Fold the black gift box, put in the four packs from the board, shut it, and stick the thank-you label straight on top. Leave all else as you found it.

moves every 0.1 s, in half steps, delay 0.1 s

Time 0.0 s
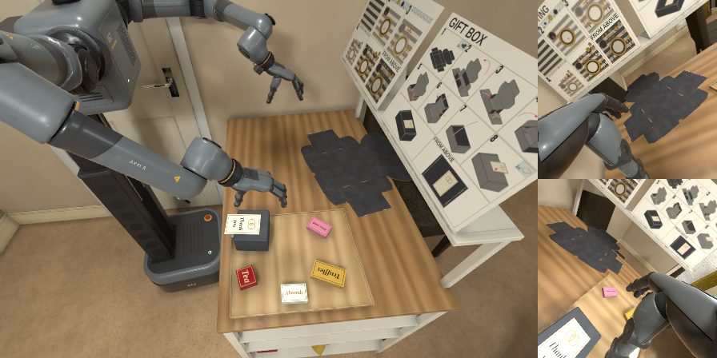C548 R489642355500600500598500522096t517487622i529606624m506607625r482607621e409530324 L509631464500600500402500478096t517513622i529394624m506393625r482393621e431569531

hold
B497500496
B488500487
B476501473
R490496495 L492494494 B465501460
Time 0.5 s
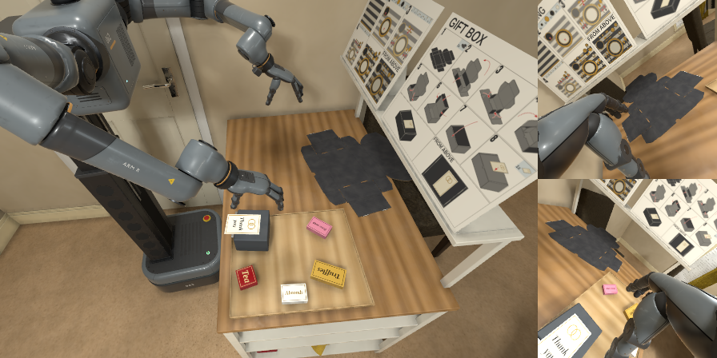C548 R485642352499600499598501520096t517487622i529606623m506607625r482607621e406530323 L507632460499600499402499480096t517513622i529394623m506393625r482393621e431569529

B455502450
L487492494 B447503441
R493498498 L493496498 B441504434
B437504432
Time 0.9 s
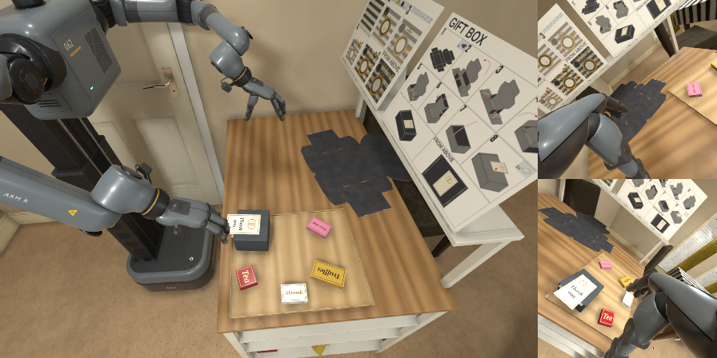C548 R447642329499600500600501503096t517487622i529606623m506607625r482607621e370530314 L487631431500600500400500497096t517513622i529394623m506393625r482393621e425570515

B436504433
R498498505 B437504433
B440504436
B446503442
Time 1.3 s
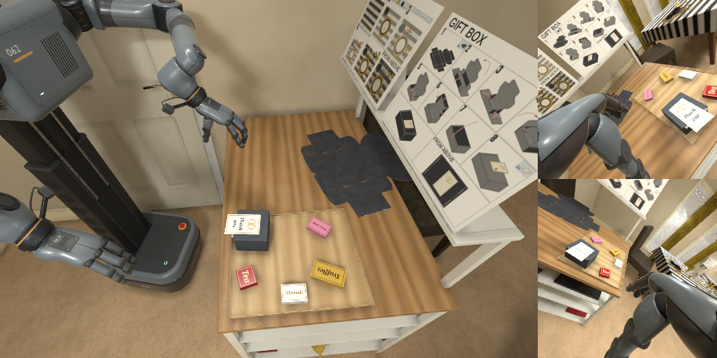C548 R395642310500600500598500482096t517487622i529606623m506607625r482607621e316530311 L455631402500600500402500518096t517513622i529394623m506393625r482393621e413570496

B454502451
B463502461
B473501472
R509502501 L510504503 B485501486
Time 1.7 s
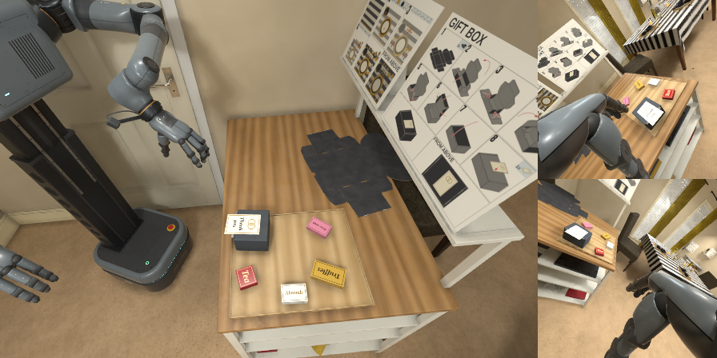C548 R356642303500600500595500468096t517487622i529606623m506607625r482607621e276530317 L430630385500600500405500532096t517513622i529394623m506393625r482393621e401569484

R511502501 L510504503 B498500494
B510500487
B522500471
R504502494 L504504494 B532499453
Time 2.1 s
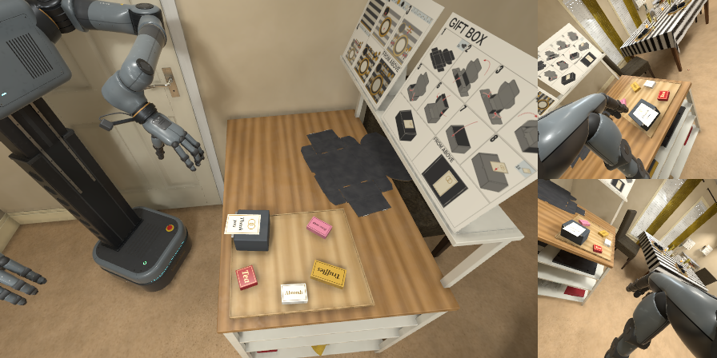C548 R354641302500600500594500465096t517487622i529606623m506607625r482607621e270530318 L429630382500600499406500535096t517513622i529394623m506393625r482393621e400569481

B540498439
R497504492 L497502491 B546497431
B550497428
B551496428
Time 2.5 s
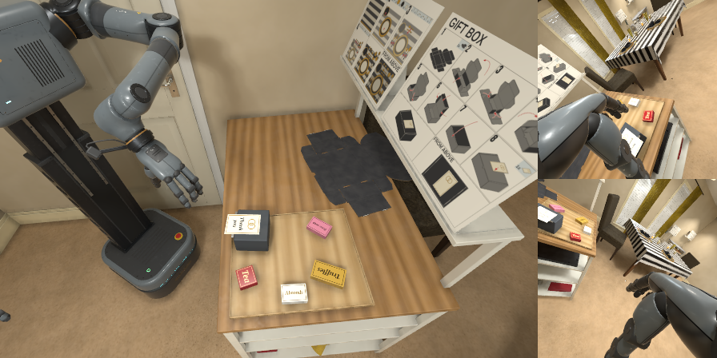C548 R344642284500600500586500449096t517487622i529606623m506607625r482607621e266530316 L433631349500600500414500551096t517513622i529394623m506393625r482393621e421569455

B549497432
B543497440
B536498451
B527498463
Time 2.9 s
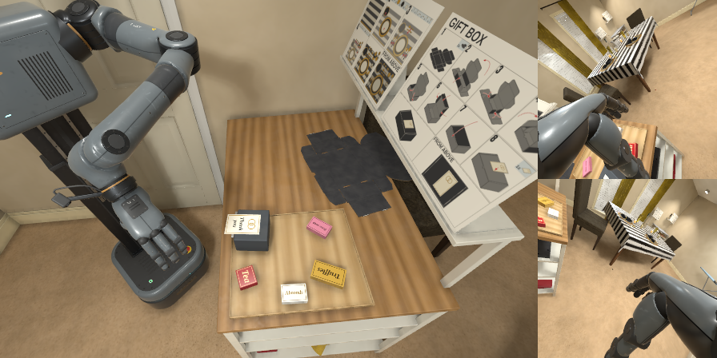C548 R331642267499600500574501433096t517487622i529606623m506607625r482607621e260530314 L432631313499600500426499567096t517513622i529394623m506393625r482393621e440569419

B516499480
R500496506 L501496508 B506499496
B503499511
R501496508 B507499523
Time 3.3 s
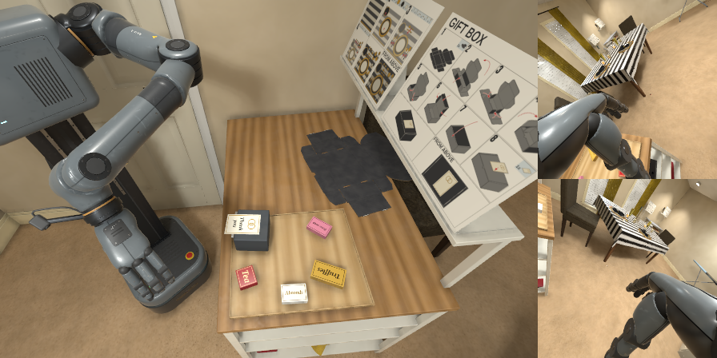C548 R328642262500600500571500429096t517487622i529606623m506607625r482607621e258530314 L430631303500600500430500571096t517513622i529394623m506393625r482393621e446569404

R505498502 L503500503 B512500534
B516500545
R508504493 L509506495 B520500554
B524501562
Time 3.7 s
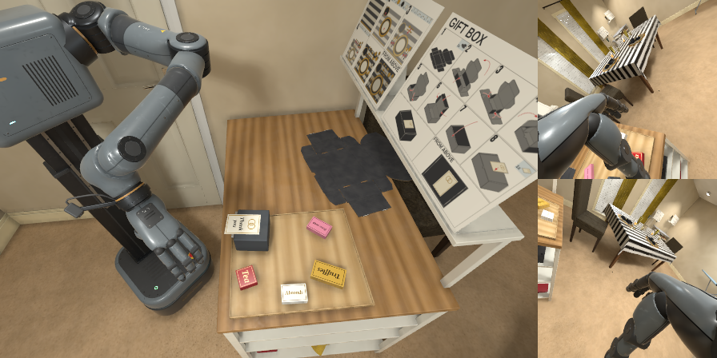C548 R348642260500600500578500437096t517487622i529606623m506607625r482607621e271530304 L445631312500600500422500563096t517513622i529394623m506393625r482393621e450569412

R501498504 B527501571
L502498506 B528501577
R503498503 B529502580
R503500501 B530502582
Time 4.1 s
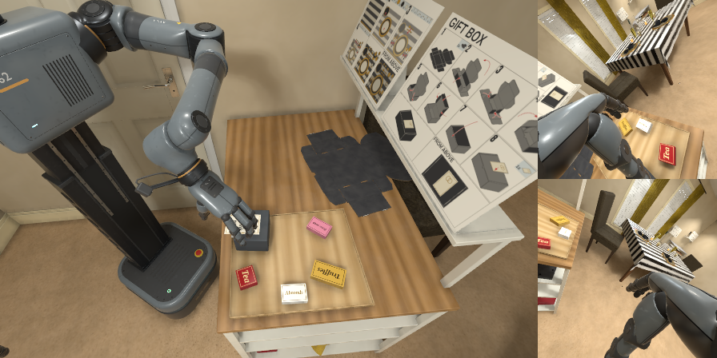C548 R389642260500600500589500454096t517487622i529606623m506607625r482607621e303530288 L474631331500600500411500546096t517513622i529394623m506393625r482393621e457569429

B530502580
B529502577
B527502574
B524502566
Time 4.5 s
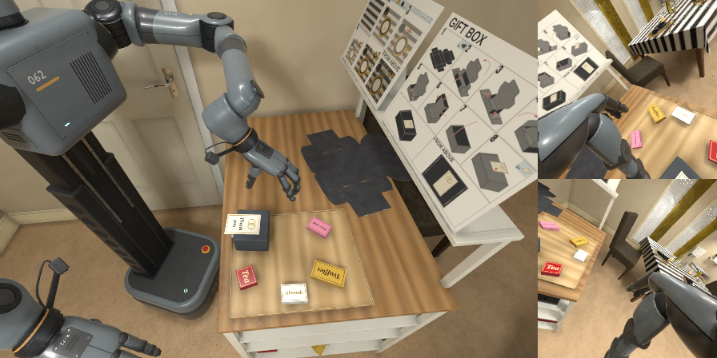C548 R434642271499600500597501476096t517487622i529606623m506607625r482607621e343530278 L499631359500600500403500524096t517513622i529394623m506393625r482393621e460569451

B521502557
R496498499 B518501547
B514501536
L497498497 B510501524
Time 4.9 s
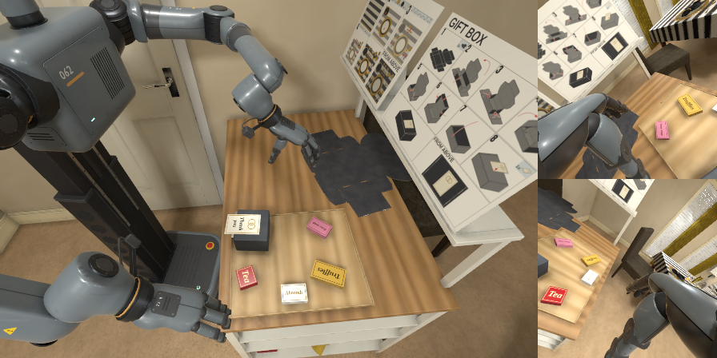C548 R462642284499600500600501493096t517487622i529606623m506607625r482607621e375530277 L513631383500600499400500508096t517513622i529394623m506393625r482393621e458569468

R495500498 L496498495 B505501511
hold
L495498498
R495498498
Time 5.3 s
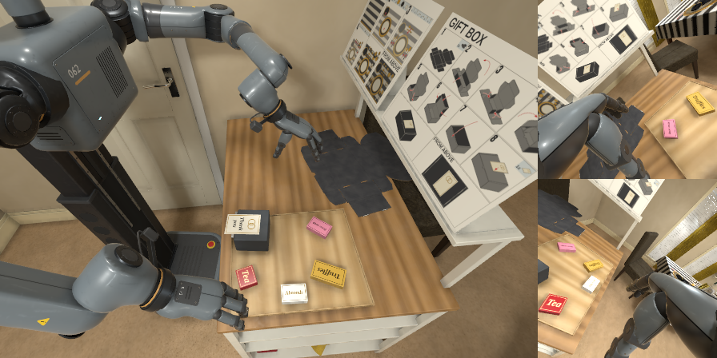C548 R468642287499600500600501496096t517487622i529606623m506607625r482607621e383530277 L515631387500600499400500504096t517513622i529394623m506393625r482393621e458569472

hold
hold
hold
hold
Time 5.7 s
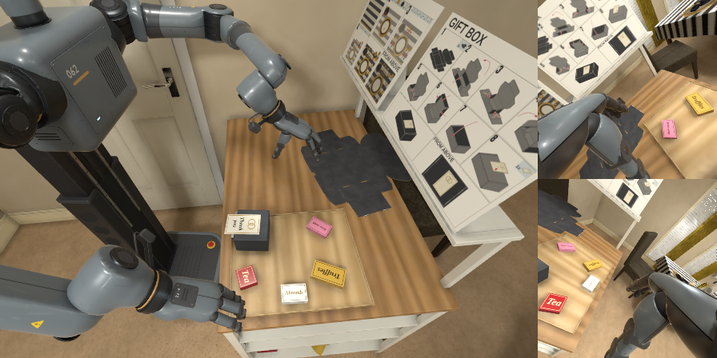C548 R467642287500600500600500496096t517487622i529606623m506607625r482607621e382530277 L515631386500600500400500505096t517513622i529394623m506393625r482393621e458569471

hold
B500500500
L497500499498500501500
L496502493494498502500
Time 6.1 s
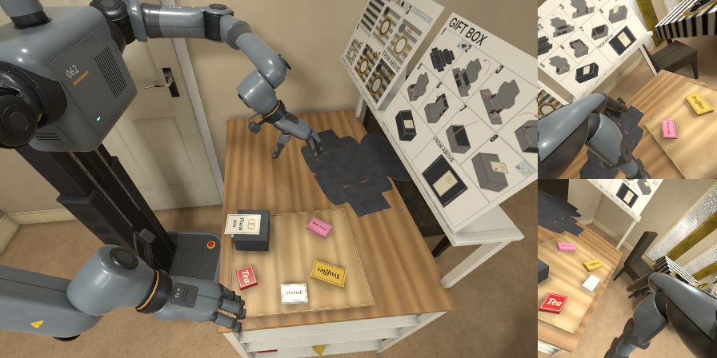C548 R467642287500600500600500496096t517487622i529606623m506607625r482607621e382530277 L515631386500600500400500505096t517513622i529394623m506393625r482393621e458569471

L490504484485496505500
L481506470476496510500e498508505
L474506460465492514500e496508508
L466502450456488519500e494514513
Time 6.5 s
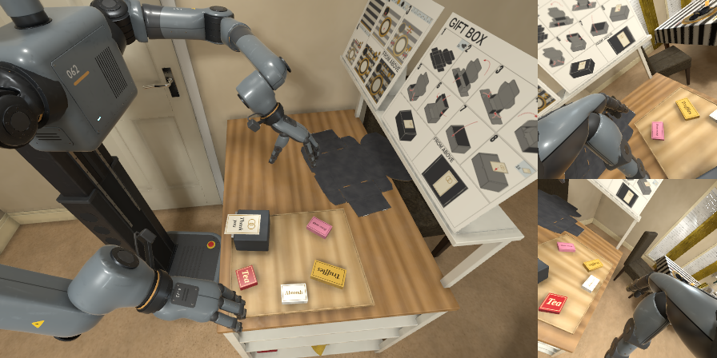C548 R467642287500600500600500496096t517487622i529606623m506607625r482607621e382530277 L511632381494599486400495502096t517513622i529394623m506393625r482393621e458571472

L459496442445484525500e492522513
L457484436436478530500e489526517
L458470434431474538500e487526519
L461456435423468545500e486530520
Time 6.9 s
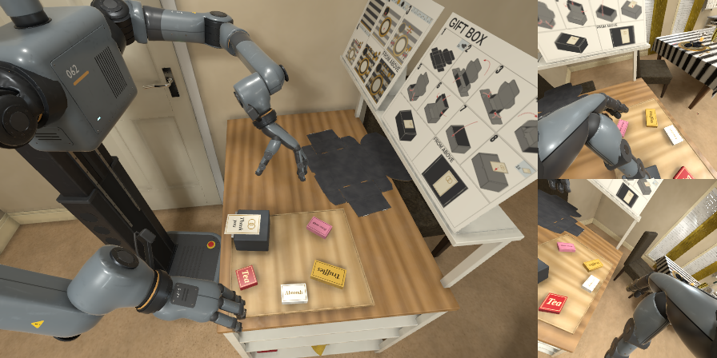C548 R467642287500600500600500496096t517487622i529606623m506607625r482607621e382530277 L502629366481581444404473495096t517513622i529394623m506393625r482393621e456575475

L469440441414462553500e482532523
L482422453411458562500e479534524
L499410471408452570500e477538525
L519404494402448578500e473540526
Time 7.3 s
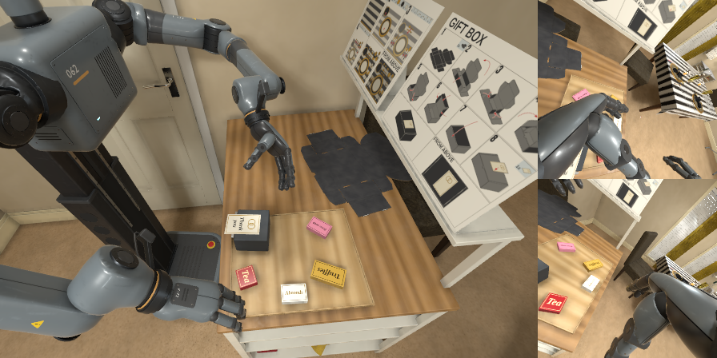C548 R467642287500600500600500496096t517487622i529606623m506607625r482607621e382530277 L497612353482521404426433499096t517513622i529394623m506393625r482393621e452581479

L541404522399446583500e469540527
L562412553397442588500e467538528
L578432581394440591500e465542527
L590458609392440592500e462542526
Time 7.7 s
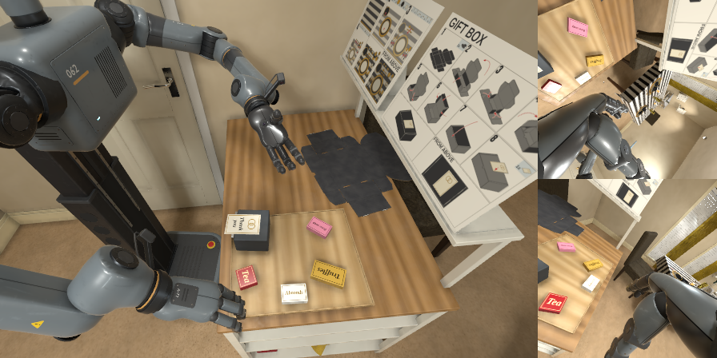C548 R467642287500600500600500496096t517487622i529606623m506607625r482607621e382530277 L509590360533452419472413540096t517513622i529394623m506393625r482393621e446589485

L592486633391438590500e460542524
L574496637387440583500e462542517
L550498627385442573500e464544506
L526502612390444567500e466546495
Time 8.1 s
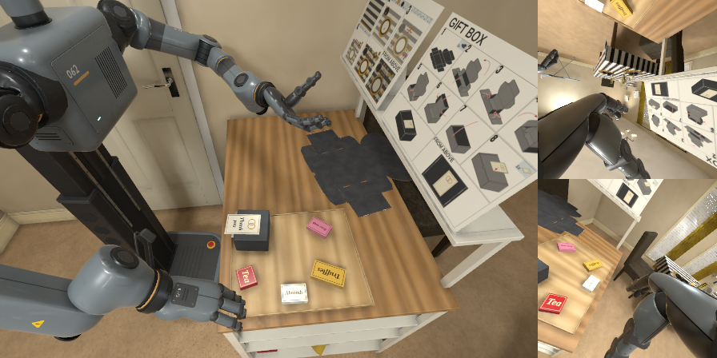C548 R467642287500600500600500496096t517487622i529606623m506607625r482607621e382530277 L529587391589456492487459590096t517513622i529394623m506393625r482393621e438597490

L508520603396446565500e469546489
L491544596403446563500e468546488
L477564588413446561500e468544486
L463576578421446561500e468540486
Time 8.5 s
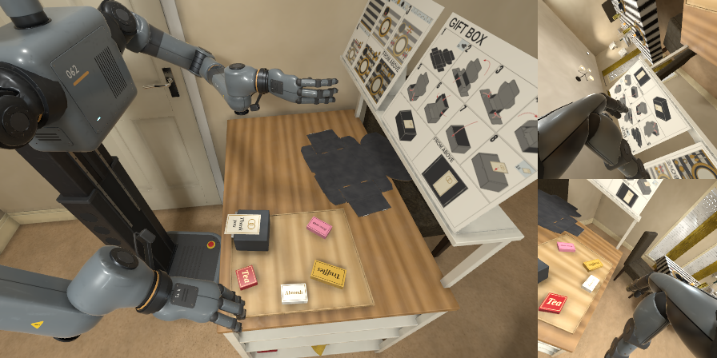C548 R467642287500600500600500496096t517487622i529606623m506607625r482607621e382530277 L530595415589518543455517587096t517513622i529394623m506393625r482393621e431606489

L449584566428448561500e468536488
L444592559432450561500e464534489
L450598559436450560500e461532490
L464598563438450553500e460530495
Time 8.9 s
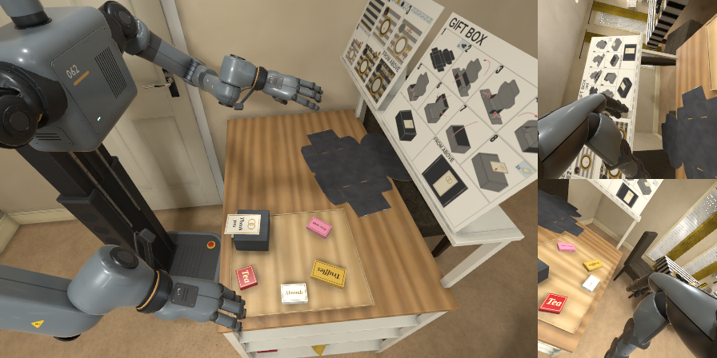C548 R467642287500600500600500496096t517487622i529606623m506607625r482607621e382530277 L518617429549576543417526549096t517513622i529394623m506393625r482393621e423614487

L474594560444452547500e461526497
L476582553452458540500e463520498
L475566544460464531500e466516501
L476552536469468526500e473514501
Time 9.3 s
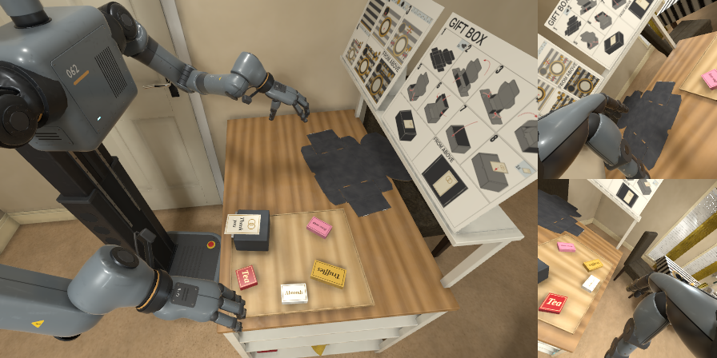C548 R467642287500600500600500496096t517487622i529606623m506607625r482607621e382530277 L510637441508598516401507510096t517513622i529394623m506393625r482393621e415620487

L479538526477474520500e480510498
L486526515484482514500e485506499
L492514509492492507500
hold
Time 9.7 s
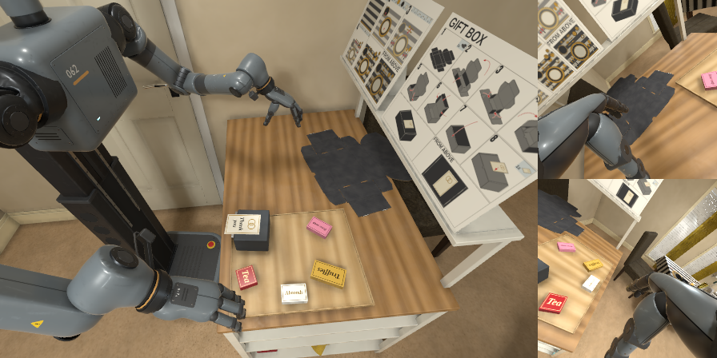C548 R467642287500600500600500496096t517487622i529606623m506607625r482607621e382530277 L506645445493600500400493493096t517513622i529394623m506393625r482393621e410622487

L501500502500500500500
L500500500
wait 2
Lt517491502i501493497m500497500
Lt548462497i502482491m500484497r499493497
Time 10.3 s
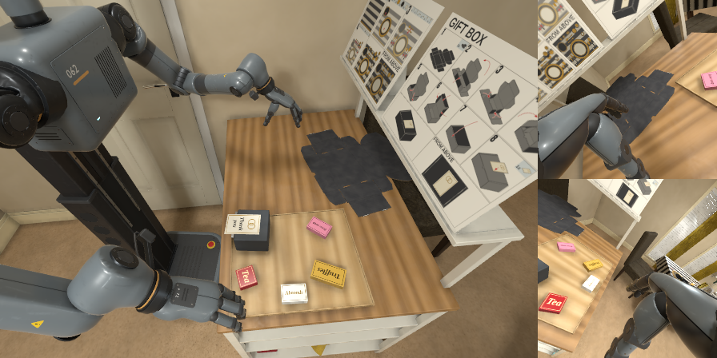C548 R467642287500600500600500496096t517487622i529606623m506607625r482607621e382530277 L505645445493600499401493493096t517513622i529394623m506393625r482393621e409622487

Lt559432480i503470480m500471491r498479491
Lt538412460i503472478m500464482r497474486
Lt497418455m500472481r497474482
Lt479448470i501494493r498484486
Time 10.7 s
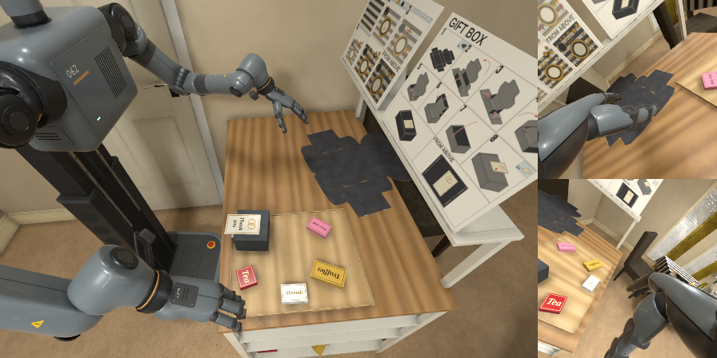C548 R467642287500600500600500496096t517487622i529606623m506607625r482607621e382530277 L506645445493600499401493493057t583435595i533363603m506358612r480370610e409622487

Li500496496m500493493r499491491
Lt488492497r499495495
hold
R500508500e500508500 L500508500t499499499e500508500
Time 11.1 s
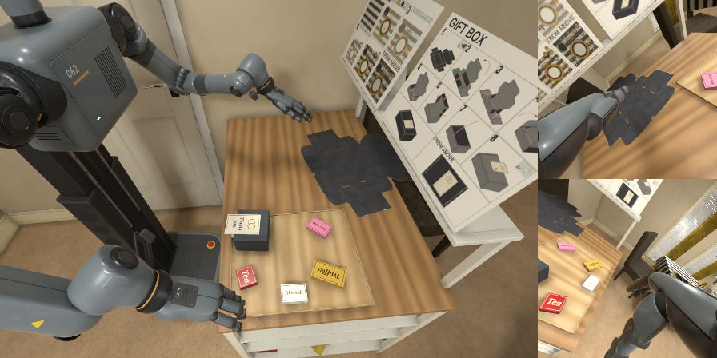C548 R467642287500600500600500496096t517487622i529606623m506607625r482607621e382530277 L506645445493600499401493493029t560398574i533357597m506347602r478356597e409622487

R500520500e500520500 L500520500e500520500
R500532500e500532500 L500532500e500534500
R500544500e499544498 L500544500t499500500e498540501
R500550500e501550496 L500550500e496542499
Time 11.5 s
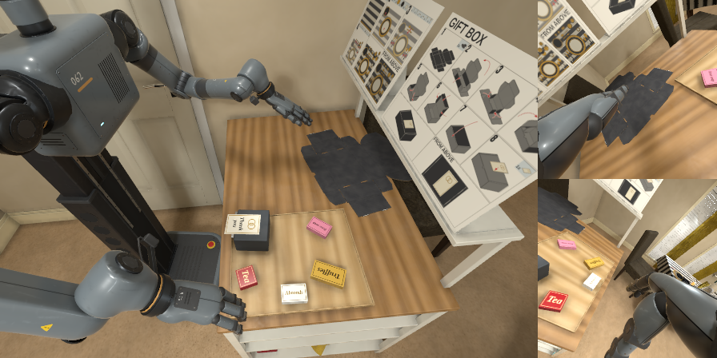C548 R467647287500600500600500496096t517487622i529606623m506607625r482607621e382534277 L506651445493600499401493493028t560397574i533357597m506347602r478355597e409626487

R501544502e501546497 L500546500e497540499
R500540500e502540499 L498540501e500540500
R500540500e501540502 L498538501e501540502
R500542500e500542500 L501542502e500542500
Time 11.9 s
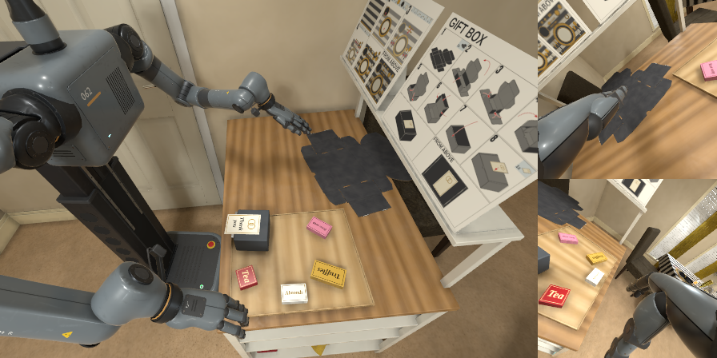C548 R467657287500600500600500496096t517487622i529606623m506607625r482607621e382544277 L505661445493600500401493493028t558397574i533357597m506347602r478355597e409635487

R501540502e500540500 L500542500e500542500
R500540500e500540500 L500540500e500542500
R500540500e500540500 L500540500e500540500
R500540500e500540500 L500540500e500540500
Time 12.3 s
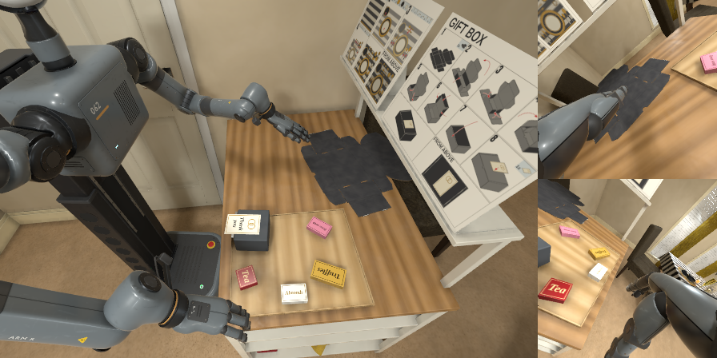C548 R467667287500600500600500496096t517487622i529606623m506607625r482607621e382553277 L505670445493600500401493493028t558397574i533357597m506347602r478355597e409645487

R500538500e500540500 L500540500e500540500
R500534500e499534503 L500534500e503540501
R501522502e498524505 L500520500e504534501
Re499510504
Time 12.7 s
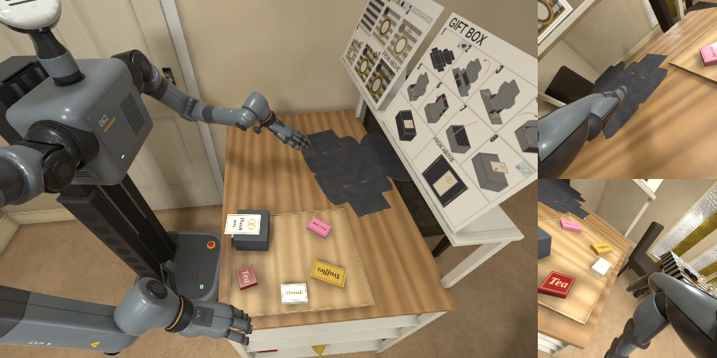C548 R467675287500600500600500496096t517487622i529606623m506607625r482607621e382562277 L505678445493600500401493493028t558397574i533357597m506347602r478355597e409654487

L500500500
hold
hold
hold
L527514505
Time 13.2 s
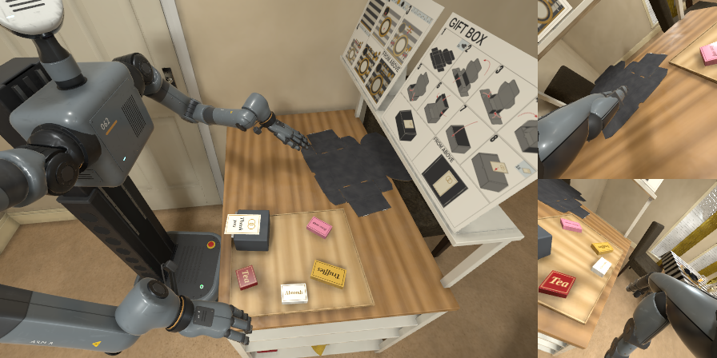C548 R467675287500600500600500496096t517487622i529606623m506607625r482607621e382563277 L505678445493600500401493493028t558397574i533357597m506347602r478355597e409656487

L559526512501500496500
L575536515501500491500
L581544515500500487500
L584546516501502483500
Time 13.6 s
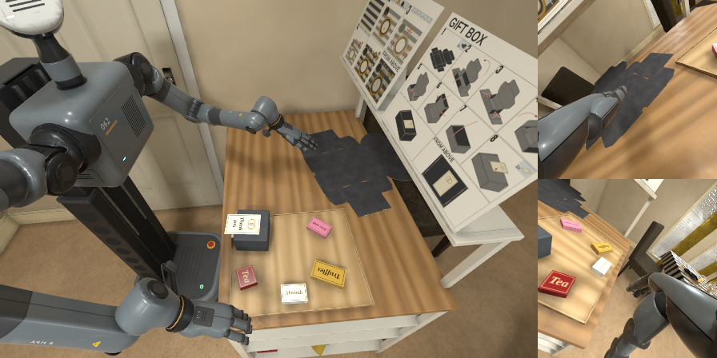C548 R467675287500600500600500496096t517487622i529606623m506607625r482607621e382563277 L516683447496600500400496493028t558397574i533357597m506347602r478355597e415654485

L582544516500502481500
L582546516501502483500
L580550517501502483500
L571560516500502481500
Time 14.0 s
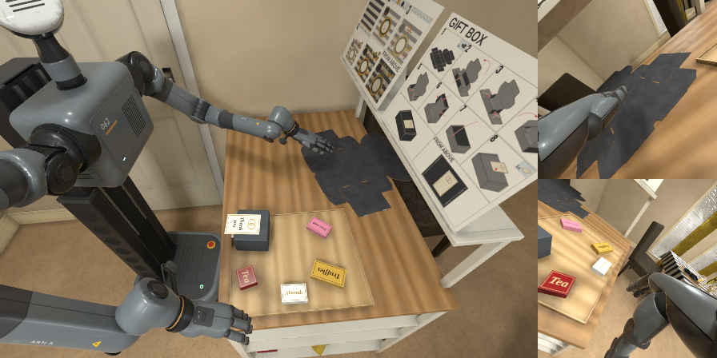C548 R467675287500600500600500496096t517487622i529606623m506607625r482607621e382563277 L534693451507600500400507494028t558397574i533357597m506347602r478355597e422652480

L557568512501500483500
L537566509501500489500
L518556504
L507538502
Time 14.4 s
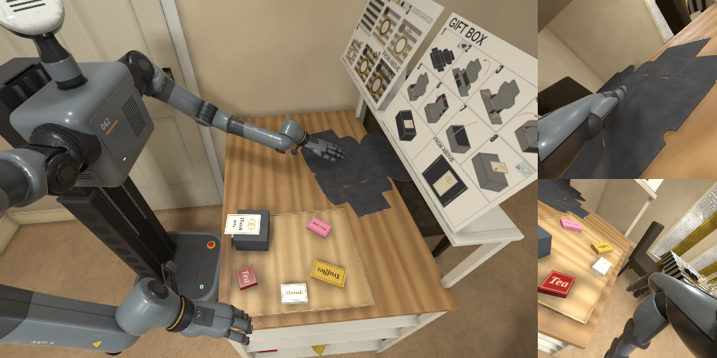C548 R467675287500600500600500496096t517487622i529606623m506607625r482607621e382563277 L547707454516599501401516495028t558397574i533357597m506347602r478355597e429651473

L503520501
L500510500
hold
hold
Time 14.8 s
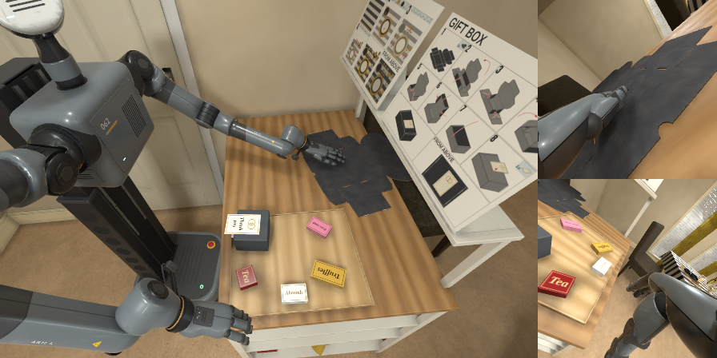C548 R467675287500600500600500496096t517487622i529606623m506607625r482607621e382563277 L548713454517599501402517495028t558397574i533357597m506347602r478355597e430651470

hold
L498504501
L498514501
L500518500
L500514500
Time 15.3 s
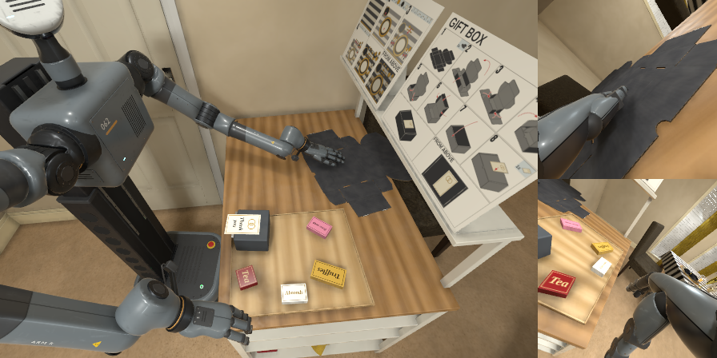C548 R467675287500600500600500496096t517487622i529606623m506607625r482607621e382563277 L548714454517599501402517495028t558397574i533357597m506347602r478355597e430651469

L500510500
L500510500
L500510500i500503502
L500510500
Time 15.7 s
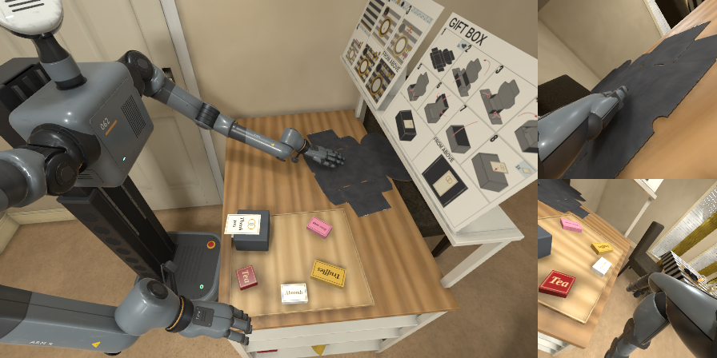C548 R467675287500600500600500496096t517487622i529606623m506607625r482607621e382563277 L548716454518598501402518495029t558397574i533357596m506346600r478355597e430651468

Li500501500m500503503
Li500500499
Lm500503504
Li500499500m500503504
Li500498499m500504505r500501500
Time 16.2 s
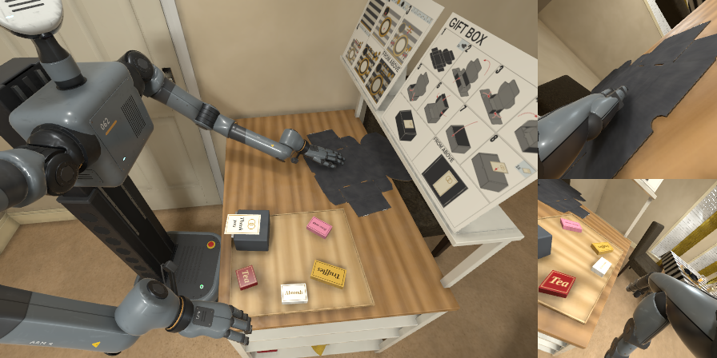C548 R467675287500600500600500496096t517487622i529606623m506607625r482607621e382563277 L548716454519598501402519495029t558397574i533357595m506345599r478355597e430651468

L491510511i500501501
L481510530m500505505r500500499
L464510550499502504500i500501501m500505506r500501500
L453512567499506504500i500501502m500506507r500500501
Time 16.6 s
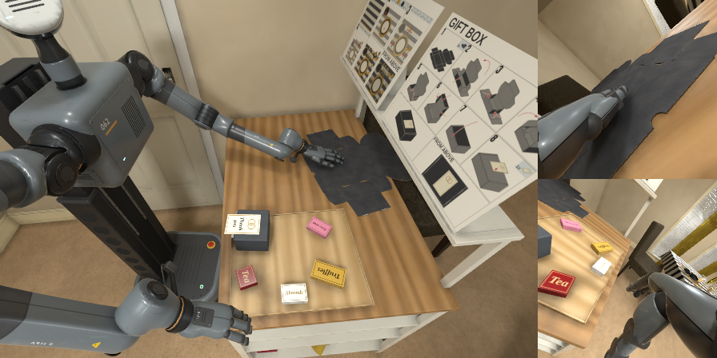C548 R467675287500600500600500496096t517487622i529606623m506607625r482607621e382563277 L547716456519598501402519496029t558397574i533357595m506345599r478355596e428652470

L444512570499510504500i500501502r500499499
L433510565499514504500m500507508r500501501
L425512553498518507500
L420512538498520507500i500501501m500508508
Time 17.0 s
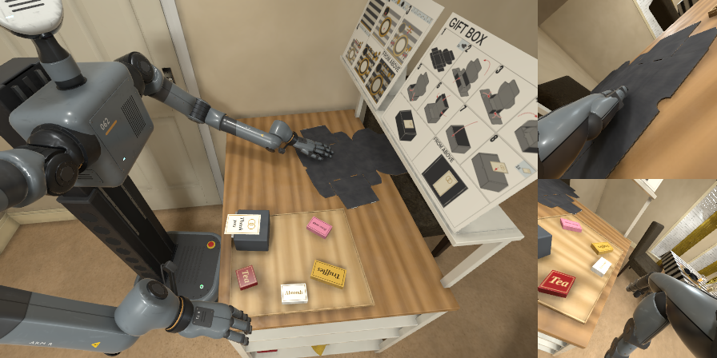C548 R467675287500600500600500496096t517487622i529606623m506607625r482607621e382563277 L536716469520598500402520505030t558397574i533356595m506345599r478355596e417653485

R500500500 L419512521500520506500i500502502m500508509
L419512511500520506500m500509509r500499500
L420514508498522507500m500509510r500501502
L420514508498522507500i500502502r500501501
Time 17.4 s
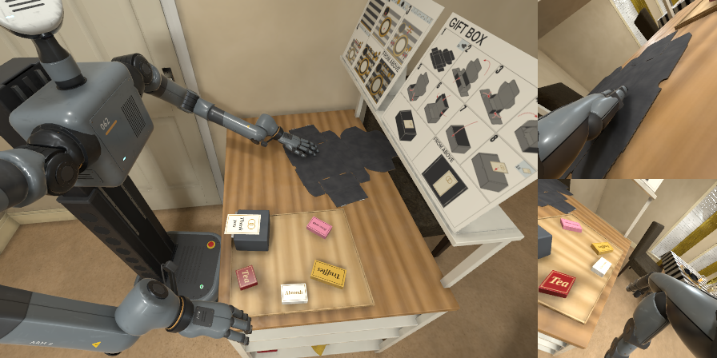C548 R467675287500600500600500496096t517487622i529606623m506607625r482607621e382563277 L519716475520598497404520519029t558397574i533357596m506345599r478355596e403650499

L420514508501522508500m500509510r500501501
L420514506501522508500i500502502m500510510
L420514506501522508500i500502503m500510511
L422514506501522508500m500510511
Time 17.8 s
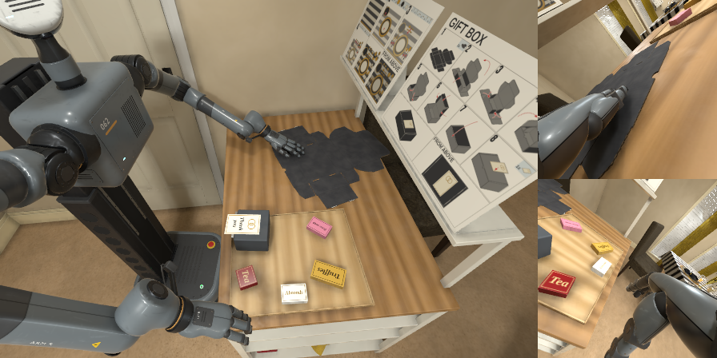C548 R467675287500600500600500496096t517487622i529606623m506607625r482607621e382563277 L504716476520598493409521535029t558397574i533357596m506346600r478355596e393641510

L426514506501520508500
L430514505501518508500i500502502
L436514503501514510500i500502502m500510510
L442514499501508510500
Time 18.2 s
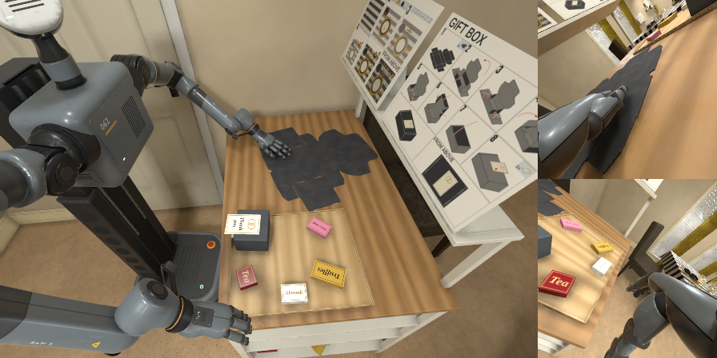C548 R467675287500600500600500496096t517487622i529606623m506607625r482607621e382563277 L489716477519598490415522548029t558397574i533357596m506346600r478356597e387629518

L456514496r500501501
Lm500512512
Li500502502
Lm500512512
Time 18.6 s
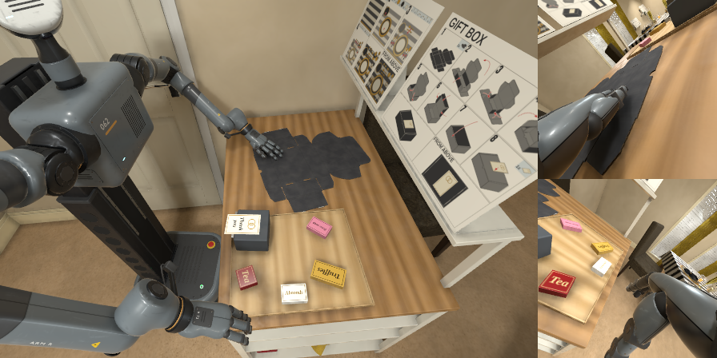C548 R467675287500600500600500496096t517487622i529606623m506607625r482607621e382563277 L482716476518598489416521550029t558397574i533357596m506346600r478356596e383626520

L492514501m500512512
L491498499r500501502
L494468494505500509500m500513512
L504456473504496507500r500500501
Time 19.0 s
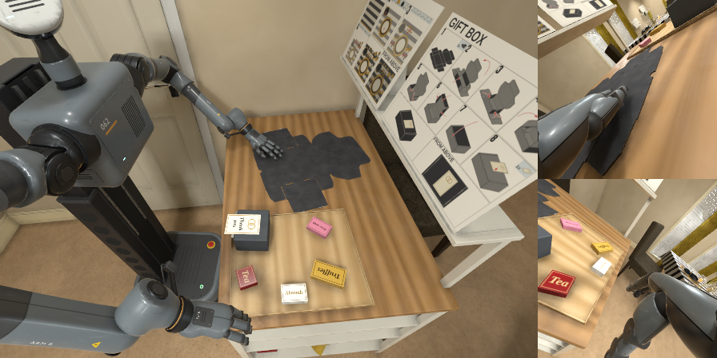C548 R467675287500600500600500496096t517487622i529606623m506607625r482607621e382563277 L481715476517598488416521550027t558397574i533358597m506348602r478356597e383625520

L517462439504490505500i500499499m500506506r500500499
L527474417503486503500m500492493r500499498
L530488409503484503500m500489490r500500499
L530496407503484503500i500499499r500501500
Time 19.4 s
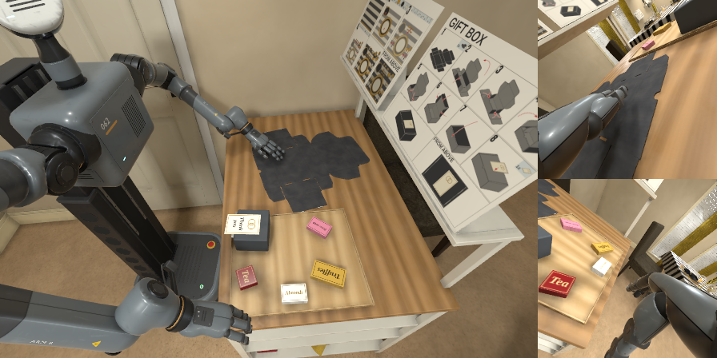C548 R467675287500600500600500496096t517487622i529606623m506607625r482607621e382563277 L484708465514599492412517544023t558397574i533358597m506357611r478358600e380634515

L530500407501484502500m500496495r500501500
L530500407501484502500r500497496
L530500407503484501500m500499499
L530500407503484501500
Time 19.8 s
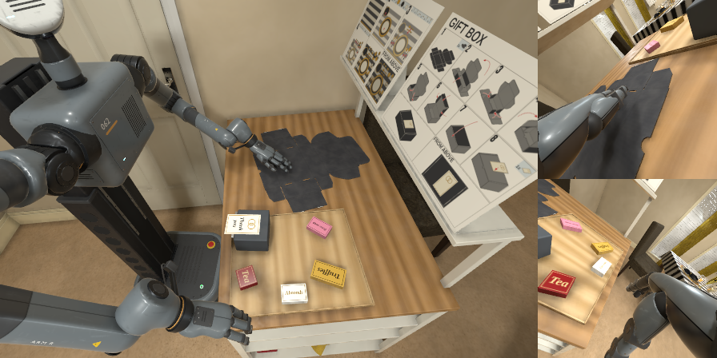C548 R467675287500600500600500496096t517487622i529606623m506607625r482607621e382563277 L491708445513599495407514533028t558397574i533357596m506348602r479361603e384653499

L530500407503484501500
L530500409503484501500
L532500409500486500500
L531504411500486500500e547516422
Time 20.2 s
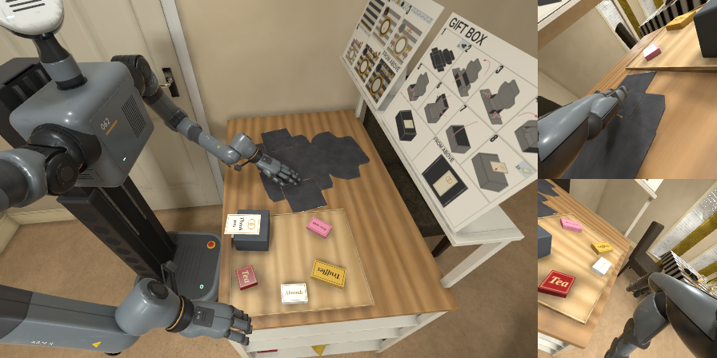C548 R467675287500600500600500496096t517487622i529606623m506607625r482607621e382563277 L498708425511599498403511521028t558397574i533357596m506347601r479359601e393663480

L530514414503486501500e547508422
L522528433503488501500e534504438
L510542467
L500544494
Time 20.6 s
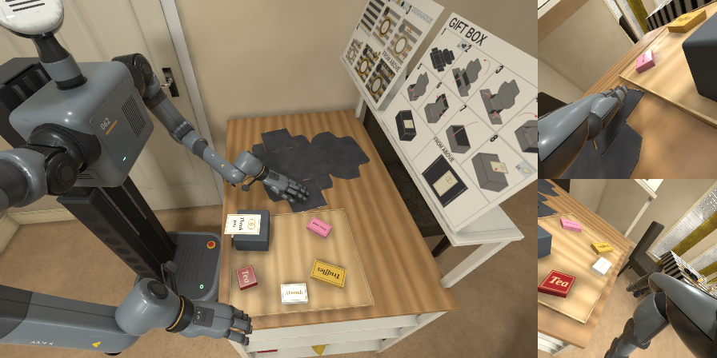C548 R467675287500600500600500496096t517487622i529606623m506607625r482607621e382563277 L504711406510599500401510511028t558397574i533357596m506347601r479359601e403666463

L497534503r500497496e502498506
L498530505e506496513
Li500502502r500500499
Lm500505506r500503503
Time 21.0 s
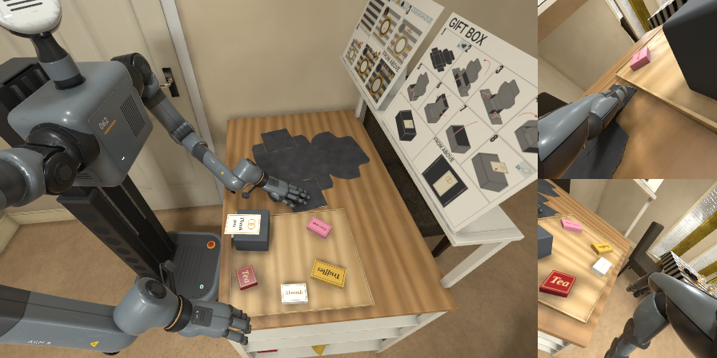C548 R466675287500600500600500496096t517487622i529606623m506607625r482607621e382563277 L504715405514599500402514510031t558397574i534355594m506343597r478355596e403665463

Li500503504r500501499
Lm500506507r500504503
L498520505i500503504m500507508r500500498
Lr500500498
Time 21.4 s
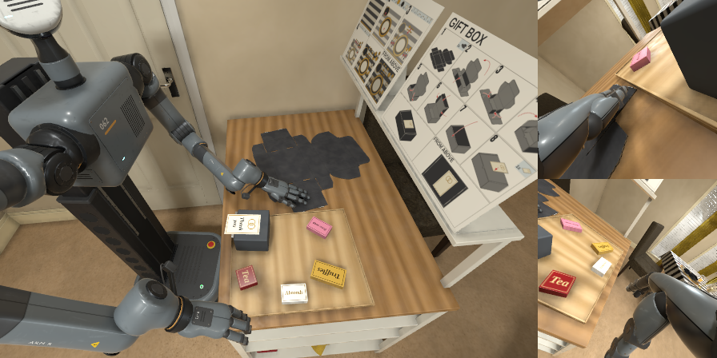C548 R466675287500600500600500496096t517487622i529606623m506607625r482607621e382563277 L504715405516599500402516510030t558397574i534356595m506344598r478356597e403665463

Li500502503m500507508r500500498
Lm500508509r500500497
L491518505i500502502r500499496
L478518510500502513500i500504504m500509510r500500497
L464518512500506513500i500504504r500501499
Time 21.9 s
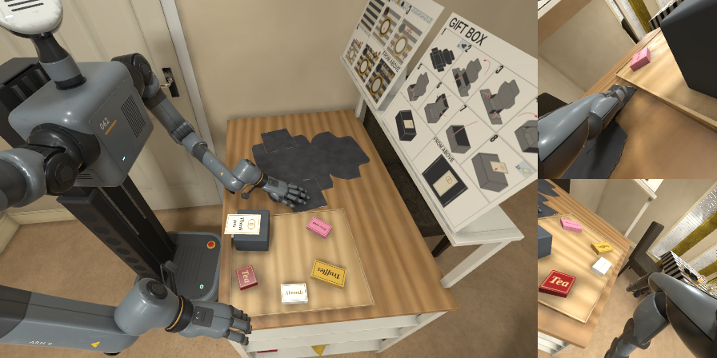C548 R467675287500600500600500496096t517487622i529606623m506607625r482607621e382563277 L504715405515599500402515511031t558397574i534355594m506344597r478355594e402666463

L455516517501508510500i499505505r500501502
L452516521501510510500i499506506m500511512r500501504
L451516523501512510500m500511512r500501504
L449518524502514512500m500512513r500502503
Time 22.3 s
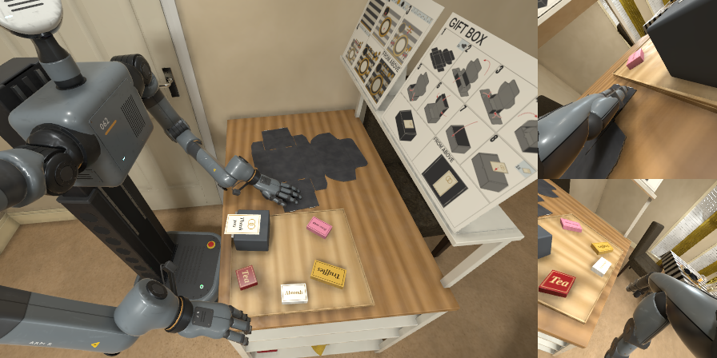C548 R467675287500600500600500496096t517487622i529606623m506607625r482607621e382563277 L495715408515599499403515517030t558397574i533357595m506345598r478355595e396666468

L446518523502514512500i499505506r500501501
L446518523502514512500m500512513r500501501
L446518523502512512500i499505506m500513513
L449518524502512512500m500513514
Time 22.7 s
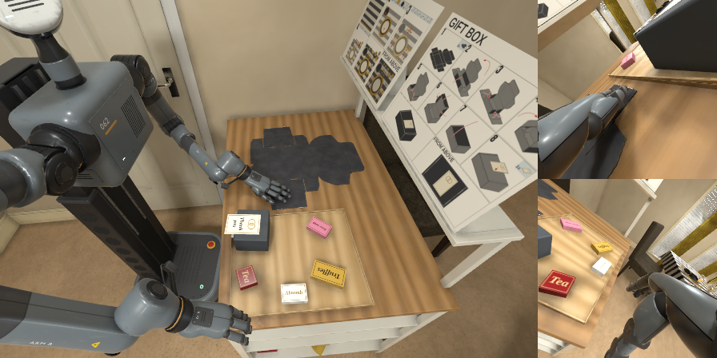C548 R467675287500600500600500496096t517487622i529606623m506607625r482607621e382563277 L485715412515599497405515527029t558397574i533357596m506345599r478355596e388665477

L450518521502512512500m500514514
L454518520502512512500r500501501
L460518518504510511500i499504504
L463518515504506511500m500514513r500499500
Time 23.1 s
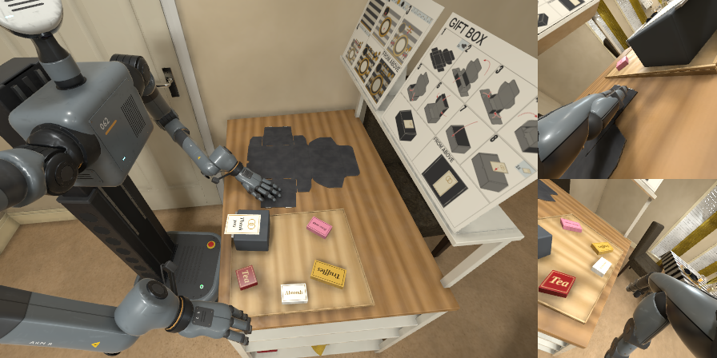C548 R467675287500600500600500496096t517487622i529606623m506607625r482607621e382563277 L477715415515599495408515535028t558397574i533358598m506346600r478356597e381662484

L465518510i500503503
L471518508504502511500
hold
L489518506m500514514r500501500
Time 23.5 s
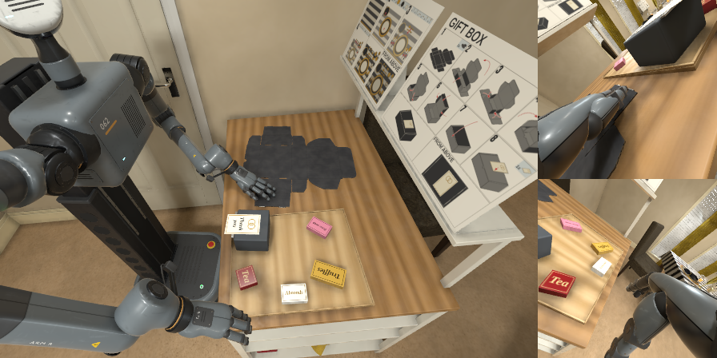C548 R467675287500600500600500496096t517487622i529606623m506607625r482607621e382563277 L472714416514599495408515537028t558397574i533359598m506347601r478355597e377660487

hold
hold
L493490504504498511500i500502503m500515514
L494464508504494511500
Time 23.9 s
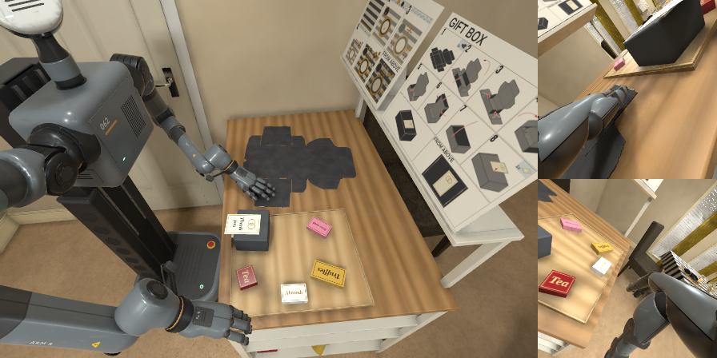C548 R467675287500600500600500496096t517487622i529606623m506607625r482607621e382563277 L472714416514599495408515537028t558397574i533359598m506347601r478356597e376660487

L496444525503486509500i500499499
L494436544503478508500i500498497m500504504
L490444563503474508500i500497497m500493494
L485456575502474506500i500498498m500490492
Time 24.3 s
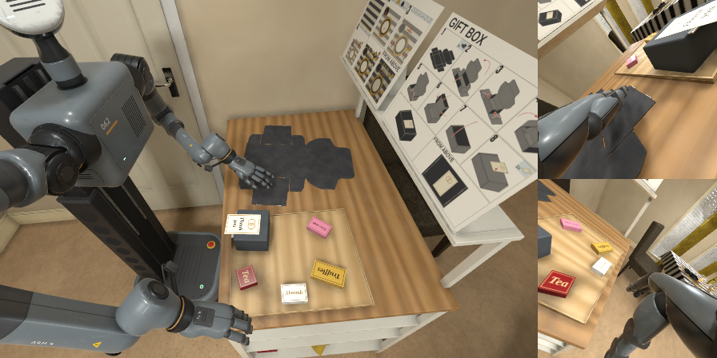C548 R467675287500600500600500496096t517487622i529606623m506607625r482607621e382563277 L470702423509600498404509525021t558397574i533359598m506360614r478356597e375659489

L485462579501474504500m500491492e466478524
L485464581503476503500i500499498m500494493
L486466577503482503500i500498498m500498498
L487468566m500500499
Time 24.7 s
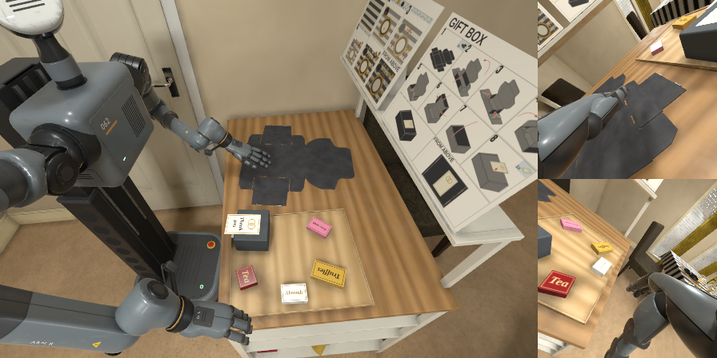C548 R467675287500600500600500496096t517487622i529606623m506607625r482607621e382563277 L467694441507600500400507506026t558397574i533359598m506350606r478356597e367654494

L492480539
L498494511502498499500i500499498m500498497
Lm500497496
Li500501500
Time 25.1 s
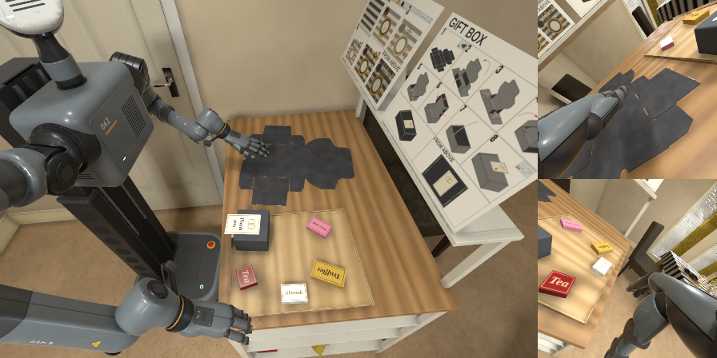C548 R467675287500600500600500496096t517487622i529606623m506607625r482607621e382563277 L466691448506600501400506504028t558397574i533357596m506349603r478356597e363650497

L500500500i500501501
Lt510507504i500505506m500507507r500501502
Lt522532520i499511513m500545524r502520516
Lt514561538i497526522m500591509r507572519
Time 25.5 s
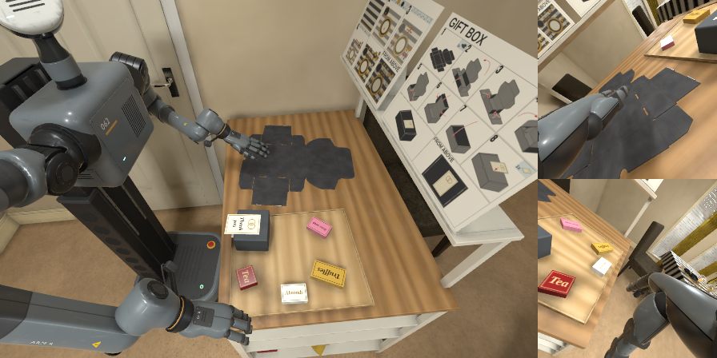C548 R467675287500600500600500496096t517487622i529606623m506607625r482607621e382563277 L466691448506600501400506504028t564401576i533360599m506352606r478357598e363651497

Lt481585545i497527520m500595470r509597485
Lt441586531m500560451r506576456
Lt448556513i498515507r502533455
Lt465528500m500503487
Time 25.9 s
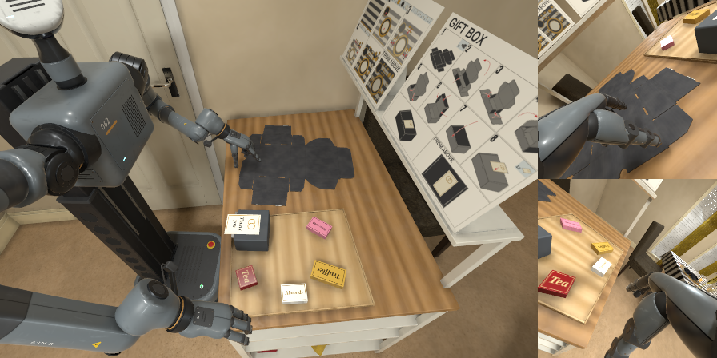C548 R467675287500600500600500496096t517487622i529606623m506607625r482607621e382563277 L466691447506600501400506504056t540494625i530388621m506455582r487457582e363651497

Lt487512497m500501496r500501493
Lt493506498r500500495
Lr500500497
hold
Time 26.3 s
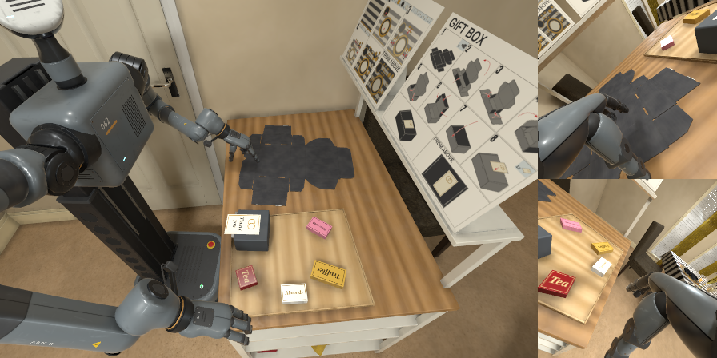C548 R467675287500600500600500496096t517487622i529606623m506607625r482607621e382563277 L466691448506600501400506504070t518512622i529395624m506456575r487460568e363651497

R503502503499498498500
R509502508499496496500
R515504512500496494500
R520506516499494492500
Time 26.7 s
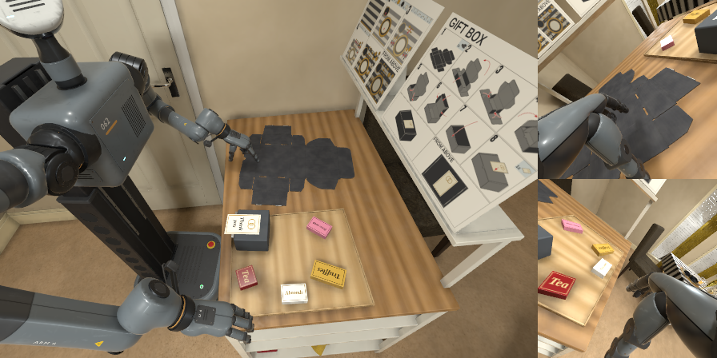C548 R468675288502600499600498497096t517487622i529606623m506607625r482607621e382564277 L466691448506600501400506504070t517512622i529395624m506456575r487460567e363651497

R524508521499490490500
R530510526498490488500
R536510530497490484500
R538510536496488482500e494570481
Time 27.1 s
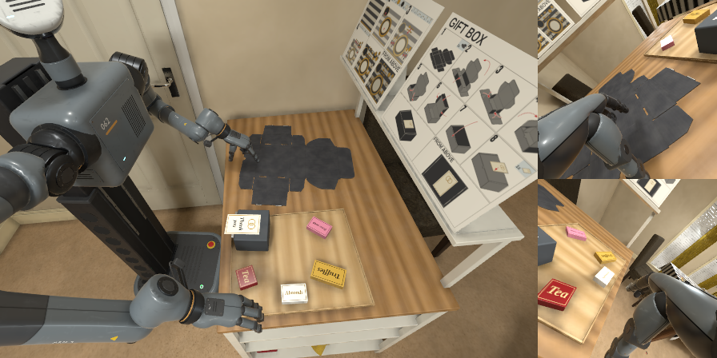C548 R474677293510600499599490504096t517487622i529606623m506607625r482607621e381573273 L466691448506600501400506504070t517512622i529395624m506456575r487460567e363651497

R543508540496488482500e499572484
R548506547495488480500e500582487
R546508548494490481500e499592492
R549506551492490482500e504596499
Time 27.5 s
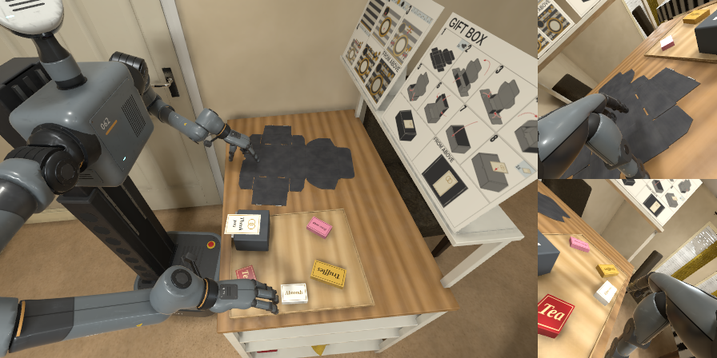C548 R484679302524597497596477514096t517487622i529606623m506607625r482607621e380589270 L466691448506600501400506504070t517512622i529395624m506456575r487460567e363650497

R549504557492490484500e508598506
R550502561492492484500e512606515
R552500560491494486500e519608525
R557502561492496490500e529604535
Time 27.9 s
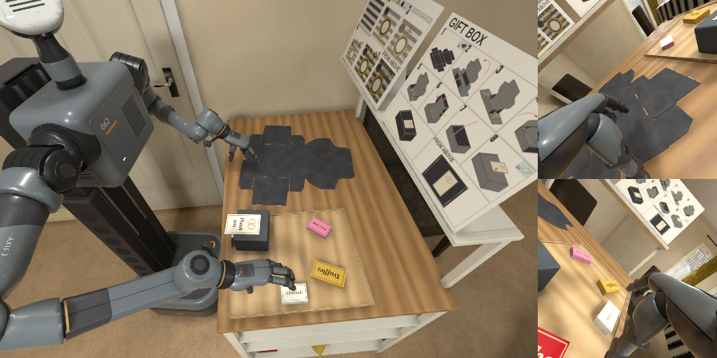C548 R496680315536593493592467522096t517487622i529606623m506607625r482607621e382611271 L466691447506600501400506504070t517512622i529395624m506456575r487460567e363651497

R561504566e541600545
R565506573500498500500e555594555
R570508586503496508500e571584565
R569510603505492513500e586568572
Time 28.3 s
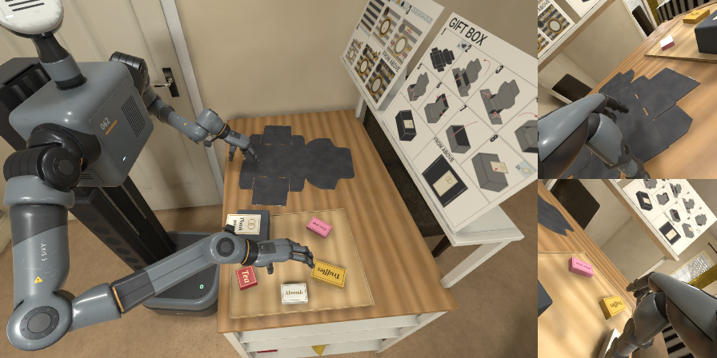C548 R510682331537593493591466525096t517487622i529606623m506607625r482607621e391633281 L466691447506600501400506504070t517512622i529395624m506456575r487460567e363650497

R564506626506488517500e595552581
R556500646506482519500e600536588
R542492661505474520500e597520592
R525484671503468520500e591506594
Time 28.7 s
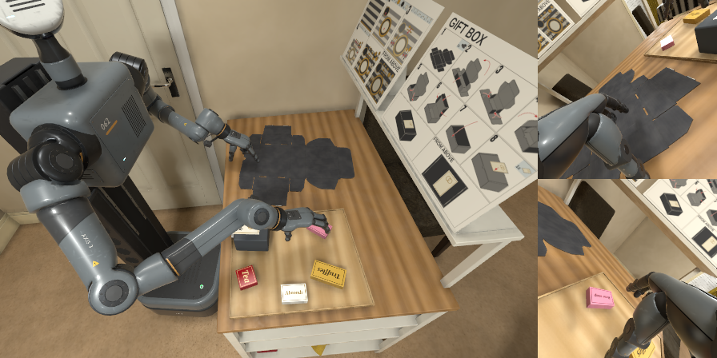C548 R523683360524597500591477534096t517487622i529606623m506607625r482607621e412645298 L466691448506600502400506504070t517512622i529395624m506456575r487460567e363651497

R506476673502464518500e583494594
R492470668499462515500e572486592
R480466657498462513500e562480589
R469466644498462511500e551478582
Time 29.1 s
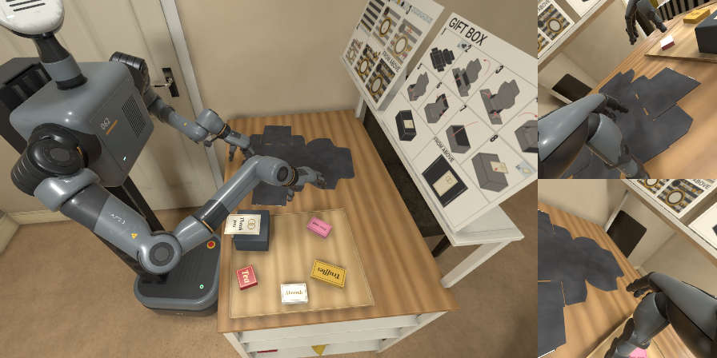C548 R523677398510599504580489558096t517487622i529606623m506607625r482607621e430644319 L466691448506600502400506504070t517512622i529395624m506456575r487460567e363651497

R463468627495464510500e540476575
R461470608494468508500e531476566
R461472589496472506500
R467478570497476503500
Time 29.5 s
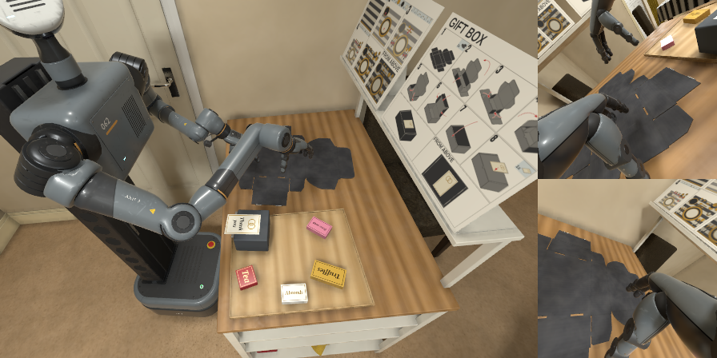C548 R514671425502600502563497578096t517487622i529606623m506607625r482607621e440638336 L466691448506600501400506504070t517512622i529395624m506456575r487460567e363651497

R473484551499482503500
R481490532499488503500
R492496513
R498498505
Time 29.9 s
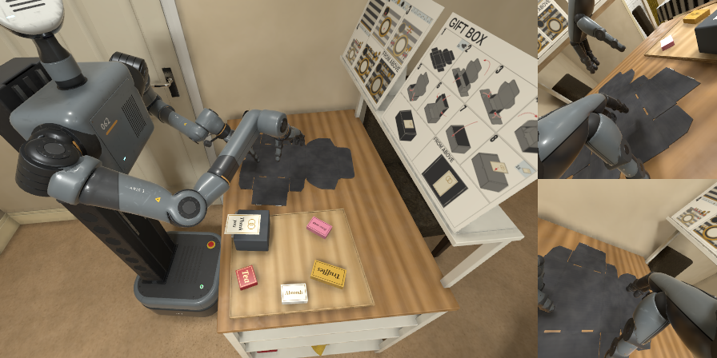C548 R509668435500600500553500585096t517487622i529606623m506607625r482607621e443635344 L466691448506600501400506504070t517512622i529395624m506456575r487460567e363651497

hold
hold
R498510505t500502501i500498501m500498500r500498500 L498500505t500498501i499507502
R497520510t500507502i499493501m500492500r501492500e500498500 L496500512t500493501i499512501
R496526512t500511501i499489501m500488500r501488500e506492498 L496506512t500488501i499515499
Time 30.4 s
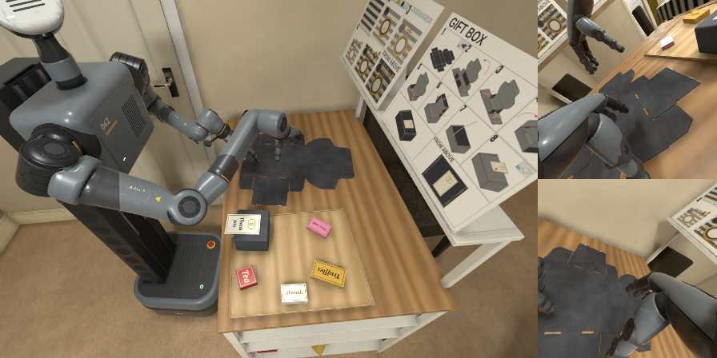C548 R509668436500600500553500585096t517488622i529606624m506607625r482606621e443635344 L465691448506600501400506504069t517512622i529396624m506456575r487460567e362650497

R496530512t500511501i499488500m500488500r501488500e503496501 L495510510t500487501i499511496
R497536510t500512500i499489500m500488500r501488500 L496514506i499511490
R496538508t500503500i500498500m500499500r501494500 L497518503500502500500i499512486
R498540505500502500500t500515501i499492501m500495500r500495500 L499520503497502499500t500498496i500506492
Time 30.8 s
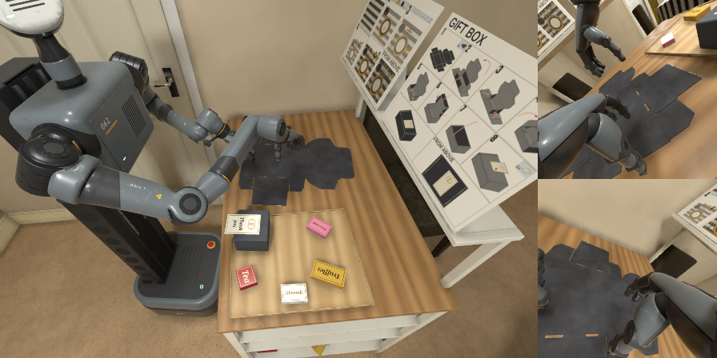C548 R508675438500600500553500585074t517501624i528591625m506592625r483592621e443634345 L464693450506600501400506504045t517498625i527415620m506456575r487460567e360649498

R499542503t500503500i500496500m500496500 L500520500497502497500t500493491i500503494
R499542503500502500500t500507500m500497500 L500520500499502496500t500488484
R498540501500502500500t501518497i499490499m500494499r500499500 L498518501499502496500t500489490i500501499
R500540500t500500499i500499500m500499500 L498518501499502496500t500493502i499509497m500500498r500500498
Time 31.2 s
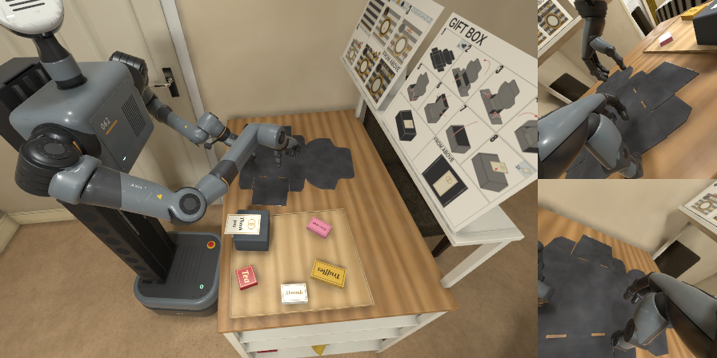C548 R508684439500600500554500584061t517509624i527585625m506588625r484587621e441637347 L464697450508600500400508505033t517489616i527423610m506456575r487460567e359649497

R500540500502502499500t500494500i500503500 L500516500499502498500t500502500i500500499m500500501r500500499
R500536500 L499516498t500498497i500502499m500500499
R500534500500502500500 L499516498t501491492i500505498m500500498r500500498
R500530500 L500514500t500500496i500498501m500500501r500500501
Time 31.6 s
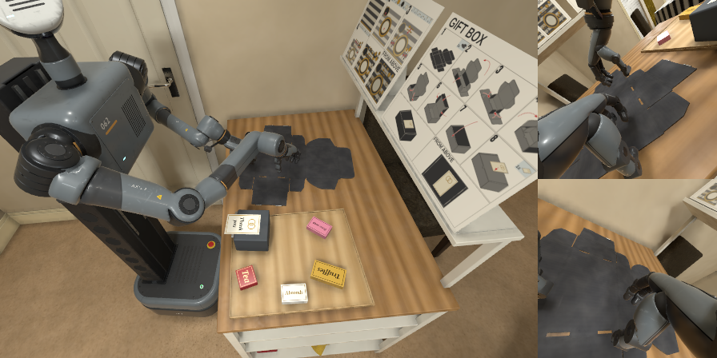C548 R508693439500600500555500583060t517509624i527585625m506586625r484587621e439640348 L464701450509600499401509507027t517484612i527425608m506456575r487460566e357649496

R499528498 L500512500m500500501
R499524498 L500512500
R500520500 L500510500
hold
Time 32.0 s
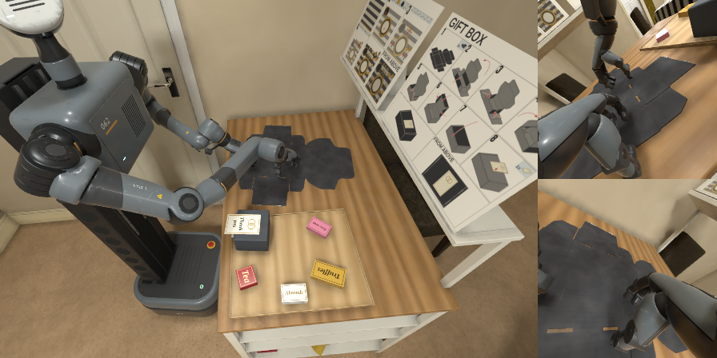C548 R508699439500600500556500583062t517508624i527586625m506586625r484587621e438641350 L464704450509600499401509506027t517484608i527424609m506456575r487460567e357649495

L500502500
hold
R500500500
R500502500
R498512501
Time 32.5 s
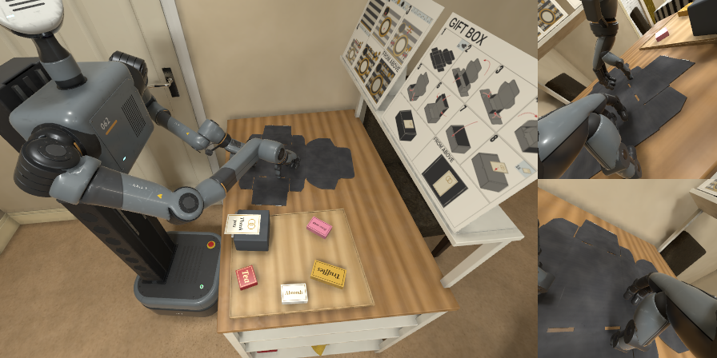C548 R508701439500600500556500583062t517508624i527586625m506586625r484587621e437641351 L464705450509600499401509506028t517484608i527424609m506456575r487460567e357650495

R495522504
R495528504
R494526502
R494526500
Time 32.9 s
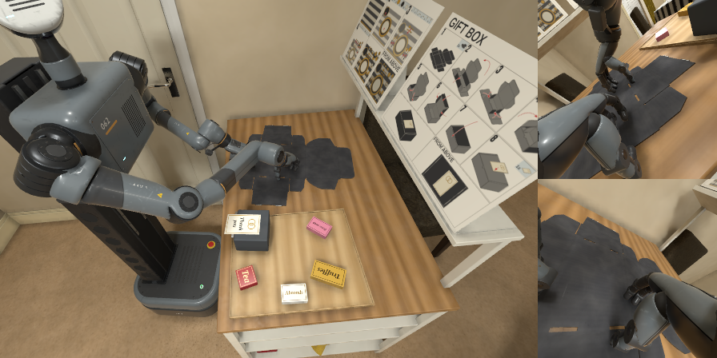C548 R507704440500600500556500583062t517507624i527586625m506586624r484587621e437642352 L464705450509600499401509506028t517484608i527424609m506456575r487460567e357650495

R497532499t501500500
R497534497
R496536495
R494538496t502502500m500502501
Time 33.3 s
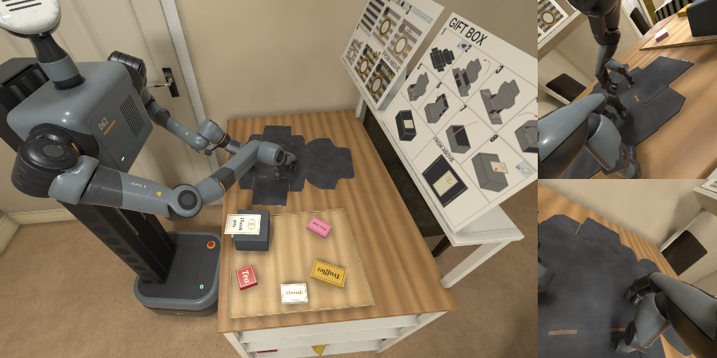C548 R507704440501600500556499583063t515506623i527585625m506585624r484587621e437641353 L464704450510600499401510507028t517484608i527424609m506456575r487460567e357649495

R490538495
Rt503503501m500503501
hold
Rt504502501
R492540496
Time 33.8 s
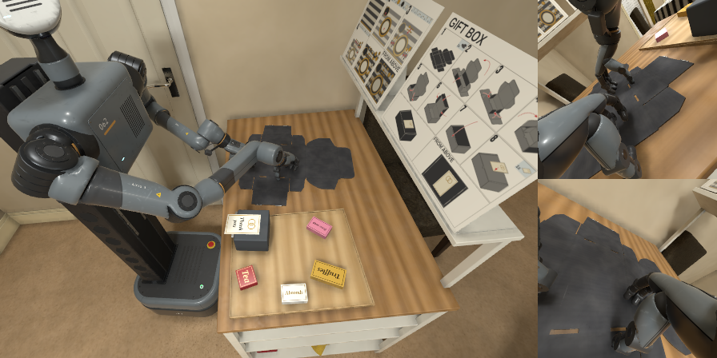C548 R507704440501600500556499583063t515507623i527586625m506586624r484587621e436642353 L464705450510600499401510507028t517484608i527424609m506456575r487460567e357650495

Rt505502501
Rm500503502
Rt506502501
hold
Rt506503501
L505506502
Rt507503501 L506510504
L504512505
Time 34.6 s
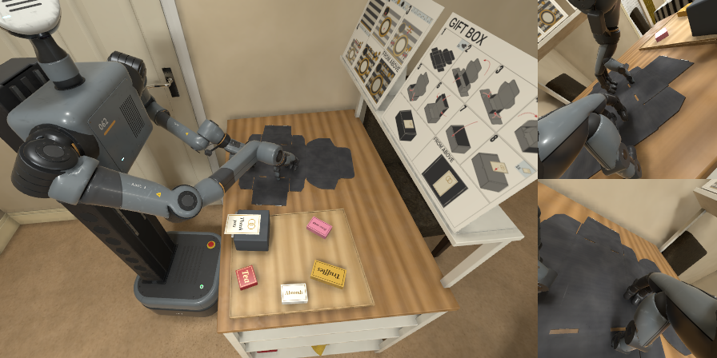C548 R507704440501600500556499583063t515507624i527586625m506586624r484587621e436642353 L464705450510600500401510507028t517484608i527424609m506456575r487460567e357650495

L504510505
Rt508503500m500504501 L505510502
R490540497 L505510502
L505512502
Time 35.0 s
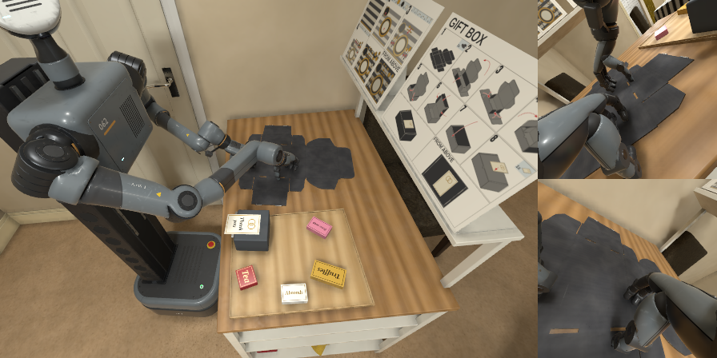C548 R507704440501600500555499583063t515507623i527586625m506586624r484587621e436642353 L464707450510600499401510507028t517484608i527424609m506456575r487460567e357650495

Rt508503501m500504502 L503512503
Ri500499500 L503510503
Rt509503501 L503502503
hold
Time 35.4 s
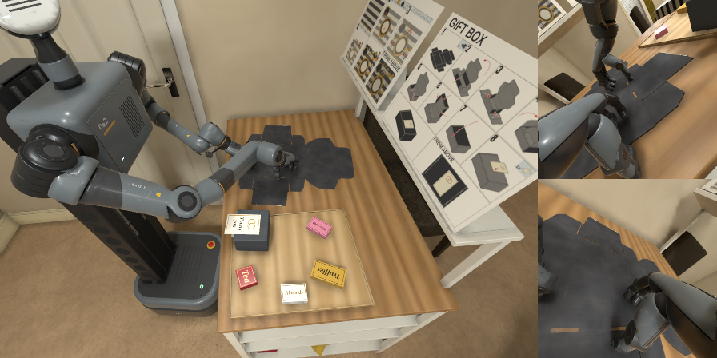C548 R507704440502600500555499583062t516508623i527586625m506586625r484587621e436642353 L464708450510600499401510507027t517484607i527424609m506456575r487460567e357650494

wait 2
Rt510503501
hold
L505504502
L509504501
L511504502
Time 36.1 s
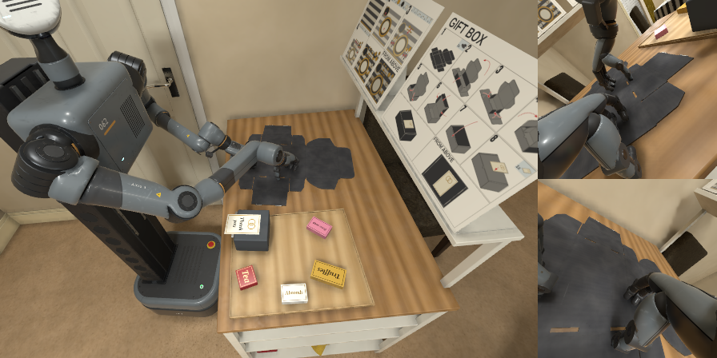C548 R507704440502600500555499584062t516508624i527586625m506586625r484587621e436642353 L464708451510600499401510507028t517484608i527424609m506456575r487460567e357650494

L513506502
L513504502
Rt511502500 L513504502
L513504502
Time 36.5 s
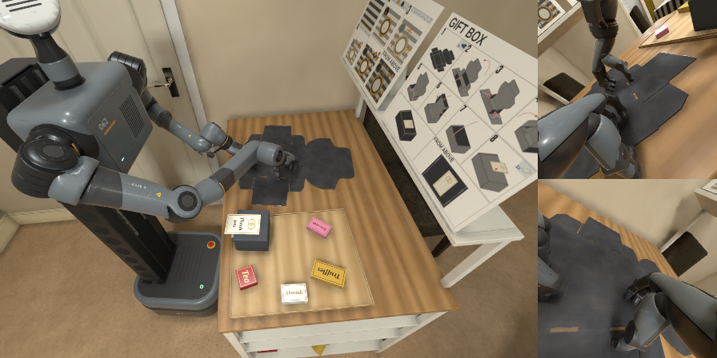C548 R507704440502600500555499584062t516508624i527586625m506586625r484587621e437642353 L466708450509600499401509507028t517484608i527424609m506456575r487460567e359651494

L503504503
hold
Rt509502501
hold
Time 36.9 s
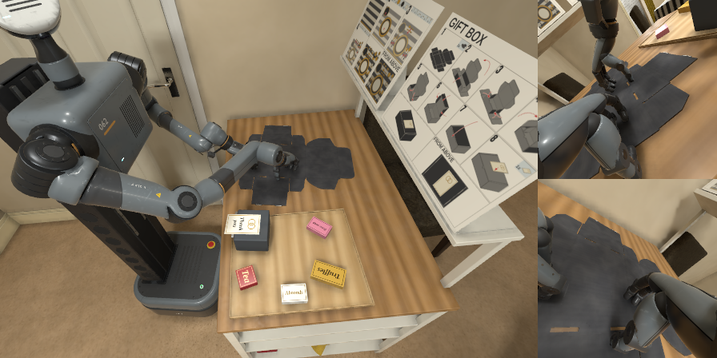C548 R507704440502600500555499584062t518507624i527586625m506586625r484587621e436642353 L466708450509600499401509507028t517484608i527424609m506456575r487460567e359651494

hold
Rt507502501
Rm500504501
L511506502
L515506501
Rt506502500 L515506501t500499499
Rt506501500 L515506501t500498499
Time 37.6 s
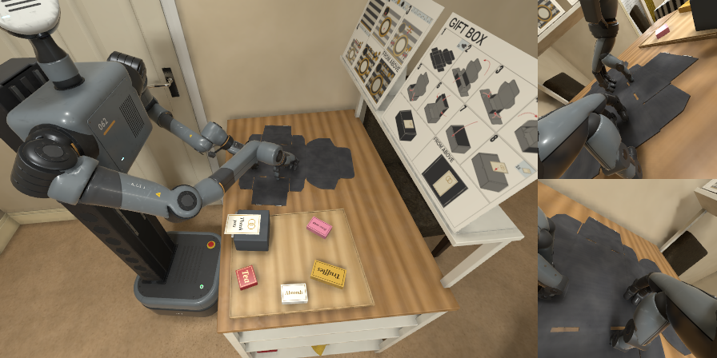C548 R506704440501600499555500583062t518508624i527586625m506587625r484587621e437641353 L467708450509600500401509506029t517486608i527424609m506456575r487460567e360651494

L513506502499500498500t500497499
L514506504t500496499
Rt505501500
L516506503t500495499
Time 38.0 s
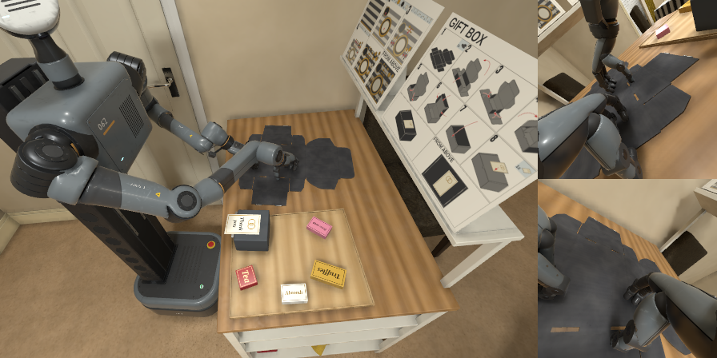C548 R506704440501600500555500583062t518508624i527586625m506587624r484587621e436642353 L467708450509600499401509506030t517487608i527424609m506456575r487460567e360652494

Rm500502501 L515502501t500495498
Rt505500501 L515498501t500494498
Rm500502502 L518494502
L518490502t500493497
R493542498t505501501 L517486501
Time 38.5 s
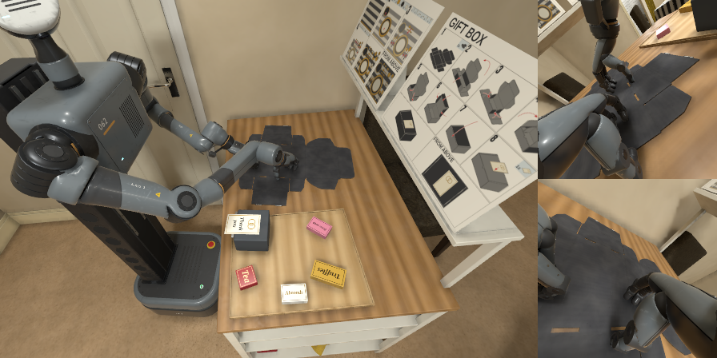C548 R506704440501600500555499583062t517508623i527586625m506587624r484587621e436642353 L467707450509600499401509506030t517487609i527424609m506456575r487460567e360652494

L519486500t500492496
Rm500502501 L521484499
L522482501t500492495
L523482500
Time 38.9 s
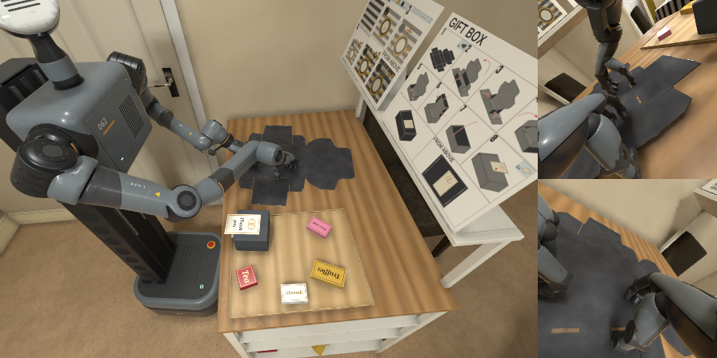C548 R506704440502600500555499583062t517507624i527586625m506587625r484587621e436642353 L467705450509600500401509506030t517486609i527424609m506456575r487460567e361651495

Rt505500500 L523480499
L525476498501502496500t501493495
L527476497499502492500t502493495
L527476499498500488500t502494495
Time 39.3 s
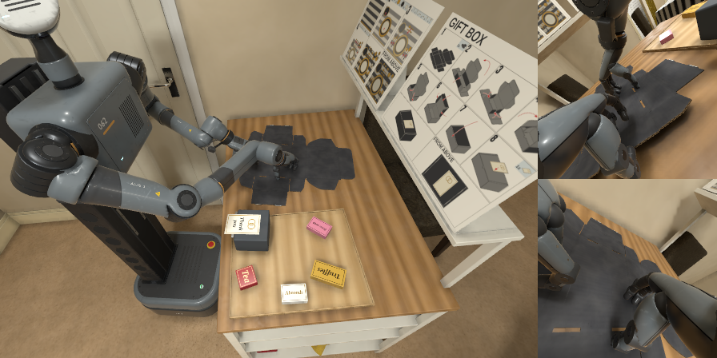C548 R506704440502600500555499583062t516507623i527586625m506587624r484587621e436642353 L468700451510599500401510507027t516484608i527424609m506456575r487460567e361651496

Rt506500501 L527478499497500486500t502496496
L527480499499500485500t502499498
L521482499499500485500t500505503
Ri500501500m500502502 L513488500499500490500t499507504
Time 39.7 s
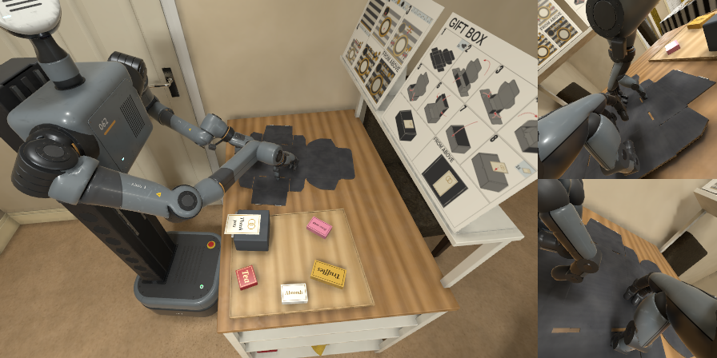C548 R506704440501600500555499583063t517507623i527586625m506586624r484587621e436642353 L473694450520598499402520507020t518477604i527424609m506456575r487460567e361651495

Lt499506503
R494542494 L505502502
hold
L503504503
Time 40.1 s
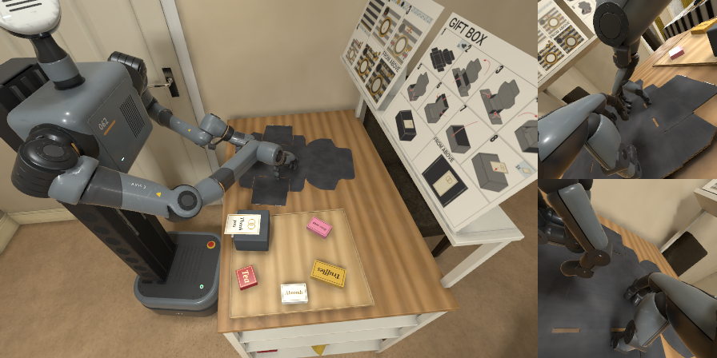C548 R506704440501600500555499583063t517507624i527586625m506586625r484587621e436642353 L474692450525597499403525507027t517484608i527424609m506456575r487460567e360652494

L487512506499500504500
Rt506502500 L470520510499500509500
L468532511501500516500
L476542510501500523500
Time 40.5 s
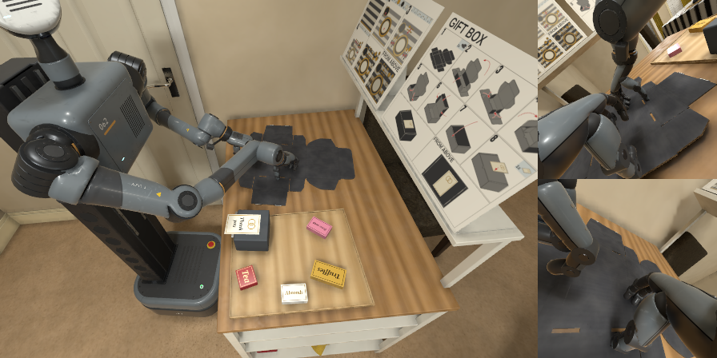C548 R506704440501600500555499583063t517507624i527586625m506586625r484587621e436642353 L470694451522598498403522506027t517484608i527423609m506456575r487460567e357650494

R494542494t506502501m500502501 L489550506500500519500
L501548504499500511500
L505530502
hold
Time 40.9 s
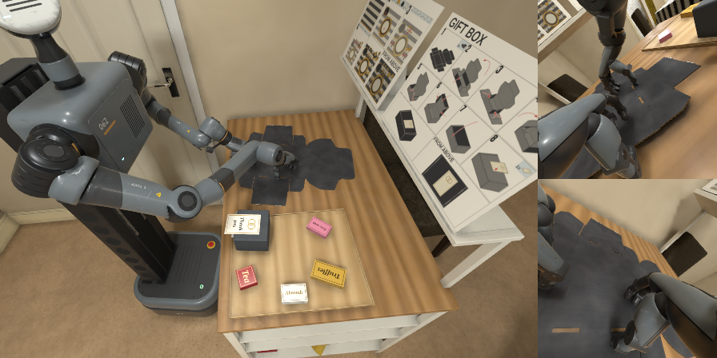C548 R506704440501600500555499583063t517507623i527586625m506586624r484587621e436642353 L466704452510600499401510507027t517484608i527423609m506456575r487460567e358650496

hold
Ri500499500
hold
L505504502
L508506504
Rt507502501m500502502
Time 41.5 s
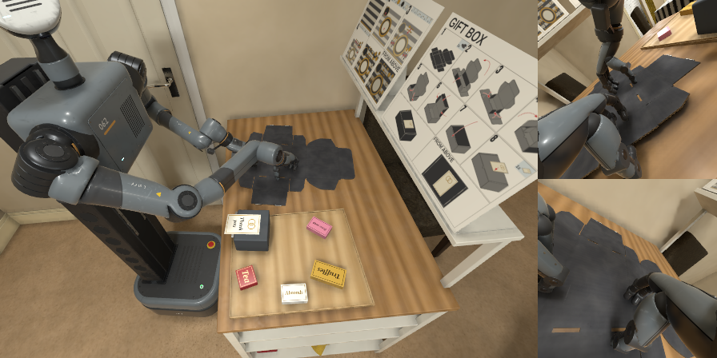C548 R506704440501600500555499583063t517507624i527586625m506586624r484587621e436642353 L466705452509600499401510507027t517484608i527423609m506456575r487460567e358650495

L507504502
hold
hold
Rt507503500 L503504503
L503506503
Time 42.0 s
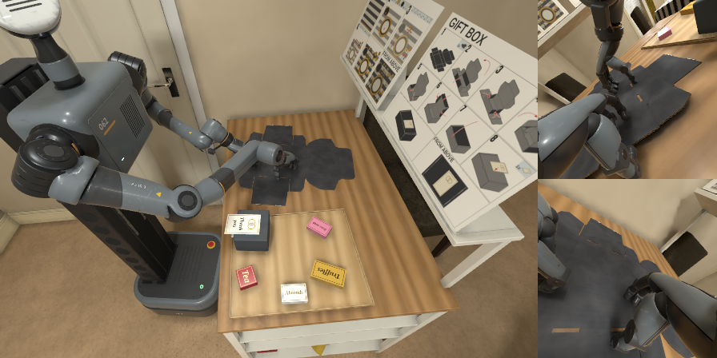C548 R506704440501600500555499584062t517507624i527586625m506586625r484587621e436642353 L466705452510600499401510507027t517484608i527423609m506456575r487460567e359650495

L503508501
L500510500
L500510500
L503510501
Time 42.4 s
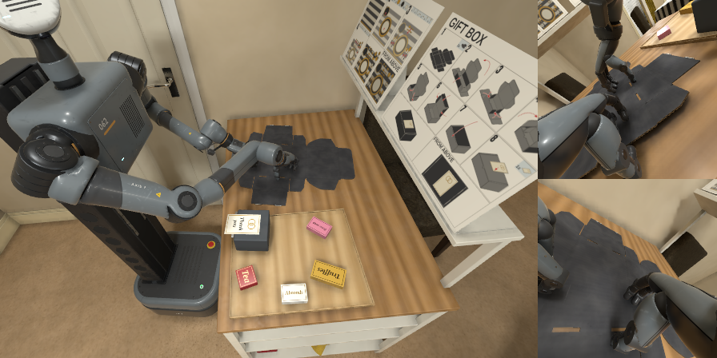C548 R506704440502600500555499584063t517507623i527586625m506586625r484587621e436642353 L466706452509600499401509507027t517484608i527423609m506456575r487460567e358650495

L505510502
L505512502
L505512502
L505502502i500499500
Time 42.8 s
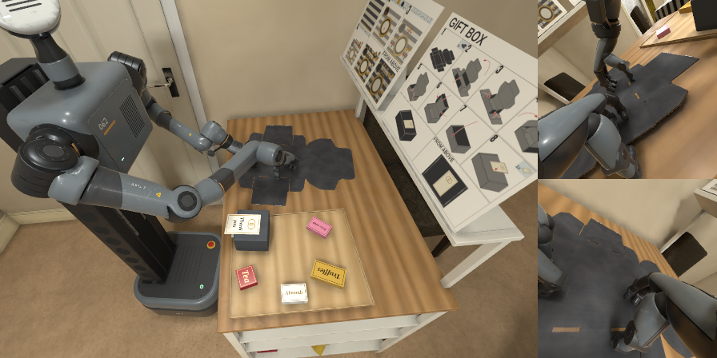C548 R506704440502600500555499584063t517507623i527586625m506587625r484587621e436642353 L466707452510600499401510507027t517484608i527424609m506456575r487460567e358651494

hold
Rt506503501
hold
Rm500502501
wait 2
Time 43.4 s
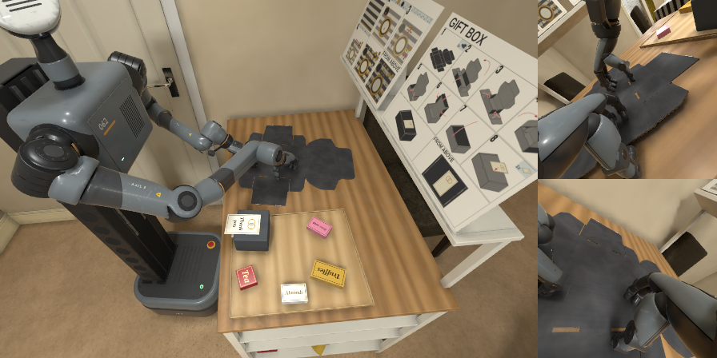C548 R506704440501600500555499584062t517507624i527586625m506587624r484587621e436642353 L466707452510600499401510507028t517484608i527423609m506456575r487460567e358651494

L507504502
L511504502
L513504502
L513504502
L513504502
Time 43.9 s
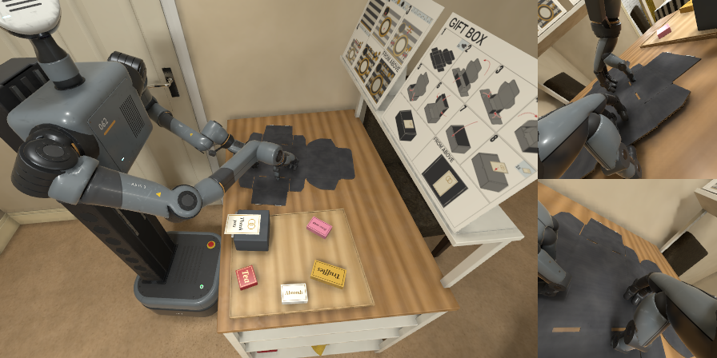C548 R506704440501600500555499584062t517507624i527586625m506587624r484587621e436642353 L467707452509600499401509507028t517484608i527423609m506456575r487460567e359651494

Rt507503501i500501500 L515504501
L515504501
Rm500501502 L513504500
L513502500
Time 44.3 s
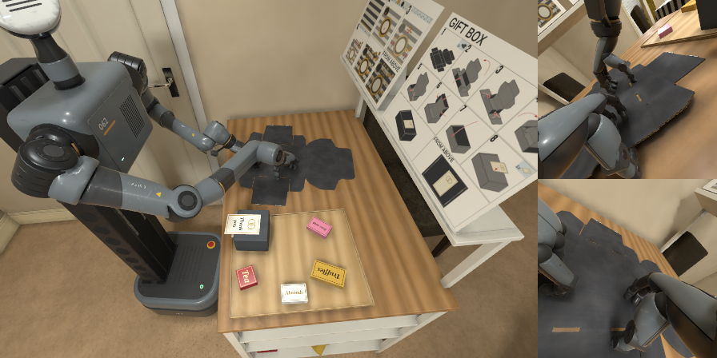C548 R506704440501600500555500584063t517507624i527586625m506587624r484587621e436642353 L469708452509600499401510507028t517484608i527423609m506456575r487460567e361652494

L513502502
L515502501
L515502501
L513504502
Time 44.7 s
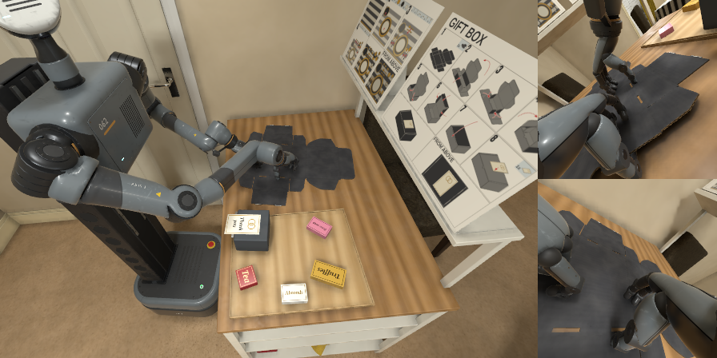C548 R506704440501600500555499584063t517507624i527587625m506586625r484587621e436642353 L471707451510600499401510507028t517484608i527423609m506456575r487460567e363653494

L513504502t500500499
L515502501
L503504501
Rm500501501 L501504502
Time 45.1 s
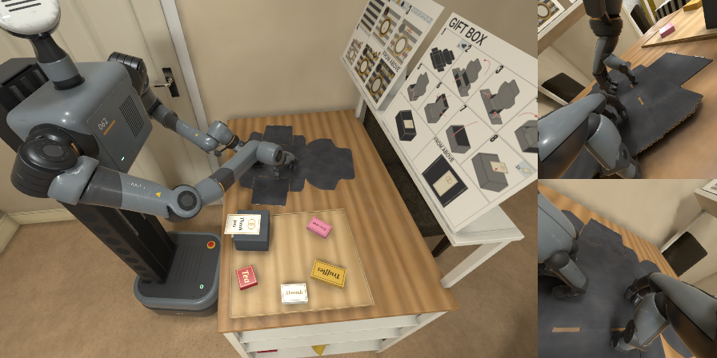C548 R506704440502600500555499584063t517508624i527587625m506587625r484587621e436642353 L472707451510600499401510507029t517485608i527423609m506456575r487460567e365653494

Lt499499499
hold
hold
Rt506503500m500501501
L509502501
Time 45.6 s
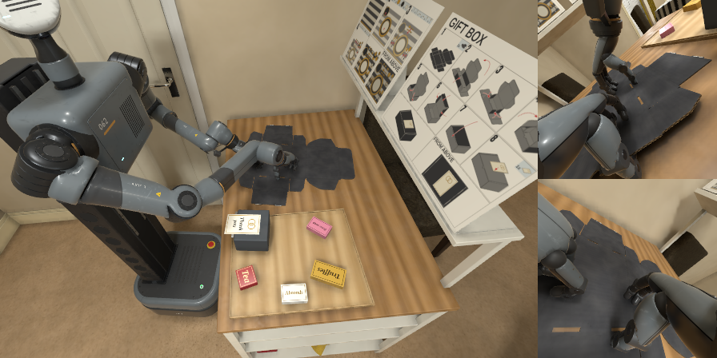C548 R506704440501600500555499584063t517507624i527587625m506587625r484587621e436642353 L472708451510600499401510507028t517484607i527423609m506456575r487460567e364653494

L515502501
L517502501
L515504501t500499500
Ri500499500
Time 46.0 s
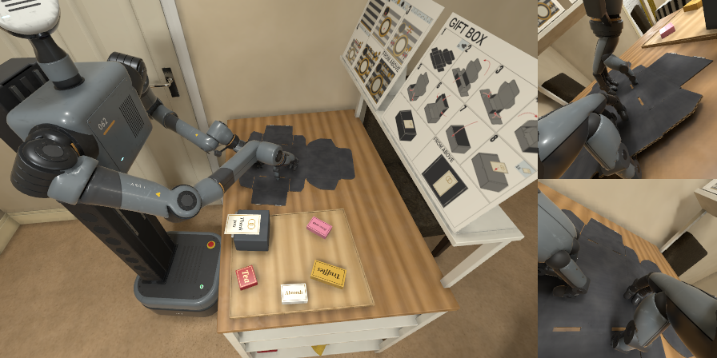C548 R506704440502600500555499584063t517508623i527587625m506587624r484587621e436642353 L472707451510600499401510507029t517485608i527423609m506456575r487460567e365653494

Rt507502500 L515504501t501498500
hold
Rm500499501
Rt507502501 L515506501t500497499
hold
L517506501t500496498
hold
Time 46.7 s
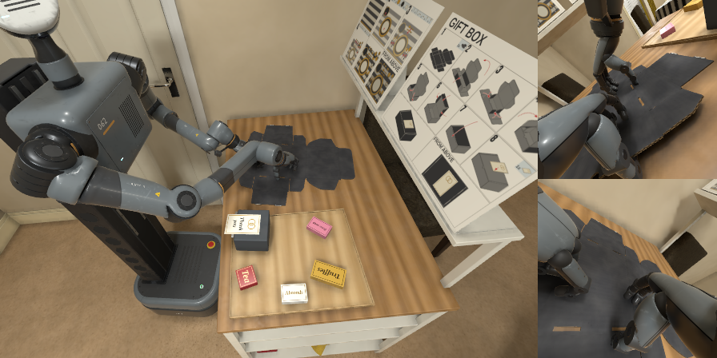C548 R506704440502600500555499583062t517508623i527586625m506587624r484587621e436642353 L473707451510600499401510507030t517486608i527423609m506456575r487460567e365654494

Rt507501501m500498501 L515504501
L517500501t500496499
L517498501t500496499
hold
L515502501
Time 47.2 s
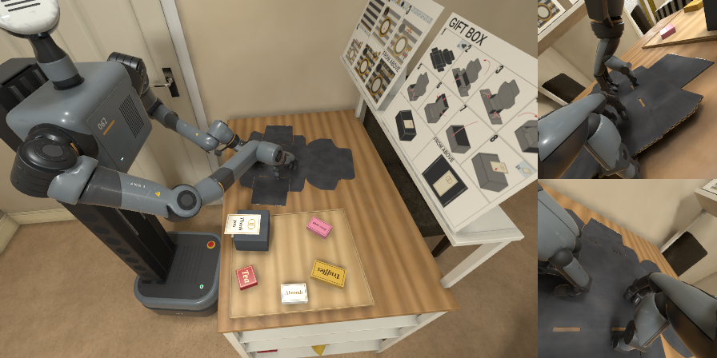C548 R506704440502600500555499583062t517508624i527586625m506587624r484587621e436642353 L473706451510600499401510507029t517485608i527423609m506456575r487460567e365653494

L517498501t500495499
Rt507501501m500498501 L517496501
hold
L515500501t501495498
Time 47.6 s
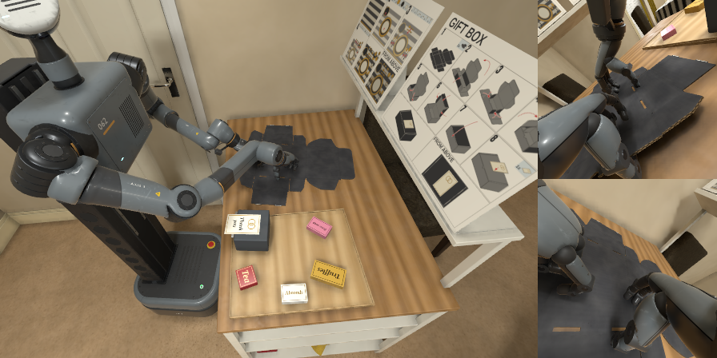C548 R506704440501600500555499583062t517508624i527586625m506587624r484587621e436642353 L473705451510600499401510507029t517485608i527423609m506456575r487460567e366653494

Rm500497501 L515496501
L517494501
L515498501
L515498501
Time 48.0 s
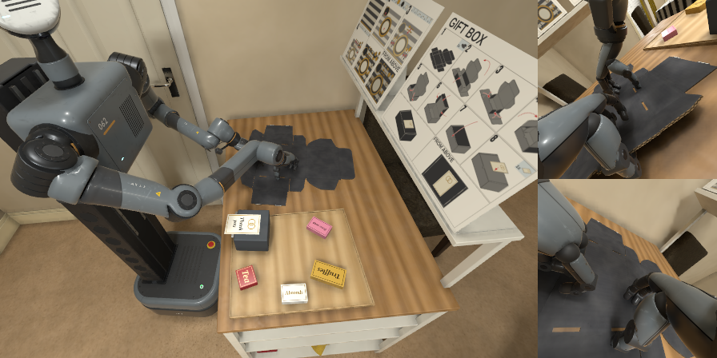C548 R506704440501600500555500583062t517507624i527586625m506586624r484587621e437642353 L474704451510600499401510507026t517483607i527423609m506456575r487460567e366653495

L515494501t500498499
L517492501
Rt507501500 L515494499
L513496500t500499499
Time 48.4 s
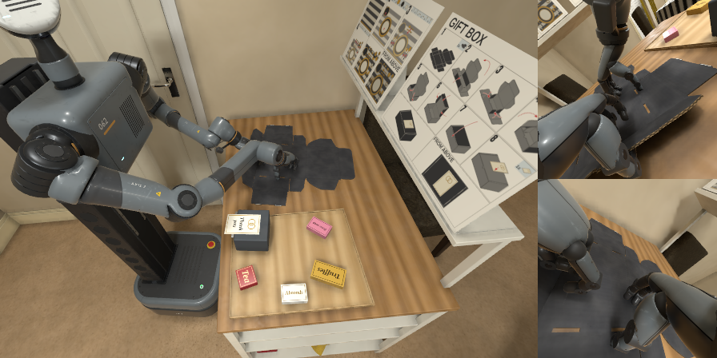C548 R506704440501600500555500583062t517507624i527586625m506586624r484587621e437642353 L475703451510600499401510507026t518483607i527423609m506456575r487460567e367653495

L515492501t500499500
L517484501500500500500
Ri500501500 L519478500501500496500t500499499
Rt507502501m500499502 L521474499499502492500t500499499
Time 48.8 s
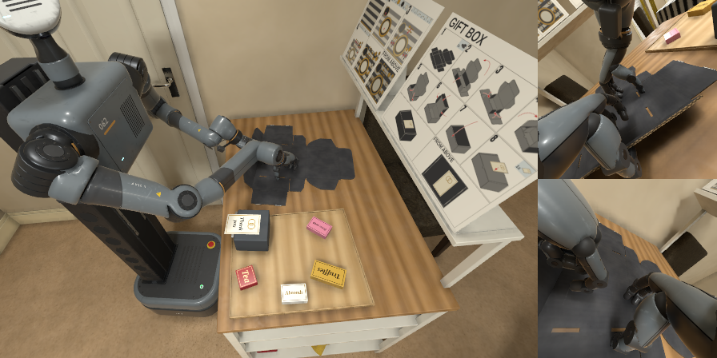C548 R506704440501600500555499584063t517506623i527585625m506586624r484587621e436642353 L477701451510600499401510507027t518484608i527423609m506456575r487460567e369654495

L521470499499502490500
Rt506503501 L523470500500502487500
L525472500499502485500
L523478499500502487500t499499498
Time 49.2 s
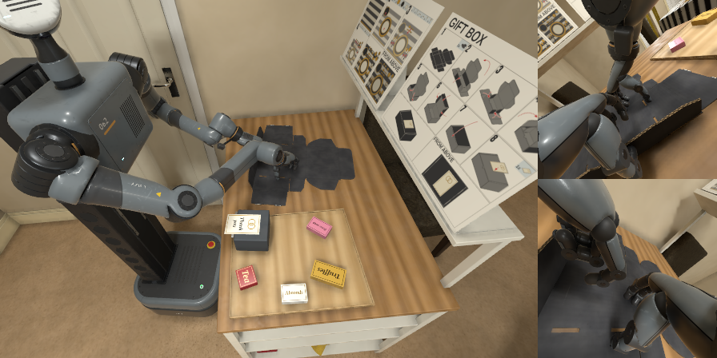C548 R506704440502600500555499584063t517506624i527586625m506586625r484587621e436642353 L480695451518598499402518508028t518484608i527423609m506456575r487460567e369654495

hold
Rt506503501m500500501 L509498501499500498500
hold
hold
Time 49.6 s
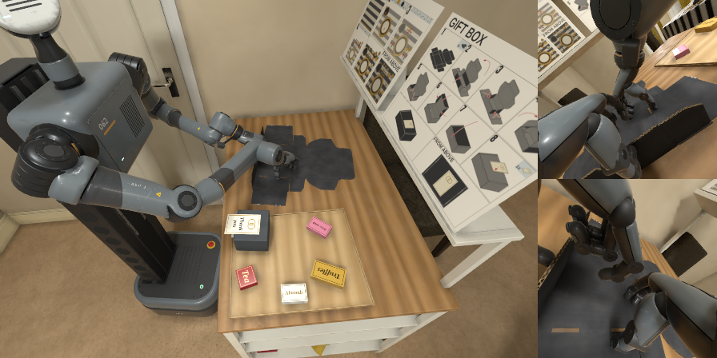C548 R506704440502600500555499584063t517507624i527586625m506586625r484587621e436642353 L483692450524597498403524508028t517484608i527423609m506456575r487460567e368654494

Rt506503500 L506510519499504496500t500502501i500498502
L506516536497508491500
Rt506503500 L506516542499510490500t499505505i500495505
L506512542499510490500i500498503
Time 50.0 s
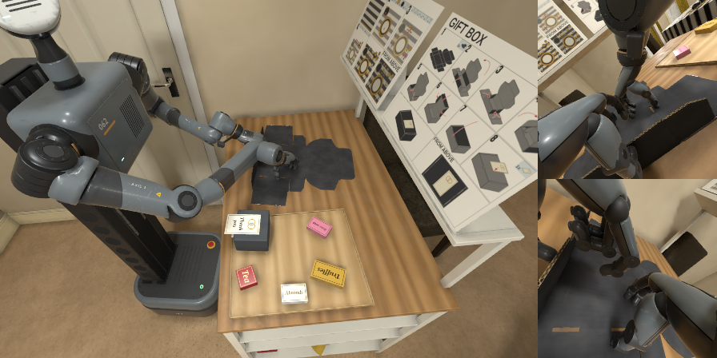C548 R506704440501600500555499584063t517507624i527586625m506586625r484587621e436642353 L483693454527596497404528511030t518486608i527421610m506456575r487460567e366652496

L506508542497510492500t499506507i500495506
L506502542497510492500i500498503
L507498540497510492500t499506508i500496506
L507496538498508494500t499503507i500497505
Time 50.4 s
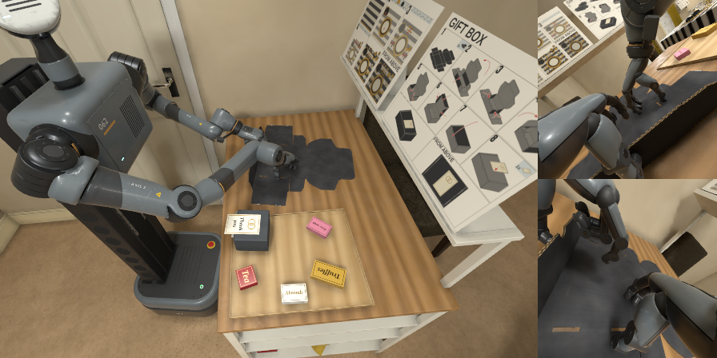C548 R506704440502600500555499584063t517507623i527586625m506586625r484587621e436642353 L483694462534594493408534517042t517495615i527416617m506456575r487460567e363647501

Rt506504501 L507498525499506496500t500499505
L506502511
Rm500500501 Lt499494500
Lt499493499
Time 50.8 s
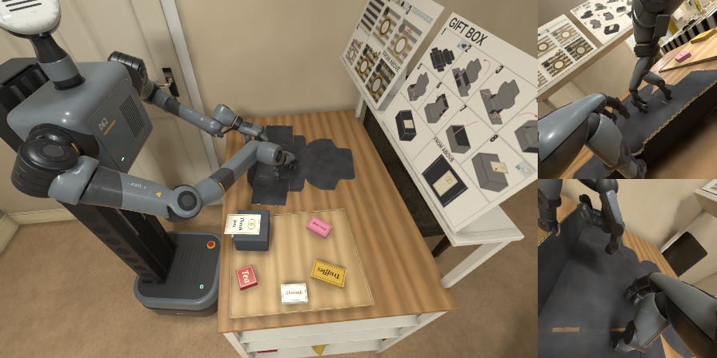C548 R506704440501600500555499584063t517507624i527586625m506586625r484587621e436642353 L483693467537593491410538521048t518500622i527413622m506456575r487460567e362642505

Lt499495498
Lt499499499i500497501m500500504r500500501
Lt499506501i501491503m500497520r500501513
Lt499511502i501487503m500476542r500487540
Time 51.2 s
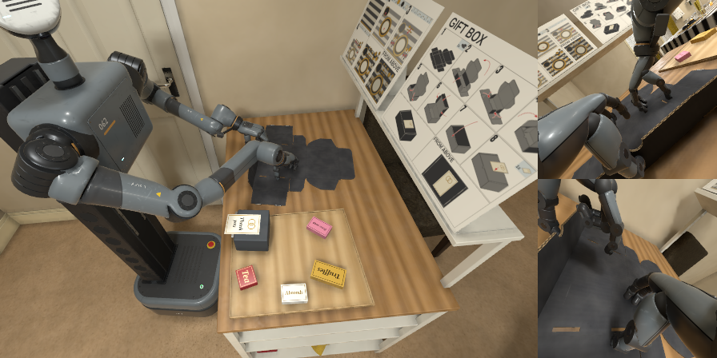C548 R506704440501600500555499584063t517507624i527586625m506586624r484587621e436642353 L483693467537593491410538521046t518496621i527412622m506456575r487460567e362642505

Rt505504501 Lt499514501i501489502m500445544r497456552
Li501491499m500447528r495440539
Lm500464508r496451515
Lt501500500m500482499r498475501
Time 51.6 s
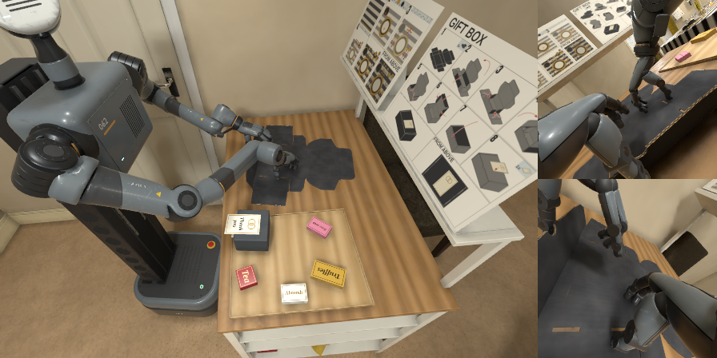C548 R506704440501600500555500584063t517507624i527586625m506587624r484587621e437642353 L483693467537593491410538521093t517513622i529397624m506411625r485423622e362642505

Lt500499500m500491499r499487498
Rm500499501 L505504502t500496501i500502500m500498499r500495498
L505500509500502500500i500502501m500501500
Rt505503500 L505494515500504500500t500493502i500504501m500504500r500503499
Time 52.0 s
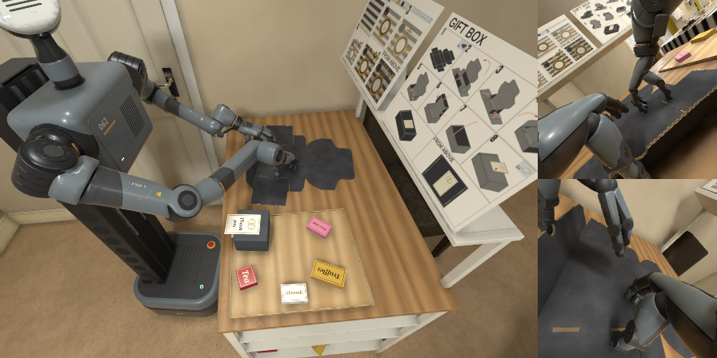C548 R506704440501600500555500583063t517507624i527586625m506587624r484587621e437642353 L483693467537593491410538521096t517513621i529395624m506394625r482395622e362642505

L508492518501506502500t499493502r500503500
L510490518501506502500t499493502i500504500
L515492520500506500500t499494501i500501500r501506500
L520494523498508501500t499490502i500503501m500502500
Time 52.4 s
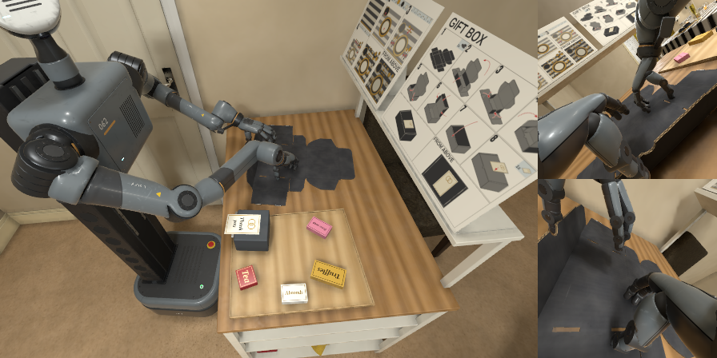C548 R506704440501600500555499583063t517507623i527586625m506586624r484587621e436642353 L484690470536593490411538525093t518508623i528400625m506398625r482398621e364637510

Ri500499500 L527494524498510501500t499490502i500503502
L536496526500510500500t499489501i500505501m500503500r500502500
Rm500499502 L542500524500508500500t499490501
L543504521499506498500t499490501i500503500
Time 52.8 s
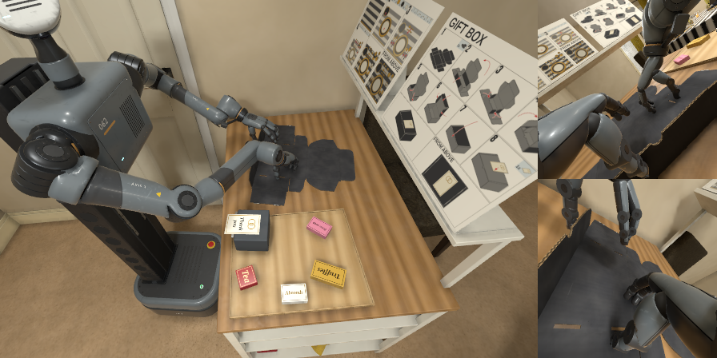C548 R506704440501600500555499583062t518508623i527586625m506586624r484587621e436642353 L488688474536592487413538530084t518502624i528403626m506400624r483404621e370630516

L540510518499506496500t499489501i500503500m500502501r500502500
Rt501501500 L536514517499506496500t498489500i500503500m500503500
Rt500499501 L530522515499506498500t498493500i500501500m500502500
Rt499499501 L526526514t497500500i500498500m500499500
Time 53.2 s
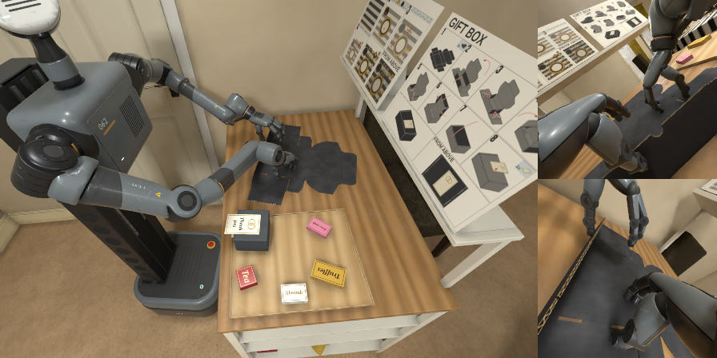C548 R506704440501600501556499583059t520510623i527586625m506587625r484587621e436642353 L495689477537592485415540534074t520496625i528408626m506402625r483405621e378627519

Rt499498501 L521528512500504500500
Rt499498501m500499501 L515528507
Rt499497500
Rt499496500 Lt498499500m500501500r500501500
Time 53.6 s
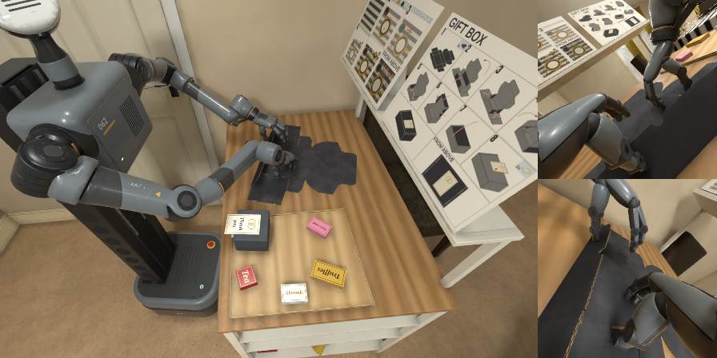C548 R506704441501600500556499583059t519510624i527586625m506586625r484587621e436642353 L498693479537591483416541536076t519496625i528406626m506402625r483406621e382627519

Rt498496500 Lt498498500i500501500
Rt498496500 Lt498497500i500502500
Rt498495500m500500501 Lt498496500i500502500m500501500
Rm500501500 Lt498495500i500502500m500502500r500501500
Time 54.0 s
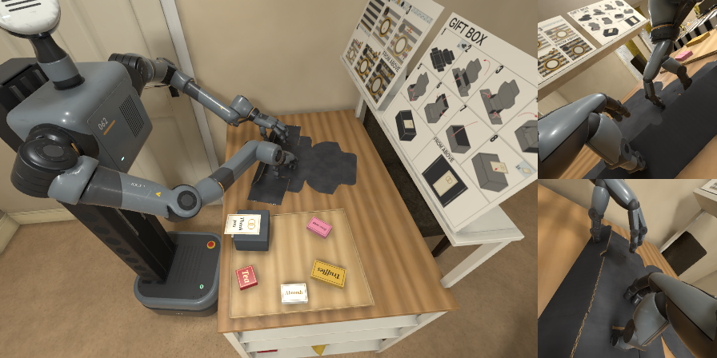C548 R506704441501600501556499583059t518510624i527586625m506586625r484587621e436642353 L498693479537591484416540536073t519495625i528407626m506402625r483407621e382627519

Rt497494500 Lt498494500i500503500m500503500
Lt498492500i500503500m500503500r500501500
Lt498491500i500504500m500503500r500502500
Rt498493500 Lt498490499i500504500m500503500r500502500
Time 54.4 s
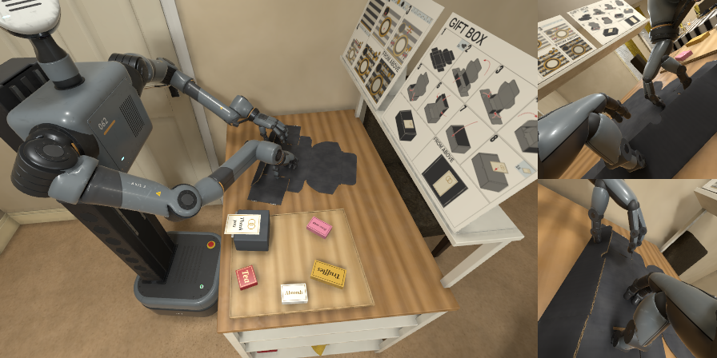C548 R506704441501600500556500583060t517510624i527586625m506586624r484587621e436642354 L498694479537591484416540536068t519492625i527410626m506405625r483407621e382627519

Ri500501500 Lt498489499i500504500m500503500r500502500
Rt498492500 Lt499487499i500505500m500504500r500503500
L508508499t499485498i500506499m500505499r500504500
Rt499491500 Lt500484498i500507499m500506500r500505500
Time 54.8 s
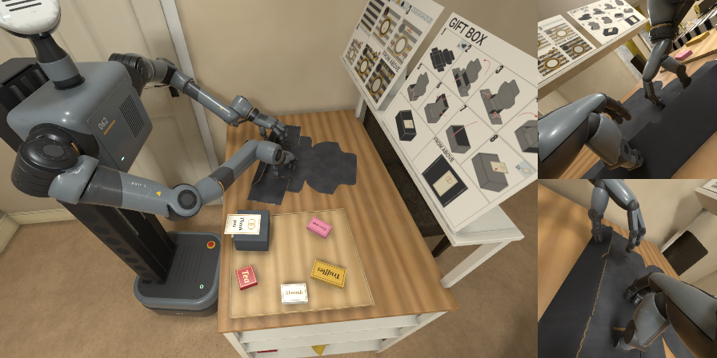C548 R506704441500600500556500583060t516509624i527586625m506586624r484587621e436642354 L498694479537592484416540536060t518488625i527415626m506409625r484410621e382627519

Rm500502501 Lt500482496i499508498m500508499
L508506499499500498500t499508499i500495499m500502500
Lt499512500
Rt499490499 Lt499516500
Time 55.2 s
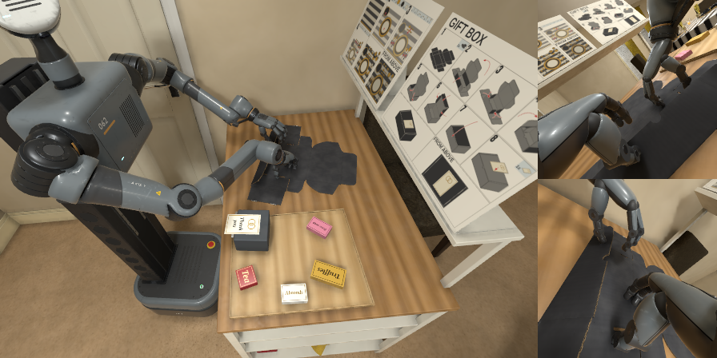C548 R506704441500600500556500583060t516509624i527586625m506585624r484587621e436642354 L498694480537591484416541536045t518481623i526422624m506417624r484414621e382627519

Lt499511500
Rm500503502 L508510499
Rt500490500 L516510497t499501500
L524510496t499498500
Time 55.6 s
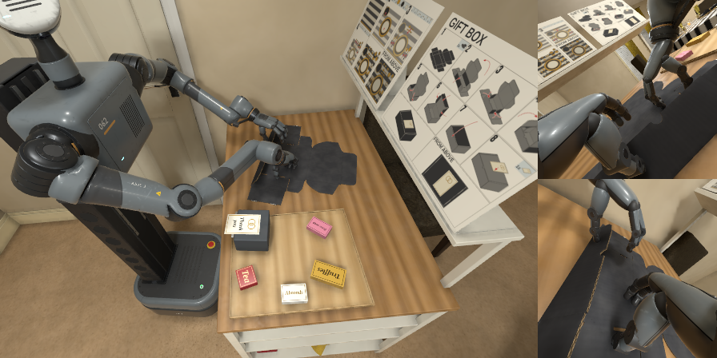C548 R506704441501600500556499583061t516508623i527586625m506585624r484587621e436642354 L499693479538591484416541536067t517498623i527415624m506415624r484415621e382628519

Rt500489500 L525512498t500495500
Rm500504501 L520512497t500493500
Rm500505501 L518512496t499491500
L520514495t499489500
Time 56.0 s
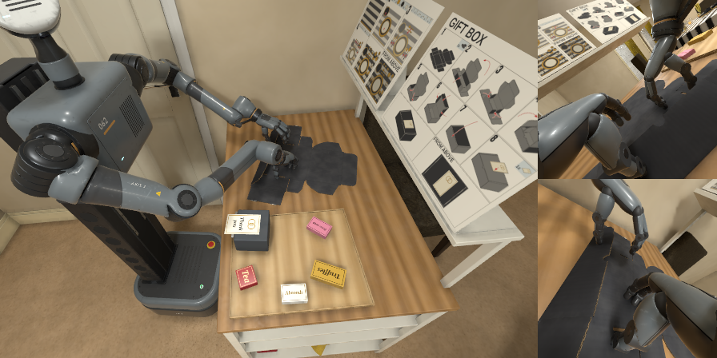C548 R506704441501600500556499583061t517508624i527586625m506585625r484587621e436642354 L501694479537592484416540536069t517500623i527415624m506415624r484415621e385628518

Rm500505501 Lt500488500
Lt500488500
Rm500505501 L510512499t501487500
Rm500506501 Lt501486500
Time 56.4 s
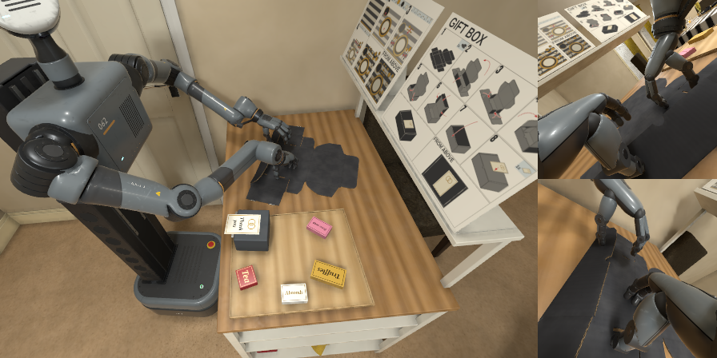C548 R506704441501600500556499583062t517507624i527586625m506585624r484587621e436642354 L503694479537592484416540536066t516498623i527415624m506415624r484415621e386629518

Rt499491500 Lt501485500
Lt501485500
L509508497499502498500t501489500i500502500m500503500r500503500
L501498496501510504500t502493500i500503500m500501500
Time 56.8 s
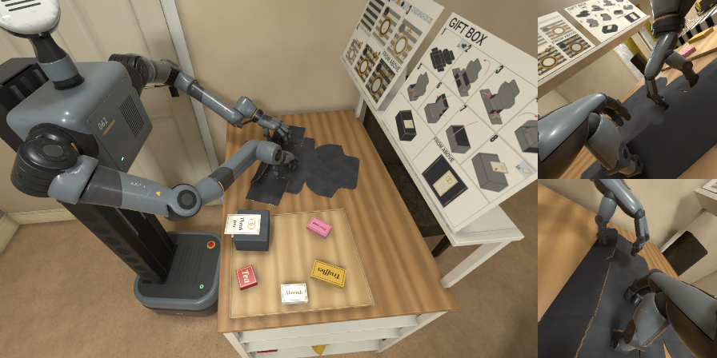C548 R506704441501600500556500583063t516507624i527586625m506586624r484587621e436642354 L503695479537592484416540536063t515495623i527415624m506415624r484415621e386629518

Rt500499500i500498500m500501501 L490490497503516508500t502488500i499506500m500503500r500504500
Rt501505500i500496500m500498500 L483490499505512513500t502479499i499512500m500506500r500503500
Rt501511500i499493500m500497500 L477494500506506517500t502477498i499512499m500507499r501506500
L475498502509498520500t501488499i500505499m500503499
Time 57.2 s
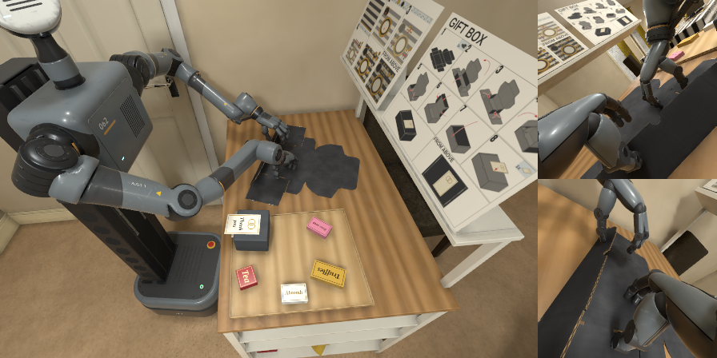C548 R506704441500600500556500583063t516507624i527586625m506586624r484587621e436642354 L500692478530594485417534544049t517486623i526422624m506418624r484419621e390617523

Rt501509500i500495500 L473504501510492522500i500504500m500505500r501508500
Rt501507500i500497500m500498500 L472512499510488522500t499509501i500496501m500502501r500502500
Rt501505500i500498500 L470520498509486520500t499507502i500499501m500501501r500502500
Rt501504500i500499500m500499500 L476520498506486519500t500504501r500502500
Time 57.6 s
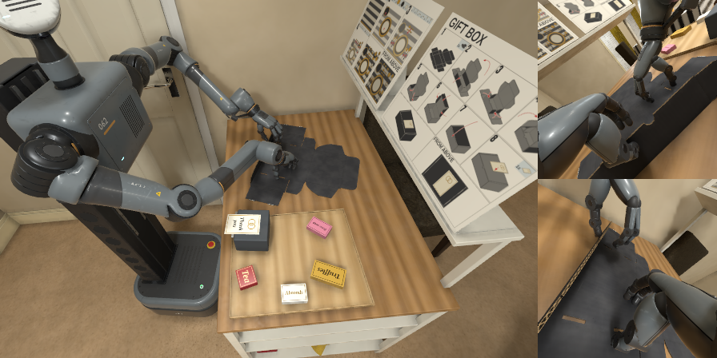C548 R506704441500600500555500583061t516508624i527585625m506586624r484587621e436642353 L492692478516598492411518542033t517476622i526428624m506425624r485426621e391608525

Rt500503500 L484516497506488519500t501494500i500504500m500501500r500504500
Rt500502500i500500501 L492512494507490521500t501483497i499509499m500504499
L496512493507490521500t500496500i500504500m500505500r500503500
Rm500500501 L501508491507488521500t499500500i500502500m500505500r500503500
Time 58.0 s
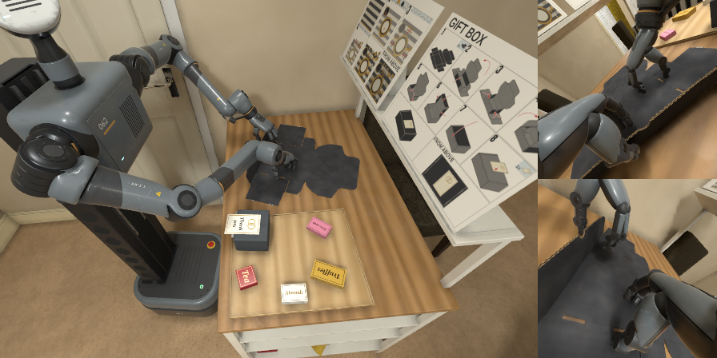C548 R506704441500600500555499583062t516507623i527585625m506586624r484587621e436642353 L486695478503600498406503533029t517474623i526431624m506425624r485429621e393607525

Rt500501501i500501500 L503506490506490519500t500506501m500504500r500503500
L504506494504494511500t501500500m500499500
Lt501493499i500503500m500500499
Lt500499500i500499500m500501500
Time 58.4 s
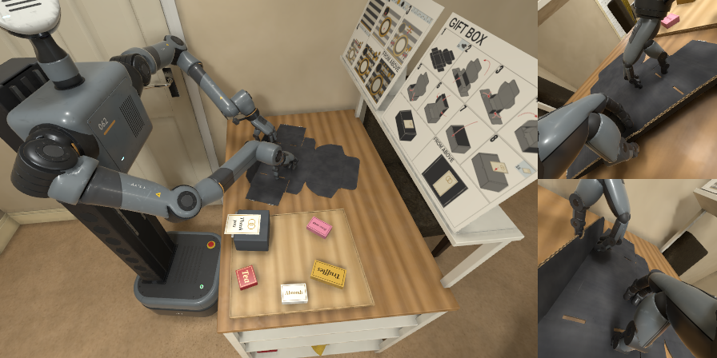C548 R506704441500600501555499583061t516507623i527584625m506585624r484587621e436642353 L485696476491600503404490526027t517475623i525433624m506430624r486432621e397608524

Lt500495499i500503499m500503500r500504500
Lt499502501i500501500m500501501r500502500
L507504502t499498501i500503501m500504501r500505500
Li500502501m500504500r500504500
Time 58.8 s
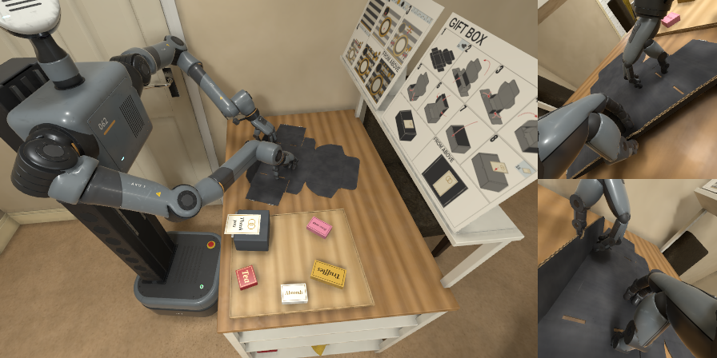C548 R506704441500600500555500583061t516507624i527584625m506585624r484587621e436642353 L485696476491600503404490526020t517470623i525435624m506431624r486435621e397608524

Lt500496500i500504500m500506500r500504500
Lt500495500i499506500m500506500r500505500
Lt500499500m500505500r500505500
Lt500501500i499506500m500506500r500505500
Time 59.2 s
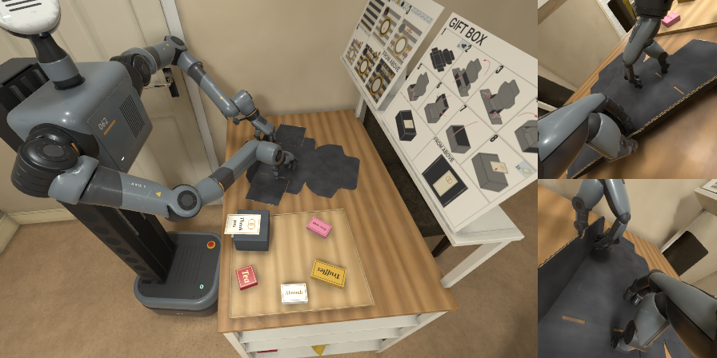C548 R506704441500600500555500583061t516507624i527584625m506585624r484587621e436642353 L485696476491600503404490526013t517468624i525439625m506437625r486439621e397608524

Li499506500m500506500r500505500
Li499506500m500506500r500505500
Li500505500m500506500r500504500
Lt501489497i499506497m500503498
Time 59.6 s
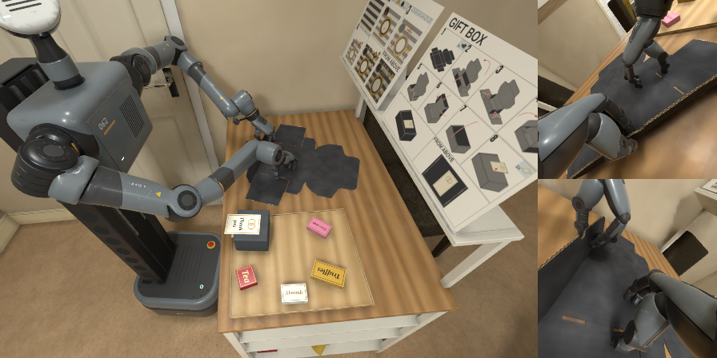C548 R506704441500600500555500583061t516507624i527584625m506585624r484587621e436642353 L485696476491600503404490526007t517469624i524446625m506445625r487446621e397608524

Lt502477492i499512494m500505496
Lt501495499i500504499m500502499r500503500
Lt502488496i499512496m500506498r500503499
Lt503477490i498519492m500510496r500505498
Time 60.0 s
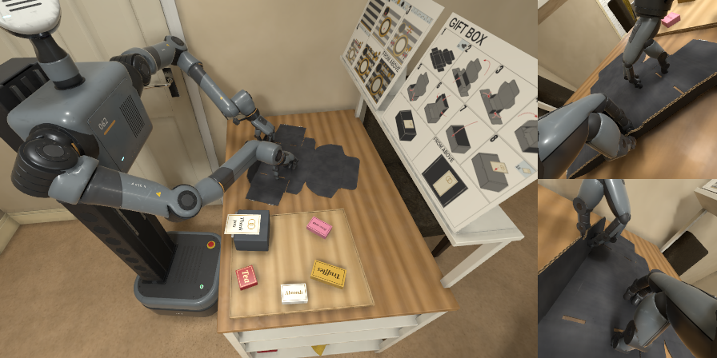C548 R506704441500600500555500583061t516507624i527584625m506585624r484587621e436642353 L485696476491600503404490526000t516464623i524448625m506447624r487448621e397608524

Lt504471487i498520490m500510495r500506497
hold
hold
hold
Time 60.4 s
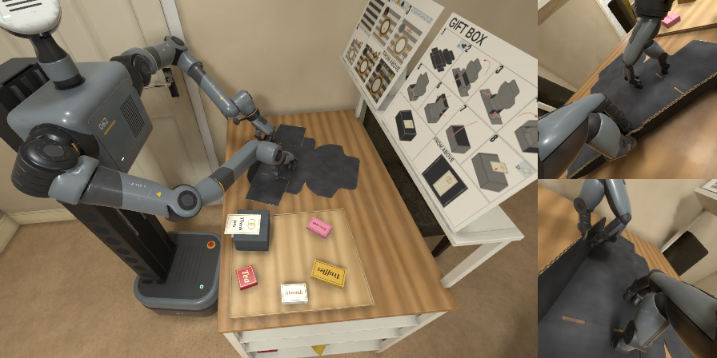C548 R506704441500600500555500583061t516507624i527584625m506585624r484587621e436642353 L486696476491600502404491526000t516464623i524450625m506449624r487449621e397608524

hold
Rt501499500i500502500m500502500r500501500
Rt500497500i500504500m500504501r500503500
Rt500496500i501506500m500505501r500504500
Rm500506501
Rt501495500i501507500m500507501
Rt501494500i501508500m500508501
Rt501493501i501508500m500508501
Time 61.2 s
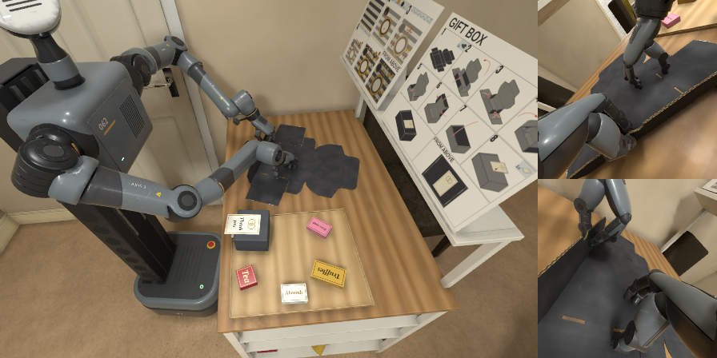C548 R505704441500600501555499583062t516507623i527586625m506586624r484590621e436642353 L486696476491600502404491527000t516464623i524450625m506449624r487449621e397608524

Rt501492500m500509501
Rt501492500i500499500
R498536488t501491500i500497500m500509501
R500506487t501490500
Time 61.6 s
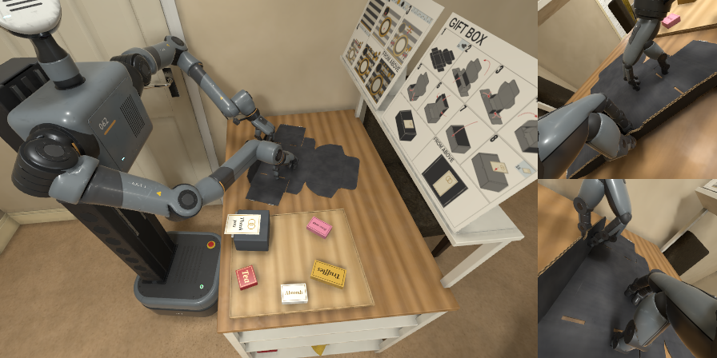C548 R506704441500600500555500583067t517507624i528593625m506587624r484590621e436642354 L486696476491600502404491527000t517464623i524450625m506449624r487449621e397608524

R499472485t501488499i500500499m500511501r500502500 L501504502501502504500
R499448479502504499500t500492499i501506500m500514500r499507500 L491502499501508504500
R493440473500506500500t500492499i501512500r499510500 L481500494501514502500
R497448465499518503500t500491498i501513499m500508499r499511500 L474500486500522500500
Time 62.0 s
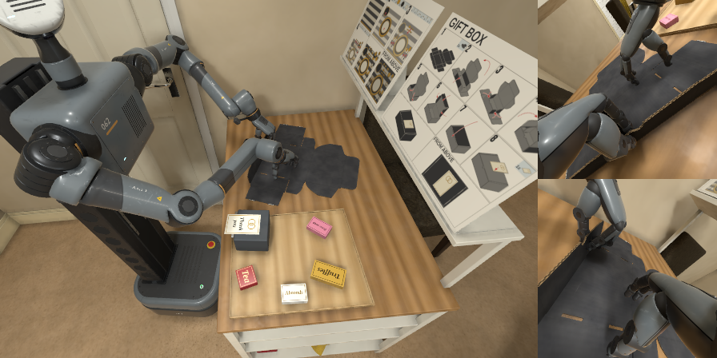C548 R505698438500600500557500582084t517496623i528593624m506600625r483593621e436643348 L486696475490599503405490529000t517464623i524450625m506450624r487450620e397607524

R504460463499528503500t500494499m500503500 L471502483500528500500
R514474461498532505500i500503499r499506500 L476502485501526502500
R524484458498534505500e506492481 L483502487501520502500i498521490m500506498
R527494457498534505500e514484478 L489502491
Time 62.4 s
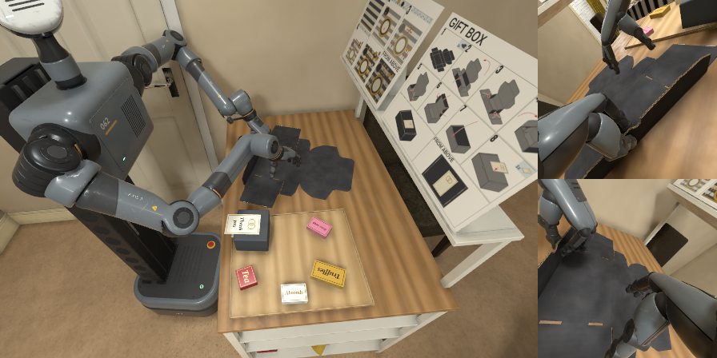C548 R506689430497600499571502571096t517487622i529604624m506607624r482604621e435644342 L480696472491599505412490546000t517464623i524449625m506451623r487454619e397603525

R531500455498534505500r500501500e510488486
R532502457498534505500
R532504457497534503500
R533506459497532503500 L500502500500502500500
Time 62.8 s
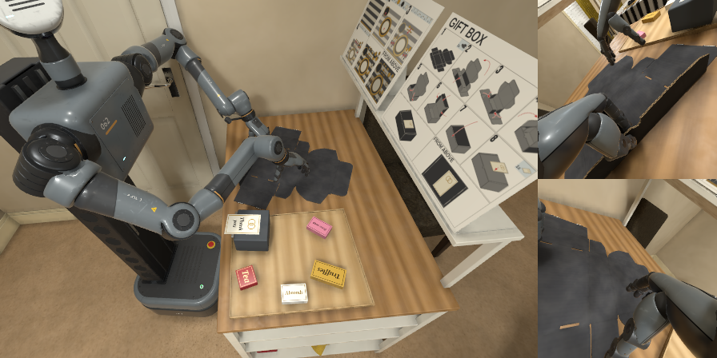C548 R513688421493600499586506550096t517487622i529606623m506607624r482607621e437642339 L479696471491599505414490549000t517464623i524449625m506451624r487454619e397602525

R533506459498532505500
R533504459498534505500
R533504459498534505500
R532502457497534503500
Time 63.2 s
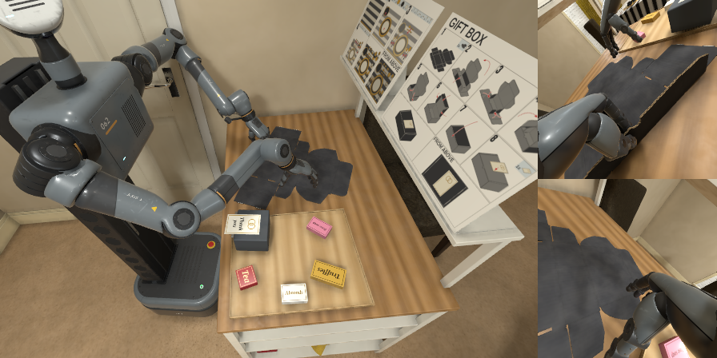C548 R520689412489599499596510526096t517487622i529606623m506607624r482607621e438641340 L479696471491600505414490550000t517464623i524449625m506451624r487454619e397602525

R532502457497534503500
R534504457497532503500
R533506459498530505500 Lt502473488i498522489m500505497r500499501
R533504459499518503500
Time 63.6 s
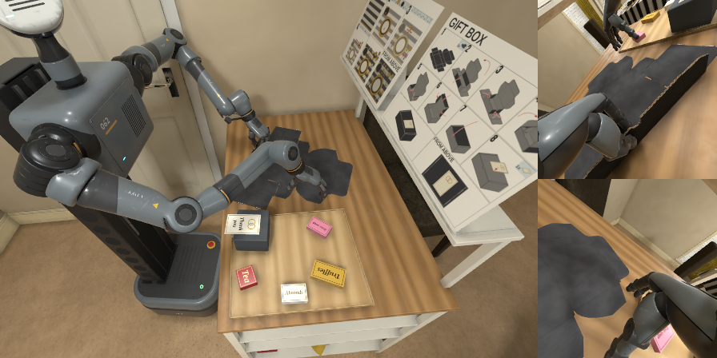C548 R527690402486599501599514501096t517487622i529606623m506607624r482607621e439639343 L479696471491599505414490550000t517464623i524449625m506451624r487454619e397602525

R531502460500506500500
R520502472 Lr500501500
hold
hold
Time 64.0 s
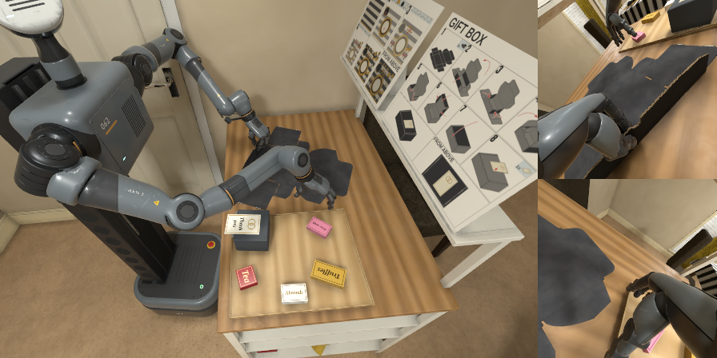C548 R533691394485599502599515492096t517487622i529606623m506607624r482607621e441637343 L479696471491599505414490550000t517464623i524449625m506451624r487453619e397602525

hold
L499502498500504500500
L499502496500508500500
L498502494501512502500
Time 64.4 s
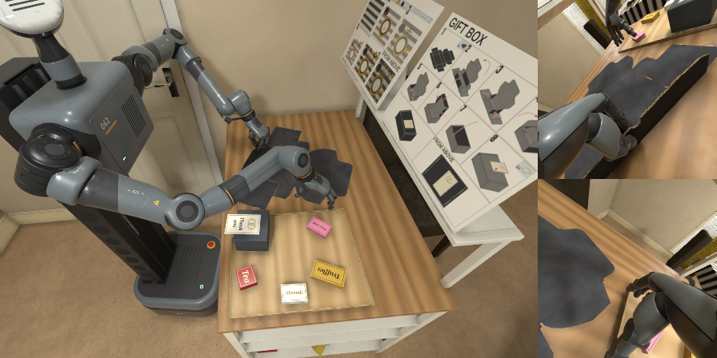C548 R533690394485599502599515492096t517487622i529606623m506607624r482607621e441637343 L479696471492600505414490551000t517464623i524449625m506451624r487454619e397602525

L500502494499516503500
L500502494498514501500
L498502494500510500500
hold
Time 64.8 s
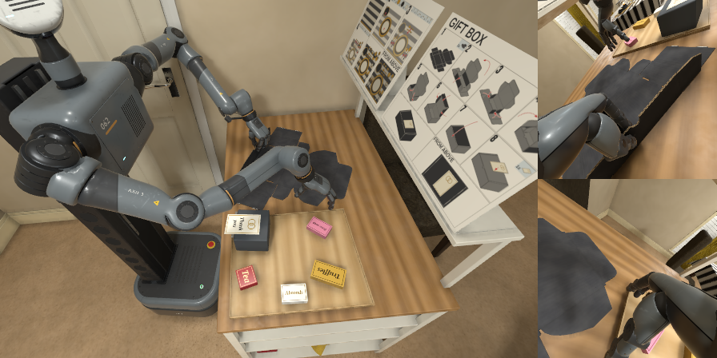C548 R533691394485599501599515492096t517487622i529606623m506607624r482607621e441637343 L479696470492599506419490558000t517464623i524449625m506452623r488454619e398601525

L499502498500504500500
hold
hold
Lt501473488m500503498r500501500
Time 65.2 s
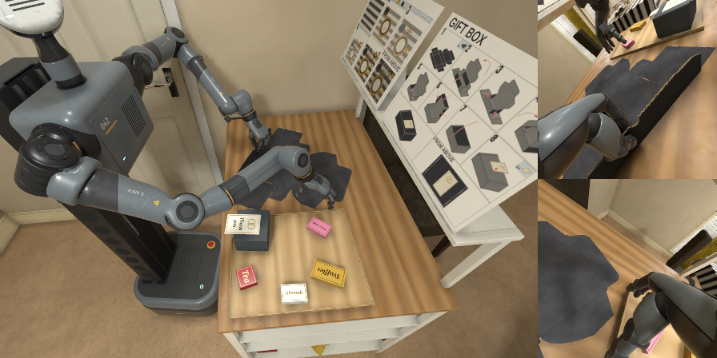C548 R533691394485599502599515492096t517487622i529606623m506607624r482607621e441637343 L479696470492600506421490560000t517464623i524449625m506452623r488454619e399601525

Rm500493500r500498500
Rm500467495r502479501
Ri500499500m500445474r504448487
Rm500449458r505438458
Rm500472461r503458448
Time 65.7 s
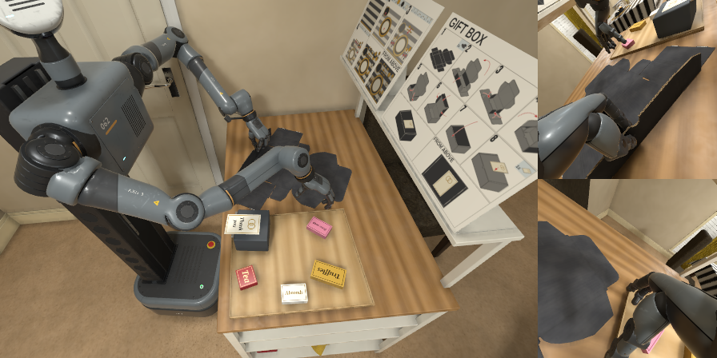C548 R533691394485599502599515492085t517487622i529606624m506572618r484582621e441637343 L479696470492600506421490560000t517464623i524449625m506452623r488455619e399601525

Rm500491478r500486460
Rr500498486
Rm500499495r500500495
Rt500502501i499492502 Lt500479492i499518492m500502499r500501500
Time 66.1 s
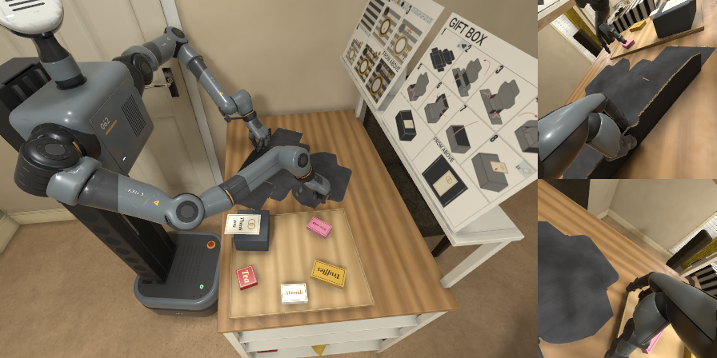C548 R533691394485599502599515492071t517487622i529605623m506544579r487540569e441637343 L479696470492600506421490560000t517464623i524449625m506452623r488455619e399601525

R505502502t500508502i499487502 Lt500493498i500506498m500501500
R510502505t500511501i499485498 Lt500501500i500499500m500499500r500499500
R511500509t500511501i499489495 Lt500501500i500499500m500499500r500498500
R511502509t499510498i499490489 Lt500501499i500497500m500498499r500497500
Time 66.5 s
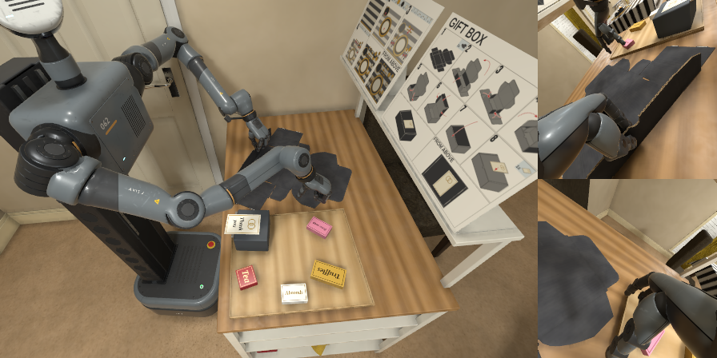C548 R534691395485599501599515492057t517494624i528592625m506544575r487540567e442636344 L479696470492599506421490561000t517465623i524448625m506451624r488455619e399601525

R514502510t500511492i500489487 Lt500501500m500497500r500496500
R514504510t500513485i500496493 L500496500t500505500i501493500m500492501r499492500
R511508509499498498500t501510486i500496494 L500470500t499512500i501486499m500485501r499485501
R511512507t500506499i500495498m500500499r500500499 L500442500t499518500i502483499m500486500r498481501
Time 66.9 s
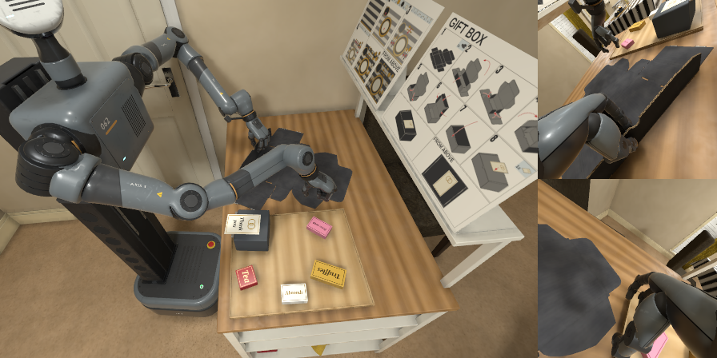C548 R537691397485599502599515492035t517510616i527579611m506544575r487540567e444633349 L479696470492599506421490561006t517468623i524444625m506447624r487451619e399600525

R508514506499498498500t500498502i500499498r500500499 L499430498t500518500i502482499m500485500r498480501
R505516502t500503498i500498499 L499434498t500514500i501485500m500482500r498481501
R503518501500498500500t500510493i499493497m500500497r500500498 L499460498t500506501m500486501
R502518499t500501496i500501500m500500501r500500501 L504486494t500496500i500501500m500497500r500497500
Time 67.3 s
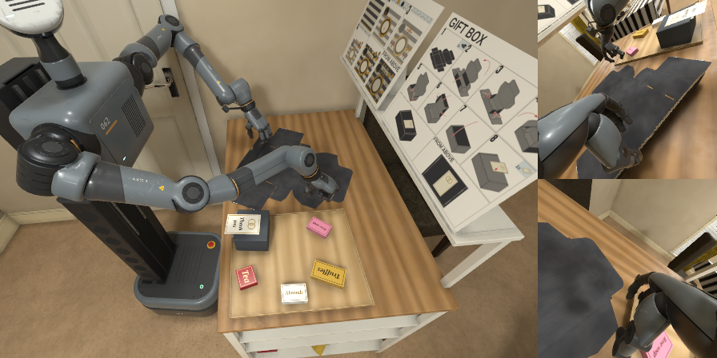C548 R539694398486599501599514494029t518514612i527576609m506544574r487540566e444632353 L479682470492600506421490561046t517488623i526423624m506428624r485427621e398589525

R500516500499498498500m500500501r500500501 L528500465497504499500t500499500i500498500m500497500r500496500
R501516502 L552502436494508494500e542568494
R500516500t500498500 L556502428493508492500t500503500i500495500m500494500r500495500e547572488
R500514500 L549500439495508491500t500501500i500498500m500497500r500498500
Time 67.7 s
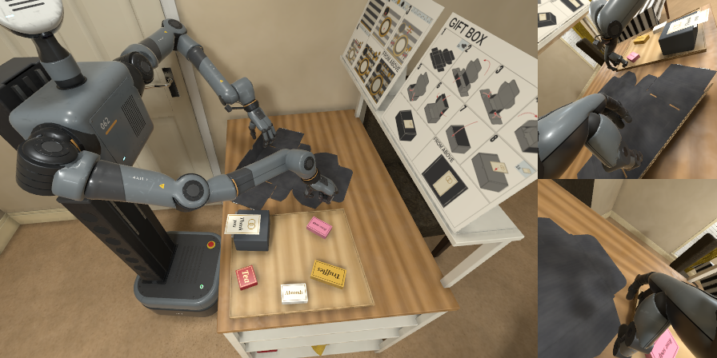C548 R539698398486599500599514495028t517516608i527577609m506544575r487540567e444632354 L484681462494600504423493563051t517488623i527420625m506420624r484420621e402595524

R499512498 L531502462495512491500t500502500i500497500m500497500r500497500
R498510501 L518504483496516493500
R498510501 L509510497497522497500t500502500m500498500r500498500
R501510502 L507518502498526501500t500502500i500498500r500498500
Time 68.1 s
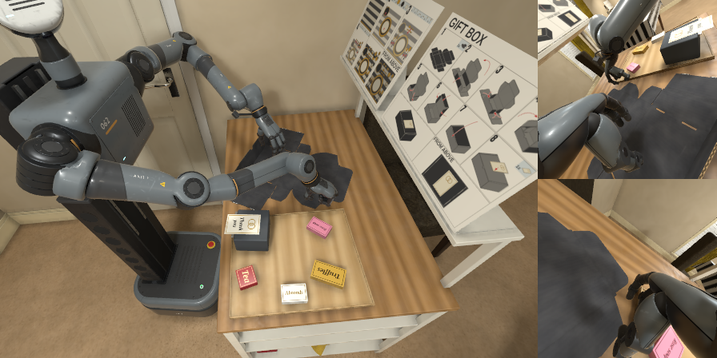C548 R539701398486599500599514495028t517516608i527577609m506544575r487540567e443632356 L492681453500600500429499570057t517490623i527416625m506416624r484416621e408604522

L505524502500528500500i500499500
L503526503500528500500t500502500i500499500m500499500
L499526504500528500500i500499500r500499500
L499526504500530500500t500502500i500498500m500498500r500498500
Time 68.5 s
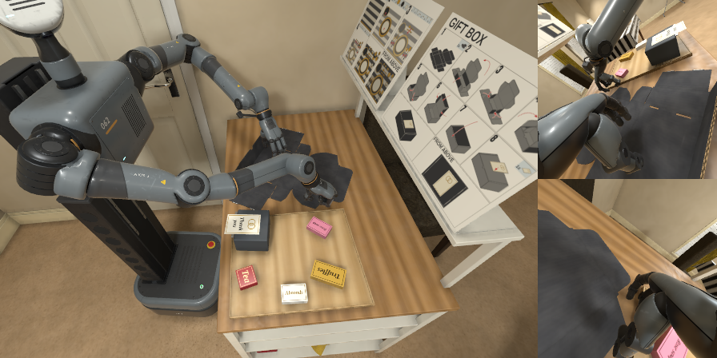C548 R539702398486599500599514495028t517516608i527577609m506544575r487540567e443631357 L494686454500600500445500583060t517492623i527415625m506415624r484414621e412606520

L499524504500530500500
L498522505500528500500t500502500i500498500m500498500r500498500
L496522508500528500500t500502500i500498500m500498500r500498500
L497522510500528500500m500498500
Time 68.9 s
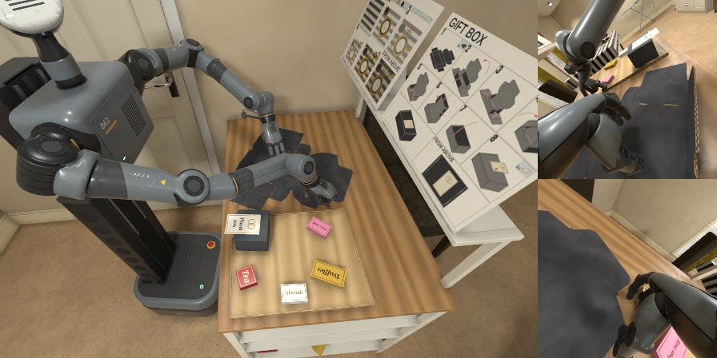C548 R539702398487599500599513495028t517516608i527577609m506544575r487540567e443631357 L493692455500600500465500594064t516494623i527413625m506413624r484413621e415610518

L495520510500528500500t500502500i500498500m500497500r500498500
L494520513500530500500i500498500
L493518515500528500500t500503500i500497500m500497500r500497500
L491516516499528498500i500498500r500498500
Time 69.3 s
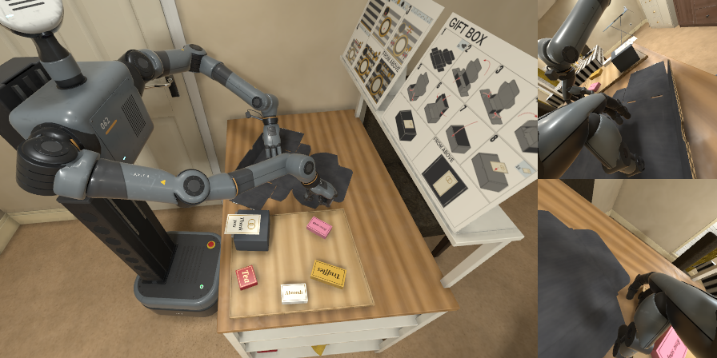C548 R539702398487599500599513495028t517516608i527577609m506544575r487540567e443631357 L492696457500600499487500599069t516496623i527411625m506410624r484410621e418614516

L486512520500528494500t500503500i500497500m500497500r500497500
L482512521499526490500m500498500
L476510523496524489500t501503500i500497500m500497500r500497500
L476508523496524489500
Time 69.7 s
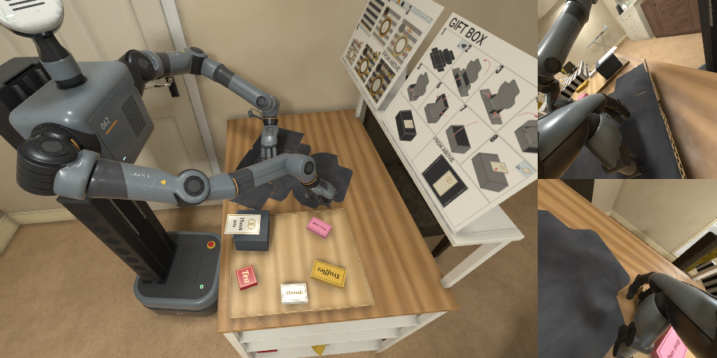C548 R539702398486599500599514495028t517516608i527577609m506544575r487540567e443631357 L489700461504600498508501600075t516499623i528407625m506407624r483407621e417616515

L484504514497514492500
Lt500501500
L500500500
hold
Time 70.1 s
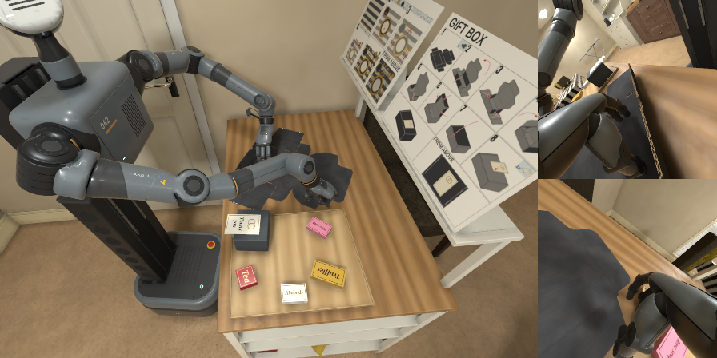C548 R539702398487599500599513495028t517516608i527577609m506544575r487540567e443631357 L486701464510599495519503598078t517501623i528406625m506405624r483406621e414616517

hold
hold
L497498499
L495498498e503490503
L496498499e503490503
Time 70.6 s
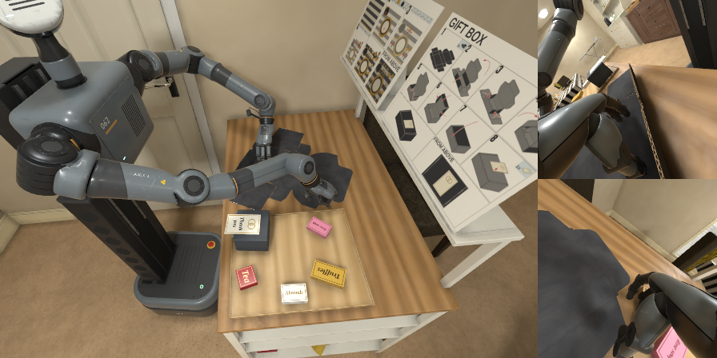C548 R539702398487599500599513495028t517516608i527577609m506544575r487540567e443631357 L486700464510599495518503598079t517501623i528406625m506405624r483406621e414616517

R499500498 Le500500500
hold
hold
L500502500
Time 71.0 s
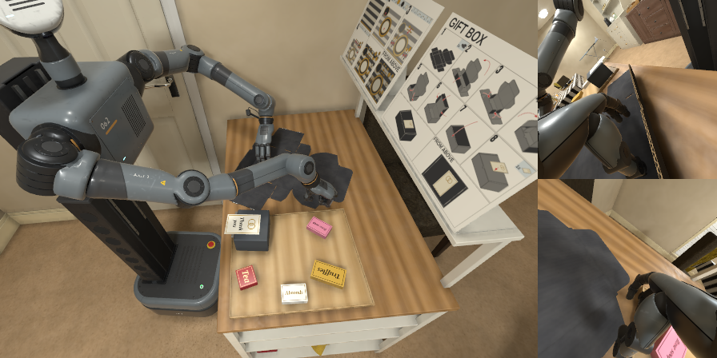C548 R539702398487599500599513495028t517516608i527577609m506544575r487540567e443631357 L486700464510599495518503598079t517501623i528406625m506405624r483406621e414615517

L504512499
L506524498
L508528497
L506528498
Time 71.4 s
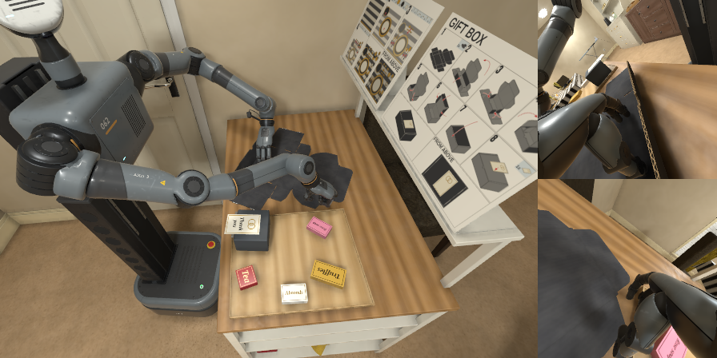C548 R539702398487599500599513495028t517516608i527577609m506544575r487540567e443632357 L486704463510599495518503598079t517502623i528406625m506405624r483406621e415617516

L503530501
L501532504
L501534504t497498500
Lt497497500
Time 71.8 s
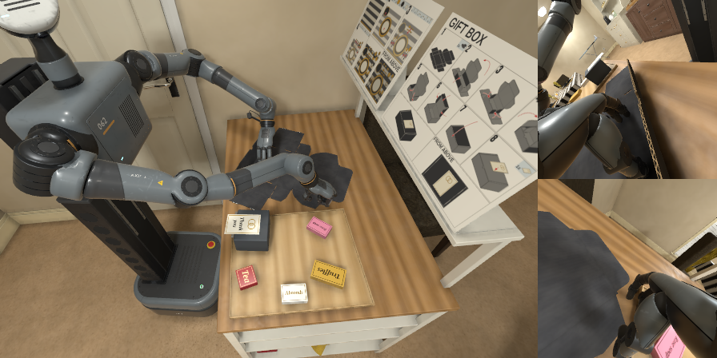C548 R538701398487599500599513495028t517516608i527577609m506544575r487540567e443631357 L487704463510599496518502598081t519503623i528406625m506405624r483405621e416618515

Lt497497501
Lt496497501
Lt496496501
L501534504498502501500
hold
R509510501 L501536504t495496501
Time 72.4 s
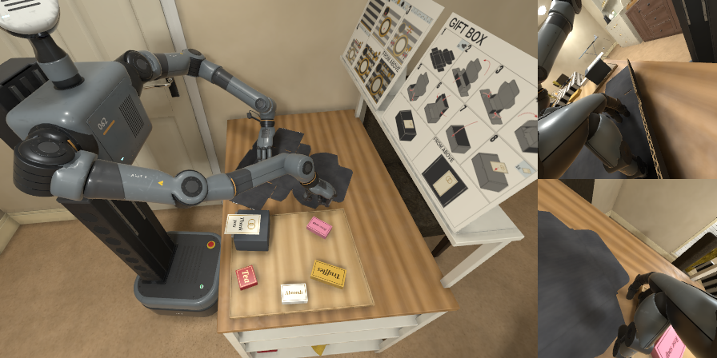C548 R538702398487599500599513495028t517516608i527577609m506544575r487540567e443632357 L487704463510599497518502598080t518502624i528405624m506405624r483405621e416618515

R511514501
R511514502 Lt495495500
R511516502e504488511 Lt496499500i500501501
R511518502e505486515 Lt498496500i500503500m500502500
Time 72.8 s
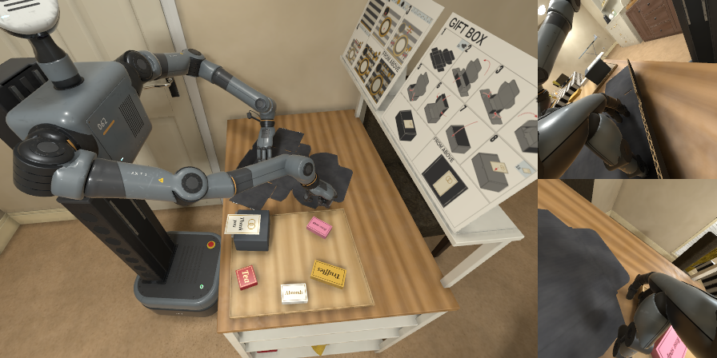C548 R539703397487599500599513495028t517516608i527577609m506544575r487540567e443630359 L487704463510599497517501598080t518502624i528406624m506405624r483405621e416618515

R513516500e503486520 Lt499492501i500505501m500503500
R509514501e500492519 Lt499490501i500506501
R508512504e500492513 Lt499491501i500505501
R504516505e499492517 Lt498493501i500504501
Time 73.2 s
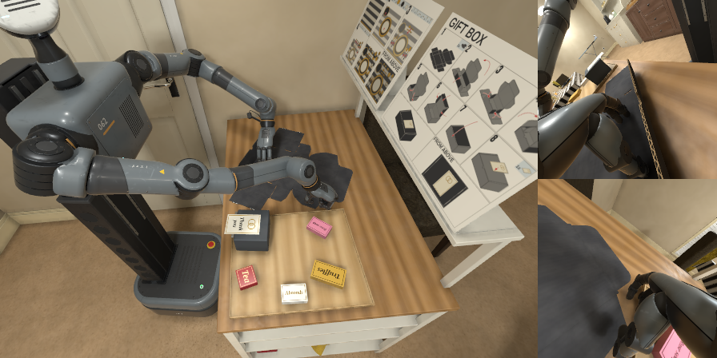C548 R540705397487599500599513495028t517516608i527577609m506544575r487540567e444628363 L487704463510599497518502598079t518502624i528406625m506408624r483405621e416618515

R505516502e499492522 Lt498495500i500503500m500499500
R508514504501498502500e502490512 Lt498496500
R506514504e508492497 Li500502500
R504516505e509490495
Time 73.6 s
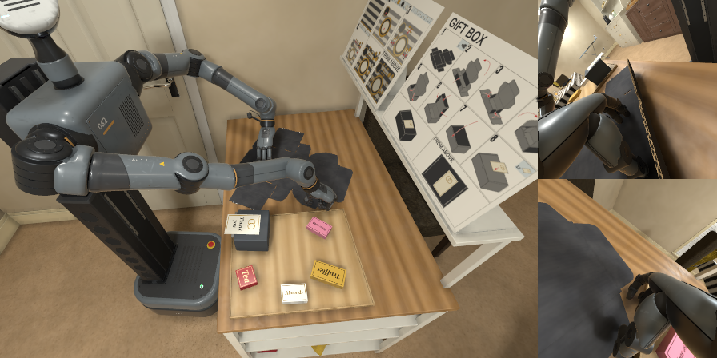C548 R540707398487599500599513496028t517516608i527577609m506544575r487540567e444626367 L487704463510599496518502598080t519503623i528406624m506407624r483405621e416618515

R503518501499500503500e508484499 Lt498496501
R506506498e497502499 Lt498497501i500501501m500499501
R506504498
Lm500499500
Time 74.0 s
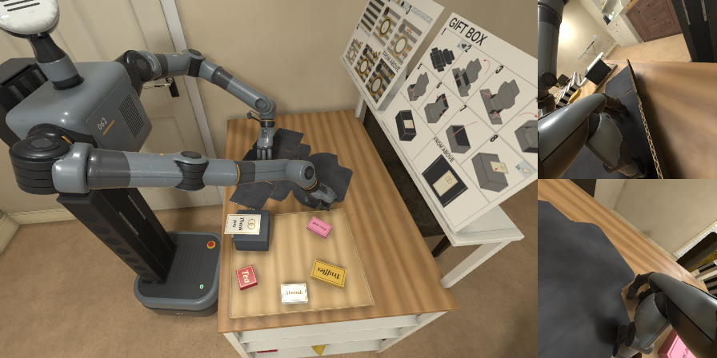C548 R540707398488599500599512496028t517516608i527577608m506544575r487540567e445624366 L487704463510599496518502598080t519503624i528406624m506407624r483405621e417618515

hold
L501536504
hold
R505508502 Lt498494500i500503500m500501500
R501508504e504504482 Lt498490501i500505501m500502500
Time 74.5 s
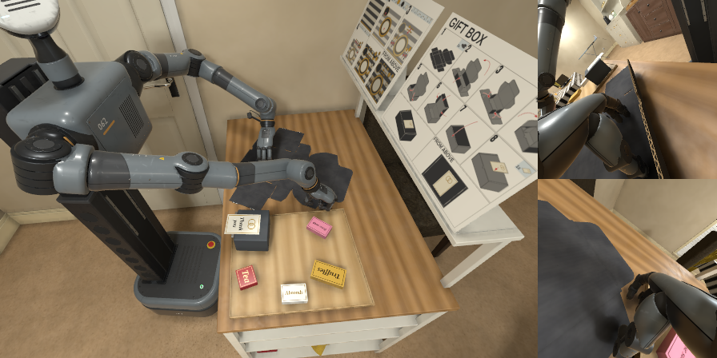C548 R540707397487599500599513496028t517516608i527577609m506544575r487540567e444625366 L487704463510599496518502598080t519503624i528406625m506406625r483405621e416618515

R500508506e507504470
R501508508 Lt498492501i500504501
R499508509 Lt498494500i500503500
R497508510i500499501 Lt498495500i500502500m500499500
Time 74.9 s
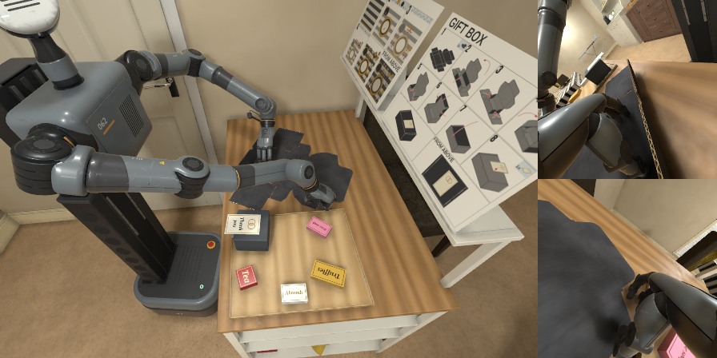C548 R539707398487599500599513496028t517516608i527577609m506544575r487540567e445625362 L487704463510599496518502598079t519502624i528406625m506408625r483405621e416618515

R498506507 Lt498496500
R499506509 Li500502501
R501508508 Lt498497501i500501501m500499500
R499508511
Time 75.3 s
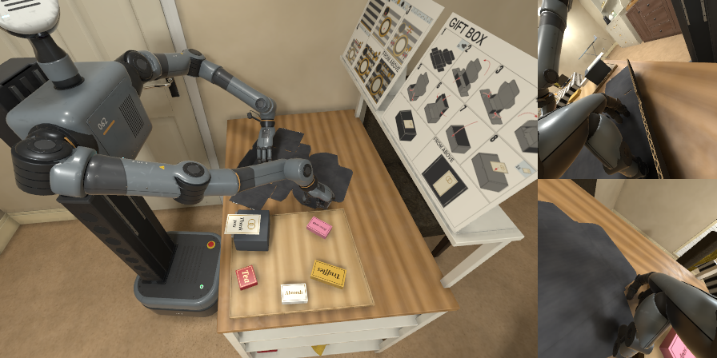C548 R538707399487599500599513495028t517516608i527577609m506544575r487540567e446626358 L487704463510599496518502598080t519503623i528406624m506407625r483405621e416618515

R505506502
R507508502
hold
R506508504500500500500i500499500 Lt498497500
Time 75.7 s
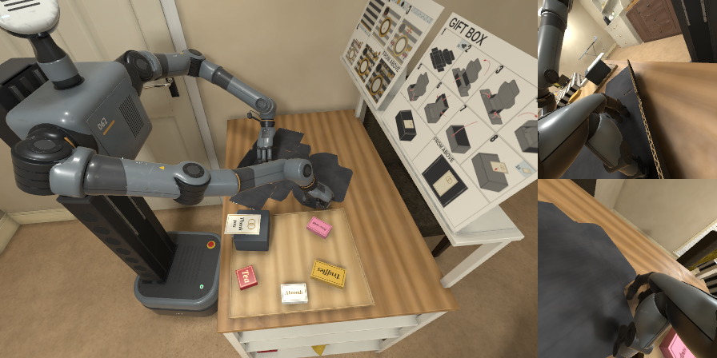C548 R538707399487599500599513495028t517516608i527577609m506544575r487540567e446626358 L487704463510599496518502598080t519503624i528406625m506406625r483405621e417618515

hold
hold
Ri500500499
R503508508
R498508511
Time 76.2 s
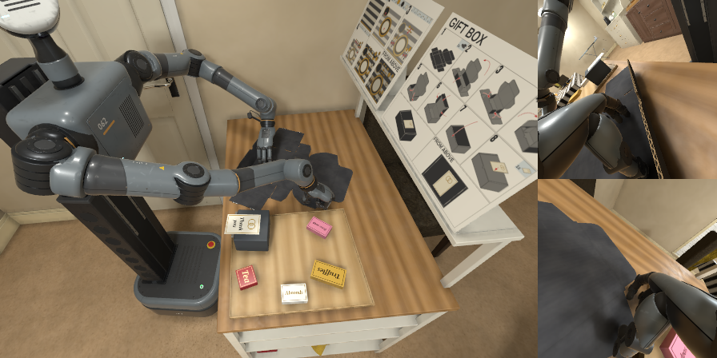C548 R538707399487599500599513495028t517516608i527577609m506544575r487540567e446626358 L487704463510599496518502598080t519503623i528406625m506406625r483405621e417618515

R498506511
R498506513
hold
R500506513i500497500 Lt498497501
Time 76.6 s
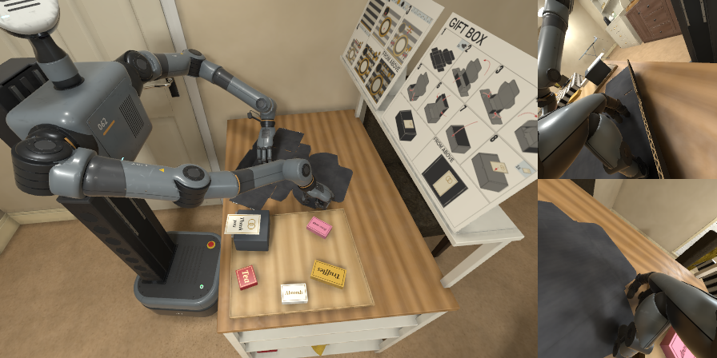C548 R537707399487599500599513494029t517516608i527579609m506544575r487540567e447626356 L487704463509599496518502598080t519503623i528406625m506406625r483405621e417618515

R499508515i500496500
R499508515
R499504515i500495500
R499498515i500494500 Lt498493501i500501500m500501500
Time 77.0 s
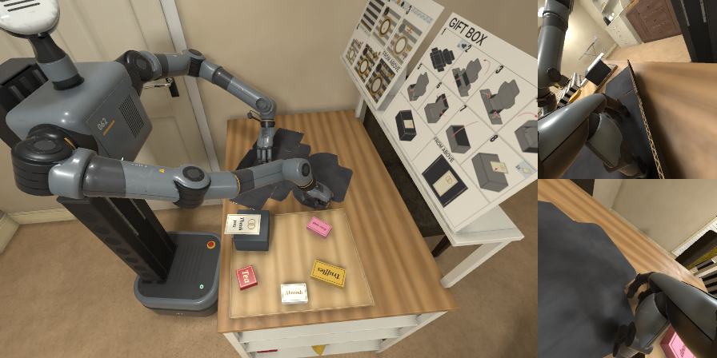C548 R537707399487599500599513494030t517516608i527580609m506544575r487540567e447626356 L487704463509599496518502598080t519504624i528407625m506406625r483405621e417618515

R499494515i499493499 Lt498491501i500502500
R498490518501496502500i499492499
R498486518i499491498 Lt498492500
R496480518i499490498 Lt498494500
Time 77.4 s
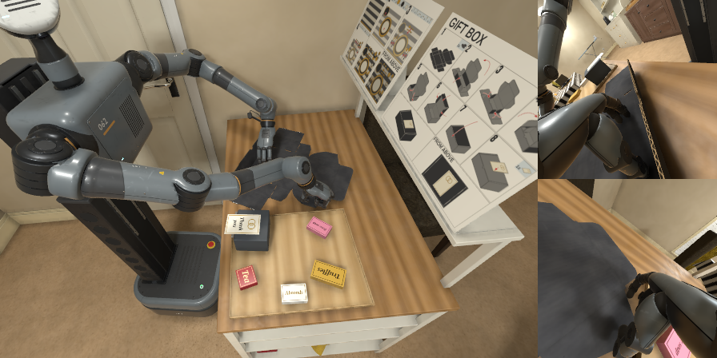C548 R537705399487599500599513494030t517516608i527581610m506544575r487540567e447625353 L487704463509600496518502598080t519503624i528406625m506407625r483405621e417618515

R494474519i499489497 Lt498495500i500502500m500499500
R492468520 Lt498496501i500501501
R488462521i499488496
R482458523i499488496 Lt498496501
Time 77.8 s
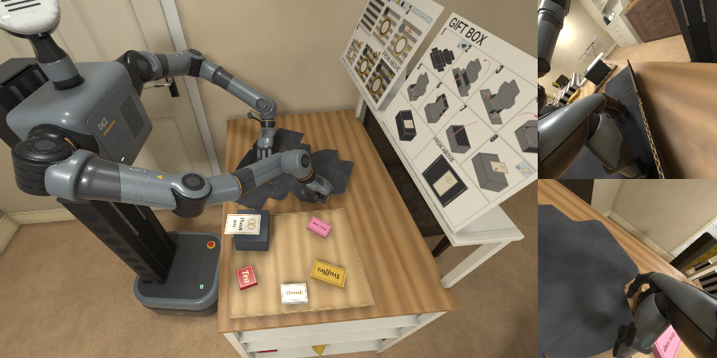C548 R536697400487599500599513493030t517516608i527581610m506544575r487540567e449623347 L487704463509600496518502598080t519503623i528406625m506406625r483405621e417618515

R478458522i499487496
R475458521
R474460517499496504500
R472464516499498504500i499491498 Lt498495501i500501500
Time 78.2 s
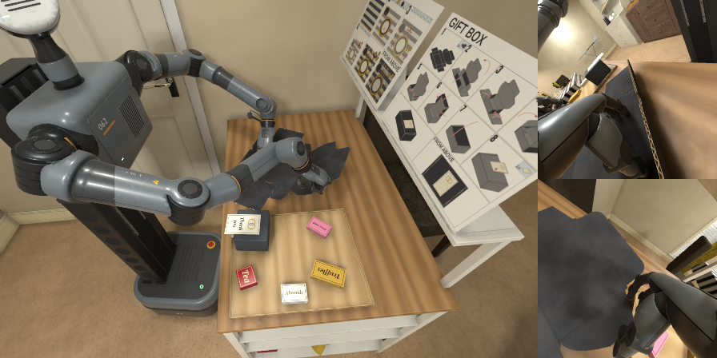C548 R532686402487599501599513494027t517516608i527575608m506544575r487540567e451620339 L487704463509599496518502598080t519503623i528406625m506406625r483405621e417618515

R479478513i499492499
R494496506 L501536504
Ri500497500 Li500502500
R503508503i500499501 Lt498495500
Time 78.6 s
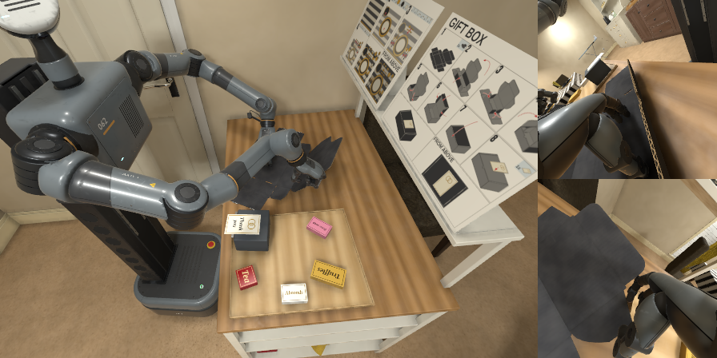C548 R528681403487599501599513494025t517516608i526570607m506544575r487540567e451619335 L487704463510599496518502598080t519503624i528406625m506406625r483405621e416618515

Ri500501501 L501536504
Ri500502501
Ri500502501 Lt498496501i500501501
hold
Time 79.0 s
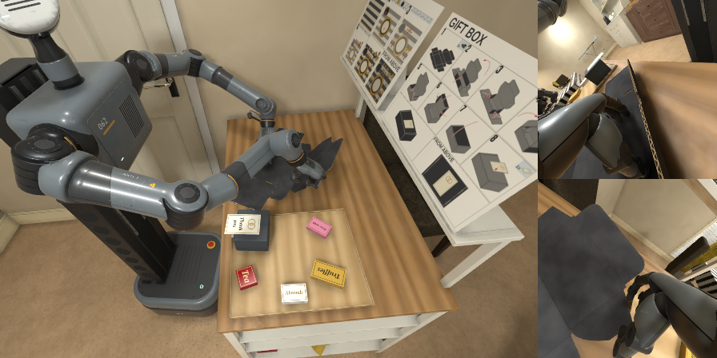C548 R527681403486599501599514495027t517516608i526574608m506544575r487540567e451619335 L487704463510599496518502598080t519503623i528406624m506406625r483405621e417618515

R504508507i500501500 L501536504t498496501
Lt498497500
R514516504501496502500 Lt498495500i500501500
R530532496501490502500i500500499 Lt498494501
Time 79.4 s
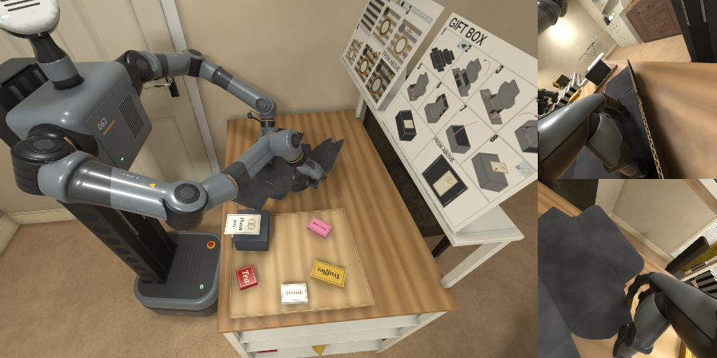C548 R527682403486599501599514495028t517516608i527576609m506544575r487540567e451619335 L487704463509599496518502598080t519503623i528406625m506406625r483405621e417618515

R543546490499484503500i500501500 Lt498495501
R550550485499482503500
R551548483500482500500 Lt498496500
R542548481501482497500
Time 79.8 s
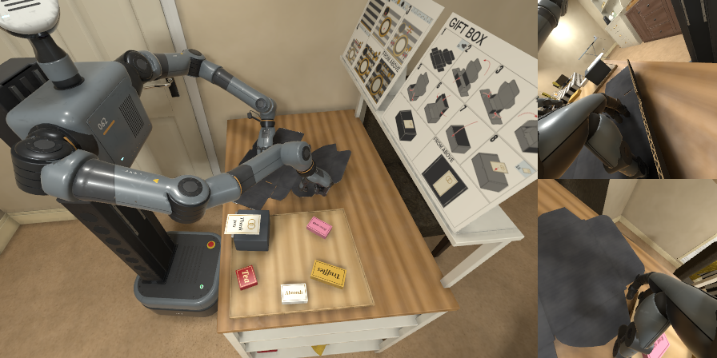C548 R535690399485599499599516506028t517516608i527577609m506544575r487540567e451620341 L487704463510599496518502598080t519503623i528406625m506406625r483405621e417618515

R528550478501482497500 Lt498497500i500501500
R515550476501484496500
R500552477500484494500
R487554475502484493500e491520455 Li500501501
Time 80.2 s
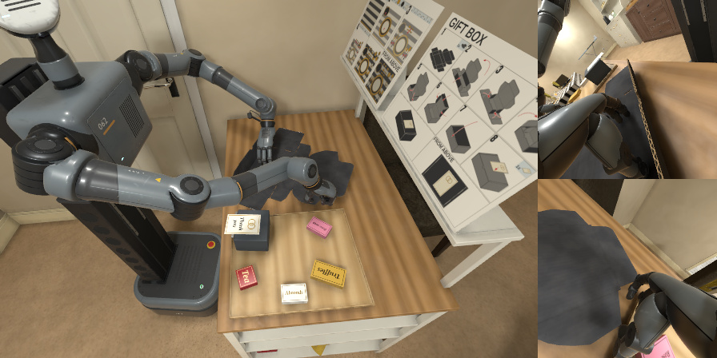C548 R539700395488599498597513519028t517516608i527577609m506544575r487540567e449623344 L487704463510599496518502598080t519503623i528406624m506406625r483405621e417618515

R484546478501488496500
R492524490
R503510501
R507508502501500502500
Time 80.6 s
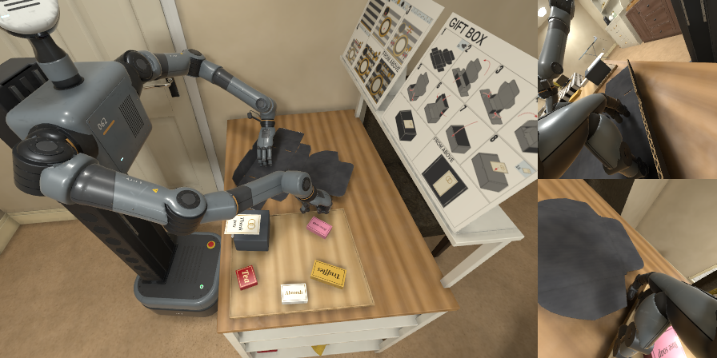C548 R536706391491600497596510526028t517516608i527577609m506544575r487540567e448626337 L487704463510599496518502598080t519503623i528406625m506406625r483405621e417618515

hold
hold
R522508516499514503500
R538510529499526504500
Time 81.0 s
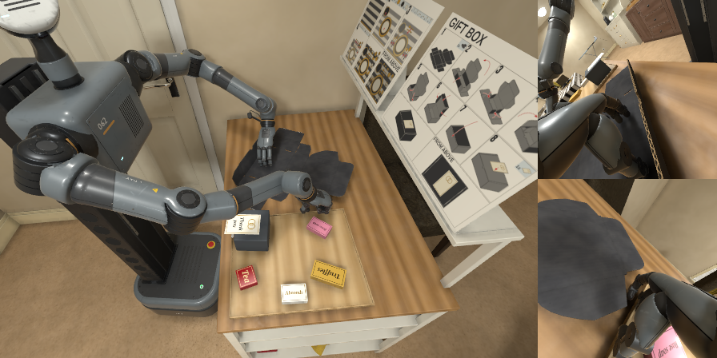C548 R536706391490599498596510525028t517516607i527577609m506544575r487540567e448626337 L487704463510599496518502598080t519503623i528406625m506406625r483405621e417618515

R533514535499530504500
R518518528498526507500e488484620 Lt498497501
R513508521499518503500e489476599
R512498517499510498500e495486553
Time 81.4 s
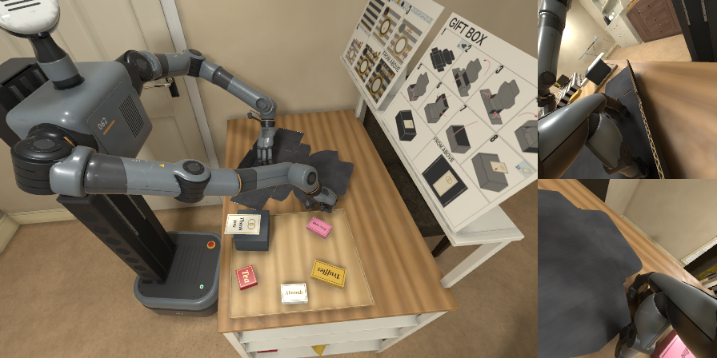C548 R541707395486599500599514505028t514516608i527576608m506544575r487540567e447625358 L487704463510599496518502598081t520504623i528407625m506406625r483405621e417618515

Rt504500500e498494520
Rt505500500 L498536505
R505504513 Lt497495501
Rt506500499e503492508 Lt497494501
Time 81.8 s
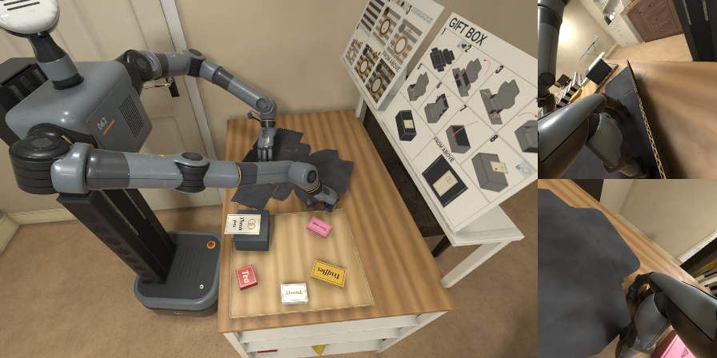C548 R542706396488599500599512503028t514515608i527577609m506544575r487540567e446622364 L488704463510599496518502598081t520504623i528407625m506406625r483405621e417618515

Li500501500
Rt507500499 Lt497493501m500501500
Rt506500500 Lt497492501i500502500
R497506510498496501500t506499500e520478466
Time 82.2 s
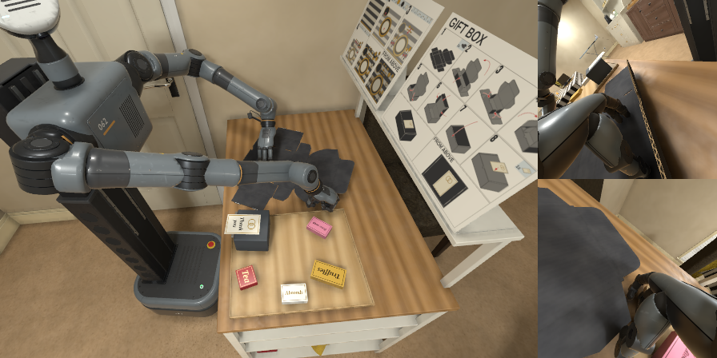C548 R542706396488599500599512503028t516516607i527577609m506544575r487540567e446621365 L488704463510599496517502599080t520504624i528407625m506407625r483405621e417618515

R486504509500486500500t506499500e539460415
R477500506501482497500e529474399 Lt497494500i500501500
R476498504501478496500t504499500i500501500e514486417 L495536504t497495500m500499500
R477498501501472496500t501499500 Lt497496500i500501500
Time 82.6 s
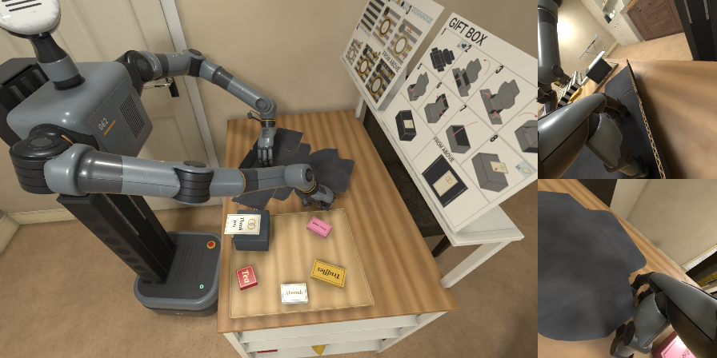C548 R538706397490599499598510514028t521515608i527577609m506544575r487540567e452616350 L488704463510599497517502599080t520503623i528406624m506407625r483405621e416618515

R477494501502468499500t497498501i500501501 Li500501501
R482478502506470506500t495499501i500501501e511458464 L495536504t497496501
R487458506508474512500t496499501i500501501e510450473
R489440510507474514500i500500501e508456474 Lt497496501
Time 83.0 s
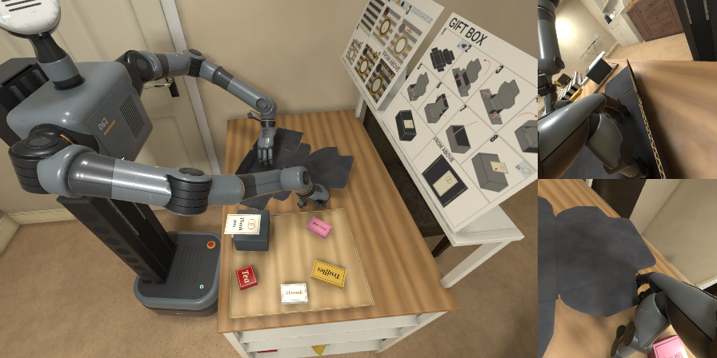C548 R534702396489599499593510535031t519514609i527579610m506544575r487540567e454610339 L488704463510599496517502599081t520504623i528407625m506406625r483405621e416618515

R487434511510472516500
R484440514513468513500 Li500499500
R482448517512466511500 L496536506
R482458515511466509500
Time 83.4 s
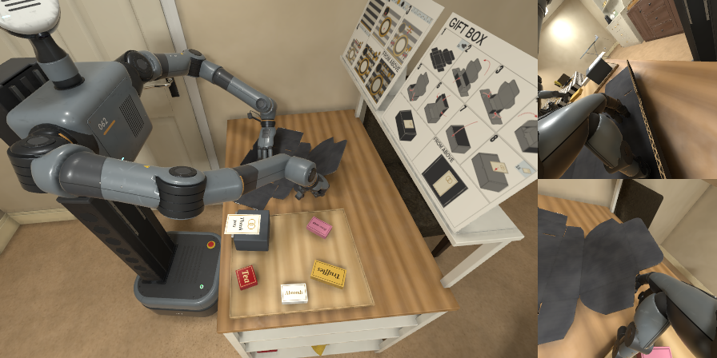C548 R529688397481598504583514555031t518514609i527579611m506544575r487540567e455602331 L488704463510599496517502599081t520504623i528407625m506406625r483405621e417618515

R482464515513466506500 Lt497496500
R482468515511466502500
R482476517513466500500
R486484520512466498500
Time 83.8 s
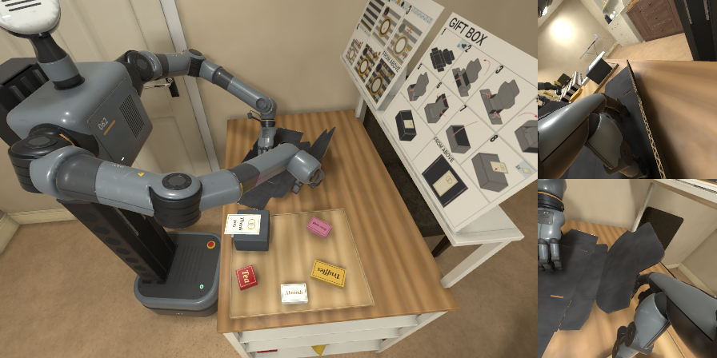C548 R524680400477597507566510575031t518514609i527579611m506544575r487540567e454602327 L488704463510599496517502599081t520504623i528406625m506406625r483405621e416618515

R494502525510466499500t500499501i500501501
R509536539508466499500i500502501
R516562545506470500500i500502501
R509558537504482499500 L495538504
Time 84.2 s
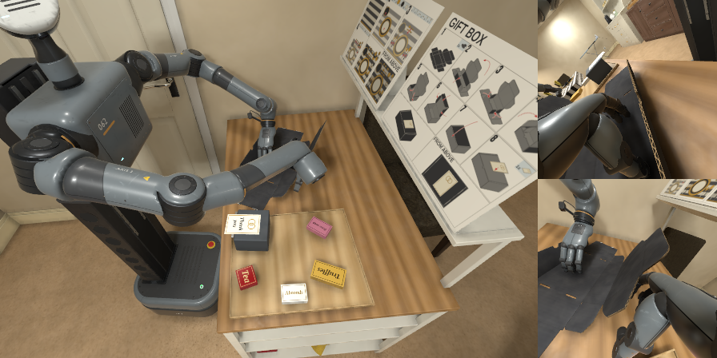C548 R523682406477597509545502589032t517513610i527580611m506544575r487540567e453609332 L488704463510599496517502599081t520504623i528406625m506406625r483405621e417618515

R504544524
R505536515500498500500
R505536515498498501500 L494536502
R518524521499498496500e487512568
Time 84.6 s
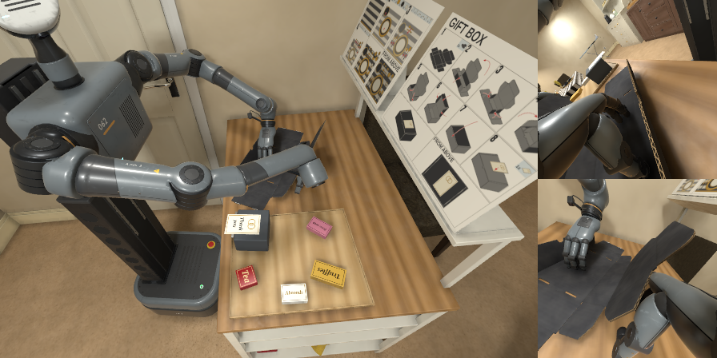C548 R523690410476597510540500592033t517513610i527580612m506544575r487540567e452615346 L488704463510599496517502599081t520504623i528406625m506406625r483405621e416618515

R513528519e482510589 L495536504
R495532510496500501500i500499500e487506566
R492524503e495502527
R504512501498500501500e496502506
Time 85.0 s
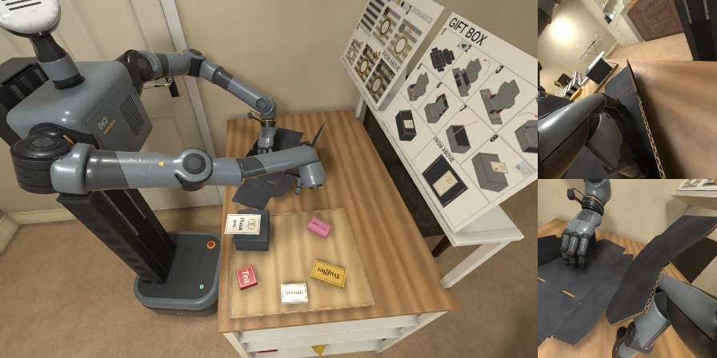C548 R523695413477597510539500592033t517513610i527580612m506544575r487540567e449617361 L488704463510599496517502599081t520503623i528406625m506406625r483405621e417618515

hold
R507506502t499499501
hold
hold
Re498488524
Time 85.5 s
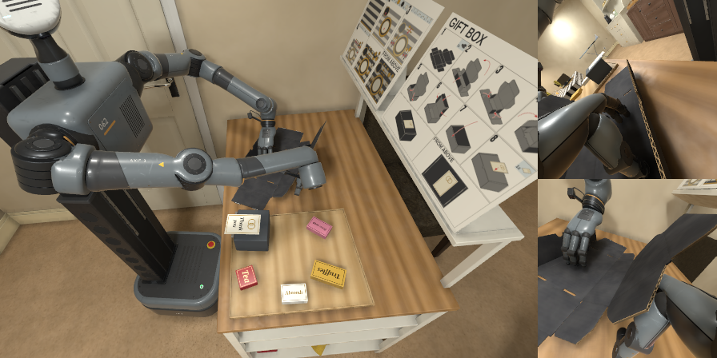C548 R522695413476597510539500592033t517512611i527580612m506544575r487540567e449617362 L488704463510599496517502599081t520503623i528406625m506406625r483405621e416618515

Re497482541 Le499520498
R506504504e497486541 Le497524499
Rt501501499e497492535 Le498526501
Re496496527 Le497524499
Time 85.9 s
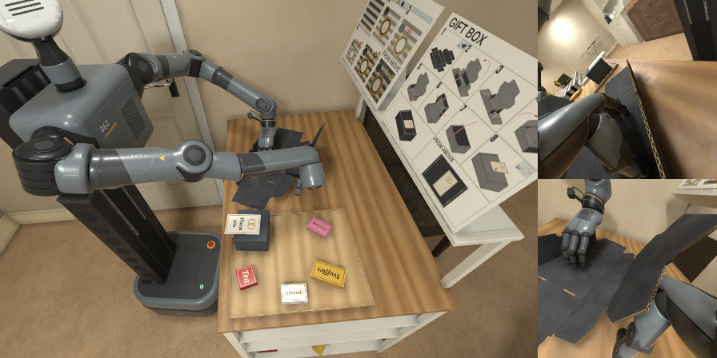C548 R522695413476597510539500592033t517512611i527580612m506544575r487540567e449615368 L488704463510599496517502599081t520503623i528406625m506406625r483405621e416619516

R506506504
R505506502
hold
hold
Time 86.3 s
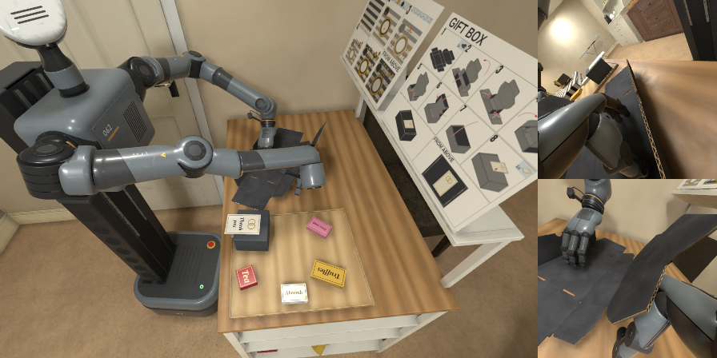C548 R523695413477597510539500592032t517513610i527580612m506544575r487540567e449615370 L488704463510599496517502599081t520503623i528406625m506406625r483405621e416620516

hold
hold
R508506504
R512506504
R515508506e505520473
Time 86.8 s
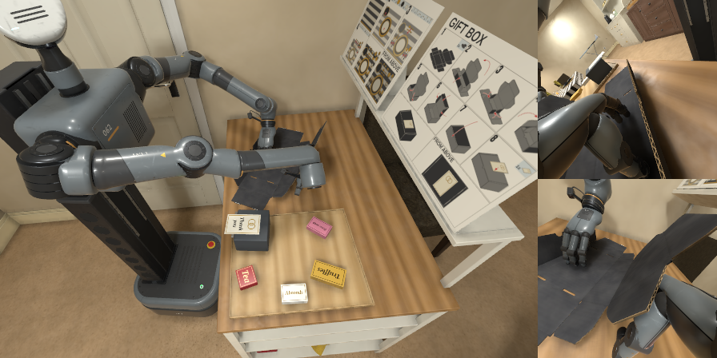C548 R523695413476597509539501592032t517513610i527580612m506544575r487540567e449615370 L488704463510599496517502599081t520503623i528406625m506406625r483405621e416620516

R515510506499500498500e505526465
R510512505e503532454
R505512502e501534447
R498516501t500499501e498534446
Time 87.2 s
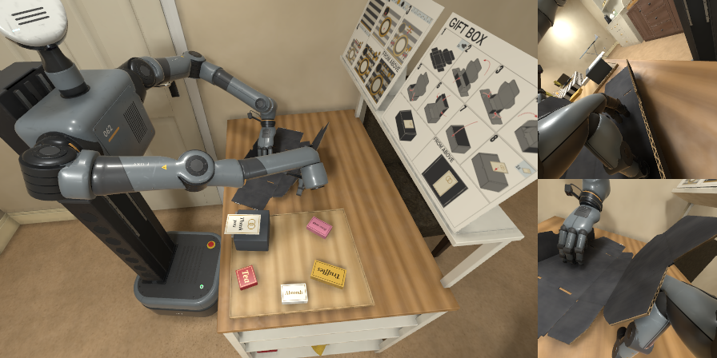C548 R524697413477597510539500592032t517513610i527580612m506544575r487540567e450621361 L488704463510599496517502599081t520503623i528406625m506406625r483405621e416620517

R492518501e495532447
R488516502e494530451
R489512504e493524462
R492510503499498498500e494516477
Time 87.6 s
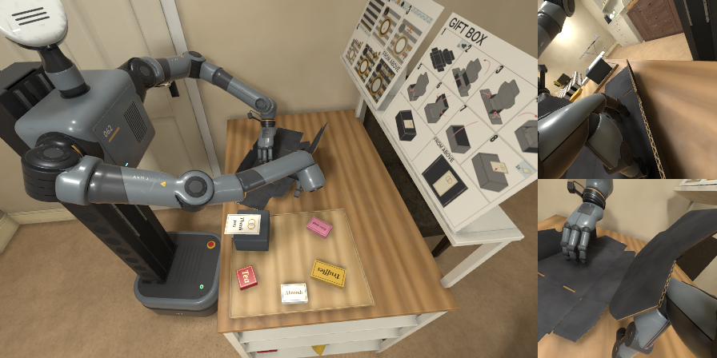C548 R522699413477597510539500592033t517512611i527580612m506544575r487540567e449628351 L488704463510599496517502599081t520503623i528406625m506406625r483405621e416621517

Re496506489
R503506503
Rt500501499
hold
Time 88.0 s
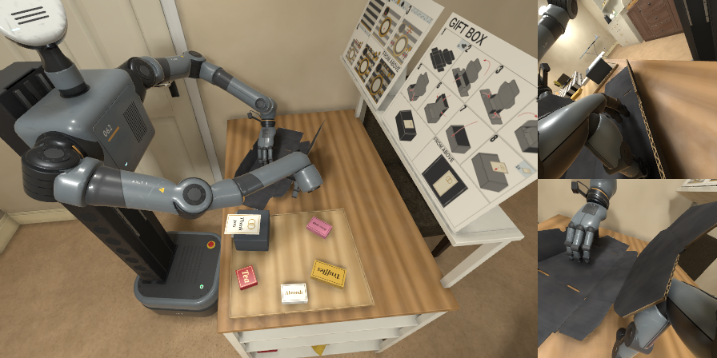C548 R520699413477597509538500592033t517512611i527580612m506544575r487540567e449629348 L488704463510599496517502599081t520503623i528406625m506406625r483405621e416620516

Ri500501500
R502518506
R499530511498500501500t500499501
R496520514
R493500515t500498502i500501501
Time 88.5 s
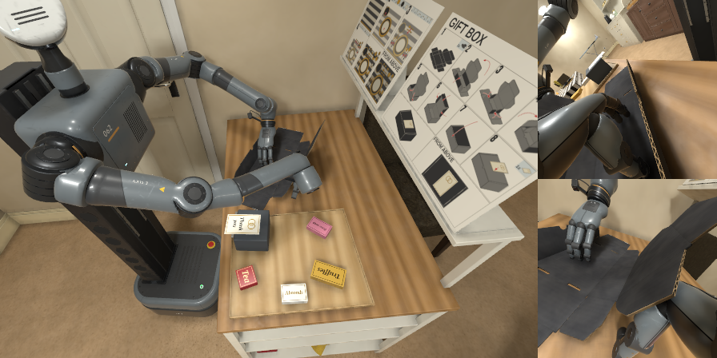C548 R520702414477597509538500592033t517513610i527580612m506544575r487540567e448630350 L488704463510599496517502599081t520503623i528406625m506406625r483405621e416620516

R489484512
R486472513i500501501
R481470513i500500501
R479474513t500501500
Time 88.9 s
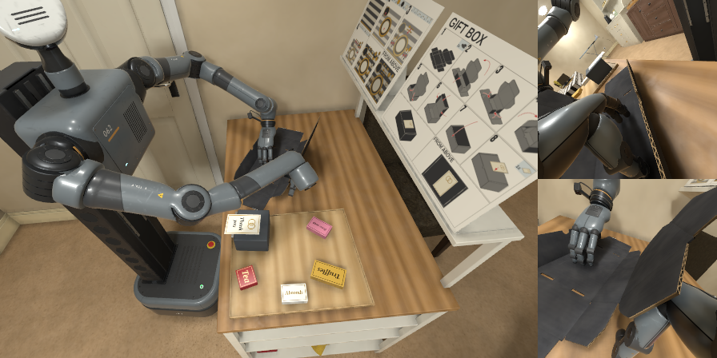C548 R517698416477597509539500592035t517511612i527581613m506544575r487540567e448632343 L488704463510599496517502599081t520503623i528406625m506406625r483405621e416620516

R487484511
R496496506
Ri500501500
hold
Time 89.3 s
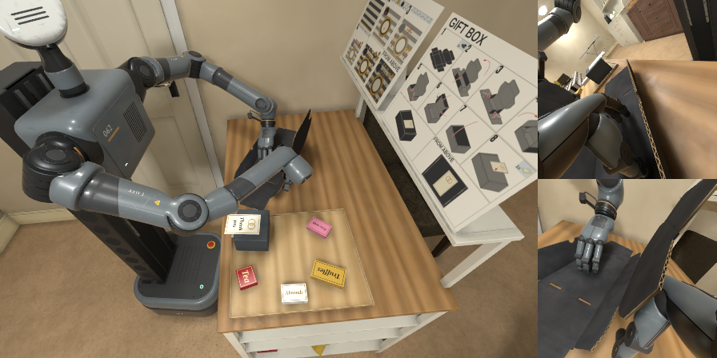C548 R513694417477597509539501592034t517512612i527581614m506544575r487540567e447633338 L488704463510599496517502599081t520503623i528406625m506406625r483405621e416620516

R504504505500498500500t500498502i500503502
R510514516502492499500i500503503
R514526529504482499500
R504516547502478493500
R489496561498478488500i500502501
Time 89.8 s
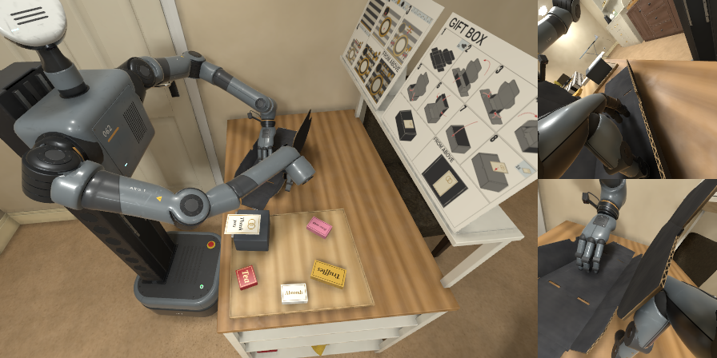C548 R514696419478597509533499594037t517510614i527582616m506544575r487540567e448631344 L488704463510599496517502599081t520504623i528406625m506406625r483405621e416621516

R480488566498482488500i500503500
R478492567499488492500
R476502561499494496500i500504499
R478510552e498500520
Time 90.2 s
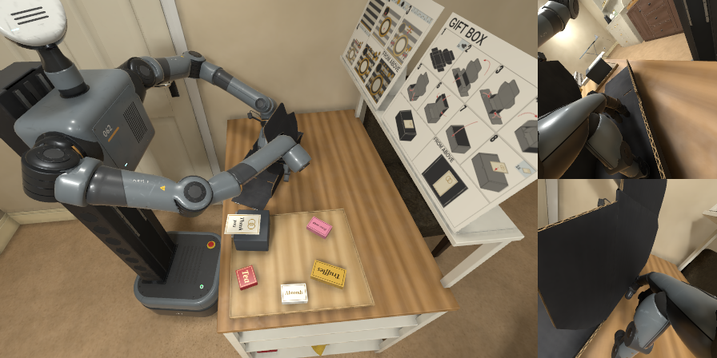C548 R511694432484599506522497598037t517510614i527582616m506544575r487540567e448631351 L488704463510599496517502599081t520504623i528406625m506406625r483405621e416621516

R478518539501498502500
R481522530502498506500
R487518519i501507501
R495512510
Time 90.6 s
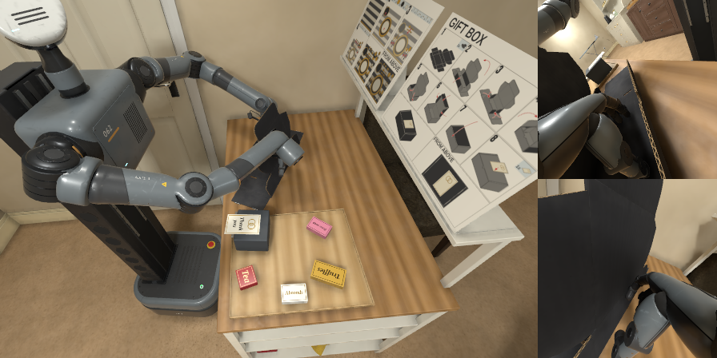C548 R506696439483598507521497598035t517510614i527579615m506544575r487540567e447631354 L488704463510599496517502599081t520504623i528406625m506406625r483405621e416621516

R502504482495508498500i501509502
R505498452492522494500
R503500435491530492500i501506501
R500504432491530492500i500501500
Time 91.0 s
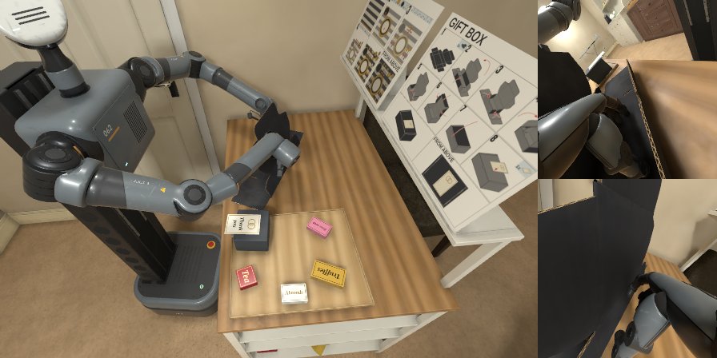C548 R505695435486599506528498596040t517510614i528588616m506544575r487540567e447633346 L488704463510599496517502599081t520503623i528406624m506406625r483405621e416620517

R498506437492530494500i500498500
R495508442494530494500i500496500
R495508442493530492500i500495500e477510434 L494536502
R495510442493532492500i500496499e472514442
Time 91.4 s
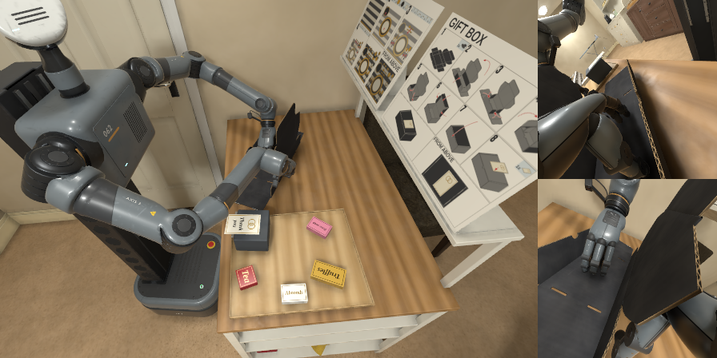C548 R504695421493600503550501587039t517510614i528587616m506544575r487540567e443637327 L488704463510599496517502599081t520503623i528406624m506406625r483405621e416621517

R495514447496532493500 L495536504
R493516449496530493500t500500501
R497512467496520495500i500499500
R503508490
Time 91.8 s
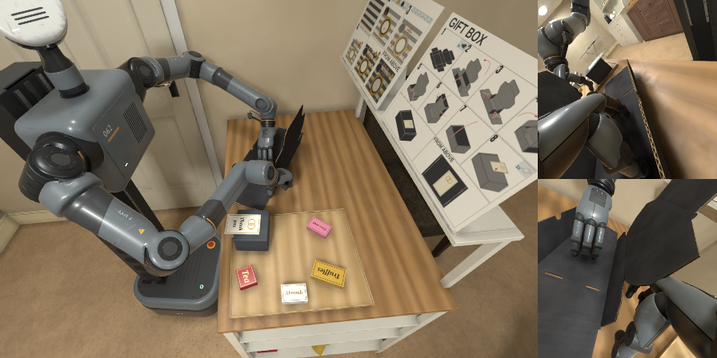C548 R502697408500600501569500572038t517510614i527583615m506544575r487540567e436641316 L488704463510599496517502599081t520503623i528406625m506406625r483405621e416621517

hold
hold
hold
hold
hold
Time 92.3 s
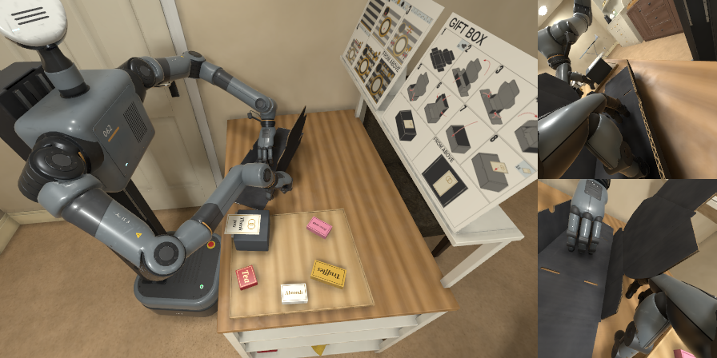C548 R502697406500600500571500570037t517510615i527583616m506544575r487540567e434642315 L488704463510599496517502599081t520503623i528406625m506406625r483405621e416621517

R508508504
R510510505
hold
hold
hold
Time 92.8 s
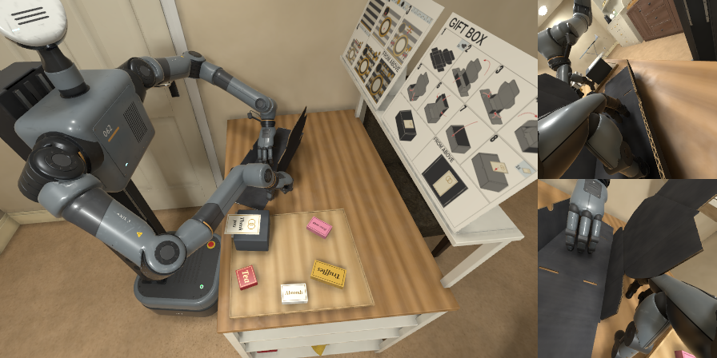C548 R502698407500600500571500570037t517510615i527583616m506544575r487540567e435642316 L488704463510599496517502599081t520503623i528406625m506406625r483405621e416621517

Lt497498501m500499500
Lt497499501i500498500m500497500r500498500
Lt497501500i500496500m500496500r500496500
Lt497502500m500496500
Lt496502500i501494500
Li501493500
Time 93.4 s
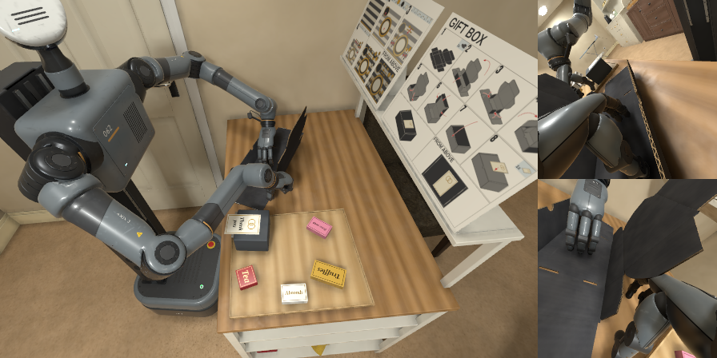C548 R502698407500600500571500570037t517510615i527583616m506544575r487540567e435642316 L488704463510599496517502599082t520503624i528406625m506402625r483402621e416621517

Lt495503499i501492499
hold
L501518510499502503500t497506499i501491498m500495500r499494500
L506490519499500504500t497506498
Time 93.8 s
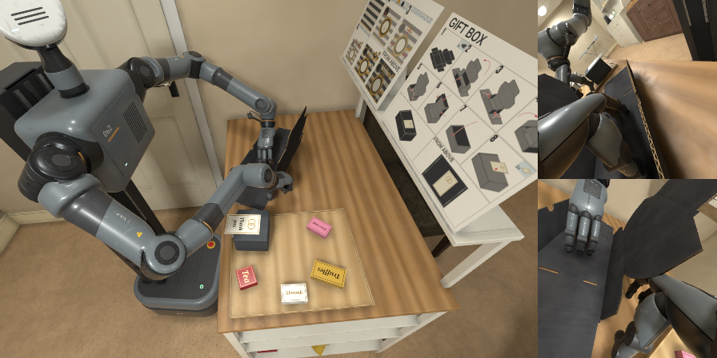C548 R502698407500600500571500570037t517510615i527583616m506544575r487540567e435642316 L487704463510599496518502598088t517506623i528401625m506401625r483402621e416621516

L524474540501494508500t498507498i501494498m500495500
L544476561503484514500t501502500i500502501r500499500
L544494567505484513500t502499501i500504501m500499500
L538510557503492508500
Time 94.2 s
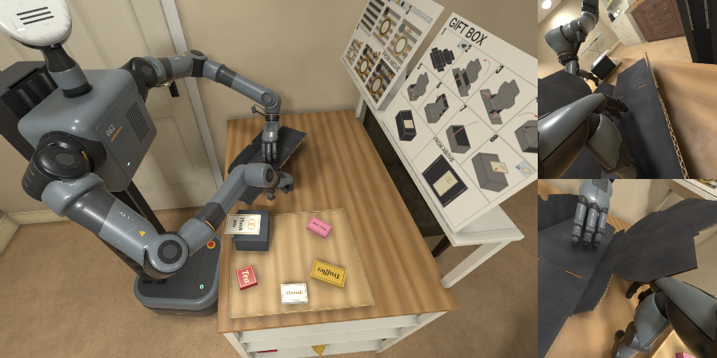C548 R503699407500600500571500570037t517510615i527583616m506544575r487540567e435642316 L492701472503600498511502599096t514512622i529393623m506396624r482396621e418620516

L526514538i500502501
R500502500 L510508516
hold
hold
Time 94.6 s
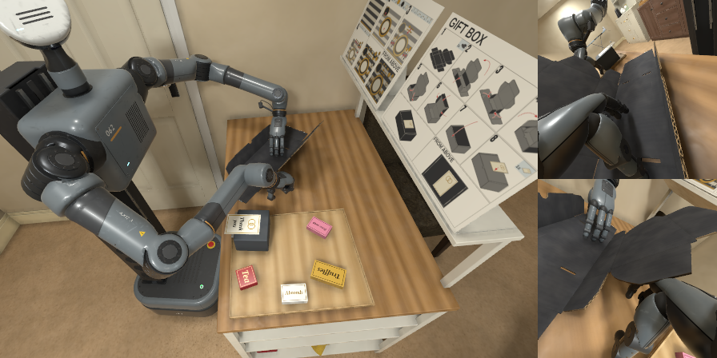C548 R503699407500600500571500570037t517510615i527583616m506544575r487540567e435642316 L498703480499600499508501600096t516510623i529396624m506395625r482396621e422622513

hold
hold
L500508500
L500520500
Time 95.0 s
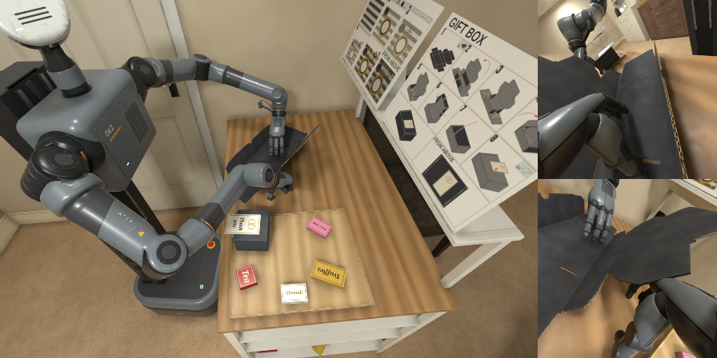C548 R503699407500600500571500570037t517510615i527583616m506544575r487540567e435642316 L498702480500600499508501600096t516510623i529397624m506395625r482396621e422622513

L499524498
L499522498
L500526500503498501500m500500501
L498530501t501499500
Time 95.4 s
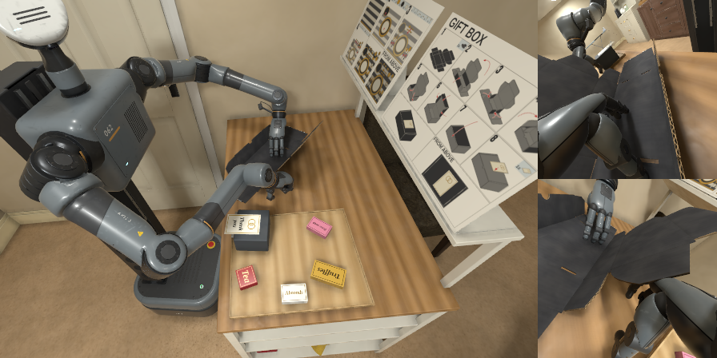C548 R503698407500600500571500570037t517510615i527583616m506544575r487540567e435642316 L498704480501600498508502600096t516511623i529397624m506396624r482396621e422624512

L498532501
Lm500500502
R504504501 L500530500
Lt502497501
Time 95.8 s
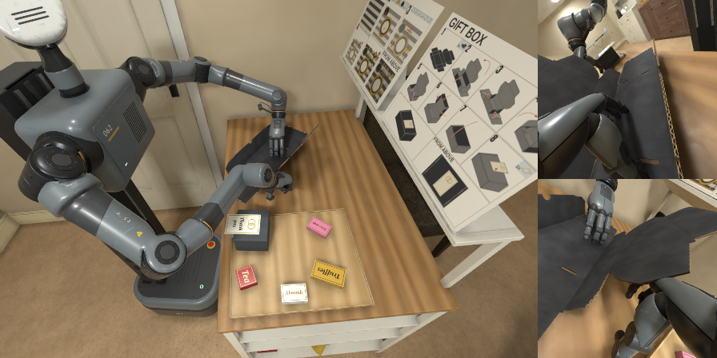C548 R502698407500600500571500570037t517510615i527583616m506544575r487540567e435642316 L498704480501600497508503600096t516512622i529397624m506396623r482396621e422624512

Lm500499503
L500534500t502496502
R504504501501504502500t500499501i500501502 L500536500
R504506501508516499500 L499538503t502495502
R502508499515528499500t500498502i500501502
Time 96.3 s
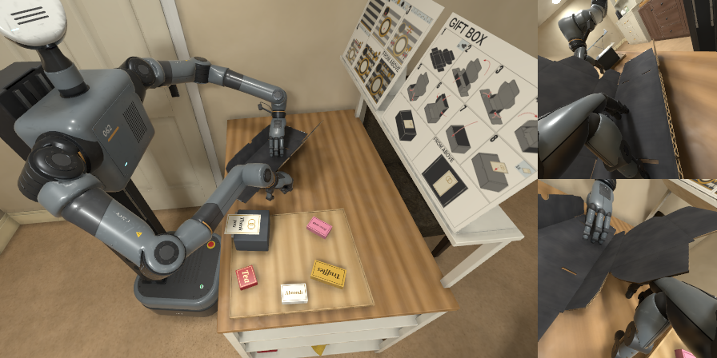C548 R502698407501600501573499568038t517509615i527584617m506544575r487540567e434643316 L498704480501600496508504600096t517512622i529397624m506397624r482396621e423624511

R497510497517532501500t500499501i500501501 Lt501498501m500500502
R495508498516532499500t500499501i500501501 L500538500t500495502i500503501m500501501
R490508497516532499500t500499501i500501501 Lt500494502m500502501
R490506497516534499500t500498502i500501502 Lt500495502m500501501
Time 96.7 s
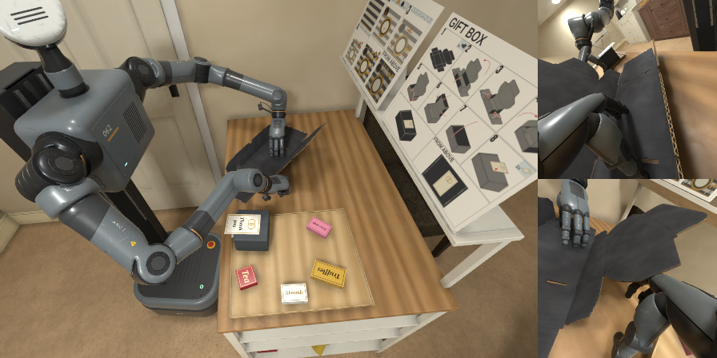C548 R500699406503599513587491548040t517508617i527585618m506544575r487540567e426650315 L498704480501600496508504600096t516511622i529398625m506397624r482396621e423624511

R488506496516534499500 Lt500495501i500501500
R486508496516532499500t500499502i500501502 Lt500496501i500499500
R484506497516532499500 Lm500500502
R482506498516532499500t500499501i500501501 L501538502t500497502
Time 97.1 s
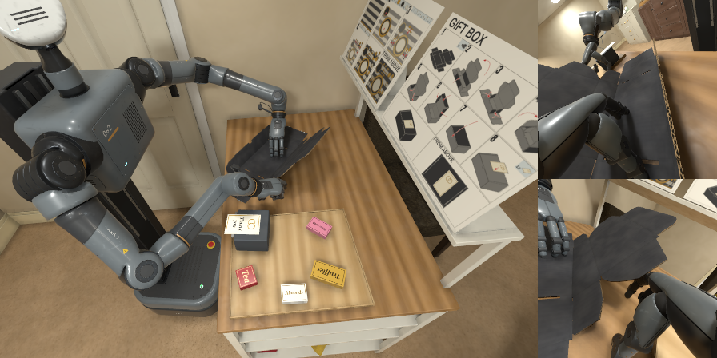C548 R496699405509596525596485523043t517506619i527587621m506544575r487540567e414659316 L498705479501600497508503600096t516511622i529399625m506397623r482396621e423624511

R479502505515528499500
R474500515511524501500 Lt500497501
R465492529509520501500e465522527 Lm500499502
R459488546509518501500e469520534 Lt501497501
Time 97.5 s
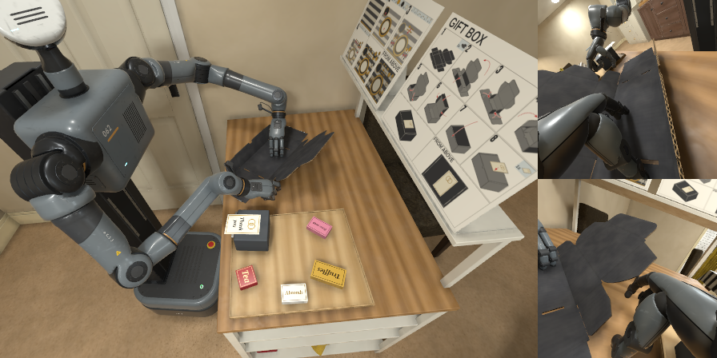C548 R489698407516593533598483502044t517505620i527587621m506544575r487540567e403666320 L498705479501600497508503600096t516512622i529398625m506397623r482396621e423624511

R465490558509520501500e475520551
R478496567510522503500e487516561
R491506573510520505500e513506557
R504516573511518507500e526502557 Lt501496502m500500502
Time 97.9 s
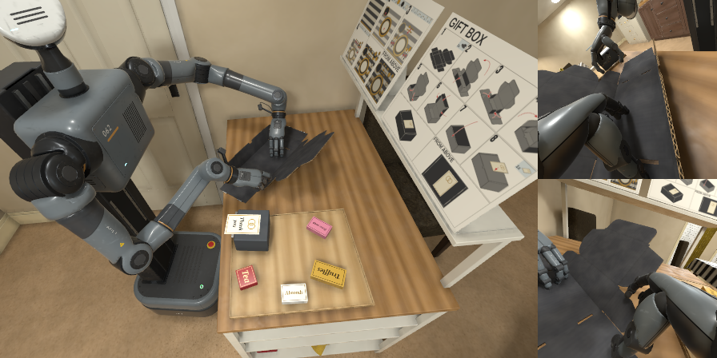C548 R481695420520591537598484485044t517505620i527587621m506544575r487540567e398670330 L498705480501600497508503600096t516512622i529398625m506397623r482396621e423624511

R518524566509516508500e523500560
R522526552507510508500
R506520519499502509500
R490514484489492510500
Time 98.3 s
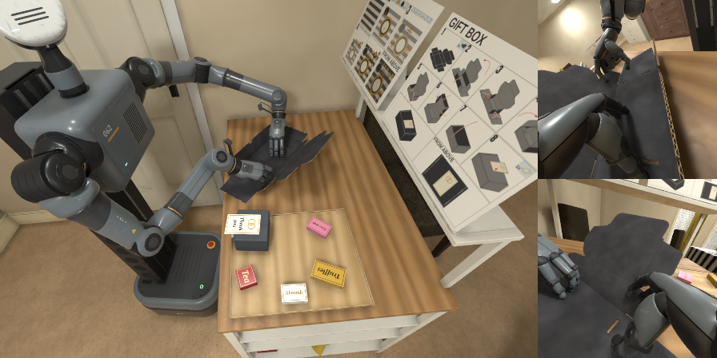C548 R483699433519590540596490475044t517505620i527587621m506544575r487540567e402670343 L498705480501600497508503600096t517511622i529398625m506397623r482396621e423624511

R486512458480484509500
R489510449477478508500t500501500e517490444 Lt500498501
R491508448477476506500e523486437
R490502453477474506500t500502498i500498498
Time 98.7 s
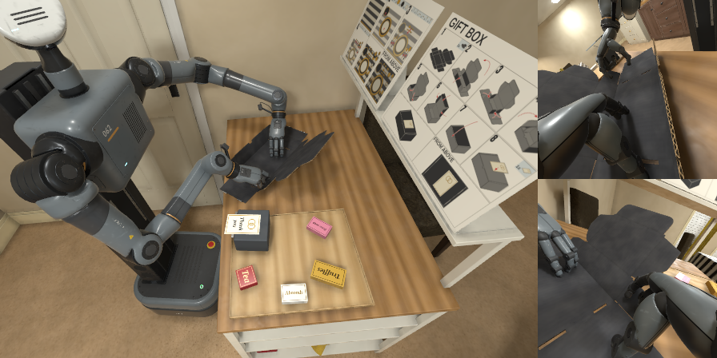C548 R479701423511595529599493488044t517505620i527587621m506544575r487540567e403670336 L498705479501600497508503600096t516512622i529398625m506397623r482396621e423624511

R483488462477470506500t500504500i499496500m500500499r500500499 L499540503m500499502
R482476472478468503500t500508500i499492500m500500497r500500497
R492476488480468503500t501512499i499488499
R503480503481468500500t500499500i500501500m500500501r500500501
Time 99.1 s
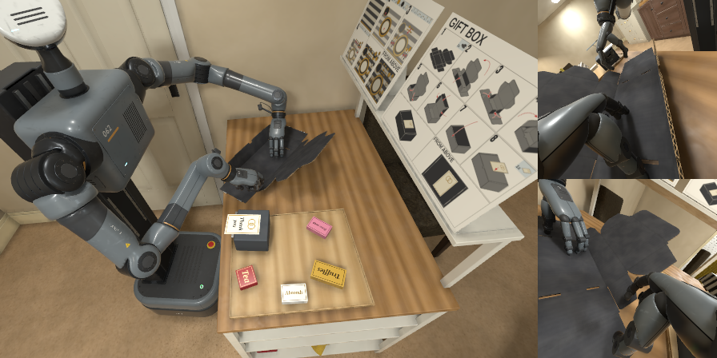C548 R474697414504599514599494512035t517511619i527581621m506544573r487540565e407667325 L498705479501600497508503600096t516512622i529398625m506397623r482396621e423624511

R511482513481468500500t500501500i500499500m500500501r500500501
R512486517484472501500t500494499i501507500m500500502r500500502
R511494513490484501500t500502500i500497499m500500499r500500499
Rt500509500i499490498m500500497r500500497
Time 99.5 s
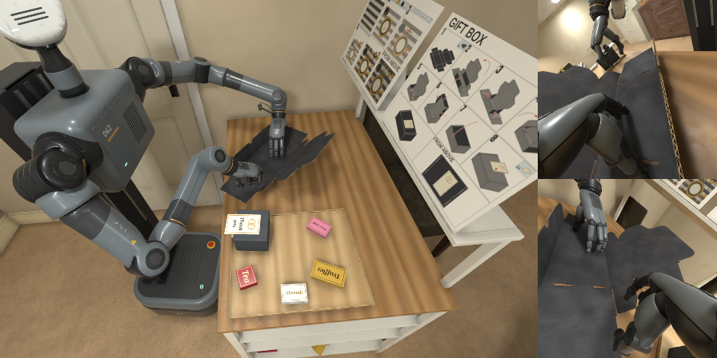C548 R474693416503600502594496534034t517512619i527581620m506544574r487540566e414663324 L498705479501600497508503600096t516512622i529398625m506397623r482396621e423624512

Rt501515499i499486497
Rt501511499m500500497r500500497
Rt501505499i500497499m500500497r500500497
Rt500500499i500501500m500500497
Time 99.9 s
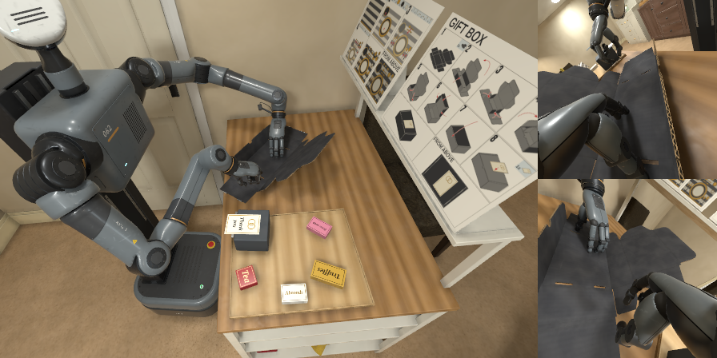C548 R474693416503600501594497534015t518525618i526568617m506544570r487540562e415662325 L498705479501600497508503600096t516512622i529398625m506397623r482396621e423624512

Rt500498500m500500497r500500497
R508504504m500500497r500501497
Rt499493497i500504496m500500506r500500506
Rt500495490i501505492m500499508r500500507
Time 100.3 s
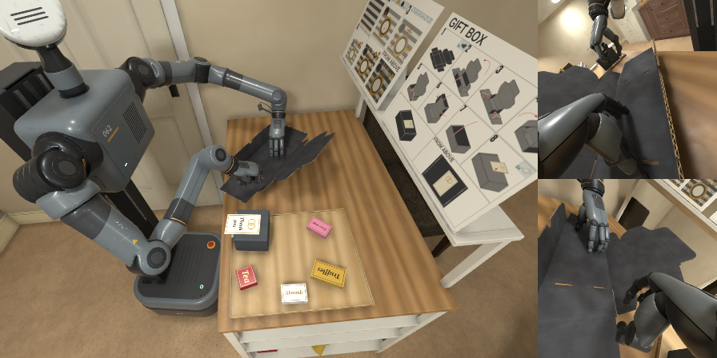C548 R474693416503600501594497534017t518523618i526569617m506544567r487541559e415662325 L498705479501600497508503600096t516512622i529398625m506397623r482396621e423624512

R507504502t499491492i501510494m500500507r500500507
Rt499489501i501512503
R502504499500508500500t500490506i501509507
R493504498503522497500t500494505i500505505e483510506
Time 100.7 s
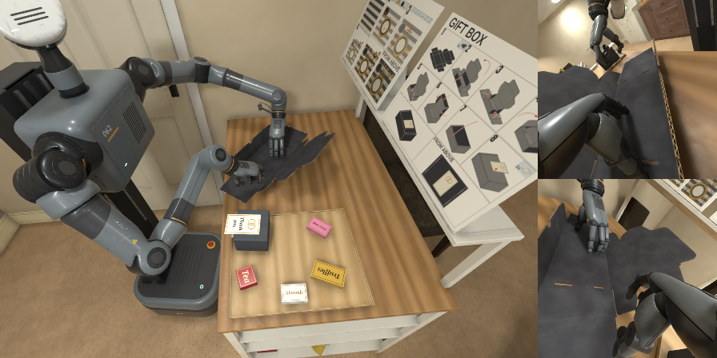C548 R474693416503600501594496533034t517512613i527581614m506544575r487540566e415662325 L498705479501600497508503600096t516512622i529398625m506397623r482396621e423624512

R487504498506532494500t500496503i500503503
R489506498504536494500t500498502i500501501
R493508498504536494500t500498503i500502503
R498508501504534494500t500499502i500500501
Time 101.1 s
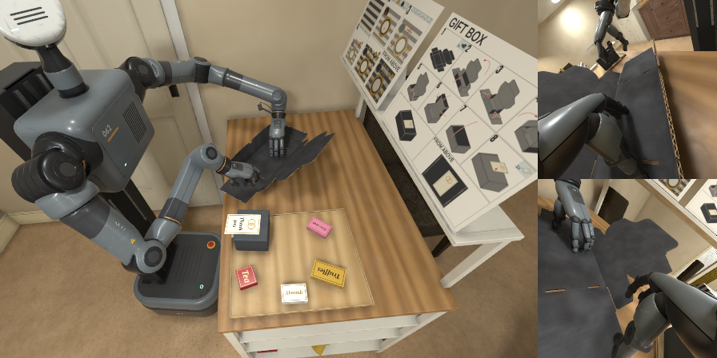C548 R471693415508600504599491510041t517507617i527585618m506544575r487540567e410665327 L498705479501600497508503600096t516512622i529398625m506397623r482396621e423624511

R500510500504534494500t500499502i500502502
R500510500504534494500i500500501
R502510499504534494500t500498502i500502502e488508525
R504510501504534494500t500499501i500500501e493506528
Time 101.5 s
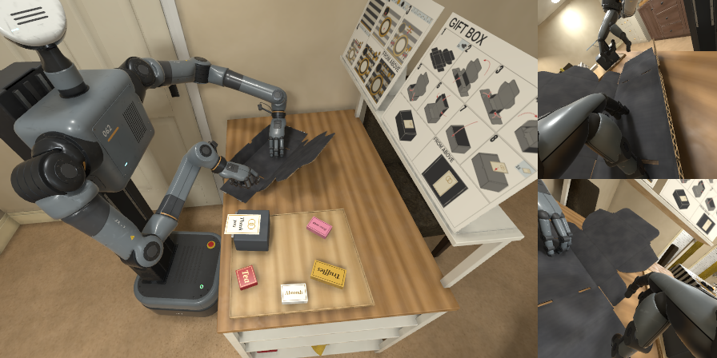C548 R469694414515599505598486484043t517506620i527587621m506544575r487540567e405669333 L498705479501600497508503600096t516512622i529398625m506397623r482396621e423624511

R508514499504532494500t500499501i500501501
R511518496505528496500
R526528491508520497500
R547540484509514497500
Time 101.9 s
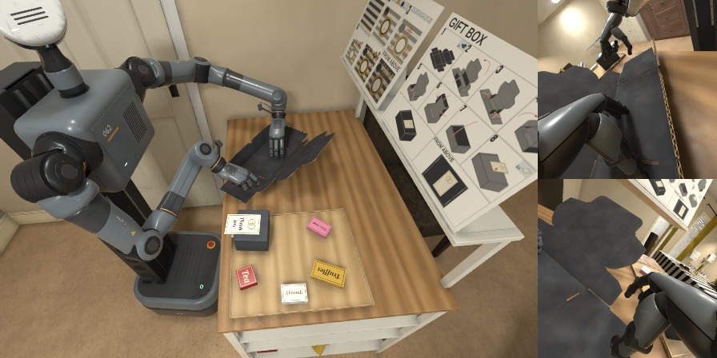C548 R470696413521598506591483461045t517505621i527588622m506544575r487540567e403670339 L498705479501600497508503600096t516512622i529398625m506397623r482396621e423624511

R556542489511508496500
R553530507516502492500
R536516524518498490500
R517504530514498491500
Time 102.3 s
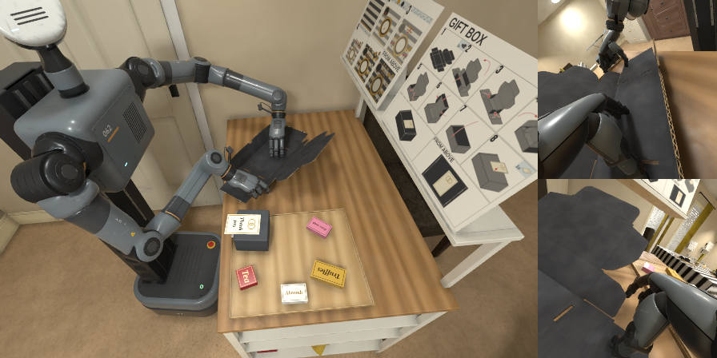C548 R480703413526595515588483455045t517505621i527588622m506544575r487540567e403670338 L498705479501600497508503600096t516512622i529398625m506397623r482396621e423624512

R501496529509500495500t500501499
R493490523505502496500e501500508
R491486522504502499500i500499500
R491486522504502499500
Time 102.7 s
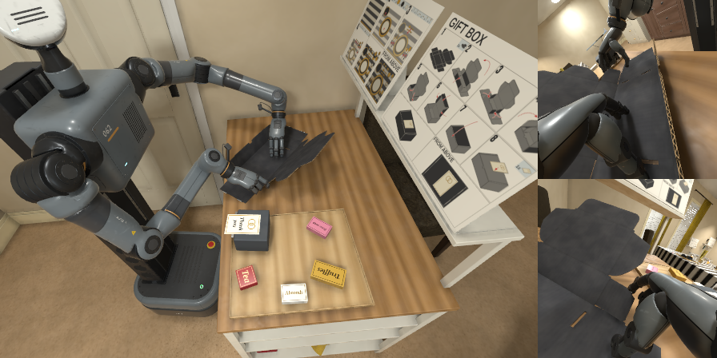C548 R479700418530593521587483454044t517506620i527588622m506544575r487540567e403670340 L498705479501600497508503600096t516512622i529398625m506397623r482396621e423624511

R493486523
R495486523502500499500t500499500
R498490518502500499500i500499499
hold
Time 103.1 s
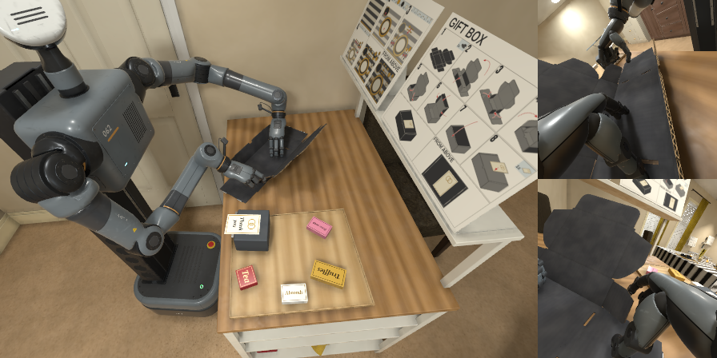C548 R476696423531592523586483453044t517505620i527587622m506544575r487540567e402670343 L498705479501600497508503600096t516512622i529398625m506397623r482396621e423624511

hold
R506502504
R498496518502498499500
R488492534506496498500
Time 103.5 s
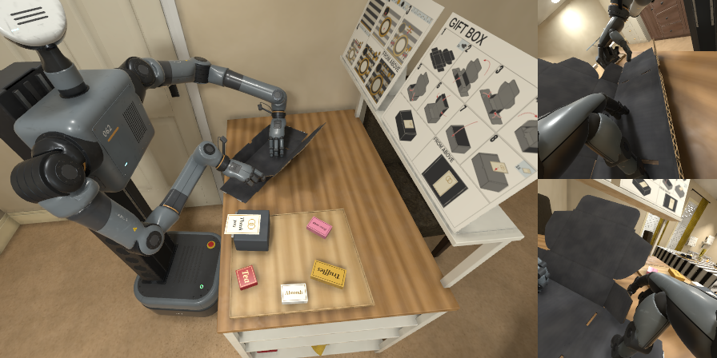C548 R476696424531592523586483452044t517505620i527587621m506544575r487540567e402670343 L498705479501600497508503600096t516512622i529398625m506397623r482396621e423624511

R493494549508496499500
R507498557509496501500i500500501
R518508557510498503500e518492534
R524518551512498504500e530488526
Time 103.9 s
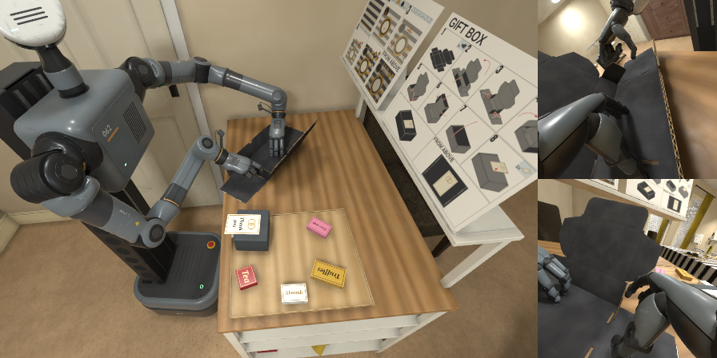C548 R474694434531590530587485454045t517505620i527588622m506544575r487540567e402670349 L498705479501600497508503600096t516512622i529398625m506397623r482396621e423624511

R528524543510498505500i500499500e537484515
R526524531506500506500e537484510
R519516519504500505500e523490505
R508508504501498504500e509496495
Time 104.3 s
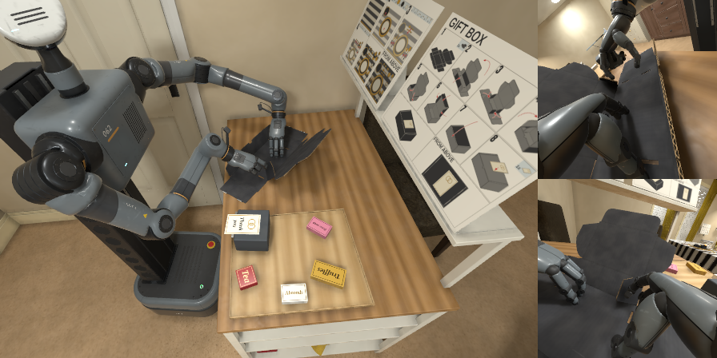C548 R478698442528589536588491453044t517505620i527587622m506544575r487540567e409667353 L498705479501600497508503600096t516512622i529398625m506397623r482396621e423624512

R487502487494492506500e507500477
R471502470485486512500e503504465
R471506457479482513500e498504458
R479510452477480512500t500501500e499502454
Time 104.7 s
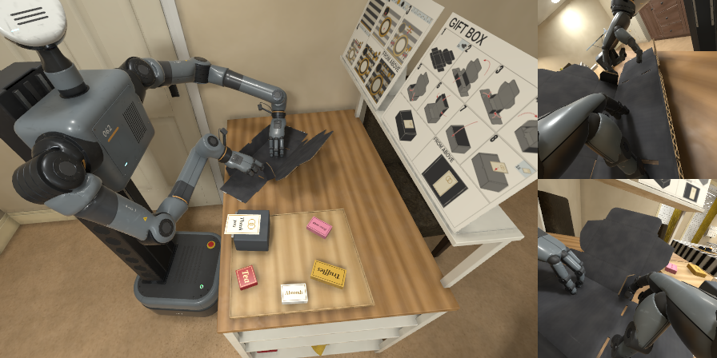C548 R473697438521592532591493460044t517505620i527587622m506544575r487540567e411667349 L498705479501600497508503600096t516512622i529398625m506397623r482396621e423624512

R476508455476476510500t500501499i500500499e502502455
R468506462478472510500t500503497i500498497e500500456
R466498474480470509500t501504500i500496500e502496461
R469492483482470508500t500501498i500499497e509494470
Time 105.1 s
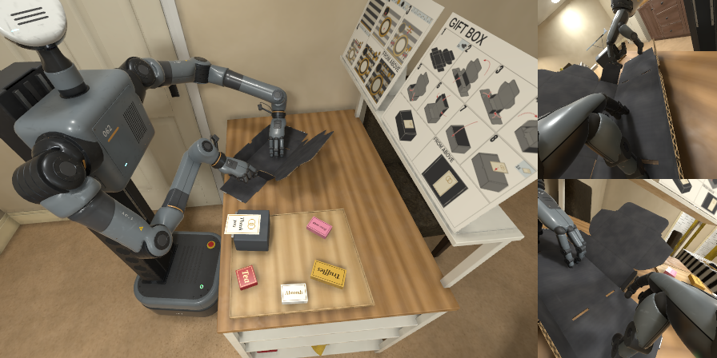C548 R465698428510598519598493479041t517507618i527585620m506544575r487540567e411667339 L498705479501600497508503600096t516512622i529398625m506397623r482396621e423624512

R484490495481468506500t500502500i500498500
R501488504480468505500t500505499i500496499m500500498r500500498
R510484511482468504500t500501500i500499500m500501500r500499500
R513482513484470503500t500503500i500497499m500500499r500500499
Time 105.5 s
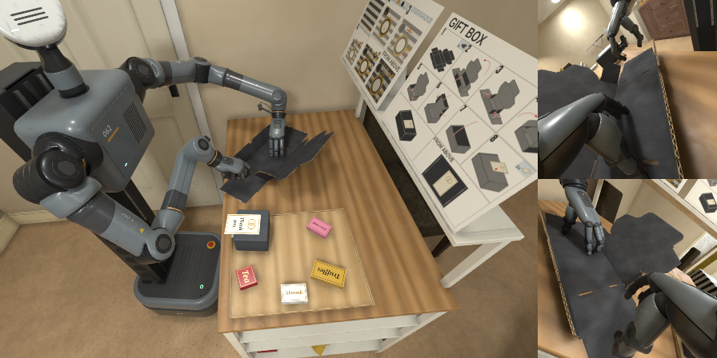C548 R461695426505600506600495504035t517511618i527582619m506544574r487540566e414665334 L498705479501600497508503600096t516512622i529398625m506397623r482396621e423624512

R511490509490482501500t500506500i499494499m500500497r500500497
R508500506496494501500t500509499i499492499r500500497
R507504502t501506499m500500497r500500497
R507504502t500502499i500498499m500500497r500500497
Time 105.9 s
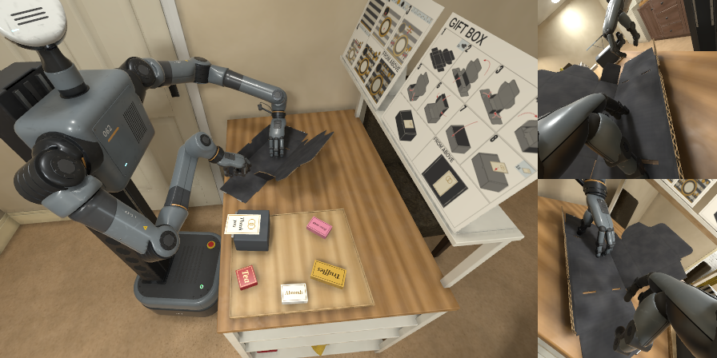C548 R461693427504600500599496516026t517517617i526575618m506544571r487540563e419662335 L498705479501600497508503600096t516512622i529398625m506397623r482396621e423624512

R503502508t500491499i501510500m500500504r500500504
R482490540501498502500t500493501i501506500m500500504r500500504
R461478572499496503500t500492499i501506497m500500505r500500505
R457478578498496501500t500498500i500501500r500500501e507496570
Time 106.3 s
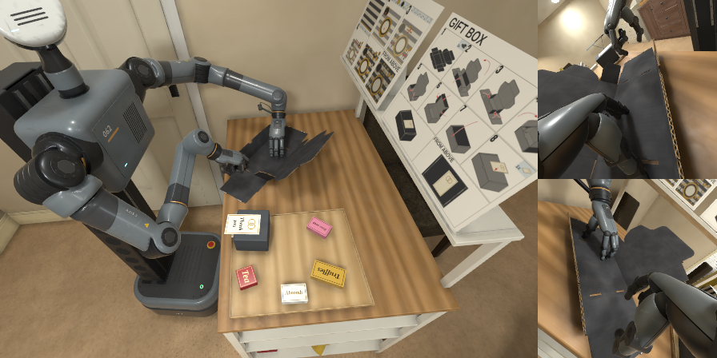C548 R458691432503600501599497517034t517512617i527581618m506544574r487540566e419663338 L498705479501600497508503600096t516512622i529398625m506397623r482396621e423624512

R464488567500496500500t500506499i500495499m500500498r500500498
R478496548501494502500t500501495i500500497m500500501r500500501
R491504530t500503500i500496499m500500499r500500499
R503524516t499496498i500503498m500500501r500500501
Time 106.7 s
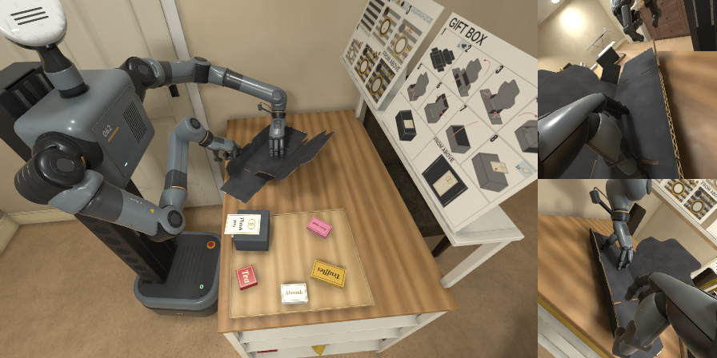C548 R450687445503600501598497520031t517514614i527579615m506544574r487540566e419662351 L498705479501600497508503600096t516512622i529398625m506397623r482396621e423624512

R511546509500498500500t500501495i500499496
R516558503t500505498i500496498m500500499r500500499
R518556502t500500498i500500498m500500501r500500501
R521536499501500497500t500500499i500500499
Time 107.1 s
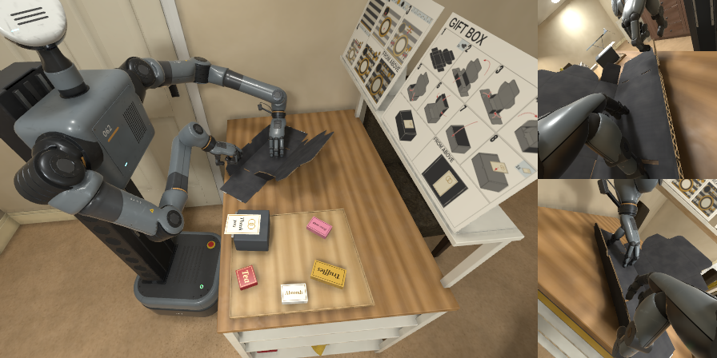C548 R451697446504600500598496521029t517515612i527577612m506544574r487540566e418663351 L498705479501600497508503600096t516512622i529398625m506397623r482396621e423624512

R524512496502498495500t500504498i500496498m500500499r500500499
R529498492502498493500t500502496i500499497m500500501r500500501e515492482
R532494489501498491500t500504500i500497499m500500499r500500499
R535494490501492496500t500499498i500502499m500500501r500500501
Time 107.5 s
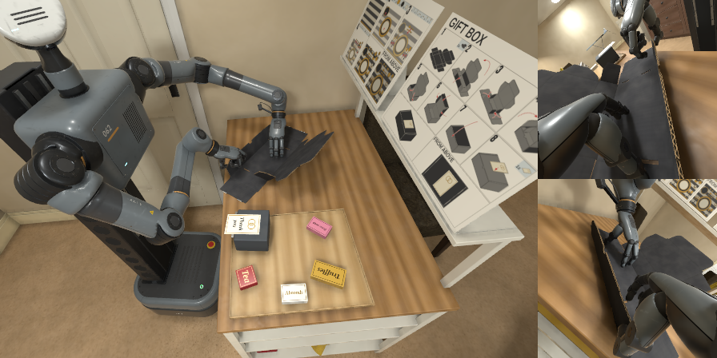C548 R455698445509600502597491522026t517517609i527575609m506544575r487540566e419662348 L498705479501600497508503600096t516512622i529398625m506397623r482396621e423624511

R538494493500488500500t500499499
R539496497500484500500t500498498
R541498503500484500500
R544502510501482502500t500500499
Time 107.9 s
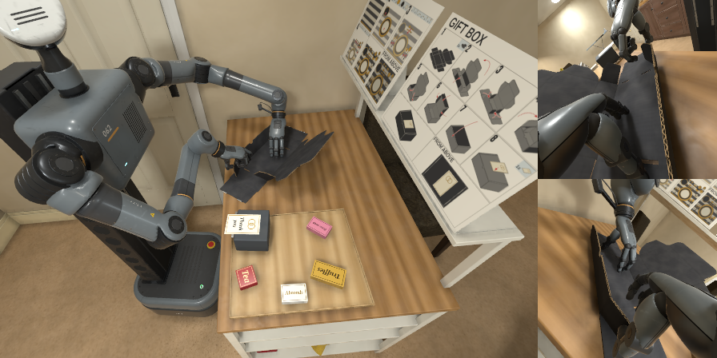C548 R462697443510599503594489532029t518515608i527577609m506544575r487540567e423660344 L498705479501600497508503600096t516512622i529398625m506397623r482396621e423624511

R546506518501480502500
R546508522501480502500
R541512526501482502500
R536516530500484500500t499500499e520482514
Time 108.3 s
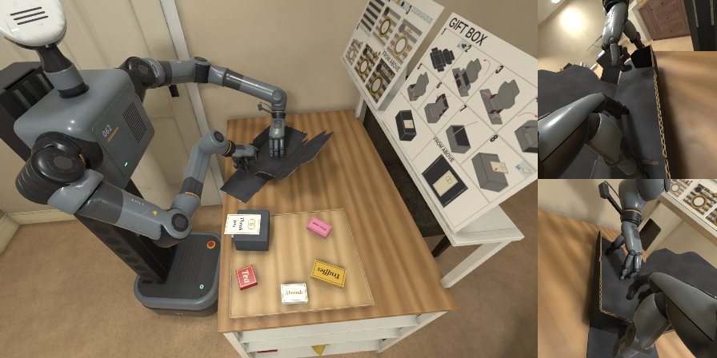C548 R470697447509600504589490545028t517515608i527577609m506544575r487540567e427657344 L498705479501600497508503600096t516512622i529398625m506397623r482396621e423624511

R531520534500488500500e517484519
R526522533500490500500
R519520531501490502500
R512518530501490502500
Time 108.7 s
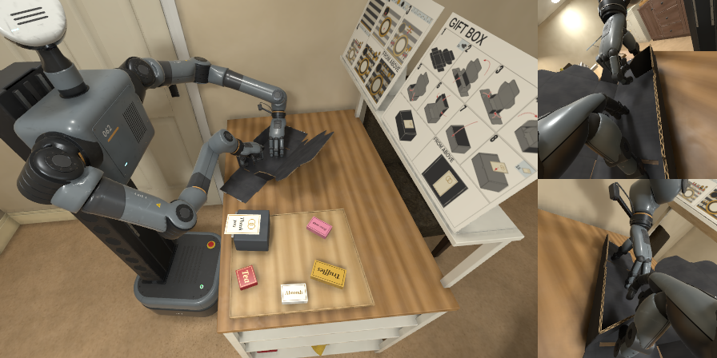C548 R475700453509600505584490553028t516516607i527577609m506544575r487540567e431653348 L498705479501600497508503600096t516512622i529398625m506397623r482396621e423624511

R509516526502492499500t501500500
R508514516500496500500
R506508504500498500500t501499500
R506502481503496497500
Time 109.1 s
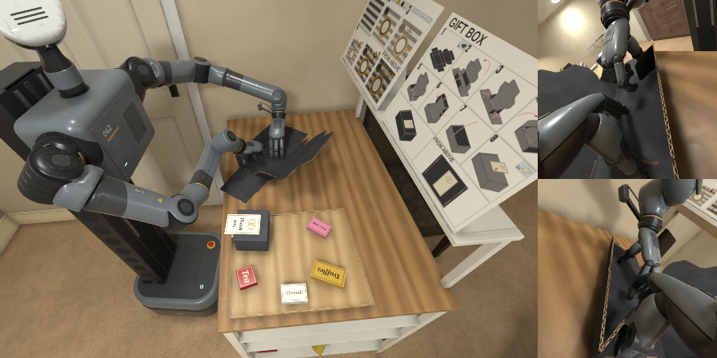C548 R476702457509599506581490557028t517516607i527577609m506544575r487540567e431653352 L498705479501600497508503600096t516512622i529398625m506397623r482396621e423624511

R503498459506494494500
R495500453506494494500
R485504461505492496500
R481506469501490497500e496502451
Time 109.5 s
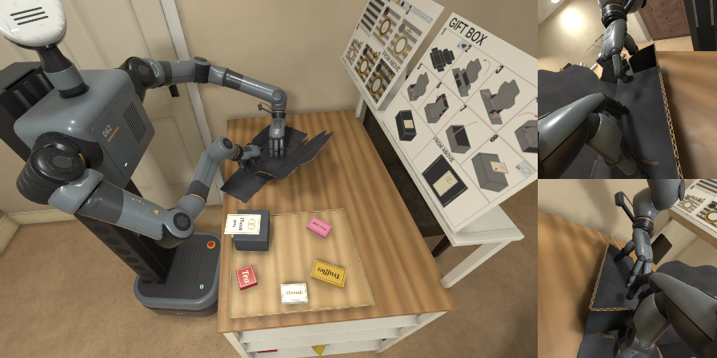C548 R474701449513599510578483560028t517515608i527577609m506544575r487540567e430654342 L498705479501600497508503600096t516512622i529398625m506397623r482396621e423624511

R482500472500490500500e500496458
R495474479500492500500e507488464
R502448482502490499500e514480468
R504444480500488500500e519474464
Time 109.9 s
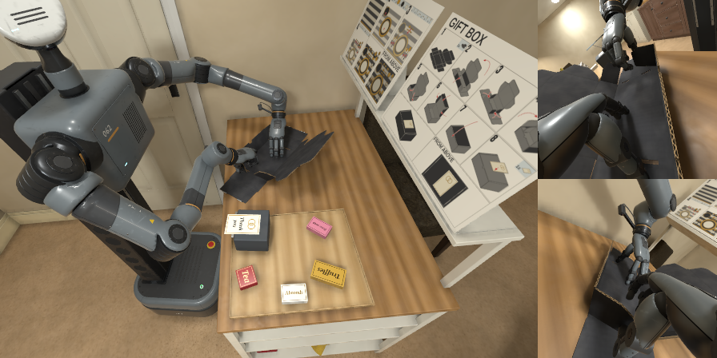C548 R470697443514598513573481566028t517515608i527577609m506544575r487540567e430654333 L498705479501600497508503600096t516512622i529398625m506397623r482396621e423624511

R500456468499486503500e519470456
R486472446494480506500
R467490422491478510500
R459510412492480507500
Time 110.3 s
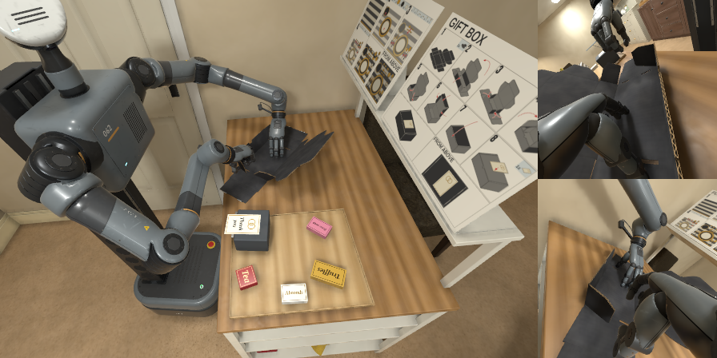C548 R466687433511599512564484575028t517515608i527577609m506544575r487540567e433647322 L498705479501600497508503600096t516512622i529398625m506397623r482396621e423624512

R462528414494484506500
R472542436496488506500
R482552460496490506500e476490462
R490566478497494503500e482504483
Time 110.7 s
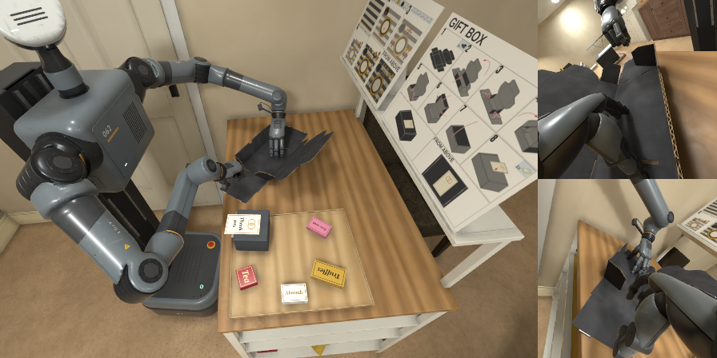C548 R457693416506599510556489582028t517515608i527577609m506544575r487540567e426643304 L498705479501600497508503600096t516512622i529398625m506397623r482396621e423624511

R499570490498496501500e480516496
R503548497
hold
hold
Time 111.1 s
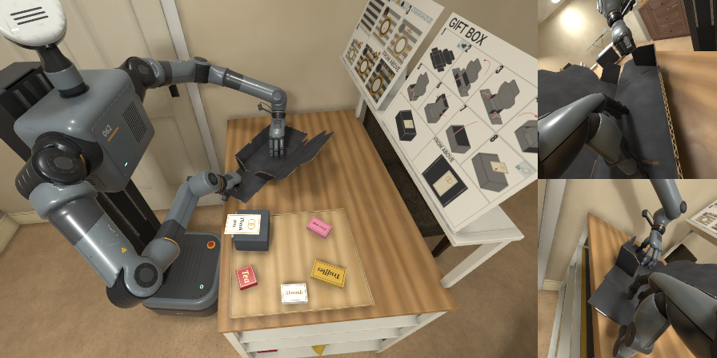C548 R456704414506599508554490584028t517515608i527577609m506544575r487540567e423645302 L498705479501600497508503600096t516512622i529398625m506397623r482396621e423624511

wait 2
R507504502
R506506500
R508510497
R507512496
R507512496
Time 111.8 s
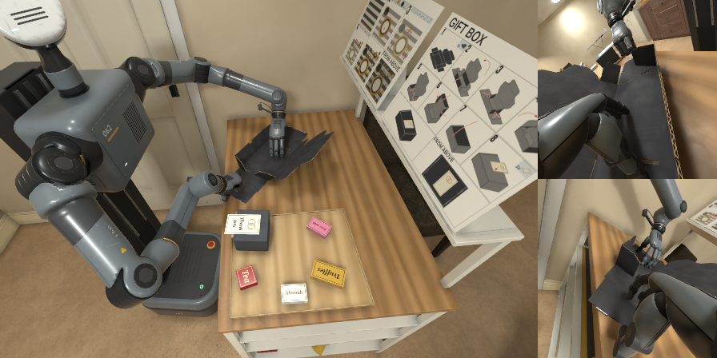C548 R456704413506599509554490584028t517515608i527577609m506544575r487540567e422645302 L498705479501600497508503600096t516512622i529398625m506397623r482396621e423624511

R508512499
R509512501
R507512502
R505512502501500502500
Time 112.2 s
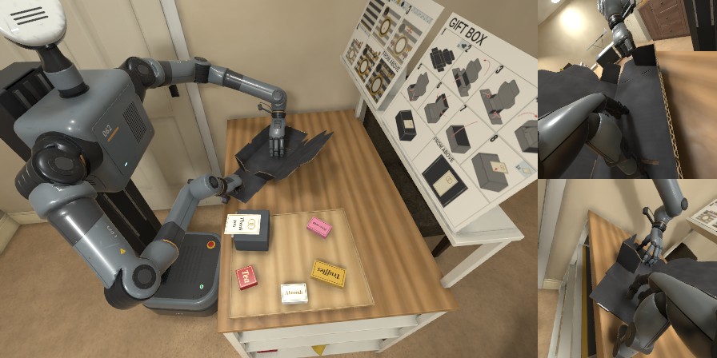C548 R456706412506599508554490584028t517515608i527577609m506544575r487540567e422645301 L498705479501600497508503600096t516512622i529398625m506397623r482396621e423624511

R505512502
R507512502
R507512502
R505512502
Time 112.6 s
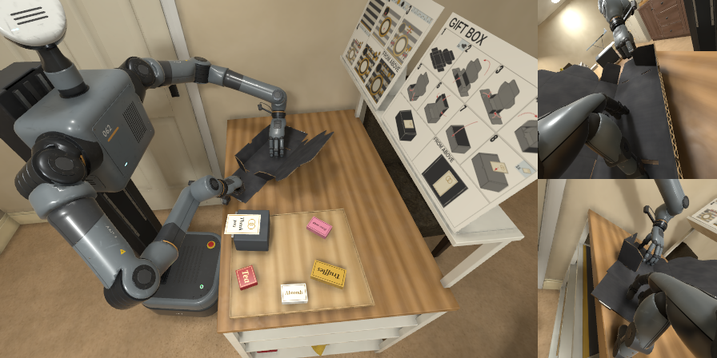C548 R456708412506599509554489584028t517515608i527577609m506544575r487540567e421646302 L498705479501600497508503600096t516512622i529398625m506397623r482396621e423624511

R507504502
hold
hold
hold
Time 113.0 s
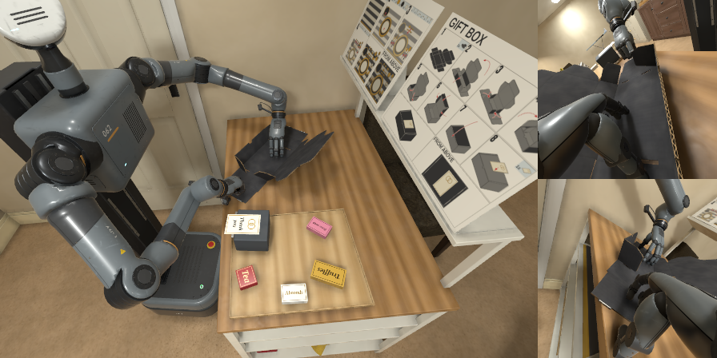C548 R456708412506599509554490584028t517515608i527577609m506544575r487540567e421646302 L498705479501600497508503600096t516512622i529398625m506397623r482396621e423624511

R505504502
hold
Rt500501500
R508504506
R511504509
R512504511t500500501
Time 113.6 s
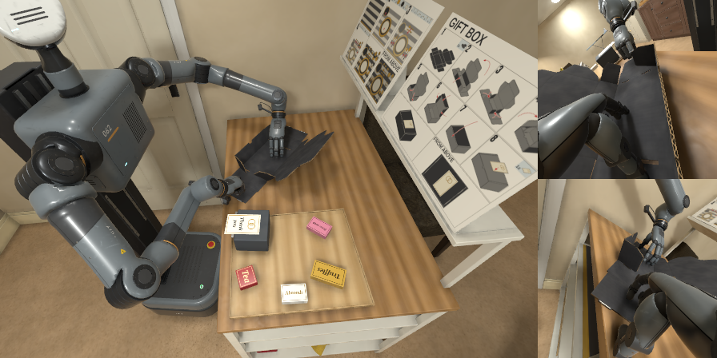C548 R456708413506599509554490584028t517516608i527577609m506544575r487540567e421646302 L498705479501600497508503600096t516512622i529398625m506397623r482396621e423624511

R510504511
R511504509
R511506509t500499500
R512506511
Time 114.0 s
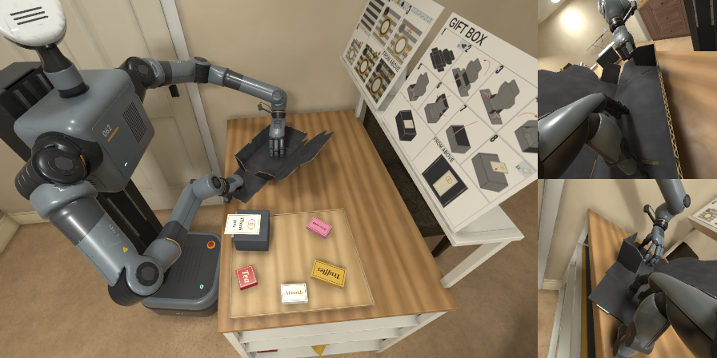C548 R457708414505599509554490584028t517516608i527577609m506544575r487540567e422646304 L498705479501600497508503600096t516512622i529398625m506397623r482396621e423624511

R512506511
R512506511
R512506511
R512506511
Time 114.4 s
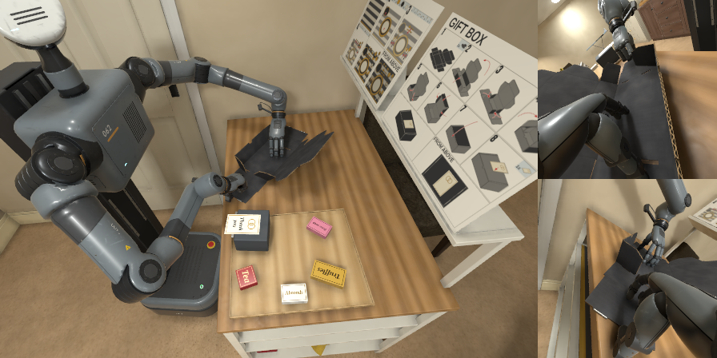C548 R458708416505599509554490584029t517515608i527577609m506544575r487540567e423647305 L498705479501600497508503600096t516512622i529398625m506397623r482396621e423624511

R506504500t500501500
hold
R505506502
Rt500501500
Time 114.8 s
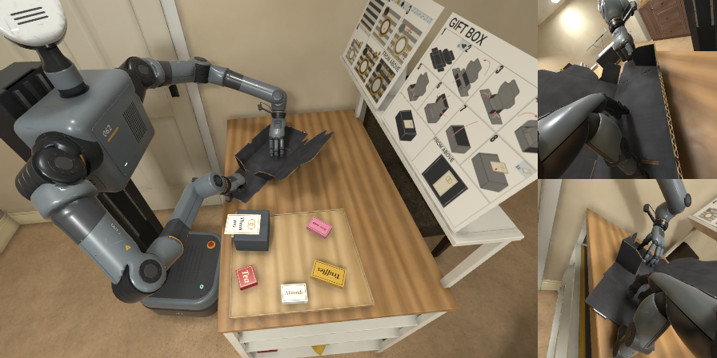C548 R458708416506599509554490584029t517515608i527577609m506544575r487540567e423647305 L498705479501600497508503600096t516512622i529398625m506397623r482396621e423624511

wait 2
R508506506
R511506507
R511506509
Rt500501499
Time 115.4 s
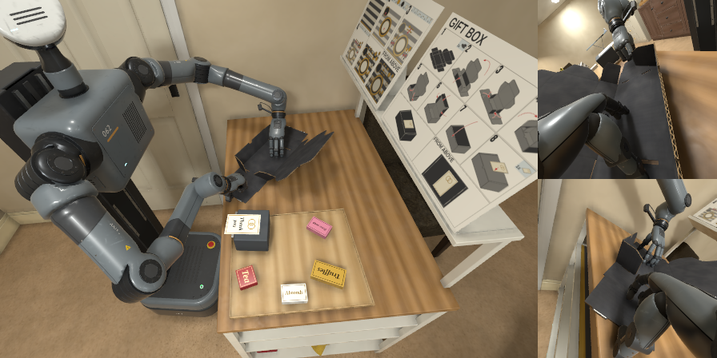C548 R458708416505599509554490584029t517515608i527577609m506544575r487540567e423647305 L498705479501600497508503600096t516512622i529398625m506397623r482396621e423624511

Rt500502499
R510506509
hold
Rt500503499
hold
R511500509t500504499
R511496509
R511492509
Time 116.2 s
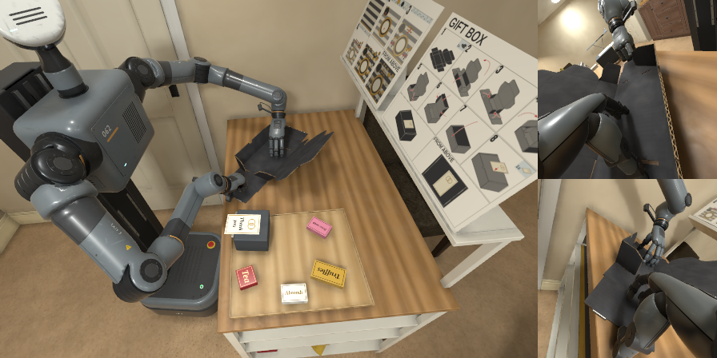C548 R459708416505600508554490583030t517514608i527577609m506544575r487540567e424647306 L498705479501600497508503600096t516512622i529399625m506397623r482396621e423624511

R510488511t500505498
R513486513
R513484513
R513482514t500506497
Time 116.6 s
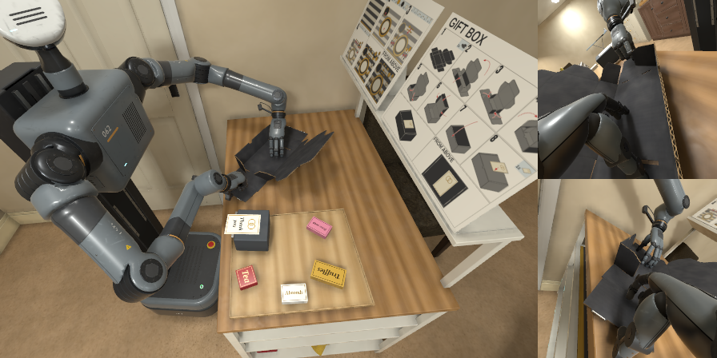C548 R459706416505599509554490583030t517514609i527577609m506544575r487540567e424646306 L498705479501600497508503600096t516512622i529399625m506397623r482396621e423624511

R513480514
R514478516506498498500t499506496 L501542502
R514478516511498494500t500506496
R516478516518500490500
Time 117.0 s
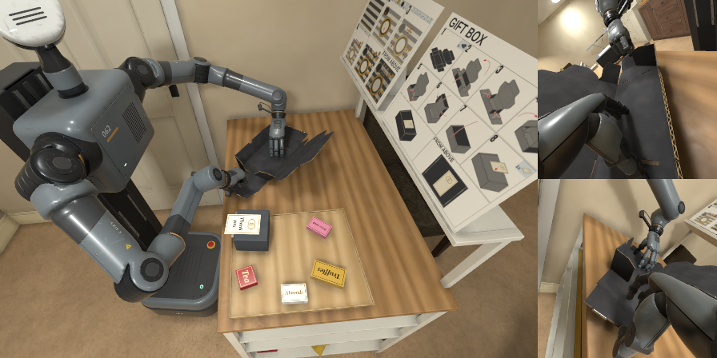C548 R459701417506599510554488583029t517515608i527577609m506544575r487540567e425645305 L498705479501600497508503600096t516512622i529399625m506397623r482396621e423625511

R516478516521500487500t500504498
R516482516523498486500t500502499
R515488512519498487500t500499500
R510496505511500494500t500496502
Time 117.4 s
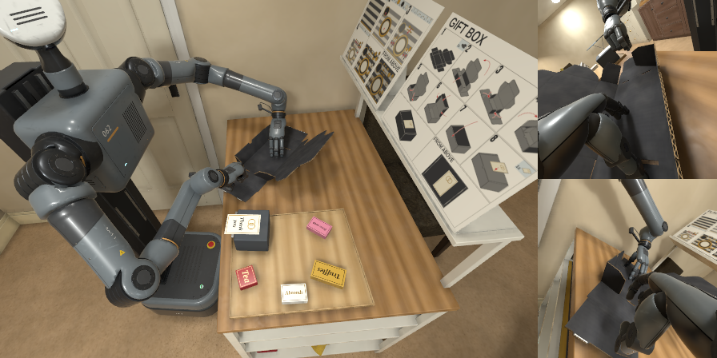C548 R461695420515596524551471581023t517521605i527577609m506544575r487540567e419648303 L498705479501600496508503600096t516512622i529398625m506397623r482396621e423625511

Rt500496502
Rt500496502
Rt500498501
R502506495498500501500
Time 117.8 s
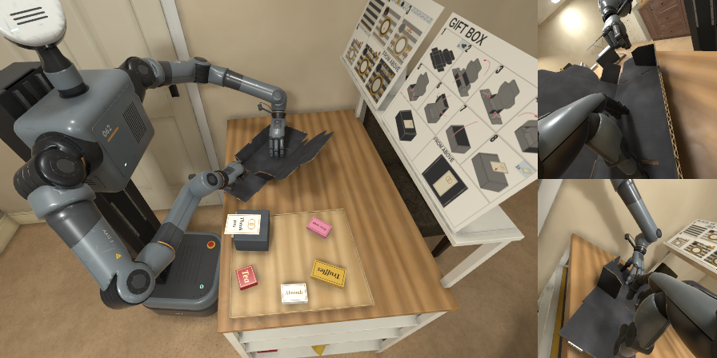C548 R462694421518594529550466579027t517517607i527577609m506544575r487540567e416650302 L498705479501600497508503600096t516512622i529398625m506397623r482396621e423625511

R490512478493500504500
R483520468485500512500
R487530473476500517500
R494540483474500517500
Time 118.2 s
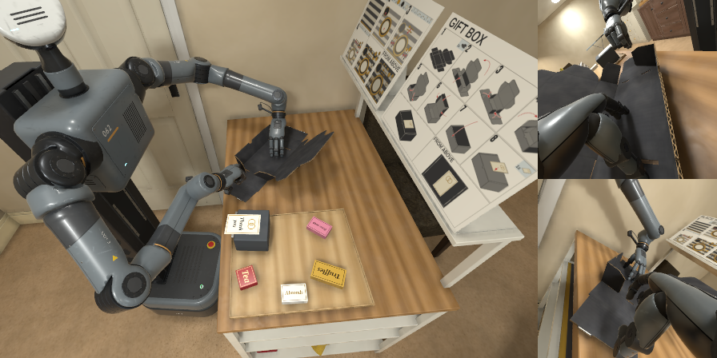C548 R458696416515596524551472581028t517516608i527577609m506544575r487540567e416647299 L498705479501600497508503600096t516512622i529398625m506397623r482396621e423625511

R500550494479500513500
R504546499488500508500
R507526502
R507510502
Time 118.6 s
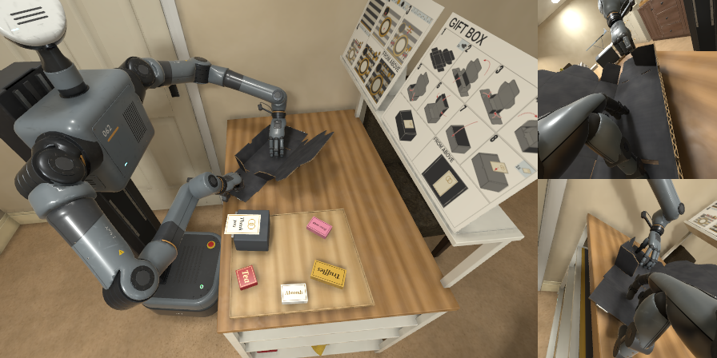C548 R456704413506599509553489584028t517516608i527577609m506544575r487540567e421646301 L498705479501600497508503600096t516512622i529398625m506397623r482396621e423624511

hold
hold
R507506502
R507508502
R508510504499500503500
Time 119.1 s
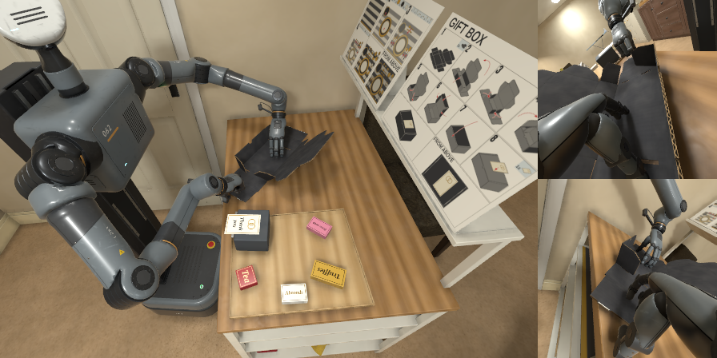C548 R456706413506599509553489584028t517516608i527577609m506544575r487540567e421646301 L498705479501600497508503600096t516512622i529398625m506397623r482396621e423624511

R508510504
R507510502
R505512502
R505512502
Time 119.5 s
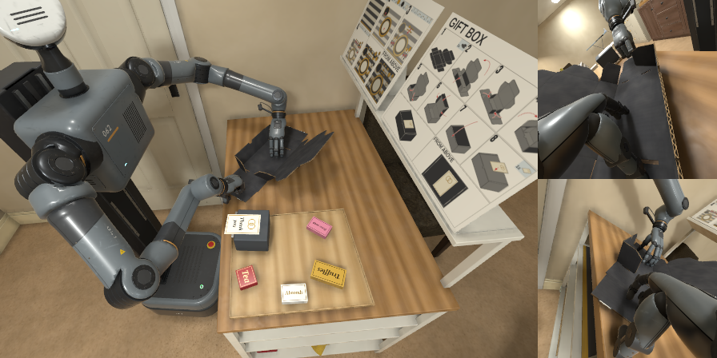C548 R456707413506599509554490584028t517516608i527577609m506544575r487540567e421646302 L498705479501600497508503600096t516512622i529398625m506397623r482396621e423624511

R508512504
R508512504
R507512502
R507504502
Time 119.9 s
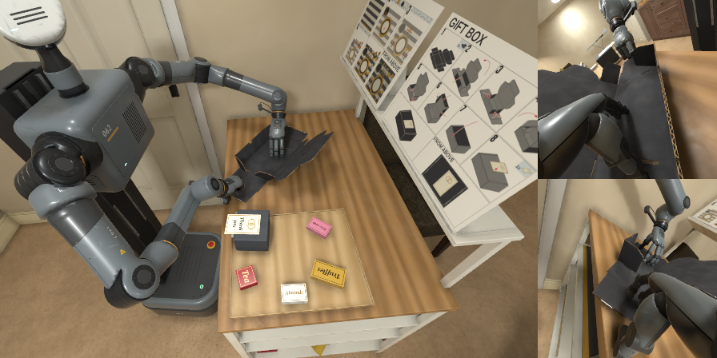C548 R456708413506599509553489584028t517516608i527577609m506544575r487540567e420647302 L498705479501600497508503600096t516512622i529398625m506397623r482396621e423624511

hold
hold
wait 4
R508504506
R511506509
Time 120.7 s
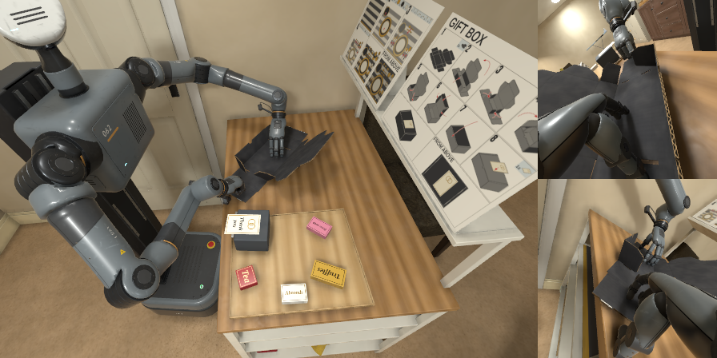C548 R456708413506599509553490584028t517516608i527577609m506544575r487540567e420647302 L498705479501600497508503600096t516512622i529398625m506397623r482396621e423624511

R512506511
R512506511t501500500
R512506511
R511506509
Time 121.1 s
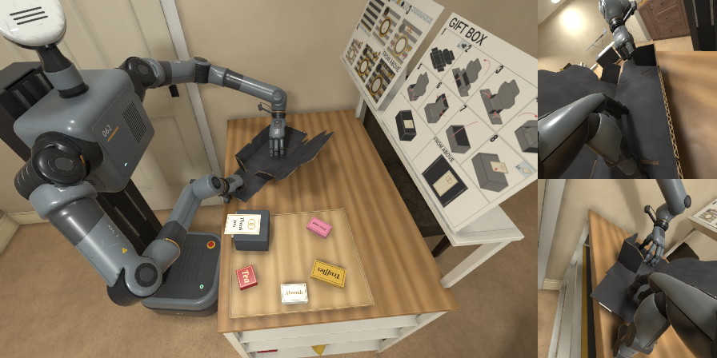C548 R457708414505599509553490584028t517516608i527577609m506544575r487540567e421647304 L498705479501600497508503600096t516512622i529398625m506397623r482396621e423625511

R511504509
R512504511
R512506511
R512506511t499500500
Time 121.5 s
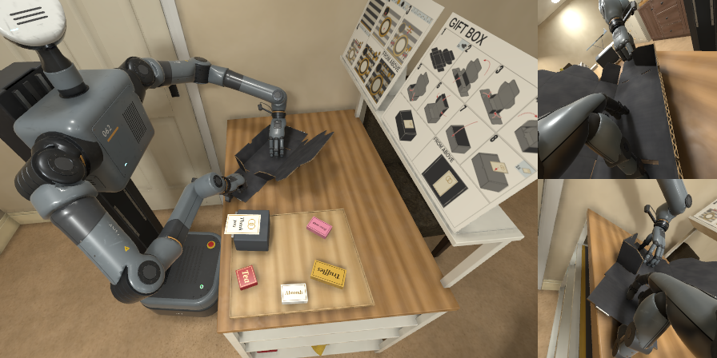C548 R458708416505599509553490584028t518515608i527577609m506544575r487540567e422648305 L498705479501600497508503600096t516512622i529398625m506397623r482396621e423625511

R507504502
hold
Rt499501500
Rt500501500
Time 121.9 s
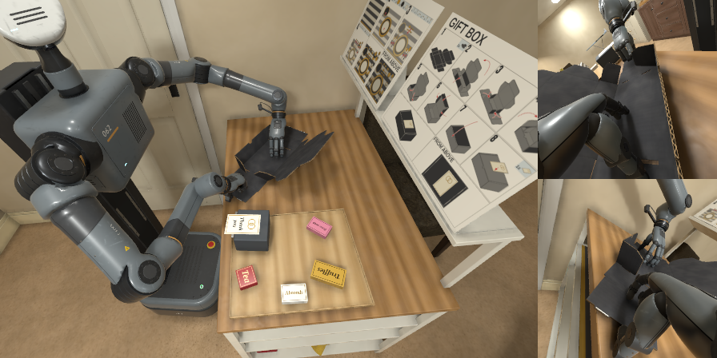C548 R458708416506599509553490584029t517515608i527577609m506544575r487540567e422648305 L498705479501600497508503600096t516512622i529398625m506397623r482396621e423625511

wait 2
R508506504
R511506507t499501499
R512506511
hold
Rt500502500
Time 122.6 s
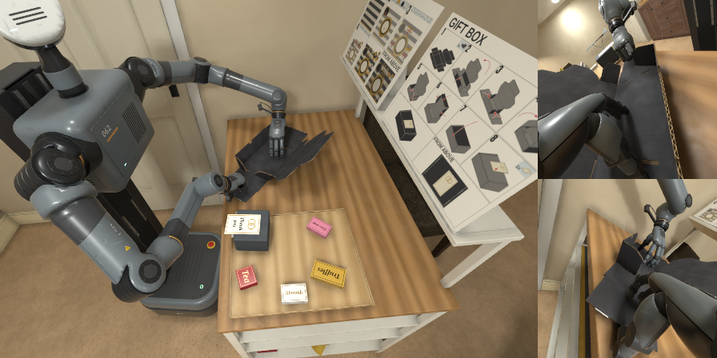C548 R459708416505599509554490584029t517515608i527577609m506544575r487540567e423648306 L498705479501600497508503600096t516512622i529398625m506397623r482396621e423625511

R511506509
Rt500503499
R511506509
R512506511
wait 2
Rt499504499
R512504511
R512500511
R512496511
Rt500505499
R512498511
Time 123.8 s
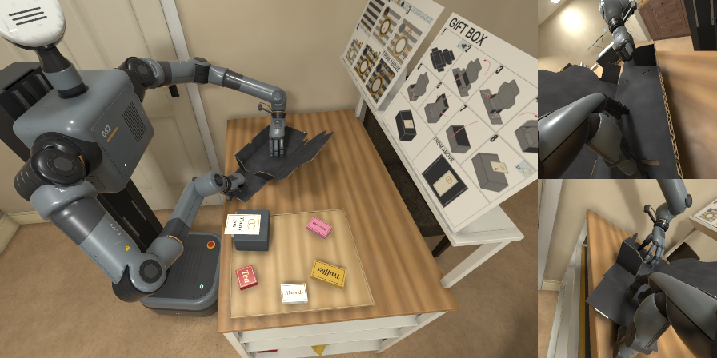C548 R459708417505599509554490584029t517515608i527577609m506544575r487540567e423648306 L498705479501600497508503600096t516512622i529399625m506397623r482396621e423625511

R514496510
R515492512
hold
R512498511t500506499
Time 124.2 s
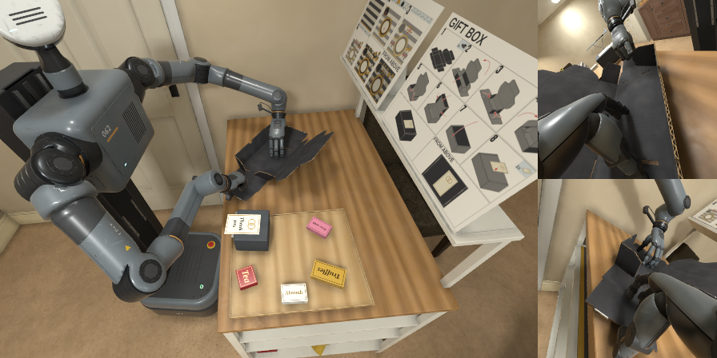C548 R459706417505599509554490584029t517515608i527577609m506544575r487540567e423647306 L498705479501600497508503600096t516512622i529399625m506397623r482396621e423625511

R513494513
R515492512
R512496511t500506498
R512498511t500507498
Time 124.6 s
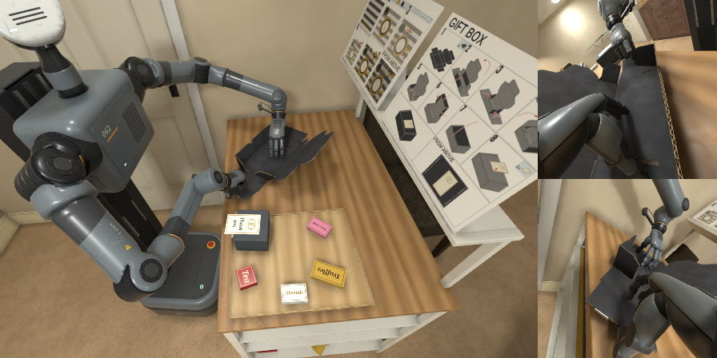C548 R459705417505599509554490584029t517515608i527577609m506544575r487540567e424647306 L498705479501600497508503600096t516512622i529399625m506397623r482396621e423625511

R515494512
R515490514
R513494513
R512498511502500499500t500505499
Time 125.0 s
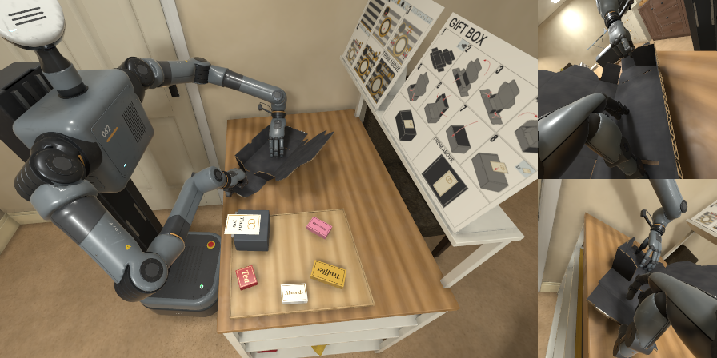C548 R459702417505599509554490584027t517516607i527577609m506544575r487540567e425646306 L498705479501600497508503600096t516512622i529399625m506397623r482396621e423625511

R515492514506500498500
R516484516509500495500t500504500
R516480516516500490500
R515480514521500487500t500503500
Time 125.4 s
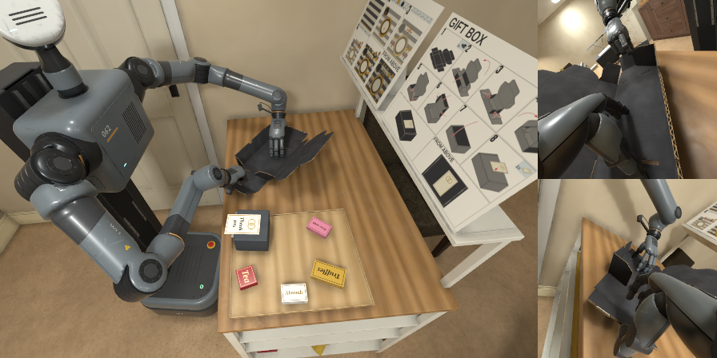C548 R460699419508599513553485583027t517517607i527577609m506544575r487540567e424646306 L498705479501600497508503600096t516512622i529399625m506397623r482396621e423625511

R515482514523500486500
R515486512519500487500
R513494508510502492500t501502501
hold
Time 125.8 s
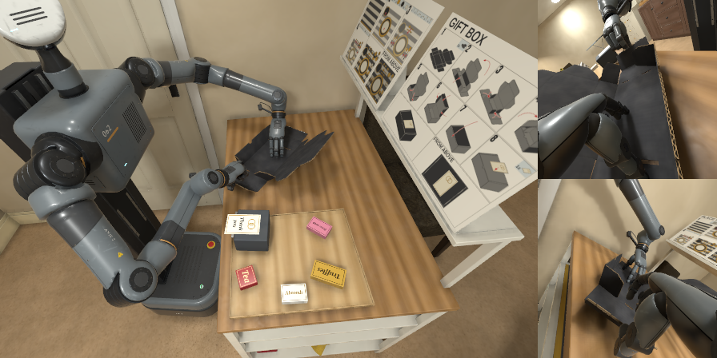C548 R462694421517595527551468580026t517518607i527577609m506544575r487540567e417650303 L498705479501600497508503600096t516512622i529399625m506397623r482396621e423625511

Rt500501501
hold
L499538503
Rt500501500 L499526503
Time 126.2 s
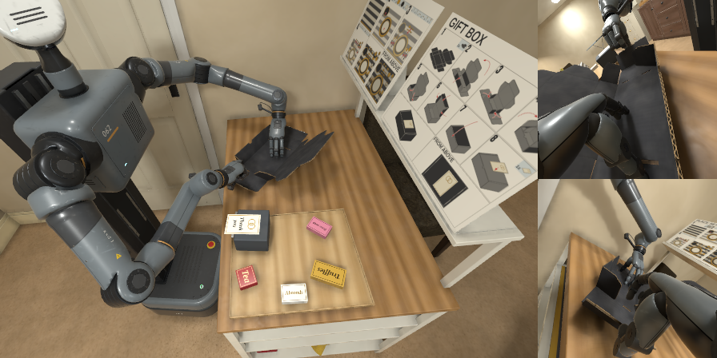C548 R462693421519594528551466579027t518517608i527577609m506544575r487540567e415651303 L498705479501600497508503600096t516512622i529399625m506397623r482396621e423625511

R504500505t500498502i500503502 L499514503
R489484499495500504500t499498503 L501502502
R475470496492500507500t499497503i500503502 L503488509
R476464498492502507500t500496504i500503504 L510472537509500501500i500498499
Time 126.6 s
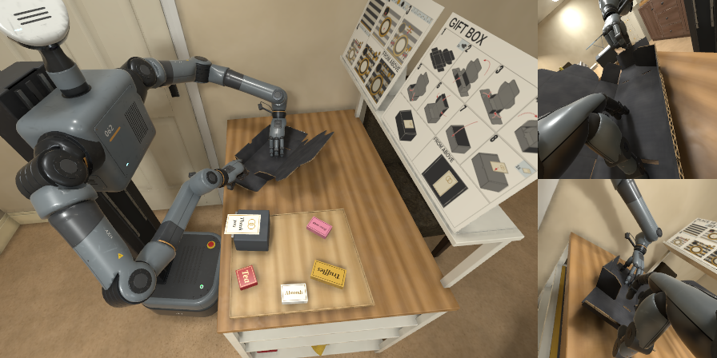C548 R461692421518595527552468579030t517514609i527579611m506544575r487540567e416651303 L498704480500600498508502600096t516511622i529399625m506397624r482396621e422624512

R484464497492502507500t500494506i500504505 L516462560509496501500t501501500i500497499m500499500r500499500
R491468499490502508500i500504506 L525466561504482501500
R500472506490502508500t500499501i500501501 L530474557503468501500t500502500r500499500
R512474521490500508500 L534478550502464499500i500497499m500499500
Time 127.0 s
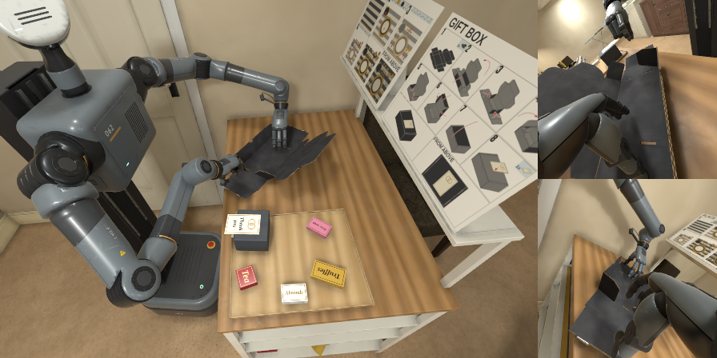C548 R457685420513597520554476580039t517508616i527584616m506544575r487540567e421647302 L501697490499600502502498600096t517510623i529398625m506395625r482395621e423620513

R526476540488500508500t500504495i500496495 L535482541501464497500r500499500
R542478566488500508500t500504499i500496500m500500499r500500499 L533488533502464499500t500501500
R552482584489500506500t500500499i500500499m500500499r500501500e573476596 L529492530500464500500t500501500m500499500e499488504
R554494585489500506500t500501500i500498499r500501500 L525498525499464496500
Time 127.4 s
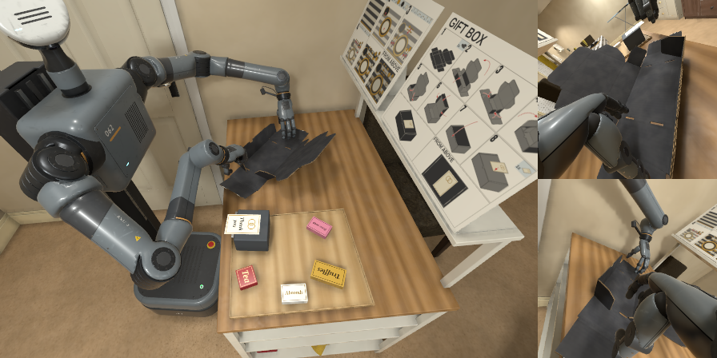C548 R463679429507599512556486582034t517512613i527581614m506544575r487540567e433643314 L508693500498600503474497597096t517512622i529395624m506394625r482394621e423618514

R551506580490500508500t501506499i500494498m500500498r500500498 L522500522498464494500i500499500
R546514573490500508500t500499499i500500499m500500499r500499500 L518502517496464495500
R542526566491500505500t500501500i500500499m500500501 L518502515497464497500t500501500r500499500
R535542553495500504500t500497499i501503499 L517504513497464497500
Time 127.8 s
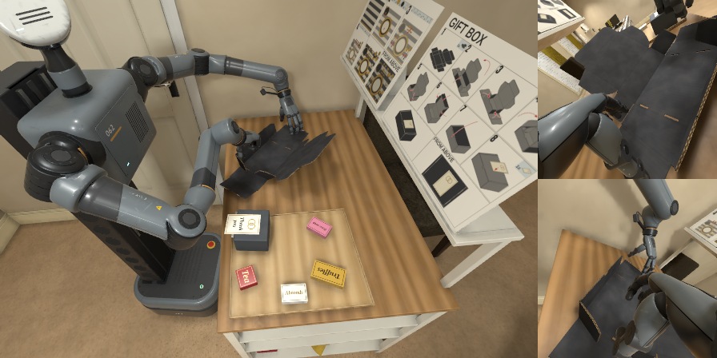C548 R474680447501600503556497583029t517515612i527577613m506544573r487540565e444638335 L514693505500600501448500586096t517512622i529395624m506394625r482394621e421617515

R526556540498500501500t500501500i500499500 L515508512496464495500i500499500m500499500
R517568524t500499499i500501500 L513510506496464495500
R508574512t500500498i500501499 L508510506499468496500
R503572503i500501499 L505506502499482498500
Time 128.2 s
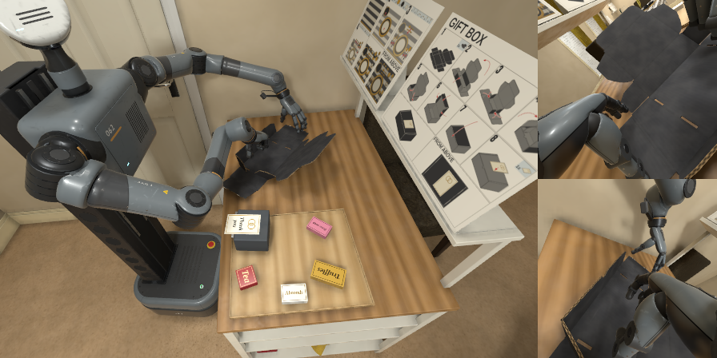C548 R479691456499600500556501583032t517513612i527579612m506544575r487540566e444639348 L517694507503600498427503568096t517513622i529394624m506393625r482393621e417617517

R500558500e488516508
R499534498 L499502498
R499510498500500500500
hold
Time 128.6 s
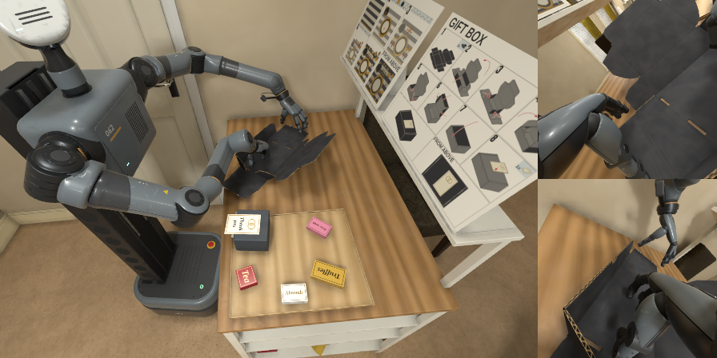C548 R480703457500600500556500583032t517513610i527580612m506544575r487540566e441642350 L518695508504600498421504562096t517513622i529395624m506393625r482393621e416616517

hold
hold
hold
hold
R495498498
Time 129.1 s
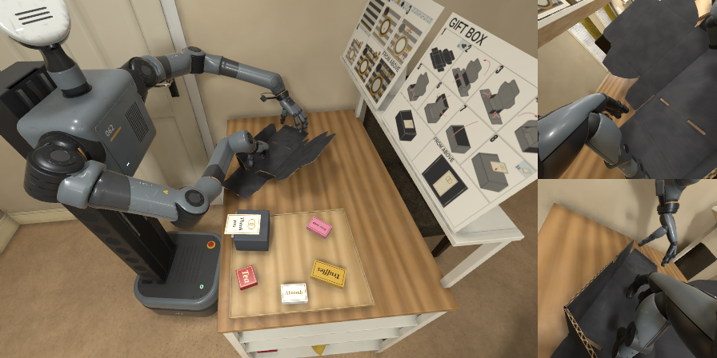C548 R480703457499600500556500583032t517513610i527580612m506544575r487540566e441642350 L518695508504600498422504562096t517513622i529395624m506393625r482393621e416616518

hold
R497498499
hold
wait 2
R501506502
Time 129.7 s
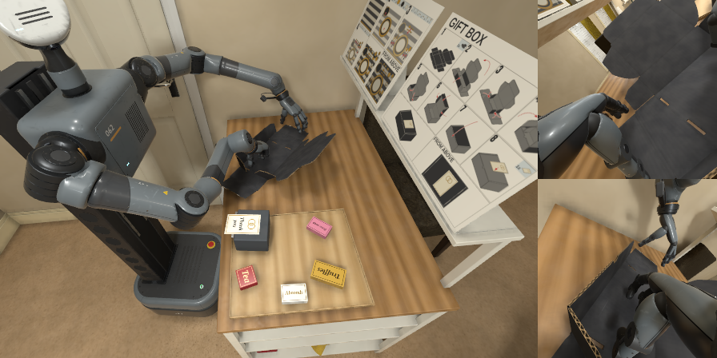C548 R479703456499600500556500583033t517513610i527580612m506544575r487540566e441642349 L518695508504600498422504562096t517513622i529395624m506393625r482393621e416616518

R501518504
R500526506
R503526508
R502522506
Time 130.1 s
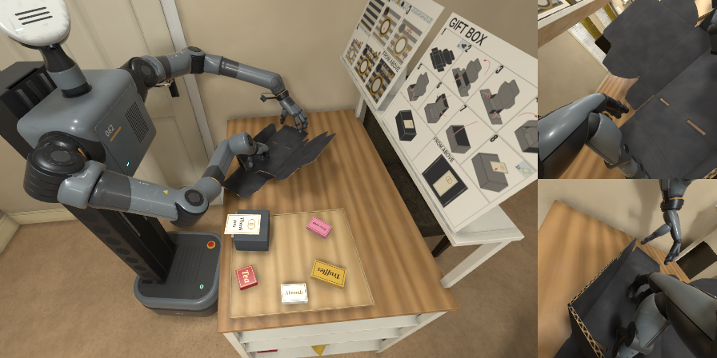C548 R479707457499600500556500583033t517513610i527580612m506544575r487540566e440643351 L518695508504600498422504562096t517513622i529395624m506393625r482393621e416616518

R501518502
R499522498
R499526498i500502501
R499528498t500499502
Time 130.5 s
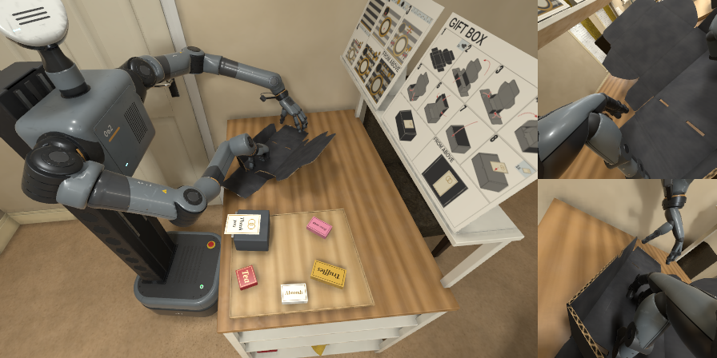C548 R480708458500600501556499583032t517513609i527579610m506544575r487540566e439644353 L518695507504600498422504562096t517513622i529395624m506393625r482393621e416616517

Ri500502502
hold
Ri500502503
Rt500499503
R499528498
Rt500499503i500503503 Lr501511501
Ri500504503 Lr504542495
Rt500499503 Lr505563468
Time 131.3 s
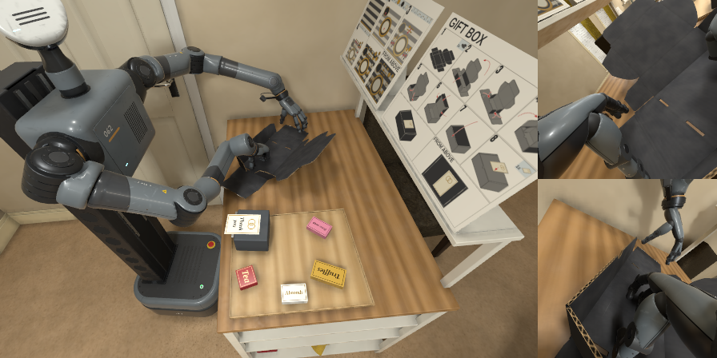C548 R480708458500600501556499583032t517512609i527578611m506544575r487540566e439644353 L518695507504600498422504562096t517513622i529395624m506393625r482395621e416616517

Lr504551449
Ri501505503 Lr501523454
Rt500499503 Lr500504476
Ri501506503 Lr500500492
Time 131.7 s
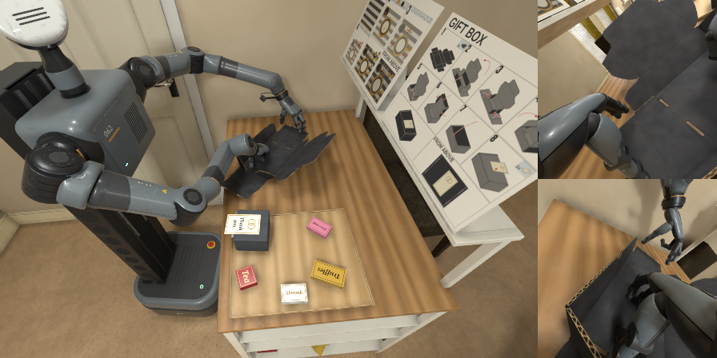C548 R480707458500600501556499583032t517512610i527578611m506544575r487540566e439644353 L518695507504600498422504562096t517513622i529395624m506393625r487460575e416616517

Lt500499500i500501500
R499532498t500500504i501507503 L503504503497500499500t500498501m500501500
R499534498 L505504502493498498500t500491502i500504501m500505500r500500498
R499536496i501508503 L507504502492498501500t500495502i500500499r500500499
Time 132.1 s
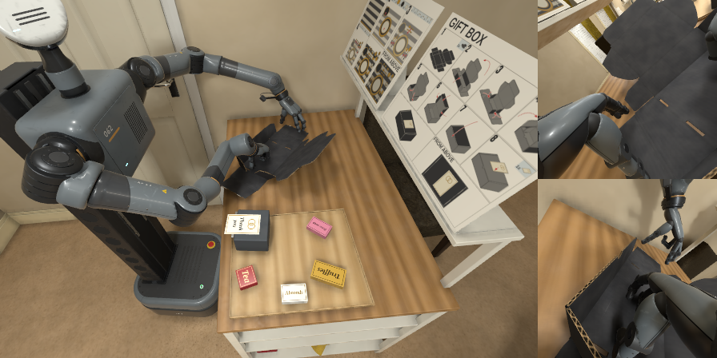C548 R480707458500600501556499583032t517512610i527578611m506544575r487540566e439644353 L518695507505600498422505562096t517513622i529399625m506393625r487460567e416616518

L511506501492498501500m500499500
Ri501508502 L516506499491498499500t500491502i500501500m500503500r500500499
L516506499491498499500t500499500i500497499r500500501
Rt500499503i501509502 L518506496491500499500t500497499i500498498
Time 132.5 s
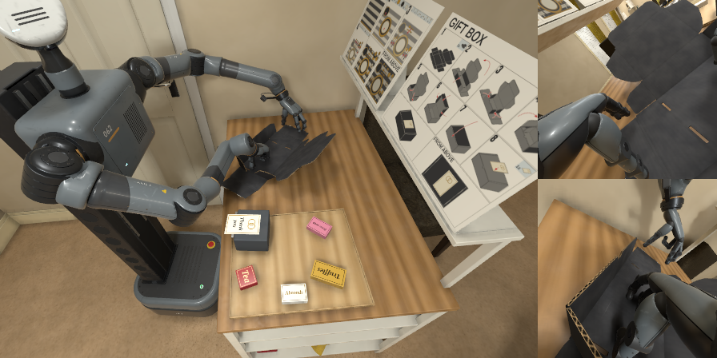C548 R480707458500600501556499583032t517513610i527579612m506544575r487540566e439644353 L519695506505600492421509560088t517505624i528404626m506396625r487460566e417619517

R499536498 L520506495492500501500t500500499i500496498m500505500r500500501
L521506493492498501500t500498499i500497498m500505500
L523508492491498499500t500497500i500497498m500505500
L524506490491498499500t500495500i500502498m500505500
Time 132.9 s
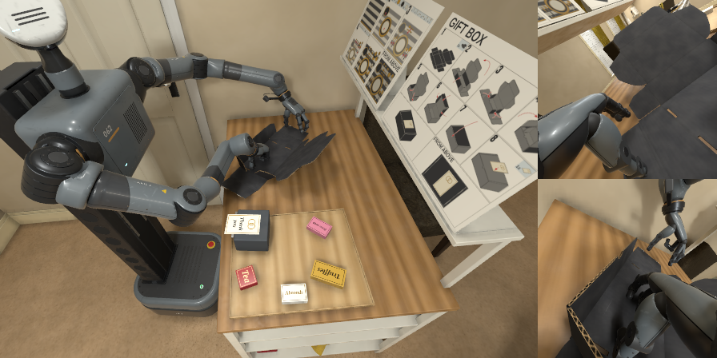C548 R479707458499600501556499583032t517513610i527580612m506544575r487540566e439644353 L522695504506599486420513559081t517502624i528406627m506403625r487460567e420621514

Ri501508502 L526506489493498498500i501493498m500505500
Rt501498503 L533518485494498500500t500496500i501491498m500505500
L542532479494500502500t500494501i500497500r500500499
L540538469493500504500t500485500i500507501m500506499r500500497
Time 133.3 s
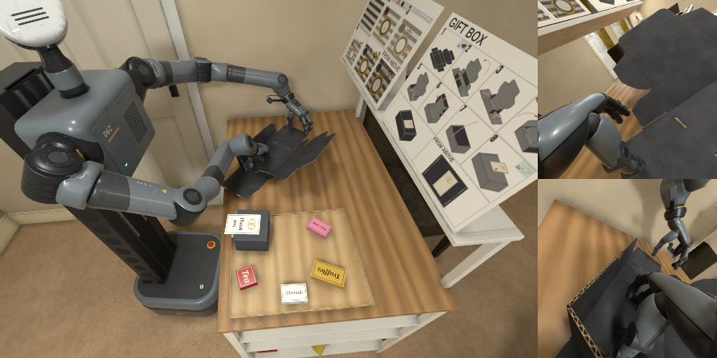C548 R479707458500600501556499583033t516513610i527580612m506544575r487540566e439644353 L527696500508598480420518557076t517497624i528400625m506409625r487460567e425625510

Rt502498503 L532534464493502504500t500499500i500505500m500502500r500500501
L511524469491502505500i500504498r500500501e521504476
L486510477489504506500
L474498492489504506500
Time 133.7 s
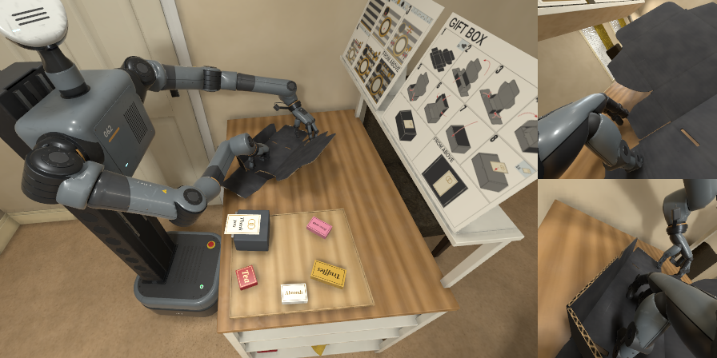C548 R479707458499600501556499583033t517513610i527580612m506544575r487540566e439643353 L532702492504597474420518557065t517492624i528408627m506412625r487460567e434628501

L472492505488506508500t500498500i501495499m500502500
L474488511489506510500t500487499i500499501m500507499r500500498
L477486508491506510500t501478499i500506502m500511499r500500497
Rt503499503 L472484505491506511500t501485499i500506501m500507499r500500497
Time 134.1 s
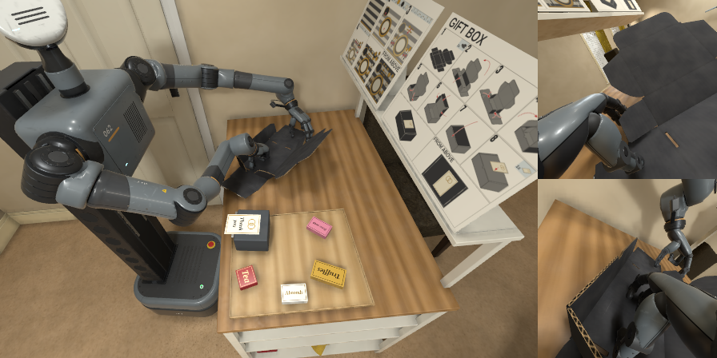C548 R479707458500600501555499583033t517512610i527580611m506544575r487540566e439643353 L526699491498594467421519558064t517490624i528405625m506414624r487460566e431627504

L465486502491506511500t500512500i499506499m500493501r500500502
L459490497491504511500i500504498
L452494491491502511500i500503498
L452502483493500511500i500502499
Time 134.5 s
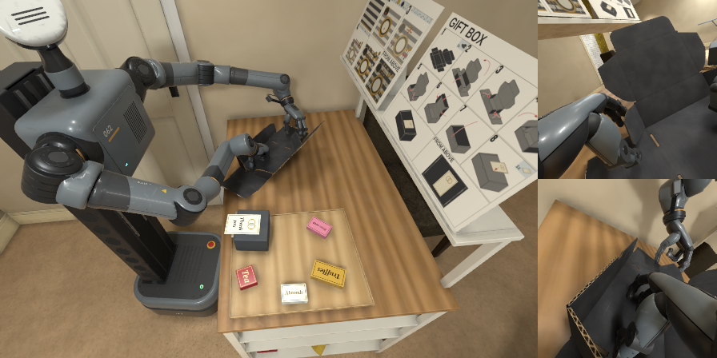C548 R479707458500600501555499583033t517513610i527580611m506544575r487540566e439643353 L518695491490592461421516560059t517489624i527412625m506414625r487460566e425625509

L457512473496498512500
L467522467498500511500e477490514
L480528467499500511500e491494505
L492522477i500499501
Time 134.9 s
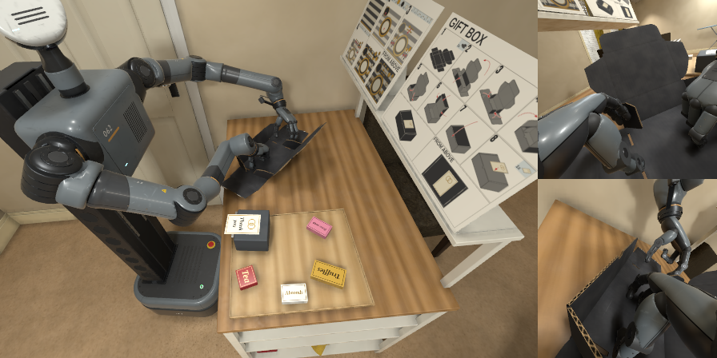C548 R479707458500600501555499583033t517513610i527581611m506544575r487540566e439643353 L507696485483589459420512559065t517495623i527414624m506412625r487460567e417623515

hold
Ri501507503 L506504517504502501500
Rt504499503 L512502542513506495500i500499500
L523504554520508489500
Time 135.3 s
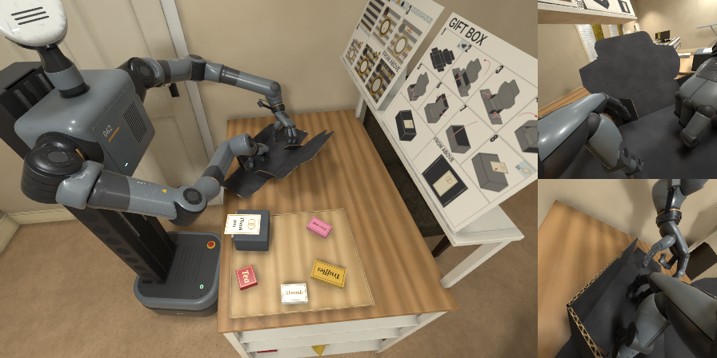C548 R479707458500600501555499583033t517513610i527581611m506544575r487540566e439643353 L506698483480590460420509559066t517495623i527413625m506412625r487460567e417623515

Rt504499502 L537510553520508485500t500499500i500500501m500501500
L536510551520512485500i500501500
L524506557520520485500i500501500
L511500556516526486500t500497500i500499499
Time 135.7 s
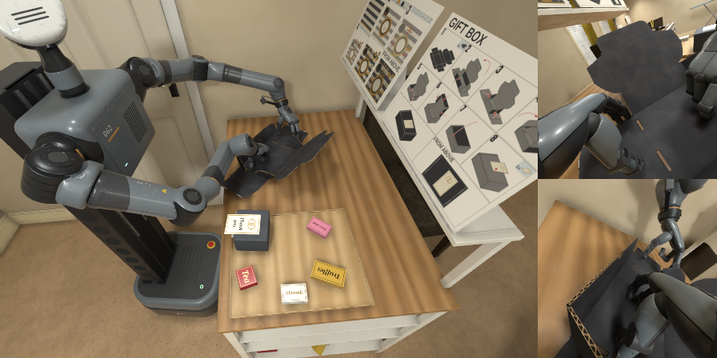C548 R479707458500600501555499583033t517512610i527580612m506544575r487540566e439643353 L512699494488596475425507566065t517494623i527413625m506412625r487460567e421623513

Ri501506502 L504492543512528485500t500491500i500501500m500504499r500500498
L501488527507528483500t500498500i500501500m500501499r500500499
L497486510502530482500t500493500i500506500m500504499r500500499
L496484499498530482500t500501500i500503500m500502500r500500501e496492506
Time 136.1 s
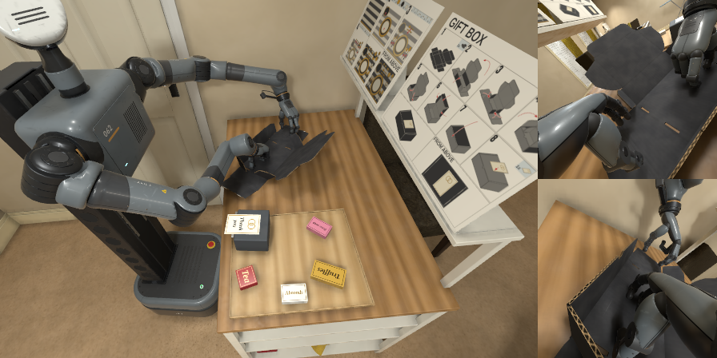C548 R479707458500600502555499583033t517512610i527580611m506544575r487540566e439644353 L512696503496599486441509580058t517489623i527414625m506415624r487460566e422623512

L496482493495530480500t500497500i500501500
Ri500506503 L495482491495530480500t500492499i500503500m500504500r500500499
L494482489495530480500t500499500i500501500m500501500r500500501
L497482491495530480500t500494500i500505500m500504500r500500499
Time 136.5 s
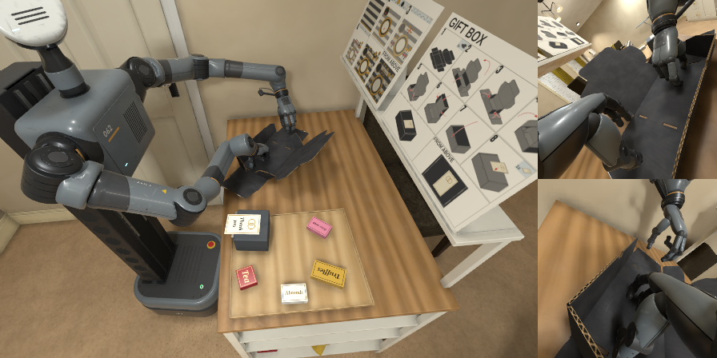C548 R479707458500600502555499583033t517512610i527581611m506544575r487540566e439643353 L511691501508598484464518591052t517486623i527417625m506417624r487460566e421622514

Rt504500502 L499486492495530480500t500502500i500501500m500500501r500500501
R499536498 L502490489499532484500t500500501
L506490487503532484500t500502500i500501500m500500501
Rt505500502 L508490487507530483500t500499500i500501500m500501500
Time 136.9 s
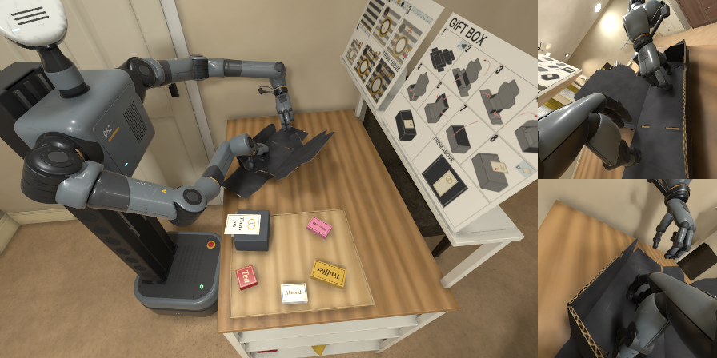C548 R479707458500600502555499583033t517512610i527580611m506544575r487540566e439644353 L510687498519596479489523597048t517484623i527420625m506419625r487460566e421622513

L508490487507530485500t500494499i500503500m500504499r500500499
L508492487507532485500t500499500r500500501
L510494486507532485500t500496500i500502500r500500499
R499538496i500506503 L509494484507532485500t500492499i500505499m500505499r500500498e515490495
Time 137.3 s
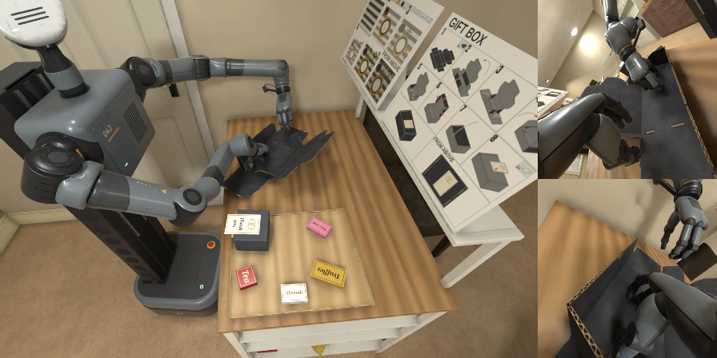C548 R480707458500600502555499583033t518512610i527580611m506544575r487540566e439644353 L511684494527594479515517597042t517481623i526422625m506422624r487460566e423622512

L511494482507532485500t500499500i500501500m500500501r500500499
L513494483507530485500t500495499i500504500m500503500
L513496481507530485500t500504501i500501501m500501501r500500502
L516496480507532485500t500499500i500501500m500501500r500500501
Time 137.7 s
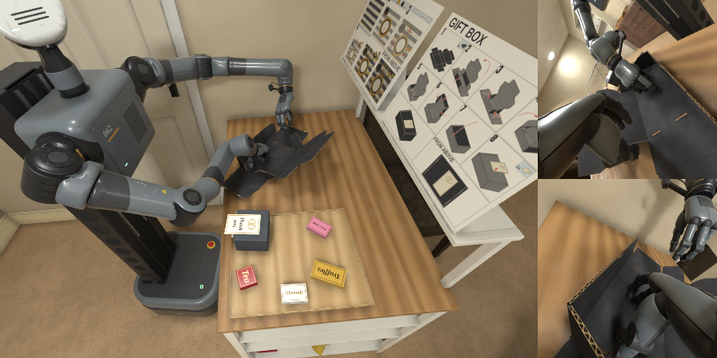C548 R479707458500600502555498583033t518513609i527581611m506544575r487540566e439644353 L513681490533592478540508591036t517477623i526425624m506424624r487460565e426620511

L517498482507532485500t500495499i500503499m500503499r500500499
L514500487506522487500t500501500i500501500m500502500r500500501
Ri501505504 L509504495502510495500r500500501
Rt504500503 Lr500500501
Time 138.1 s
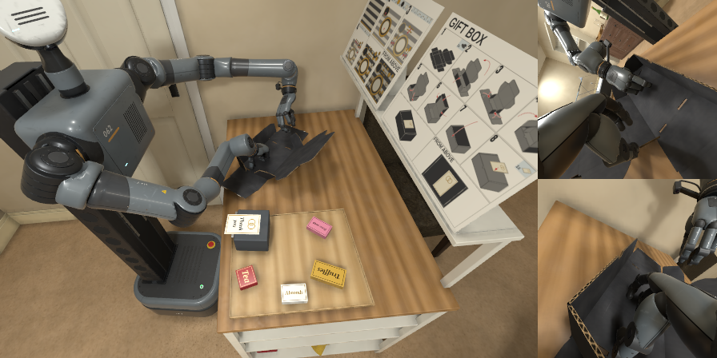C548 R479707458500600502555498583033t518513609i527581611m506544575r487540566e439644353 L515679485539589475559497581030t517475623i526428624m506427624r487460566e429620509

hold
L504504505
R499538496t503501502
L506508504i500501500
L510520503t500495499i500503499m500502499r500500499
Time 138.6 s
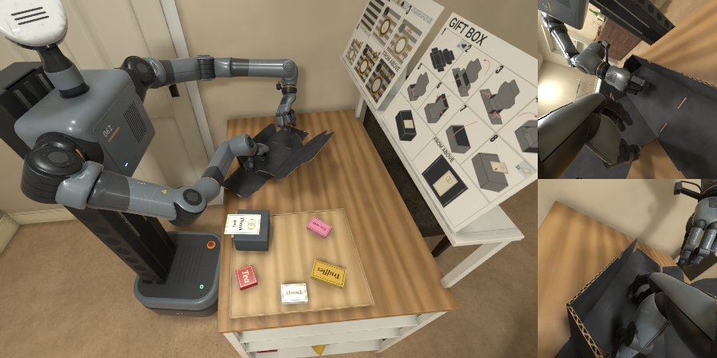C548 R480707458500600502555498583033t518512610i527580612m506544575r487540566e439644353 L515679485539589475560496580035t517479623i526427625m506427625r487460567e429620509

L515532499t500498500i500503500m500503500r500500499
Ri500506503 L516536499t500495500i500503500m500502500
Rt502501502 L516536499t501487498i499507499m500506499r500500497
L516534499t500497500i500504500m500504500r500500501
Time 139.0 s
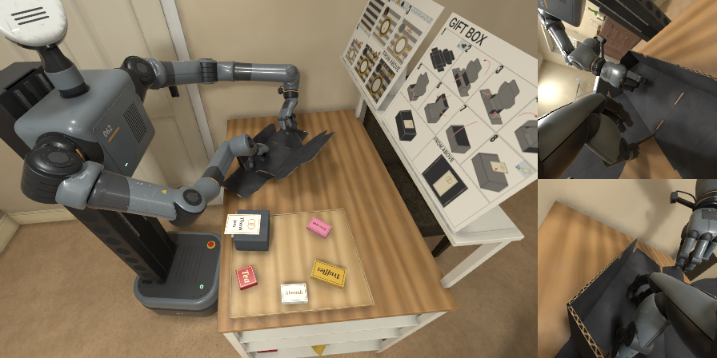C548 R480707458500600502555498583033t518512610i527580612m506544575r487540566e439644353 L517685484539589475560497580027t517474623i526431625m506430624r487460566e431623506

L516534497t500499500m500502500r500500501
L518534496t500501500i500501500m500501500r500500501
L516528497t500496499i500503499m500503499r500500498
L510518499t500494499i500503499r500500497
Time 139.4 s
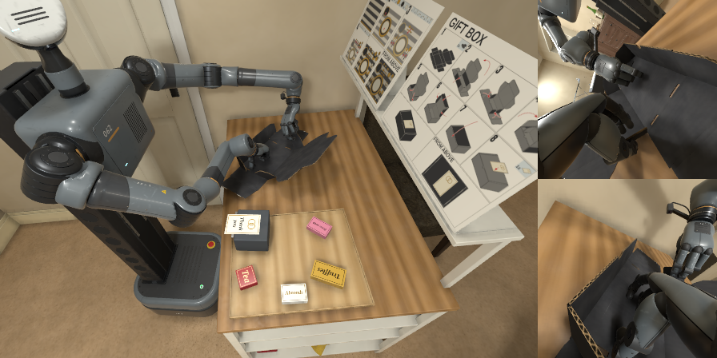C548 R479707458500600502555498583033t518513610i527580612m506544575r487540566e439644353 L520691482538589475560497580019t517470623i525435624m506434624r487460566e436625501

Ri501506502 Lt500502501i500499501m500500501r500500501
Lt501493498i500503499m500504499r500500501
Rt502501502 Lt500503502i500500501m500501501r500500502
Lt500499501i500503500m500504500r500500501
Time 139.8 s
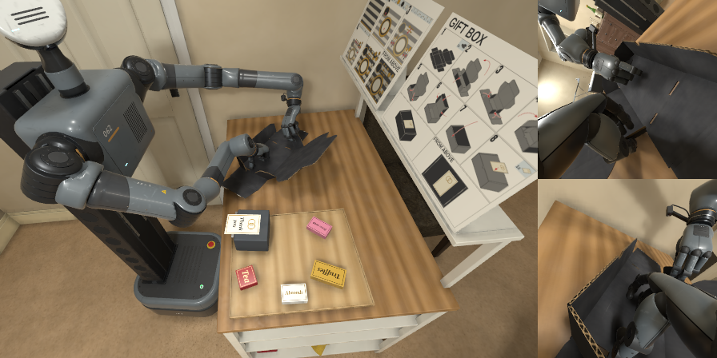C548 R479707458500600502555498583033t518513609i527581611m506544575r487540566e439644353 L521692482539589475560496580012t517466622i525437624m506437623r487460566e437626500

Rt501501502 Li500502501m500503501
Lt500497500i500504500m500504500
Lt500496500i500504500m500504500
Ri500505503 Li500505500m500505500
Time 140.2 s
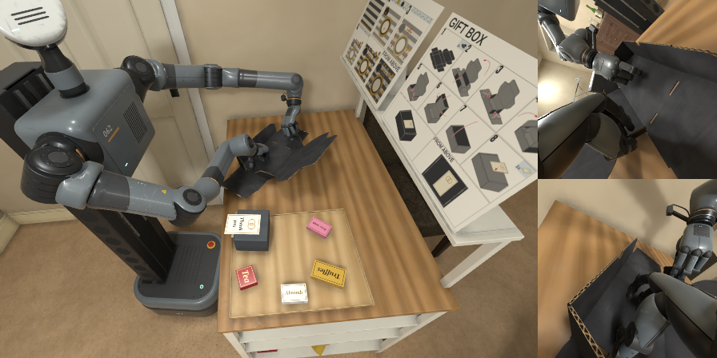C548 R479707458500600502555498583033t518513609i527581611m506544575r487540566e439644353 L521692482539589475560496580009t517466623i525440625m506441624r487460566e436626500

R501536497496502501500 Lt500496500i500505500
Lt500496500i500505500m500505500
Lt500501500i500505500m500499500
Lt501491497i500504498m500504498r500500499
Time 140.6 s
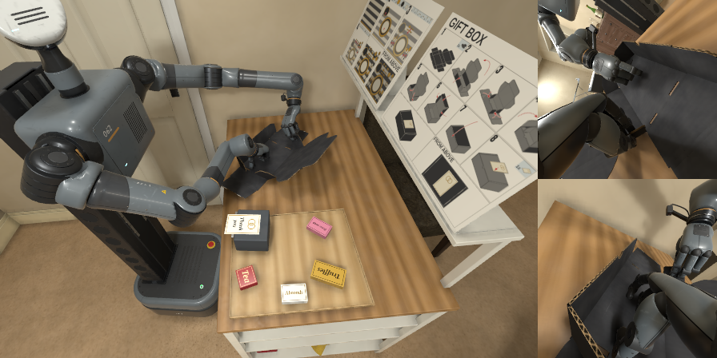C548 R479707458500600502556498583033t518513609i527580611m506544575r487540566e439644353 L520692482539589475560496580002t517463624i524445625m506445625r487460566e436626500

Lt503478490i499509495m500510494r500500497
Ri500505504 Lt504467483i499514492m500515491
Lt504469484i499515492m500515491r500500497
Lt504471485i499516493m500516491r500500497
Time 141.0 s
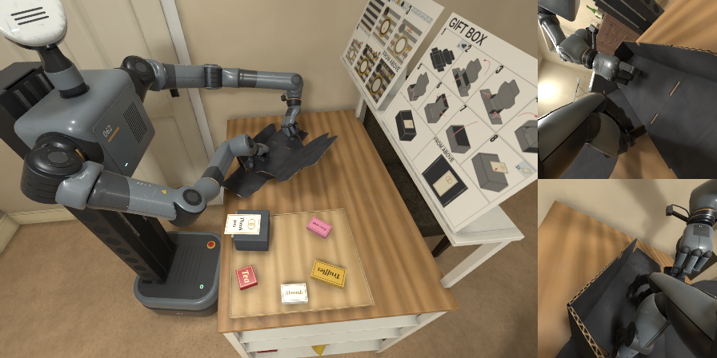C548 R479707458500600502556498583033t518513609i527580611m506544575r487540566e439644353 L520692482538589475560497580000t517460622i524446624m506445624r487460564e436626500

Lr500500497
Lr500500497
Rt501502502
Lr500499497
hold
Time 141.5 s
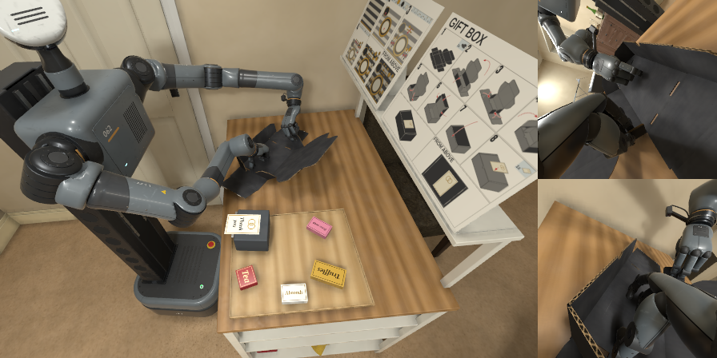C548 R479707458500600503556498583033t518513609i527580612m506544575r487540566e439644353 L520692481538589474560497580000t517460622i524446624m506445624r487460560e437626500

L504508507499500498500
Ri500505503 L496514512496500495500t505472486r500499499
L484522516496498493500
Rt500502502 L479530518496498493500
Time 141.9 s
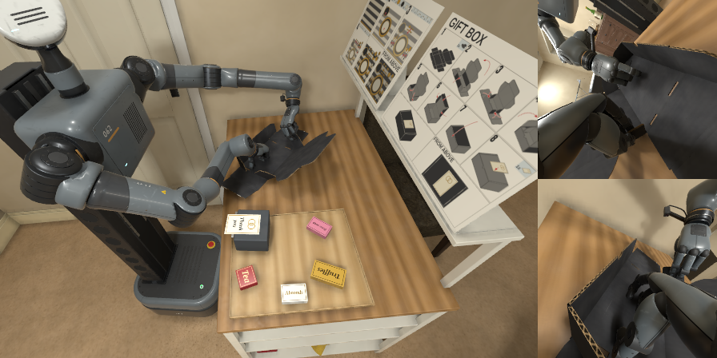C548 R479707458500600503556498583033t518513609i527580612m506544575r487540566e439644353 L519692482541587473560497580000t517460622i524446624m506445624r487458557e435626501

L479534518496498493500
R501538497 L481536517496498495500
R501540497 L480538515496500495500t505471485m500514493r500499499
L484540514494500496500
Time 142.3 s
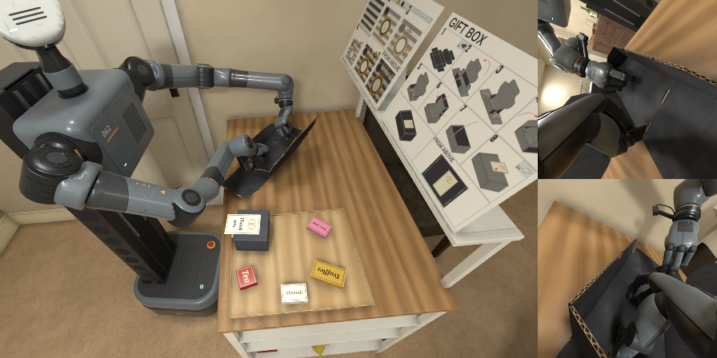C548 R479707458500600503556498583033t517513609i527581612m506544575r487540566e439644353 L514694484547583470560495580000t516460622i524447624m506446622r487458557e427628506

L487538513495498498500
L496530508
Ri500504502 L502524506
L506524504t506471485m500512495
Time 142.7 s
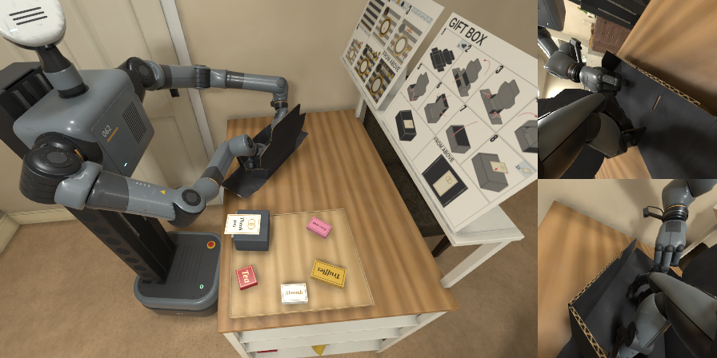C548 R479707458500600503556498583033t517513609i527581612m506544575r487540566e439644353 L511697486550580467560495580000t516460622i524447624m506447622r486457556e422630509

L507526502
hold
L509522501
Rt501500503
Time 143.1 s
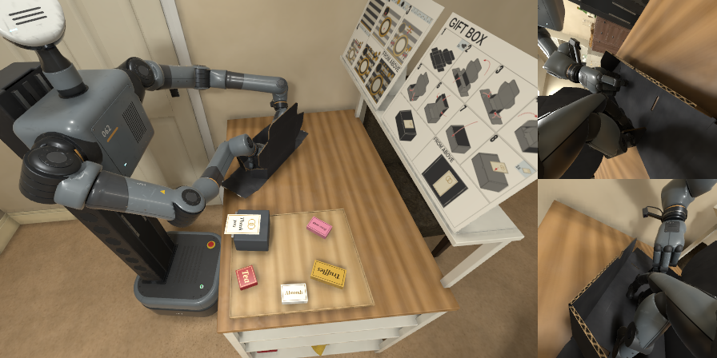C548 R479707458500600502556498583033t517513609i527581611m506544575r487540566e439644353 L510698486550580467559495580000t516460622i524447624m506447622r486457556e422630509

Ri500503503
L509522501
L509526501
L509528501
L510528499
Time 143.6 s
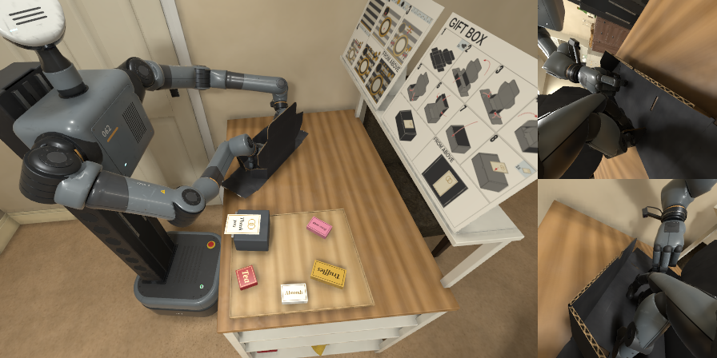C548 R479707458500600502556498583033t517513609i527581611m506544575r487540566e439644353 L510698486550580467560495580000t516460622i524447624m506446622r486457556e422631509

L510528499t505471485i499514493m500514494
Ri500503503
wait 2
R501528497
R501514497 L512528498
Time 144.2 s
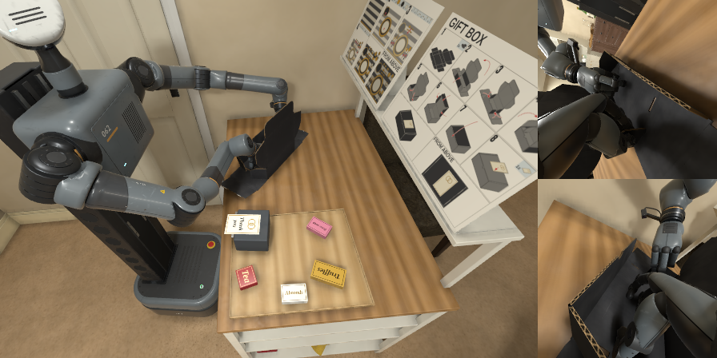C548 R479707458500600502556498583033t517513609i527581612m506544575r487540566e439644353 L510699486550580467560495580000t516460622i524447624m506446622r486457556e422631508

R502504499t501499502 L512530498
R502488499t500497502i500502503
R507458502498502501500t500498501i500501502
R509430501497504499500t499497501
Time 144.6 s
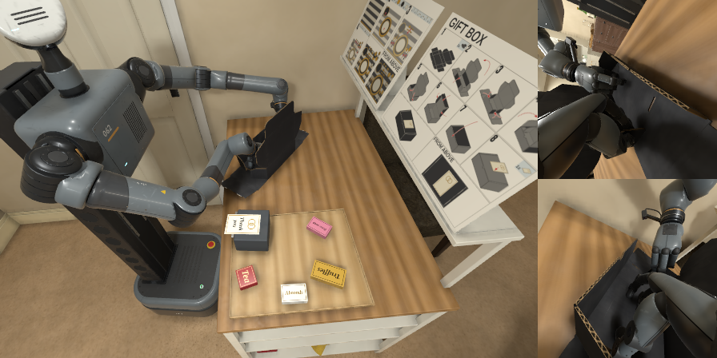C548 R479706458500600501556499583034t518513612i527584615m506544575r487540566e440644352 L511699486550580467560496580000t515460622i524447624m506446622r486457556e423631508

R504420492499504498500i500499499e522474478
R495420480503504497500t499497503i500500502e517480463
R483434463507506496500e504496444
R472452450509506495500t500497503i500502503
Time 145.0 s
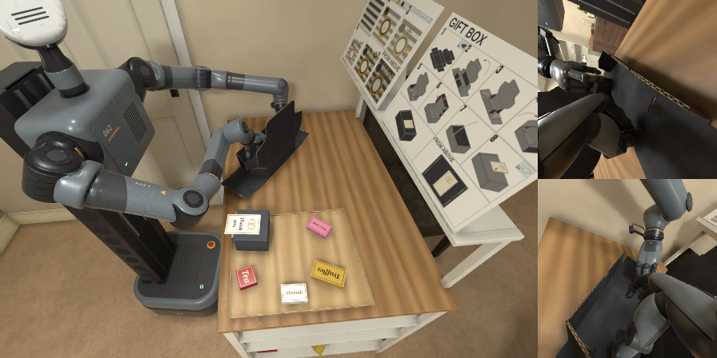C548 R478688456502600502559497581037t517510614i527583615m506544575r487540566e443639346 L511699486550580467560496580000t515460622i524447623m506446622r486457556e423631508

R468474443509502495500t500498503i500503503
R467488441507500496500t500498503i500502503
R469498441507500496500t500496506i500503505
R470500443507500496500t500498503i500501503
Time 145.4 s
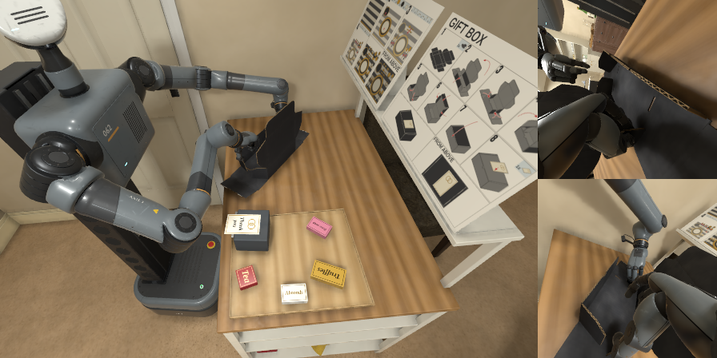C548 R471680444507599509560489579042t517507618i527587620m506544575r487540566e440642331 L511699486550580467560496580000t515460622i524447623m506446622r486457556e423631508

R473502446507500496500t500495504i500504504
R477504451507500496500t500499502i500502502e469504439
R483506457505498496500t500495502i500505502e471502446
R487508462505498496500t500499500i500501500e469504453
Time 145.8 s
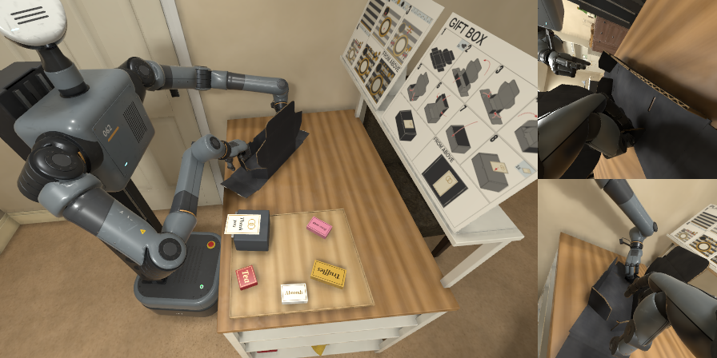C548 R464679432512598515560481578049t517502623i528591625m506544575r487540566e433645316 L511699486550580467560496580000t515460622i524447623m506446622r486457556e423631508

R491512467505498496500t500494500i500505500
R492518471505498496500
R493524475506498498500t500493500i500506500
R497528478506498498500t500498500i500502500
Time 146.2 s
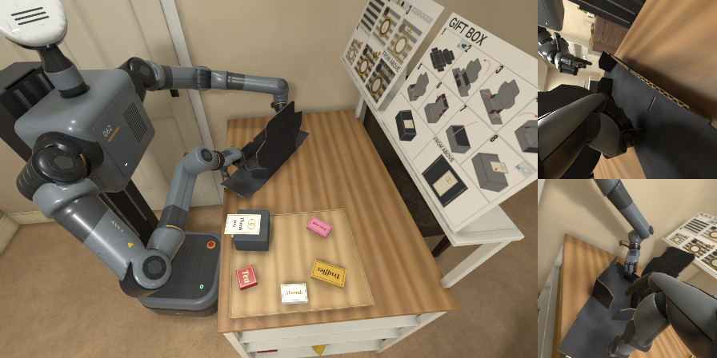C548 R460681424516597519558475578056t516497624i528596625m506544575r487540566e425646306 L511699486550580467560496580000t515460622i524447623m506446622r486457556e423631508

R500532481505498496500t500495500i500504500
R503534484505498496500
R503524490504498499500
R506510498t501500500
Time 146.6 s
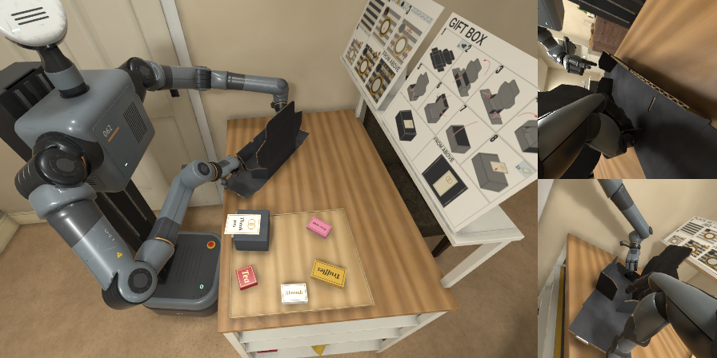C548 R458686419518595524555470578065t516491623i529601625m506544575r487540566e418648301 L511699486550580467559496580000t515460622i524447623m506446622r486457556e423631508

hold
L504530499501500504500
hold
hold
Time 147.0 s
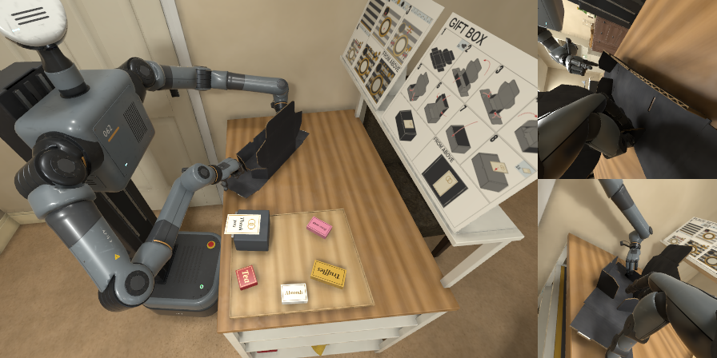C548 R458687419518595525555469578065t517491623i529601625m506544575r487540566e417648300 L511699486550580467560496580000t515460622i524447623m506446622r486457556e423631508

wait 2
R508504504
R512504504
R512506504
hold
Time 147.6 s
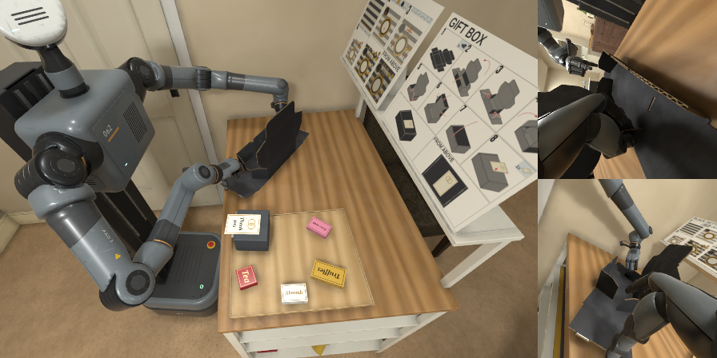C548 R459687419518595525555469578065t517491623i529601625m506544575r487540566e417648301 L511699486550580467560496580000t515460622i524447623m506446622r486457556e423631508

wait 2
Ri500501500m500500501
Rt500499500i500502500m500502514
Rt500498499i500503499m500517536
Rt500497499i500504499m500541546
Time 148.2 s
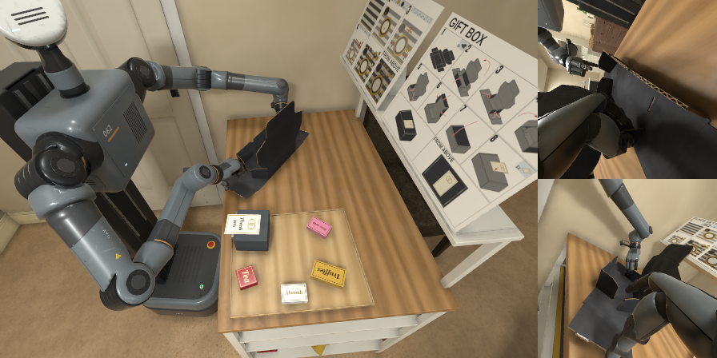C548 R459688419518595525555469578066t517491623i529602625m506544583r487540566e417648301 L511699486550580467560496580000t515460622i524447623m506446622r486457556e423631508

Rt500496499m500554533
Rm500547513
hold
Rm500511499
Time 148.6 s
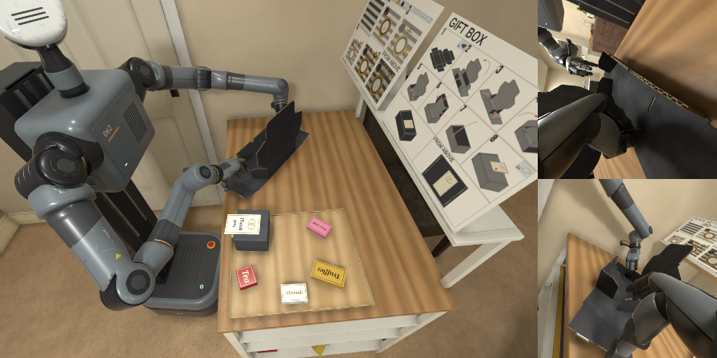C548 R459688419518595525555469578096t517487622i529604624m506600625r487540566e417648301 L511699486550580467560496580000t515460622i524447623m506446622r486457556e423631508

Rt500501500i500499500m500501500
R505506502t500502501m500498501
R503514503499498503500t500505502m500499501
R503522503499496503500t500506502i500502499m500499500
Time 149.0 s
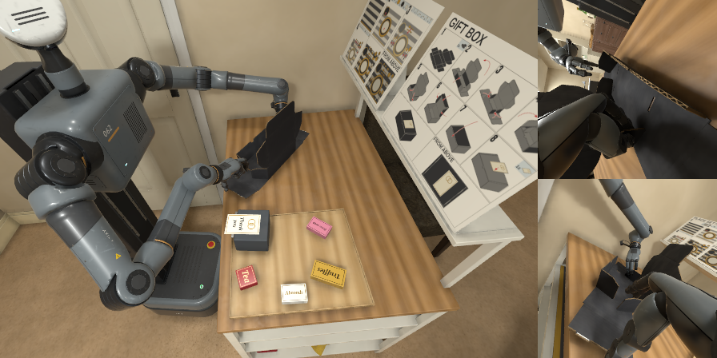C548 R459688419518595525555469578096t517488622i528600625m506604625r487540566e417648301 L511699486550580467560496580000t515460622i524447623m506446622r486457556e423631508

R504528505500496500500t500504501i500502499m500501499
R504536507499496503500t500503500i500500499m500496499
R506542506494496506500t500499500i500503499m500499500
R509544508490498508500t500509502i500499500m500494501r500501499
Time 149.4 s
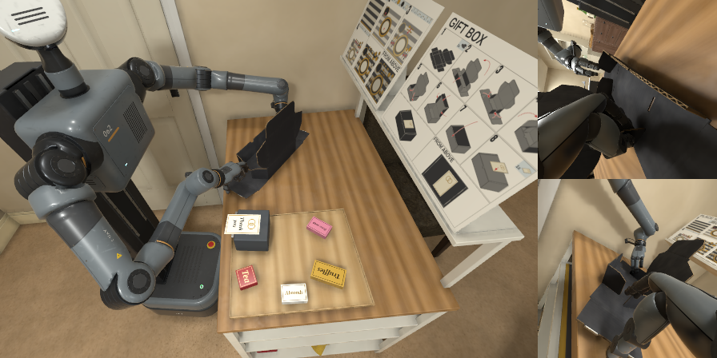C548 R459695420516596524553471580089t517494624i528597626m506603624r487540566e417649302 L511699486551580467560495580000t515460622i524447623m506446622r486457556e423631508

R510546511486500509500t500502500i500504498m500496500r500501500e529496524
R510538511487500511500t500504500i500501498m500495500e532492525
R511522509490500508500m500496500r500500501
R511510507493500504500t500502499i500496498m500495500
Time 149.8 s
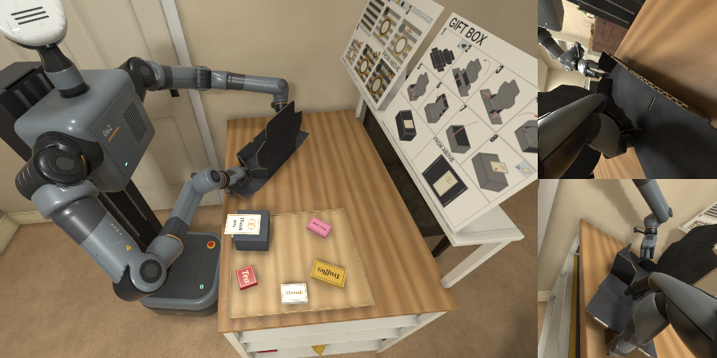C548 R460703421510598515554482582083t517498624i528596626m506597624r487541566e422649306 L511699486550580467560496580000t515460622i524447623m506446622r486457556e423631508

R509508508493500504500t500504500i500498499m500495500
R510508509493500504500t500505500i500495500m500495500
R510506509495500504500t500503500i500498500m500499500
R511506509495500504500t500513501i499493501m500495500r500500499
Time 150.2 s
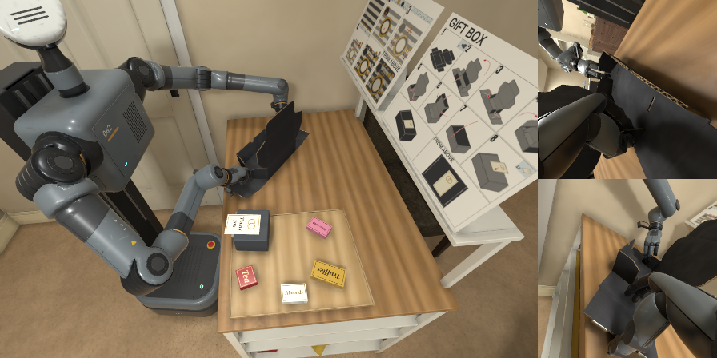C548 R460704422507599510554488583076t517499623i528592625m506591625r487540567e426648309 L511699486551580467560495580000t515460622i524447623m506446622r486457556e423631508

R512504511494500506500t501525500i499488501m500490499r500500497
R513504513490500508500t501528500i499488501m500489499
R513502514488500508500t502534497i499488499m500488498r500500497
R514500516486500509500t501522498i500495499m500496499r500500497
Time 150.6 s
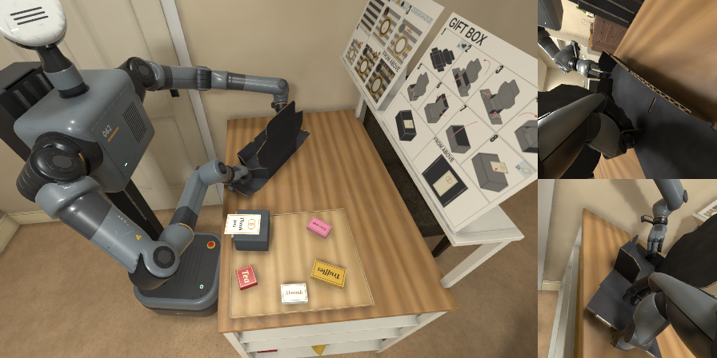C548 R461704423502600504555496583054t517510624i527580626m506581624r487540564e430646313 L512700486551580467559495580000t515461622i524448623m506447622r486457556e423631508

R517500518487500511500t501526495i499489498m500489499r500500497
R514502516483500512500t499490501i500503500m500501502r500500504 L499530498
R512498515479500513500i500501500m500499502 L499530496
R514498516478500516500t498482502i500504501m500503502
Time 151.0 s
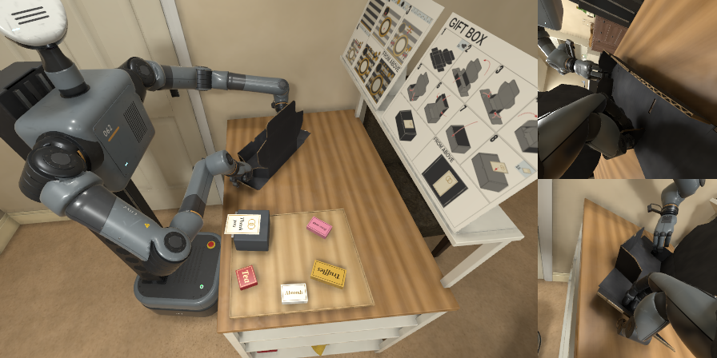C548 R463703425495600492555510583033t517524623i526573624m506575624r487540564e436642319 L512700486551580467559495580000t514461622i524448623m506448622r486457556e423631508

R515498518476500517500t499493500i500501500
R515498518474498517500t500505499m500499500
R517498519474498517500t501516499i500498500m500497499r500500498
R519500523474500517500t502526496i499493499m500492498r500500497
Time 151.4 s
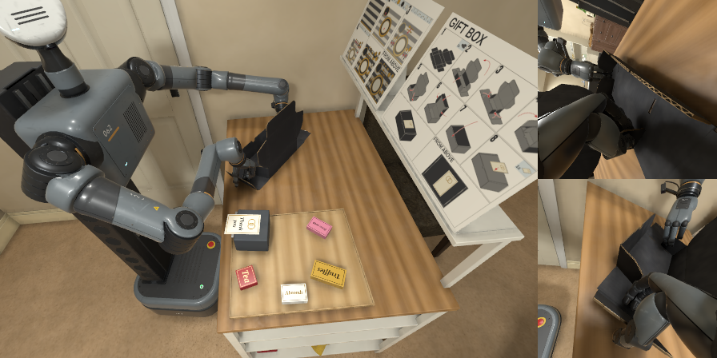C548 R464702428483595475552530580042t516515623i526572624m506573624r487541566e443637330 L512700486551580467559495580000t514461622i524448623m506448622r486457556e423631508

R519500525474500517500t503534490i499487497m500488495
R517502526480500515500t503529490i499487497m500489496r500500497e514478567
R517504524488500508500t502521492i499488497m500490497r500500497
R518504521t503520492i499492498m500494499r500500497
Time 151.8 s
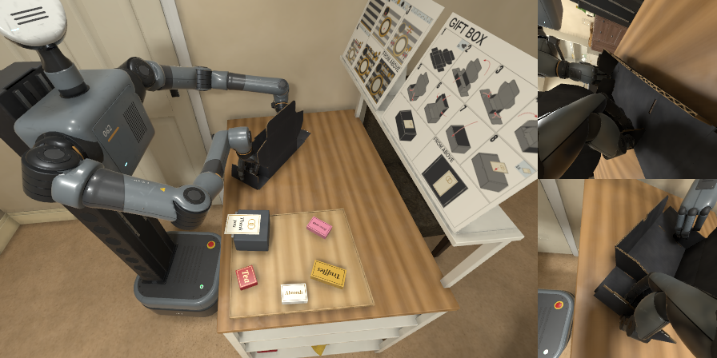C548 R466702431473588460548548573005t518537620i525559621m506558619r487541563e447633344 L512700486551580468559495580000t514461622i524448623m506448622r486457556e423631508

R517506519502500499500t502520492i500494499m500497500r500500497
R519508519507500496500r500500497 L497532497
R518508515509502495500t502517494i500500501m500502502r500500497
R515508512509502495500t501514496i500504502m500505503r500500497 L497532497
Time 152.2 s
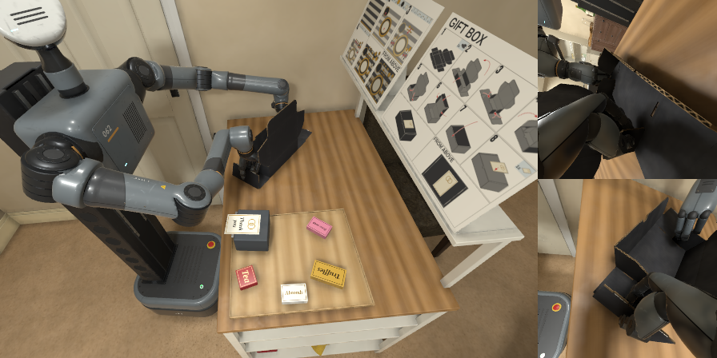C548 R467702433475589462549545575000t517535621i524552620m506552618r487542561e447633347 L512700486551580468559495581000t515462622i524448623m506449622r486457556e423631508

Rt501510497i501506502m500507503r500500497
Rt501506498i501507502m500508503r500501497
Rt500504499i501506502m500507503
Rt500503499i500505501m500506502r500500498
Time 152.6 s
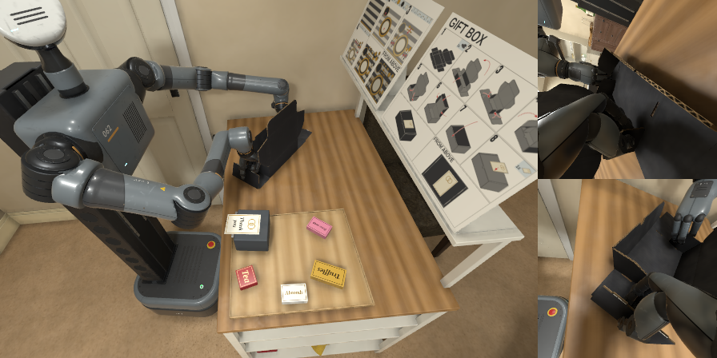C548 R467702434476591465550542576011t518532622i525559623m506558622r486543558e447633345 L512700486551580468559495581000t515461622i524448623m506449622r486457556e423631508

Rt500506499i500502501m500503501
Rt500509498i500499500m500502500
Rt501512496i500497499m500500499
R510504505502500499500t501511497i500498499r500499500
R510502503507500496500t500505499i500501500m500503501r500498504
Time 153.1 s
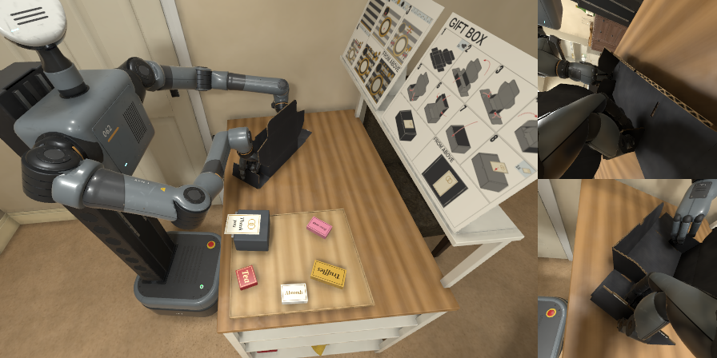C548 R468702434477591465550542576013t517531623i525561623m506559622r486543557e447634345 L512700486551580468559495581000t515461622i524448623m506449622r486457556e423631508

R509500501512502492500t500497501i501507502m500508503r500498507
R506500498514504491500i500505502m500506503r500498508
R504500499514502491500t499493500i501508501m500509501r500499506
R504498499514502491500t499497500i500503500m500503500
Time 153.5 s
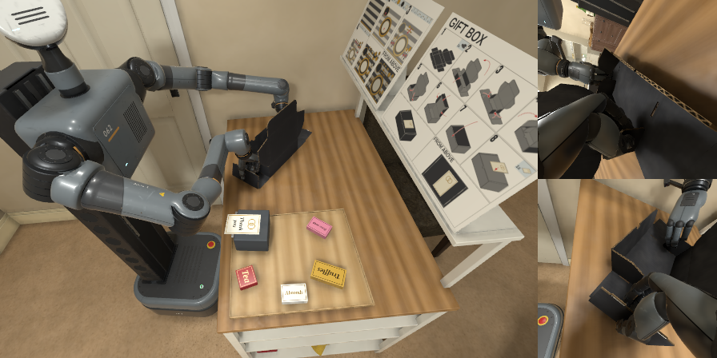C548 R468702434482594472553533578022t518527624i525565625m506565624r487541563e446635340 L512700486551580467559495581000t515461622i524448623m506449622r486457556e423631508

R504500499514502491500t499495500i500505500m500505500
R504502499512502492500t499498500i500502500m500501500
R504502499513500494500t499494499i501506500m500505500
R503502501511500494500t499497499i500503500m500502500
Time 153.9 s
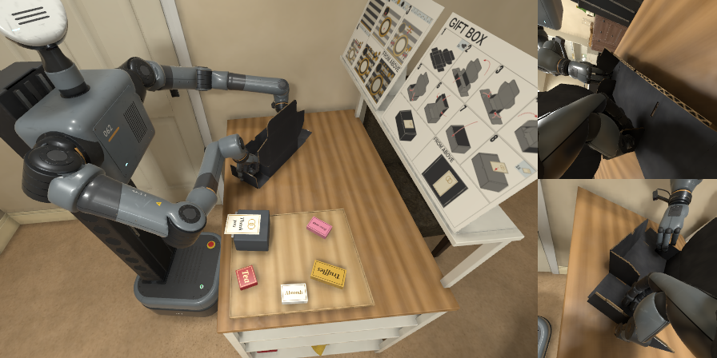C548 R468701433488598482556521580033t517521624i526570625m506571625r487540566e444637333 L512700486551580467559495581000t515461622i524448623m506449622r486457556e423631508

R503502501511500494500t499494499i500505500m500505500
R504504501511500494500t500497500m500503500
R504504501510500492500t500492500i501507500m500507500
R503504501508500493500t500497500i500503500m500503500
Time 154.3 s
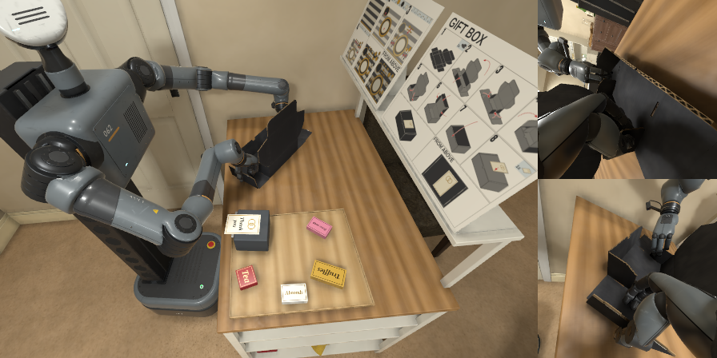C548 R468701433493599491556511582043t516515623i526575625m506575625r487540566e441640329 L512700486551580467559495580000t515461622i524448623m506449622r486457556e423631508

R504504501509500495500t501492500i501506500m500506500
R503504501511500494500t501497500i500502500m500502500e490506482
R503502501511500494500t501492500i501506500m500506500
R504504501511500494500t500496500i500502500m500502500
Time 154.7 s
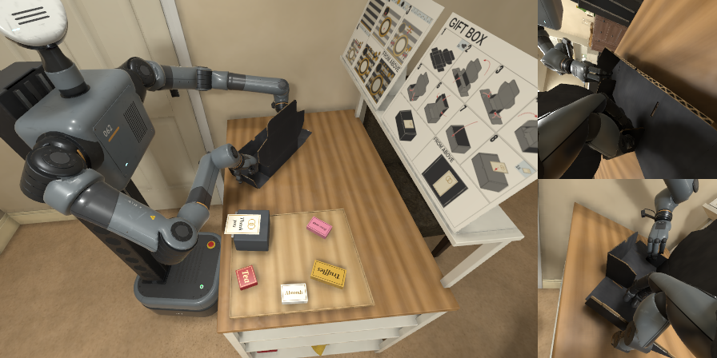C548 R468701433499600499557501582056t517508623i527581625m506581625r487540566e439642325 L512700486551580467559495580000t515461622i524448623m506449622r486457556e423631508

R505504502510502492500t500493500i501506500m500506500
R505504502508500493500t500497500i500502500m500502500
R503504501509500495500t500493500i501507500m500507500
R505504502509500495500t500496500i500503500m500503500
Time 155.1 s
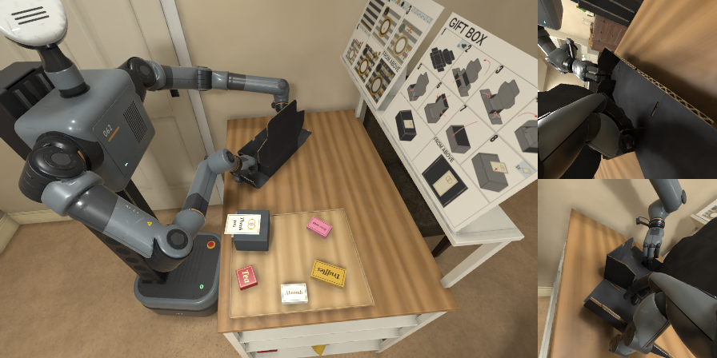C548 R468701433505600506557492582068t517501623i527585625m506586625r487540566e436645322 L512700486551580467559495580000t515461622i524448623m506449622r486457556e423631508

R506506504509500495500t500494500i501507500m500507500
R508506504509500495500i500504500m500503500 L495530498
R508506506508500493500t501495500i501508500m500507500
R509504508510500492500t501498500i500504500m500505500
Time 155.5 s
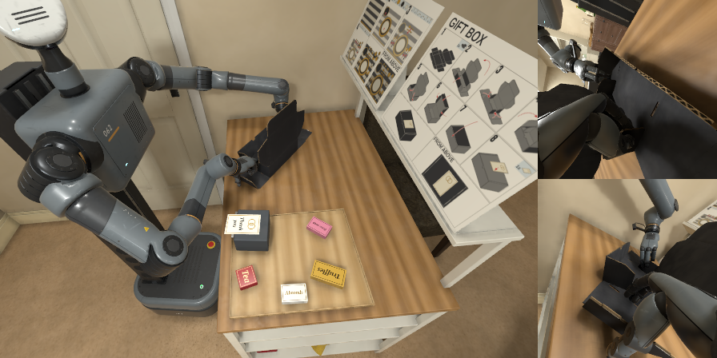C548 R468701434509599513556484581080t517494623i528591625m506591625r487540566e432648320 L512700486551580467559495581000t515461622i524448623m506449622r486457556e423631508

R511502513509500495500t500501500m500507500
R517496518507500496500i500501500m500504500 L497530497
R517488519498500501500t500503501m500500499
R513486514488500508500t500515503i500495501m500492499r500500499
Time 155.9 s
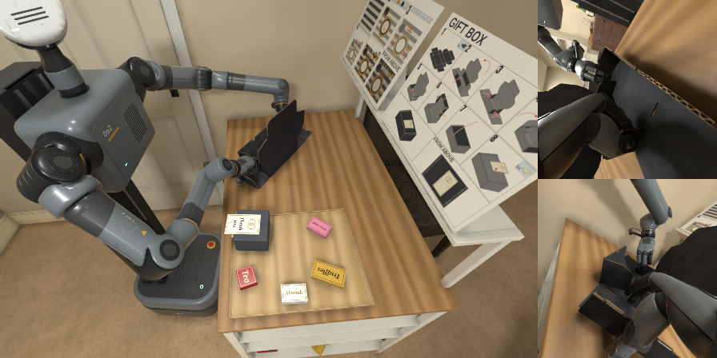C548 R470701436513597519555476580085t517493623i528595625m506593625r487540566e429650320 L512700486551580468559495581000t515461622i524448623m506449622r486457556e423631508

R508490510487500511500t500528502i499488501m500486498r500500497
R504496505t501534500i499485501m500485498
Rt501525499i499490500m500491499r500500497
Rt501518498i500495499m500495500r500500497
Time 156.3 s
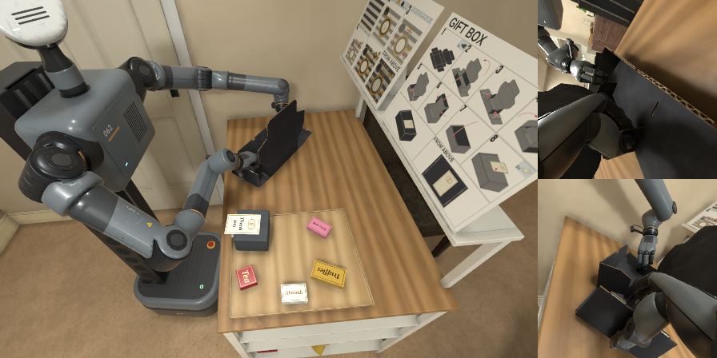C548 R470698437508599513556485581058t516508625i527585626m506580623r487540564e435646323 L512700486551580467559495581000t515461622i524448623m506449622r486457556e423631508

Rt501509499i500502499m500501501r500500497
Rt501503499i501506499m500504501r500500497
Rt501500500i501507500m500506501r500500497
Rt500498500i501506500m500505501
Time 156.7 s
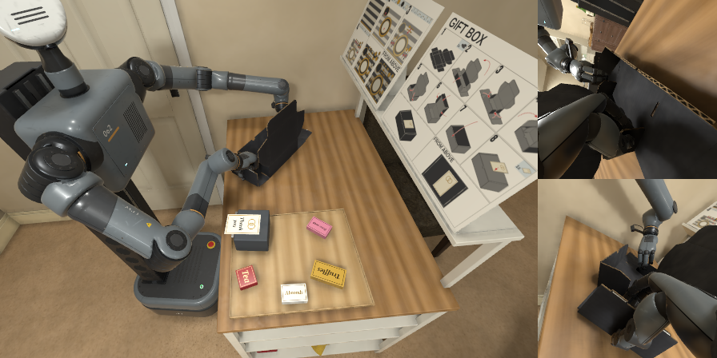C548 R470698437508599512556485581055t516509625i527582625m506578624r487541561e435646323 L512700486551580468559495580000t515461622i524448623m506449622r486457556e423631508

Rt500498500i501505500m500504501r500501498
R506502504t500498499m500503500r500501500
Rt500499500i500503500r500501502
Rr500500503
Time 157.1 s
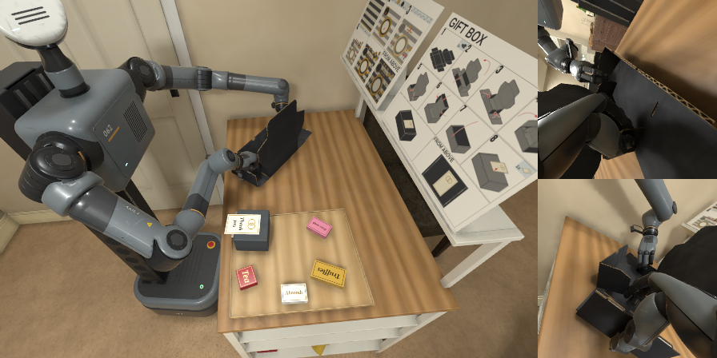C548 R470698437508599513556485581067t516503624i527589625m506583625r487541558e435646323 L512700486551580467559495581000t515461622i524448623m506449622r486457556e423631508

Rt501500500m500501500r500499503
Rr500499503
hold
R504496505497500503500t500504500i500499499m500499500
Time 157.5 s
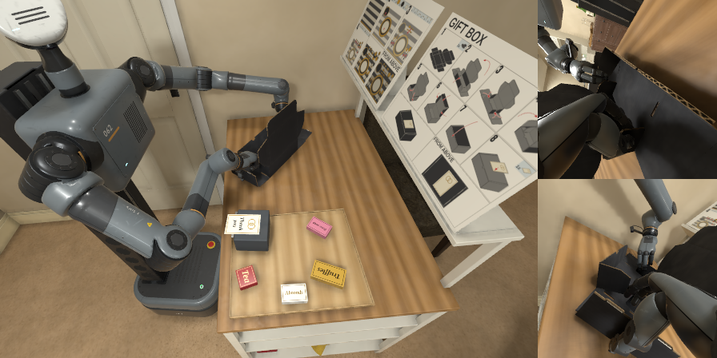C548 R470698437509599513556485581069t517501624i527590625m506584624r487541562e435646323 L512700486551580467559495580000t515461622i524448623m506449622r486457556e423631508

R501484508491500505500m500500501r500500499
R505474513490500508500t500509501i500497500m500497500
R510472516490500508500t501515501i500495501m500494499r500501498e533466523
R515472518492500507500t501523500i499491501m500491498r500500497
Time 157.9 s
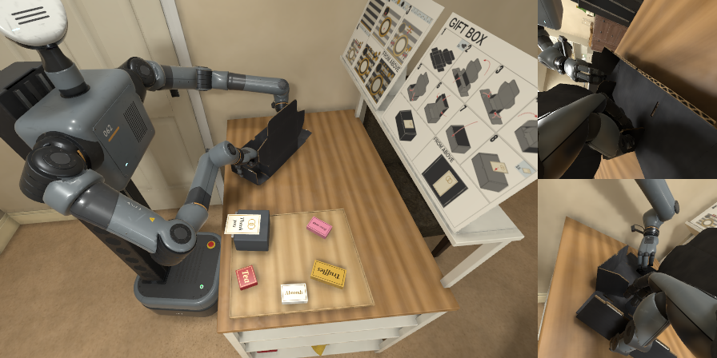C548 R470694438505600508557491582064t517504624i527587625m506582625r487541562e438643325 L512700486551580467559495581000t515461622i524447623m506449622r486457556e423631508

R519470523495500504500t501521499r500500497
R522472526502500499500t502524496i500492499m500493498r500501497
R525476530509500495500t502521497i500496499m500497499
R505504502498500501500t500500499i500504499m500509502r500499506
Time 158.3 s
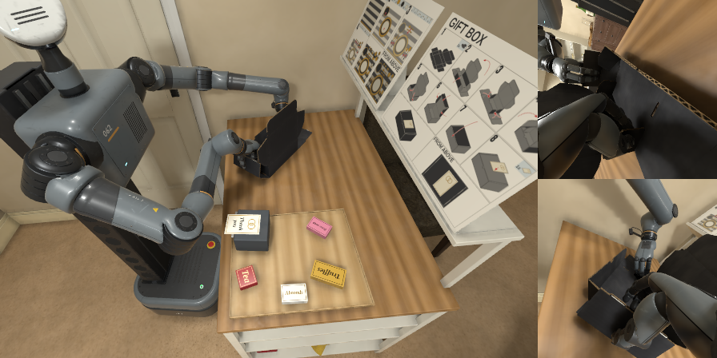C548 R473687442504600506557493582049t517510624i526577625m506573622r487542559e443638330 L512700486551580468559495581000t515462622i524448623m506449622r486457556e423631508

Rr500500507
Rr500499508
Rt499501499 L495530498
R504504501r500499502
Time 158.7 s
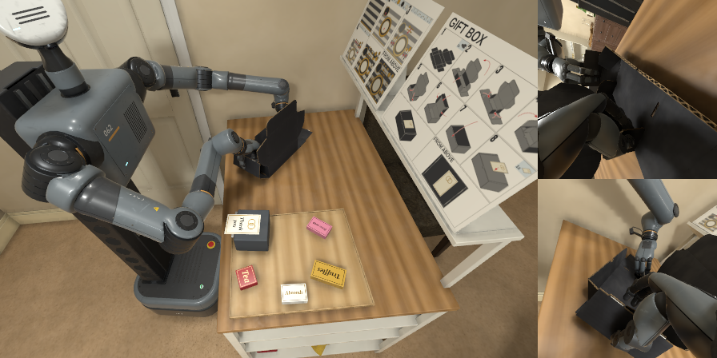C548 R472688442503600504557495582057t517509624i527582624m506582625r487541566e443638330 L512700486551580467559495580000t514461622i524448623m506449622r486457556e423631508

hold
R510496511506500498500t499503500
R518486521513500494500
R517486519510500492500
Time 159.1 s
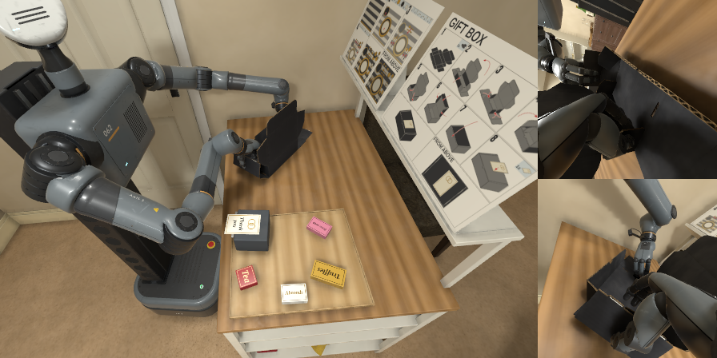C548 R473687443504600507557491582061t516505623i527583624m506583625r487540567e443638330 L512700486551580467559495580000t514461622i524448623m506449622r486457556e423631508

Rt500510500
Rt500513500
Rt500516500
Rt500515500i500503500m500503500
R508504504501500502500t500516500
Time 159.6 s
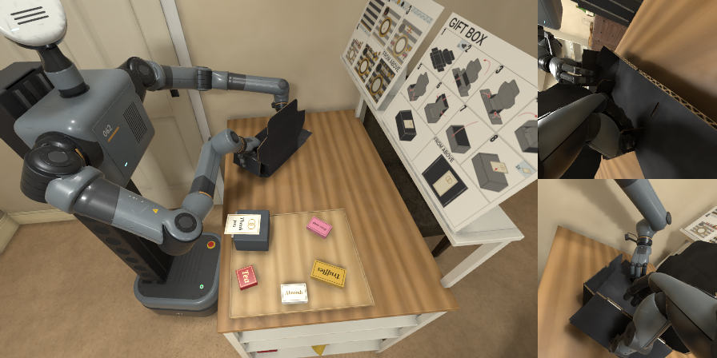C548 R474686444507599510557488582065t517501623i527583624m506583625r487540567e442639330 L512700486551580468559495581000t514462622i524448623m506449622r486457556e424631507

R506504498499502503500t500515500i500504500m500504500
R508504491498504501500i500503500m500504500
R510504486498502501500t500514500
R521504482
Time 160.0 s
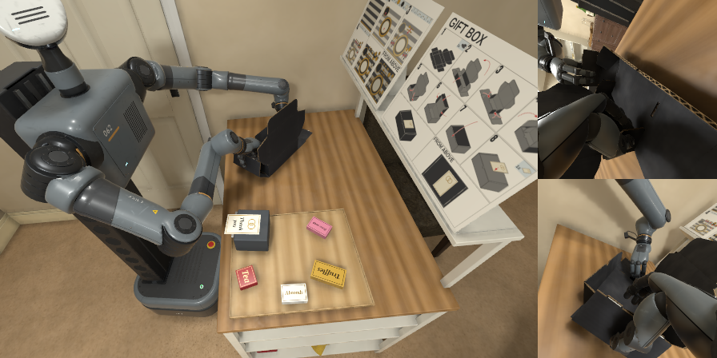C548 R474686442506599509558489581064t517507623i527587624m506588625r487540567e442639329 L512700486551580467559495581000t514461622i524448623m506449622r486457556e423631508

R536502481t499509500i500501500 L495532498
R533502486
Rt498508500
hold
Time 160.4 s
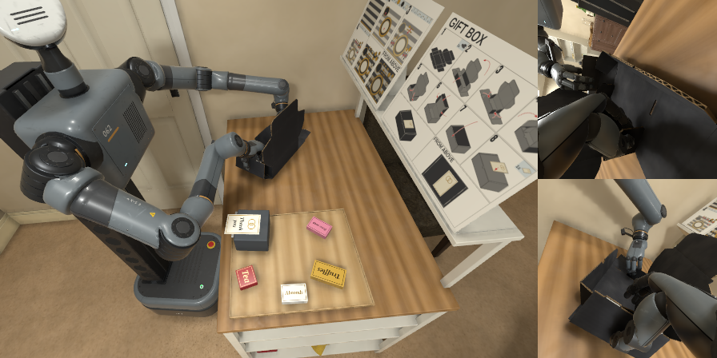C548 R478686438506599509558490581065t518507624i527588624m506589625r487540567e442638326 L512700486551580467559495581000t515461622i524447623m506449622r486457556e424631507

Rt498508500
hold
R511504502503502509500t498508500
R513504502508502518500
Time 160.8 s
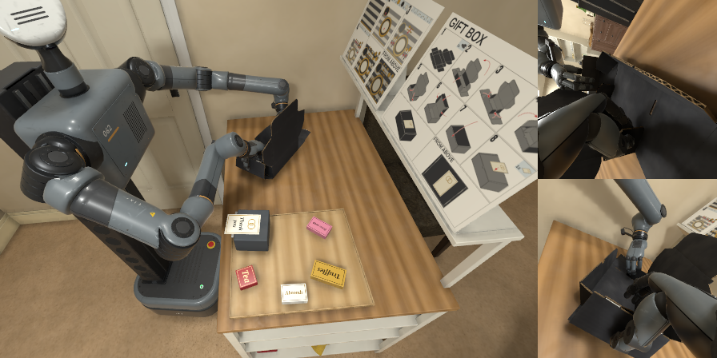C548 R478686439505599509558490581065t517507624i527588624m506589625r487540567e442638326 L512700486551580467559495581000t515461622i524447623m506449622r486457556e424631507

R513504500512500521500
R513504500514498523500t498507501
R513504500514500523500e505488490
R513504502514500523500
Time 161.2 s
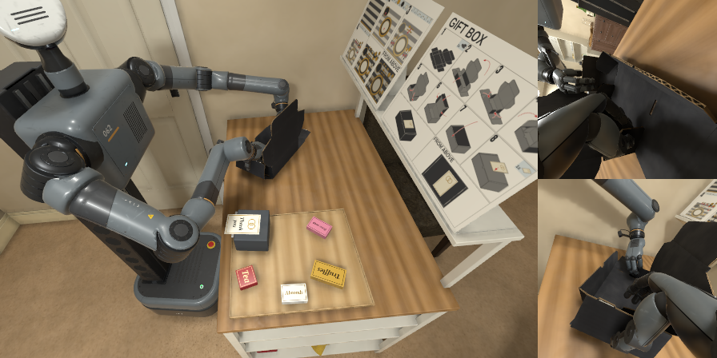C548 R478686438489598518560492580065t516507624i527588624m506589625r487540567e442637324 L512700486551580467559495581000t515461622i524447623m506449622r486457556e423631507

R511502502510500516500
Rt500506500
Rt501505499
hold
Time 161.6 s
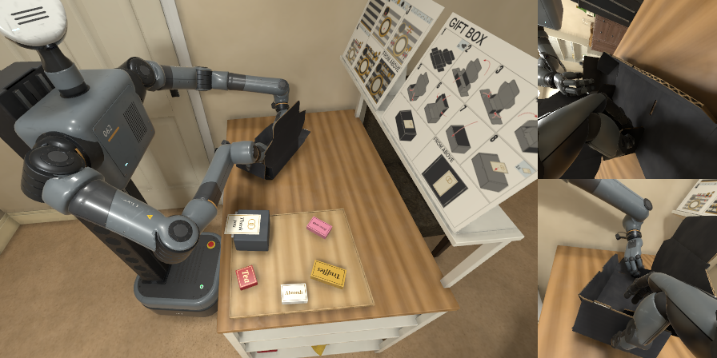C548 R478686438480595523561493579064t515508624i527588624m506589625r487540567e443635323 L512700486551580467559495580000t515461622i524447623m506449622r486457556e423631508

Rt502500499i500499500m500498500
R511498507504502499500
R515490512507502496500t502501500i500498500
R514488516506502494500r500500499
R516490522502502493500 L496530501
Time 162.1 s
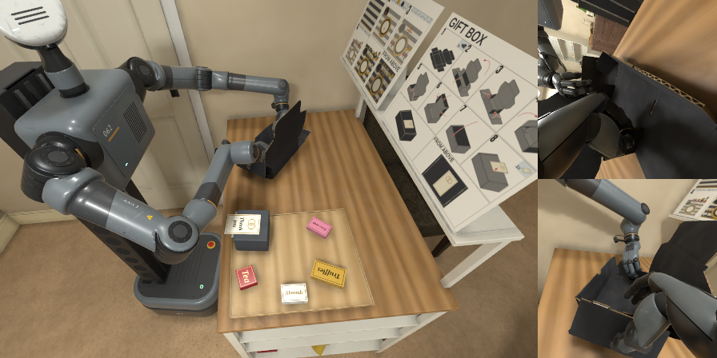C548 R480684440483595526561489578066t517504623i527587624m506587625r487540567e442636323 L512700486551580467559495580000t515461622i524447623m506449622r486457556e423631508

R517494526497502492500t500505500
R518496528495500491500t500506500
R517498530492500488500t500508501
R517500530491500486500t500509501
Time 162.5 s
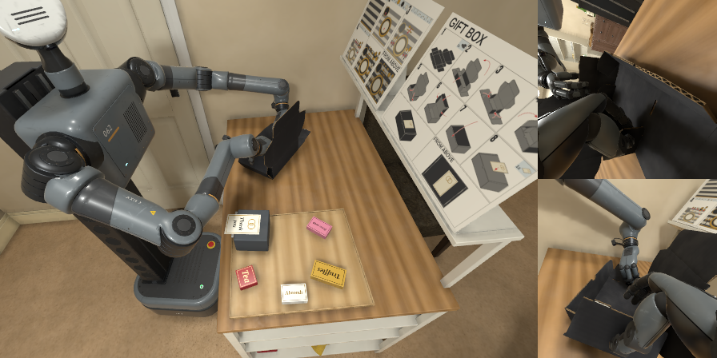C548 R483682444490596524561487578067t517503623i527586624m506587625r487541567e443636327 L512700486551580467559495580000t515461622i524447623m506449622r486457556e423631508

R512502521495500491500t500510501r500499500
R508506510t500512501
hold
hold
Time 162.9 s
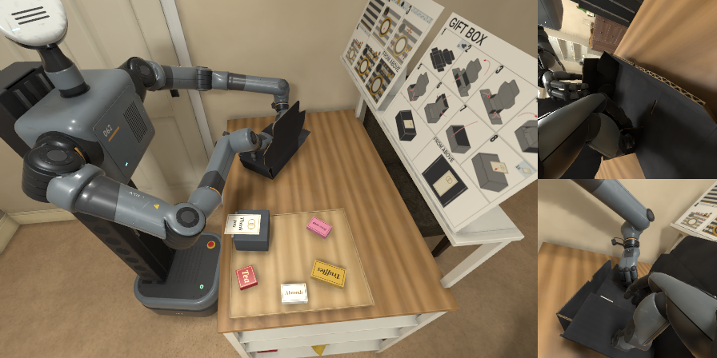C548 R484682447495598521560486579060t517510624i527586624m506587625r487540567e445636332 L512700486551580467559495580000t515461622i524447623m506449622r486457556e423631508

hold
Rt500501499
R504504505499494496500t500499499i500502500m500502500
R499506511495482491500t500497499
R497506516492472488500t500496500i500503500m500503500
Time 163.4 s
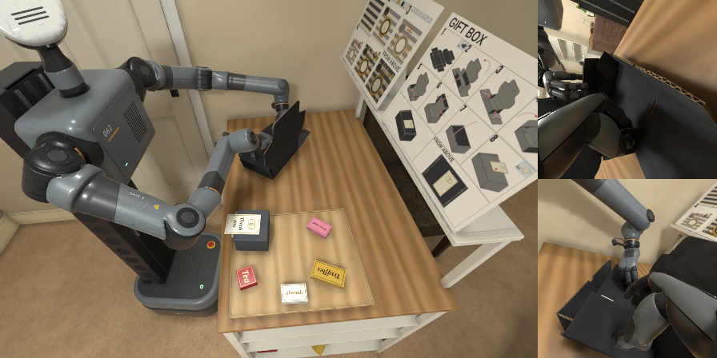C548 R484682447496598521558485580060t517510624i527586624m506587625r487540567e445635332 L512700486551580467559495580000t515461622i524447623m506449622r486457556e423631508

R496506518491468486500t500495500
R494506519491466486500t501496500i500502500m500502500
R493506517491466486500t501496500i500503500m500503500
R493506515492466488500t501497500i500503500
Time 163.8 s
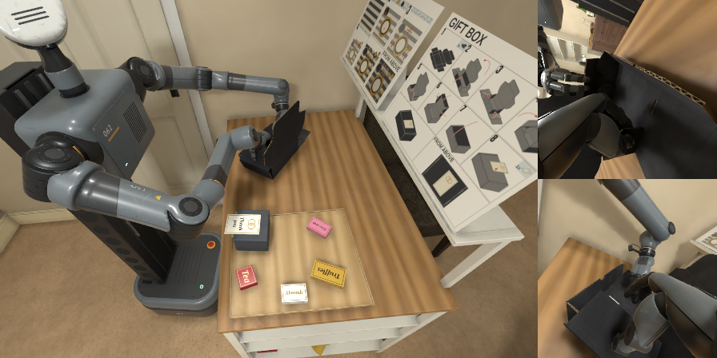C548 R482682450502599514537486592070t516503623i527589624m506590625r487540567e449629335 L512700486551580467559495580000t515461622i524447623m506449622r486457556e423631508

R492506513492466488500t501496500i500504500m500503500
R492508513492466488500m500503500
R490508514493466492500t500496500i500504500m500504500e513462521
R487508513494466494500
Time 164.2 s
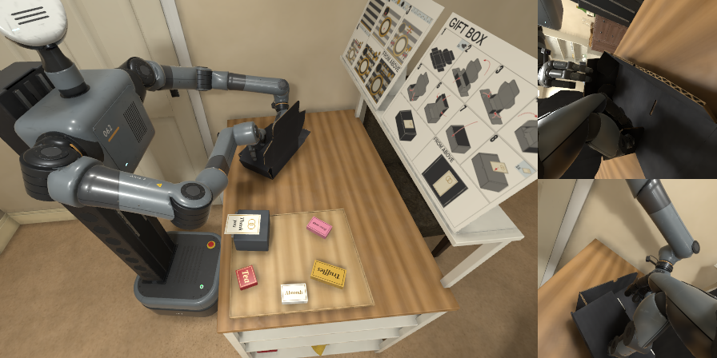C548 R480683452510599509510490599080t518497623i528594625m506593625r487540567e452622339 L512700486551580467559495580000t515461622i524447623m506449622r486457556e423631508

R487508511493464492500t500496500i500505500m500505500
R486508509491464492500
R487508506491464492500t500496500i500503501m500506500
R487508505493464492500t499499500i500503500m500503500
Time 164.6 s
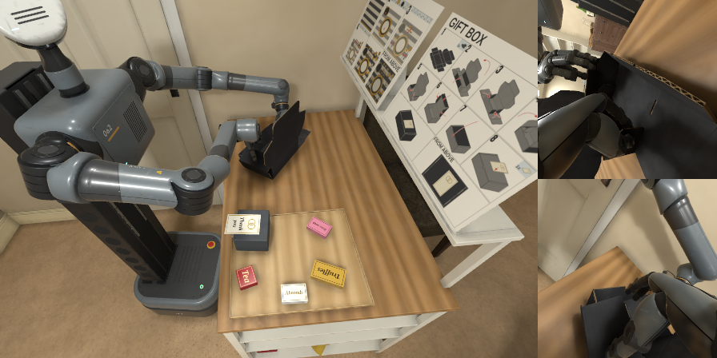C548 R476684454514599507483496598091t518491623i528599625m506599625r487540567e454615344 L512700486551580467559495580000t515461622i524447623m506449622r486457556e423631507

R488508502493464492500t499498499i500504500m500504500
R487510500493466492500i500503499m500503500
R487510498494466489500t499498499i500505499m500504500
R487510498494466489500i500503499m500504500
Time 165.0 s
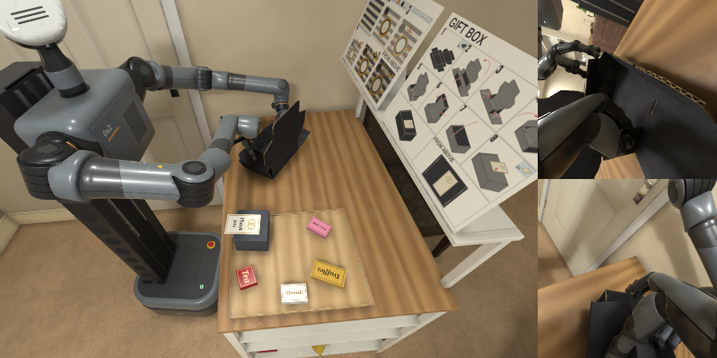C548 R472685454519598506458503591096t518487622i529603625m506603625r487540567e454614348 L512700486551580467559495580000t515461622i524447623m506449622r486457556e423631507

R487512498492466488500
R489514499487468487500t499500500
R490518497482472485500
R494518496482478485500t498503502m500499500
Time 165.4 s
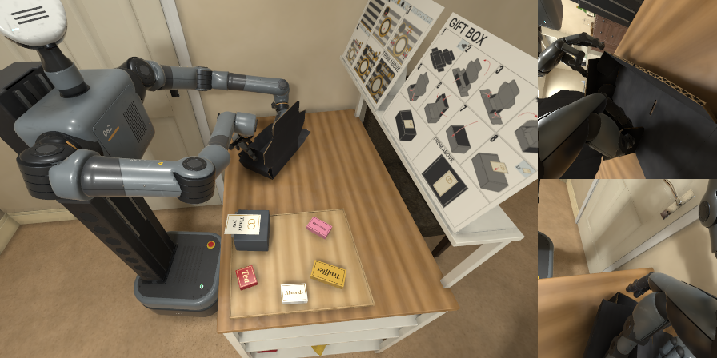C548 R469686453528596506437514576096t517485621i529605624m506607625r487540567e454613351 L512700486551580467559495580000t515461622i524447623m506449622r486457556e423631507

R501514497485488488500e501480523
R508512499489496491500t499506503i500498501m500496500
R509508501491500492500t500510503m500498500
R511506501494502496500t500518505i500494502m500494501r500501498
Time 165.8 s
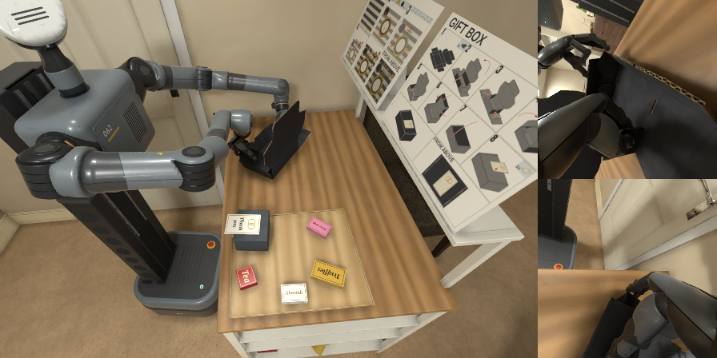C548 R468689451537593498432529567096t516486621i529604624m506606625r487540567e454610356 L512700486551580467559495580000t515461622i524447623m506449622r486457556e423631508

R511504501497502499500t501530505i499488503m500488501r500500497
R510506499498502501500t501538503i499483504m500483501r500500497
R510506499498504501500t501530501i499487502r500500497
R511506501497504499500t501525497i499488500m500488499r500500497
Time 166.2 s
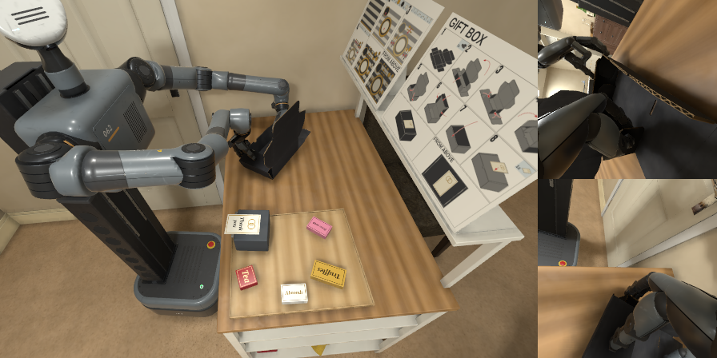C548 R470689451540592495433532567068t517510627i528593627m506595626r487540564e454609356 L512700486551580467559495580000t515461622i524447623m506449622r486457556e423631508

R511506501t501517495i500491499m500491499r500500497
R509506501498502501500t502522490i498475494m500477495r500500497
Rt502518492i498479495m500479496r500500497
Rt502506497i499486497m500486498
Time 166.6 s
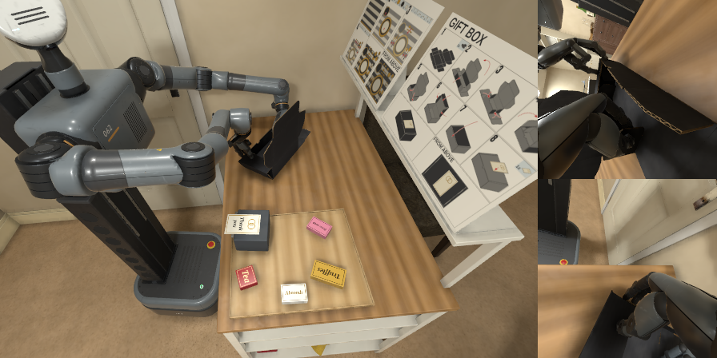C548 R470689450541591493435534568035t516531624i527581627m506584625r487540560e454608357 L512700486551580467559495580000t515461622i524447623m506449622r486457556e423631508

Rt501494501i500497499m500496500r500501498
Rt501490502i500501500m500499500
Rt501490502r500502500
Rt500496502i500498500m500496500
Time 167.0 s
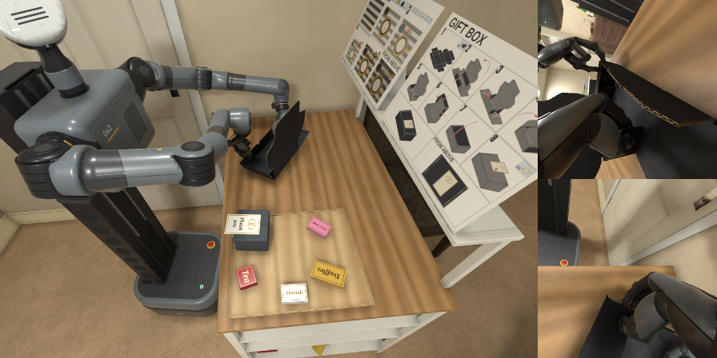C548 R470689450540591493435534568025t517532621i526572624m506576624r487541558e454608357 L512700486551580467559495580000t515461622i524446623m506449622r486457556e423631507

Rt500499501r500500502
Rm500496500r500499502
R511506501503500501500t500499500r500499503
R508502504510502509500i500499500r500499503
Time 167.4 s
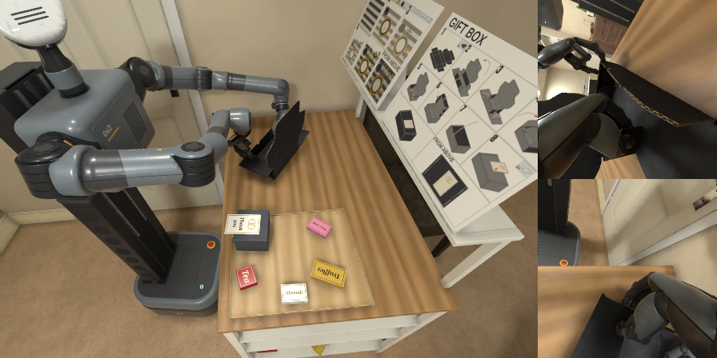C548 R470689450540591493435534568031t517527623i526572625m506576625r487541559e454608357 L512700486551580467559495580000t515461622i524446623m506449622r486457556e423631507

R504500507517504519500t499497500r500499505
R504498505524504526500t499496500i500501500m500497500r500499505
R505498502526504527500t499499500i500499500m500500499r500500504
R507498502523504524500t500505500i500498500m500499500
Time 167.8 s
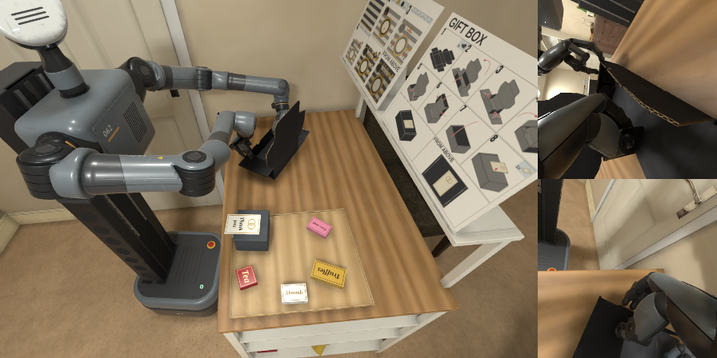C548 R469688451529596503433518572033t517523623i526571625m506573625r487540564e454613352 L512700486551580467559495580000t515461622i524446624m506449622r486457556e423631508

R510500499520504521500t501509498i500496499m500497499r500500499
R515502495519504519500t501510498r500500497
R518504490518502517500t501510498i500497499m500496499
R521506487515502514500t501507499i500497500r500500497
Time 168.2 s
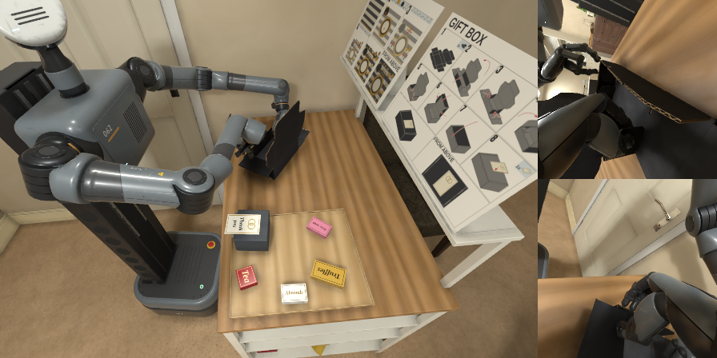C548 R470687451515597518434496575025t517528622i525568624m506571624r487540565e453620345 L512700486551580467559495580000t515461622i524446623m506449622r486457556e423631508

R521506488512504511500t501506499i500497500m500497499r500501498
R520506489507504508500t500504500i500497500m500497500r500501498
R520506489501502504500t500504499i500496499m500496499
R516506492498502501500t500504499i500496499m500496499r500500499
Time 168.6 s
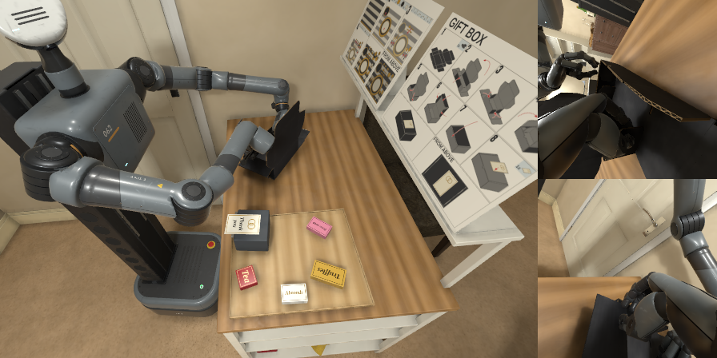C548 R473687448508596526437485576012t518538620i525565624m506567623r487541562e451624341 L512700486551580467559495580000t515461622i524446623m506449622r486457556e423631508

R513506495495502498500t500504499i500495499m500495499r500500499
R508506499488502489500t500503500e510472505
R505508502480500484500t500505499i500495500m500497500
R505508502483500487500t500505498i500495499m500497499
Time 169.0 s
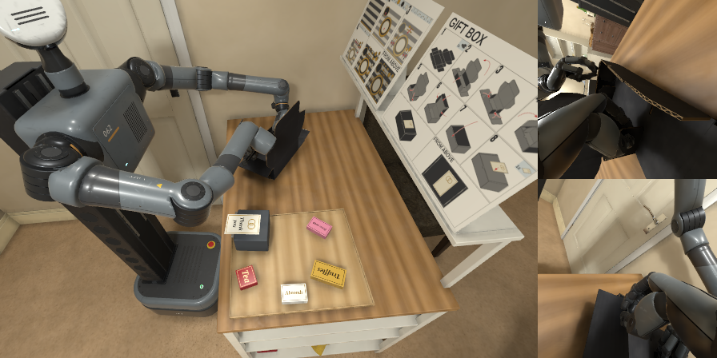C548 R475687446512597522437490577002t518543619i525561623m506562622r487541561e452622341 L512700486551580467559495580000t515461622i524446624m506449622r486457556e423631507

Rt500506498i500494499m500496499
Rt501506498i500494498m500495499r500500499
Rt501506498i500494498
R507510502t501507497i499493498m500497499r500501499
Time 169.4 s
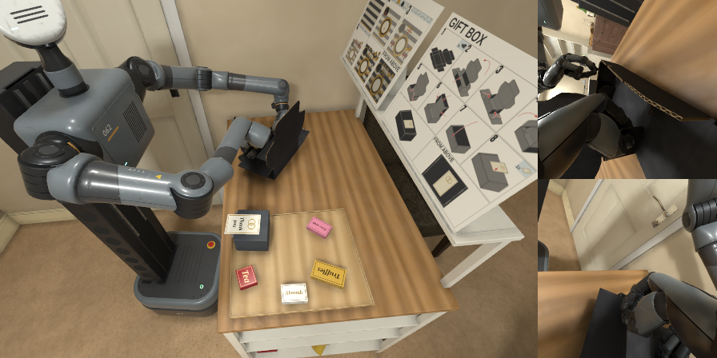C548 R475687446517597515437499578000t518547618i525558623m506558621r487541560e453618342 L512700486551580467559495580000t515461622i524446623m506449622r486457556e424631507

Rt500502500i500495500m500500501r500501497
R507510502498502501500t500495503i500499501m500503502
R506510500496510501500t500491504i500502501m500505503
R508510497492520503500i500501501m500504502
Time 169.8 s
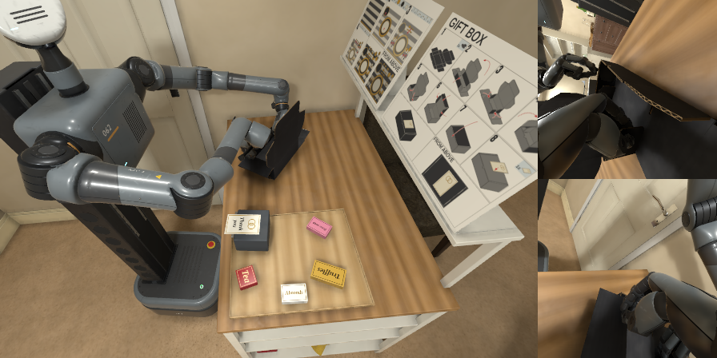C548 R475687446517597515438499579000t517545620i524557623m506558623r487542557e453618342 L512700486551580467559495580000t515461622i524446623m506449622r486457556e424631507

R508510497491526503500t500494502i500501501m500502501r500500502
R507510496491528503500t499494501i500503501m500501501r500499505
R506510494492528503500t499492501i500505501m500502501r500498508
R507510496493528504500t500494501i500503501m500501501r500498507e504482494
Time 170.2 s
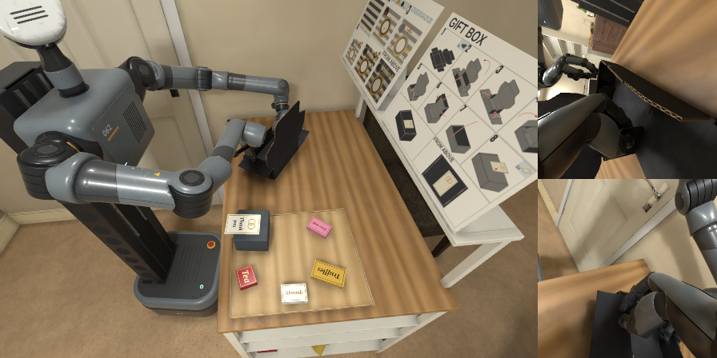C548 R475686444517598506454503589007t517536623i525559624m506561624r487541560e454615341 L512700486551580467559495580000t515461622i524446623m506449622r486457556e424631507

R507510496493528504500t500493500i501507500m500504500r500499505
R507510496492526503500t500498500i500505500m500501500
R504510494496528506500t500494500i501510500m500506500
R504510492500530506500t500498500i501507501m500503500
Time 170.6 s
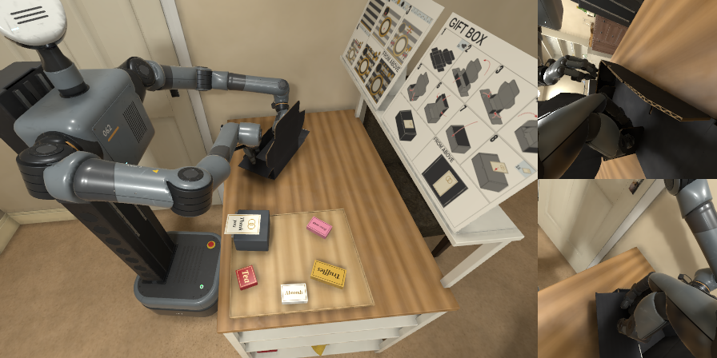C548 R476686443515599499473505596018t517530623i525564624m506564625r487540567e455611339 L512700486551580467559495580000t515461622i524446624m506449622r486457556e424631507

R503510490503530508500t500493500i501511500m500509499
R501510491503530508500t500498500i501508501m500505500
R500510494504530507500t500493500i501512500m500507500
R498510494504530507500t500497500i501509501m500502501
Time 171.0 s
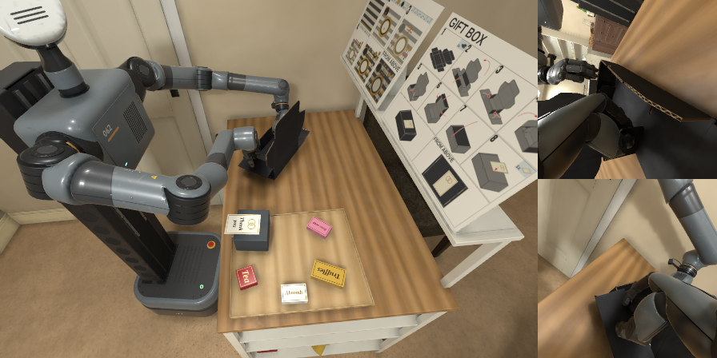C548 R475687440510600499495502600030t517525623i526571624m506571624r487540567e454612335 L512700486551580467559495580000t515461622i524446623m506449622r486457556e424631507

R498510494504530507500t500493500i501512500m500505500
R496510495504528507500t500497500i501508501m500503500
R496512495510528503500t500494500i501511500m500507500
R494514494517528501500t500497500i501507500m500504500
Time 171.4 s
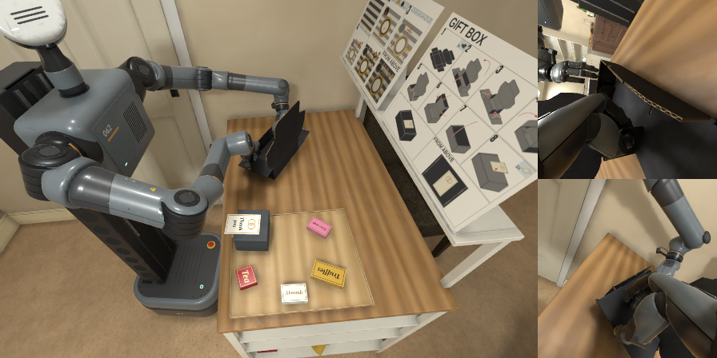C548 R474687438505600502517497599043t517519623i527579624m506576624r487540567e452618329 L512700486551580467559495580000t515461622i524446624m506449622r486457556e424631507

R492514494519528500500t500494500i501510500m500505500
R492514494519528500500t500496500i500505500
R494516496520526497500t500494500i501505500m500506500
R499516496522524497500i500497500
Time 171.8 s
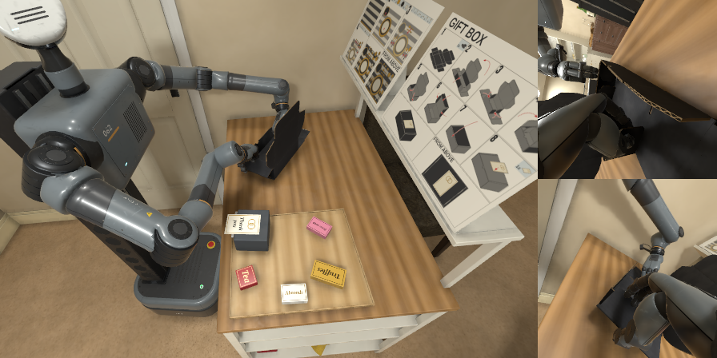C548 R471689437508598516536482591055t517513623i527589624m506582624r487540567e444632321 L512700486551580467559495580000t515461622i524446624m506449622r486457556e424631507

R501518497525518493500i500495500
R504518501530510488500m500502501
R505520502530506483500i500497500
R503520503528504484500
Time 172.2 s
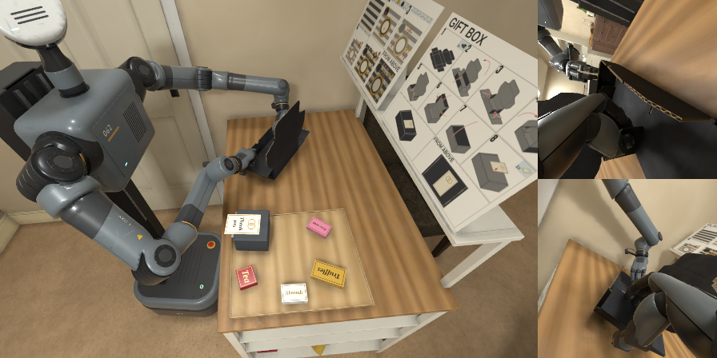C548 R471691437518592534544461581059t517510623i527585624m506586624r487540567e429648315 L512700486551580467559495580000t515461622i524446623m506449622r486457556e424631507

R503516501520504491500m500500501
R503510503508502497500
R506508504m500498500
Rm500497500
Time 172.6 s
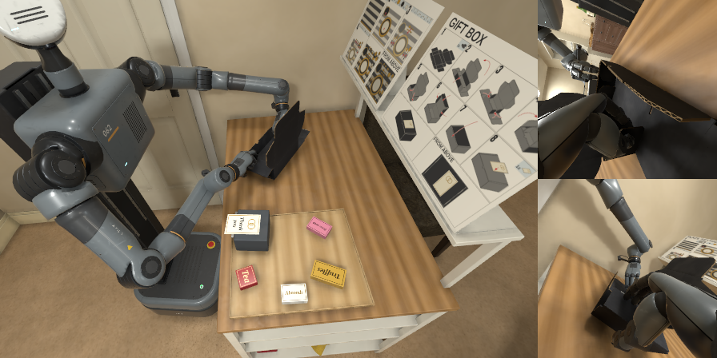C548 R470692437524586544542449575059t517510623i527584624m506587625r487540567e415658315 L512700486551580467559495580000t515461622i524446623m506449622r486457556e424631507

hold
Rt500502500i500497500
R508506504502500499500t500503500m500495500
R510506505506500498500t500504500m500498499
R511508509506500498500t501514499i499493500m500493499r500501498
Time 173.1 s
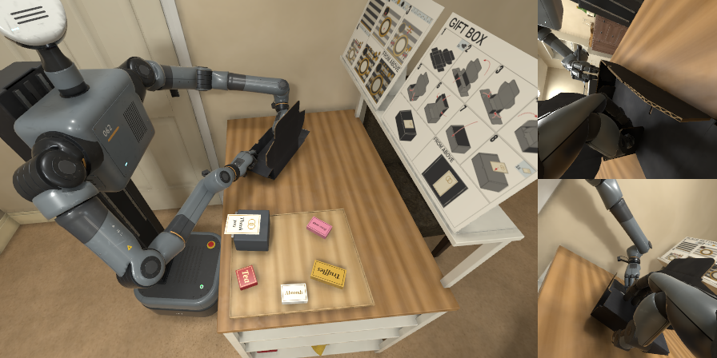C548 R471692438525585546541447574055t517512623i527581624m506584625r487540567e415659316 L512700486551580467559495580000t515461622i524446623m506449622r486457556e424631507

R514508510506502498500t501521497i499490499m500490498r500500497
R516504516504502499500t502527494i499485498m500486498r500500497
R518504521t503530491i499482497m500483496r500500497
R520504527496500501500t502524492i499486497m500487497r500500497
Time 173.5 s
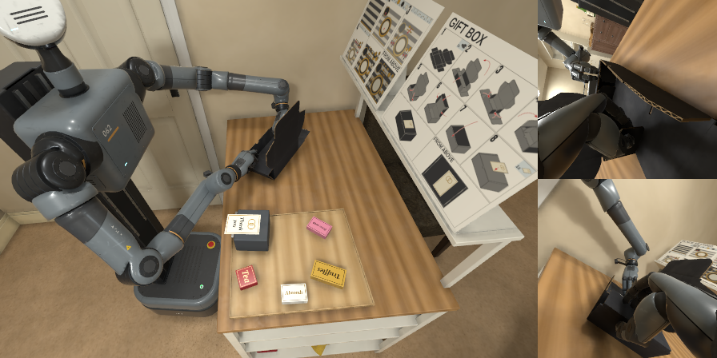C548 R472692440527583550540444572029t517528622i526573624m506575623r487540564e412661318 L512700486551580467559495580000t515461622i524446623m506449622r486457556e424631507

R518506528493500504500t502517495i499486498m500488498r500500497
R517510526484500510500t501510498i499489498m500491499r500500497e562468515
R517516526474500517500t500505500i499492499m500494500e588446516
R514524523467500520500t500502500i500497500m500499501r500501498
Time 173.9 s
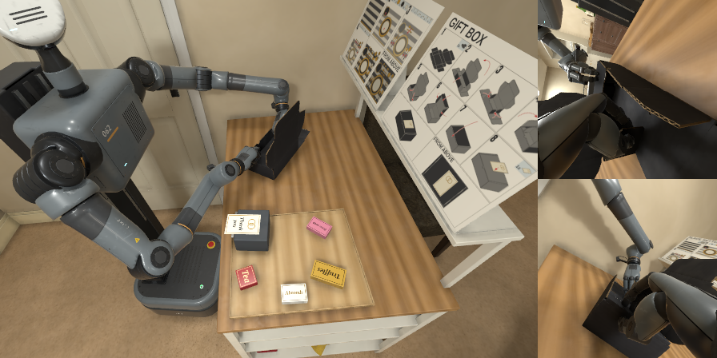C548 R475691444524587543542451576019t517532621i525567623m506568622r487540560e420658322 L512700486551580468559495580000t515461622i524446623m506449622r486457556e424631507

R513534519463500521500t500500501i500501501m500503502 L498534501
R512542515463500523500t500501500i500502501r500501500
R510550509465500521500r500500502
R505556502472500516500i500499500r500500503 L497536503
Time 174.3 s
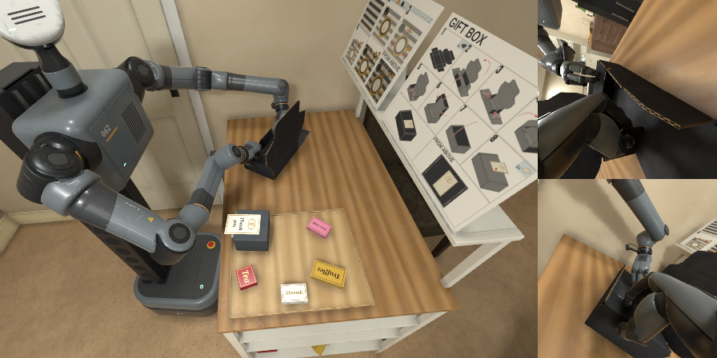C548 R476690446512597523547474585029t516523624i526569624m506569622r487541559e438644327 L512700486551580468559495581000t515461622i524446623m506449622r486457556e424631507

R503560497477502514500r500500503
R503562497481502513500
Rt501509499i500497501m500500502
R502564495t501510498m500500502
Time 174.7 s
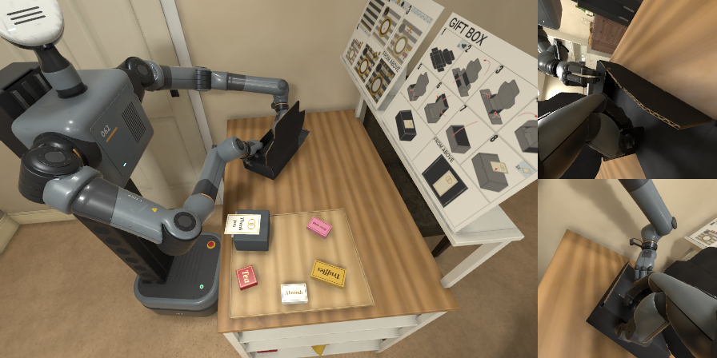C548 R476690446508598516548482586031t516522624i526569623m506569622r487541562e443638330 L512700486551579468559495581000t515461622i524446623m506449622r486457556e424631507

Rt502512498i500496501m500499502
hold
R511508507499500503500t502514497m500498501 L510510505499500503500
Ri500495500
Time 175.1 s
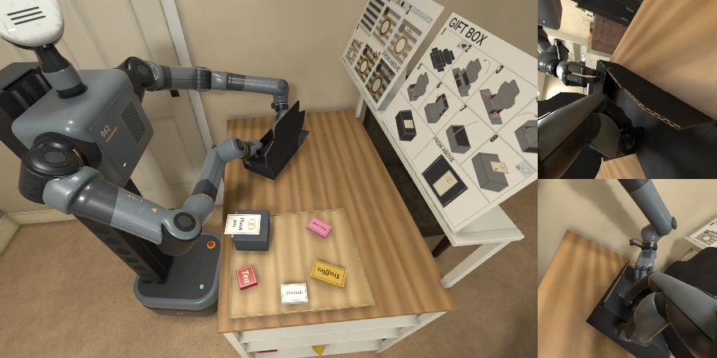C548 R475690446508598517547481586030t516523624i526569623m506570622r487541562e443638330 L512700486551579468559495581000t515461622i524446623m506449622r486457556e424631507

R509510508496500501500t502516496i499493499m500496500r500500499
Rt502518496m500496500 L498512501
hold
Rt502519495i499491498m500494499r500500499 L498516501
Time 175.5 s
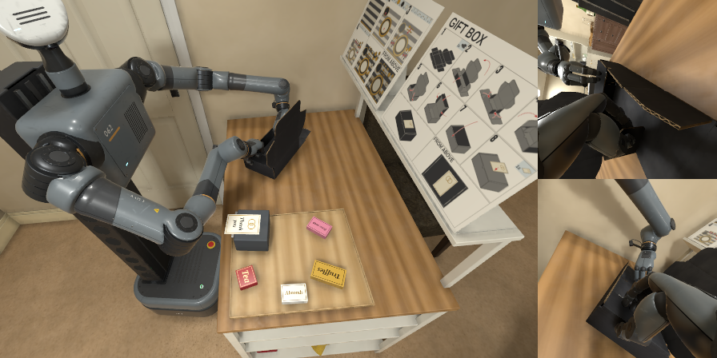C548 R476690447509598518547480586029t517523624i526569624m506570623r487541561e442639330 L513699486551579467559495581000t515461622i524446624m506449623r486457556e424631507

Rt502520495 L498522501
Rt502521494i499490498m500493499 L498526501
Rt502522494r500500499 L500528500501500502500
Rt502524493i499489497m500491498 L500530500
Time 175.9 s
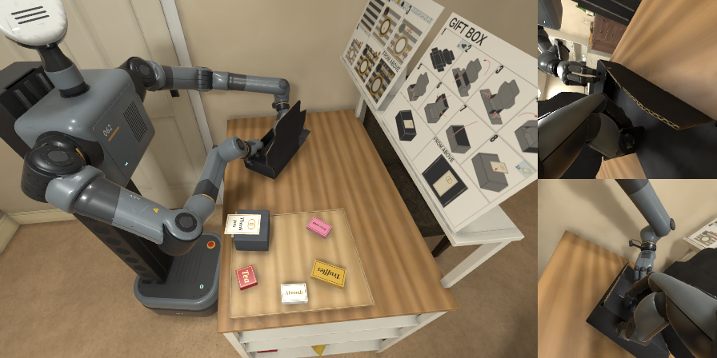C548 R476690447509598517547480586029t517524624i525569625m506570624r487541561e442639330 L513700486552579467559495581000t515461622i524446624m506449622r486457556e424631507

hold
Rt503525492i499487497m500490497
Rt503526492m500489497r500500499
Rt503527491i499487496
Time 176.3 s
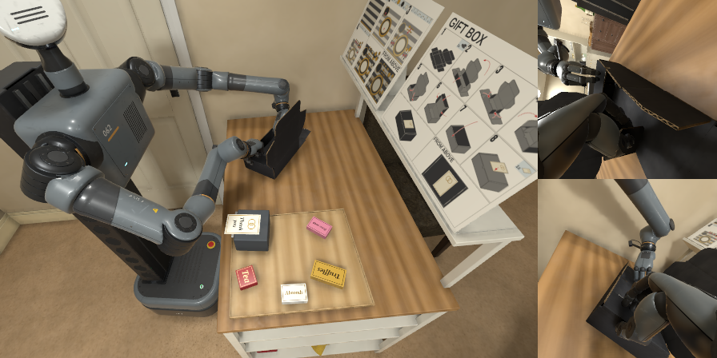C548 R476690447509598518547480586028t516524624i525568625m506569624r487541560e442639330 L513700486552579467559495581000t515461622i524446624m506449622r486457556e424632507

Rt503528491i499486496m500489497r500501499 L500530500
R504514501504500499500t503526492i499488497m500490497 L500532500
R503518497516502490500t502515496i500495498m500495499r500499503
R502522495523502486500t501500499i500504500m500503501r500498507
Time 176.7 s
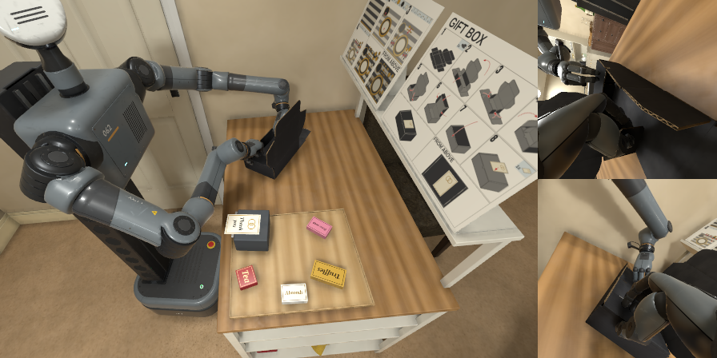C548 R476690447512597522547475585025t516525624i525566624m506567623r487542559e441640329 L513700486552578467559495581000t515461622i524446624m506449622r486457556e424632507

R503524497526502485500t501494500i501507500m500506501r500498507
R508524506521502488500t500492501i501508501m500506501
R514520516509502495500t500493501i501506501m500505501r500500502 L499534498
R515512518t500498500i500504501
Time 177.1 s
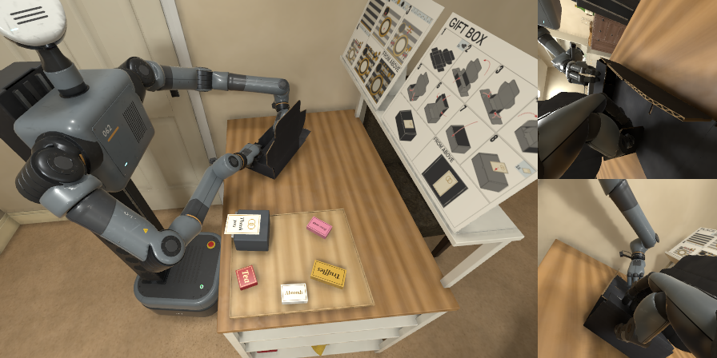C548 R476692447522590538544456578037t517520624i526573624m506574624r487540566e428653325 L513700486552579467559495581000t515461622i524446623m506449622r486457556e424632507

R511508513i500501500
Rt500504500i500499500m500499500
Rt500506500i500498500m500498500
Rt501508499i500497499m500497499
Rt501515498i499493499m500494499r500500497
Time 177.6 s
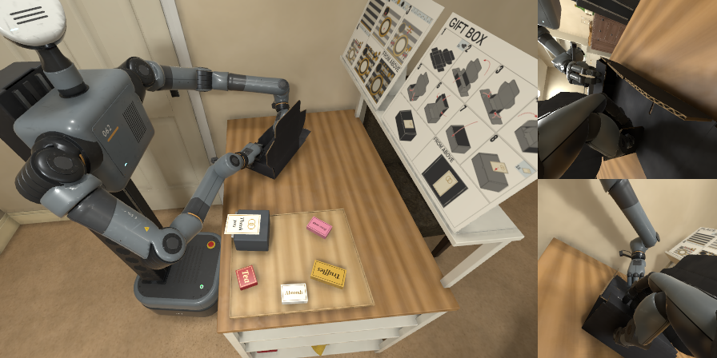C548 R477693448522590537545457578044t516515624i526575625m506575625r487540567e428654327 L513700486553578467559494581000t515461622i524446623m506449622r486457556e424632507

Rt502522496i499491498m500491497
Rt502522496r500500497
Rt502519497i500495499m500494498r500500497
Rt501514498i500499500m500497500r500500497
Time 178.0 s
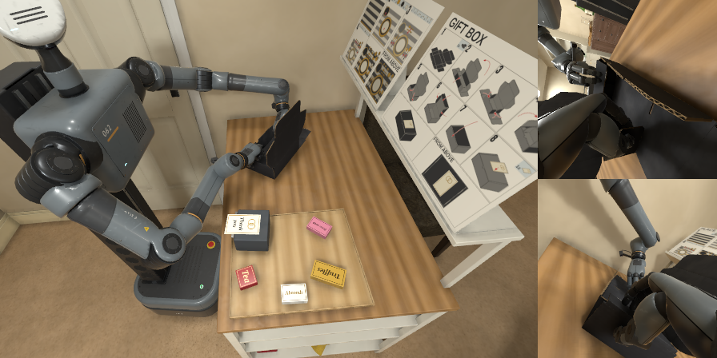C548 R477693448522590537545457578038t517517623i526570624m506572624r487540564e428654327 L513700486553578467559494581000t515461622i524446623m506449622r486457556e424632507

Rt501508499i500501500m500499500r500500497 L500534500
Ri500501500r500501498 L500532500
Rm500500501r500501498 L500528500
R509504508497500503500 L500524500
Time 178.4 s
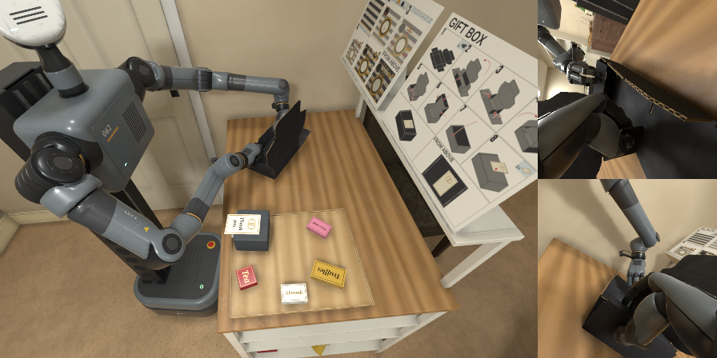C548 R477693448522590537545457578038t517517623i526571624m506572624r487540560e427654327 L513700486553579467559495581000t515461622i524446623m506449622r486457556e424632507

R508506510488500508500r500501499 L500518500
R508506512480500511500t500509499m500499499r500501500e550456517 L500516500
R508506510486500509500 L500516500
L500516500
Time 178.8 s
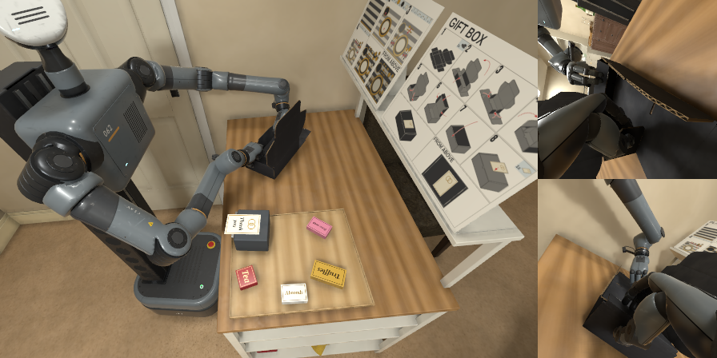C548 R477693449518594530546465581039t517517623i526571624m506573624r487542559e433649329 L513700486552579467559495581000t515461622i524446624m506449622r486457556e424631507

Rt500510499
Rt500511499i500499500m500498500
Ri500498500
Rt500512498m500497499
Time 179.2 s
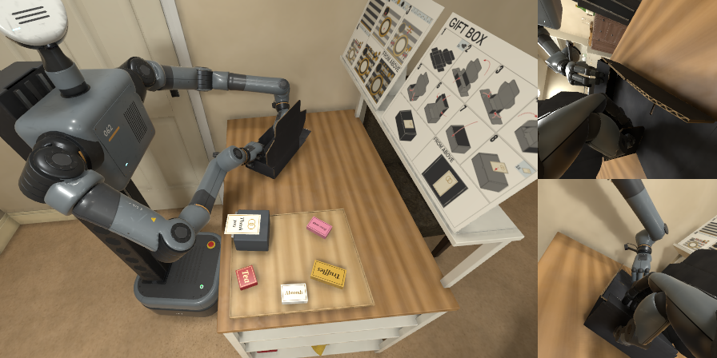C548 R477693449516595528547467582038t517518623i526572624m506573624r487542559e435648329 L513700486552579467559495581000t515461622i524446624m506449622r486457556e424631507

Rt500513498i500497500m500496499r500500499
hold
Rt500512498m500497499r500501498
Rt500511499i500499500m500498500
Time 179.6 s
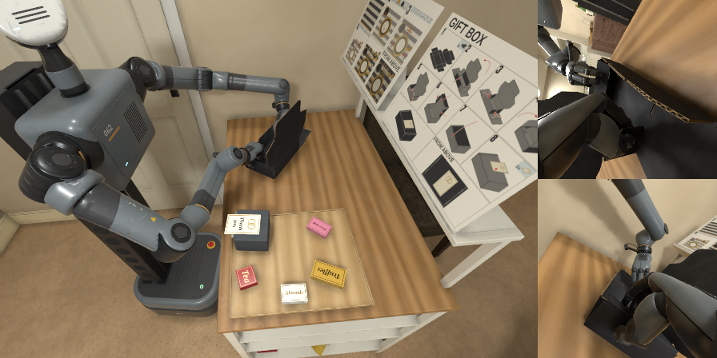C548 R477693449516595528547468582037t517518623i526571624m506572624r487542558e435648329 L513700486552579467559495581000t515461622i524446624m506449622r486457556e424631507

Rt500509499m500499500 L500512500
Rr500500499 L502508499
Rt500508499i500500499 L502506499
Rt500506499i500501500m500501500 L501502497
Rr500500501
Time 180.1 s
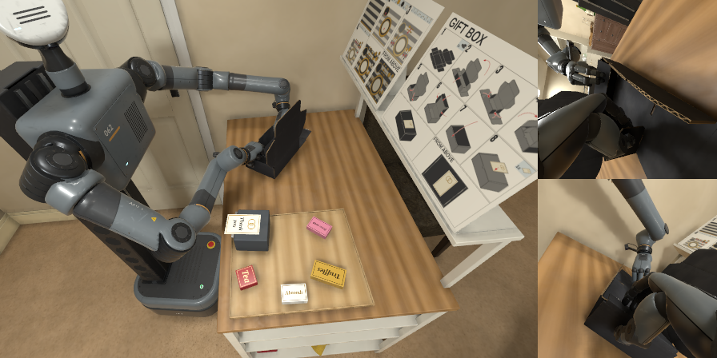C548 R478694449516595528547468582037t517518624i526571624m506572624r486543557e435648329 L514699486551579467559495581000t516461622i524446624m506449623r486457556e424631507

Rt499507499i500499500m500499500
Rt500508499i500497500m500497500
Rt500509499
Rt500511498i500495499m500495499r500500499
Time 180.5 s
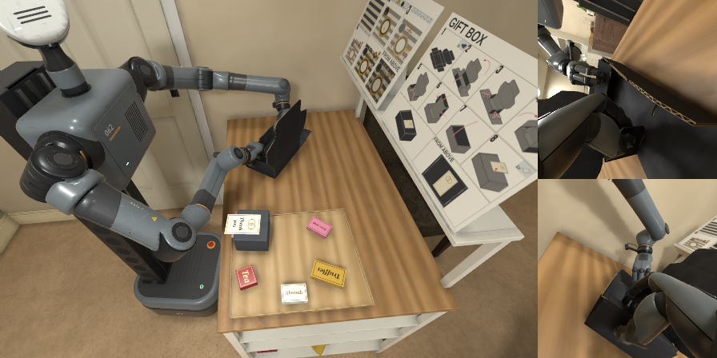C548 R478694449516595528547467582037t517519623i526572624m506573624r486543557e435648329 L514699486551579467559495581000t516461622i524446624m506449623r486457556e424631507

Rt500510498i500496499
R503502501496500501500t500511498
R503506503487500506500t500515497i500495499m500494498
R504510505477500514500t500517497i500494499m500492498
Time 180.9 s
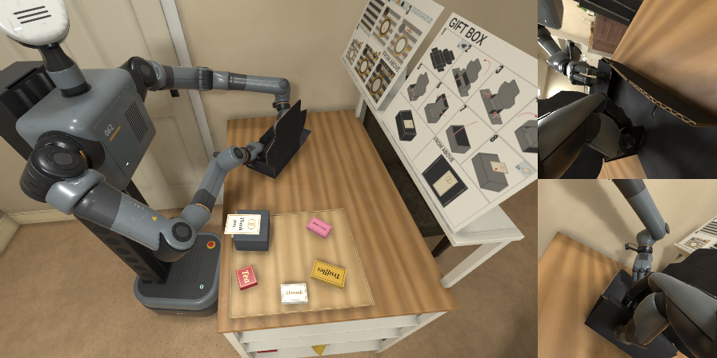C548 R478694449516595527547468582036t517519623i526571624m506572624r486543557e436647330 L514699486551579467559495581000t516461622i524446624m506449623r486457556e424631507

R504514505474500515500t500513498i500496499m500495499r500499501
R503520501474502515500t499507499i500499500m500498500r500499503
R501524497477502514500t501507499r500499504
R499520498484500510500i500497500m500498500r500499504 Lt504471486i499516493
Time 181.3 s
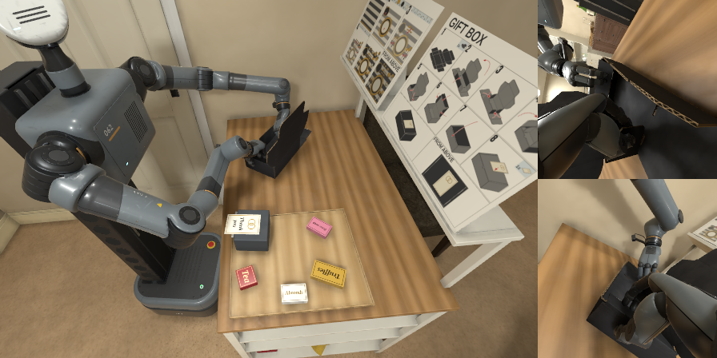C548 R478695449507599511550486586031t516523623i526569624m506570623r487542558e443639336 L514699486551579467559495581000t516461622i524446624m506449623r486457556e424631507

R497512497489498506500t501503500i500496500m500497500r500499503
R497510497491500505500t501504500m500497500
R496510495491500505500t500502500
R496512495491500505500r500500501e507488508
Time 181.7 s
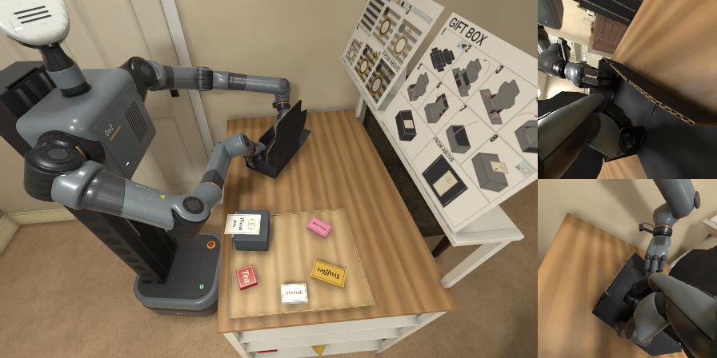C548 R478697449502600503550497586026t517526623i525568624m506568623r487541561e445636339 L514699486551579467559495581000t516460622i524445624m506449623r486457556e424631507

R496514495493500504500r500500502e506490506
hold
R498512494
Rt500501500i500499500m500499500
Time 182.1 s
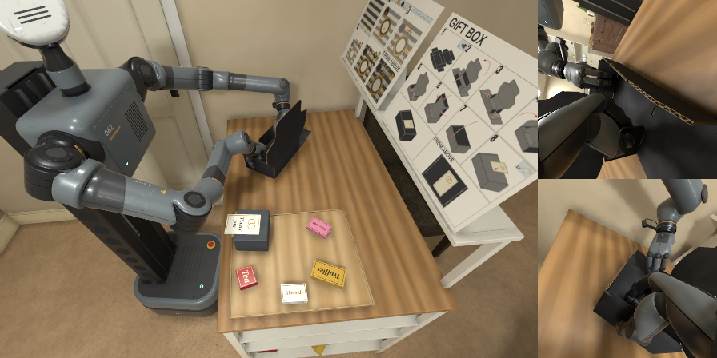C548 R478698448500600498550501587024t517527623i525568624m506568623r487541561e447633341 L513699486551579467559496581000t516460622i524445624m506449623r486457556e424631507

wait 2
R497512497492500490500t500501500
R497514497483500476500
R496514499481500470500
R497512499481502470500
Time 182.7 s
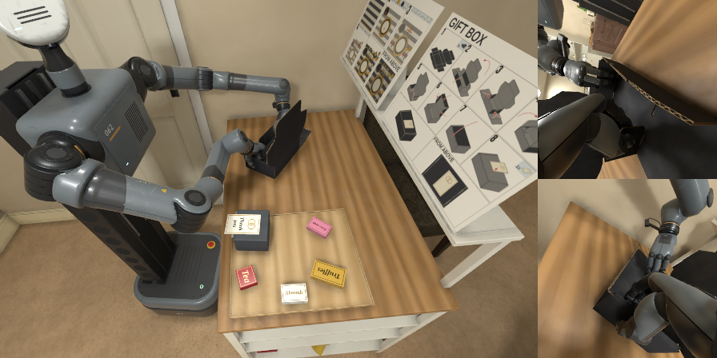C548 R477698448509599493550502587024t517528623i525568624m506568624r487541562e447634342 L513699486551579467559496581000t516460622i524445624m506449623r486457556e424631507

R497508499481500470500t500505499i500496499m500498500
R497510499480500471500
R498514494478502474500t501506499i500495500m500497500
R499516492480502477500t501506499r500500499
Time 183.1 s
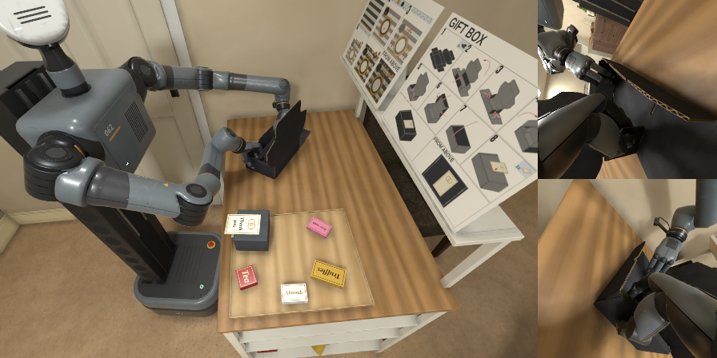C548 R477699448531593479550503586023t517528623i525568624m506566624r487541563e446634348 L513699486551579467559496581000t516460622i524446624m506448623r486457556e424631507

R502514493487502486500t501507498i500494499m500497499
hold
Rt501508498i499492498m500496499
Rt501509498m500496499
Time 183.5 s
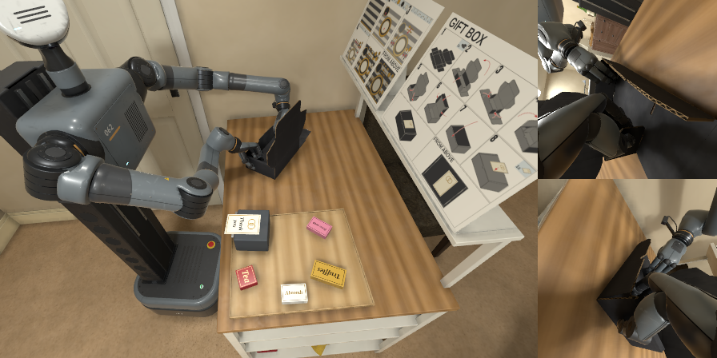C548 R477700447541586471552505585020t517530622i525567624m506565623r487541562e446634352 L513699486551579467559496581000t516460622i524446624m506448623r486457556e424631507

Rt502510498i499492498m500496499r500500499
Rt502511497i499492498
Rt502513497i499491498m500495499
Rm500495498 Lt503471486
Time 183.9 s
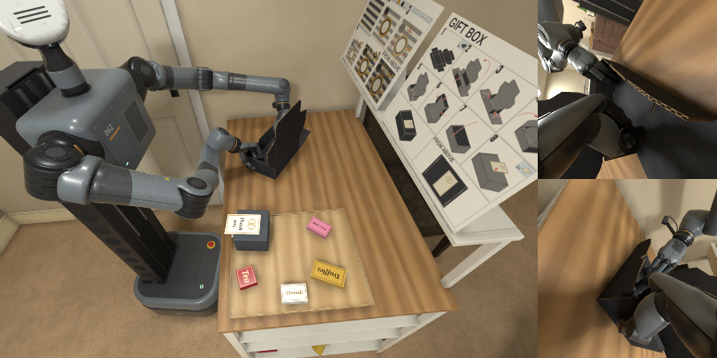C548 R477700447541586470552505585018t517530622i525566624m506564623r487541561e446634352 L513699486551579467559496581000t516460622i524446624m506448623r486457556e424631507

Rt502514496i499490498m500494498r500500499
Rt502515496i499489498m500493498
Rt503517495i499489497
Rt503518494i499488496m500492497
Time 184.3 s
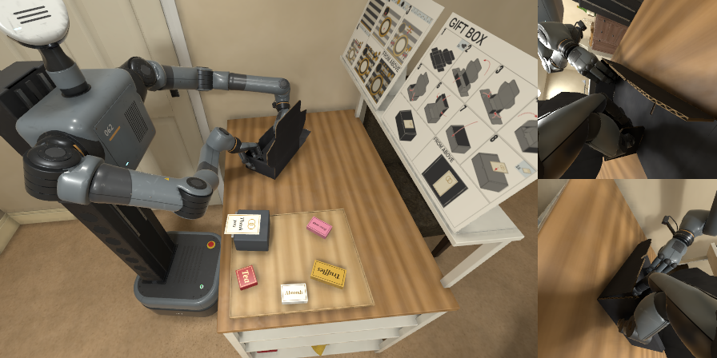C548 R477700447541586470552505585016t516531622i525565624m506563623r487542560e445634352 L513699486551579467559496581000t515460622i524446624m506448623r486457556e424631507

Rt503519494m500492497r500500499
Rt504520493i499488496m500491496
hold
Rt504522492i499487496m500491496
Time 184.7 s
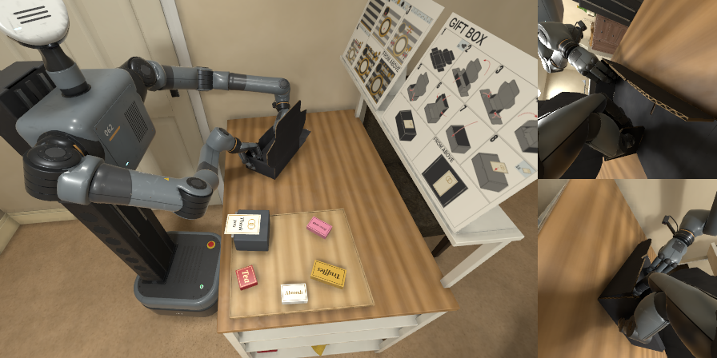C548 R477700447541586470552505585014t516532622i525564624m506562624r487542559e445634352 L513699486551579467559496581000t515460622i524446624m506448623r486457556e424631507

hold
R505502496t504523492i499486496m500490496r500500499
R505496496
R506494498t505524491i499485495m500489495r500501499
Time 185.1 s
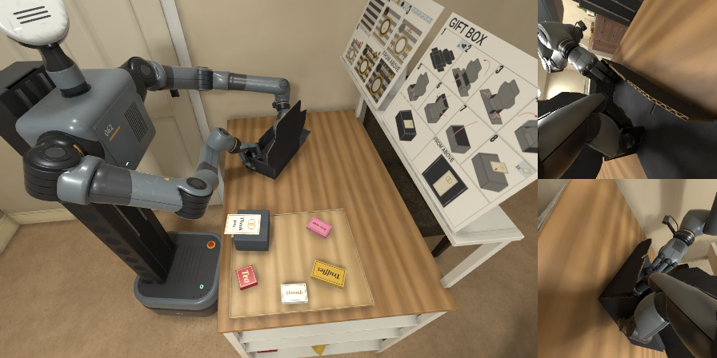C548 R477700447541586470552505585013t516533622i525564624m506562623r487542559e446634352 L513699486551579467559496581000t515460622i524446624m506448623r486457556e424631507

hold
Rt506526489i499484494m500488494
hold
Rt506527489i499484494m500487494r500500499
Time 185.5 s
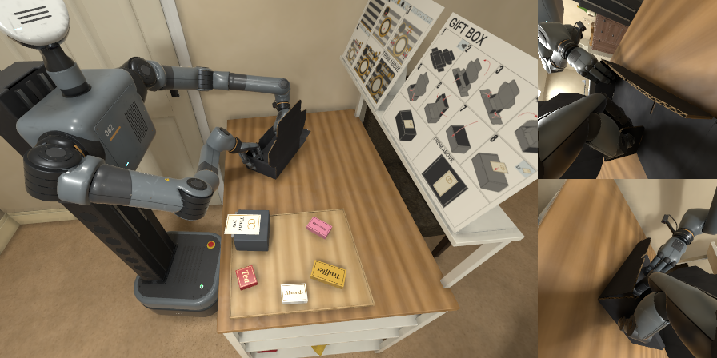C548 R478700446541586470552505585013t516533622i525563624m506561624r486543558e446634352 L514699486551579467559496581000t515460622i524446624m506448623r486457556e424631507

Rt506528488i499483494m500487493
hold
hold
hold
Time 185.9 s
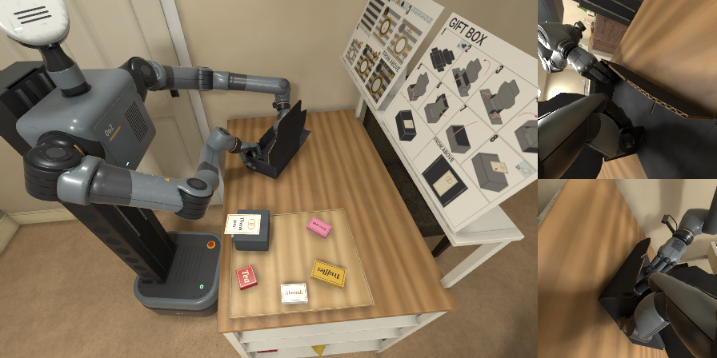C548 R478700446541586470552505585012t516534622i525562624m506561623r486543557e446634352 L514699486551579467559496581000t515460622i524446624m506448623r486457556e424631507

R499500498511492494500
R498500494521484488500e503502453
R499500490525482485500
R499500490525482485500
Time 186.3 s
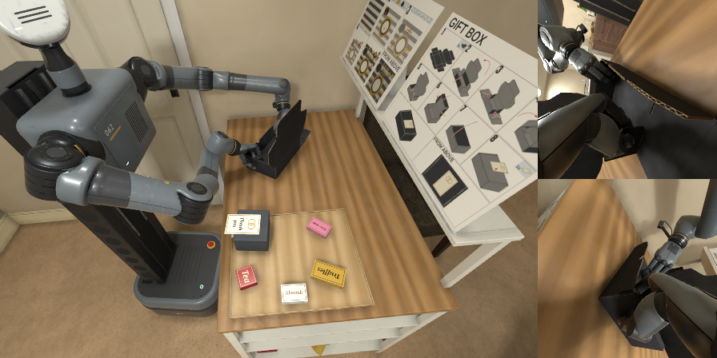C548 R478700446546586479547497588011t517535622i525563625m506561623r486543557e446634347 L514699486551579467559496581000t515460622i524446624m506448623r486457556e424631507

R498502494516488492500
hold
hold
hold
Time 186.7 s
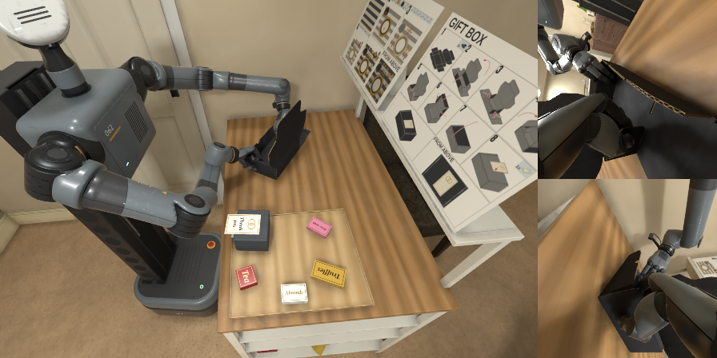C548 R478700445552585492538485591010t517535622i525562624m506561623r486543557e445636340 L514699486551579467559496581000t515460622i524446624m506448623r486457556e424631507

hold
R499504503498502501500t504519493i499487495m500491496r500500499
R501512504491506505500t503513495i499491496m500494497
R501520504486510509500t502509497i499493497m500496498
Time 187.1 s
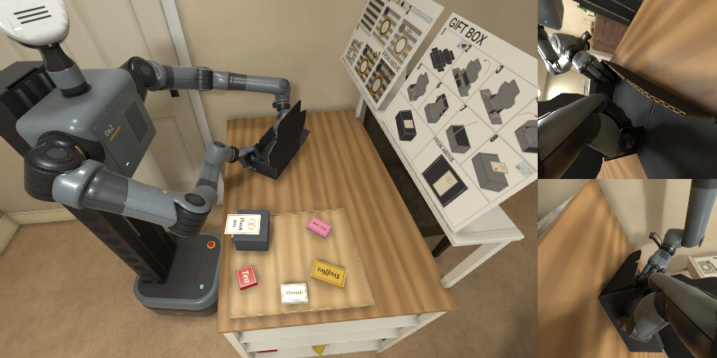C548 R478700445551585490540487591010t517535622i525562624m506561623r486543556e445636341 L514699486551579467559495581000t515460622i524446624m506448623r486457556e424631507

R501528504484512510500t502507498i500494498
R501534504482512510500t501506499i500497499m500499500
R501538502483510512500t501504499i500499500
R498538501487508511500t501504499m500502501
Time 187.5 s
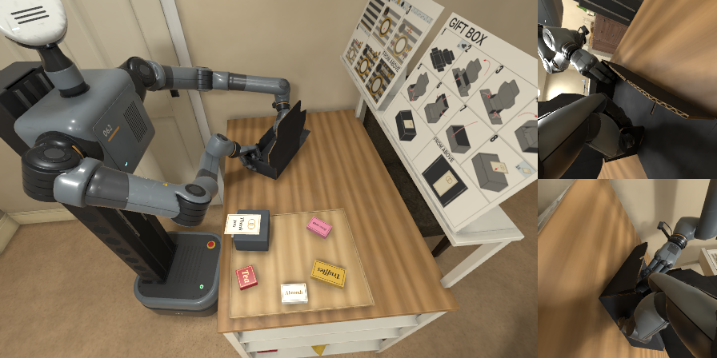C548 R478701446545586476548499588009t517533622i525558623m506559622r486543554e446635348 L513699486551579467559495581000t515460622i524445624m506449623r486457556e424631507

Ri500501501
R499534496t502504499
Ri500501500
R503502501500500500500t502505500
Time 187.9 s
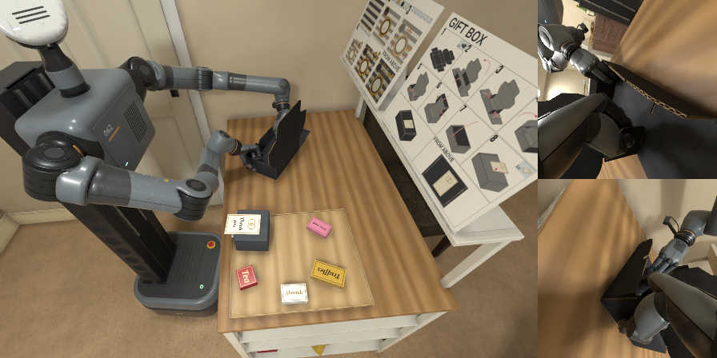C548 R478702446542586472550504587013t515531622i525560624m506560623r486542553e445635351 L513699486551579467559495581000t515460622i524445624m506448623r486457556e424631507

Rr500500504
Rt501505499i500499500
Rt501507498 L500502500500500500500t504472486i499517492m500513492
hold
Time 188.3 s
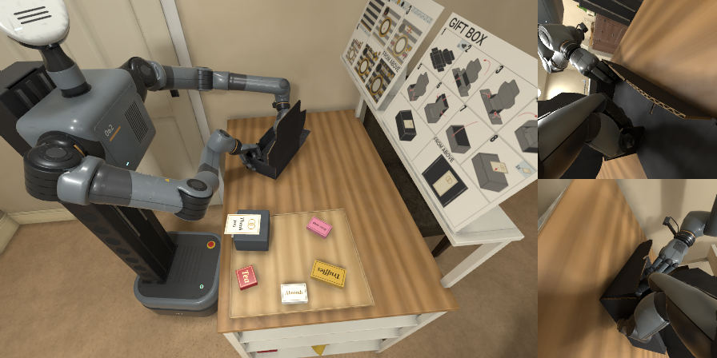C548 R478701447542586472550504587014t516530623i525561624m506560623r486543556e446635351 L513699486551579467559496581000t515460622i524446624m506448623r486457556e424631507

hold
R503510497498500501500t501506499
R503516490497502503500
R502522489
R502526489
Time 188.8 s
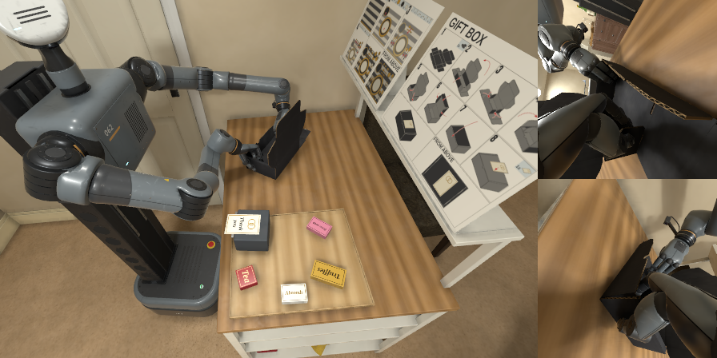C548 R478701446541586471550506586013t516531623i525560624m506560623r486543556e446634352 L513699486551579467559496581000t515460622i524446624m506448623r486457556e424631507

R502530487
R502534487
hold
hold
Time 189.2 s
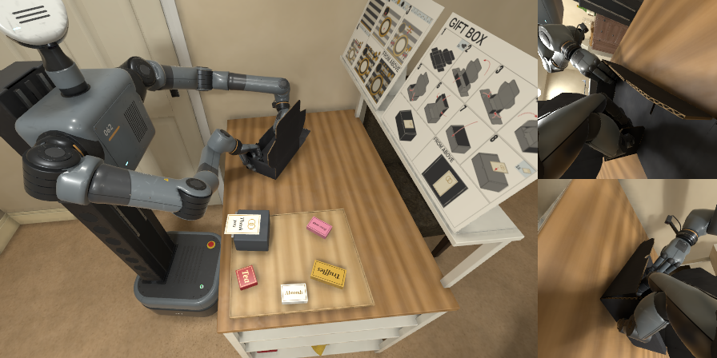C548 R478702446541586470550506586013t516530623i525560624m506560623r486543555e445635352 L513699486551579467559495581000t515460622i524446624m506448623r486457556e424631507

Rr500500503
R499532485t502514496i500495499m500496499r500499504
Rt503525491i499490496m500491496
Rt504532486i499486494m500488494
Rr500500502
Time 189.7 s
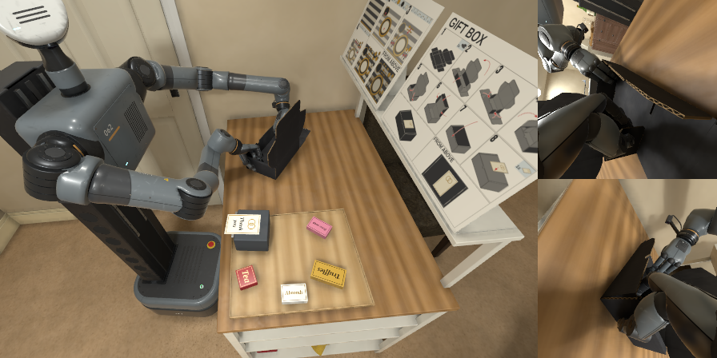C548 R478702446541586470550507586010t516532623i525558623m506557622r486543555e445635352 L513699486551579467559495581000t515460622i524446624m506448623r486457556e424631507

Rt505532486i499487496m500490496
R502528487m500491496
R502526487
R502526487i499490495
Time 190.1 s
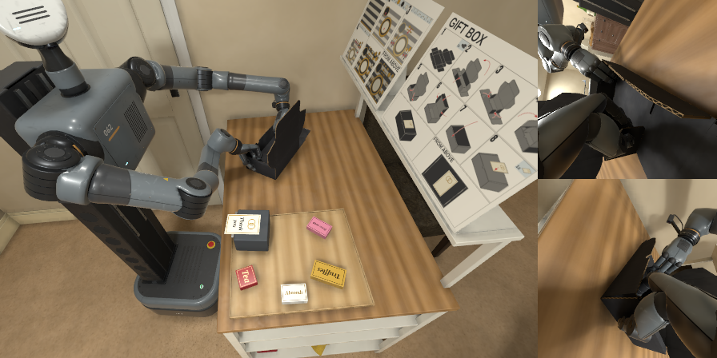C548 R478702446541586469550508586005t516533623i524555623m506554621r486543555e445634352 L513699486551579467559495581000t515460622i524446624m506448623r486457556e424631507

R501524485i499490495 L504506499
R501522485r500500501
hold
hold
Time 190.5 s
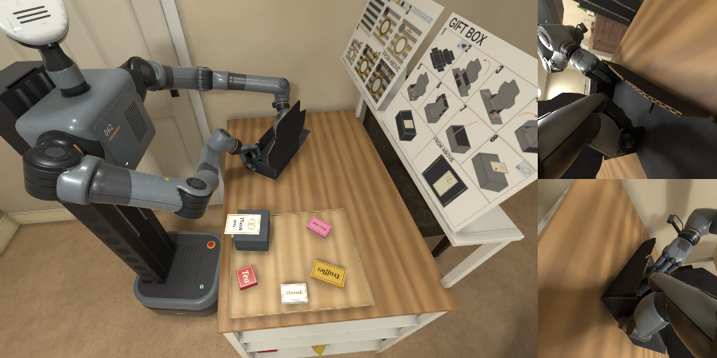C548 R477702446541586469550508586004t516533623i524553622m506553621r486543555e446634352 L513699486551579467559496581000t515460622i524446624m506448623r486457556e424631507

hold
R502520487509500497500
R502518487515496495500
R502516487519494494500
R502514487519496494500
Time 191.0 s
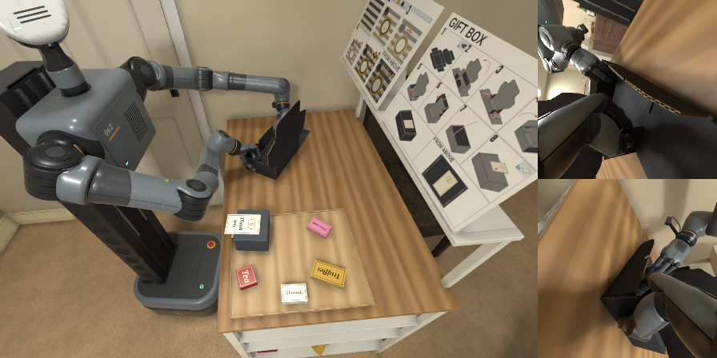C548 R477701446543586472548505588004t516532623i524553622m506553621r486544556e446635350 L513699486551579467559496581000t515460622i524446624m506448623r486457556e424631507

R504516488516498497500
hold
Rt504533485
hold
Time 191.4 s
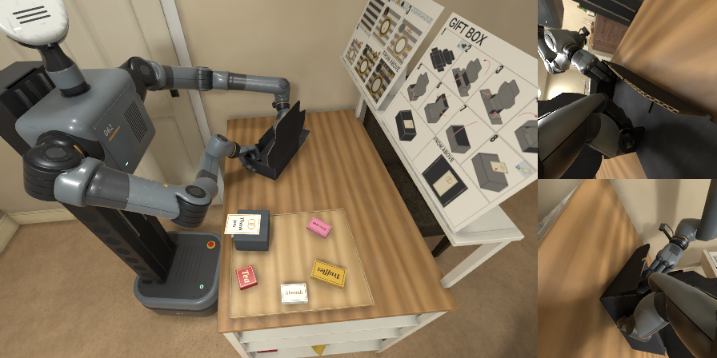C548 R477701446546586479545498589004t517532623i524552622m506552621r486544557e445635346 L513699486551579467559496581000t515460622i524446624m506448623r486457556e424631507

hold
R505520490t503528488i500495497m500497498
R505528490t503525491i500497499m500498499
R505534490t503522492i500498499m500499500
R503538490t502521493i500499500m500501500
R503540490t502520494
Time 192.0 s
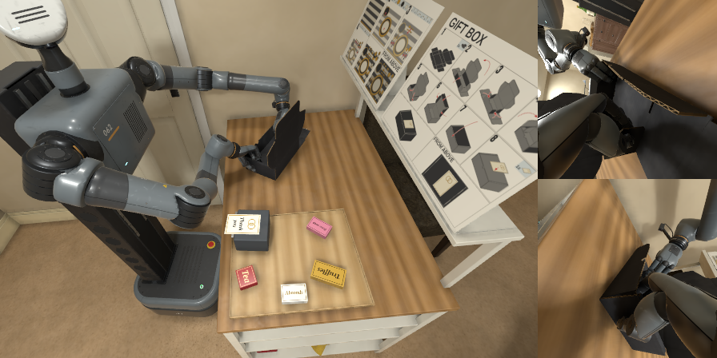C548 R477701446546586479545497589005t517531623i524552622m506552621r486544556e445636346 L513699486551579467559495581000t515460622i524446624m506448623r486457556e424631507

Rt502519494i500499500m500501500
Rt502519494i500500499
Rt502518494
R502538489i500501500m500501501
Rt502518495
hold
Rt502518495
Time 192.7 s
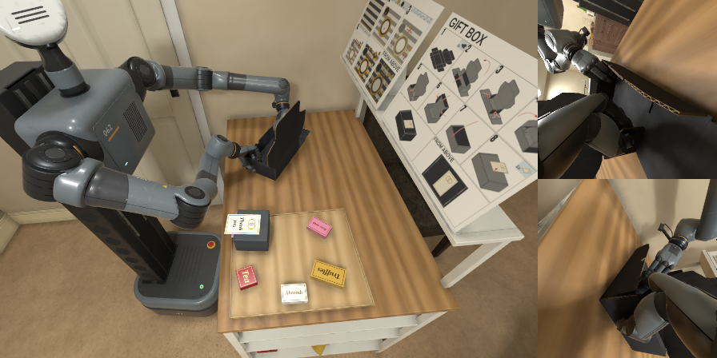C548 R477701446546587480545497589008t517529624i524554622m506554622r486544556e445636346 L513699486551579467559495581000t515460622i524446624m506448623r486457556e424631507

hold
R504504501500500500500 L504504501
hold
Rt502516495i500499500
Rt501517495i500496499m500498499
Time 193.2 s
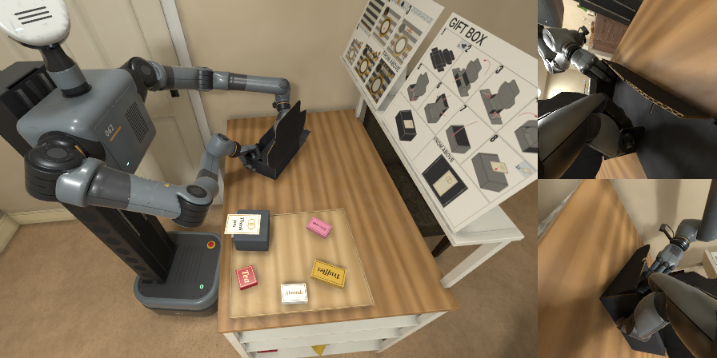C548 R477701446545587478545499589007t517531624i524555622m506555622r486544556e445636347 L514699486551579467559496581000t515460622i524446624m506448623r486457556e424631507

hold
hold
Rm500499500
R503510497504502499500
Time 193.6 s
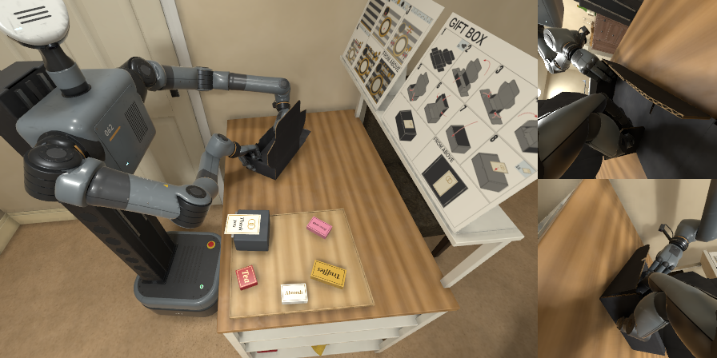C548 R477701446546586479545498589006t517531624i524553622m506554622r486544556e445636347 L514699486551579467559496581000t515460622i524446624m506448623r486457556e424631507

R505518496508502497500
R507524496i500498500
R506530494i500499500
R506534494
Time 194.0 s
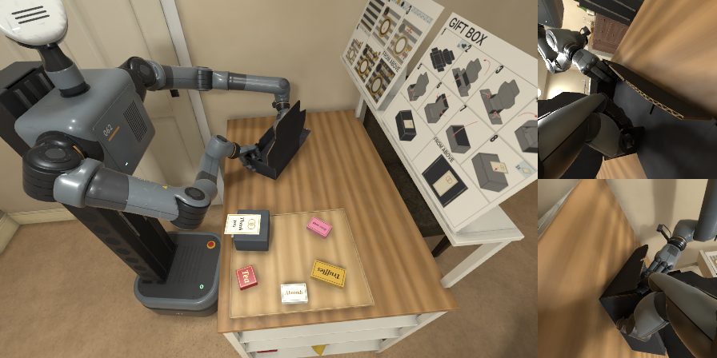C548 R478701446547586481545495589006t517530624i524553623m506553622r486544556e445637346 L513699486552579467559495581000t515460622i524446624m506448623r486457556e424631507

R506536494
hold
R506538494
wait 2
R506532492504500499500t502522493i500497499m500498499r500499501
R506528492506500498500t504533486i499492496m500493496r500499502
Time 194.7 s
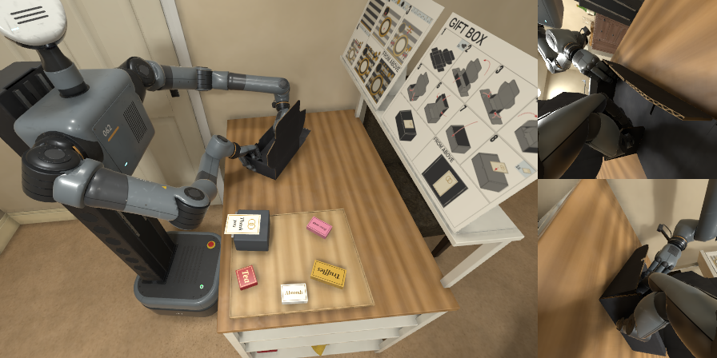C548 R478701446546586481545496589007t517530624i524553623m506553622r486543555e445637347 L513699486552579467559495581000t515460622i524446624m506448623r486457556e424631507

R506524492508500497500t504536484i499490495m500492495r500499501
R506518492508500497500t504536484
R506516492509498497500
R506514492513496494500
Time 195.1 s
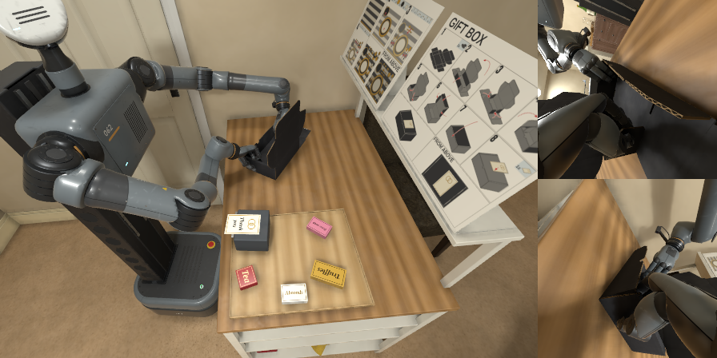C548 R477701446548586483544493590004t517531624i524551622m506551621r486544557e445637345 L513699486551579467559495581000t515460622i524446624m506448623r486457556e424631507

R505512490516494492500
R505512490517494494500
R506512492t504536484m500493496r500499499
R506512492508500497500
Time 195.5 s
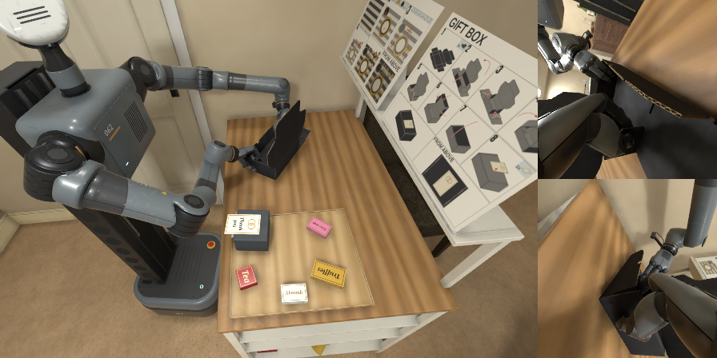C548 R477701446552585491539486591004t517531624i524551622m506552621r486544558e444638341 L513699486551579467559496581000t515460622i524446624m506448623r486457556e424631507

hold
hold
hold
R508516493t503530488i499494497m500495497
R508524493t502526490i500496498m500497498
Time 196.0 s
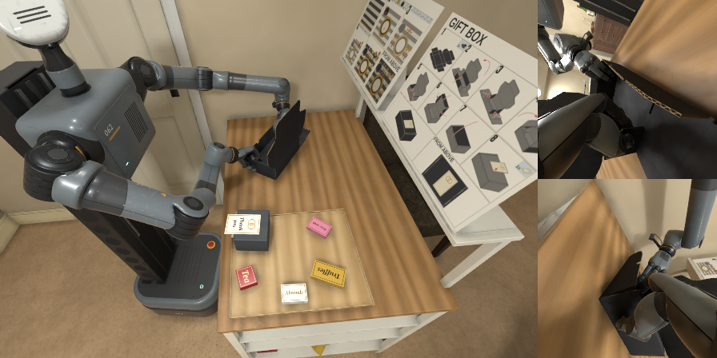C548 R477701446552585493538484591004t517531624i524552622m506552621r486545558e444639340 L513699486551579467559496581000t515460622i524446624m506448623r486457556e424631507

R508532493t501523492i500497499m500498499
R508538493t502522493i500498499m500499499
R508540493t501520494i500499500m500500499
Rt501519494m500501500
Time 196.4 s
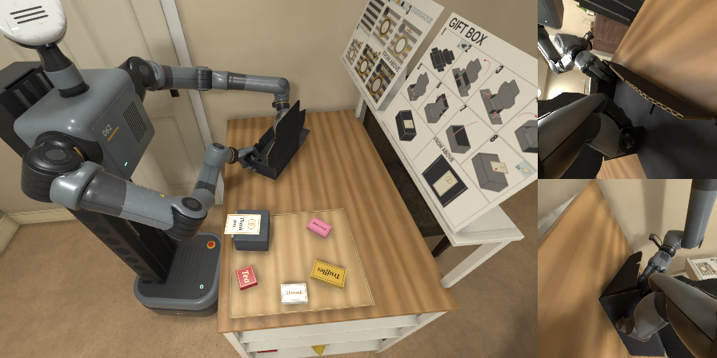C548 R477701446553584493538483591006t517530624i524552622m506552621r486545558e443639340 L513698486552579467559495581000t515460622i524446624m506448623r486457556e424631507

Rt501519494i500499500
Rt501518495i500499500 Lt505472487
R508538491
Rt501518495
Ri500500499
Rt501517495
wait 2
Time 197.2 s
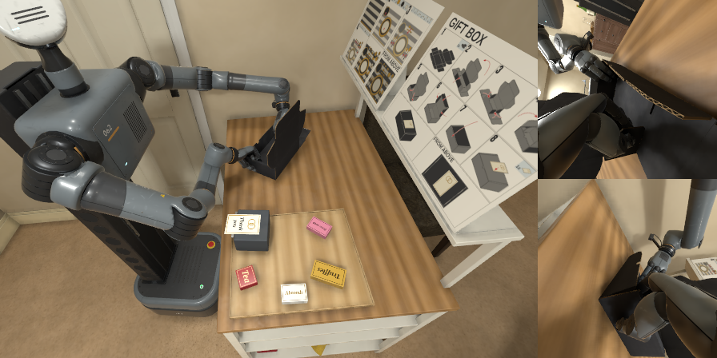C548 R477701446553585494538483591008t517529624i524553622m506553622r486545558e443639340 L513699486552579467559495581000t515461622i524446624m506448623r486457556e424631507

Rt501513496
Rt500504499r500499500
Rt500499500i500501500m500501500r500500501
Rt500499500i500502500m500502500r500500501
Rt500499500i500503500m500503500
Rt500499499i500503500m500503500
Rt500499500r500500501
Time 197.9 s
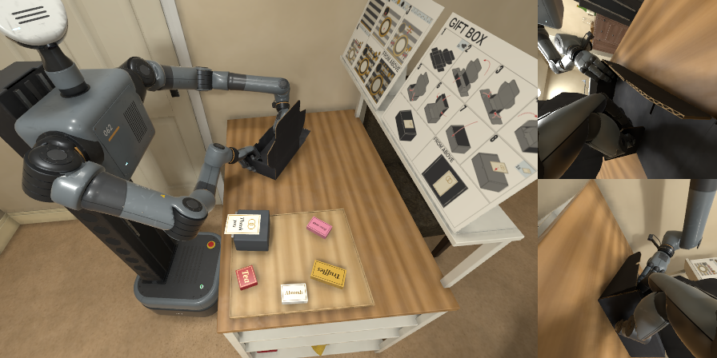C548 R478701447554584494538482591013t517526624i524555622m506555621r486544557e443640340 L513699486551579467559495581000t515461622i524446624m506448623r486457556e424631507

Ri500502501
Rm500501500
hold
hold
Rr500501502
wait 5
Rr500501502
hold
hold
R504532488t500505499i500505502m500505503r501496510
R504524488t500510498i500502501m500503502r501496509
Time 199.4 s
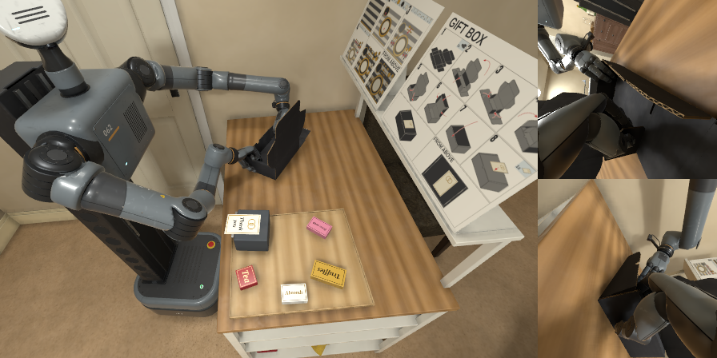C548 R478701447554584495538481591017t517524624i525558623m506558622r486545557e443640340 L513699486551579467559495581000t515461622i524446624m506448623r486457556e424631507

R505520490t501517496i500498499m500498500r500497506
R508516491t502521493i499492497m500493497r500499501
Rt503528489i499489496m500489495r500500498
R510516492t504531486i499489496m500490495r500501498
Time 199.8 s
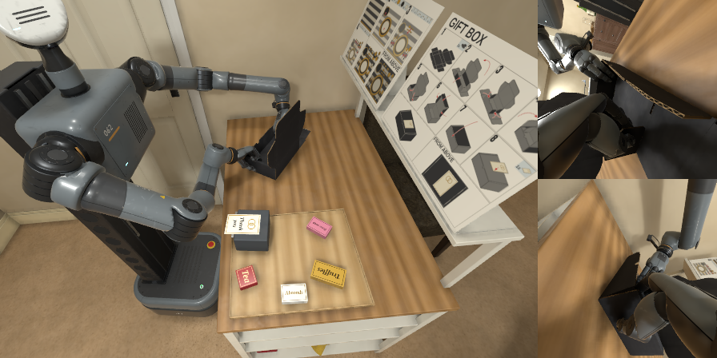C548 R477700446554584494538482591009t517531623i524557623m506557622r487542561e443640339 L513699486551579467559496581000t516461622i524446624m506448623r486457556e424631507

Rt504532486r500500498
Rt504532486i499491497m500492497
Ri499491496r500499499
hold
Ri499490496m500492496r500499499
hold
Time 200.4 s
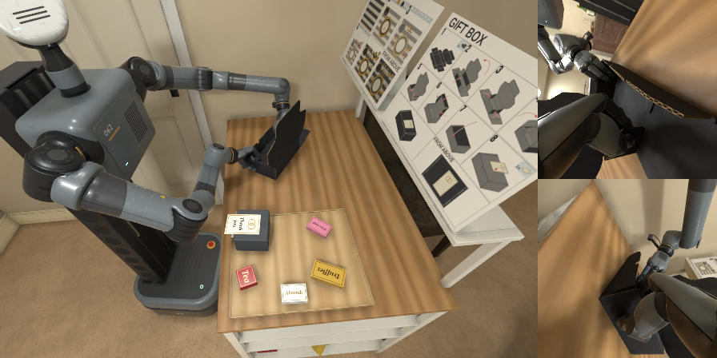C548 R477700446553585494538482591004t517533623i524554622m506554621r486544559e443639339 L513699486551579467559495581000t515461622i524446624m506448623r486457556e424631507

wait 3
Lt502485494i499508497m500507496
Lt501500500i500501500m500501500
Lt500501500i500499500m500499500
Lt500501500i500499500m500498500
Lt500501500i500498500m500498500
Lt500502500i500497500m500497500
Lt500505500i501494500m500494501r500501504
Lt501505500m500493501r500503506
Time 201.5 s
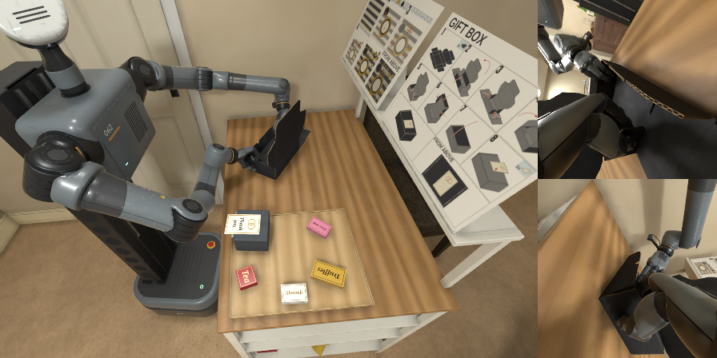C548 R477700446553585494538482591004t517533623i524554622m506554621r486544559e443639339 L513699486551579467559495581003t516464623i524443624m506445623r486457556e424631507

Lr500502507
Lr500501506
Lt500505500i500495500m500494500r500500504
Lr500500503
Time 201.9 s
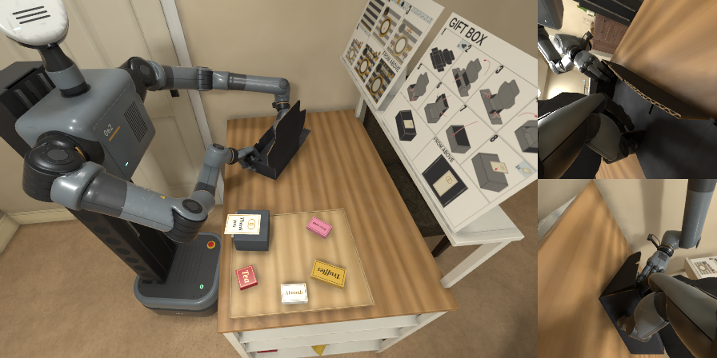C548 R477700445553585494538482591004t517533623i524554622m506554621r486544559e443640339 L513699486551579467559495581014t516469623i525438624m506439624r487460564e424631507

L503502501
hold
hold
hold
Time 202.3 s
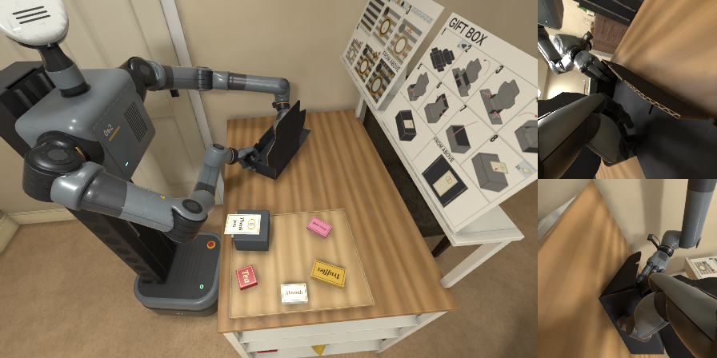C548 R477700445553585494538482591004t517533623i524554622m506554621r486544559e443640339 L513699486551579467559495581023t516473623i525434624m506433624r487460566e424631507

L499490503500498500500
L494468506501494502500
L486454509501492504500
L479456512501492504500
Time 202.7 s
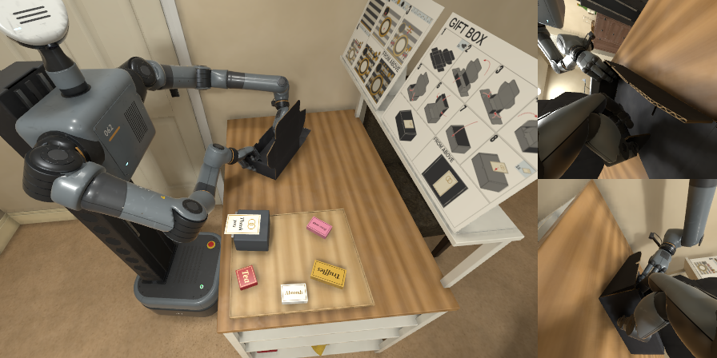C548 R477700445553585494538482591004t517533623i524554622m506554621r486544559e443640339 L513695487552580469557495582024t516474623i525433624m506433624r487460567e421630510

L470460512500492506500
L458462514501494510500t501493499i500503499m500503499r500500499
L447468518504496511500t501499500i500501500m500501500r500500501
L437474519505496513500t500497501i500503501m500504501r500500501e454452533
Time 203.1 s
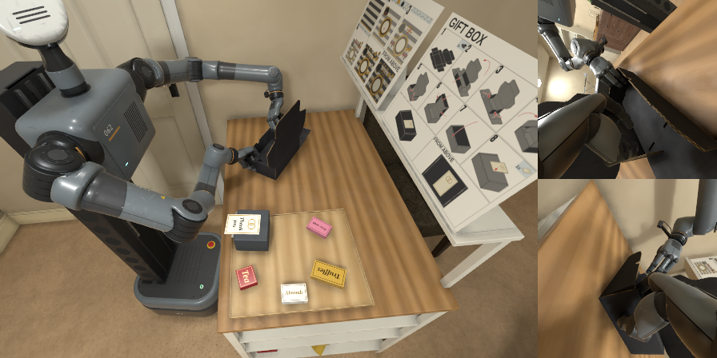C548 R477700445553585494538482591004t517533623i524554622m506554621r486544559e443640339 L505686489550582473552497585022t516472623i525434624m506434624r487460566e412624517

L427488514504496518500t500498501i500502501m500503501r500500501
L418506509507496521500i500504500m500504500
R508518497 L425522504508498523500t500495500i499506500m500505500
R507524496 L444532502508498525500t500497499i500502499m500502499r500500499
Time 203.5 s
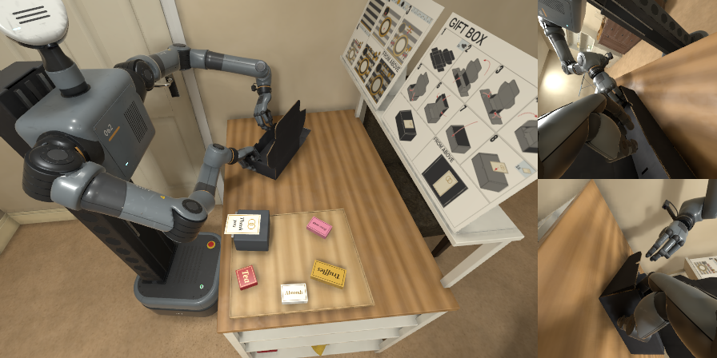C548 R477700445553585494538482591004t517533623i524554622m506554621r486544559e443640339 L488683493540589479549498587015t517469624i525437625m506438625r487460567e401613523

R507528496 L469544496510498522500t501488496i499507498m500506498r500500498
R508534497 L495556487508498518500t500499500i500502500m500501500r500500499
R508536497t502516495i500495498m500496498r500499500 L509558484507500514500t501492498i500505499m500504499r500500499
R507538496t500501500i500501500m500500501r500500501 L513552487506500511500t501487495i499508497m500507497r500500497
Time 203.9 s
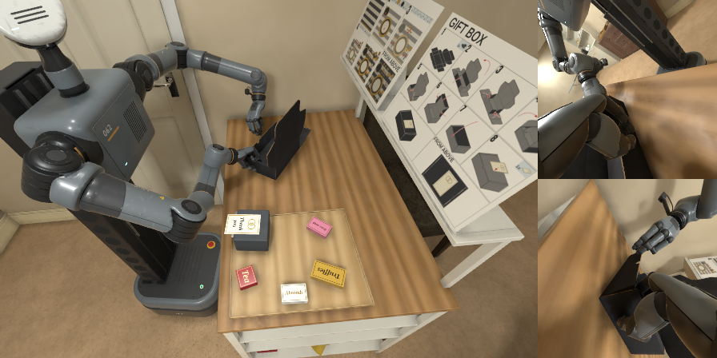C548 R477701445553585495538482590004t517533623i524554622m506554621r486545558e442640339 L479691491526595486548500588001t517461622i524443624m506443623r487460566e401615523

Rt500499500m500501500 L513542494t500502501i500499500m500500501r500500501
Rt500499500i500502500m500502500 L510534499501500502500t499507503i500496502m500496502e514514493
Rt500500499i500502500m500502499 L509526501501500504500m500495502
L507524502505500509500r500500502
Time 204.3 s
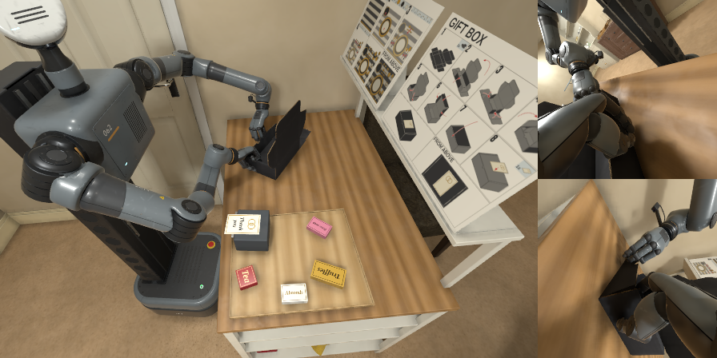C548 R477701446554584495538481591009t517530623i524555623m506555622r486545558e442640339 L481699489522597487548500588001t517461622i524444624m506444624r487460565e405620520

Rm500501500 L507522502506500511500
Rr500499500 L507520502508500510500r500500502
L509518501507500508500m500498502
L509518501505500509500
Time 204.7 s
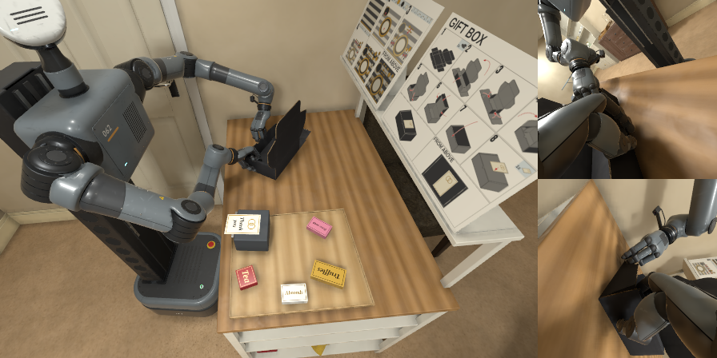C548 R477701446554584495538481591011t517529623i524557623m506557621r486545558e442640339 L482700489517598490548500587005t516464624i524442625m506443623r487460566e408622519

L509516501505498509500
Rt501502500r500499501 L508516499504498505500m500498501
L508516499r500499503
R506536492t500503500 L508514499
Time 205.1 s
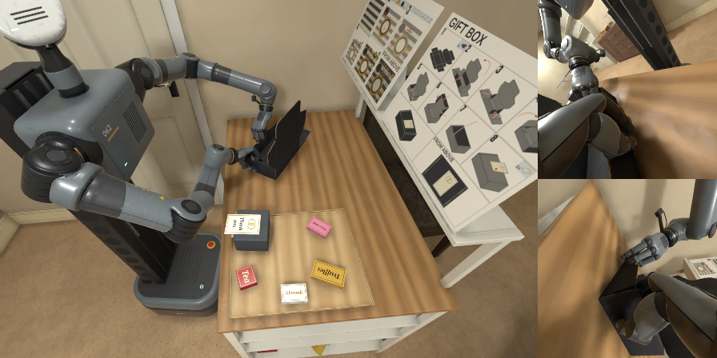C548 R477701446554584495538481591011t517529623i524557623m506557621r486545558e442640339 L482700489513599493549500587006t516465624i524442625m506442625r487460566e410622518

hold
Rt500504499r500500502 Lr500500501
R504536492
Rt501504498 L508510499
Rt501505498 L509514501501498504500r500501500
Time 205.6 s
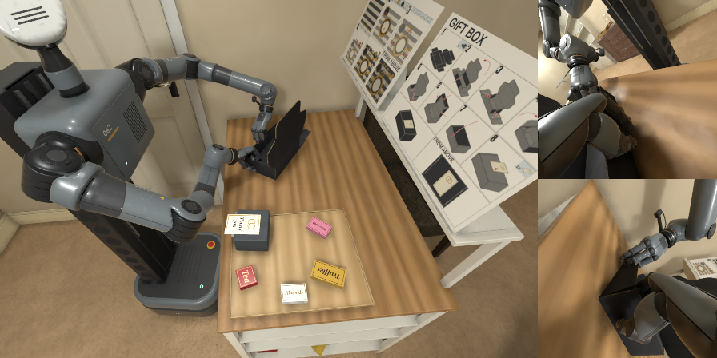C548 R477701446554584495538481591011t517530623i524557623m506557621r486545558e442640339 L482701489512599493549500587006t516465624i524442625m506442625r487459568e410623518

Rr500499502 L509516501502500506500
Rt500505499 L509516501504500505500r500500499
Rt501506499 L508514499504500505500
L510510499505498509500
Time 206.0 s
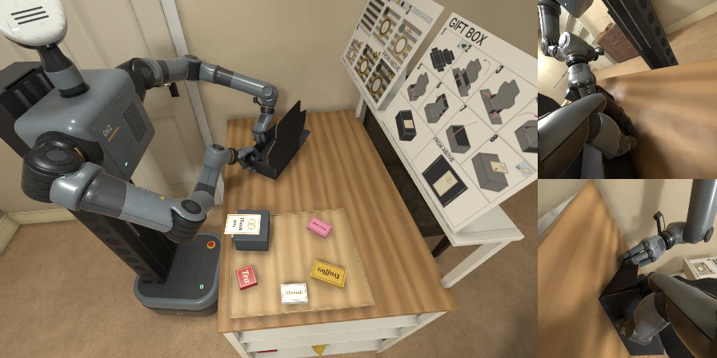C548 R477701446554584495538481591010t517530622i524557623m506557621r486544558e442640339 L482703489509599494550500587006t516465624i524442625m506441625r487460567e412624517

Rt501507498 L510508499506498511500
L510506499508498510500
Rt501507498 L510506499508498512500
Rt501508498 L512506498506498513500
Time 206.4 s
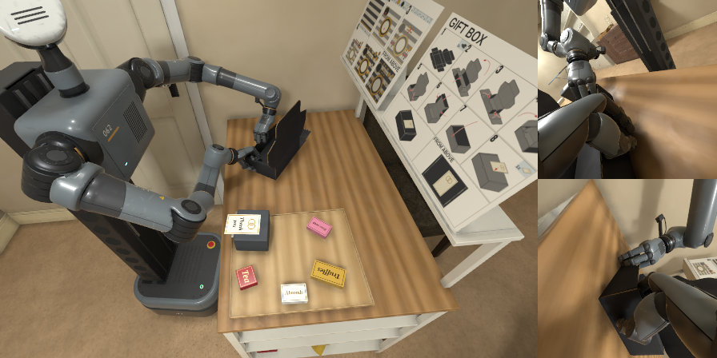C548 R477701446554584495538481591010t518530622i524557623m506557621r486545558e442640339 L482703488502600499549500587007t516465624i524442625m506441625r487460567e415625515

L512506498505498509500m500501500
hold
Rt500503500i500504502m500505503r501496509 Lm500501499r500501500
Rt500505500i500502501m500503502r501496506 Lm500501499
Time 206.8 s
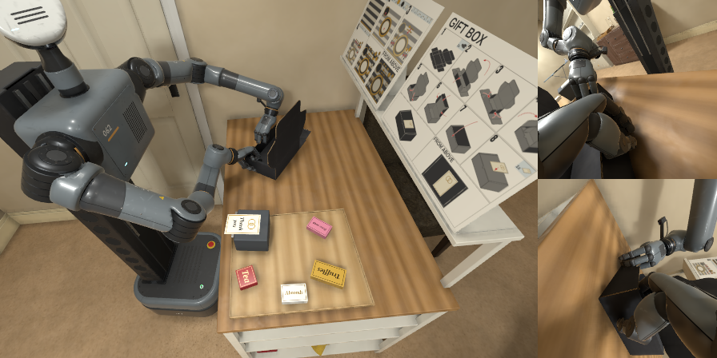C548 R477701446554584495538481591010t518531622i524557623m506557621r486544558e442640339 L482703488498600501550500587007t516465624i524442625m506441625r487460567e418626514

Rt500509499i500499500m500500501r500497503 Lm500501499
Rt500507499i500499500r500500499
Rt500506499i500499500
R506534494r500500499
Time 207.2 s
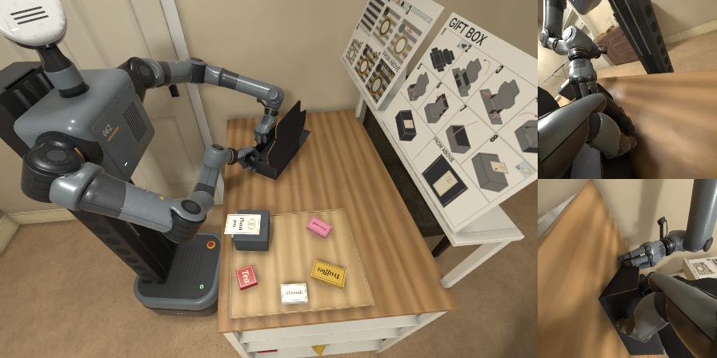C548 R477701446554584495538481590011t517531623i525558624m506558623r486543559e442640339 L482703488498600501550500587006t516465624i524442625m506442624r487460567e418626514

R506526494 Lm500501500r500499500
R506518494t500505499
R506512494i500501500r500498500
R506508494t501512496i500497499m500497499r500497501
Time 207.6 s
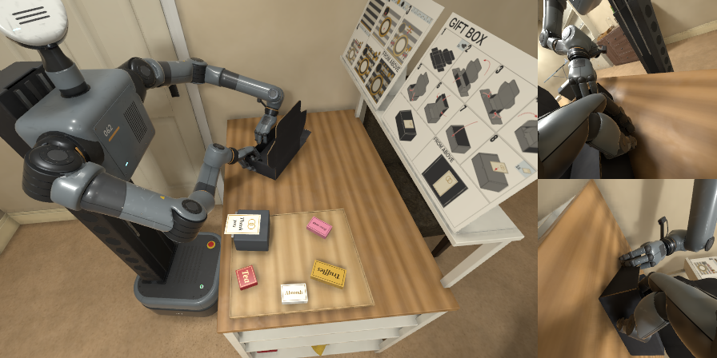C548 R477700446553585494538482591011t517531623i524558624m506558623r486544558e443640339 L483703488498600501550500587006t516465624i524442625m506441625r487460567e418626514

Rt502524491i499491496m500492496
Rt504532486i499487495m500488494r500499500
Rr500500498
Rt504531486i499489496m500490496
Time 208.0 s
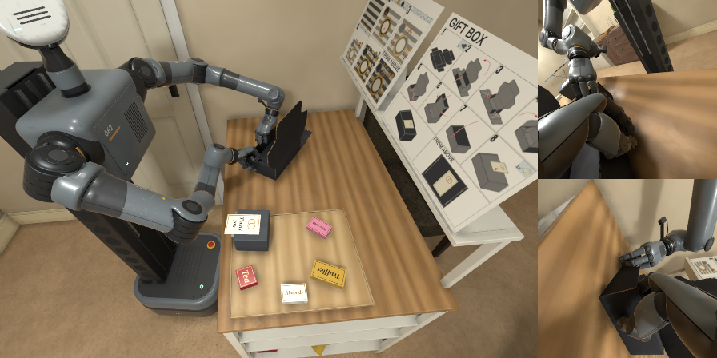C548 R477700445553585494538483591004t517534623i524555623m506555622r486544559e443640339 L483703488498600501550500587006t516465624i524442625m506442624r487459566e418626513

Ri499488495m500490495
Lr500501501
hold
Rr500499498
hold
R506508500497504503500
R506510500490508508500e508490523
R507510502484512510500 L503506501501498502500
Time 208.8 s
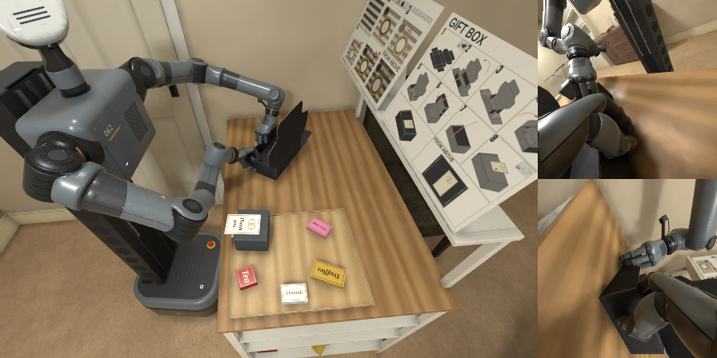C548 R477700445551586491540485590004t517534623i524555623m506555622r486543557e443640339 L483703488498600501550500587006t516465624i524442625m506442624r487460567e418626513

R507512502482512510500
R507512502483512512500 Lr500499500
R507512502481512513500
R504512501484510510500
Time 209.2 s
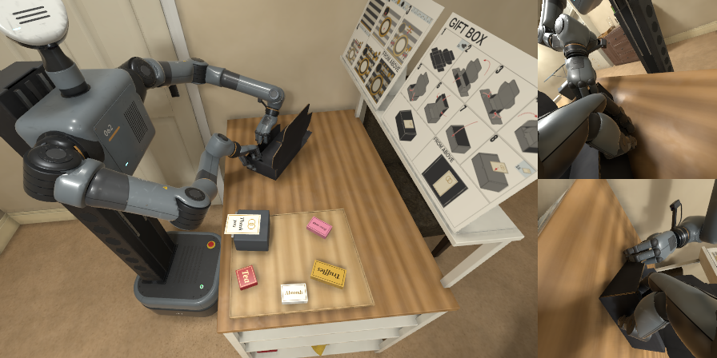C548 R478701445543587477549499587003t517534623i524554622m506554621r486543556e445637346 L483703488497600501549500587006t516465624i524442625m506442624r487460566e418626513

R504512499
hold
Lr500500501
Lm500500501
Rt505532485i499490496m500492497
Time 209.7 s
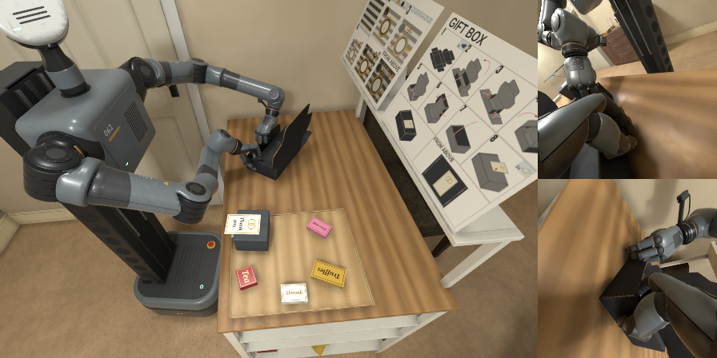C548 R478701446540587471551505586003t517534623i524554622m506554621r486543556e445636350 L483703488497600501549501587006t516465624i524442625m506442625r487460566e418626513

hold
R504516499t504526489i499493497m500494498
R504524499t503522491i500495498m500496499 Lm500501499
R503532497t503519493i500496499m500498500
R503534497t503517494i500497499 Lr500500501
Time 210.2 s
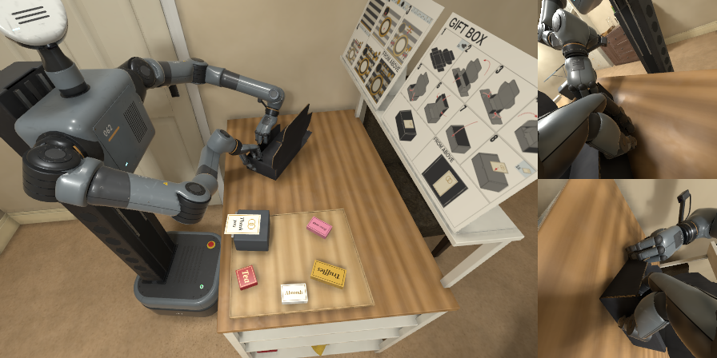C548 R478701446540587472551504586004t516534623i524554622m506554621r486543556e444637350 L483703488497600501549500587006t516465624i524442625m506442625r487460567e418626513

R503536497t503515496r500500501
R503536497t503514496i500498500m500498500 Lm500499500
Rt503514496m500499500 Lr500500501
R502536495t503514496i500499500
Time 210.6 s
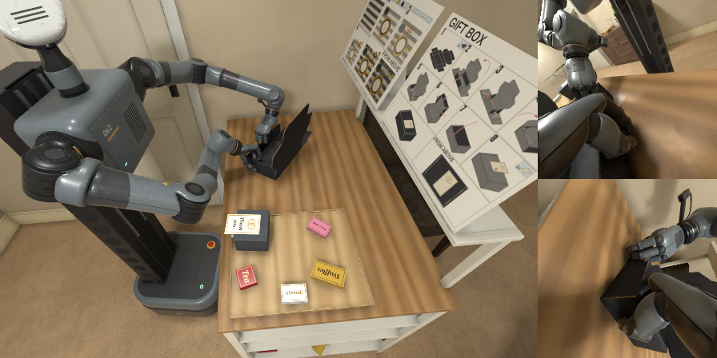C548 R478702446540587472551504586005t515532623i524554623m506554622r486543555e444637351 L483703488497600501549500587006t516465624i524442625m506442624r487460567e418626513

hold
Rt503513497
Lm500499500
R501536496
R501536496
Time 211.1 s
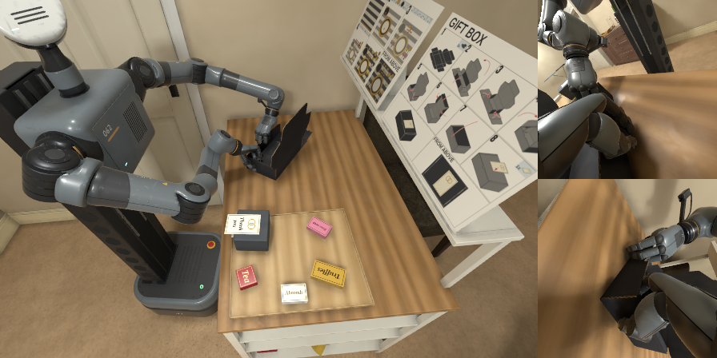C548 R478702446540587472551504586006t515532623i524554623m506554622r486543554e444637351 L483703488497600501549500587006t516465624i524442625m506442624r487460567e418626513

hold
hold
hold
R501532496t504522492i500495498m500496498r500500503 L505494502t500504500i500496500m500494501
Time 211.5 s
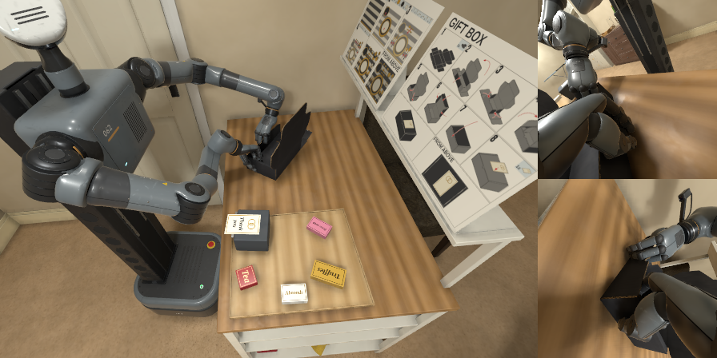C548 R478702446540587472551504586006t515532623i524554623m506554622r486543554e444637351 L483703488497600501549500587006t516465624i524442625m506442624r487460567e418626513

R501526496t505532486i499490495m500491495 L505480502t500502500i500498500m500496501
R501522496t506533485m500491495 L504458501t500506500i501494500m500491500
R503518497t506533485i499488495m500490495 L504438501t500502500i500499500m500496500
R501512497 L505432502t500506500i501494500m500491500r500500499
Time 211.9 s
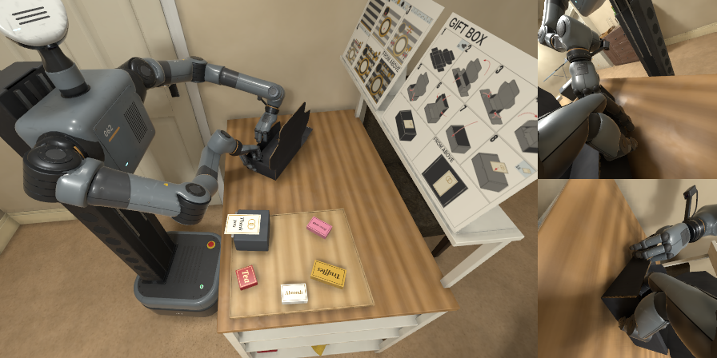C548 R478702446540587472551504586003t515534623i524554623m506553621r486543555e444637350 L483698488497600502549500587013t516468624i525439625m506437625r487460568e417624515

R501510496 L505434502t500502500i500498500m500496500
R500510494m500489495r500500499 L504444501t500507500i501493500m500491500r500500498
L500462500498496501500t500502500i500498500m500498500r500500499
R501508485496498501500 L500480500498486501500t500506500i501494500m500497500
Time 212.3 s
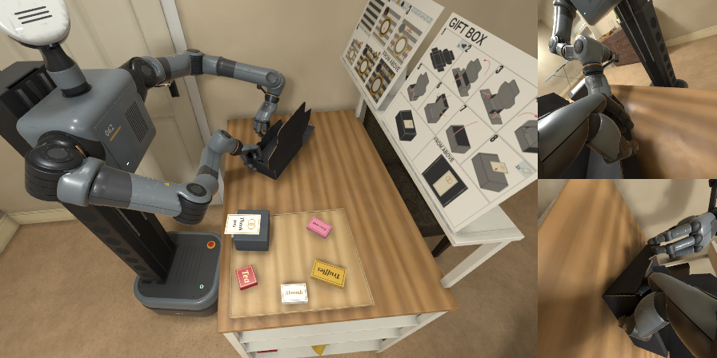C548 R478702446540588472551504586003t516535623i524555623m506554622r486543557e444637350 L483685489497600502549500587024t516472624i525434625m506430625r487459567e416618517

R502506474498494501500 L500494500497474499500t500502500i500498500m500502500e483482512
R503504461498490501500 L502500495496468499500t501505500i500495500m500499500
R503504453498486501500 L502498495496466499500t501502500i500499500m500501500
R503504448500482500500 L504498492495464498500t500504500i500496500m500497500
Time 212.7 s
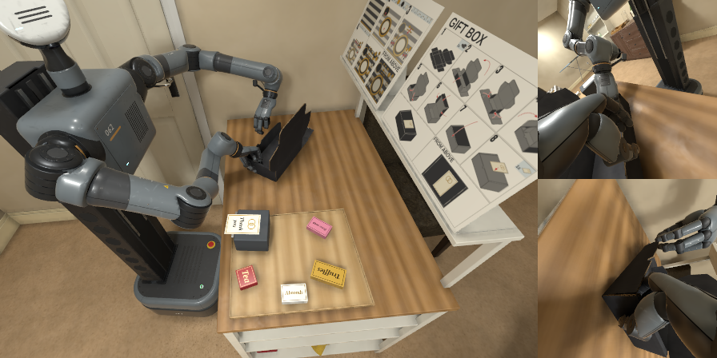C548 R478702442540587473547505588003t516535623i524555623m506554622r486543556e445636345 L484682488497600500534501594032t516477624i526429625m506428625r487459567e412614520

R504504444500480500500e507478434 L502500493495464498500t500502500i500499500m500499500
R505504439500480500500e504474431 L502500493495464498500t500504500i500496500m500496500
R505504435500478500500e498474427 L505500490497464499500t500501500i500499500m500499500
R506504432500476500500e496470425 L506500487497464499500t500504500i500496500m500496500
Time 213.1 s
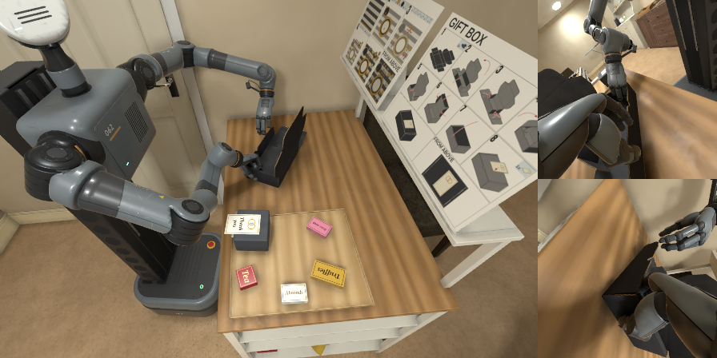C548 R479702431544587479534505594003t516535623i524555623m506554622r486543556e447632331 L484682487499600496507504600038t517480624i526426625m506426625r487459567e406611522

R506502432500476500500 L506500485495466498500t500502500i500499500m500499500
R506502432500478500500 L507500485495466498500t500504500i500496500m500496500
R508502436500478500500 L507500485495464498500t500501500i500499500m500499500
R507502440500478500500 L507500483495464498500t500504500i500496500m500496500
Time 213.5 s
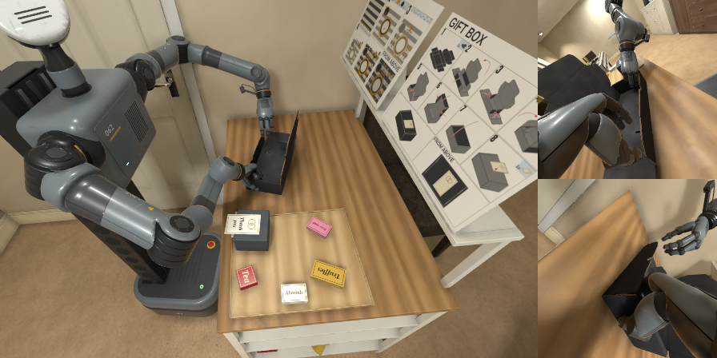C548 R480702417547587487517505598003t516535623i524555623m506554622r486543556e445625316 L486682483502600493480507598044t517483624i526423625m506423625r487459567e401607524

R507502445500480500500t504531486m500488494 L508500480497464497500t500502500i500499500m500499500
R505502452500482500500 L510500480497464497500t500504500i500496500m500496500
R505502460500484500500 L510500480497466499500t500502500i500499500m500498500
R504502469500488500500 L509500478497466499500t500504500i500496500m500496500
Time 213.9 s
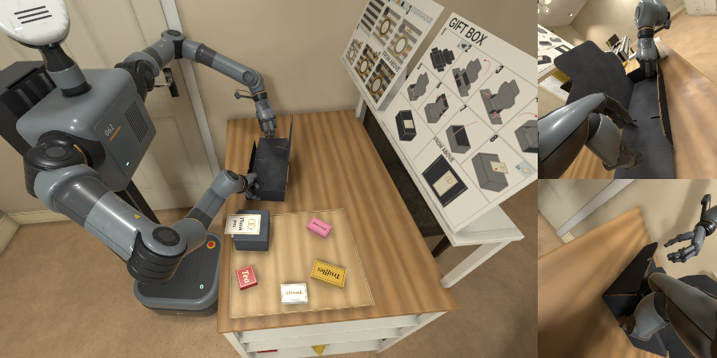C548 R482702405549587495501505600003t516535623i524555623m506554623r486543556e442618305 L488682479505599492454510588050t517487624i527420625m506420625r487459567e398602525

R504502475500492500500 L511502477497464497500t500502500i500498500m500498500
R504502486 L511502477497464497500t500503500i500496500m500497500
L509500476495468498500
R500502500500500500500 L507498483497480497500t500502500e504484499
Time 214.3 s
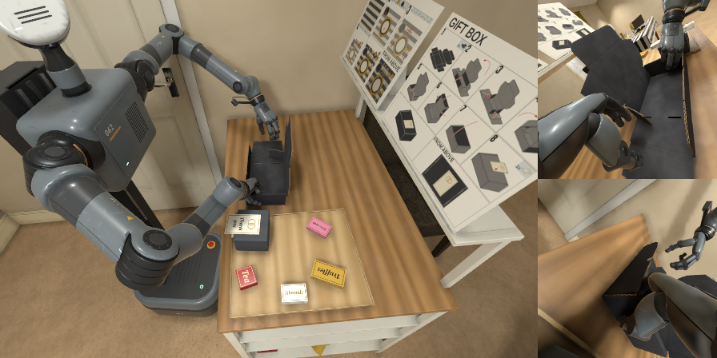C548 R482702400549587498495505600003t516535623i524555623m506554623r486543556e441615302 L491682475509599491432512572057t517490624i527416625m506416625r487459567e397597525

R500502500 L502500493e502492499
hold
hold
hold
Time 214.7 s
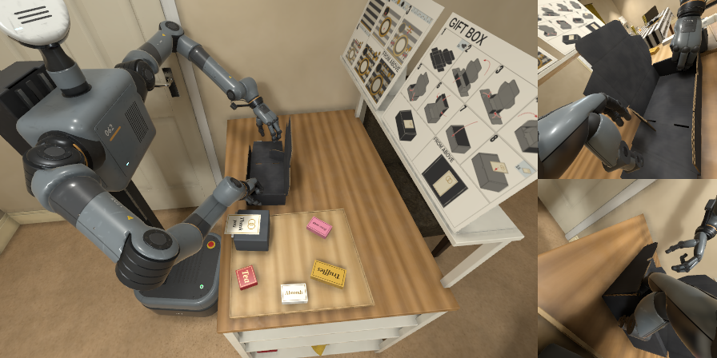C548 R482702400549587498495505600003t516535623i524555623m506554623r486543556e441615302 L491682472511599491426514566060t517491624i527415625m506415625r487459567e397595525

Lt500503500i500497500m500505498
Lt500509500i501491500m500519490
Lt500516499i501484499m500537470
Lt501518498i502484498m500534461
Lm500519463
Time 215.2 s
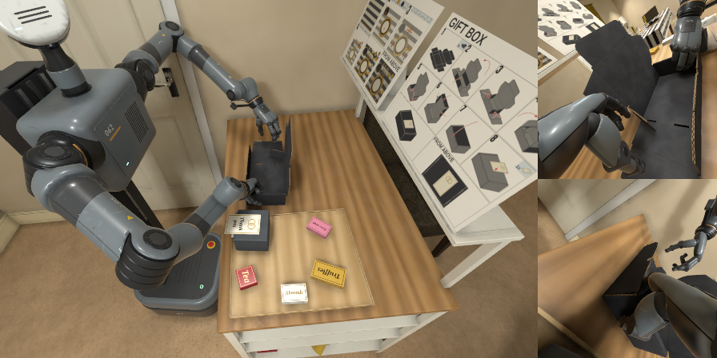C548 R482702400549587498495505600003t516535623i524555623m506554623r486543556e441615302 L491682472511599491426514566062t516500624i528405625m506437613r487459567e397595525

hold
Rm500488492
Lt500501500i500499500m500500497
hold
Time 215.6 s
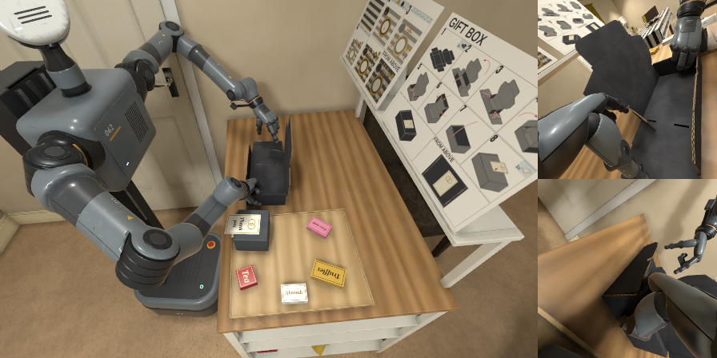C548 R482702400549587498495505600003t516535623i524555623m506554622r486543556e441615302 L491682472511599491426514566070t517513622i529395623m506456576r487459567e397595525

Rt504529488m500488494 Lt500498501i500502501
Rt502515495i499493497m500494497 L494502496
R500500500t500499500i500501500m500499500 L487502492501500502500i500503501
Rm500501500 L481504487501502504500i500504501
R502498499m500500499 L481504487t500496501
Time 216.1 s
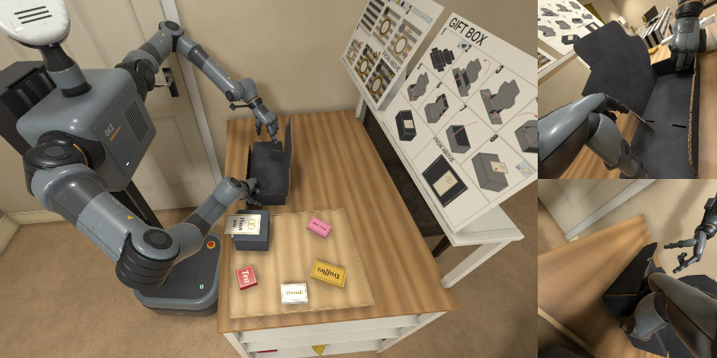C548 R482702400549587498495505600005t516533623i524556623m506554622r486543556e441615302 L490682472510599491426513566068t517511623i529397624m506456575r487459567e397595525

R505476496504506505500i500501500m500501499 L481504487503502501500t500495502i500503501
R513440494506518513500t500501499i500501500m500501500 L481504487503500503500t499490502i499507501m500500499r500500499
R515426495508524518500t500495500i501507501m500508501r500499502e508432493 L479504488t500496500i500503500m500501500r500501500
R515436499509526520500m500509502r500498505 L479504488501502502500i500503499
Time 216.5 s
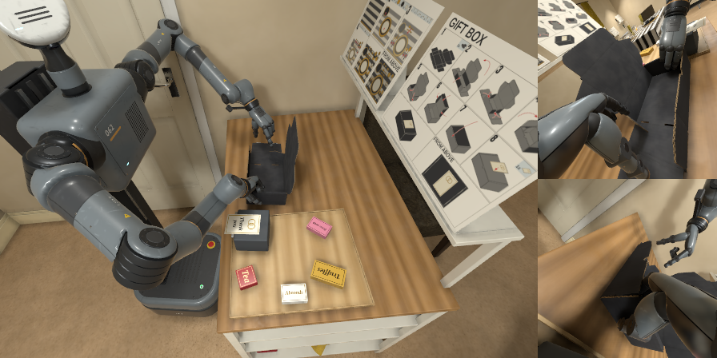C548 R484696399544590497501503600009t516531623i524557624m506556622r486543556e441610301 L486683469508599493427511567060t517506624i528402626m506456575r487459567e396594525

R516458503508528518500t501494500i501508500m500511501r500498507 L481504487501502502500t500501499i500501499m500500501
R515480507510528516500t501498500i500505500m500505501r500498506 L480504486503502503500i500503500
R513494514510530516500t501496500i501506500m500505500r500499505 L481504487t499499499i499505500r500499500
R513500519509530514500t500499501i500503501m500502501 L481504487503502501500t500496500i500505499
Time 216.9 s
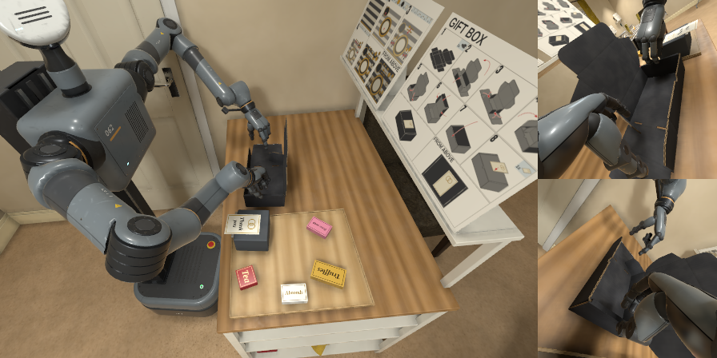C548 R486686400531595496521497598024t517526623i525565624m506567624r487540563e442602301 L481684466506600494427509568056t517503624i528406625m506456575r487460567e395593525

R511502526509530514500t500494500i501507500m500506500r500500502 L481504487t500494500i500504498
R508500531509530514500t500499500i500502500m500502500 L481504487501500504500t500495499i500504495
R508500531509532514500t500495500i501505500m500505500r500500501 L479504488501500504500t500495497i500505493
R508502529509530514500t501500500i500501500m500501500 L481504487503502501500t500494493i500504493
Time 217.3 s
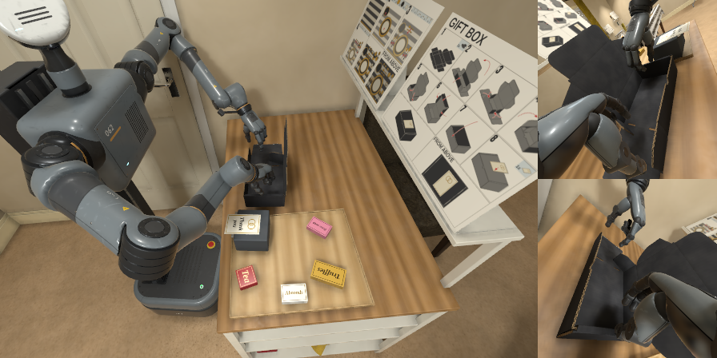C548 R489686405519598497544495590034t516521623i526572624m506572624r487540566e444608304 L477685463505600496428506569047t517498623i527413623m506456575r487459567e394592525

R510506524506530513500t500494500i501506500m500506500 L479506488503502501500t500495493i500504493
R509512520505532513500t500499500i500501500m500501500e509522526 L481504487501502504500t500496493
R508524516502532512500t500495500i500505500m500505500 L486502490t500496496i500501500
R508534512502532512500t500499500i500501500m500501500 Lt500494500i500505499m500500498r500500498
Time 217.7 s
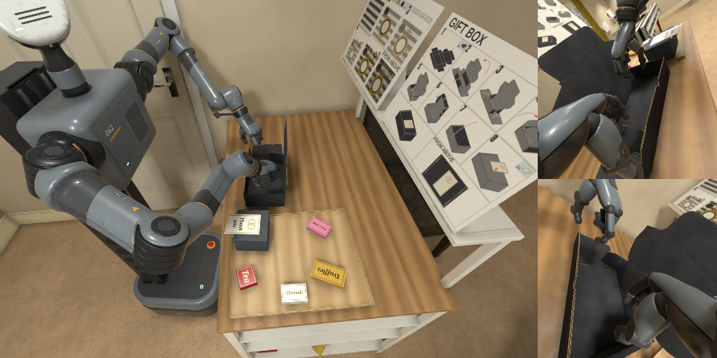C548 R490688411507600499565497576041t517518623i526576625m506576624r487540566e446614310 L473686461503600497428504570037t517491616i527419614m506456575r487459567e393592525

R507542508501530510500t500494500i501506500m500506500 Lt500499497i500500499m500500499r500501500
R504542505501526504500t500499500i500501500m500502500 L500500500t500498500i500503499r500500499
R501546502501522502500t500495500i500505500m500505500 Lt500495499i500505499m500500497r500500498
R500550500500520500500t500494500i501506500m500505500 Lt500501499i500499500m500500501r500500501
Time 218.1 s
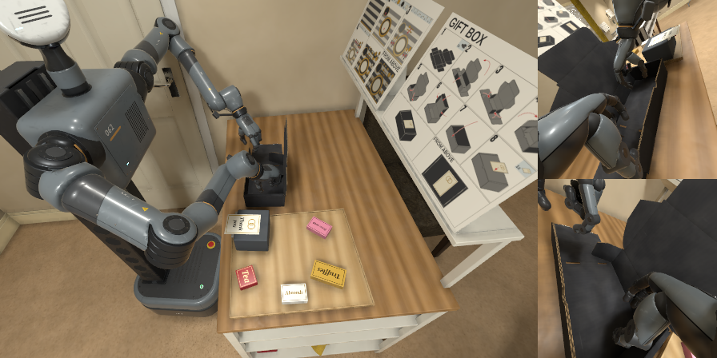C548 R491696413499600499580501560049t517514624i527580625m506580624r487540566e446623315 L472686460502600497428504570032t517487613i527420613m506456574r487460566e393592525

R500538500499514498500 Lr500500501
R500516500i500503500
Li500498500
Rm500501500
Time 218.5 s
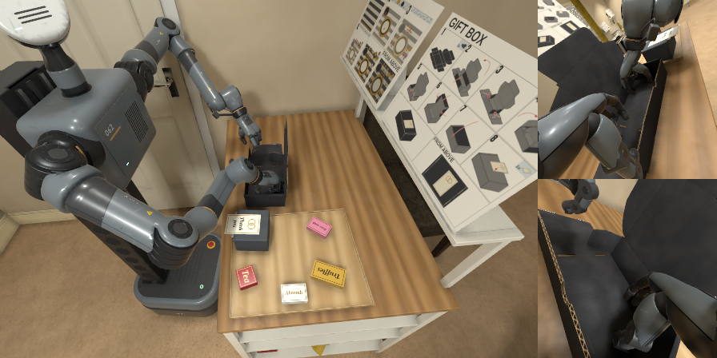C548 R491704413499600499586501551059t517509624i527585625m506584624r487540566e444629318 L472686460502600497428504570033t517488612i527420613m506456575r487460566e393592525

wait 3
R495500498
R495498498
hold
hold
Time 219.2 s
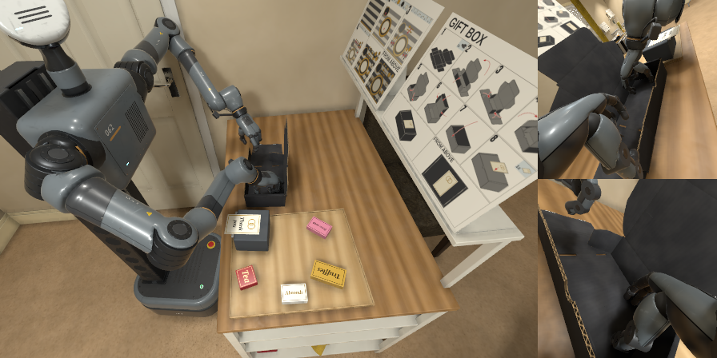C548 R491704413500600499586501551060t517508624i527585625m506585624r487540566e444629317 L472686460502600497428504570034t517488612i527419613m506456575r487460566e393592525

R499500498
R499510498
R500526500
R498532501
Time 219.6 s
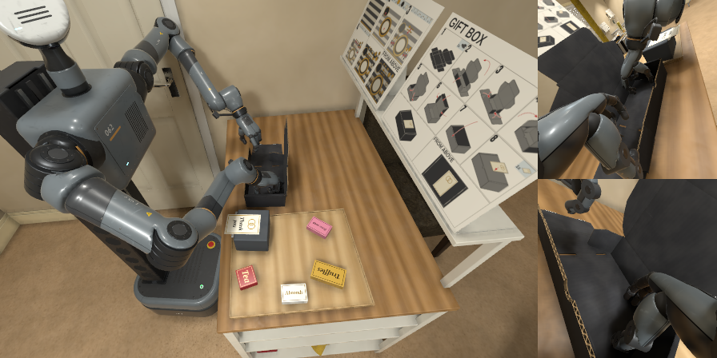C548 R491704413500600499586500551059t517508624i527584624m506584624r487540566e443629317 L472686460502600497428504570034t517488612i527419613m506456575r487460566e393592525

R497534497
R497536497
R497538497i500502500
Rt501502500i500503500m500502501
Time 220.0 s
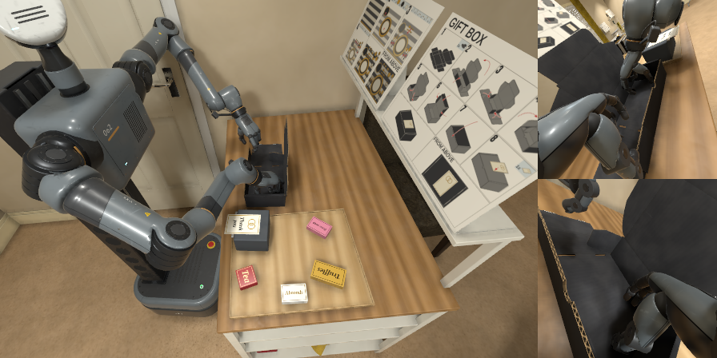C548 R491704413501600500586500551060t516507623i527583624m506584624r487540566e443630317 L471685460503600497429504570034t517488612i527419613m506456575r487460566e393592525

Rt501503501i500504501
Rm500503502
Rt502503501i500505501
Rm500504501 Lt500500498i500501498
R497540497t502503500m500504501 L497516503t500498500i500502500
Ri501506500 L486536507501500502500t500500499i500500499
L491554505t500499500i500501500
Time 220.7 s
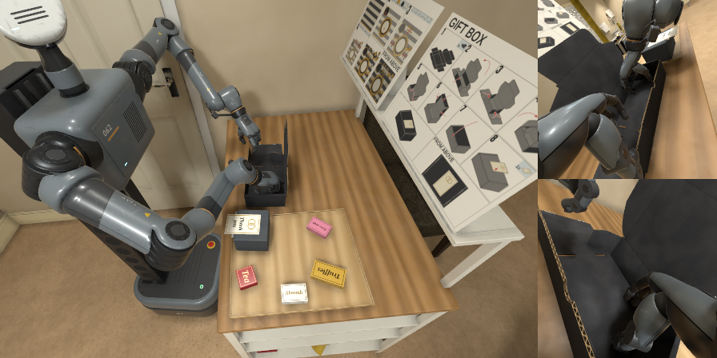C548 R491704413501600500586499551060t516507624i527583625m506584624r487540566e443630317 L471686460503600497429504570033t517488611i527420612m506456575r487460566e393593525

Rt502504501m500504501 L508564499500500500500t500494499i500505499m500500498r500500499
Ri501506500m500504501 L530548496496502495500t500497497i500503497m500501500r500500501
Ri501507500 L551518495491506492500t500497499i500503499m500500499r500500499
Rm500505501 L563504487492514494500t499503499i500497499m500500501r500500501
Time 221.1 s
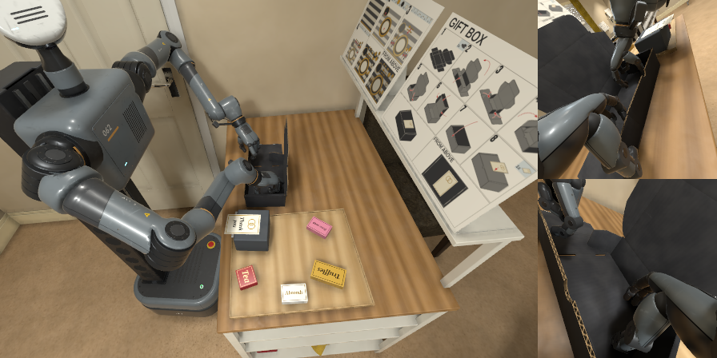C548 R491704413501600500586499551060t516508624i527584625m506584624r487540566e443630317 L471697460504600496429505570027t517484610i527424611m506456574r487460566e392606526

L568504477497524497500t500501499i500499499
R497542499 L559510461499532498500t500500498
R497540499t503503500 L543516447500532500500t500498498
Ri501507499 L524522441501528502500
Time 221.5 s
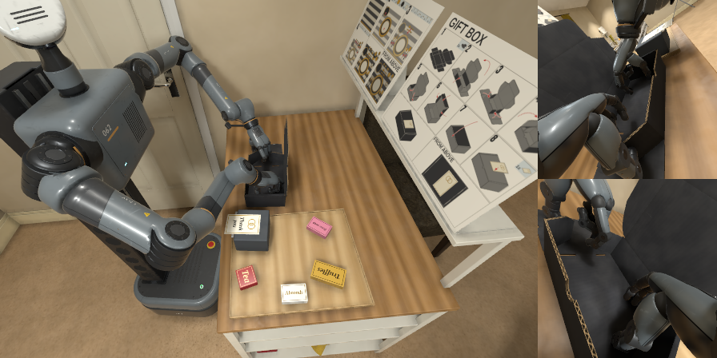C548 R491704413501600500586500551060t516508624i527584625m506585624r487540566e443630318 L483698454506599492442510581029t518485608i527423609m506456575r487460567e404610523

L512526441501522502500
Ri501507499 L499526448498518501500
Rt503504501i500499500m500505502 L488522460498516501500
Rt503505501i500496501 L490516476500510500500
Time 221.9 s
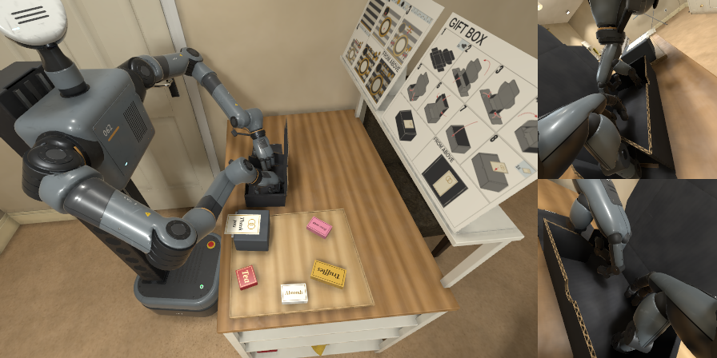C548 R491704413500600499586500551064t516507623i528590624m506584624r487540566e444630318 L485703441504599491458510590028t517484607i527423609m506456575r487460567e412619518

Ri500495501m500506503
Ri500497500m500506502 L512504517496502499500
Rt501505500i500496500m500501501 L527502542489506498500
Rt501509500i500495500m500498500r500501498 L524484545489510498500
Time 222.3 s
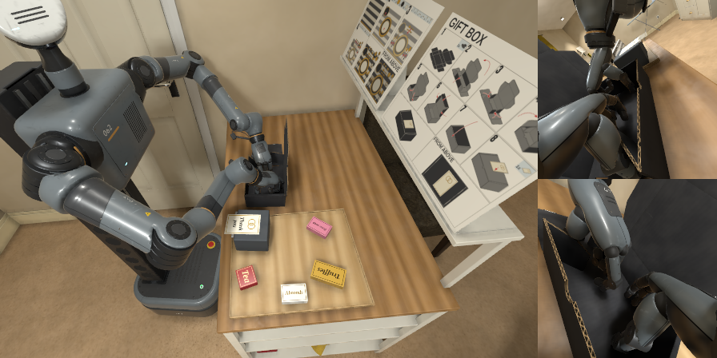C548 R491704413501600499586500551063t516507624i527588625m506584624r487540566e444630318 L484704439504599490463511592027t517484607i527423609m506456575r487460567e413620518

Rt501512500i500494501m500496500r500500497 L509462533493512498500
Rt501511500i500496501m500497500 L498446526498514501500t500501500
Rt501510500m500498500r500500497 L494438525501514502500e490454514
R494540496499500503500t501508500i500497500m500501500r500500497 L498448545503516501500
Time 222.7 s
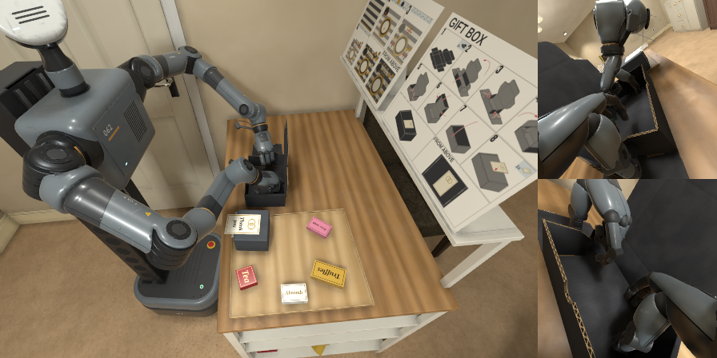C548 R491704413501600500586500551061t516507623i527587625m506582624r487540564e443630318 L486697447505598484471517594027t517484607i527423609m506456575r487460567e411616520

Rt501506500i500497500r500500497 L502468569505520502500
Rt501505500i500497500m500502500r500501498 L505486589506522504500
Rt501504500m500502501 L505498600505520502500
Rm500503501r500501501 L503510601505518502500
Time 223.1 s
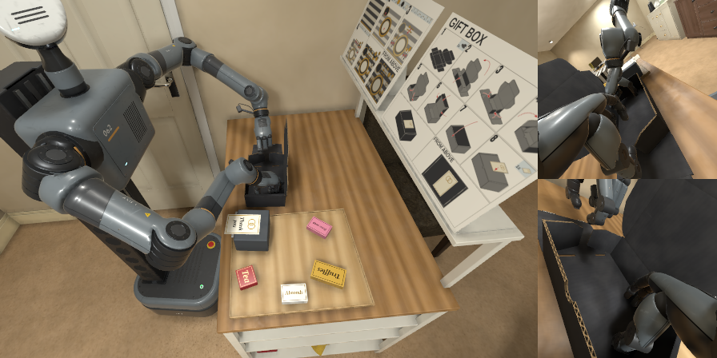C548 R491704413500600500586500551061t516507623i527587624m506581624r487540560e443630318 L484688460503599486485514598028t517484608i527423609m506456575r487460567e408609522

Rt501504501r500500502 L500524599505514502500
Rt501503501i500498501r500499503 L501536582503510503500
L500546557503508503500e511518494
Ri500498500r500500502 L503558533503506503500
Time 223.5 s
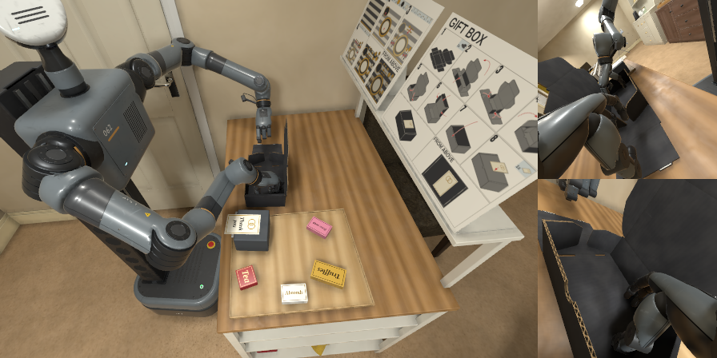C548 R491704413500600500586500551061t515507623i527587625m506582624r487541562e443630318 L483691481501599488495512599028t517484608i527423609m506456575r487460567e407610522

L506566519503504501500
Rt501505500i500498500m500501500 L505554509
hold
Rt501505500r500500499 L503506501
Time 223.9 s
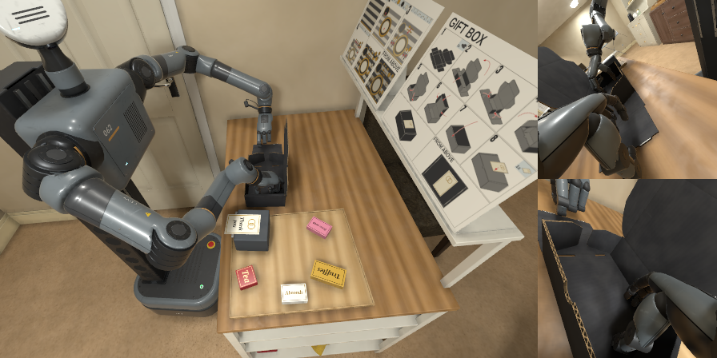C548 R491704413500600500586500551062t515506623i527587624m506582624r487541564e443630318 L483703485500599489499511599028t517484608i527423609m506456575r487460567e410617520

Rt501504501m500502501
Rm500502501
Rr500500501 L505504502
Ri500498500 L507504502
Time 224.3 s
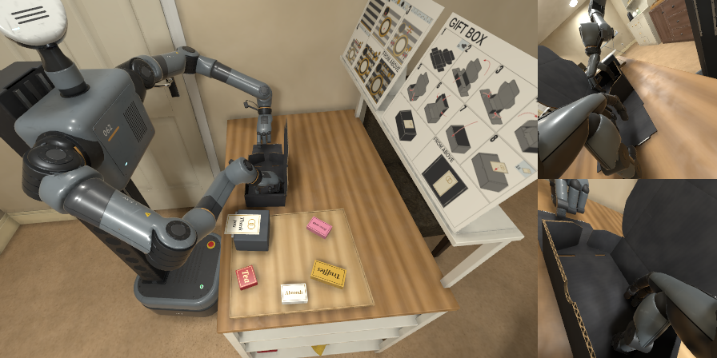C548 R491704413500600500586500551061t515507623i527587625m506582624r487541563e443630318 L483703485500599490499510599028t517484608i527423609m506456575r487460567e410617520

Rt501505500 L510506503
Rt502506500i500497500m500501500r500500499 L510506503
Rr500500498
Rt501505501
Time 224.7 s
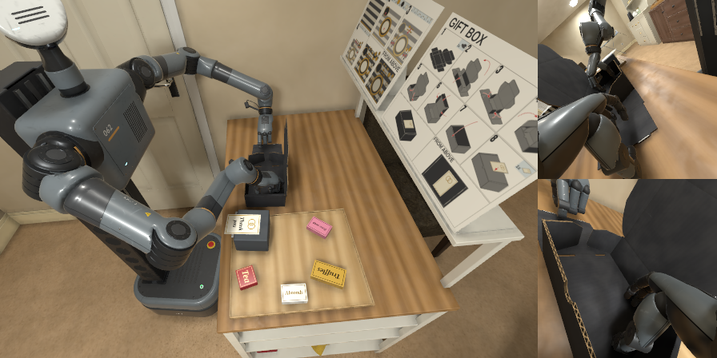C548 R491704413500600500586500551062t515507623i527587624m506582624r487541564e443630318 L484704486500599490499510599028t517484608i527423609m506456575r487460567e410618520

Ri500498501m500502501
Rt501504501
Rr500500501 L504506501
Rt502506500i500497500m500501501 L504508499
Rt502509500i500495500m500499500r500500499 L502510499
Rt502510500r500500497 L500510500
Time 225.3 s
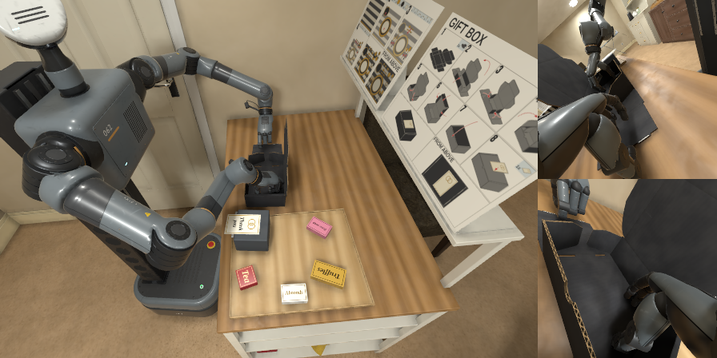C548 R491704413500600500586500551061t515507624i527587625m506582624r487541563e443630318 L484704485500599490499510599028t517484608i527423609m506456575r487460567e410618519

Rt502509500 L500512500
Rt502508500i500496500m500500501r500500497 L502512499
Rt501506500i500497500r500501499 L504512501
Rt501505500m500501500 L504512501
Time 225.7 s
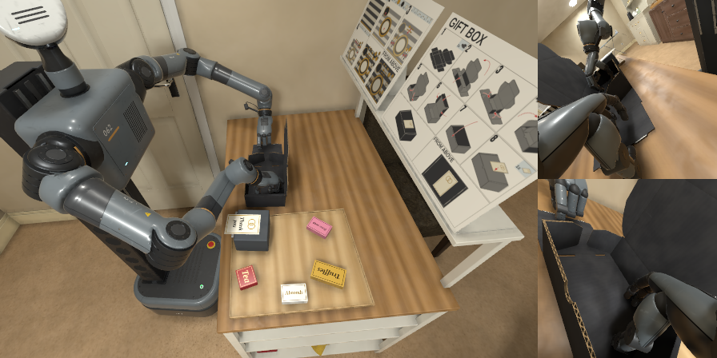C548 R491704413500600500586500551061t515507623i527587624m506582624r487541560e443630318 L483706485500599490499510599028t517484608i527423609m506456575r487460567e410619519

Ri500498500r500500502 L504512501
Rt501504501m500502501 L504510501
Rr500499503 L504510501
L504512501
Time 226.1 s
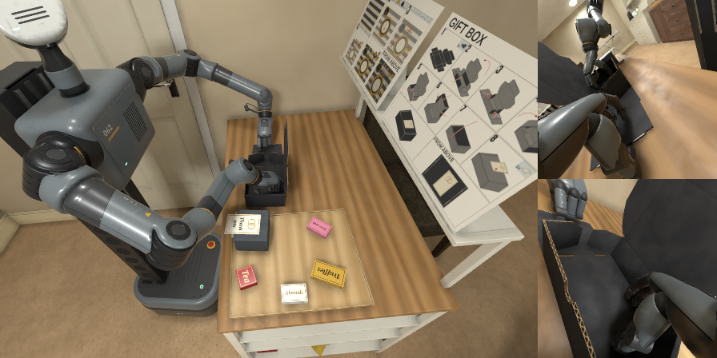C548 R491704413500600500586500551062t515507623i527587624m506582624r487541561e443630318 L483708485500599490499510599028t517484608i527423609m506456575r487460567e410620519

Rt501503500m500502501r500500503 L504504501
Ri500498501r500500502
hold
Rr500500501
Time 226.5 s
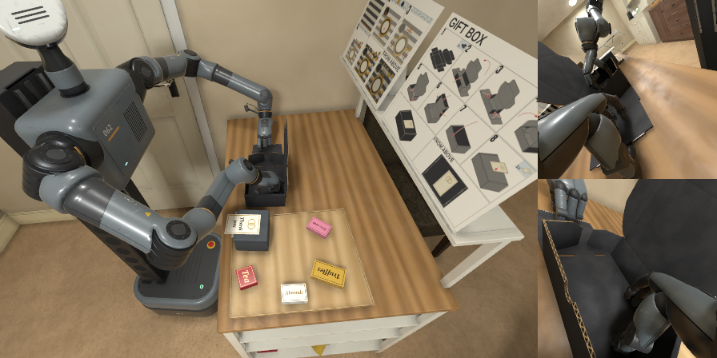C548 R491704413500600500586500551062t515506623i527587624m506582624r487541564e443630318 L483708485500599490499510599028t517484608i527423609m506456575r487460567e411620519

hold
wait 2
Ri500499500 L504504499
L504506494
L504506492
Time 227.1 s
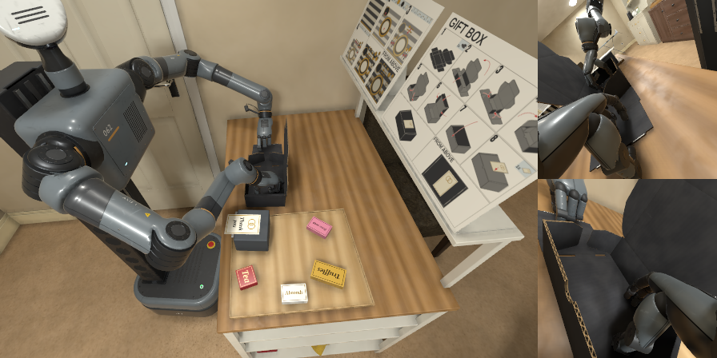C548 R491704413501600500586499551062t515507623i527587625m506582624r487541565e443631317 L483708485500599490499510599028t517484608i527423609m506456575r487460567e410620519

Rr500500501 L506506492
L506506492
L505506490t500500501
L503506490
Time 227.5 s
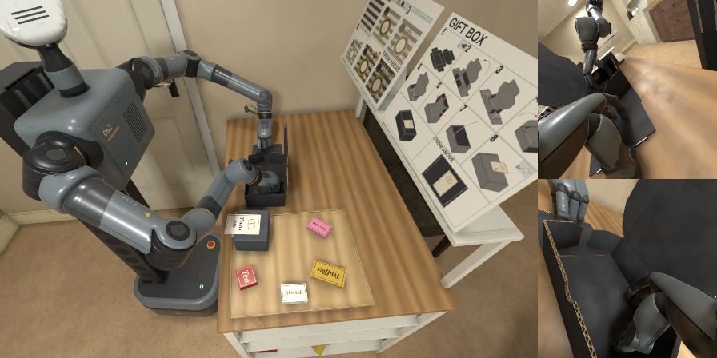C548 R491704413501600500586500551062t515507623i527587624m506583624r487541565e443630318 L483708483500600490499510600028t517484608i527423609m506456575r487460567e411620519

L503506490
L505506502
Lt500499500
hold
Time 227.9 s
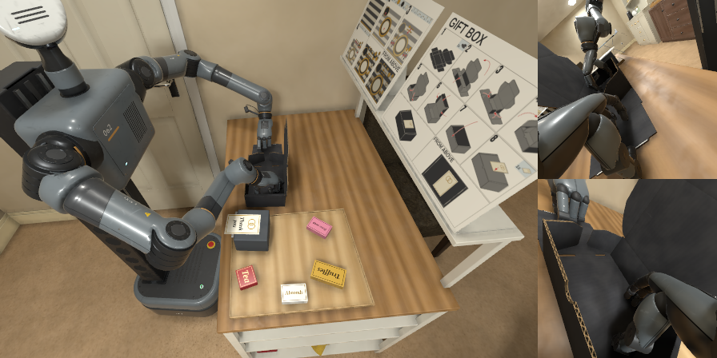C548 R491704413501600500586500551062t515507623i527587624m506583624r487541566e443630318 L483708482500600490499510600028t517484608i527423609m506456575r487460567e411620519

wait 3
L504506499t500500499
L503506490
L503506484
L503506484
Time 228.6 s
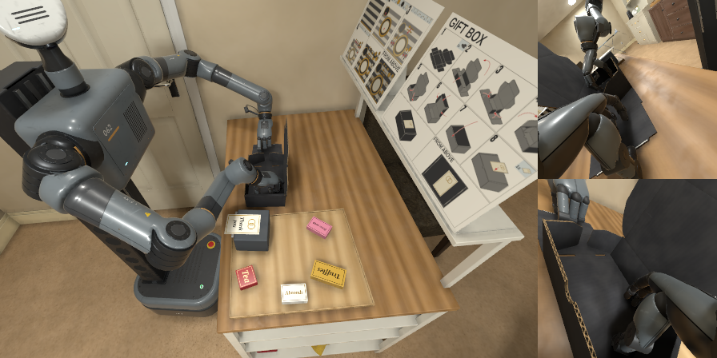C548 R491704413501600500586499551062t515506623i527587624m506582624r487541566e443630318 L483708482500600491498509600029t517486608i527423609m506456575r487460567e410620519

hold
L504506488t500497499
hold
L504506486t500496499
hold
Lt500495498
L503508484
L504508486t500494498
L504506486
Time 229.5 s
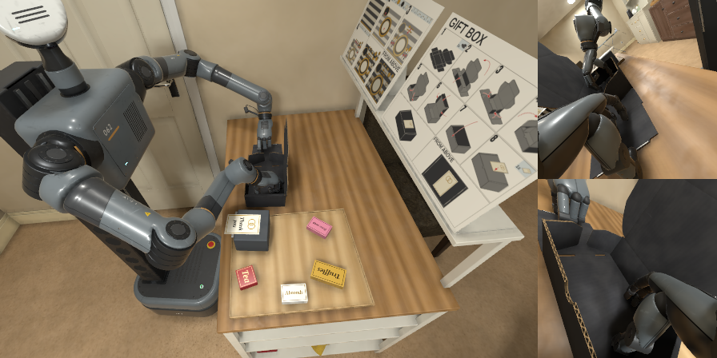C548 R491704413501600500586499551062t515506623i527587624m506582624r487541566e443631317 L483708482500600491498509600030t517486608i527423609m506456575r487460567e410620519

L503502484
L503498484t499494498
Lt499493497
L504498486
L505494484
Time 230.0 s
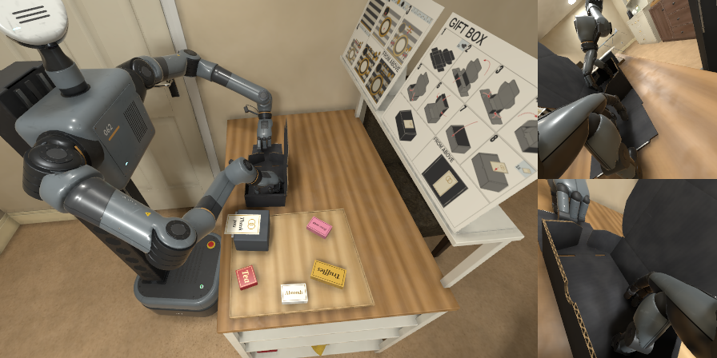C548 R491704413501600500586499551062t515506623i527587624m506582624r487541566e443631317 L483707482500600491498509600030t517486609i527423609m506456575r487460567e410620519

L505492484t500493496
hold
L505498484t500492495
L504492482
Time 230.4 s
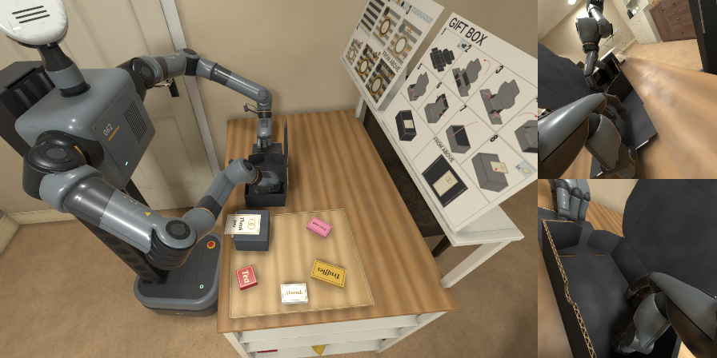C548 R491704413501600500586499551062t515506623i527587624m506582624r487541566e443631317 L483706482500600491498509600029t517485609i527423609m506456575r487460567e410619519

L504490482
L504494482
L504498482t500495496
L504494480
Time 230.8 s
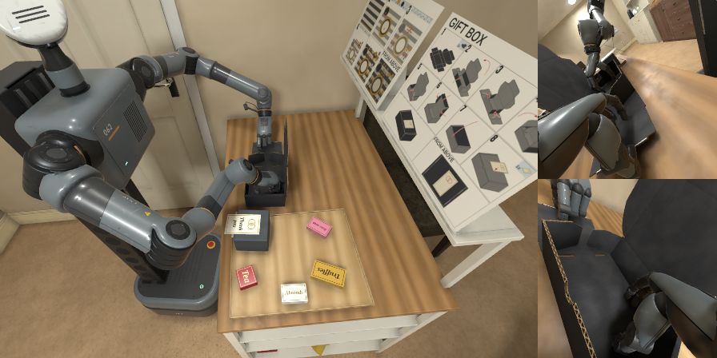C548 R491704413501600500586499551062t515506623i527587624m506582624r487541566e443631317 L483704482501600491498509600026t517483607i527423609m506456575r487460567e409618520

L504490480
Lt500497497
L503500484496502501500
L504494482492502501500t499498498
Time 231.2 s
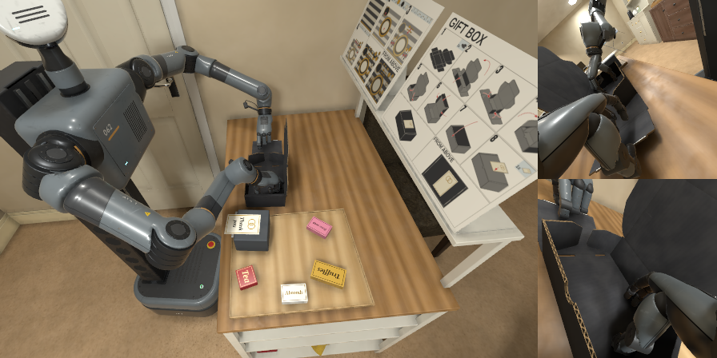C548 R491704413501600500586499551062t515506623i527587624m506582624r487541566e443631317 L483701482501600491498509600025t518482606i527423609m506456575r487460567e409616520

L504486480486500503500
L503480478477500501500t499499499
L504480480473502501500t499500499
L506482481471502501500
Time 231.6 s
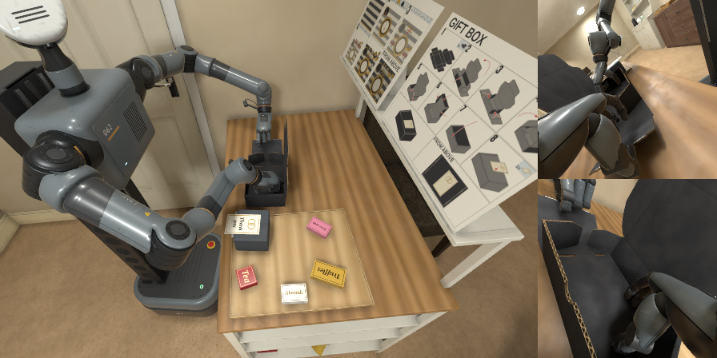C548 R491704413501600500586499551062t515506623i527587624m506582624r487541566e443631317 L483697480501598482498518598025t517481606i527423609m506456575r487460567e408616521

L506486485475500502500t500501500
L507494489485500501500t500502500
hold
R496538495 L505504496t500502500
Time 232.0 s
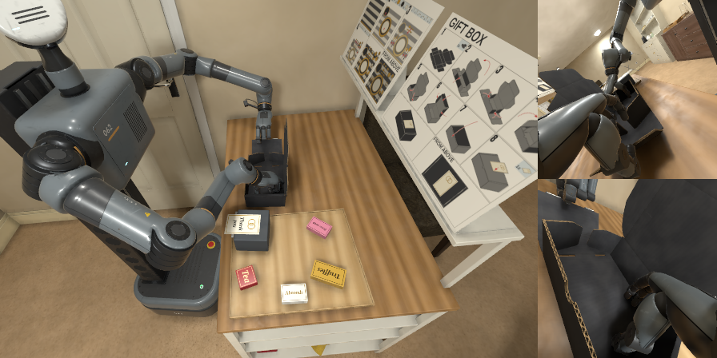C548 R491704413501600500586499551062t515506623i527587624m506582624r487541566e443631317 L483693477501594467499533594026t517482607i527423609m506456575r487460567e408619520

L504506499t499502500
R496540495 Lt500501501i500500501
Lt500503505i500495507m500500506r500501502
Lt500510513i501485514m500491527r500500518
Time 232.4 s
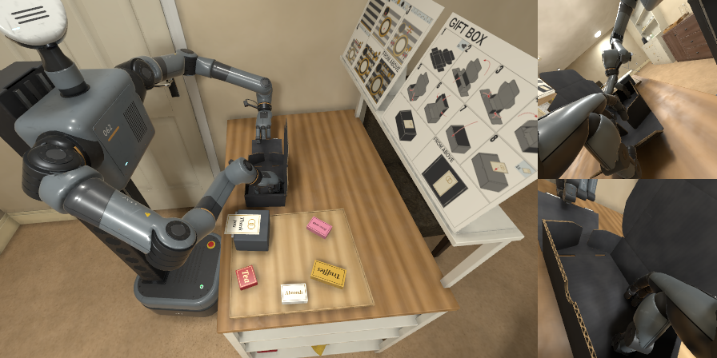C548 R491704413501600500586499551062t515506623i527587624m506582624r487541566e443631318 L483693477501594466499534594028t517484607i527423609m506456575r487460567e408619520

Lt500521515i502477513m500465545r499484543
L506506494t500521509i502478506m500441540r497453551
Li501488501m500447521r495440534
Li500495500m500472504r496454511
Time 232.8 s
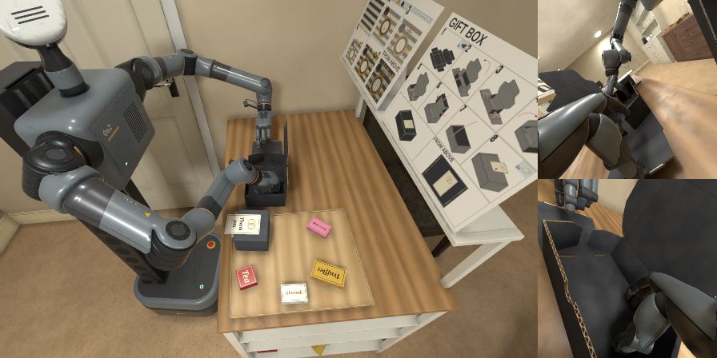C548 R491704413501600500586499551062t515506623i527587624m506582624r487541566e443631318 L483693476501594466499534594076t517505623i529399624m506425621r487445611e408619520

Lt500503500m500489500
Lt500502500r499488498
hold
Lt500498500i500501500m500501499r500498499
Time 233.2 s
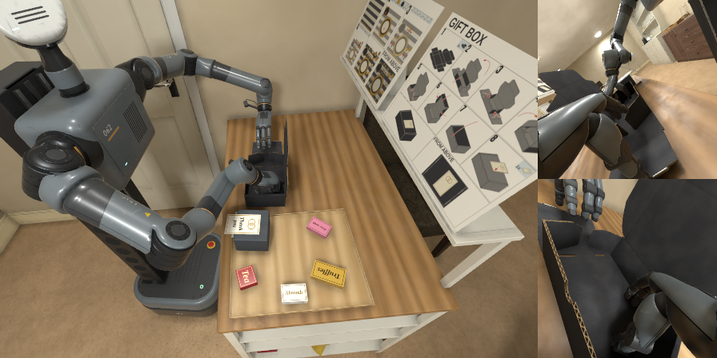C548 R491704413501600500586499551062t515506623i527587624m506582624r487541566e443631318 L483693476501594466499534594096t517513622i529395624m506394625r482398622e408619520

L509504508t500497501i500502501m500501500r500501500
L512504515t500496501i500501500
L512504515t500497501r500503500
L512504511501500502500t500496501i500501500m500501500r500502500
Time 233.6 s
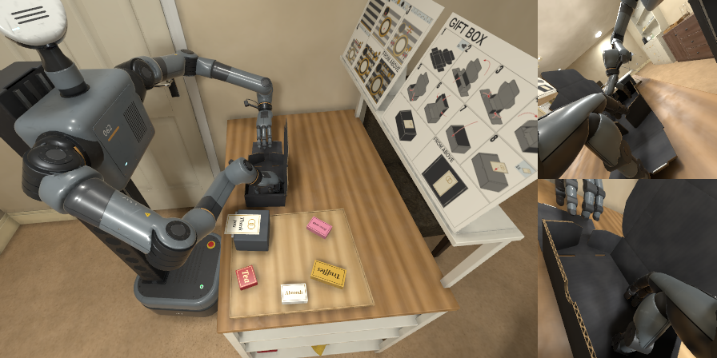C548 R491704413501600500586499551062t515506623i527587624m506582624r487541566e443631318 L484693477501594466499534594096t517510623i529398625m506395625r482395621e408620520

L511506507503498501500i500503500m500504499r500504500
L507510502t500497500i500504500r500504500
L504528499504500501500m500505500
L504548494507500502500t500498500m500500501
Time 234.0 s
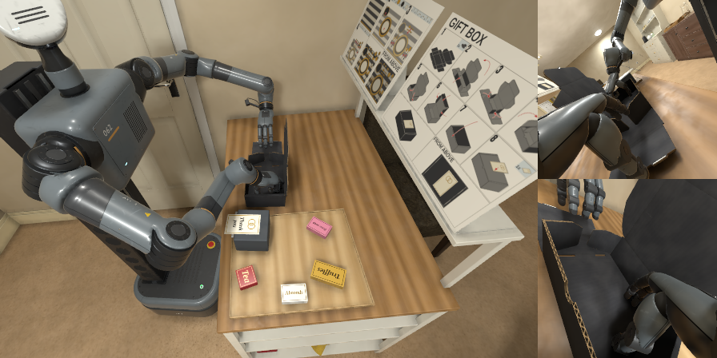C548 R491704413501600500586499551062t515506623i527587624m506582624r487541566e443631318 L485694479501594467498533594090t517506624i528401625m506398624r483400621e409620519

L506542487509500501500t500500501i500499500m500499500r500499500
L505522484508500499500m500499500r500499500
L504508475508500499500t500504500i500495500m500498500r500495500
L504506467507500502500t500499500i500498500m500499500r500498500
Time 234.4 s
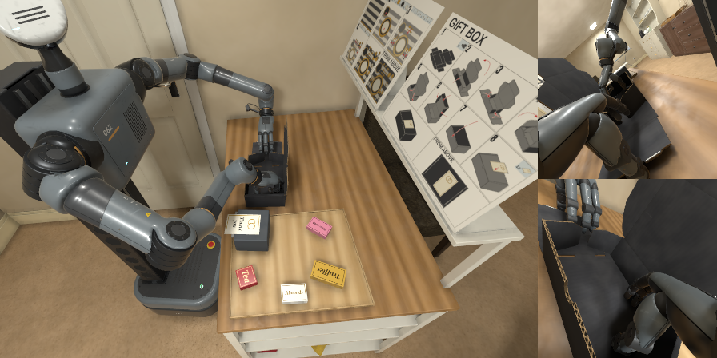C548 R491704413501600500586499551062t515506623i527587624m506582624r487541566e443631318 L485701477501596473498527596093t517509623i528401625m506398625r483401621e410623518

L506504456t500498501i500496500m500497500r500495500e508494499
L505502447t501492503i500501500m500499500r500499500
L504500450t501488506
R494540496 L505500458t500478510i500503501m500502500r501506500
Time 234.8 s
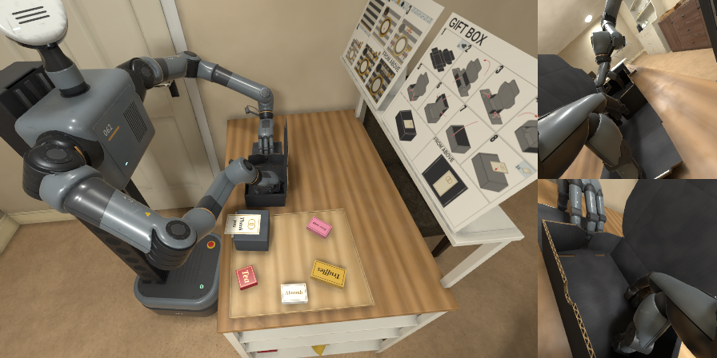C548 R491704413501600500586499551062t515506623i527586624m506582624r487541566e443631318 L485701471501597478497522597096t517530613i529398625m506396625r482397621e411621518

R494540494 L505500465496502501500t500474513i500504501r501506500
L504498467498502501500i500503501m500502500
L505496471500502500500
L505496471500502500500
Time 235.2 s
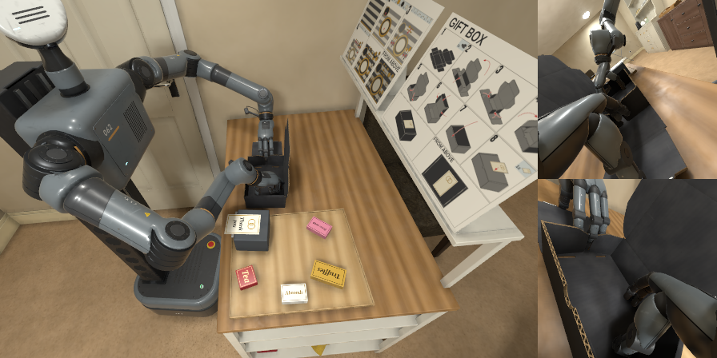C548 R491704413501600500586499551063t513504623i527585624m506582624r487541566e443631317 L485699468501598481497519598096t517532612i528402626m506400625r483403621e411620519

L504494469503502501500
L504492469507502502500
L504482469
R495540498 L504472469491502503500
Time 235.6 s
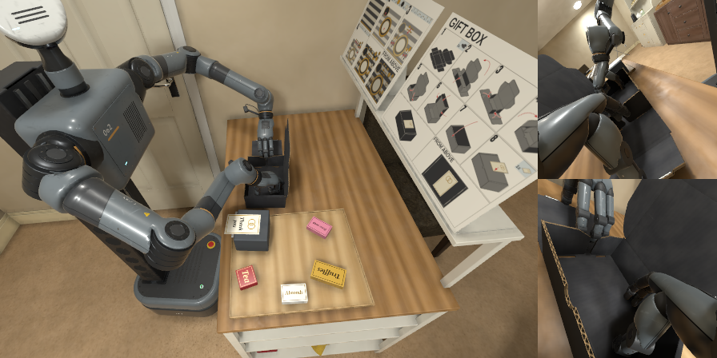C548 R491704413501600500586499551063t513505623i527586624m506583624r487541566e443631317 L485696466501599489498511599096t517529614i528403626m506399625r483404621e412616519

R496540499 L505458465475500502500t499479508
L505444460466500501500
R495540498 L505444452464500500500t500491503
R495540498 L505454441466500501500t500490503i500505500m500504500r500503500e501508497
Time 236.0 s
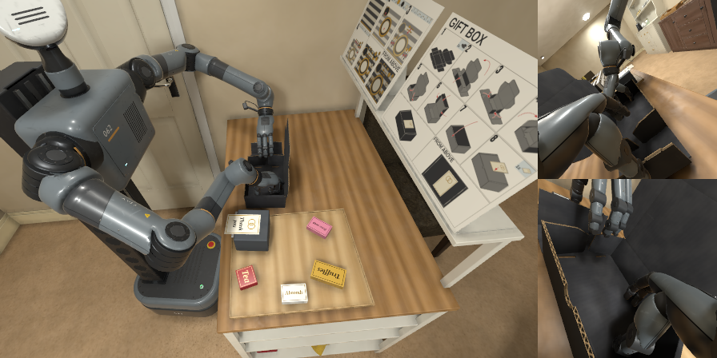C548 R491704413501600500586499551063t513505623i527586624m506583624r487541566e443631317 L485685458501597477498523597092t517510623i528403626m506399625r483404621e411615520

L506472439477500501500t500493502i500504500m500503500
L507486445
L506494492492500501500t500497501m500501500
L504492547487500500500t500505499i500495499
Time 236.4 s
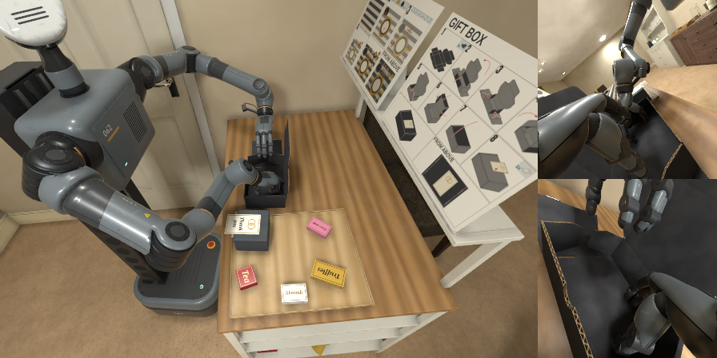C548 R491704413501600500586499551063t513505623i527586624m506583624r487541566e443631317 L486678444501592462498538592081t517503625i528407626m506402625r483407621e412616519

L504496579484500501500t500500499i500501499m500506500r500506500
L504502585482502502500t500495499i499507499m500511500r501511500
L506512585481502500500t500492499i499509499m500511500
R495540498 L508518584481500500500t500492499i499510500m500511500r500504500e489540491
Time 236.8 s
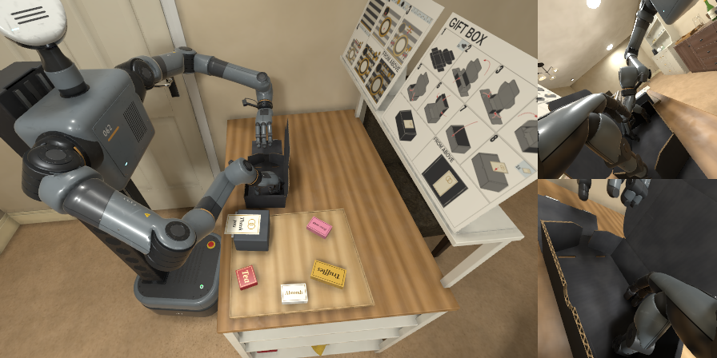C548 R491704413501600500586499551063t513505623i527586624m506583624r487541566e443631317 L485676458501588452498548588076t517501625i528409625m506408625r484412621e408618520

L506516578486500503500t500491500i500504500m500505500r500503500e494538489
L504512566t500491500i500505500m500505500
L507508557t500496500
L508506554503500501500t500497500
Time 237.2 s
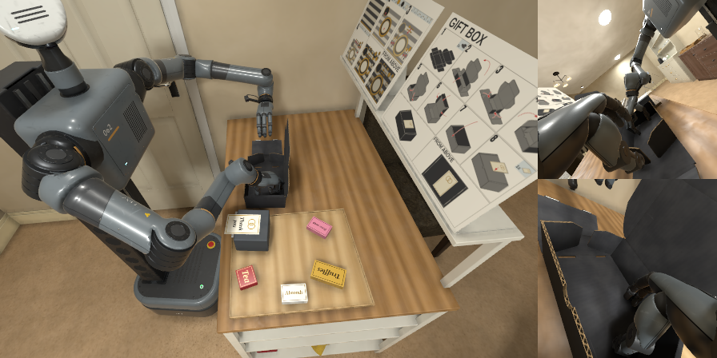C548 R491704413501600500586499551063t513505623i527586624m506582624r487541566e443631317 L485677474501582443498557582056t517490624i527417625m506418625r484418621e406624519

L507506538t500498500i500502500m500502500
Lt499500500i500501500m500500499
Lt500499500
Lt500499500m500499500
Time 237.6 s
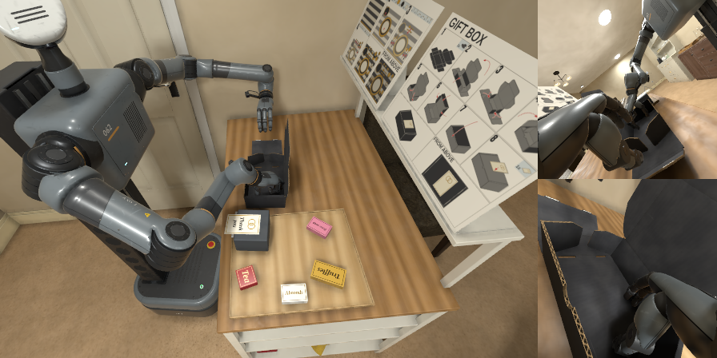C548 R491704413501600500586499551063t513505623i527586624m506582624r487541566e443631317 L485678481501583444498556583051t517488624i527420625m506420625r484419621e407624519

hold
hold
L506506500504500501500t500503500i500497500m500498500r500498500
L506508500509500501500m500497500
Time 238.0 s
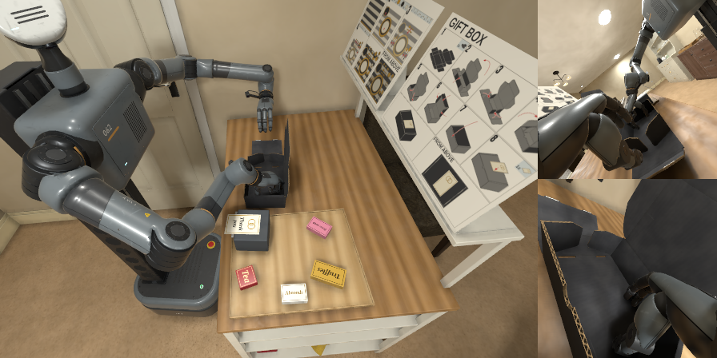C548 R491704413501600500586499551063t513505623i527586624m506582624r487541566e443631317 L485678481501583444498556583051t517487624i527420625m506419625r484419621e407624519

L506510500511500501500t500505500i500495500m500495500r500496500
L506512500511500501500t500502500i500498500m500498500r500498500
L504514499511500501500t500505500i500495500m500495500r500495500
L506516498511500501500t500503500i500497500m500498500r500497500
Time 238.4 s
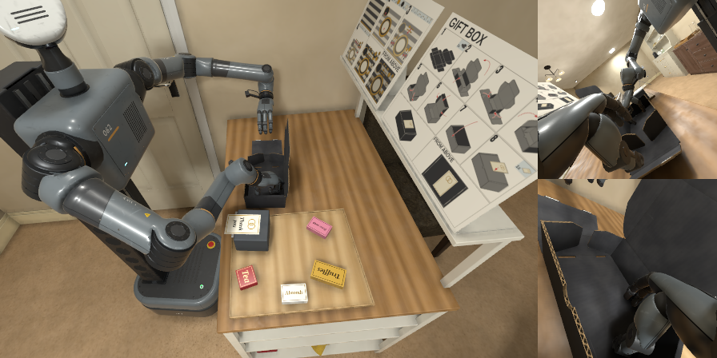C548 R491704413501600500586499551063t513505623i527586624m506582624r487541566e443631317 L485679481501587451498549587059t517491624i527416625m506415625r484415621e407622519

L506518498511500501500t500506500i501494500m500494500r499494500
L506522498511500501500t500503500i500497500m500497500r500497500
L505524496511500501500t500506500i501494500m500494500r499494500
L507528496511498501500t500503500i500497500m500497500r500497499
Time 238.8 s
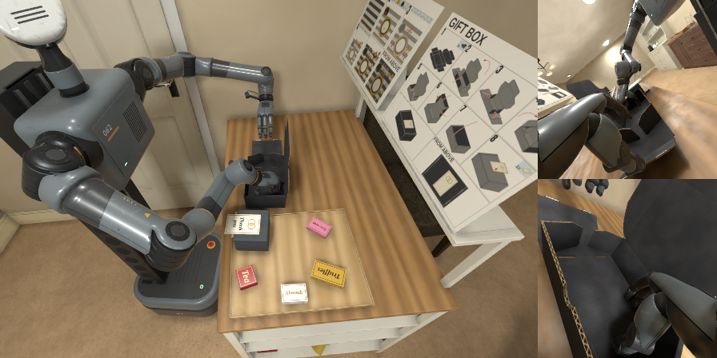C548 R491704413501600500586499551063t513505623i527586624m506583624r487541566e443631317 L485683480501591459498541591069t517496624i527410625m506410625r484410622e406621520

L507538496511498501500t500506500i501494500m500494500r499494499e504500499
L504550494511500501500i500497500m500497500r500497500
L506562492511500501500t500506500i501495500m500494500r500494500
L505570490509500501500m500496500r500497500
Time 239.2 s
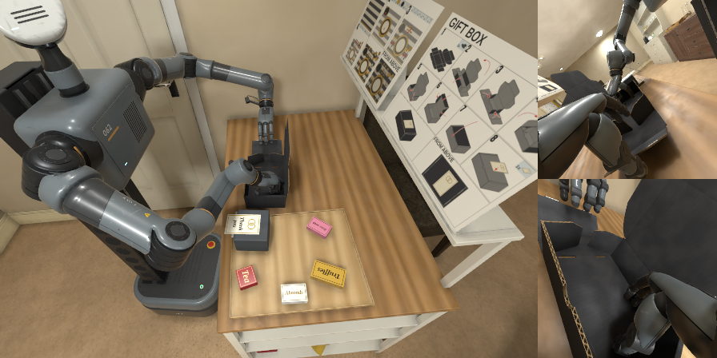C548 R491704413501600500586499551063t513505623i527586624m506583624r487541566e443630317 L485692479501594467498533594082t517503624i528404625m506404625r483404621e407622519

L506552485509500501500t500505500i500495500m500494500r500495500
L505526477509500501500
L506512468509500501500t500504499i500496499m500495500r500495500
L506508462508500499500
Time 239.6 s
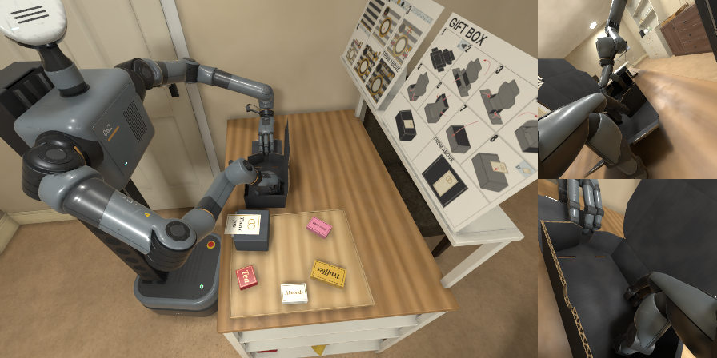C548 R491704413501600500586499551063t513505623i527586624m506582624r487541566e443630317 L485701475500596473497527596093t517508623i529398625m506398625r483399621e409626517

L506506456t500503499i500497499r500497500e504494501
L505504452t501498501i500501501m500502500r500501500
L507504464t501495501i500505501m500502500r500504500
L507506478496498501500t501492502i499506501r500505499
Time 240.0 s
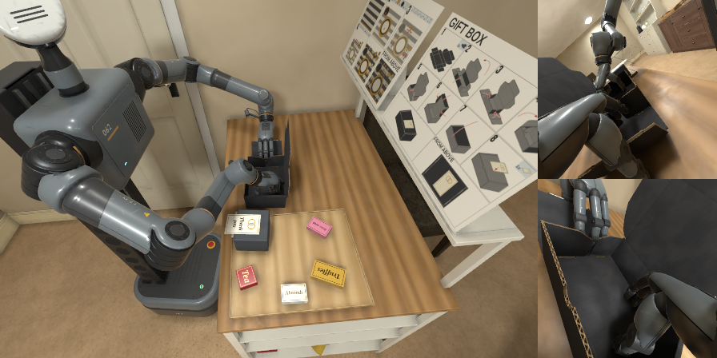C548 R491704413501600500586499551063t513505623i527586624m506583624r487541566e443630317 L485700466501597476498524597096t517512622i529397625m506396625r482398621e409626517

L506508487494500502500t500493502i500505500m500502500r500505500
L506506494494500502500t500494502
L505504496t500495501i500499499m500502500
L506504498496500501500t500496501i500498499r500501500
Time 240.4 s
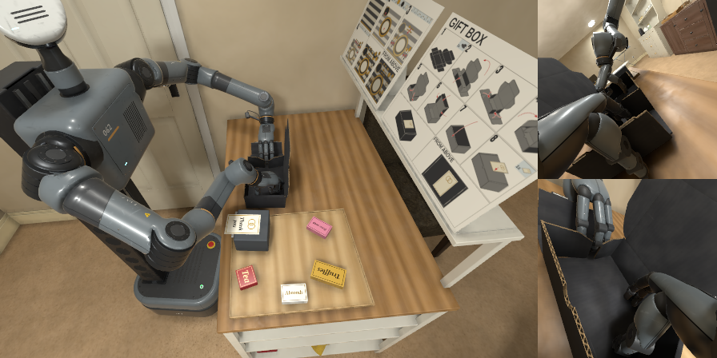C548 R491704413501600500586499551063t513505623i527586624m506583624r487541566e443630317 L486701463500596473498527596083t517503625i528409627m506399625r483404621e410627516

Lt500495501i500499498m500502500r500502500
Lt499494501i500499498m500503500
Lt499494501i500500498
Lt500493501i500501499m500503500r500501500
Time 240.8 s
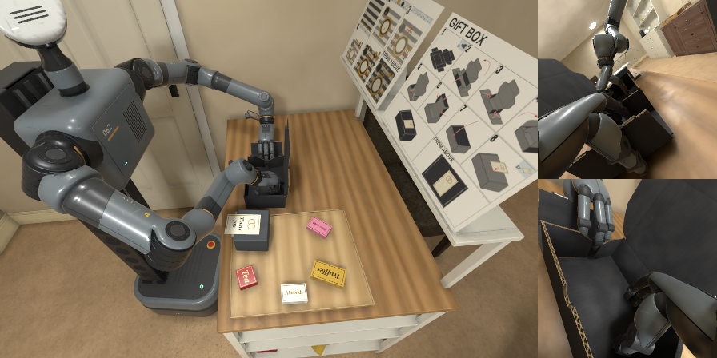C548 R491704413501600500586499551063t513505623i527586624m506583624r487541566e443630317 L486701462500596472498528596077t517499626i527410626m506401625r483406621e410628516

Lt500491501i500503500m500504500r500502500
Lt500490500i500504500m500504500
Lt500489500i500504500m500503500r500502500
Lt500488500i500504500m500503500r500503500
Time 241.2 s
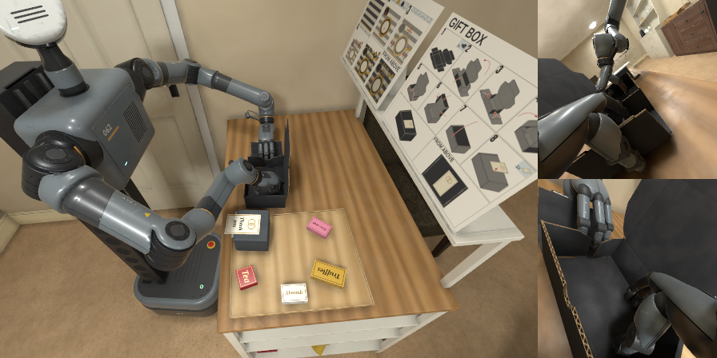C548 R491704413501600500586499551063t513505623i527586624m506582624r487541566e443630317 L486701463500596472498528596070t517496626i527413626m506406625r483407621e410628516

Lt500491500r500503500
Lt500496499i500499499m500501500r500503500
Lt500500499i500496499m500499500
Lt500501499
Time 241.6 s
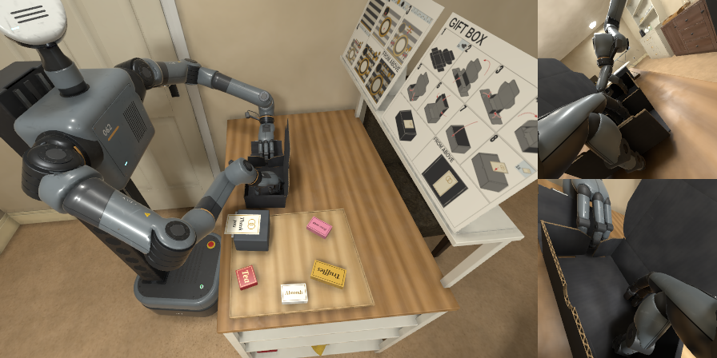C548 R491704413501600500586499551063t513505623i527586624m506582624r487541566e443630317 L486701463500596472498528596066t517495625i527416625m506408625r484411621e410628516

Lt500502500i500496500m500498500
Lt500502500i500497500
Lt500502500i500497500m500498500
Lt500502500i500497500
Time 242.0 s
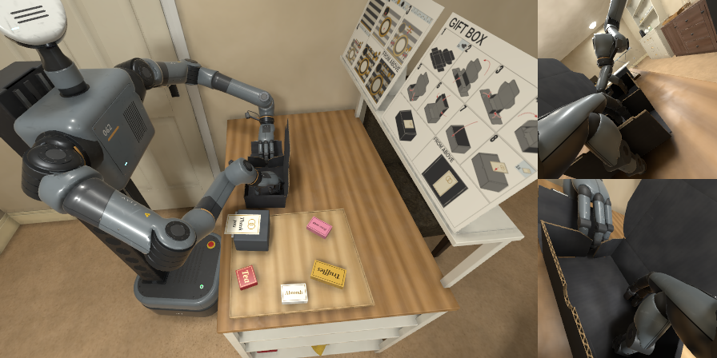C548 R491704413501600500586499551063t513505623i527586624m506582624r487541566e443630317 L486701462500596472498528596073t517499624i527412625m506406625r484411621e410628516

hold
Lt500502500
Lm500499500
hold
L505500496504498501500t500495500i500501500m500501500
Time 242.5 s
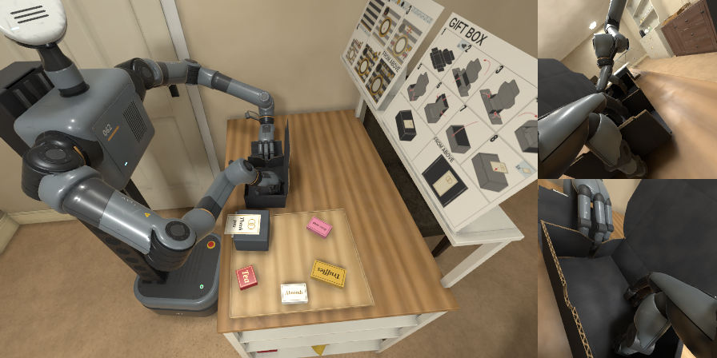C548 R491704413501600500586499551063t513505623i527586624m506582624r487541566e443630317 L486701462500596472498528596077t517502624i528410625m506405625r484411621e410628516

L506496492511498501500t500494500i500502500
L506490492517500501500
L506486492520500502500t500494501i500503500m500502500r500502500
L506486492520500502500t500492501i500503500m500503500r500502500
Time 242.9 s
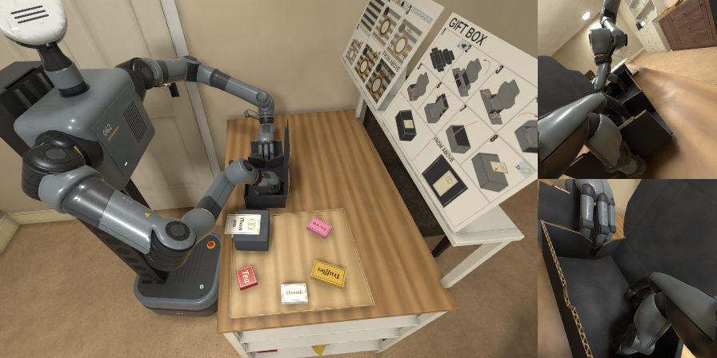C548 R491704413501600500586499551063t513504623i527586624m506582624r487541566e443630317 L486699461500598481497519598072t517498624i527412625m506406625r484412621e410625517

L504488492519500500500t500492500i500503500r500502500
L506488492517500501500t500492500i500503500m500502500
L505490490517502501500t500491500i500504500m500503500r500502500
L506494492511502502500t500490500i500505500m500504500r500503500
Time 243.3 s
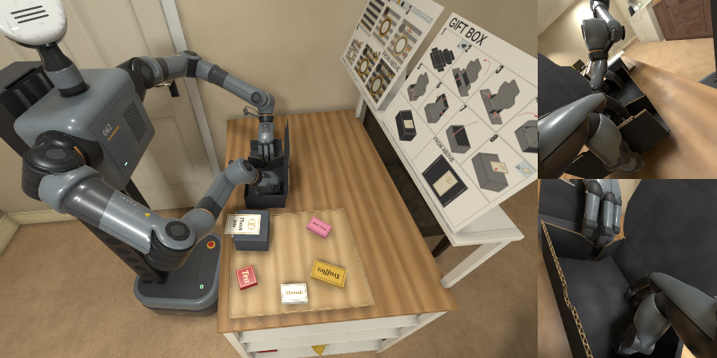C548 R491704413501600500586499551063t513504623i527586624m506582624r487541566e443630317 L486696460500600495497505600063t517493624i527417625m506410625r484414621e412620518

L505500496504500501500t501489499i500505499m500505499r500503500
Lt501488498i500505499m500505499r500504500
Lt501488498i500505499m500506499r500505500
Lt500491499i500504500m500506500r501507500
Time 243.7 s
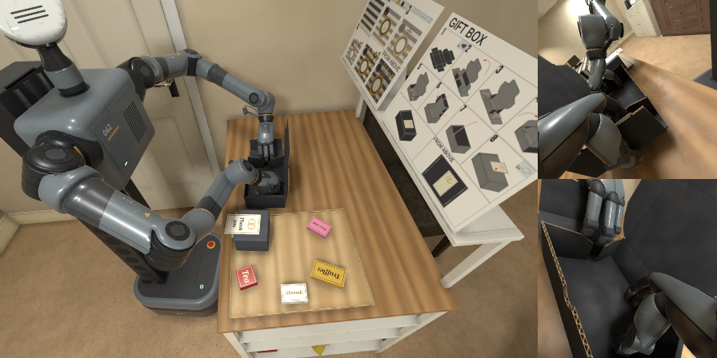C548 R491704413501600500586499551063t513504623i527586624m506582624r487541566e443630317 L486695460500600499497501600050t517486624i526423624m506415624r484419621e412619518

L506504498t500494499i500503500m500505500r501507500
Lt500496500i500502500m500504500r501506500
Lt500498500m500502500
Lt500499500i500499500
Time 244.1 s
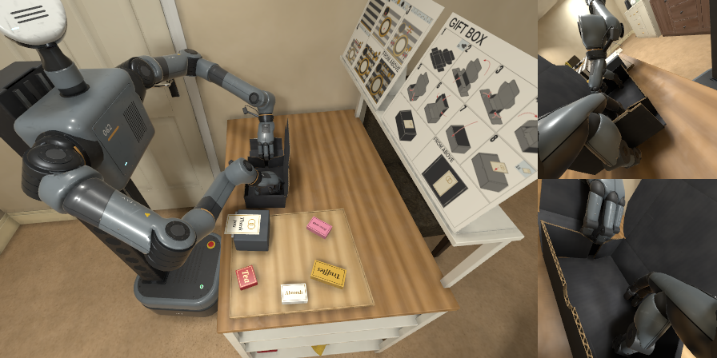C548 R491704413501600500586499551063t513505623i527586624m506582624r487541566e443630317 L486694460500600499497501600042t517484623i526427624m506422624r485427621e412619518

Lt500499500m500499500
Lt500499500i500498500
L506492492t500501501i500496501m500498501r500497500
L506476481499500503500t500500501m500499500r500496500
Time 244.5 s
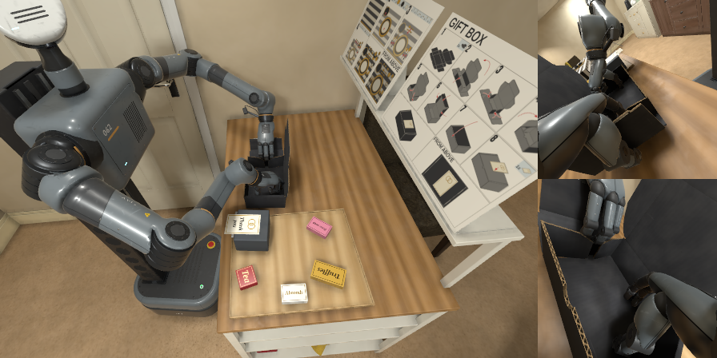C548 R491704413501600500586499551063t513504623i527586624m506582624r487541566e443630317 L486694459500600499497501600044t517485623i526426624m506421624r485428621e412619518

L506466475488500502500t500505500i501491500m500495500r499490500
L506466475477500500500t500499499i500496500m500500501r499494500
L505470473472500499500t500504499i501492499m500495500r499492500
L506470468473500501500t500500499i500497500m500498500e498504501
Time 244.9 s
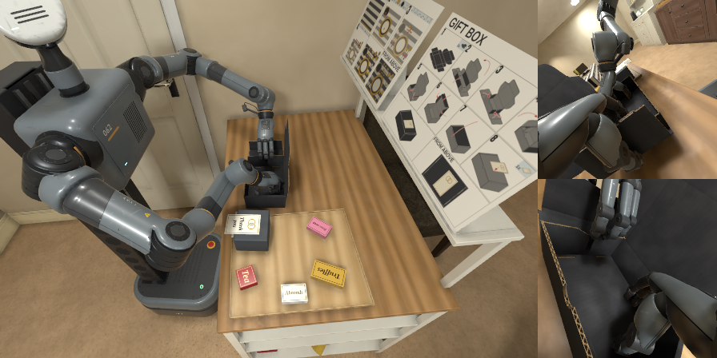C548 R491704413501600500586499551063t513505623i527586624m506582624r487541566e443630317 L486686453501599488497512599055t517490624i527419625m506419625r484420621e412618519

L505478466477500501500t500505500i501494500m500494500r499493500
L506484468484500501500t501500500i500499500m500499500r500498500
L505488502479500501500t501504500i500496500m500495500r500495500
L504484549471500501500t501500500i500498500m500498500r500498500
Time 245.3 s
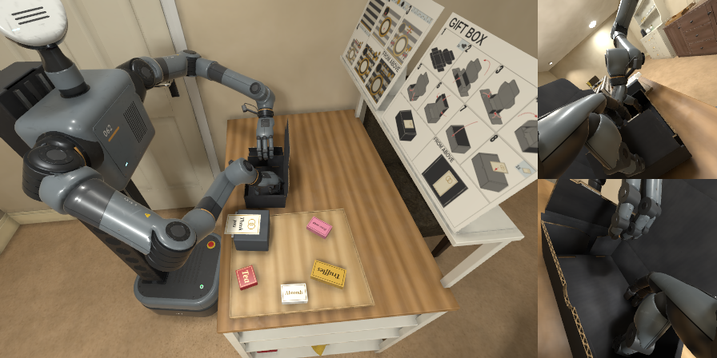C548 R491704413501600500586499551063t513505623i527586624m506582624r487541566e443631317 L486681446501596472498528596065t517496623i527414625m506414625r484414621e412620518

L504488573470500500500m500498500
L505494570475500500500t500498500i500502500m500502500r500501500
L505498564482500502500t500494501m500501500r500502500
L505500558488500502500t500488501i500505500m500503500r500505500e494504500
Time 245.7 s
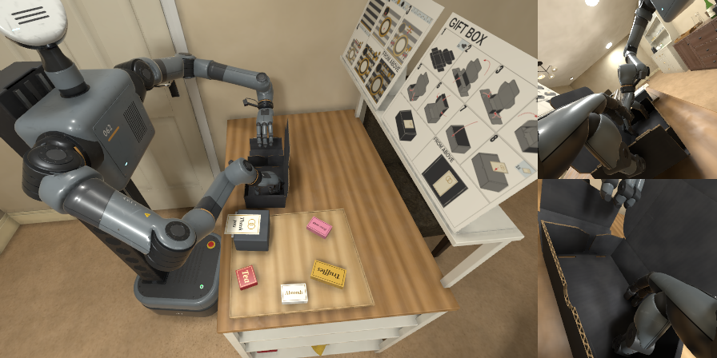C548 R491704413501600500586499551063t513505623i527586624m506583624r487541566e443631317 L486677460501588453498547588066t517496623i527413625m506413625r484412621e406622519

L505504558490500501500t500488500i500506500m500503500
L504506562490500501500t500501500i500501500m500501500r500501500
L504508568490500501500t499500500i500502500m500505500r500503500e506502498
L506510572492500501500t500495500i500504500m500503500
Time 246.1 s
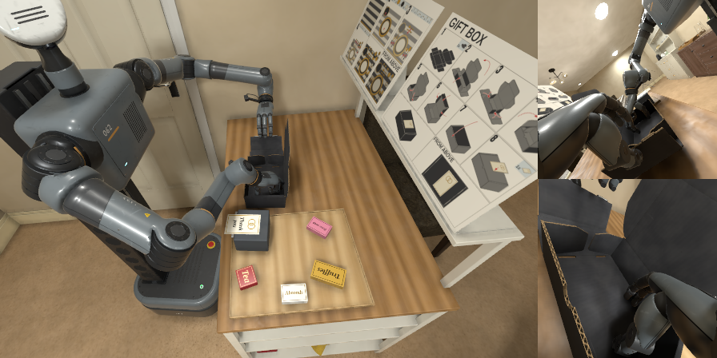C548 R491704413501600500586499551063t513505623i527586624m506583624r487541566e443631317 L485677472502584446497554584055t517488624i527418625m506415625r484416621e405624519

L505508551494502502500t500501500i500501500m500501500r500501500
L505506520t500499500i500502500m500501500r500501500
Lt500502500i500499500
Lm500502500
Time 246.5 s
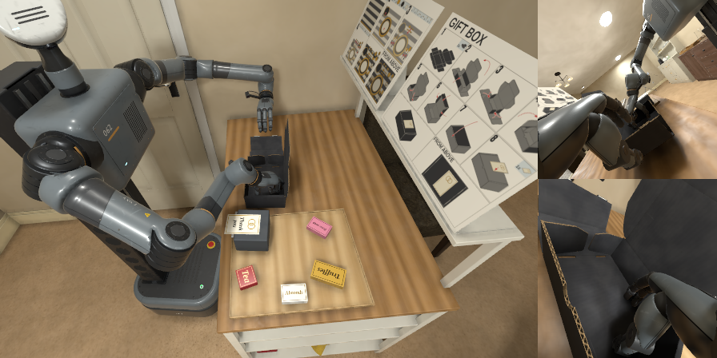C548 R491704413501600500586499551063t513505623i527586624m506583624r487541566e443631317 L485677481501582443498557582051t517487624i527420625m506418625r484418621e407624519

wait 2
Lt500501500i500499500
Lt500505500i501494501m500497500r500504499
Lt500514500i501488501m500489501r502522490
Lt500521499i502480500m500480501r503536472
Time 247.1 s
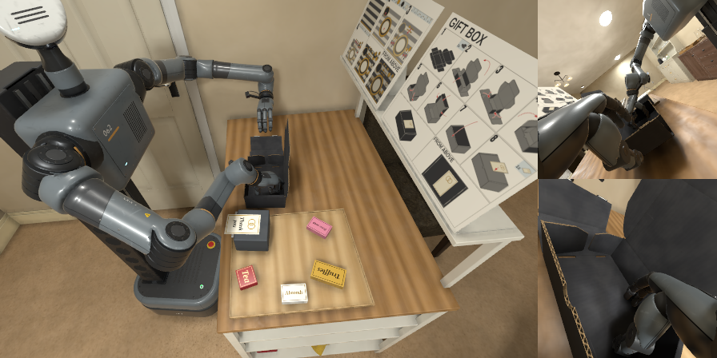C548 R491704413501600500586499551063t513505623i527586624m506583624r487541566e443631317 L485677480501582443498557582056t517489624i527416625m506418625r485422621e407624519

Lt500521498i502481498m500478500r502535457
Lm500484499r501518458
Lr500505474
hold
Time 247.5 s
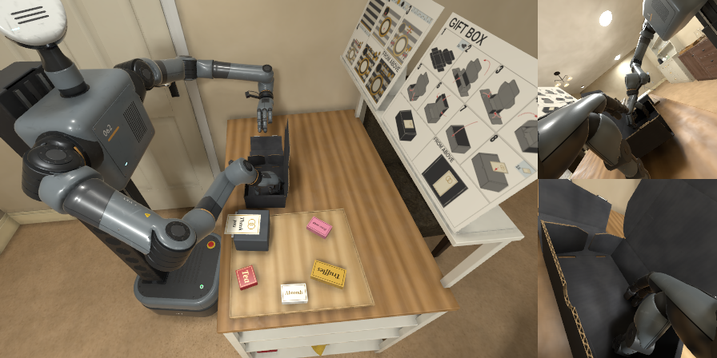C548 R491704413501600500586499551063t513505623i527586624m506583624r487541566e443631317 L485677480501582443498557582096t517512622i529395624m506394625r487460573e407624519

Lr500500496
L506506506t500499500m500501500
L505506515t500493502i500503501m500504500r500500498
L506506523t500497501r500499500
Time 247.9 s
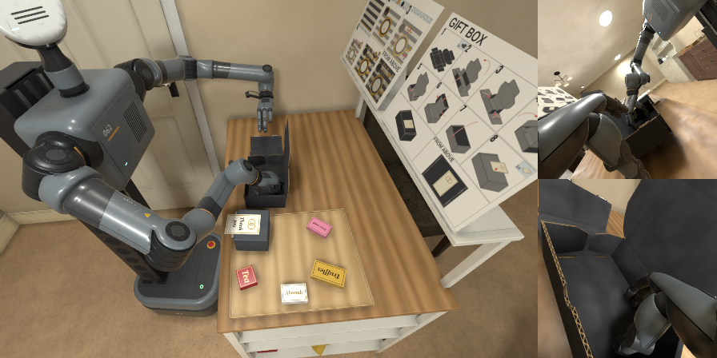C548 R491704413501600500586499551063t513505623i527586624m506583624r487541566e443631317 L485678481501582443498557582096t517512622i529394624m506393625r487460567e407625518

L507506525t500497501i500504501m500504500r500500501
L507508521t500490502r500500501
L506510519t500497501i500501500m500501500
L505512515t500496500i500505500m500504500
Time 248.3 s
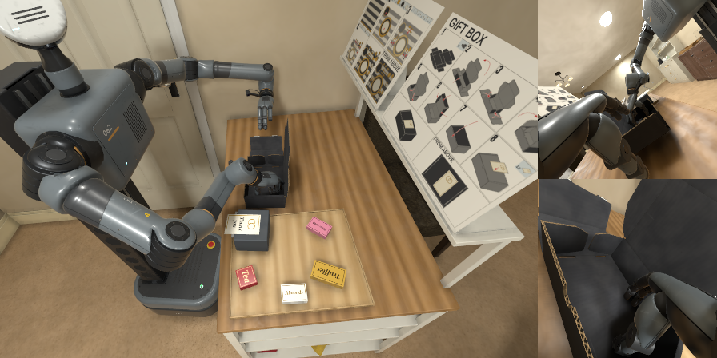C548 R491704413501600500586499551063t513505623i527586624m506583624r487541566e443631317 L485678486501582443498557582089t517504624i529399625m506398625r487460567e408625518

L505514513m500504500
L505516513t500498499i500504500m500504500
L506518511t500497500i500504500m500504500
L505518509t500496500i500504500m500505500
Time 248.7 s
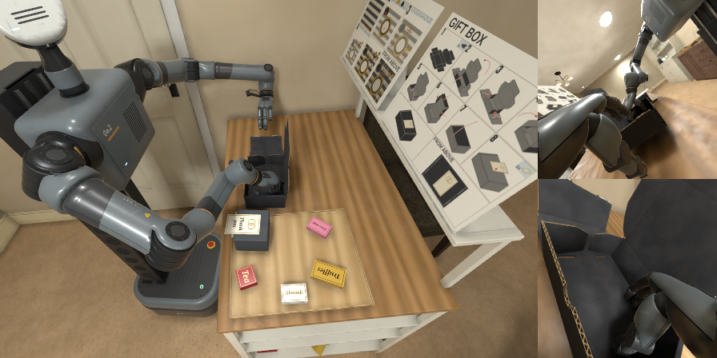C548 R491704413501600500586499551063t513505623i527586624m506583624r487541566e443631317 L485680488501582443498557582082t517502624i528404625m506402625r487460567e409626517

L505518509503500501500t500495500i500504500
L506518506504500501500i500504500m500505500
L506520504t500496500i500504500m500505500
L506522504503500501500t500496500i500504500m500505500
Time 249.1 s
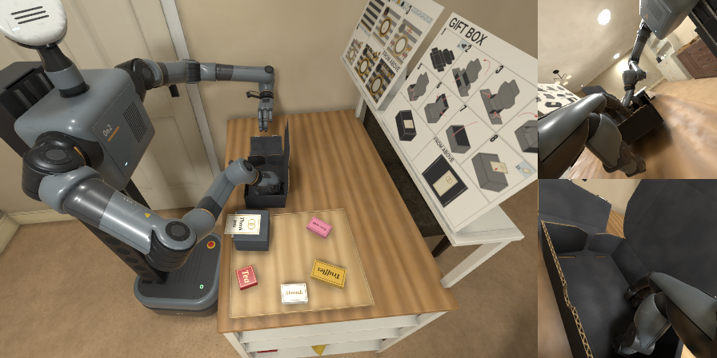C548 R491704413501600500586499551063t513505623i527586624m506583624r487541566e443631317 L485684490501583445498555583071t517497624i528410625m506408625r487460567e410627516

L506524504t500496500i500504500m500505500
L505526502t500496500i500504500m500505500
L505528502t500496500i500504500m500505500
L506530498t500496500i500504500m500505500
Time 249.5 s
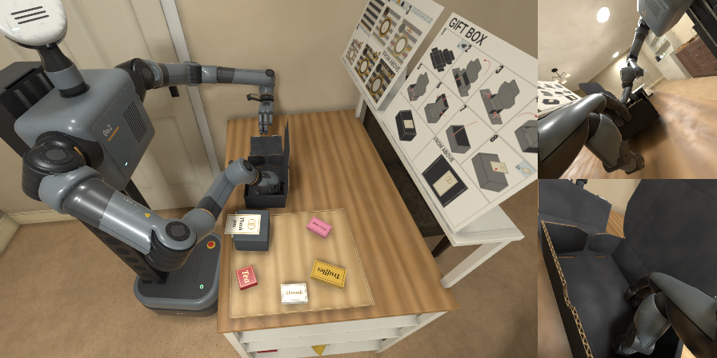C548 R491704413501600500586499551063t513505623i527586624m506583624r487541566e443631317 L485688490501584445498555584061t517492624i527414625m506414625r487460567e411629515

L506536492497500499500t500496500i500504500m500505500
L506534479496498499500t500496500i500504500m500504500
L507520458496498501500t500498500i500501500e495508498
L506498439498500501500t500490499i500505500m500505499r500500498e486496509
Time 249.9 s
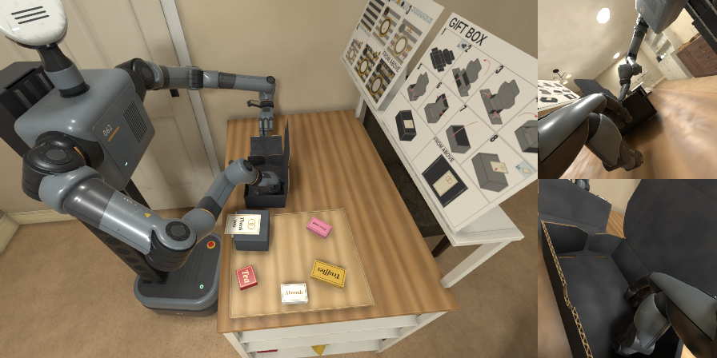C548 R491704413501600500586499551063t513505623i527586624m506582624r487541566e443631317 L485694486501583444497556583052t517488624i527419625m506420625r487460567e412633513

L505470435t499499500i500501500m500501500r500500499
L506454430498500501500m500499500r500500501
L507456422r500500501
L506472413m500497500
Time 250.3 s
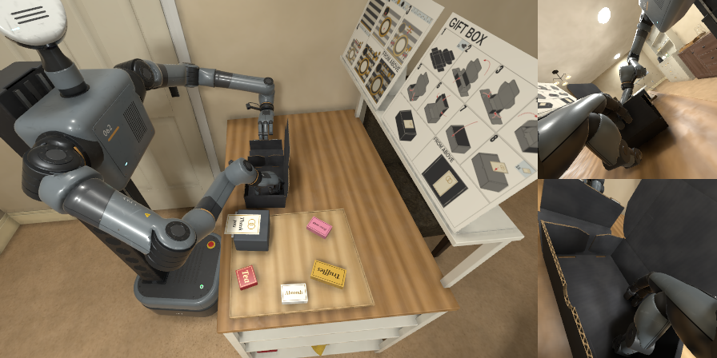C548 R491704413501600500586499551063t513505623i527586624m506583624r487541566e443631317 L486687471501582443498557582047t517485624i526421625m506422625r487460567e408631515

L506492407m500499500e504502499
L508512413498500501500t500499500i500500499m500501500
L507532440494500500500i500500499
L505538466492500501500i500499500
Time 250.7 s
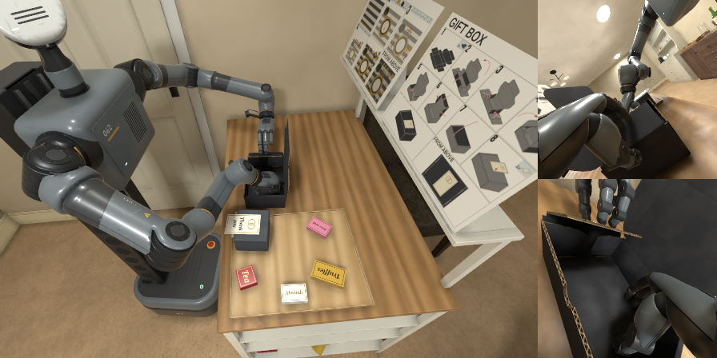C548 R491704413501600500586499551063t513505623i527586624m506583624r487541566e443631317 L486685451501582442498558582048t517486624i526421624m506421624r487460567e408631515

L506526487i500500501
hold
hold
Li500502500
L506508498508500499500t501495500i500503500m500502500
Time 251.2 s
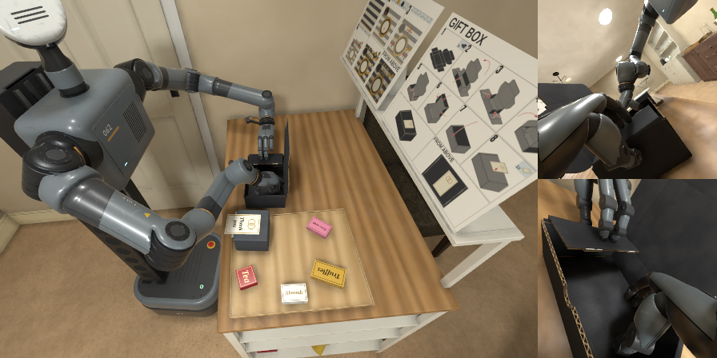C548 R491704413501600500586499551063t513505623i527586624m506583624r487541566e443631317 L486689449501580440498560580048t517486624i526421625m506421624r487460567e409635513

L505512496519500500500t501493499i500503499m500503499r500500498
L504514494524500502500t500492499i500503499m500504499r500500497
L506516494526500502500r500500497
L506516492528500501500i500502500r500500497
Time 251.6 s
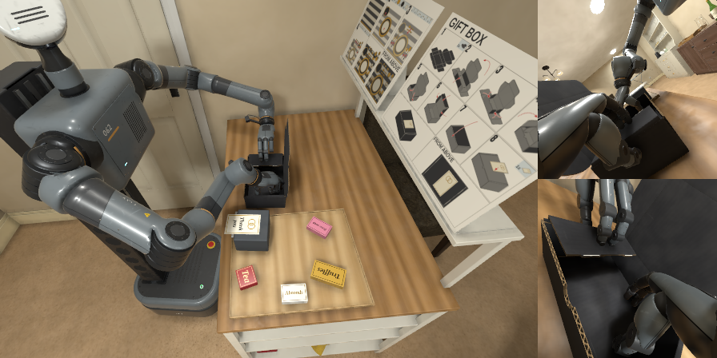C548 R491704413501600500586499551063t513505623i527586624m506583624r487541566e443631317 L486690448501586450498550586043t517483623i526424624m506422624r487460565e409632514

L504516492530500502500t500496500
L504518494528500503500e515470507
L505518496528500501500t501496500
L506518498526500502500m500500501r500500501
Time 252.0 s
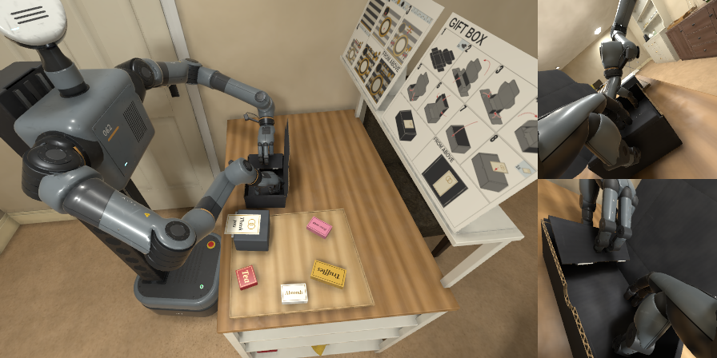C548 R491704413501600500586499551063t513505623i527586624m506583624r487541566e443631317 L486692448501595470497530595040t516482623i526426624m506425623r487460562e412626516

L504516501524500502500t501494500i500502500m500502501
L503516503520500502500m500503500
L504518505515500501500i500503500m500504500
L504518505513500502500t500494499i500503500m500504499
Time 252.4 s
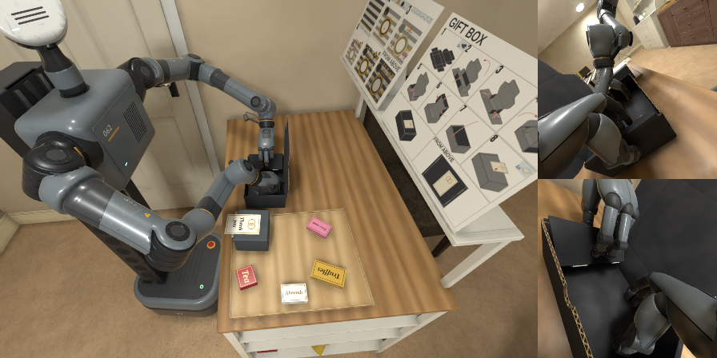C548 R491704413501600500586499551063t513505623i527586624m506583624r487541566e443631317 L486695448500599487497513599036t517479623i526427624m506426624r487460563e415623516

L504514507513500500500t500494499i500504500m500504500
L504514507511500501500t500494499i500504500m500504500
L504514507509500501500t500494499i500504500m500504500r500500499
L504512507507500502500t500494499i500504499m500504499
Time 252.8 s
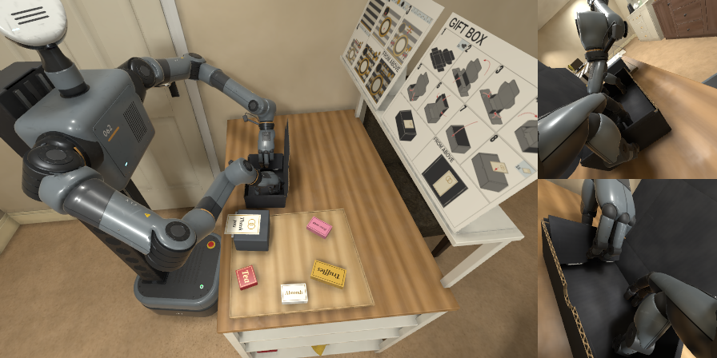C548 R491704413501600500586499551063t513505623i527586624m506583624r487541566e443631317 L486697449500600496497504600027t517475623i526431624m506430624r487460563e416622516

Lt500492499i500504499m500504499
Lt500492499i500505499m500505499
Lt500491498i500505499r500500499
Lt501489497i500506499m500506498
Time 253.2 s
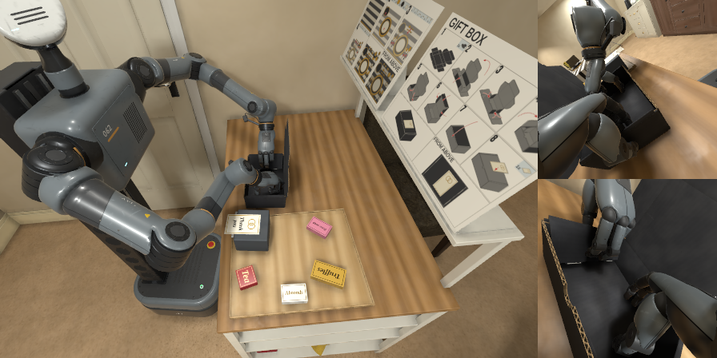C548 R491704413501600500586499551063t513505623i527586624m506583624r487541566e443631317 L486697449500600499498501600023t517473623i525433624m506432624r487459562e417622516

Lt501488497i500506499m500506498
Lt501488497i500507499m500507498
Lt501487497m500508498
Lt501486496i500508498
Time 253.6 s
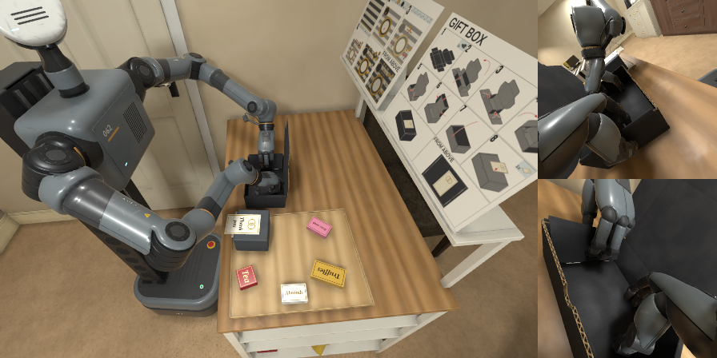C548 R491704413501600500586499551063t513505623i527586624m506583624r487541566e443631317 L486697449500600499498501600021t516471622i525434624m506433624r487459561e417622516

Lt501484496i499509498m500509497r500500499
Lt501483495
Lt502482495i499510497m500510496
hold
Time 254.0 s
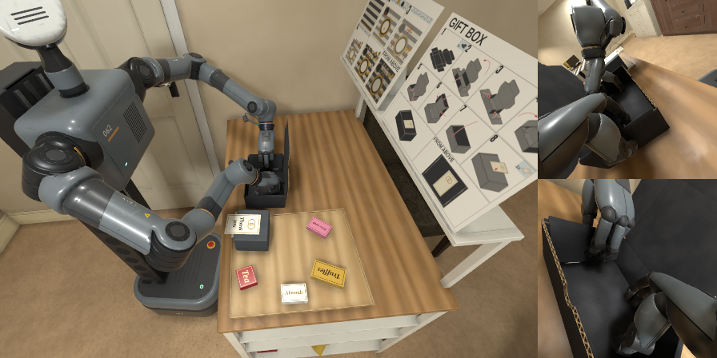C548 R491704413501600500586499551063t513505623i527586624m506583624r487541566e443631317 L486697450500600499498501600019t516470622i525435624m506434624r487458560e417622516

Lt502481494i499511497m500511496r500500499
hold
Lt502479493i499512496m500512495
hold
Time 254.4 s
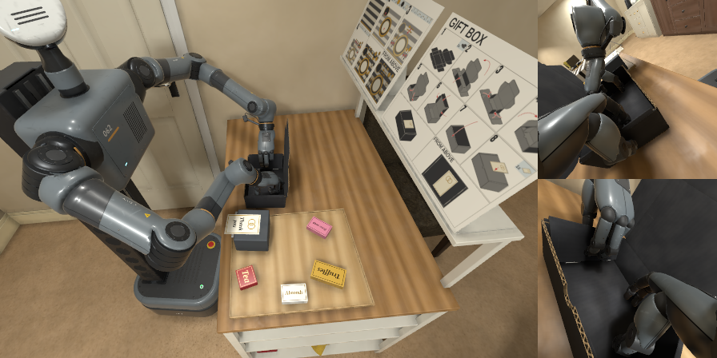C548 R491704413501600500586499551063t513505623i527586624m506583624r487541566e443631317 L486697450500600499497501600018t516470622i525435625m506435624r487458559e416622516

Lt503478493i499512496m500512495r500499499
L505508502499500498500t503477492i499513496m500513495
L504508501499500485500t503476491m500513494
L502508499499500473500
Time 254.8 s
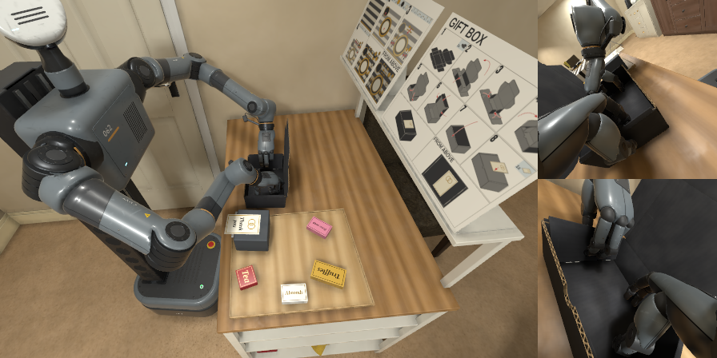C548 R491704413501600500586499551063t513505623i527586624m506583624r487541566e443631317 L486697450501600499497501600017t516469622i525436624m506435624r487457558e416622516

L502508499502500468500t503474490i499514495m500513494r500500499
L504510499501500466500
L504510499501500466500t504473489i499514494m500513494
L504512501501498466500
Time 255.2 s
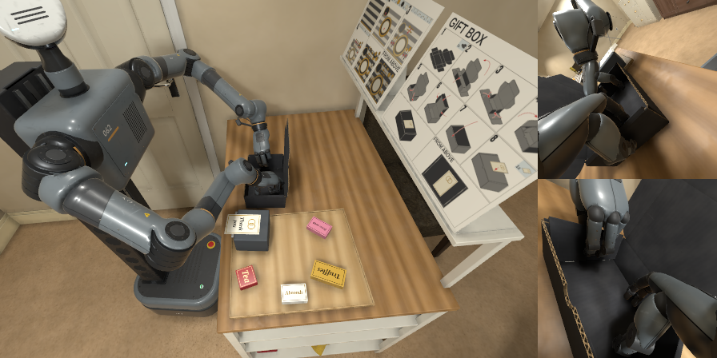C548 R491704413501600500586499551063t513505623i527586624m506583624r487541566e443631317 L486698450523597501497500600014t516468622i525437624m506438623r486457557e409619520

L507516502503498465500
L507516502505498466500
L507514502504500480500
hold
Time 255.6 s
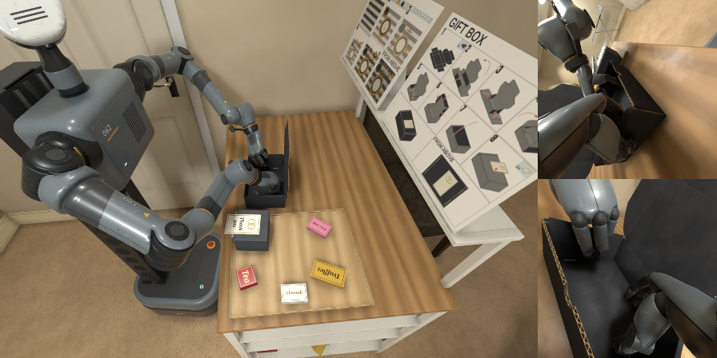C548 R491704413501600500586499551063t513505623i527586624m506583624r487541566e443631317 L486698450547588504495498600011t515467621i525439622m506440622r486457557e401618522

R496542499 L511512501
hold
hold
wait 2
L509514497511494501500
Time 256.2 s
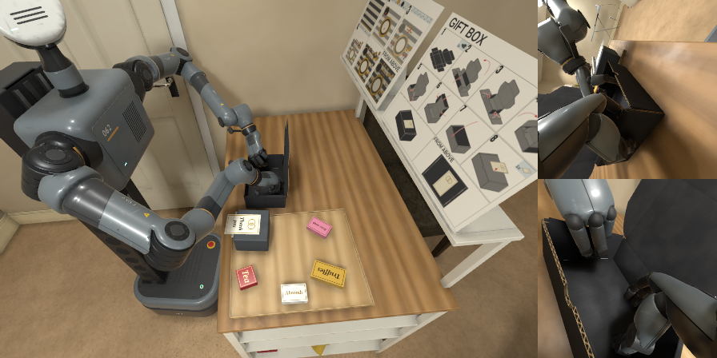C548 R491704413501600500586499551063t513505623i527586624m506583624r487541566e443631317 L486698450549587504496498600010t515467621i525439622m506440622r486457557e400619522

L511516496519490500500
L511518494523486500500t506473489i499510497m500508496r500500499
L511518494523486500500
L509516497513492502500
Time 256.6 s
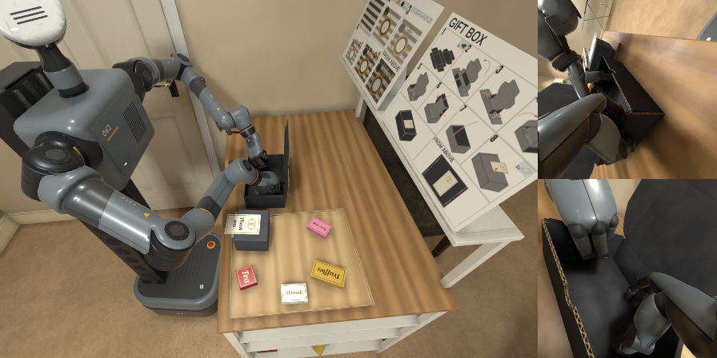C548 R491704413501600500586499551063t513505623i527586624m506583624r487541566e443631317 L486699450549586517489486598009t515467622i525442622m506442621r486457557e399626520

hold
L510516503492504501500
L510514503481510500500
L508514506477514501500
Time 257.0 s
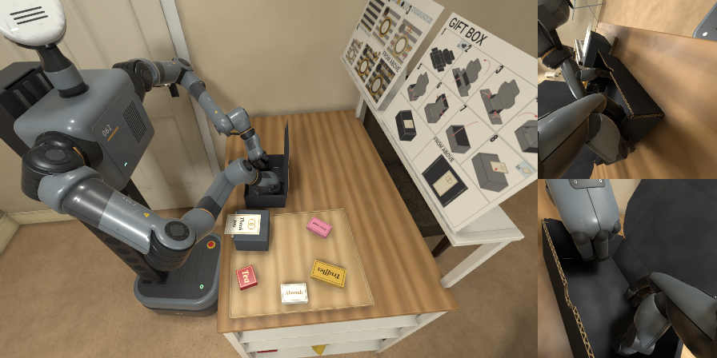C548 R491704413501600500586499551063t513505623i527586624m506583624r487541566e443631317 L486699450548585521487483598008t515467622i525443621m506442621r486457556e399627520

L510514505477514501500
L510514503485508501500
hold
Li499509497m500507497
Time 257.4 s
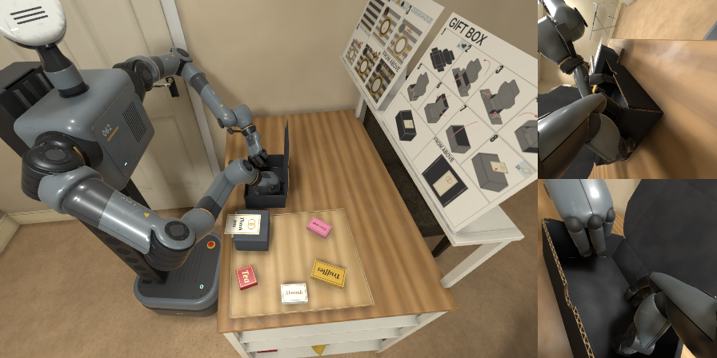C548 R491704413501600500586499551063t513505623i527586624m506583624r487541566e443631317 L486699451550586505495497600006t515465621i525442622m506442621r486457556e400619522

hold
hold
L510512499
L509510501
L510508503501498502500
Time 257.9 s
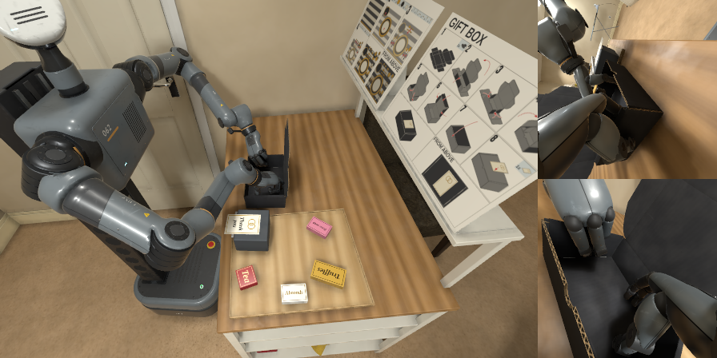C548 R491704413501600500586499551063t513505623i527586624m506583624r487541566e443631317 L486699451550587505496497600006t515465621i525442622m506442622r486457556e400619522

L510508503t505476490i499510496m500508496
hold
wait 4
L510512503t505483494i499508497m500506497
L510520503t504487496i500506498m500504498
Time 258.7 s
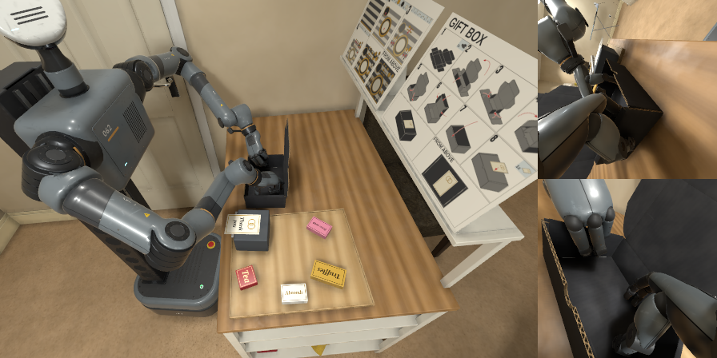C548 R491704413501600500586499551063t513505623i527586624m506583624r487541566e443631317 L486699451550587505495497600006t515464621i525442622m506442622r486457556e400619522

L510528503t504490497i500504498m500503498
L508536504t504491498i500503499m500502499
L508536504t504492498i500501500m500500501
L506534504i500499501m500498501
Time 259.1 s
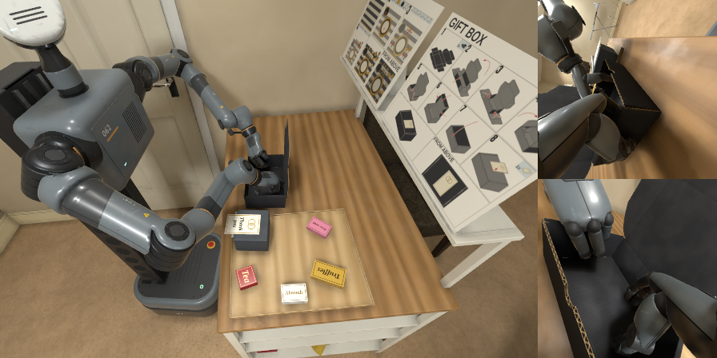C548 R491704413501600500586499551063t513505623i527586624m506583624r487541566e443631318 L486701451551586505495497600007t515466622i525442622m506442621r486457555e400620522

L504536507m500498501
L503538508t502491498
L503540508t502492498
L503542508
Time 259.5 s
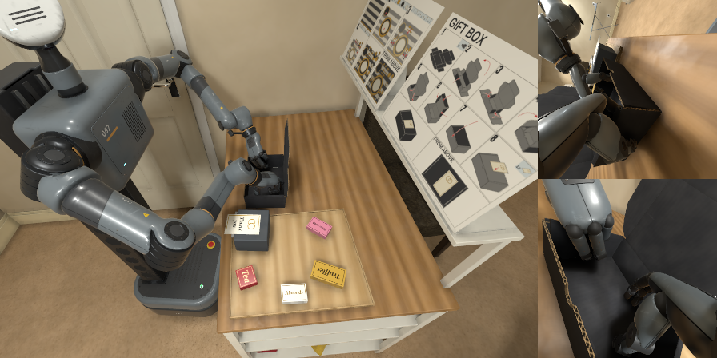C548 R491704413501600500586499551063t513506623i527587624m506584624r487541566e443631318 L487701450552585506495496600010t516468622i525441623m506440622r486457554e400621521

hold
hold
Lm500499500
hold
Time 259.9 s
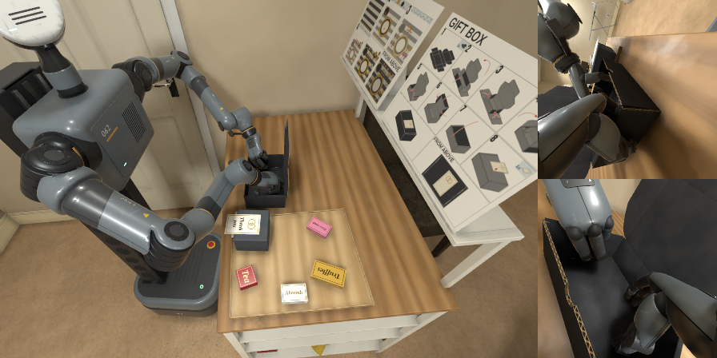C548 R491704413501600500586499551063t513506623i527587624m506584624r487541566e443631318 L487701450552585506495496600011t516469622i525441623m506440622r486458553e400622521

Li500499500
L503540509
L501542510
L501544510
hold
L501544510
L501546510
L510508503499500503500
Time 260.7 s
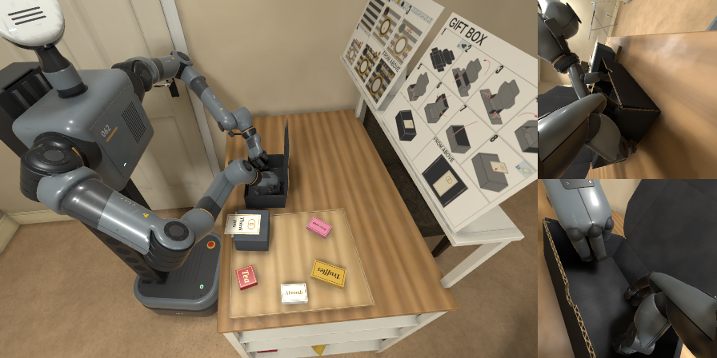C548 R491704413501600500586499551063t513506623i527587624m506584624r487541566e443631318 L487702450552585506495496600013t516469623i525440623m506439622r486458553e400622521

hold
Lt502490498i500503500m500502501
L507510502498500501500t500490498
Lm500502500
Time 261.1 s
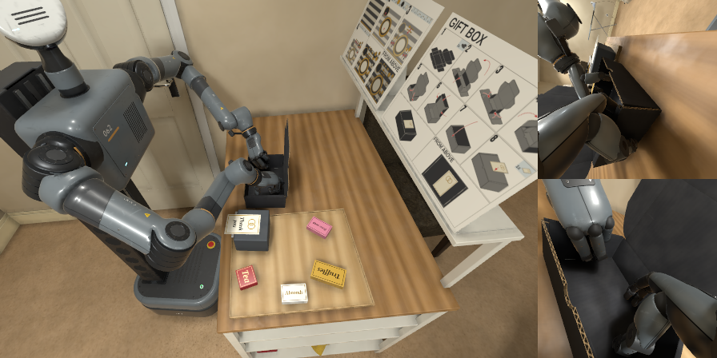C548 R491704413501600500586499551063t513505623i527586624m506583624r487541566e443631317 L487701451552585506495495600011t517468623i525440623m506440623r486457555e400622521

Lt500489497i500503499m500502499
hold
L507520502m500501500
L509532501497498503500
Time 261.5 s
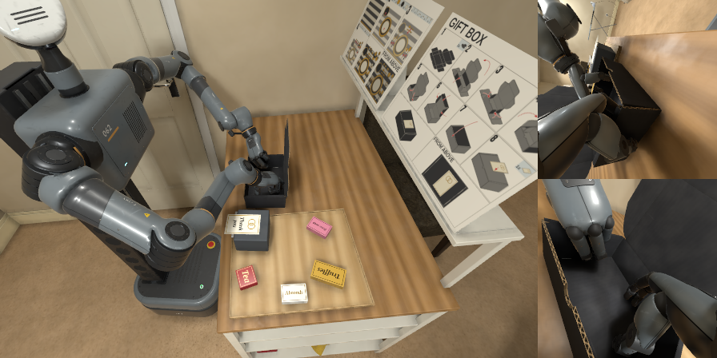C548 R491704413501600500586499551063t513505623i527586624m506583624r487541566e443631317 L487701451552585506495495600009t517468623i525441623m506442622r486457555e400622521

L507540502i500501500
L506540504498500505500t501489497
R498544501 L506540504
L506542504
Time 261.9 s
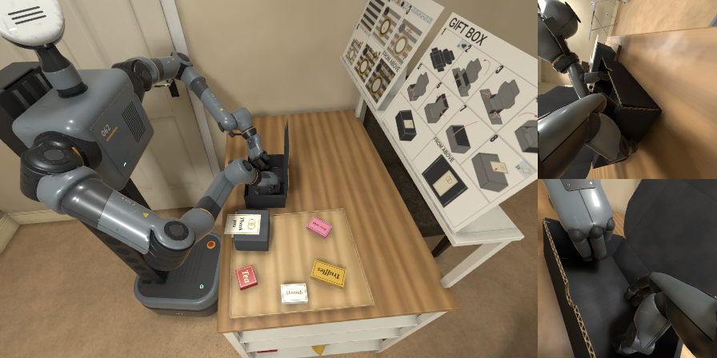C548 R491704413501600500586499551063t513506623i527587624m506584624r487541566e443631318 L487702450553584506495496600011t517470623i525442623m506442623r486458553e400623521

hold
L504542507
hold
L511508502499500503500
hold
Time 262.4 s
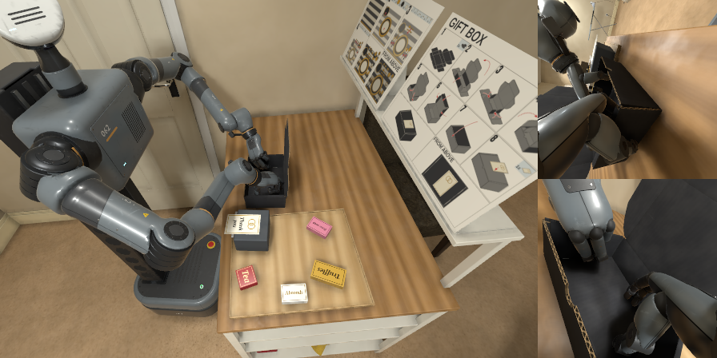C548 R491704413501600500586499551063t513506623i527587624m506584624r487541566e443631318 L488702450553584506495495600011t517470623i524442623m506442623r486458553e400624521

Li500501500
L508510499498500501500
R495544498
L508516499
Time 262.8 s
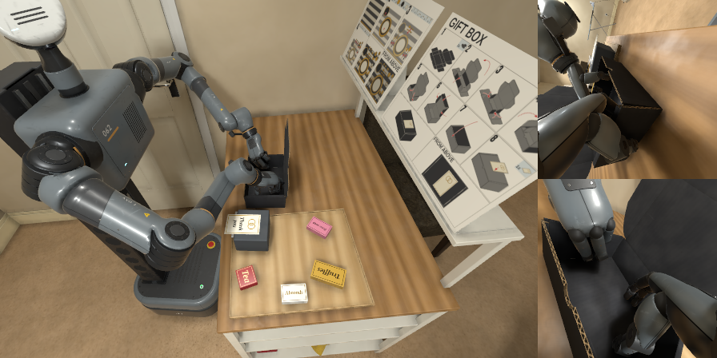C548 R491704413501600500586499551063t513505623i527586624m506583624r487541566e443631317 L488701450553584507495495600010t518469623i525442623m506442623r486457555e400623521

L505528502497500503500t499488497
L503534503496500506500
L503536503t500488497
hold
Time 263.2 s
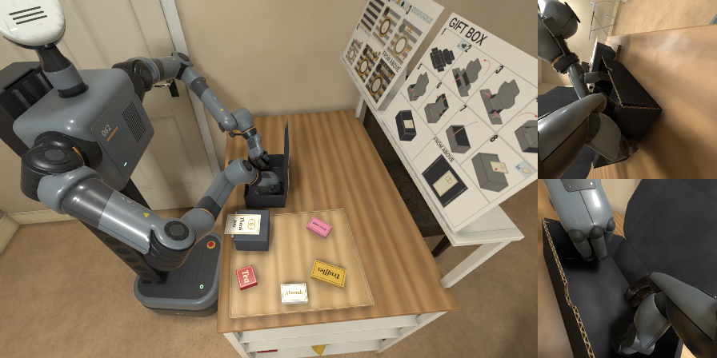C548 R491704413501600500586499551063t513505623i527586624m506583624r487541566e443631318 L488702450554584506496496600011t518470624i524442623m506442623r486457554e400623521

hold
L502530506t501483495i500502499m500502499r500500503
L503524508t502473490i499507497m500506497
L504520507t503467485i499510495m500509495
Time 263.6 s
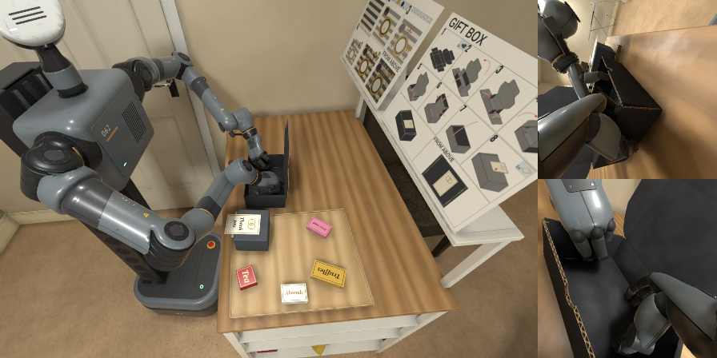C548 R491704413501600500586499551063t513505623i527587624m506583624r487541566e443631318 L488702450553585506496495600011t518470624i524443623m506442622r486457554e400623521

L504516505i499510496
Lt504466485i499512496m500509496
L504516505i499510496
hold
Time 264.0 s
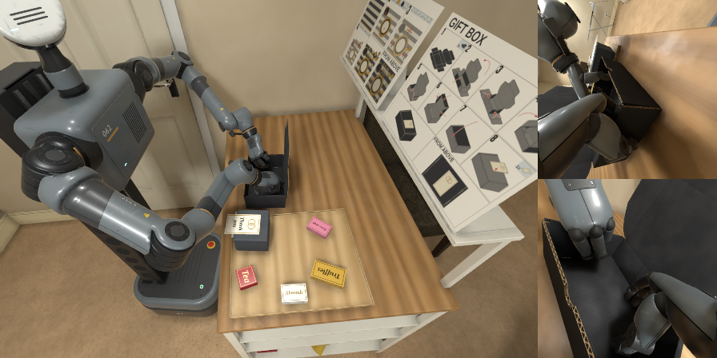C548 R491704413501600500586499551063t513505623i527586624m506583624r487541566e443631317 L488701450553585507496495600005t517468623i524446622m506446621r486457555e400622521

R496544499 Li499507497
Lr500500501
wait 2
L504522505t503472488i500505498m500503498
L504532505t502475490i500503499m500502499
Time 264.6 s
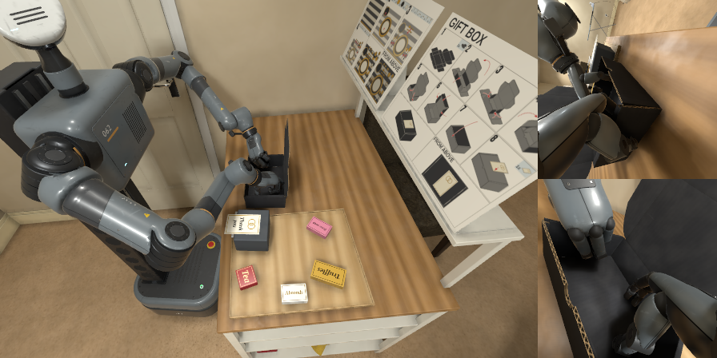C548 R491704413501600500586499551063t513505623i527586624m506583624r487541566e443631318 L488701450553585507496495600004t518467623i524447622m506447621r486457556e400622521

L504540505t502478492i500501500m500501500
R496544499 L504546505t502479493i500501499
L504546505t501481493m500499500
Lt501481494
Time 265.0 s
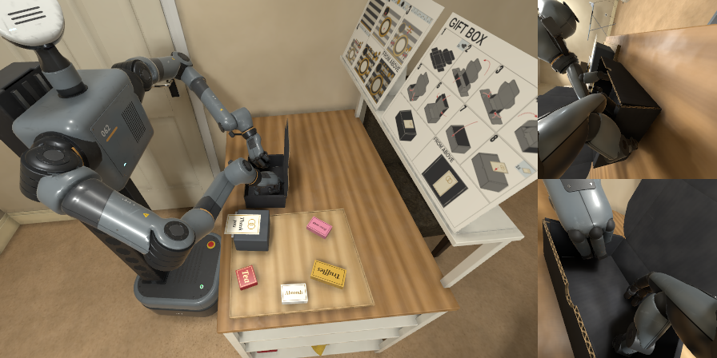C548 R491704413501600500586499551063t513506623i527587624m506584624r487541566e443631318 L488702450554584507496495600005t517468623i524447622m506447621r486457555e400623521

Lt501482494i500500501
hold
L503544508t501483495m500499501
hold
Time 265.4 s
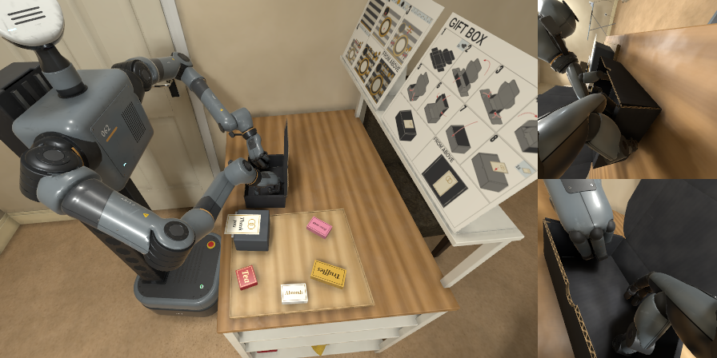C548 R491704413501600500586499551063t513506623i527587624m506584624r487541566e443631318 L488702450554584507496495600006t517469623i524447622m506446621r486457555e400624521

hold
hold
L503544508
Li500499500
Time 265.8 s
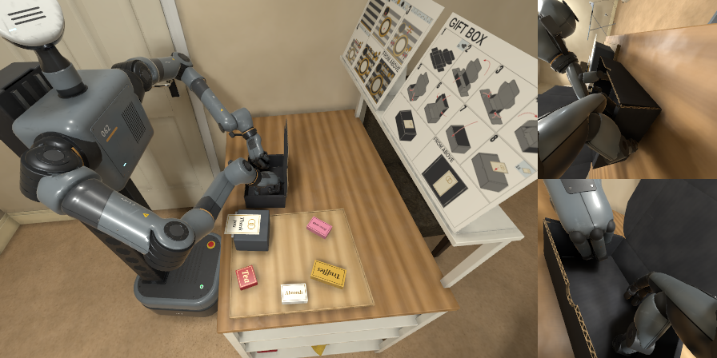C548 R491704413501600500586499551063t513506623i527587624m506584624r487541566e443631318 L488702450554584507496495600007t517469623i524447623m506445622r486457554e400624521

R497544499
hold
hold
R496510499t504503501 L503540508t502479493i500502499m500502499r500500502
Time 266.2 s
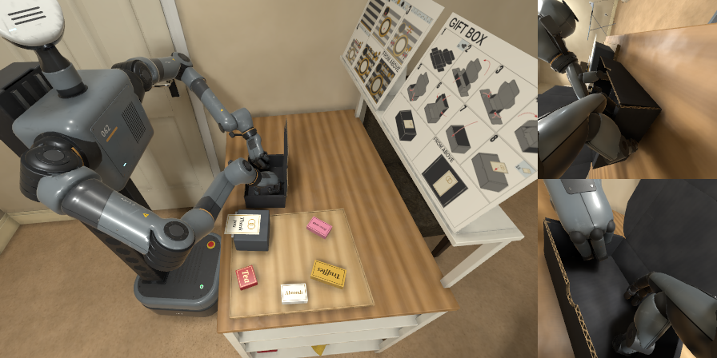C548 R491704413501600500586499551063t513506623i527587624m506584624r487541566e443631318 L488702450554584507496495600007t517469623i524446623m506445622r486457554e400624521

R496474499 L503536508t504469488i499507497m500506497
R496434501t502498501i500501501m500501501e511460482 L503532508t504466485i499509496m500508496
R492408494t500492500i501506500m500507500r500500501 L501526504t504466485i499510496m500508496
R485412475497496499500t500489500i501509500m500511500 L501522502
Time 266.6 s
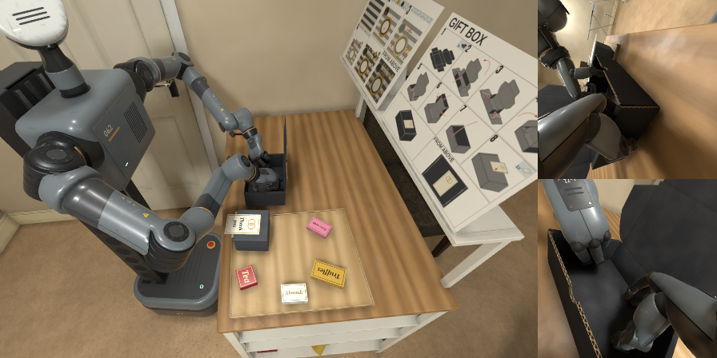C548 R489697413500600499586500551061t517508624i527587625m506585625r487541566e444627315 L488702451553585506496495600004t517467623i524446622m506447621r486457554e400623521

R486424452495490498500 L502518499
R489446425494486496500
R494466409494484494500e460444421 L503518501
R494480403494484494500 L510518511499502504500
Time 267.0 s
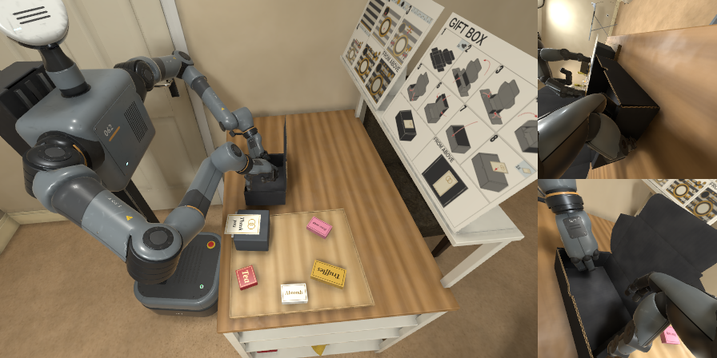C548 R486680403503600497583499556081t517498624i528596625m506596625r487541566e441616303 L488702451553585506496496600003t517466623i524446623m506446621r486457554e400622521

R498482401492482494500 L520518523499506504500
R509486402492482494500 L532518538499510503500
R523488406492484494500 L540520548499512503500
R544494417492482494500 L542520553501512504500
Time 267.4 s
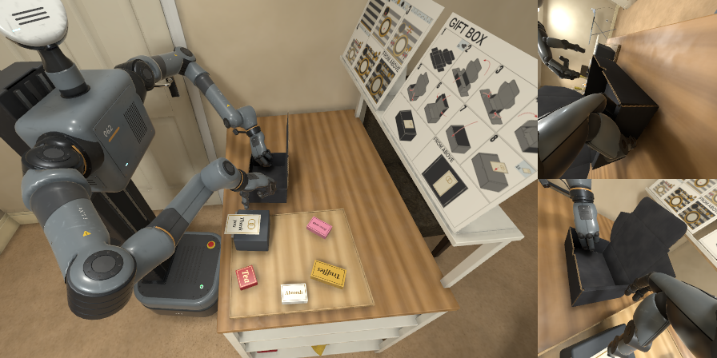C548 R485675380510599493575497566082t517497624i528596625m506596625r487541566e429605287 L491702454553585502501497600003t517465623i524444623m506445622r486457555e405617522

R564500427494482494500 L537520553501512504500
R577502434494484494500e494466496 L532520544499510503500t504470486i499514494m500511495
R582504436494484494500e506466504 L524520534499508503500t503477491i499511496m500508496r500500501
R582504438494484494500 L514520523t501492498i500504499m500503499
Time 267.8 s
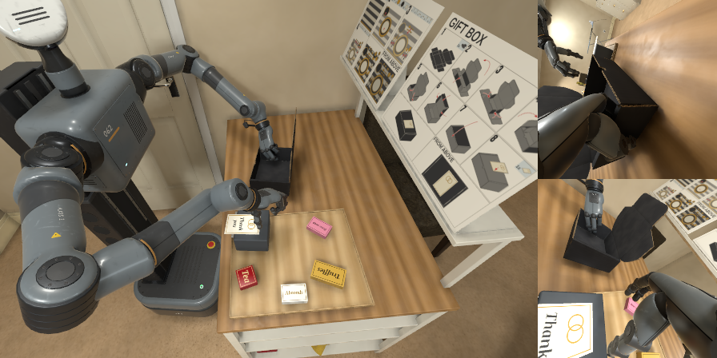C548 R497673363516598490565497576082t517497624i528596625m506596625r487541566e423596282 L499702462553585497510497600003t517464623i524444623m506445622r486457555e409616520

R580504437494484494500 Lt500501500i500499500m500499500r500500501
R580504437491482492500 L505520509t500501500i500499500r500500501
R580506439491482492500 L503514509t500500499i500501500
R582504436494484494500 L495484510i500500499
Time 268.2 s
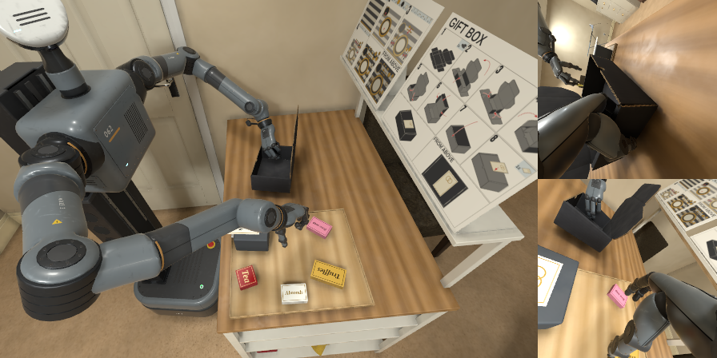C548 R515674348523596487555498584082t517497624i528596625m506596625r487541566e427590285 L500702464553585496511497599007t517466623i524442624m506444622r486457554e409618520

R580504437493482492500 L489454512t500503500i500497500m500496500
R574514439493482492500 L490440508494494506500t500510500i501488500m500489501r500501502e487450513
R562532441493482492500 L490450508487486513500t500512500i501488501m500485502r500503507e490462508
R541560460495482491500 L494468508484480516500t500508501m500490502r500502508
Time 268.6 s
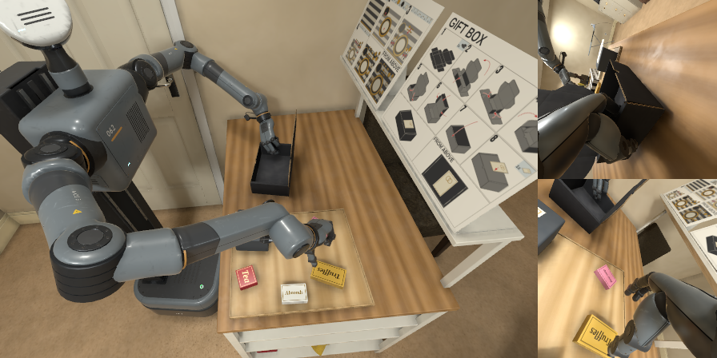C548 R533675335531594486543499590082t517497624i528596625m506596625r487541566e434593290 L499694466550586496509499600015t517470623i525438624m506439622r486457556e407611522

R521584480493484492500 L499482511483476518500t500502501r500501508
R508582493 L502486512481476519500r500500505
R501562497 L501486510481478519500t500499500
R497534499499498498500 L498492507487486511500
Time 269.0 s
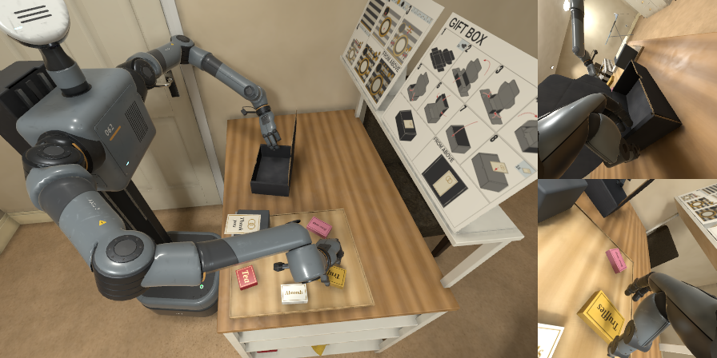C548 R539690329536592486534501594082t517497624i528596625m506596625r487541566e438607295 L498689468540592492491512599031t517478624i526430624m506429624r487460565e405607523

R497512499
L498500501500500500500
R500502500
hold
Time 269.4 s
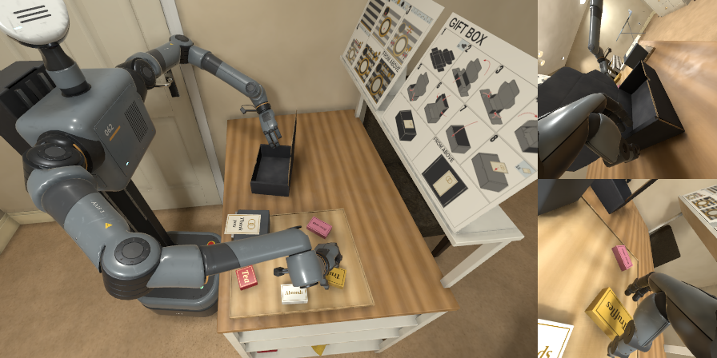C548 R539695329537592486533501594082t517497624i528596625m506596625r487541566e438610296 L497688469536593489485517597031t517477624i526430624m506429624r487460566e404607523

R500510500501500497500
R498520501
R498534501
R501538502
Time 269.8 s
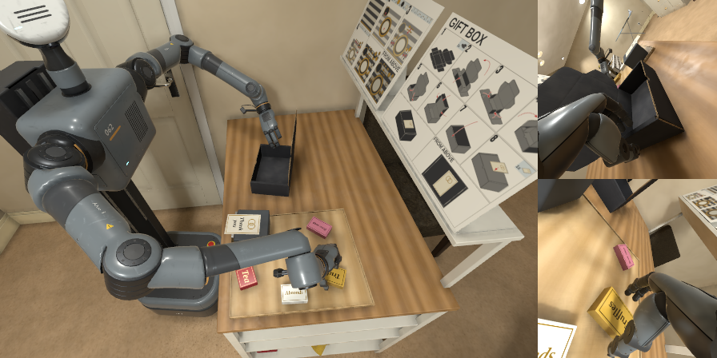C548 R539697329538592486533500594082t517497624i528596625m506596625r487541566e438612297 L497688469536593490485517597031t517477624i526430624m506429624r487460566e404607523

R500526500
R500510500
R500508500500502500500t500506500i500495500m500495500 L502502499
Rt500511500i499489500m500489500
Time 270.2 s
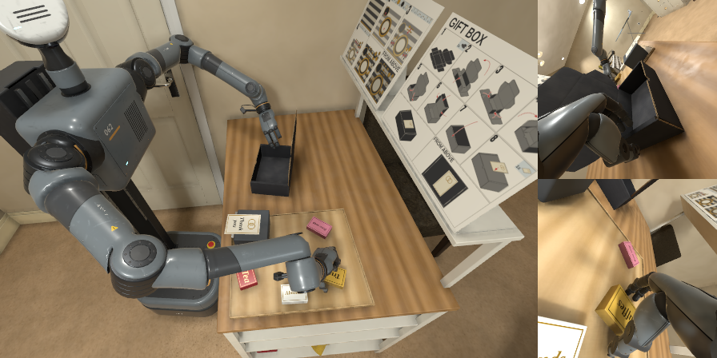C548 R539701329539591487533500594082t517497624i528596625m506596625r487541566e438616298 L497688469536593490485517597031t517477624i526430624m506429624r487460566e404607523

R499508498498500501500t500512500i499489500m500488500
Rt500511500i499487500m500488500
Rt500501500i499487500m500495500
Rt500496500i499487500m500495500
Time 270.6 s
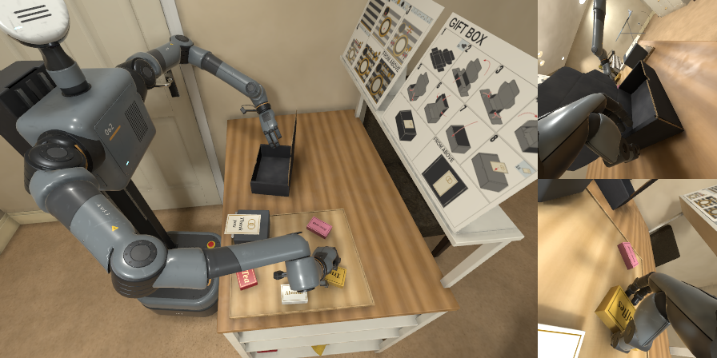C548 R539701330539591488533499594062t517509624i528591624m506583625r487541566e438616298 L497688469536593489485517597031t517477624i526430624m506429624r487460566e404607523

Rt500502500i500498501m500498500
Rt501511499i500496500m500495499r500500498
Rt501518498i500494500m500494498r500500497
Ri499491500m500493498
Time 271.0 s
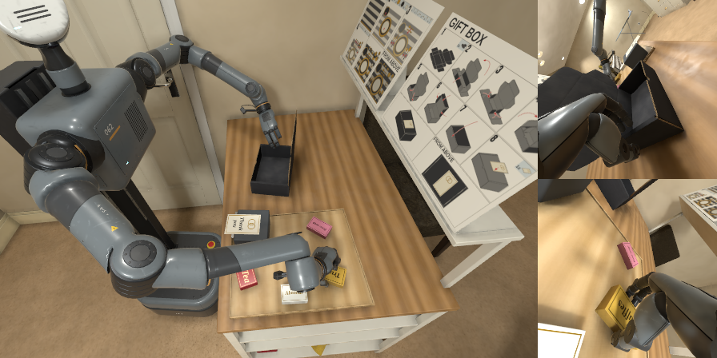C548 R539701329539591487533499594056t517511624i527588625m506580625r487541566e438616298 L497688469536593490485517597031t517477624i526430624m506429624r487460566e404607523

Rt500514499i499488500m500489498r500500497
Rm500487498r500500497
hold
Rt500513498m500486497r500500497
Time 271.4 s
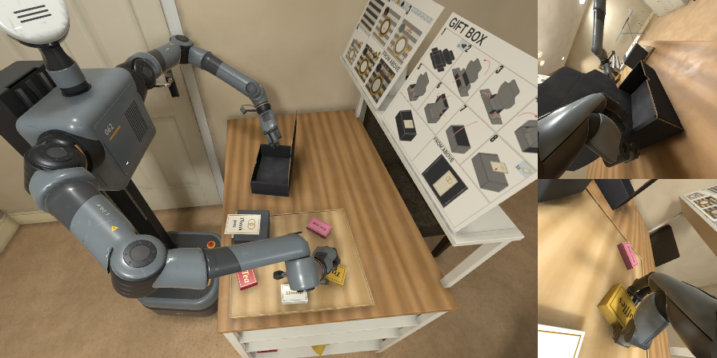C548 R539701330539591488533499594051t518515624i527585625m506581625r487541562e438616298 L497688469536593489485517597031t517477624i526430624m506429624r487460566e404607523

hold
R499490492e505482496 L501496502496494506500
R499458492t499513498r500501497e501462485 L501490508489486512500
R502420499498504501500t499515498i500495500e494438477 L502486512485480518500
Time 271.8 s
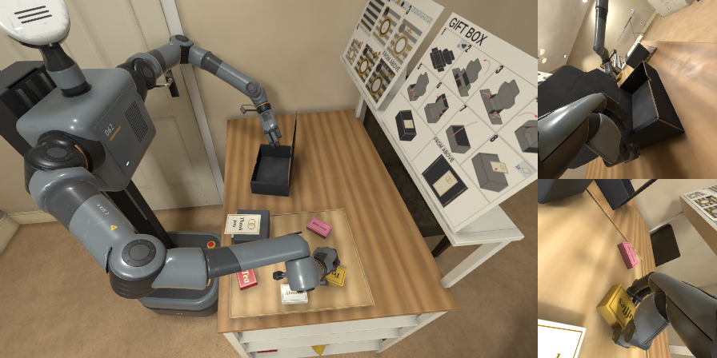C548 R539700329538591487533500594050t517514623i527581625m506580625r487541559e438614298 L498688469533594488481519596031t517477624i526430624m506429624r487460566e404607523

R498402501498512501500e492422475 L501486515481476519500
R493402511498520501500e491410480 L498488518481476519500
R484414522498526501500e490406489 L498490518482478517500
R476432529500526500500 L501488515484482516500
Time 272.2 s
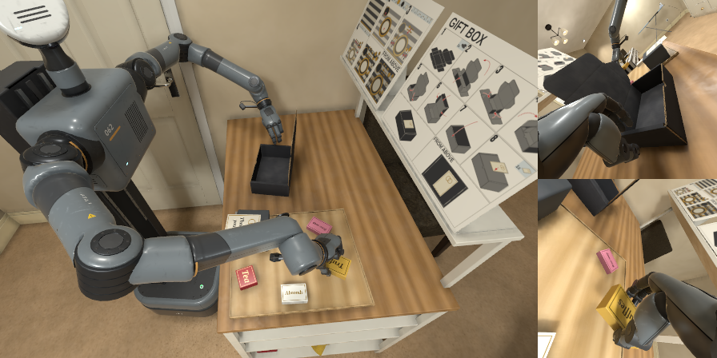C548 R538679330537591482544501590050t516514623i527581625m506580625r487542557e436598293 L497684472522595480462527588031t517477624i526430624m506429624r487460566e404606524

R468462536503522501500 L499490511486484515500
R462484545503520501500 L501490508489486512500
R459494546500520500500 L501494508489486510500
R453494554499524498500 L501492508486484513500
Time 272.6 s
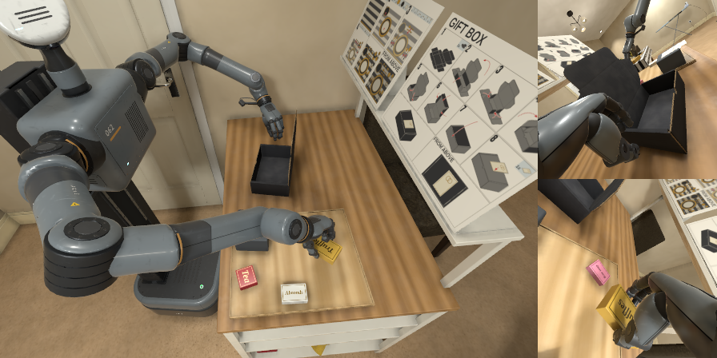C548 R531672339532592476557501582050t516514623i527581625m506580625r487542557e433587290 L497682475515595473448531580031t517477624i526430624m506429624r487460566e402605524

R443496568499528498500 L500488513484480516500
R435496577501530497500 L501488515483478518500
R434496578502530499500 L499488517481476519500
R435498577500530500500 L501488516481476519500e486506503
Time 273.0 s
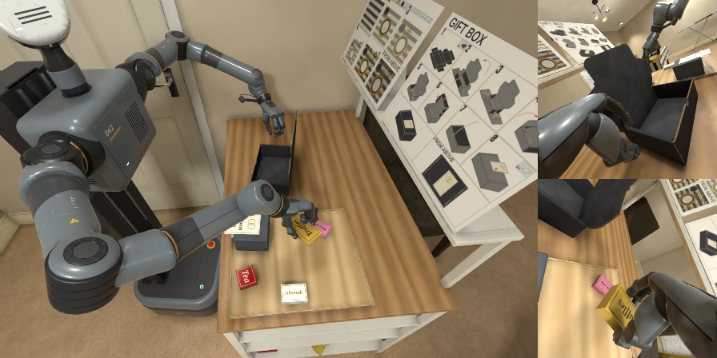C548 R517671353528591470573500568050t516514623i527581625m506580625r487542557e430595287 L497680477508592463433533567031t517477624i526430624m506429624r487460566e401604524

R436498579500530500500 L501488516481478519500e486508503
R434500580500530500500 L501490516481478519500e490508501
R434500578500530500500 L503488516481476519500e490506501
R434500578498530501500 L503488514481476519500e490506501
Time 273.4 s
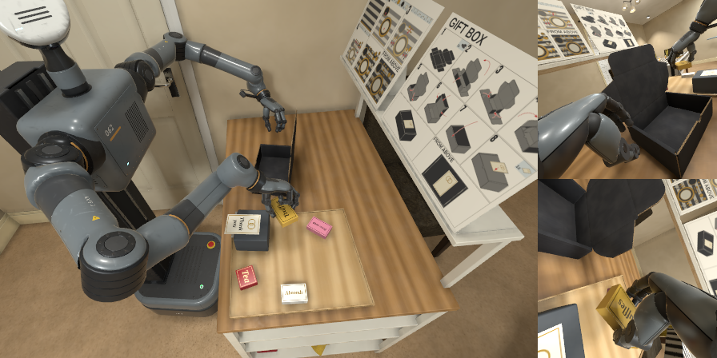C548 R503671370520591465587500549050t516514623i527581625m506580625r487542557e436600293 L497677480503587451418530548031t517477624i526430624m506429624r487460566e399605525

R435500577498530501500t502516498i500497499r500501500 L503488514483478518500e490506501
R441502581500530500500 L505490515483478518500e490508501
R449506587500530500500 L505490515481478519500e492508501
R467510594499530503500 L507490514481476519500e487510500
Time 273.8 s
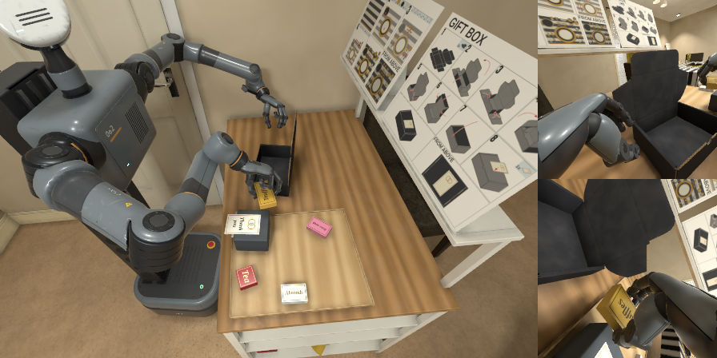C548 R489671388512592462596499528050t517514624i527581624m506580625r486543557e446607307 L498674483500580439407522529031t517477624i526430624m506429624r487460566e396606525

R485514598499530503500 L507490514481476519500e487512500
R499518602498530501500 L509492514481478519500e492506501
R505522600500530500500 L510492511481478519500e496502501
R506522599500528500500e502506628 L510490511483476518500e494504500
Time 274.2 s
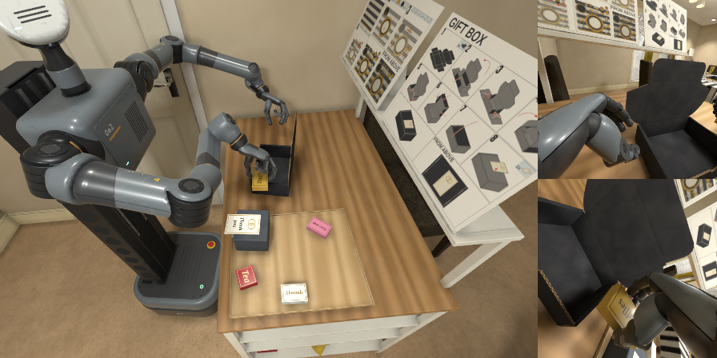C548 R486675410502591459600500504050t517514624i527581624m506580625r486543557e453615334 L500672486500570428401511510031t517477624i526430624m506429624r487460566e394608525

R506522593500528500500e495484627 L510490511483478518500e491506499
R512524572502518499500t499516498i500496500e487490598 L518482517487486513500e504506501
R517530545502506499500 L531476523495494504500
R517522519 L527480516500498500500
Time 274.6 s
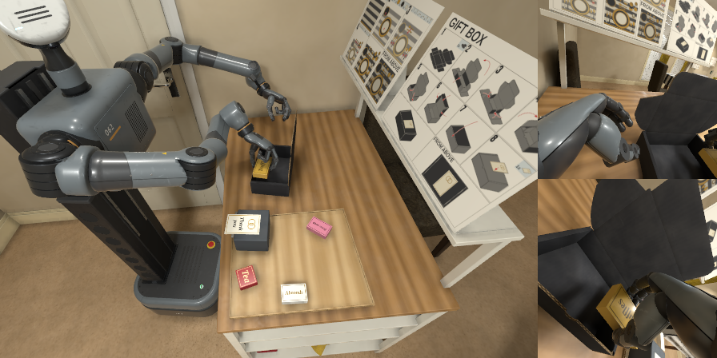C548 R487680428494591459599501487050t517514624i527581624m506580625r486543557e452615360 L503669490503562421400500496031t517477624i526430624m506429624r487460566e394609525

hold
R501502497 L500498500
hold
hold
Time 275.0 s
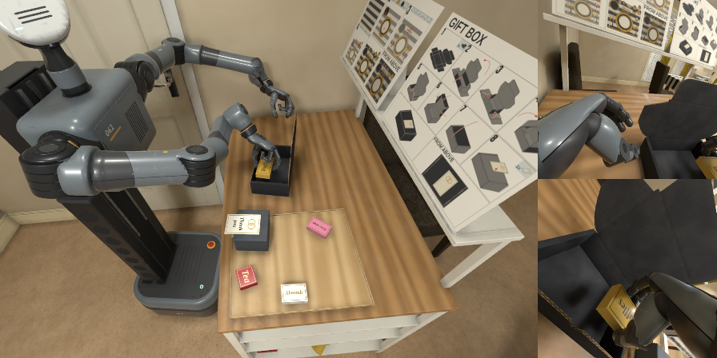C548 R489683429494591460599500487050t516514623i527581624m506580625r486543557e451616363 L506667491503562421400500495031t517477624i526430624m506429624r487460566e396609525

hold
L499500498
L497498497
L495496498
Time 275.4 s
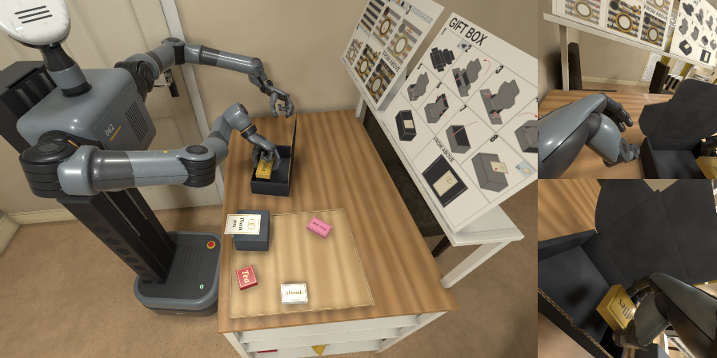C548 R489683429495591460599500487050t516514623i527581624m506580625r486543557e451616363 L506667491503562422400500496031t517477624i526430624m506429624r487460566e396609525

hold
hold
hold
R512516504
R522536509e492504526
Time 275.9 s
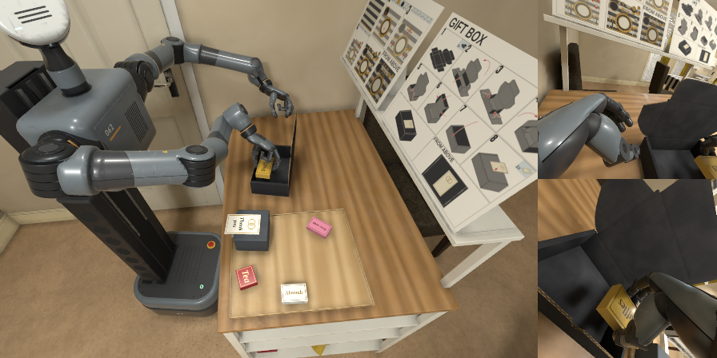C548 R489683429495591460599500487050t516514623i527581624m506580625r486543557e451616363 L505667491503562422400500496031t517477624i526430624m506429624r487460566e395609525

R522552509e488512532
R519558506500502500500e482522527
R513558502e482526523
R506552500
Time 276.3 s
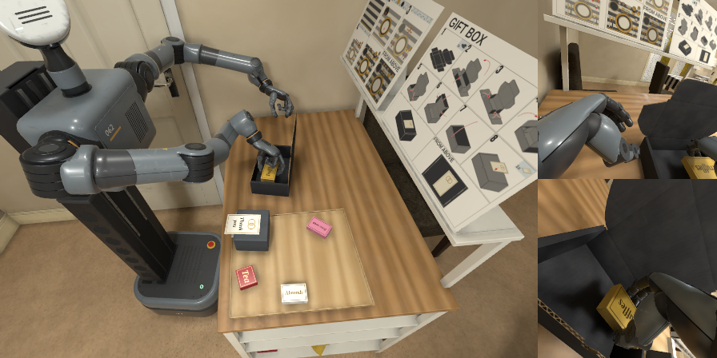C548 R494693431494591459599501487050t516514623i527581624m506580625r486543557e448619369 L505666491503562422400500495031t517477624i526430624m506429624r487460566e395609525

R502538499
R500528500
R500518500
R500510500t501512499i500498500m500491498
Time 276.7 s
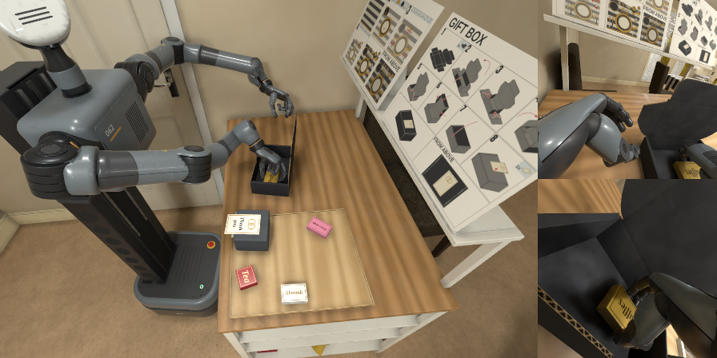C548 R495702431494591460599501487050t516514623i527581624m506580625r486543557e445624372 L505666491503562422400500495031t517477624i526430624m506429624r487460566e395609525

R497510499t500504500i500499500m500497500
Rt500499500i500501500m500501500
Ri500502500m500502500
Rt500499500i500503500m500502500
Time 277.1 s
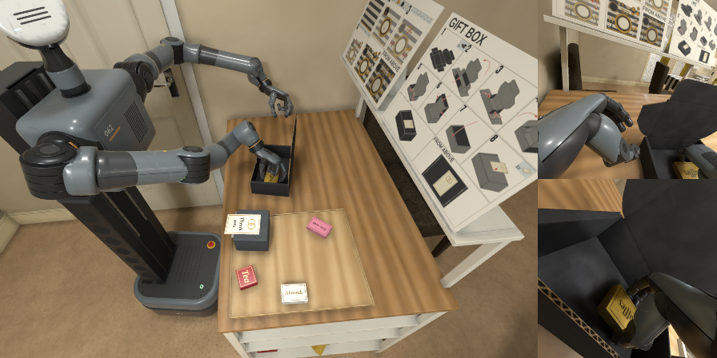C548 R495703431496591460599499487052t516512624i527581624m506580625r486543557e444624373 L505666491504562422400500496031t517477624i526430624m506429624r487460566e395609525

Rt500499500i500504501m500503500
Rt500495500i501508501m500506500r500499501
Rt501490500i501514501m500509500r500499505
Rt501492500i502516500r500499505
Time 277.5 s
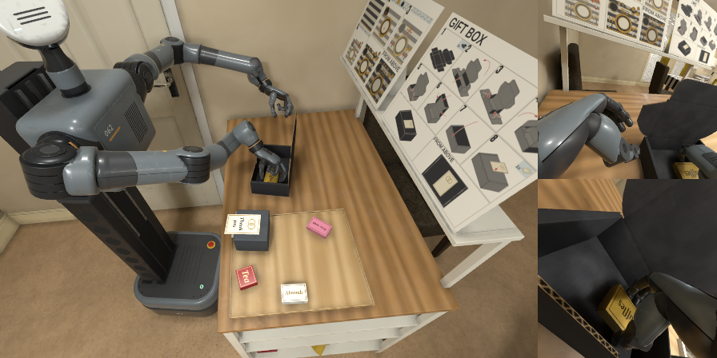C548 R495702431496591460599499487059t516508624i527582625m506585625r487542557e444624372 L505666491504562422400500496031t517477624i526430624m506429624r487460566e395609525

Rt501496500i502517499r500499505
Ri501515498r500499505
R503510497i501511498r500499504
Rr500499503
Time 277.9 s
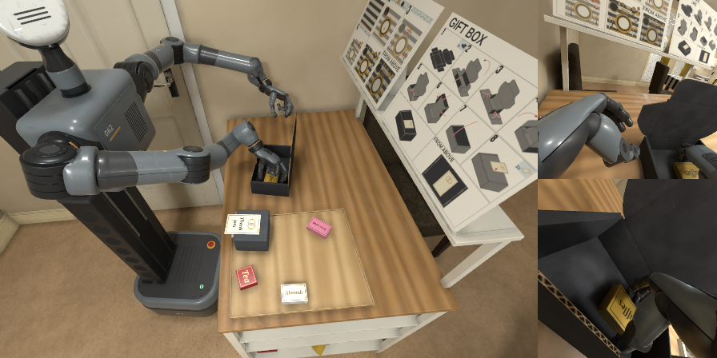C548 R495703431496591460599499487074t517502624i528595625m506591625r487541564e444624373 L505666491504562422400500495031t517477624i526430624m506429624r487460566e395609525

Ri500504499
Ri500502500r500500501
Ri500501500
Ri500499500
R499502498t500498500i500501500m500503500
R495472498
R489436499t500498500i500500501
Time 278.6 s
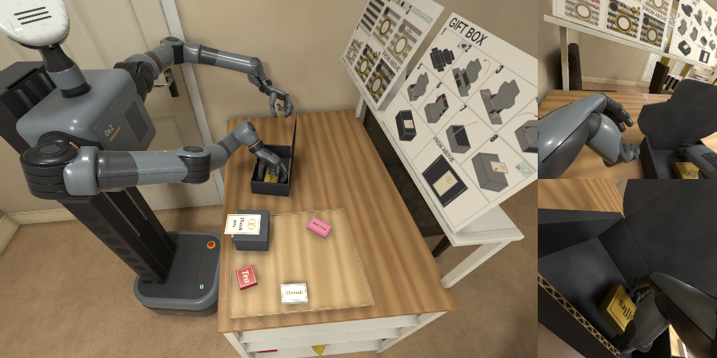C548 R495703431496591460599499487076t517502624i528598624m506592625r487540567e444624372 L505666491504562422400500495031t517477624i526430624m506429624r487460566e395609525

R479412501500504500500i500496501e526452476
R470406498502508499500i499495501e527434480 L497498499
R471416470503516497500e529442461
R475434439504524494500i500498500e529450442
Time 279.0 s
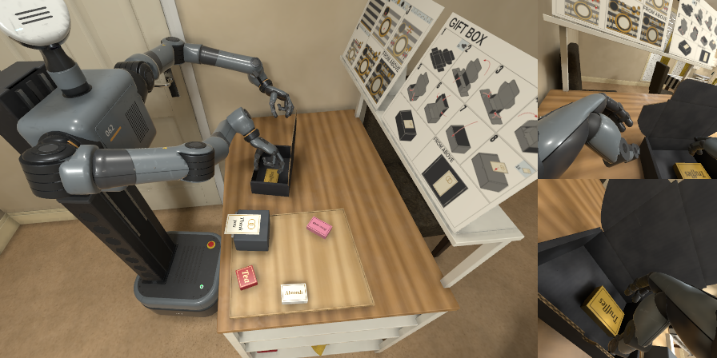C548 R490686431494592461599499484078t517500624i528596625m506594625r487540567e450615367 L505666491503562421400500496031t517477624i526430624m506429624r487460566e395609525

R485454414504528494500e526442434
R494470401504530494500e520428430
R494478396504530494500e515416432
R494480396504530494500e505424428
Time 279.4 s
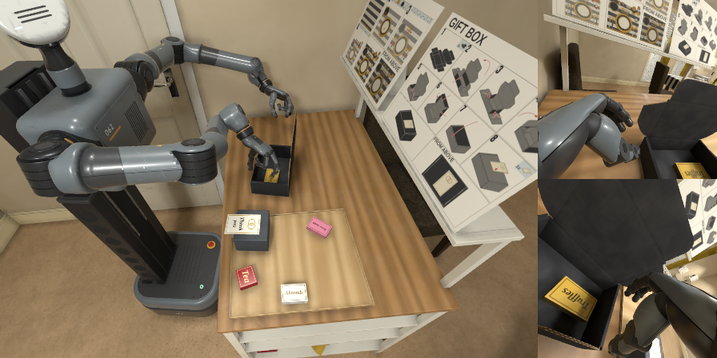C548 R487675414492594467594495465077t517500624i528593625m506594625r487540567e456601353 L505666491503562422400500496031t517477624i526430624m506429624r487460566e395609525

R500480396504532494500e499452422
R507486396507532496500e494478413
R517492395507530496500e489486419
R526496396504530494500
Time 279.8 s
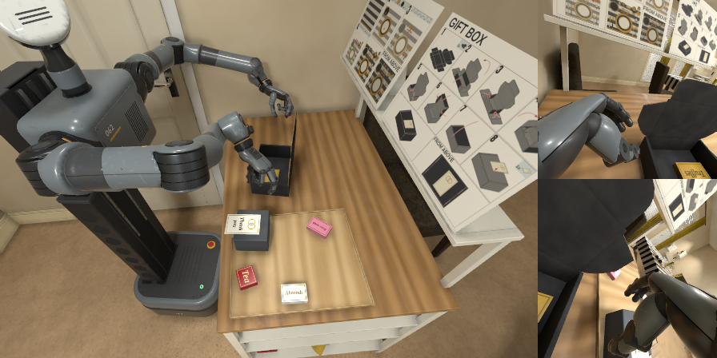C548 R487671392490596474583493445077t517500624i528593625m506594625r487540567e456590335 L505666491503562421400500496031t517477624i526430624m506429624r487460566e395609525

R531498399504530494500
R534500402504528494500
R534500402506528494500e477496438
R532500402506528492500e474490443
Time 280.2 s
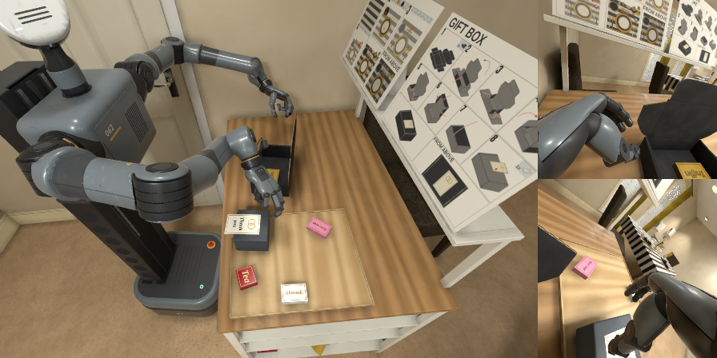C548 R494671370489598481569493428077t517500624i528593625m506594625r487540567e452589319 L505666491503562421400500496031t517477624i526430624m506429624r487460566e395609525

R532500402506528492500
R534500402506530494500
R534498402506530494500
R534500402506528492500e474496462
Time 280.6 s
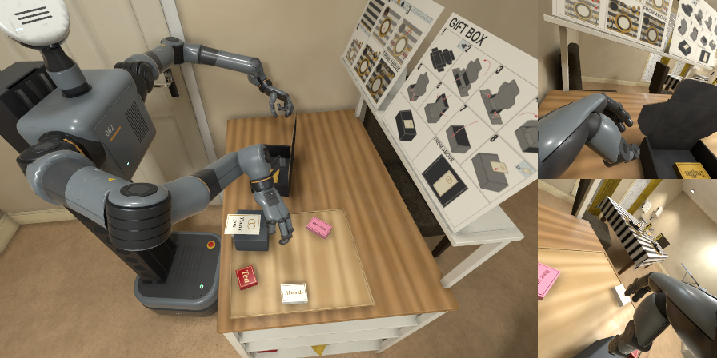C548 R501671348491599488550494414077t517500624i528593625m506594625r487540567e446588306 L505666491504562422400500495031t517477624i526430624m506429624r487460566e395609525

R534500402506528492500e476500466
R533502404506528492500e476510466
R530516407506528494500
R528534416506530494500
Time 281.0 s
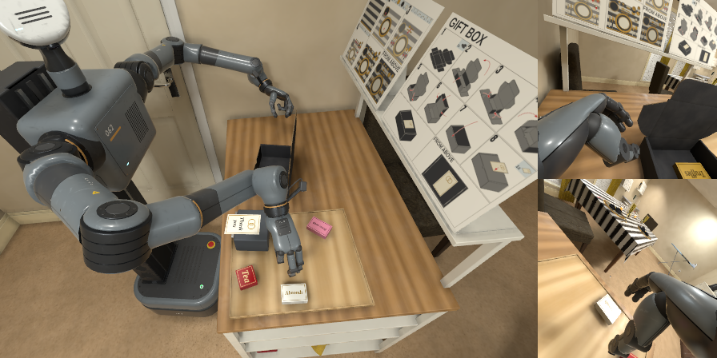C548 R509671327495600494530496405077t517500624i528593625m506594625r487540567e440589298 L505666491503562422400500495031t517477624i526430624m506429624r487460566e395609525

R519560445506528492500
R510582473504526492500
R502580493502516495500
R500562500
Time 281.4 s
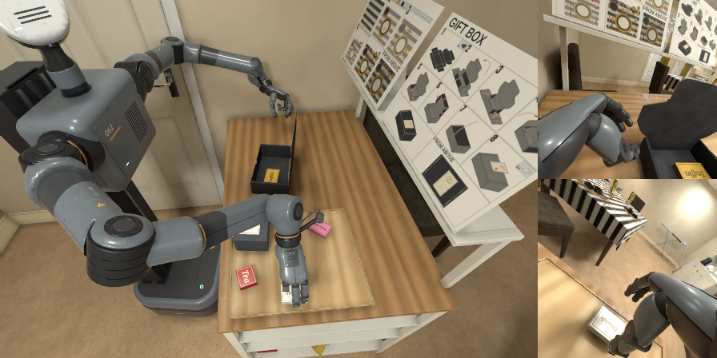C548 R513684314499600500509500400077t517500624i528594625m506594625r487540567e440597297 L505666491504562422400500495031t517477624i526430624m506429624r487460566e395609525

R498534501
hold
hold
R500500500
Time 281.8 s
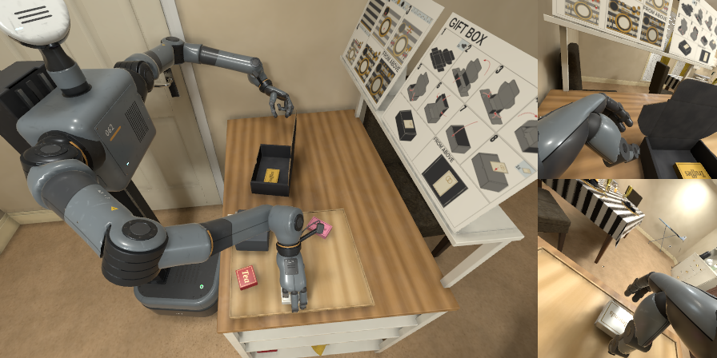C548 R513692314500600500507500400077t517500624i528594625m506594625r487540567e441602299 L505666491503562422400500495031t517477624i526430624m506429624r487460566e395609525

R500504500t500502500i500498500m500498500e503498503
R497520503i500500499m500499500e507506508
R496536506t500507501i500497501m500496500r500500498e508516512
R497544503t500500499i500501500m500500499r500500501
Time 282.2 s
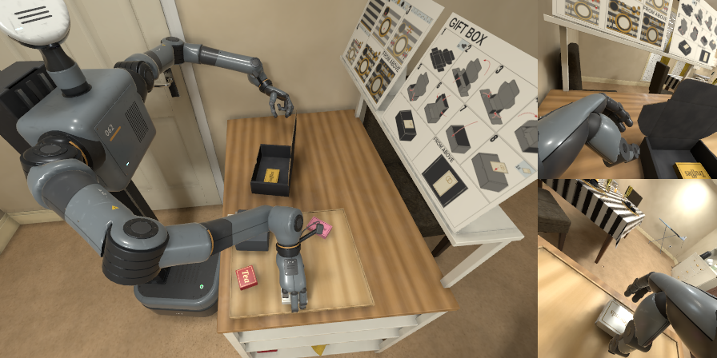C548 R513694314500600500507500400075t517501624i528592625m506593625r487540567e442602300 L505666491503562422400500495031t517477624i526430624m506429624r487460566e395609525

R500542500t500505500i500497500m500497499r500500499
R500526500t500499500i500500499m500499500r500500501
Rt500503500m500498500
Rt500508500i500496501m500495500r500500498
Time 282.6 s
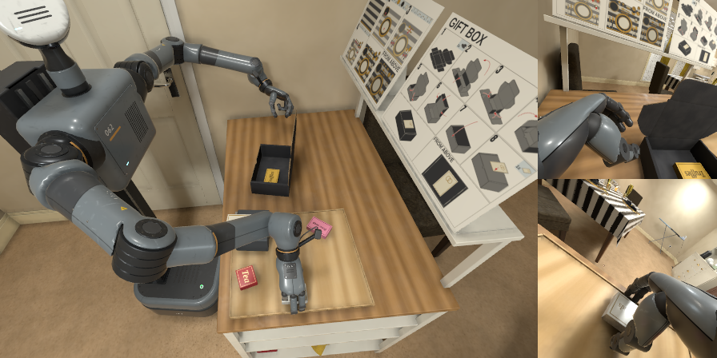C548 R513701315501600499507499400070t517505624i528592624m506590624r487540566e443606302 L505666491504562422400500495031t517477624i526430624m506429624r487460566e395609525

Rt501514500i499493501m500493500r500500497
Rt501516499i499490501m500491500r500500497
Rt501513498i499489500m500492499r500500497
Rt500511498i499486500m500492499r500500497
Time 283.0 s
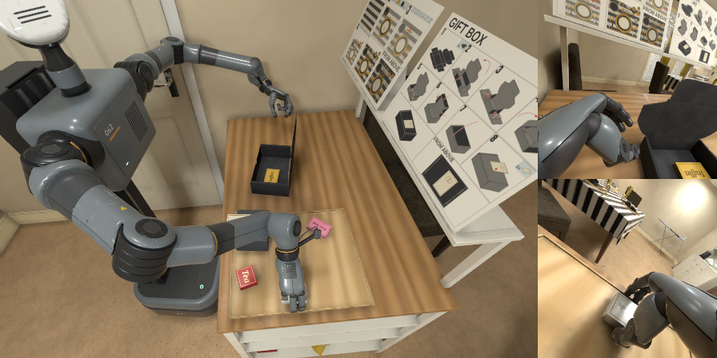C548 R513701315501600499507499400054t518517624i528591625m506583624r487540564e443606302 L505666491504562422400500495031t517477624i526430624m506429624r487460566e395609525

Ri499486500m500491499r500500497
Rt500509499i499486500m500490499r500500497
Rt500510498m500488498
Rt500511498r500501497
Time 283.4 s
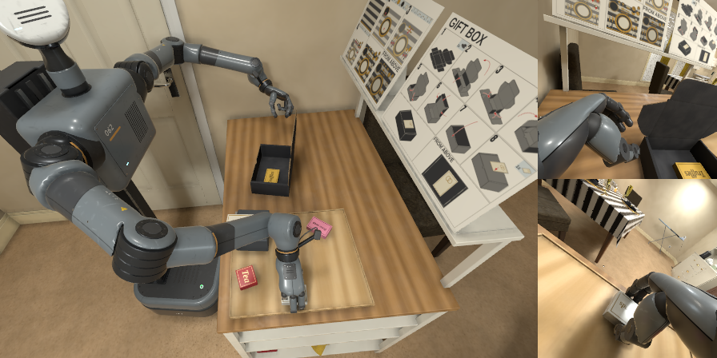C548 R513702314501600499507499400045t518520623i527582625m506581624r487540560e443607302 L505666491503562422400500496031t517477624i526430624m506429624r487460566e395609525

hold
Rm500490499
R499486504r500501499
R499454504
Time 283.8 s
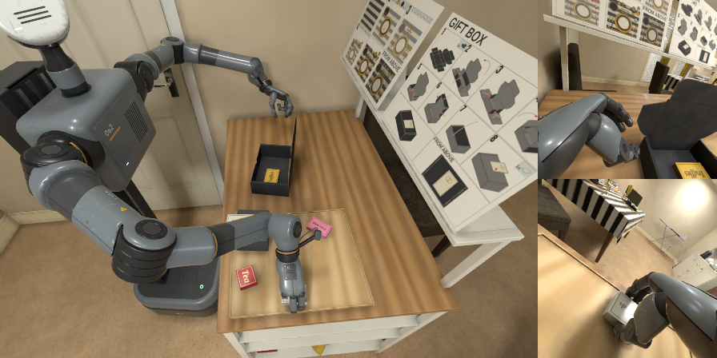C548 R513702314501600499507499400045t518520623i527582625m506581624r487541557e443606302 L505666491503562422400500496031t517477624i526430624m506429624r487460566e395609525

R500420500500498500500
R497402499500490500500e482440472 Le500500500
R495398510500482500500
R490404527501476502500
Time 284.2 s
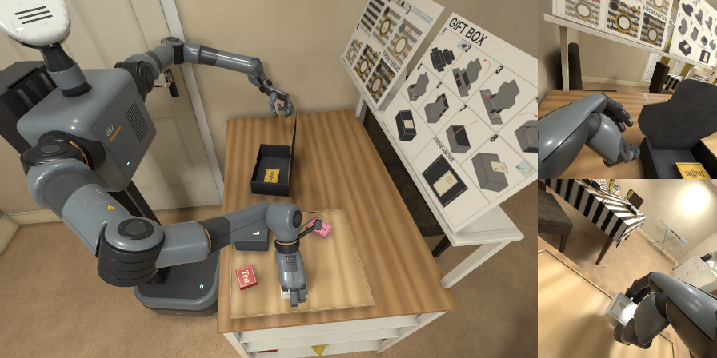C548 R513687315500600500510500401045t517519623i527581625m506580625r487542557e440598297 L505666491503562422400500495031t517477624i526430624m506429624r487460566e395609525

R483428550501474502500
R475462574500474500500
R468486591500474500500e512486515
R466496598500474500500
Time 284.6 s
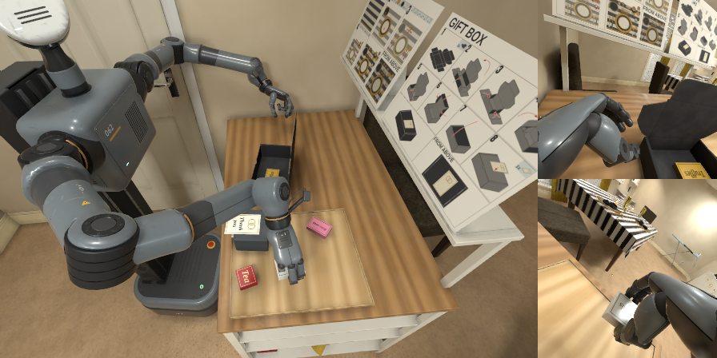C548 R509671325500600500529500404045t517519623i527581625m506580625r487542557e437590294 L505666491503562422400500496031t517477624i526430624m506429624r487460566e395609525

R466498598500474500500
R465500596501474502500
R467500594501474502500e523502530
R467500596500474500500e528498539
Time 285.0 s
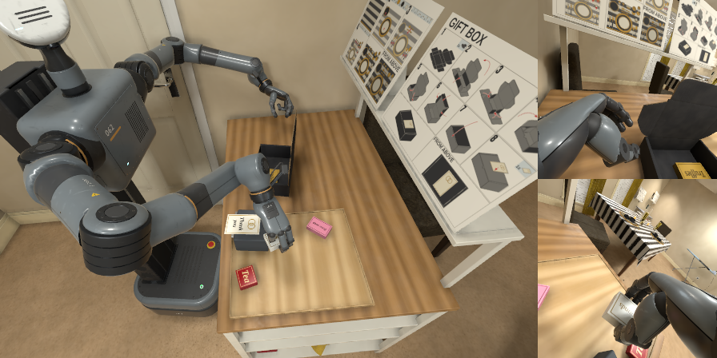C548 R501671347500600500548500412045t517519623i527581625m506580625r487542557e441589299 L505666491503562422400500495031t517477624i526430624m506429624r487460566e395609525

R465500596500474500500
R465498596502474499500
R465500596503474501500
R467500596501474502500e527506554
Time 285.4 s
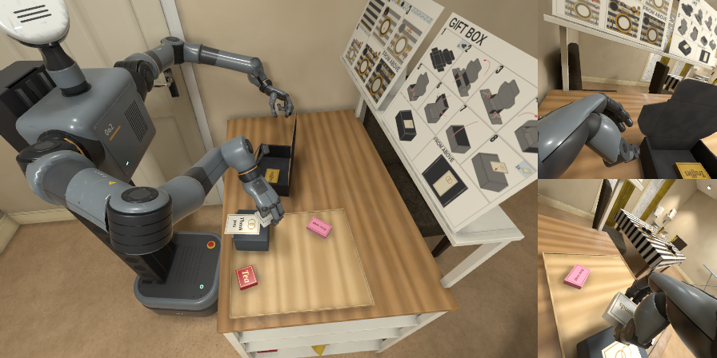C548 R494671368500600500564500423045t517519623i527581625m506580625r487542557e447590308 L505666491503562422400500496031t517477624i526430624m506429624r487460566e395609525

R472502596500474500500e527506561
R477502599500474500500e525508567
R486504600500474500500e523510573
R494510601502474499500e519512574
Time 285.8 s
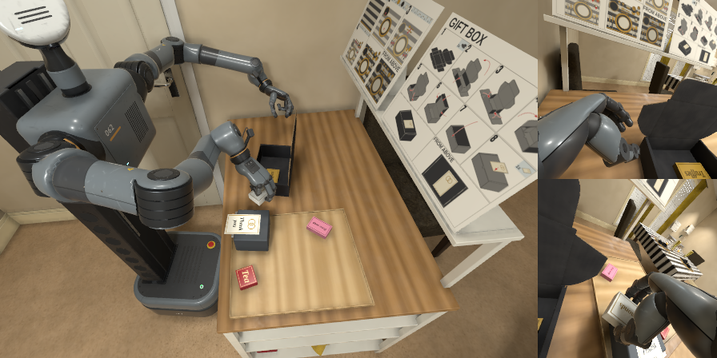C548 R487671390500600500578500438045t517519623i527581625m506580625r487542557e453592321 L505666491503562422400500495031t517477624i526430624m506429624r487460566e395609525

R503512601502474499500e514516573
R507512601502474499500e511514575
R509510600502474499500e506514574
R510510602502474499500e501514576
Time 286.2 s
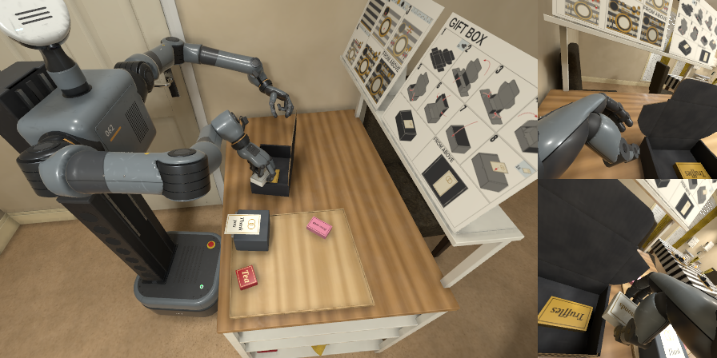C548 R487674413500600500589500454045t517519623i527581625m506580625r487542557e456595338 L505666491503562422400500495031t517477624i526430624m506429624r487460566e395609525

R509514600500474500500e497518577
R511512600502474499500e492516575
R511512600502474499500e486518570
R512512597502474499500e482516576
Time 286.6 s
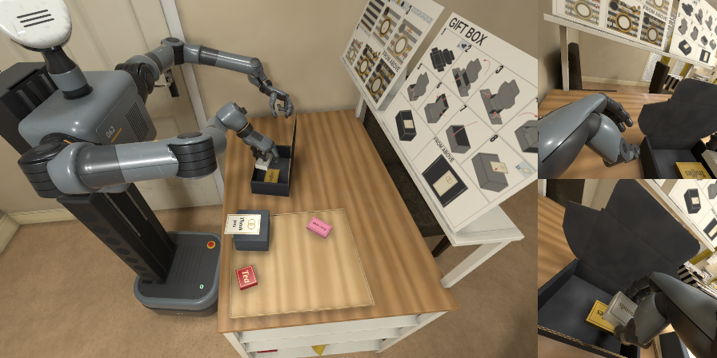C548 R489677435500600499596500473045t517519623i527581625m506580625r487542557e455599356 L505667491503562421400500495031t517477624i526430624m506429624r487460566e395609525

R515520580502480499500
R520526552
R518524528502498499500
R511512509
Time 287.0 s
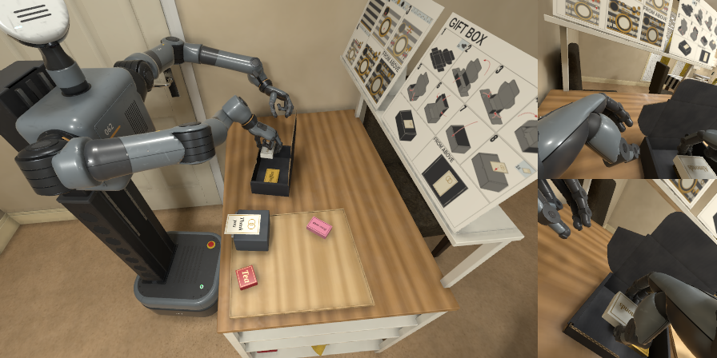C548 R492681453500600499599500486045t517519623i527581625m506580625r487542557e451603370 L505667491504562422400500495031t517477624i526430624m506429624r487460566e395609525

hold
hold
hold
R509518497e498520494
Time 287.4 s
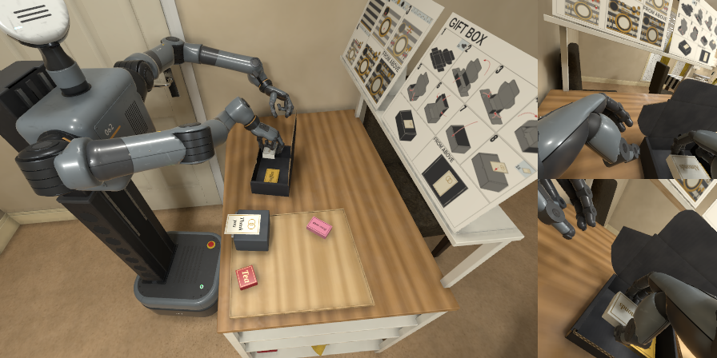C548 R493682454500600500599500487045t517519623i527581625m506580625r487542557e450605372 L505666491503562422400500496031t517477624i526430624m506429624r487460566e395609525

R519536494e495542498
R519552494
R517558494502498499500
R509558497e486544507
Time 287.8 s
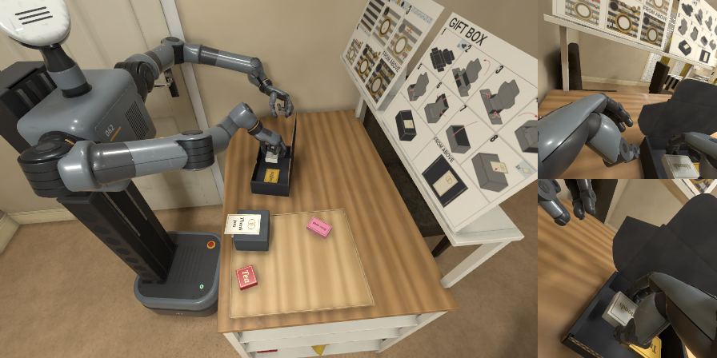C548 R496690453500600500599500486045t517519623i527581625m506580625r487542557e449612372 L505666491503562422400500495031t517477624i526430624m506429624r487460566e395609525

R506550498e483546506
R502540499e484536508
R502530499
R501520497t501514498i500496499r500501500
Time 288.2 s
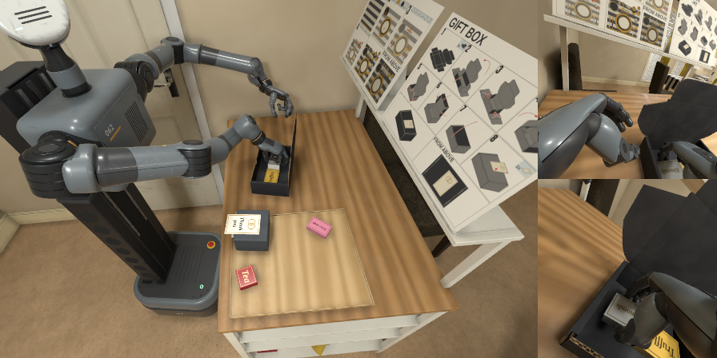C548 R498700453500600500599500488045t517518623i527580625m506579624r487542557e445620374 L505666491504562422400500495031t517477624i526430624m506429624r487460566e395609525

R499520498t501510499i500498500m500494499
R501520497t500503500i500499500m500498500r500500499
Rt500499500i500500501m500501500r500499500
Rt500499500i500501500m500501500
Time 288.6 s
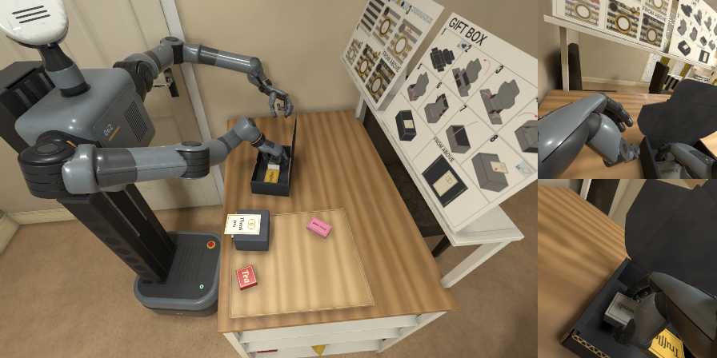C548 R498702453500600500599500488046t517517623i527581625m506579624r486543556e444622374 L505666491504562422400500495031t517477624i526430624m506429624r487460566e395609525

Rt500499500i500502500m500502500
Rt500498500i500503500m500503500
Rt500493500i501506500m500506500r500500502
Rt500489500i501507500m500507500
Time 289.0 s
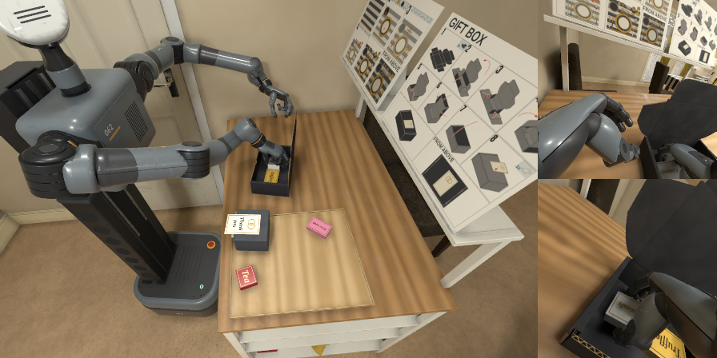C548 R498703453500600500599500488051t517515623i527582625m506581624r487542556e444622375 L505666491504562422400500495031t517477624i526430624m506429624r487460566e395609525

Rt500492500i500504499r500499508
Rr500499508
Rr500499508
Rr500500507
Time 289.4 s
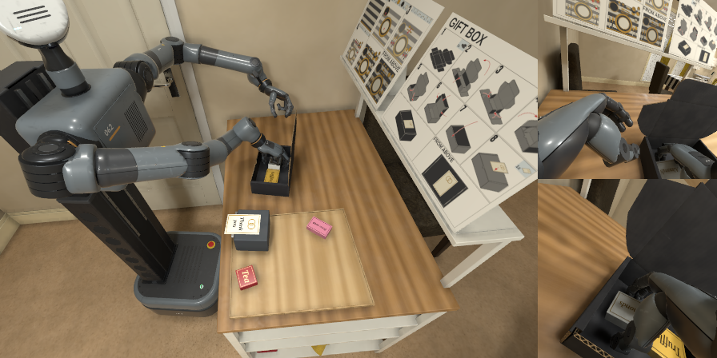C548 R498703453501600500599499488066t517506623i527588624m506588624r487540562e444622375 L505666491504562422400500495031t517477624i526430624m506429624r487460566e395609525

Rr500501508
Rr500502507
Rr500502506
hold
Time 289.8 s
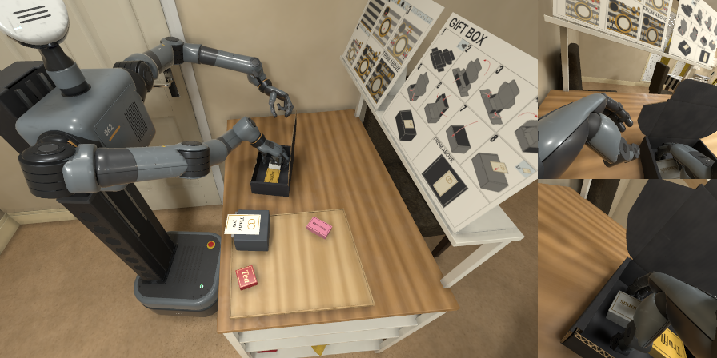C548 R498703453501600499599499488066t517505623i527588624m506588624r487540569e444622375 L505666491504562422400500495031t517477624i526430624m506429624r487460566e395609525

hold
hold
R496470499t500496500i500505500m500505500
R489434499t500491501i501509501m500510501r500501502
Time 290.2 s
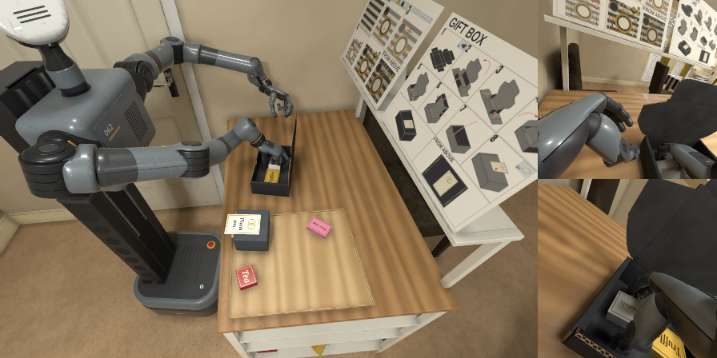C548 R498703453501600499599499488066t517505623i527588624m506588624r487540571e444622375 L505666491504562422400500495031t517477624i526430624m506429624r487460566e395609525

R479408501t500491500r500500496e531448468
R468402494500496500500t500495500m500505500r500499494e531446466
R467418465500494500500i500501500e533450436
R470442432500492500500 L498500501
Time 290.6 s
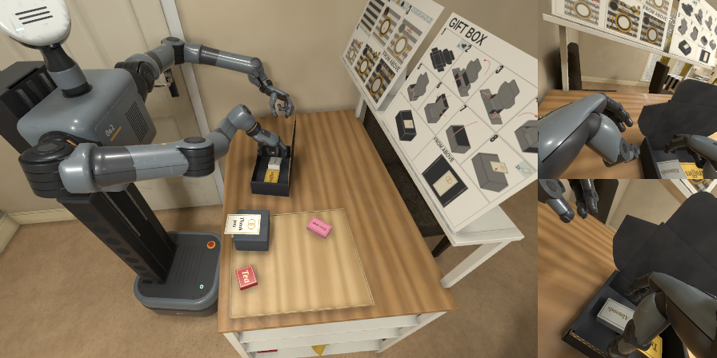C548 R493686452501600500599499489084t517497624i528597625m506598625r487541569e450613368 L506666491503562421400500496031t517477624i526430624m506429624r487460566e395609525

R479468408500490500500
R487484394501490502500
R488492390499490503500e505476386 L501500497
R488492392498490501500e496470389
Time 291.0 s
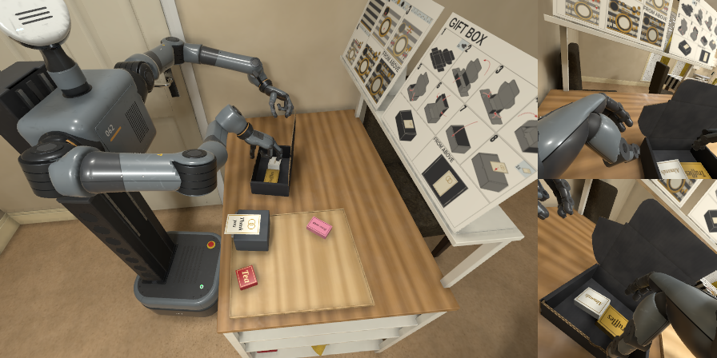C548 R489678434501600501600499495085t517496624i528597625m506598624r487540567e456607346 L505666491503562422400500496031t517477624i526430624m506429624r487460566e395609525

R489492394498490501500e487474393
R489494394499490503500e476478394
R488494392499490503500e468476395
R487494393500490500500e458476396
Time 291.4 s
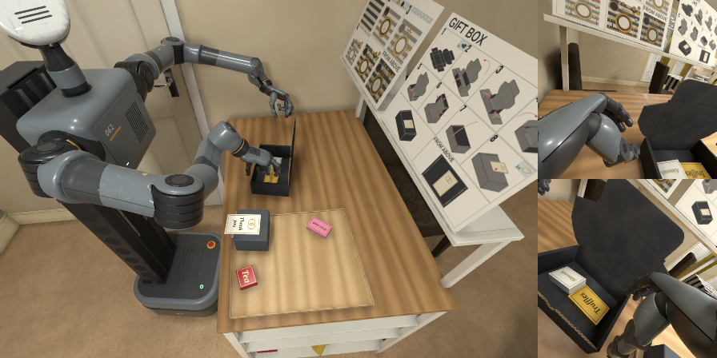C548 R487676411501600501600499503085t517496624i528597625m506598624r487540567e453601322 L505666491503562421400500496031t517477624i526430624m506429624r487460566e395609525

R487494394500490500500e448474397
R490492396500490500500e438470405
R489496394499490503500e429472410
R490494396499490503500e421474417
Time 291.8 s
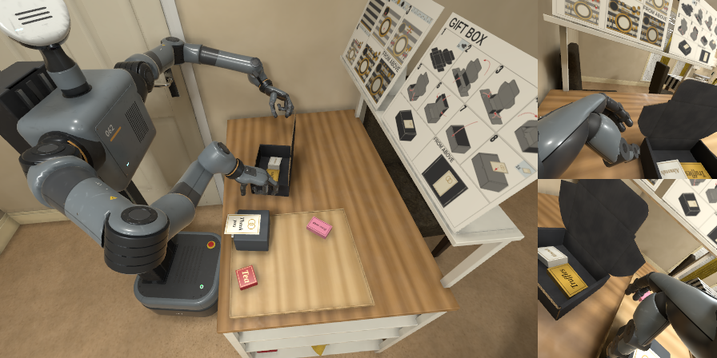C548 R484675387501600501599499511085t517496624i528597625m506598624r487540567e442596299 L505667491503562422400500496031t517477624i526430624m506429624r487460566e395609525

R490494396500490500500e413470426
R490494396500490500500
R490494396498490501500
R488496396498490501500
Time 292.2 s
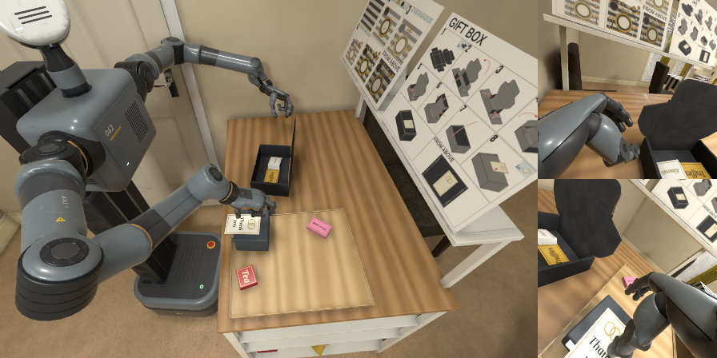C548 R482673364501600501598499519085t517496624i528597625m506598624r487540567e423589282 L505667491503562421400500496031t517477624i526430624m506429624r487460566e395609525

R490494396500490500500
R490496396500490500500
R490508398501490502500
R491524406501490502500
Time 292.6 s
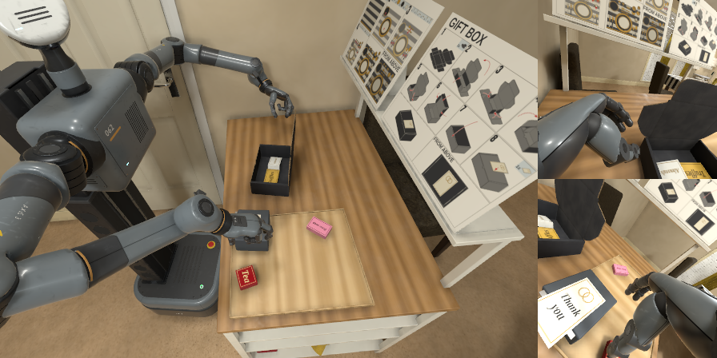C548 R480672341501600500596499527085t517496624i528597625m506598624r487540567e401584274 L505667491503562421400500496031t517477624i526430624m506429624r487460566e395609525

R497556436500492500500
R499582466500492500500
R500582487500494500500
R501566497
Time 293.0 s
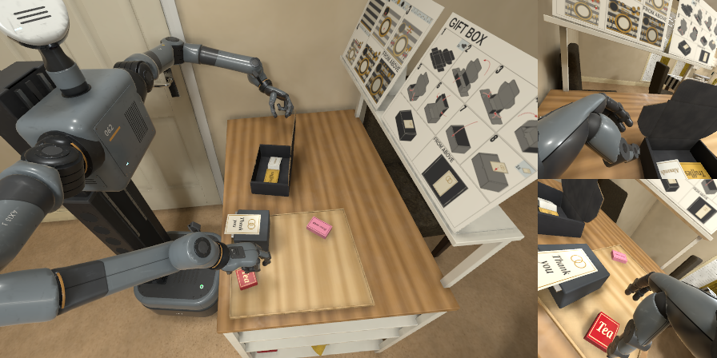C548 R478683326500600501594499534085t517496624i528597625m506598624r487540567e396585272 L505666491504562422400500495031t517477624i526430624m506429624r487460566e395609525

R501536502e520520502
R498510501e510504503 L498498501
hold
hold
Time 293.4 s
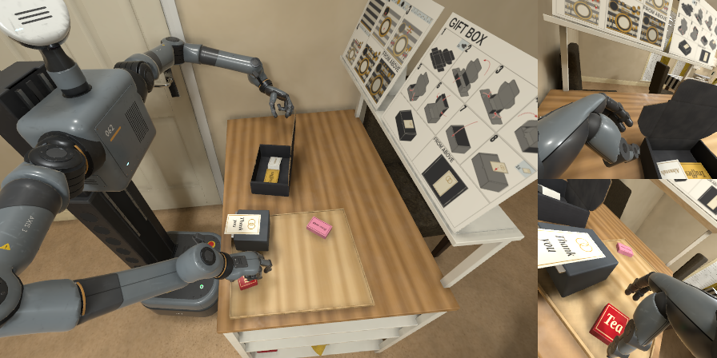C548 R478693326500600501594499535085t517496624i528597625m506598624r487540567e400590272 L505666491503562422400500495031t517477624i526430624m506429624r487460566e395609525

hold
hold
R492520501
R484542501
R485548501
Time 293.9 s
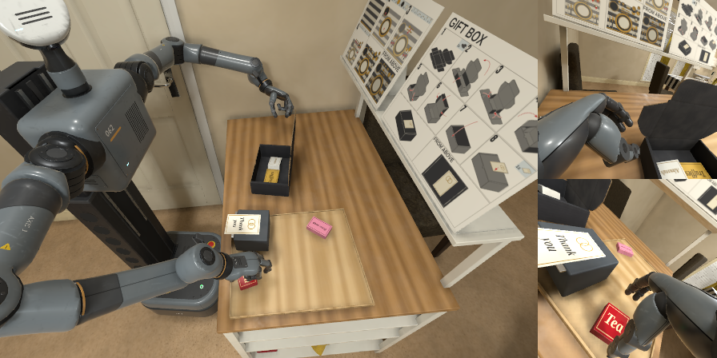C548 R478694326500600500594499535085t517496624i528597625m506598624r487540567e400591272 L505666491503562422400500495031t517477624i526430624m506429624r487460566e395609525

R496542499
R500526500
hold
Rt501504500i500498500m500497500
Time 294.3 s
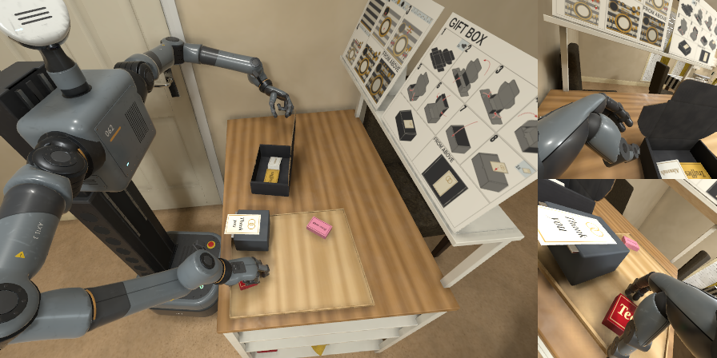C548 R476702326500600501594500535087t516494623i528597625m506598624r487540567e401596272 L505666491504562422400500495031t517477624i526430624m506429624r487460566e395609525

Rt501509500i499493500m500491500
R499506498t501513500i499489500m500488500
Rt501515501i499489500m500488500
Rt500502501i499490500m500489500
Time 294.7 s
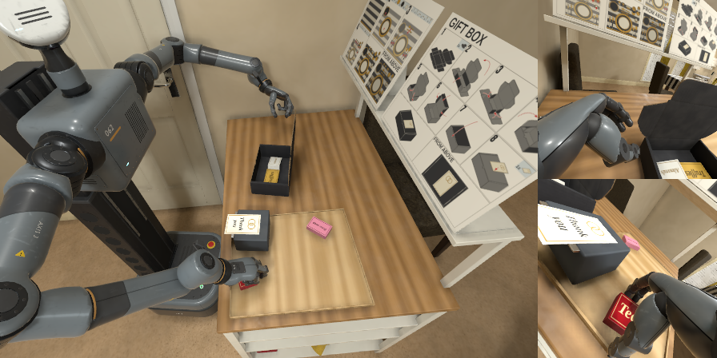C548 R475702326499600500594501535076t516497623i528590625m506590624r487540567e401596272 L505666491504562422400500496031t517477624i526430624m506429624r487460566e395609525

Ri500496500m500495500
R507506502i500496500m500496500 L503502501
Rt501506501i500500499m500499500
R499506498t501513501i500498499m500498499r500500498 L501500497
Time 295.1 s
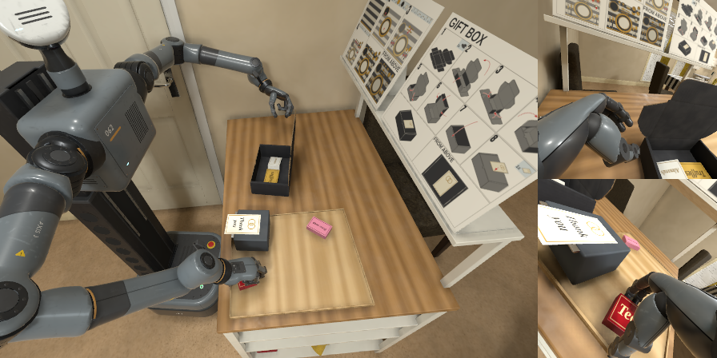C548 R476702326499600500594501535069t516496623i527582625m506581625r487540567e402596272 L505667491503562422400500496031t517477624i526430624m506429624r487460566e395609525

Rt501519501i500496500m500496499r500500497
Rt502521501i500494500m500494499r500500497
Rr500500497 L502500499
Rt502519501r500500497
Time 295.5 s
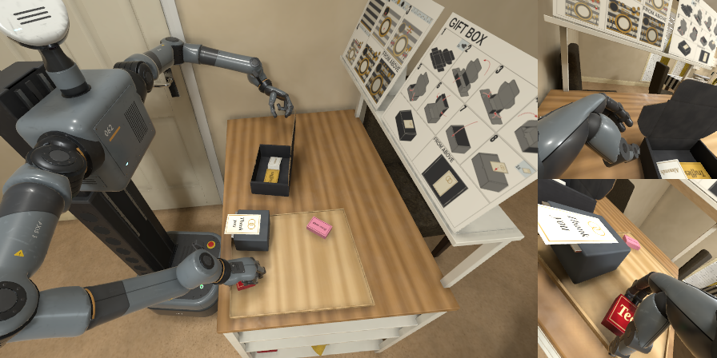C548 R475702326499600500594501535061t516499623i526578625m506576624r487540564e401596272 L505666491504562421400500496031t517477624i526430624m506429624r487460566e395609525

Rr500500497
Rr500500497
R509506501r500500497
hold
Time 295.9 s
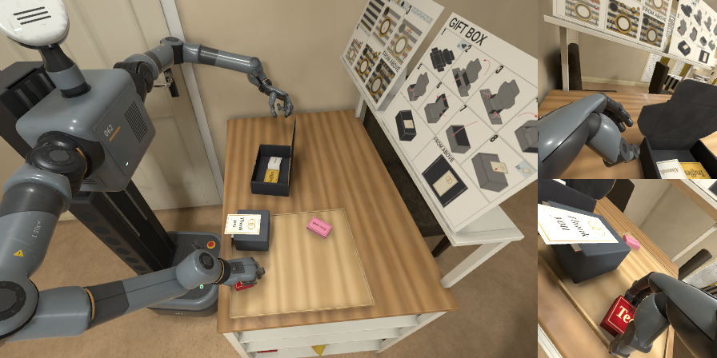C548 R475702326499600500594501535058t516500624i526575624m506574623r487540560e401596272 L505666491504562422400500496031t517477624i526430624m506429624r487460566e395609525

Rr500501498
hold
Rr500501499
Rr500501499
Rr500501499
R506506500r500501499
Rr500501499
hold
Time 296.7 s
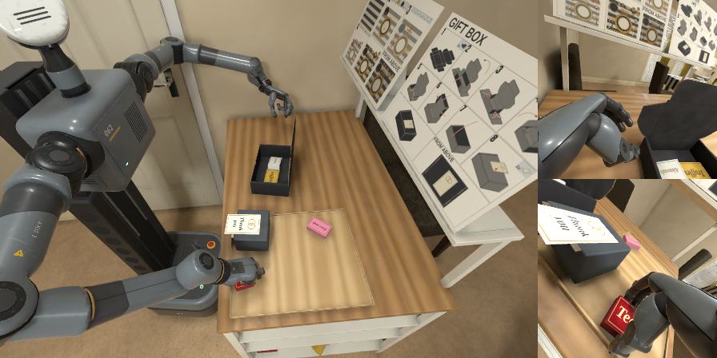C548 R475702326499600500594501535058t516500624i526575624m506574623r486543556e401596272 L505666491504562422400500495031t517477624i526430624m506429624r487460566e395609525

L504502499
hold
R509506501
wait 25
R507472502
R507438502
R506414500501502497500t501515499i500494499m500494499
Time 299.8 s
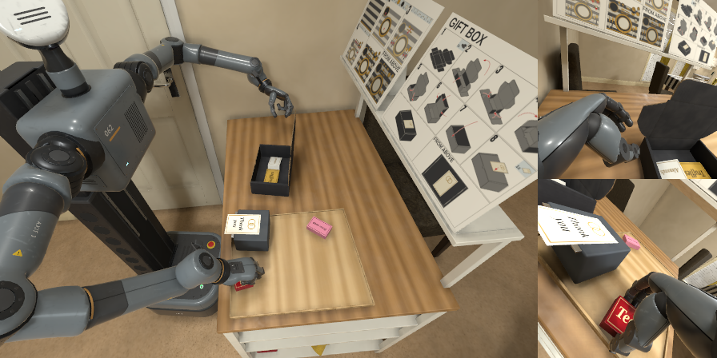C548 R475700326499600500594501535052t517507624i526576624m506574624r486543556e401594272 L505666491504562422400500495031t517477624i526430624m506429624r487460566e395609525

R499402503499506498500i499490499m500491498
R497402516499510498500m500490498
R500414532500510500500
R506446559501510502500t500515499
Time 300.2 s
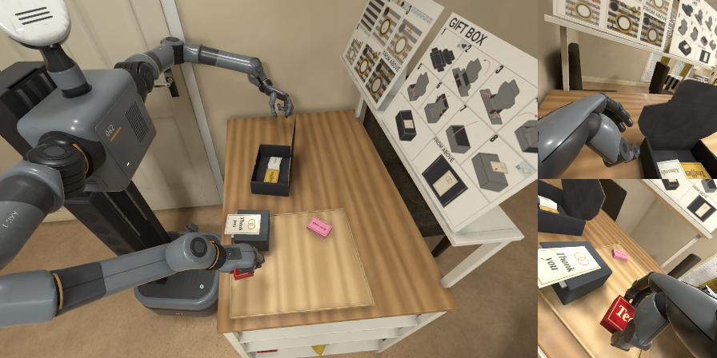C548 R476680327501600501595499530050t517508624i526575624m506574624r486543556e393584272 L505666491504562421400500495031t517477624i526430624m506429624r487460566e395609525

R508478584501512502500t500515499i500494499m500494499e560504509
R510496596498512501500t500514499
R511502600497512499500t501513499
R509506600500512500500t501511499i500496499m500495498
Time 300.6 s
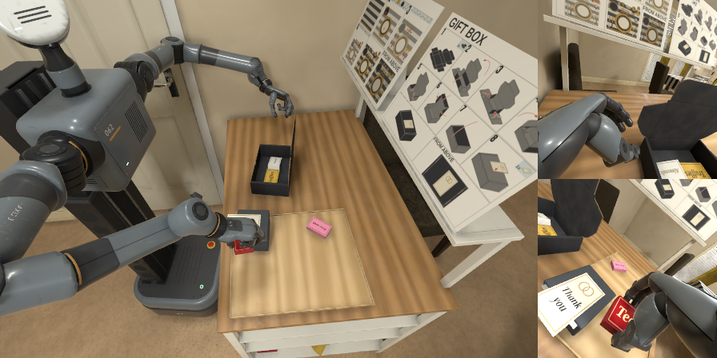C548 R477673343500600500598500522050t516508624i526575625m506574624r486543556e403584274 L505666491504562422400500495031t517477624i526430624m506429624r487460566e395609525

R510506598502512499500t501509500i500497500m500496499e600530544
R510506598502510499500t501507500i500498500m500497499e597530554
R508506599500510500500t501506500m500498500e593532563
R508506599500512500500m500497499r500500501e590528573
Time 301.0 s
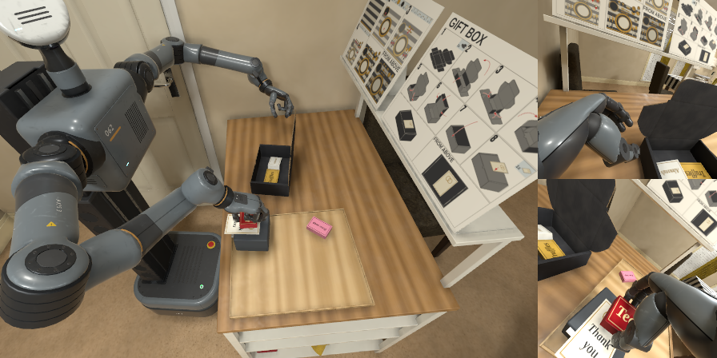C548 R480674366500600501599500513051t516508624i526576625m506574624r486543556e424591283 L505666491504562422400500495031t517477624i526430624m506429624r487460566e395609525

R510506598499512498500t501506500e584530579
R510508596500512500500r500500502e573530585
R508508597500512500500t500506500e565528592
R508506599500510500500e556524597
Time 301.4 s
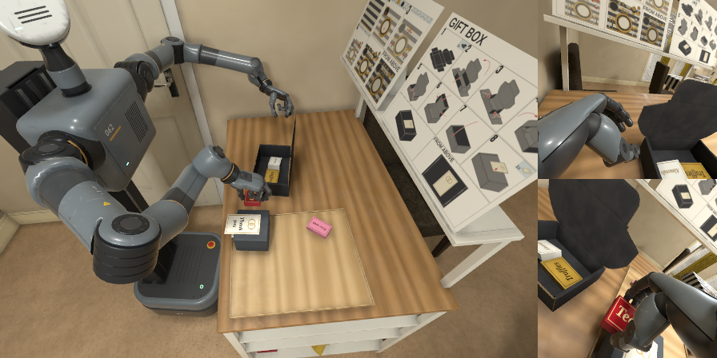C548 R482676387500600500600500503051t517507624i526576625m506574624r486543557e443597301 L505666491504562422400500495031t517477624i526430624m506429624r487460566e395609525

R508506599500510500500i500497499m500496499e545524595
R510506598501512497500t500507500i500496499r500500499e536528600
R510508598501512497500e527524598
R510508596500510500500t500509500
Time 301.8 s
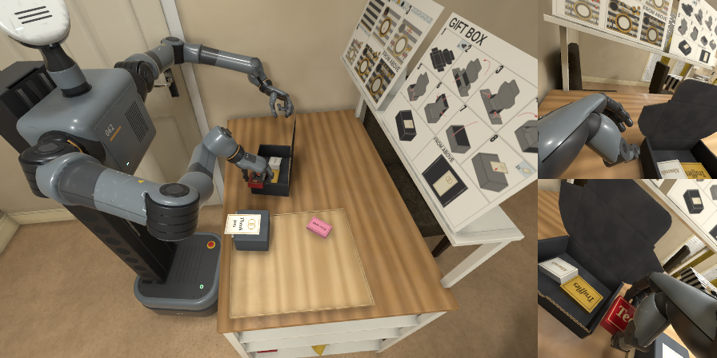C548 R484677409500600500600500495051t516507624i526576624m506574624r486543558e453603322 L505666491504562422400500495031t517477624i526430624m506429624r487460566e395609525

R511510587500510500500i500496500m500495499
R516516564
R519524538t501509500r500500499
R514516516
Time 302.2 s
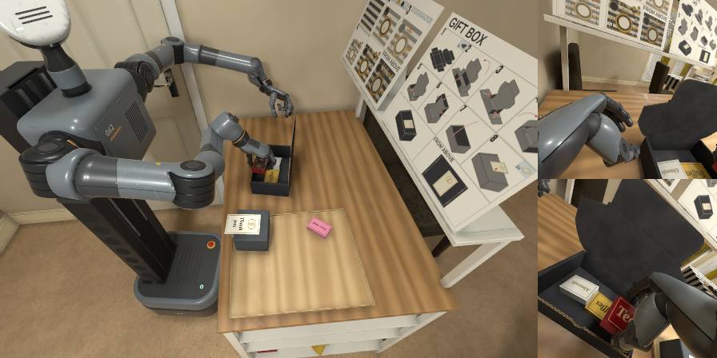C548 R486680428500600500599500488051t516508624i526575625m506574624r486543557e456608342 L505667491504562422400500495031t517477624i526430624m506429624r487460566e395609525

R505506502
Rt501508500m500496499
Rt501507500i500497499
R502502499
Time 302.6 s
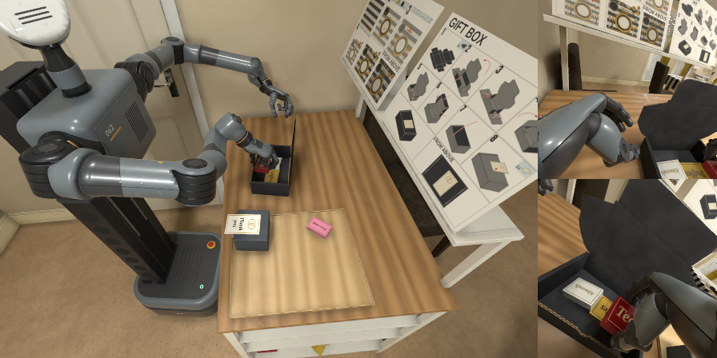C548 R488682430500600500599500488051t516507624i526575625m506574624r486543556e455610345 L505666491503562422400500495031t517477624i526430624m506429624r487460566e395609525

R513514502t500507500
R525526506t500508500e498506513
R529538511t500509500i500496500m500495499e496516525
R528546514t500510500e493520523
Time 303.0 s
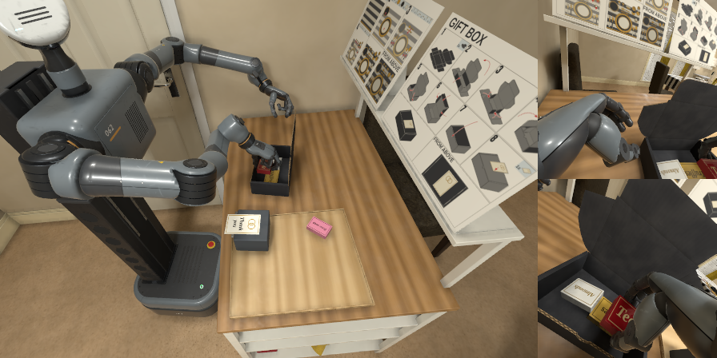C548 R491685431500600500599500488051t517507624i526576624m506574624r486543556e455611346 L505666491503562422400500495031t517477624i526430624m506429624r487460566e395609525

R520550514
R513542514
R507528514t501508500
R502514512
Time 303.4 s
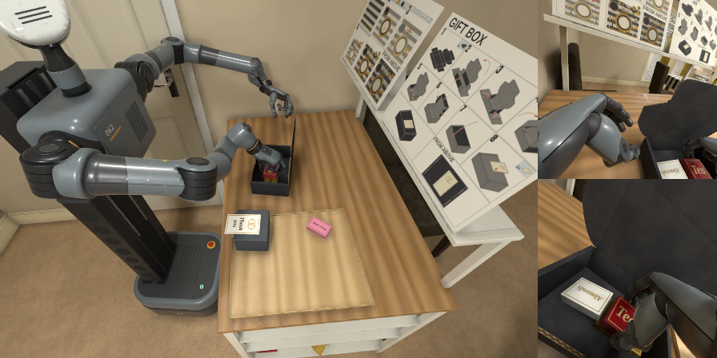C548 R496695434500600500599500488051t516508624i526575625m506574624r486543556e453616352 L505667491503562422400500495031t517477624i526430624m506429624r487460566e395609525

R499504511m500496499
R499500511t500508500
R501500510t500510500m500495499
R501502508t500511499i500495499
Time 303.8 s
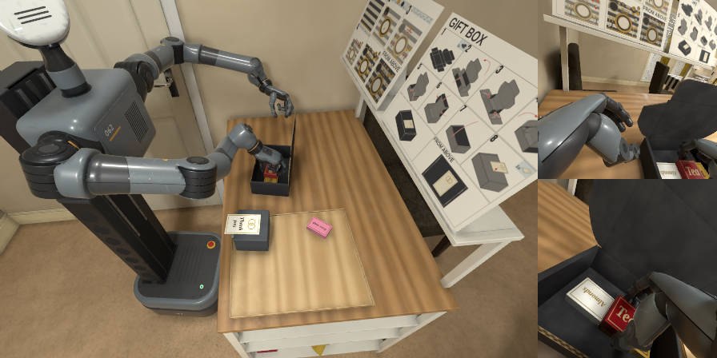C548 R496697436501600500599499488051t517507624i526575625m506574624r486543556e452618355 L505666491503562422400500496031t517477624i526430624m506429624r487460566e395609525

R500502494
R498502482m500494498
R498506482t501509500i500497500m500496499
R498508488t501508500i500498500m500497499
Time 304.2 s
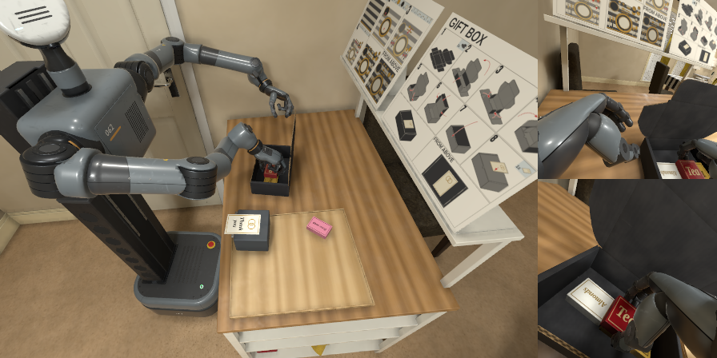C548 R496697436501600500599499488050t516507623i526575624m506574624r486543556e453618354 L505666491504562421400500495031t517477624i526430624m506429624r487460566e395609525

Rt501507500i500499500m500498500
Rt500506500i500498500r500500501
R501506496r500500502
R501506496
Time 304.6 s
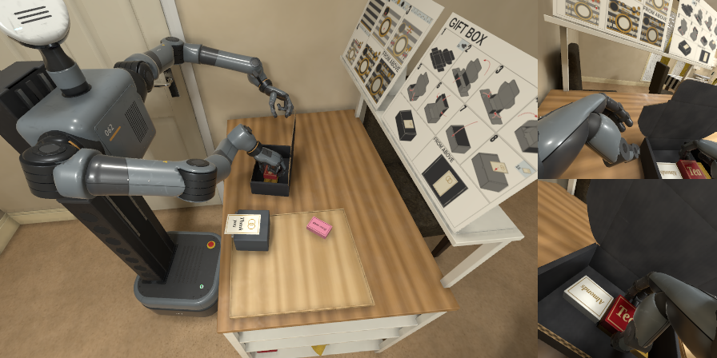C548 R496698435501600500599499488051t517507623i526576624m506574624r486543556e453618353 L505666491504562422400500495031t517477624i526430624m506429624r487460566e395609525

R500500500500500500500t500505500
hold
hold
hold
R500500500
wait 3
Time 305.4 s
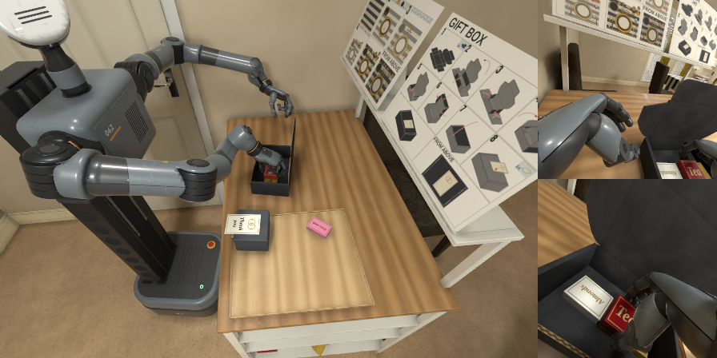C548 R496697435501600500599499488052t517507623i526576625m506574624r487542559e453618353 L505666491503562422400500496031t517477624i526430624m506429624r487460566e395609525

Rt499505500r500499501
Rt500502500i500499500m500499500
Rt501500500i500501500m500501500r500501500
Rt500499500r500501499
Rt500498500i500502500m500502500
Rt500498500i500502500m500502500
Rt500497500i500504500m500504500
Rt500493500i501512500m500513500r500498504
Rt500493500i501514500m500515500r500498506
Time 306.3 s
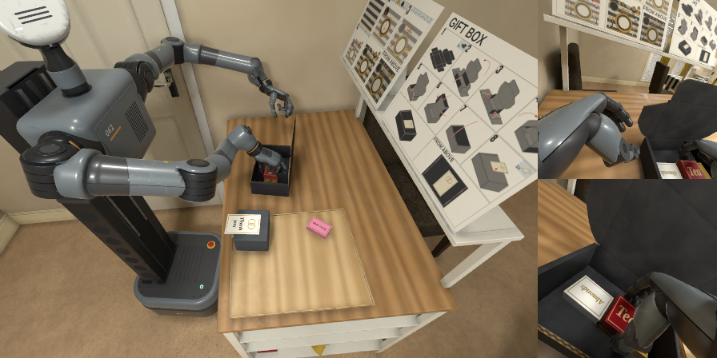C548 R496698435501600500599499488059t517504623i527580625m506579624r486543558e453618353 L505666491503562422400500496031t517477624i526430624m506429624r487460566e395609525

Rt500496500i501510500r500498507
Rt500501500m500505500
Rt500503500r500500503
Rt500502500i500501500m500501500
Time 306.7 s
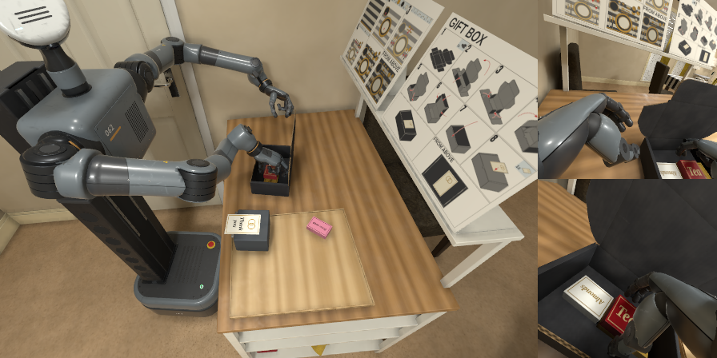C548 R496698435501600500599499488077t517499623i528592625m506592624r487540565e453618353 L505666491503562422400500495031t517477624i526430624m506429624r487460566e395609525

R493480498m500501500r500500501
R483450499i500501500
R473428495500498500500
R464418483500494500500e513456464
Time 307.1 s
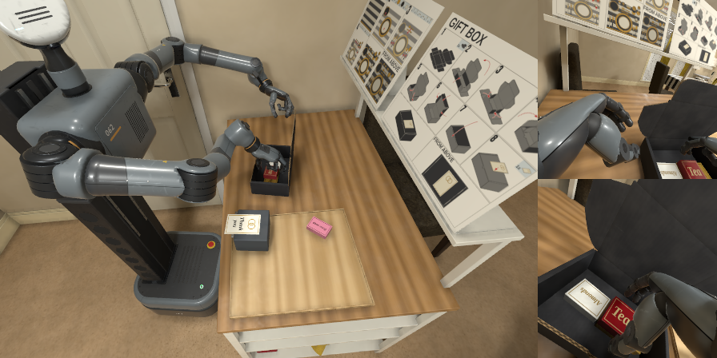C548 R493690434501600501599499488076t517500623i528593625m506593624r487540567e453616351 L505667491503562421400500496031t517477624i526430624m506429624r487460566e395609525

R468430456500488500500e511450433
R480452424500478500500
R488472403500472500500
R492482395499472498500e478468381
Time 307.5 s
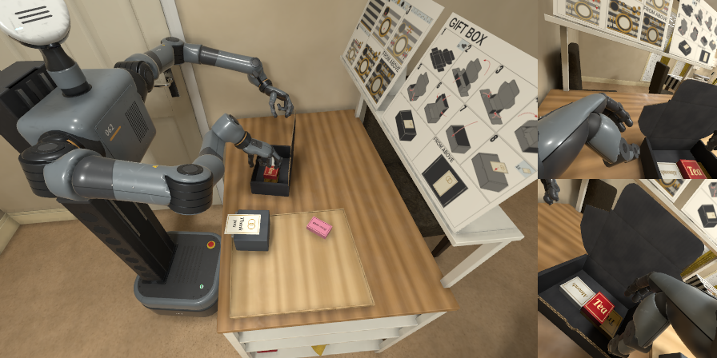C548 R488677423502600501600498501076t517500623i528593625m506593624r487540567e455607336 L505667491503562421400500496031t517477624i526430624m506429624r487460566e395609525

R491488393499472498500e466464381
R492488395500472500500e454466385
R492486397500472500500e442466387
R494486396501472497500e428466396
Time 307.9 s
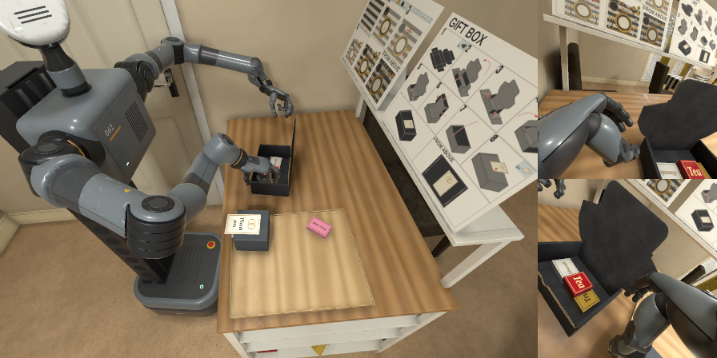C548 R486674400503600502597497522076t517500623i528593625m506593624r487540567e448599310 L505666491503562421400500496031t517477624i526430624m506429624r487460566e395609525

R508488400501472497500e425466411
R527490406500472500500e432464432
R556492430500474500500e461466467
R585496458500474500500
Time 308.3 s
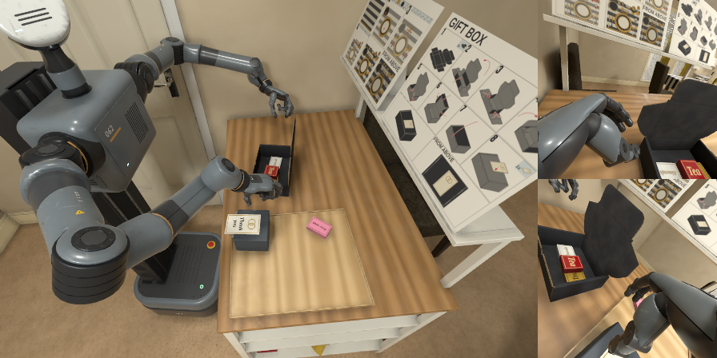C548 R490671378504600503590495542076t517500623i528593625m506593624r487540567e433592290 L505666490504562422400500496031t517477624i526430624m506429624r487460566e395609525

R599502479500472500500
R604502488501472497500
R587500489501478497500e537468547
R559498493501484497500
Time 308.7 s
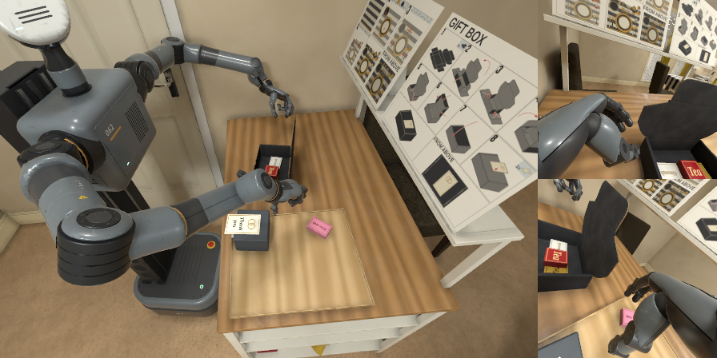C548 R511672374504600505580494560076t517500623i528593625m506593624r487540567e436586294 L505667491503562422400500495031t517477624i526430624m506429624r487460566e395609525

R540498495501488497500
R535500497500490500500
R537502496500490500500
R542502494499490498500e524472553
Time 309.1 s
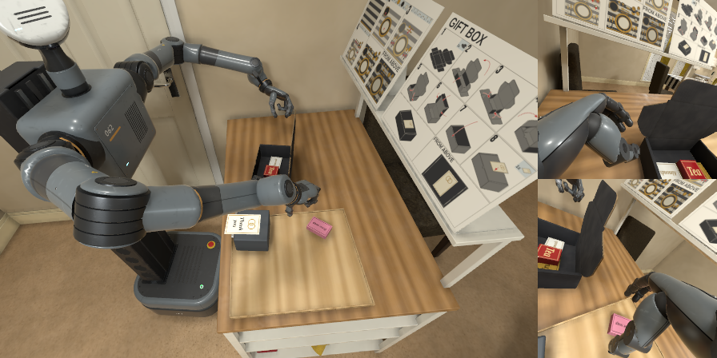C548 R521671373504600506573493567076t517500623i528593625m506593624r487540567e442579303 L505666491504562422400500495031t517477624i526430624m506429624r487460566e395609525

R545504495499490498500e517522518
R543508496500488500500e511566490
R541514490500486500500
R542516492499484498500
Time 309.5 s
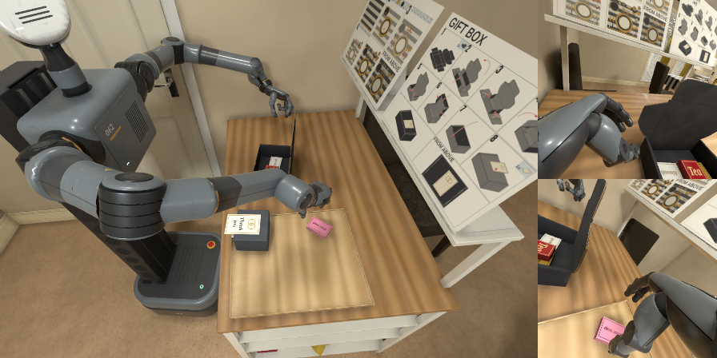C548 R531673372505600506568492573076t517500623i528593625m506593624r487540567e446583308 L505666491504562422400500495031t517477624i526430624m506429624r487460566e395609525

R534544495501480497500
R525574498501478497500
R512582498501484497500
R504566499
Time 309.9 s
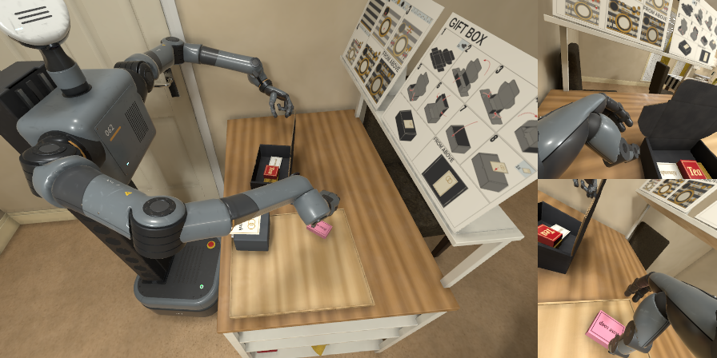C548 R537685371504600508556491582076t517500623i528593625m506593624r487540567e449602311 L505667491504562422400500495031t517477624i526430624m506429624r487460566e395609525

R500538500499498498500
hold
hold
R500498500
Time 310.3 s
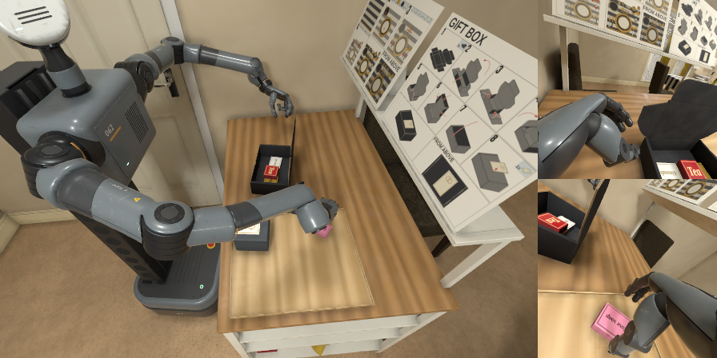C548 R537692371505600508555491583076t517500623i528593625m506593624r487540567e449610314 L505666491503562422400500495031t517477624i526430624m506429624r487460566e395609525

R499502498
R501520496e503506509
R502538493
R502546495
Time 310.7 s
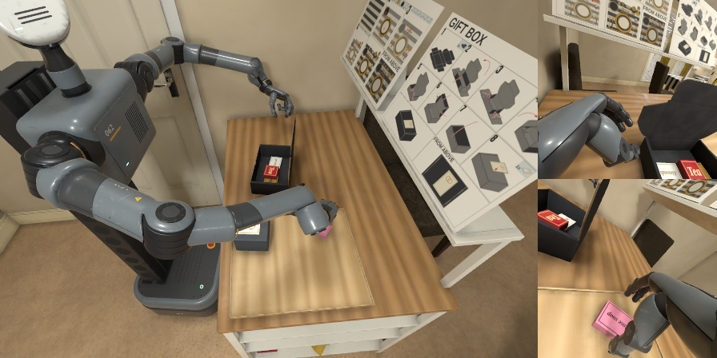C548 R538694370505600508555491583076t517500623i528593625m506593624r487540567e449610315 L505666491503562422400500495031t517477624i526430624m506429624r487460566e395609525

R501546497
R502528499
hold
Rt500507500i500496500m500495500
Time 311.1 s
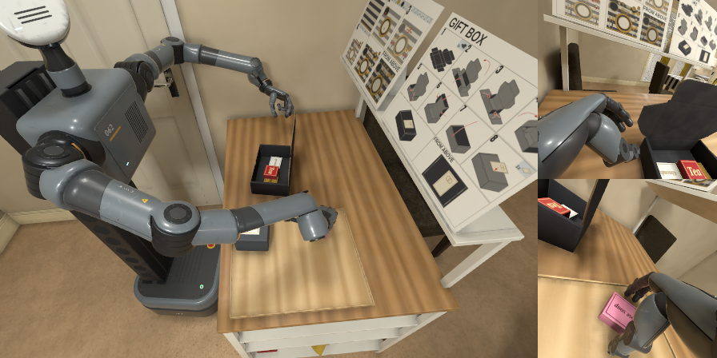C548 R538701370505600507555491583077t517500623i528593625m506593624r487540567e449616319 L505666491504562422400500495031t517477624i526430624m506429624r487460566e395609525

R500506500t500512500i499490500m500489500
Rt500514500i499489500m500488500
Rt499515501i499489500m500488501
Rt499515501i499491500m500495500
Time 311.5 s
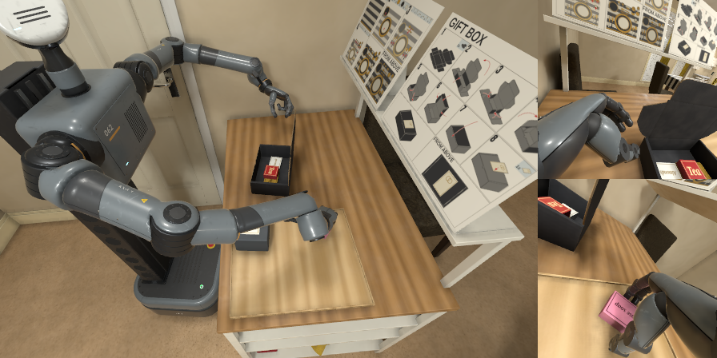C548 R538701369505600507555492583062t517504623i527583625m506582624r487540567e449616319 L505666491504562422400500496031t517477624i526430624m506429624r487460566e395609525

Rt500513500i500495500m500499500
Ri500496500m500502500
Rt500511500i500500499
Rt500502500i500497499m500497499
Rt500507500i500495499m500494499r500500498
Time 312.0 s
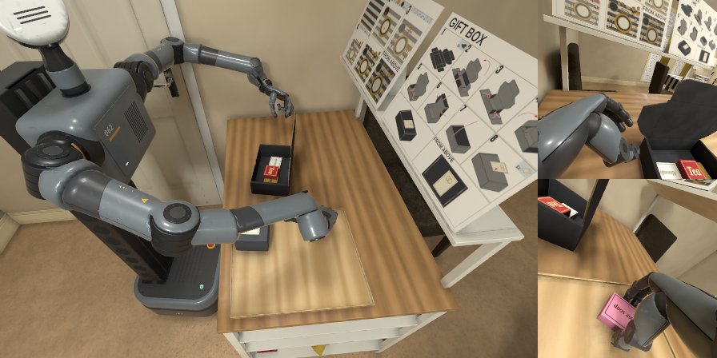C548 R538701369505600507555492583052t517510624i526576625m506580625r487540567e449616319 L505666491504562422400500496031t517477624i526430624m506429624r487460566e395609525

Rt501515499i499491499m500490498r500500497
Rt501517498i499492499
Rt501518498i499492499m500494499r500500497
Rt501518498m500495499r500500497
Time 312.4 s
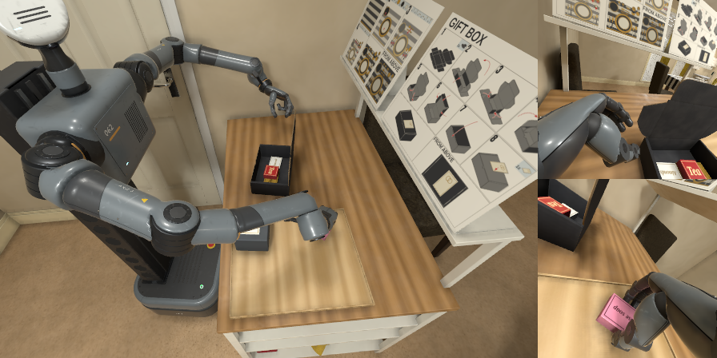C548 R538701369505600507555492583046t517510624i526573624m506573624r487540564e449616319 L505666491504562422400500495031t517477624i526430624m506429624r487460566e395609525

Rt501518498i499492499m500494499
Rt501519498i499491499r500500497
hold
R499490503
R499460503t501518498r500501498
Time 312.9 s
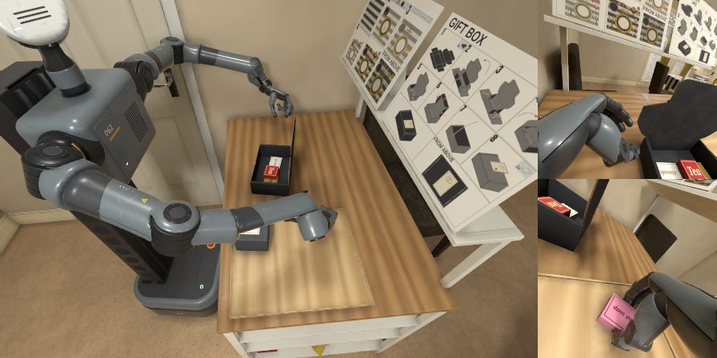C548 R538701369505600507555492583045t516510624i526572625m506572624r487540560e449616319 L505666491504562422400500495031t517477624i526430624m506429624r487460566e395609525

R502426499502504499500t502517499i499492499r500501498
R497406499500510500500t502515499m500495499e498422465
R490400501500514500500t502514499i499493499r500501499e495406466
R478406503500518500500t502513499m500496499r500501499e488394470
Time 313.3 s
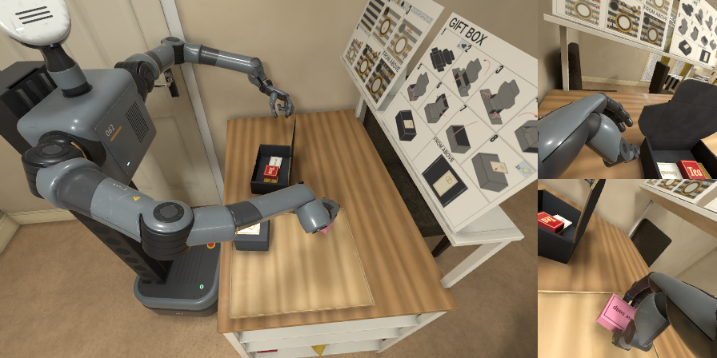C548 R538688370505600507558491581045t516511624i526573625m506573624r487541558e449606312 L505667491503562422400500495031t517477624i526430624m506429624r487460566e395609525

R468428505500520500500t501511499i500494498r500501499
R463462504500514500500m500497499
R463488504501510502500t501510499
R467496503499510503500t501513499m500496499
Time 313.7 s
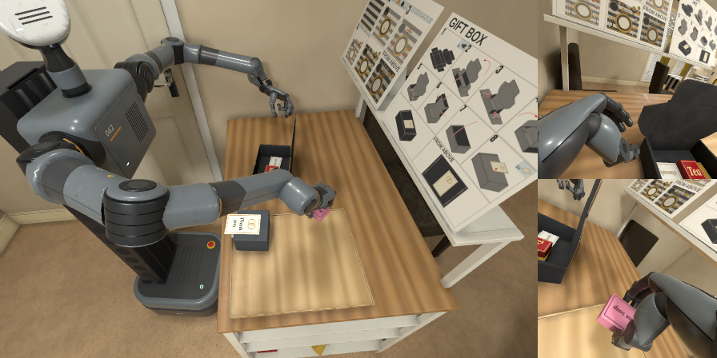C548 R532672371507600507567490573046t516511624i526573625m506573624r486543557e446585308 L505666491503562421400500496031t517477624i526430624m506429624r487460566e395609525

R464496506501508502500t502516499i499491499m500494499e492454507
R460496507501506502500t502518498m500493498e480512460
R449496507501512502500e465562421
R437496502499518498500t501516498m500494498
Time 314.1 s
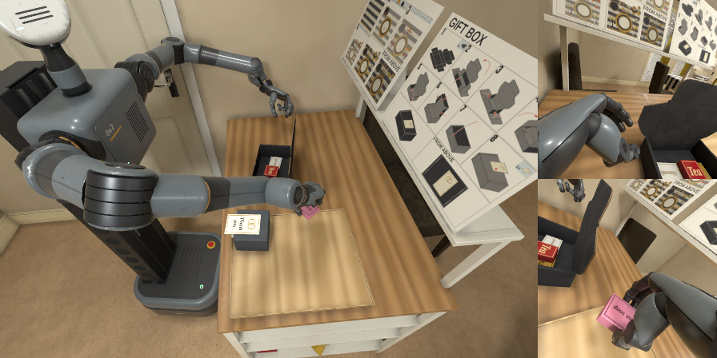C548 R524671372506600506571492570045t517511624i526573625m506573624r486543556e443578306 L505667491503562421400500496031t517477624i526430624m506429624r487460566e395609525

R425496504501518497500t501514499i499492499m500495499
R415496512501520497500t501513499
R407498517500522500500t501512499i499493498
R403498520500522500500t501511499m500496498
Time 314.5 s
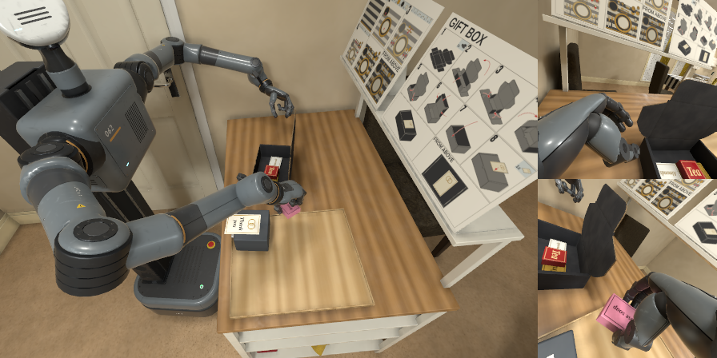C548 R507671373507600505581491558045t517511624i526573625m506573625r486543556e433590290 L505666490503562422400500496031t517477624i526430624m506429624r487460566e395609525

R410500529500522500500i500494499m500496499
R431504551500522500500i500493499e518528511
R454508577500522500500t501515499i499492499m500494499e548534543
R483512592501522502500e568542570
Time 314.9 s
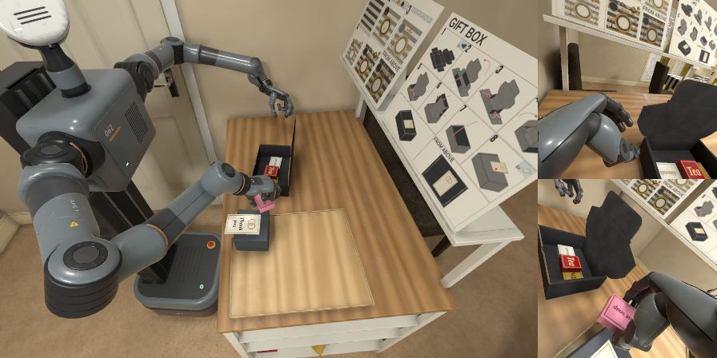C548 R489671380508600504590491543046t517511624i526573625m506573624r486543556e430597287 L505666490503562422400500496031t517477624i526430624m506429624r487460566e395609525

R502510599501522502500e571540584
R508508599500522500500t501514499m500495499e568536599
R506510597500522500500e560534606
R506510599500522500500t502512499i500493498e550530608
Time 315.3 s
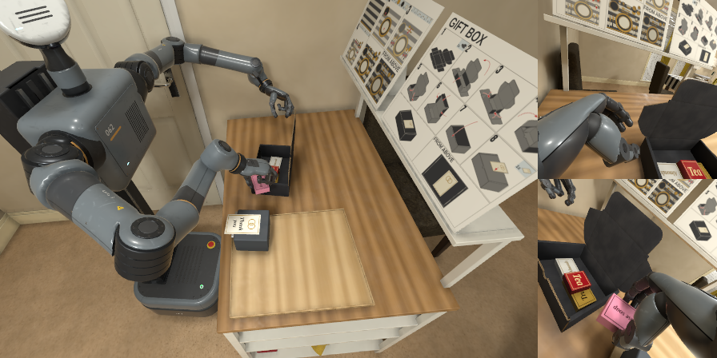C548 R487674401508600503596491527045t516511624i526573625m506573625r486543556e445606305 L505667491503562422400500495031t517477624i526430624m506429624r487460566e395609525

R506508599500522500500e538528612
R508506599499522498500m500496498e527526616
R508510599499522498500t501513499m500495498e515526619
R508510599500522500500t501515499i499492499e505522619
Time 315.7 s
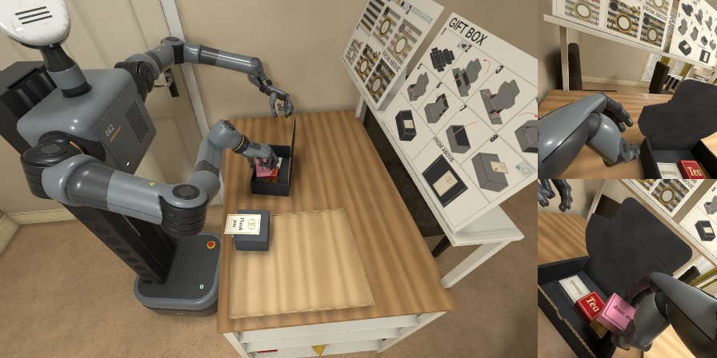C548 R489676423509600501599491510046t517511624i526573624m506573624r486543556e454612330 L505666491504562422400500495031t517477624i526430624m506429624r487460566e395609525

R508508597500522500500t501517499i499491499m500494499e497508621
R507510595502522499500t501518498e488502618
R510514585502518499500t501516498
R516522560499510498500t501515498m500494498
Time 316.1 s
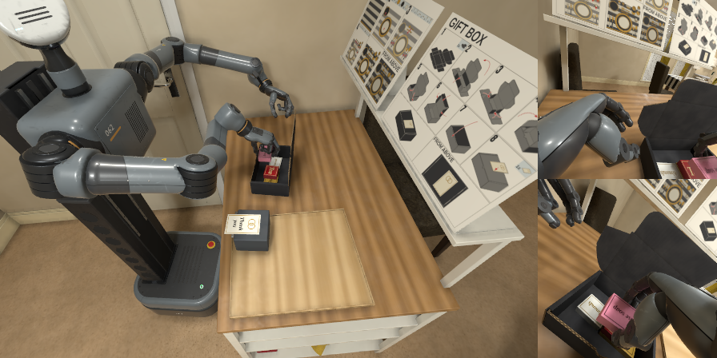C548 R490678445508600499599492493045t517511624i526573625m506573624r486543556e453615357 L505667491503562422400500495031t517477624i526430624m506429624r487460566e395609525

R519524531t501513499i499492498e485498543
R514514510t501512499m500495498e496492518
Ri500493499
Rt501513499
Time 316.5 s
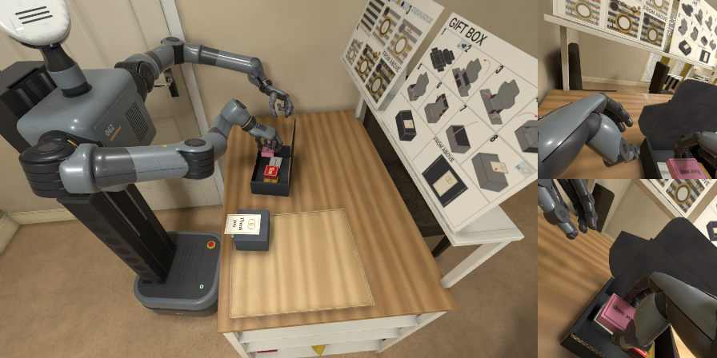C548 R493682454509600498599491488045t517511624i526573625m506573624r486543556e449616369 L505667491504562422400500495031t517477624i526430624m506429624r487460566e395609525

R500500500502500499500t501516499i499492499m500494499
R500500500
Rt501515499
R503504497t501513499m500495499
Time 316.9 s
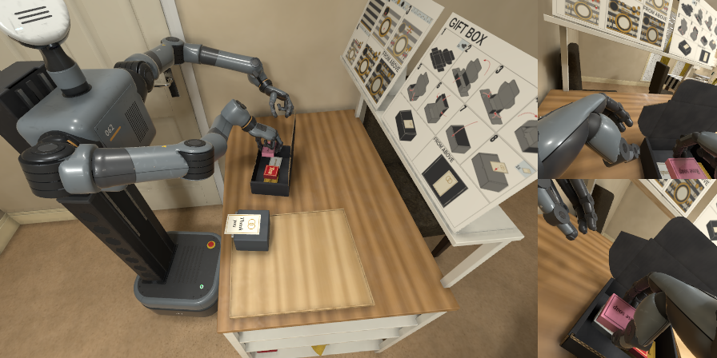C548 R493682454509600499599491488045t516511624i526573625m506573624r486543556e449616368 L505666491503562422400500496031t517477624i526430624m506429624r487460566e395609525

R511514496i500493499
R517526494t501512499
R520536495
R520540495t501511499
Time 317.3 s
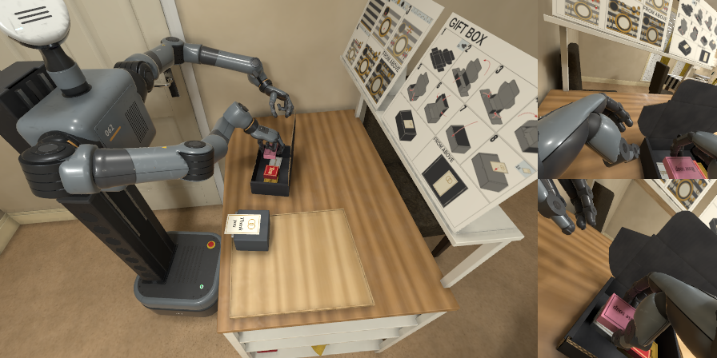C548 R496685453509600499599491488046t516511624i526573625m506573625r486543556e449617369 L505666491503562422400500495031t517477624i526430624m506429624r487460566e395609525

R513540495
R506536498
R504528499m500496498
R501522497
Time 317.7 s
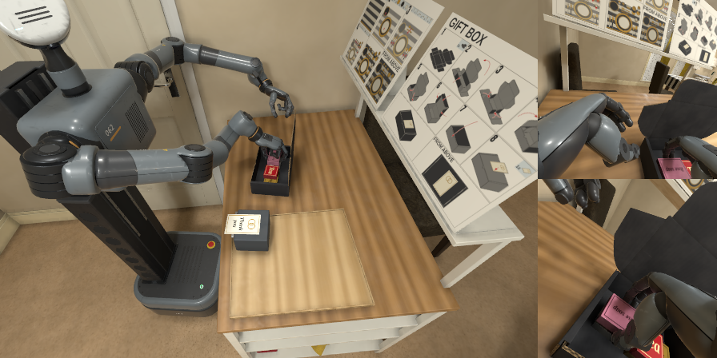C548 R499694452509600499599491488046t516511624i526573625m506573625r486543556e446622371 L505666491503562422400500495031t517477624i526430624m506429624r487460566e395609525

R500516500
R500508500t501507500i500496499m500497500e499498504
Rt500502500i500499500m500499500
Rt500499500i500501500m500501500
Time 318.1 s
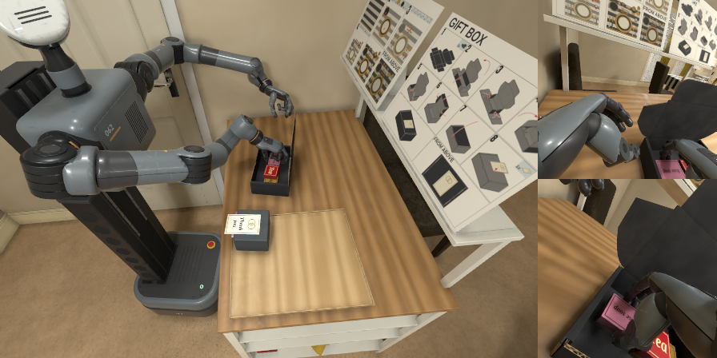C548 R499697452509600500599491488046t516511624i526573625m506573624r486543556e445623372 L505666491504562422400500496031t517477624i526430624m506429624r487460566e395609525

Rt500498500i500501500m500501500
R500504500t500498500i500502500m500502500
Rt500498500i500503500m500503500
Rt501494500i501509500m500509500r500499502
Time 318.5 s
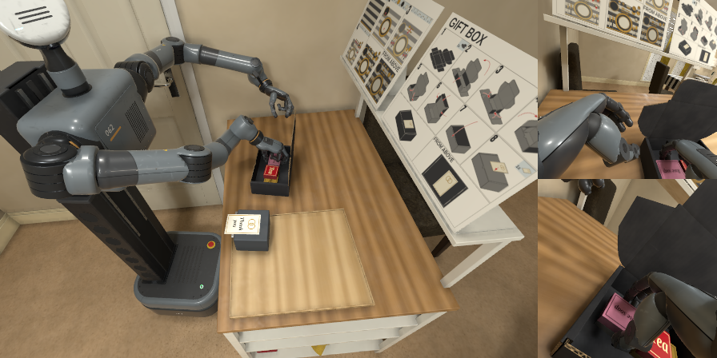C548 R499698452509600499599491488050t516508624i526575625m506575624r486543556e445623372 L505667491503562422400500495031t517477624i526430624m506429624r487460566e395609525

Rt501493500i501514500m500513500r500499505
Rt501496500i501511500r500499505
Rt500501500r500499506
Rr500499505
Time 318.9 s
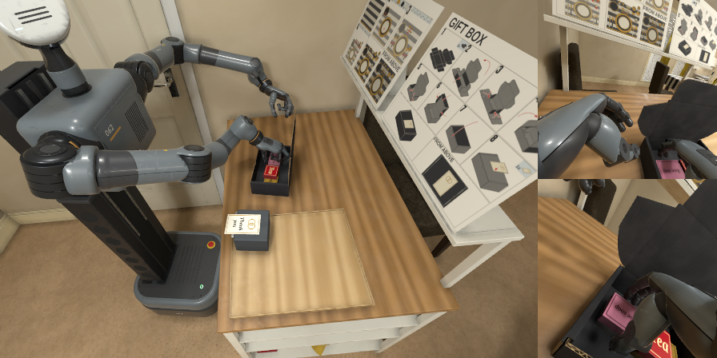C548 R499698452509600499599491488068t517502624i527587625m506587624r487541561e445623372 L505666491503562422400500495031t517477624i526430624m506429624r487460566e395609525

Rr500499504
hold
Rt500501500r500500501
Rr500500501
R496490499
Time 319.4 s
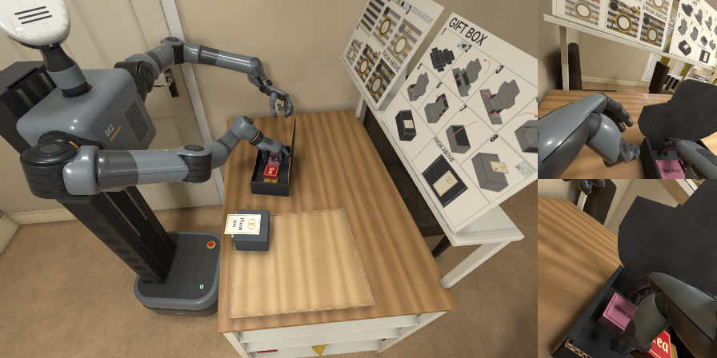C548 R499698452509600499599491488067t517505624i527589625m506588624r487540566e445623372 L505666491503562422400500495031t517477624i526430624m506429624r487460566e395609525

R489462499
R481436500t500503500i500498500m500496501
R469422502t500509500i499493500m500490501e523452480
R463416496t500512500i499490500m500488500e526434483
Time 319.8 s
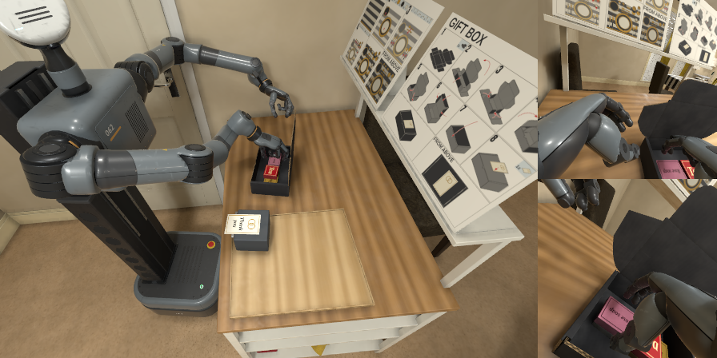C548 R497690452509600500599491488066t517506624i527588625m506588624r487540567e448620369 L505667491503562421400500496031t517477624i526430624m506429624r487460566e395609525

R469412483499500496500t500511500i499490500m500488500e524438473
R479412469498500494500t500510500i499489500m500494500e522448459
R486414458497500492500t500503500i499494500m500495500e519452451
R492416452497500491500t500502500i500495500e515456452
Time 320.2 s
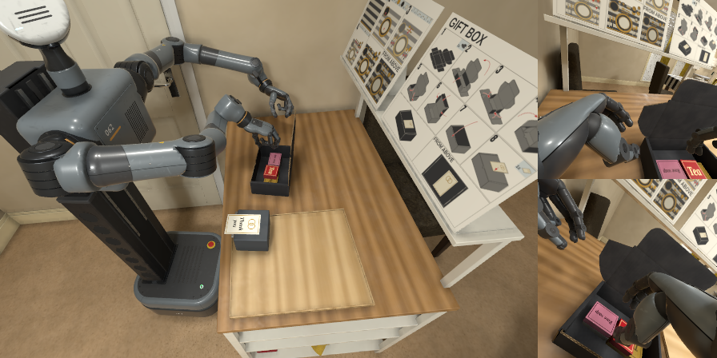C548 R490672449512599500599488488040t517518624i526576625m506574625r487540567e453607362 L505667491503562421400500496031t517477624i526430624m506429624r487460566e395609525

R494416451497500491500t500499500m500499500e512458454
R495416453499500490500t500505499i500495499m500497499r500500499e512456454
R496418453498500488500t500503500i500499500m500499500r500501500e507458451
R507418453496500489500t500504499i500498499m500497499r500500499e503460453
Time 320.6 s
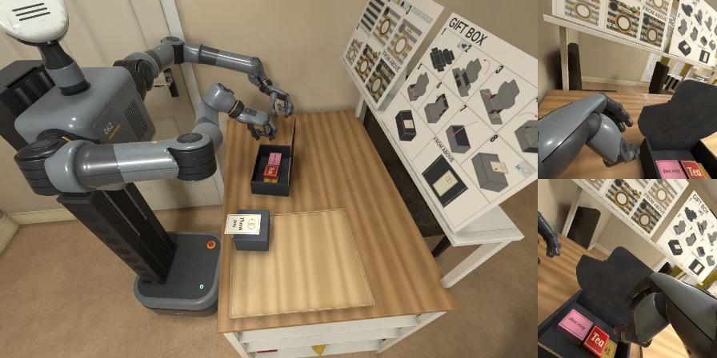C548 R489653439520598499597480489034t517521624i526571625m506571625r487540567e456597351 L505666491503562422400500496031t517477624i526430624m506429624r487460566e395609525

R528422459496502489500t500501500i500501500m500501500r500500501e500460462
R548434469499502490500t500499500i500501500m500501500e498466469
R567448479499500490500t500499500e497474480
R580464485499500490500e497482492
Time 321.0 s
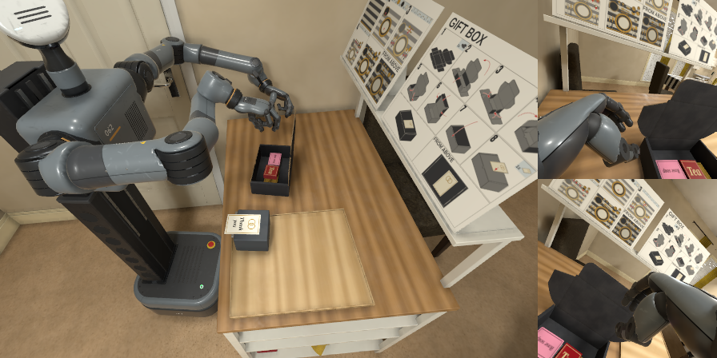C548 R495636430529596497595471489030t517524623i526570625m506570624r487540567e456589342 L505666491503562422400500496031t517477624i526430624m506429624r487460566e395609525

R585486488497500492500e500502500
R573500490498500494500e502518499
R540504495e502516499
Re501504502
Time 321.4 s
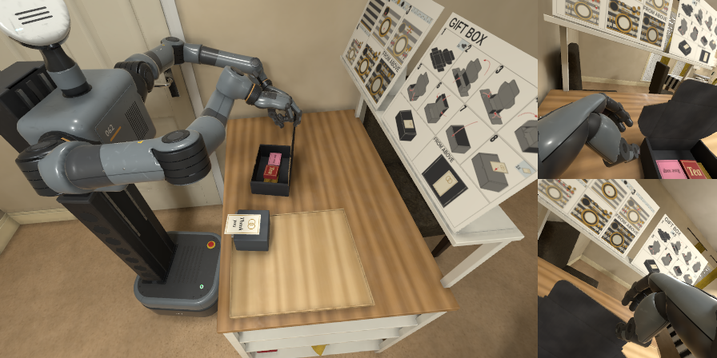C548 R512632427534594496593466489031t517523623i526570625m506571624r487540567e456589341 L505666491504562422400500495031t517477624i526430624m506429624r487460566e395609525

hold
hold
R500500500
R502502499i500499500m500499500
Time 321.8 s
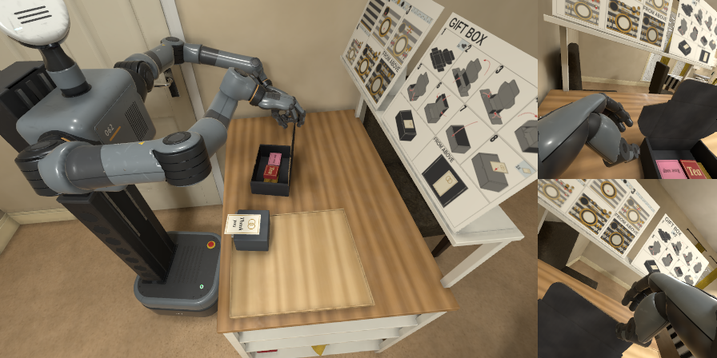C548 R514632427535594496593465489031t517523623i526570625m506571624r487540567e456589342 L505666491504562422400500495031t517477624i526430624m506429624r487460566e395609525

R499522498t500502500i500498500r500500499
R499546498t500500501i500499500
R499554498502498499500t500504500i500496500m500496500
R500548500t500505499i500497499m500498499
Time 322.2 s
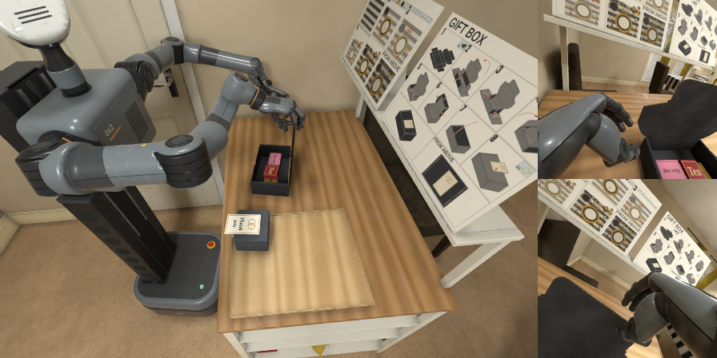C548 R514637427535594496593465489029t517524623i526569625m506570624r487540566e456592341 L505666491503562422400500495031t517477624i526430624m506429624r487460566e395609525

R500534500t500501500i500499500m500499500
R500522500t500503500i500497500m500496500e501504502
R499512498r500500501
Rt500504500
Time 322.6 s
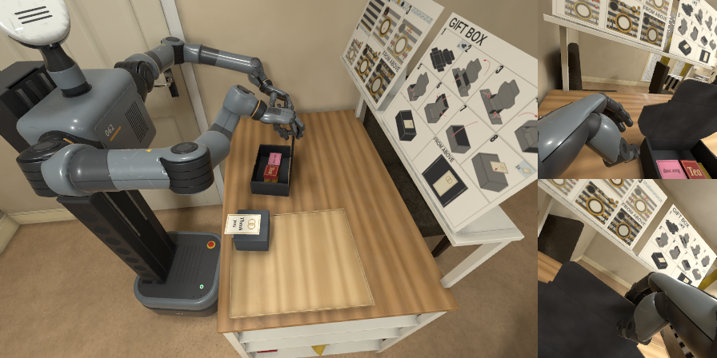C548 R514645427535594497593465490024t517527623i525567625m506567624r487540566e456595342 L505667491503562422400500495031t517477624i526430624m506429624r487460566e395609525

R500500500t501511498i500495499m500496499r500500499
Rt500499500i500499500m500500501r500500499
Rt500502500i500496500m500496500r500499500
Rt499500501r500500501
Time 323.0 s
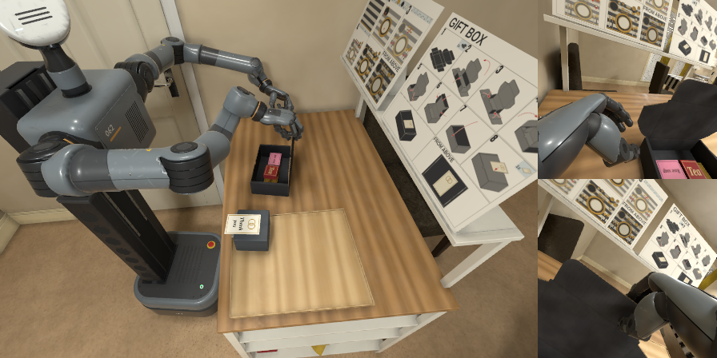C548 R514646427535594497593465490012t517534622i525562624m506563624r487540566e456595342 L505666491503562422400500495031t517477624i526430624m506429624r487460566e395609525

Ri500496500m500495500
Rt500503500i500496500m500496500
Rt500504500i500496500m500496500
Rt500504500i500495500m500495500
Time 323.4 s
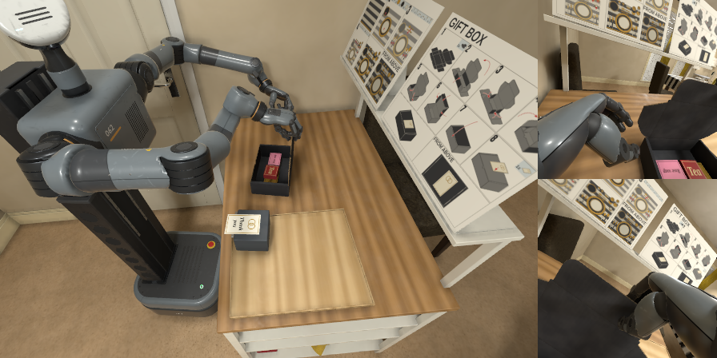C548 R514646427535594497593465490008t517534623i525558624m506558624r487540567e456595342 L505666491503562422400500495031t517477624i526430624m506429624r487460566e395609525

Rt500504500i500495500m500495500
Rt500502500i500495500m500495500
Rt501510497i500496498m500496498r500500499
Rt503523490i499490495m500491494r500500497
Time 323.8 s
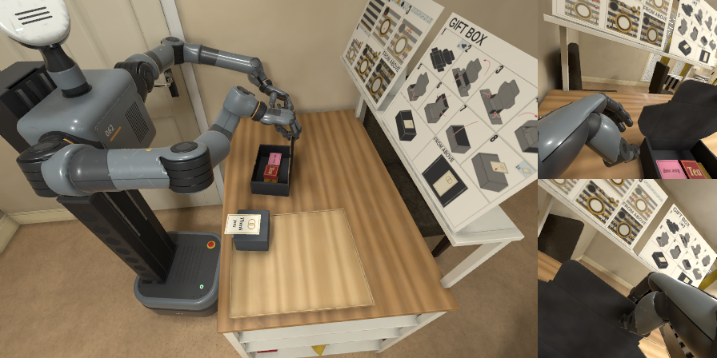C548 R514645427535594497593465490001t517536624i524554625m506554625r487540567e456595342 L505666491503562422400500495031t517477624i526430624m506429624r487460566e395609525

Rt505534483i499485492m500487491
Rt505531483r500500497
Rt505531484i499483492m500485491r500500497
R499498498500500500500t505530485r500500497
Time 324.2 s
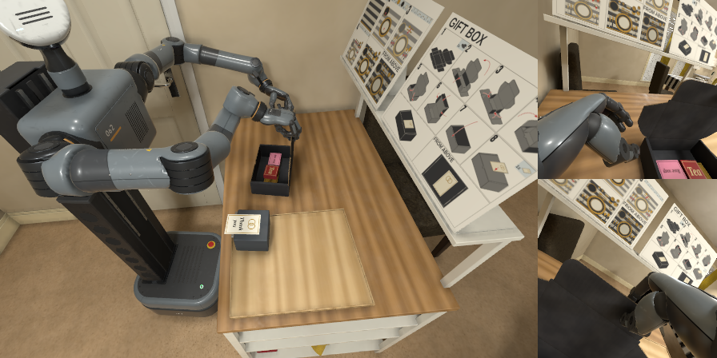C548 R514646427535594497593465490000t516540622i524554624m506554624r487540564e456595342 L505667491503562422400500495031t517477624i526430624m506429624r487460566e395609525

Rr500500497
hold
Rr500500497
R498498501
R496500501499500490500
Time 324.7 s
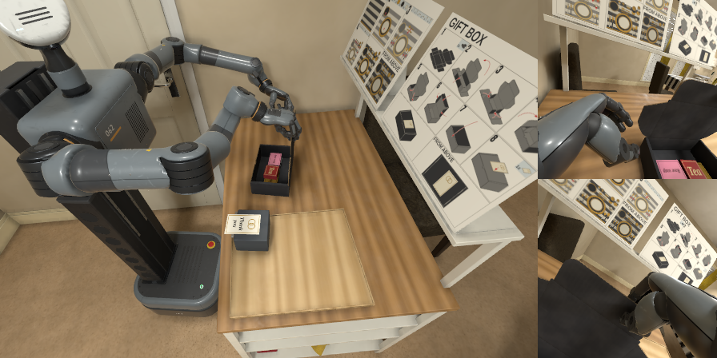C548 R514646427534594497593465490000t516540622i524554624m506553624r487540560e456595341 L505666491503562422400500495031t517477624i526430624m506429624r487460566e395609525

R494502500497500473500r500501498
R494506500497502465500
R492508501496502463500
R492512501496500463500r500502499e501510523
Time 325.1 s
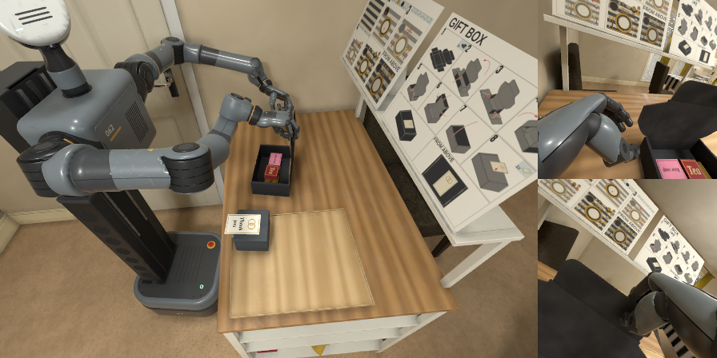C548 R514646427549587495587451490000t516540622i524554624m506554624r487541557e456597343 L505666491503562422400500496031t517477624i526430624m506429624r487460566e395609525

R494518500496500463500e500514525
R496524499494500464500e499522528
R497532499494502464500e496528531
R499542498496502463500e494534538
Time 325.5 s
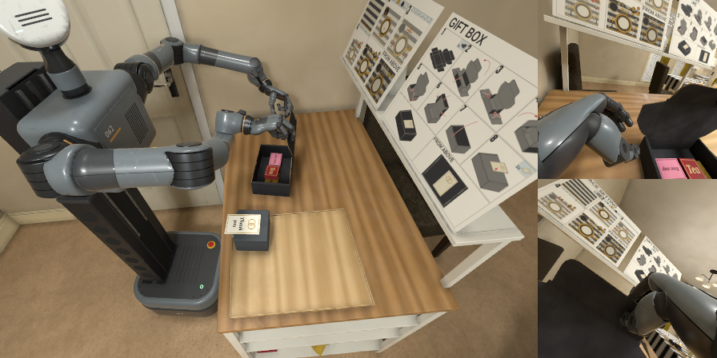C548 R512647427571570493569429492000t516541622i524554624m506554624r486543556e456600348 L505666491504562422400500495031t517477624i526430624m506429624r487460566e395609525

R501548497495500466500t505528486m500483490
R504554499493500468500t505528486m500483491
R506558498495500468500
R508554497497500467500e480570528
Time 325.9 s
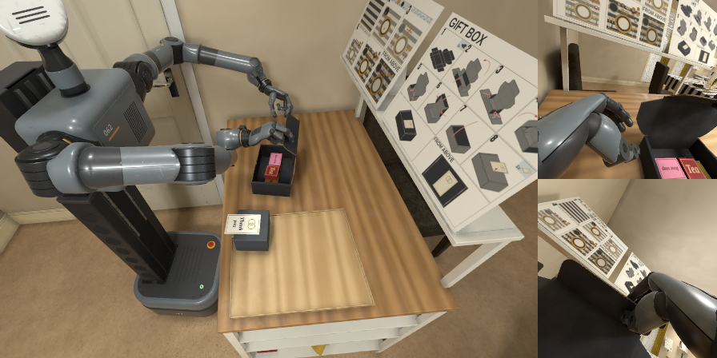C548 R512651427588546490546411495000t516543622i524556625m506556624r486543556e455607355 L505666491504562422400500495031t517477624i526430624m506429624r487460566e395609525

R506548498495500468500t505529484i499482492e475578521
R503548497495500468500e471578520
R503550497496500470500e465578522
R506546498496500482500e469562515
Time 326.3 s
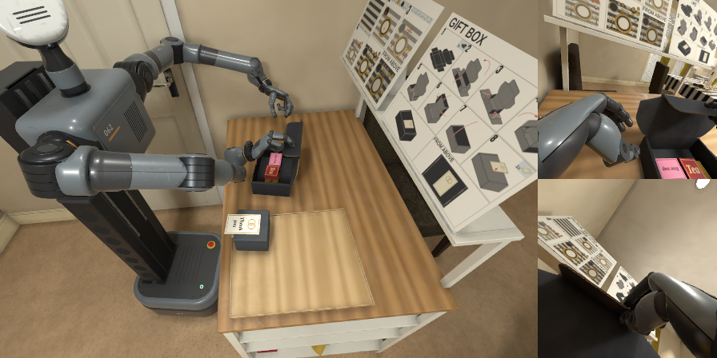C548 R513657427598518490518402497000t516542622i524556625m506558625r486543556e450621361 L505666491504562422400500495031t517477624i526430624m506429624r487460566e395609525

R504536499e482538502
R503530497
hold
hold
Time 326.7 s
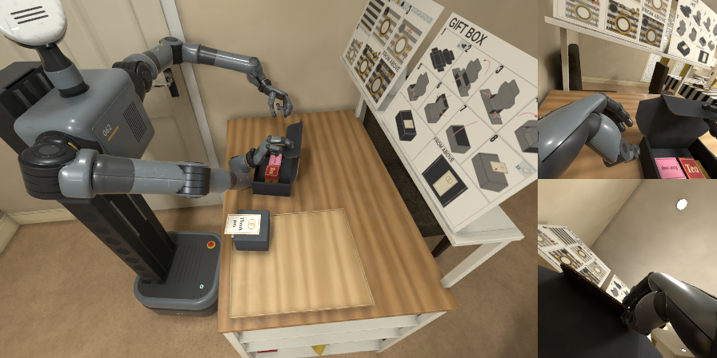C548 R513659427599506489506400499000t516544622i525559626m506561626r486543556e446629363 L504666491504562422400500495031t517477624i526430624m506429624r487460566e395609525

hold
R504522499503500527500e508500474
R502516499504500543500e515498451
R498508501505498547500e515494444
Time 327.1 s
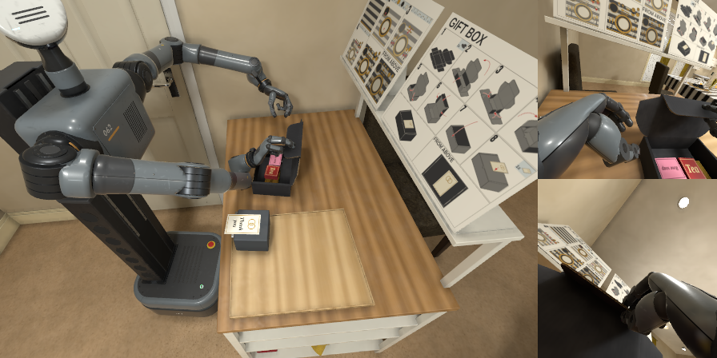C548 R513659427599511489510401498000t516544621i525560626m506562627r486543556e447629361 L505666491504562421400500495031t517477624i526430624m506429624r487460566e395609525

R494504500505498547500t505525486i498476490m500476488
R486492503504500547500
R482484502503500546500t504520490i498482493m500481492
R488494502504498530500t501507497i500494498m500494498
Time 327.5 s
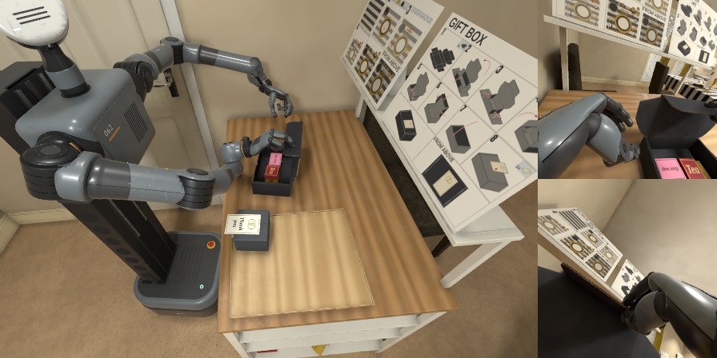C548 R511656428592538490538408496000t516544621i525560626m506561626r486543556e450625351 L505666491504562422400500496031t517477624i526430624m506429624r487460566e395609525

R498506501t500499500i500501501m500502501
R502510499501500508500i500503501m500503501
Rt500499500i500502500m500503500
Rt500498500i500501499m500502499
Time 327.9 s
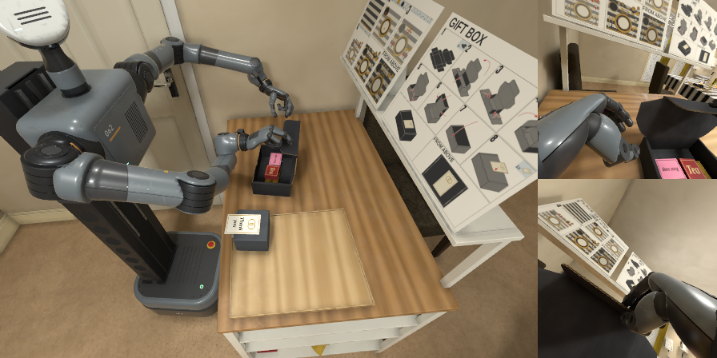C548 R509655428586549491549413495004t516543622i525563627m506564627r486543556e451623348 L505666491503562422400500496031t517477624i526430624m506429624r487460566e395609525

Rt500493500i501505499m500504499r500499502
Rt500488501i501507498m500506498r500498506
Rt501488502i500504498m500505498r500497506
Ri500501498r500498506
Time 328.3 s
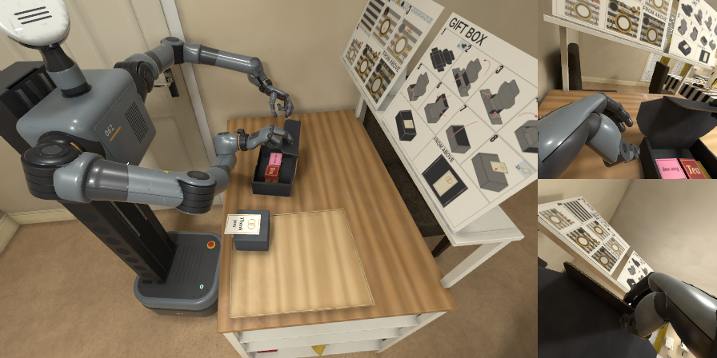C548 R509655428586551491550414494016t516537622i525569626m506569626r487542558e451623348 L505666491503562422400500495031t517477624i526430624m506429624r487460566e395609525

Rt500495501i500498498m500500499r500499505
Ri500497499m500498499r500500504
R496500499i500496499
R465494497t500499500i500496500m500497500r500500502
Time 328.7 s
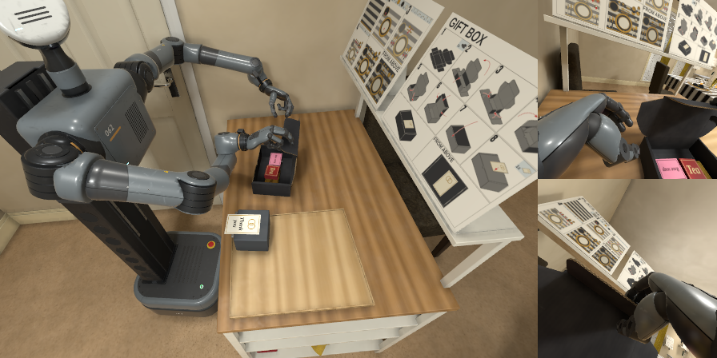C548 R509655428586551491551414495026t517528624i526570624m506571624r487540565e451623348 L505666491504562422400500495031t517477624i526430624m506429624r487460566e395609525

R435490490t500495500i500501500m500502500e500500487
R431492473i500502500
R443496458505500502500m500501501
R461502454516496509500i500501501
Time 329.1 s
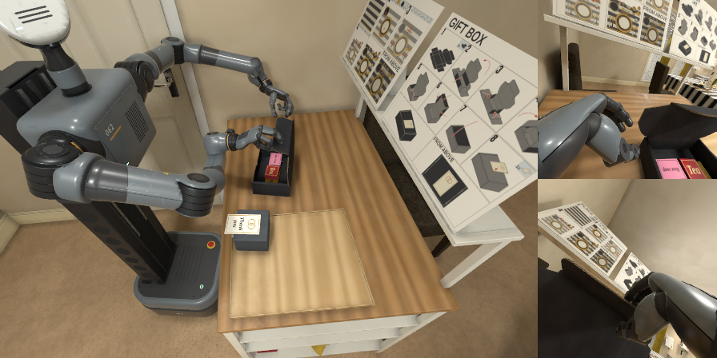C548 R498654425586551491551414495030t516524624i526570624m506572624r487540567e451624345 L505666491503562421400500495031t517477624i526430624m506429624r487460566e395609525

R479504457524492515500 L504500499
R490506459527492518500e492500433 L514500497
R495506460529492517500e489498432 L525498493
R497508459529492517500i500499500e482500430 L527500493494496500500
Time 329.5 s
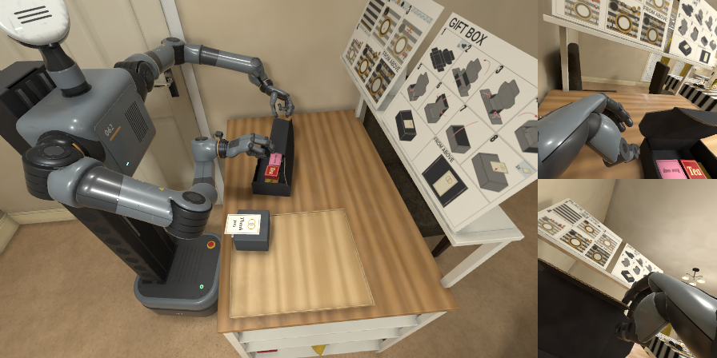C548 R492655416580560505560422484032t516523624i526572625m506571625r487540567e450625331 L507666491504562422400500496031t517477624i526430624m506429624r487460566e396610525

R498510458530492519500e477498427 L526500495487494498500
R500510458530490519500e474494429 L523502494483494499500
R501510460529490517500e470492426 L524500496483494499500
R503512459531492517500e467488427 L524500496485494499500
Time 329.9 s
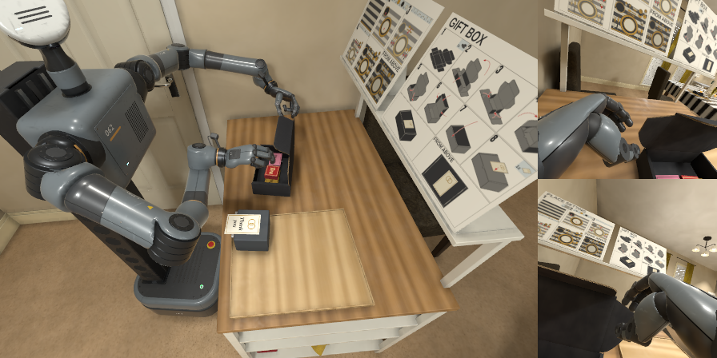C548 R491657408569568524572436473032t516523624i526571625m506571625r487540567e445624315 L513666489506555417400500493031t517477624i526430624m506429624r487460566e400615523

R503512459529492517500 L526500495487496498500
R505512460529490517500 L525500493
R508514461530490519500 L523500494497498499500
R514514461530490519500 L515498495
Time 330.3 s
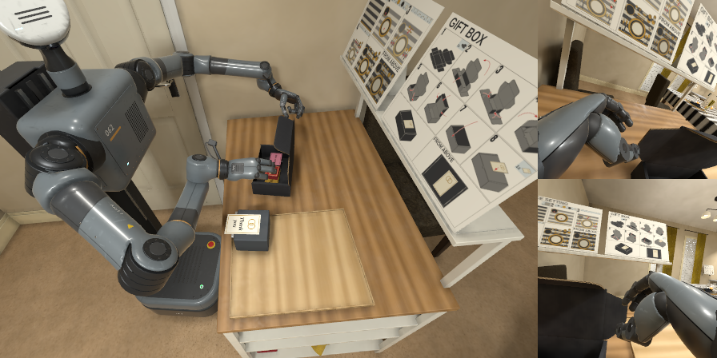C548 R492660400557569544582454465031t516523624i526571625m506571625r487540567e437621300 L518666488509547412401500490031t517477624i526430624m506429624r487460566e404621521

R519514464529490517500
R526514470529492517500e455502461
R530516475529492517500e453518467
R533516480529490517500e461522478
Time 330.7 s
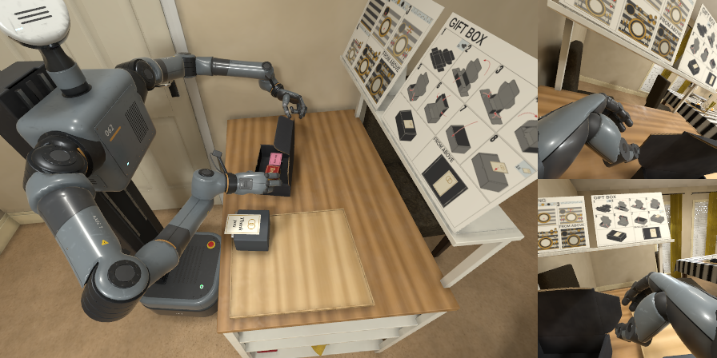C548 R496663393544564563590475463031t516523624i526571625m506571625r487540567e427619289 L520666487509547412401500489031t517477624i526430624m506429624r487460566e406622520

R538514483529490517500e468524488
R540514488530490519500e475530496
R541514490529492517500e482536504
R546514493518496511500e492540513
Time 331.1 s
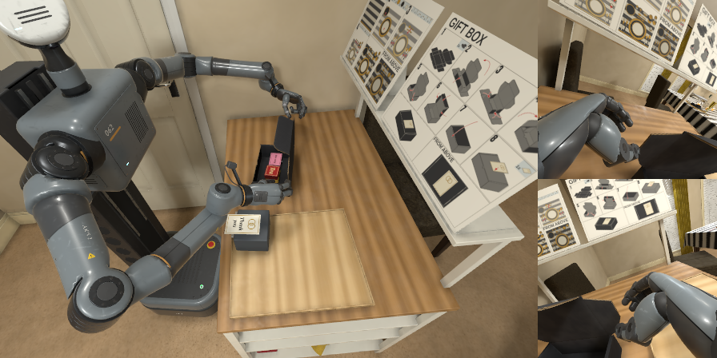C548 R503666390529553579594497467031t516523624i526571625m506571625r487540567e420624286 L520666487510547412401500489031t517477624i526430624m506429624r487460566e406622520

R548514492508498504500e500536519
R532510495e501524515
hold
hold
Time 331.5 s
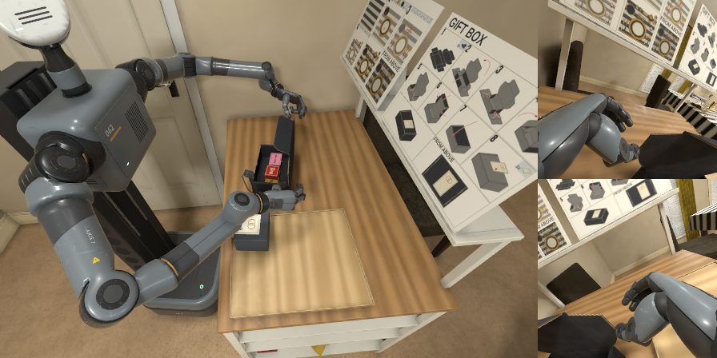C548 R512669389525547585595505470031t516523624i526571625m506571625r487540567e420631289 L520666487510547412401500489031t517477624i526430624m506429624r487460566e406622520

hold
hold
hold
R487492517499504496500t500501500i500499500e494518506 L488500479500498500500t500499500m500501500
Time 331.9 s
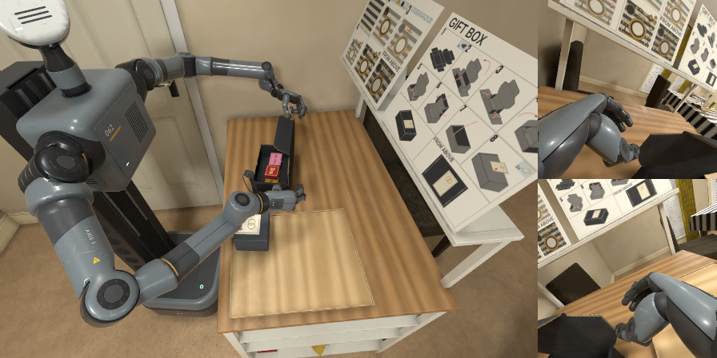C548 R512669389525548584595504469031t516523624i526571625m506571625r487540567e419632289 L520666487510547412401500489031t517477624i526430624m506429624r487460566e406622520

R477484533497506491500t500502500i500497500m500498500e489538517 L479498457500496500500t500498500i500501500m500502500
R485488541t501504499m500498499r500500499e495544527 L481498450t500496499i500500501m500501500
R500496542t500502500m500497500r500501500e505538534 L491498455t500493499i500502500m500502500r500500498
R509500537t500501500m500499500 L500500462t500497500i500503500m500504500r500500501
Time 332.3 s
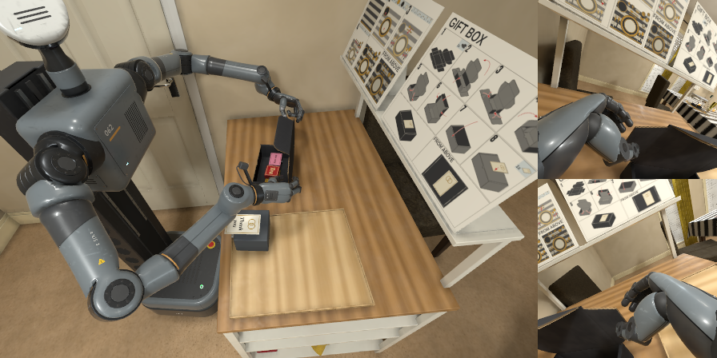C548 R509667396529547583594500467027t517525623i525568625m506569624r487540567e418638292 L517665479511547412401500487028t517475623i526430625m506430624r487460566e402619522

R508502529t500504499i500497499m500497499r500500499 L500502470t500499500i500501500m500501500r500500501
R503500520t500503500i500495500m500496500r500499500 L499500479t500496499i500503499m500503499r500500499
R500498513t500503500m500496500 L498498488t500498500i500504500m500504500r500500501
Rt500502501r500500501 L498498494t500499500i500501500m500501500r500501500
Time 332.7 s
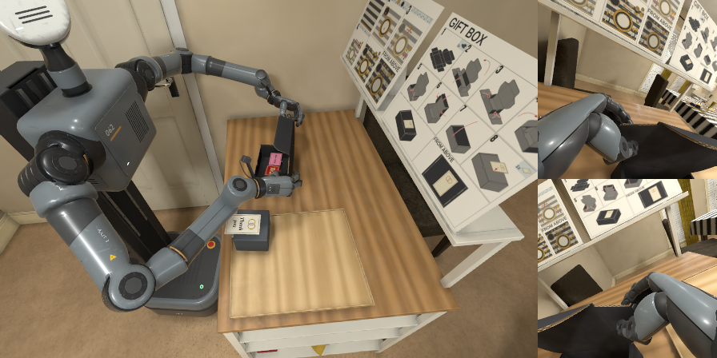C548 R511667402529548583594500467020t517528623i525565625m506565624r487540566e421641297 L517665473511547412401500487020t517470623i525433624m506433624r487460566e402618522

Rt500502500r500501500 Lt500495499i500502500m500502500r500500499
Rt501507499i500496499m500496499r500501498 Lt500502500i500499500m500499500r500500501
R500500500t500503500i500497500m500497500r500500499 Lt500499500i500501500m500502500r500499500
Rt500503500i500495500m500496500r500500501 Lt500502501r500500501
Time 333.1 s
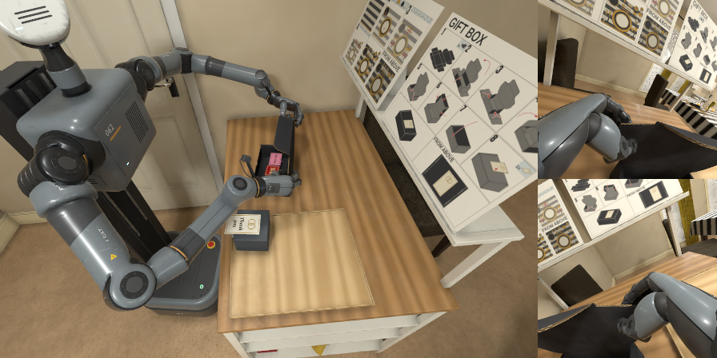C548 R511667402529548583594500467013t517533623i525561624m506562624r487541566e421642298 L517666472511547412401500487017t517469622i525435624m506435624r487460566e403618522

Rt499502501m500496501r500500501 Lt500498501i500503500m500504500
R500500500t500503500i500495500m500496500 Li500504501m500504501
Rt500504500i500495500m500495500 Lt500496500i500504500m500504500
Rt500505500i500495500m500495500 Lt500496500i500505500m500499500
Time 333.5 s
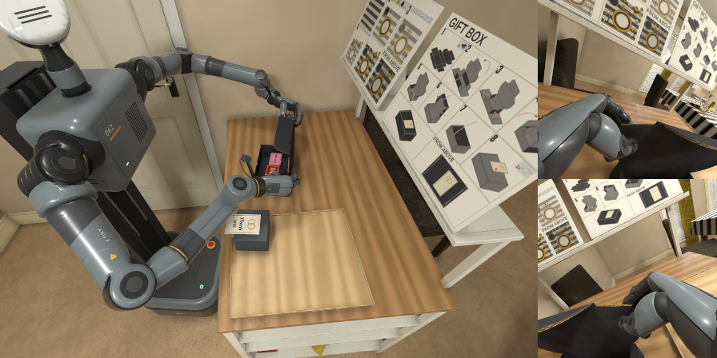C548 R511667402529548583594500467005t517535624i524557625m506557625r487541567e421642298 L517665473511547412401500487013t517468624i525438625m506439625r487460567e403618522

Rt500499500i500495500m500495500 Lt500496500i499506500
Rt500502499i500499499m500499499 Lt500496500
Rt501507497i500497498m500497497r500500498 Lt500496500i500502500
Rt502514496i500496498m500496497r500500497 Lt500496500i500500499
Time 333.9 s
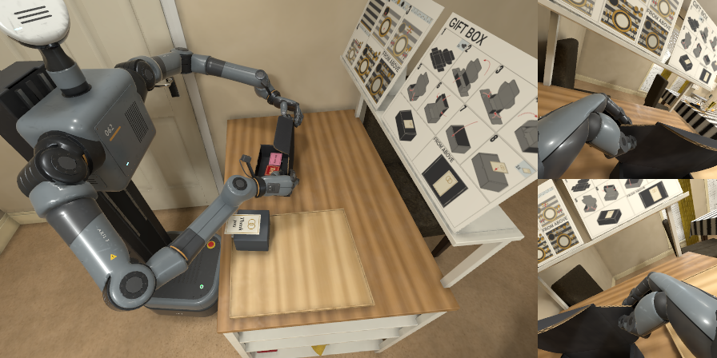C548 R511667402529548583594500467002t517535624i524552624m506555625r487541567e421642298 L517665472511547412401500487006t517463623i524443625m506437625r487460567e403618522

Rt502513496 Lt500496500
Ri500495498m500495498r500500497 Lt500499500i500502500
Rm500494497r500500497 Lt500497498i500505499m500503499r500500499
L500500500t501492497i499507498m500505498r500500497
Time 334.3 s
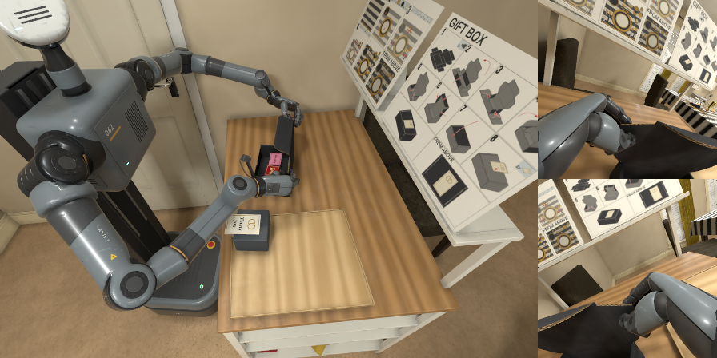C548 R511667402529548583594500467000t517538623i524552624m506555624r487541563e421642298 L517666472511547412401500487003t517460624i524442625m506437625r487460567e403618522

Rr500500497 Lt501489496i499508497m500506498
Lr500500497
Lr500500497
Rr500501498 Li499508498r500500497
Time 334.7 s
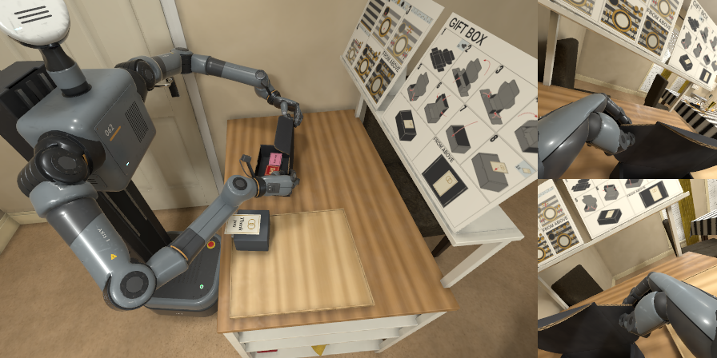C548 R511667402529548583594500467000t517538623i524552624m506555624r487541560e421642298 L517666472511547412401500487000t517458623i524444625m506441623r487460563e403618522

Lr500500497
Li499508497r500500497e493514498
Rr500501498 L499500498e487532494
Lr500499498e483548489
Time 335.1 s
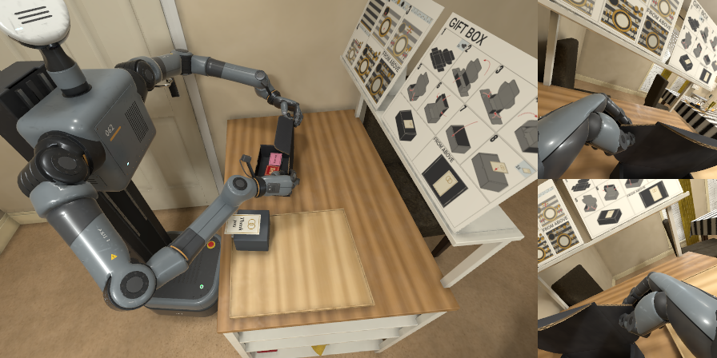C548 R511667402529547583594500467000t517538623i524552624m506555624r487542558e421642298 L517666472511547412401500487000t517458623i524444625m506441624r487460559e402619522

Le484554484
Le485554482
Lr500499499e488558477
Le490562470
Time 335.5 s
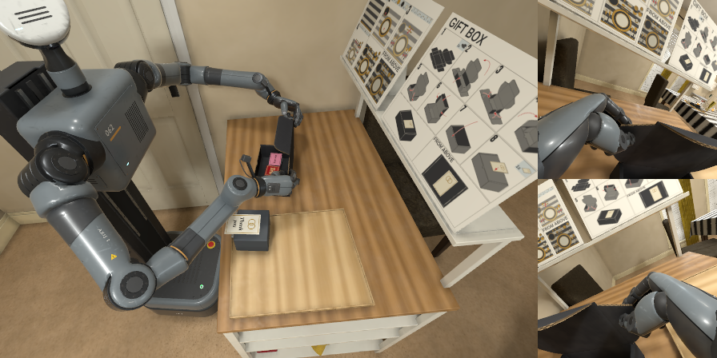C548 R511667402529548583594500467000t517538623i524552624m506555624r486542556e421642298 L517666472511547412401500487000t517458623i524444625m506441624r487459558e399630518

R496500501500506500500 L496500499502494499500e483550474
R487500506500518500500 L486502496502482499500e463518496
R480500511502528499500 L479502494500472500500e451486517
R477500514502532499500 L474504492498468501500e450478519
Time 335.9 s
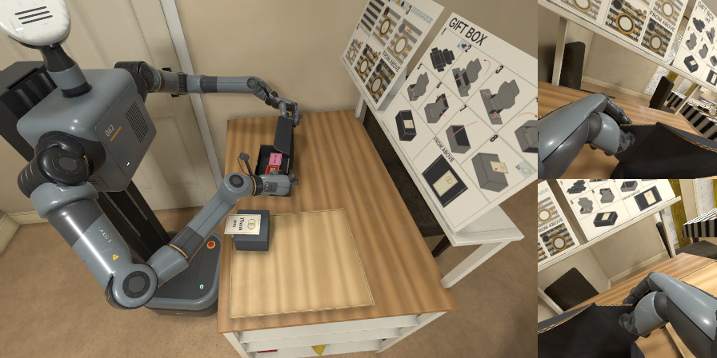C548 R509667402537548580591500459000t517538623i524552624m506555624r486542556e420644299 L516666472519548414402500478000t517458623i524445625m506441624r487458557e394639514

R478502516500532500500 L474504486498468501500e448504501
R477502519500532500500 L474502479497470499500t502491497m500505498r500499499e445552468
R477502525503534501500 L474502473497470499500
R476502536503534501500e506538574 L471502465499468498500
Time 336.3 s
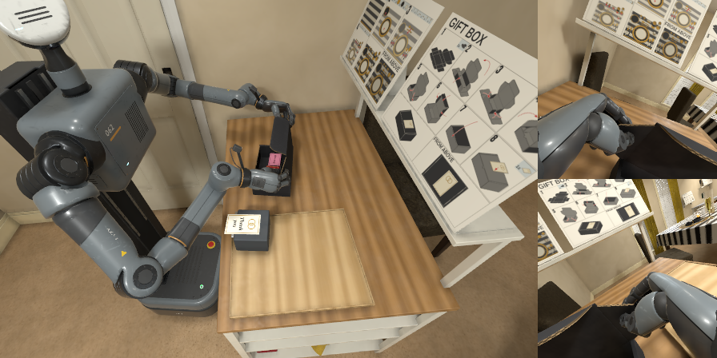C548 R505667404555547568578499437000t516539622i524553624m506556625r486542556e418652307 L511666472540548422411500455000t516457622i524444625m506439624r486457557e382641514

R478504546500534500500e510534585 L471504457499466498500
R481506549500534500500t502509497i499491497e510530596 L476506453497466499500
R484508546501532502500i499492498m500496499e506522593 L479508457498468501500
R483514544501526502500e504516581 L478512461498474501500
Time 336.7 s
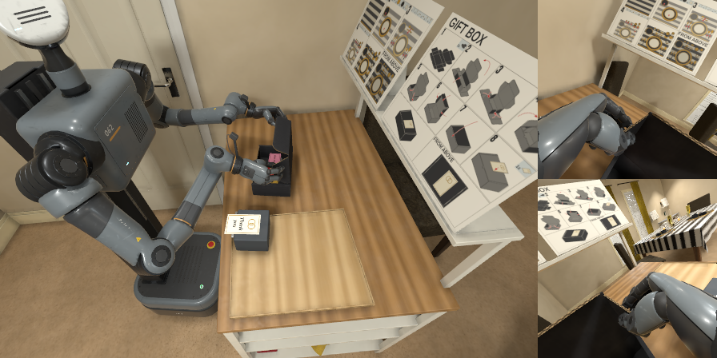C548 R501667410572547551558499419000t518538623i524556625m506554624r486542556e419660324 L505666466560547435426501432001t518458623i525439626m506442623r486457556e372663489

R479522539501518502500e497512560 L474520467498482501500
R468534530501506502500e487512530 L466532476
R462546524e479514505 L464546483
R465554521e478514499 L468554486
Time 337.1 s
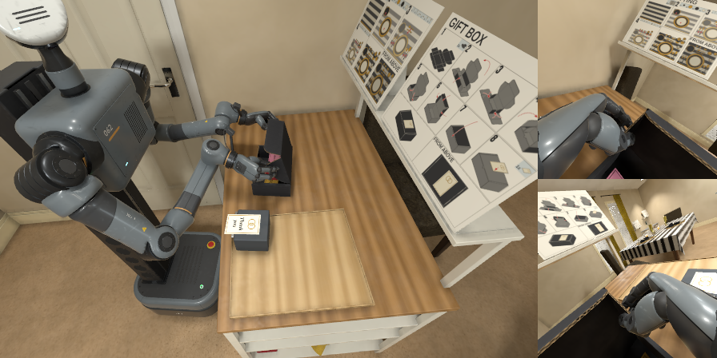C548 R495671414579546540546499411004t518539623i525560627m506557626r486542556e417663335 L498670464569547445437501423004t517458623i525435627m506439624r486457556e364669470

R470556519i499486495m500491496e480510498 L474556486
R476560517e482508498 L480564486
R486552513 L487558487
R494532513 L497538486t503489496m500505498
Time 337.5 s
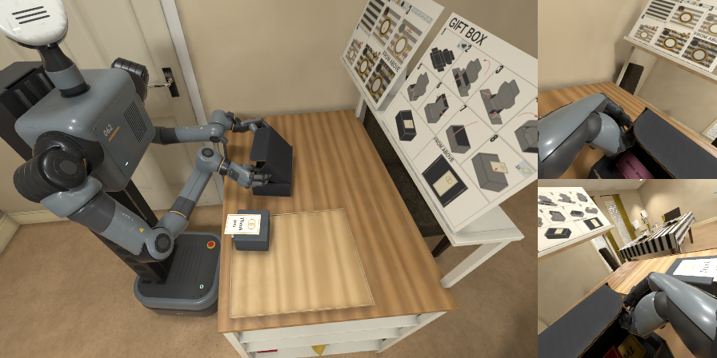C548 R488682415579546540546498411006t517538623i525562627m506558626r486542556e413665335 L491680465569547444437502423006t517459623i525435627m506439624r486457556e355667466

hold
hold
hold
R503506501 Lt501493498i499510498m500503499
R502504495e487504487 Lt500499500i500502500m500501500
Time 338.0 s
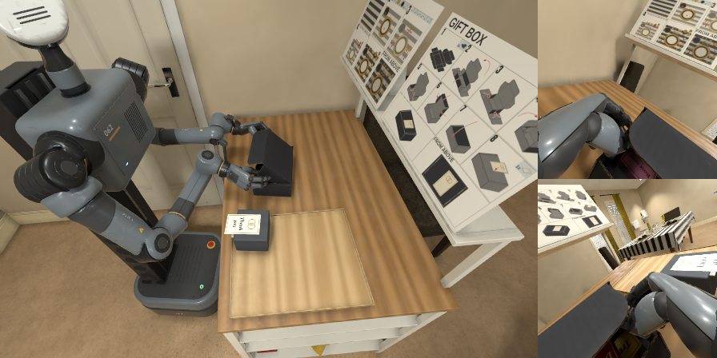C548 R488684415579546540546498411006t516538623i525563627m506558626r486542556e412666336 L491681465569546444437502423006t517460623i525435627m506439624r486457556e354667465

Rt504511497e487506492 Lt500501500i500499500m500499500
L505510490t500501500i500499500m500498500
R502504506 L497502499t500501500i500499500m500497500
L488492508t499502500i500499499m500497500
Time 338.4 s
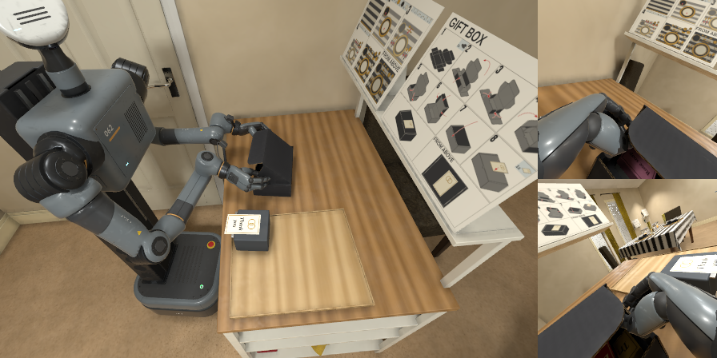C548 R488684414579546541547498412005t517538623i525561626m506557626r486542556e410667334 L491682464568547443436501423011t517462623i525432627m506438624r486457556e354667466

L481486513t499509500i500496498m500493500r500501503
L481484519500504500500t500504500i500503498m500499500r500501505
L492486532504508501500t500509500i500499498m500496500r500502506
Rt501510497i499490497m500495497 L504488547511512502500t500512500i500496499m500492500r500502506
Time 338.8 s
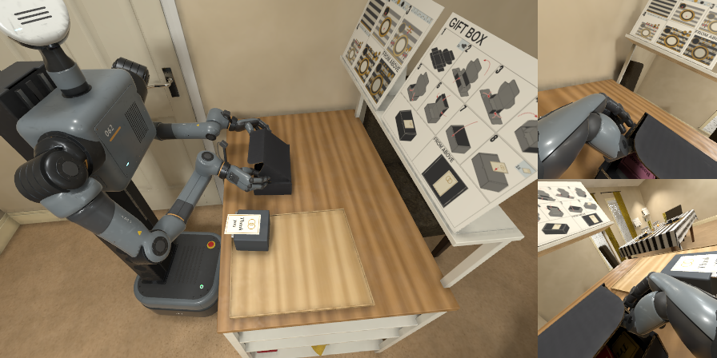C548 R488684415578547542548499412001t519538623i524557626m506554624r486542556e410667334 L487679468566548442434500425021t517469624i526431625m506433624r487458560e350664471

L511484551516520505500t500516499i501489500m500485500r500501505
Rt499513496i500496499 L512480547521526506500t500516498i501486500m500483500
Ri500498499 L512472542525528506500t499515497i501484500m500482500r500500502e531412633
Ri500498499 L515466531525528506500t498514498i502483500m500482500e539398626
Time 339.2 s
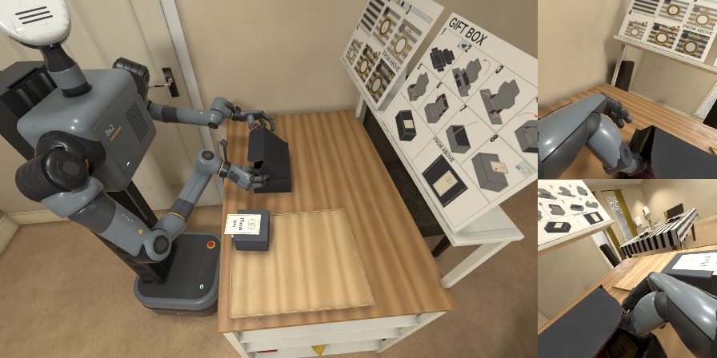C548 R488684416577547542548499412001t519535624i524554625m506551622r486542556e410667335 L489676477555557440423507436063t519498623i527419625m506417624r487459566e353655492

L514464510523530507500t499515499i501486500m500482500e544398603
Rt500512496m500497499 L512460498523530507500t500509500i501487500m500485500
Rt500511496 L509458489523528507500
L505458484523528507500i501493499m500497500
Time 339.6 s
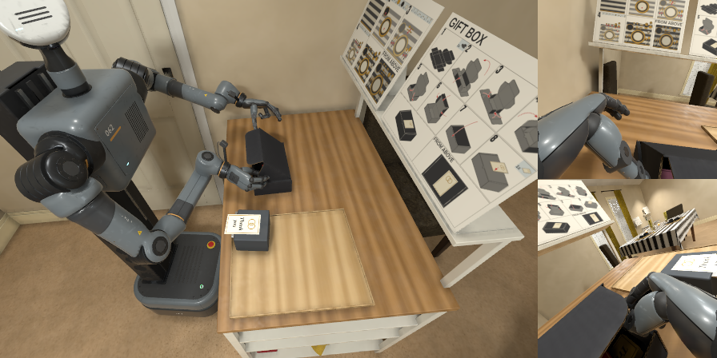C548 R488684415577547542548499412000t519538623i524555625m506552623r486542556e410667334 L491668479539571441411513457096t517512622i529399625m506395625r487460566e362633515

L502460480523528507500
L504460480523528507500
L502462476523528507500
L499464473523528507500
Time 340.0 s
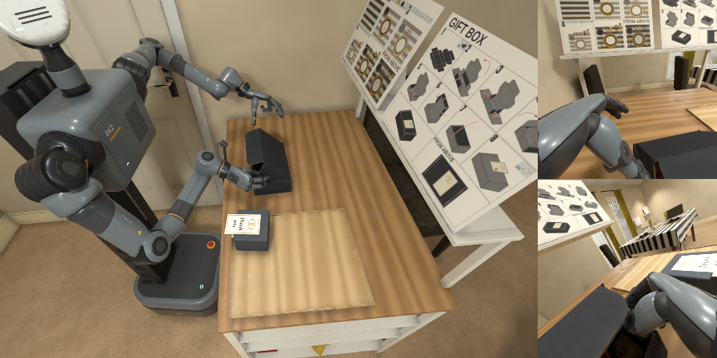C548 R488684415577547542548499412000t519538623i524555625m506552623r486542556e410667334 L491660475523582448403514479096t517512622i529395624m506394625r487460566e372609525

L498468469523528507500
Rt499511496m500496498 L496474463523528507500
L493480460523528507500
L492486458523528507500
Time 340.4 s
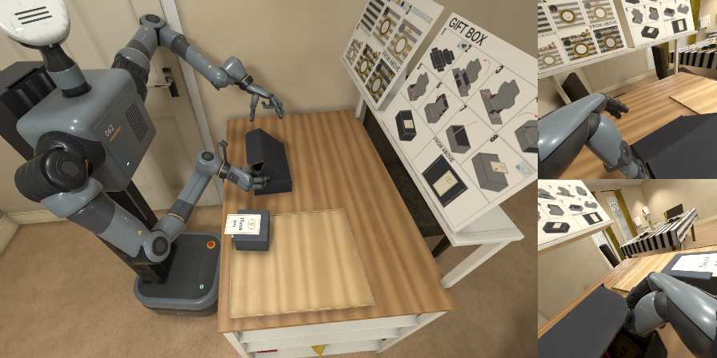C548 R488684415577547542548499412000t519538623i524555625m506552623r486542556e410667334 L490653469509591460401511502096t517512622i529394623m506394625r487460566e382589525

L490492459523526507500
L490496457523528507500
L491500456523528507500
Rt498511496i500497499m500495498 L491504456523528505500
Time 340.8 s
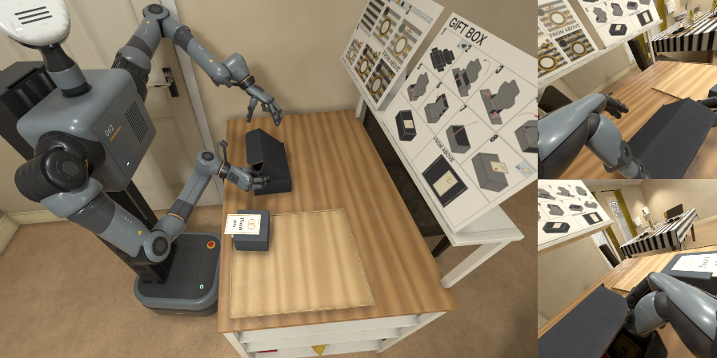C548 R488684415577547542548499412000t519538623i524555625m506552623r486542556e410667334 L487652460497597477403503525096t517512622i529394623m506394625r487460566e390580523

L493510456523528505500
L495516460523526507500
L499520460523526507500
L502526461523526505500
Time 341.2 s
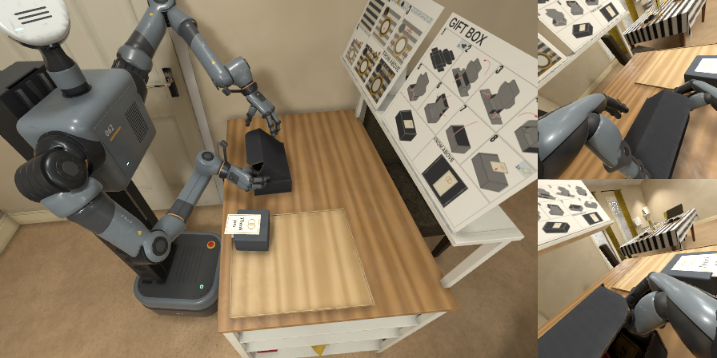C548 R488684415577547542548499412000t518538623i524555625m506552623r486542556e410667334 L486655451490599496410492544096t517512622i529394623m506394625r487460566e402569515

L505538458516520505500
L505544458510512503500
L504530473504506501500
hold
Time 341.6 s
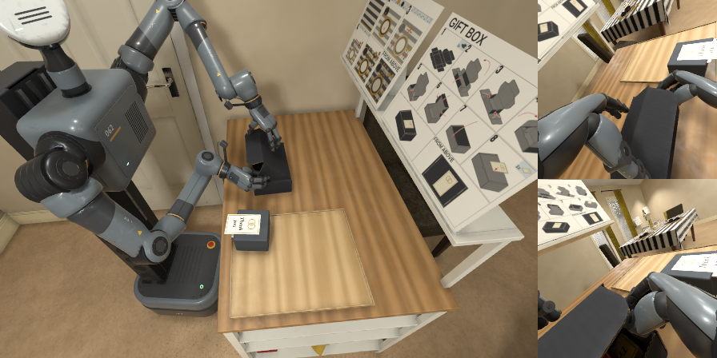C548 R488684415577547542548500412000t518538623i524555625m506552623r486542556e410667334 L487663443486599509417484554096t517512622i529394623m506394625r487460566e417561502

hold
hold
hold
L501500497
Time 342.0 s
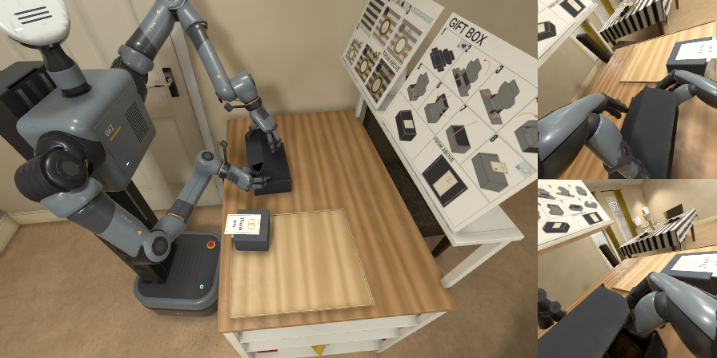C548 R488684415577547542548499412000t518538623i524555625m506552623r486542556e410667334 L487663443487599509417484554096t517512622i529394623m506394625r487460566e418561501

hold
Rt498512496m500494497 L500500500
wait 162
L500498500
R500500500e501506497 Le494510506
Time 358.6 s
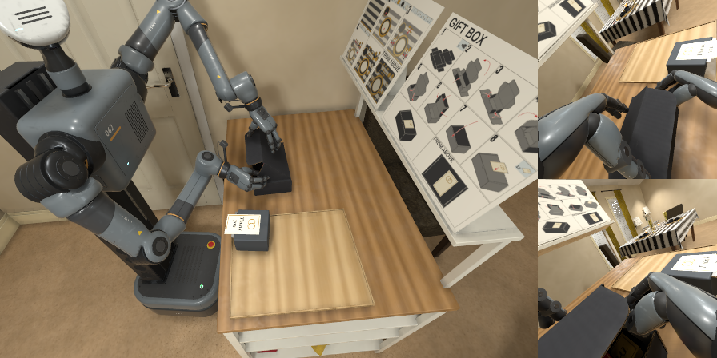C548 R488684415577547542548499412000t518538623i524555625m506552623r486542556e410667334 L487663443487599509417484554096t517512622i529394623m506394625r487460566e418561501

Re503516497 Le491518510
Re503524497 Le486522507
Re504528499 Le484524508
Re504532499 Le484530508
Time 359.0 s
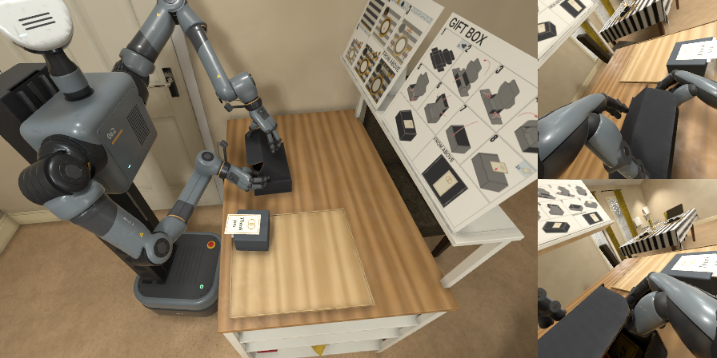C548 R488684415577547542548499412000t518538623i524555625m506552623r486542556e410670334 L487663443487599509417484554096t517512622i529394623m506394625r487460566e416564503

Re506532500 Le484532508
Re506530500 Le486530507
R500500500e504524499 L500500500e489524506
Re502516499 L500502500e494516502
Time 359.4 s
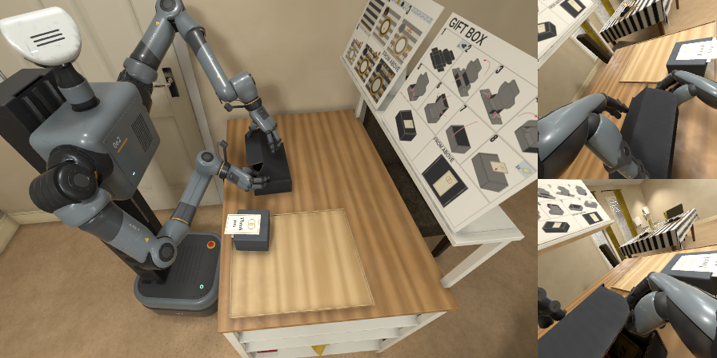C548 R488684415577547542548499412000t518538623i524555625m506552623r486542556e412677334 L487663443487599508417485554096t517512622i529394623m506394625r487460566e413571505

hold
hold
hold
hold
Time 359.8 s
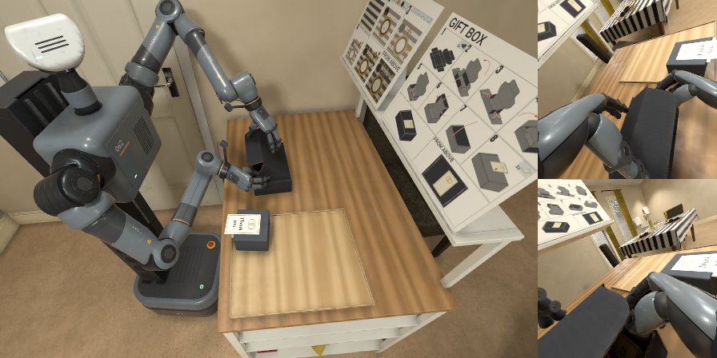C548 R488684415577547542548499412000t518538623i524555625m506552623r486542556e412679335 L487663443487599509417484554096t517512622i529394623m506394625r487460566e412573505

L500500500
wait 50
L484502503500486500500t500499501i500501501m500501500
L470502504499474498500t500497501i500503501m500503500
L472504503499474498500
L484506501499480498500t500499501
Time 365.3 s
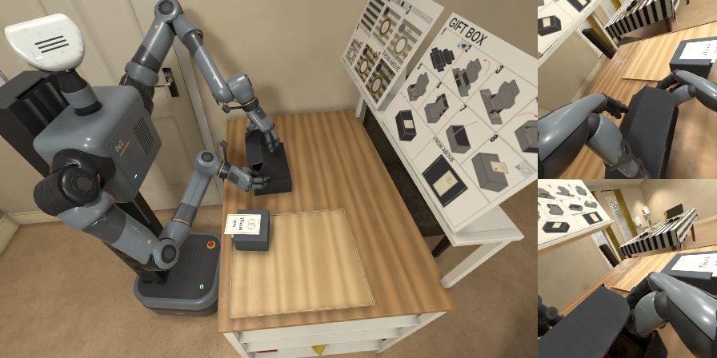C548 R488684415577547542548499412000t518538623i524555625m506552623r486542556e412679335 L483664443487599507412485546096t517512622i529396624m506395625r487460566e409573507

L493508498499488498500t500498501
L495508498t500494501i500499500m500502500r500500499
L496510499t500493502i500501500m500503500r500500497
L496512501499500496500t500493502m500504500
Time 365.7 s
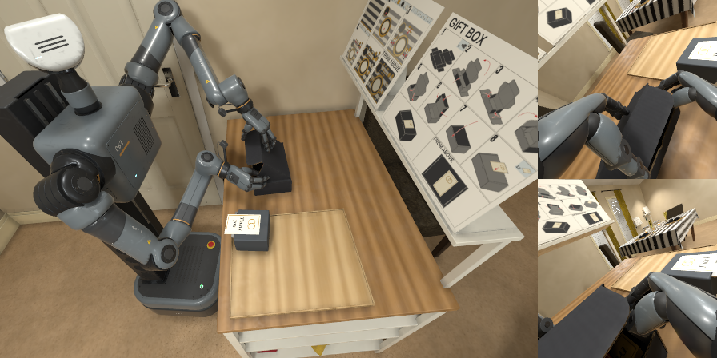C548 R488684415577547542548499412000t518538623i524555625m506552623r486542556e412679335 L481665443488599505408487537093t517508623i528400625m506397625r487460566e408575509

L499514503497500491500t500495501i500503500m500503500r500500497
L499516503493502486500r500500497
L499514503492502484500m500501500
L499512503493500486500t500497500i500503501m500502500r500499498
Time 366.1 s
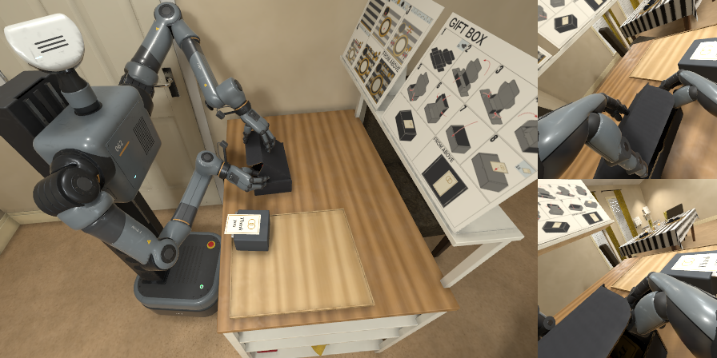C548 R488684415577547542548499412000t517538623i524555625m506552623r486542556e412679335 L481667443495600502407495537084t517501625i528400625m506401625r487460562e406578512

L500510500497500491500i500503501
L500506500m500502500
Li500503500
Lt500497500i500503500
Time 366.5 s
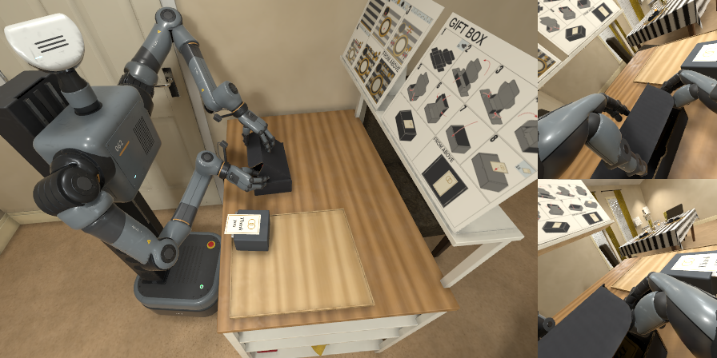C548 R488684415577547542548499412000t517538623i524555625m506552623r486542556e412679335 L482668443503600499407504537082t517500625i528401625m506403625r487459560e404582515

Rt500509497m500495497 Lm500501500
Rt500503499i500499500m500498499 Li500504500
Rt500499500i500501500m500501500 Lt500496500m500502500
Rt500499500i500502500m500502500 Li500505501
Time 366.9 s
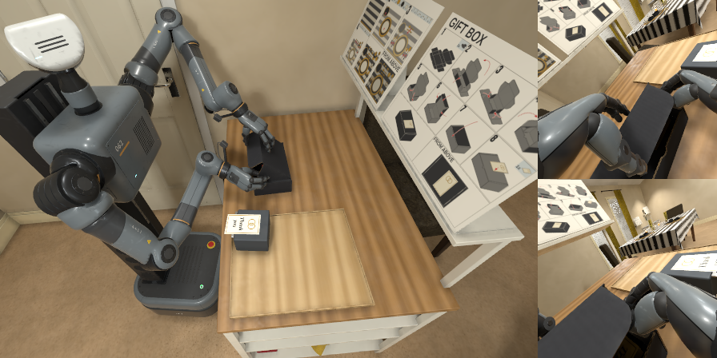C548 R488684415577547542548499412000t518537623i524555625m506552623r486542556e412679335 L482668443503600499407503537080t517499624i528402624m506404625r487459560e404582515

Rt500498500i500502500m500503500 Lt500496500m500502500
Rt500498500i500503500m500503500 Lt500496500i500506501m500502500
Rt500495500i501507500m500506501r500499502
Rt500492500i501509500m500510501r500499505 Lt500497500i500506500m500502500
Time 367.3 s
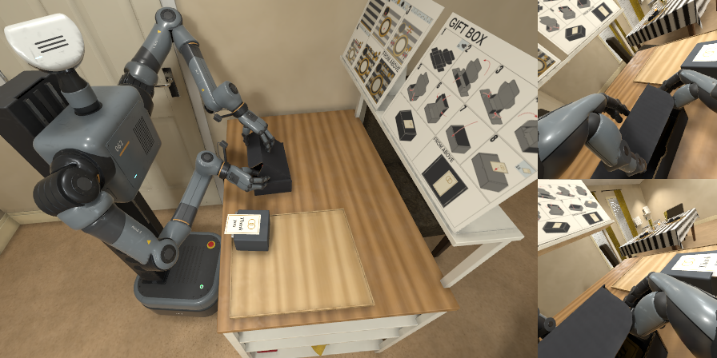C548 R488684415577547543548500413006t518534624i524558625m506556623r486542556e412679334 L482668443503600499407503537076t517497624i528403625m506406625r487459560e404582515

Rm500509501r500500506 Lt500496500i500506501
Rt499496500m500506501r500499506 Li499506501m500502500
Rr500499505 Lt500496500i499507501m500502500
Rr500499504 Lr500500499
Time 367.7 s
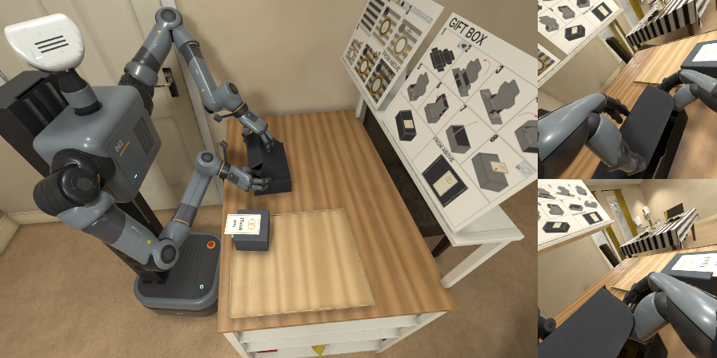C548 R488684415577547543548500413022t517527624i525566625m506565624r487541563e412679334 L482668443503600499407503537073t518495624i528404625m506408625r487459560e404582515

R495500498m500501500 Lt499499500i500506500m500500499
R475498488e466514495 Lt499501500i500504500m500499500
R459498478500498500500e437524488 Lm500498500r500500501
R472498474499486503500e442516467 Lt499502500r500500502
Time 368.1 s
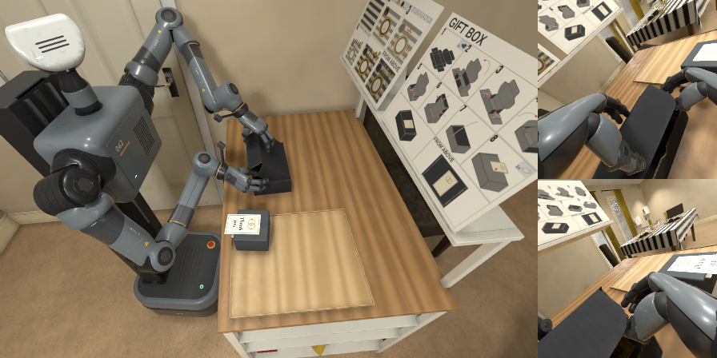C548 R484684413577547543549500413023t517527624i525567625m506566624r487541566e409680334 L482668443503600499407503537071t517495624i528406624m506408624r487459560e404582515

R497498473497472503500 Lr500501503
R511498471496466506500 Li500501500r500501503
R516498471494464506500 Lm500499500
R515498476494464506500 Lt500501499r500500502
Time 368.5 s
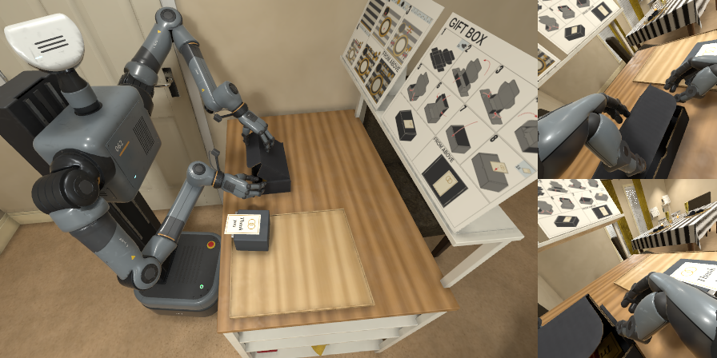C548 R483684407565552556566500425023t517527624i525567625m506567624r487541566e401680322 L482668443503600499407503537073t517497624i528407624m506407624r487460563e404582515

R513498481496464506500e511464428
R514502493492464507500e522462442
R518504504486466509500e534464463 Lr500500501
R522508516484468510500e543466479
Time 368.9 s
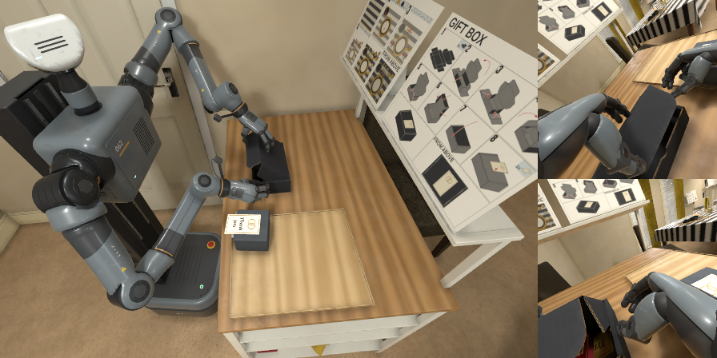C548 R486685405545558568584500445023t517527624i525567625m506567624r487541566e404673307 L482668443503600499407503537075t517498623i528406624m506407624r487459564e404582515

R522512522484472510500
R513508514489482506500
hold
hold
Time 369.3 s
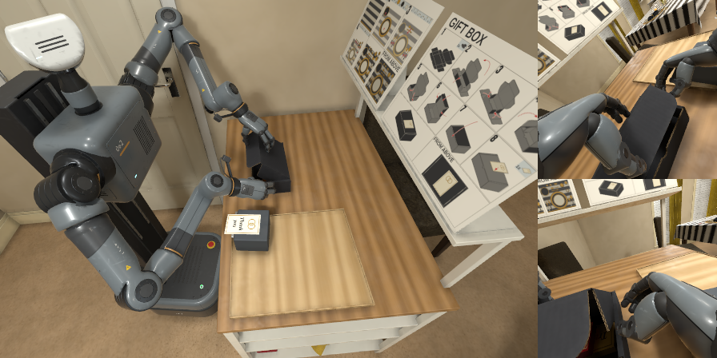C548 R489687408530566569592500460023t517527624i525567625m506567624r487541566e413667305 L482668443503600499407503537075t517498623i528407624m506407624r487460565e404582515

hold
R498500501 Lr500500501
R485506505500504500500
R472512510
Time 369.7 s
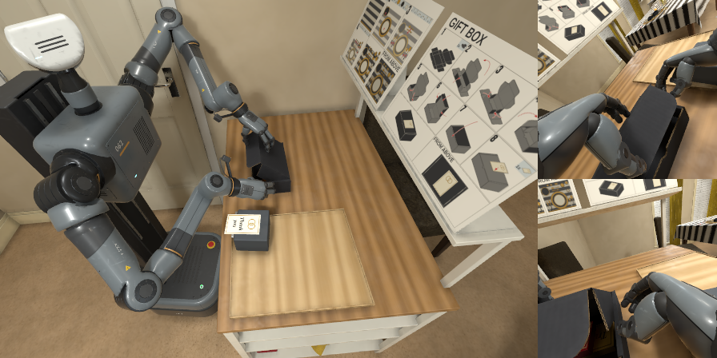C548 R488687408530566568591500460023t517527624i525567625m506567624r487541566e413667305 L482668443503600499407503537075t517498623i528407624m506407624r487460565e404582515

R477520508500504500500
R491528503
R499528503t498495501
R501522502t495493501
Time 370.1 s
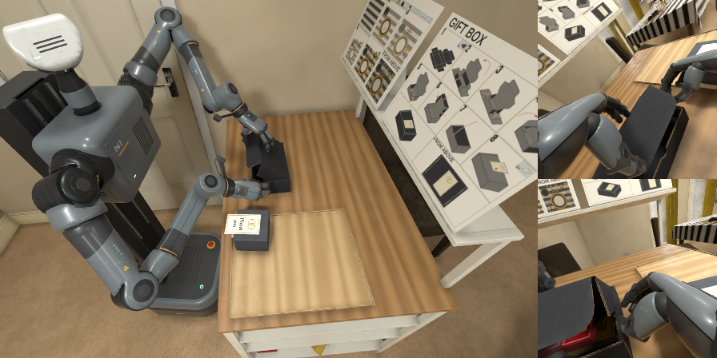C548 R484689409532565568591500458017t522533622i525567625m506567624r487541566e409670306 L481668443503600499407503537075t517498623i528406624m506407624r487460566e404582515

Rt493491502
Rt491490502
Rt490489502
Rt489488502
Rt488487502
Rt487486502
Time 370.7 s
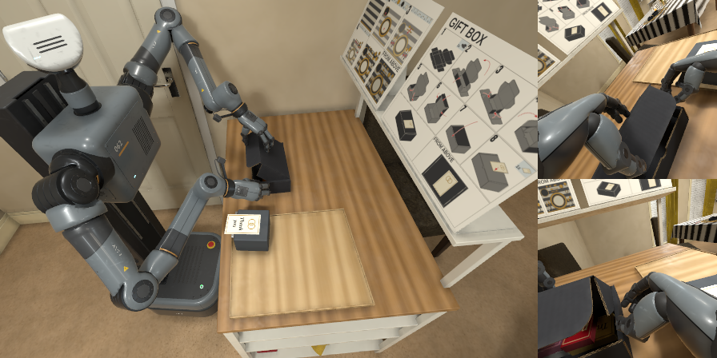C548 R484689409532565569591500458018t521532622i525567625m506567624r487541566e409670306 L481668443503600499407503537075t517498623i528406624m506407624r487460566e404582515

Rt487485502
R501522504t486484502 L501506504496502493500
Rt486483501 L501508508494502487500t500496500i500502500m500503500r500500501
R499522504t485483501 L499510509494500487500m500505500
Rt485482501 L502510506494498487500t500494500m500505500
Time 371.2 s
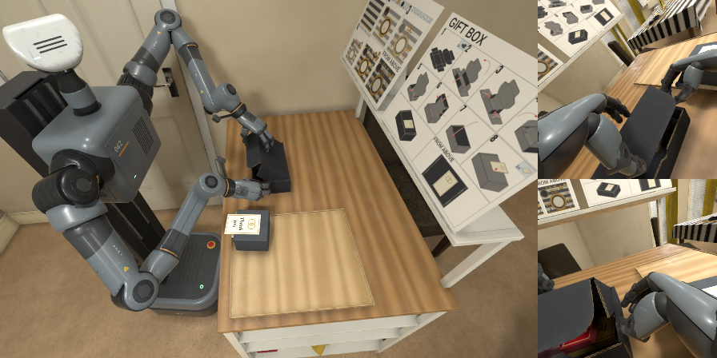C548 R485688409532565569591500458019t520531623i525567625m506567624r487541566e409670306 L481669443508600497408508538074t517497623i528407624m506407624r487460566e402584517

R499522503t485481501 L503510503494496487500m500505500
R499522503 L503510503494494487500i500503501m500501500
R497522503t485480500 L501510504495494487500t500492501i500505501m500502500r500500498
L501512502495494487500r500500497
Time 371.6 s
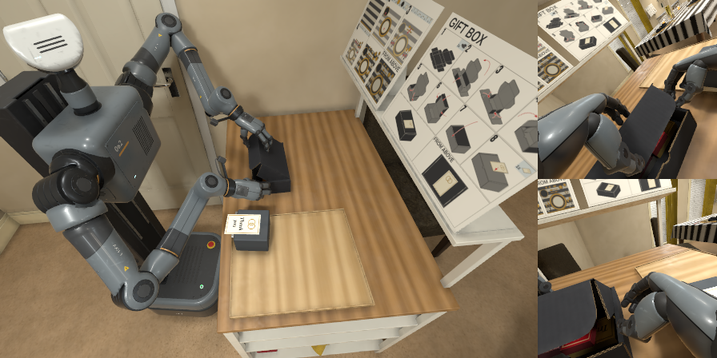C548 R485688409533565569590500457020t517530623i525567625m506567624r487541566e409670306 L482670444518598493408519535067t517494623i528408624m506413624r487460567e400587518

Rt486479500 L499514503495492487500t501492500i500506500m500502500e508498497
R497520503 L497514503493492486500r500500497e509496495
Rt487478500 L496516501494492483500i500506500m500502500r500500497e514496493
L494522502494492483500t501495500i500506500m500503500e524494490
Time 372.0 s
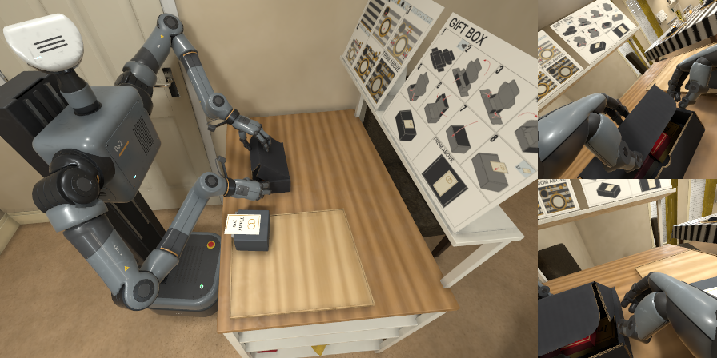C548 R485688409533565569590500457021t516530623i525567625m506567624r487541566e409670306 L481672444528595491409530529059t516488623i527411625m506414624r487459564e401588518

Rt488478500 L490528501494490481500i500506500r500499499e538492483
L487534500495488479500t500495500i500506500m500503500r500499499e558492472
R493522504497498503500 L485536499494486477500t500494500e586486447
Rt490482500 L487536498493486475500i500505500m500502500e614478414
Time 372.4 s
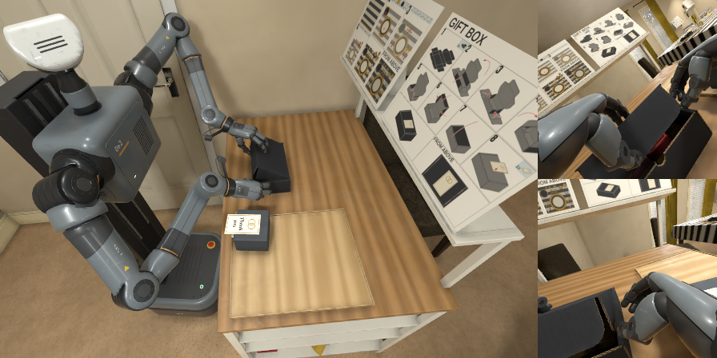C548 R485688409533565569590500457025t515525623i525567625m506567624r487541566e409670306 L479677444543590490413544520054t517487623i527414624m506417624r487459561e409586514

R498522505 L494526500495490480500m500503499e596484416
L498512501t502495499i500505500e546494455
Rt490484500 L501506502
Rt490485500 L503506503500500500500t502495500i500505500m500503500
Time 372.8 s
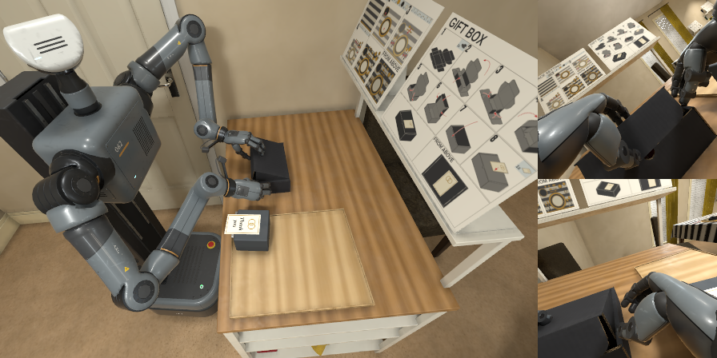C548 R485688409532565569591500458026t516524624i525567625m506567624r487541566e410669306 L477681443556583491418556513052t515485623i527415624m506417624r487459561e426583501

R496520506t491485501
Rt491486501
L505502502501500504500
Rt491486500 L507496502501500508500r500500499e480494515
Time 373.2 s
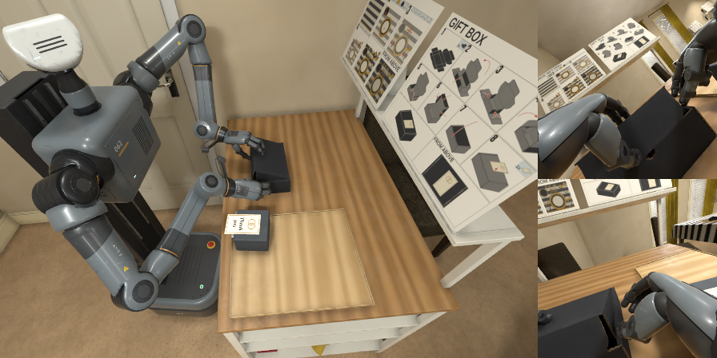C548 R485688409532565569591500458024t516526624i525567625m506567624r487541566e410669306 L477681443555583491418556513052t516485623i527415624m506418624r487459561e426583501

Rt492486500 L510494503501500510500e474496522
L511496502501500508500r500500498e477498520
Rt492487500 L514498504501502508500t500496500r500500499
L516502503501500508500t500497499i500501500r500500501
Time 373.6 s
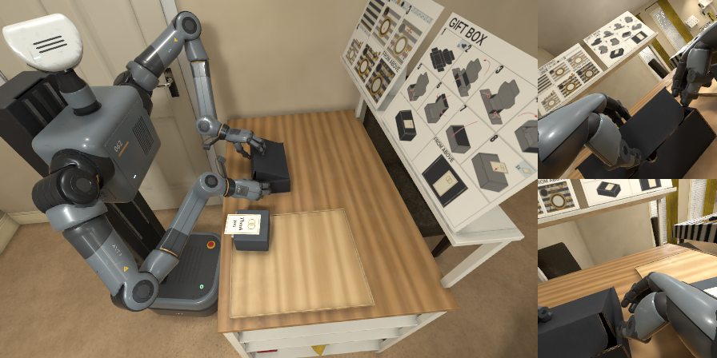C548 R485688409532566569591500458024t516526624i525567625m506567624r487541566e409669306 L478680443550586491415550514050t517485624i527418624m506420624r487458559e421582504

R500520506t492487500 L516506503501500510500m500499500r500500502
L514508504502500512500t500498499r500501503
L510510503503500514500t500497500r500501503
Rt493488500 L508514504503500516500t500497500
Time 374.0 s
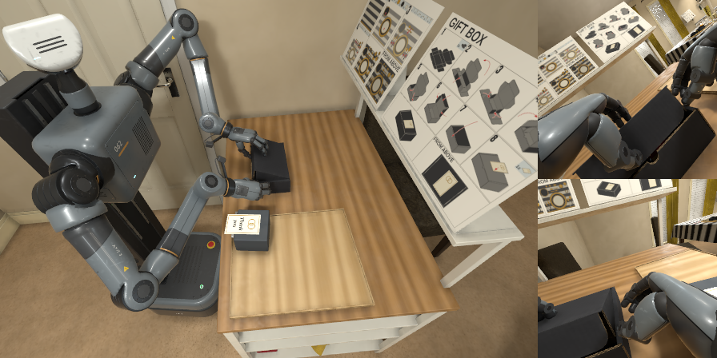C548 R485688409532566569591500458024t516526624i525567625m506567624r487541566e410669306 L480680443543590492411544515052t517487623i527417624m506419624r487459562e419580505

L506514504502500512500t499495500r500500502
L505510502502500506500t499493500m500502500r500499500
R500520506t493489501 Lt499491499i500502500m500503500r500499499
Lr500500497
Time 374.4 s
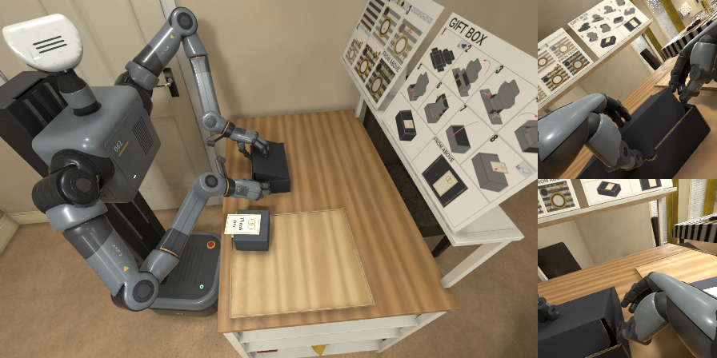C548 R485688409532566569591500458024t516526623i525567625m506567624r487541566e410670306 L480681443538592493409538515053t517487624i527417624m506418624r487459563e419579504

Lt500493499r500500498
R499512504t493490501 L503506503501500510500t500498500i500501500m500501500r500500499
R501500502 L501504502505498520500t500501500i500501500r500500502e484496510
R499488498493498498500t494490501 L499500503505498526500t500502500i500499500m500499500
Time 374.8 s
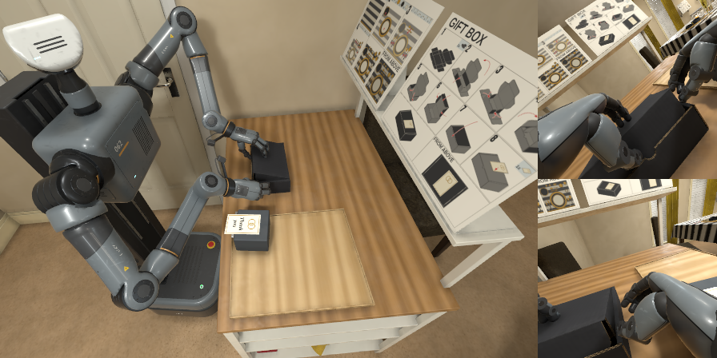C548 R485688409531566568591501458024t516526624i525567625m506567624r487541566e410670306 L480682443534594494407534515052t517486623i527418624m506418624r487459561e419579504

R497480491488494496500 L492502501505498526500t500501500i500499500m500500501
R494476481482490491500t501499500 L489508499503500522500t500501500i500499500m500499500
R492476469477486489500t505507499e510464463 L487518498503500516500t500502500i500499500
R486482467475484488500t506509499e507458458 L487526498503500509500t500508500i501493500m500495499
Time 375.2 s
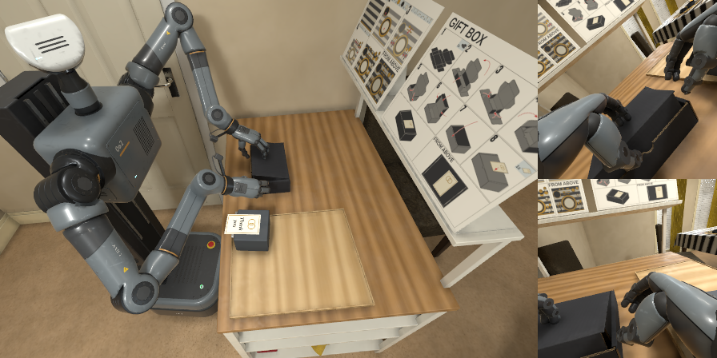C548 R484683406531571563593492464032t512518624i525567625m506567624r487541566e411667303 L478683444517598497403518515056t517487623i527416624m506414625r487459563e416576504

R485488467474484486500 L489530498501500508500t500508500i501492500m500494499r500500502
R483492470475482488500t502504500 L491528499500500506500i501493500m500495500r500501503
R481496470473482488500 L495524498501500504500t500503500i500499500m500497501
R479498469473484488500 L499516498501500504500i500502500
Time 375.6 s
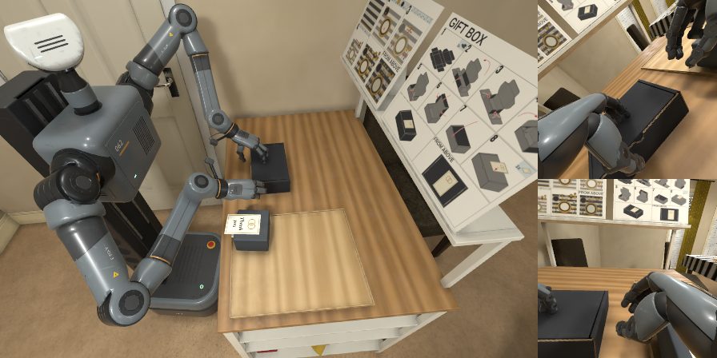C548 R480681398531580552595477479024t517526624i525567625m506567624r487541566e412659294 L476688443513599498402513515070t517495623i528408624m506408624r487460565e420576502

R479498469475484488500 L499508498r500500501
R486498477482488491500
R495500491 Lm500500502
hold
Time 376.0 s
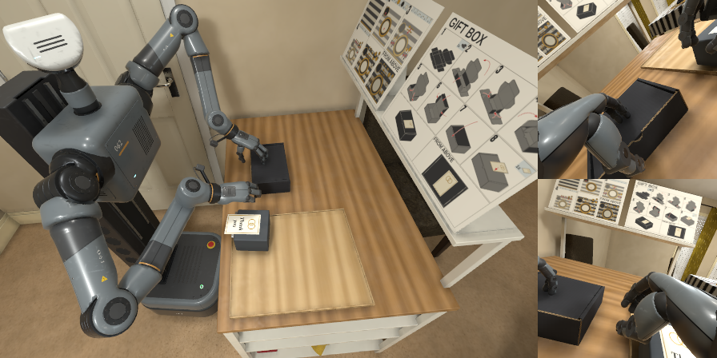C548 R476681392533585542594467492023t517527624i525567625m506567624r487541566e409652288 L476689443513599498402513514071t516496623i528410624m506408623r487460566e421576501

R503502501
Lm500500502
Lm500501502
hold
R504502501
L499510498499502504500
hold
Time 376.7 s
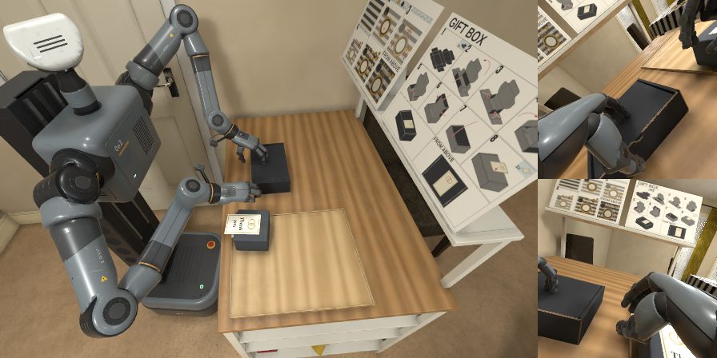C548 R476681392533585542594467492023t517527624i525567625m506567624r487541566e409652288 L476688443513599498402513514070t516496623i528410624m506408625r487460567e421576501

hold
R502500499 L499508498m500501501
R502490499e506484498 L499500498e502492499
R502474499e506468498 L499484498e504476499
R500460500e502460499 L502464499e500460500
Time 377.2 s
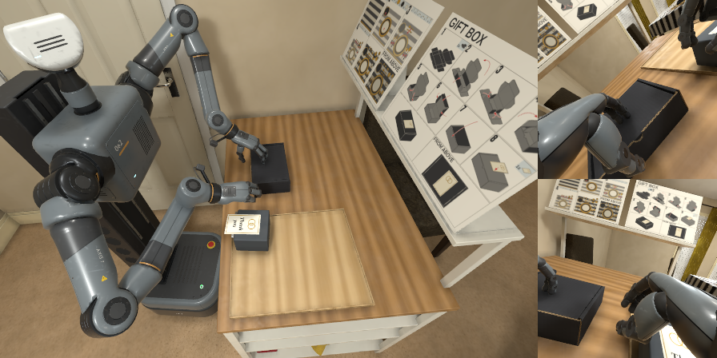C548 R477680392533585542594467492023t517527624i525567625m506567624r487541566e410651287 L475688443513599498402513515070t516496623i528410624m506408625r487460567e421576501

R497450499e502458499 L500448500m500501499e492452503
R497454499e502460499 L498452501e494456502
R500462500e501462502 L500460500e500460500
R502462499e501462502 L502462499e500460500
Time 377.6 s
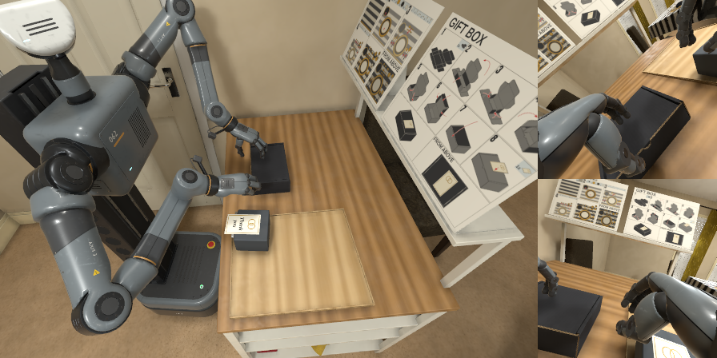C548 R477670392533585542594467492023t517527624i525567625m506567624r487541566e410642287 L475679443511599498402512515069t516496623i528410624m506410625r487460567e420567501

R502462499e500462500 L502462499e500462500
R500464500e501464502 L500464500e500462500
R498466501e501464502 L498464501e502464499
R500466500e498464501 L498466501e503464501
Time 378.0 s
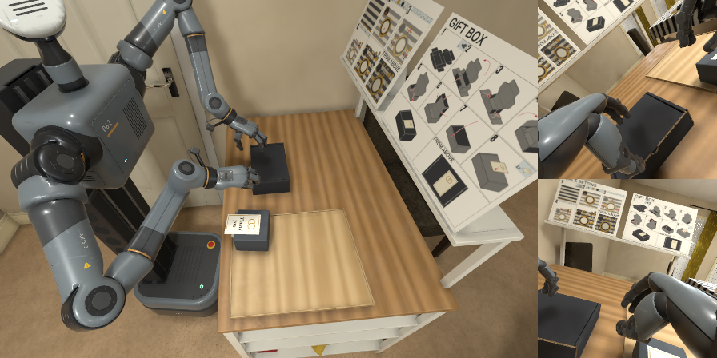C548 R477662392533585542594467492023t517527624i525567625m506567624r487541566e410633287 L476670443511599498402511515069t516496623i528410624m506410625r487460567e420558501

R500472500e496464501 L500472500e509468497
R500486500e498478501 L502486499e509480497
Le504494499
hold
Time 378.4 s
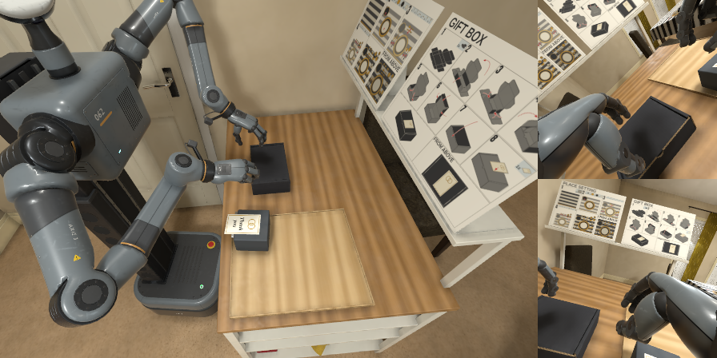C548 R477656392533585542594467492023t517527624i525567625m506567624r487541566e410626287 L476665443511599498402512515069t516496623i528410624m506410625r487460567e422552501

hold
hold
R481508477497502499500t500496500i500504499m500504500 L501498529
R465516455494502496500t500495500i500505499m500505500 L504496560501502502500
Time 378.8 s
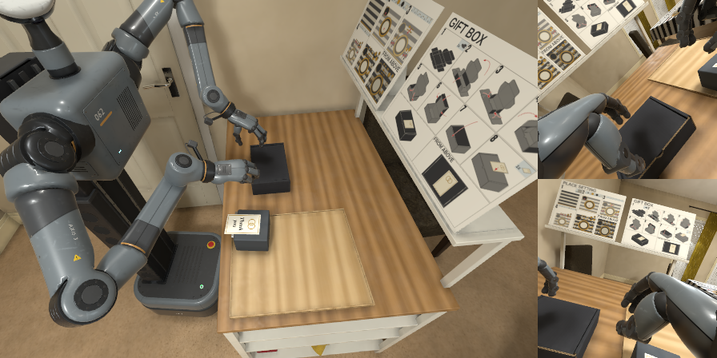C548 R476656391533585542594467492023t517527624i525567625m506567624r487541566e410627287 L476665444511599498402511515069t517496623i528410624m506410625r487460567e422552501

R457516449485506488500 L505494576502504506500e438504547
R455516450477510482500i500502500 L506496585501506510500e439498538
R456516452474510479500 L507496588503508514500
R458518451474510479500 L510496590505508513500
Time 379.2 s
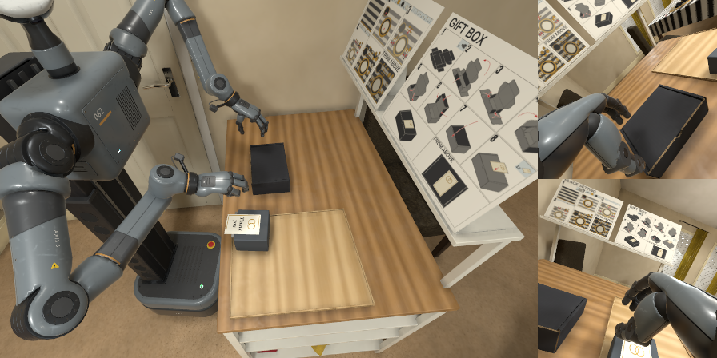C548 R467660379543585529590457492033t517522624i526571624m506571624r487541566e400624282 L476664461506600499402506519069t517496623i528410624m506410625r487460567e409553510

R458522451474510479500e466494488 L511496587505508513500
R459524453474510479500 L508496586503508514500
R464532457474512479500 L508496584504506511500
R471544465475510481500 L506496580504506511500
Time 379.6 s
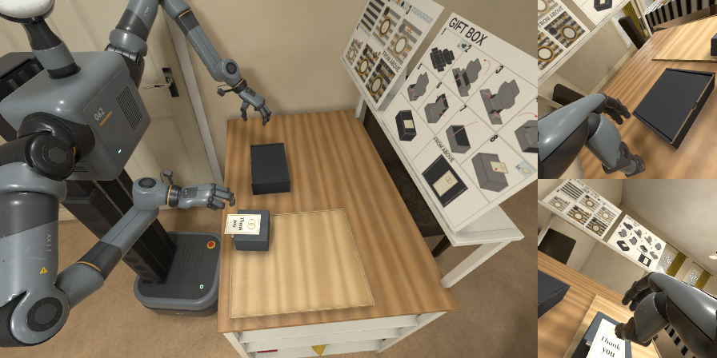C548 R459665368558581509581442496033t517522624i526571624m506572624r487541566e391623279 L478663480496600501403496525069t517496623i528410624m506410625r487460567e401551512

R485552482483506489500 L507496570
R498554494494502496500 L505498553
R502534499 L501500529
hold
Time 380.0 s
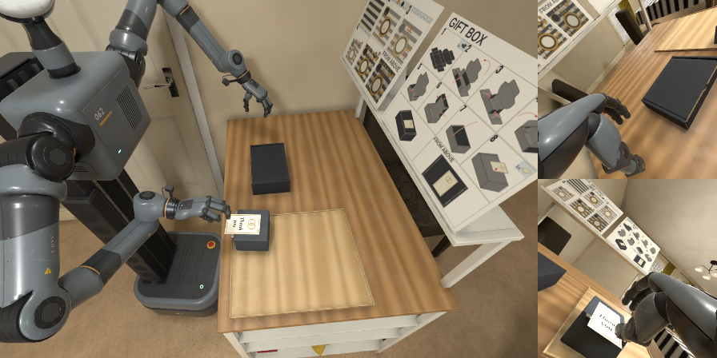C548 R456675364565576499576435499033t517522624i526571624m506572624r487541566e388627281 L479663494492600502404491528069t517496623i528410624m506410625r487460567e399551513

L500498500
R499500498
L500500500
hold
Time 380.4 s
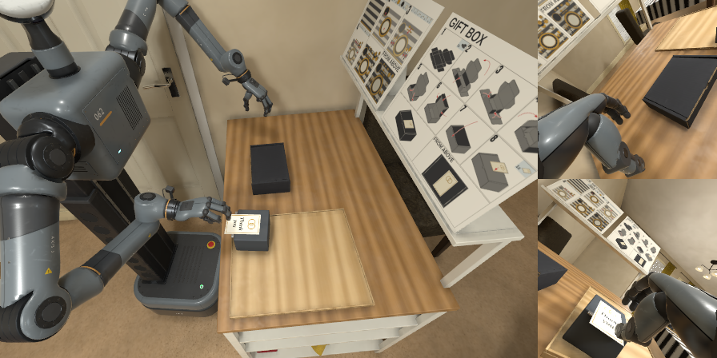C548 R456676364564576499576436499033t517522624i526571624m506572624r487541566e388628281 L479663494492600502404491527069t517496623i528410624m506410625r487460567e398551513

hold
R498498501
hold
hold
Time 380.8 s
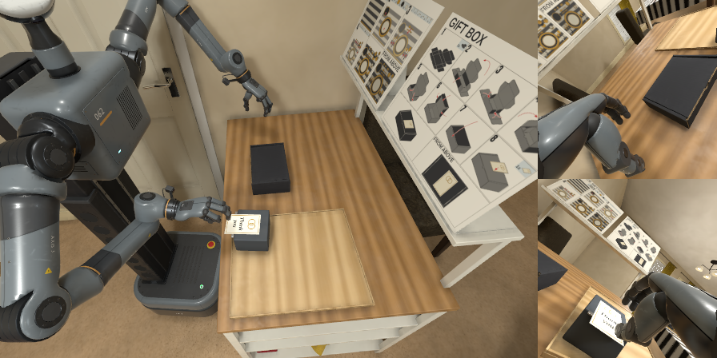C548 R456676364564577499577436499033t517522624i526571624m506572624r487541566e388628281 L479663494492600502404491527069t517496623i528410624m506410625r487460567e398551513

hold
R499524504e507512508
R501546508e508522516
R504548505e506522517
R507540502e505516513
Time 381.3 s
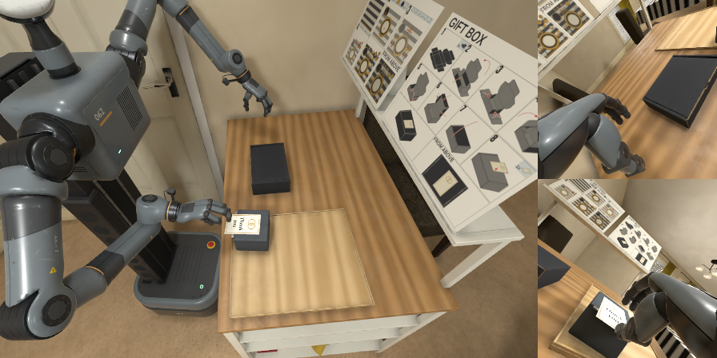C548 R456681365564576499576436499033t517522624i526571624m506572624r487541566e389630283 L479663494492600502404491527069t517496623i528410624m506410625r487460567e398551513

R517526501
R525512500t500501500i500499500m500499500
R522502501t500505499
R515500499t500501500
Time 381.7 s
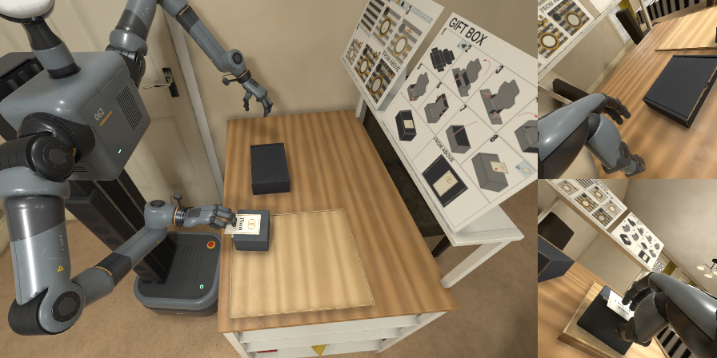C548 R459687366564576499576436499033t517522624i526571624m506571624r487541566e390633285 L479663494492600502404491527069t517496623i528410624m506410625r487460567e398551513

hold
hold
Rt500502500i500498500m500498500
Ri500500501m500499500
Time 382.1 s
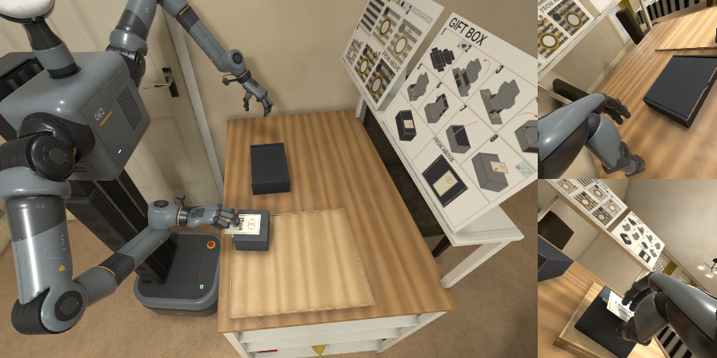C548 R461687365564577499577436499030t517524624i526570624m506570624r487541566e391633285 L479663494492600502404491527069t517496623i528410624m506410625r487460567e398551513

Rt501507499i500498500m500497499r500500499
R500498500t500501500i500499500m500499500r500500501
Rt500505499i500497499m500497499r500500499
Rt500499501i500498500m500499501r500500501
R498498501t500499500i500499500m500500501
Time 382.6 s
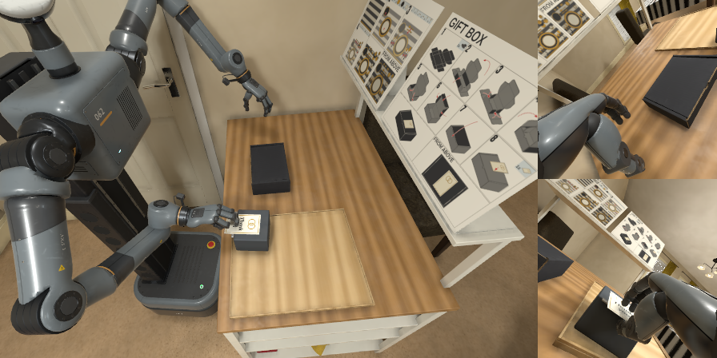C548 R461687365564577499577436499024t517528623i525568624m506568624r487540566e391633285 L479663494492600502404491527069t517496623i528410624m506410625r487460567e398551513

R496498501t500504499i500498500m500498500r500500499
R496498499t500504500i500497500m500496500r500499500
R496498499i500496500m500495500
R494496500t500502501i500496500m500495500r500500501
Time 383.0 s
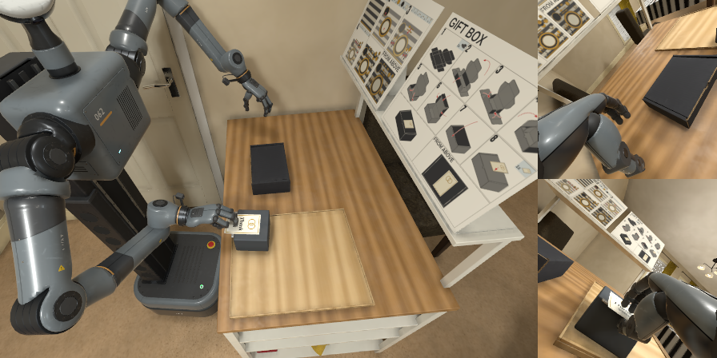C548 R461686365564577499577436499018t517531623i525566624m506566624r487540566e391633285 L479663494492600502404491527069t517496623i528410624m506410625r487460567e398551513

R492496501t500503500i500496500m500495500
R492496501t500504500i500496500m500495500
R494498500i500496500
Rt500501500i500499500m500499500
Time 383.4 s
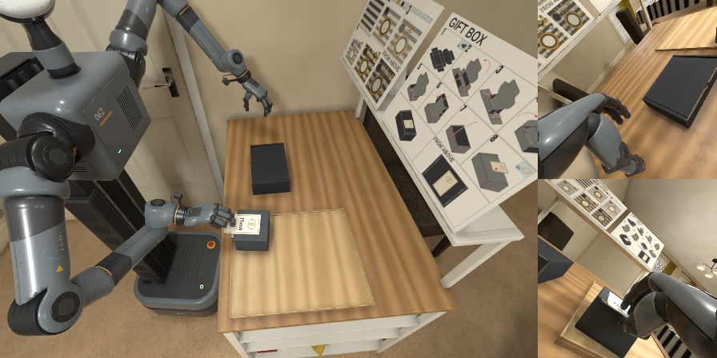C548 R459685366564577499577436499010t517534623i525561624m506559625r487540567e390632285 L479663494492600502404491527069t517496623i528410624m506410625r487460567e398551513

Rt500505498i500498499m500497498r500500499
Rt501511496i500495498m500494497r500500497
Rt501514495i499493498m500492497
Rr500500497
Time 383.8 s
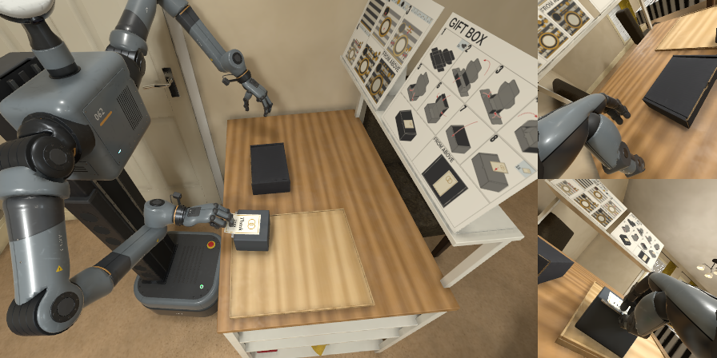C548 R459685366564576499576436499003t517539622i524558624m506558624r487540566e390632285 L479663494492600502404491527069t517496623i528410624m506410625r487460567e398551513

Rm500492497r500500497
R500502500r500500497
R504494499r500500497
R506484500r500500497
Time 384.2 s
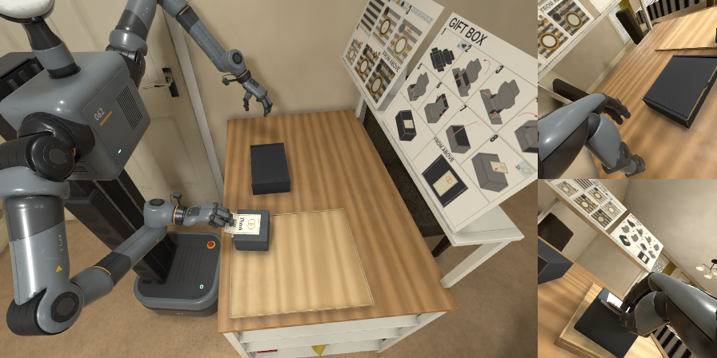C548 R459685366565576499576435499000t517541622i524557624m506557624r487540562e390632285 L479663494492600502404491527069t517496623i528410624m506410625r487460567e398551513

R510472499i500495498
R510462499r500501498e510486492
R513454500e512484492
R515448499e510482492
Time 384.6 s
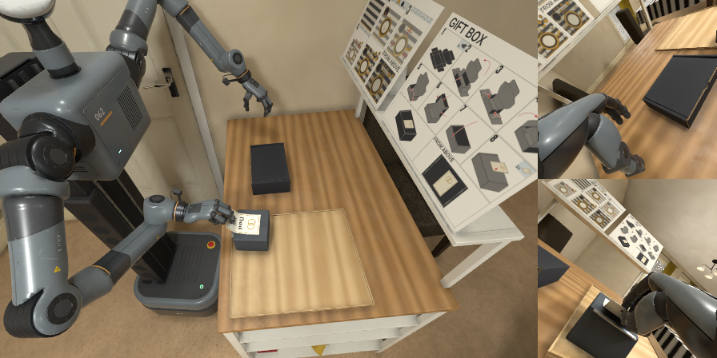C548 R461679366564577499576436499000t517543621i524556623m506555624r487541559e391630283 L479663494492600502404491527069t517496623i528410624m506410625r487460567e398551513

R518444498t501507498r500501498
R519444500
R519440500
R519442500i500494498r500501500
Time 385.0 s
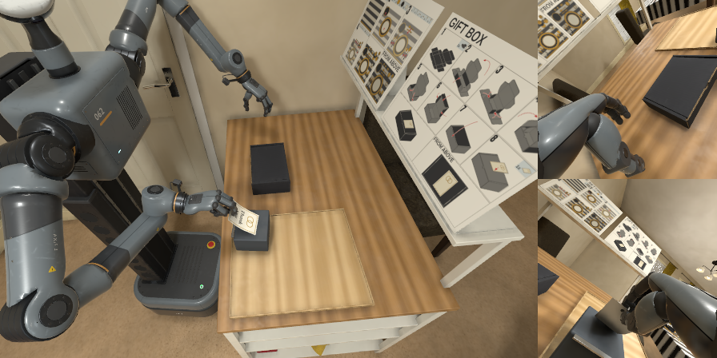C548 R465667365564577499577436499000t517543621i524556623m506555624r487542557e393626281 L479663494492600502404491527069t517496623i528410624m506410625r487460567e398551513

R513464500
R504488501
R500498500
hold
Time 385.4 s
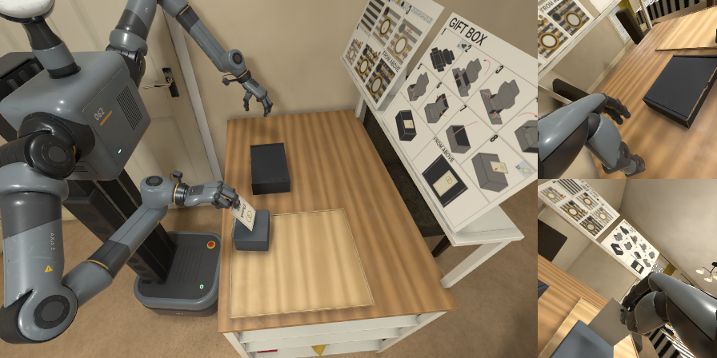C548 R467659365564577499577436499000t517543621i524556624m506555624r486543557e394624280 L479663494492600502404491527069t517496623i528410624m506410625r487460567e398551513

R500500506
R510502537e528532526
R522502571499498498500
R530500587499496498500
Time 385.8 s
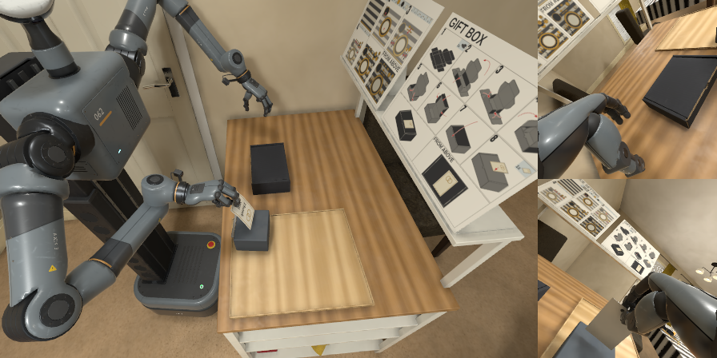C548 R468659369564576499576435499000t517543621i524556624m506555624r486543557e396627283 L479663494492600502404491527069t517496623i528410624m506410625r487460567e398551513

R529500590499496498500e550558572
R527502590501496497500e551548576
R526502588501496497500e547540577
R527500590501494497500e544532578
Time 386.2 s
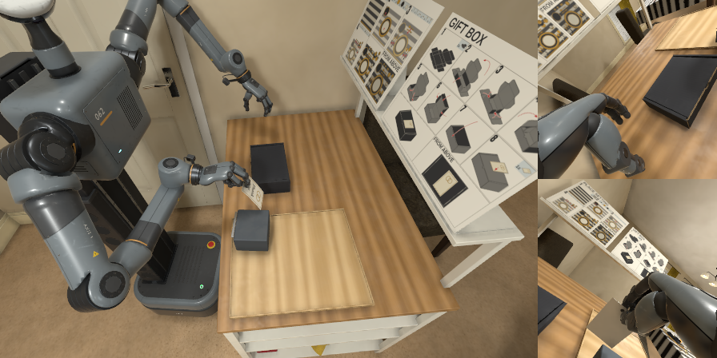C548 R475660389566575500575434501000t517543621i524556624m506555624r486543557e408640299 L479663494492600502404491527069t517496623i528410624m506410625r487460567e398551513

R527502592e540526581
R529504590499496498500e538520580
R527504586499494498500e533512578
R523502581501494497500e528508571
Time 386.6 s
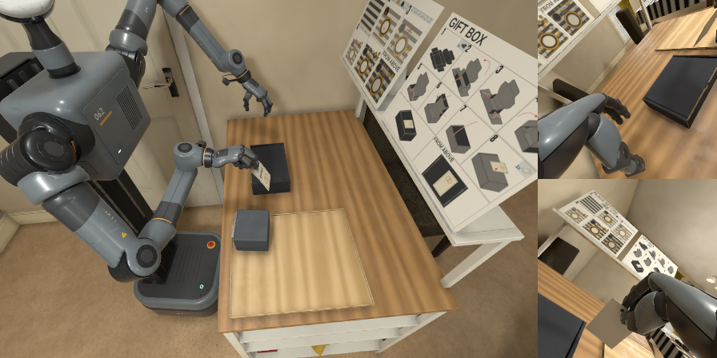C548 R481660409567574502574433504000t517543621i524556624m506555624r486543557e417647317 L479663494492600502404491527069t517496623i528410624m506410625r487460567e398551513

R523502574e525502566
R521504569502496499500e521500562
R520504565502496499500e518498557
R519504563501496497500e515496556
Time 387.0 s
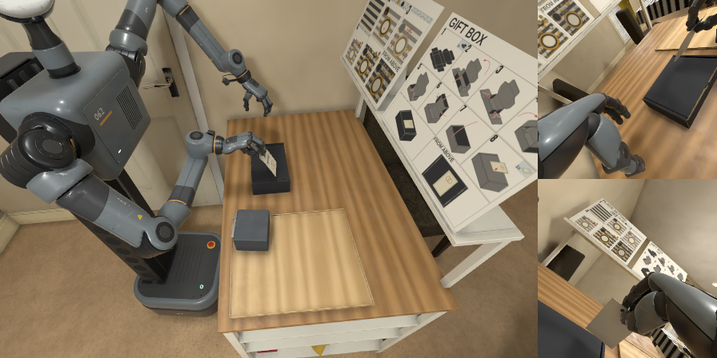C548 R486661426568573504573432505000t517543621i524556624m506555624r486543557e422648333 L479663494492600502404491527069t517496623i528410624m506410625r487460567e398551513

R518504559e512492553
R516506554500496500500
R514506546500496500500
R507502527i499493498m500495498
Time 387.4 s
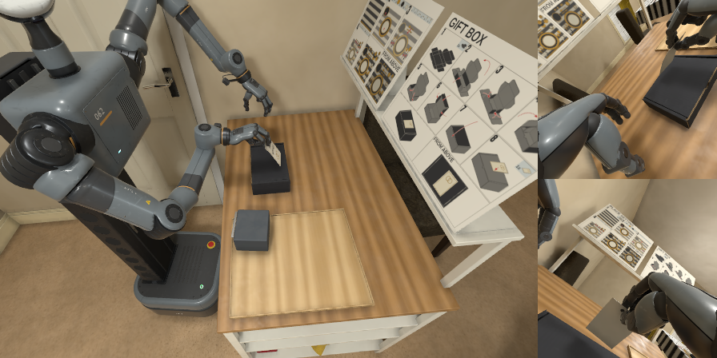C548 R490662439569572506572431507000t517543621i524556624m506555624r486543557e425646345 L479663494492600502404491527069t517496623i528410624m506410625r487460567e398551513

hold
hold
hold
hold
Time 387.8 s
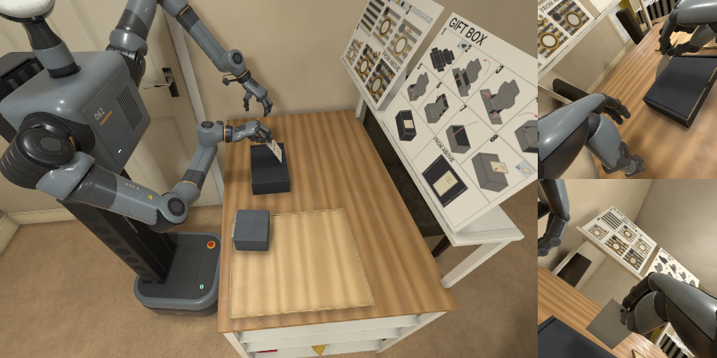C548 R491662443569572506572431508000t517543622i524555624m506554624r486543557e425646348 L479663494492600502404491527069t517496623i528410624m506410625r487460567e398551513

hold
R506516498499490498500
R508532497497484499500
R503538497498488501500
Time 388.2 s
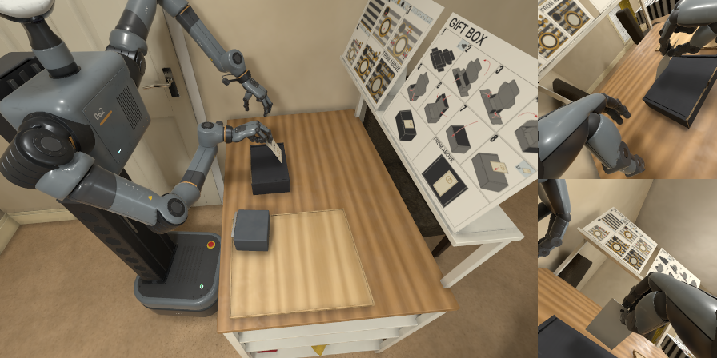C548 R491663443569572508571430510000t517543622i524555624m506554624r486543557e426646347 L479663494492600502404491527069t517496623i528410624m506410625r487460567e398551513

R497536497
R487534498499498504500
R480532498498500507500t502510497i499493497e493506498
R477530500500500506500m500495498
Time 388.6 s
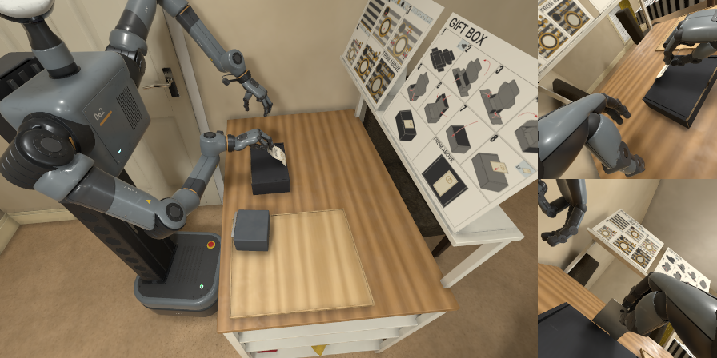C548 R491672442567573511572432515000t517541622i524555624m506554624r486543557e425646344 L479663494492600502404491527069t517496623i528410624m506410625r487460567e398551513

R476528498500500506500
R475530496499500509500t502510496
R478530497498500511500t501511496
R482532498498500513500
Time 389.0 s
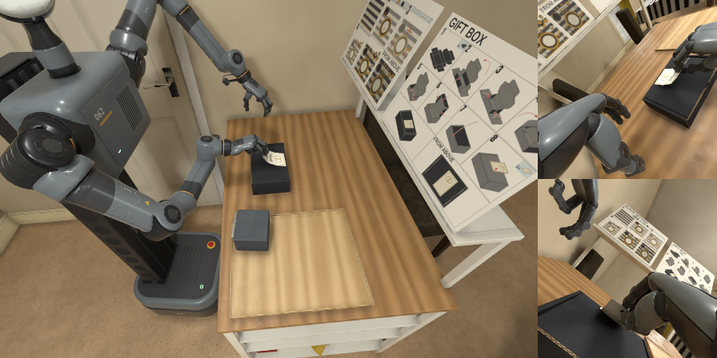C548 R485678442563577511575436515000t517542622i524555623m506554624r486543557e422648344 L479663494492600502404491527069t517496623i528410624m506410625r487460567e398551513

R485532499500500513500
R491520499499500509500i499493497
hold
hold
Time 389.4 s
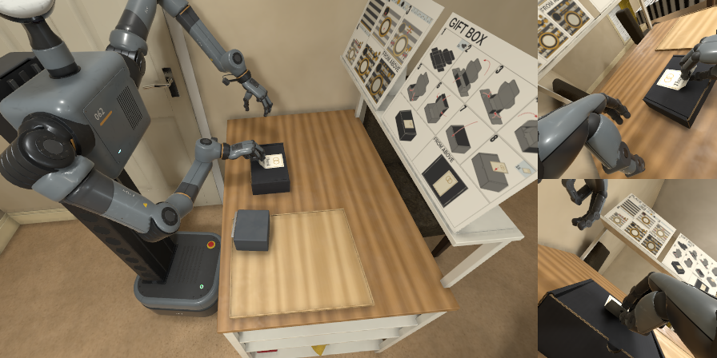C548 R482685442557582510580443516000t517542622i524555623m506554624r486543557e420650344 L479663494492600502404491527069t517496623i528410624m506410625r487460567e398551513

hold
R500498500498502513500
R500498500495502529500e503498508
R500498500493502534500
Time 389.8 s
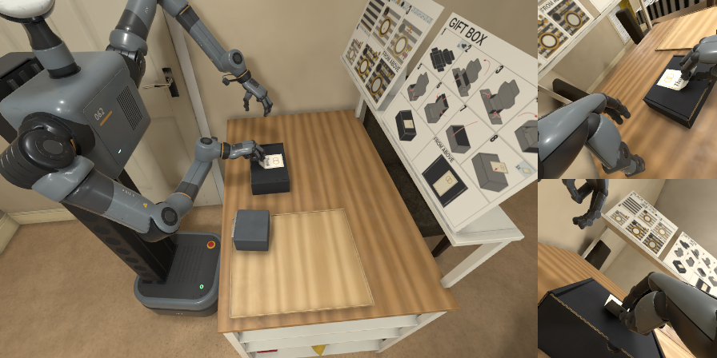C548 R482685441553584509583446515000t517542622i524554623m506554624r486543557e419650344 L479663494492600502404491527069t517496623i528410624m506410625r487460567e398551513

R500498500493502534500
R502500499495502534500
R503502501495502534500
R504502501493500536500
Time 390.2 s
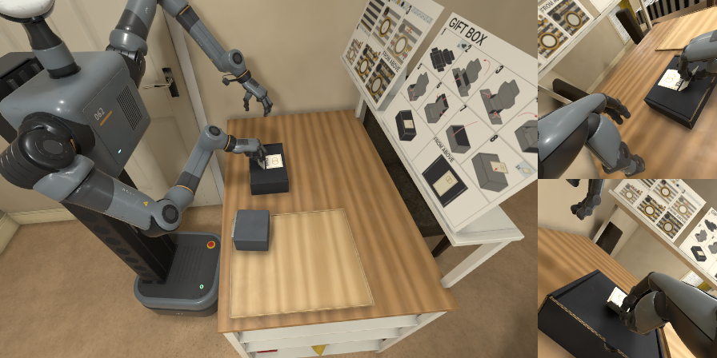C548 R481685441530595504594470516000t517541623i524554623m506554624r486543557e420650348 L479663494492600502404491527069t517496623i528410624m506410625r487460567e398551513

R504506501493500536500
R504510501493500536500e517486524
R502512499495500534500e524482519
R498514501497500522500t502513495i500494498m500493497e516488509
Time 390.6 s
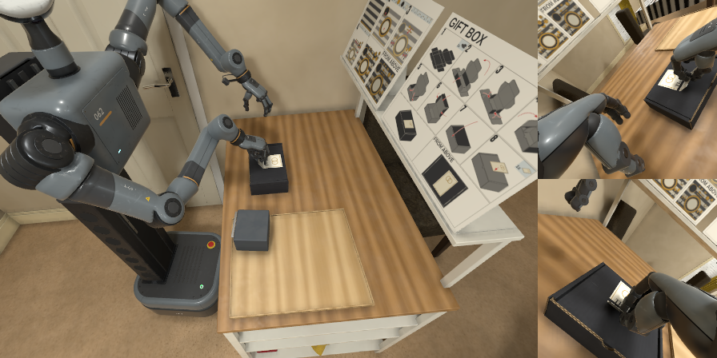C548 R482684442505600500598495517000t517540623i524554623m506556624r486543557e422647353 L479663494492600502404491527069t517496623i528410624m506410625r487460567e398551513

R496514499
hold
hold
hold
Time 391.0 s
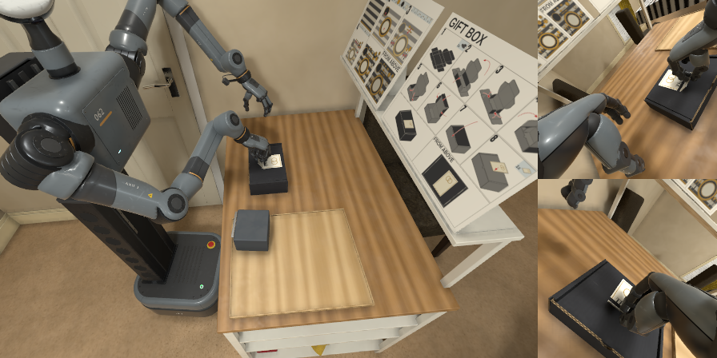C548 R482684442496600499599504517000t517540623i524554623m506556624r486543557e425645354 L479663494492600502404491527069t517496623i528410624m506410625r487460567e398551513

R496512499
R496510499
R496508499
hold
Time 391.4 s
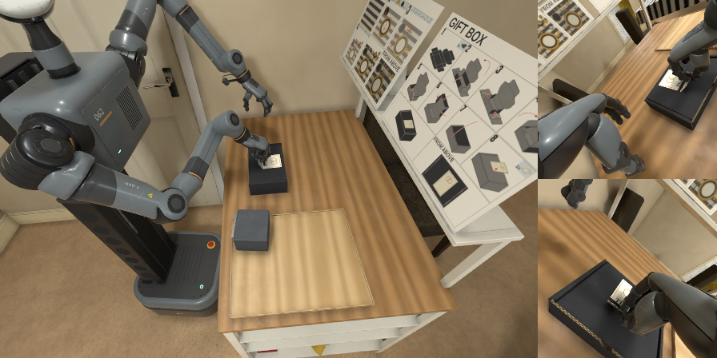C548 R482684442496600499599504517000t517540623i524554623m506556624r486543557e425646354 L479663494492600502404491527069t517496623i528410624m506410625r487460567e398551513

R497508499
hold
hold
R500500500500500500500
hold
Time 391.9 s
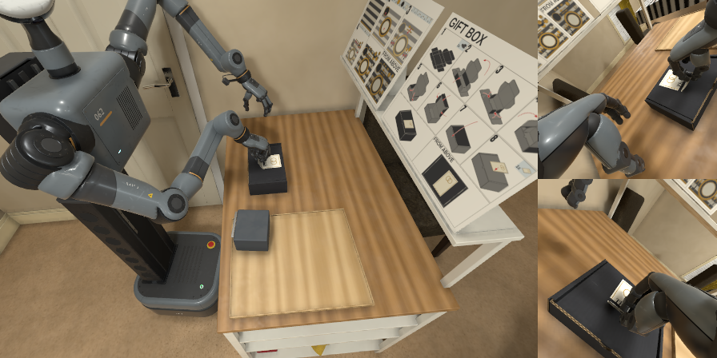C548 R482684442496600499598504517000t517540623i524554623m506555624r486543557e425646354 L479663494492600502404491527069t517496623i528410624m506410625r487460567e398551513

hold
Rm500495499
R500500500
hold
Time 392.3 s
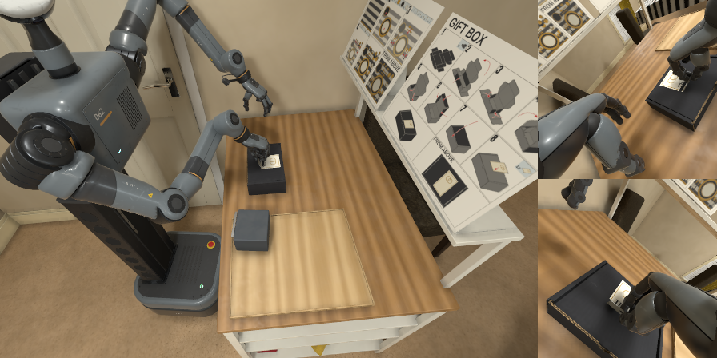C548 R482684442496600499598504517000t517541623i524554623m506554624r486543557e425646354 L479663494492600502404491527069t517496623i528410624m506410625r487460567e398551513

hold
hold
R500500500
hold
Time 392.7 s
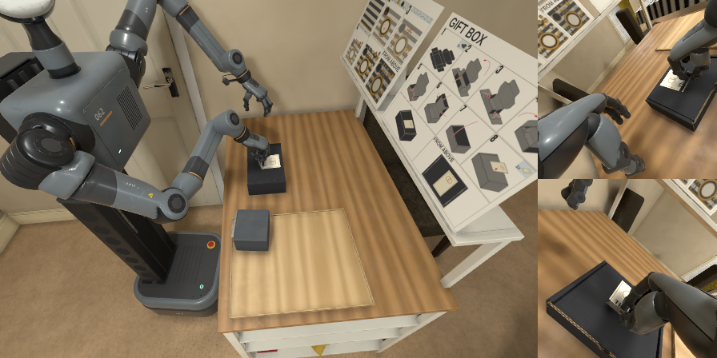C548 R482684442496600499598504517000t517541623i524554623m506554624r486543557e425645354 L479663494492600502404491527069t517496623i528410624m506410625r487460567e398551513

hold
hold
R497506499499500504500t502510496i500496498m500497498
R496510499498500507500t501504499i500498500m500499500e511492501
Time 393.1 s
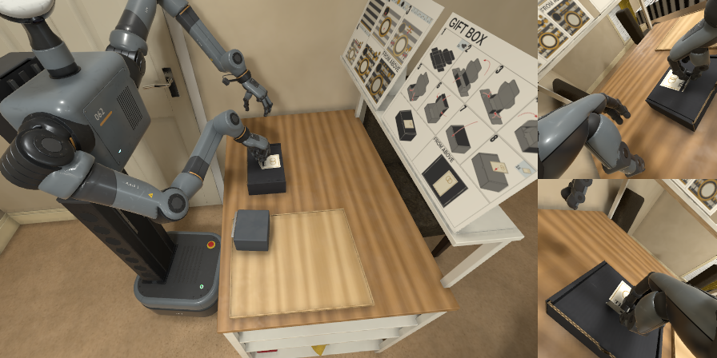C548 R482684442496600499598504517000t517541623i524554623m506554624r486543557e425645354 L479663494492600502404491527069t517496623i528410624m506410625r487460567e398551513

R496510499496500508500t500499500i500501500m500501500e516488499
R495508498496500508500e514490497
R495506498499500509500t500500499i500502500m500501500e508494499
R495504498499500509500t500502499i500501500m500499500
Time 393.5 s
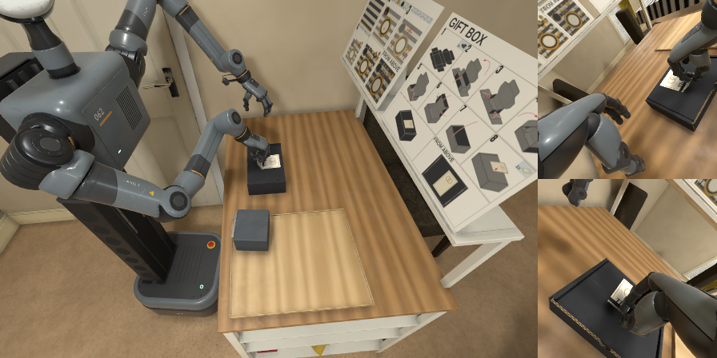C548 R481684442491600497598509517002t517537623i524555623m506556625r486543557e427643354 L479663494492600502404491527069t517496623i528410624m506410625r487460567e398551513

R493500498498500507500t500500499i500503500m500501499
R493500498498502507500t500499499i500504500m500503499r500500501e510492499
R493498498499502509500t500491500i501512501m500511499r500498504
R493496498499504509500t499493501i501507501m500506500r500499505e514488497
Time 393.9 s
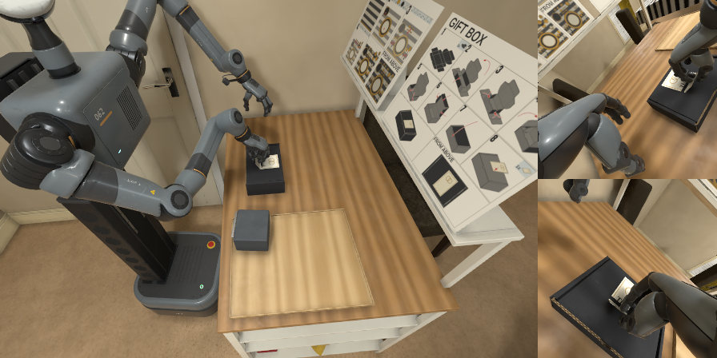C548 R479685441486599496598515516004t517537622i525558623m506558624r486543557e429642354 L479663494492600502404491527069t517496623i528410624m506410625r487460567e398551513

R491496499499506511500t499487501i501509501m500508501r500499505
R489496499500508513500i500504501m500503501r500499505e510490503
R483498499501508510500t500485500i501507501m500508501r500499504e505494502
R478498499499504504500t500491500i500503500m500502500r500499503e496502499
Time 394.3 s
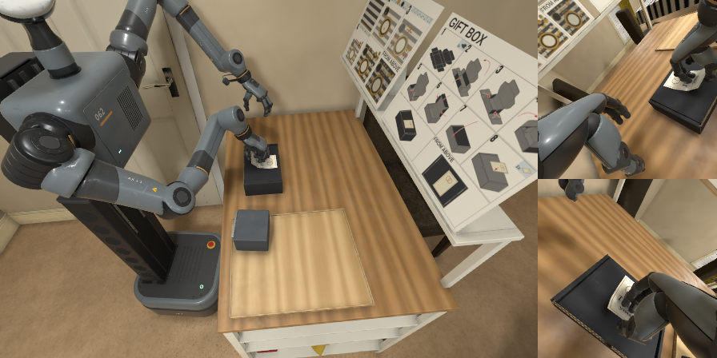C548 R477684441478597496597523512026t517526623i525568624m506567625r487541563e431640355 L479663494492600502404491527069t517496623i528410624m506410625r487460567e398551513

R470502498499502503500t500488500i501508500m500506500r500500502e490510495
R465504497t500491499i501507499
R478504497i501507500r500500501
R493502498t500497500i500503500m500502500
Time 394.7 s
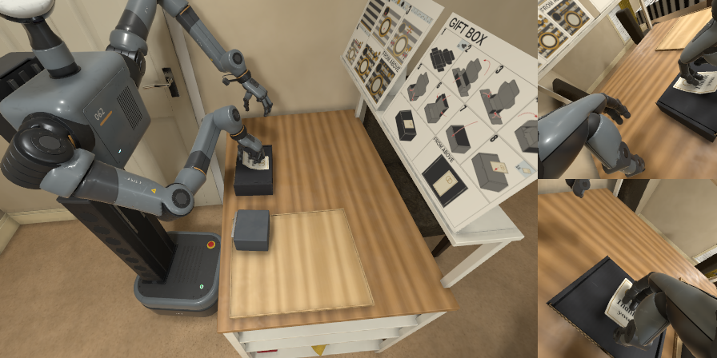C548 R471684441475597497596525509044t517514623i526576625m506573625r487540566e429642354 L479663494492600502404491527069t517496623i528410624m506410625r487460567e398551513

Rt500501501
R500500500t500509501i500496500m500497499r500500499
Rt500504501i500498500m500500499r500499500
Rt500502500i500499500m500499500r500500501
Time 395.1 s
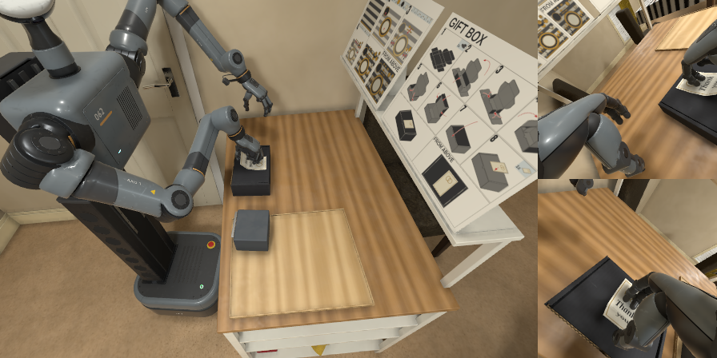C548 R470684441475597496596525509046t517514623i526578625m506574625r487540567e429642354 L479663494492600502404491527069t517496623i528410624m506410625r487460567e398551513

Rt500507499i500497500m500498500r500500499
Rt500501500i500499500m500501501r500500499
Rt500502500i500499500m500501500r500500499
Rt500499500m500502500r500500501
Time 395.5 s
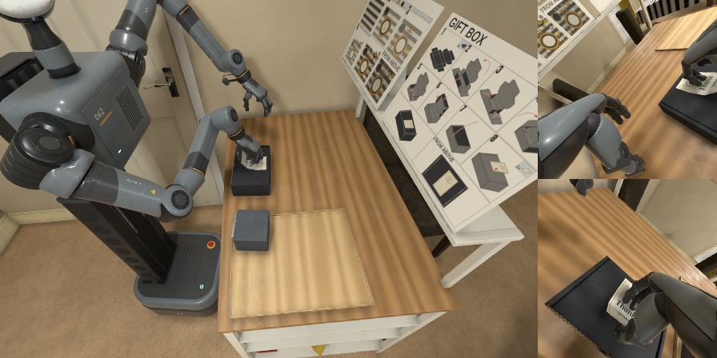C548 R470684441475597496596525509037t517520623i526575625m506573624r487540566e429642354 L479663494492600502404491527069t517496623i528410624m506410625r487460567e398551513

R500504500
R500512500
R500516500
R500512500
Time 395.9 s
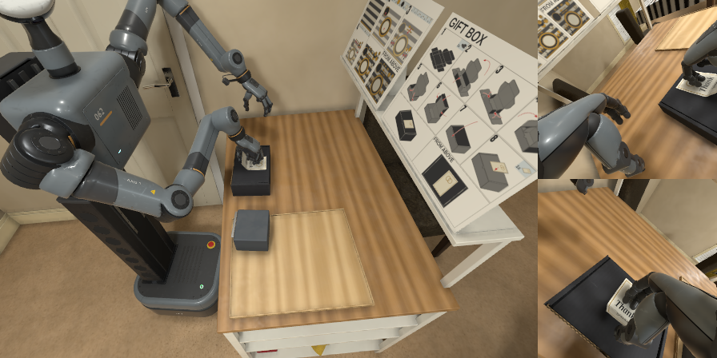C548 R470686441475597496596525509039t517519623i526575625m506574624r487540567e429642354 L479663494492600502404491527069t517496623i528410624m506410625r487460567e398551513

hold
Rt500499500i500503501m500501500
R496508499t500497500i500505501m500503500
R493508498t500499500i500504501m500501500
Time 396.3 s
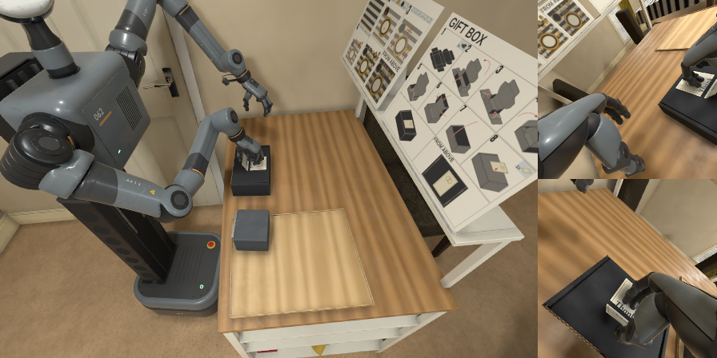C548 R471686441476597497597524509039t517519623i526573624m506575624r487540567e428642354 L479663494492600502404491527069t517496623i528410624m506410625r487460567e398551513

R491508499t500496500i501509500m500505500
R491508499t500500501i501506500m500501500
R491508499t500495500i501511500m500505500
R493506498t500499500i501507501m500501500
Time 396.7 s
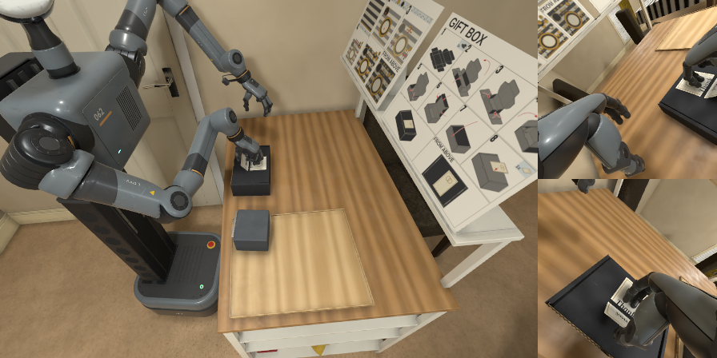C548 R469686441476597497597524509046t517516623i526578624m506578624r487540567e428643353 L479663494492600502404491527069t517496623i528410624m506410625r487460567e398551513

R493506498t500494500i501512501m500506500
R494508500t500499500i501508501m500501500
R494508500t500494500i501512500m500505500
R494508500t500498500i501509500m500501500
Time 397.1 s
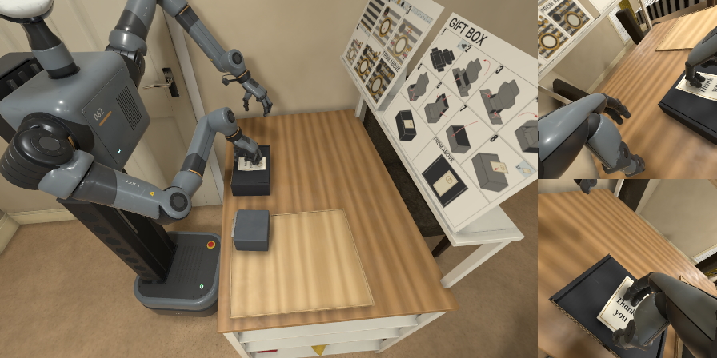C548 R468685440476597497597524509054t516512624i527583625m506582624r487540567e428643353 L478663494492600502404491527069t517496623i528410624m506410625r487460567e398551513

R494508500t500494500i501514499m500505500
R494506500t500493500i502516498m500506500
Ri502516498m500506500
R500508500
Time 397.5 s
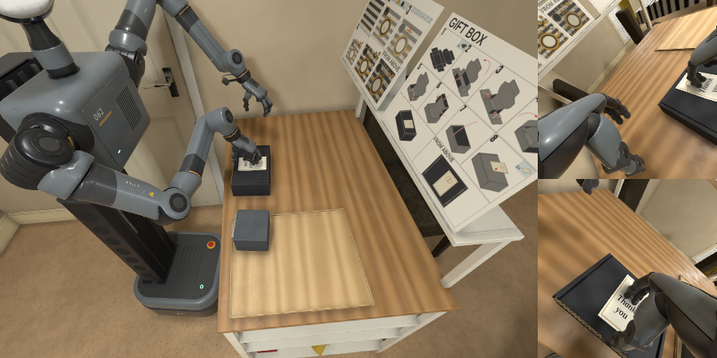C548 R466685440476597497597524510065t516506624i527589625m506587624r487540567e427644352 L478663494492600502404491527069t517496623i528410624m506410625r487460567e398551513

hold
Ri501508499
Ri501507499
Ri501506499
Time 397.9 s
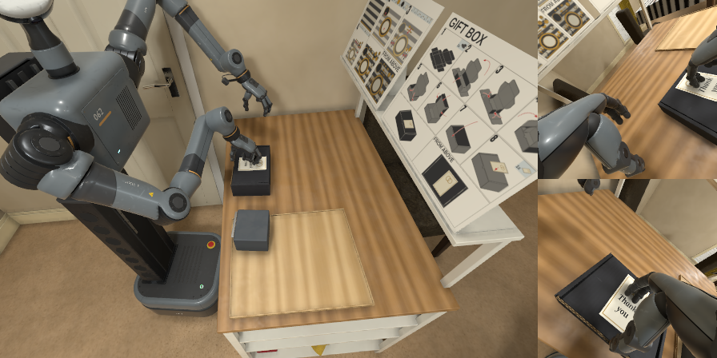C548 R466685440476597497597524510073t516503624i528594624m506590624r487540567e427644352 L478663494492600502404492527069t517496623i528410624m506410625r487460567e398551513

Ri501505499
R504502499
R504492499i500504499
R515488501i500502499
R532490502i500495501
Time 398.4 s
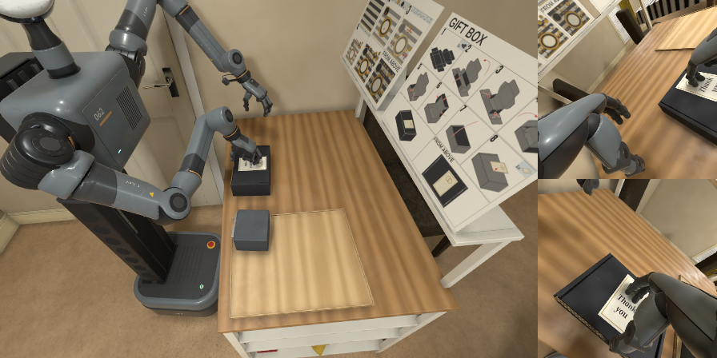C548 R467684440476597497596525510075t516503624i528598624m506590624r487540567e427644352 L479663494492600502404491527069t517496623i528410624m506410625r487460567e398551513

R530502500i499493501
R515516499
R504518499
Ri500499500
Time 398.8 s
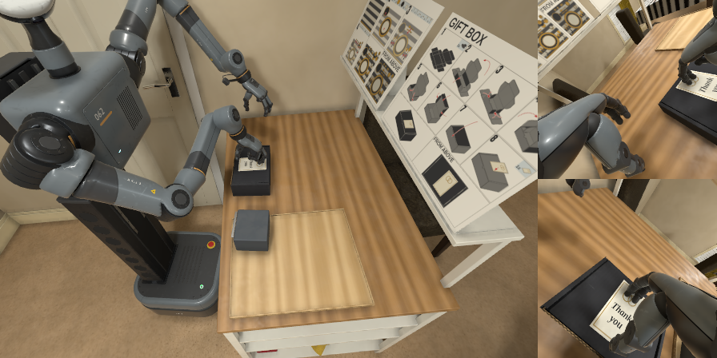C548 R472684441475597496596525510072t516503624i528591625m506590624r487540567e429642354 L479663494492600502404491527069t517496623i528410624m506410625r487460567e398551513

R499502498
R502492499
R513488500
R525490500
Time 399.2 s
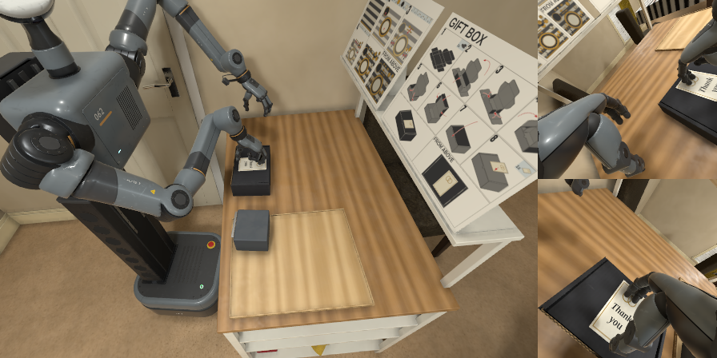C548 R472684440475597497596525509071t516503624i528591624m506590624r487540567e429642354 L479663494492600502404491527069t517496623i528410624m506410625r487460567e398551513

R525504498
R513516500
R503516501
R498510501
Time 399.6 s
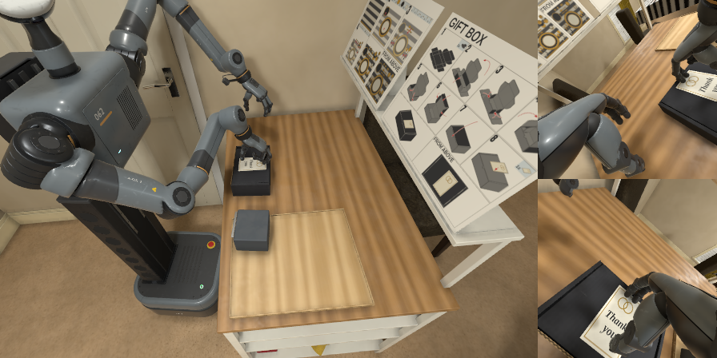C548 R477684440475597496596525509071t516503624i527590624m506590624r487540567e430641355 L479663494492600502404491527069t517496623i528410624m506410625r487460567e398551513

R496502499
R494492500
R479486501
R460484499
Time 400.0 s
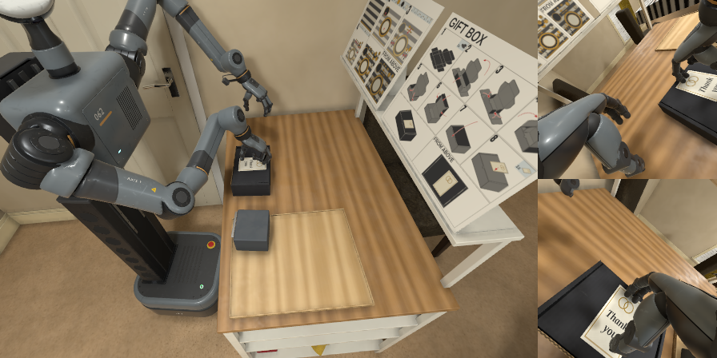C548 R476684440475597497596525509071t516503624i528590624m506590624r487540567e430641355 L479663494492600502404491527069t517496623i528410624m506410625r487460567e398551513

R446492497e489514487
R442504499e485514486
R457514498
R477520500
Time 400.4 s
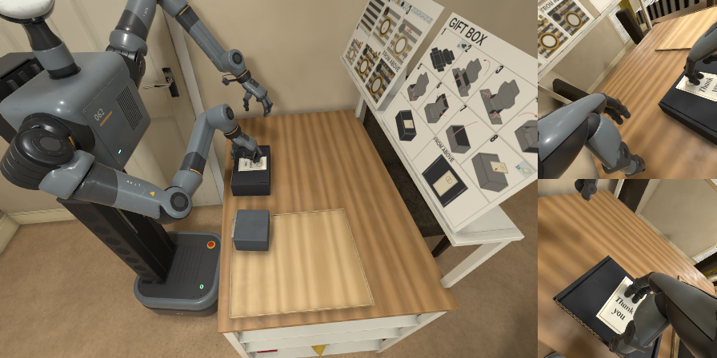C548 R466682440475597497596525509071t516503624i528590624m506590624r487540567e427644353 L479663494492600502404491527069t517496623i528410624m506410625r487460567e398551513

R492518501
R498508501
R496500499
R496490499
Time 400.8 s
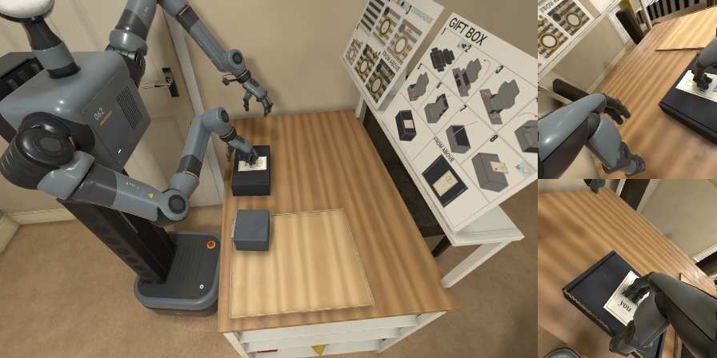C548 R463685440476597497597524509071t516503624i528590624m506590624r487540567e426645352 L479663494492600502404491527069t517496623i528410624m506410625r487460567e398551513

R490486501
R475490500
R472504499
R485516499
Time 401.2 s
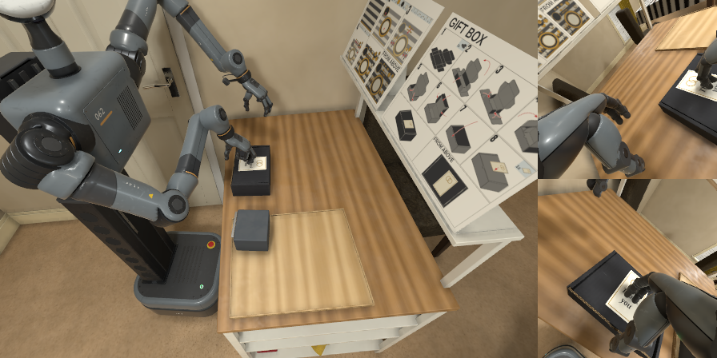C548 R460683440475597497596525510071t516503624i528590624m506590624r487540567e425646352 L479663494492600502404491527069t517496623i528410624m506410625r487460567e398551513

R496518499
hold
R500500500
R498490501
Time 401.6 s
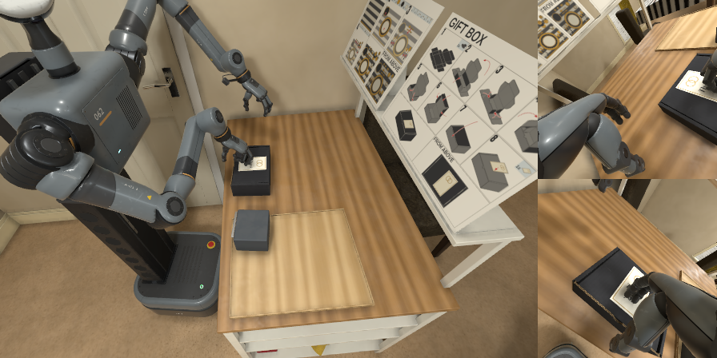C548 R458685440476597497597524509071t516503624i527590624m506590624r487540567e424646351 L479663494492600502404491527069t517496623i528410624m506410625r487460567e398551513

R489486499
R474490498
R472504499
R485516499
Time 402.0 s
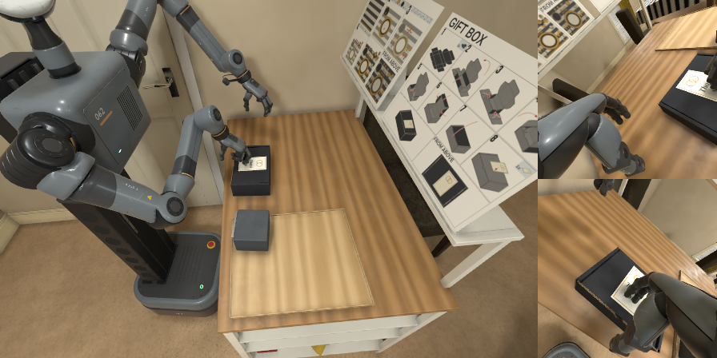C548 R455683440475597497596525510071t516503624i528590625m506590624r487540567e423647351 L479663494492600502404491527069t517496623i528410624m506410625r487460567e398551513

R496516499
hold
R500506500
hold
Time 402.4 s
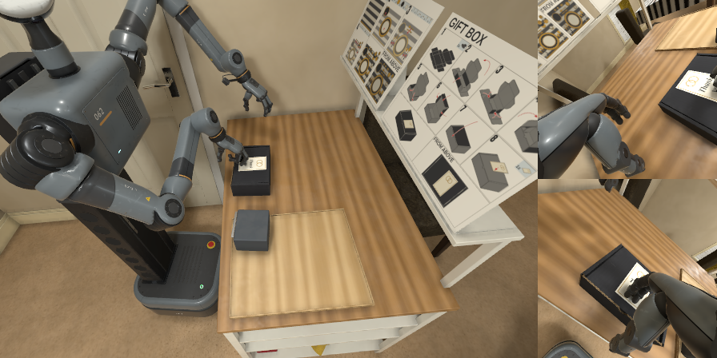C548 R453685440476597497597524509071t516503624i527589624m506590624r487540567e422648351 L479663494492600502404491527069t517496623i528410624m506410625r487460567e398551513

hold
R500470500500498500500t501497500i500505500m500504500e513494500
R502438493500496500500i501506500m500505500e522486497
R509426470501490496500i500504500m500503500e528482471
R512434443502486493500t500499500i500501500e523486444
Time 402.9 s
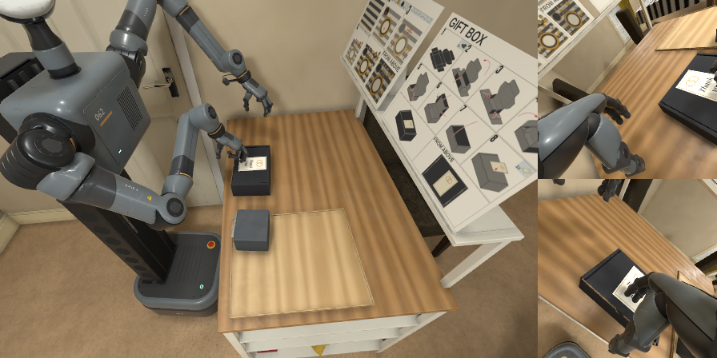C548 R453679439476597497597524511076t517501624i528594625m506593624r487540567e424647350 L479663494492600502404491527069t517496623i528410624m506410625r487460567e398551513

R517452420504484492500i500499500e510492418
R520472404502482493500
R521482400501482491500
R521484402501484491500
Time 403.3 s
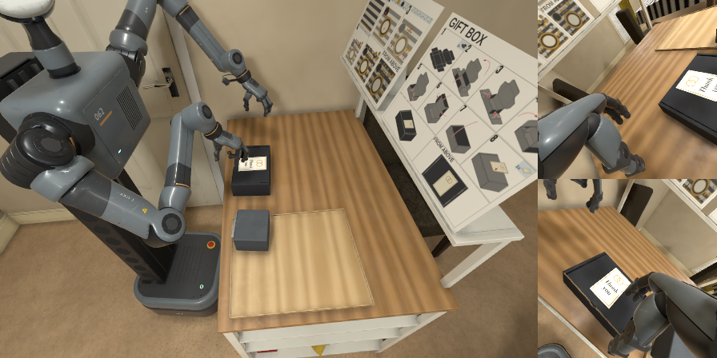C548 R457668423483598496596518523078t517500624i528594625m506594624r487540567e427644333 L479663494492600502404491527069t517496623i528410624m506410625r487460567e398551513

R520484404501484491500
R520484409502484493500
R516488423501490496500e473474421
R513492440
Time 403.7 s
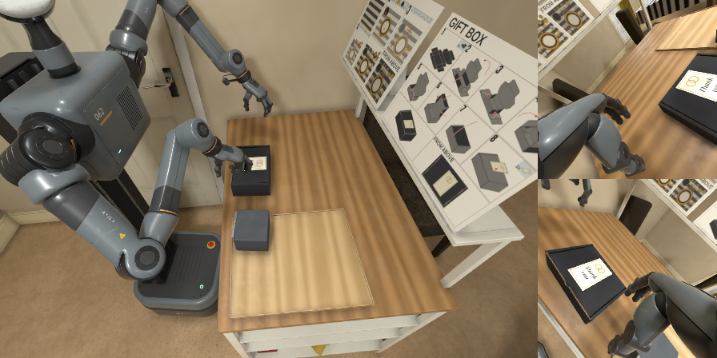C548 R462664402490599497593511535078t517499624i528594625m506594624r487540567e420641311 L479663494492600502404491527069t517496623i528410624m506410625r487460567e398551513

R508496468
R503498490
hold
hold
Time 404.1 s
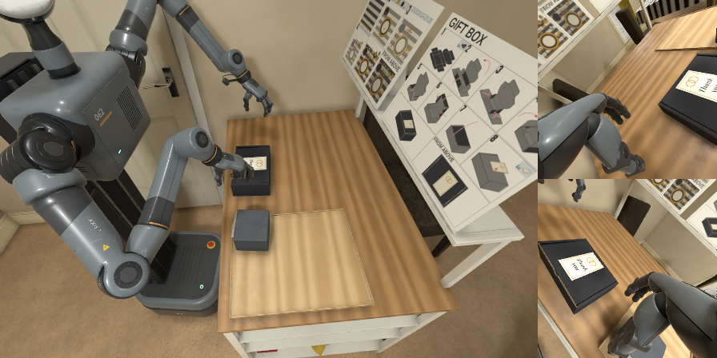C548 R464663394490599497593510536078t517499624i528594625m506594624r487540567e417638303 L479663494492600502404491527069t517496623i528410624m506410625r487460567e398551513

hold
hold
hold
hold
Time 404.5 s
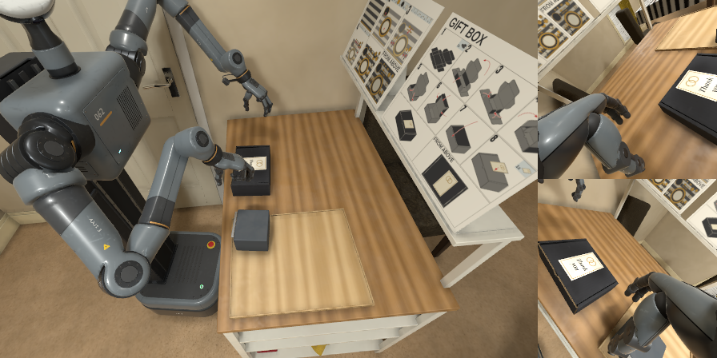C548 R464663394490599496593510536078t517499624i528594625m506594624r487540567e418638304 L479663494492600502404491527069t517496623i528410624m506410625r487460567e398551513

hold
hold
hold
hold
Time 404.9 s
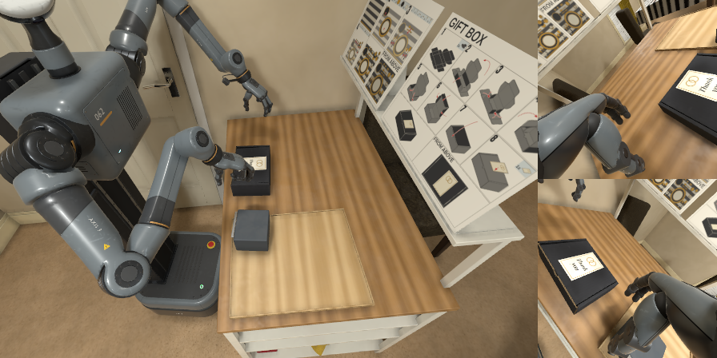C548 R464663394490599496593510536078t517499624i528594625m506594624r487540567e418638304 L479663494492600502404491527069t517496623i528410624m506410625r487460567e398551513

hold
hold
hold
hold
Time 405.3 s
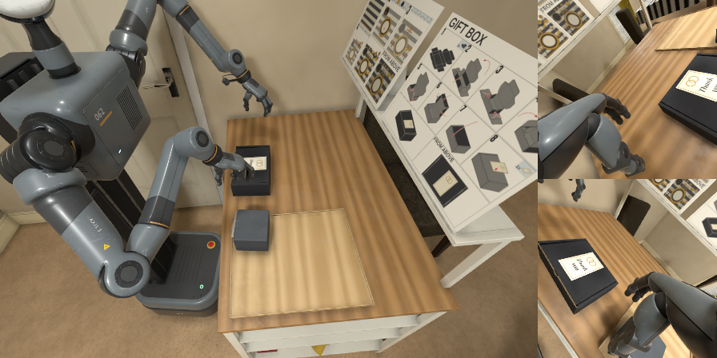C548 R464663394490599496593510536078t517499624i528594625m506594624r487540567e418638304 L479663494492600502404491527069t517496623i528410624m506410625r487460567e398551513

done
